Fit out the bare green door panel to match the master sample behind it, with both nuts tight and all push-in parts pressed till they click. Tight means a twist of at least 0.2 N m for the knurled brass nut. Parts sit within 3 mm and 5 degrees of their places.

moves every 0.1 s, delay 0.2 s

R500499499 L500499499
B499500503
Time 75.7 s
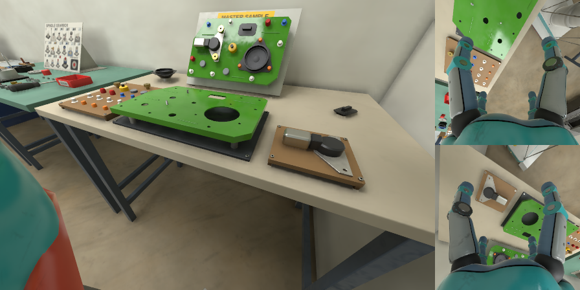C536 R537484306500600500422500563126t500427623i572500623m500572623r428500623e578442248 L445478350500600500578500438126t500573623i573500623m500427623r427500623e385436311 E540537

B498500510
R499498499 B497500521
R497498499 L497498498 B495500532
B493501541
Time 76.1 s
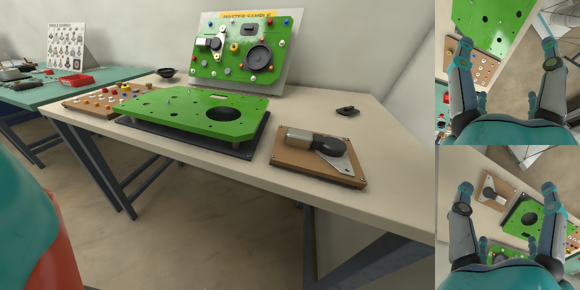C536 R537484306499600500422500563126t500427623i572500623m500572623r428500623e578442247 L445478350500600500578500438126t500573623i573500623m500427623r427500623e385436312 E540537

B491502549
L500499500 B490503558
L499499500 B489505568
B488506577
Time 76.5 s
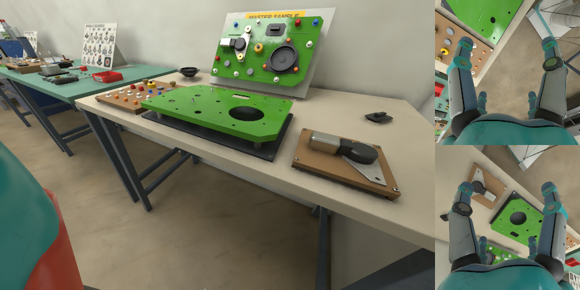C536 R537484306500600500422500563126t500427623i572500623m500572623r428500623e579442247 L444478350500600500578500438126t500573623i573500623m500427623r427500623e387436313 E540537

R499498500 L499499499 B487508584
B486509590
R499499500 L499499500 B486511595
B486513599
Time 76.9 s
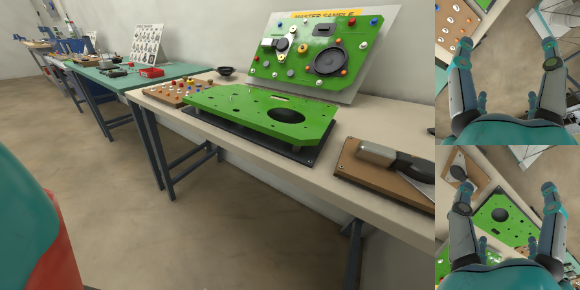C536 R537484307500600500422500563126t500427623i572500623m500572623r428500623e579442247 L444478350500600500578500438126t500573623i573500623m500427623r427500623e387435313 E540537

B485515599
R500499500 B486517599
B487519601
B489522596
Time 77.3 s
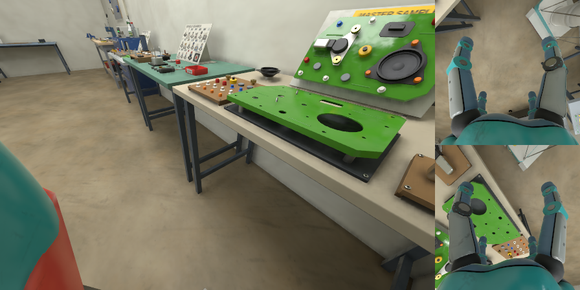C536 R536484307500600500422500563126t500427623i572500623m500572623r428500623e579442247 L444478350500600500578500438126t500573623i573500623m500427623r427500623e387434313 E540537

B491523591
B493525587
B496526574
B498528561
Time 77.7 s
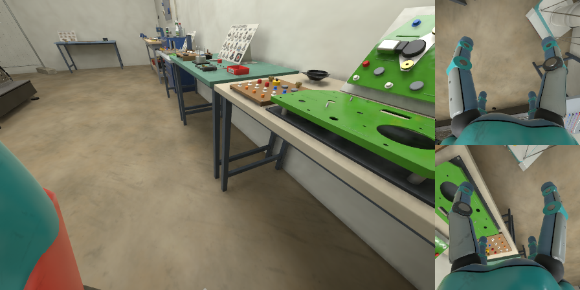C536 R536484307500600500422500563126t500427623i572500623m500572623r428500623e578442247 L444478350500600500578500438126t500573623i573500623m500427623r427500623e387434313 E540537

L501499500 B499530545
R501499500 B500531525
R502499499 L502499500 B501532517
hold
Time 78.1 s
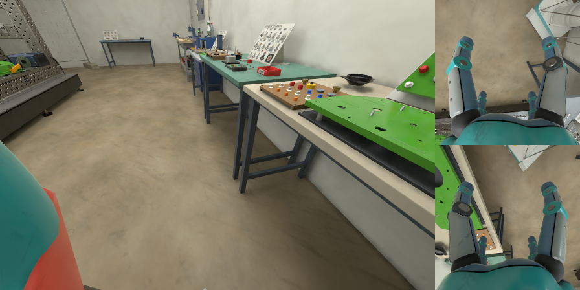C536 R536484307500600500422500563126t500427623i572500623m500572623r428500623e578442248 L444478350500600500578500438126t500573623i573500623m500427623r427500623e385434311 E540537

L500499500
hold
R500498498
hold
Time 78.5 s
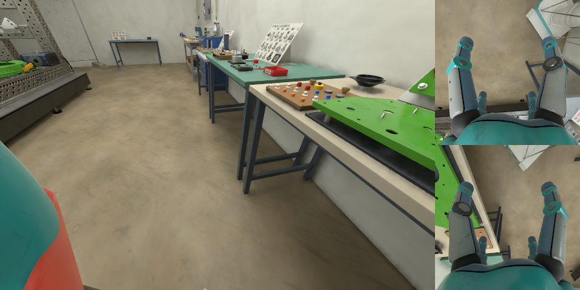C536 R536484307500600500422500563126t500427623i572500623m500572623r428500623e577442248 L444478350500600500578500438126t500573623i573500623m500427623r427500623e384436311 E540537

L500499500
hold
hold
hold
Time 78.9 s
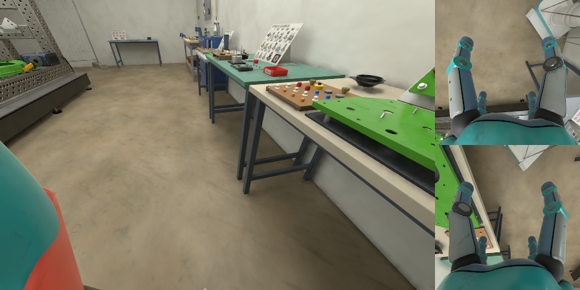C536 R537484306500600500422500563126t500427623i572500623m500572623r428500623e578442248 L444478350500600500578500438126t500573623i573500623m500427623r427500623e385436311 E540537

B500500500
B503500503
B511500508
B520500513
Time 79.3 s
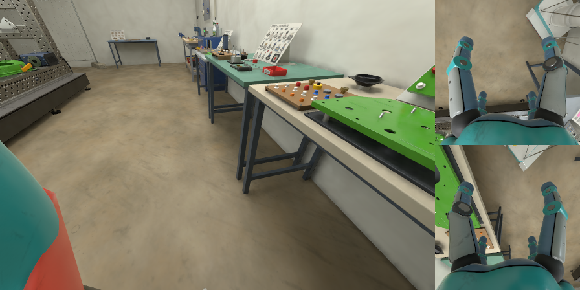C536 R537484306500600500422500563126t500427623i572500623m500572623r428500623e578442248 L444478350500600500578500438126t500573623i573500623m500427623r427500623e385436311 E540537

B529500514
B538500518
B546501524
B552501528
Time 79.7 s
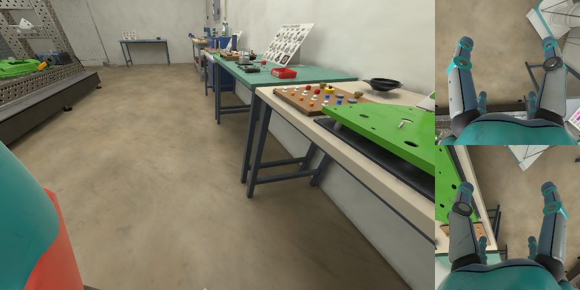C536 R537484306500600500422500563126t500427623i572500623m500572623r428500623e577442246 L444478350500600500578500438126t500573623i573500623m500427623r427500623e384436311 E540537

L499500501 B558502531
B563503535
L500499500 B566503537
R499499501 B568504536
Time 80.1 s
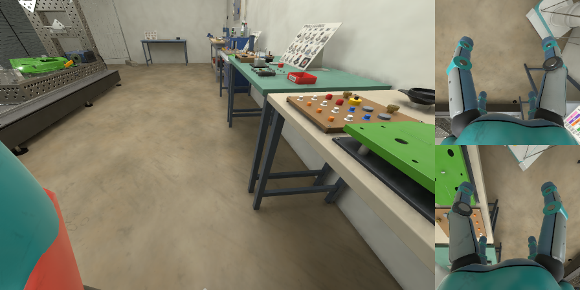C536 R537484306500600500422500563126t500427623i572500623m500572623r428500623e576442244 L444478350500600500578500438126t500573623i573500623m500427623r427500623e384436310 E540537

B570505535
B570505533
B568505528
B565506524
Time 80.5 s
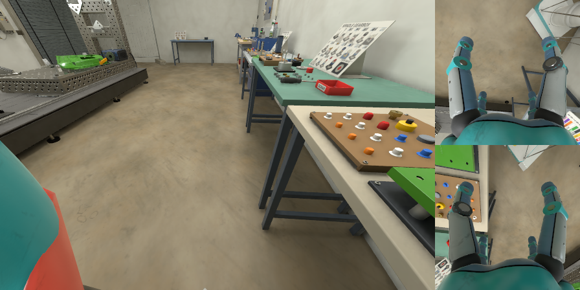C536 R536484307500600500422499563126t500427623i572500623m500572623r428500623e576442244 L444478350500600500578500438126t500573623i573500623m500427623r427500623e384435310 E540537

B561506520
B555507516
R500499499 L500499500 B548507511
B541508506
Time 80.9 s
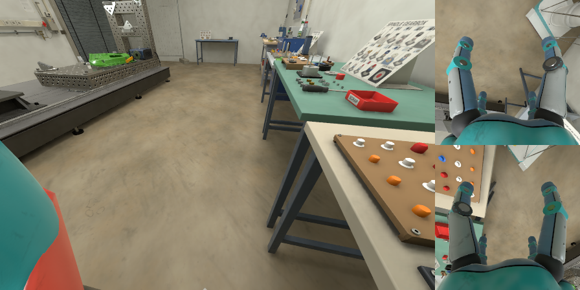C536 R536484307500600500422500563126t500427623i572500623m500572623r428500623e576442245 L444478350500600500578500438126t500573623i573500623m500427623r427500623e384435310 E540537

B533508500
B524509495
B514509488
hold
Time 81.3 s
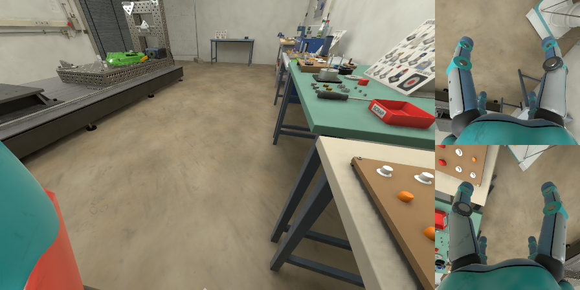C536 R537484306499600500422500563126t500427623i572500623m500572623r428500623e577442246 L444479350500600499578500438126t500573623i573500623m500427623r427500623e384436310 E540537

hold
hold
hold
hold
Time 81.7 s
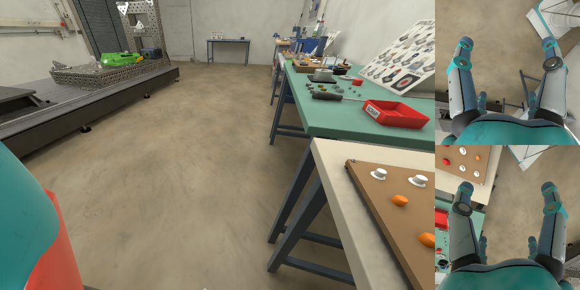C536 R537484306500600500422500563126t500427623i572500623m500572623r428500623e577442248 L444478350500600500578500438126t500573623i573500623m500427623r427500623e384436311 E540537

hold
hold
hold
B500500500 E497500
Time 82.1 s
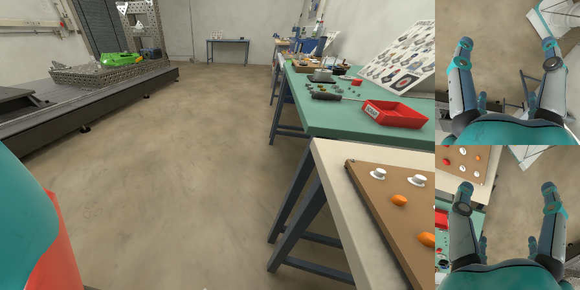C536 R537484307500600500422500563126t500427623i572500623m500572623r428500623e578442248 L444478350500600500578500438126t500573623i573500623m500427623r427500623e384436311 E540537

E480500
E450500
E416500
E388500
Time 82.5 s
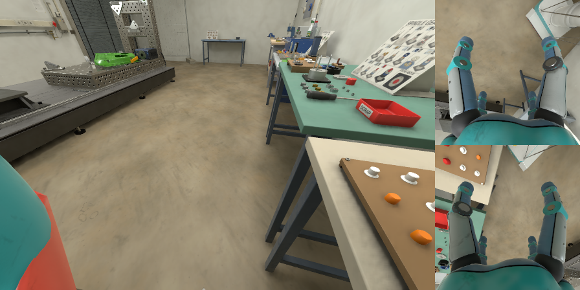C536 R533484308499600500420500560126t500427623i572500623m500572623r428500623e577442251 L439479348500600500581500441126t500573623i573500623m500427623r427500623e381436306 E537537

E373500
R500499501 L500499500 E373500
E390500
E421500
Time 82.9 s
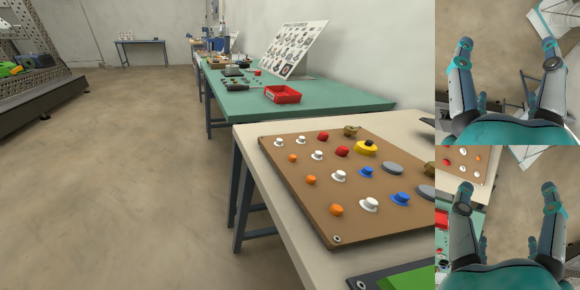C536 R494484315500600500401500517126t500427623i572500623m500572623r428500623e558442284 L392478308500600500599500485126t500573623i573500623m500427623r427500623e359436244 E510537

hold
hold
hold
hold
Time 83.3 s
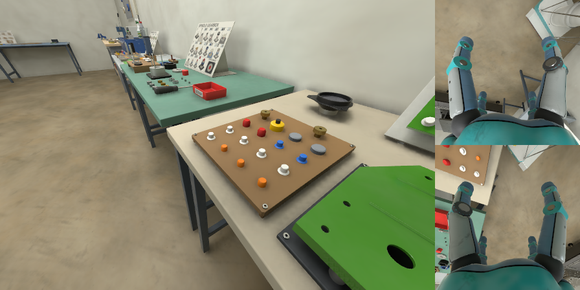C536 R466484308500600500401500484126t500427623i572500623m500572623r428500623e536442300 L372478268500600500598500518126t500573623i573500623m500427623r427500623e362436197 E491537

hold
hold
hold
R515499507t500504500i497500500m500497500r503500500
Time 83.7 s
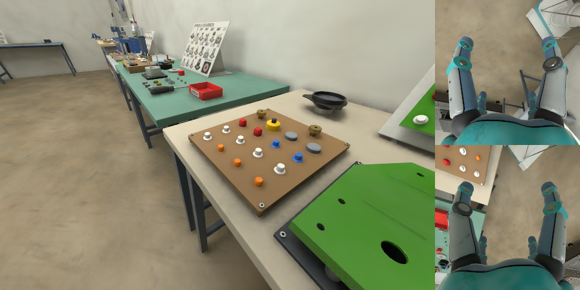C536 R465484308500600500402500482126t500427623i572500623m500572623r428500623e536442300 L371478266500600500598500519126t500573623i573500623m500427623r427500623e362436195 E490537

R532499516t500511504i484500505m500484505r516500505
R543499522t500503500i497500500m500497500r503500500
R546498524t500509502i486500503m500486503r514500503
R547498525t500524502i464500501m500464501r536500501
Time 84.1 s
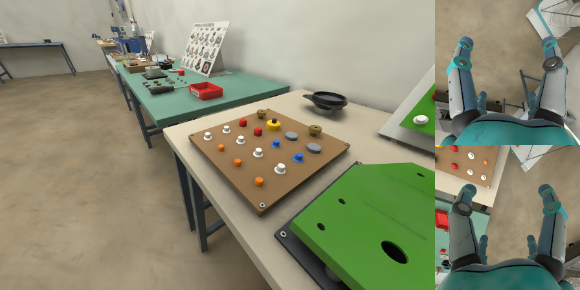C536 R473484312499600500402499482118t500434625i565500625m500565625r435500625e542443303 L371478266500600500598500519126t500573623i573500623m500427623r427500623e362436195 E490537

R548498524t500502500i496500500m500496500r504500500e544501507
R549499524t500513500i480500499m500480499r520500499e543500504
R549499525t500484496i524500495m500524495r476500495 L501499500
R547499525 L500499500
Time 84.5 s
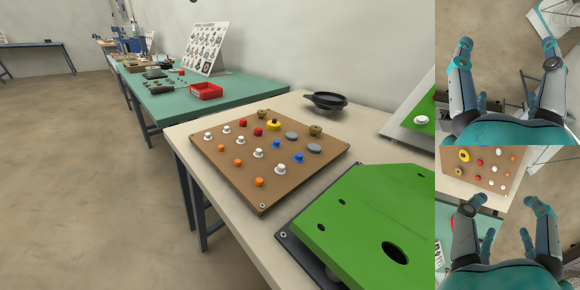C536 R494484323499600500402499482088t500446627i547500628m500547628r453500628e561444308 L371479266500600500598500519126t500573623i573500623m500427623r427500623e362436195 E490537

R547498524i522500496m500522496r478500496
R548498524
R548499524
R547499525
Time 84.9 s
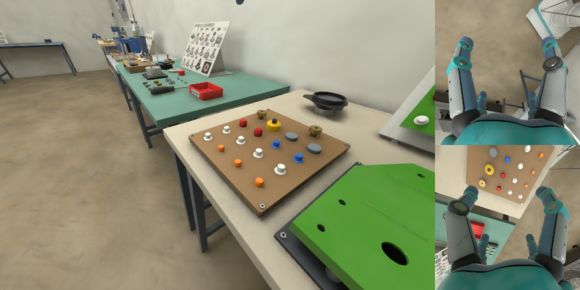C536 R515484335499600500402499482119t500434623i566500624m500566624r434500624e578446308 L371479266500600500598500519126t500573623i573500623m500427623r427500623e362436195 E490537

R547499525e527500492
R548498525
R548498524
R548499524
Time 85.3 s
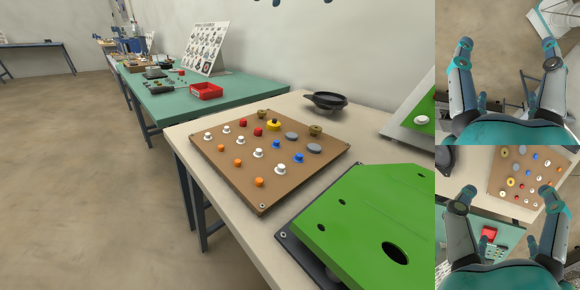C536 R535484346499600500402499482122t500433623i567500623m500567623r433500623e592447306 L371478266500600500598500519126t500573623i573500623m500427623r427500623e362436195 E490537

R547499525
R547498525
R547498525
R548500525e503498499
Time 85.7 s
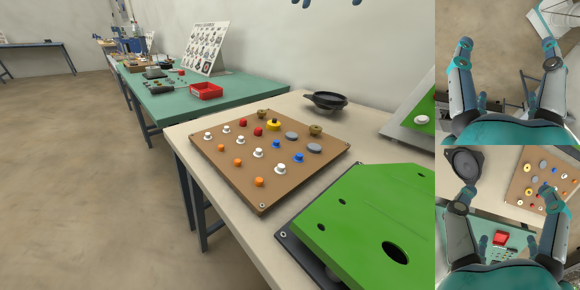C536 R556484357499600500402499482122t500433623i567500623m500567623r433500623e600448303 L371478266500600500598500519126t500573623i573500623m500427623r427500623e362436196 E490537

R547503524
R542509521
R535517518
R526523513
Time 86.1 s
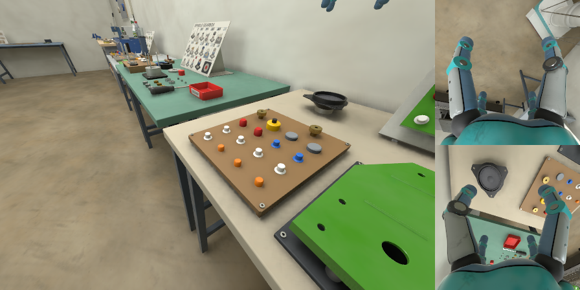C536 R577485368499600500402499483122t500433623i567500623m500567623r433500623e601448302 L371478266500600500598500519126t500573623i573500623m500427623r427500623e362436196 E490537

R518526509
R511528505
R507530503
R505531502
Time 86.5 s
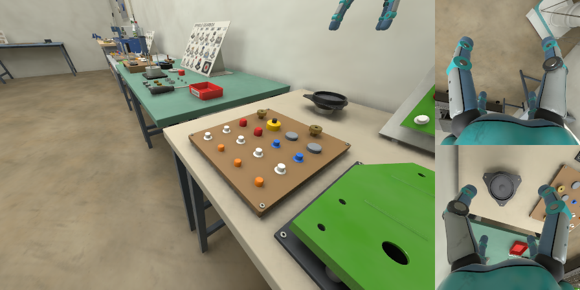C536 R587496374499600500402499482122t500433623i567500623m500567623r433500623e601453304 L371478266500600500598500519126t500573623i573500623m500427623r427500623e362436195 E490537

R504531502
R504531501
R504531501
R504531501e499513502
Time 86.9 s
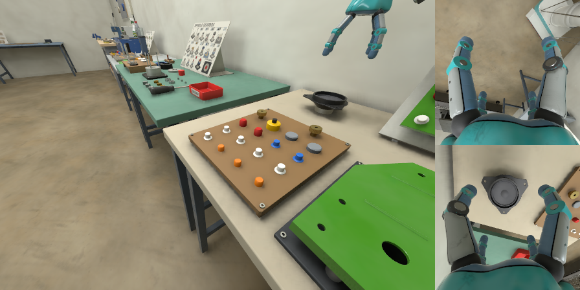C536 R589510375500600500402500482122t500433623i567500623m500567623r433500623e602460304 L371478266500600500598500519126t500573623i573500623m500427623r427500623e362436195 E490537

R504531501
R503529501
R503525501
R503514500
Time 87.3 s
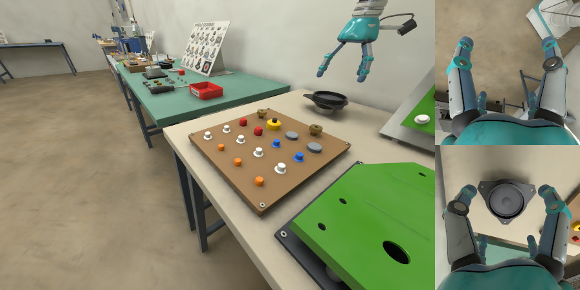C536 R591524376500600500402500482122t500433623i567500623m500567623r433500623e602466304 L371478266500600500598500519126t500573623i573500623m500427623r427500623e362437196 E490537

R501504499
hold
hold
hold
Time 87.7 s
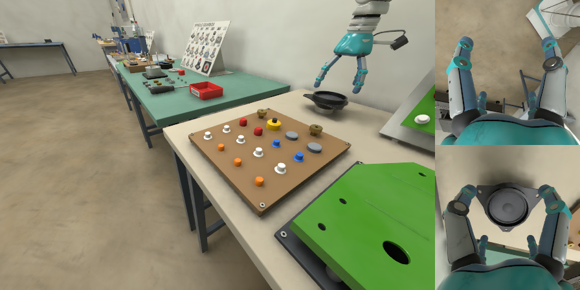C536 R591530376500600500402500482122t500433623i567500623m500567623r433500623e601470305 L371478266500600500598500519126t500573623i573500623m500427623r427500623e362437196 E490537

hold
R500497499
hold
hold
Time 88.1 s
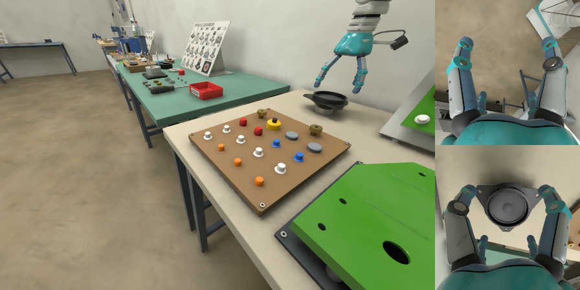C536 R591530376500600500402500482122t500433623i567500623m500567623r433500623e601470305 L371478266500600500598500519126t500573623i573500623m500427623r427500623e362437196 E490537

hold
R499505500t500506500i495500500m500495500r505500500
R498511500
R498515500i495500500m500495500r505500500
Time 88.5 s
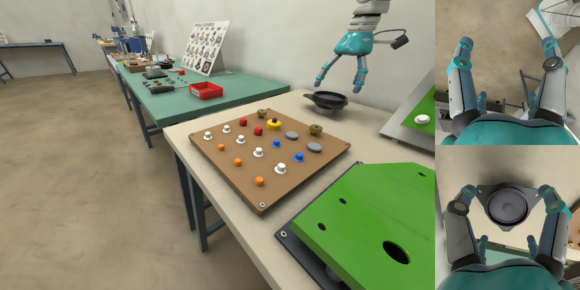C536 R591530376500600500402500483121t500433623i567500623m500567623r433500623e601470305 L371478266500600500598500519126t500573623i573500623m500427623r427500623e362437196 E490537

R499515500t500502500i495500500m500495500r505500500
R498514501t500501500i495500500m500495500r505500500
R498512501t500502500i495500500m500495500r505500500
R499507500t500503500i495500500m500495500r505500500 L500499499
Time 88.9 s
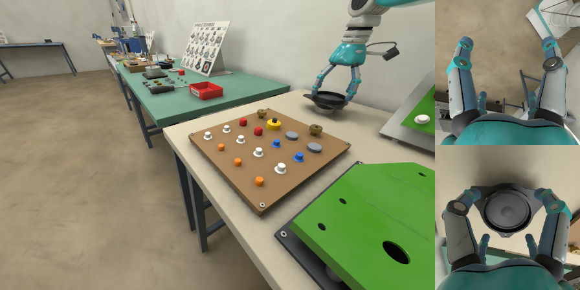C536 R590536377500600500402500483108t500439623i561500623m500561623r439500623e599473305 L371478266500600500598500519126t500573623i573500623m500427623r427500623e362437196 E490537

Rt500503500i495500500m500495500r505500500
Rt500503500i495500500m500495500r505500500
Rt500503500i495500500m500495500r505500500
Rt500504500i499500500m500495500r505500500
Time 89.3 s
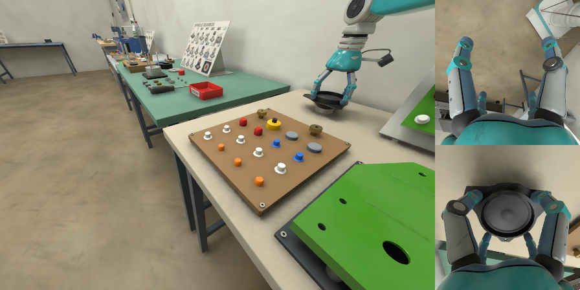C536 R590539377500600500402500482100t500442623i555500623m500555623r445500623e597476306 L371478266500600500598500519126t500573623i573500623m500427623r427500623e362436195 E490537

Rt500504500m500495500r505500500
Rt500504500m500499500r500500501
Rt500505500i491500500m500492500r508500500
Rt500517500i473500498m500474497r526500497
Rt500528496i458500491m500458489r542500489
Rt500532494i454500487m500455486r545500486
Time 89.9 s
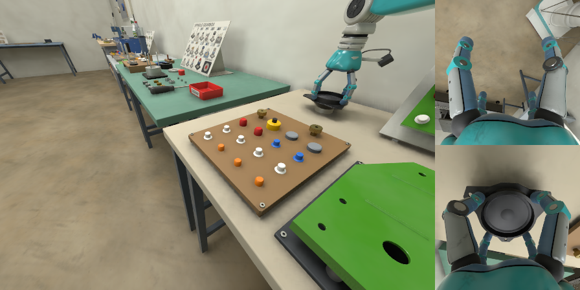C536 R590539377500600500402500483092t500446623i554500623m500551623r449500623e597476306 L371478266500600500598500519126t500573623i573500623m500427623r427500623e362436195 E490537

hold
R500497499
R500490498500505500500
R499480497500510500500
R496467494500513500500
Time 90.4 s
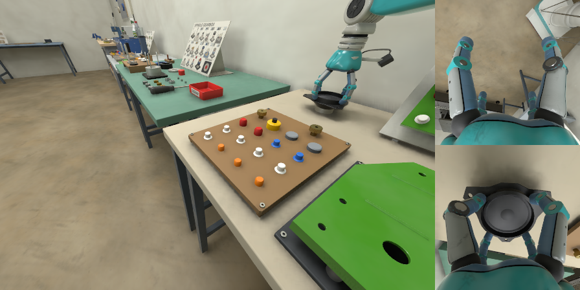C536 R590539377500600500402500483088t500448623i552500623m500550623r450500623e597475306 L371478266500600500598500519126t500573623i573500623m500427623r427500623e362436195 E490537

R494458491500514500500e516477493
R492456486500515500500e518474493
R488459481500516500500
R483468475500516500500
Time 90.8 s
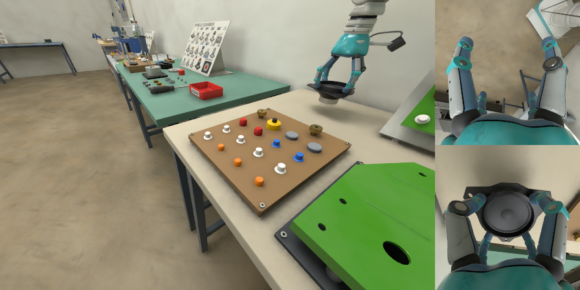C536 R589528375500600500400500500088t500448623i552500623m500550623r450500623e602469304 L371478266500600500598500519126t500573623i573500623m500427623r427500623e362436195 E490537

R480477468500517500500
R477485464500517500500
R476491462500517501500
R475496462499516501500
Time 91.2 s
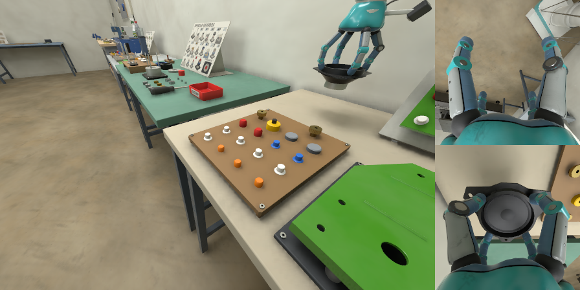C536 R582515364501600500403500525088t500448623i552500623m500550623r450500623e612462299 L371479266500600500598500519126t500573623i573500623m500427623r427500623e362436195 E490537

R475498462499516500500
R475498462499516500500e508495493
R476497463500515500500e506494494 Le500501500
R479497468500514500500e505495495
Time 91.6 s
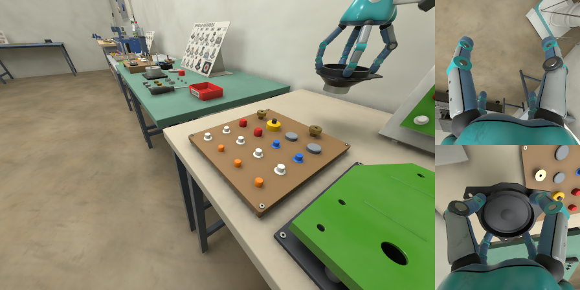C536 R571514348501600500412500547088t500448623i552500623m500550623r450500623e618460294 L371479266500600500598500519126t500573623i573500623m500427623r427500623e362436195 E490537

R483498474499512501500
R491497486499507501500
R498497495
R500497499500500500500
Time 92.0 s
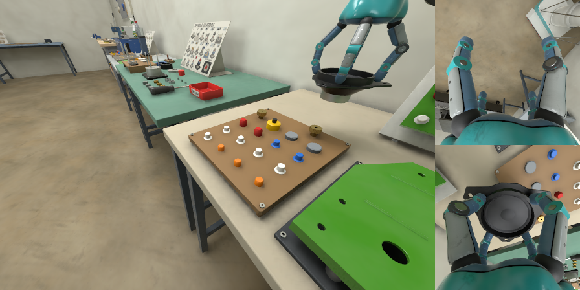C536 R562513335500600500424500565088t500448623i552500623m500550623r450500623e620458292 L371478266500600500598500519126t500573623i573500623m500427623r427500623e362436195 E490537

hold
Ri455501488r544501486
B497500493
B491500482
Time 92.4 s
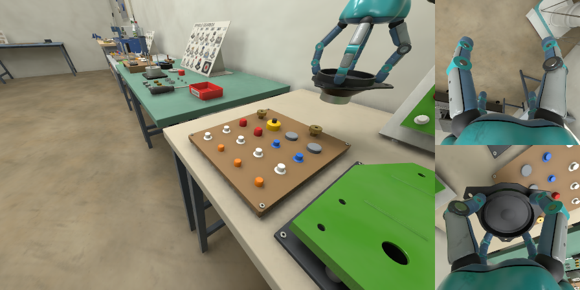C536 R562514333500600500425500566088t500448623i552500623m500550623r450500623e620458292 L371478266500600500598500519126t500573623i573500623m500427623r427500623e362436195 E490537

B485500469
R502496496i455501487r544501486 L501498496 B480499457
Ri455501487r544501486 L501498498 B475499445
R501498499i455501487r544501486 L500499501 B470498433
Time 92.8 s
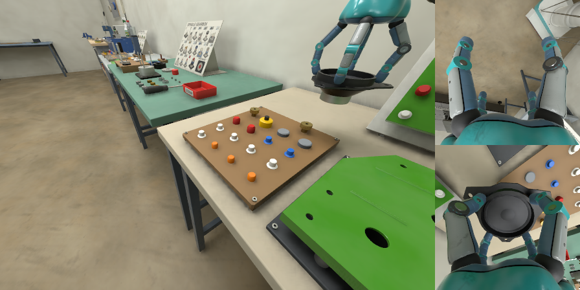C536 R562514333500600500425500566088t500448623i552500623m500550623r450500623e621458291 L371478266500600500598500519126t500573623i573500623m500427623r427500623e362436195 E490537

Ri455501487r544501486 L500499501 B467498421
Ri455501487r544501486 B465497412
R500497499500501500500i455502487r544501486 L501499500 B464496404
R501498500i455502488r544502486 B464495398
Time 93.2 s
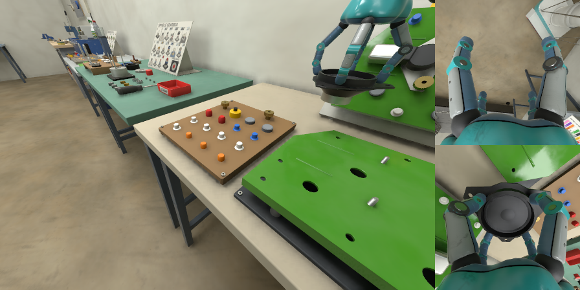C536 R562514333500600500425500566088t500448623i552500623m500550623r450500623e621458291 L371478267500600500598500519126t500573623i573500623m500427623r427500623e361438196 E490537

Ri455502488r544502486 B466494398
Ri455502487r544502486 B468492403
Ri455502487r544502486 B472491411
Ri455502487r544502486 B476489419
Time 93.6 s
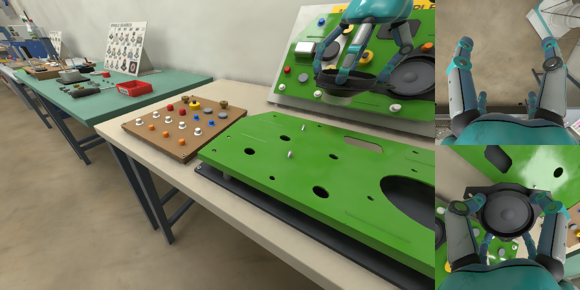C536 R563514333500600500425500567088t500448623i552500623m500550623r450500623e621458292 L372478267500600500598500519126t500573623i573500623m500427623r427500623e360439197 E490537

Ri455502487r544502486 B480488429
R499498500i455502487r544502486 L499499499 B486487441
Ri455502487r544502486 B492486456
R499498501i455502487r544502486
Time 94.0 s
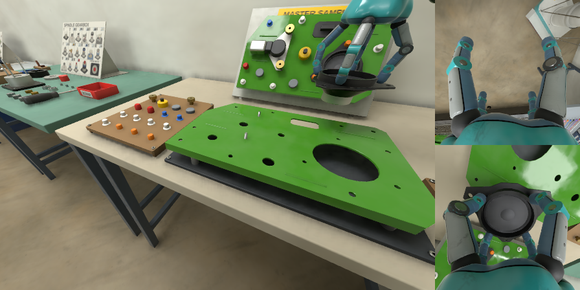C536 R563514333500600500425500567088t500448623i552500623m500550623r450500623e621458292 L372478267500600500598500519126t500573623i573500623m500427623r427500623e360439197 E490537

Ri455502487r544502486
R497497500500499500500i455502487r544502486 L498499498
Ri455502488r544502486
Ri455502488r544502486
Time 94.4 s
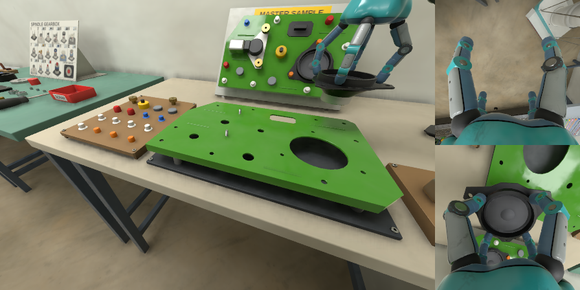C536 R562514333500600500425500567088t500448623i552500623m500550623r450500623e621458291 L372478267500600499598500519126t500573623i573500623m500427623r427500623e361438196 E490537

Ri455502487r544502486
Ri455502487r544502486
Ri455502487r544502486
Ri455502488r544502486
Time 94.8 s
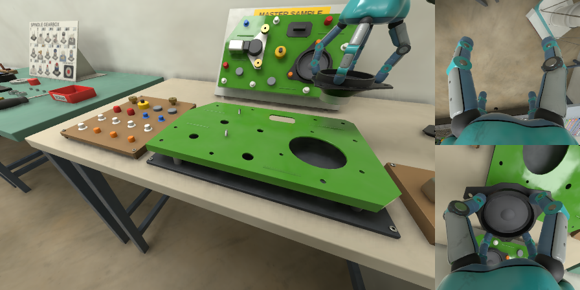C536 R562514333500600500425500566088t500448623i552500623m500550623r450500623e620458292 L371478267500600500598500519126t500573623i573500623m500427623r427500623e362436195 E490537

Ri455502488r544502486 B500500500
Ri455502487r544502486 E490500
Ri455502487r544502486 E467500
Ri455502487r544502486 E440500
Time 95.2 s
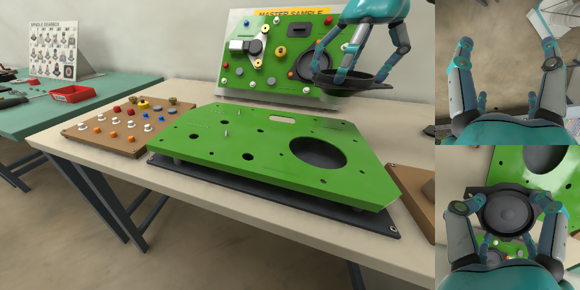C536 R562514333500600500425500566088t500448623i552500623m500550623r450500623e620458292 L371478266500600500598500519126t500573623i573500623m500427623r427500623e362437196 E490537

Ri455503488r544502486 E426500
Ri455503488r544503486 E434500
Ri455503487r544503486
Ri455503487r544503486
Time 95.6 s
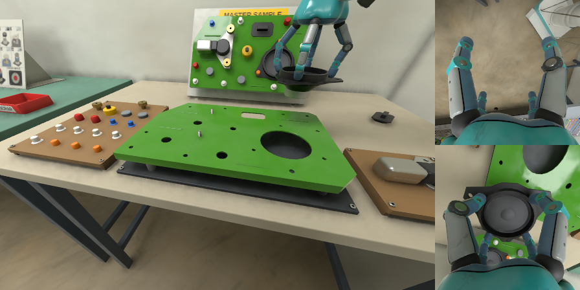C536 R540514344500600500413500550088t500448623i552500623m500550623r450500623e606458315 L366478240500600500593500538126t500573623i573500623m500427623r427500623e371437169 E479537

Ri455503487r544503486
Ri455503488r544503486
Ri455503488r544503486
Ri455503487r544503486
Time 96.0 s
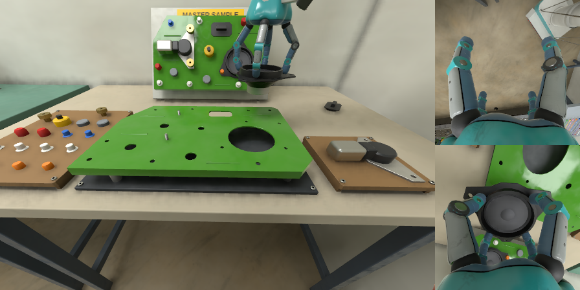C536 R523514348500600500407500537088t500448623i552500623m500550623r450500623e592458329 L366478222500600500586500551126t500573623i573500623m500427623r427500623e381437151 E471537

Ri455503487r544503486
R499497495500501500500i455503487r544503486
R497497485500504500500i455503488r544503486
R495497474500508500500i455503488r544503486
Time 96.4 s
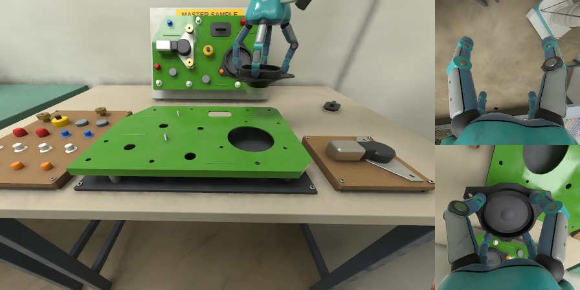C536 R523514348500600500407500537088t500448623i552500623m500550623r450500623e592458329 L366478221500600500586500551126t500573623i573500623m500427623r427500623e381437151 E471537

R492497463500509500500i455503487r544503486
R490499457500510500500i455503487r544503486
R490503455500510500500i455503487r544503486
R491508458500510500500i455503488r544503486
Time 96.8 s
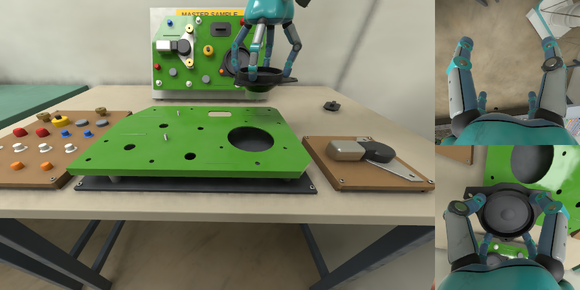C536 R521514338500600500411500546088t500448623i552500623m500550623r450500623e592457329 L366478221500600500586500551126t500573623i573500623m500427623r427500623e381437151 E471537

R493513466500510500500i455503488r544503486
R495516476500510500500i455503488r544503486
R497516484500509500500i455503487r544503486
R499513489500507500500i455503487r544503486
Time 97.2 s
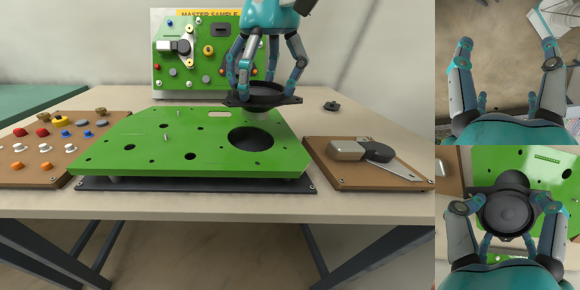C536 R517518321500600500419500559088t500448623i552500623m500550623r450500623e588460330 L366478221500600500586500551126t500573623i573500623m500427623r427500623e381437151 E471537

Ri455503488r544503486
R500499498i455503488r544503486
Ri455504488r544503486
Ri455504487r544504486
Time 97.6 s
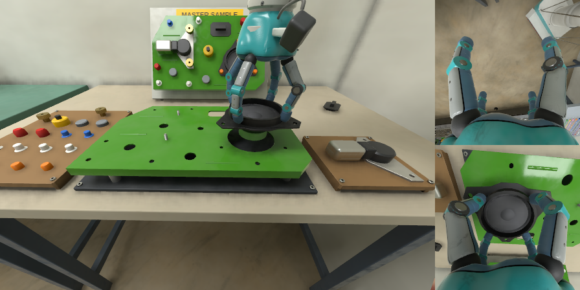C536 R516524316500600501425500567088t500448623i552500623m500550623r450500623e586463331 L366478221500600500586500551126t500573623i573500623m500427623r427500623e381437151 E471537

R500500500i455504487r544504486
R500505500500501500500i455504488r544504486
R500509500i455504488r544504486
R500511500i455504488r544504486
R500511500i455504488r544504486
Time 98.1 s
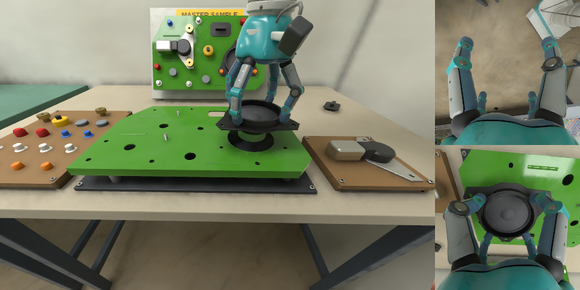C536 R516526316500600501426500567088t500448623i552500623m500550623r450500623e586464331 L366478221500600500586500551126t500573623i573500623m500427623r427500623e381437151 E471537

R500510500500501500500i455504488r544504486
R500508500t500530495i455504488r544504486
R500508499i455504488r544504486
R500508499i455504488r544504486
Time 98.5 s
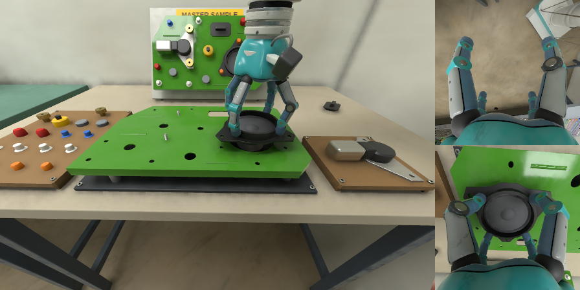C536 R516531317500600500426500568088t500448623i552500623m500550623r450500623e585467331 L366478221500600500586500551126t500573623i573500623m500427623r427500623e381436151 E471537

R500507499i455504488r544504486
R500505499i455504488r544504486
Ri455504488r544504486e499500500
R501499499i455504488r544504486
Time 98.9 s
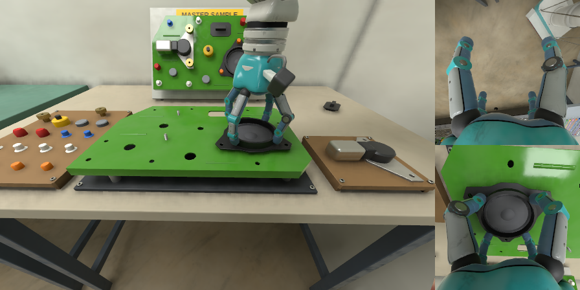C536 R516536317500600500427500568088t500448623i552500623m500550623r450500623e585470332 L366478221500600500586500551126t500573623i573500623m500427623r427500623e381436151 E471537

Ri455504488r544504486
Ri455504488m499455486r544504486
R501500500t500519498i471503496m500471495r528503495
Rt500503500i495500500m500495500r505500500
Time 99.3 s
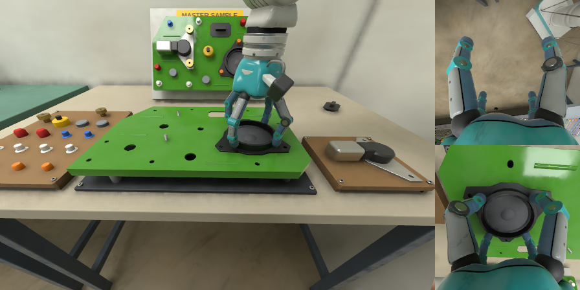C536 R516537317500600500426500568090t500447623i553500623m500550623r450500623e585470332 L366479221500600500586500551126t500573623i573500623m500427623r427500623e381436151 E471537

Rt500499500i501500500m500501500r499500500
Rt500498500i502500500m500502500r498500500
Rt500497500i503500500m500503500r497500500
Rt500495500i505500500m500506500r494500500
R500499499t500492500i510500500m500511500r490500500
Rt500494500i506500500m500508500r492500500
Rt500497500i502500500
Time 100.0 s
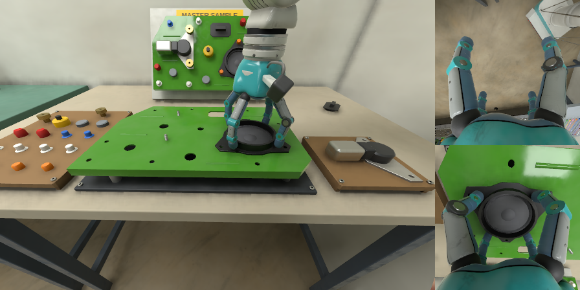C536 R516537317500600500427500568100t500442623i558500623m500555623r445500623e585470332 L366479221500600500586500551126t500573623i573500623m500427623r427500623e381436151 E471537

hold
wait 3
R500498500
hold
R501497500
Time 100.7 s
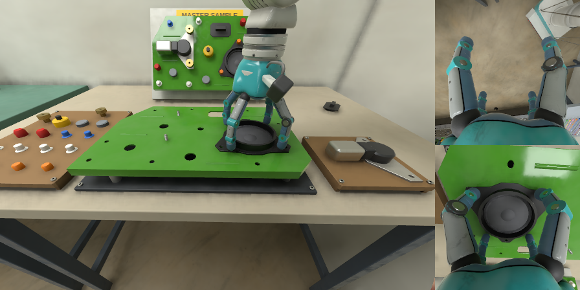C536 R516537317500600500427500568110t500438623i562500623m500562623r439500623e585471332 L366479221500600500586500551126t500573623i573500623m500427623r427500623e381436151 E471537

R501495499
R500491499
R500486500
R500480500
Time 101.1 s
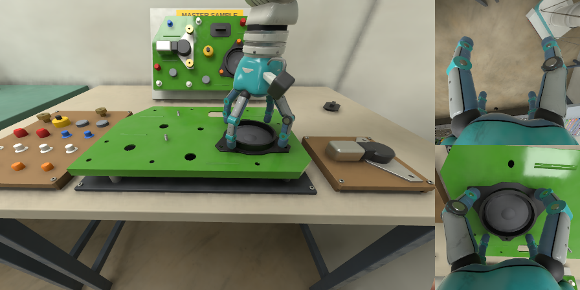C536 R516536317500600500427500568110t500438623i562500623m500562623r439500623e585470332 L366479221500600500586500551126t500573623i573500623m500427623r427500623e381436151 E471537

R500481499499500500500
R500489499
R500496500
hold
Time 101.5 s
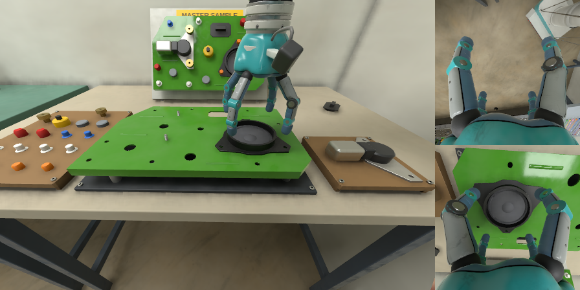C536 R516529317500600500426500568110t500438623i562500623m500562623r439500623e585466332 L366479221500600500586500551126t500573623i573500623m500427623r427500623e381436151 E471537

hold
R513499509500497500500t500508500i493500500m500493500r507500500
R526499519500494501500t500513500i487500500m500488500r512500500
R534499525500492501500i487500500m500488500r512500500
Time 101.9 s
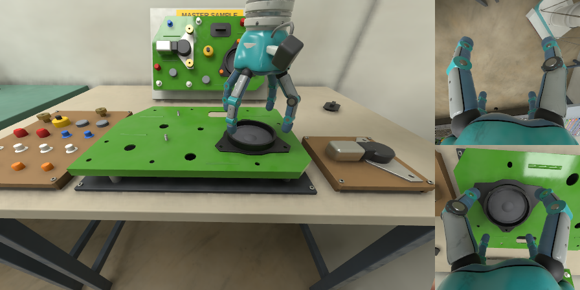C536 R516528317500600500426500567110t500438623i562500623m500561623r439500623e585466332 L366479221500600500586500551126t500573623i573500623m500427623r427500623e381436151 E471537

R537499527500491500500t500507500i487500500m500488500r512500500
R537499528500491500500t500504500i488500500m500488500r512500500
R537499528500491500500t500503500i488500500m500488500r512500500
R537499529501491500500t500505500i488500500m500488500r512500500e525487482
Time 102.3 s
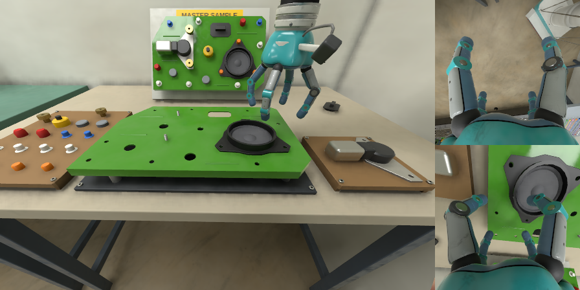C536 R531529328500600499418500558084t500451623i547500623m500548623r453500623e600462326 L366479221500600500586500551126t500573623i573500623m500427623r427500623e381436151 E471537

R538499529501490500500t500508500i488500500m500488500r512500500e520486483
R537498528500490500500t500510500i495500500m500490500r507500500e518489484
R538499528500490500500t500512500i495500500m500495500r505500500e515493486
R538500528500489500500t500512500i496500500m500496500r504500500
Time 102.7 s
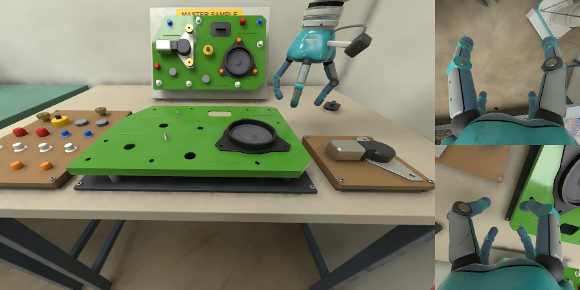C536 R547528341500600500411500546063t500457623i533500623m500534623r466500623e611457318 L366478221500600500586500551126t500573623i573500623m500427623r427500623e381437151 E471537

R538499528500489500500t500503499i493500498m500494498r507500498
R537499529501490500500t500511496i480500493m500480493r521500493
R537499529501490500500t500503499i496500499m500496499r504500499
R538499528500489500500t500513497i487500495m500487495r514500495
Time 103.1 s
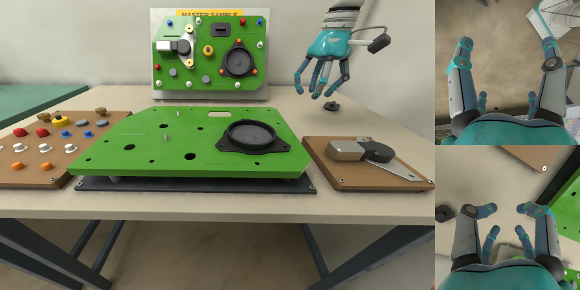C536 R563528354500600499405500531046t500468623i527500622m500527622r473500622e617454312 L366478221500600500586500551126t500573623i573500623m500427623r427500623e381437151 E471537

R538499528500489500500t500498503i510500504m500510504r490500504
R537499529501490500500t500497502
R537501528501490499500
R536506527501490499500
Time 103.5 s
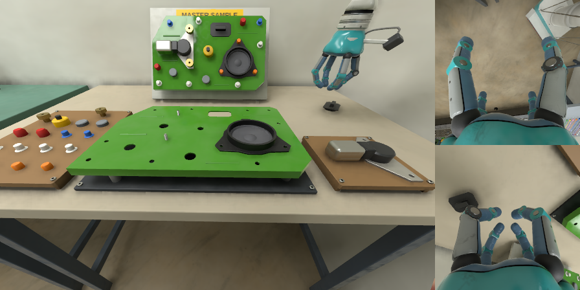C536 R579528367499600499401499516031t500476622i521500621m500520621r480500621e619454310 L366478221500600500586500551126t500573623i573500623m500427623r427500623e381436151 E471537

R534511526500490500500r498500500
R529516522500491500500m500501500
R522519517501492500500
R516520511501492500500
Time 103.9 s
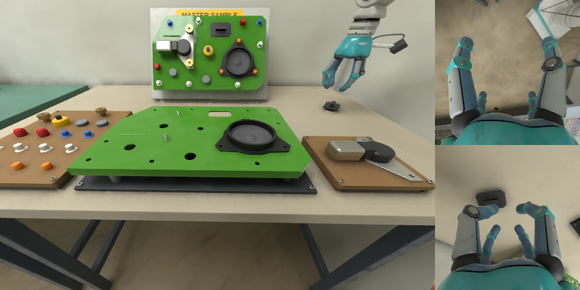C536 R594532379499600499400499502043t500472623i528500623m500528623r472500623e618458313 L366478221500600500586500551126t500573623i573500623m500427623r427500623e381436151 E471537

R511518507501493499500
R506511503500495499500
hold
hold
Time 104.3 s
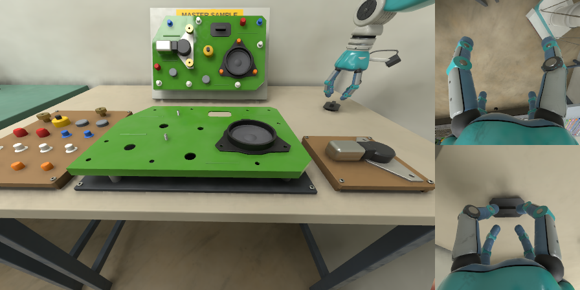C536 R600541383500600500400500491043t500472623i528500623m500528623r472500623e615464316 L366478221500600500586500551126t500573623i573500623m500427623r427500623e381436151 E471537

hold
R500505500t500504500i495500500m500495500r505500500
R499511500t500505500e497504503
R499514500t500505500i494500500m500495500r505500500e496504503
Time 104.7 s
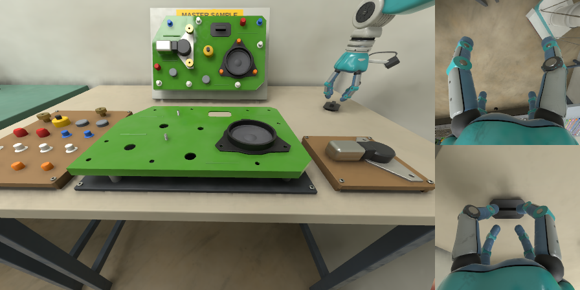C536 R601541383500600500401500490043t500472623i528500623m500528623r472500623e615465316 L366478221500600500586500551126t500573623i573500623m500427623r427500623e381437151 E471537

R499512500t500505500i494500500m500494500r506500500
R500507499t500505500i494500500m500494500r505500500
Rt500505500i494500500m500494500r506500500
Rt500505500i494500500m500494500r506500500
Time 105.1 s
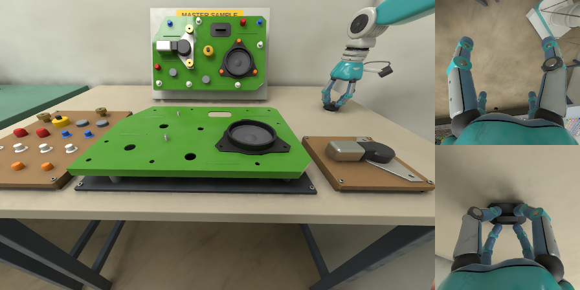C536 R600547383500600500401500490031t500478623i522500623m500522623r478500623e613467317 L366479221500600500586500551126t500573623i573500623m500427623r427500623e381436151 E471537

Rt500505500i494500500m500494500r506500500
Rt500505500i494500500m500494500r506500500
Rt500501500i498500499m500498499r502500499
Rt500506496i489500494m500489494r511500494
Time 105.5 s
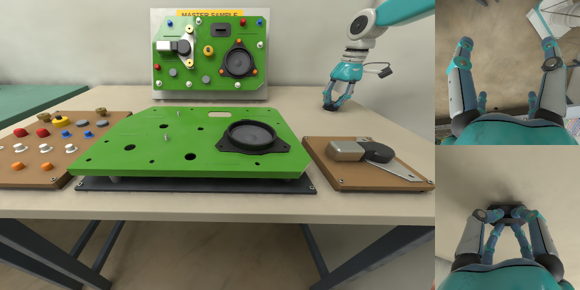C536 R600547383500600500401500490020t500483623i516500624m500517624r484500624e613468317 L366479221500600500586500551126t500573623i573500623m500427623r427500623e381436151 E471537

Rt500513492i480500488m500480488r519500488
Rt500517490i475500484m500475484r524500484
Rm500477485r523500486
R500498500t500514492m500477486
R499492499500504500500t500514492
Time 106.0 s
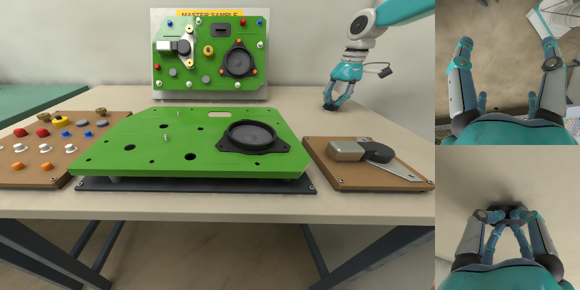C536 R600548383500600500401500490015t500486622i514500623m500514623r486500622e613468317 L366479221500600500586500551126t500573623i573500623m500427623r427500623e381436151 E471537

R496483498500507500500
R489472495500509500500
R480465492500510500500
R468470488500511500500
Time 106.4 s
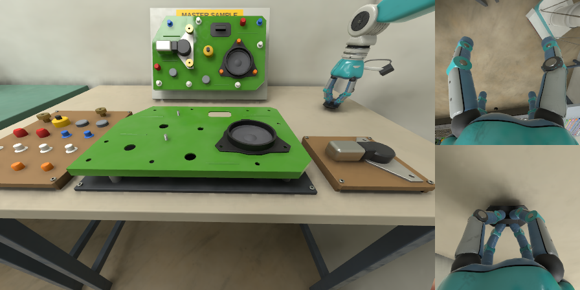C536 R599544383500600500400500495015t500486622i514500623m500514623r486500622e614466317 L366479221500600500586500551126t500573623i573500623m500427623r427500623e381436151 E471537

R457480484500511500500
R451490481500511500500
R450495480500511501500
R449498480500512501500
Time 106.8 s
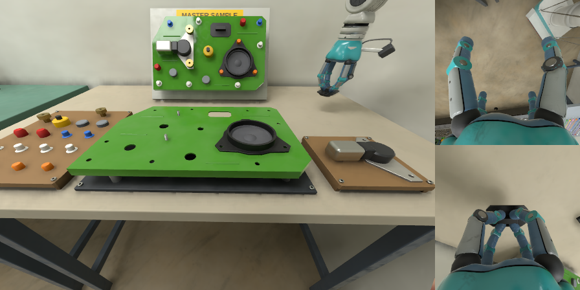C536 R586533378500600500401500511015t500486622i514500623m500514623r486500622e615460315 L366479221500600500586500551126t500573623i573500623m500427623r427500623e381436151 E471537

R449499481500512500500e486500511
R450498481500512500500
R450498481499512500500
R451499480499512500500
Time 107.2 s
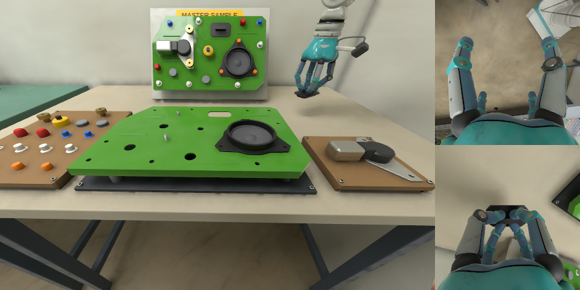C536 R564532370500600501404500528015t500486622i514500623m500514623r486500622e611459318 L366478221500600500586500551126t500573623i573500623m500427623r427500623e381437151 E471537

R450499481500512501500
R450499481500512501500
R449498481500512500500
R450498480500511500500
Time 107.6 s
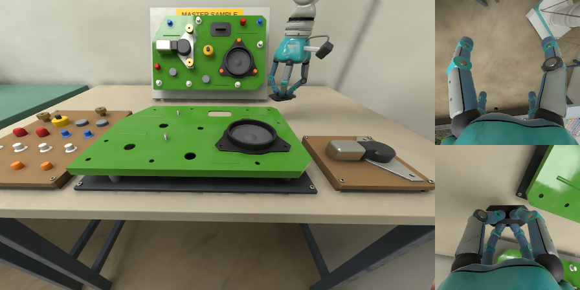C536 R542532361500600500411500545015t500486622i514500623m500514623r486500622e602462324 L366478221500600500586500551126t500573623i573500623m500427623r427500623e381437151 E471537

R450498480500511500500e464505514
R450499480500511500500e460504513
R451499481500510500500
R457499483500509500500
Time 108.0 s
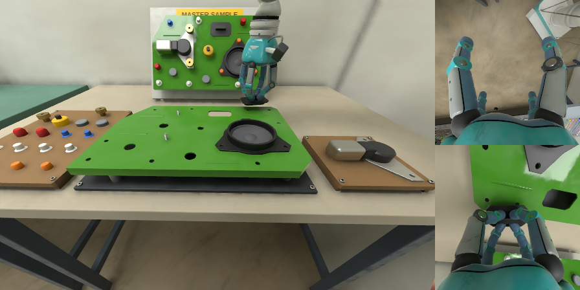C536 R521532352500600500419500559015t500486622i514500623m500514623r486500622e588465331 L366478221500600500586500551126t500573623i573500623m500427623r427500623e381436151 E471537

R465498486500509501500
R480498491
R493498497
hold
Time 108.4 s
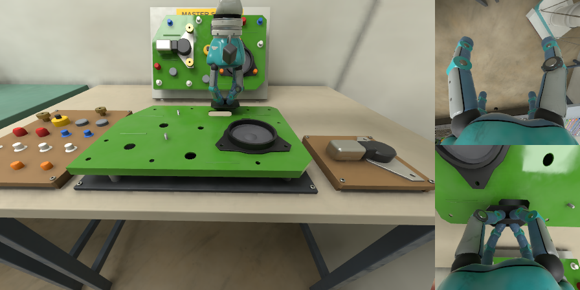C536 R502532345500600500429500570015t500486622i514500623m500514623r486500622e572467334 L366478221500600500586500551126t500573623i573500623m500427623r427500623e381437151 E471537

hold
R501504498
R502508497
R502509498
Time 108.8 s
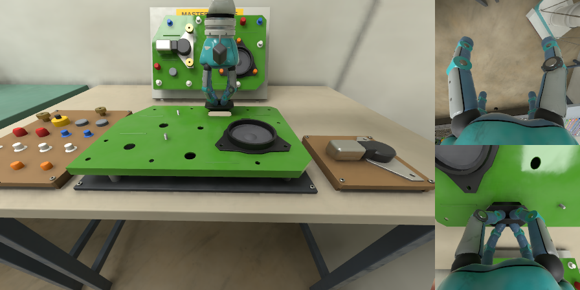C536 R500531345499600500430500571015t500486622i514500623m500514623r486500622e571467334 L366478221500600500586500551126t500573623i573500623m500427623r427500623e381437151 E471537

R501507499
R500504499
hold
hold
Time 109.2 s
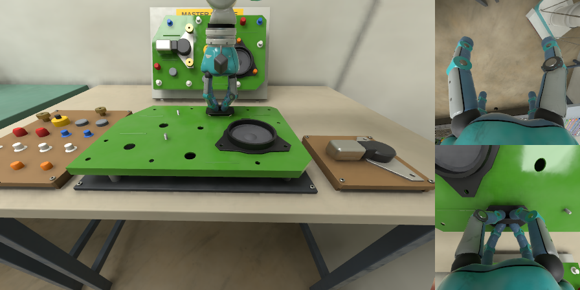C536 R500535344499600500430500571015t500486622i514500623m500514623r486500622e571469334 L366478221500600500586500551126t500573623i573500623m500427623r427500623e381437151 E471537

hold
R501500500t500522485i467500474m500467474r532500476
R501502500t500529477i460500460m500460461r539500463
R501504500i459500459m500460460r540500462
R501507500t500529477m500459459r540500461
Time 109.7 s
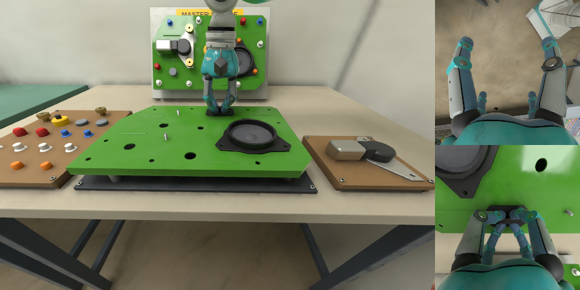C536 R500536344499600500430499571014t500487622i514500622m500514622r486500622e571470334 L366478221500600500586500551126t500573623i573500623m500427623r427500623e381437151 E471537

R501510500500500499500
R501513500
R501513500
R501512500
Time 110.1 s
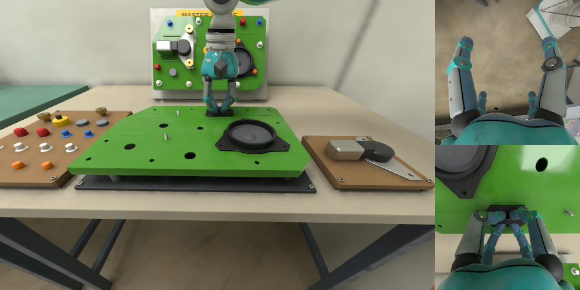C536 R500537344499600501429498571014t500487621i514500622m500514622r486500622e571470335 L366478221500600500586500551126t500573623i573500623m500427623r427500623e380437152 E471537

R501507500
R501501500
R501498500
R501495500
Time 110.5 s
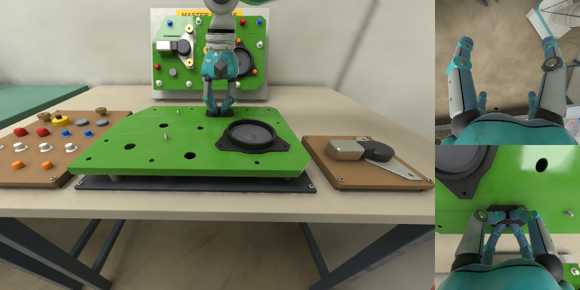C536 R500537344499600501429498571014t500487621i514500622m500514622r486500622e571470334 L366478221500600500586500551126t500573623i573500623m500427623r427500623e381437152 E471537

R501494500
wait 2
R501495500t500516490i475500483m500475483r525500483 Lt500492500i491500500m500509500r509500500
R501496500t500499500i499500500m500499500r501500500 Lt500488500i488500500m500512500r512500500
R501495500t500499500i501500500m500501500r499500500 Lt500489500i489500500m500511500r511500500
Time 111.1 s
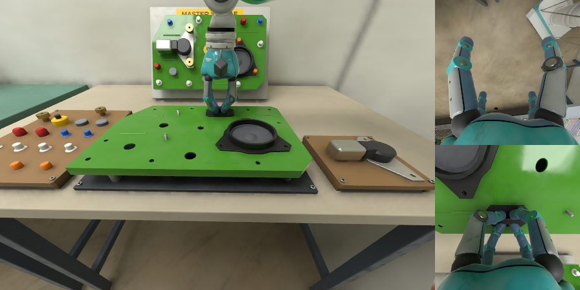C536 R500536344499600500429499571014t500487621i514500622m500514622r487500622e571470334 L366478221500600500586500551126t500572623i573500623m500427623r427500623e381437151 E471537

R500491500t500498500i503500500m500503500r497500500 Lt500491499i490500499m500510499r510500499
R499478500t500497499i503500499m500503499r497500499 Lt500494500i489500500m500511500r511500500
R497462500t500494499i507500499m500507499r493500499e500479500 Lt500495500i489500500m500511500r511500500
R496453500t500494501i507500500m500507500r493500500e497474500 Lt500495500i488500500m500512500r512500500e500499500
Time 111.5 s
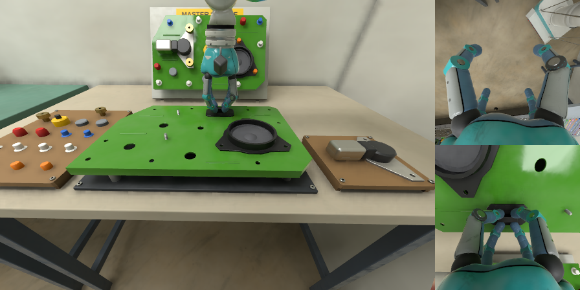C536 R500534344500600500430500571020t500483622i517500623m500516623r484500623e571470334 L366478221500600500586500551102t500558623i558500623m500442623r442500623e381437151 E471537

R495448500r494500501 Lt500494500i488500500m500512500r512500500
R496448500m500503501 Lt500492500i488500500m500512500r512500500
R496445501t500499501 Lt500491500i488500500m500512500r512500500
R496446500 Lt500491500i488500500m500512500r512500500
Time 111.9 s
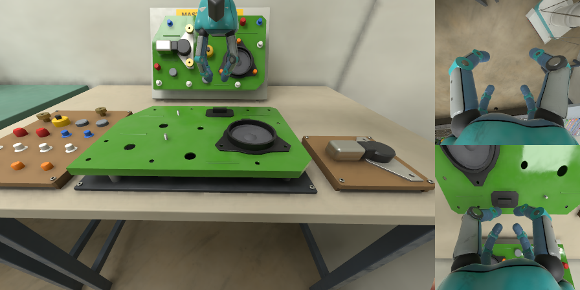C536 R498514344499600500429500571032t500478623i523500623m500523623r477500623e570460334 L366478221500600500586500551082t500552623i544500623m500456623r456500623e381437151 E471537

R494446499t500499500 Lt500492500i489500500m500511500r511500500
R489447500500500499500 Lt500488500i495500500m500505500r505500500
R483450502e475476495 Lt500488500i495500500m500505500r505500500
R471460504e464478493 Lt500488500
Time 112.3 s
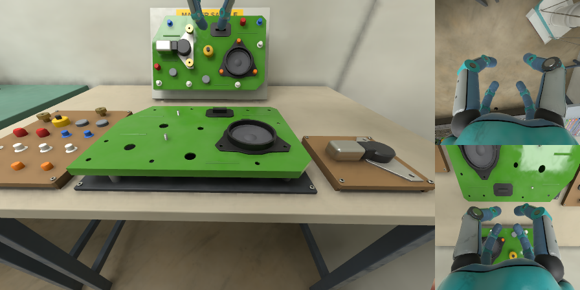C536 R496491344499600500430500571034t500477623i524500623m500524623r477500623e567450333 L366478221500600500586500551059t500541623i531500623m500469623r469500623e381437151 E471537

R460471506501500500500 Lt500492497i485500495m500515495r515500495
R452484507 Lt500497500i499500500m500501500r501500500
R450493508
R458498507
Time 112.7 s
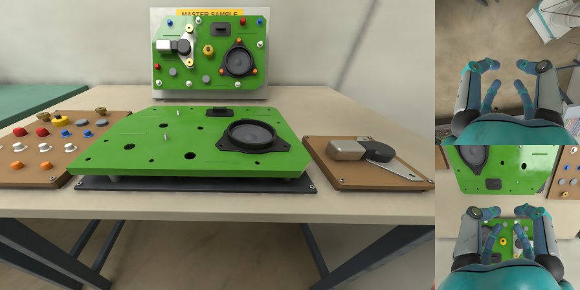C536 R482475347500600500429500571034t500476623i524500623m500524623r477500623e552441330 L366478221500600500586500551037t500528622i523500622m500477622r477500622e381437151 E471537

R469499505
R484499503
hold
hold
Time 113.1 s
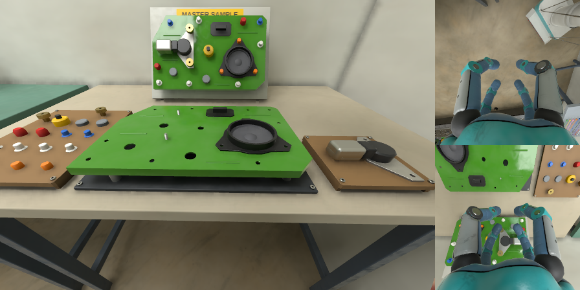C536 R465475349501600500429501571034t500476623i524500623m500524623r477500623e530440323 L366478221500600500586500551042t500528623i527500623m500473623r473500623e381437151 E471537

hold
R500498499
hold
L501498499
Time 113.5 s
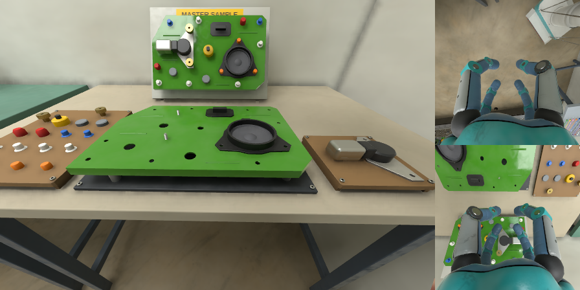C536 R465475349500600500429500571034t500476623i524500623m500524623r477500623e529440322 L366478221500600500586500551042t500528623i527500623m500473623r473500623e381437151 E471537

hold
hold
hold
B499500498
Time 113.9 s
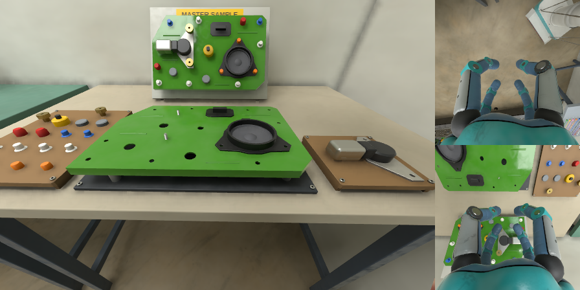C536 R465475349500600500429500571034t500476623i524500623m500524623r477500623e529440322 L366478221500600500586500551042t500528623i527500623m500473623r473500623e381436151 E471537

B496500490
B492500478
R502498498 B488500466
R503498498 B484499456
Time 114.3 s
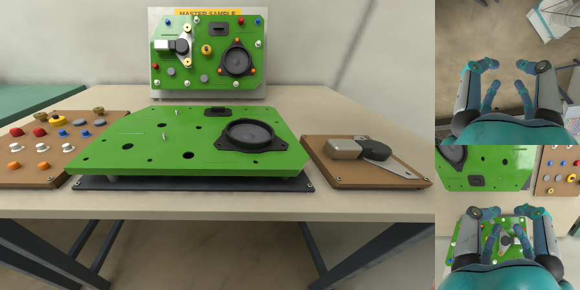C536 R465475349500600500430500571034t500476623i524500623m500524623r477500623e528440322 L366478221500600500586500551042t500528623i527500623m500473623r473500623e382436150 E471537

L501498500 B481498447
R501499500 B478497436
B475497423
L501499500 B473496412
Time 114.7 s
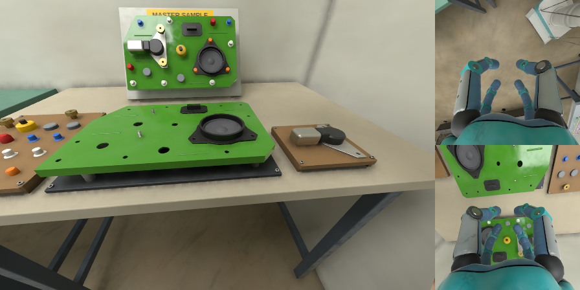C536 R465475349500600500430500571034t500476623i524500623m500524623r477500623e527440324 L366478221500600500586500551042t500528623i527500623m500473623r473500623e381437150 E471537

R502498499500501500500 B472495402
L500499501 B470494395
L500499501 B470492391
R500499500 B470491393
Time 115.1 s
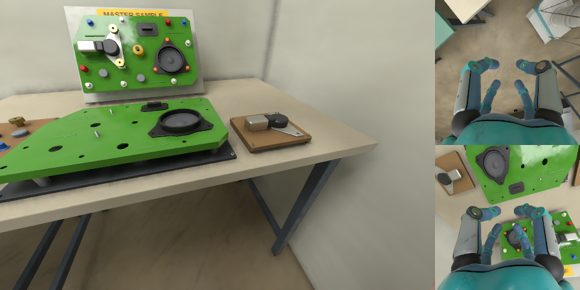C536 R465475349500600500430500572034t500476623i524500623m500524623r477500623e526440324 L366478222500600500586500551042t500528623i527500623m500473623r473500623e381438150 E471537

B470488397
B471486402
B473484407
B476482415
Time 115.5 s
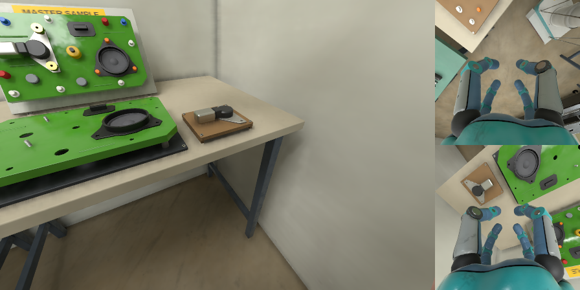C536 R465475350500600500430500571034t500476623i524500623m500524623r477500623e526441324 L366478222500600500586500551042t500528623i527500623m500473623r473500623e380440150 E471537

B480480422
L500499499 B484479432
B489477442
R499499499 B494476453
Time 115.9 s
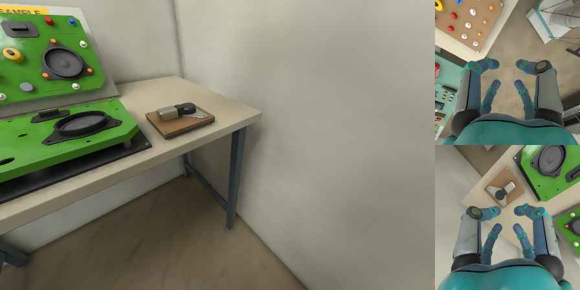C536 R465475350500600500430500572034t500476623i524500623m500524623r477500623e527441324 L366478222500600500586500551042t500528623i527500623m500473623r473500623e379440151 E471537

R499499500 L500499500
hold
hold
R500498498501499500500 L501498497
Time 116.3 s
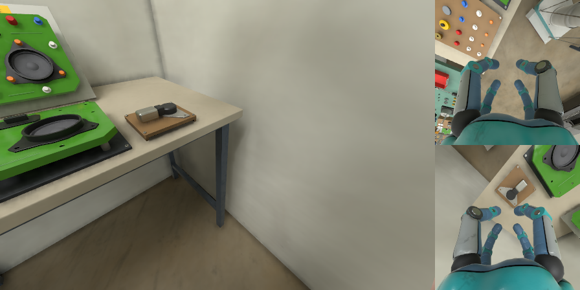C536 R465475350500600500430500572034t500476623i524500623m500524623r477500623e529441322 L366478221500600500586500551042t500528623i527500623m500473623r473500623e380438151 E471537

hold
R501498499500500500500
hold
hold
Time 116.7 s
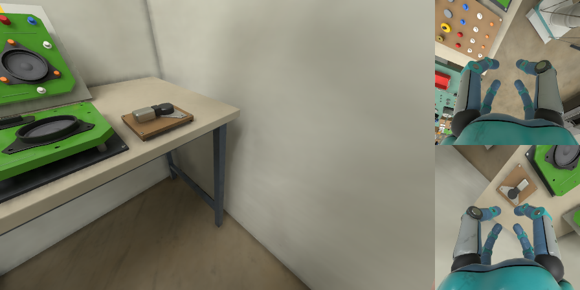C536 R465475349500600501430499571034t500476623i524500623m500524623r477500623e529440322 L366478221500600500586500551042t500528623i527500623m500473623r473500623e381436151 E471537

R500498499
hold
B501500498
B506500487
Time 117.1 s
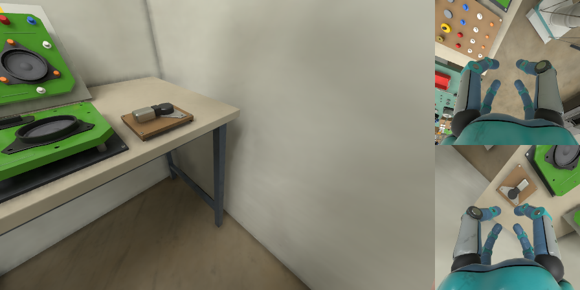C536 R465475349500600500430500571034t500476623i524500623m500524623r477500623e529440322 L366478221500600500586500551042t500528623i527500623m500473623r473500623e381436151 E471537

R503498499 B517499472
R501501503 L500499504 B525499460
L499500507 B528501457
B528500452
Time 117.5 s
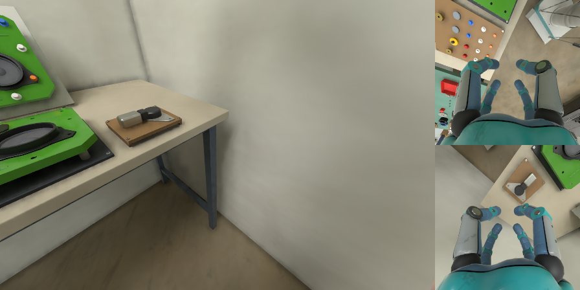C536 R465474349500600501430499571034t500476623i524500623m500524623r477500623e527440322 L366478221500600500586500551042t500528623i527500623m500473623r473500623e382436149 E471537

B523498460
B516497479
B508495495
R500496494 L501498494
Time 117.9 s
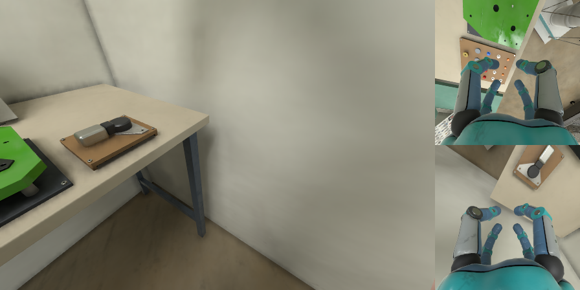C537 R465475350500600500430500571034t500476623i524500623m500524623r477500623e529440321 L366478222500600500586500551042t500528623i527500623m500473623r473500623e381438149 E471537

hold
hold
hold
hold
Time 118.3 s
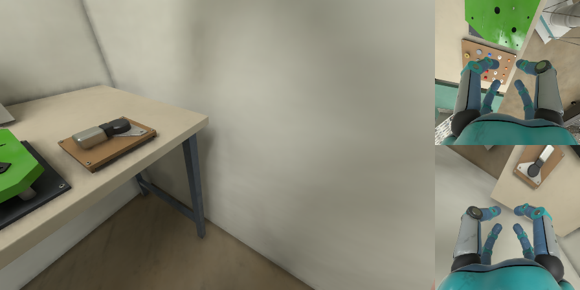C536 R465474349500600501430500571034t500476623i524500623m500524623r477500623e529440323 L366478221500600500586500551042t500528623i527500623m500473623r473500623e381436152 E471537

hold
hold
hold
hold
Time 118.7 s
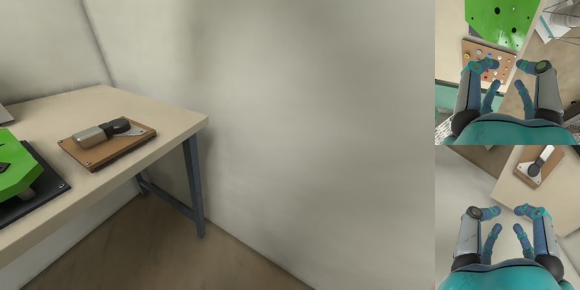C536 R465475349500600500430500571034t500476623i524500623m500524623r477500623e529441322 L366478221500600500586500551042t500528623i527500623m500473623r473500623e381436151 E471537

B500500500 E506500
E525500
E554500
E587500
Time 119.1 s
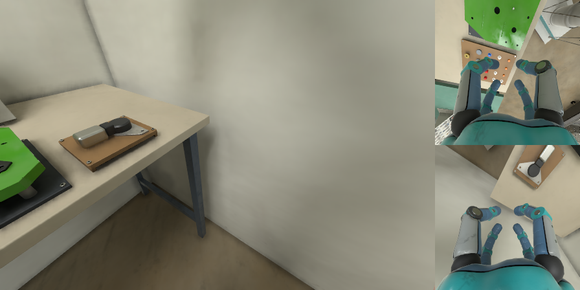C536 R467475350500600500431500572034t500476623i524500623m500524623r477500623e530440322 L366478223500600500587500550042t500528623i527500623m500473623r473500623e380436153 E471537

E616500
E638500
E651500
E654500
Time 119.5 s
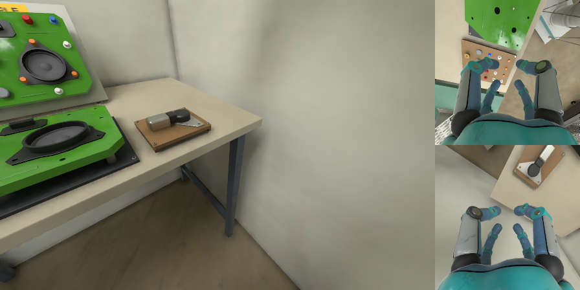C536 R514475353500600500462500593034t500476623i524500623m500524623r477500623e563440304 L374478273500600500599500514042t500528623i527500623m500473623r473500623e360436202 E493537

E647500
E630500
E605500
E574500
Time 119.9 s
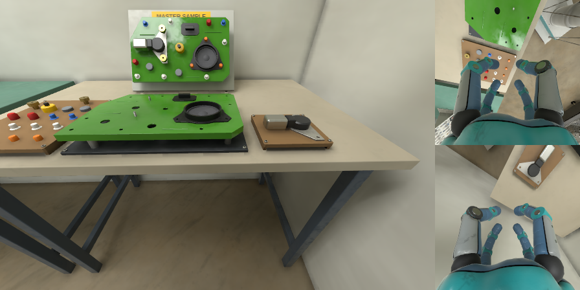C536 R587475319500600500526500596034t500476623i524500623m500524623r477500623e595440250 L427478340500600500587500451042t500528623i527500623m500473623r473500623e373436293 E531537

hold
hold
hold
hold
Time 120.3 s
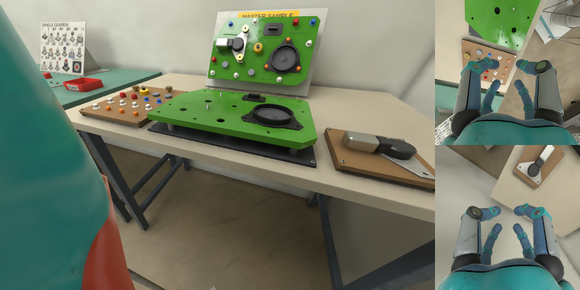C536 R611475287500600500555500583034t500476623i524500623m500524623r477500623e597440219 L465478357500600500567500426042t500528623i527500623m500473623r473500623e399436329 E549537

hold
hold
hold
L487499499t500498499i497500499m500503499r503500499e495474478
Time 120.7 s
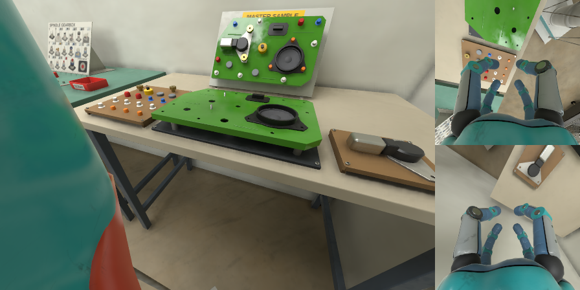C536 R611475286500600500556500583034t500476623i524500623m500524623r477500623e597440218 L466478358500600500567500425042t500528623i527500623m500473623r473500623e401436330 E549537

L474500499500499500500t500491497i487500496m500513496r513500496e489461462
L461501499500498500500t500496499i494500498m500506498r506500498e486465455
L455507499500498499500t500490496i486500494m500514494r514500494e486475458
L463515500500498499500t500503502i506500502m500494502r494500502e489485469
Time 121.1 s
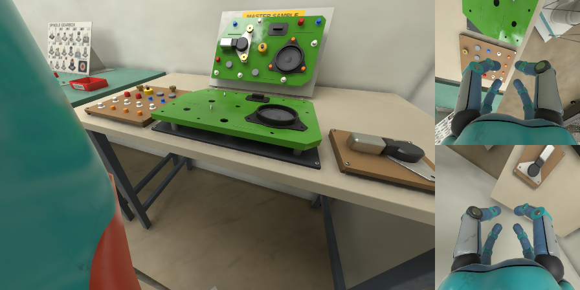C536 R611475286500600500556500583034t500476623i524500623m500524623r477500623e597440218 L459478358500600500567500426031t500523622i521500622m500479622r479500622e398428322 E549537

L475521500
L485526500500499501500
L491529500500498501500
L495531499500498500500
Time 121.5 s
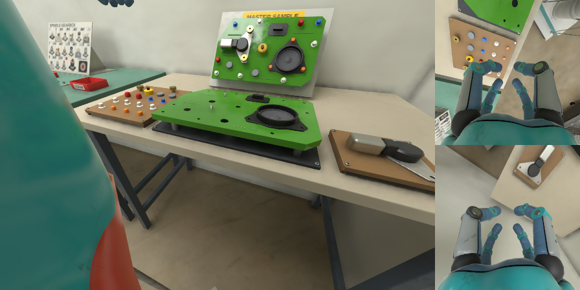C536 R611475286500600500556500583034t500476623i524500623m500524623r477500623e597441218 L445486358500600500569500427033t500524623i523500622m500477622r477500622e394420308 E549537

L497530499500498500500
L498530499500498500500
L498530499500498500500
L498530499
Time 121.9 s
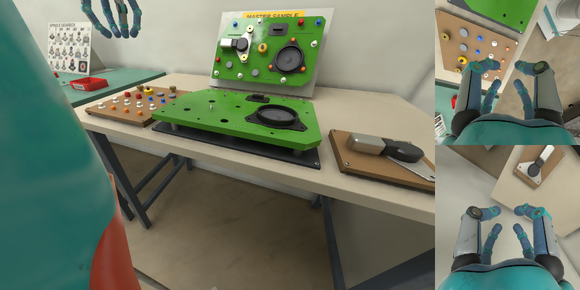C536 R611475286500600500556500583034t500476623i524500623m500524623r477500623e597441218 L443500358500600500571500430037t500525623i525500623m500475623r475500623e394421310 E549537

L498530499500498500500
L498530499
L498530500500498500500
L498530500
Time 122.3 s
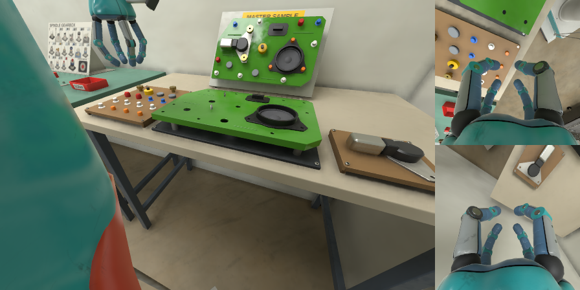C536 R611475286500600500556500583034t500476623i524500623m500524623r477500623e597441218 L442513358500600500573500432037t500525623i525500623m500475623r475500623e395424315 E549537

L498530499500499499500
L498530499501498499500
L497530499501498500500
L497528499
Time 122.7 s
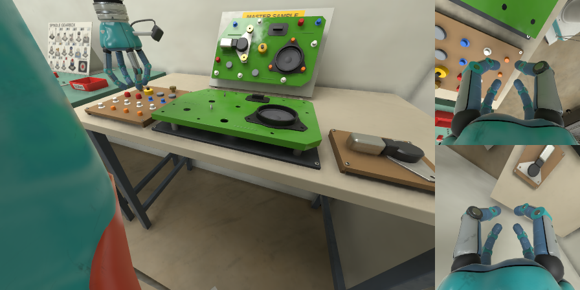C536 R611475286500600500556500583034t500476623i524500623m500524623r477500623e597441218 L442527358500600499574499433037t500525623i525500623m500475623r475500623e396429321 E549537

L498525500500499500500
L499515500
hold
hold
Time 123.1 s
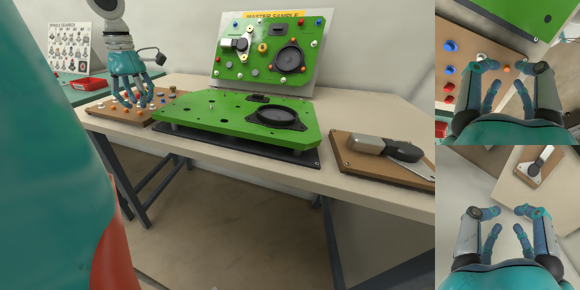C536 R611475286500600500556500583034t500476623i524500623m500524623r477500623e597441218 L441540357500600500576500435037t500525623i525500623m500475623r475500623e397436327 E549537

hold
hold
hold
L495504500t500494500i496500500m500504500r504500500
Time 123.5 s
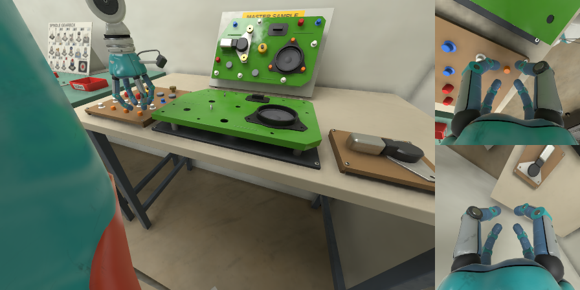C536 R611475286500600500556500583034t500476623i524500623m500524623r477500623e597441218 L441540358500600500576500435037t500525623i525500623m500475623r475500623e397437327 E549537

L492510500
L494513500t500494500i495500500m500505500r505500500
L498513500t500494500i495500500m500505500r505500500
L499508499t500494500i495500500m500505500r505500500
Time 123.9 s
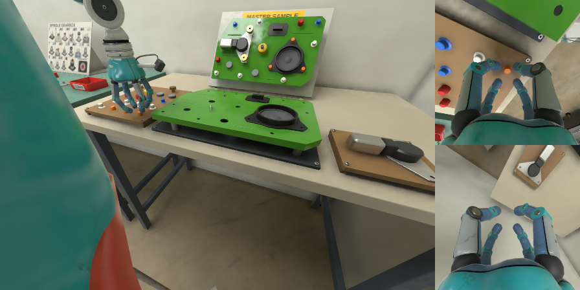C536 R611475286500600500556500583034t500476623i524500623m500524623r477500623e597441218 L439543358500600500576500435029t500520623i523500623m500477623r477500623e397437328 E549537

Lt500494500i495500500m500505500r505500500
Lt500494500i495500500m500505500r505500500
L499499500t500494500i495500500m500505500r505500500
Lt500494500i495500500m500505500r505500500
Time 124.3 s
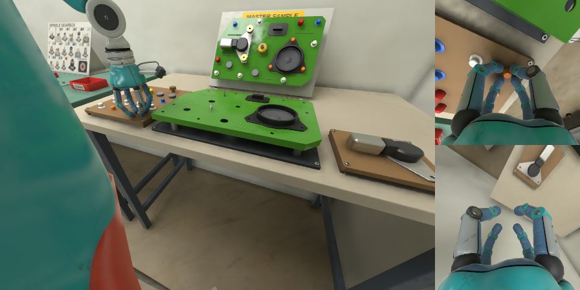C536 R611475286500600500556500583034t500476623i524500623m500524623r477500623e597441218 L439546358500600500576500435017t500514624i517500623m500483623r483500623e398440329 E549537

Lt500500499i495500500m500505500r505500500
Li495500500m500501500r505500500
Li499500500r505500500
Lt500495498i496500498m500504498r503500498
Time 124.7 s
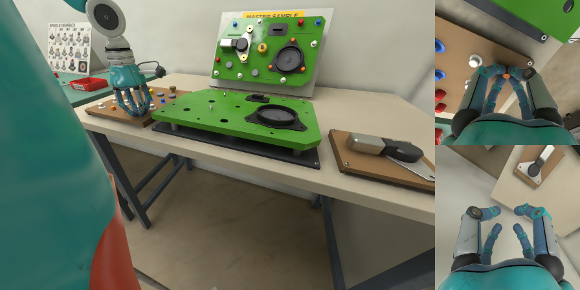C536 R611475286500600500556500583034t500476623i524500623m500524623r477500623e597441218 L439546358500600500576500435011t500512624i513500624m500487624r488500623e398440329 E549537

Lt500491497i490500495m500510495r509500495
L499499500t500488494i484500491m500516492r514500491
L499493500t500489495i485500492m500514493
L500486500t500489494i484500491m500515492r514500492
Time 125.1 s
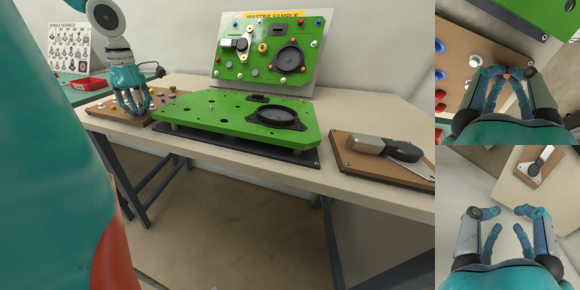C536 R611475286500600500556500583034t500476623i524500623m500524623r477500623e597441218 L439546358500600500576500435009t500511623i512500624m500488623r489500623e398440329 E549537

L504477499
L510472496t500492496i488500493m500511494r509500495
L525473491
L539477487i488500494
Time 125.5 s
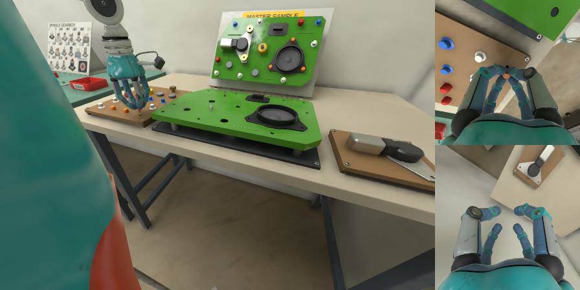C536 R611475286500600500556500583034t500476623i524500623m500524623r477500623e597441218 L440539357500600500576500435008t500510623i512500623m500488623r490500623e397436327 E549537

L547485485
L550492485
L552497484
L552498484
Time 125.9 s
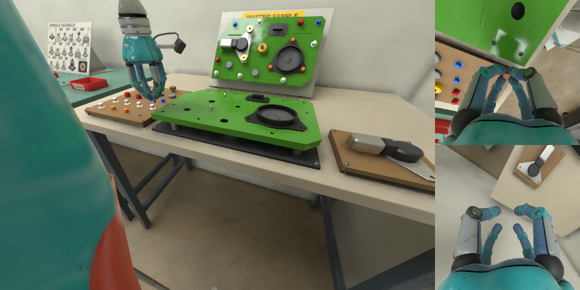C536 R611475286500600500556500583034t500476623i524500623m500524623r477500623e597441218 L457531352500600500576500435009t500510623i512500623m500488623r490500623e398439329 E549537

L552498484
L552498484
L552499484501501500500
L551499484
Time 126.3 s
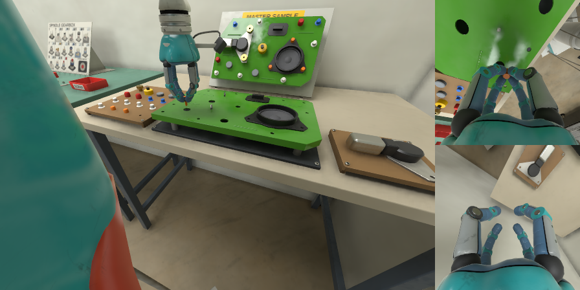C536 R611475286500600500556500583034t500476623i524500623m500524623r477500623e597441218 L481531346500600499576499435009t500510623i512500623m500488623r490500623e408459343 E549537

L551498484
L551498484
L545499485
L535499488
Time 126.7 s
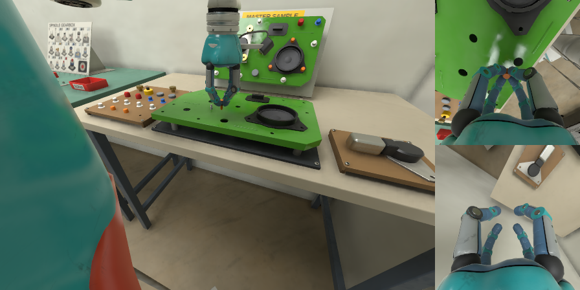C536 R611475286500600500556500583034t500476623i524500623m500524623r477500623e597441218 L503531339500600500576500435009t500510623i512500623m500488623r490500623e429475351 E549537

L519498493
hold
hold
hold
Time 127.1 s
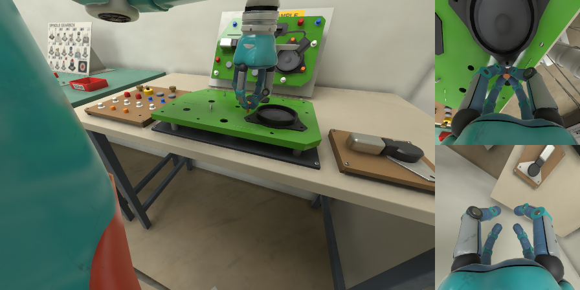C536 R611475286500600500556500583034t500476623i524500623m500524623r477500623e597441218 L516531335499600500576500435009t500510623i512500623m500488623r490500623e446481352 E549537

L501504499i488500493m501511495
L502509499
L501511499
L500510500m501511494
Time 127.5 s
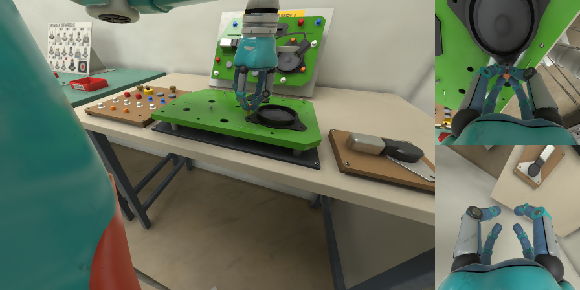C536 R611475286500600500556500583034t500476623i524500623m500524623r477500623e597441218 L516532335500600500576500435009t500510623i512500623m500487623r490500623e446482352 E549537

L500509499m501511494
L500507499m501511494
L499504499m501511495
Lm501511495
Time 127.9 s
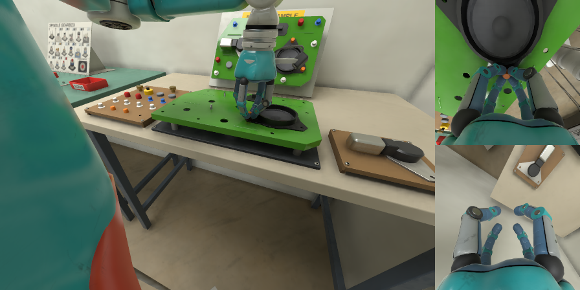C536 R611475286500600500556500583034t500476623i524500623m500524623r477500623e597441218 L517537335500600500576500434009t500510623i512500623m500488623r490500623e447484352 E549537

Li487500493m502512494r511500494
Lt500490495i485500492m502514493r512500493
Lt500492496i488500494m501511495r510500495
L499499500t500497499i496500499m500504499r503500499
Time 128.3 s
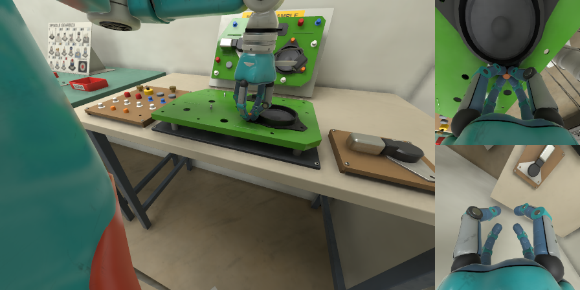C536 R611475286500600500556500583034t500476623i524500623m500524623r477500623e597441218 L517538335500600500576500434009t500510623i512500623m500488623r490500623e447485352 E549537

L499498500t500501500i501500500m500499500r499500500
Lt500502500i502500500m500498500r498500500
L499497500t500503499i503500499m500497499r497500499
L498492500t500504500i504500500m500496500r496500500
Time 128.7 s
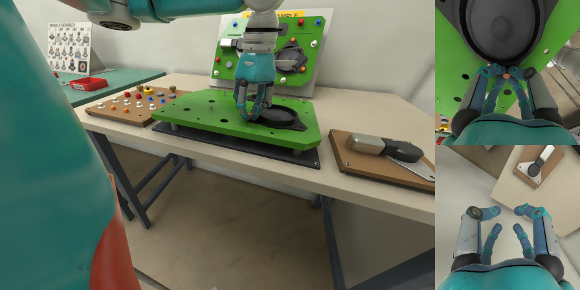C536 R611475286500600500556500583034t500476623i524500623m500524623r477500623e597441218 L517538335500600500576500434011t500511624i513500624m500486623r488500623e447485352 E549537

L498488500i504500500
L498491500t500503500i501500500m500499500
L499496500
Lr499500500
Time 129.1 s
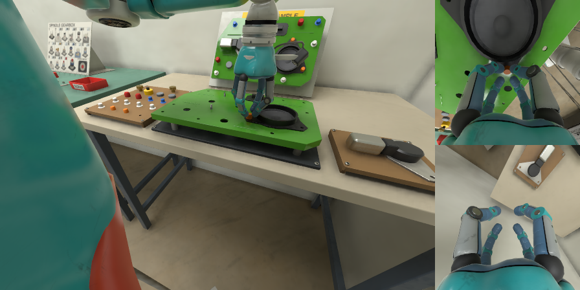C536 R611475286500600500556500583034t500476623i524500623m500524623r477500623e597441218 L517535336500600500576500434019t500515624i517500623m500483623r485500623e446483352 E549537

Lr499500500
Lt500495500i496500500m500504500r504500500
Li495500500
Lt500494500m500504500r505500500
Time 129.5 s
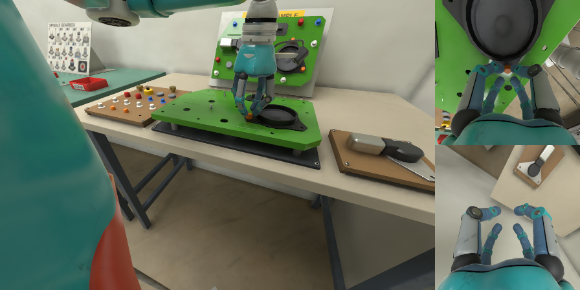C536 R611475286500600500556500583034t500476623i524500623m500524623r477500623e597441218 L516535336500600500576500435019t500516623i516500623m500483623r484500623e446483352 E549537

Lt500494500i495500500m500505500r505500500
Lt500495500i495500500m500505500r505500500
Lt500494500i495500500m500505500r505500500
Lt500495500i495500500m500505500r505500500
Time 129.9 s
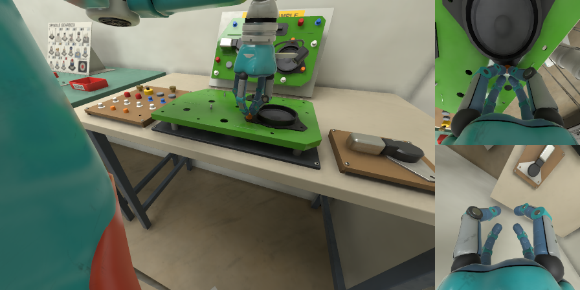C536 R611475286500600500556500583034t500476623i524500623m500524623r477500623e597441218 L516535336500600500576500434007t500509624i511500623m500488623r489500623e446483352 E549537

Li494500500m500505500r506500500
Lt500496499i494500499m500506500r506500499
L499502499t500494497i493500496m500506497r507500496
L499506499t500493496i492500495m500507496r508500495
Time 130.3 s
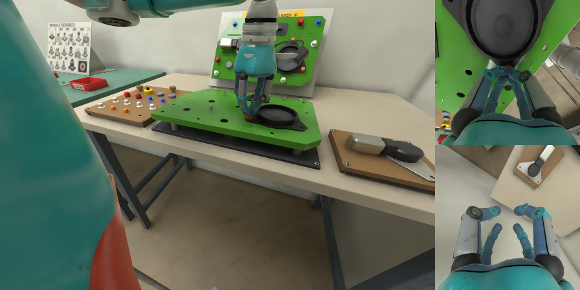C536 R611475286500600500556500583034t500476623i524500623m500524623r477500623e597441218 L516535336500600500576500434001t500506625i508500625m500492624r492500625e446483352 E549537

L499509500t500489495i488500493m500511493r513500493
L499512500
L498511500
hold
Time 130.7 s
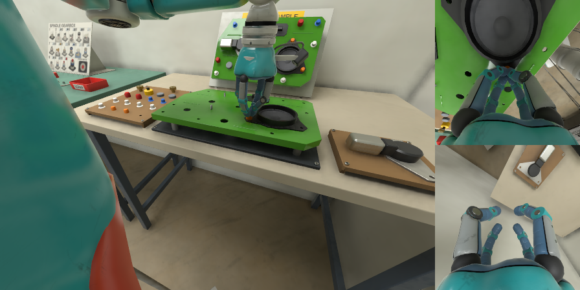C536 R611475286500600500556500583034t500476623i524500623m500524623r477500623e597441218 L517535336501600500575500434000t500505624i508500624m500493624r493500624e446484352 E549537

hold
L498505501t500493496i490500495m500509495r510500494
L497498501t500505498i501500498m500498498r498500497
L495488501t500518500i513500499m500486499r486500498
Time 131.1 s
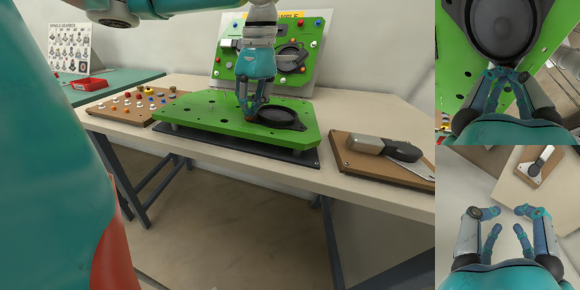C536 R611475286500600500556500583034t500476623i524500623m500524623r477500623e598441218 L517535336501600500575499434000t500505625i508500624m500493624r493500625e446484352 E549537

L493476501t500520500i518500499m500481500r482500499
L488463502500501500500t500516499
L483455505t500507499
L472459508500502500500m500496500
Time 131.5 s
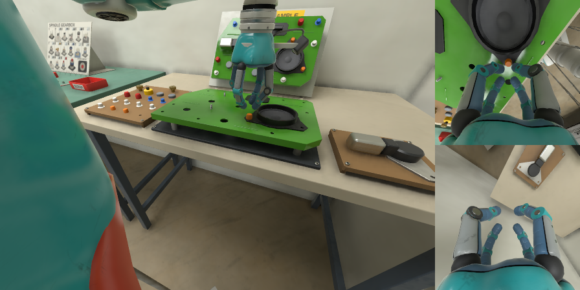C536 R611475286500600500556500583034t500476623i524500623m500524623r477500623e597441218 L515529336500600500575500434027t500522624i519500623m500481623r481500623e445481352 E549537

L461469511
L452482513500501500500
L449491514500501500500
L449496515500501501500
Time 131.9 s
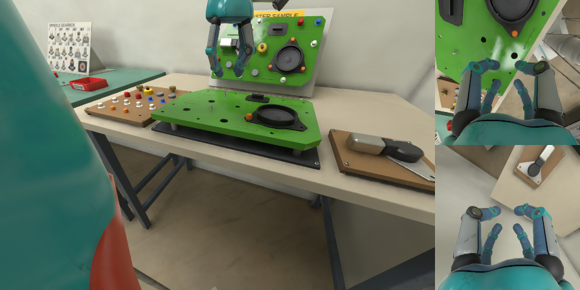C536 R611475286500600500556500583034t500476623i524500623m500524623r477500623e597441218 L501513340501600500574499433038t500526623i526500623m500474623r474500623e433469352 E549537

L449499515500501501500
L449500515500502500500
L449499515499502500500
L449499515e475446457
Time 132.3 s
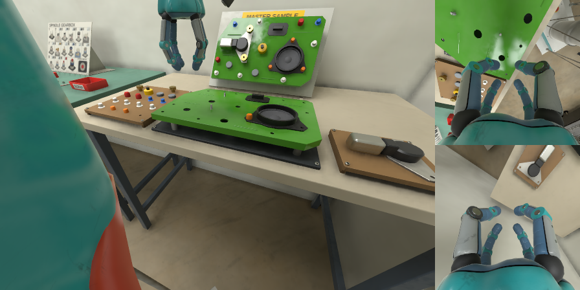C536 R611475286500600500556500583034t500476623i524500623m500524623r477500623e597441218 L479512347500600500573500431038t500526623i526500623m500474623r474500623e409455343 E549537

L449499516500501500500e483453458
L449499516e488463462
L449500515500502500500
L450506514
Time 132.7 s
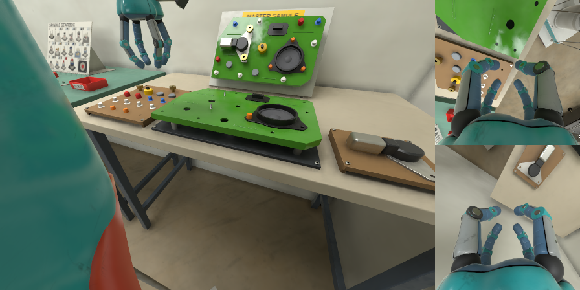C536 R611475286500600500556500583034t500476623i524500623m500524623r477500623e597440218 L457512353501600500571500430038t500526623i526500623m500474623r474500623e397432325 E549537

L454512514
L463518512500501500500
L474522508500502500500
L482525505
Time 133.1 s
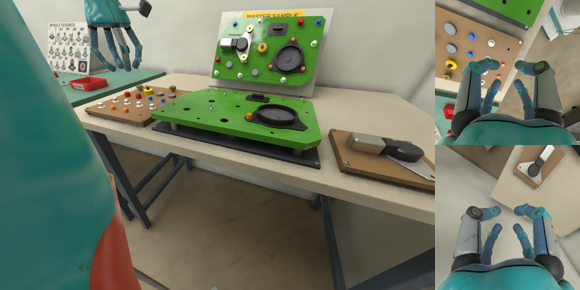C536 R611475286500600500556500583034t500476623i524500623m500524623r477500623e597440218 L436516359501600500570500428038t500526623i526500623m500474623r474500623e395424314 E549537

L486528503500502501500
L490530502
L492530502501501500500
L493528502
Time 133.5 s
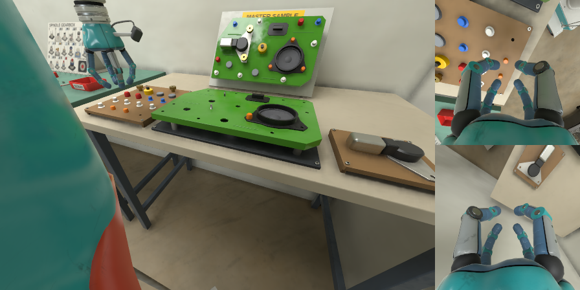C536 R611475286500600500556500583034t500476623i524500623m500524623r477500623e597440218 L428528362500600500568500426038t500526623i526500623m500474623r474500623e395426317 E549537

L494524501500501500500
L497513500
hold
L500499500
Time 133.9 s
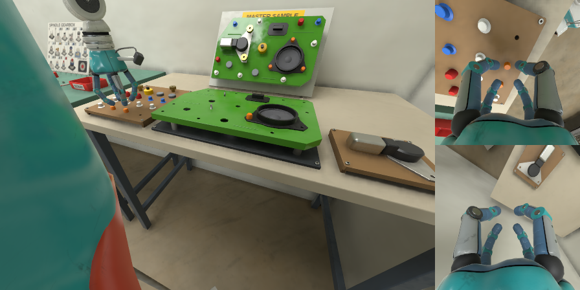C536 R611475286500600500556500583034t500476623i524500623m500524623r477500623e597440218 L426539362500600500567500426038t500526623i526500623m500474623r474500623e396432323 E549537

hold
L499500500t500495500i496500500m500504500r504500500
L499504500m500505500r505500500
L500510499t500494500i495500500r505500500
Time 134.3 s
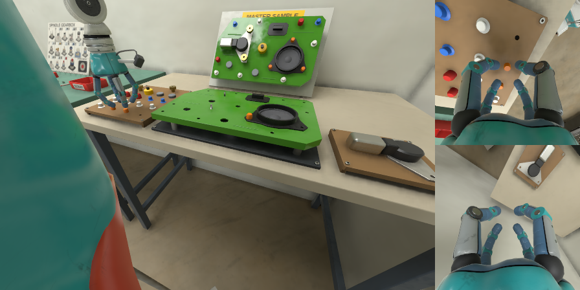C536 R611475286500600500556500583034t500476623i524500623m500524623r477500623e597440218 L426540362500600500567500425038t500526623i526500623m500474623r474500623e396433323 E549537

L500512500t500494500i495500500m500505500r505500500
L499511500t500495500i495500500m500505500r505500500
L499506500t500495500i495500500m500505500r505500500
L500502499t500495500i495500500m500505500r505500500
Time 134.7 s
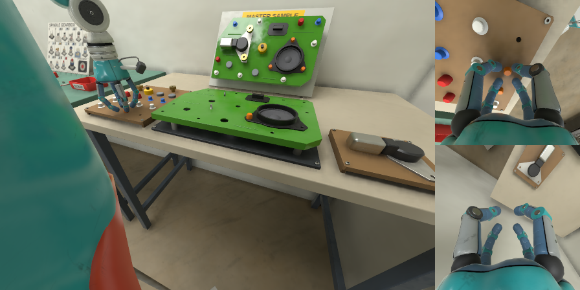C536 R611475286500600500556500583034t500476623i524500623m500524623r477500623e597440218 L426544363500600500567500425025t500518623i521500623m500480623r480500623e396435325 E549537

Lt500495500i495500500m500505500r505500500
Lt500495500i495500500m500505500r505500500
Lt500494500i495500500m500505500r505500500
Lt500499500i495500500m500505500r506500500
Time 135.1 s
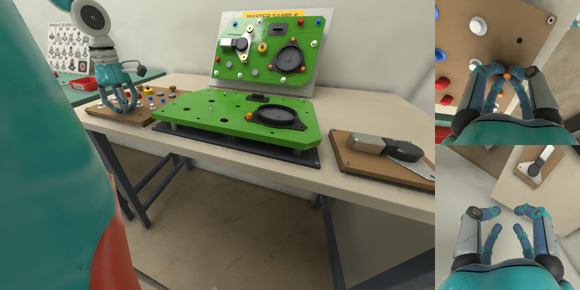C536 R611475286500600500556500583034t500476623i524500623m500524623r477500623e597440218 L426546363500600500567500425013t500512624i515500623m500485623r485500623e396437326 E549537

Lt500500499m500500499r506500500
Lt500495497i495500497m500506497r505500497
Lt500490495i490500494m500511494r509500494
Lt500487494i484500491m500516492r514500491
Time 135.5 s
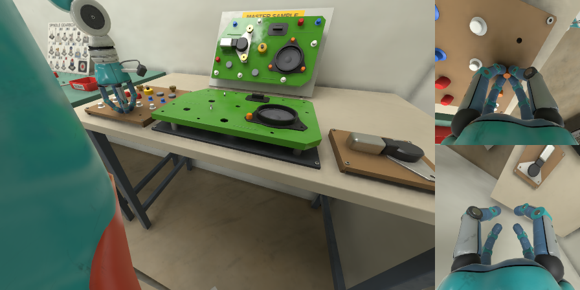C536 R611475286500600500556500583034t500476623i524500623m500524623r477500623e597440218 L426545363500600500567500425012t500512624i513500624m500487624r489500625e396436326 E549537

Li484500491m500516491r515500491
L499499500t500488494
hold
L498499501
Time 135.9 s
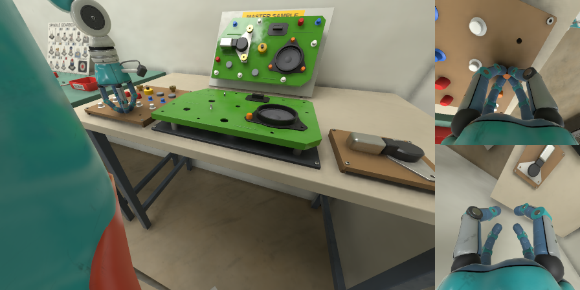C536 R611475286500600500556500583034t500476623i524500623m500524623r477500623e597440218 L426546363500600500567500425008t500510624i512500623m500488623r489500623e396437326 E549537

hold
hold
L499493501500501500500
L499485501500502500500
L503477500501503500500
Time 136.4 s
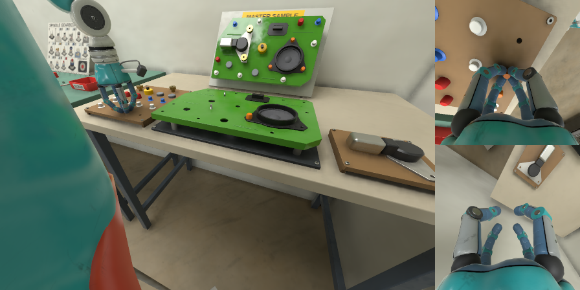C536 R611475286500600500556500583034t500476623i524500623m500524623r477500623e597440218 L426546363500600500567500425008t500510624i512500623m500488623r489500623e396437326 E549537

L511472499501503500500
L525470497500503500500
L539473496500503500500
L548482495500503500500
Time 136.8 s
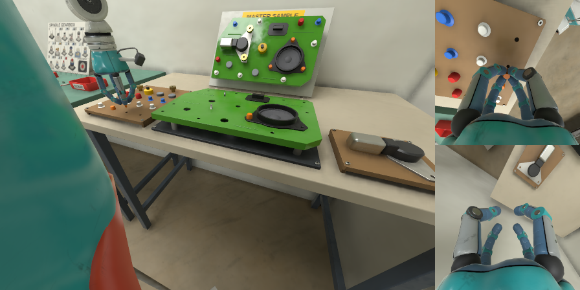C536 R611475286500600500556500583034t500476623i524500623m500524623r477500623e597440218 L428537363500600500564500423008t500510624i512500623m500488623r489500623e396432323 E549537

L552491495500503500500
L553496495500503500500
L554498495500503500500
L554499495500503500500
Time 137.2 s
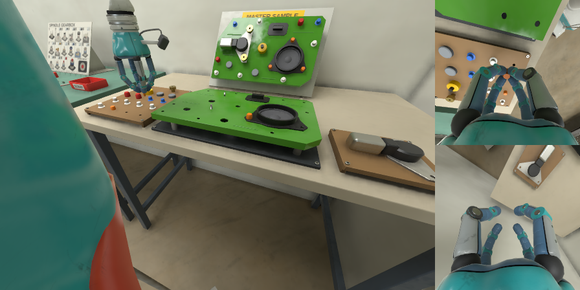C536 R611475286500600500556500583034t500476623i524500623m500524623r477500623e597440218 L448530361500600500560500420008t500510624i512500623m500488623r489500623e397436327 E549537

L554498495500503499500e527540530
L554498495501504499500e534537528
L554498495501504500500
L554498494501503500500
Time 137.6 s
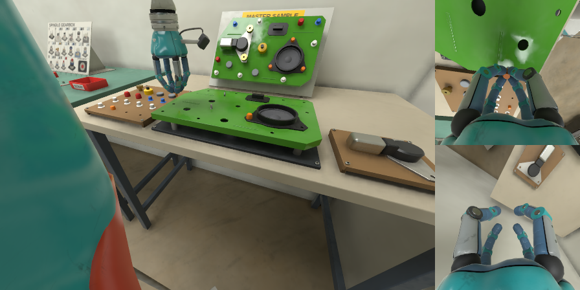C536 R611475286500600500556500583034t500476623i524500623m500524623r477500623e597440218 L471530359500600500557499418008t500510624i512500623m500488623r489500623e405453340 E549537

L554498495501503500500
L554498495500503500500
L554498494500503499500
L554499494501503499500
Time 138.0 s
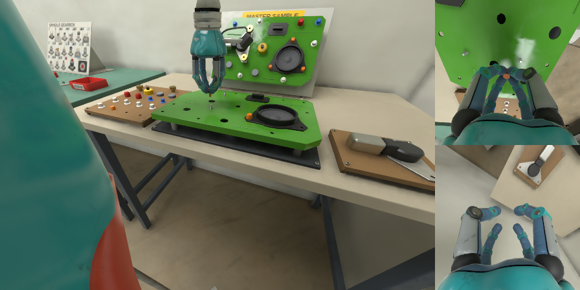C536 R611475286500600500556500583034t500476623i524500623m500524623r477500623e597440218 L495529358500600500553500415008t500510624i512500623m500488623r489500623e424468350 E549537

L553499494501503500500
L554498495500503500500
L552500495500503499500
L542502495501503499500
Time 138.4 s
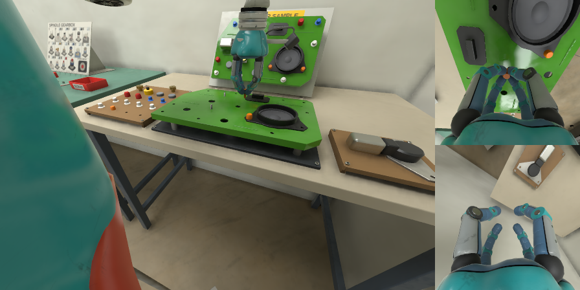C536 R611475286501600500556500583034t500476623i524500623m500524623r477500623e597440218 L519530356500600500549500413008t500510624i512500623m500488623r489500623e447475353 E549537

L530504496501502500500
L516502498
hold
hold
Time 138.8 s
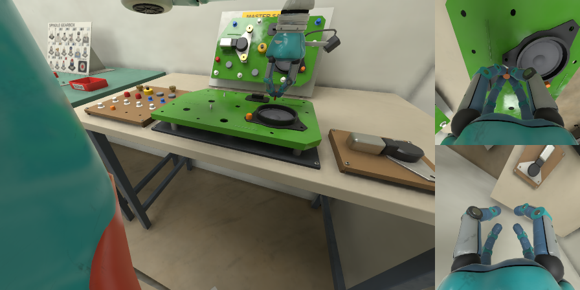C536 R611475286500600500556500583034t500476623i524500623m500524623r477500623e597440218 L538531354500600500545500411008t500510624i512500623m500488623r489500623e466478351 E549537

hold
hold
hold
hold
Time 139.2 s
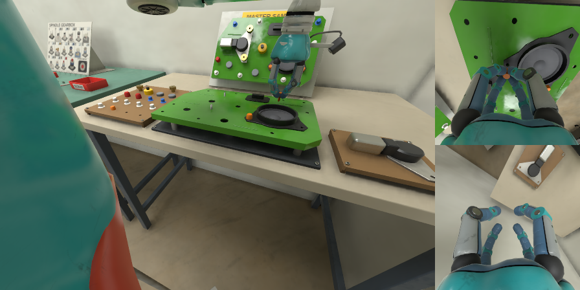C536 R611475286500600500556500583034t500476623i524500623m500524623r477500623e597440218 L539531354500600500545500411008t500510624i512500623m500488623r489500623e467478350 E549537

L499498499
hold
hold
L500503499m501515492
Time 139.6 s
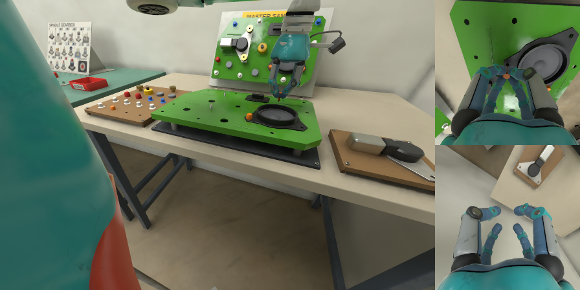C536 R611475286500600500556500583034t500476623i524500623m500524623r477500623e597440218 L539531354500600500545500411008t500510624i512500623m500488623r489500623e467478350 E549537

L500508498
L500510498
L500509499
L499508500
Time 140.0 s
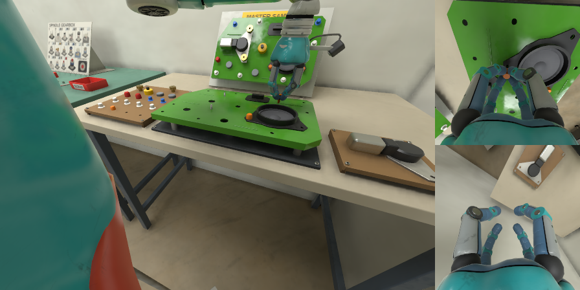C536 R611475286500600500556500583034t500476623i524500623m500524623r477500623e597440218 L539533354500600500545500411008t500510624i512500623m500488623r489500623e467479350 E549537

L499507500
hold
hold
hold
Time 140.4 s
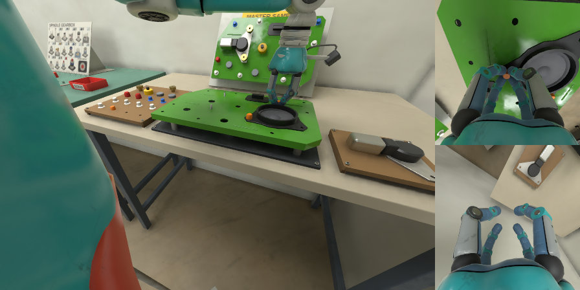C536 R611475286500600500556500583034t500476623i524500623m500524623r477500623e597440218 L539538354500600500545500411008t500510624i512500623m500488623r489500623e467481350 E549537

Lt500491495i488500493m501511494r511500494
L499497499t500497498i496500498m500504498r504500498
Lt500501500i501500500m500499500r499500500
L500496500t500502500i502500500m500498500r498500500
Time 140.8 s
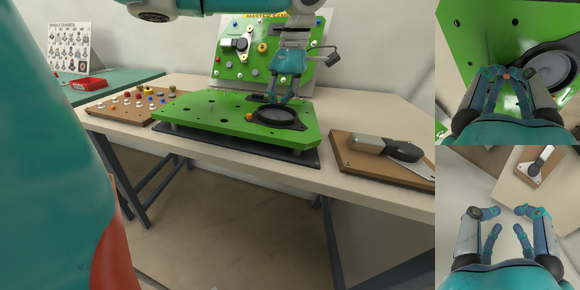C536 R611475286500600500556500583034t500476623i524500623m500524623r477500623e597440218 L539538354500600500545500411008t500510624i512500623m500488623r489500623e467481350 E549537

L499492500t500503500i503500500m500497500r497500500
L498488500t500504500i504500500m500496500r496500500
L499490500499500500500t500505500i504500500m500496500r496500500
L499495500i502500500m500499500
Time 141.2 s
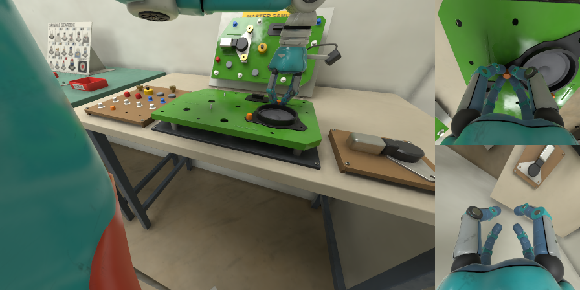C536 R611475286500600500556500583034t500476623i524500623m500524623r477500623e597440218 L539536354500600500545500411013t500512624i514500623m500485623r487500623e467481350 E549537

Lt500502499
hold
Lt500494500i495500500m500504500r504500500
Lt500495500m500505500r505500500
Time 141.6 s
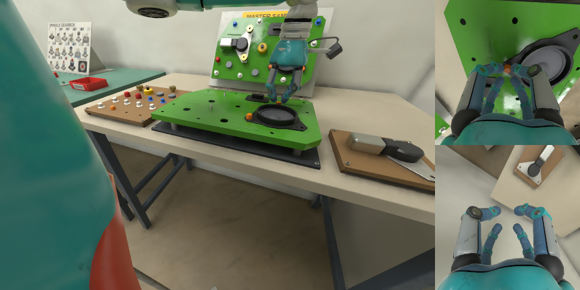C536 R611475286500600500556500583034t500476623i524500623m500524623r477500623e597440218 L539534354500600500545500411020t500517624i517500623m500483623r484500623e467479350 E549537

Lt500495500i494500500m500505500r505500500
Lt500494500i494500500m500506500r506500500
Lt500495500i494500500m500506500r506500500
Lt500495500i494500500m500506500r506500500
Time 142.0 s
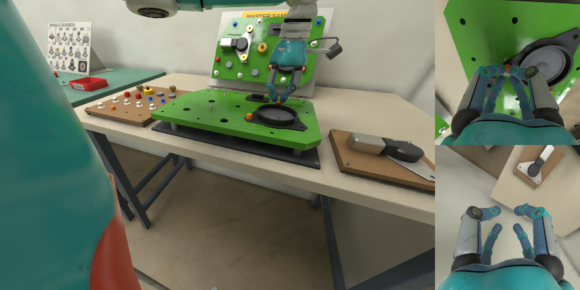C536 R611475286500600500556500583034t500476623i524500623m500524623r477500623e597440218 L539534354500600500545500411012t500512623i513500624m500487623r487500623e467479350 E549537

Lt500494499i494500499m500506499r506500499
Lt500498499i496500498m500503498r503500498
L500499499t500495497i492500496m500508496r508500496
L500503499t500495497i492500496r508500496
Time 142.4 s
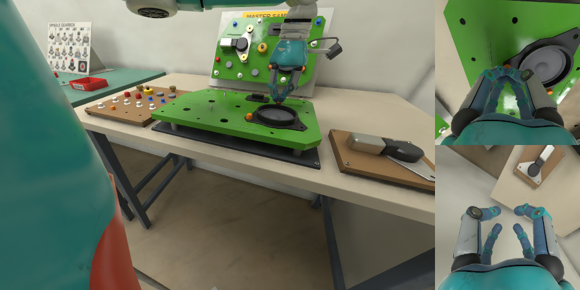C536 R611475286500600500556500583034t500476623i524500623m500524623r477500623e597440218 L539534354500600500545500411001t500507624i508500625m500492624r492500624e467479350 E549537

L500506500
L499508500
L499510499t500493496i489500494m500510494r511500494
L499510499
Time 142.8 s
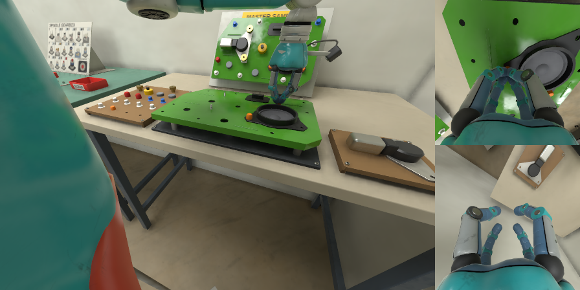C536 R611475286500600500556500583034t500476623i524500623m500524623r477500623e597441218 L540535354500600500545500411000t500507623i507500624m500493624r493500624e467480350 E549537

Lm500510495
hold
Lt500493497
Lr511500495
L498503499500501500500t500500499i496500497m500503497r504500497
L497497500t500511500i509500499m500491499r491500499
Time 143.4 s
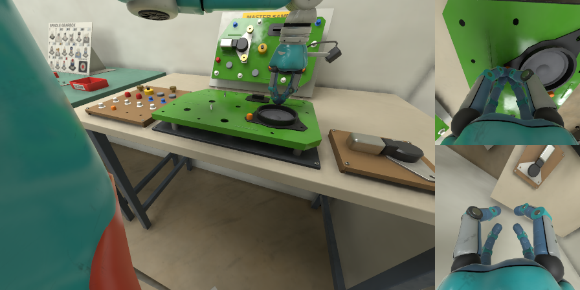C536 R611475286500600500556500583034t500476623i524500623m500524623r477500623e598441218 L540536355501600500545500411000t500506623i507500624m500493623r492500624e468480350 E549537

L489492501499501501500t500519500i517500500m500482500r483500500
L479488501500502500500t500517500i517500500m500483500r483500500
L463490503m500487501
L450495505500501500500
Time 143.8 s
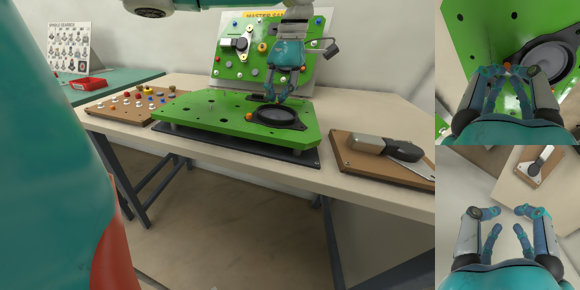C536 R611475286500600500556500583034t500476623i524500623m500524623r477500623e597440218 L536534355500600500544500410022t500519623i516500623m500483623r483500623e465479350 E549537

L445498506
L445499506499501500500
L445499506499502500500
L445499506
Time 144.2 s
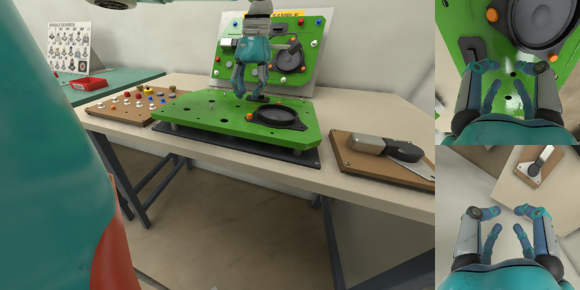C536 R611475286500600500556500583034t500476623i524500623m500524623r477500623e597440218 L516532357501600500542500409037t500525623i525500623m500475623r475500623e446476353 E549537

L445500506500501501500
L445500506500502501500
L445499506
L445499506499501500500
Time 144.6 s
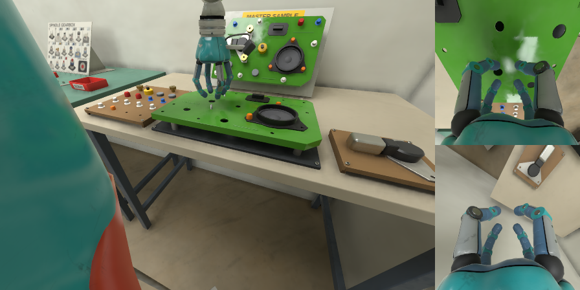C536 R611475286500600500556500583034t500476623i524500623m500524623r477500623e597440218 L492532359500600500540500408037t500525623i525500623m500474623r475500623e424469350 E549537

L445499506499501500500
L445499506500501500500
L445499506500502500500
L445500506
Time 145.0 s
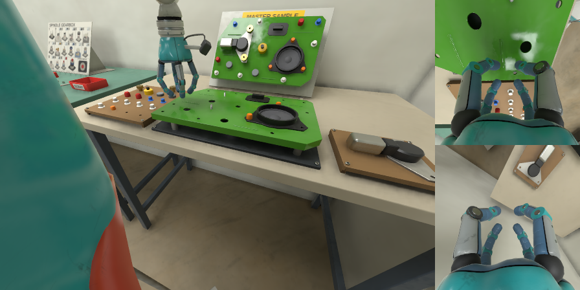C536 R611475286500600500556500583034t500476623i524500623m500524623r477500623e597440218 L468532362501600500538500408037t500525623i525500623m500474623r475500623e406455341 E549537

L446500506500501500500
L446499507500501500500
L445499507500501500500
L446501506500501500500e494485483
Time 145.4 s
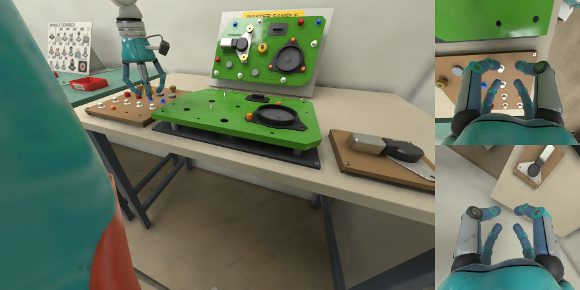C536 R611475286500600500556500583034t500476623i524500623m500524623r477500623e597441218 L444533364501600500536500407037t500525623i525500623m500474623r475500623e398438329 E549537

L448506506500501500500
L452511506500502500500
L464515504
L478515502
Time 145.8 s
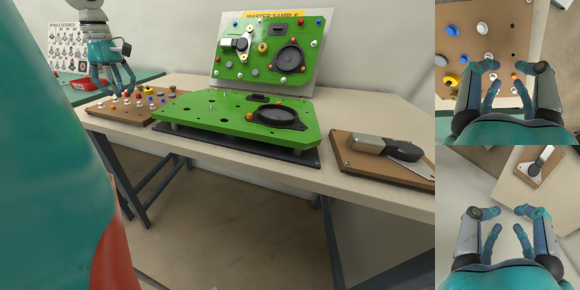C536 R611475286500600500556500583034t500476623i524500623m500524623r477500623e597440218 L421534367501600500535500406037t500525623i525500623m500474623r475500623e396431321 E549537

L490510501
hold
L500499499500501500500
hold
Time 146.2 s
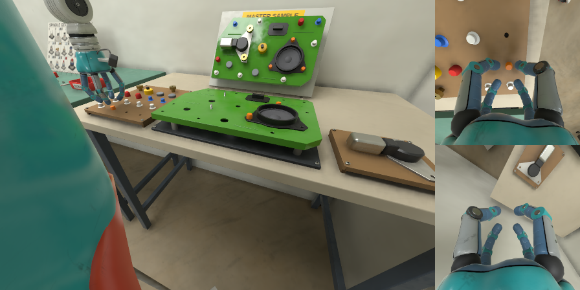C536 R611475286500600500556500583034t500476623i524500623m500524623r477500623e597440218 L413540368500600500534500406037t500525623i525500623m500474623r475500623e395432322 E549537

hold
hold
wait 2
L500499500
hold
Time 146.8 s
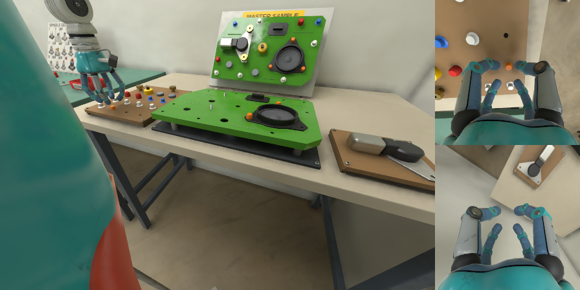C536 R611475286500600500556500583034t500476623i524500623m500524623r477500623e597440218 L413539368500600500533500406037t500525623i525500623m500474623r475500623e395432322 E549537

hold
L500499499
hold
L500502499t500495500i495500500m500505500r505500500
L499508499
L499512498t500495500i495500500m500505500r505500500
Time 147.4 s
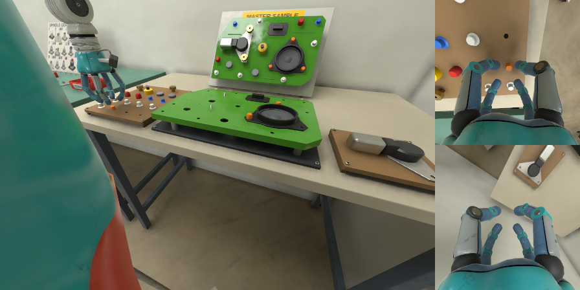C536 R611475286500600500556500583034t500476623i524500623m500524623r477500623e597440218 L413540368500600500533500406037t500525623i525500623m500474623r475500623e395432322 E549537

L499513498t500495500i495500500m500506500r505500500
L499509498t500495500i495500500m500505500r505500500
Lt500495500i495500500m500506500r505500500
L499500499t500495500i495500500m500506500r505500500
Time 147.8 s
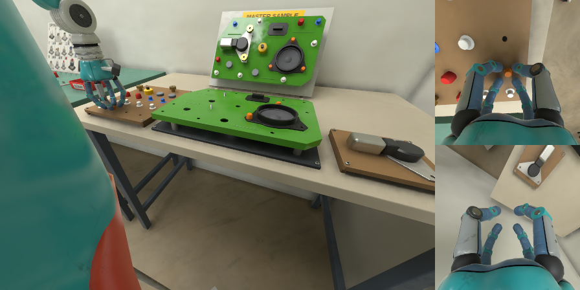C536 R611475286500600500556500583034t500476623i524500623m500524623r477500623e597440218 L413545367500600500533500406024t500519623i519500623m500481623r480500623e395435325 E549537

Lt500495500i495500500m500506500r505500500
Lt500495500i495500500m500506500r505500500
Lt500495500i495500500m500506500r505500500
Lt500500499i494500500m500501500r506500500
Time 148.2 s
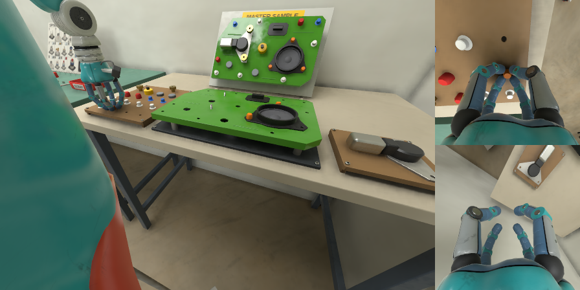C536 R611475286500600500556500583034t500476623i524500623m500524623r477500623e597440218 L413546367500600500533500406012t500513623i514500623m500487623r486500623e396436325 E549537

Lt500497498i497500498m500504498r503500498
Lt500493496i491500495m500510494r508500495
Lt500489495i486500491m500515491r513500492
Lt500489494i484500491m500516491r515500491
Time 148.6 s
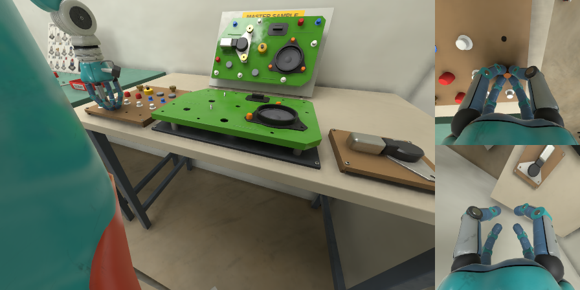C536 R611475286500600500556500583034t500476623i524500623m500524623r477500623e597440218 L413545367500600500533500406011t500512623i512500624m500488624r488500624e396435325 E549537

L499496499500499500500
L499490500500497500500i485500492
L501481500500496500500
L504474498500495500500
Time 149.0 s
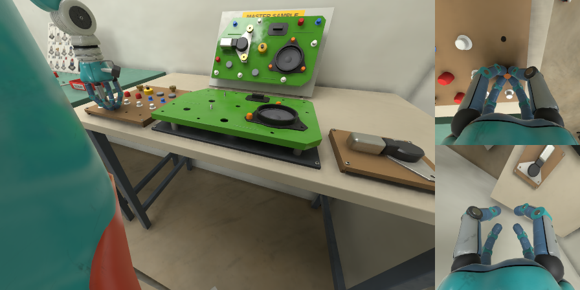C536 R611475286500600500556500583034t500476623i524500623m500524623r477500623e597440218 L413545367500600500534500406008t500511623i511500623m500489623r489500623e396435325 E549537

L508466496500495500500
L512457496500495500500
L521456493500495500500
L532463488500495500500
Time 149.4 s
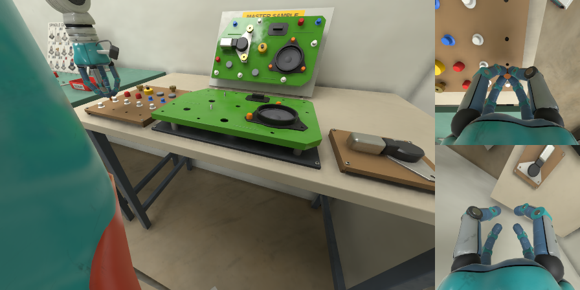C536 R611475286500600500556500583034t500476623i524500623m500524623r477500623e597440218 L415533366500600500540500409008t500511623i511500623m500489623r489500623e395429320 E549537

L541474485499495500500
L546486484499494500500
L548494483500494500500
L550498483500494500500
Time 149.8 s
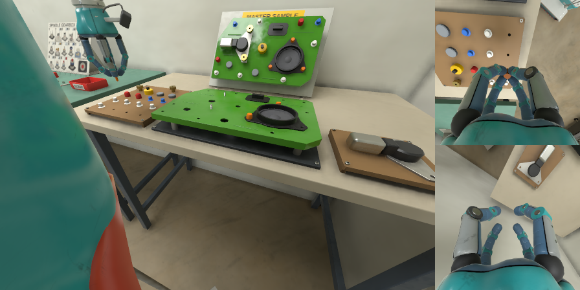C536 R611475286500600500556500583034t500476623i524500623m500524623r477500623e597440218 L431519362500600500548500412008t500511623i511500623m500489623r489500623e397422314 E549537

L550498483500494500500
L550499483500494500500
L549499483500494500500
L549498483500494499500
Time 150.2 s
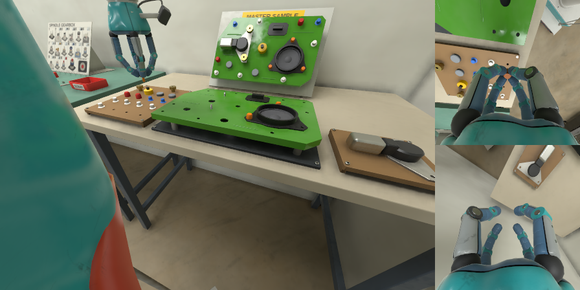C536 R611475286500600500556500583034t500476623i524500623m500524623r477500623e597440218 L453518355500600500555500417008t500511623i511500623m500489623r489500623e399427321 E549537

L550498483500494499500e516564540
L550499483501494500500e529568540
L551499483501494500500e542560535
L550499483500494500500
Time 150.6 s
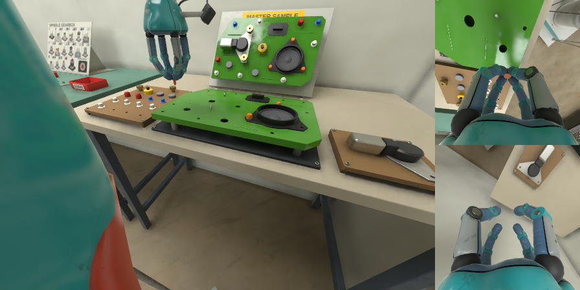C536 R611475286501600500556500583034t500476623i524500623m500524623r477500623e597441218 L475518348500600500563500422008t500511623i511500623m500489623r489500623e402449337 E549537

L550498482500494500500
L550498482500494499500
L550499482500494499500
L550499482500494500500
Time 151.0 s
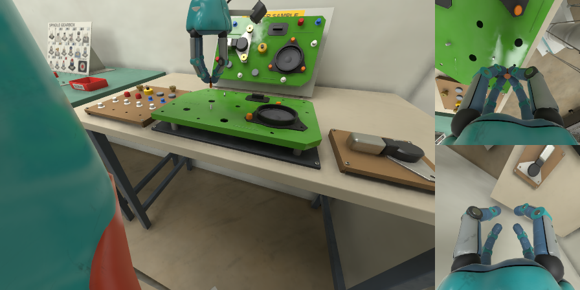C536 R611475286500600500556500583034t500476623i524500623m500524623r477500623e597440218 L497518340500600500569500428008t500511623i511500623m500489623r489500623e423471350 E549537

L550499482500495500500e557502502
L549499483501495499500e552496499
L548502483501495499500
L546509484500495499500
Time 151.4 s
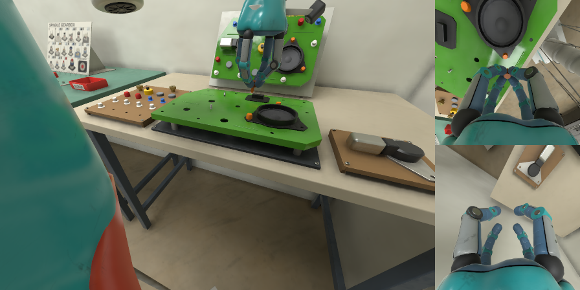C536 R611475286500600500556500583034t500476623i524500623m500524623r477500623e597440218 L519519333499600500575500434008t500511623i511500623m500489623r489500623e448477353 E549537

L539515486500495499500
L529519489500495500500
L520520492500495499500
L515520494500495499500
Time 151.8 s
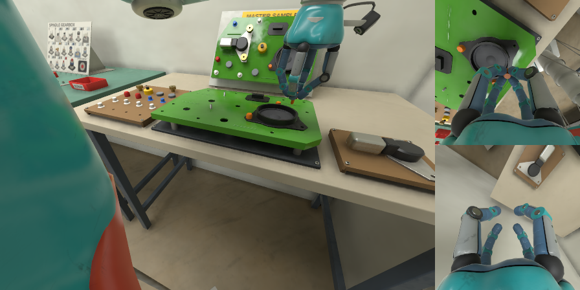C536 R611475286500600500556500583034t500476623i524500623m500524623r477500623e597440218 L538524327500600500580500440008t500511623i511500623m500489623r489500623e469480350 E549537

L509516496
hold
hold
hold
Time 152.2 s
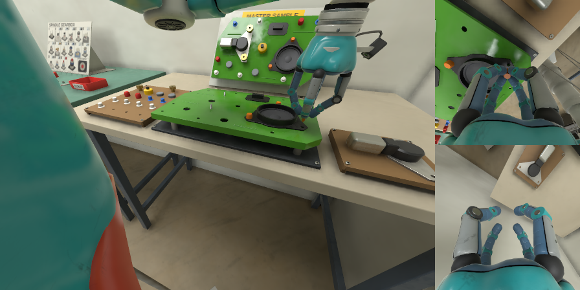C536 R611475286500600500556500583034t500476623i524500623m500524623r477500623e597440218 L544532325500600500583500445008t500511623i511500623m500489623r489500623e475484346 E549537

L499499500500499500500
hold
L500503498
L501506498
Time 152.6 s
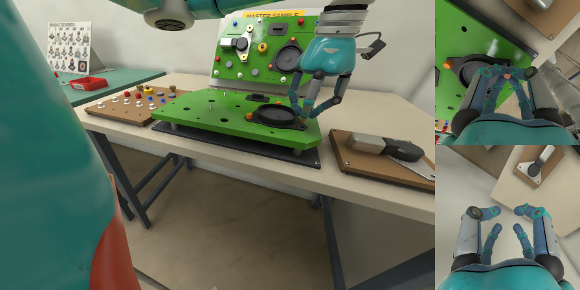C536 R611475286500600500556500583034t500476623i524500623m500524623r477500623e597440218 L544532326500600500584500445008t500511623i511500623m500489623r489500623e475485346 E549537

L501508498
L500507499t500490495i484500491r513500493
L499507499
L499506499
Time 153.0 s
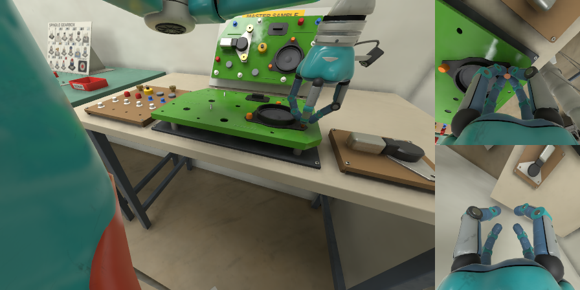C536 R611475286500600500556500583034t500476623i524500623m500524623r477500623e597440218 L545535325500600500584500445008t500511623i511500623m500489623r489500623e476486346 E549537

L499503499
hold
hold
L499499500t500495498i492500496m500507497r507500497
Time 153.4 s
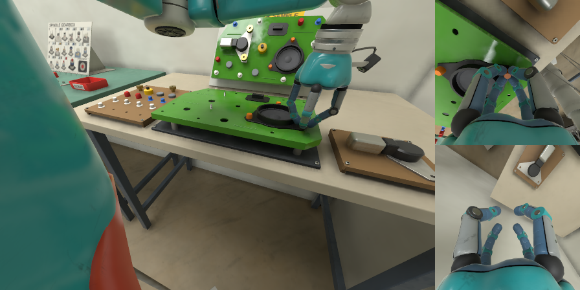C536 R611475286500600500556500583034t500476623i524500623m500524623r477500623e597440218 L545537325500600500584500445008t500511623i511500623m500489623r489500623e476487346 E549537

L499498500t500499500i499500500m500500501r501500500
L499497500t500501500i501500500m500498500r499500500
L499496500t500503500i503500500m500497500r497500500
L498493500t500504499i504500499m500496499r496500499
L498490500
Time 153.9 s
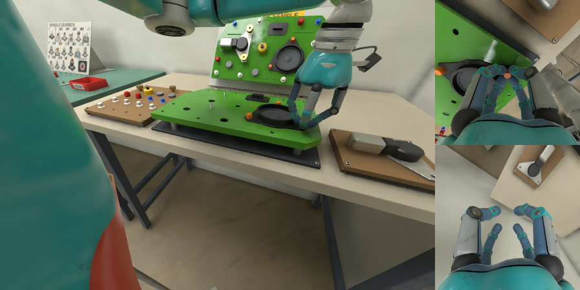C536 R611475286500600500556500583034t500476623i524500623m500524623r477500623e597440218 L545536325500600500584500445011t500512624i513500624m500488624r488500624e476487346 E549537

L498492499m500497500
L499496499
hold
hold
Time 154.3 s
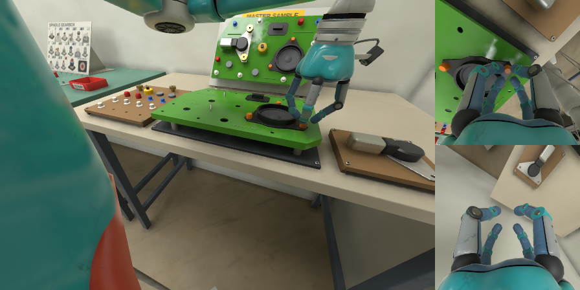C536 R611475286500600500556500583034t500476623i524500623m500524623r477500623e597440218 L544534325500600500584500445018t500516623i516500623m500485623r484500623e475485346 E549537

Lt500496500i497500500m500504500r503500500
Lt500495500i496500500
Li496500500m500505500r504500500
Lt500495500i495500500m500505500r504500500
Lt500495500i495500500m500505500r504500500
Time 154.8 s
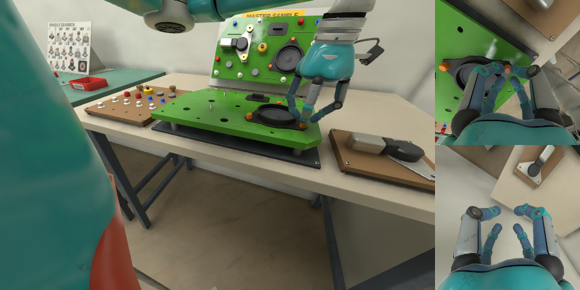C536 R611475286500600500556500583034t500476623i524500623m500524623r477500623e597440218 L544534325500600500584500445014t500514623i515500623m500486623r485500623e475485346 E549537

Lt500495500i495500500m500505500r504500500
Lt500495500i495500500m500505500r504500500
Lt500495500i495500500m500506500r504500500
Li494500500r505500500
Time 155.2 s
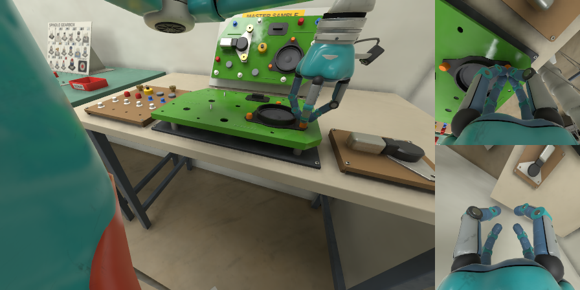C536 R611475286500600500556500583034t500476623i524500623m500524623r477500623e597440218 L544534325500600500584500445003t500508623i510500623m500491623r489500623e475485346 E549537

L499503500i494500499r506500500
L499507500i495500498m500505498r504500499
L499508499t500493497i490500495m500510495r508500496
L499510499t500491495i487500492m500514493r511500493
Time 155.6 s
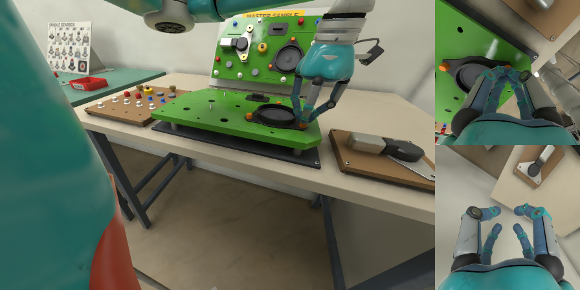C536 R611475286500600500556500583034t500476623i524500623m500524623r477500623e597440218 L544534325500600500584500445000t500506625i508500625m500493625r491500625e475486346 E549537

L499510500t500491495i487500493
hold
hold
hold
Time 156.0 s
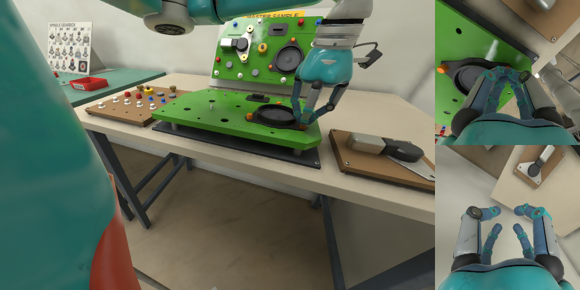C536 R611475286501600500556500583034t500476623i524500623m500524623r477500623e598440218 L545535325501600500584500445000t500505624i508500625m500493625r492500624e476486346 E549537

L498510499e499494502
Le500482504
Le502476504
Le503475503
Le503476502
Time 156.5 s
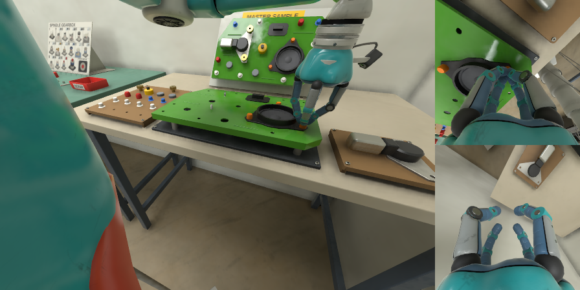C536 R611475286500600500556500583034t500476623i524500623m500524623r477500623e598441218 L545535325501600501584500445000t500505624i508500625m500493625r492500624e476482347 E549537

L498511499e505476500
Le505476499
L497511499e508480497
Le504490498
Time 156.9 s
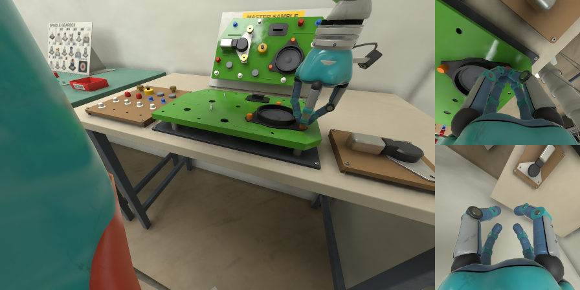C536 R611475286501600500556500583034t500476623i524500623m500524623r477500623e598441218 L545535325501600501584499445000t500505624i508500625m500493625r492500624e477469348 E549537

hold
hold
hold
hold
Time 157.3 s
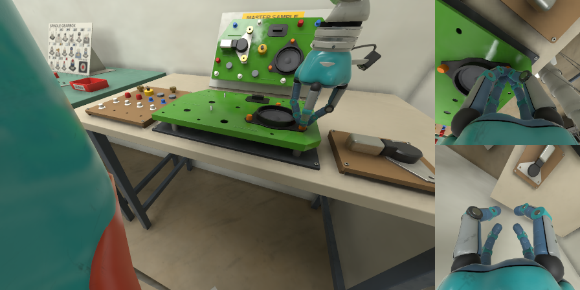C536 R611475286501600500556500583034t500476623i524500623m500524623r477500623e598441218 L545536325501600501584499445000t500505624i508500625m500493625r492500624e478462348 E549537

L497505499t500492496i488500494m500513494r509500495
L496498500t500500498i496500496m500504496r502500497
L491491502499498502500t500513499i510500498m500489498r489500499
L483485506500496501500t500521500i518500499m500480499r482500500
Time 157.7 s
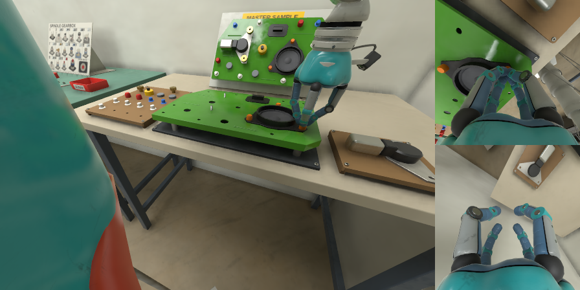C536 R611475286500600500556500583034t500476623i524500623m500524623r477500623e598441218 L545536325501600501584499445000t500506624i508500625m500493625r492500624e478462348 E549537

L470485512500495500500t500519500i518500500m500481500
L457491518500494500500m500486500r488500501
L451497522500493500500r494500500
L450499522500493500500
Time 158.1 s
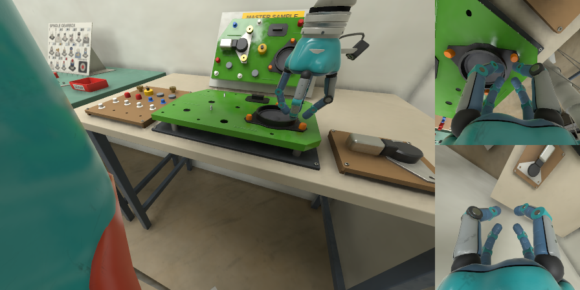C536 R611475286500600500556500583034t500476623i524500623m500524623r477500623e597441218 L537531328500600500586500449030t500523624i520500623m500480624r479500623e471459350 E549537

L450498522500494500500
L450499522500494500500e448490499
L450499522500493500500e449490495
L451499522500493500500e452490491
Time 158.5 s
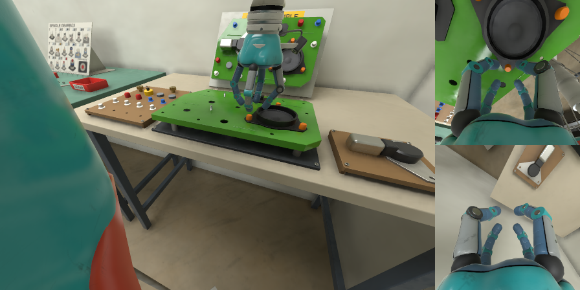C536 R611475286500600500556500583034t500476623i524500623m500524623r477500623e597441218 L516531338500600500591500458040t500527623i527500624m500473623r473500623e448456353 E549537

L451499522500493500500e452491488
L451498521499493501500
L451498522499493501500
L450500522500493500500
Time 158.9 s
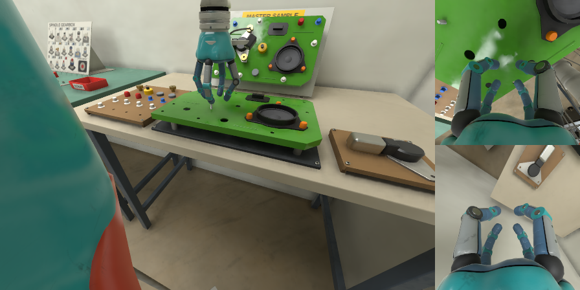C536 R611475286500600500556500583034t500476623i524500623m500524623r477500623e597440218 L494530347501600500595500468040t500527623i527500624m500473623r473500623e426451349 E549537

L450500522500493500500
L451499522500494500500
L451500522500494500500
L452503522500493500500
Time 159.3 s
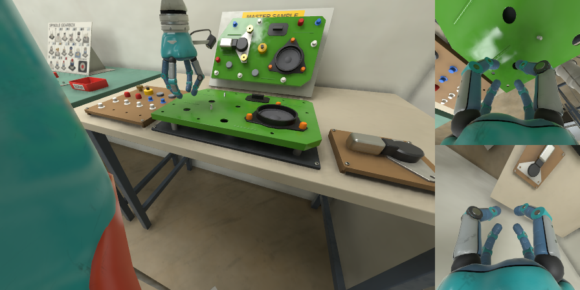C536 R611475286500600500556500583034t500476623i524500623m500524623r477500623e597441218 L472530357500600500598500478040t500527623i527500624m500473623r473500623e408447340 E549537

L456509520500493500500
L462515517500494500500
L473517513501495500500
L483517508501495500500
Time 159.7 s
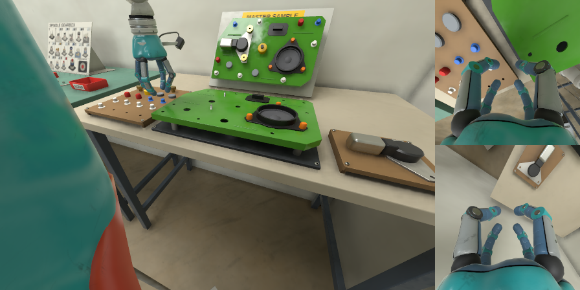C536 R611475286500600500556500583034t500476623i524500623m500524623r477500623e597441218 L452532366500600500599500488040t500527623i527500624m500473623r473500623e398444332 E549537

L492510503
L497503500
hold
hold
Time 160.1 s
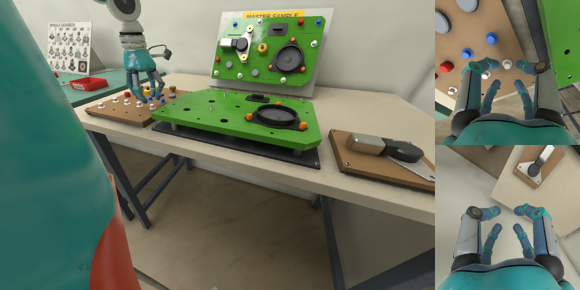C536 R611475286500600500556500583034t500476623i524500623m500524623r477500623e597441218 L443539370500600500600500494040t500527623i527500624m500473623r473500623e397444331 E549537

L501505500t500495500i494500500m500505500r505500500
L501512500
L500514500t500495500i494500500m500505500r505500500
L500513500t500495500i494500500m500505500r505500500
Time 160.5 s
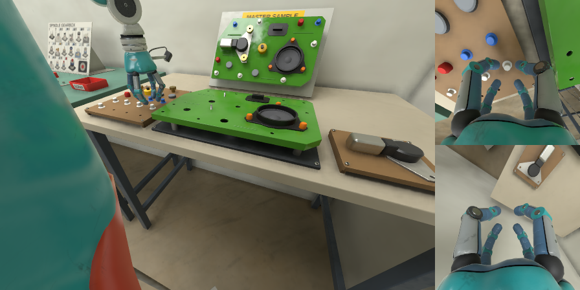C536 R611475286500600500556500583034t500476623i524500623m500524623r477500623e597441218 L443541370500600500600500494036t500525623i525500624m500475623r475500623e398445332 E549537

L500507499500500500500t500495500i494500500m500505500r505500500
L499502499t500495500i494500500m500505500r505500500
Lt500495500i493500499m500506500r506500500
Lt500495500i493500499m500506500r506500500
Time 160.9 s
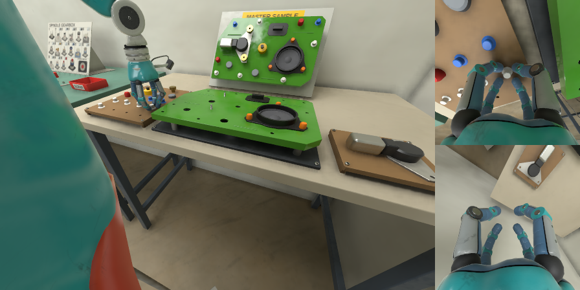C536 R611475286500600500556500583034t500476623i524500623m500524623r477500623e597441218 L444546370500600500600500494024t500519623i518500624m500481623r481500623e400447334 E549537

Lt500495500i494500500m500506500r506500500
Lt500495500i495500500m500506500r506500500
Lt500495500i500500499m500506500r506500500
Lt500500499i500500499m500506500r506500500
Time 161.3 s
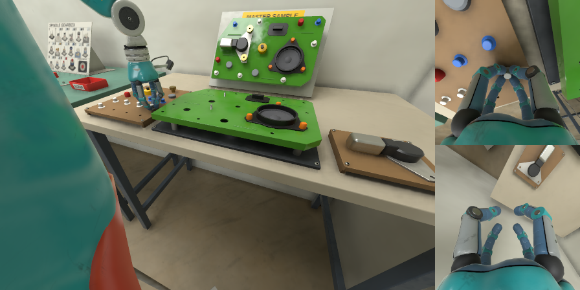C536 R611475286500600500556500583034t500476623i524500623m500524623r477500623e597441218 L443546370500600500600500494012t500513623i512500624m500487624r487500624e400447334 E549537

Lt500496498i493500497m500505497r505500497
Lt500492495i486500493m500511493r510500493
Lt500489495i483500492m500513492r513500492
Lt500491495i486500493m500512493r512500493
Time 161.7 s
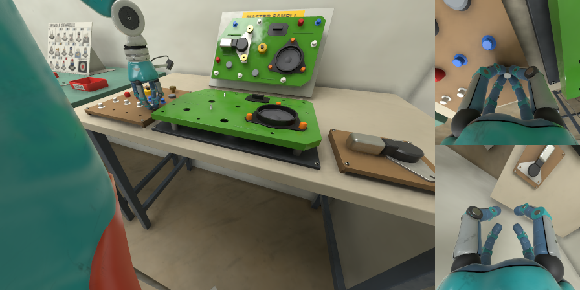C536 R611475286500600500556500583034t500476623i524500623m500524623r477500623e597441218 L443546370500600500600500494009t500512624i512500624m500489624r489500624e400447334 E549537

L500495499500499500500
L500489499500497500500
L502482498500496500500
L506474495500496500500
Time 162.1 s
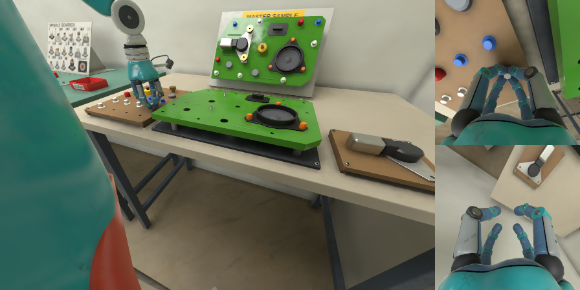C536 R611475286500600500556500583034t500476623i524500623m500524623r477500623e597441218 L443545370500600500600500495008t500511623i511500624m500490623r489500623e399446334 E549537

L515471490500496500500
L527474483500496500500
L537480477500495500500
L542489474499495501500
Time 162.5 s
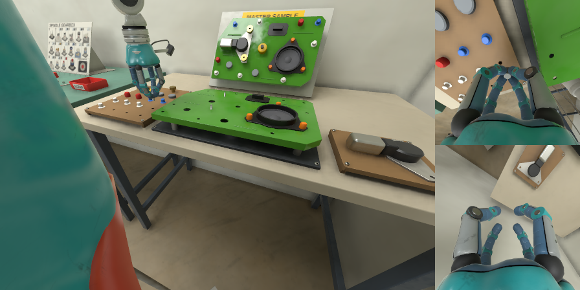C536 R611475286500600500556500583034t500476623i524500623m500524623r477500623e597441218 L449535367500600500600500502008t500511623i511500624m500490623r489500623e397444331 E549537

L543495473499495501500
L543498472500495500500
L543498472500495499500e529507520
L543498472500495500500e535506521
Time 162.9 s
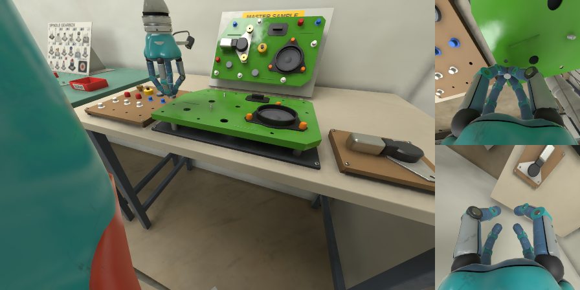C536 R611475286500600500556500583034t500476623i524500623m500524623r477500623e597441218 L467531356499600500600501509008t500511623i511500624m500490623r489500623e403446337 E549537

L543498473500495500500e539508520
L543499472500494500500e541510519
L543499473500494500500e543510517
L543499472500495500500e547509514
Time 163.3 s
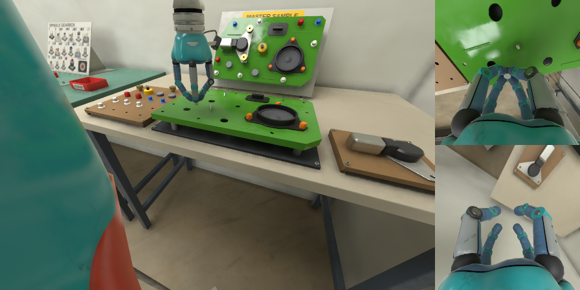C536 R611475286500600500556500583034t500476623i524500623m500524623r477500623e597440218 L487530345499600500599501517008t500511623i511500624m500490623r489500623e417449346 E549537

L543499473500495499500e548508510
L543498473500495499500e550506506
L543499473500495500500
L543500473500496500500
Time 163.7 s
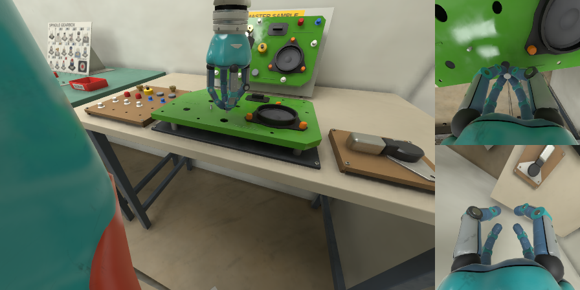C536 R611475286500600500556500583034t500476623i524500623m500524623r477500623e597440218 L506531333500600500597500525008t500511623i511500624m500490623r489500623e438453352 E549537

L538502476500496500500
L528504481500496500500
L516503488500497499500i486501493m501512493r512501493
L506501495i486501493m501512493r512501493
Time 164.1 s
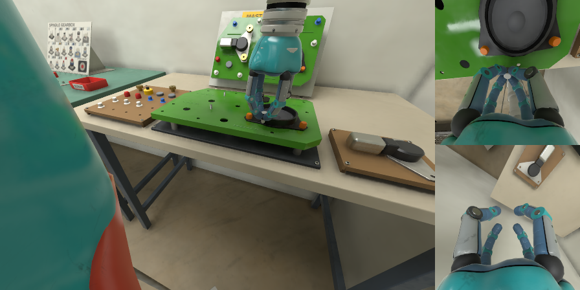C536 R611475286500600500556500583034t500476623i524500623m500524623r477500623e597440218 L524531323499600500595501531008t500511623i511500624m500490623r489500623e459456352 E549537

Li486501493m501512493r512501493
Li487501493m501512493r513501493
Li487501493m501512493r513501493
Li487501493m501512493r513501493
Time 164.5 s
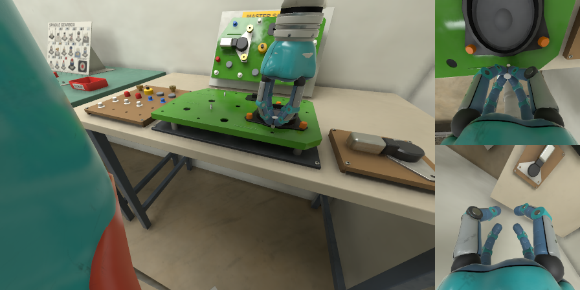C536 R611475286500600500556500583034t500476623i524500623m500524623r477500623e597440218 L527532321500600500594500533008t500511623i511500624m500490623r489500623e465458351 E549537

L499498499i487501493m501512493r513501493
L498498499i487501493m501512493r513501493
Li486501493m501512493r512501493
Li486501493m501512493r512501493
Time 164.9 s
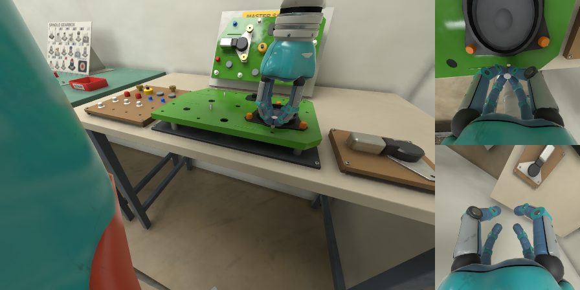C536 R611475286500600500556500583034t500476623i524500623m500524623r477500623e597440218 L527532321500600500595500533008t500511623i511500624m500490623r489500623e465458351 E549537

Li486502493m501512493r512501493
Li487502493m501512493r513502493
L500499500i487502493m501512493r513502493
L501503499i486502493m501512493r513502493
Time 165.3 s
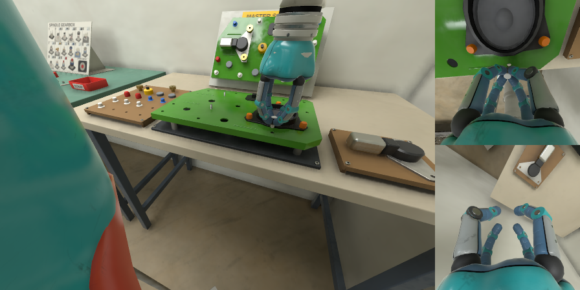C536 R611475286500600500556500583034t500476623i524500623m500524623r477500623e597440218 L527532321500600500594500533008t500511623i511500624m500490623r489500623e464458352 E549537

L501507499i486502493m501512493r512502493
L501508499i486502493m502512493r512502493
L500507499i486502493m502512493r512502493
L500506499i486502493m502512493r513502493
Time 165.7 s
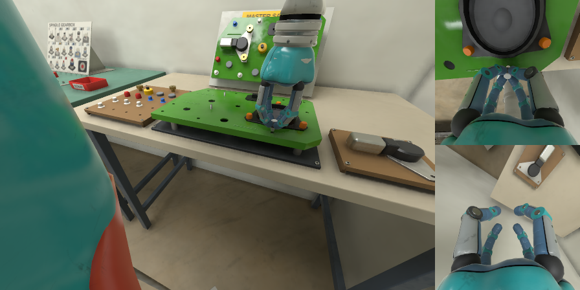C536 R611475286500600500556500583034t500476623i524500623m500524623r477500623e597440218 L527535321500600500595500533008t500511623i511500624m500490623r489500623e465459351 E549537

L499505499i486502493m502512493r513502493
L499503499i486502493m502512494r512502494
Li486502493m502512494r512502494
Li485502492m502513493r513502493
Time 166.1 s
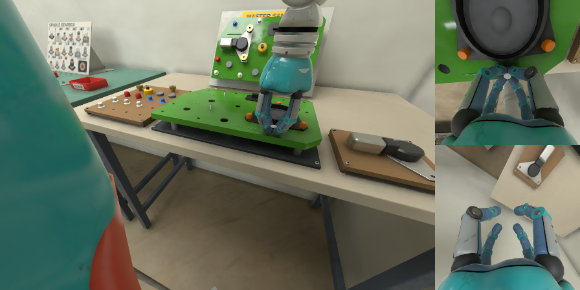C536 R611475286500600500556500583034t500476623i524500623m500524623r477500623e597440218 L527538321500600500594500533008t500511623i511500624m500490623r489500623e466461351 E549537

Lt500490495i484502491m502514491r515502492
Lt500487493i480502488m502519488r520502488
L499500499t500480487i471502479m501528479r528502479
L499502499t500479486i468502476m501530477r530502477
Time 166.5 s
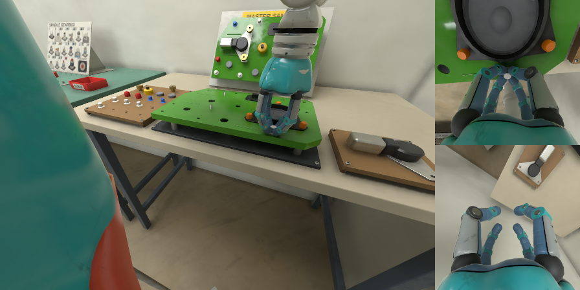C536 R611475286500600500556500583034t500476623i524500623m500524623r477500623e597440218 L527538321500600500594500533008t500511623i511500624m500490623r489500623e466461351 E549537

L499504499i468502475m501530476r531502476
L499506499i468502475m501529477r531502476
L499509499i468502475m501529476r531502476
L499511499i468502475m502529477r530502476
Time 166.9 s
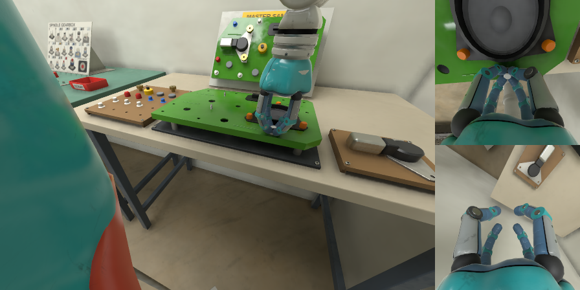C536 R611475286500600500556500583034t500476623i524500623m500524623r477500623e597440218 L528538321500600500595500533006t500510623i511500624m500490623r489500623e466461352 E549537

L499512499
L499511499499500501500
L499507499
L499502499
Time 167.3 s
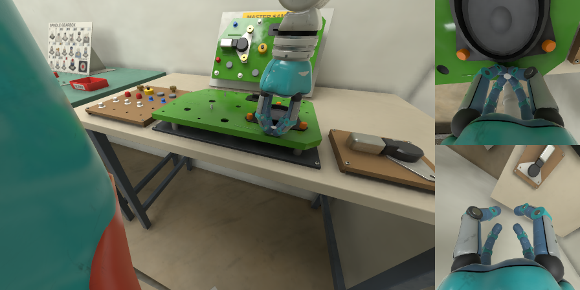C536 R611475286501600500556500583034t500476623i524500623m500524623r477500623e598441218 L528538321500600500594499533006t500510623i511500624m500490623r489500623e466462352 E549537

L499498499
L499495499
Lt500479486r529500478
L499495499
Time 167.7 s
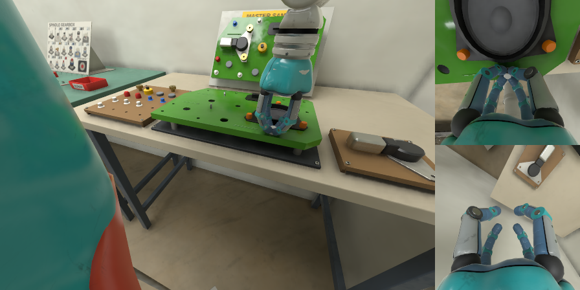C536 R611475286500600500556500583034t500476623i524500623m500524623r477500623e597440218 L527538320499600500594501533006t500510623i511500624m500491623r490500623e466461351 E549537

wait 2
Lt500488493i482500489m500516490r516500490
L499496499t500501500i499500500m500501500r501500500
Lt500502500i502500500m500499500r499500500
L497495500t500502500i503500500m500498500r497500500
L491489504t500503499i504500499m500497499r497500499
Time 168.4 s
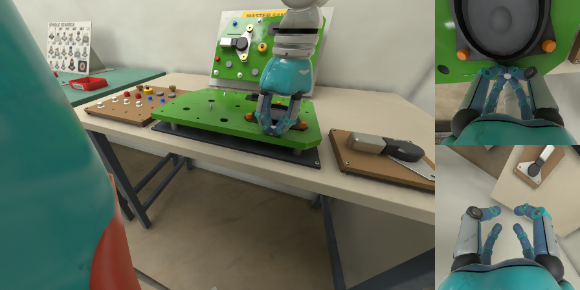C536 R611475286500600500556500583034t500476623i524500623m500524623r477500623e597440218 L527538320499600500595501533008t500511623i511500624m500490623r489500623e466461351 E549537

L482483510t500507499i508500499m500492499r492500499
L469485518t500513499i514500499m500485500r486500499
L458491523t500511500i512500500r488500500e454487503
L453496525i508500500r492500501e449488500
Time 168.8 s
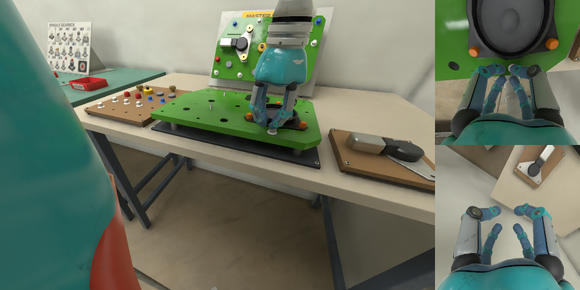C536 R611475286500600500556500583034t500476623i524500623m500524623r477500623e597440218 L524534323500600500594500533016t500516623i515500623m500487622r485500623e461459352 E549537

L454498525
L454499526
L454499526
L454499526
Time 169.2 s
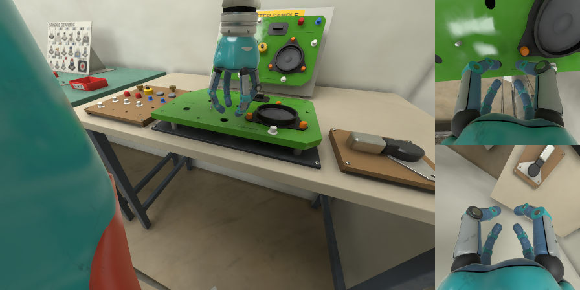C536 R611475286500600500556500583034t500476623i524500623m500524623r477500623e597440218 L505531333500600500594500533039t500527623i526500623m500474623r474500623e439454352 E549537

L454499526
L454499526
L455499526
L455499526
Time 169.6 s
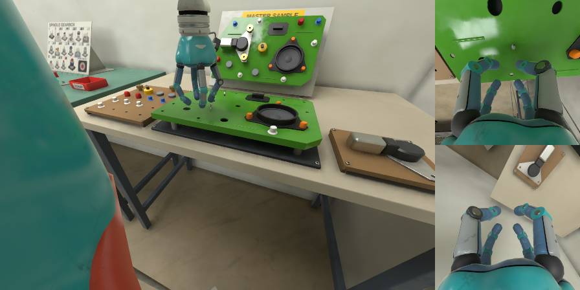C536 R611475286500600500556500583034t500476623i524500623m500524623r477500623e597440218 L484531345500600500595500533040t500527623i527500623m500473623r474500623e418450346 E549537

L454499526
L454499526
L454498526
L454499526
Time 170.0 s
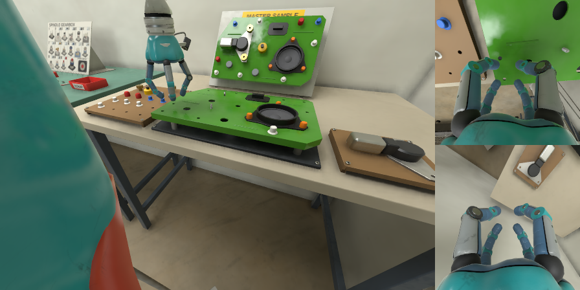C536 R611475286500600500556500583034t500476623i524500623m500524623r477500623e597440218 L464531356499600500595501533040t500527623i527500623m500473623r474500623e403446336 E549537

L455501526
L457506526
L460510524
L470514517
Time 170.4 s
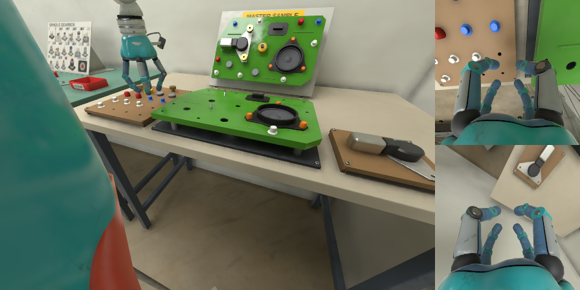C536 R611475286500600500556500583034t500476623i524500623m500524623r477500623e597440218 L444532367499600500595501533040t500527623i527500623m500473623r474500623e395442328 E549537

L482514510
L492509504
hold
hold
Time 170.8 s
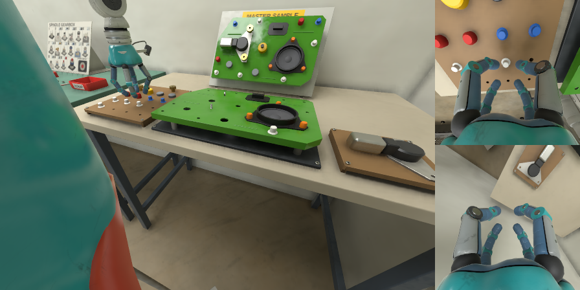C536 R611475286500600500556500583034t500476623i524500623m500524623r477500623e597440218 L431537375499600500595501532040t500527623i527500623m500473623r474500623e395442328 E549537

hold
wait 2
L500499499500499499500
hold
L500499499500500500500
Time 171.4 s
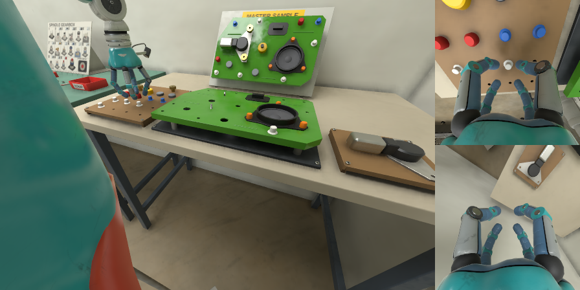C536 R611475286500600500556500583034t500476623i524500623m500524623r477500623e597440218 L430538375499600500595501532040t500527623i527500623m500473623r474500623e395443328 E549537

hold
hold
L500505499t500496500i496500500m500504500r504500500
L500512499i495500500r505500500
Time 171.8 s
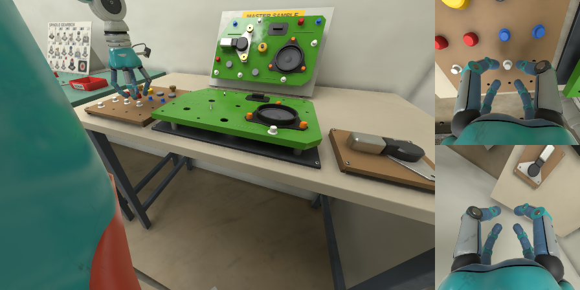C536 R611475286500600500556500583034t500476623i524500623m500524623r477500623e597440218 L430538375500600500594500533040t500527623i527500623m500473623r474500623e395443328 E549537

L499515500t500496500m500504500r505500500
L500514500t500496500i495500500m500505500r505500500
L500508499t500496500i495500500r505500500
Lt500496500i495500500m500505500r505500500
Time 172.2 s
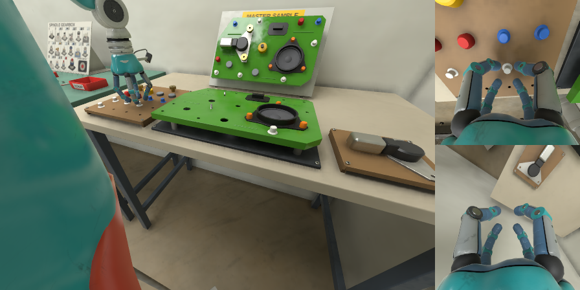C536 R611475286500600500556500583034t500476623i524500623m500524623r477500623e597440218 L431543375500600500594501533033t500523623i523500623m500477623r478500623e396444330 E549537

Lt500496500i495500500m500505500r506500500
Lt500496500i495500500m500505500r506500500
Lt500496500i495500500m500505500r506500500
Lt500496500i495500500m500505500r506500499
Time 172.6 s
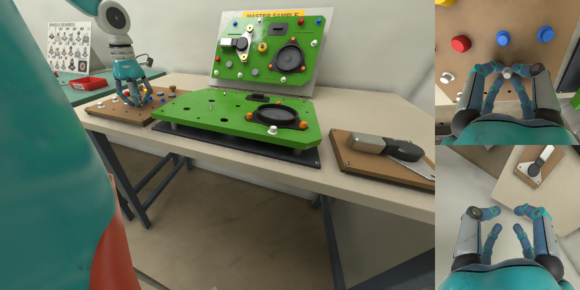C536 R611475286500600500556500583034t500476623i524500623m500524623r477500623e597440218 L431545375499600500594501533023t500519623i518500623m500482623r483500624e397445331 E549537

Lt500496500i495500500m500505500r506500499
Lt500496500i494500500m500505500r506500500
Lt500496500i499500499m500505500r501500500
Lt500498500i497500499m500501500r502500499
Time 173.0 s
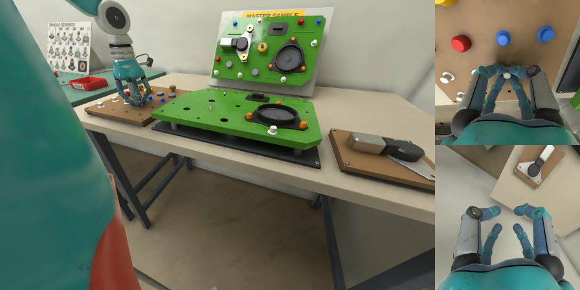C536 R611475286500600500556500583034t500476623i524500623m500524623r477500623e597440218 L431545375499600500594501533013t500514623i513500624m500487623r489500623e397445331 E549537

Lt500496498i491500495m500507496r509500495
Lt500492495i484500492m500513492r515500491
L499498499t500489493i481500489m500517489r519500488
L499493499m500516490r518500489
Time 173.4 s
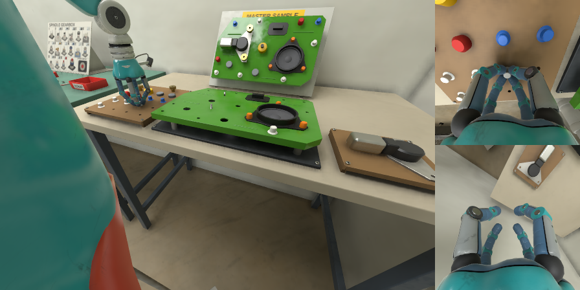C536 R611475286500600500556500583034t500476623i524500623m500524623r477500623e597440218 L431545375500600500594501533009t500512623i512500624m500489623r490500624e397445331 E549537

L500486499500499500500
L505477499r517500490
L511470497500499500500m500515491
L521466494500499500500
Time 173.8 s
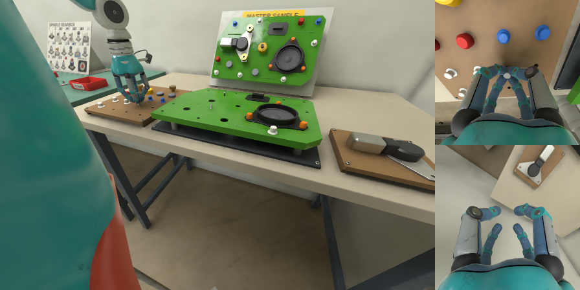C536 R611475286500600500556500583034t500476623i524500623m500524623r477500623e597440218 L431541375499600500594501534007t500511622i512500623m500490623r491500623e396444330 E549537

L532467492500499500500
L541477489500499500500
L547487487500499500500
L550494487500498500500
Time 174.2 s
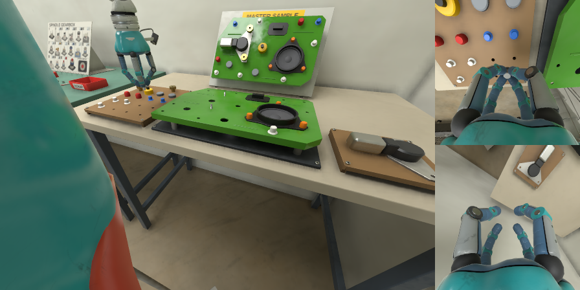C536 R611474286500600500556500583034t500476623i524500623m500524623r477500623e597440218 L442528372500600500594500535007t500511622i512500623m500490623r491500623e395441328 E549537

L550497487
L550498487500499500500e530508524
L550498487500499500500
L551498487
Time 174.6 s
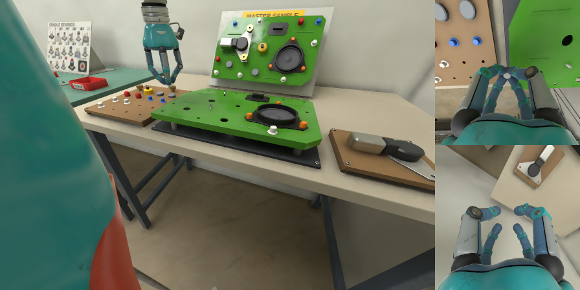C536 R611475286500600500556500583034t500476623i524500623m500524623r477500623e597440218 L464526367499600500593501537007t500511622i512500623m500490623r491500623e402445336 E549537

L550500487500498500500
L550499487
L550498487500499499500
L550498487500499499500
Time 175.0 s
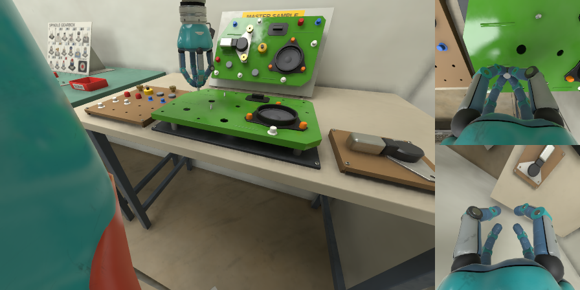C536 R611475286500600500556500583034t500476623i524500623m500524623r477500623e597440218 L487527362499600500592501539007t500511622i512500623m500490623r491500623e418449346 E549537

L550498487501498500500e547506510
L550499487e548503506
L550498487500499499500e548505503
L550498487500499499500
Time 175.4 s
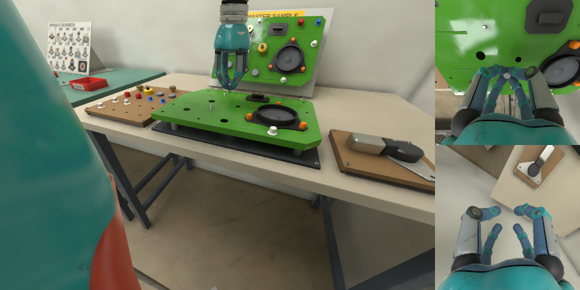C536 R611475286501600500556500583034t500476623i524500623m500524623r477500623e597440218 L509527357500600500591500541007t500511622i512500623m500490623r491500623e437453352 E549537

L550498487
L550499486500499500500
L550500486500498500500
L549503487
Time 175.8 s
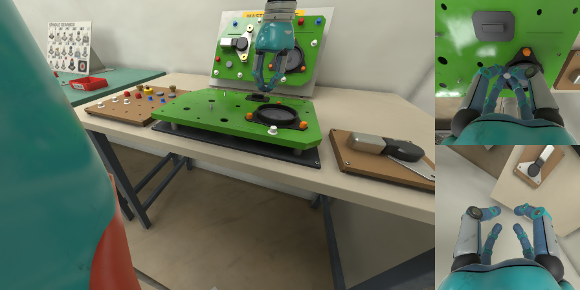C536 R611475286500600500556500583034t500476623i524500623m500524623r477500623e597440218 L531526352500600500591500542007t500511622i512500623m500490623r491500623e458455352 E549537

L545507488501499499500
L534511491501499499500
L521512494
L509508497
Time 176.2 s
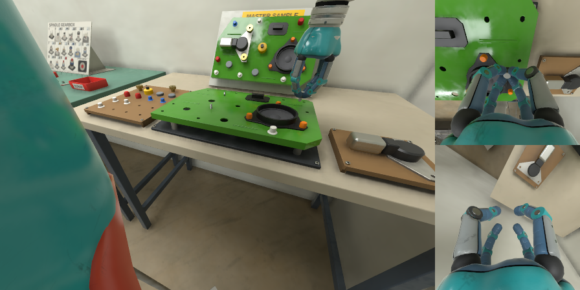C536 R611475286500600500556500583034t500476623i524500623m500524623r477500623e597440218 L552529346500600500590500544007t500511622i512500623m500490623r491500623e479459347 E549537

hold
hold
hold
hold
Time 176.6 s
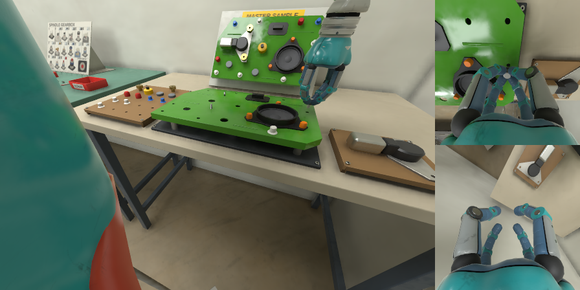C536 R611475286500600500556500583034t500476623i524500623m500524623r477500623e597440218 L556532346500600500589500545007t500511622i512500623m500490623r491500623e485462344 E549537

L501504500
L502510499
L501512499
L500510499
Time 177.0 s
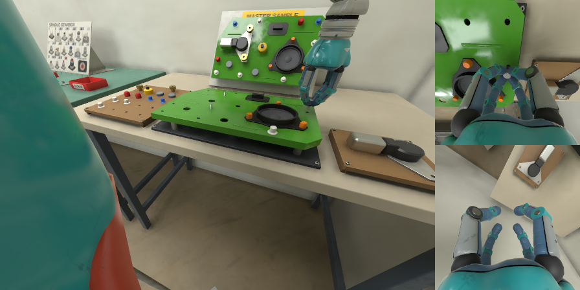C536 R611475286500600500556500583034t500476623i524500623m500524623r477500623e597440218 L556534346500600500589500545007t500511622i512500623m500490623r491500623e485463344 E549537

L499505499
hold
hold
L499500500t500488493i479500487m500519489r520500488
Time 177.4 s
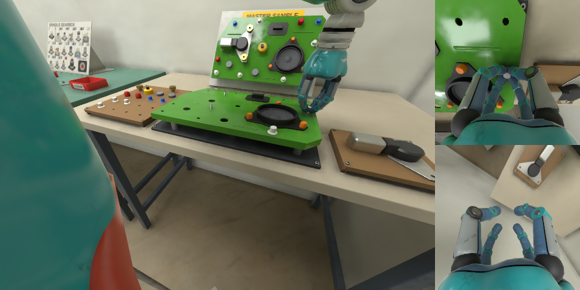C536 R611475286500600500556500583034t500476623i524500623m500524623r477500623e597440218 L557538346500600500589500545007t500511622i511500623m500490623r491500623e486465343 E549537

L499501500t500482488i470500478m500527480r529500479
L499504500t500481486i469500476m500528478r530500477
L499506499m500528478
L499509499t500481487
L499512499
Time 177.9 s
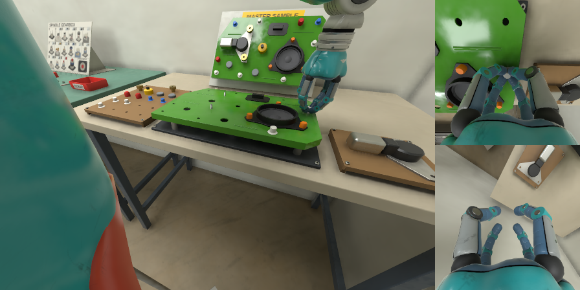C536 R611475286500600500556500583034t500476623i524500623m500524623r477500623e597440218 L557538346501600500589499545006t500510622i511500623m500490622r491500623e487466344 E549537

L499512500
L499511500
L499506500
L499501500
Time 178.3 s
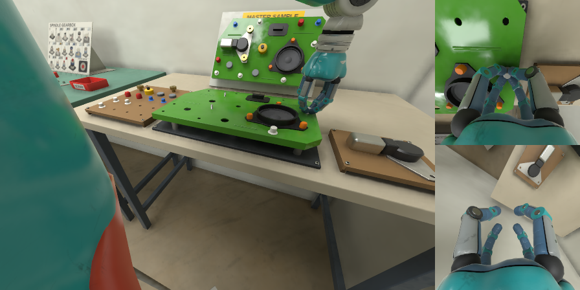C536 R611474286501600500556500583034t500476623i524500623m500524623r477500623e598440219 L557538346501600501589499545006t500510622i511500623m500490622r491500623e487466344 E549537

L499498500
L499495500
hold
hold
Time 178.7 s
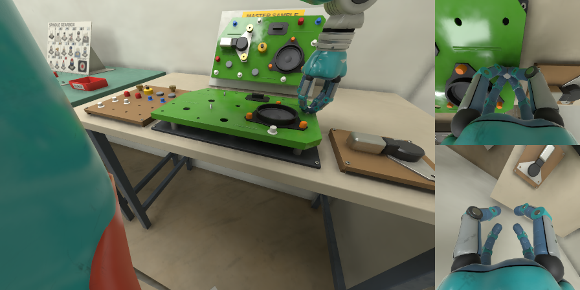C536 R611475286500600500556500583034t500476623i524500623m500524623r477500623e597440218 L557538345500600500589500545006t500510622i511500623m500490622r491500623e486466343 E549537

Lt500490494i483500490m500516490r517500490
L499496499t500501500i499500500m500501500r501500500
L499496500t500501500i501500500m500499500r499500500
L497493500t500502500i502500500m500497500r498500500
L489485503t500503499i503500499m500497499r497500499
L478478507t500508500i509500500m500491500r491500499
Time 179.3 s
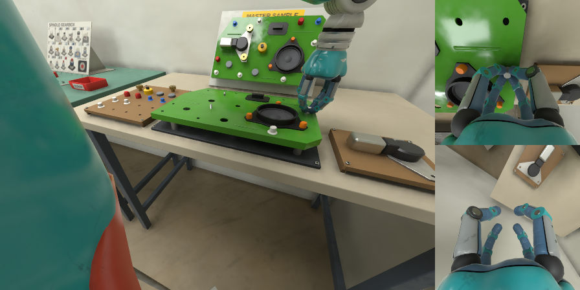C536 R611475286500600500556500583034t500476623i524500623m500524623r477500623e597440218 L557538346500600500589500545010t500513622i512500624m500489623r489500624e486465344 E549537

L463481512t500513501i514500500m500486500r485500499
L452489515r487500500
L448495518
L447498518499500501500e452491511
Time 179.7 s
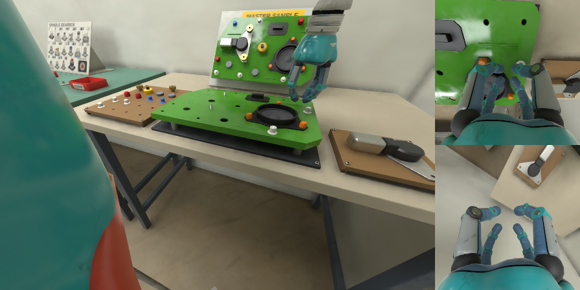C536 R611475286500600500556500583034t500476623i524500623m500524623r477500623e597440218 L548531349501600501589499545025t500520623i519500623m500482623r481500623e477460348 E549537

L447499518e453491507
L447499518e452490503
L447500517e451493500
L448498518
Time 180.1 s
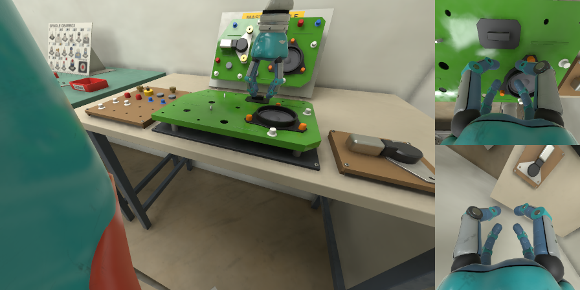C536 R611475286500600500556500583034t500476623i524500623m500524623r477500623e597441218 L525530357500600500589500545039t500526623i527500623m500474623r473500623e455457353 E549537

L448498518
L448499518
L448499518
L447499518
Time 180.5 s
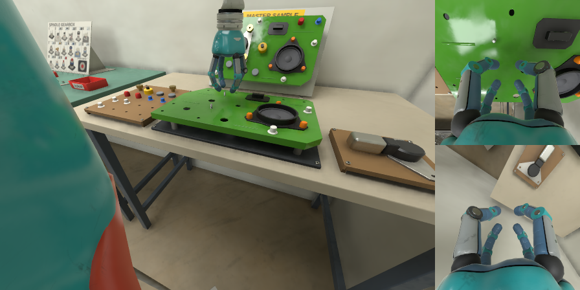C536 R611474286500600500556500583034t500476623i524500623m500524623r477500623e597440218 L502529364500600500589500545039t500527623i527500623m500474623r473500623e434453351 E549537

L447498518
L448499518
L448500518
L449503518
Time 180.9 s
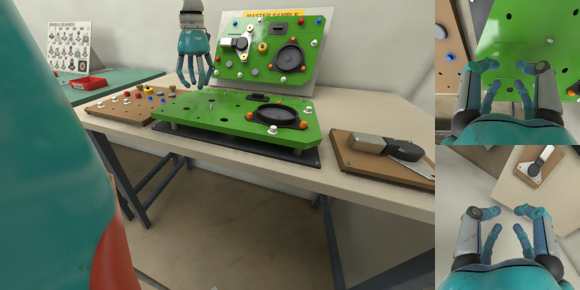C536 R611474286500600500556500583034t500476623i524500623m500524623r477500623e597440218 L479529372500600500589500545039t500527623i527500623m500474623r473500623e417450345 E549537

L453509517500499500500
L459514514
L471517510
L482517506
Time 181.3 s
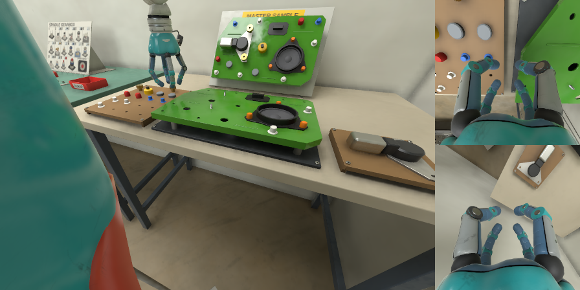C536 R611474286500600500556500583034t500476623i524500623m500524623r477500623e597440218 L457531380500600500589500545039t500527623i527500623m500474623r473500623e405448339 E549537

L492511502
L497503500
hold
hold
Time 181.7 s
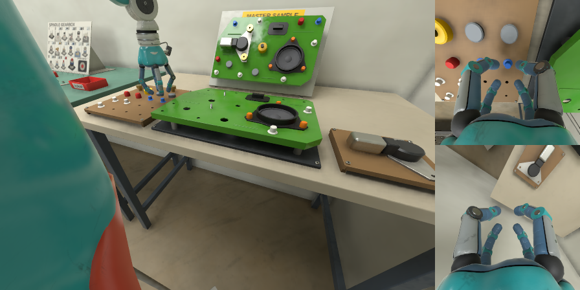C536 R611474286500600500556500583034t500476623i524500623m500524623r477500623e597440218 L448538383500600500589500545039t500527623i527500623m500474623r473500623e404448338 E549537

L500505500t500496500i496500500m500503500r504500500
L501512500t500495500i495500500m500504500r505500500
L501515500t500495500i495500500r505500500
L501513500t500495500i495500500m500504500r505500500
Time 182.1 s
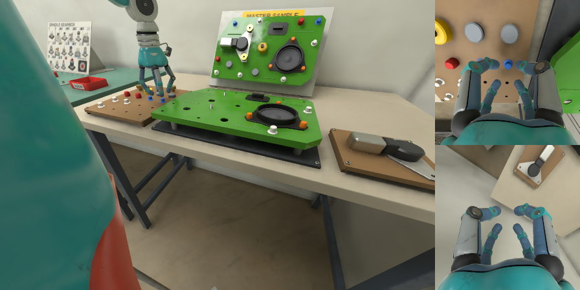C536 R611474286500600500556500583034t500476623i524500623m500524623r477500623e597440218 L448539383500600500589500545038t500526623i526500623m500474623r474500623e404449338 E549537

L500507500t500495500i495500500m500504500r505500500
Lt500495500i495500500m500504500r505500500
Lt500495500i495500500m500504500r505500500
Lt500495500i494500500m500504500r505500500
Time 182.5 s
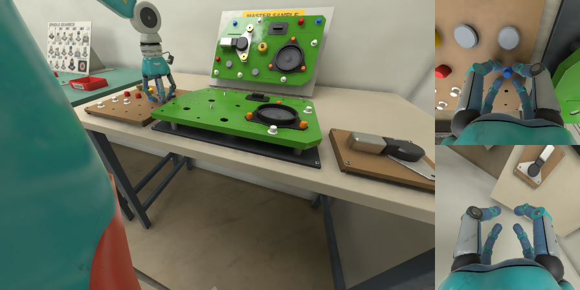C536 R611474286500600500556500583034t500476623i524500623m500524623r477500623e597440218 L448545383499600500589500545027t500519623i521500623m500479623r480500623e406451340 E549537

Lt500495500i494500500m500504500r505500500
Lt500495500i494500500m500504500r506500500
Lt500495500i494500500m500504501r506500500
Lt500499500i498500500m500504501r506500500
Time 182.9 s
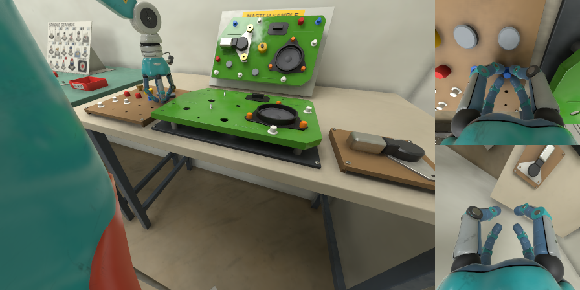C536 R611474286500600500556500583034t500476623i524500623m500524623r477500623e597440218 L448545383500600500589500545016t500513623i515500624m500483623r485500623e406451340 E549537

Lt500500499i499500499m500505500r506500499
Lm500506499r501500499
Lt500498499i496500498m500503499r504500498
Lt500493497i489500495m500508496r509500495
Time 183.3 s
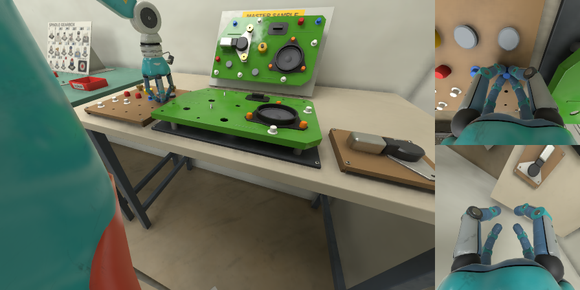C536 R611474286500600500556500583034t500476623i524500623m500524623r477500623e597440218 L449545383500600500589500545011t500512624i513500625m500487624r489500624e406451340 E549537

L499498499t500489495i483500492m500513492r516500492
L499493499t500487493i480500489m500517489r519500489
L500486499t500492496i486500493m500512494r514500493
L504477499i485500492
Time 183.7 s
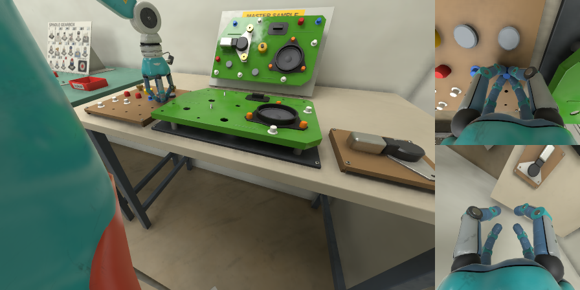C536 R611474286500600500556500583034t500476623i524500623m500524623r477500623e597440218 L448545383500600500589500545008t500510623i512500624m500489624r490500624e406451340 E549537

L511470498
L521466495m500512493
L531467493
L541476492e517497510
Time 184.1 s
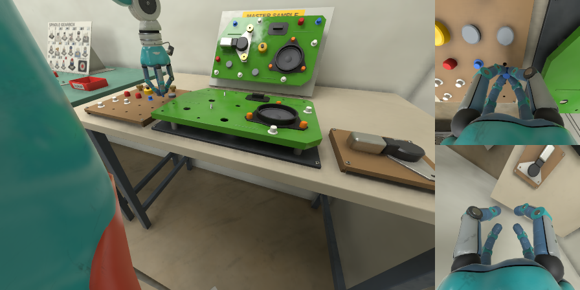C536 R611474286500600500556500583034t500476623i524500623m500524623r477500623e597440218 L451536382500600500589500545008t500510623i512500624m500489624r491500624e405448338 E549537

L547486491e525501515
L550493490
L550498489
L550498490
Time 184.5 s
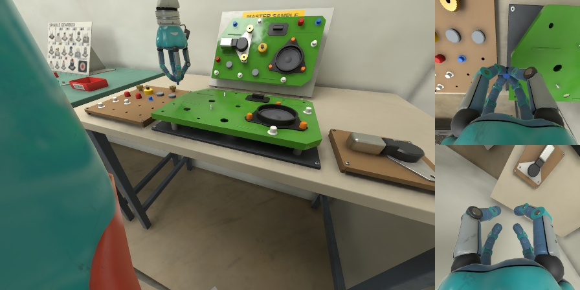C536 R611475286500600500556500583034t500476623i524500623m500524623r477500623e597440218 L468526380500600500589500545008t500510623i512500624m500489623r491500624e411448342 E549537

L550498490
L551498490
L551498490
L550498490
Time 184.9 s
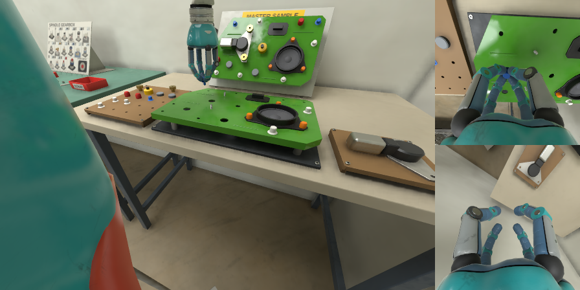C536 R611475286500600500556500583034t500476623i524500623m500524623r477500623e597440218 L490526375500600500589500545008t500510623i512500624m500489623r491500624e426452349 E549537

L550498489
L550498489
L550499490e547504498
L550498490
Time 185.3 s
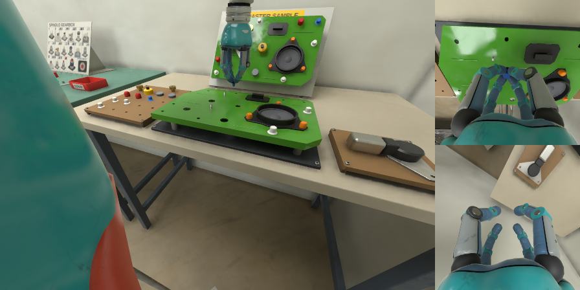C536 R611475286500600500556500583034t500476623i524500623m500524623r477500623e597440218 L513526372500600499589500545008t500510623i512500624m500489623r491500624e445455353 E549537

L551498490501501499500
L550499489
L550499490
L550503490
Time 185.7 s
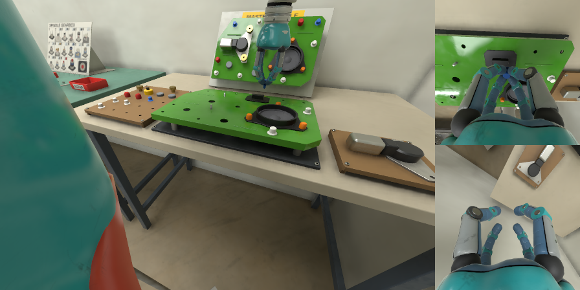C536 R611475286500600500556500583034t500476623i524500623m500524623r477500623e597441218 L535527368500600499589500545008t500510623i512500624m500489623r491500624e466458351 E549537

L546507490
L534511492t500491495i484501491m501513493r515501491
L521512496t500490495i482501490m501515492r517501490
L508508499t500491495i484501491m501513493r515501491
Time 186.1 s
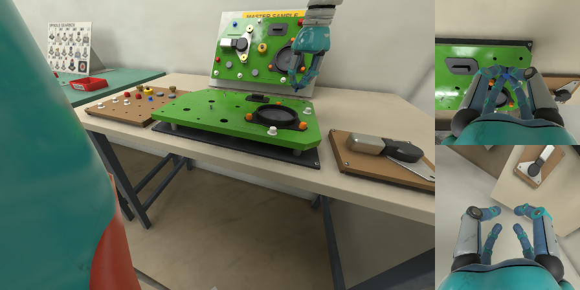C536 R611475286500600500556500583034t500476623i524500623m500524623r477500623e597441218 L557529364500600499589500545008t500510623i512500624m500489623r491500624e488463342 E549537

L502502499t500492496i485501492m501512494r513501493
Li485501492m501512494r513501493
L499498500i485501492m501512494r513501493
Li485501492m501512493r513501492
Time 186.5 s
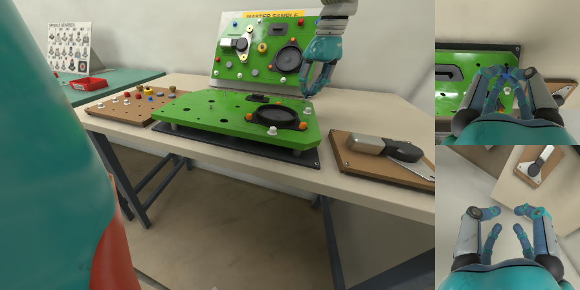C536 R611475286500600500556500583034t500476623i524500623m500524623r477500623e597441218 L562533363500600500589500545008t500510623i512500624m500489623r491500624e495467338 E549537

L498502501i485501492m501512493r513501492
L498507500i485501492m501512493r513501492
L499508500i485501492m501512494r513501493
L499507500
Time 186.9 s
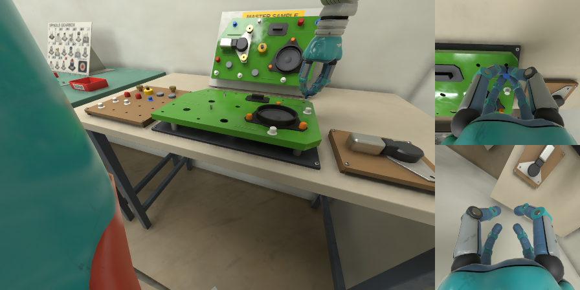C536 R611475286500600500556500583034t500476623i524500623m500524623r477500623e597441218 L562533363500600500589500545008t500510623i512500624m500489623r491500623e495467338 E549537

L499507500
L499506499i485501492m501512494r513501493
L500503499i485501492m501512494r513501493
Li485501492m501512494r513501493
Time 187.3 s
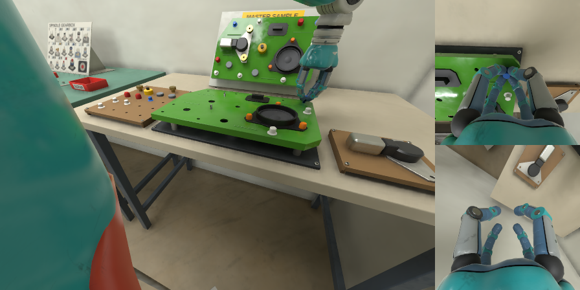C536 R611475286500600500556500583034t500476623i524500623m500524623r477500623e597441218 L562537363500600500589500545008t500510623i512500624m500489623r491500623e495469337 E549537

Li485501492m501512494r513501493
Li485501492m501512494r513501493
Lt500490495i483501490m501514492r516501491
Lt500485491i476501484m501521486r523501485
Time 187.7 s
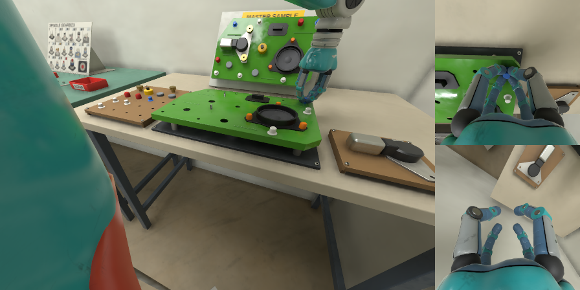C536 R611475286500600500556500583034t500476623i524500623m500524623r477500623e597441218 L562538363500600500589500545008t500510623i512500624m500489623r491500623e496470337 E549537

L499501500i475501484m501522486r524501485
L499503500i475501484m501522486r524501485
L499506500t500484490i473501482m501523484r525501483
L499509500t500482488i471501479m501526482r527501480
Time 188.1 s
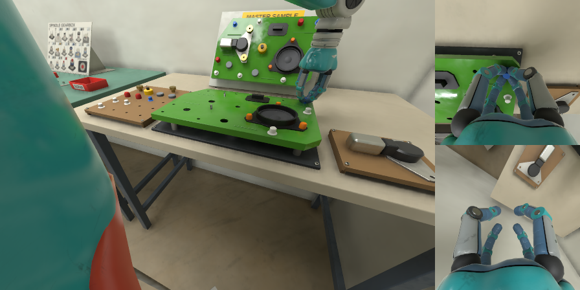C536 R611475286500600500556500583034t500476623i524500623m500524623r477500623e597441218 L562538363500600500589500545007t500510623i512500624m500489623r491500623e496470337 E549537

L499511500t500480487i469501477m501528479r530501477
L499511500t500479486i468501475m501529478r531501476
L499510500t500479485m500530477r531500475
L499506500
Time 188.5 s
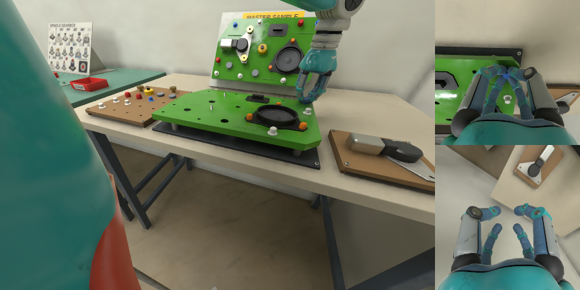C536 R611475286501600500556500583034t500476623i524500623m500524623r477500623e598441218 L563539364501600500589499545006t500509623i512500624m500489623r491500623e497471337 E549537

L499501500
L499497500
L499494500
Lt500482487i471500479m500527480r528500479
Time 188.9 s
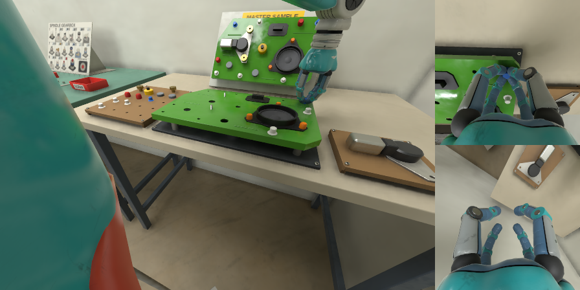C536 R611475286500600500556500583034t500476623i524500623m500524623r477500623e597441218 L562538363500600500589500545006t500509623i512500623m500489623r491500623e496470337 E549537

Lt500480486i469500477m500528478r529500477
Li468500476m500530477r530500476
Lt500479486
Lt500484490i474500483m500524484r524500483
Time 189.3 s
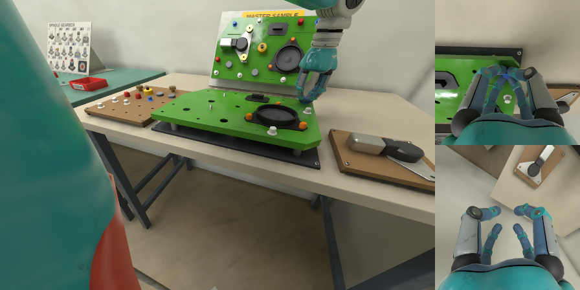C536 R611475286500600500556500583034t500476623i524500623m500524623r477500623e597440218 L562538363500600500589500545006t500509623i511500623m500489623r491500623e496470337 E549537

L499495500t500494497i491500495m500509495r509500495
Lt500501500i501500500m500499500r499500500
Lt500502500i502500500m500498500r498500500
L496494500t500503499i503500499m500497499r498500499
L486488502t500504499i504500499m500497499r497500499
L473484504t500512500i511500500m500489500r487500499
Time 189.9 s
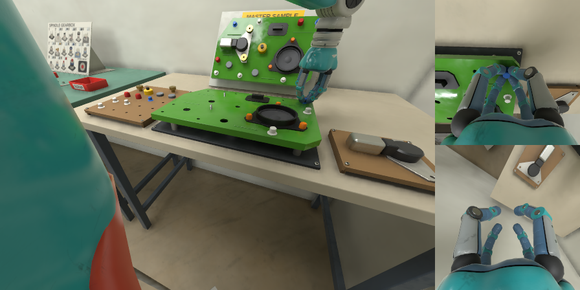C536 R611475286500600500556500583034t500476623i524500623m500524623r477500623e597440218 L562538363500600500589500545011t500511623i513500624m500487624r489500624e496470337 E549537

L459486508t500515500i514500500m500486500r483500499
L450493510i512500500r486500500
L445497510t500507500
L445498510
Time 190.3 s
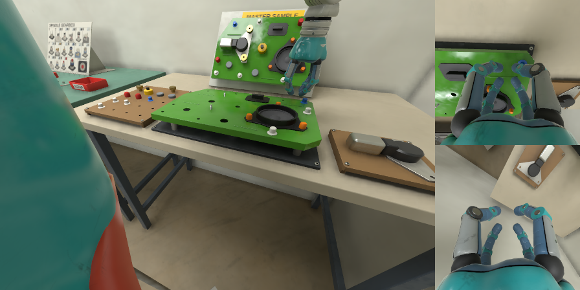C536 R611475286500600500556500583034t500476623i524500623m500524623r477500623e597441218 L552532365501600500589499545029t500522623i521500623m500479623r479500623e483464345 E549537

L445499511
L445499511
L446499511
L446498511
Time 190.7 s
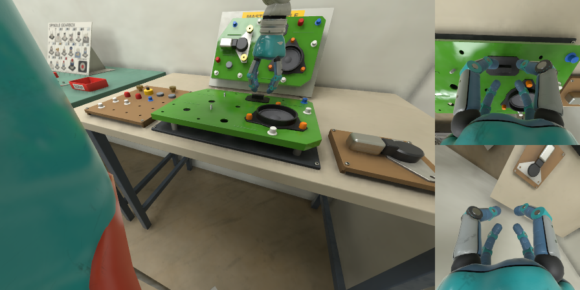C536 R611475286500600500556500583034t500476623i524500623m500524623r477500623e597441218 L528532370501600500589499545043t500529623i529500623m500472623r472500623e460460352 E549537

L446498511
L446499512
L445499512e459488491
L446498511
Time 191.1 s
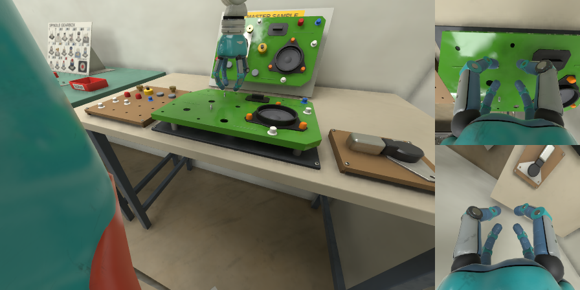C536 R611475286500600500556500583034t500476623i524500623m500524623r477500623e597441218 L505532375501600501589499545043t500529623i529500623m500472623r472500623e439457353 E549537

L446498511
L445499511
L445499512500499501500
L446499512
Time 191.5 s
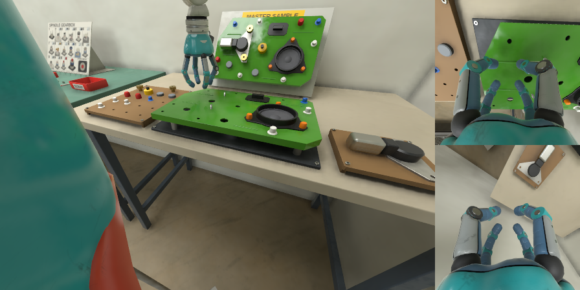C536 R611475286500600500556500583034t500476623i524500623m500524623r477500623e597440218 L481531380501600500589499545043t500529623i529500623m500472623r472500623e421452348 E549537

L446499512
L446499512
L446499511
L446500511
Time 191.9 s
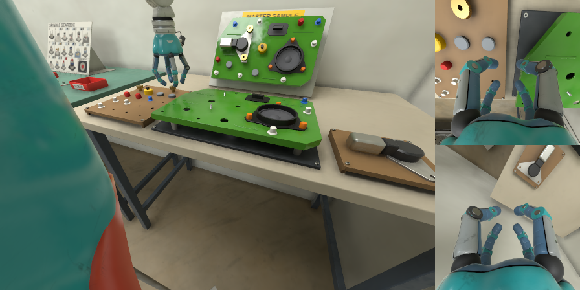C536 R611475286500600500556500583034t500476623i524500623m500524623r477500623e597440218 L457531385500600501589500545043t500529623i529500623m500472623r472500623e408449340 E549537

L447504512
L451508511
L463512508
L476514505
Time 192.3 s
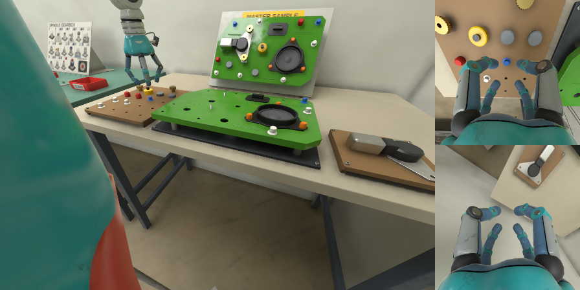C536 R611475286500600500556500583034t500476623i524500623m500524623r477500623e597440218 L434532390500600501589500545043t500529623i529500623m500472623r472500623e400446334 E549537

L489509502
hold
hold
hold
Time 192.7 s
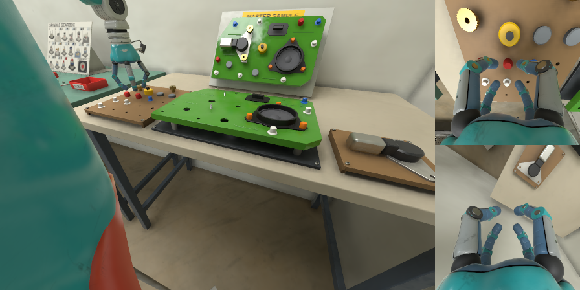C536 R611475286500600500556500583034t500476623i524500623m500524623r477500623e597440218 L422537392499600500589500545043t500529623i529500623m500472623r472500623e399447334 E549537

L500506500t500496500i495500500m500504500r504500500
L501513500
L501516500t500496500i495500500r504500500
L500514500t500496500i495500500m500504500r504500500
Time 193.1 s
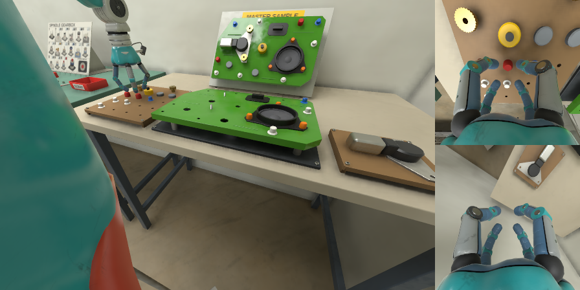C536 R611475286500600500556500583034t500476623i524500623m500524623r477500623e597440218 L422540392499600501589500545040t500527623i527500623m500473623r473500623e400447334 E549537

L500509499t500496500i495500500m500504500r504500500
Lt500496500i495500500m500504500r504500500
Lt500496500i495500500m500504500r505500500
Lt500496500i495500500m500504500r505500500
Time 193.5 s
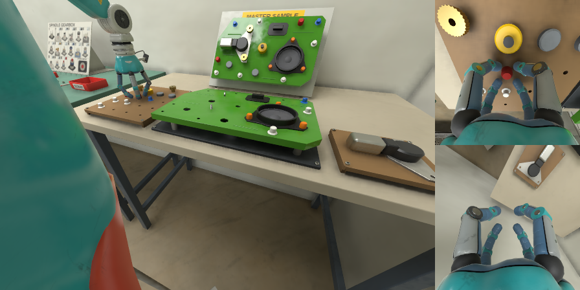C536 R611475286500600500556500583034t500476623i524500623m500524623r477500623e597440218 L423545392499600501589500545030t500522623i521500623m500478623r478500623e402450337 E549537

Lt500496500i495500500m500504500r505500500
Lt500496500i495500500m500504500r505500500
Lt500496500i494500500m500504500r505500500
Lt500496500i500500499m500504500r505500500
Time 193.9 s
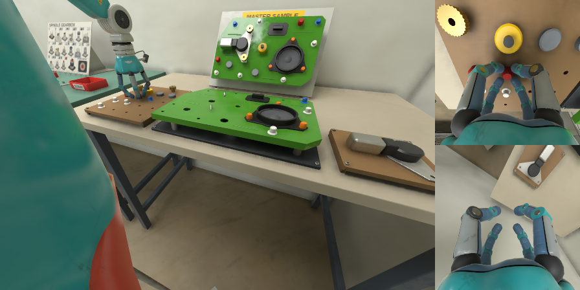C536 R611475286500600500556500583034t500476623i524500623m500524623r477500623e597440218 L423545392499600501589500545021t500517623i516500623m500482623r483500623e402450337 E549537

Lt500501500i500500499m500504500r501500500
Lt500498499i493500497m500503499r504500498
L499498499t500493496i486500494m500509495r510500494
L499493500t500489495i482500492m500513493r515500492
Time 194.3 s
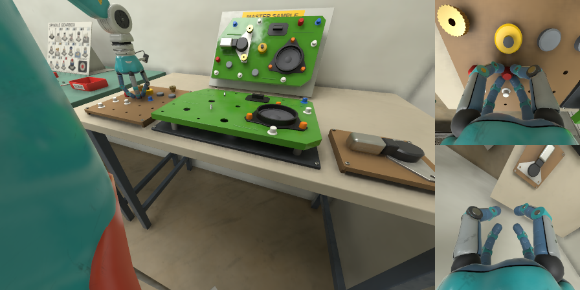C536 R611475286500600500556500583034t500476623i524500623m500524623r477500623e597440218 L423545392499600501589500545018t500516623i517500624m500485623r485500624e401450337 E549537

L501486500
L505477498
L511470497
L521466495
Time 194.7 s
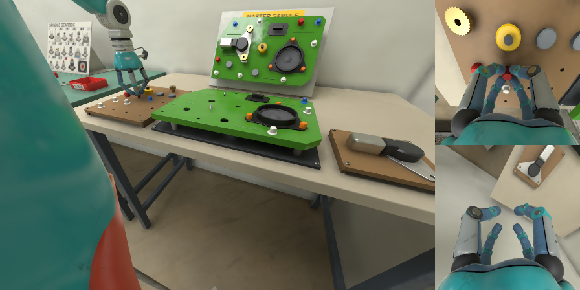C536 R611475286500600500556500583034t500476623i524500623m500524623r477500623e597440218 L423541392499600501589500545015t500514623i514500623m500486622r486500623e401449336 E549537

L532467493
L541476491
L547486489
L550494489
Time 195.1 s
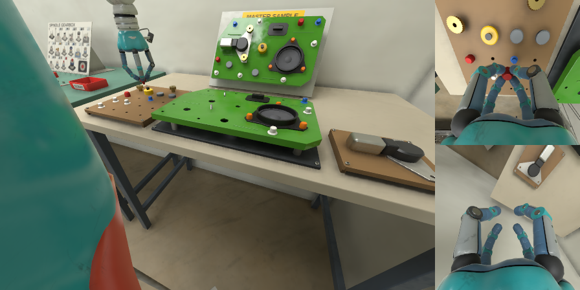C536 R611475286500600500556500583034t500476623i524500623m500524623r477500623e597440218 L434528390499600501589500545015t500514623i514500624m500486622r486500623e399445333 E549537

L551497489
L551498488e523507517
L550499488e526506517
L551498489e529506517
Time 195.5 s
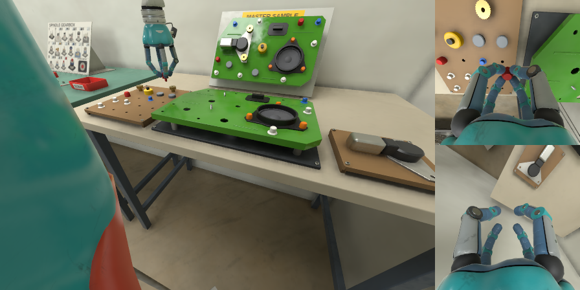C536 R611475286500600500556500583034t500476623i524500623m500524623r477500623e597440218 L456526386499600500589500545015t500514623i514500624m500486622r486500623e405448338 E549537

L550498488e531507516
L550498489
L550499489
L550498488
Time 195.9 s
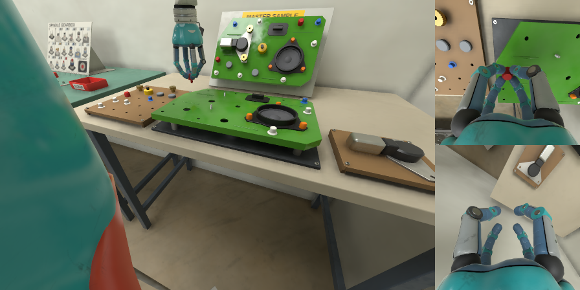C536 R611475286500600500556500583034t500476623i524500623m500524623r477500623e597440218 L479526381499600500589500545015t500514623i514500624m500486622r486500623e417450346 E549537

L550498488500501499500
L550498488
L551498489
L551498489
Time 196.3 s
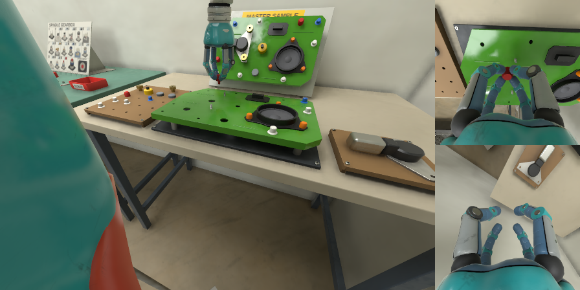C536 R611475286500600500556500583034t500476623i524500623m500524623r477500623e597440218 L501526377500600500589500545015t500514623i514500624m500486622r486500623e433454351 E549537

L550498489e548505500
L550498489e547503496
L550499488
L549503488i485501492r514501493
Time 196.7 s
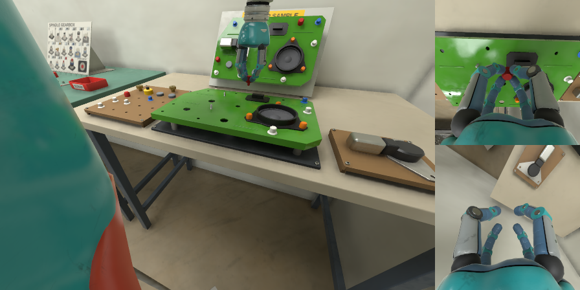C536 R611475286500600500556500583034t500476623i524500623m500524623r477500623e597440218 L524526373500600500589500545015t500514623i514500624m500486622r486500623e453457353 E549537

L546507490
L534511492
L521512495
L508508498i485501492m500512493r513501493
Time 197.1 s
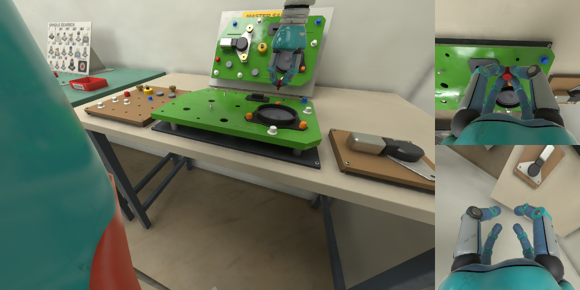C536 R611475286500600500556500583034t500476623i524500623m500524623r477500623e597440218 L544528368500600499589500545015t500514623i514500624m500486622r486500623e474460349 E549537

L502502499i485501492r513501493
Li485501492r513501493
Li485501493r513501493
Li485501493m500512494r513501493
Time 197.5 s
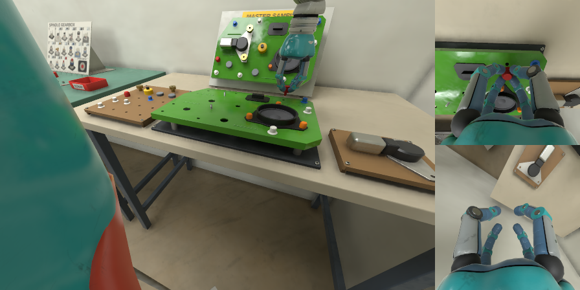C536 R611475286500600500556500583034t500476623i524500623m500524623r477500623e597440218 L548532368500600500589500545015t500514623i514500623m500486622r486500623e480464346 E549537

Li485501493r513501494
L498498500i485501492r513501493
Li485501492r513501493
Li485501492r513501493
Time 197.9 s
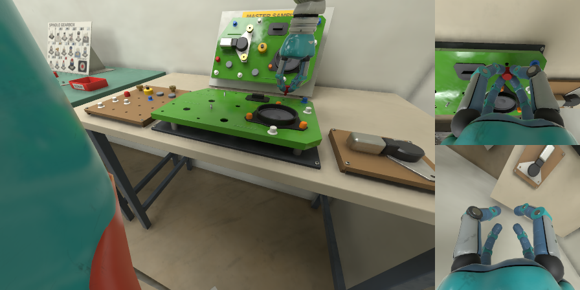C536 R611475286500600500556500583034t500476623i524500623m500524623r477500623e597440218 L548531368500600500589500545015t500514623i514500624m500486622r486500623e480463346 E549537

Li485502492r513502493
Li485502493r513502494
Lt500490495i485502493r513502494
L499501499i485502493r513502494
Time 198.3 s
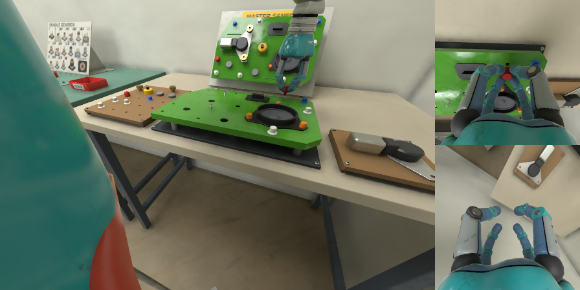C536 R611475286500600500556500583034t500476623i524500623m500524623r477500623e597440218 L548531368500600500589500545015t500514623i514500624m500486622r486500623e480463347 E549537

L500505500i485502492r513502493
L500508500i485502492r513502493
L500508500i485502492r513502493
L499507500i485502492r513502493
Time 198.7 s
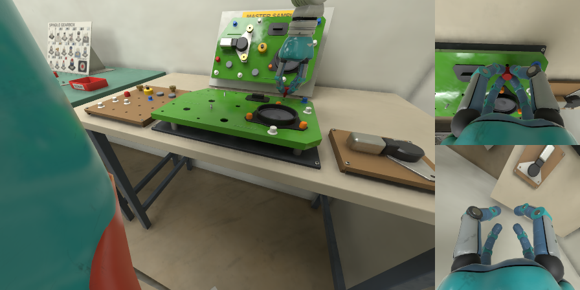C536 R611475286500600500556500583034t500476623i524500623m500524623r477500623e597440218 L548533368500600500589500545015t500514623i514500624m500486622r486500623e480464347 E549537

L499506499i485502492r513502493
L500504499i485502492r513502493
L500501499i485502492r513502493
Li485502492r513502493
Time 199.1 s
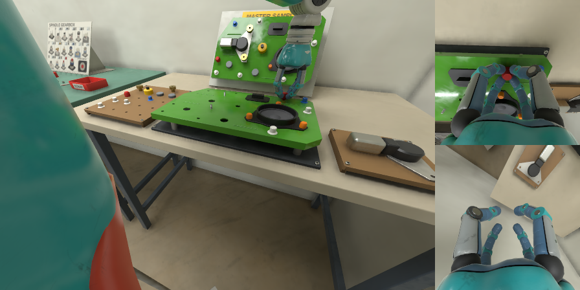C536 R611475286500600500556500583034t500476623i524500623m500524623r477500623e597440218 L548537368500600500589500545015t500514623i514500624m500486622r486500623e481466346 E549537

Li485502492r513502493
Li485502492r513502493
L499499499t500484491i476502486m500520488r522502487
L499500499t500477484i466502474m500530477r532502476
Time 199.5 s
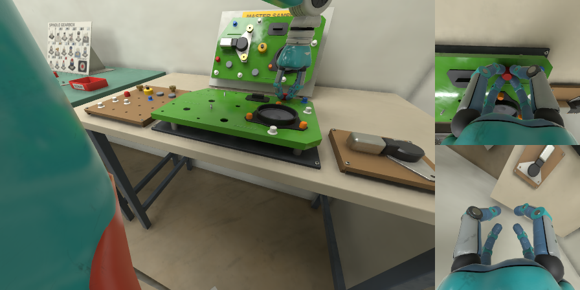C536 R611475286500600500556500583034t500476623i524500623m500524623r477500623e597440218 L548537368500600500589500545015t500514623i514500624m500486622r486500623e481467346 E549537

L499502499t500476483i465502473m500531476r533502475
L500504499i465502473r532502475
L499507499t500475482i464501470m500532474r534501472
L499510500t500473479i461501465m500536469r537501467
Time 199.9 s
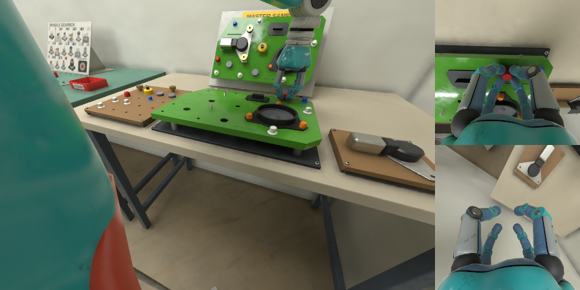C536 R611475286500600500556500583034t500476623i524500623m500524623r477500623e597440218 L548538368500600500589500545013t500513622i514500623m500487622r487500622e481467346 E549537

L499511500t500471476i459501460m500538465r539501463
Lt500470475i458500457m500539462r540500460
L499507499
L499501499
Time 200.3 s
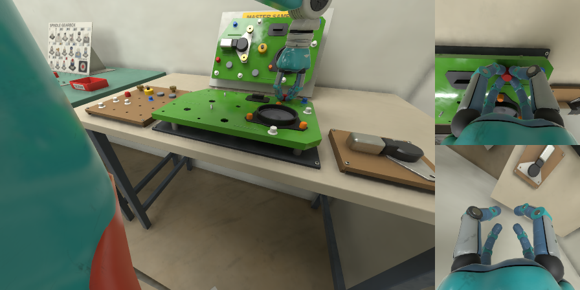C536 R611475286501600500556500583034t500476623i524500623m500524623r477500623e598440218 L549538368501600500589499545012t500513622i513500623m500487621r487500622e482468346 E549537

L499497499
L499494499
L499492499t500472478i459500461m500537466r539500464
Lt500471477i459500460m500538465r539500462
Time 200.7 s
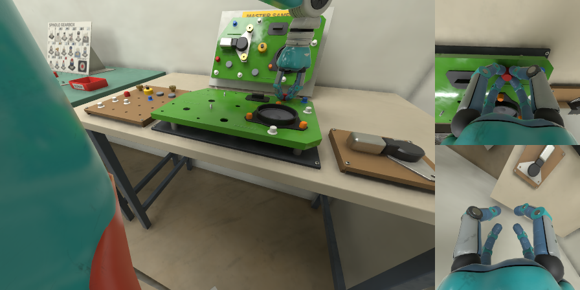C536 R611475286500600500556500583034t500476623i524500623m500524623r477500623e597440218 L548538368500600500589500545012t500513622i513500623m500487621r487500622e481467346 E549537

Lt500470475i458500457m500539462r540500459
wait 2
L499494499t500483489i473500482m500524484r525500483
Lt500501500i499500500m500501500r501500500
Lt500501500i501500500m500499500r499500500
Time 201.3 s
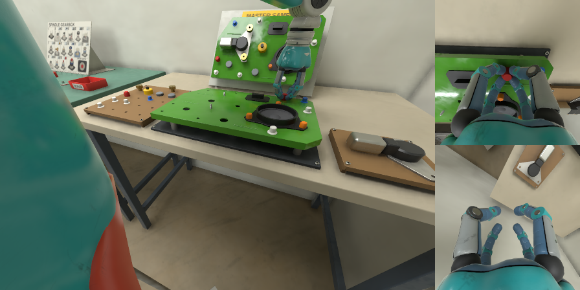C536 R611475286500600500556500583034t500476623i524500623m500524623r477500623e597440218 L548538368500600500589500545012t500513622i513500623m500487621r487500622e481467346 E549537

L496492500t500502500i502500500m500498500r498500500
L485487500t500503500i502500499m500497499r498500499
L472485501t500508500i510500499m500492500r491500500
L458488503t500510501i511500500m500490501r489500501
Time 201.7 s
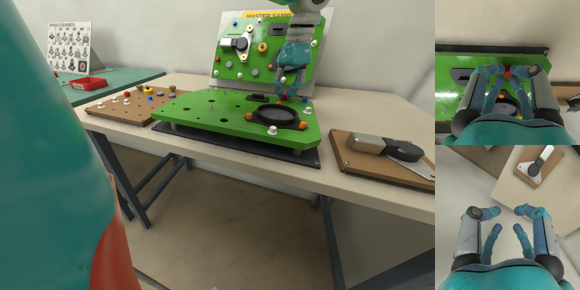C536 R611475286500600500556500583034t500476623i524500623m500524623r477500623e597440218 L547535368501600500589500545016t500515622i515500623m500485622r485500623e480466347 E549537

L448493504
L443497505m500494501
L443499505t500502500r497500500
L443500505
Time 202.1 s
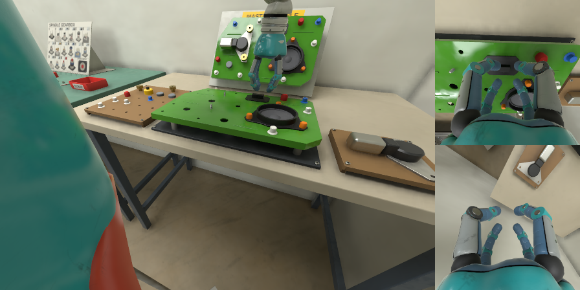C536 R611475286500600500556500583034t500476623i524500623m500524623r477500623e597440218 L529531370501600500589499545035t500525623i525500623m500476623r475500623e463460352 E549537

L444499505t500501500
L444499505
L444499504
L443499504
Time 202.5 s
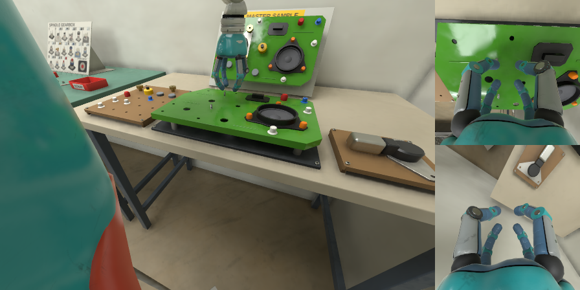C536 R611475286500600500556500583034t500476623i524500623m500524623r477500623e597440218 L504531372501600500589499545039t500526623i526500623m500474623r473500623e440457353 E549537

L444499505
L444499505
L444499505499499500500
L445499505
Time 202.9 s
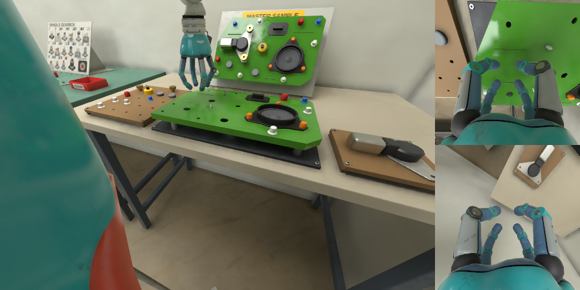C536 R611475286500600500556500583034t500476623i524500623m500524623r477500623e597440218 L480531374500600501590499545039t500526623i526500623m500474623r473500623e420452347 E549537

L445499505
L444499505
L444499505
L444499506
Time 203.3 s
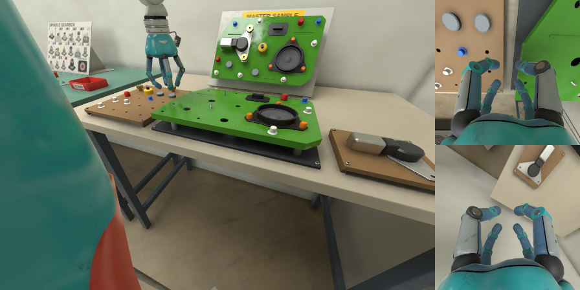C536 R611475286500600500556500583034t500476623i524500623m500524623r477500623e597440218 L456531376500600500589500545039t500526623i526500623m500474623r473500623e404447338 E549537

L445501506
L447506505
L451511504
L464515503
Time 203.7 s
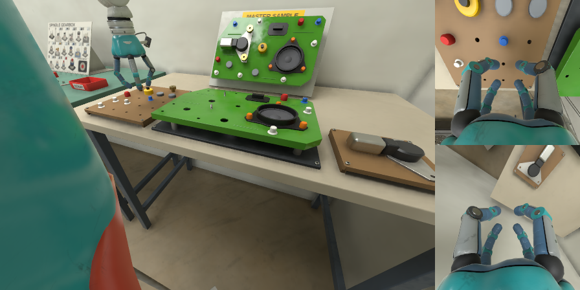C536 R611475286500600500556500583034t500476623i524500623m500524623r477500623e597440218 L431532378500600500589500545039t500526623i526500623m500474623r473500623e395442328 E549537

L478516502
L491510501
L497503500
hold
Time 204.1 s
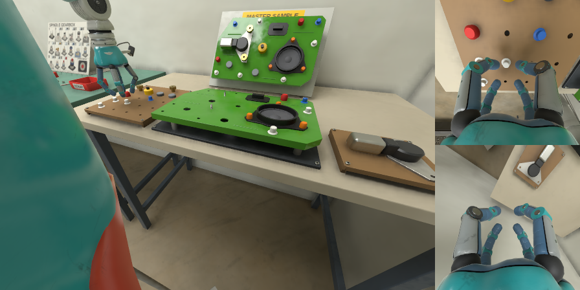C536 R611475286500600500556500583034t500476623i524500623m500524623r477500623e597440218 L418538379500600500589500545039t500526623i526500623m500474623r473500623e393441326 E549537

hold
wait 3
L501499500
hold
hold
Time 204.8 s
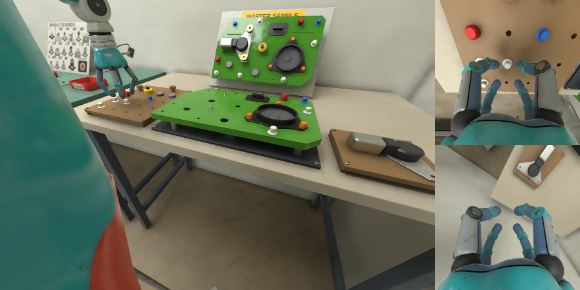C536 R611475286500600500556500583034t500476623i524500623m500524623r477500623e597440218 L417539379500600500589500545039t500526623i526500623m500474623r473500623e394441326 E549537

hold
L499505499t500495500i494500500m500504500r505500500
L499512500
L500514501t500495500i494500500m500505500r505500500
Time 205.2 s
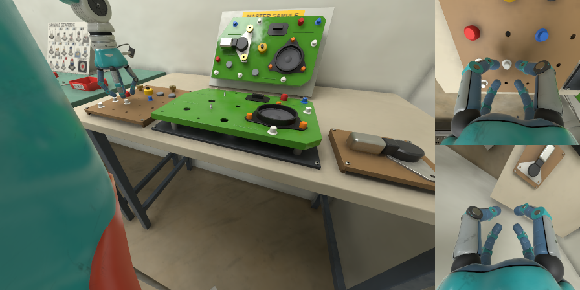C536 R611475286500600500556500583034t500476623i524500623m500524623r477500623e597440218 L418539379500600500589500545039t500526623i526500623m500474623r473500623e394441327 E549537

L500513501t500495500i494500500m500505500r506500500
L499507500t500495500i494500500m500505500r505500500
Lt500495500i494500500m500505500r506500500
Lt500495500i494500500m500505500r506500500
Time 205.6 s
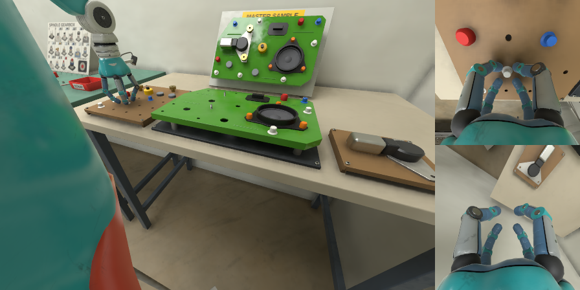C536 R611475286500600500556500583034t500476623i524500623m500524623r477500623e597440218 L418545380500600500589500545027t500520623i519500624m500479623r479500623e395444329 E549537

Lt500495500i494500499m500505500r506500499
Lt500495500i494500499m500505500r506500499
Lt500495500i494500500m500505500r506500500
Lt500501500i499500500m500505500
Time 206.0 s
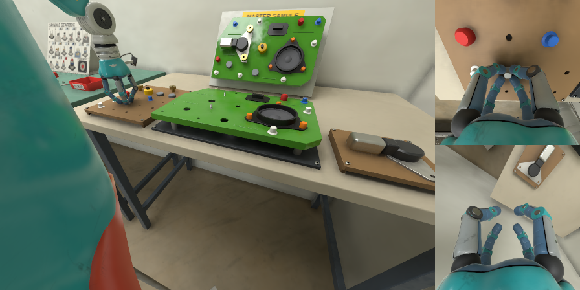C536 R611475286500600500556500583034t500476623i524500623m500524623r477500623e597440218 L418545380500600500589500545016t500514623i513500623m500484623r486500623e396444330 E549537

Lt500501500i500500499m500505500r499500500
Lm500506499r499500499
Lt500497499i494500498m500503498r505500498
Lt500492496i488500495m500508495r512500495
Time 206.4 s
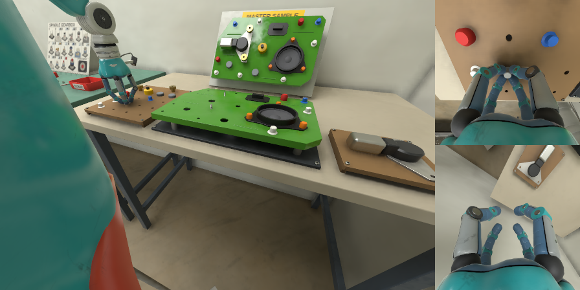C536 R611475286500600500556500583034t500476623i524500623m500524623r477500623e597440218 L418545380500600500589500545011t500514624i513500624m500489624r488500624e396444330 E549537

L500493499t500488494i482500491m500513492r517500492
L501486499t500487493i481500489m500516490r518500490
L505478499m500515491
L511473500
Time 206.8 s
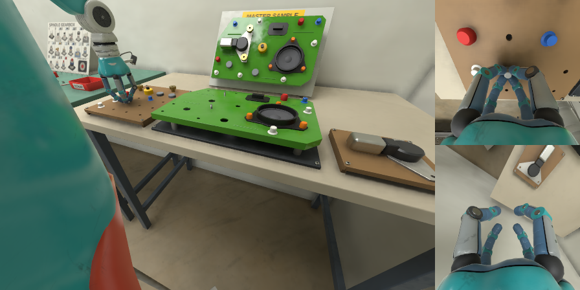C536 R611475286500600500556500583034t500476623i524500623m500524623r477500623e597440218 L418543380500600500589500545008t500512623i511500624m500491623r490500623e395444329 E549537

L524473501
L538477501m500514492
L546484501
L550492500
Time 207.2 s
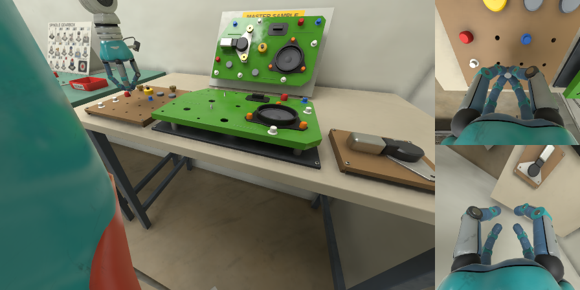C536 R611475286500600500556500583034t500476623i524500623m500524623r477500623e597440218 L426533380500600500589500545008t500512623i511500624m500491622r490500623e394441327 E549537

L550496500
L551498500
L551499501e526510522
L551498501
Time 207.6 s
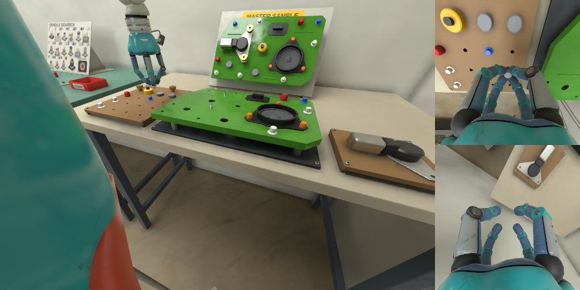C536 R611475286500600500556500583034t500476623i524500623m500524623r477500623e597440218 L447530380500600500589500545008t500512623i511500624m500491622r490500623e400445333 E549537

L551497501
L549499500
L550499501501500500500
L551498500
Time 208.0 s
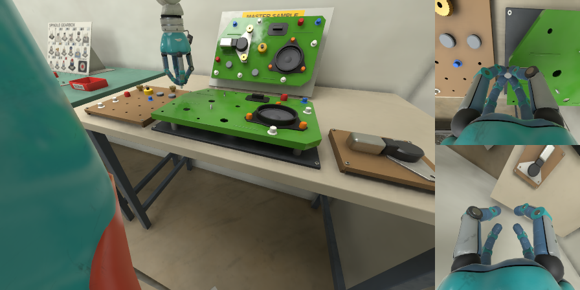C536 R611475286500600500556500583034t500476623i524500623m500524623r477500623e597440218 L470531381500600499589500545008t500512623i511500624m500491622r490500623e412449343 E549537

L550498500m501513493
L550498500
L550500500
L548501500
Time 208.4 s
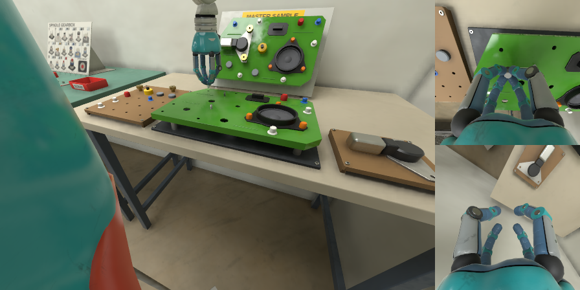C536 R611475286500600500556500583034t500476623i524500623m500524623r477500623e597440218 L492530382500600500589500545008t500512623i511500624m500491623r490500623e428454350 E549537

L539502500
L527503500
L513502500m501513492r518500489
hold
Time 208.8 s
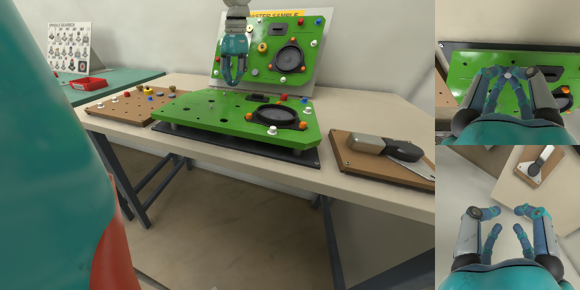C536 R611475286500600500556500583034t500476623i524500623m500524623r477500623e597440218 L511532382500600500589500545008t500512623i511500624m500491623r490500623e446459353 E549537

Lm501513493
hold
Lm501512493
hold
hold
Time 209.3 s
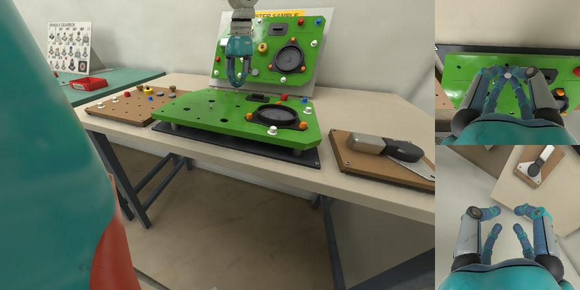C536 R611475286500600500556500583034t500476623i524500623m500524623r477500623e597440218 L513532383500600500589500545008t500512623i511500624m500491623r490500623e449460353 E549537

L498498500
Li481501488m501512493
Li481501488m501512493
Li481501488m501512493
Li481501489m501512494
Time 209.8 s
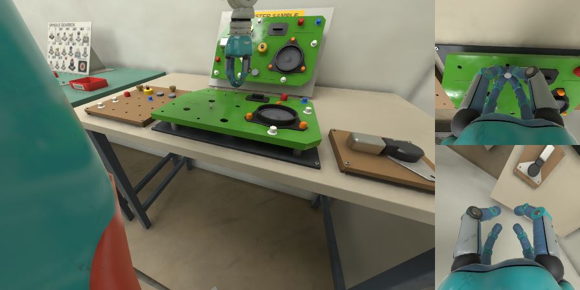C536 R611475286500600500556500583034t500476623i524500623m500524623r477500623e597440218 L513532383500600500589500545008t500512623i511500624m500491623r490500623e449460353 E549537

L499502499i481501489m502512494
L499508499i481501489m502512494
L499511499m502512493r518501489
L499511499m502512493r518501489
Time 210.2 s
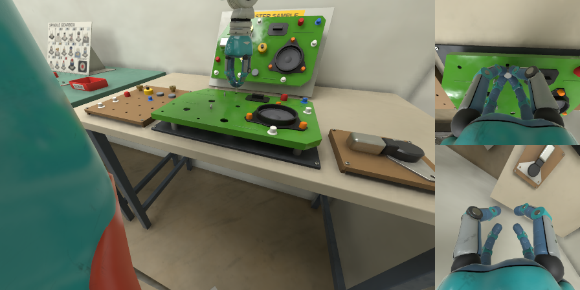C536 R611475286500600500556500583034t500476623i524500623m500524623r477500623e597440218 L513533383500600500589500545008t500512623i511500623m500491623r490500623e449460353 E549537

L499508499m502512493r518501489
Li481501488m502512493
Li481501488m502512493
Li481501488m502512493
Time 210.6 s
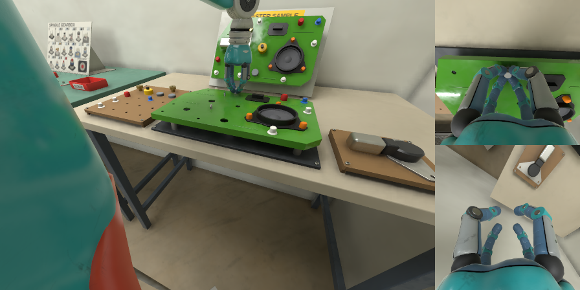C536 R611475286500600500556500583034t500476623i524500623m500524623r477500623e597440218 L513538383500600500589500545008t500512623i511500623m500491623r490500623e450462354 E549537

Li481501489m502512494r518501489
L500500499t500483489i474501481m502519487r526501481
L500501499t500479486i469501476m502525482r531501476
L499503499t500478486i468501475m502526481r531501475
L499505499m502525482
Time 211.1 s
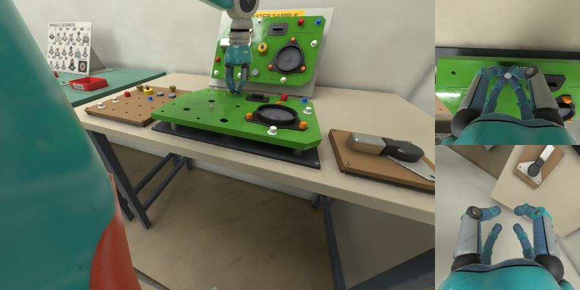C536 R611475286500600500556500583034t500476623i524500623m500524623r477500623e597440218 L513538383500600500589500545007t500512623i511500623m500491623r490500623e450462354 E549537

L499508499m502525482
L499511499m502525482r531501475
L499512499m502525482
Li469500476m500528478r530500477
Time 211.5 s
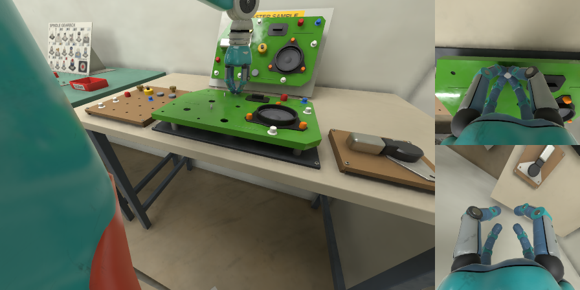C536 R611475286500600500556500583034t500476623i524500623m500524623r477500623e597441218 L513538383501600501589499546006t500512623i511500623m500492622r491500622e450463354 E549537

L499509499
L499504499
L499500499
L499497499
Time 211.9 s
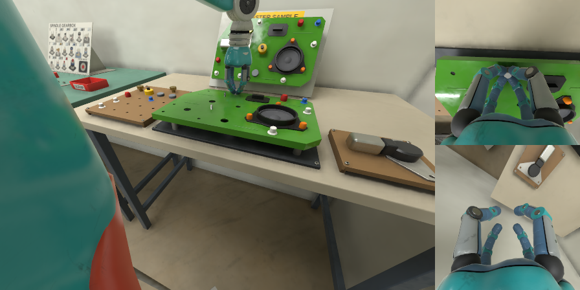C536 R611475286500600500556500583034t500476623i524500623m500524623r477500623e598441218 L513538383501600501589499546006t500512623i511500623m500492622r491500622e450463354 E549537

L499495499
hold
hold
L499496499t500483490i475500484m500522485r524500484
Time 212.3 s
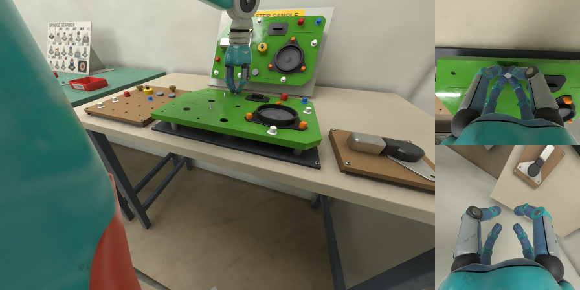C536 R611475286500600500556500583034t500476623i524500623m500524623r477500623e597440218 L512538383500600500589500545006t500512623i510500623m500492622r491500623e449462353 E549537

Lt500494497i491500496m500508496r509500496
L499497499t500501500i501500500m500499500r499500500
L497496499t500502500i502500500m500498500r498500500
L489492500t500503499i503500499m500497499r497500499
L478487501t500503499i504500499m500496499r497500499e481487499
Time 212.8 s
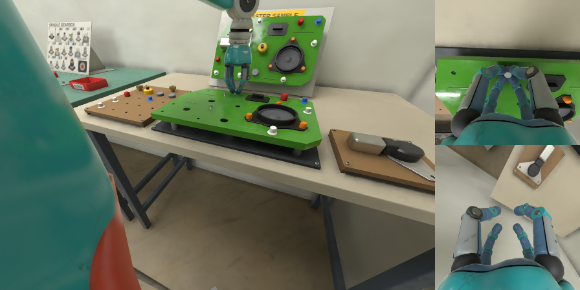C536 R611475286500600500556500583034t500476623i524500623m500524623r477500623e597440218 L512538383500600500589500545010t500514624i512500624m500490623r489500624e449462354 E549537

L462489502t500509498i512500499m500486500r487500499
L451494502t500512498i513500500m500485501r486500500
L447498503t500508500
L448499504
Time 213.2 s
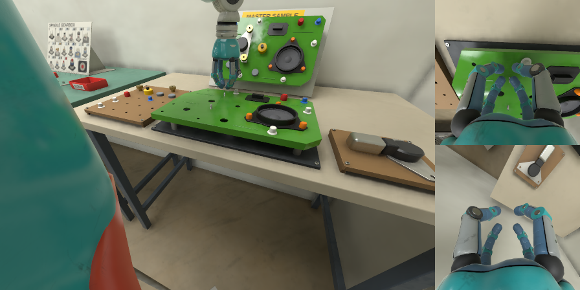C536 R611475286500600500556500583034t500476623i524500623m500524623r477500623e597440218 L501534383500600500589500545025t500522623i518500623m500483622r482500622e441458353 E549537

L448499504
L447499503t500499500
L447499503m500499500
L448499504
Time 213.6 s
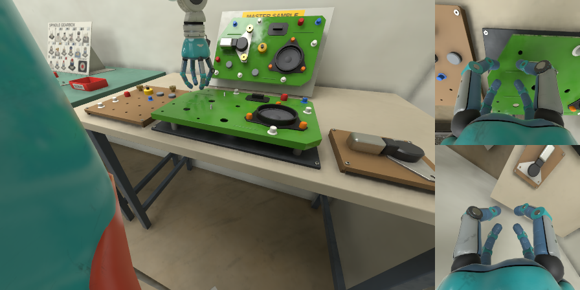C536 R611475286500600500556500583034t500476623i524500623m500524623r477500623e597440218 L478534385500600501589500545040t500528623i526500623m500474623r474500623e423454349 E549537

L448499504
L448500503
L448503503
L451506504
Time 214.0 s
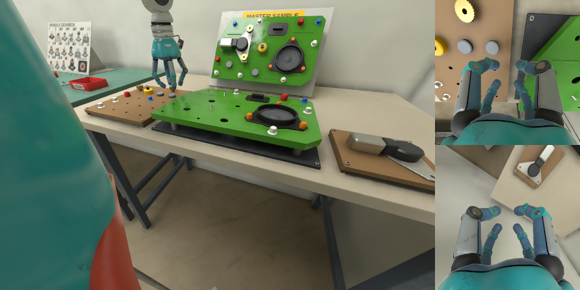C536 R611475286500600500556500583034t500476623i524500623m500524623r477500623e597440218 L455534386500600500589500545040t500527623i527500623m500473623r474500623e409450342 E549537

L462510503
L476511502
L489507500
hold
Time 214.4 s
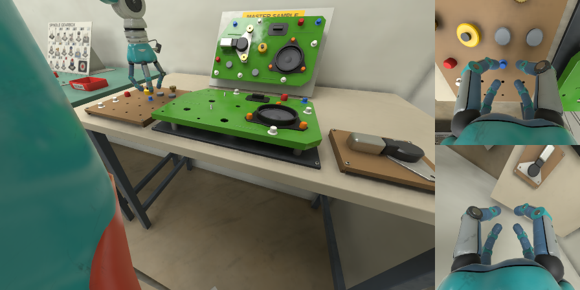C536 R611475286500600500556500583034t500476623i524500623m500524623r477500623e597440218 L437537388500600500589500545040t500527623i527500623m500473623r474500623e401447336 E549537

hold
L499499500
hold
L500500500t500496500i496500500m500504500r503500500
L500505499i495500500m500505500r504500500
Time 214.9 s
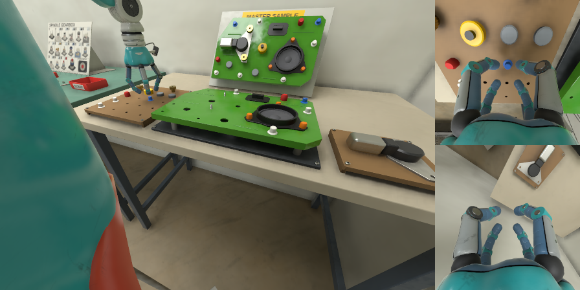C536 R611475286500600500556500583034t500476623i524500623m500524623r477500623e597440218 L435539388500600501589500545040t500527623i527500623m500473623r474500623e401447336 E549537

L500512499t500495500i495500500m500505500
L500515500499500500500t500495500i495500500m500505500r504500500
L500513500t500496500i495500500m500505500r504500500
L500507499t500495500i495500500m500505500r504500500
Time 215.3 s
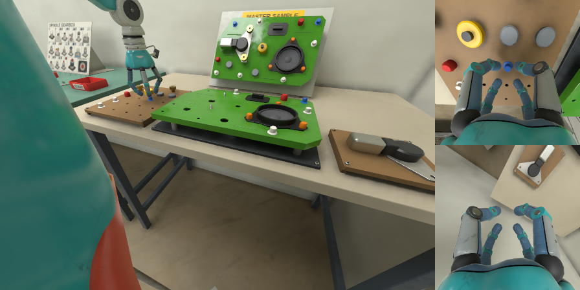C536 R611475286500600500556500583034t500476623i524500623m500524623r477500623e597440218 L435542388500600500589500545032t500523623i523500623m500477623r477500623e402449337 E549537

Lt500495500i495500500m500505500r504500500
Lt500495500i495500500m500505500r504500500
Lt500495500i495500500m500505500r504500500
Lt500495500i495500500m500506500r504500500
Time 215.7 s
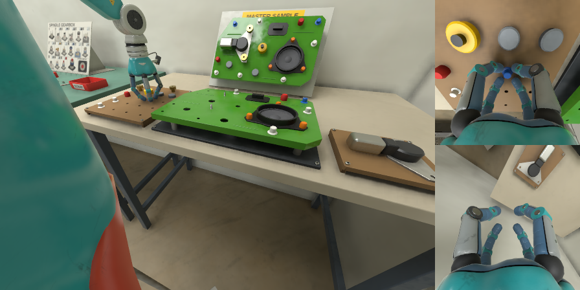C536 R611475286500600500556500583034t500476623i524500623m500524623r477500623e597440218 L435546388500600500589500545021t500517623i517500623m500482623r481500623e403450338 E549537

Lt500495500i494500500m500506500r505500500
Lt500495500i494500500m500506500r505500500
Lt500501500i499500499m500501499r505500500
Lt500501499r505500500
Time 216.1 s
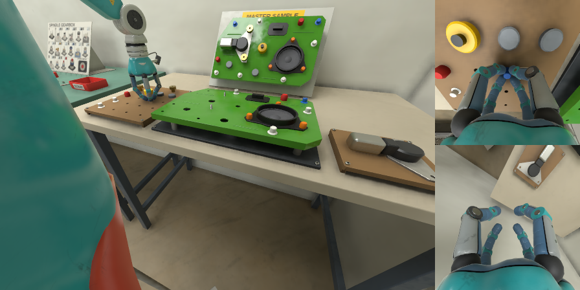C536 R611475286500600500556500583034t500476623i524500623m500524623r477500623e597440218 L435546388500600500589500545011t500512623i513500624m500488624r485500623e403450338 E549537

Lr505500500
Lt500493497i491500496m500509496r505500497
Lt500489496i485500494m500514494r510500494
Li484500493m500515493r511500493
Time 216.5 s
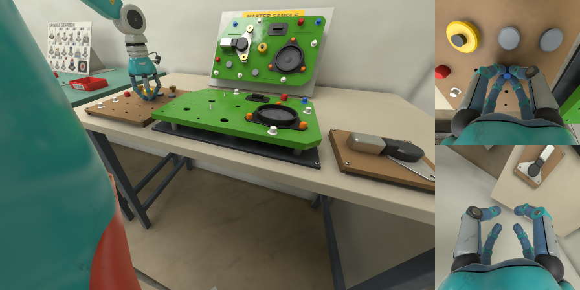C536 R611475286500600500556500583034t500476623i524500623m500524623r477500623e597440218 L435545388500600500589500545011t500513623i513500624m500488624r489500624e403450338 E549537

L500493500t500491496
L501486500i485500492
L505476500t500491495
L512470500r510500494
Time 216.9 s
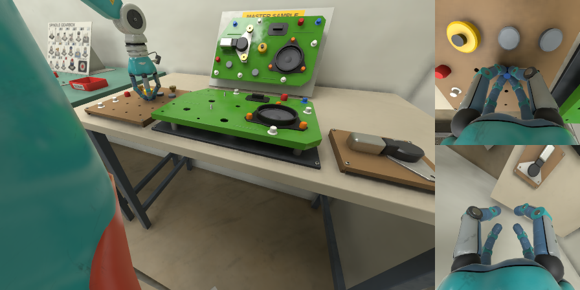C536 R611475286500600500556500583034t500476623i524500623m500524623r477500623e597440218 L436545388500600500589500545008t500511624i511500624m500490624r490500623e403450338 E549537

L527471500
L541477501
L549486501
L552493501e527507518
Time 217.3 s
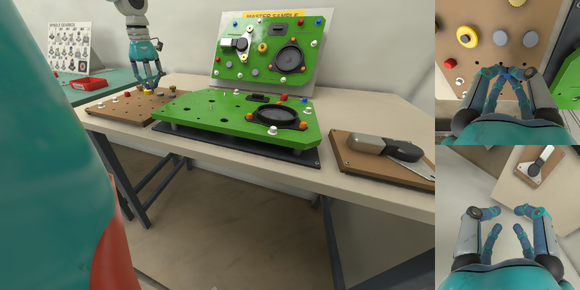C536 R611475286500600500556500583034t500476623i524500623m500524623r477500623e597440218 L442534388500600500589500545008t500511623i511500624m500490624r490500623e403448337 E549537

L553496501
L553497501
L552500500
L550500501m499514492r509500495
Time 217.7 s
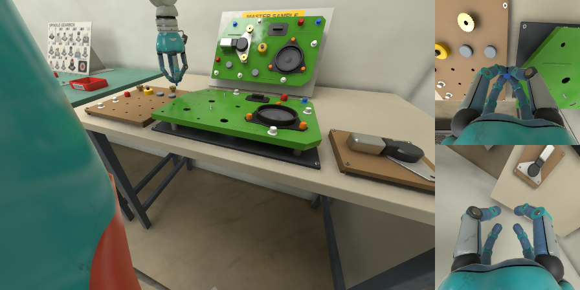C536 R611475286500600500556500583034t500476623i524500623m500524623r477500623e597440218 L464530389500600499589500545008t500511623i511500624m500490624r490500623e414451344 E549537

L540502501
L528504500
L513503499
L503500499
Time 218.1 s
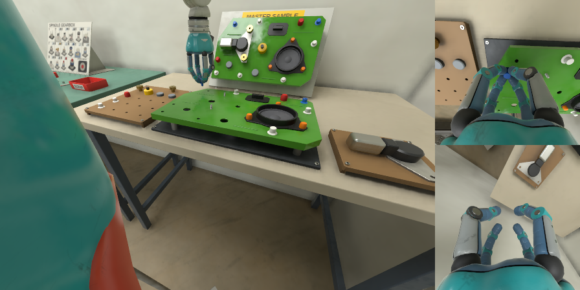C536 R611475286500600500556500583034t500476623i524500623m500524623r477500623e597441218 L485531390500600499589501545008t500511623i511500624m500490624r490500623e428456351 E549537

Li485500491m499514492
Lm499514492
L499500500m499515492r508499496
L498505500t500490495m498515492
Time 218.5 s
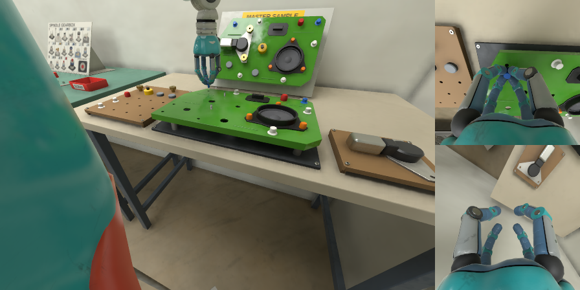C536 R611475286500600500556500583034t500476623i524500623m500524623r477500623e597441218 L489532390500600499589500545007t500511623i511500624m500490623r490500623e432457352 E549537

L498509500m498515492
L499511499i485499492m498515492r509499496
L500510499i485499492m498515492r509499496
Li485499492m498515492r509499496
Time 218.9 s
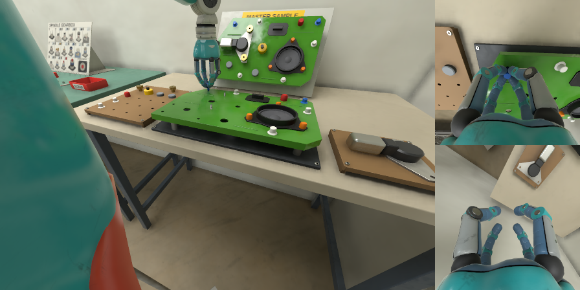C536 R611475286500600500556500583034t500476623i524500623m500524623r477500623e597441218 L489536390500600499589500545007t500511623i511500624m500490624r489500623e432458352 E549537

Lm498515492
Lt499489494i484499491m498516491r510499495
Li484499491m498516491r510499495
Lt499488493i481499489m498519489r512499493
L499500499t499482489i474499482m498526482r520499487
L499502499t499482488i473499481m498527481r521499486
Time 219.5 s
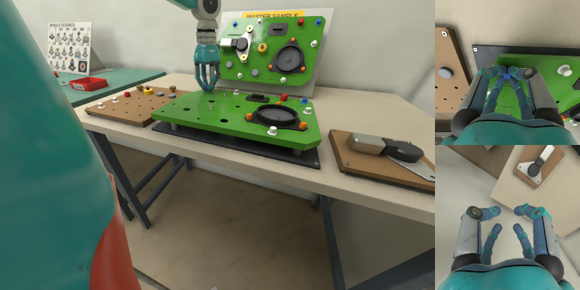C536 R611475286500600500556500583034t500476623i524500623m500524623r477500623e597441218 L489538390500600499589500545007t500511623i511500624m500490624r489500623e432459352 E549537

L499504499t499481487i471499479m498528479r522499485
L500506500t499479486i469499476m498531476r524499483
L500509500t499478485i467499474m498532474r526499482
L500511499t499478484i467499473m498532474r526499481
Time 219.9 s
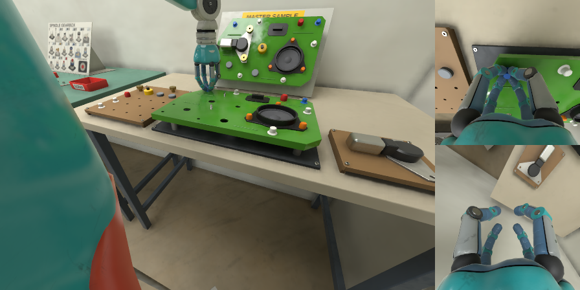C536 R611475286500600500556500583034t500476623i524500623m500524623r477500623e597441218 L489538390500600500589500545007t500510623i511500624m500490623r490500623e432460352 E549537

L500512499t500478485i468500475m500532476r528500478
L500511499
L499506499
L499501499
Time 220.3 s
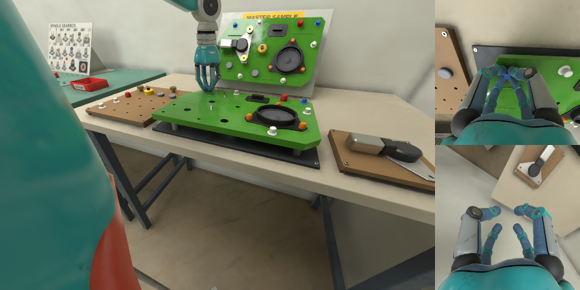C536 R611475286501600500556500583034t500476623i524500623m500524623r477500623e598441219 L489538391500600500589500546006t500510623i511500624m500490623r490500622e433460353 E549537

L499498499
L499495499
Lt500481487i471500479m500529479r525500481
L499495499t500479486i470500477m500530477r527500480
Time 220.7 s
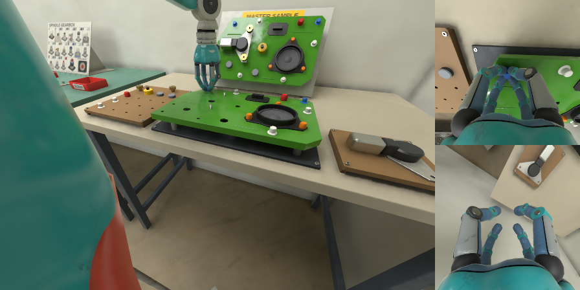C536 R611475286500600500556500583034t500476623i524500623m500524623r477500623e597440218 L489538390500600500589501545006t500510623i510500623m500490623r490500622e432459352 E549537

Lt500478485i469500476m500531475r528500478
hold
Lt500483489i475500483m500525483r522500485
Lt500494497i491500496m500509496r508500496
L499496499t500501500i501500500m500499500r499500500
Lt500502500i502500500m500498500r498500500
L497497500t500503499i503500499m500497499r497500499
L487495501t500503499i504500499m500496499r496500499
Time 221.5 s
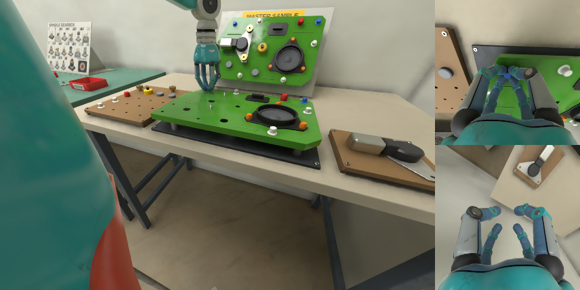C536 R611475286500600500556500583034t500476623i524500623m500524623r477500623e597440218 L489538390500600499589500545009t500512624i512500624m500489624r489500623e432459352 E549537

L475494502t500512499i512500499m500488499r488500499
L460496503t500517499i515500500m500484500r481500500
L451498504t500514499r486500501
L448499505t500506500r493500501
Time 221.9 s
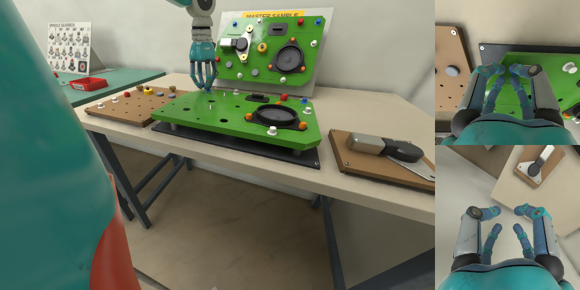C536 R611475286500600500556500583034t500476623i524500623m500524623r477500623e597440218 L484536391500600500589500545020t500518623i516500623m500485623r484500622e428458351 E549537

L448500505t500499500
L448500505
L447499505
L447498506
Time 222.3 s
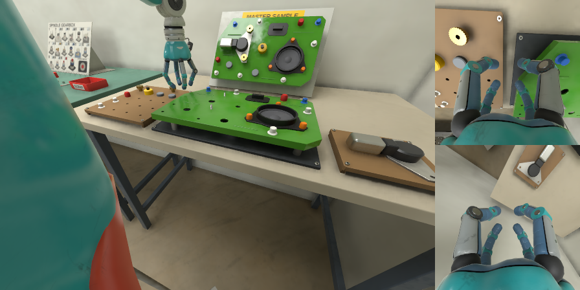C536 R611475286500600500556500583034t500476623i524500623m500524623r477500623e597441218 L462536393500600500589500545045t500530623i528500623m500472623r471500623e415454345 E549537

L448499506
L448500506
L448500506
L448500505501500500500
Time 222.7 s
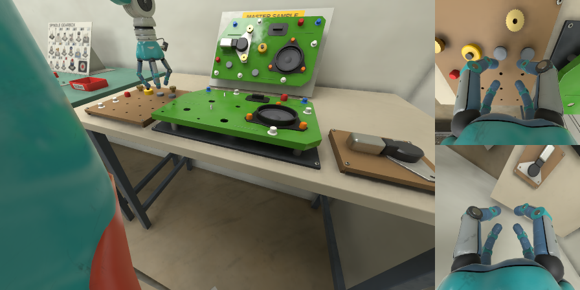C536 R611475286500600500556500583034t500476623i524500623m500524623r477500623e597441218 L439536395500600500589500545044t500529623i529500623m500471623r471500623e405451339 E549537

L450502505
L460504504
L473506503
L487504501
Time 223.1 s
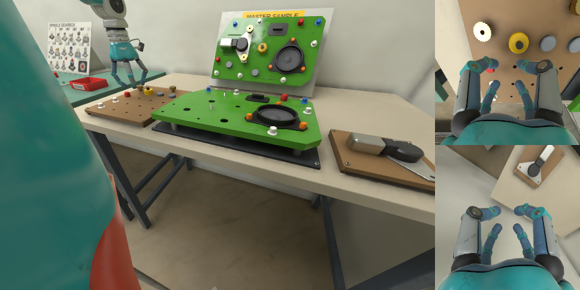C536 R611475286500600500556500583034t500476623i524500623m500524623r477500623e597441218 L417536397500600500589500545044t500529623i529500623m500471623r471500623e400448335 E549537

L496501500
hold
hold
hold
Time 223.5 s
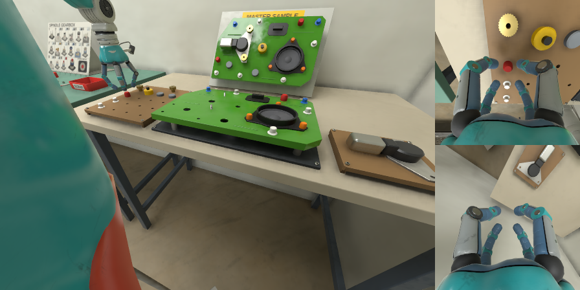C536 R611475286500600500556500583034t500476623i524500623m500524623r477500623e597441218 L410538398500600500589500545044t500529623i529500623m500471623r471500623e400449335 E549537

hold
L501499499
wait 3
L499505499t500496500i495500500m500505500r505500500
L499512498
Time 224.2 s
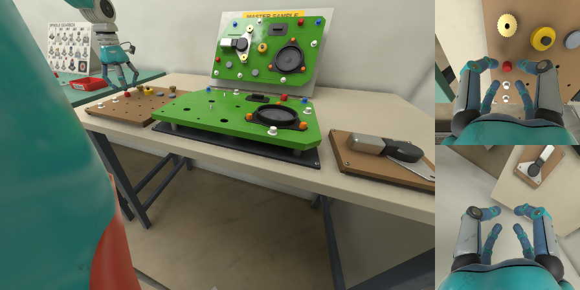C536 R611475286500600500556500583034t500476623i524500623m500524623r477500623e597441218 L410538398500600500589500545044t500529623i529500623m500471623r471500623e400449335 E549537

L499514498t500496501i495500500m500505500r505500500
L498512498t500496501i494500500m500505500r505500500
L499507499t500496500i494500500m500505500r505500500
Lt500494500i494500500m500505500r505500500
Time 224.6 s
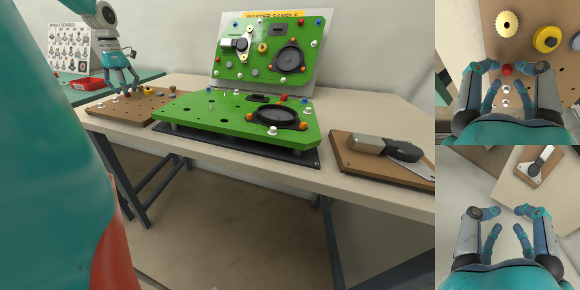C536 R611475286500600500556500583034t500476623i524500623m500524623r477500623e597441218 L410543397500600500589500545036t500525623i525500623m500475623r475500623e401451336 E549537

Lt500494500i494500500m500506500r505500500
Lt500495500i494500500m500506500r505500500
Lt500494500i494500500m500506500r506500500
Lt500494500i494500500m500506500r506500500
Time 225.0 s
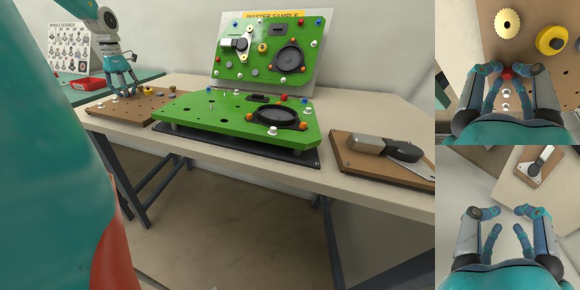C536 R611475286500600500556500583034t500476623i524500623m500524623r477500623e597441218 L410545397500600500589500545025t500519623i518500624m500481623r481500623e401452337 E549537

Lt500496500i499500500m500506500r506500500
L499499499t500496497i493500496m500506497r505500497
Lt500491494i485500491m500513492r513500492
Lt500489493i483500490m500515490r515500491
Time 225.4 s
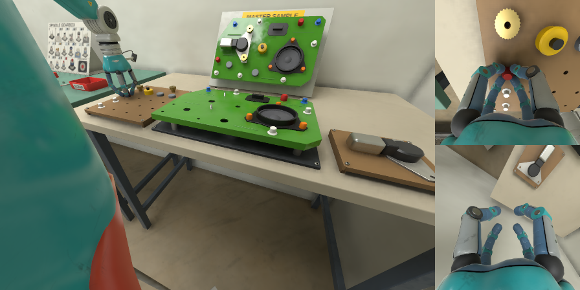C536 R611475286500600500556500583034t500476623i524500623m500524623r477500623e597441218 L410545397500600501589500545016t500515625i515500625m500485625r485500624e401452337 E549537

L500498499t500490495i485500492m500514492r514500492
L500492499r513500493
L500485499
L504477496
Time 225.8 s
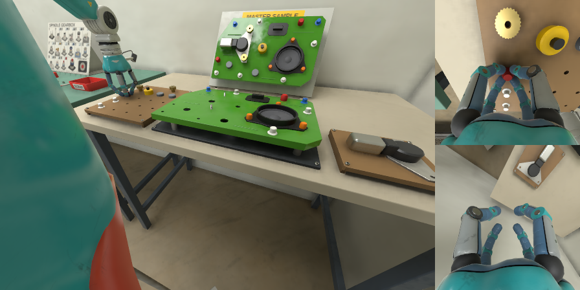C536 R611475286500600500556500583034t500476623i524500623m500524623r477500623e597441218 L410545397500600501589500545014t500514623i514500623m500486623r486500623e401452337 E549537

L511473491
L523475483
L535481475
L540489470
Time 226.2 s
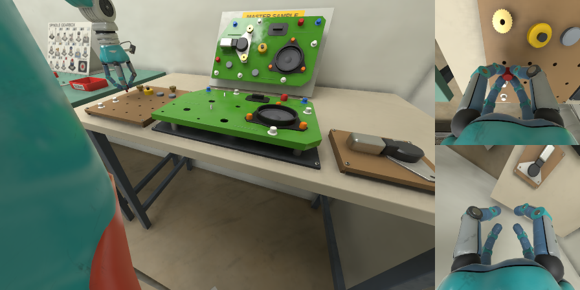C536 R611475286500600500556500583034t500476623i524500623m500524623r477500623e597441218 L412537395500600501589500545014t500514623i514500623m500486623r486500623e399447334 E549537

L542495469
L542497469
L542498469499500499500
L542498469
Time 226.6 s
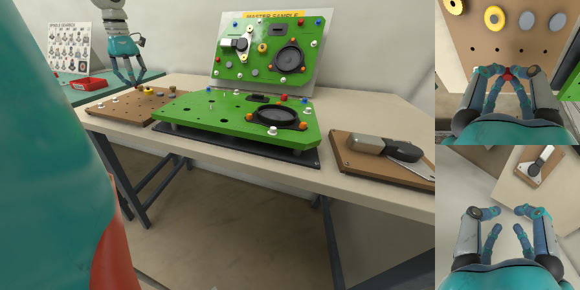C536 R611475286500600500556500583034t500476623i524500623m500524623r477500623e597441218 L429532384500600501589500545014t500514623i514500623m500486623r486500623e396442330 E549537

L543498469
L542498469
L540499470
L535499474
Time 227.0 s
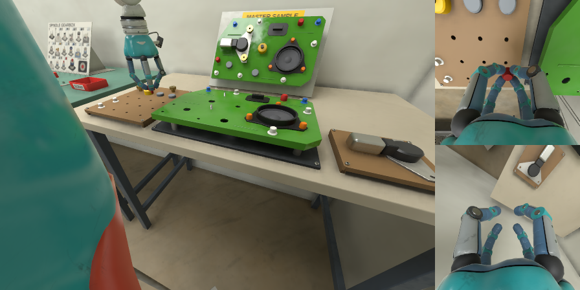C536 R611475286500600500556500583034t500476623i524500623m500524623r477500623e597441218 L448531371500600500589499545014t500514623i514500623m500486623r486500623e398443331 E549537

L527499479
L515498488
hold
hold
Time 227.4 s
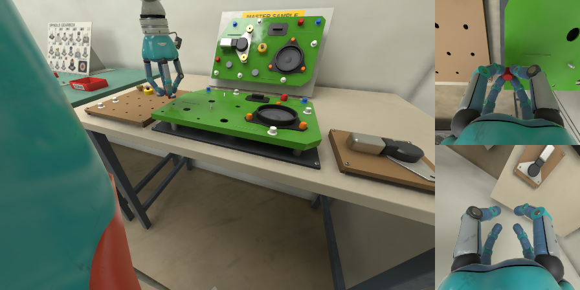C536 R611475286500600500556500583034t500476623i524500623m500524623r477500623e597441218 L463531360501600500589499545014t500514623i514500623m500486623r486500623e402447336 E549537

L499499500
hold
hold
hold
hold
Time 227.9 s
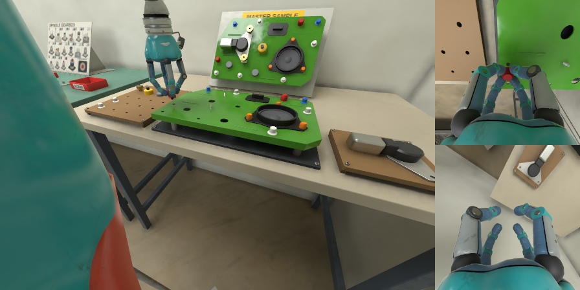C536 R611475286500600500556500583034t500476623i524500623m500524623r477500623e597441218 L465531359501600500589499545014t500514623i514500623m500486623r486500623e403447337 E549537

hold
L500503500
L500508500
L500509500
L500508500
L500507499
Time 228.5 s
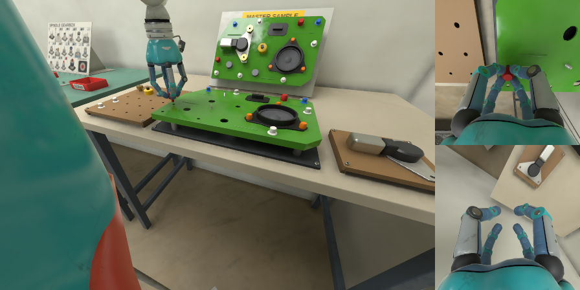C536 R611475286500600500556500583034t500476623i524500623m500524623r477500623e597441218 L465534360501600500589499545014t500514623i514500623m500486623r486500623e403448337 E549537

L500507499
hold
hold
Lt500490495i485501492m501514492r515501492
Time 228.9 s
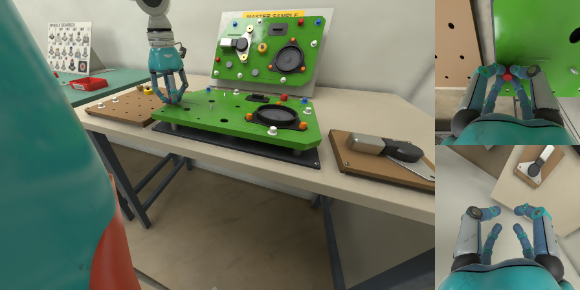C536 R611475286500600500556500583034t500476623i524500623m500524623r477500623e597441218 L465538360501600500589499545014t500514623i514500623m500486623r486500623e404450338 E549537

Li486501493m501513493r514501493
Lt500488494i482501491m501517491r517501491
L499500500t500480488i472501481m501527482r527501482
L499501500t500476484i466501474m501533475r533501475
L499504499m501533474r533501474
L499506499t500473481i463501469m501536470r536501470
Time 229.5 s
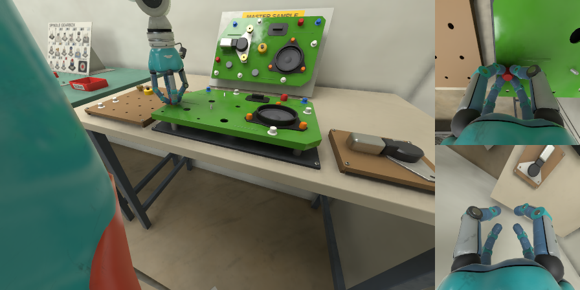C536 R611475286500600500556500583034t500476623i524500623m500524623r477500623e597441218 L465538360501600500589499545014t500514623i513500623m500487623r486500623e404450339 E549537

L499509499t500471478i461501464m501538465r538501465
L499511499t500469474i459500458m500540459r540501460
L499511499
L499509499i459500458
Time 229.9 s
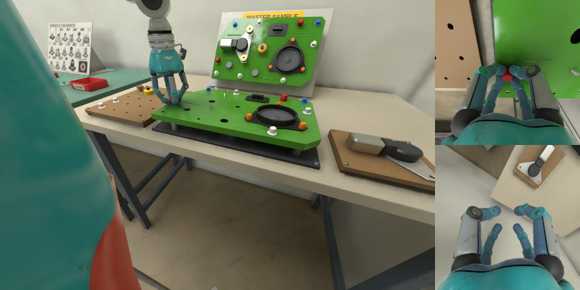C536 R611475286500600500556500583034t500476623i524500623m500524623r477500623e597441218 L465538360501600501589499545012t500513622i513500623m500487622r487500622e404450339 E549537

L499504499m500540460r540500461
L499499499
L499496499
L499494499
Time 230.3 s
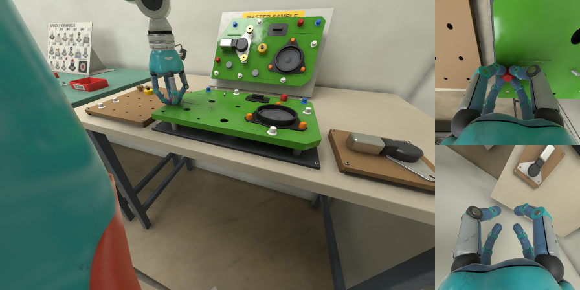C536 R611475286500600500556500583034t500476623i524500623m500524623r477500623e597441218 L465538360501600500589499545012t500513622i513500622m500487622r487500622e404450339 E549537

L499493499t500472478i461500464m500538465r538500466
Lt500469475i459500458m500540460r540500460
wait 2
L499495499t500482490i474500483m500525484r525500484
Lt500500499i499500500m500501500r501500500
L496496500t500501500i501500500m500499500r499500500
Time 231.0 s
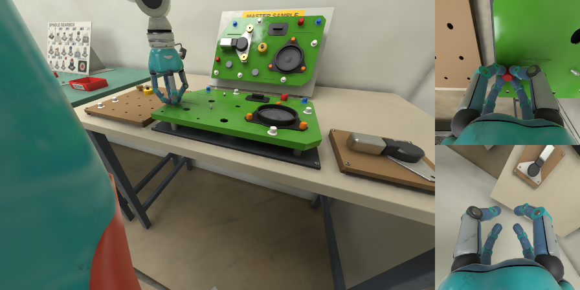C536 R611475286500600500556500583034t500476623i524500623m500524623r477500623e597440218 L465538359501600500589500545012t500513622i513500622m500487622r487500622e404450338 E549537

L490498501t500502499i502500499m500498499r498500499
L475498505t500502499i503500499m500497499r498500499
L458499508t500505499i510500500m500491500r494500499
L447500509t500506498i511500501m500489501r492500499
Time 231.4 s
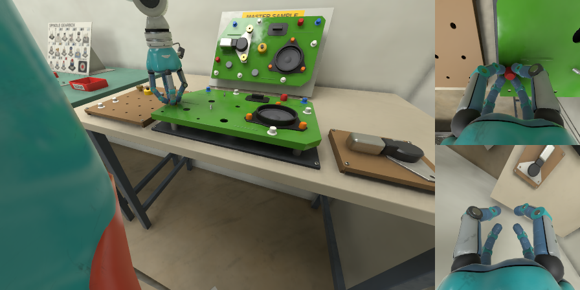C536 R611475286500600500556500583034t500476623i524500623m500524623r477500623e597440218 L463537360501600500589499545021t500520624i514500623m500486622r482500623e403449338 E549537

L446499511t500507500r492500500
L446499512m500494501
L445499511i503500500
L444499511
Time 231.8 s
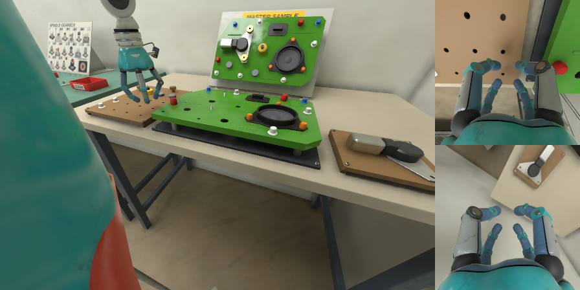C536 R611475286500600500556500583034t500476623i524500623m500524623r477500623e597441218 L441537365501600500589499545037t500527623i525500623m500476623r474500623e396441329 E549537

L444499511
L445500511500500501500e493497490
L448501511
L458502509
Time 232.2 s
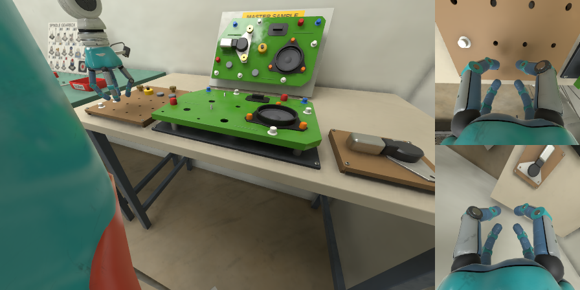C536 R611475286500600500556500583034t500476623i524500623m500524623r477500623e597441218 L416537369500600500589500545040t500527623i527500623m500474623r473500623e393435322 E549537

L469504506
L483503503
L494500501
hold
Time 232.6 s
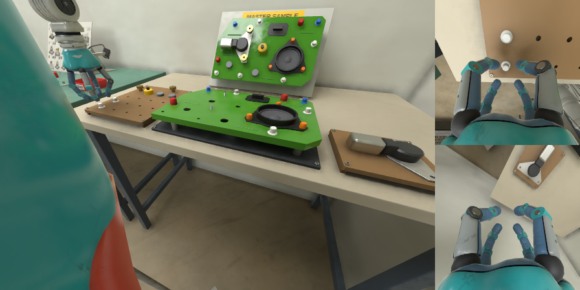C536 R611475286500600500556500583034t500476623i524500623m500524623r477500623e597441218 L400539372500600500589500545040t500527623i527500623m500474623r473500623e391435320 E549537

hold
hold
L501505499t500497500i496500500m500504500r503500500
L501512498t500496500i495500500m500505500r504500500
L501514498t500496500i495500500m500505500
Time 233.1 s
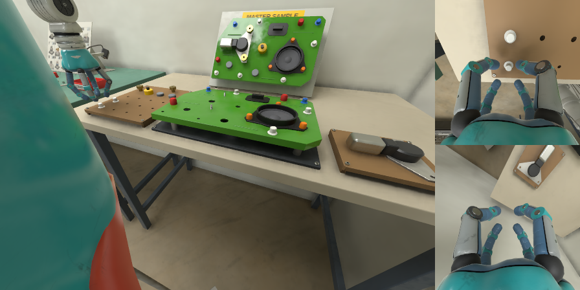C536 R611475286500600500556500583034t500476623i524500623m500524623r477500623e597441218 L399539373500600500589500545040t500527623i527500623m500474623r473500623e391436320 E549537

L500512498t500496501i495500500m500505500r504500501
L500507498t500496501i495500500m500505500r504500501
Lt500495500i495500500m500505500r505500500
Lt500494500i494500500m500506500r506500500
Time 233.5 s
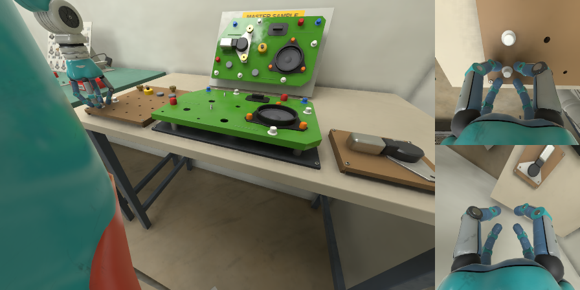C536 R611475286500600500556500583034t500476623i524500623m500524623r477500623e597440218 L400545372500600500589500545029t500522623i521500623m500479623r477500623e392438323 E549537

Lt500494500i494500500m500506500r506500500
Lt500495500i494500500m500506500r506500500
Lt500494500i494500500m500506500r506500500
Lt500494500i494500500m500506500r506500500
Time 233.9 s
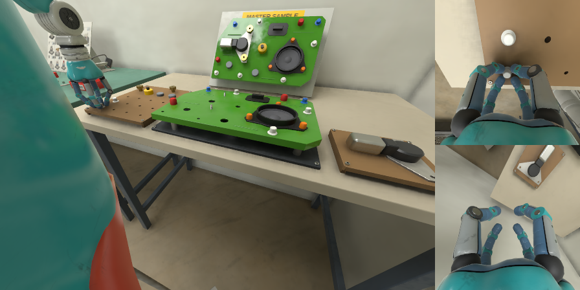C536 R611475286500600500556500583034t500476623i524500623m500524623r477500623e597441218 L400545372500600500589500545016t500515624i515500624m500486624r483500624e392438323 E549537

Lt500494499i499500499m500506499r506500499
Lt500500499i499500499m500501499r507500499
Lt500495498i493500497m500507497r505500498
Lt500491495i486500493m500513493r510500494
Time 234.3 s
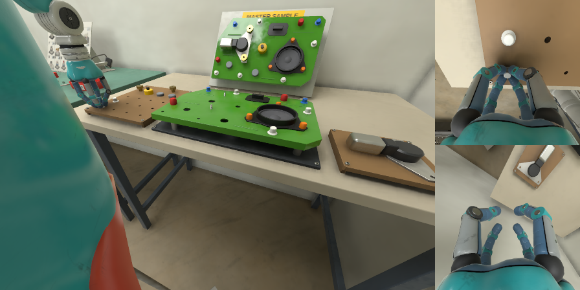C536 R611475286500600500556500583034t500476623i524500623m500524623r477500623e597441218 L400545372499600500589500545009t500512624i513500624m500489625r489500624e392438323 E549537

Lt500489495i484500492m500515492r512500493
Lr512500493
L500493500
L500486499
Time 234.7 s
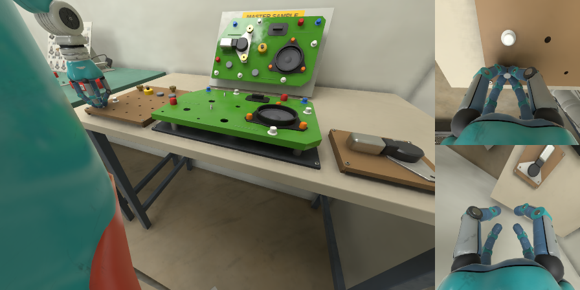C536 R611475286500600500556500583034t500476623i524500623m500524623r477500623e597441218 L400545372500600500589500545008t500511624i511500624m500490624r490500623e392438323 E549537

L504478497
L512474494
L526475489
L538481483
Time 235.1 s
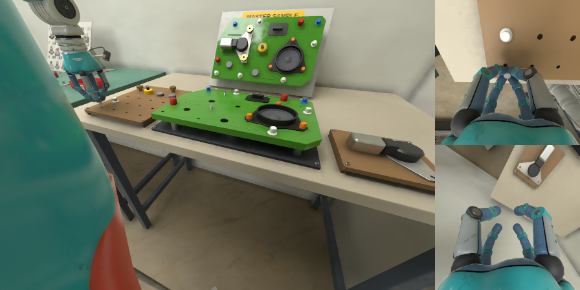C536 R611475286500600500556500583034t500476623i524500623m500524623r477500623e597441218 L402539371499600500589500545008t500511624i511500624m500490624r490500623e392435321 E549537

L544489479
L546495479
L547498479e502505506
L547499479
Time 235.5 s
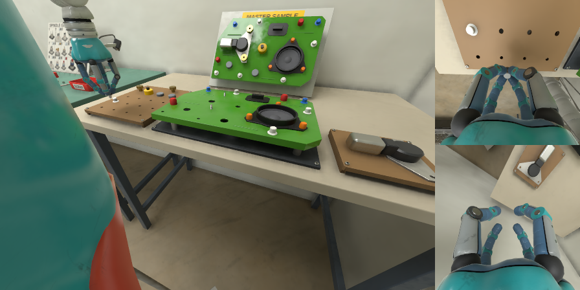C536 R611475286500600500556500583034t500476623i524500623m500524623r477500623e597441218 L418532364499600500589500545008t500511624i511500624m500490624r490500623e392431317 E549537

L547498479
L547498479
L547499479
L545499480
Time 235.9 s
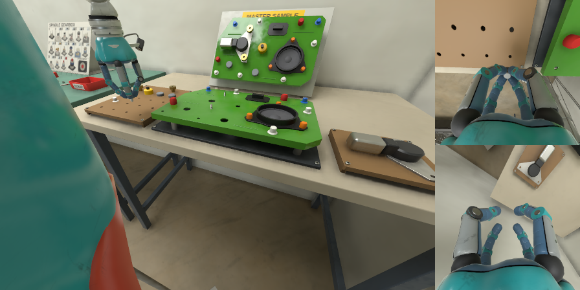C536 R611475286500600500556500583034t500476623i524500623m500524623r477500623e597440218 L439532356499600500589500545008t500511624i511500624m500490624r490500623e393433321 E549537

L539498483
L530498486
L517499492
L505499497i486500493m501515492
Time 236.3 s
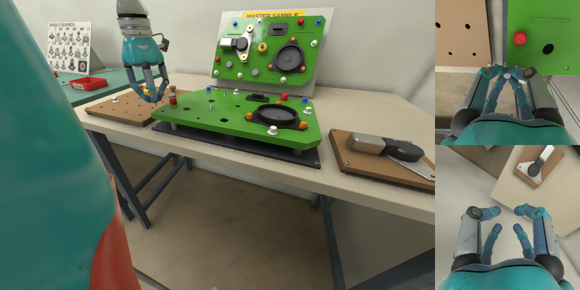C536 R611475286500600500556500583034t500476623i524500623m500524623r477500623e597440218 L458532348500600500589500545008t500511624i511500624m500490624r490500623e397441330 E549537

hold
hold
L499505499m501515492
L499511499m501515492
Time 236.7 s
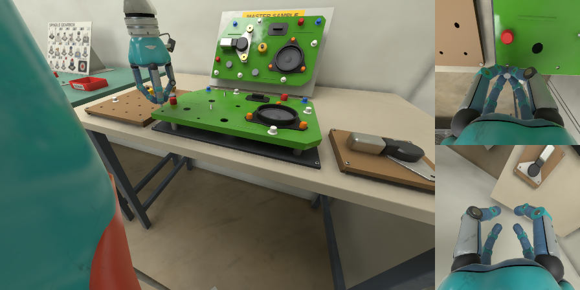C536 R611475286500600500556500583034t500476623i524500623m500524623r477500623e597440218 L461532347500600500589500545008t500511624i511500624m500490624r490500623e399443332 E549537

L499512499m501515492
L500510500m501515492
L499506499t500489494i485500492m501515491r513500492
Lm502516491
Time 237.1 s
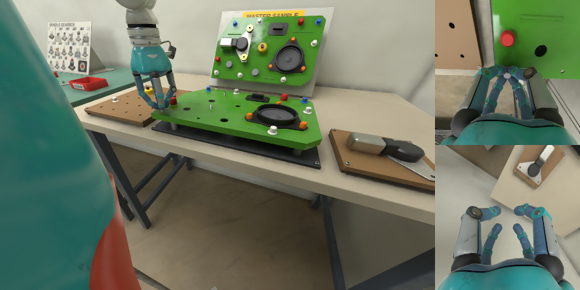C536 R611475286500600500556500583034t500476623i524500623m500524623r477500623e597440218 L461536347500600500589500545008t500511624i511500624m500490624r490500623e400445334 E549537

Lt500488493i484500491m502517490r514500491
Lt500487493i482500490m502518489r515500491
Lt500484491i478500487m502522486r519500488
L499501499t500478486i469500478m501530477r528500480
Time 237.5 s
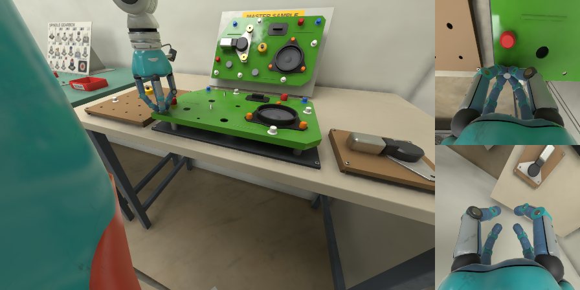C536 R611475286500600500556500583034t500476623i524500623m500524623r477500623e597440218 L461537347500600500589500545007t500511624i511500624m500490624r490500623e400446334 E549537

L499502499t501477484i468500476m501532475r529500478
L499504499m501532475
L499507499m501532475
L499509499m502532475r529500478
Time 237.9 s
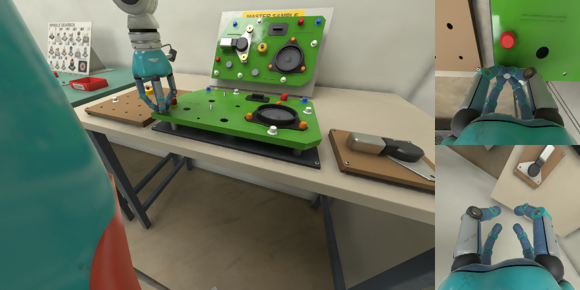C536 R611475286500600500556500583034t500476623i524500623m500524623r477500623e597440218 L461537347500600500589500545006t500510623i511500624m500490624r491500623e400446335 E549537

L499511498i468500475r529500477
L499512498
L499511498
L499507499
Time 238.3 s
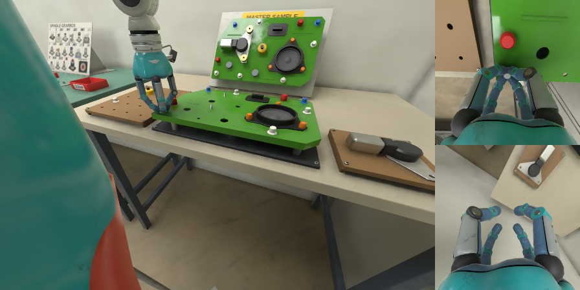C536 R611475286500600500556500583034t500476623i524500623m500524623r477500623e597441219 L461538347500600501589500545006t500510623i511500624m500490623r491500623e400447335 E549537

L499502498
L499498498
L499496498
L499495498
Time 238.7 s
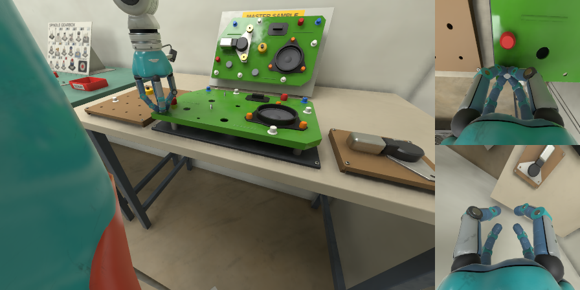C536 R611475286500600500556500583034t500476623i524500623m500524623r477500623e597440218 L461538347500600500589500545006t500510623i511500623m500490623r491500623e400446335 E549537

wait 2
L499496498t500488493i482500489m500518489r516500490
L499497499t500501500i499500500m500501500r501500500
L498497499t500501500i501500500m500499500r499500500
L496498501t500502500i502500500m500497500r498500500
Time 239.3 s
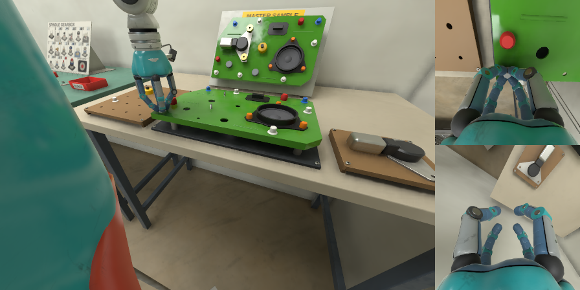C536 R611475286500600500556500583034t500476623i524500623m500524623r477500623e597440218 L461537347500600500589500545007t500511624i511500624m500490624r490500623e400446334 E549537

L486499508t500502499i503500499m500496499r497500499
L475499517t500506499i508500499m500491499r493500499
L464499524t500514498i514500500m500485500r487500498
L459500529t500512499m500487500r489500498
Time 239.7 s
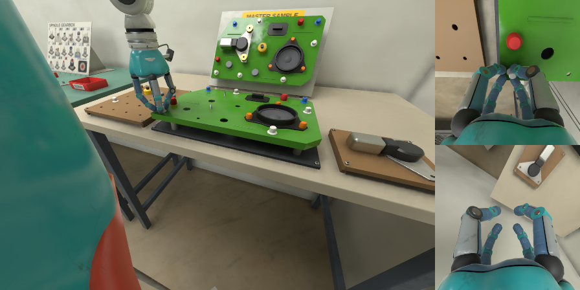C536 R611475286500600500556500583034t500476623i524500623m500524623r477500623e597440218 L457537349500600500589500545015t500515624i513500623m500487623r481500625e399445333 E549537

L459500529t500507500r492500500
L459499528i504500500r498500500
L458499529
L458499529
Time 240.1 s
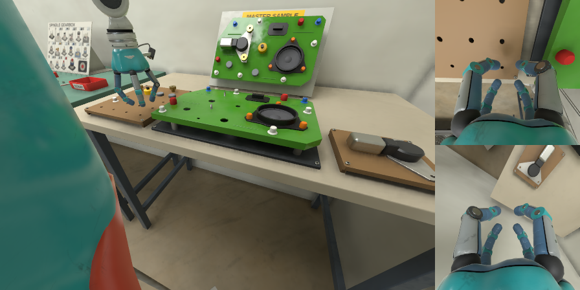C536 R611475286500600500556500583034t500476623i524500623m500524623r477500623e597440218 L440538361500600500589500545039t500527623i526500624m500474623r473500623e396438327 E549537

L459499529
L459499528
L459500528
L461501527
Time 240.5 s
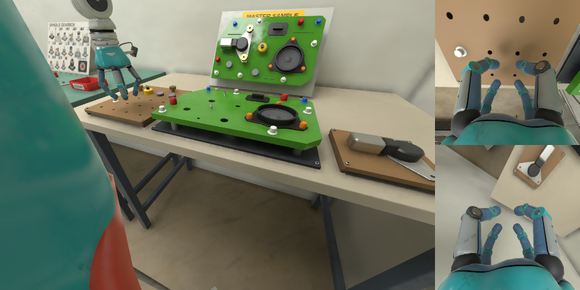C536 R611475286500600500556500583034t500476623i524500623m500524623r477500623e597440218 L422537373500600500589500545040t500527623i527500624m500473623r473500623e395436325 E549537

L468502522
L477502516
L488501508
hold
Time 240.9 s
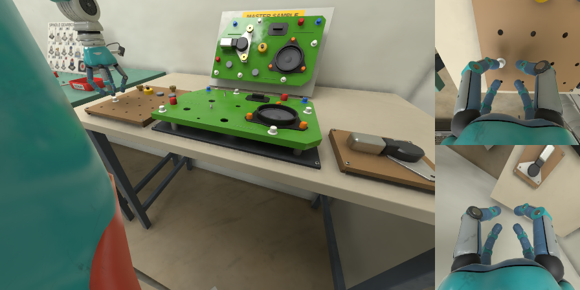C536 R611475286500600500556500583034t500476623i524500623m500524623r477500623e597440218 L407538383500600500589500545040t500527623i527500624m500473623r473500623e395439327 E549537

hold
hold
L499505499t500495500i494500500m500505500r504500501
L500512499
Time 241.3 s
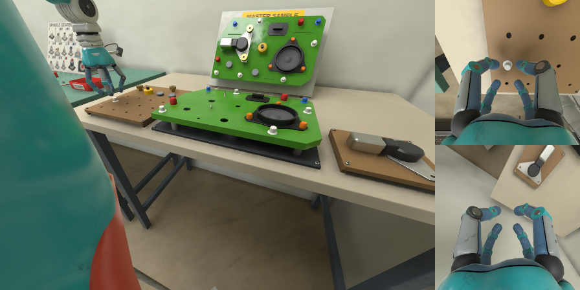C536 R611475286500600500556500583034t500476623i524500623m500524623r477500623e597440218 L405539385500600500589500545040t500527623i527500624m500473623r473500623e396441328 E549537

L500515499t500495500i494500500m500505500r504500500
L500513499t500495500i494500500m500505500r506500500
L500507499t500495500i494500500m500505500r506500500
Lt500495500i494500500m500505500r505500500
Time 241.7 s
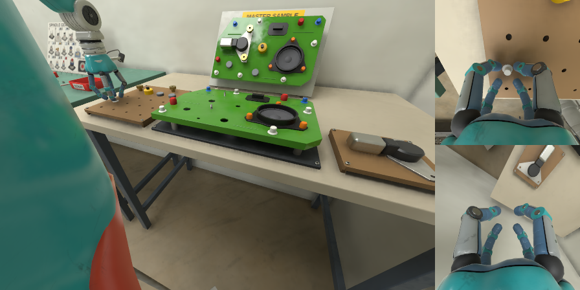C536 R611475286500600500556500583034t500476623i524500623m500524623r477500623e597440218 L405544384500600500589500545030t500522623i521500624m500478623r477500623e396443330 E549537

Lt500495500i494500500m500505500r506500500
Lt500495500i494500500m500505500r506500500
Lt500495500i493500500m500505500r506500500
Lt500495500i493500500m500506500r506500500
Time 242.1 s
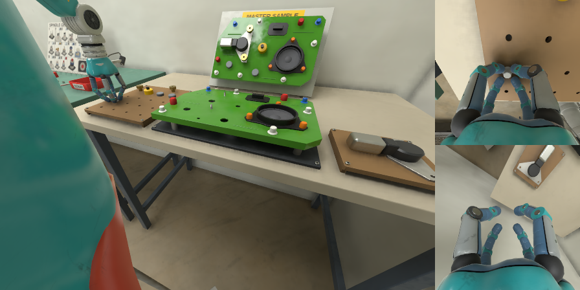C536 R611475286500600500556500583034t500476623i524500623m500524623r477500623e597440218 L405545384500600500589500545019t500516623i515500624m500483623r483500624e396444330 E549537

Li498500499m500506500r506500500
L499499499500500499500t500500499m500506499r506500499
Lt500498499i497500498m500503499r503500499
Lt500493497i487500495m500507496r508500496
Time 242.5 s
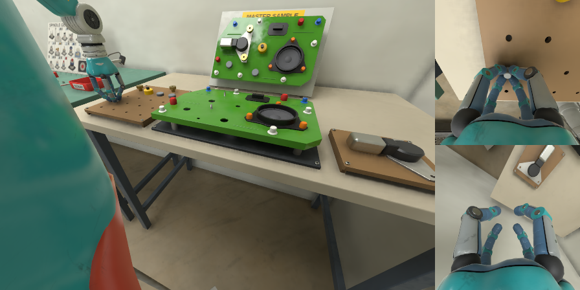C536 R611475286500600500556500583034t500476623i524500623m500524623r477500623e597440218 L405545384500600500589500545010t500512624i512500625m500488624r488500624e396444330 E549537

Lt500489495i482500492m500511494r513500493
Lm500512493r513500492
L500498499
L500493499i484500491
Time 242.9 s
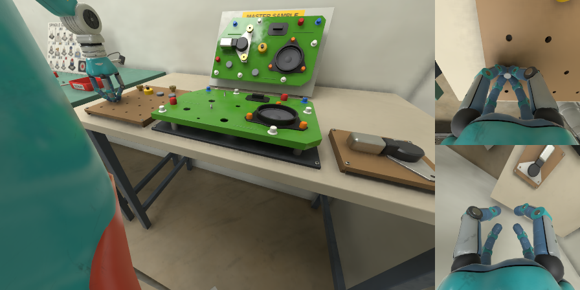C536 R611475286500600500556500583034t500476623i524500623m500524623r477500623e597440218 L405545384500600500589500545008t500512624i511500625m500490623r489500624e396444330 E549537

L501487499
L504478496
L509471493e493486487
L519469487
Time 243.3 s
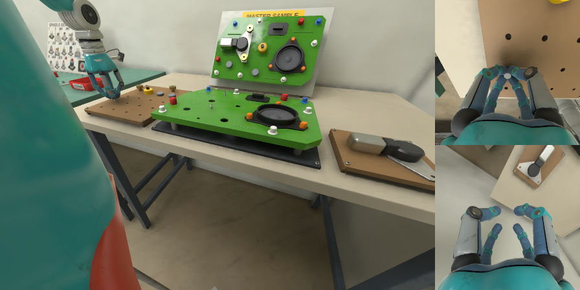C536 R611475286500600500556500583034t500476623i524500623m500524623r477500623e597440218 L405542384500600500589500545008t500511624i511500625m500490623r489500624e396442329 E549537

L529471481t500490495i484501491r514501493
L536480476
L541488474
L543495473
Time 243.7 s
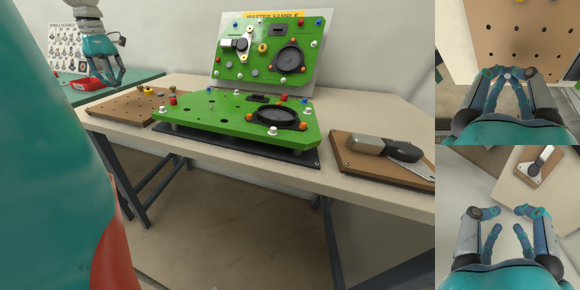C536 R611475286500600500556500583034t500476623i524500623m500524623r477500623e597441218 L415530378500600500589499545008t500511624i511500625m500490623r489500624e393436323 E549537

L543498473
L544499472500500500500
L543498472
L543498472i484501491m501511494r513501493
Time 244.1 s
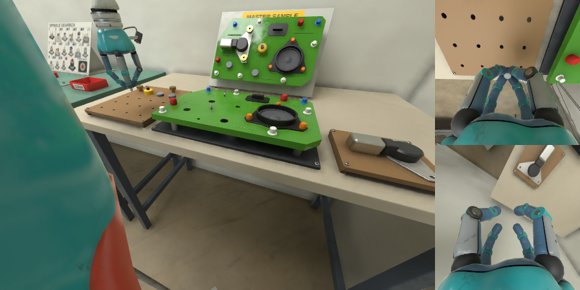C536 R611475286500600500556500583034t500476623i524500623m500524623r477500623e597441218 L434528367500600500589500545008t500511624i511500625m500490623r489500624e394434322 E549537

L543499473
L543499473
L543498473
L543498473i484501491m501511494r513501493
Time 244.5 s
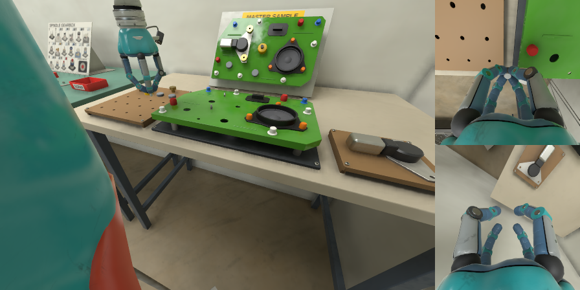C536 R611475286500600500556500583034t500476623i524500623m500524623r477500623e597441218 L454528355500600500589500545008t500511624i511500625m500490623r489500624e396438327 E549537

L543499473i484501491m501511494r513501493
L543501473i484501491m501511494r513501493
L540504475i484501491m501511494r513501493e534531526
L531507480i484501491m501511494r513501493e531525520
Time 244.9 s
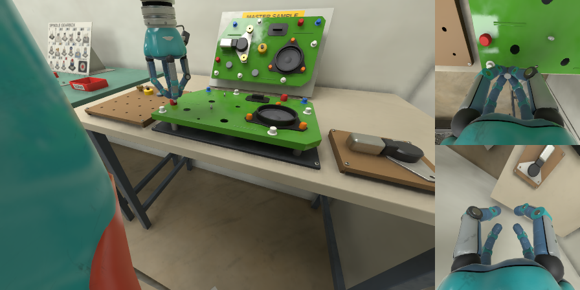C536 R611475286500600500556500583034t500476623i524500623m500524623r477500623e597441218 L473528344500600500589500545008t500511624i511500625m500490623r489500624e403449338 E549537

L520509487i484502491m501511494r513502493e521519512
L510506493i484502491m501511494r513502493e513512506
Li484502491m501511494r513502493e504504502
Li484502491m501511494r513502492
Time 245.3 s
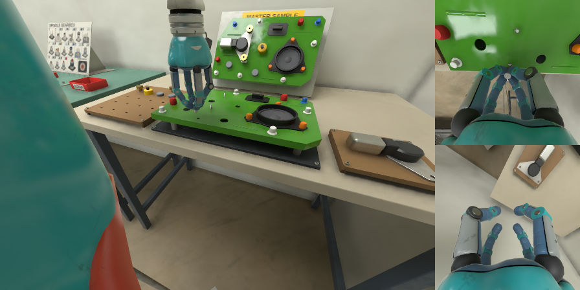C536 R611475286500600500556500583034t500476623i524500623m500524623r477500623e597440218 L486531337500600500589500545008t500511624i511500625m500490623r489500624e415459347 E549537

Li484502491m501511494r513502492
L499500499i484502491m501511494r513502493
L499504500i484502491m501510494r513502493
L499507500i484502491m501510494r513502493
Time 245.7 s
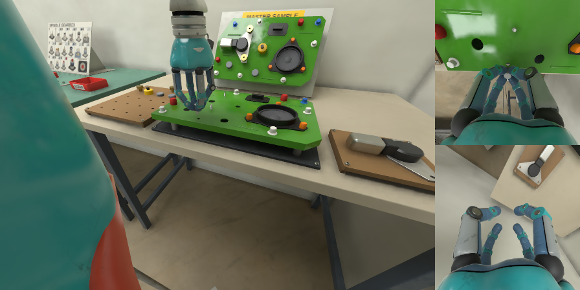C536 R611475286500600500556500583034t500476623i524500623m500524623r477500623e597441218 L486532336500600500589500545008t500511624i511500625m500490623r489500623e416461347 E549537

L500508499i484502491m501511494r513502493
L500508499i484502491m501511495r513502493
L500507500i484502491m501510495r513502493
L499506499i484502491m501511495r513502493
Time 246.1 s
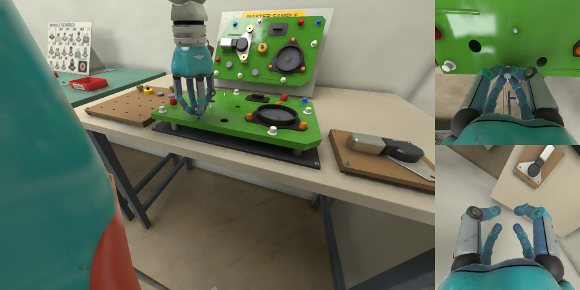C536 R611475286500600500556500583034t500476623i524500623m500524623r477500623e597441218 L486536336500600500589500545008t500511624i511500625m500490623r489500623e417462347 E549537

L499504499i484502491m501511494r513502493
Li483502491m501511494r514502493
Lt500489494i482502490m501513493r516502492
Lt500487493i480502488m501515491r517502490
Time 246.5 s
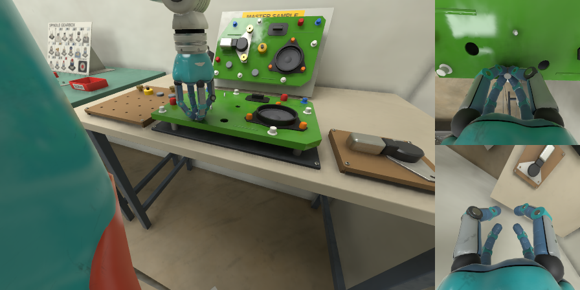C536 R611475286500600500556500583034t500476623i524500623m500524623r477500623e597441218 L486538337501600500589499545008t500511624i511500624m500490623r489500623e417464348 E549537

Lt500485491i476502485m501519489r521502487
L499501499t500478485i468502475m501527480r529502478
L499502499t500477484i467502473m501528478r531502476
L499504499i466502473r531502476
L499507499i467502474m501528479r531502476
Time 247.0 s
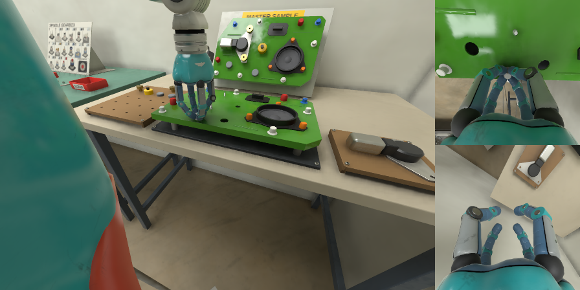C536 R611475286500600500556500583034t500476623i524500623m500524623r477500623e597441218 L486538337501600500589499545007t500511623i510500624m500490623r490500623e417464348 E549537

L499509499i467502474m501528479r531502476
L499512499t500478485m500529478
hold
L499511499
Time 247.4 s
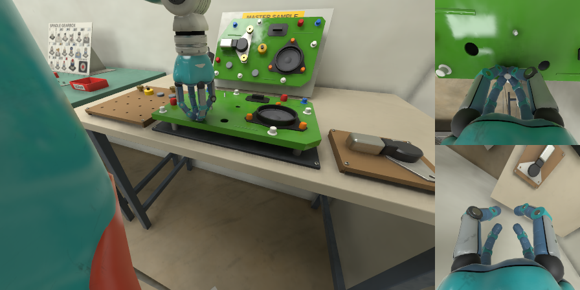C536 R611475286500600500556500583034t500476623i524500623m500524623r477500623e597441218 L486538337501600501589499545006t500510623i510500624m500491622r490500623e418464348 E549537

L499507499
L499502499
L499498499
L499496499
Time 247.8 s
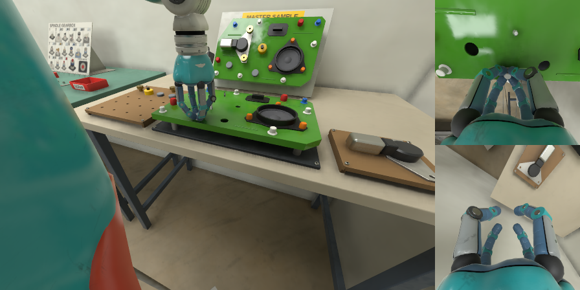C536 R611475286500600500556500583034t500476623i524500623m500524623r477500623e597441218 L486538337501600501589499545006t500511623i510500624m500491622r490500623e417464348 E549537

L499495499
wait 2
L499496499t500488493i481500489m500516490r517500490
Lt500499500i499500500m500501500r501500500
L498496499t500501500i501500500m500499500r499500500
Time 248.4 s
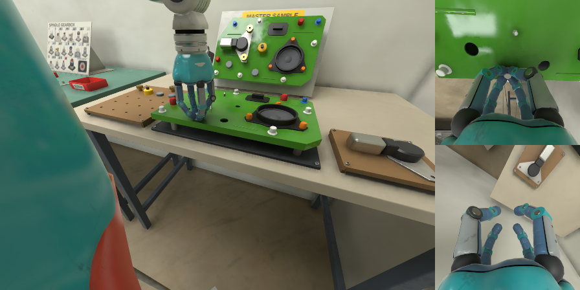C536 R611475286500600500556500583034t500476623i524500623m500524623r477500623e597440218 L486538336500600500589500545006t500511623i510500624m500491623r490500623e417464348 E549537

L497495501501501500500t500502500i503500500m500497500r497500500
L493487507501502500500t500503499i503500499m500496499r497500499
L487480515500503500500t500507499i509500499m500492500r493500499
L477483527500503500500t500515499i516500499m500484500r485500498
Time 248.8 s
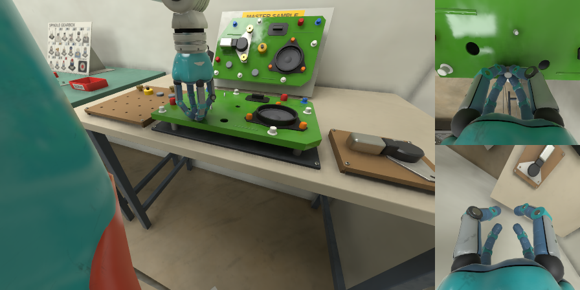C536 R611475286500600500556500583034t500476623i524500623m500524623r477500623e597440218 L486537337500600500589500545011t500514624i512500625m500489623r487500624e417464347 E549537

L469490536500503500500t500520499i522500499m500478500r479500499
L466495540500504500500t500515500r483500500
L466497541500504500500i511500500m500489500
L466499542500504500500
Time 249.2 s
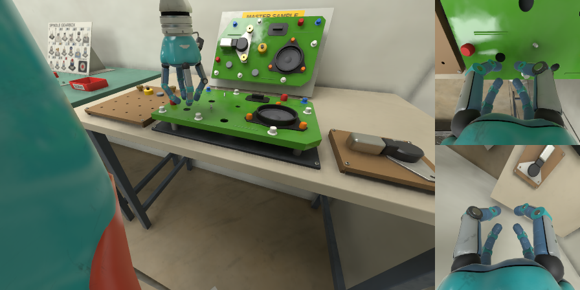C536 R611475286500600500556500583034t500476623i524500623m500524623r477500623e597441218 L477531348500600500591500541038t500528623i525500623m500476623r474500623e408454342 E549537

L466499541500504500500
L466499541500504500500
L465499541500504500500
L466499541501505500500
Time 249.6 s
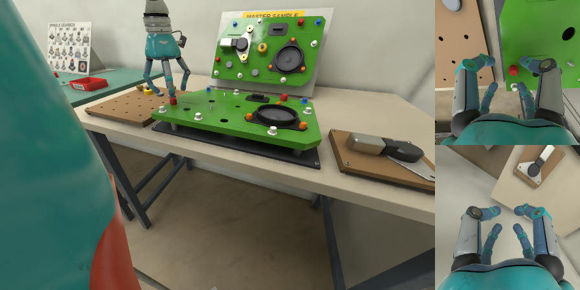C536 R611475286500600500556500583034t500476623i524500623m500524623r477500623e597440218 L462531366500600500594500535057t500536623i536500623m500465623r465500623e402448336 E549537

L466499542501505500500
L466499542500504501500
L466501541500504501500
L467504540501504500500
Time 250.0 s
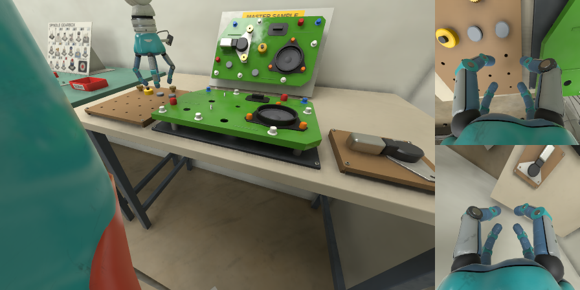C536 R611475286500600500556500583034t500476623i524500623m500524623r477500623e597441218 L446531384501600500596499529057t500536623i536500623m500465623r464500623e401447335 E549537

L468508538501504500500
L476511528500504500500
L485513517500503500500e509513508
L493508508501502501500
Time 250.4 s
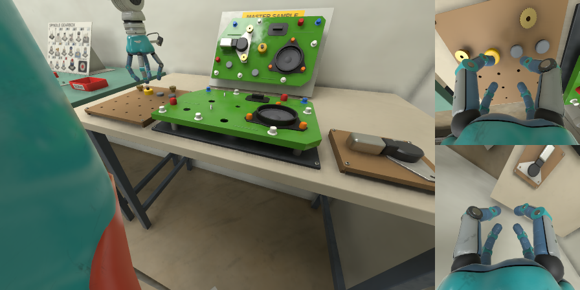C536 R611475286500600500556500583034t500476623i524500623m500524623r477500623e597441218 L432533401500600500597500524057t500536623i536500623m500465623r464500623e403454339 E549537

L498501503
hold
hold
L500507499t500495500i495500500m500503501r504500500
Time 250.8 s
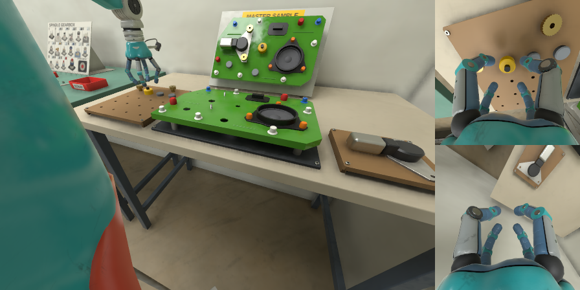C536 R611475286500600500556500583034t500476623i524500623m500524623r477500623e597440218 L428536406500600500598500520057t500536623i536500623m500465623r464500623e406457341 E549537

L499514499m500504501r505500500
L499518498t500494500i494500500m500505500r505500500
L499516499t500494500i494500500m500506500r505500500
L499509499t500494500i494500500m500506500r505500500
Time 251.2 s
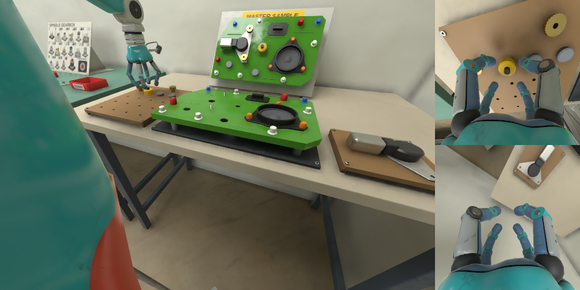C536 R611475286500600500556500583034t500476623i524500623m500524623r477500623e597440218 L428540405499600500598501520052t500532623i533500623m500467623r467500623e406459342 E549537

L499502499t500494500i494500500m500505500r505500500
Lt500494500i494500500m500506500r505500500
Lt500494500i494500500m500506500r505500500
Lt500494500i494500500m500506500r505500500
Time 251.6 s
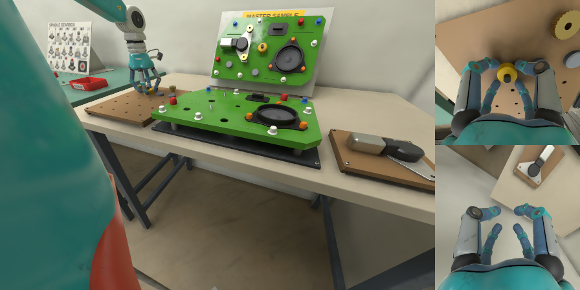C536 R611475286500600500556500583034t500476623i524500623m500524623r477500623e597440218 L427545405499600500598501520039t500525623i526500623m500473623r472500623e407461342 E549537

Lt500499500i499500500m500506500r505500500
Lt500500499m500501499r505500500
Li500500499r505500500
Lt500494498i492500497m500507497r504500498
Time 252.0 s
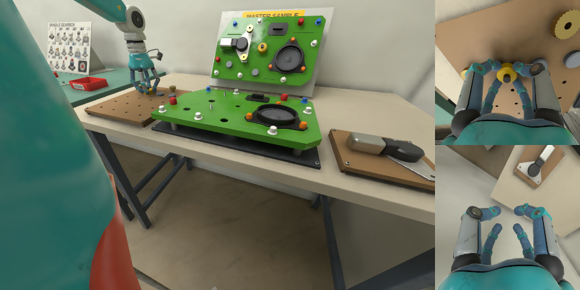C536 R611475286500600500556500583034t500476623i524500623m500524623r477500623e597440218 L427544405499600500598501520030t500522624i523500624m500478624r478500623e407461342 E549537

Lt500487495i483500493m500516493r512500494
L499498500t500485494i480500491m500520492r516500492
L500492500t500487494
L501485499t500487494i482500492
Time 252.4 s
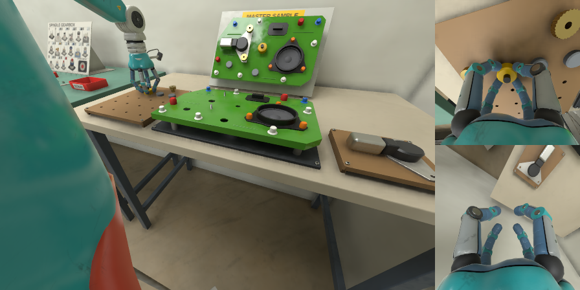C536 R611475286500600500556500583034t500476623i524500623m500524623r477500623e597440218 L427545405499600500598501520028t500520623i522500623m500479623r480500623e407461342 E549537

L505476495r516500492
L512470491t500486494i481500491m500519491
L524472484m500520491r517500492
L535479477i480500491
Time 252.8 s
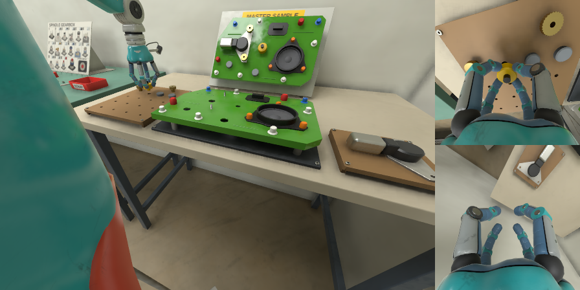C536 R611475286500600500556500583034t500476623i524500623m500524623r477500623e597440218 L429537404499600500598501520028t500520623i522500623m500479623r480500623e406458341 E549537

L541488474m500521490r518500491
L543494473t500485493i479500490
L544497472
L544498473m500522489r519500490
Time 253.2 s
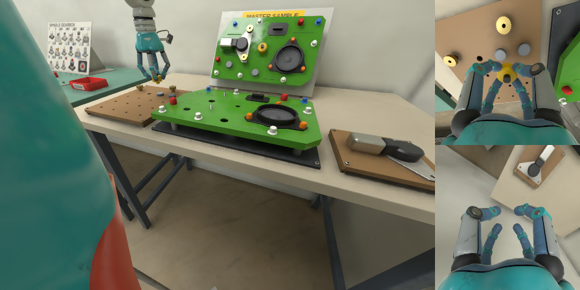C536 R611475286500600500556500583034t500476623i524500623m500524623r477500623e597440218 L445530395499600501598501520027t500520623i521500623m500479623r480500623e404452339 E549537

L543498473500500499500i478500489
L543498472t500484493r520500490
L543498472
L543498473t500484492i477500488m500523488r521500489
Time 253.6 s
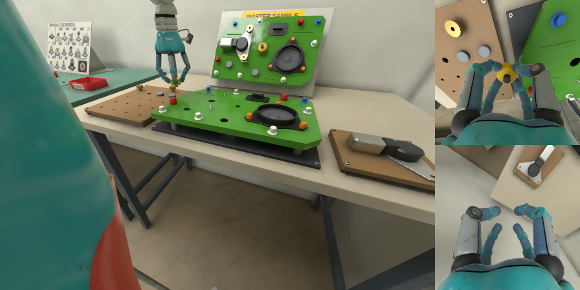C536 R611475286500600500556500583034t500476623i524500623m500524623r477500623e597440218 L464530383500600501598500521027t500520623i521500623m500479623r480500623e408454342 E549537

L544498473t500483492m500524488e523510512
L543499473t500483491i476500487m500524487
L543498473r522500488
L543499472
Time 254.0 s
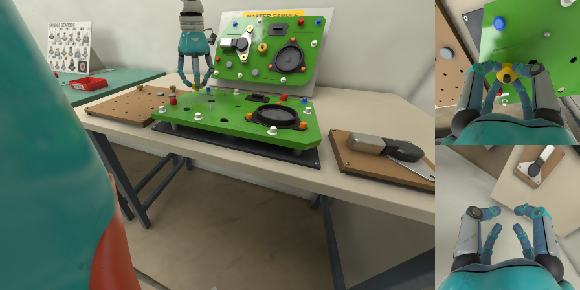C536 R611475286500600500556500583034t500476623i524500623m500524623r477500623e597441218 L484530372500600500598500521027t500520623i521500623m500479623r480500623e416459347 E549537

L543499473
L541500474
L533502478
L523504485
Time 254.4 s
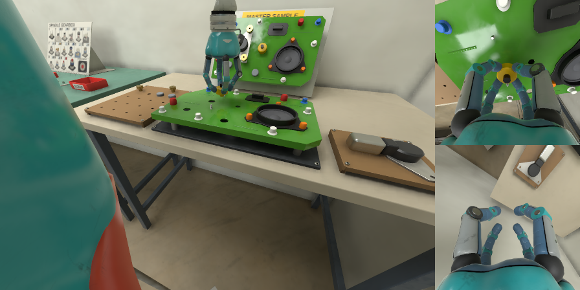C536 R611475286500600500556500583034t500476623i524500623m500524623r477500623e597441218 L503530361500600500598500521027t500520623i521500623m500479623r480500623e430465352 E549537

L511503492
hold
L500498499
hold
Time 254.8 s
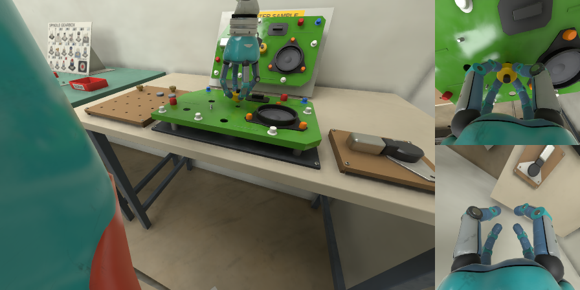C536 R611475286500600500556500583034t500476623i524500623m500524623r477500623e597441218 L512532355500600500598500521027t500520623i521500623m500479623r480500623e440469353 E549537

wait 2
L500505500
L500510500
L500511499
L499509499
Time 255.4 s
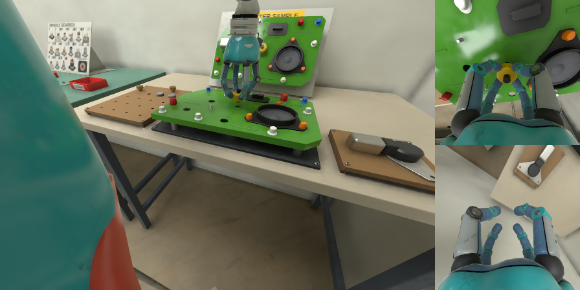C536 R611475286500600500556500583034t500476623i524500623m500524623r477500623e597441218 L512533356500600500598500521027t500520623i521500623m500479623r480500623e440470353 E549537

L499505500
L499501500
hold
hold
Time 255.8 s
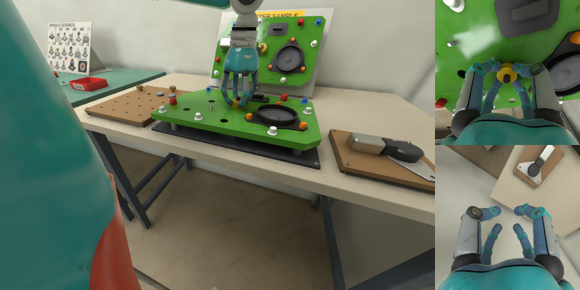C536 R611475286500600500556500583034t500476623i524500623m500524623r477500623e597441218 L512537356500600500598500521027t500520623i521500623m500479623r480500623e441472353 E549537

L499500499t500475485i465500477m501535477r532500478
L499501499t500467476i457500463m501544463r541500464
L499504499t500466475i456500462m501544461r541500463
L499506499r541500463
L499509499
L499512499
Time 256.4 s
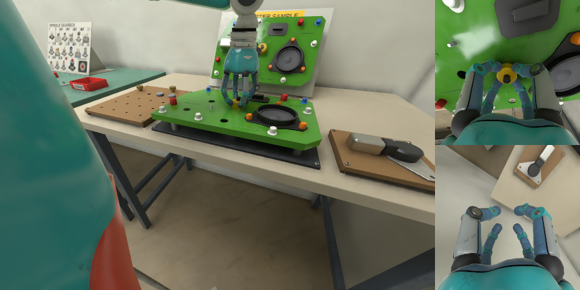C536 R611475286500600500556500583034t500476623i524500623m500524623r477500623e597441218 L512538356500600500598500521026t500519623i521500623m500480623r481500622e441472353 E549537

hold
L499510500
L499505500
L499500500
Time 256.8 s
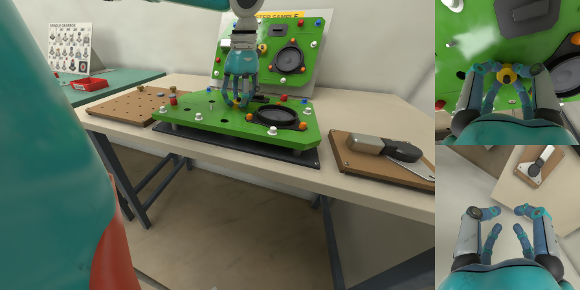C536 R611475286501600500556500583034t500476623i524500623m500524623r477500623e598441218 L513538356501600501598499521026t500519623i521500623m500480622r481500621e441473354 E549537

L499497500
L499494500
hold
L499494499
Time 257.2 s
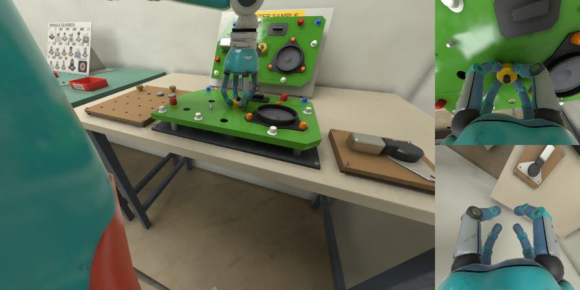C536 R611475286500600500556500583034t500476623i524500623m500524623r477500623e597441218 L512538355500600500598500521026t500519623i521500623m500480622r481500622e441472353 E549537

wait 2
L499495500t500481490i473500485m500527485r525500486
Lt500501500i499500500m500501500r501500500
Lt500502500i501500500m500499500r499500500
L497496501t500502500i502500500m500498500r498500500
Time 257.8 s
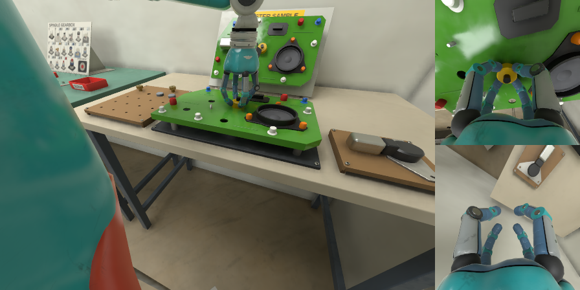C536 R611475286500600500556500583034t500476623i524500623m500524623r477500623e597440218 L512538355500600500598500521027t500520623i521500623m500479623r480500622e441472353 E549537

L487494508500499500500t500502499i503500499m500497499r498500499
L475493516500497500500t500507499i507500499m500493499r494500499
L462496525500495500500t500508499i508500500m500491500r493500499
L456499530500495500500i507500500r495500498
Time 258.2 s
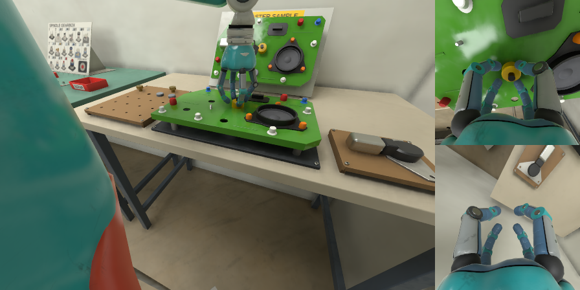C536 R611475286500600500556500583034t500476623i524500623m500524623r477500623e597440218 L509536358501600500598499522036t500527624i524500623m500477623r472500624e438471353 E549537

Re500500501 L455499531500495500500t500503500r497500500e467484492
L455499531500494500500e470485491
L454499531500494500500r501500501e472487490
L455499531500495500500e476488490
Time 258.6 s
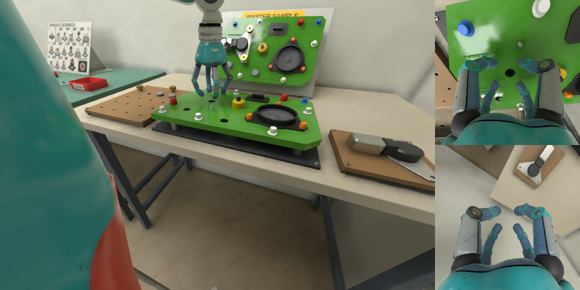C536 R611475286500600500556500583034t500476623i524500623m500524623r477500623e597441218 L491535370500600500596500529050t500533623i531500623m500469623r467500622e425465350 E549537

L456499531500495500500e481488491
L456500531500495500500
L456502530500495500500
L457506529500495500500
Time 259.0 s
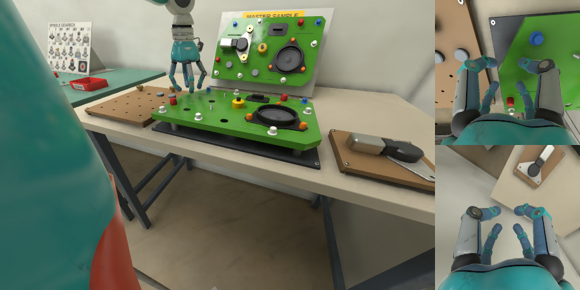C536 R611475286500600500556500583034t500476623i524500623m500524623r477500623e597441218 L471535384501600500593499537050t500532623i532500623m500469623r468500623e414460346 E549537

L467509523500495501500
L479511514500496501500
L490507506
L496502502501499500500
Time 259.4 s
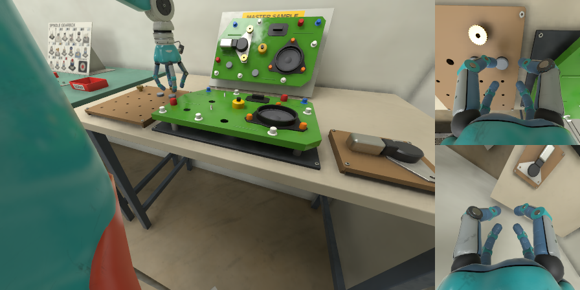C536 R611475286500600500556500583034t500476623i524500623m500524623r477500623e597441218 L455539395500600500590500544050t500532623i532500623m500468623r468500623e410459344 E549537

hold
hold
hold
hold
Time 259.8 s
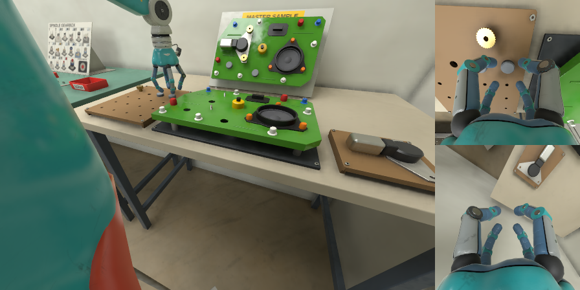C536 R611475286500600500556500583034t500476623i524500623m500524623r477500623e597441218 L453540396500600500589500545050t500532623i532500623m500468623r468500623e410460344 E549537

L500498499
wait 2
L500505499t500496500i496500500m500504500r504500500
L500511499m500505500r505500500
L499514499t500496500i496500500r505500500
L499513499t500496500i496500500m500505500r505500500
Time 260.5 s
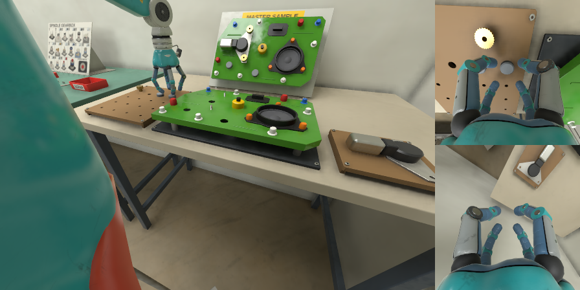C536 R611475286500600500556500583034t500476623i524500623m500524623r477500623e597441218 L453542396500600500589500545047t500530623i530500623m500470623r470500623e410460344 E549537

Lt500496500i496500500m500505500r505500500
L499501499t500496500i496500500m500505500r505500500
Lt500496500i496500500m500505500r505500500
Lt500496500i496500500m500505500r505500500
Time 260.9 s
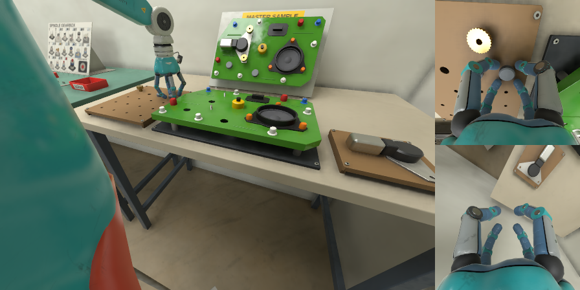C536 R611475286500600500556500583034t500476623i524500623m500524623r477500623e597441218 L453546396500600500589500545036t500525623i526500623m500476623r476500623e411463345 E549537

Lt500496500i496500500m500505500r505500500
Lt500496500i496500500m500505500r505500500
L500500500t500496500i496500500m500505500r505500500
Lt500501500i500500501m500499500r503500500
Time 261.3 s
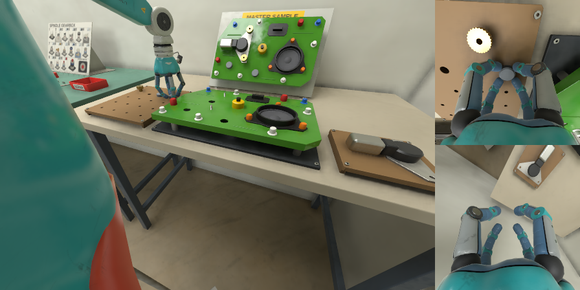C536 R611475286500600500556500583034t500476623i524500623m500524623r477500623e597441218 L453546396500600500589500545026t500521623i522500623m500481623r481500623e411463345 E549537

Lt500497499i495500498m500505498r505500498
Lt500493497i490500495m500510495r510500495
L500499500t500490495i486500493m500514493r513500493
L500493499t500491496i487500494m500513494
L501485497
L504475492
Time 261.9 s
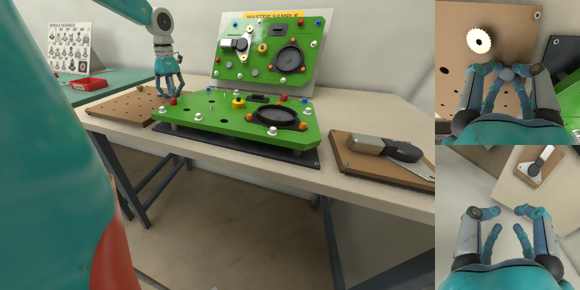C536 R611475286500600500556500583034t500476623i524500623m500524623r477500623e597441218 L453546396500600500589500545023t500519623i520500623m500482623r483500623e411463345 E549537

L510469485
L518472474
L526480464
L530489459499500500500
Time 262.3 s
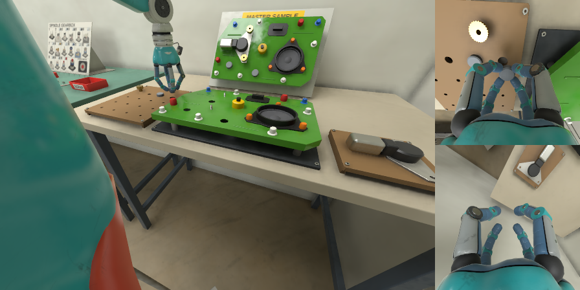C536 R611475286500600500556500583034t500476623i524500623m500524623r477500623e597441218 L456537392500600501589500545022t500519623i520500623m500483622r484500622e409458343 E549537

L531495458
L531498458
L531498458
L531498458
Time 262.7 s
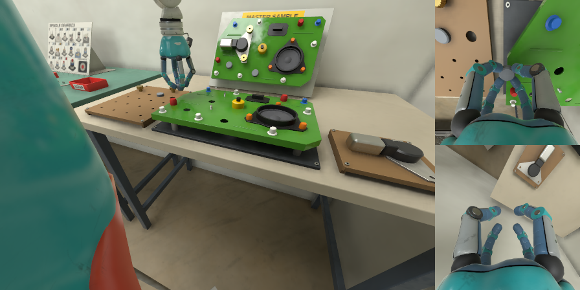C536 R611475286500600500556500583034t500476623i524500623m500524623r477500623e597441218 L469532376500600500589500545022t500519623i520500623m500483622r484500622e409456343 E549537

L531498458
L531498458e523511511
L531499458e525512511
L531500458e531515511
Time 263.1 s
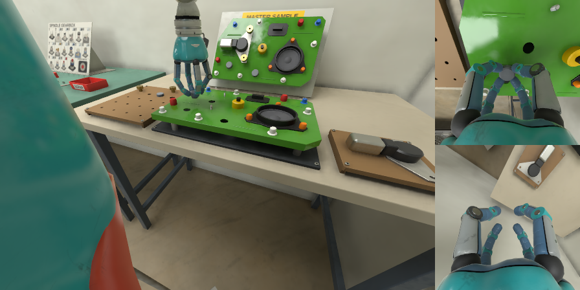C536 R611475286500600500556500583034t500476623i524500623m500524623r477500623e597441218 L483532358500600500589500545022t500519623i520500623m500483622r484500622e414459346 E549537

L529501459
L524501468
L516503478
L508503488
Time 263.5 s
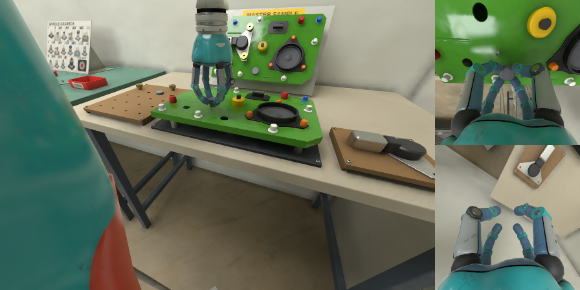C536 R611474286500600500556500583034t500476623i524500623m500524623r477500623e597440218 L497531340500600500589500545022t500519623i520500623m500483622r484500622e427464351 E549537

hold
hold
hold
hold
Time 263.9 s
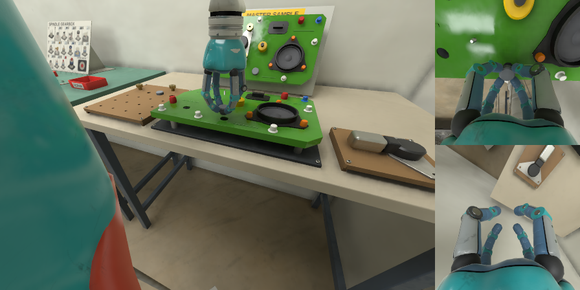C536 R611474286500600500556500583034t500476623i524500623m500524623r477500623e597440218 L502532335500600500589500545022t500519623i520500623m500483622r484500622e433467352 E549537

hold
L499499499
L498499499m501512495r511500495
hold
L499499500m501512495
Lm501512495
Lm501512494
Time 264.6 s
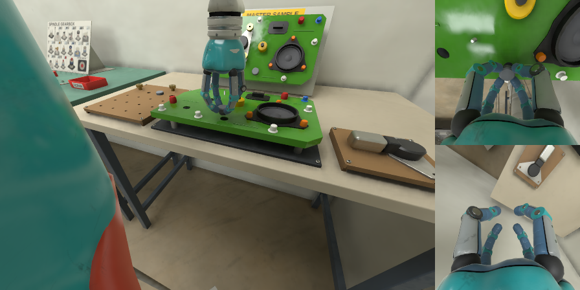C536 R611474286500600500556500583034t500476623i524500623m500524623r477500623e597440218 L502533334500600500589500545022t500519623i520500623m500483623r484500622e432467352 E549537

L500501499t500487494i481500490m501518490r517500491
L502505497t500484491i476500486m501523486r522500487
L502508497t500483491m501523487r523500487
L500509499i476500486m501523487
L499508500m501523487r522500487
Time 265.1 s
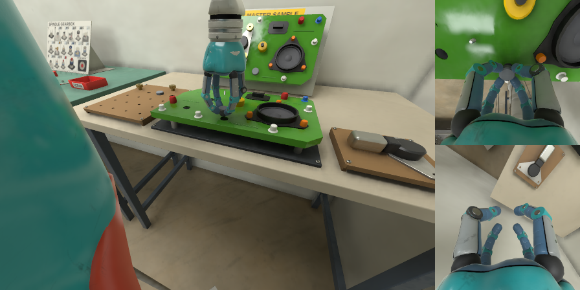C536 R611474286500600500556500583034t500476623i524500623m500524623r477500623e597440218 L502534334500600500589500545021t500518622i519500622m500483622r484500622e433468352 E549537

L499508499m501523487
L500509500m501523487
Lm502523487
Li476500487m500523486r523500486
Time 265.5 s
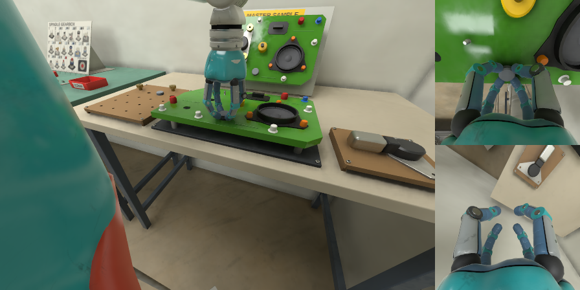C536 R611474286500600500556500583034t500476623i524500623m500524623r477500623e597440219 L502537334500600500589500545021t500518622i519500622m500483622r484500622e434470353 E549537

L499505500
hold
L499502500t500492496i487500494m500513494r512500494
L499499500t500499500i499500500m500500501r501500500
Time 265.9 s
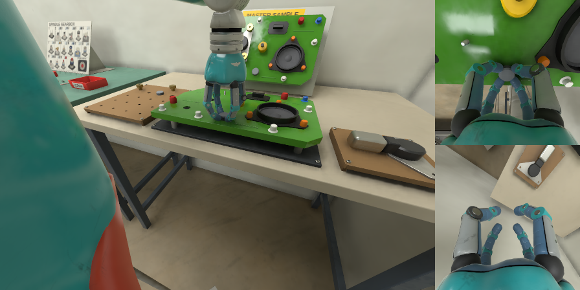C536 R611474286500600500556500583034t500476623i524500623m500524623r477500623e597440218 L502538334500600500589500545021t500518622i519500622m500483622r484500622e434470353 E549537

L500497500t500501500i501500500m500499500r499500500
L500497500t500502500i502500500m500497500r498500500
L499495500t500502499i502500499r498500499
L499492500
L499490500501500500500
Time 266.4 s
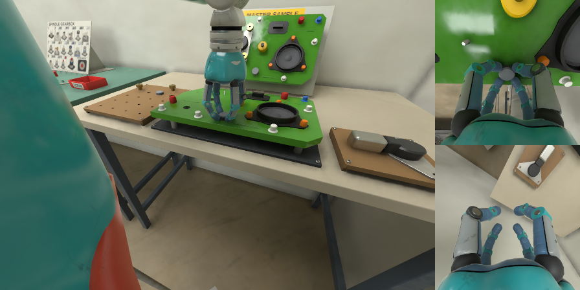C536 R611474286500600500556500583034t500476623i524500623m500524623r477500623e597440218 L502537334500600500589500545026t500520623i522500623m500481623r482500623e434470352 E549537

L499490499t500501501i500500501m500498501r496500501
L499493499t500501501i500500501m500497500
Lt500501501i501500501
L499498500t500501500m500498500
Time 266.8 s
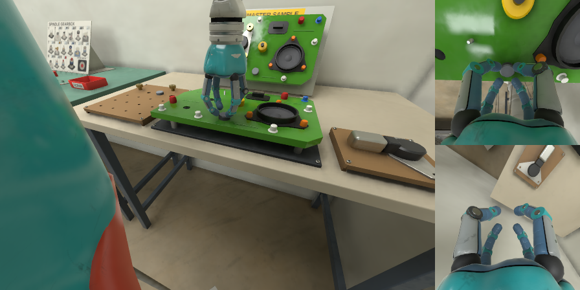C536 R611474286500600500556500583034t500476623i524500623m500524623r477500623e597440218 L502534334500600500589500545028t500522622i523500622m500480622r480500622e433468352 E549537

Lt500501500r498500500
hold
Lt500496500i496500500m500504500r504500500
hold
Lt500495500i496500500
Lt500496500i496500500m500504500r505500500
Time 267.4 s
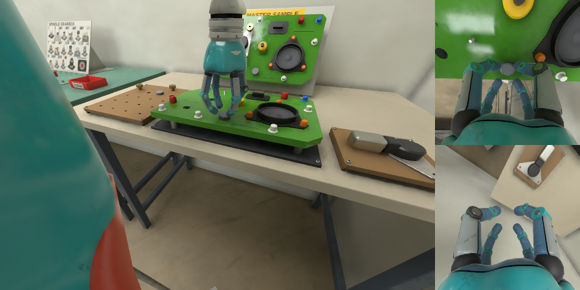C536 R611474286500600500556500583034t500476623i524500623m500524623r477500623e597440218 L502533334500600500589500545031t500523623i523500623m500478623r477500623e433468352 E549537

Lt500496500i496500500m500504500r505500500
Lt500496500i496500500m500504500r505500500
Lt500496500i496500500m500504500r505500500
Lt500496500i496500500m500504500r505500500
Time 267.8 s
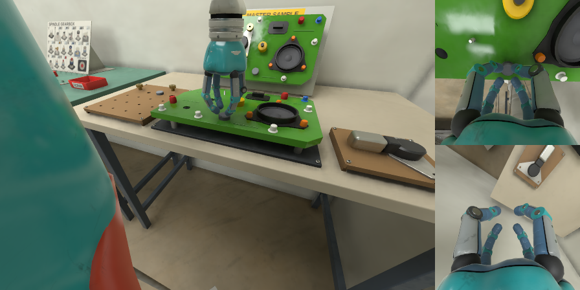C536 R611474286500600500556500583034t500476623i524500623m500524623r477500623e597440218 L502533334500600500589500545021t500517623i518500623m500482623r483500623e433468352 E549537

Lt500496500i495500500m500504500r505500500
Lt500496500i495500500m500504500r505500500
Lt500495500i495500500m500504500r505500500
Lt500495500i495500500m500505500r505500500
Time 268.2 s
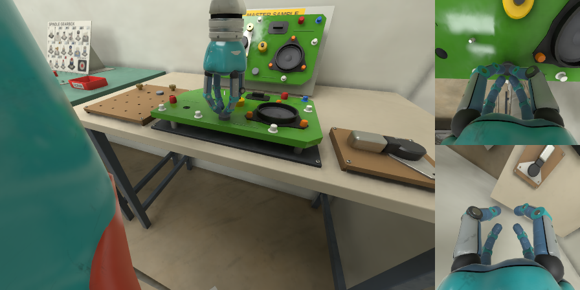C536 R611474286500600500556500583034t500476623i524500623m500524623r477500623e597440218 L502533334500600500589500545012t500512623i514500623m500487623r488500623e433468352 E549537

Lt500495500i495500500m500505500r506500500
Lt500495500i495500500m500505500r506500499
L500501499i494500500m500506500r505500499
L500504499t500496498i495500498m500504498r506500497
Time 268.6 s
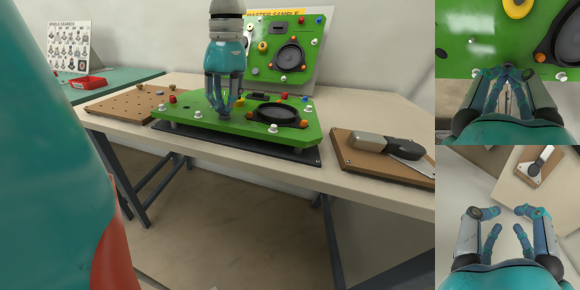C536 R611474286500600500556500583034t500476623i524500623m500524623r477500623e597440218 L502533334500600500589500545003t500508624i509500624m500491623r492500624e433468352 E549537

L499506500t500493497i491500496m500508496r510500495
L499507500t500493496i491500495
L499510500m500508496
L499513500t500481488i475500482m500525483r526500482
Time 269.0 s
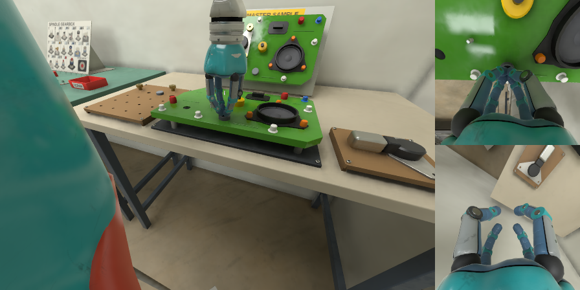C536 R611474286500600500556500583034t500476623i524500623m500524623r477500623e597440218 L502534334500600500589500545001t500507624i507500624m500492624r493500625e433469353 E549537

L499514500t500471476i462500463m500538464r539500462
L498514501t500466468i458500451m500542451r543500449
Lm500541452r543500450
hold
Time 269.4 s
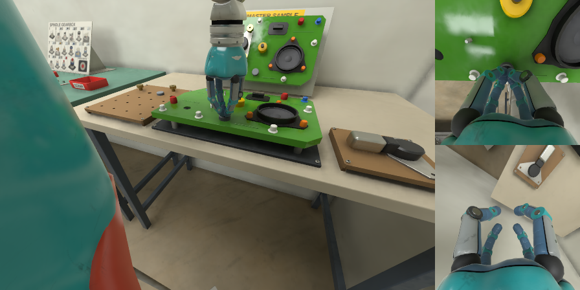C536 R611474286501600500556500583034t500476623i524500623m500524623r477500623e597440219 L503535334501600501589499545000t500505624i506500623m500494623r495500623e434469353 E549537

Lm500540453r542500451
L497510501t500472474i463500459m500537460r539500458
L497504501t500491490i482500483m500518483r520500482
L496497502t500516499i512500498m500487498r490500497
L495489503t500522501i526500501m500474501r473500501
L489484510t500524502r474500502
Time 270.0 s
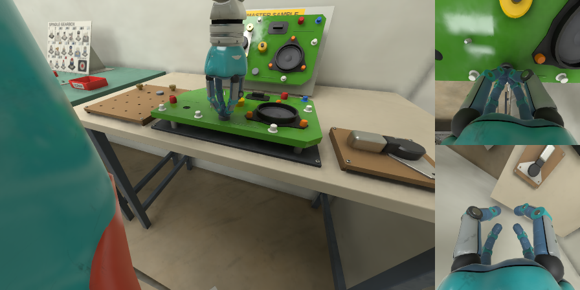C536 R611474286500600500556500583034t500476623i524500623m500524623r477500623e597440218 L502535334500600500589500545000t500506622i506500622m500494622r495500622e433469353 E549537

L478487522
L469492533
L466496537
L466498538r499500500
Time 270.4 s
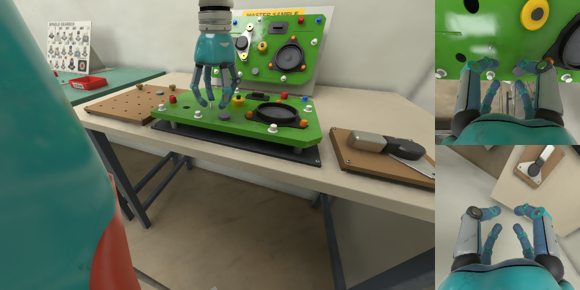C536 R611474286500600500556500583034t500476623i524500623m500524623r477500623e597440218 L495530341500600500589500545046t500530623i529500623m500471623r470500623e427465351 E549537

L465499538
L465499538
L465499538
L465499538
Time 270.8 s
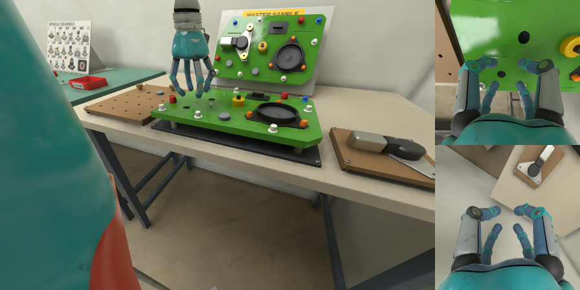C536 R611474286500600500556500583034t500476623i524500623m500524623r477500623e597440218 L480530358500600500589500545049t500531623i531500624m500469623r468500623e413457345 E549537

L465499538
L465499538
L465499539500500500500
L465500539
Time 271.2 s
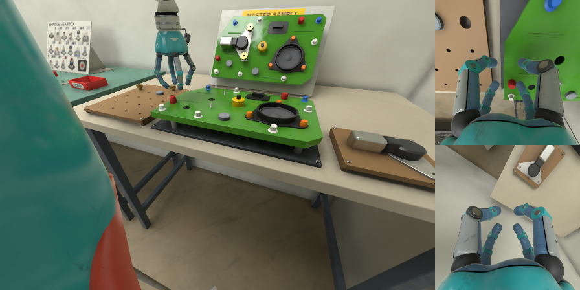C536 R611474286500600500556500583034t500476623i524500623m500524623r477500623e597440218 L465530374500600500589500545049t500531623i531500624m500469623r468500623e406452340 E549537

L465502538
L467506535
L471512531
L478516524
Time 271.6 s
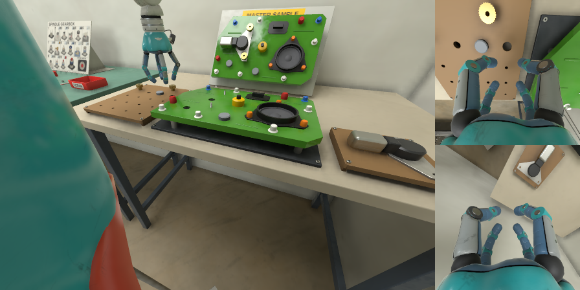C536 R611474286500600500556500583034t500476623i524500623m500524623r477500623e597440218 L449530391500600500589500545049t500531623i531500624m500469623r468500623e404452339 E549537

L486518516e507510506
L492514508
L497505503
hold
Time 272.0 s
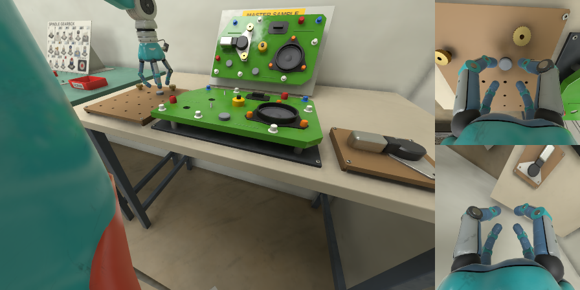C536 R611474286500600500556500583034t500476623i524500623m500524623r477500623e597440218 L441538400500600500589500545049t500531623i531500624m500469623r468500623e407457342 E549537

hold
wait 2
L499505499t500496500i495500500m500505500r505500500
L499512499t500495500i494500500m500506500
L500514499t500495500r505500500
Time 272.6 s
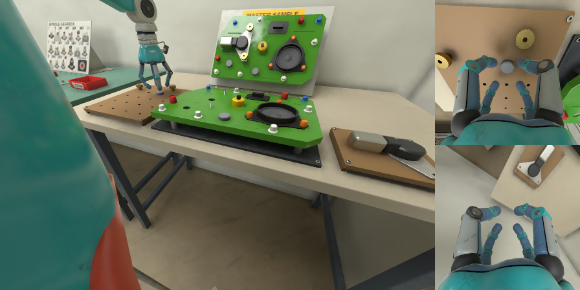C536 R611474286500600500556500583034t500476623i524500623m500524623r477500623e597440218 L440539401500600500589500545049t500531623i531500624m500469623r468500623e407457342 E549537

L500512499t500495500i494500500m500506500r505500500
L499507499t500495500i494500500m500506500r505500500
Lt500495500i494500500m500506500r505500500
Lt500495500i494500500m500506500r506500500
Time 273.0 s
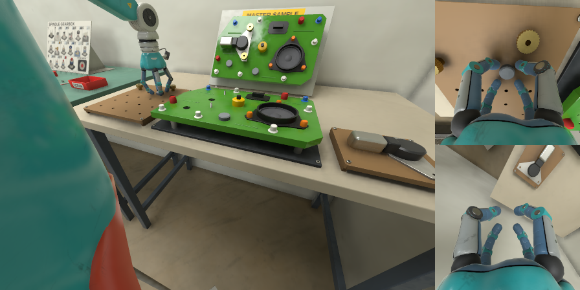C536 R611474286500600500556500583034t500476623i524500623m500524623r477500623e597440218 L440544400500600500589500545037t500526623i526500624m500475624r474500623e408460343 E549537

Lt500495500i494500500m500506500r506500500
Lt500495500i494500500m500506500r506500500
L500501499t500501500i499500500m500501500r506500500
Lt500496498i494500497m500506497r505500497
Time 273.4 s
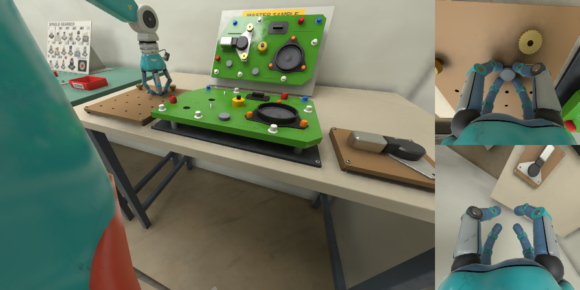C536 R611474286500600500556500583034t500476623i524500623m500524623r477500623e597440218 L440545401500600501589500545026t500520623i520500624m500481624r480500623e408460343 E549537

Lt500493496i489500494m500511494r510500494
L500500499t500489495i484500492m500514493r513500493
L500494498
L501486497i486500494
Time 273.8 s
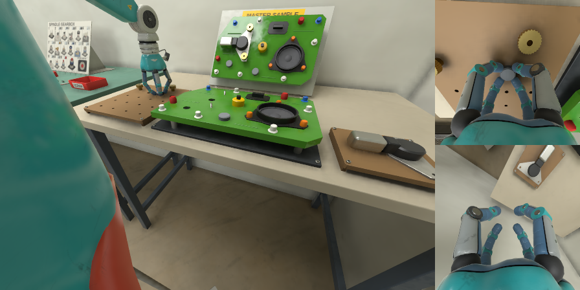C536 R611474286500600500556500583034t500476623i524500623m500524623r477500623e597440218 L440545400500600501589500545024t500520623i518500623m500482623r481500623e408460343 E549537

L504473493t500491496
L508464487
L514464478
L521470468
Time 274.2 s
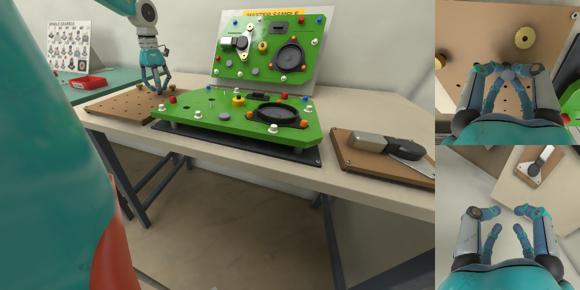C536 R611474286500600500556500583034t500476623i524500623m500524623r477500623e597440218 L441539399500600500589500545022t500519623i518500623m500483623r482500623e407457342 E549537

L525481461
L528490458
L529496457
L529498456
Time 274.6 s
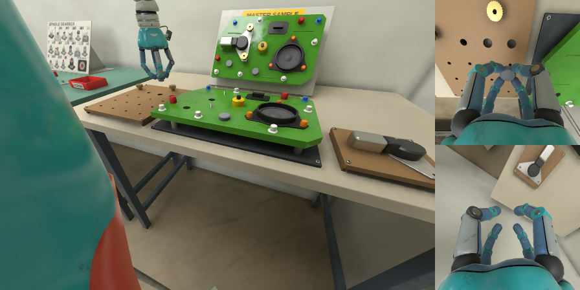C536 R611474286500600500556500583034t500476623i524500623m500524623r477500623e597440218 L450527387500600501589500545022t500519623i518500623m500483623r482500623e403449337 E549537

L529499456
L529500456499500500500
L529503458
L527508461
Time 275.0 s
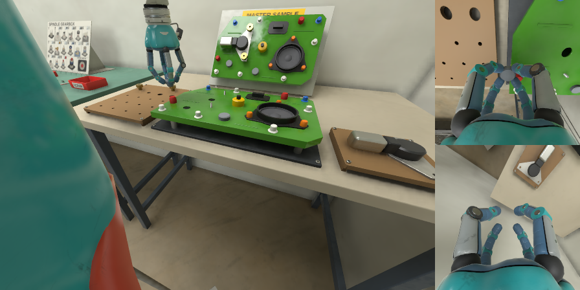C536 R611474286500600500556500583034t500476623i524500623m500524623r477500623e597440218 L463527368500600501589500545022t500519623i518500623m500483623r482500623e403448337 E549537

L519511470
L512512481
L505508491
hold
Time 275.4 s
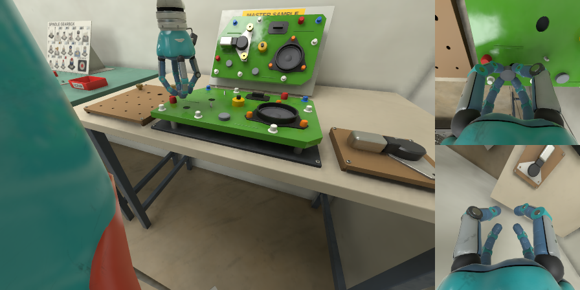C536 R611474286500600500556500583034t500476623i524500623m500524623r477500623e597440218 L475530352500600500589500545022t500519623i518500623m500483623r482500623e407453341 E549537

hold
hold
L500504500t500486493i480501489m501519490r519501490
L500508500t500482491i475501485m501524486r524501487e503502502
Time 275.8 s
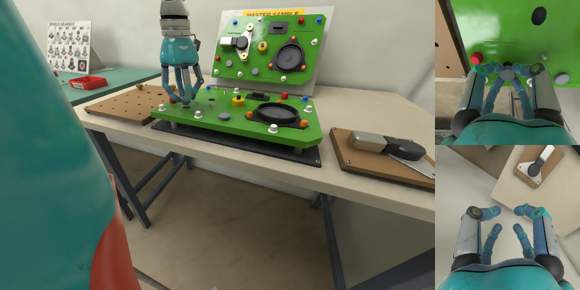C536 R611474286500600500556500583034t500476623i524500623m500524623r477500623e597440218 L476532350500600500589500545022t500519623i518500623m500483623r482500623e408455342 E549537

L500509500r524501486e502502502
L500508500i475501485r524501486e502503502
L499508499i475501485
L499509499
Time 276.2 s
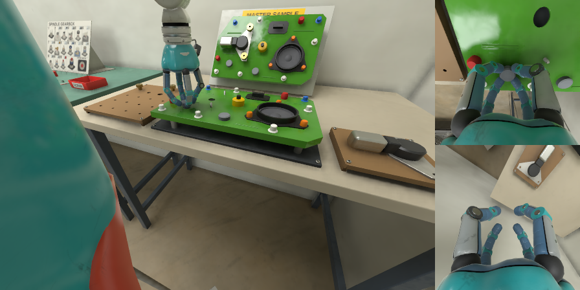C536 R611474286500600500556500583034t500476623i524500623m500524623r477500623e597440218 L477536351500600500589500545021t500518623i518500623m500483623r482500622e409456343 E549537

L499509499
L499508499
Lm500525486
hold
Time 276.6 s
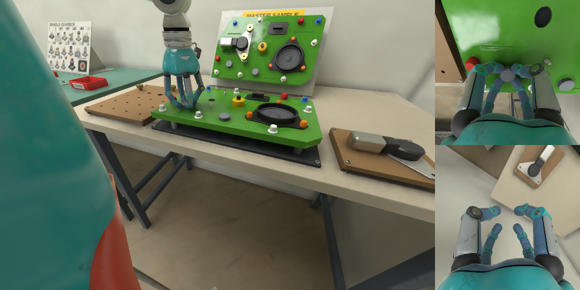C536 R611474286500600500556500583034t500476623i524500623m500524623r477500623e597440218 L477537351500600501589500545021t500518623i517500622m500483622r483500622e410457344 E549537

L499504499t500487493i480500490m500519490r519500490
L499501499t500495498i493500497m500507497r507500497
L499498499t500501500i501500500m500499500r499500500
L499497499t500502500i502500500m500498500r498500500
L499497499t500503500i503500500m500497500r497500500
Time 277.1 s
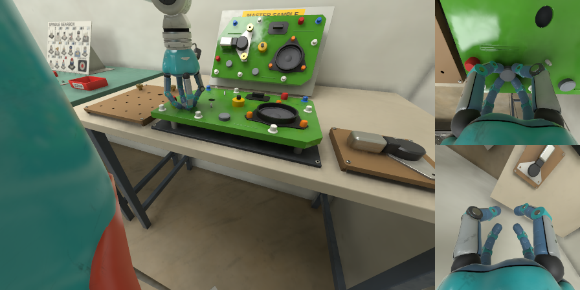C536 R611474286500600500556500583034t500476623i524500623m500524623r477500623e597440218 L477537351500600500589500545023t500519623i518500623m500483623r482500623e410457343 E549537

L499494499
L499491499
L500490499i502500500m500497500r498500500
L500491499t500501500
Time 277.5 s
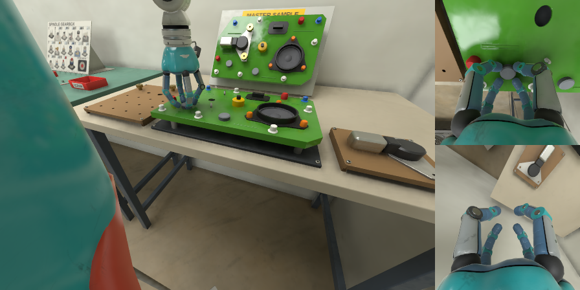C536 R611474286500600500556500583034t500476623i524500623m500524623r477500623e597440218 L476536350500600500589500545029t500522623i521500623m500480623r479500623e409456343 E549537

Li502500500
Lt500501500r499500500
Lm500499500
hold
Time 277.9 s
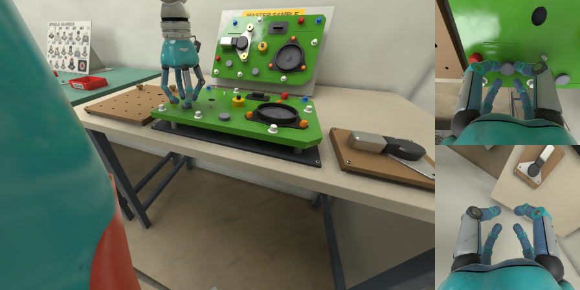C536 R611474286500600500556500583034t500476623i524500623m500524623r477500623e597440218 L477533350500600500589500545033t500523623i523500623m500477623r477500623e409455343 E549537

Lt500496500i496500500m500503500r503500500
Lt500495500i495500500m500504500r504500500
hold
Lt500495500i495500500m500504500r504500500
Lt500495500i495500500m500504500r504500500
Lt500495500i495500500m500504500r504500500
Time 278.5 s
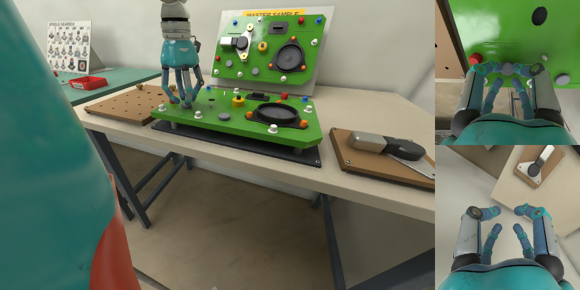C536 R611474286500600500556500583034t500476623i524500623m500524623r477500623e597440218 L477533350500600500589500545025t500519623i519500623m500480623r480500623e409455343 E549537

Lt500495500i495500500m500504500r504500500
Lt500495500i495500500m500504500r504500500
Lt500495500i495500500m500504500r504500500
Lt500495500i495500500m500505500r504500500
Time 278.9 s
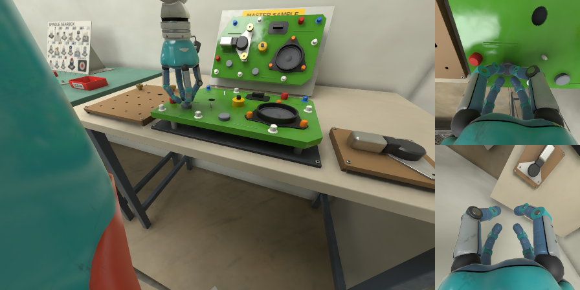C536 R611474286500600500556500583034t500476623i524500623m500524623r477500623e597440218 L477533350500600500589500545014t500512623i514500623m500484623r485500623e409455343 E549537

Lt500495500i494500500m500505500r504500500
Lt500495500i494500500m500505500r505500500
Lt500495500i494500499m500505500r505500500
Li494500499m500505500r505500500
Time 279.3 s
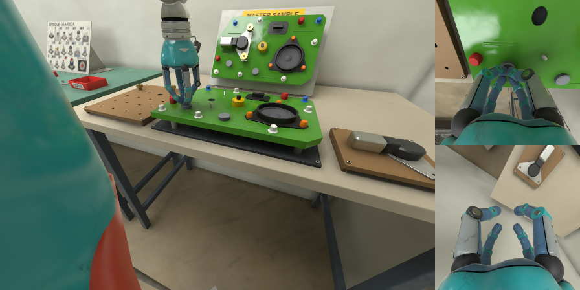C536 R611474286500600500556500583034t500476623i524500623m500524623r477500623e597440218 L477533350500600500589500545004t500507623i509500624m500489623r489500623e409455343 E549537

Lm500506500r506500500
L500502499i496500498m500504499
L500505499t500493496i490500495m500507496r508500496
L499507500t500494497i491500496m500506497r506500496
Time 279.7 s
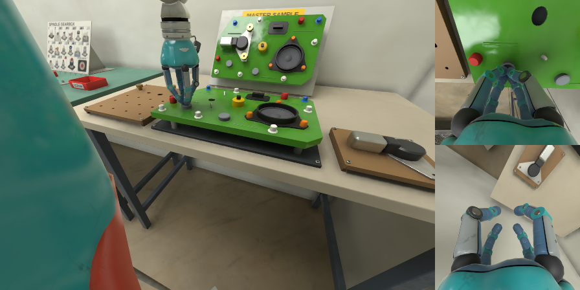C536 R611474286500600500556500583034t500476623i524500623m500524623r477500623e597440218 L477533350500600500589500545000t500506625i508500626m500492625r491500625e409455343 E549537

L499509500t500494497i490500496m500506497r507500496
L499511499t500494497i491500496m500507497r508500496
L500514499t500481488i473500482m500524483r525500483
L500515499t500471476i460500462m500537464r538500464
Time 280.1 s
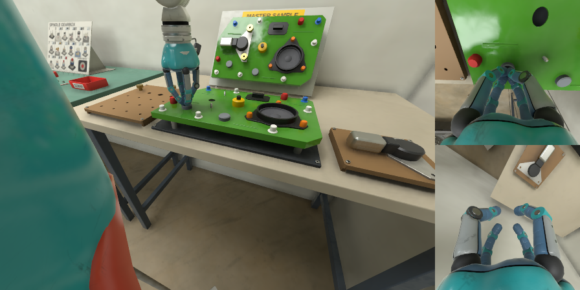C536 R611474286500600500556500583034t500476623i524500623m500524623r477500623e597440219 L477535351500600501589500545000t500505625i507500624m500493624r492500624e409456343 E549537

Lt500466467i456500448m500541451r542500451
Li457500449m500540452r541500452
Li457500450m500540453
L499513498t500468470i458500452m500539455r540500454
L499507498t500482484i470500473m500527475r527500474
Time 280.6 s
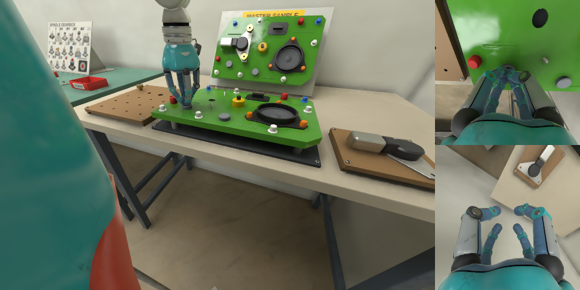C536 R611474286500600500556500583034t500476623i524500623m500524623r477500623e597440219 L477535351500600502589499545000t500503623i505500623m500495622r494500623e410456344 E549537

L499501498498501500500t500507497i497500493m500498495r499500494
L501493497499506500500t500534501i530500501m500464501r464500501
L505486496500511500500t500538502i541500501m500458502r459500502
L518485492500514500500t500533502
L532490488500515500500t500518499
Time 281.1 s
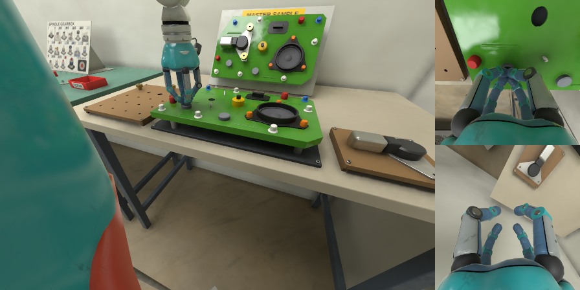C536 R611474286500600500556500583034t500476623i524500623m500524623r477500623e597440218 L477534350500600500591500542009t500513622i509500621m500490621r489500621e409455343 E549537

L539494487500515500500i510500499r492500499
L540497486500516500500
L539498485500516500500
L539498485501517500500e540514511
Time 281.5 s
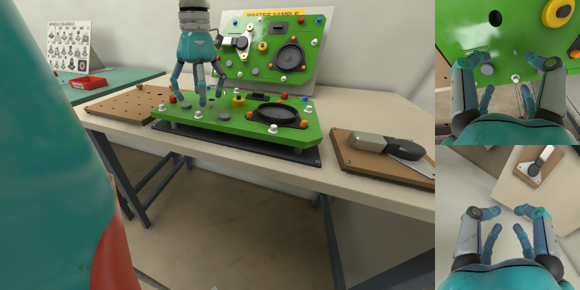C536 R611474286500600500556500583034t500476623i524500623m500524623r477500623e597440218 L489530346500600500598500521079t500547624i546500624m500454624r454500624e418461348 E549537

L540498486501517499500e541510508
L540498485500518500500
L539499485500518500500
L539499485500518500500
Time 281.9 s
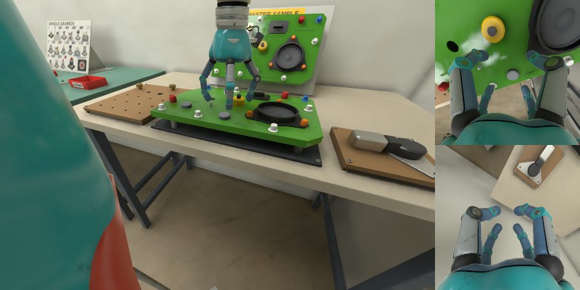C536 R611473286500600500556500583034t500476623i524500623m500524623r477500623e597440218 L507529340500600500600500496081t500548623i548500624m500453624r452500623e436467353 E549537

L539499485500518499500
L539498485500519499500
L539498486501519500500
L539498486501518500500
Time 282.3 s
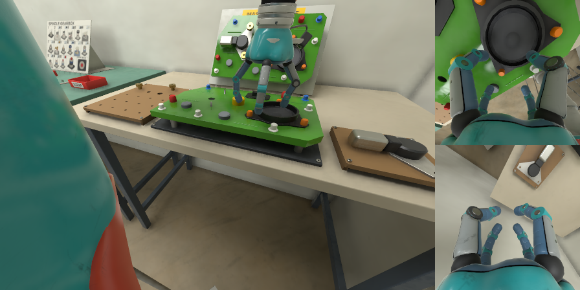C536 R611473286500600500556500583034t500476623i524500623m500524623r477500623e597439218 L524529334500600500595500469081t500548623i548500624m500453624r452500623e455471353 E549537

L539499485500518499500
L539499485500518499500
L539498485500517500500
L540498485500517500500
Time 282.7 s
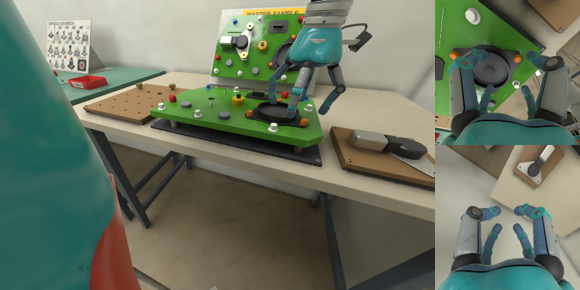C536 R611473286500600500556500583034t500476623i524500623m500524623r477500623e597439218 L542529328500600500583500444081t500548623i548500623m500453624r452500623e473473349 E549537

L540499485501517499500
L539500486501516499500
L539501486500515499500
L537504486500515500500
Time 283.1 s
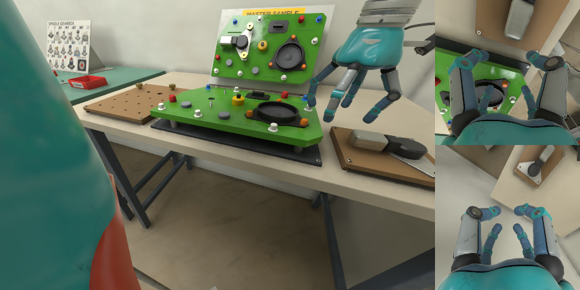C536 R611473286500600500556500583034t500476623i524500623m500524623r477500623e597439218 L560529322500600500565500424081t500548623i548500623m500453624r452500623e490473341 E549537

L530509488501514500500
L520511492501512499500
L510506496500508499500
hold
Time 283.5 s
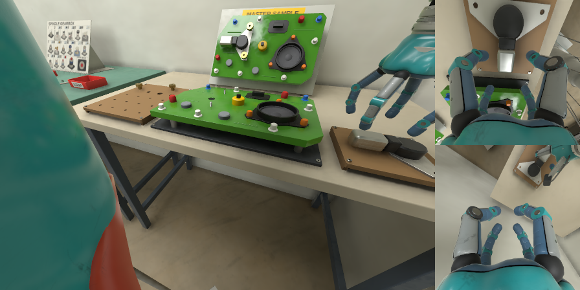C536 R611473286500600500556500583034t500476623i524500623m500524623r477500623e597439218 L575532317499600500547500412081t500548623i548500623m500453624r452500623e504474329 E549537

hold
L499499500
L499500500t500496500i496500500m500504500r504500500
L499505500t500495500r505500500
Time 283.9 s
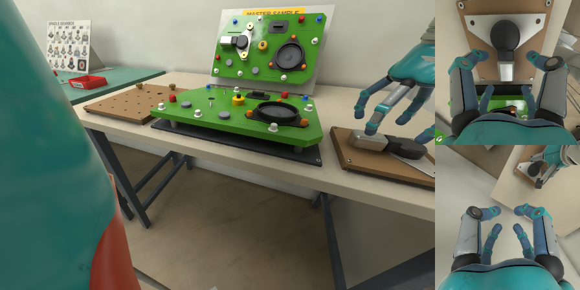C536 R611473286500600500556500583034t500476623i524500623m500524623r477500623e597439218 L578534316500600500540500408081t500548623i548500623m500453624r452500623e507475326 E549537

L499511500500499500500t500495500i495500500m500505500r505500500
L499514500t500495500i495500500m500505500r505500500
L500514500500499500500t500495500i495500500m500505500r505500500
L500513500t500495500i495500500m500505500r505500500
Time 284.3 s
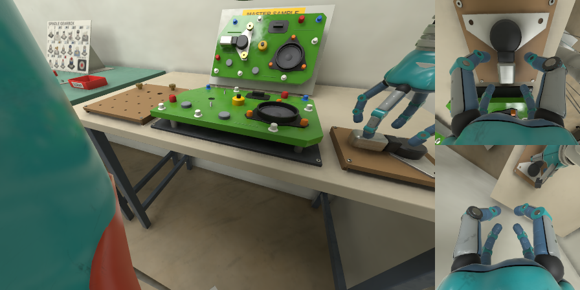C536 R611473286500600500556500583034t500476623i524500623m500524623r477500623e597439218 L578536316500600500541500409073t500543623i544500623m500456624r456500623e507476326 E549537

L499512501500499499500t500495500i495500500m500505500r505500500
L499507501t500495500i495500500m500505500r505500500
Lt500495500i494500500m500506500r505500500
Lt500494500i494500500m500506500r505500500
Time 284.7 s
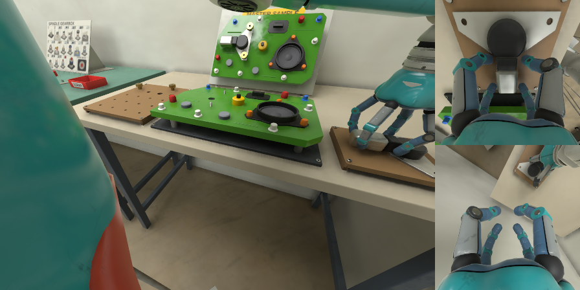C536 R611473286500600500556500583034t500476623i524500623m500524623r477500623e597439218 L578543317500600500542500409062t500538623i539500624m500462624r461500623e507479325 E549537

Lt500494500i494500500m500506500r505500500
Lt500494500i494500500m500506500r505500500
Lt500494500i494500500m500501500r500500499
Lt500499499i494500499
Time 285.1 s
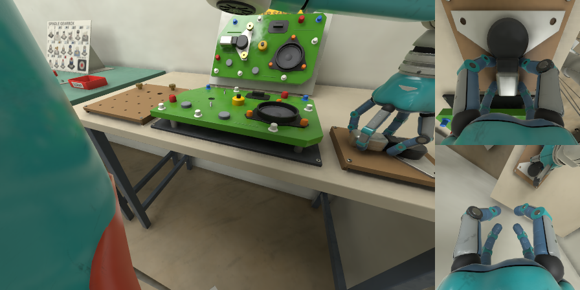C536 R611473286500600500556500583034t500476623i524500623m500524623r477500623e597439218 L578544317500600500542500409050t500531623i532500624m500467624r466500623e507480325 E549537

Lt500497499i497500499m500505498r503500499
Lt500487495i483500493m500521492r519500494
Lt500477490i470500485m500534484r533500486
Lt500471484i462500476m500541476r540500478
Li463500477
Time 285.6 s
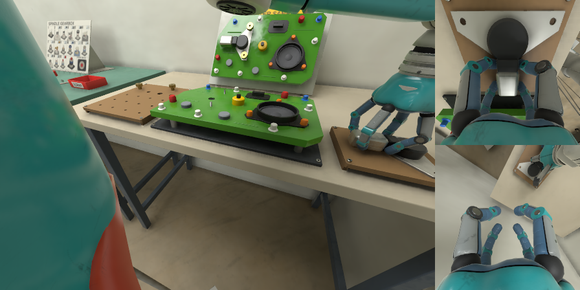C536 R611473286500600500556500583034t500476623i524500623m500524623r477500623e597439218 L578544317500600500542500409045t500528623i527500623m500469623r468500623e507480325 E549537

Lm500539477
hold
L500497499
L500496499
L499496499500500500500
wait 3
L500490499
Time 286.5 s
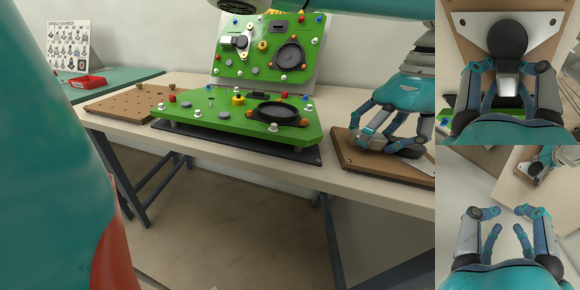C536 R611473286500600500556500583034t500476623i524500623m500524623r477500623e597439218 L578544317500600500542500409042t500526622i526500622m500470623r469500622e507480325 E549537

L499483499
L495475501
L490469505
L481463510
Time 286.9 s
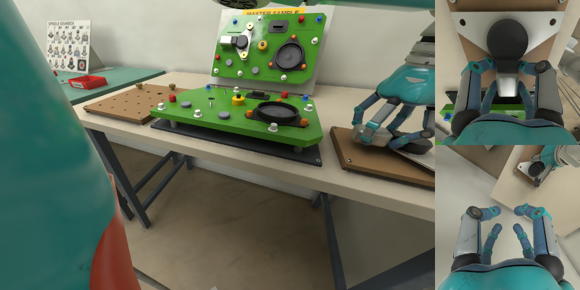C536 R611473286500600500556500583034t500476623i524500623m500524623r477500623e597439218 L578540317500600500542500409042t500526622i526500622m500470623r469500622e507478325 E549537

L471462515
L460471521
L453484525
L450493527
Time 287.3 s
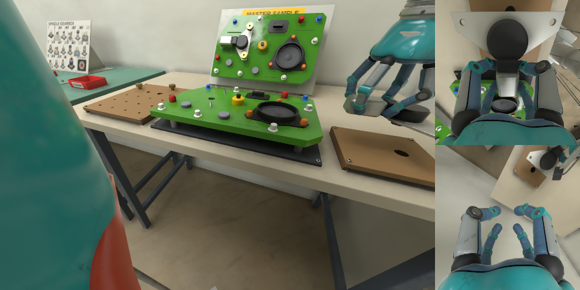C536 R611473286500600500556500583034t500476623i524500623m500524623r477500623e597439218 L568525322500600500542500409042t500526622i526500622m500470623r469500622e499471334 E549537

L451496526500501500500
L451498526
L451498526
L451498527
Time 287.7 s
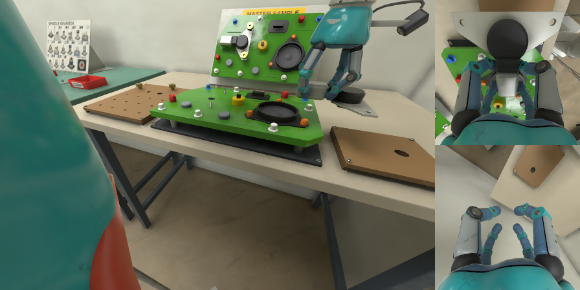C536 R611473286500600500556500583034t500476623i524500623m500524623r477500623e597439218 L547523333501600500541500409042t500526622i526500622m500470623r469500622e479469347 E549537

L451498527
L451498526m499539477
L451497526m499539477
L451497526m499539477
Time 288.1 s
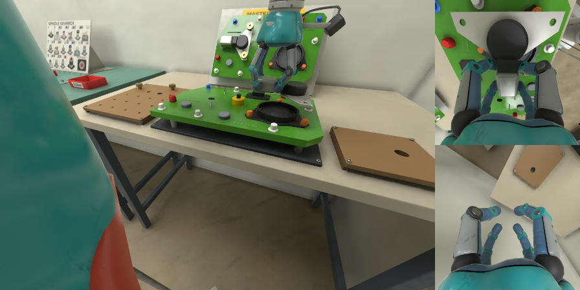C536 R611473286500600500556500583034t500476623i524500623m500524623r477500623e597439218 L526523345501600501541500409042t500526622i526500622m500470623r469500622e457467353 E549537

L451498526m499539477
L451498526m499539477
L452498527m498539477
L452502526499501500500m498539477
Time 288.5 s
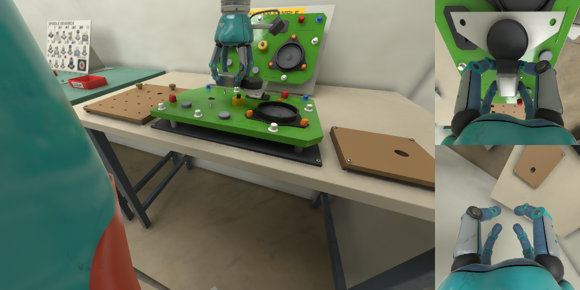C536 R611473286500600500556500583034t500476623i524500623m500524623r477500623e597439218 L504523357501600501541500409042t500526622i526500622m500470623r469500622e435463353 E549537

L455506525m498539477
L466510519m498539477
L478512512m498539477
L489508505m498539477
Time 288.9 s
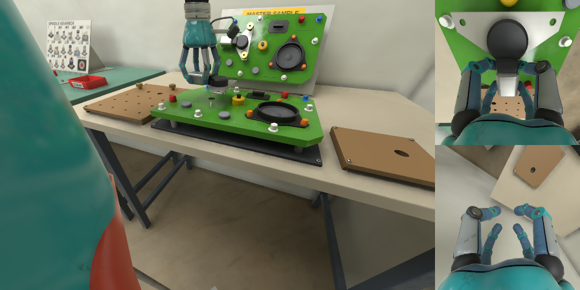C536 R611473286500600500556500583034t500476623i524500623m500524623r477500623e597439218 L484526368500600500540500409042t500526622i526500622m500470623r469500622e418458347 E549537

Lm498539477
Lt500473486m498539478
Lm498539478
Lm498539478
Lm498539478
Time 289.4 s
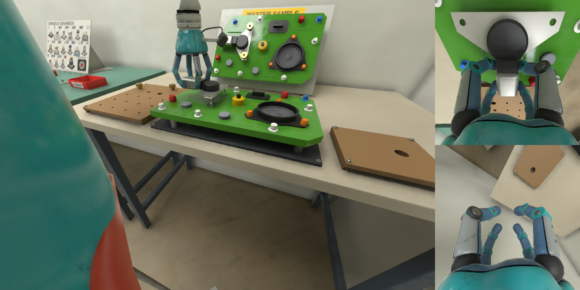C536 R611473286500600500556500583034t500476623i524500623m500524623r477500623e597439218 L480529370500600500540500409042t500526622i526500622m500470623r469500622e414457346 E549537

L500498499m498539478
Lm498539478
L500498499m498539478
Lm498539478
Lm498539478
Lm498539478
L499499499m498539478
L499503500500499500500m498539478
L500506501m498539478
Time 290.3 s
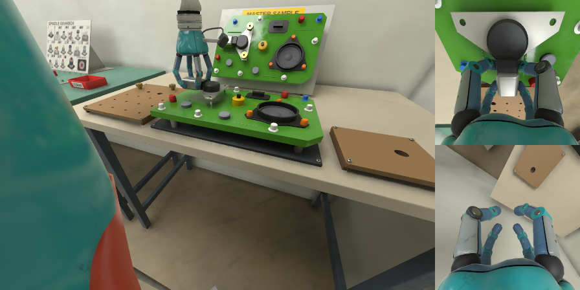C536 R611473286500600500556500583034t500476623i524500623m500524623r477500623e597439218 L481530370500600500540500409042t500526622i526500622m500470623r469500622e415458346 E549537

L500505501500499499500m498539478
L500503500m498539478
L499503499m497539478
L499503499m497539478
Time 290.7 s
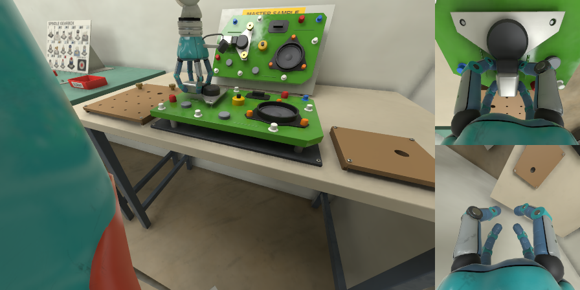C536 R611473286500600500556500583034t500476623i524500623m500524623r477500623e597439218 L481533370500600500542500409042t500526622i526500622m500470623r469500622e415459346 E549537

L499504499m497539478r538499479
L500502499m497539478r538499479
Li464499477m497539478r538499479
Li464499477m497539478r538499479
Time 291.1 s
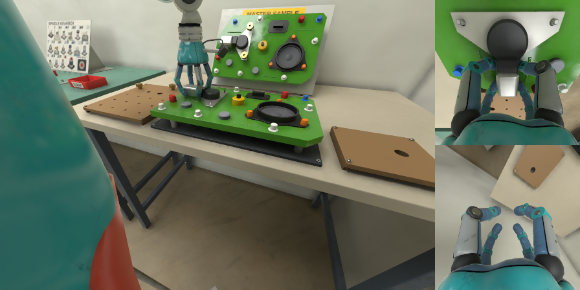C536 R611473286500600500556500583034t500476623i524500623m500524623r477500623e597439218 L481535370500600500542500409042t500526622i526500622m500470623r469500622e415460346 E549537

Li464499477m497539478r538499479
Li464499477m497539478r538499479
L499499499500500500500t500486494i480500491m498522492r521500492
Lt500500499i499500500m500501500r501500500
Lt500501500i501500500m500499500r499500500
Lt500502500i502500500m500498500r498500500
Lt500503500i503500500m500497500r497500500
Lt500507500i508500500m500494500r494500500
Lt500508500i509500500m500494500r493500500
Li507500500r496500500
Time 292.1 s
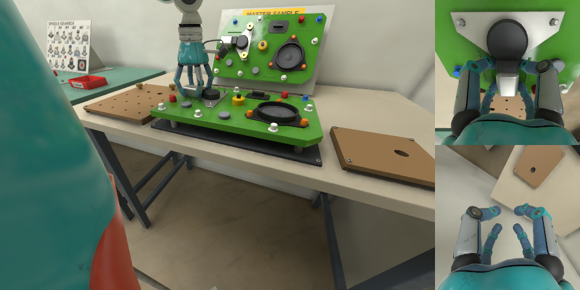C536 R611473286500600500556500583034t500476623i524500623m500524623r477500623e597439218 L481535370500600500542500409049t500530623i529500623m500467623r466500623e415460347 E549537

Lt500502500i503500500m500499500r501500500
Lm500501500
Li499500500
L500497500
Lm500501500
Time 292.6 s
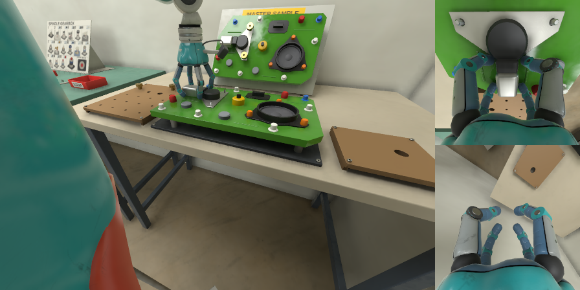C536 R611473286500600500556500583034t500476623i524500623m500524623r477500623e597439218 L481535370500600500542500409061t500537623i537500623m500462623r462500623e415460347 E549537

hold
L498494500500493500500
L497487502500482500500
L494476507500472500500
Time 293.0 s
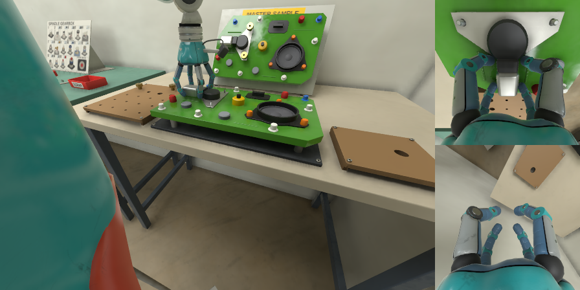C536 R611473286500600500556500583034t500476623i524500623m500524623r477500623e597439218 L481535370500600500543500410060t500537623i537500623m500463623r463500623e415460347 E549537

L490465514500467500500
L484462524500465500500t500498500
L477471532500463500500e494486495
L472483539500462500500
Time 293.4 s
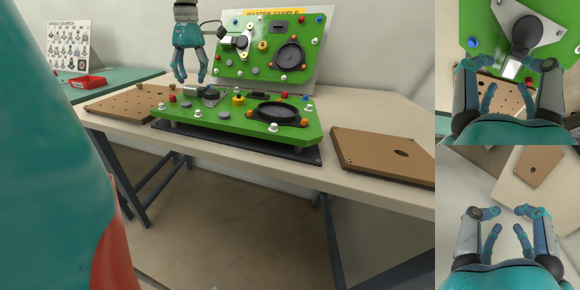C536 R611473286500600500556500583034t500476623i524500623m500524623r477500623e597439218 L478524375500600500576500435061t500537623i537500623m500463623r463500623e413456345 E549537

L470492542500461500500
L470500542500461501500
L471506542500461501500
L474512537500461500500
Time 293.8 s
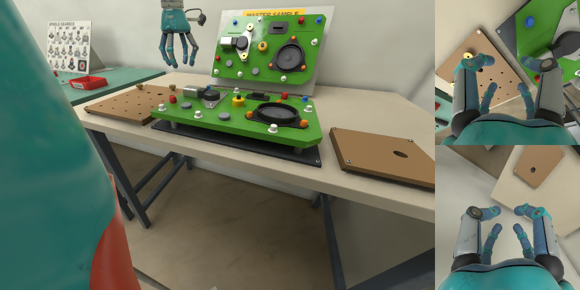C536 R611474286500600500556500583034t500476623i524500623m500524623r477500623e597440218 L465518392500600500599500488060t500537623i537500623m500463623r463500623e412453344 E549537

L479517529500462500500
L485520522501463500500
L489523517501464500500
L491525512500466500500
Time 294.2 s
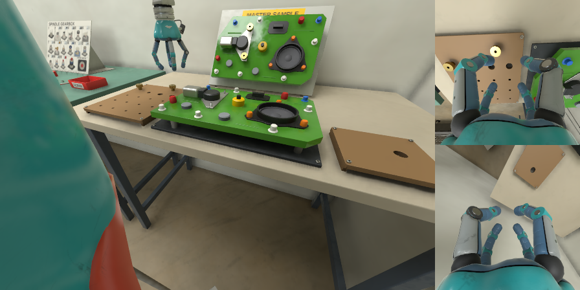C536 R611474286500600500556500583034t500476623i524500623m500524623r477500623e597440218 L455524406500600499589500545060t500537623i537500623m500463623r463500623e415458346 E549537

L493524509500469500500
L495517506501477500500
L498507502501489500500
hold
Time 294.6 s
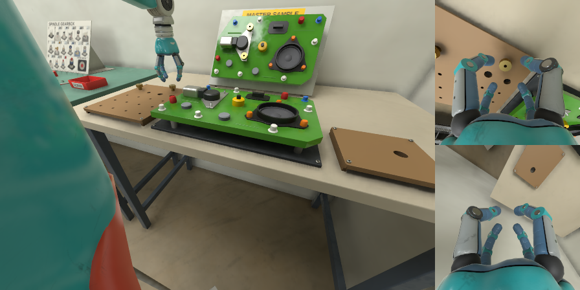C536 R611474286500600500556500583034t500476623i524500623m500524623r477500623e597440218 L451535411500600499558500582060t500537623i537500623m500463623r463500623e419464348 E549537

L499498499
hold
hold
L499505498t500496500i496500500m500504500r504500500
L499511497t500495500i495500500m500505500
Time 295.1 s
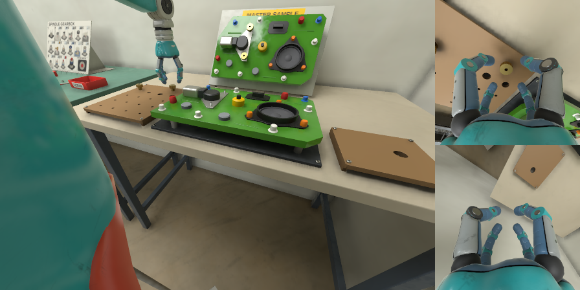C536 R611474286500600500556500583034t500476623i524500623m500524623r477500623e597440218 L451536412500600500553500585060t500537623i537500623m500463623r463500623e419465349 E549537

L499514497t500495500i495500500m500505500r504500500
L498512498t500495500i495500500m500505500r504500500
L499507499t500495500i495500500m500505500r504500500
Lt500495500i495500500m500505500r504500500
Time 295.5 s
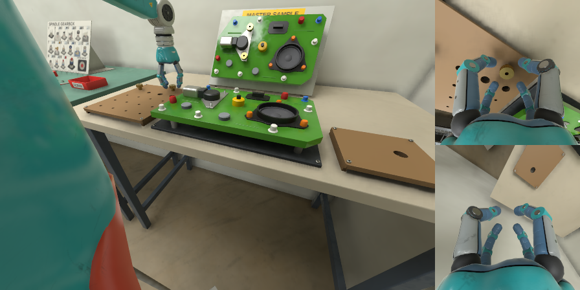C536 R611474286500600500556500583034t500476623i524500623m500524623r477500623e597440218 L451541411500600500554500584051t500532623i532500623m500467623r467500623e419467349 E549537

L499499499t500495500i495500500m500505500r504500500
Lt500495500i495500500m500505500r504500500
Lt500495500i495500500m500505500r504500500
Lt500495500i495500500m500506500r504500500
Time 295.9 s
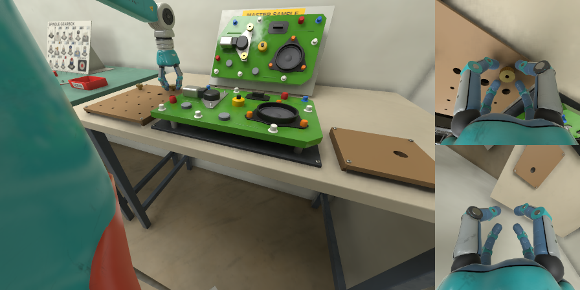C536 R611474286500600500556500583034t500476623i524500623m500524623r477500623e597440218 L451543411500600500554500584039t500526623i527500623m500473623r471500623e420468349 E549537

Lt500495500i495500500m500506500r504500500
Lt500495500i495500500m500506500r504500500
Lt500495500i495500500m500506500r504500500
Lt500495500i495500500m500506500r504500501
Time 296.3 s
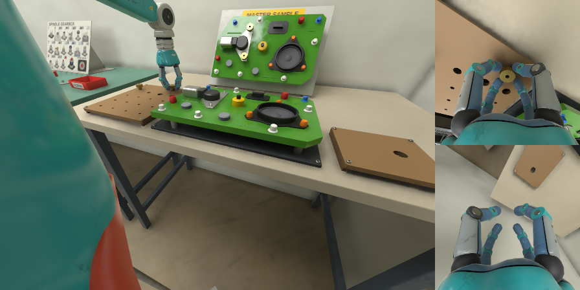C536 R611474286500600500556500583034t500476623i524500623m500524623r477500623e597440218 L451543411500600500554500584027t500520623i521500623m500479623r476500623e419468349 E549537

Lt500500499i499500500m500501500r504500501
Lt500501499i500500499m500501499r505500500
Lr506500499
Lr506500500
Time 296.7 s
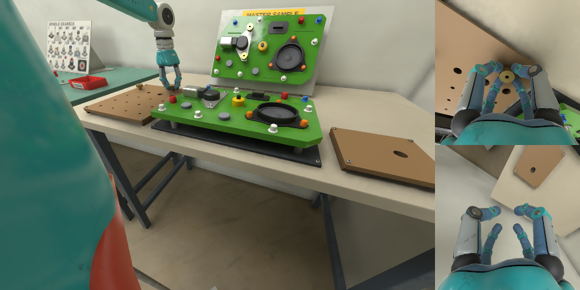C536 R611474286500600500556500583034t500476623i524500623m500524623r477500623e597440218 L450543411500600500554500584023t500518624i519500624m500481624r480500624e419468349 E549537

L500497499500498500500m500502499r501500500
L501490498500488500500t500493497i489500496m500511495r509500495
L504482496500477500500t500488495i482500492m500518491r516500491
L510473492500470500500t500488494i482500491m500519490r517500490
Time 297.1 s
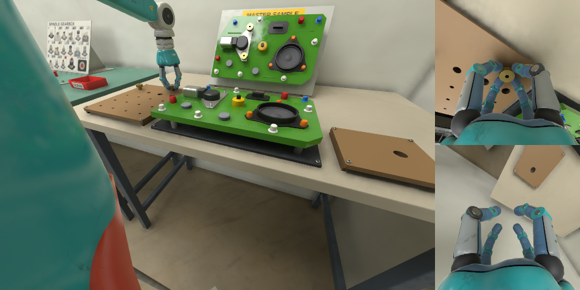C536 R611474286500600500556500583034t500476623i524500623m500524623r477500623e597440218 L451542411500600500551500586024t500519623i520500623m500482624r483500624e419468349 E549537

L518468487500467500500i482500491
L526473480500465500500t500488494i481500490m500519490r517500490
L533483476499463500500t500487493i479500488m500521488r519500489e503489500
L536491474499462500500t500485492i477500487m500523486r521500488e507493502
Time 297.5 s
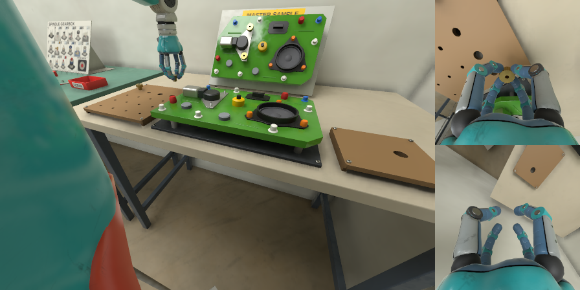C536 R611474286500600500556500583034t500476623i524500623m500524623r477500623e597440218 L457531407500600500508500600020t500517622i518500623m500483623r485500622e418462348 E549537

L537496473500461500500m500524486
L537498473500460500500i477500487r521500487
L537498474500460500500
L537498473499462500500
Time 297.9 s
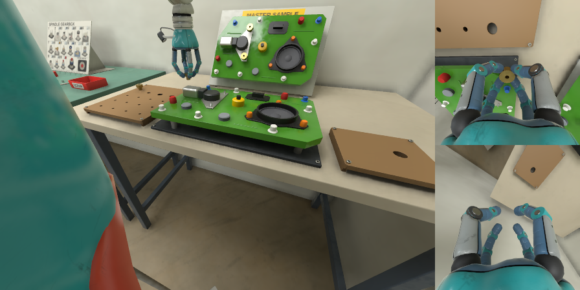C536 R611474286500600500556500583034t500476623i524500623m500524623r477500623e597440218 L473529396499600500453499588019t500517622i518500622m500484622r485500622e420459348 E549537

L537498473499463499500
L537498474500463499500
L536498474500465500500
L531499477500468500500
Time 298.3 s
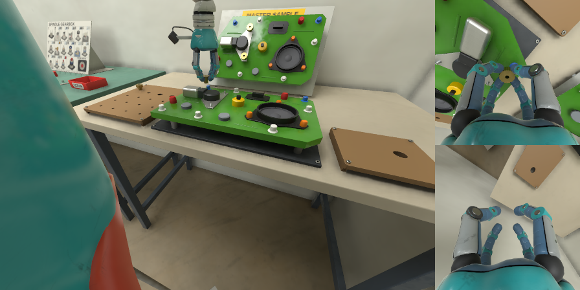C536 R611474286500600500556500583034t500476623i524500623m500524623r477500623e597440218 L490529385500600500413500549019t500517622i518500622m500484622r485500622e426461351 E549537

L524499482500471500500
L513498489500482500500
L504498496
hold
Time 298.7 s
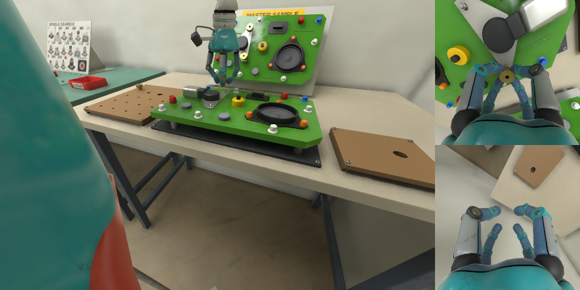C536 R611474286500600500556500583034t500476623i524500623m500524623r477500623e597440218 L502529376500600500400500506019t500517622i518500622m500484622r485500622e434463353 E549537

hold
Lr520500488
hold
hold
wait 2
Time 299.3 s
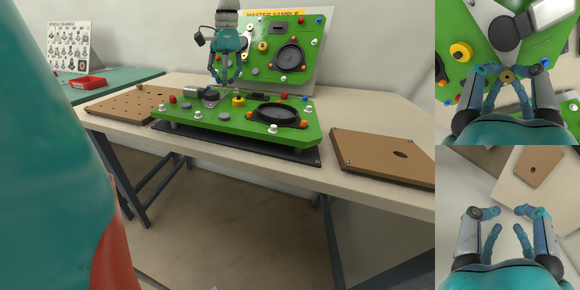C536 R611474286500600500556500583034t500476623i524500623m500524623r477500623e597440218 L503529376500600500400500504019t500517622i518500622m500484622r485500622e435463353 E549537

L499503501
L499507502
L500508501
L500507501
L499505500
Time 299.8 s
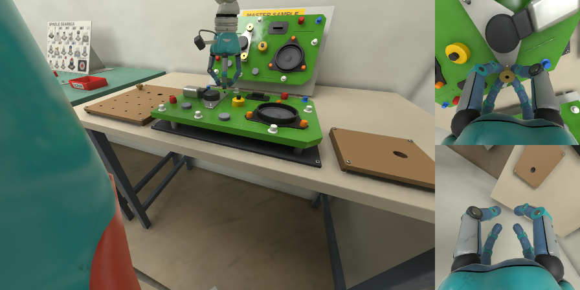C536 R611474286500600500556500583034t500476623i524500623m500524623r477500623e597440218 L503531377500600500400500504019t500517622i518500622m500484622r485500622e436464353 E549537

L499504499
hold
hold
L499500500500522500500e500498500
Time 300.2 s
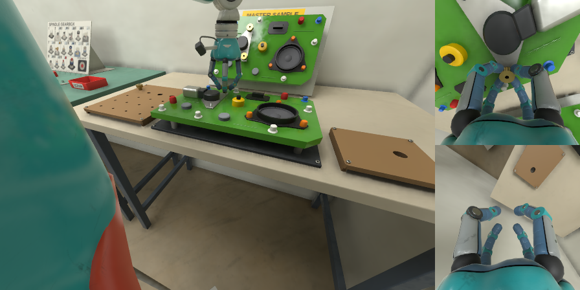C536 R611474286500600500556500583034t500476623i524500623m500524623r477500623e597440218 L503534377500600500400500505019t500517622i518500622m500484623r485500622e436466353 E549537

L499500500500545500500i476500486m499524486r520500489
L498500500500555500500
L498500500501556500500
L498500500501555500500
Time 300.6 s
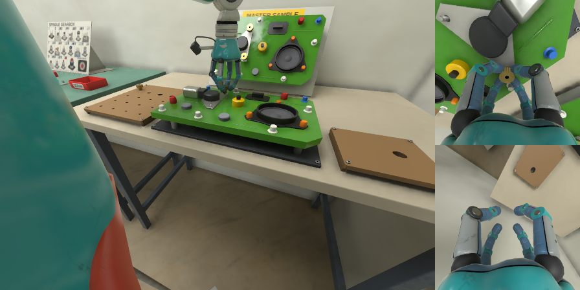C536 R611474286500600500556500583034t500476623i524500623m500524623r477500623e597440218 L503534377500600500411500545019t500516622i518500622m500484623r485500622e436465353 E549537

L498500500500555500500
L498500501500556500500
L498500501501556500500
L498500501501555500500e500498500
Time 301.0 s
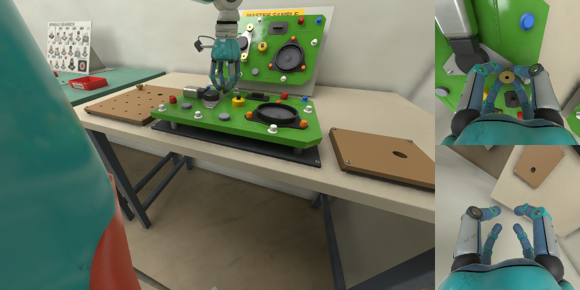C536 R611474286500600500556500583034t500476623i524500623m500524623r477500623e597440218 L503534377500600500473500596019t500516622i517500622m500484623r485500622e436466353 E549537

L498500501501555500500
L498500501501555500500
L498500502501556500500t500485492m499524486
L499500502500556500500m499524486
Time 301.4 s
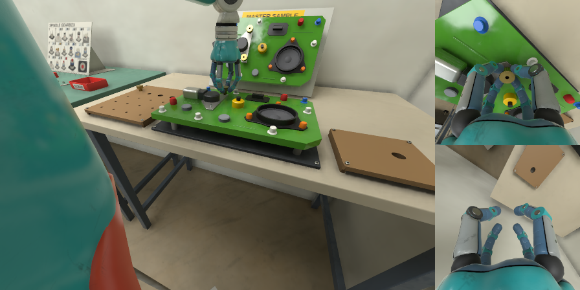C536 R611475286500600500556500583034t500476623i524500623m500524623r477500623e597440218 L503535376500600500552499585019t500516622i517500622m500484623r484500623e436466353 E549537

L499500502501555500500i477500487m499524486
L499500502501555500500m498524486
L499500502501555500500m498524486
L499501502501556500500m498524486
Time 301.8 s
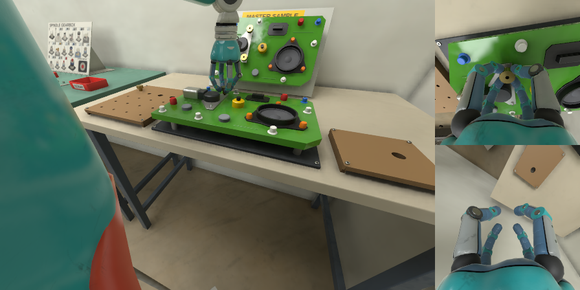C536 R611475286500600500556500583034t500476623i524500623m500524623r477500623e597440218 L503535376501600500598499520019t500516622i517500622m500484623r484500623e436467353 E549537

L500500502501556500500m498524486
L500500502500555500500m498524486
L500501502500555500500m498524486
L500501501501556500500t500484491m498524486e502498501
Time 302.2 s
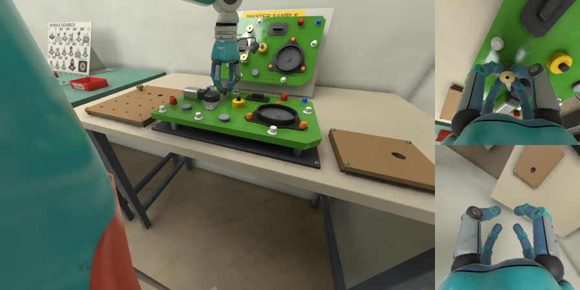C536 R611475286500600500556500583034t500476623i524500623m500524623r477500623e597440218 L503535377500600500581500441019t500517622i517500622m500484623r484500623e436467353 E549537

L500500501501556500500m498523486
L500500501500555500500m498523486r520500489
L500501501500555500500m498524485
L500501501501556499500m497523486
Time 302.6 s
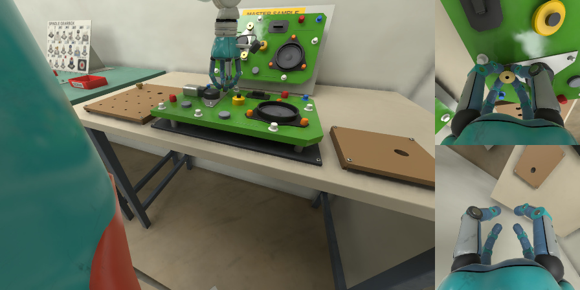C536 R611473286500600500556500583034t500476623i524500623m500524623r477500623e597440219 L503533377500600500511500401019t500517622i517500622m500484623r484500623e436465353 E549537

L500501500501556500500m497523486
L500501500500555500500m497523486
L500501500500551500500i477500486m497524486
L500501500500533500500m497523486
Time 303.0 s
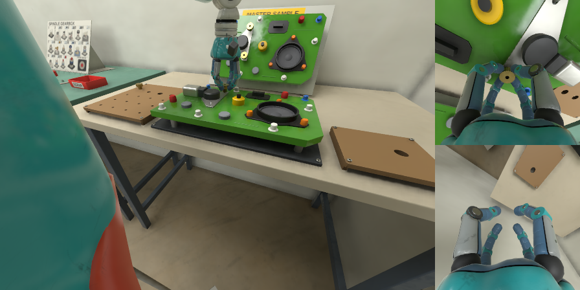C536 R611473286500600500556500583034t500476623i524500623m500524623r477500623e597439219 L503533377500600500435500424019t500517622i517500622m500484623r484500623e436466353 E549537

Lm497524485
L500501500500502500500m497524485
Lt499484491m497524486
Lt500488493i482500490m498518490r515500492
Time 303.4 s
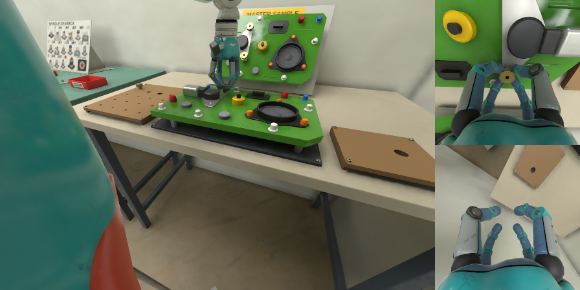C536 R611473286500600500556500583034t500476623i524500623m500524623r477500623e597439219 L503533377500600500411500455019t500517622i517500622m500484623r485500622e436466353 E549537

Lt500496498i493500497m499507497r505500498
L500501500500498500500t500501500i501500500m500499500r499500500
L500501500500492500500t500502500i502500500m500498500r498500500
L500501500500484500500t500503500i503500500m500497500r497500500
L500500500500468500500t500504500i503500500m500496500r496500500
L500498499500454500500i503500500e501496500
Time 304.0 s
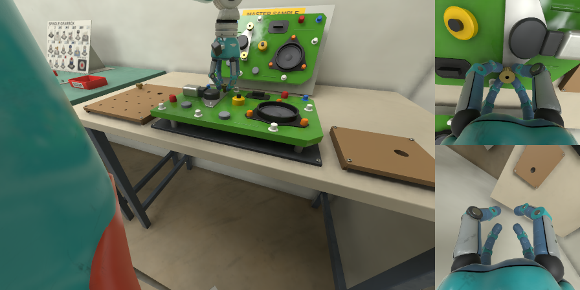C536 R611473286500600500556500583034t500476623i524500623m500524623r477500623e597439218 L503533377500600500415500448024t500519622i520500623m500482623r483500623e436466353 E549537

L499497499500447499500t500502500i501500500
L499498499500446499500i501500500m500497500r496500500
L499499499500446500500i501500500
L500498499500445500500t500501500
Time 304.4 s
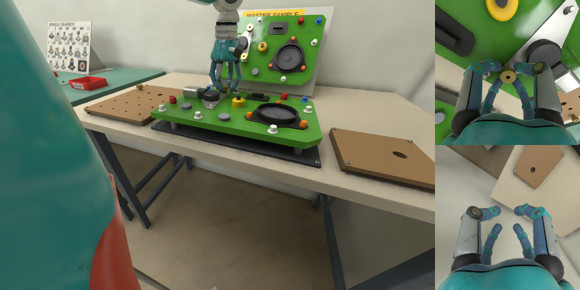C536 R611474286500600500556500583034t500476623i524500623m500524623r477500623e597440218 L503535377500600500467500406030t500523622i523500623m500479623r479500623e436466353 E549537

L500498499500445499500
L499498499500446499500m500499500
L499498500499446500500t500501500
L499498500499446500500t500501500
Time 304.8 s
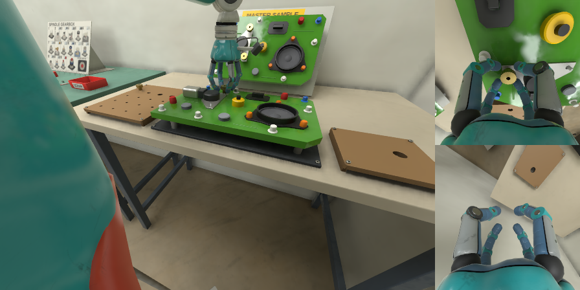C536 R611474286500600500556500583034t500476623i524500623m500524623r477500623e597440218 L503534377501600500546500411033t500524622i524500623m500477623r476500623e436466353 E549537

L500499499500445500500t500500501e500497500
L499498499500445500500t500500501
L499497499500445500500
L499498500500446500500
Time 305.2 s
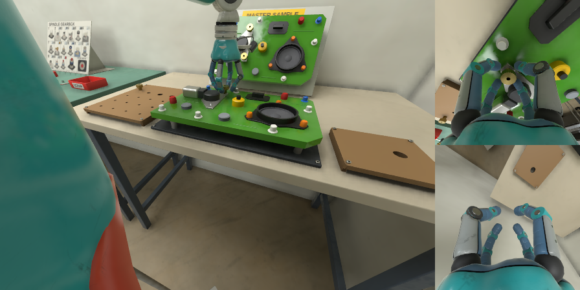C536 R611474286500600500556500583034t500476623i524500623m500524623r477500623e597440218 L503534377500600500596500472035t500524623i524500623m500476623r476500623e436466353 E549537

L500499500500446500500
L500499499500445500500
L499498499500445500500
L499498499500446500500
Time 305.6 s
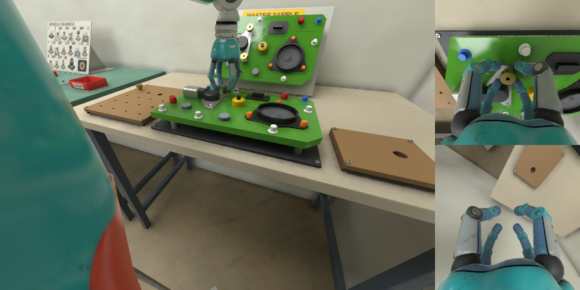C536 R611474286500600500556500583034t500476623i524500623m500524623r477500623e597440218 L503534377500600500586500551035t500524623i524500623m500476623r476500623e436466353 E549537

L499498500500446500500e500497500
L500498500500446500500
L500498499500445499500
L499499499500445499500
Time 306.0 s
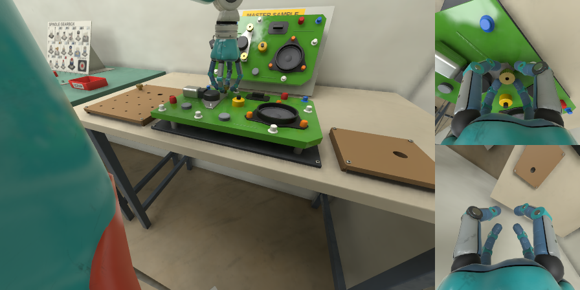C536 R611474286500600500556500583034t500476623i524500623m500524623r477500623e597440218 L503534377500600501522500598035t500524623i524500623m500476623r476500623e436466353 E549537

L499498500499446500500
L499498500499446500500
L500498499500446500500
L499499499500445500500e501496501
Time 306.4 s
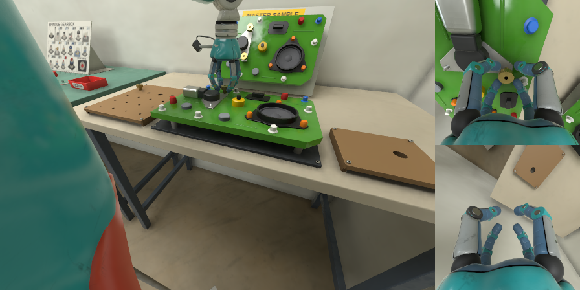C536 R611474286500600500556500583034t500476623i524500623m500524623r477500623e597440218 L503534377500600500444500583035t500524623i524500623m500476623r476500623e436466353 E549537

L499498499500445500500
L499498499500449500500
L499498499500469500500
L499499500500489500500
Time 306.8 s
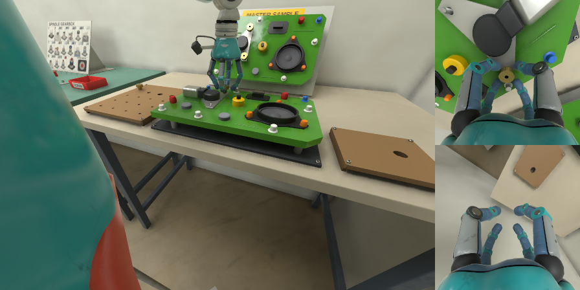C536 R611474286500600500556500583034t500476623i524500623m500524623r477500623e597440218 L503533377500600500401500517035t500524623i524500623m500476623r476500623e436464353 E549537

L499498500500498500500
hold
Lt500495500i497500500m500504500r503500500
L500499499i496500500r504500500
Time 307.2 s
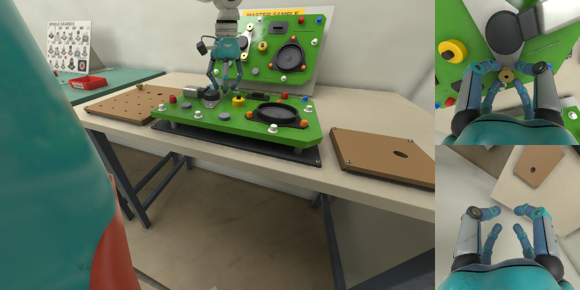C536 R611474286500600500556500583034t500476623i524500623m500524623r477500623e597440218 L503533377499600500400499498035t500524623i524500623m500476623r476500623e436464353 E549537

L500499499500501500500t500494500i496500500m500504500
L500499499500503500500t500494500i496500500m500505500r504500500
L499498500500506500500t500495500i495500500m500505500r504500500
L499498500500513499500t500500499i500500501m500505500r504500500
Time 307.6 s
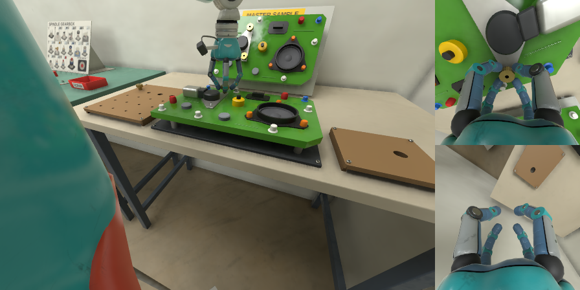C536 R611474286500600500556500583034t500476623i524500623m500524623r477500623e597440218 L503533377499600500400499499026t500519623i521500623m500480623r480500623e437464353 E549537

L499499500500523499500i501500500m500500499r504500500
L499499500500537500500t500500499m500500499r504500500
L499499499501548501500i500500499r505500500
L500499499501552500500t500496499i492500497m500507498r505500498
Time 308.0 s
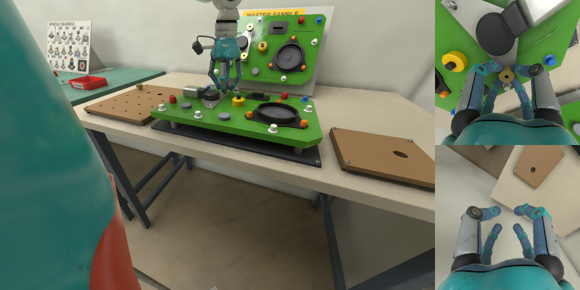C536 R611474286500600500556500583034t500476623i524500623m500524623r477500623e597440218 L503533377500600500403500526024t500519623i521500624m500481623r483500623e436465353 E549537

L499499498500553500500t500490496i483500493m500517493r514500493
L499498499500554500500t500486492i477500488m500523488r520500487
L499498499500554500500t500489494i481500491m500519490r518500489
L499498500501553500500t500488493i480500489m500521488r520500487
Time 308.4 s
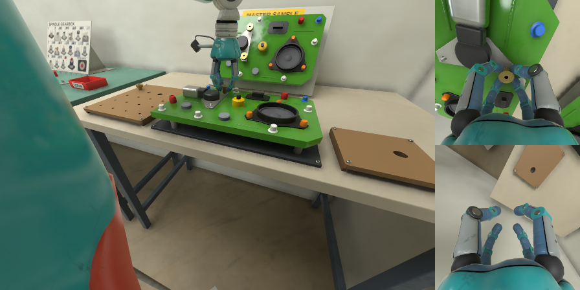C536 R611474286500600500556500583034t500476623i524500623m500524623r477500623e597440218 L503534377500600500449500586020t500516623i518500623m500482623r485500623e436465353 E549537

L498498500501553500500t500487493i477500488m500523487r522500487
L498498500501554500500i476500487m500525486r523500486e499498500
L498498500500554500500t500486492i477500487
L498498501500553500500
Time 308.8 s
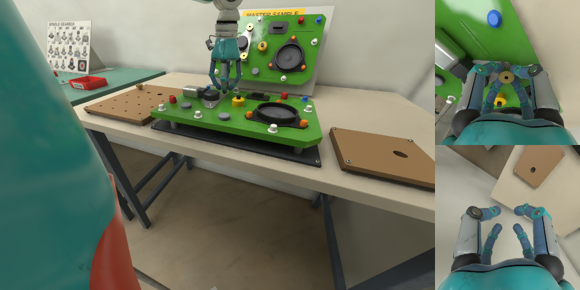C536 R611474286500600500556500583034t500476623i524500623m500524623r477500623e597440218 L503534377500600500527500596019t500515622i518500623m500483623r485500623e436466353 E549537

L498498501501553500500
L498498501501553500500
L498498502501553500500
L498498502501553500500
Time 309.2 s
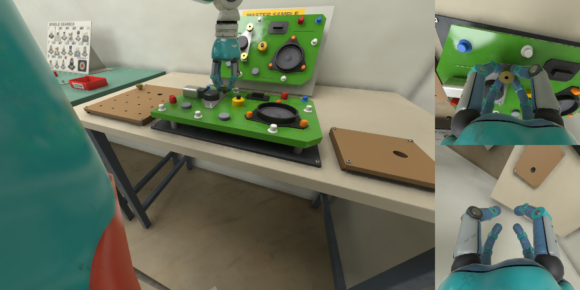C536 R611474286500600500556500583034t500476623i524500623m500524623r477500623e597440218 L503534376500600500588500548019t500516622i518500623m500483623r485500623e436466353 E549537

L498498502501554499500
L499498502501554499500e499498500
L499498502501553500500m499524486r522500486
L499498502501553500500m499524486
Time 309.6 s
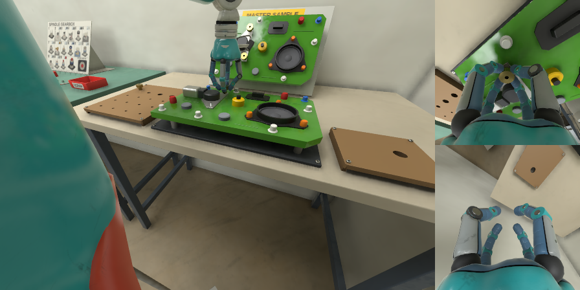C536 R611474286500600500556500583034t500476623i524500623m500524623r477500623e597440218 L503534376501600500595499470019t500516622i518500623m500483623r485500623e436466353 E549537

L500498502500553500500m499524486
L500498502500553500500m498524486
L500498502501554499500m498524486
L500498502501554499500m498524486
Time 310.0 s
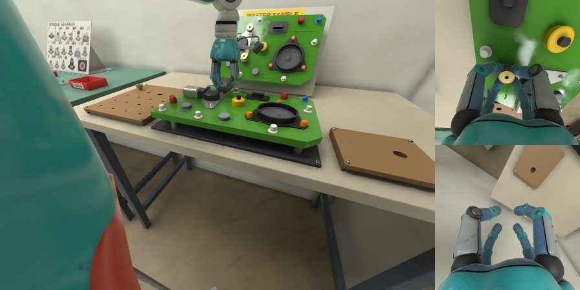C536 R611474286500600500556500583034t500476623i524500623m500524623r477500623e597440218 L503534376500600499546499411019t500516622i518500623m500483623r485500623e436466353 E549537

L501498502501554500500m498524486
L501498502501553500500m498523486e501497500
L501498501500553500500m498523486
L501498501500554500500m498523486
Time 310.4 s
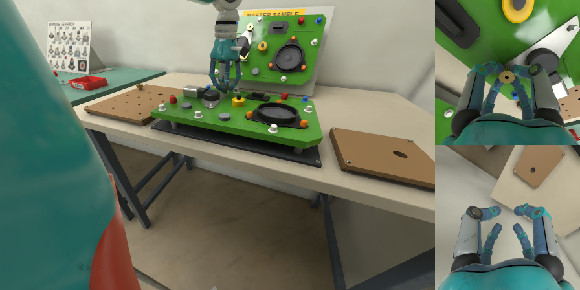C536 R611474286500600500556500583034t500476623i524500623m500524623r477500623e597440218 L503534377500600500468500405019t500516622i518500623m500483623r485500623e436467353 E549537

L501498501500550500500m498523486
L501497500501531499500m498523486r522500487
L501497500501511499500m498523486
L501498500500502500500m498524486
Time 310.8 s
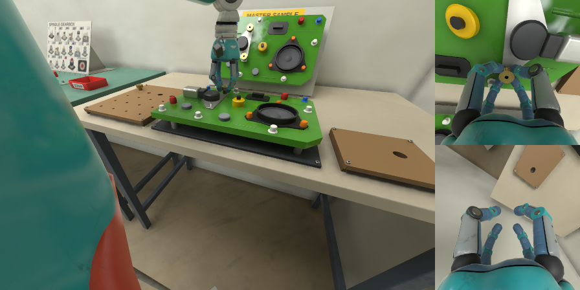C536 R611474286500600500556500583034t500476623i524500623m500524623r477500623e597440218 L503534377499600499413499452019t500516622i518500623m500483623r485500622e436467353 E549537

Lm497524486
Lm497524486
Lt500489494i482500491m498518490r517500491
Lt500496498i493500497m499507497r506500497
L501498500501497499500t500501500i501500500m500499500r499500500
L500498500500492499500t500502500i502500500m500498500r498500500
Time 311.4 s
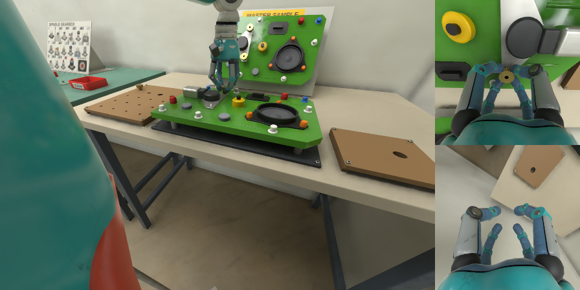C536 R611474286500600500556500583034t500476623i524500623m500524623r477500623e597440218 L503534377499600499410499456019t500516622i518500623m500483623r485500623e436467353 E549537

L500498500500484500500t500503500i503500500m500497500r497500500
L500498500500468500500t500504500i503500500m500496500r496500500
L500498499500454500500t500505500i504500500m500495500r494500500
L499499499500447500500t500505500i502500500r494500500
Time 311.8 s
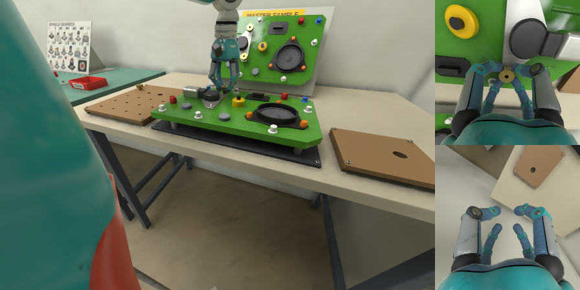C536 R611474286500600500556500583034t500476623i524500623m500524623r477500623e597440218 L503534377500600500416500445024t500519623i521500623m500481623r483500623e436467353 E549537

L499499499500446500500t500502500
L500499499500445500500
L500498499500445500500e500497500
L499498499500445499500
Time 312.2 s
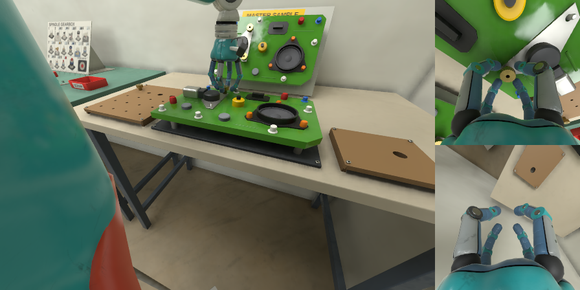C536 R611474286500600500556500583034t500476623i524500623m500524623r477500623e597440218 L503534377500600500475500403034t500525623i524500623m500477623r477500623e436467353 E549537

L499498499500445499500
L499499500500446500500
L499499500499446500500
L500498499500445500500
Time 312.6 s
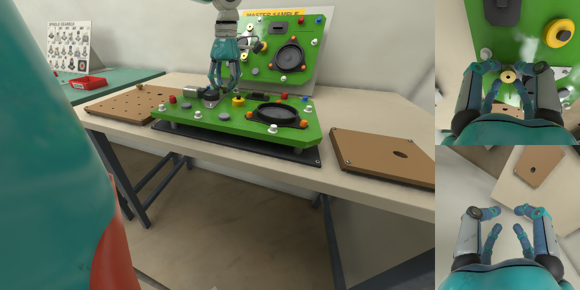C536 R611474286500600500556500583034t500476623i524500623m500524623r477500623e597440218 L503534377500600500554500416034t500524623i524500623m500476623r476500623e436466353 E549537

L500498499500445500500
L499498499500446499500e501496501
L499499500500446500500
L499498500500446500500
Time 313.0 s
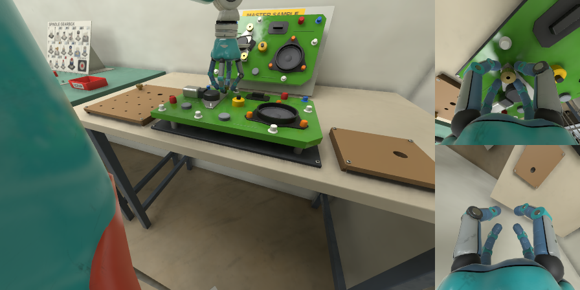C536 R611474286500600500556500583034t500476623i524500623m500524623r477500623e597440218 L503534377500600500598500482034t500524623i524500623m500476623r476500623e436466353 E549537

L499498499500445500500
L499499499500445500500
L500499499500445500500
L500499500500446499500
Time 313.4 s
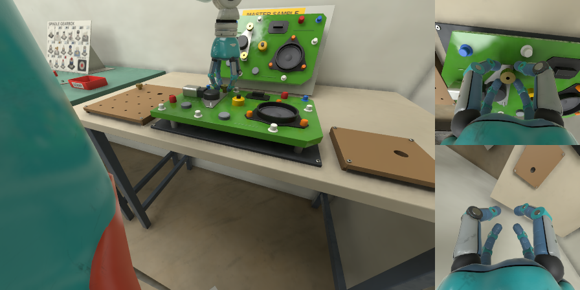C536 R611473286500600500556500583034t500476623i524500623m500524623r477500623e597440218 L503533377500600500581500559034t500524623i524500623m500476623r476500623e436465353 E549537

L499498500500446499500
L499498499500445500500
L499499499499445500500
L500499499499446500500e502496501
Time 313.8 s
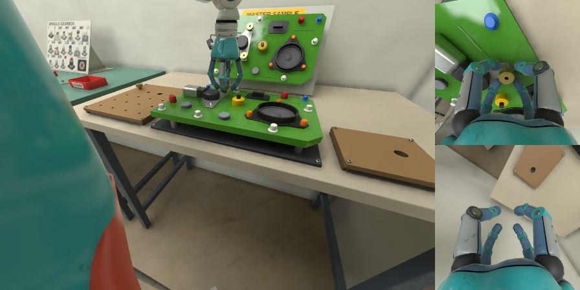C536 R611473286500600500556500583034t500476623i524500623m500524623r477500623e597440218 L503533377500600501513499599034t500524623i524500623m500476623r476500623e436465353 E549537

L499499500500445500500
L499498500500445500500
L499498499500446500500
L499498499500446500500
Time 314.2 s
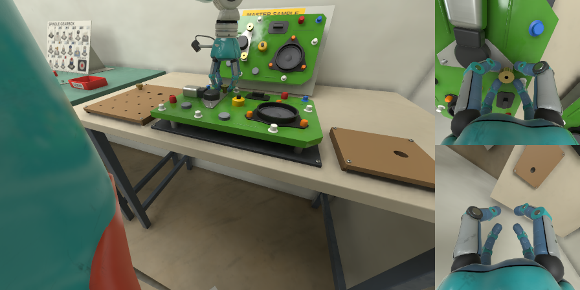C536 R611473286500600500556500583034t500476623i524500623m500524623r477500623e597440218 L503534377500600500436500577034t500524623i524500623m500476623r476500623e436464353 E549537

L500498499500449500500
L499499499500468500500
hold
L499499500500498500500
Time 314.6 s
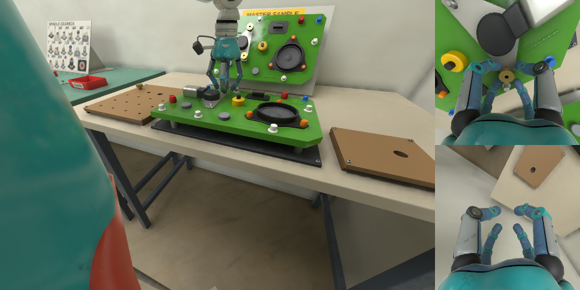C536 R611474286500600500556500583034t500476623i524500623m500524623r477500623e597440218 L503533377499600500400499508034t500524623i524500623m500476623r476500623e436464353 E549537

hold
hold
L500498499500501499500t500497500i496500500m500504500r504500500
L500498499500502499500t500496500i495500500
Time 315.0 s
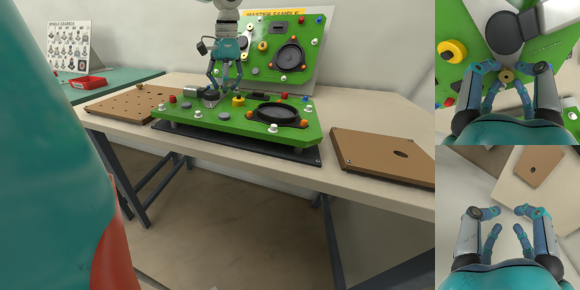C536 R611474286500600500556500583034t500476623i524500623m500524623r477500623e597440218 L503534377499600500400499498034t500524623i524500623m500476623r476500623e436465353 E549537

L499498499500503500500i495500500m500505500r505500500
L499499499500505500500t500496500i495500500m500505500r505500500
L499499500500513500500t500496500i494500499m500505500r505500500
L499499500500524500500t500496500i499500499m500505500r505500500
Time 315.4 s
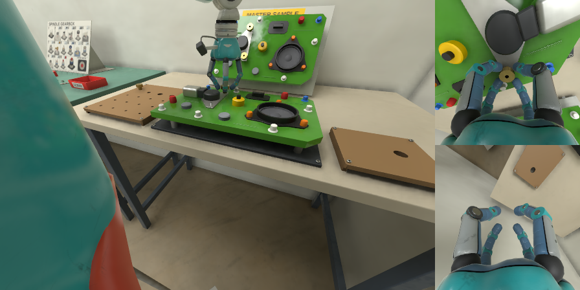C536 R611473286500600500556500583034t500476623i524500623m500524623r477500623e597440218 L503533377500600500400500500028t500521623i520500623m500480623r479500623e436464353 E549537

L499499500500537500500t500501500i500500499m500501500r505500500
L499499500501547500500t500497499i493500498m500505498r504500498
L499499500501552500500t500491496i484500493m500514493r512500493
L499499499500554500500t500488494i479500490m500519490r517500490
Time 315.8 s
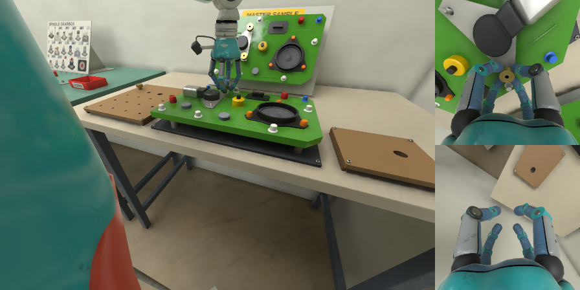C536 R611473286500600500556500583034t500476623i524500623m500524623r477500623e597440218 L503533377500600500406500535023t500518623i520500624m500482624r483500624e436465353 E549537

L499499500500554500500t500488494i479500489m500520489r518500490
L499498500501553500500t500487494i478500488m500522488r520500489
L499498500501553500500t500490495i480500490m500519490r517500491e499496500
L498498500501554500500t500488494i478500488m500522488r520500489
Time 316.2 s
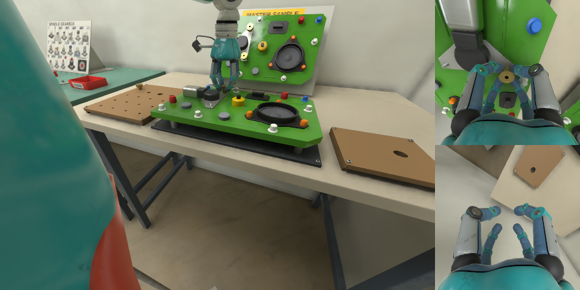C536 R611474286500600500556500583034t500476623i524500623m500524623r477500623e597440218 L503534377500600500459500591020t500516622i518500623m500483623r485500622e436466353 E549537

L498498501501554500500t500486492i476500486m500524486r522500487
L498498501501553500500i475500485m500525485r523500486
L499498501500553500500
L499498501500553500500
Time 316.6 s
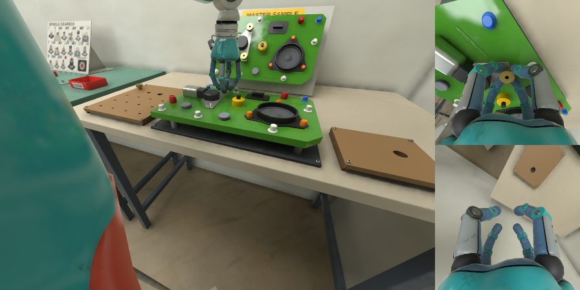C536 R611474286500600500556500583034t500476623i524500623m500524623r477500623e597440218 L503534377500600500536500593019t500516622i517500623m500483623r484500623e436465353 E549537

L499498501501554500500
L499498501501554499500
L499498502501553499500
L499498502501553500500
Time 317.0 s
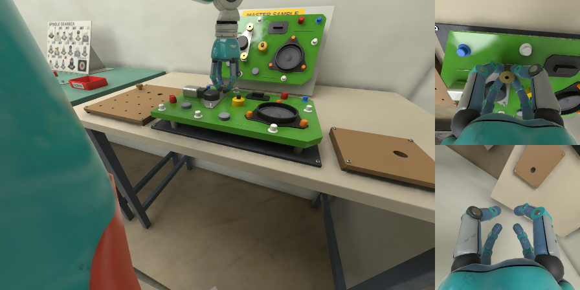C536 R611474286500600500556500583034t500476623i524500623m500524623r477500623e597440218 L503534376500600500592500539019t500516622i517500623m500483623r484500623e436466353 E549537

L499498502501553500500
L500498502500553500500t500485492i476499486m499524486r523499486
L500498502500554500500i476499486m499524486r523499487e501497500
L500498502501554499500i476499486m499524486r523499487
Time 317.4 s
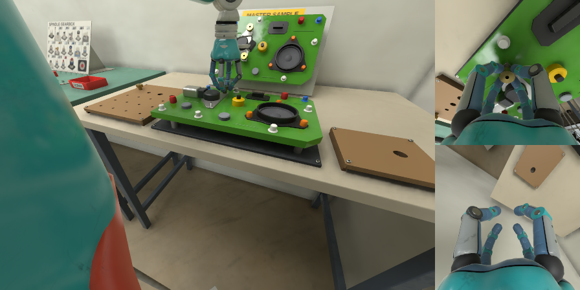C536 R611474286500600500556500583034t500476623i524500623m500524623r477500623e597440218 L503534376500600500592500461019t500516622i517500623m500484623r484500623e436466353 E549537

L500498502501553499500i476499486m498523486r523499486
L500498501501553500500i476499486m498523486r523499486
L500498501500554500500i476499485m498523486r523499486
L500498501500554500500i475499485m498523486r523499486
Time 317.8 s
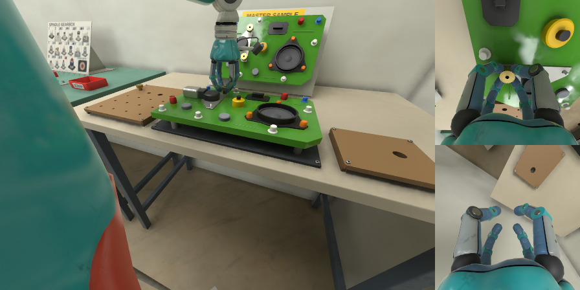C536 R611474286500600500556500583034t500476623i524500623m500524623r477500623e597440218 L503534377500600500537500407019t500517622i517500623m500484623r484500623e436466353 E549537

L500498501500553499500i475499485m498523486r522499486
L500498501501553499500i475499485m498523486r522499486
L500498501501554500500i475499485m498523486
L500498500501550500500i475499485m498523486r522499487
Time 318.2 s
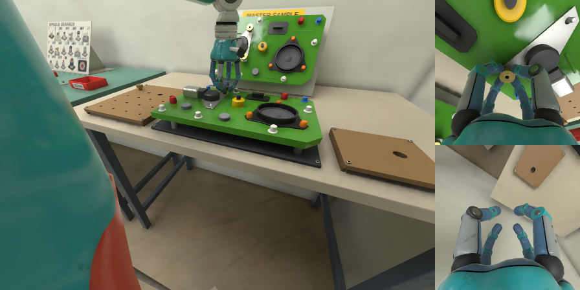C536 R611474286500600500556500583034t500476623i524500623m500524623r477500623e597440218 L503534377500600499459499409019t500517622i517500623m500484623r485500622e436467353 E549537

L500498500500531500500i475499485m498523486r522499487
L500498500500512500500i475499485m498523486r522499487
Lt500490494i481499490m497517491r515499492
Lt499488494i479499489m497519490r517499491
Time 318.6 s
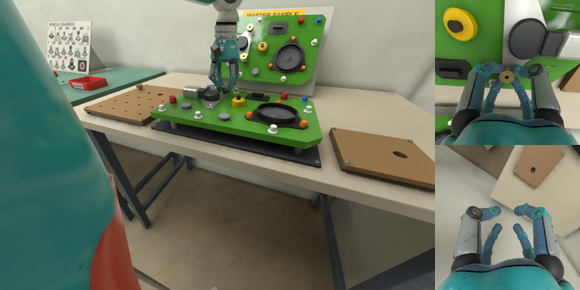C536 R611474286500600500556500583034t500476623i524500623m500524623r477500623e597440218 L503534377500600499411500454019t500516622i517500623m500484623r485500622e436467353 E549537

Lt500490495i483499491m498516492r514499493
L500498500500499500500t500496499i494500498m499506498r505500498
L500498500500497500500t500501500i501500500m500499500r499500500
L500498500500492500500t500502500i502500500m500498500r498500500
L500498500500485500500t500503500i503500500m500497500r497500500
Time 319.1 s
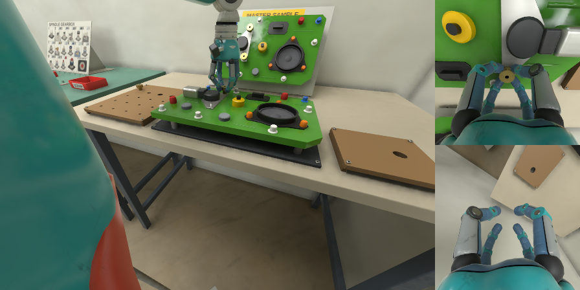C536 R611474286500600500556500583034t500476623i524500623m500524623r477500623e597440218 L503534377500600499411499455020t500517623i518500623m500483623r484500623e436467353 E549537

L500499499500469500500t500503499i503500499m500496499r496500499e500496500
L499499499500454500500t500505500i504500499m500494500r494500500
L499499499500447500500
L499498499500445500500t500502500i502500500r496500501
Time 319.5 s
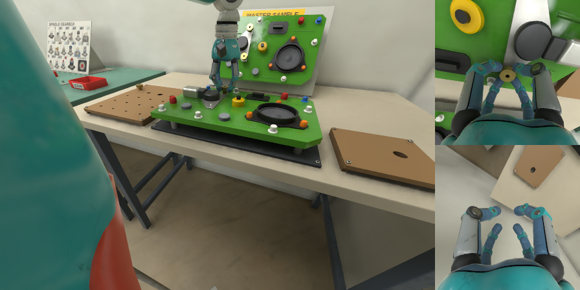C536 R611474286500600500556500583034t500476623i524500623m500524623r477500623e597440218 L503534377500600499425500433027t500521623i521500623m500481623r481500623e436466353 E549537

L499499499500446499500
L499499499500446499500
L499498499500445500500
L499498500500445500500t500500501
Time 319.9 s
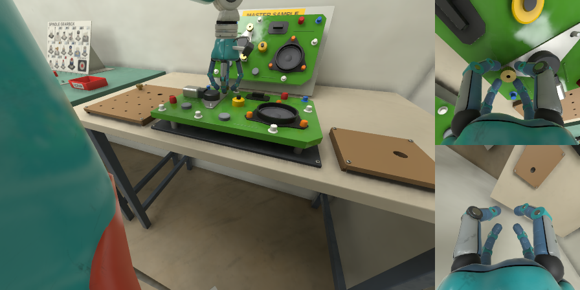C536 R611474286500600500556500583034t500476623i524500623m500524623r477500623e597440218 L503534377500600500496500400034t500524623i524500623m500476623r477500623e436466353 E549537

L500498500500446500500
L499499499499445500500
L499499499500445500500e500497500
L499499499500446500500
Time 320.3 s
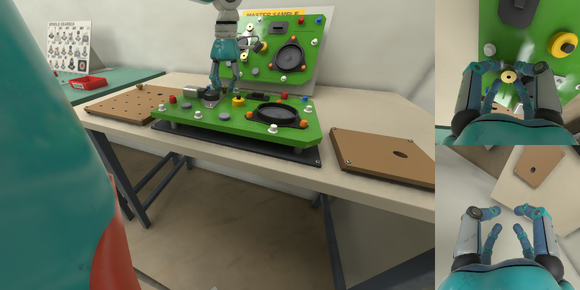C536 R611474286500600500556500583034t500476623i524500623m500524623r477500623e597440218 L503534377500600500570500428035t500524623i524500623m500476623r476500623e436466353 E549537

L500498499500446499500
L499499499500445500500
L499498500500445500500
L500498500500445500500
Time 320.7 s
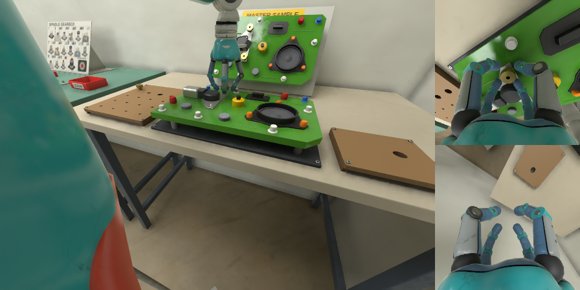C536 R611474286500600500556500583034t500476623i524500623m500524623r477500623e597440218 L503534377500600500600500502035t500524624i524500623m500476623r476500623e436466353 E549537

L500499500500445500500
L499499499500446500500
L499498499500446500500e500497500
L499498499500446500500
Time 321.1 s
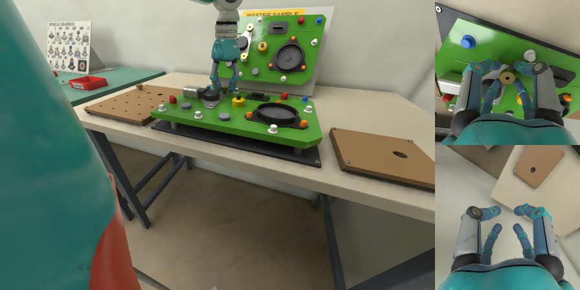C536 R611474286500600500556500583034t500476623i524500623m500524623r477500623e597440218 L503534377500600500567500574035t500524624i524500623m500476623r476500623e436466353 E549537

L500498499500445499500
L499499499500445499500
L499499500500445500500
L499499500499446500500
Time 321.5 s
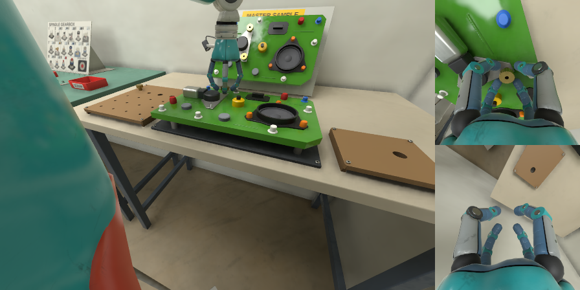C536 R611474286500600500556500583034t500476623i524500623m500524623r477500623e597440218 L503534377500600500492500600035t500524624i524500623m500476623r476500623e436466353 E549537

L500498499499446500500
L500498499500445500500e502496501
L500499499500445500500
L499499499500449500500
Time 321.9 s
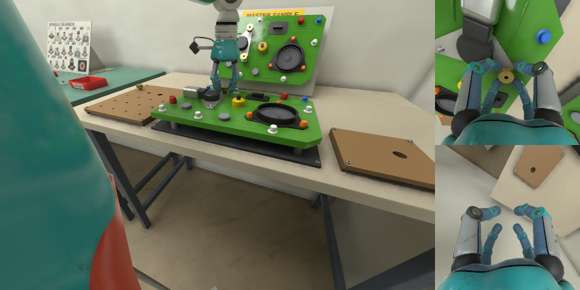C536 R611474286500600500556500583034t500476623i524500623m500524623r477500623e597440218 L503534377500600500422500563035t500524624i524500623m500476623r476500623e436466353 E549537

L499498500500468500500
L499498500
hold
L499499499500500500500
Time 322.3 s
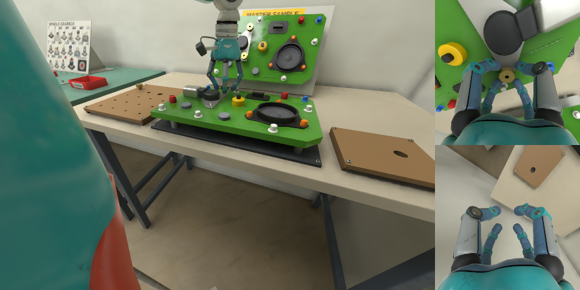C536 R611473286500600500556500583034t500476623i524500623m500524623r477500623e597440218 L503534377499600500400499500035t500524624i524500623m500476623r476500623e437465353 E549537

hold
Lt500495500i496500500m500504500r504500500
Lt500494500m500505500r505500500
L499498500500501500500t500494500i495500500m500505500r505500500
L499498500500503500500t500494500i495500500m500505500r505500500
L500498499500505499500t500494500i495500500m500505500r505500500
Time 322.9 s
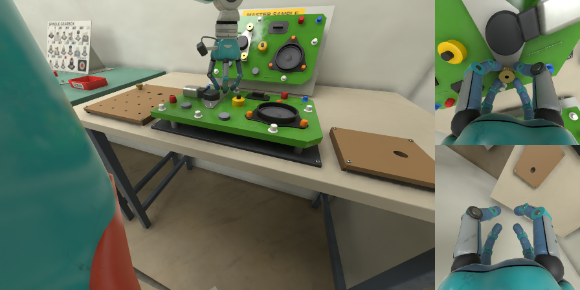C536 R611474286500600500556500583034t500476623i524500623m500524623r477500623e597440218 L503534377499600500400499498029t500520624i522500623m500478623r479500623e437465353 E549537

L500498499500513499500t500499499i500500499m500506500r505500500
L500499500500524500500i501500500m500501500r505500500
L500499500500537500500t500493497i493500497m500507497r506500497
L499499499501548500500t500486494i483500493m500515492r513500493
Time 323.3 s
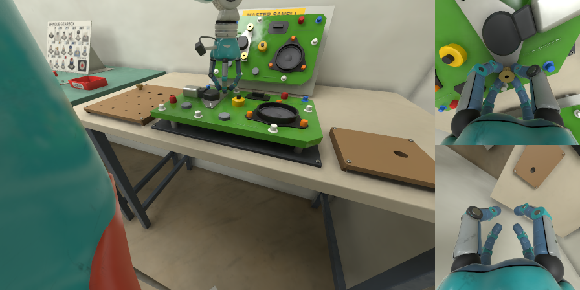C536 R611474286500600500556500583034t500476623i524500623m500524623r477500623e597440218 L503534377500600500400500509022t500517625i520500624m500482624r483500624e436465353 E549537

L499499499501552500500t500484493i479500490m500519490r516500490
L499499499500553500500i481500491m500519490
L499498499500554500500r516500491
L499498499501554500500
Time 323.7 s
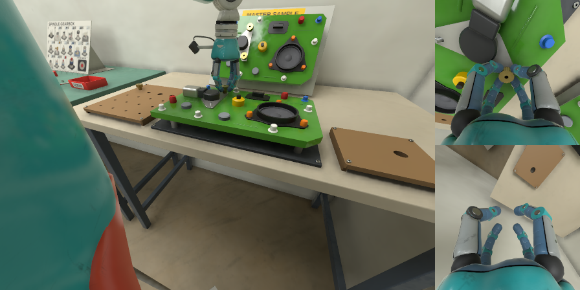C536 R611474286500600500556500583034t500476623i524500623m500524623r477500623e597440218 L503534377500600500426500567020t500516624i518500623m500483624r485500623e436465353 E549537

L499498500501553500500
L498498500501553500500t500485493i481500491m501520489r517500491e499497500
L498498500501554500500t500484492i479500489m501523487r520500489
L498498500500554500500t500482490i477500487m501525485r522500487
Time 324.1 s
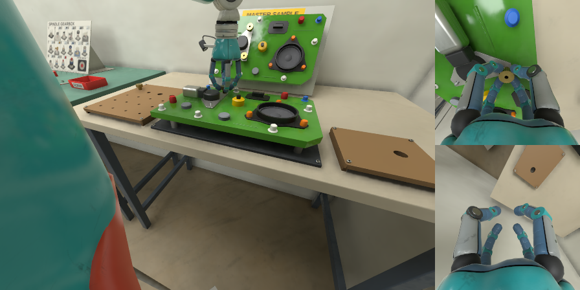C536 R611474286500600500556500583034t500476623i524500623m500524623r477500623e597440218 L503534377500600500497500600019t500516623i518500623m500483624r485500623e436466353 E549537

L498499501500553500500t500481490i476500486m501526484r523500486
L498498501501553500500
L498498501501553500500
L498498502501553500500
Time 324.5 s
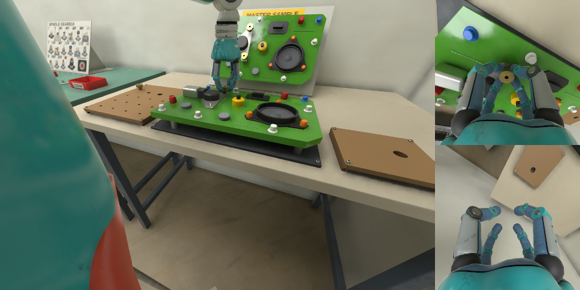C536 R611474286500600500556500583034t500476623i524500623m500524623r477500623e597440218 L503534376500600500570500572019t500515624i518500623m500483623r485500623e436466353 E549537

L498498502501553500500
L499498502501553500500
L499498502501554500500
L499498502501554500500e500498500
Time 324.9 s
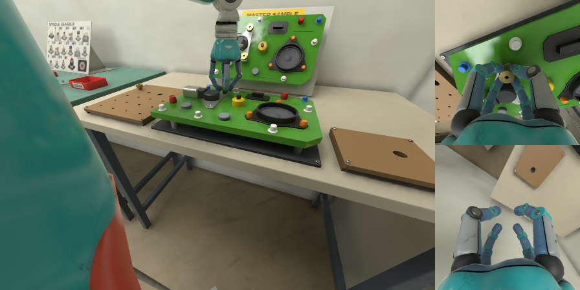C536 R611474286500600500556500583034t500476623i524500623m500524623r477500623e597440218 L503534376500600500600500500019t500516624i517500623m500483623r485500623e436466353 E549537

L499498502501553500500
L500498502500553500500
L500498502500553500500
L500498502501554499500
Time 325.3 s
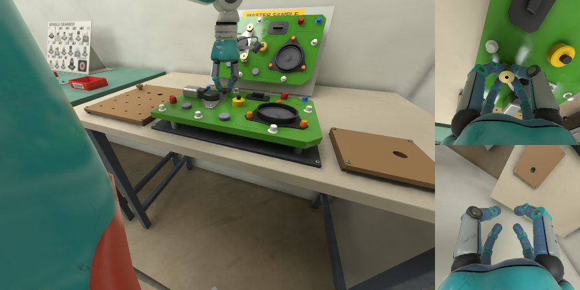C536 R611474286500600500556500583034t500476623i524500623m500524623r477500623e597440218 L503534376500600500570500428019t500516624i517500623m500483623r485500623e436466353 E549537

L500498502501554499500
L501498502501553500500
L501498502501553500500
L501498501501554500500e500496500
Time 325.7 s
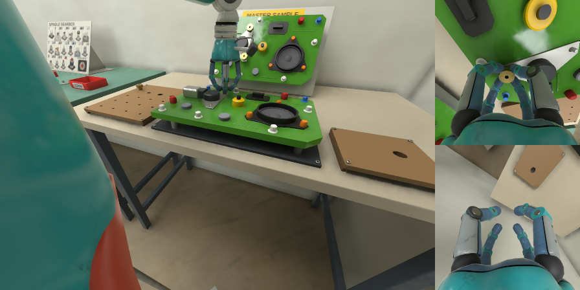C536 R611474286500600500556500583034t500476623i524500623m500524623r477500623e597440218 L503534376500600499497499400019t500516624i518500623m500483623r485500623e436467353 E549537

L501498501500554499500
L501498501500550500500
L501498500501531500500
L501498500501511499500
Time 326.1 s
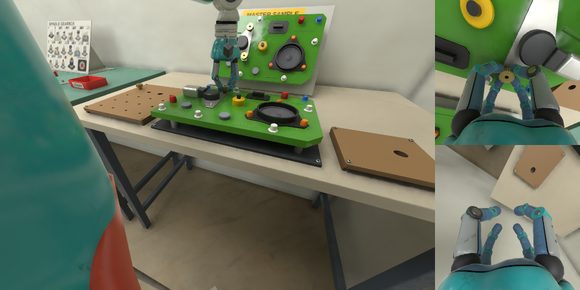C536 R611473286500600500556500583034t500476623i524500623m500524623r477500623e597440218 L503534377500600499426499433019t500516624i518500623m500483623r485500623e436466353 E549537

L501498500500502499500
hold
hold
Lt500485492i482500491m501519489r518500490
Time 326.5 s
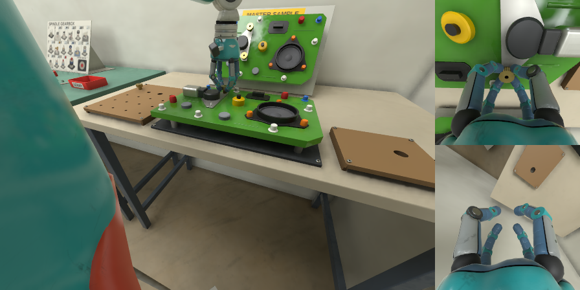C536 R611473286500600500556500583034t500476623i524500623m500524623r477500623e597440218 L503534377500600500410500456019t500516624i518500623m500483623r485500623e436466353 E549537

L501498500500497500500t500495498i493500498m500507497r506500497
L501498500500491500500t500501500i501500500m500499500r499500500
L501498500500484499500t500502500i502500500m500498500r498500500
L500499500500468499500t500503500i503500500m500497500r497500500
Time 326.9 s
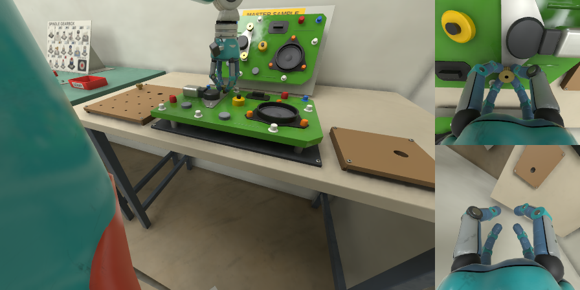C536 R611473286500600500556500583034t500476623i524500623m500524623r477500623e597440218 L503534377499600499412499453020t500517624i519500624m500483623r484500623e436466353 E549537

L500499499500453500500t500503499i503500499m500496499r496500499
L500498499500447500500t500507499i507500499m500494500r493500500
L500498499500446500500t500507498i505500499
L499499499500445500500t500503499i501500500m500497500
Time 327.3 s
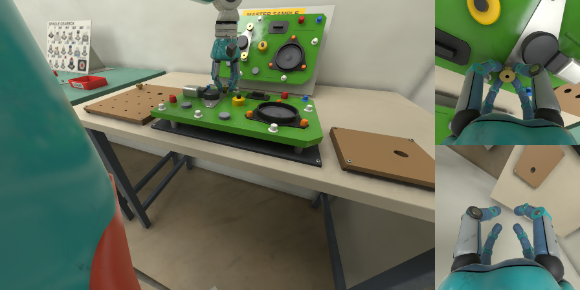C536 R611473286500600500556500583034t500476623i524500623m500524623r477500623e597440218 L503534377500600499448499415028t500521624i522500623m500479623r481500623e436466353 E549537

L499499499500445500500
L499498500500446500500
L499498500500446500500t500499500e500497500
L499499499500445499500
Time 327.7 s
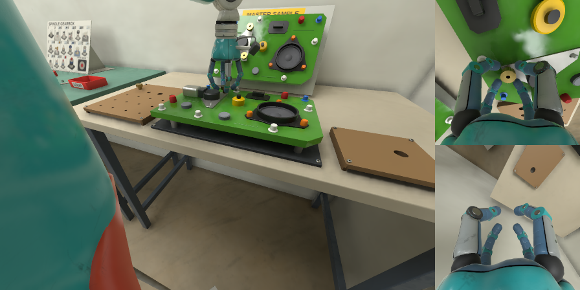C536 R611473286500600500556500583034t500476623i524500623m500524623r477500623e597440218 L503534377500600500526500403036t500525623i525500623m500476623r476500623e436466353 E549537

L500498499500445499500
L499499499500445500500
L500499500500445500500
L500499499500446500500
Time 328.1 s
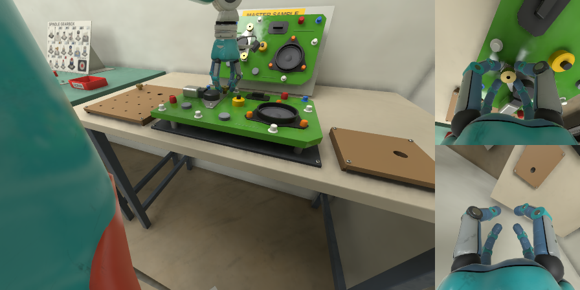C536 R611474286500600500556500583034t500476623i524500623m500524623r477500623e597440218 L503534377501600500588500453035t500524623i524500623m500476623r476500623e436466353 E549537

L499498499500446500500
L499498499500445500500
L499498500500445500500e500496500
L500499500500446499500
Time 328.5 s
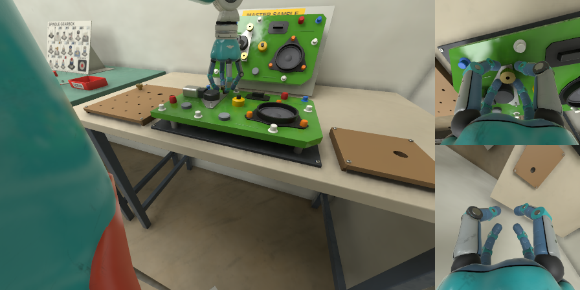C536 R611474286500600500556500583034t500476623i524500623m500524623r477500623e597440218 L503534377500600500595500532035t500524623i524500623m500476623r476500623e436466353 E549537

L500498500500446499500
L499499499499445500500
L499499499499445500500
L499499499500446500500
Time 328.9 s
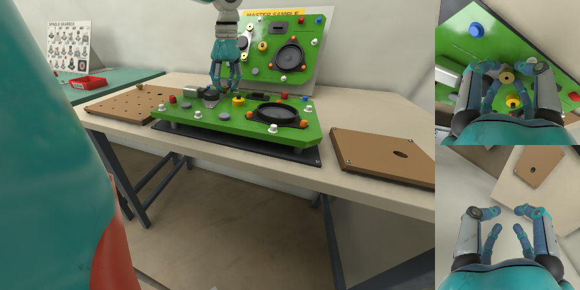C536 R611474286500600500556500583034t500476623i524500623m500524623r477500623e597440218 L503534377500600501542499591035t500524623i524500623m500476623r476500623e436465353 E549537

L499498499500446500500
L499498499500445500500
L499499500500445500500
L500499500499446500500e501498500
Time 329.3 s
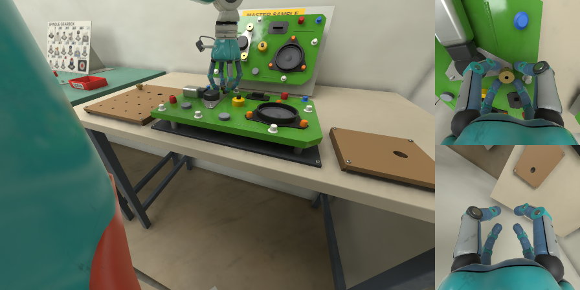C536 R611474286500600500556500583034t500476623i524500623m500524623r477500623e597440218 L503534377500600500462500593035t500524623i524500623m500476623r476500623e436466353 E549537

L500498499499446500500
L500498499500445500500
L499499499500449500500
L499499499500468500500
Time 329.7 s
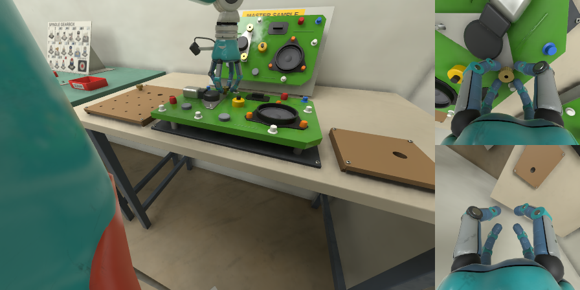C536 R611474286500600500556500583034t500476623i524500623m500524623r477500623e597440218 L503534377500600500407500536035t500524623i524500623m500476623r476500623e437466353 E549537

hold
hold
hold
Lt500496500i496500500m500505500r505500500
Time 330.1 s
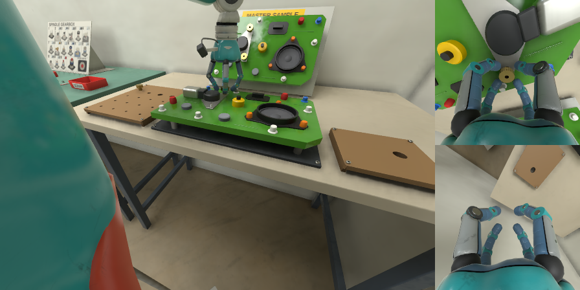C536 R611474286500600500556500583034t500476623i524500623m500524623r477500623e597440218 L503535377499600500400499498035t500524623i524500623m500476623r476500623e437466353 E549537

L500498500500501499500
L500498500500503499500t500496500i496500500r505500500
L499498499500505500500t500496500i495500500m500505500r505500500
L499499499500513500500t500496500m500505500r505500500
L499499500500524500500t500496500i498500500m500505500r505500500
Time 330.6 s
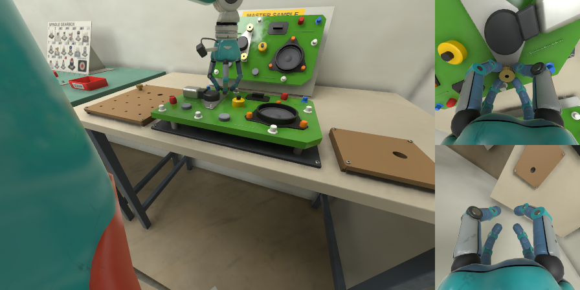C536 R611474286500600500556500583034t500476623i524500623m500524623r477500623e597440218 L503534377500600500400500501026t500520623i521500623m500480623r480500623e436466353 E549537

L499499500501537500500t500501500i501500500m500501500r503500500
L499499500501547500500t500488494i481500491m500517491r517500491
L499499500500551500500t500478486i467500477m500532477r531500477
L499499499500552500500t500478486i466500477m500532477
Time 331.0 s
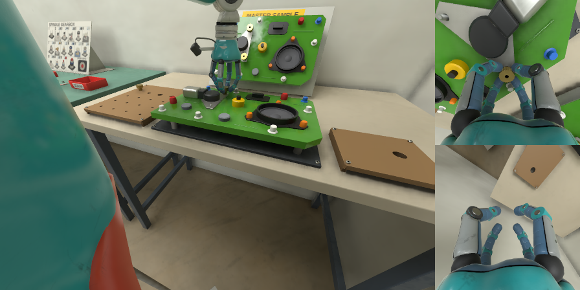C536 R611474286500600500556500583034t500476623i524500623m500524623r477500623e597440218 L503534377500600500410500543023t500519623i520500624m500482624r484500624e436466353 E549537

L498498499501552500500t500477485i464500473m500534473r532500474e501496501
L498498500501552500500t500475483i462500469m500537470r535500471
L498498500501553500500t500473480i460500465m500539465r537500466
L498497500501553500500
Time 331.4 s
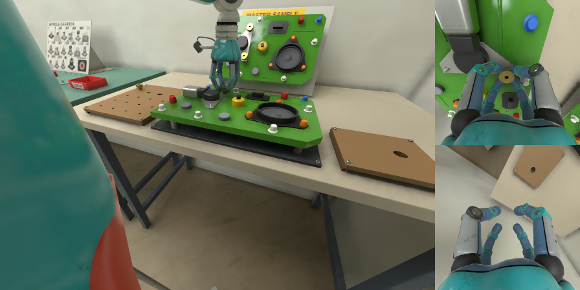C536 R611474286500600500556500583034t500476623i524500623m500524623r477500623e597440218 L503534377500600500466500594018t500516622i518500623m500484622r486500622e436465353 E549537

L498497501501552500500
L498497501501552500500
L498497501501552500500
L498497501501552500500
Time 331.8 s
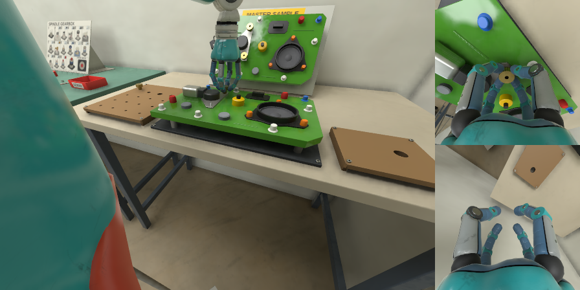C536 R611473286500600500556500583034t500476623i524500623m500524623r477500623e597440218 L503534376500600500542500591018t500516621i517500622m500484622r485500622e436465353 E549537

L498497502501552500500
L499497502501553500500
L499497502501553500500
L499497502500552500500
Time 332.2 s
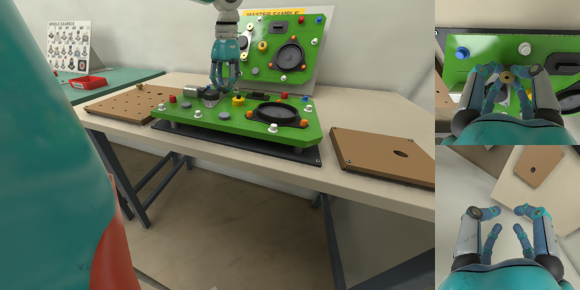C536 R611473286500600500556500583034t500476623i524500623m500524623r477500623e597440218 L503534376500600500594500534018t500516621i517500622m500484622r485500622e436466353 E549537

L499497502500552499500e499496500
L499497502501552499500
L500497502501553499500
L500497502501553500500
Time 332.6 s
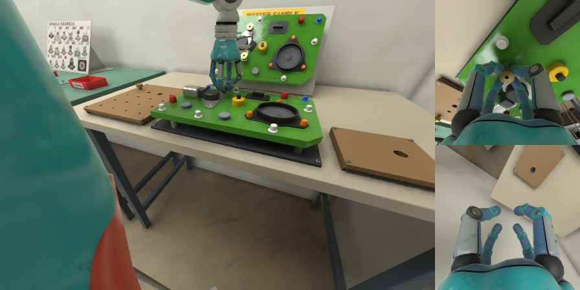C536 R611473286500600500556500583034t500476623i524500623m500524623r477500623e597440218 L503534376500600499591499458018t500516621i517500622m500484622r485500622e436466353 E549537

L500497502501552500500
L500497502501552499500
L501497502500553499500
L501497502500553500500
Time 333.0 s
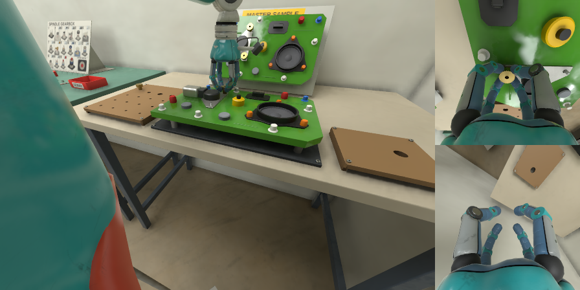C536 R611473286500600500556500583034t500476623i524500623m500524623r477500623e597440218 L503534376500600500535500406018t500516622i517500622m500484622r485500622e436466353 E549537

L502497501501553500500
L502497500501553499500i459499465m501537467r536499468
L501497500500549499500
L501497499500543500500
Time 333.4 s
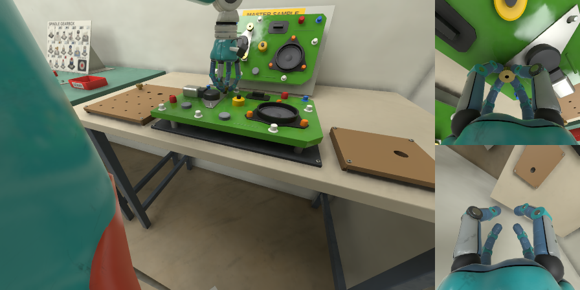C536 R611473286500600500556500583034t500476623i524500623m500524623r477500623e597440218 L503534377500600500459500409018t500517622i518500622m500485622r486500621e436466353 E549537

L501497499501537500500
L501497498500530500500m501537468r535499469e501496500
L499497497500518500500m502534470r533500471
Lt500469479m502532472r533500472
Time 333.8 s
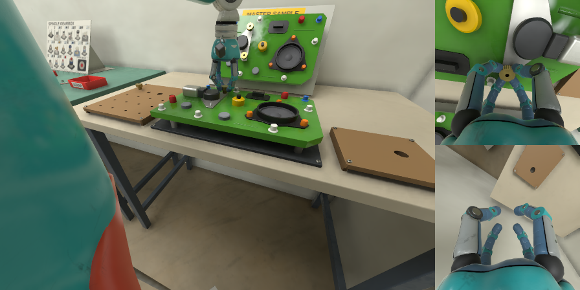C536 R611474286500600500556500583034t500476623i524500623m500524623r477500623e597440218 L503534377500600500416500446017t500519622i519500623m500488621r488500621e436467353 E549537

Lm502532472
Lm502532472
Lt500475485i465500475m502526480r527500480
Lt500491496i486500494m501510495r510500495
L498497496t500501500i501500500m500499500r499500500
L498496496t500502500i502500500m500498500r498500500
L497495497500500500500t500503500i502500500m500498500r498500500
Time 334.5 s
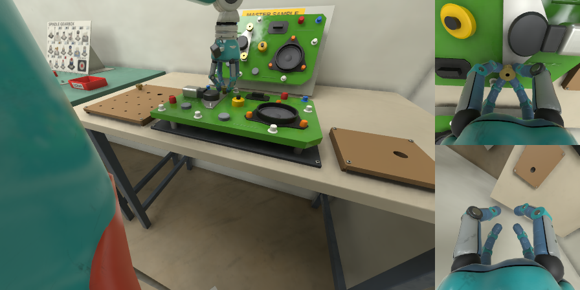C536 R611474286500600500556500583034t500476623i524500623m500524623r477500623e597440218 L503534377500600500411500454018t500520623i519500623m500488621r488500621e436466353 E549537

L495490499500489500500t500504500i503500499m500498499r497500499
L490485502500476500500t500511500i511500499m500486500r484500500
L476484510500469500500t500508500m500484499r484500501
L461488517499466500500i507500500m500487501
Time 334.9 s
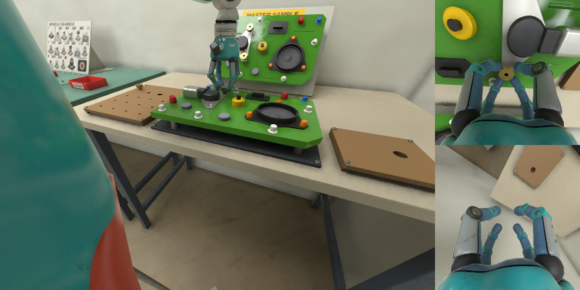C536 R611474286500600500556500583034t500476623i524500623m500524623r477500623e597440218 L502533377500600500414500449027t500523623i523500624m500482623r484500622e435465353 E549537

L453493520499464500500t500502500m500494501r494500501
L451497521500463500500
L451498522500462500500
L451499522500461500500
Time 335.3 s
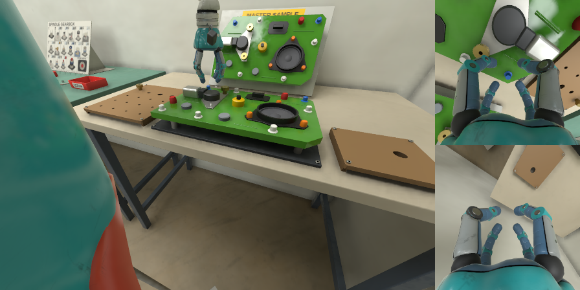C536 R611474286500600500556500583034t500476623i524500623m500524623r477500623e597440218 L488528383500600499449500414049t500531623i532500623m500469623r469500623e425461350 E549537

L451499522500460500500
L451499522500460500500
L451499522500460500500
L451499522500459500500
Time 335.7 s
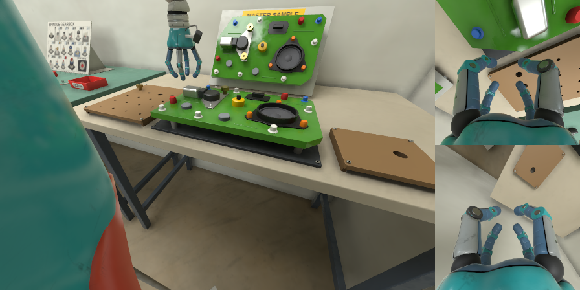C536 R611474286500600500556500583034t500476623i524500623m500524623r477500623e597440218 L466528393500600500506500400050t500532623i532500623m500468623r469500623e414457346 E549537

L451499522500460500500
L451500522500461500500
L451501522500462500500
L452503521500462500500
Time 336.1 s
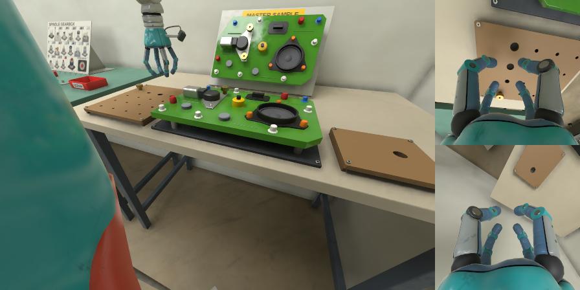C536 R611474286500600500556500583034t500476623i524500623m500524623r477500623e597440218 L445528402501600500562500422050t500532623i532500623m500468623r469500623e409455342 E549537

L456509519499464501500
L462514517499466501500
L474517512500468500500
L484516507501472500500
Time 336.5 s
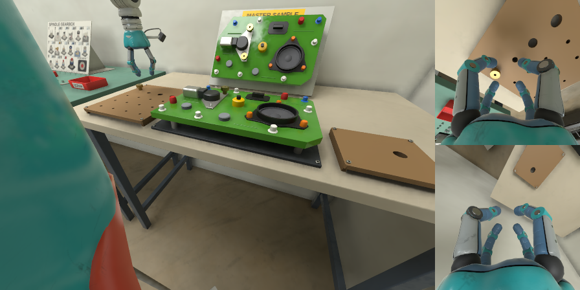C536 R611474286500600500556500583034t500476623i524500623m500524623r477500623e597440218 L424530411500600500595499468050t500532623i532500623m500468623r469500623e409458343 E549537

L492509503501483501500
hold
L499499500
hold
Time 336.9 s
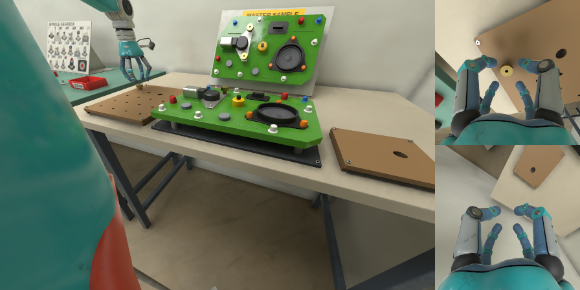C536 R611474286500600500556500583034t500476623i524500623m500524623r477500623e597440218 L416537415500600500600500507050t500532623i532500623m500468623r469500623e411464345 E549537

hold
L498504497t500496500i496500500m500504500r504500500
L496510494m500505500
L496513495t500495500i495500500m500505500r504500500e500502501
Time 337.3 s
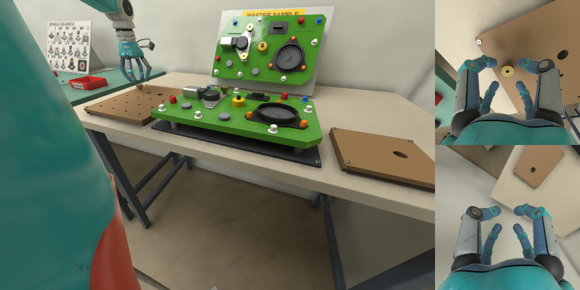C536 R611474286500600500556500583034t500476623i524500623m500524623r477500623e597440218 L416537415500600500600500507050t500532623i532500623m500468623r469500623e411464345 E549537

L497512498t500495500i495500500m500505500r504500500
L500507500t500496500i495500500m500505500r504500500
Lt500495500i495500500m500505500r504500500
Lt500496500i495500500m500505500r504500500
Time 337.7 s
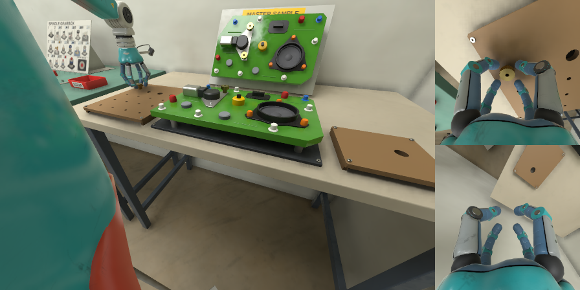C536 R611473286500600500556500583034t500476623i524500623m500524623r477500623e597440218 L415542413500600500600500507038t500525623i526500623m500474623r474500623e411464345 E549537

Lt500496500i495500500m500505500r504500500
Lt500496500i495500500m500505500r504500500
Lt500496500i495500500m500505500r505500500
Lt500495500i495500500m500505500
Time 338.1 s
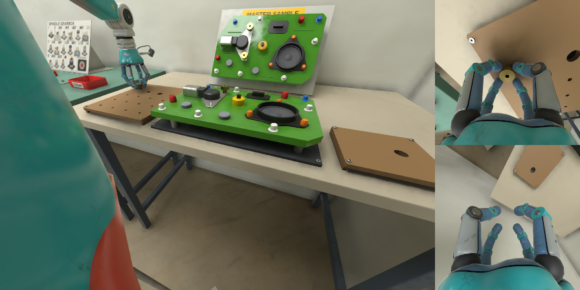C536 R611473286500600500556500583034t500476623i524500623m500524623r477500623e597440218 L415542414500600500600500507027t500521623i521500623m500480623r478500623e411465345 E549537

Lt500499500i499500500m500505500r505500500
Lt500501500m500500499r505500500
Lt500498499i497500499m500503499r501500500
L500498500500498499500t500491497i488500495m500511495r508500496
L501491498500489499500t500487494i482500491m500518491r514500492
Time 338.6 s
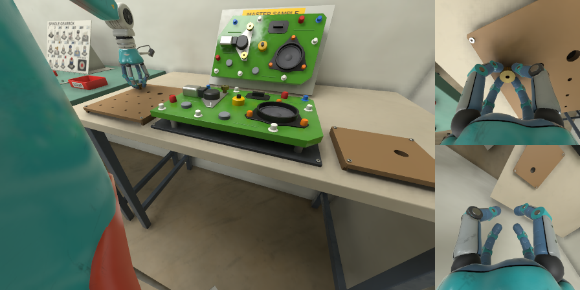C536 R611473286500600500556500583034t500476623i524500623m500524623r477500623e597440218 L415542414500600500600500507023t500519624i519500624m500482624r483500624e411464345 E549537

L503481496500479500500t500487493i481500490m500519490r517500490
L508468491500472501500r516500491
L515461486499470500500
L524465478499469500500t500488494
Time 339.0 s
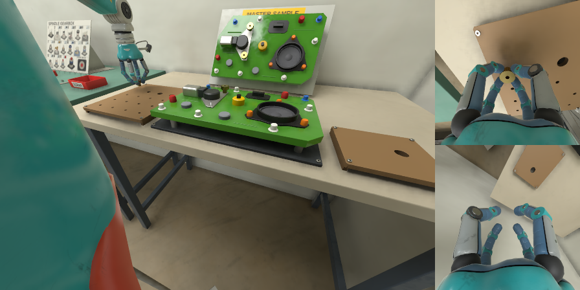C536 R611473286500600500556500583034t500476623i524500623m500524623r477500623e597440218 L416537413500600500596500528019t500517623i517500623m500484623r484500622e410462344 E549537

L532475471500467500500
L537486467500465500500
L539493466499465500500t500486493i480500489m500521488r518500490
L540497466499464499500t500485492i477500487m500523486r520500488
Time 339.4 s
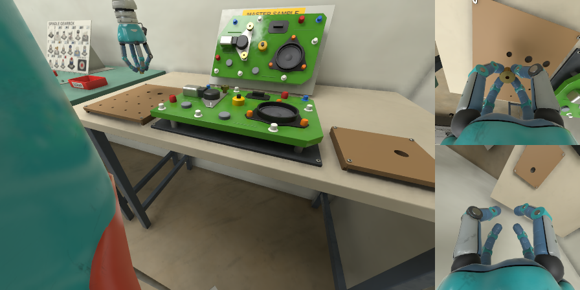C536 R611473286500600500556500583034t500476623i524500623m500524623r477500623e597440218 L428524403500600501572500569019t500517623i517500623m500484623r484500622e404450339 E549537

L539498466499463499500t500483491i475500485m500525485r522500487
L539498466500463500500
L539498466500463500500
L539499466499463500500
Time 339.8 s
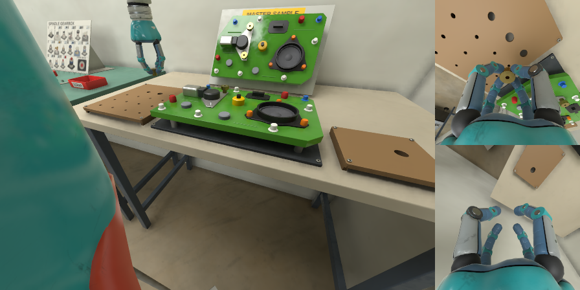C536 R611473286500600500556500583034t500476623i524500623m500524623r477500623e597440218 L446524389500600500527500596019t500517623i517500623m500484623r484500622e402446336 E549537

L539499466499463500500
L539498466500463500500
L539498466500463500500e516505512
L539498466499465499500
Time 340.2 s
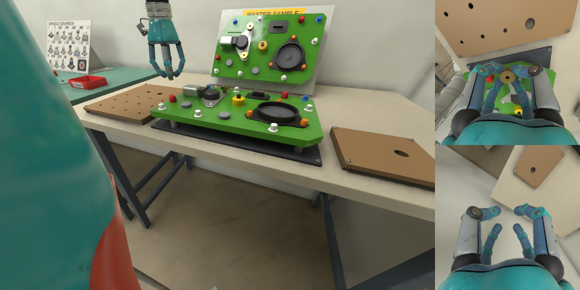C536 R611473286500600500556500583034t500476623i524500623m500524623r477500623e597440218 L464524374500600500473500596019t500517623i517500623m500484623r484500622e404447338 E549537

L539499466499466499500
L538501466499467500500
L537503469500469500500
L528507475500471500500
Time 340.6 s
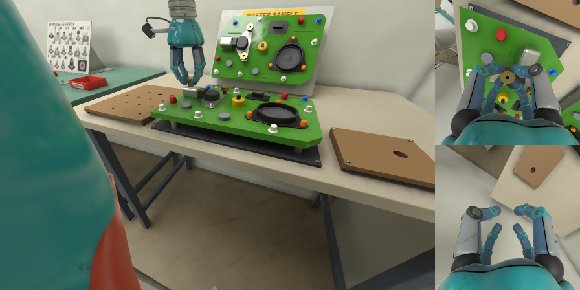C536 R611474286500600500556500583034t500476623i524500623m500524623r477500623e597440218 L481525360500600500429500570019t500517623i517500623m500484623r484500622e411451343 E549537

L518508483499474500500
L508505492499484500500
L502501497500494499500
hold
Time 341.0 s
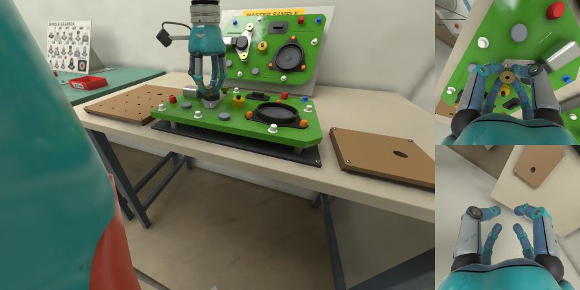C536 R611474286500600500556500583034t500476623i524500623m500524623r477500623e597440218 L493528351500600500407500537019t500517623i517500623m500484623r484500622e421457349 E549537

L499498500500500500500
hold
hold
L501504499
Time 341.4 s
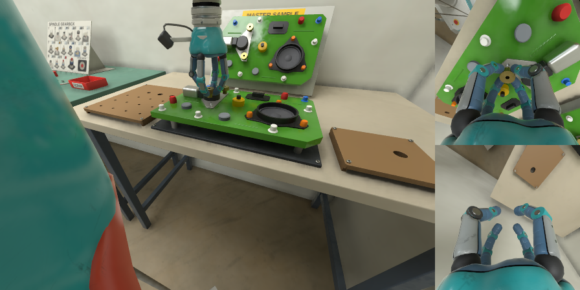C536 R611474286500600500556500583034t500476623i524500623m500524623r477500623e597440218 L493528351500600500406500535019t500517623i517500623m500484623r484500622e422457349 E549537

L502509499
L501509500
L501507501
L500506500
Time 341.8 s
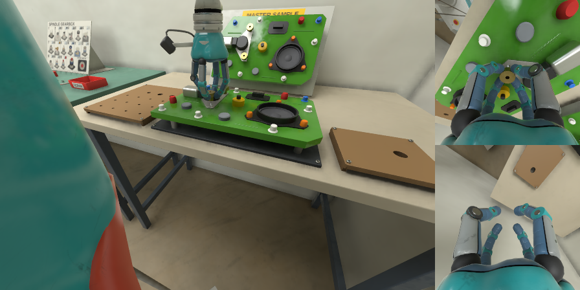C536 R611474286500600500556500583034t500476623i524500623m500524623r477500623e597440218 L493531351500600500406500535019t500517623i517500623m500484623r484500622e423458349 E549537

L500505499
L500502499
hold
hold
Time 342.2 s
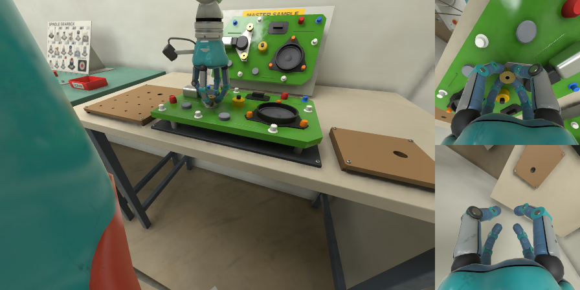C536 R611474286500600500556500583034t500476623i524500623m500524623r477500623e597440218 L494534351500600500406500535019t500517623i517500623m500484623r484500622e424460350 E549537

L500500499500523500500
L500500499500546500500
L500500500500555500500e500497500
L500501500501556500500i476500486m501524486
L500500500501556500500
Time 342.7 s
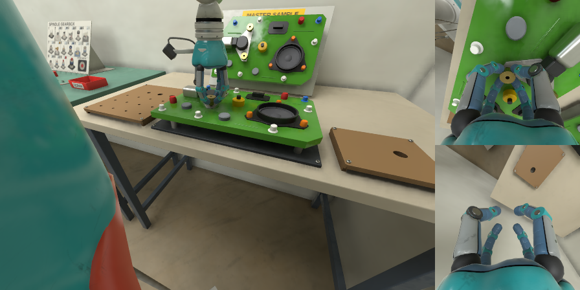C536 R611474286500600500556500583034t500476623i524500623m500524623r477500623e597440218 L494534351500600500423500563019t500517623i517500623m500484623r484500622e424460350 E549537

L500500500500556500500
L500501500500556500500
L500501500500556500500
L500500500500556500500
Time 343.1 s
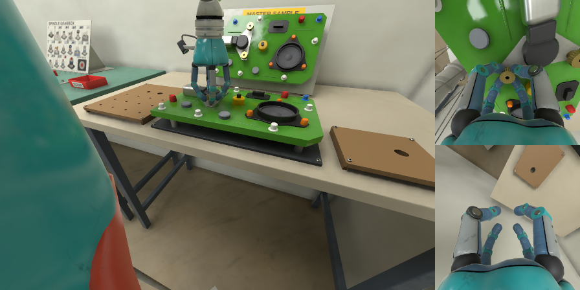C536 R611473286500600500556500583034t500476623i524500623m500524623r477500623e597439218 L494533351500600500494500600019t500516623i517500623m500484623r484500622e424459350 E549537

L500501500500556500500e500497500
L500501500500556499500m501524485
L500500500500556500500m501524486
L500501500500556500500m501524486
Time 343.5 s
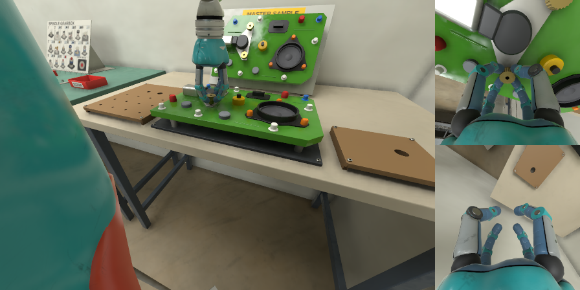C536 R611472286500600500556500583034t500476623i524500623m500524623r477500623e597439219 L494532351499600500569501572019t500516623i517500623m500484623r484500622e425459350 E549537

L500501500500556500500m501524486
L500501500500556499500m501524486
L501501500500556500500m501524486
L501501500501557500500m501524486e502498501
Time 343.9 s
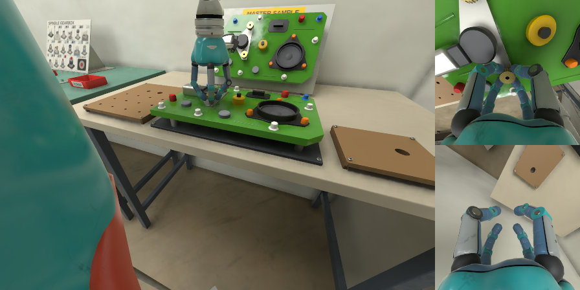C536 R611472286500600500556500583034t500476623i524500623m500524623r477500623e597439219 L494532351499600500600501498019t500516623i516500623m500484623r484500622e424458350 E549537

L501501500500556500500m501524486
L501501500500556500500m501524486
L501501500500556500500m501524486
L501501500500556500500m501524486
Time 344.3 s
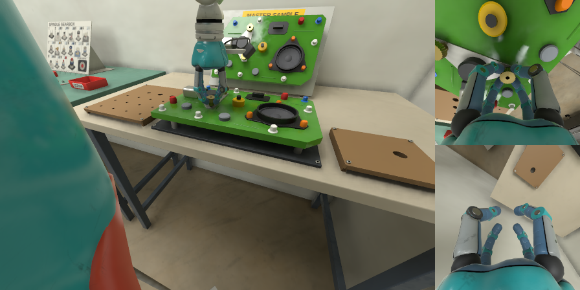C536 R611474286500600500556500583034t500476623i524500623m500524623r477500623e597440218 L494534351500600501566501425019t500516623i516500623m500484623r484500622e425460350 E549537

L500501500500556500500m501524485
L500501500500556500500m501524485
L501501500500556500500m501524486
L501501500500556500500m501524486e501497500
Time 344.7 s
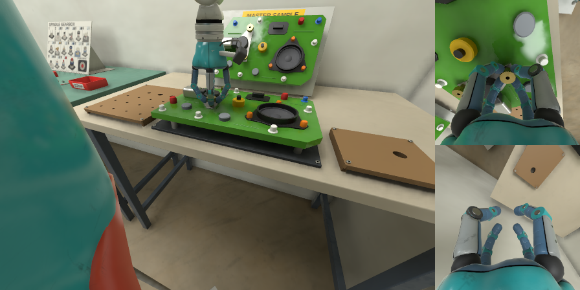C536 R611474286500600500556500583034t500476623i524500623m500524623r477500623e597440218 L494534351500600501490501401019t500516623i516500623m500484623r484500622e424460350 E549537

L500501500500556500500m501524486
L500501500500556500500m501524486
L500501500500553500500m501524486
L500501500500534500500m501524486
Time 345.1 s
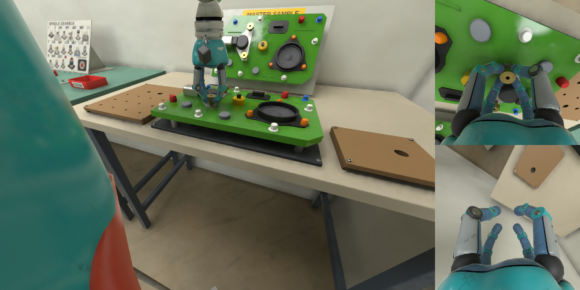C536 R611473286500600500556500583034t500476623i524500623m500524623r477500623e597439219 L494533351500600500420501440019t500517623i516500623m500484623r484500622e424458350 E549537

Lm501524486
Lm501524486
Lm501524486
Lt500487494i482500490m501519490r517500491
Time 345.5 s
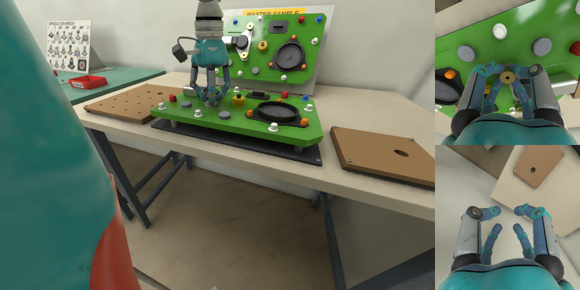C536 R611473286500600500556500583034t500476623i524500623m500524623r477500623e597439219 L494533351500600500401500486019t500517623i516500623m500484623r484500622e424458350 E549537

Lt500496498i493500497m500507497r506500497
L500501500500498500500t500501500i501500500m500499500r499500500
L500501500500493500500t500502500i502500500m500498500r498500500
L500501500500485500500t500503500i503500500m500497500r497500500
L500500500500468500500t500504500i503500500m500496500r496500500
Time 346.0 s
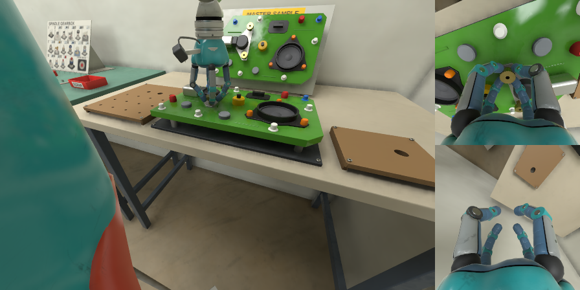C536 R611473286500600500556500583034t500476623i524500623m500524623r477500623e597439219 L494533351500600500401500484022t500518623i518500623m500483623r482500622e424458350 E549537

L500499499500453500500t500505500i505500500m500494500r495500501
L499498499500447500500
L499498499500446500500t500502500e501496500
L499498500500446500500r498500500
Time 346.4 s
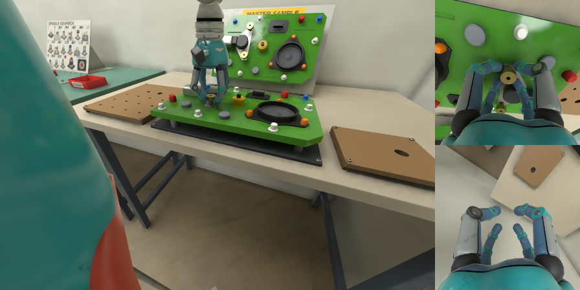C536 R611473286500600500556500583034t500476623i524500623m500524623r477500623e597439218 L494534351500600500423500436031t500523623i522500623m500478623r478500623e424459350 E549537

L500498500500446499500
L499499499500446500500
L499499499500445500500
L500499499500445500500
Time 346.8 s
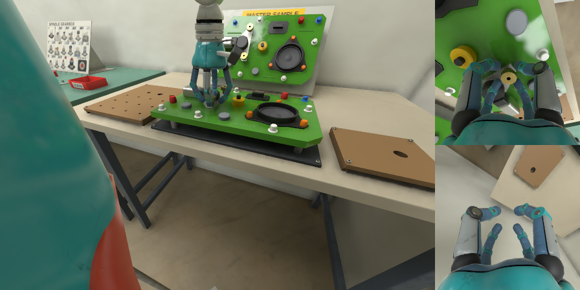C536 R611474286500600500556500583034t500476623i524500623m500524623r477500623e597440218 L494534351500600500494500400035t500524623i524500623m500476623r476500623e424459350 E549537

L500498499500446500500
L499498500500446500500
L499498500500445500500
L499498499500445500500e500498500
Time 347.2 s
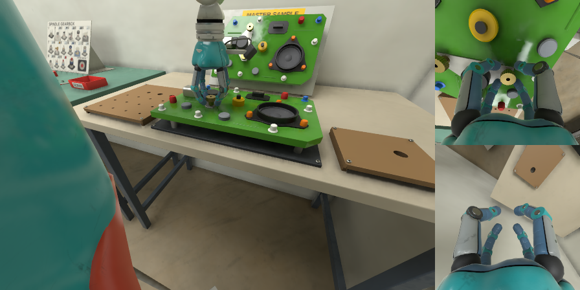C536 R611474286500600500556500583034t500476623i524500623m500524623r477500623e597440218 L494534351500600501568501427035t500524623i524500623m500476623r476500623e425460350 E549537

L499499499500446500500
L500498500500446499500
L500498500500445500500
L499498499500445500500
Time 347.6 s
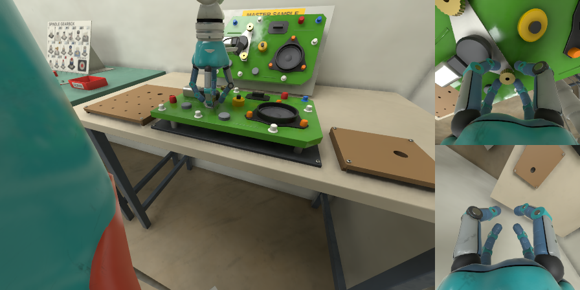C536 R611474286500600500556500583034t500476623i524500623m500524623r477500623e597440218 L494534351499600500600501499035t500524623i524500623m500476623r476500623e425460350 E549537

L499499499500446500500
L499499500500446500500e500497500
L500498500500445500500
L500498499500445500500
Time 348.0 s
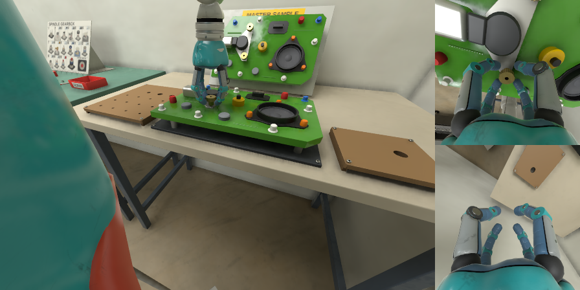C536 R611474286500600500556500583034t500476623i524500623m500524623r477500623e597440218 L494534351499600500569500572035t500524623i524500623m500476623r476500623e424460350 E549537

L499499499500446500500
L499498499500446500500
L499498500500446500500
L499498499500445500500
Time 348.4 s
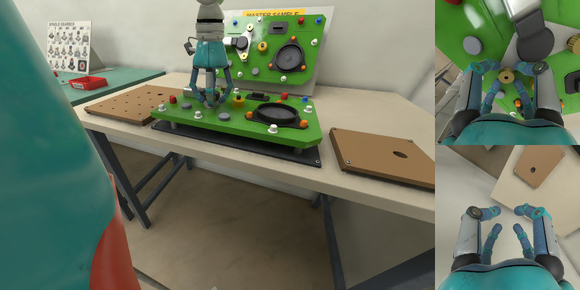C536 R611474286500600500556500583034t500476623i524500623m500524623r477500623e597440218 L494534351500600500495500600035t500524623i524500623m500476623r476500623e424460350 E549537

L500498499500445500500e500497500
L500498500500446499500
L500498500500450499500
L499499499500468500500
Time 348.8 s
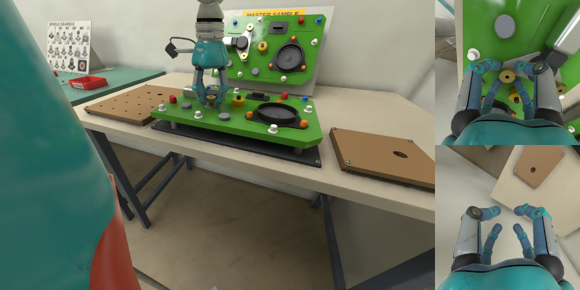C536 R611474286500600500556500583034t500476623i524500623m500524623r477500623e597440218 L494533351500600500423500564035t500524623i524500623m500476623r476500623e424460350 E549537

hold
L499499499500498500500
hold
hold
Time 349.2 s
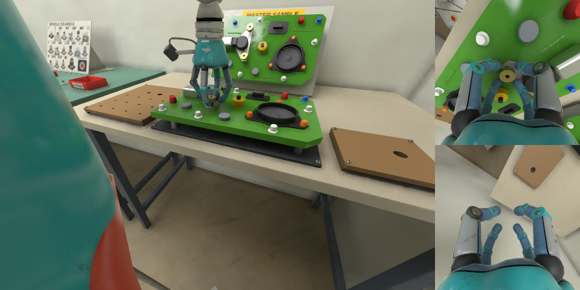C536 R611474286500600500556500583034t500476623i524500623m500524623r477500623e597440218 L494533351500600500405500531035t500524623i524500623m500476623r476500623e424460350 E549537

L499499500500501500500t500495500i495500500m500504500r504500500
L500499500500502500500m500505500r505500500
L500499499500503500500t500495500i495500500
L499498499500505500500t500495500i494500500m500505500r505500500
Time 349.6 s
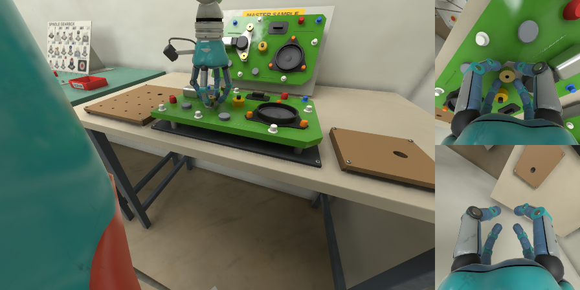C536 R611474286500600500556500583034t500476623i524500623m500524623r477500623e597440218 L494534351500600500405500531031t500522623i523500623m500477623r477500623e424460350 E549537

L499498499500513500500t500495500i494500500m500505500r505500500
L500498500500523500500t500500499i499500500m500505500r505500500
L500499500500537500500t500501499i500500499m500501500r505500500
L500499500500548500500t500492497i488500495m500509496r508500496
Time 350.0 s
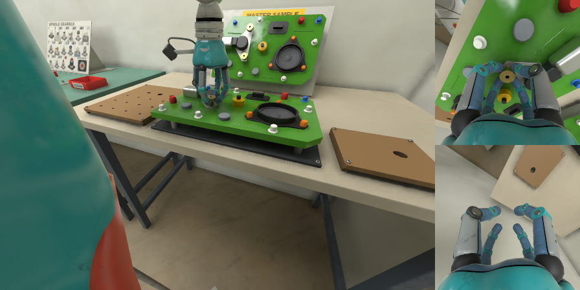C536 R611474286500600500556500583034t500476623i524500623m500524623r477500623e597440218 L494533351500600500411500545022t500518624i519500624m500482624r482500623e424460350 E549537

L499499500500552500500t500485494i479500489m500517491r515500491
L499499500501553500500t500485494i478500489m500518490r516500491e501497500
L500499500501554500500
L500498500500554500500
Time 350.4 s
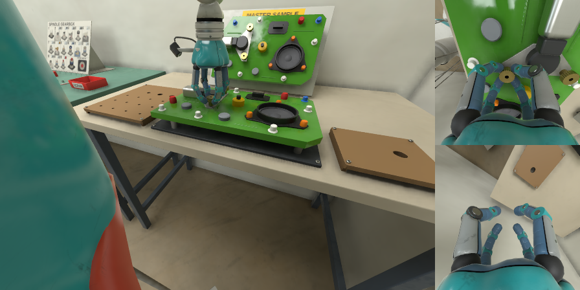C536 R611474286500600500556500583034t500476623i524500623m500524623r477500623e597440218 L494534351500600499461501592020t500517623i518500624m500483623r484500623e424460350 E549537

L500498500500554500500t500486493i478500488m500520489r518500490
L500498500500553499500t500484492i476500486m501522487r520500488
L500498500501553499500t500483490i473500484m501524485r522500486
L500498501501553500500m501524485
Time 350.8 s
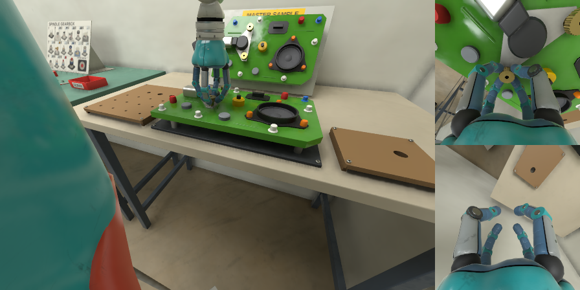C536 R611474286500600500556500583034t500476623i524500623m500524623r477500623e597440218 L494533351499600500539501592019t500516623i518500623m500483623r485500623e425460350 E549537

L500498501501554500500t500483491m501524485r522500487e501497500
L500498501500554500500i474500485
L500498501500554500500
L500498501500553500500
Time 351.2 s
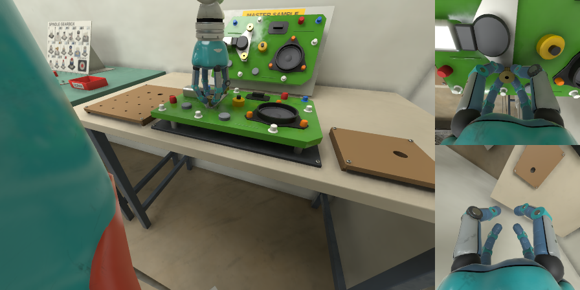C536 R611474286500600500556500583034t500476623i524500623m500524623r477500623e597440218 L494534351499600500593501536019t500516623i517500623m500483623r484500623e425460350 E549537

L500498501500553499500
L501498501500553499500
L501498501501554499500
L501498501501554500500e500496500
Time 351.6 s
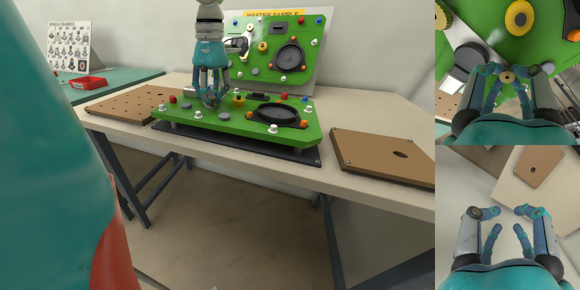C536 R611474286500600500556500583034t500476623i524500623m500524623r477500623e597440218 L494534351499600500591500458019t500516623i517500623m500484623r484500623e424460350 E549537

L501498501501553500500
L501498501500553500500
L501498500500554500500
L501498500500554499500
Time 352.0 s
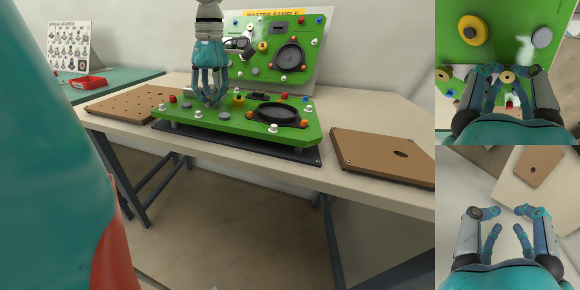C536 R611473286500600500556500583034t500476623i524500623m500524623r477500623e597440218 L493534351500600501534501406019t500516623i517500623m500484623r484500623e424459350 E549537

L501498500500554499500
L501498500501553500500
L501498500501553500500
L501498500500554500500e501496500
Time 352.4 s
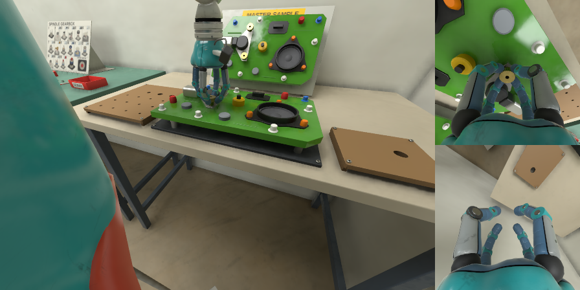C536 R611473286500600500556500583034t500476623i524500623m500524623r477500623e597440218 L493534351500600500456500410019t500517623i517500623m500484623r484500623e424459350 E549537

L501498500500554500500
L501498499500550500500
L501498499500531500500
L501498499500511499500i475500485m501524485r522500486
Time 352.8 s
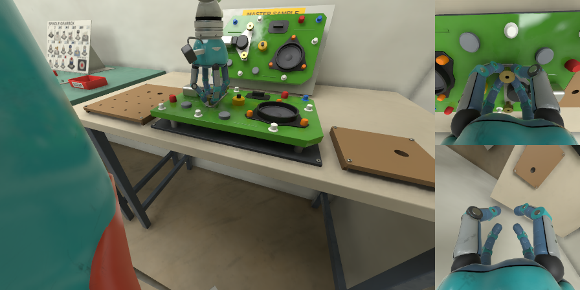C536 R611473286500600500556500583034t500476623i524500623m500524623r477500623e597440218 L494533351500600500405500469019t500517623i517500623m500484623r484500623e424458350 E549537

Lm501523485
Lm501523486
Lt500487493i480500489m501518490r517500490
Lt500495498i493500497m500507497r506500497
L501498499500498500500t500501500i501500500m500499500r499500500
L500498499500492500500t500502500i502500500m500498500r498500500
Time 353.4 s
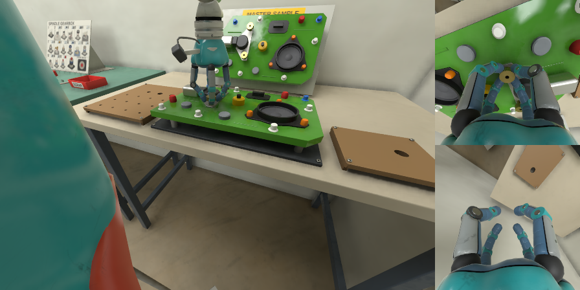C536 R611473286500600500556500583034t500476623i524500623m500524623r477500623e597440218 L494533351500600500401500487019t500517623i517500624m500484623r484500623e424458350 E549537

L500499499500484500500t500503500i503500500m500497500r497500500
L500499499500468500500t500503500i504500500m500496500r496500500
L500499499500454500500t500505499i505500499m500494500r494500500
L499499499500447500500
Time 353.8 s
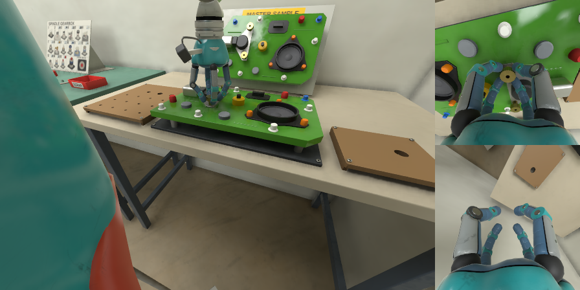C536 R611473286500600500556500583034t500476623i524500623m500524623r477500623e597440218 L494533351500600500405500470025t500520624i520500624m500481623r481500623e424458350 E549537

L499499499500446500500
L499498500500445500500i501500500
L499498500500445500500e501496500
L499499499500446500500t500499500
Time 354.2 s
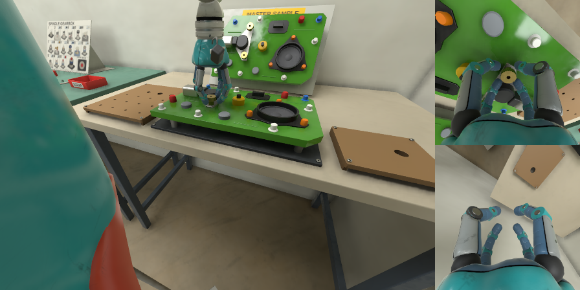C536 R611473286500600500556500583034t500476623i524500623m500524623r477500623e597439218 L494533351500600500454500411035t500525623i524500623m500476623r476500623e424459350 E549537

L500499499500446500500
L499499499500445500500
L499498500500445499500
L499498500500445499500
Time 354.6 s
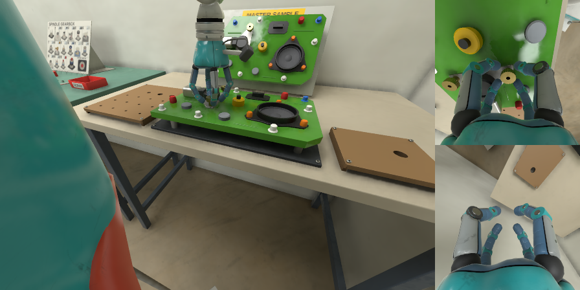C536 R611474286500600500556500583034t500476623i524500623m500524623r477500623e597440218 L494534351500600500533500406034t500524623i525500623m500476623r476500623e425459350 E549537

L499499499500446500500
L500499499500446500500
L500499499500445500500e501497500
L499499499500445500500
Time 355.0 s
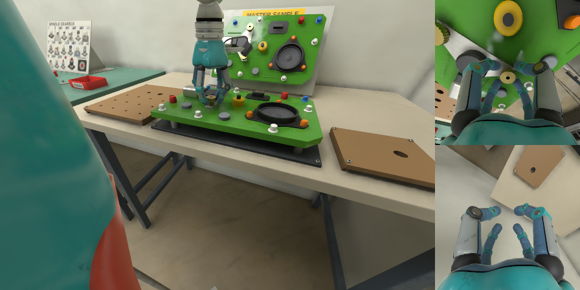C536 R611474286500600500556500583034t500476623i524500623m500524623r477500623e597440218 L494534351500600501591500460034t500524623i525500623m500476623r476500623e424460350 E549537

L499498500500446500500
L499498500500446500500
L500498499500445500500
L500499499500445500500
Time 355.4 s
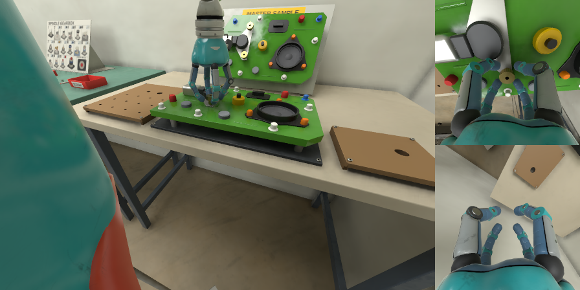C536 R611473286500600500556500583034t500476623i524500623m500524623r477500623e597439218 L494533351500600500592500539034t500524623i525500623m500476623r476500623e425458350 E549537

L499499500500446500500
L499499500500446499500
L500498499500445499500
L500498499500446500500e500497500
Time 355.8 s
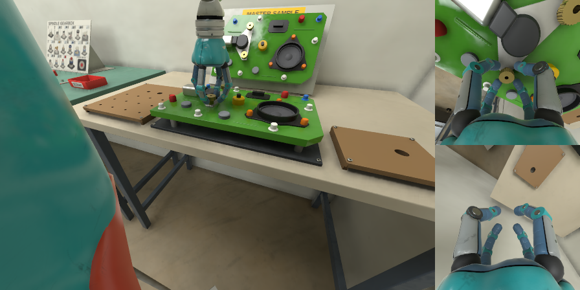C536 R611473286500600500556500583034t500476623i524500623m500524623r477500623e597439218 L494533351499600500535500594034t500524623i525500623m500476623r476500623e425459350 E549537

L499499499499446500500
L499499500499445500500
L499499500500445500500
L499499499500446500500
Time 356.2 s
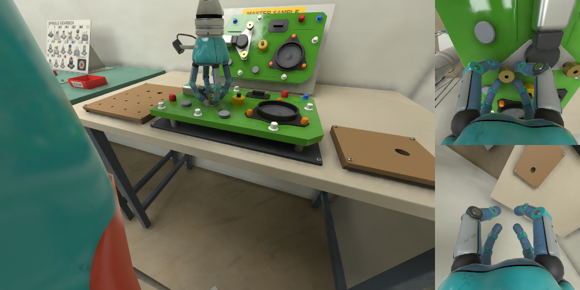C536 R611472286500600500556500583034t500476623i524500623m500524623r477500623e596439218 L494532351500600500455500590034t500524623i525500623m500476623r476500623e424458350 E549537

L500498499500449500500
L500498499500468500500
hold
hold
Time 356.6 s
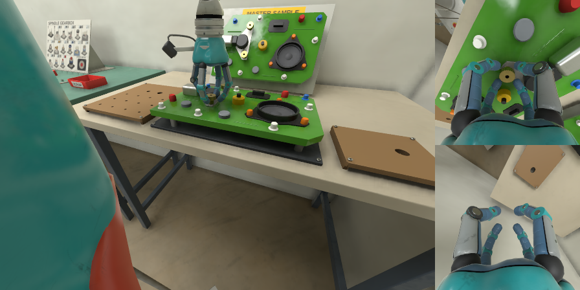C536 R611472286500600500556500583034t500476623i524500623m500524623r477500623e597439218 L494532351500600500406500535034t500524623i525500623m500476623r476500623e424459350 E549537

L499499500500500500500
Lt500497500i496500500m500504500r504500500
Lt500496500i495500500
L500498499500501500500t500496500i495500500m500504500r504500500
L500498499500503500500t500496500i495500500m500505500r505500500
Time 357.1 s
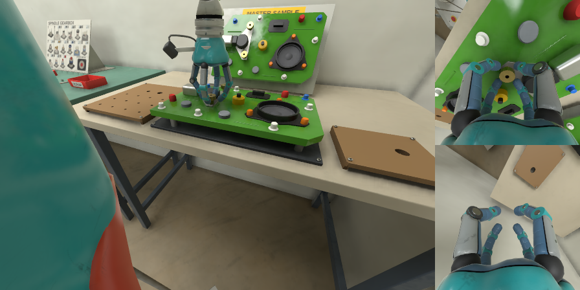C536 R611472286500600500556500583034t500476623i524500623m500524623r477500623e597439218 L494532351500600500405500531031t500522623i523500623m500477623r477500623e424459350 E549537

L500499499500505499500t500496500i495500500r505500500
L499499500500513499500t500501500i495500500m500505500r505500500
L499499500500524500500t500501500i500500499m500505500r505500500
L500499500500537500500t500499500i498500499m500501500r501500500
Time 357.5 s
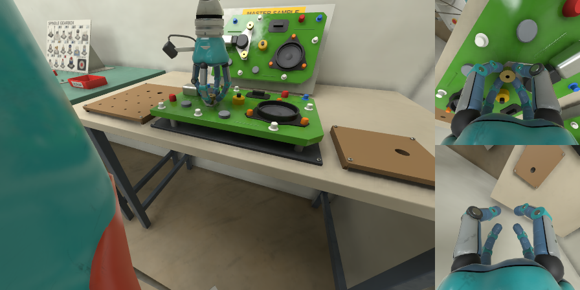C536 R611472286500600500556500583034t500476623i524500623m500524623r477500623e597439219 L494532351501600500407501537023t500519623i519500624m500482623r482500623e424459350 E549537

L499499500501548500500t500492497i488500495m500509495r510500495
L499499500501552500500t500487494i480500491m500516491r516500491
L499499500501553500500t500487494i479500490m500517490r517500490
L499499500500554500500t500487493i478500488m500519489r519500489
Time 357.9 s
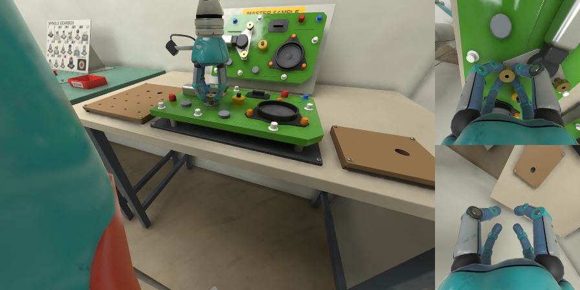C536 R611472286500600500556500583034t500476623i524500623m500524623r477500623e596439218 L494532351500600500444500583021t500518623i519500624m500484623r484500623e424459350 E549537

L499498500500554500500t500486493i476500487m500521488r520500488e502496500
L499498501501553500500t500484492i474500485m500523486r522500486
L499498501501553500500
L500498501501554500500
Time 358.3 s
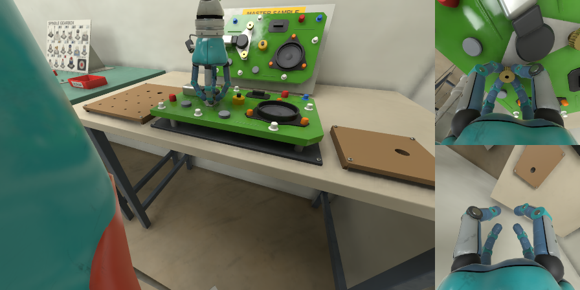C536 R611472286500600500556500583034t500476623i524500623m500524623r477500623e597439219 L494532351500600499520501598020t500517622i518500623m500484622r485500623e424459350 E549537

L500498501501554500500
L500498501500554499500
L500498502500553499500
L501498502501553500500
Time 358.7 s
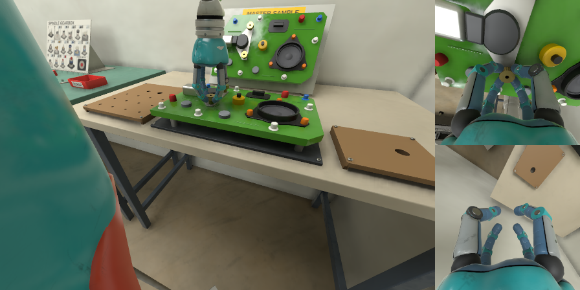C536 R611472286500600500556500583034t500476623i524500623m500524623r477500623e597439219 L494533351499600500584501554019t500517623i518500623m500484622r485500622e425459350 E549537

L501498501501554500500
L501498501500554499500i475499485r523499486e502498500
L501498501500553499500i475499485r523499486
L501498501501554499500i475499485r523499486
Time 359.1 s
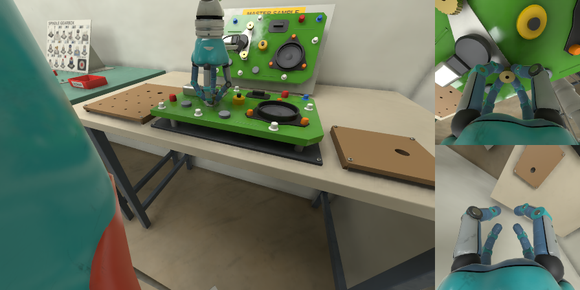C536 R611472286500600500556500583034t500476623i524500623m500524623r477500623e597439219 L493533351499600500597501477019t500517623i517500623m500484622r484500623e424460350 E549537

L502498501501554500500i475498485r523498486
L502498501500553500500i475498485r523498486
L502498500500553499500i475498485r523498486
L502498500500554499500t500484491i475498485r522498486e502498500
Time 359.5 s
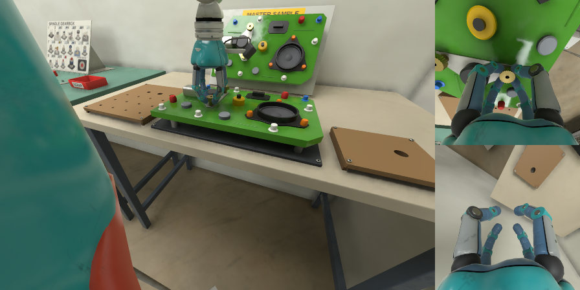C536 R611473286500600500556500583034t500476623i524500623m500524623r477500623e597440218 L493533351499600501552501414019t500517623i517500623m500484622r484500623e424460350 E549537

L502498500500554500500i475498485m499522487r523498486
L502498500500554500500i475498485m499522487r523498486
L502498499500554499500i475498485m499522487r523498486
L501498499500554499500i475498485m499522487r523498486
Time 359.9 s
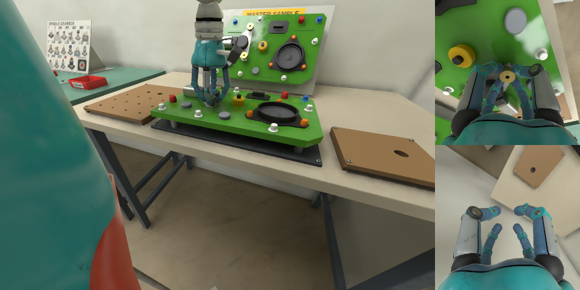C536 R611473286500600500556500583034t500476623i524500623m500524623r477500623e597440218 L493533351500600500475500403019t500517623i517500623m500484622r484500623e424460350 E549537

L501498499501553499500i475498485m499522487r523498486
L501498499501553500500i475498485m499522487r523498487
L501498499500550500500i475498485m499522487r523497487e501496500
L501498499500532500500i475497484m499522487r523497486
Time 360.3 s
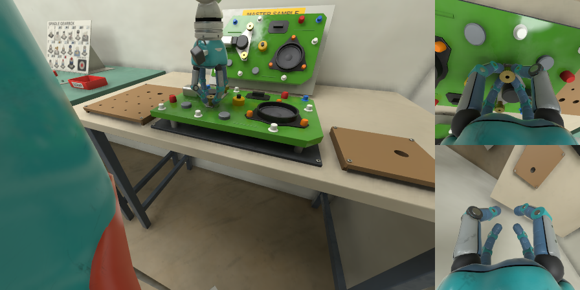C536 R611473286500600500556500583034t500476623i524500623m500524623r477500623e597440218 L494533351501600501413501451019t500517623i517500623m500484622r485500623e424460350 E549537

Lt500486492i477497486m498520489r520497488
L500498499t500484491i475497484m498522487r522497486
Li475497484m498522487r522497486
Lt500488493i480498489m499517491r517498490
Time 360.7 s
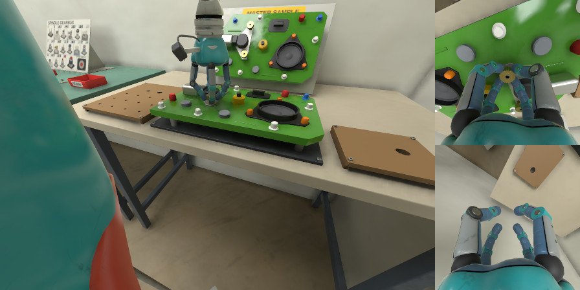C536 R611472286500600500556500583034t500476623i524500623m500524623r477500623e596439218 L494532351500600500401500487019t500517623i517500623m500485622r484500623e424458350 E549537

Lt500496498i493499497m500506497r506499497
L500498499500498500500t500501500i501500500m500499500r499500500
L500498499500493500500t500502500i502500500m500498500r498500500
L500498499500484500500t500503500i503500500m500497500r497500500
L499499499500468500500t500504500i504500500m500496500r496500500
L499499499500454500500t500504500i505500500m500494500r494500500
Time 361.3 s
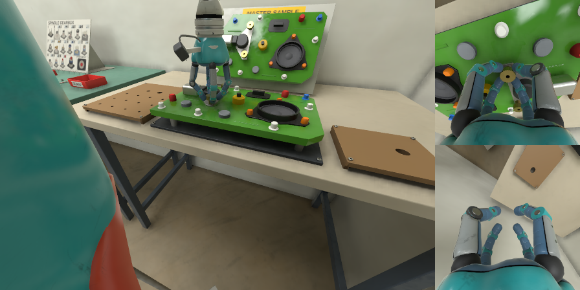C536 R611472286500600500556500583034t500476623i524500623m500524623r477500623e596439219 L494532351500600500402500479024t500520623i519500623m500483623r482500623e424458350 E549537

L499499500500447500500
L499499500500446500500t500501500i502500500r497500500
L499499500500446499500
L500498499500446499500m500499501
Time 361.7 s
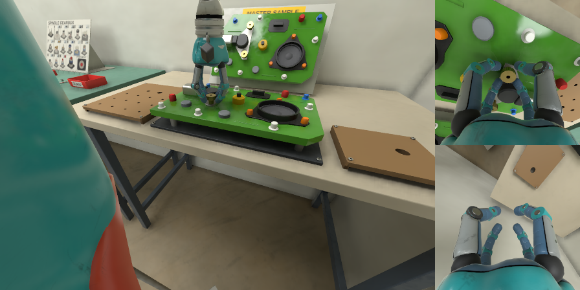C536 R611472286500600500556500583034t500476623i524500623m500524623r477500623e596439219 L494532351500600501438500422033t500524623i524500623m500478623r477500623e424459350 E549537

L500498499500445500500e500497500
L499499499500445500500
L499498500500445500500
L499498500500445499500
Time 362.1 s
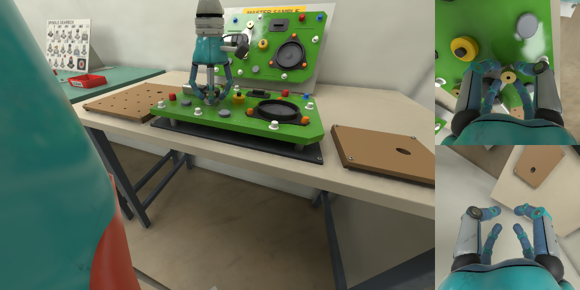C536 R611471286500600500556500583034t500476623i524500623m500524623r477500623e596438219 L494532351500600501514501401035t500524623i524500623m500476623r476500623e424458350 E549537

L500499499500446499500
L500499499500446500500
L499499500499445500500
L499499500500445500500e499497500
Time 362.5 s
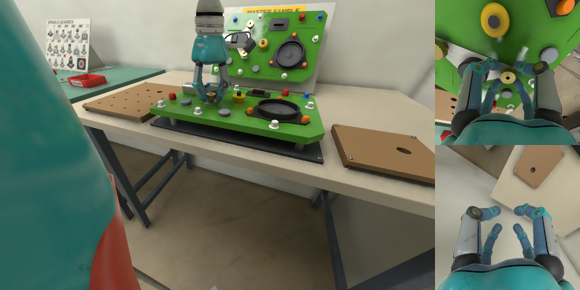C536 R611471286500600500556500583034t500476623i524500623m500524623r477500623e596439219 L494531351500600501581501442035t500524623i524500623m500476624r476500623e424458350 E549537

L499499499500446500500
L500498499500446500500
L500498499500445500500
L499499499500445500500
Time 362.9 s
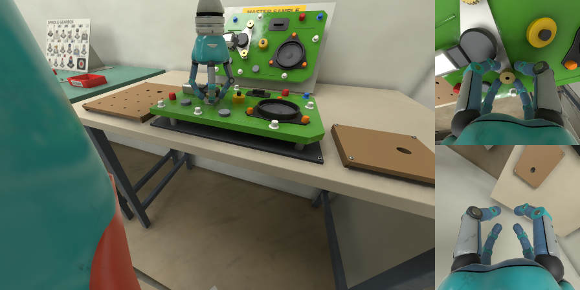C536 R611471286500600500556500583034t500476623i524500623m500524623r477500623e596439219 L494531351499600500598501520035t500524623i524500623m500476624r476500623e424458350 E549537

L499499499500446499500
L499499500500446499500
L500498500500446500500
L500498499500445500500e501498501
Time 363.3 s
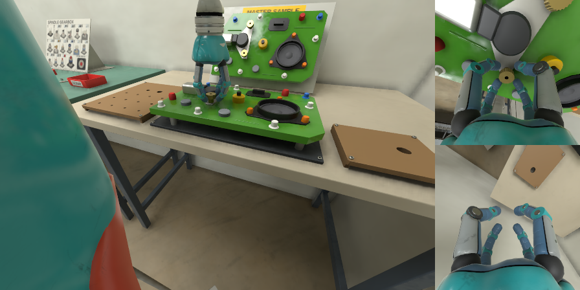C536 R611471286500600500556500583034t500476623i524500623m500524623r477500623e596439219 L494531351500600500553500585035t500524623i524500623m500476624r476500623e424459350 E549537

L499499499500445500500
L499499500500446500500
L499500499499446500500
L500499500499445500500
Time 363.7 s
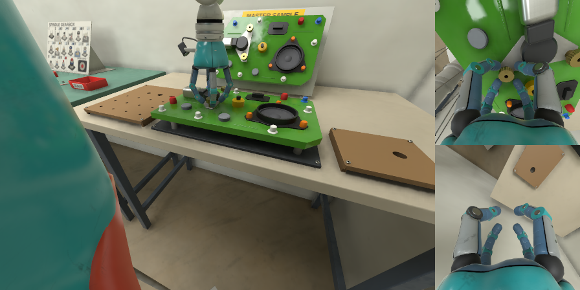C536 R611474286500600500556500583034t500476623i524500623m500524623r477500623e597440218 L494534351500600500474500597035t500524623i524500623m500476624r476500623e424461350 E549537

L499498500500445500500e499496499
L499498499500449500500
L499498499500468500500
L500498499500489500500
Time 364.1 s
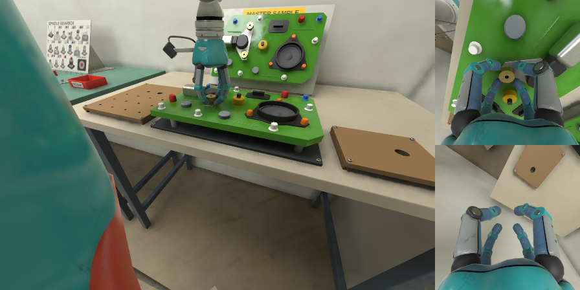C536 R611472286500600500556500583034t500476623i524500623m500524623r477500623e597438218 L494532351500600500412500548035t500524623i524500623m500476624r476500623e424459350 E549537

L499499499
hold
Lt500496500i495500500m500505500r504500500
Lt500495500m500506500r505500500
L500499500500501500500i494500500m500506500
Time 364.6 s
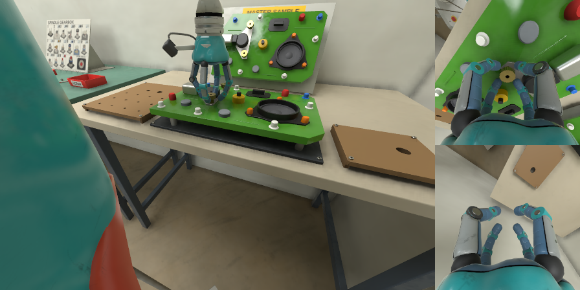C536 R611471286500600500556500583034t500476623i524500623m500524623r477500623e596439219 L494532351500600500405500531035t500524623i524500623m500476624r476500623e424458350 E549537

L500499500500503500500t500495500i494500500m500506500r505500500
L499499499500505500500t500495500i497500500m500506500r505500500
L499498499500513500500t500501500i499500499m500506499r505500500
L500499500500524500500i500500499m500502499r503500500
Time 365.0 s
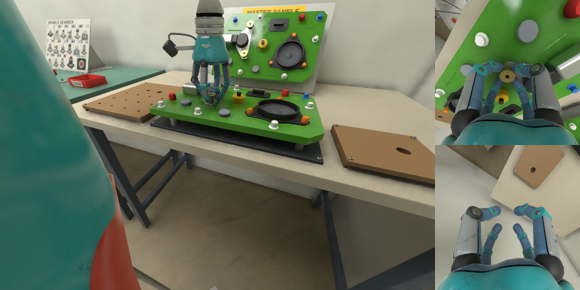C536 R611471286500600500556500583034t500476623i524500623m500524623r477500623e596439219 L494532351500600500406500534023t500519623i519500624m500483624r482500623e424458350 E549537

L500499500500537500500t500492497i488500495m500511495r509500496
L499499499501547500500t500486494i480500491m500518491r515500492
L499499500501552499500t500486494i479500490m500520489r517500490
L499498500500554500500
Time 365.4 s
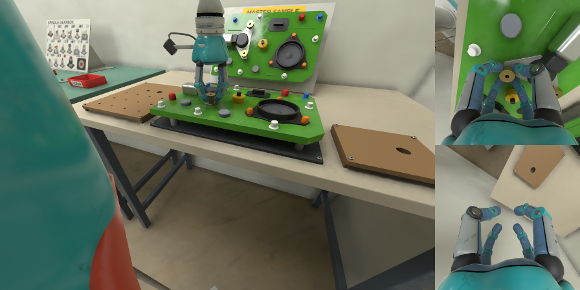C536 R611472286500600500556500583034t500476623i524500623m500524623r477500623e596439219 L494532351500600499428500570021t500519623i519500624m500484624r484500623e424459350 E549537

L499498500500554500500
L499498501500553500500t500486493i478500488m500522487r518500489e501496500
L499498501501553500500t500485492i476500486m500524485r520500488
L500498501501553499500t500483491i474500485m500526483r522500486
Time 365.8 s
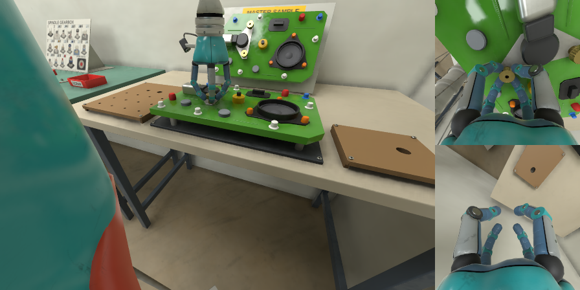C536 R611472286500600500556500583034t500476623i524500623m500524623r477500623e596439219 L494532351500600499500501600020t500518623i518500623m500484624r485500623e424459350 E549537

L500498501501554499500
L500498501501554500500i474499485m500525484r522499486
L500498502501554500500i474499485r522499486
L501498502500553500500
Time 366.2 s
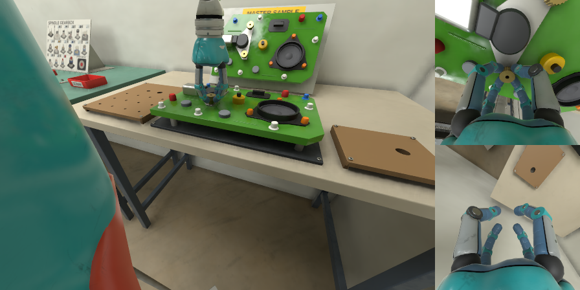C536 R611472286500600500556500583034t500476623i524500623m500524623r477500623e596439219 L494532351499600500572500569019t500517623i517500623m500485623r485500623e424459350 E549537

L501498502500553499500
L501498501500553499500e501498500
L501498501501554499500i475499485r523499486
L502498501501554499500i475499485m499525484r523499486
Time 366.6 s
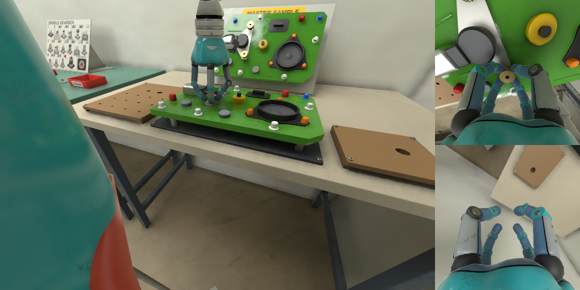C536 R611472286500600500556500583034t500476623i524500623m500524623r477500623e597439219 L494533351499600500600501497019t500517623i517500623m500484623r484500623e424460350 E549537

L502498501501554499500i475499485m499525484r523499486
L502498501500554500500i475498485m499525484r523498486
L502498500500553500500i475498485m499525484r523498486e501496500
L502498500500553499500i475498485m499525484r522498486
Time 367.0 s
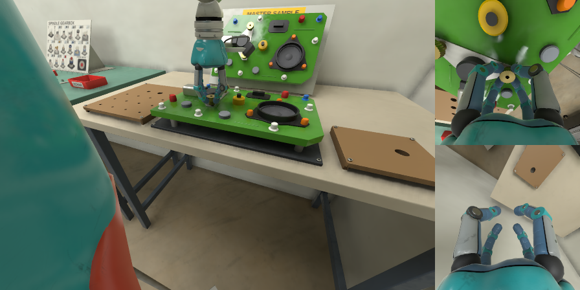C536 R611473286500600500556500583034t500476623i524500623m500524623r477500623e597439219 L493533351500600501567501426019t500517623i517500623m500485623r484500623e424460350 E549537

L502498500500554499500i475498485m499525484r522498486
L502498500501554500500i475498485m499525484r522498486
L502498499501554500500i475498485m499525484r522498486
L502498499500553500500i475498485m499525484r522498486
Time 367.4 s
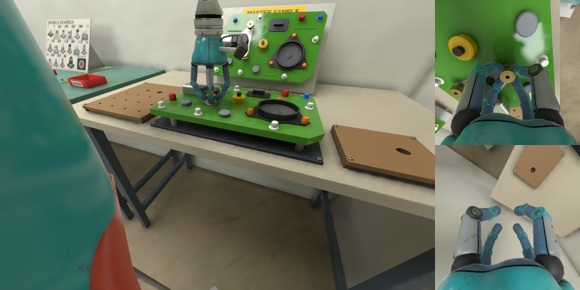C536 R611472286500600500556500583034t500476623i524500623m500524623r477500623e596439219 L493532351500600500494500400019t500517623i517500623m500485623r484500623e424458350 E549537

L501498499500553499500i475498486m499525485r522498487
L501498499500554499500i475498485m498525484r522498486
L501498499500554500500i475498485m498525484r522498487e502498501
L501498499500550500500i475497485m498525484r522497487
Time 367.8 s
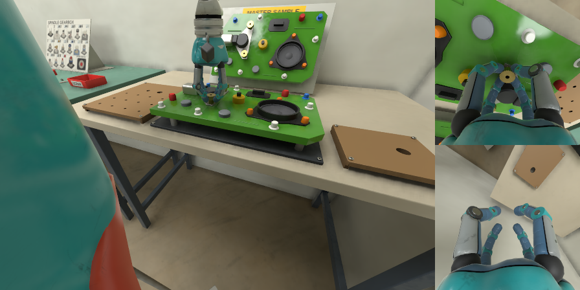C536 R611472286500600500556500583034t500476623i524500623m500524623r477500623e596439219 L494532351501600500425501434019t500517623i517500623m500485623r484500623e424459350 E549537

L500498499501532500500t500485492i478497488m498522487r519497490
L500498499t500487493i480497489m498520488r516497491
Lt500486493i479497489m498521488r518497491
Li479497489m498521488r518497491
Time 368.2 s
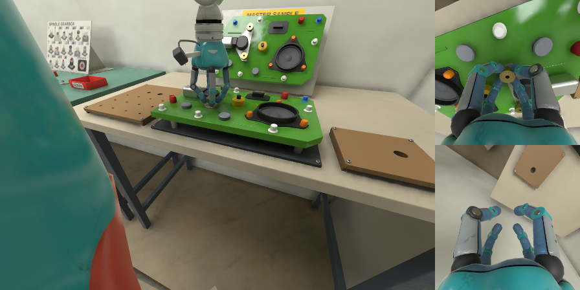C536 R611474286500600500556500583034t500476623i524500623m500524623r477500623e597440218 L494534351500600500401500487019t500517623i517500623m500485623r484500623e424460350 E549537

Lt500489495i484498492m498516491r514498493
Lt500496499i494499498m499506498r505499498
L500498499500498500500t500501500i501500500m500499500r499500500
L500498499500492500500t500502500i502500500m500498500r498500500
L500499499500484500500t500503499i503500499m500497499r497500499
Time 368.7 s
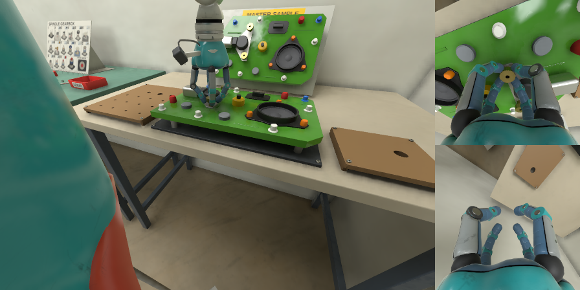C536 R611473286500600500556500583034t500476623i524500623m500524623r477500623e597440218 L494534351500600500401500486021t500519624i518500624m500484624r484500623e424460350 E549537

L499499499500469500500t500504499i504500499m500496499r496500499
L499499499500454499500t500505500i505500500m500493500r494500500
L499498500500447499500t500503500
L499498500499446500500t500501500i502500500
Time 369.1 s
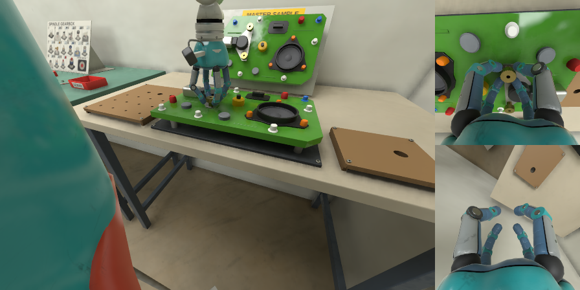C536 R611473286500600500556500583034t500476623i524500623m500524623r477500623e597440218 L494534351500600501412500453028t500523623i521500623m500481623r480500622e424460350 E549537

L499499500499446500500
L500499499500446500500e500497500
L499499499500445500500
L499498499500445500500
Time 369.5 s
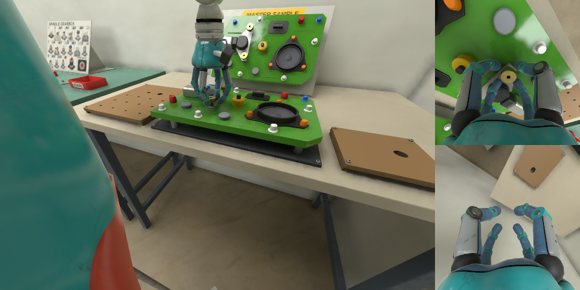C536 R611473286500600500556500583034t500476623i524500623m500524623r477500623e597440218 L494534351500600500473500404035t500525623i524500623m500476623r476500623e424461350 E549537

L499498500500446500500
L500499500500446500500
L500499499500446500500
L500499499500446500500
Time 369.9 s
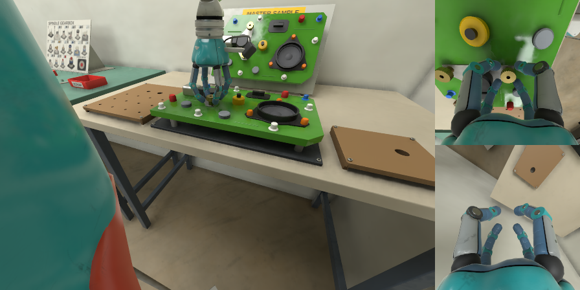C536 R611472286500600500556500583034t500476623i524500623m500524623r477500623e597439218 L494533351500600500552501414035t500525623i524500623m500476623r476500623e424460350 E549537

L499499499500445499500
L499498500500445499500
L499498500500446500500e500496500
L499499499500446500500
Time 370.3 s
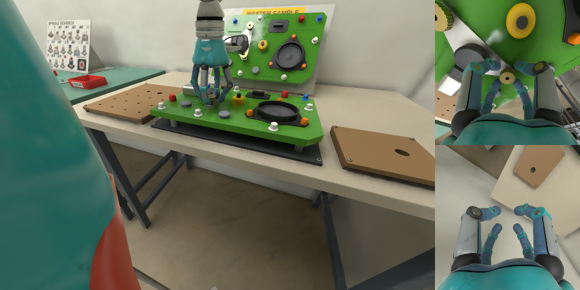C536 R611473286500600500556500583034t500476623i524500623m500524623r477500623e597439218 L494533351500600500598500479035t500525623i524500623m500476623r476500623e424461350 E549537

L500499499500446500500
L499499499500446500500
L499498500500446500500
L500498500500445500500
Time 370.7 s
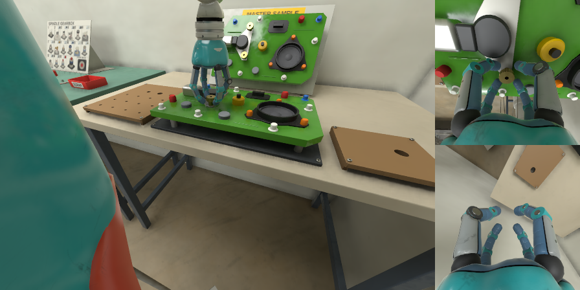C536 R611473286500600500556500583034t500476623i524500623m500524623r477500623e597439218 L494533351500600500583500556035t500525623i524500623m500476623r476500623e424460350 E549537

L500499499499445500500
L499499499499446500500
L499499500500446500500
L499498500500445500500e501498500
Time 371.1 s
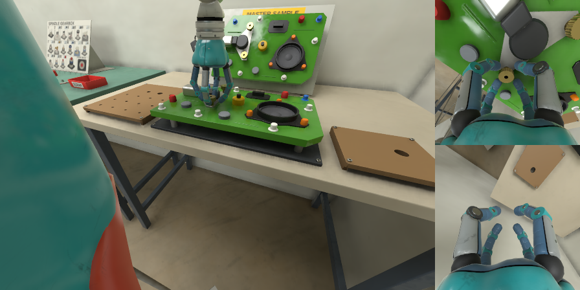C536 R611473286500600500556500583034t500476623i524500623m500524623r477500623e597439218 L494533351500600499516501599035t500525623i524500623m500476623r476500623e424461350 E549537

L499498499500445500500
L500499499500446500500
L500500499500446500500
L499498500500449500500
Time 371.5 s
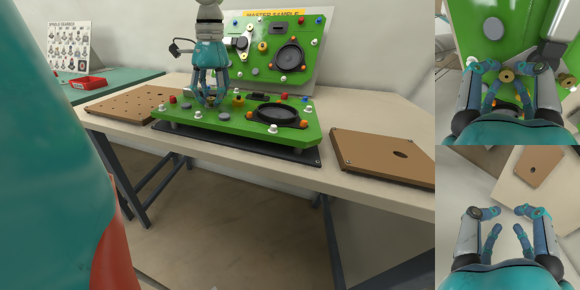C536 R611474286500600500556500583034t500476623i524500623m500524623r477500623e597440218 L494534351500600500439500579035t500525623i524500623m500476623r476500623e424461350 E549537

L499498499500468500500
hold
L499499500500498500500
L499499500
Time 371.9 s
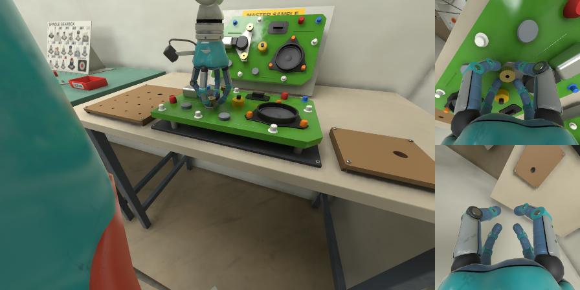C536 R611474286500600500556500583034t500476623i524500623m500524623r477500623e597440218 L494534351500600500405500532035t500525623i524500623m500476623r476500623e424462350 E549537

hold
Lt500496500i496500500m500505500r504500500
L500498499500501500500t500495500r505500500
L500499499500502500500t500495500i496500500m500506500r505500500
L500499500500503500500t500495500i495500500m500506500r505500500
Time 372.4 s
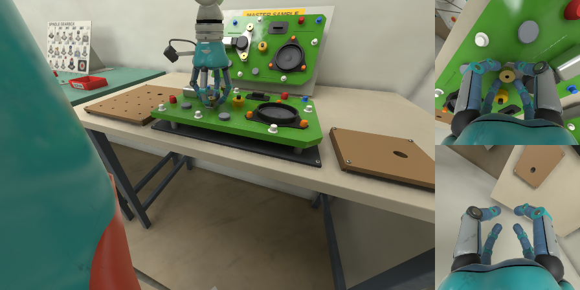C536 R611474286500600500556500583034t500476623i524500623m500524623r477500623e597440218 L494534351500600500405500531034t500524623i524500623m500476623r476500623e424462350 E549537

L499499500500505500500t500495500m500506500r505500500
L499498499500513499500t500501500i498500500m500506500r505500500
L500498499500524499500i501500500m500501500r505500500e500496500
L500499500500537500500t500492496i490500495m500511494r509500495
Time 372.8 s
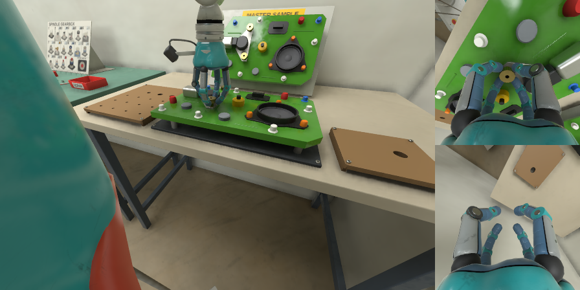C536 R611474286500600500556500583034t500476623i524500623m500524623r477500623e597440218 L494534351500600500407500536022t500519624i519500623m500483624r482500623e424462350 E549537

L499499500501547500500t500479490i474500485m500527483r525500484
L498500499501551500500t500474485i466500477m500533475r531500476
L498499500501552500500t500475485i465500476m500534474r531500477
L498498500500552501500t500473482i462500471m500537470r533500473
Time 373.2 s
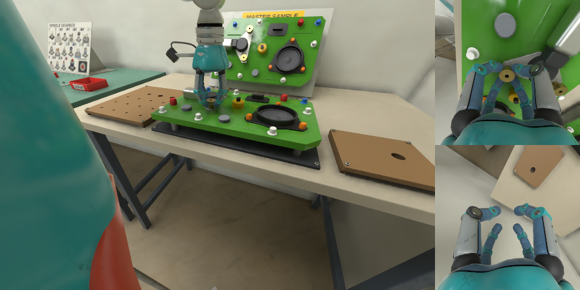C536 R611475286500600500556500583034t500476623i524500623m500524623r477500623e597441218 L494536351500600500436500577019t500518623i519500623m500485623r485500623e424463350 E549537

L498498500501552501500t500471479i459500466m500539465r535500469
L498498501501552500500t500470478i458500464m500540463r537500467
L498498502500553500500
L498498503500552500500m500539464r536500468e500496499
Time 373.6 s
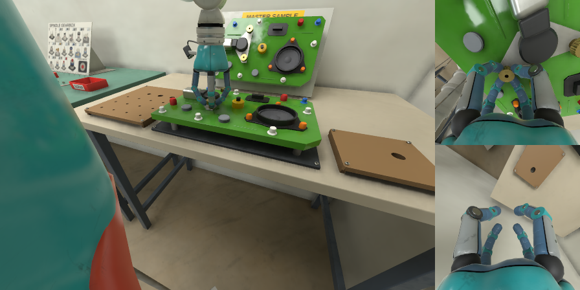C536 R611475286500600500556500583034t500476623i524500623m500524623r477500623e597441218 L494536351499600500509500600018t500517623i519500623m500486623r487500622e424463350 E549537

L499498503501552499500
L499498503501552499500
L500498504501553500500
L501498504501552500500
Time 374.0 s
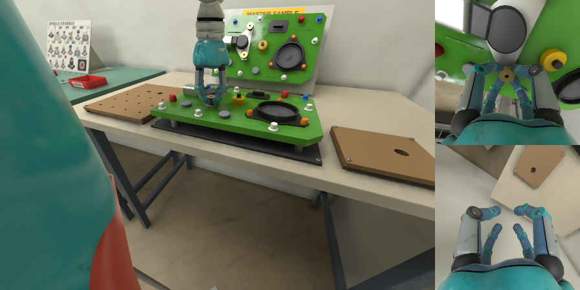C536 R611473286500600500556500583034t500476623i524500623m500524623r477500623e597439219 L494533350499600500576501564017t500517623i519500623m500486623r487500622e424460350 E549537

L501498504500552499500
L502498503500553499500
L503498503501552499500e500496500
L503498502501552499500
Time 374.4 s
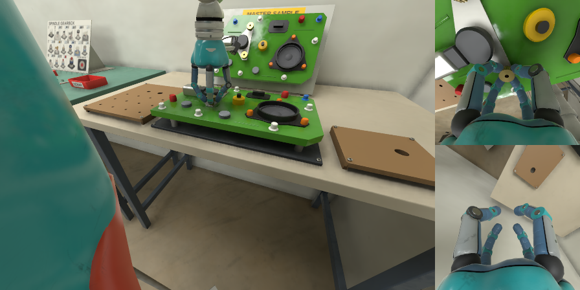C536 R611472286500600500556500583034t500476623i524500623m500524623r477500623e597439219 L493533350499600500600501492017t500517623i519500623m500486623r487500622e424460350 E549537

L503498502501553499500t500469477r536500469
L504498502500553499500
L504498501500553500500
L504498500500553500500
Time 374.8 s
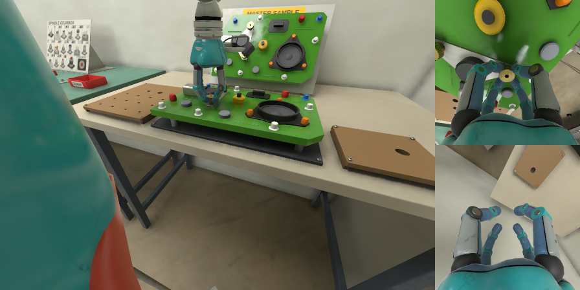C536 R611472286500600500556500583034t500476623i524500623m500524623r477500623e597439219 L493533351499600501565501424017t500517623i519500623m500486623r487500622e424459350 E549537

L504498500500553499500
L504498499500554499500e502499501
L503498498501554499500m501539465r535500470e502496501
L502498499501554499500
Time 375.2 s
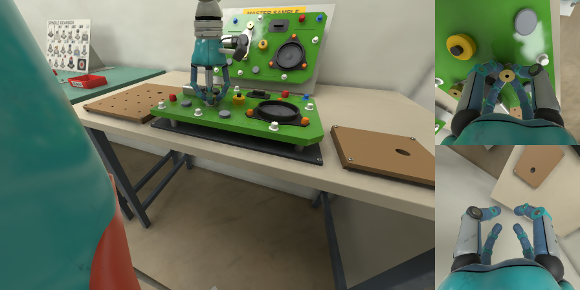C536 R611472286500600500556500583034t500476623i524500623m500524623r477500623e597439218 L493533351500600500493500400017t500517623i519500623m500486623r487500622e424460350 E549537

L501498499500554500500i461499466m501539465r537499468
L501498499500550500500
L501498497500544500500
L499498496500537500500t500466475i460499465m501536468r535499471
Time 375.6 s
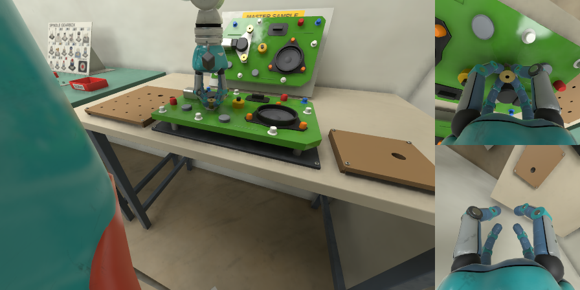C536 R611475286500600500556500583034t500476623i524500623m500524623r477500623e597441218 L494536352500600501426501433018t500518623i518500623m500486623r486500622e424461350 E549537

L498498498500530500500i461500466m501536469r537500469
L497499499500518500500i463500468m501536469r538500468
Li461500466m501535469r536500469
L497498497500503500500
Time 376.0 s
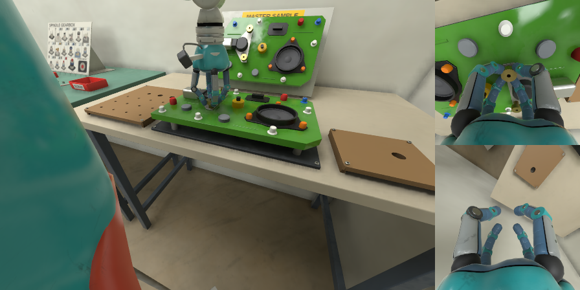C536 R611475286500600500556500583034t500476623i524500623m500524623r477500623e597440218 L494535351501600500402501480018t500520623i517500622m500488622r486500622e424462350 E549537

hold
Lt500465474m501534470r535500470
Lt500472482i467500476m501528479r528500479
Lt500490495i487500494m500511494r511500494
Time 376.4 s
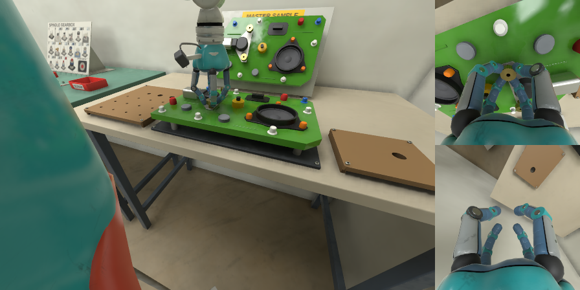C536 R611475286500600500556500583034t500476623i524500623m500524623r477500623e597440218 L494535351501600500401501486018t500520623i517500622m500488622r487500622e424462350 E549537

Lt500501500i501500500m500499500r499500500
L497498497t500502500i501500500m500498500r498500500
Lt500503500i502500500m500497500r497500500
Lt500504499i503500499m500498499r497500499
Lt500511500i512500500m500484500r485500500
Lt500514500i516500500m500475499r477500499
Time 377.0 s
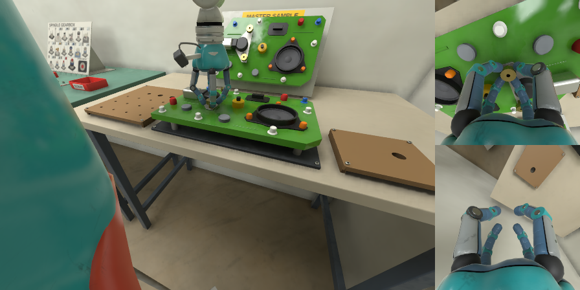C536 R611475286500600500556500583034t500476623i524500623m500524623r477500623e597440218 L494535351501600500401501487024t500523624i520500623m500484623r483500623e424462350 E549537

Lt500510500m500479500r481500500
Lm500489500
Lm500498501r489500502
Lr489500502
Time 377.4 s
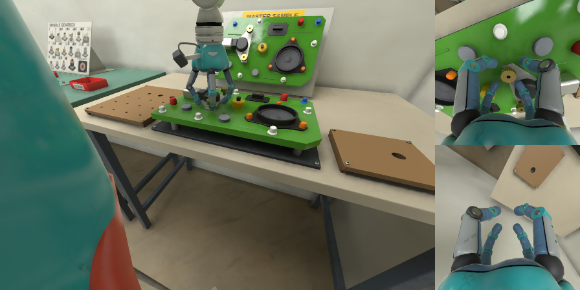C536 R611475286500600500556500583034t500476623i524500623m500524623r477500623e597440218 L494535351501600500401501487057t500535623i533500623m500465622r471500621e424462350 E549537

Lr487500502
L499499502r486500502
L499497502500499500500r485500503
L500492502500497500500r484500503
L501485502501494500500r484500502
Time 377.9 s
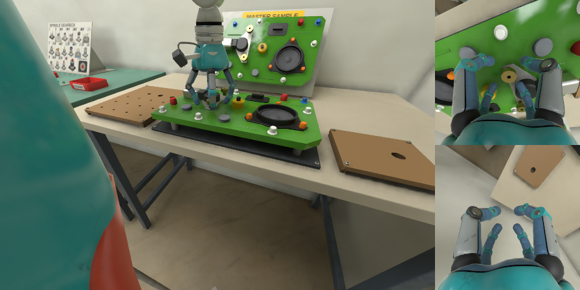C536 R611475286500600500556500583034t500476623i524500623m500524623r477500623e597440218 L494535351501600500401501487060t500536623i536500623m500463623r468500622e424462350 E549537

L501471501501492500500r485500501
L501460499500492500500r495500500
L502452498500492500500r506500499
L505451497500491500500r509500499
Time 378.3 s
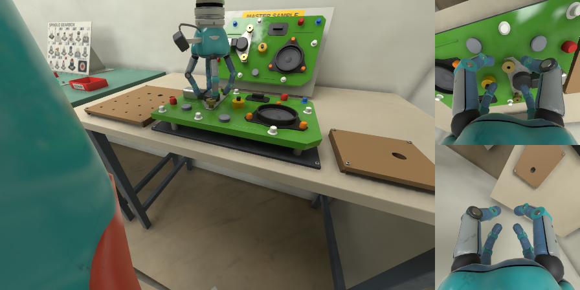C536 R611475286500600500556500583034t500476623i524500623m500524623r477500623e597440218 L494526351500600500402501479060t500536623i536500623m500463623r454500624e423459349 E549537

L515459492500491500500r508500499
L525470487500492501500
L527484486500492501500
L522494489500493500500
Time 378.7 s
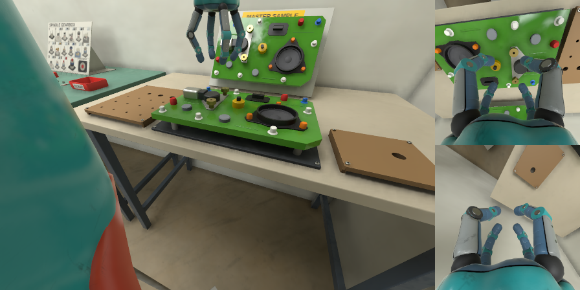C536 R611475286501600500556500583034t500476623i524500623m500524623r477500623e597440218 L499508348501600501406501466060t500536623i536500623m500463623r461500623e425453349 E549537

L511499493r501500500
hold
hold
hold
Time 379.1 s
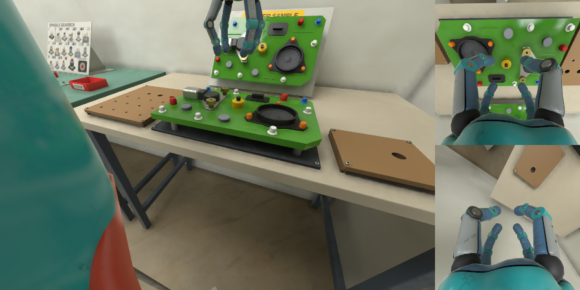C536 R611475286500600500556500583034t500476623i524500623m500524623r477500623e597440218 L507505345500600500409500459060t500536623i536500623m500463623r463500623e435454352 E549537

hold
hold
L499498499500499500500
hold
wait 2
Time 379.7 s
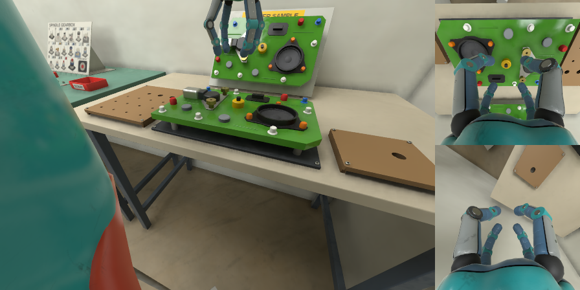C536 R611475286500600500556500583034t500476623i524500623m500524623r477500623e597440218 L507505345500600500409500459060t500536623i536500623m500463623r463500623e435454352 E549537

hold
hold
hold
hold
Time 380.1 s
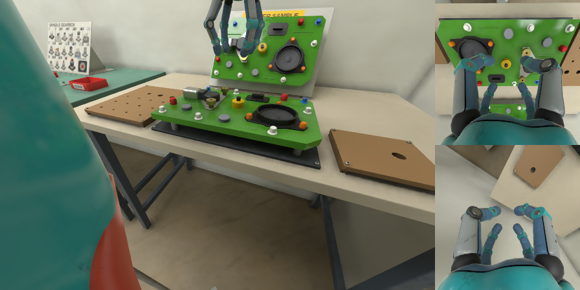C536 R611475286500600500556500583034t500476623i524500623m500524623r477500623e597440218 L507505345500600500409500459060t500536623i536500623m500463623r463500623e435454352 E549537

hold
hold
hold
hold
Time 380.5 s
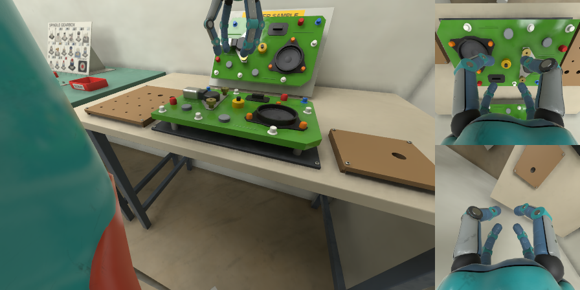C536 R611475286500600500556500583034t500476623i524500623m500524623r477500623e597440218 L507505345500600500409500459060t500536623i536500623m500463623r463500623e435454352 E549537

done
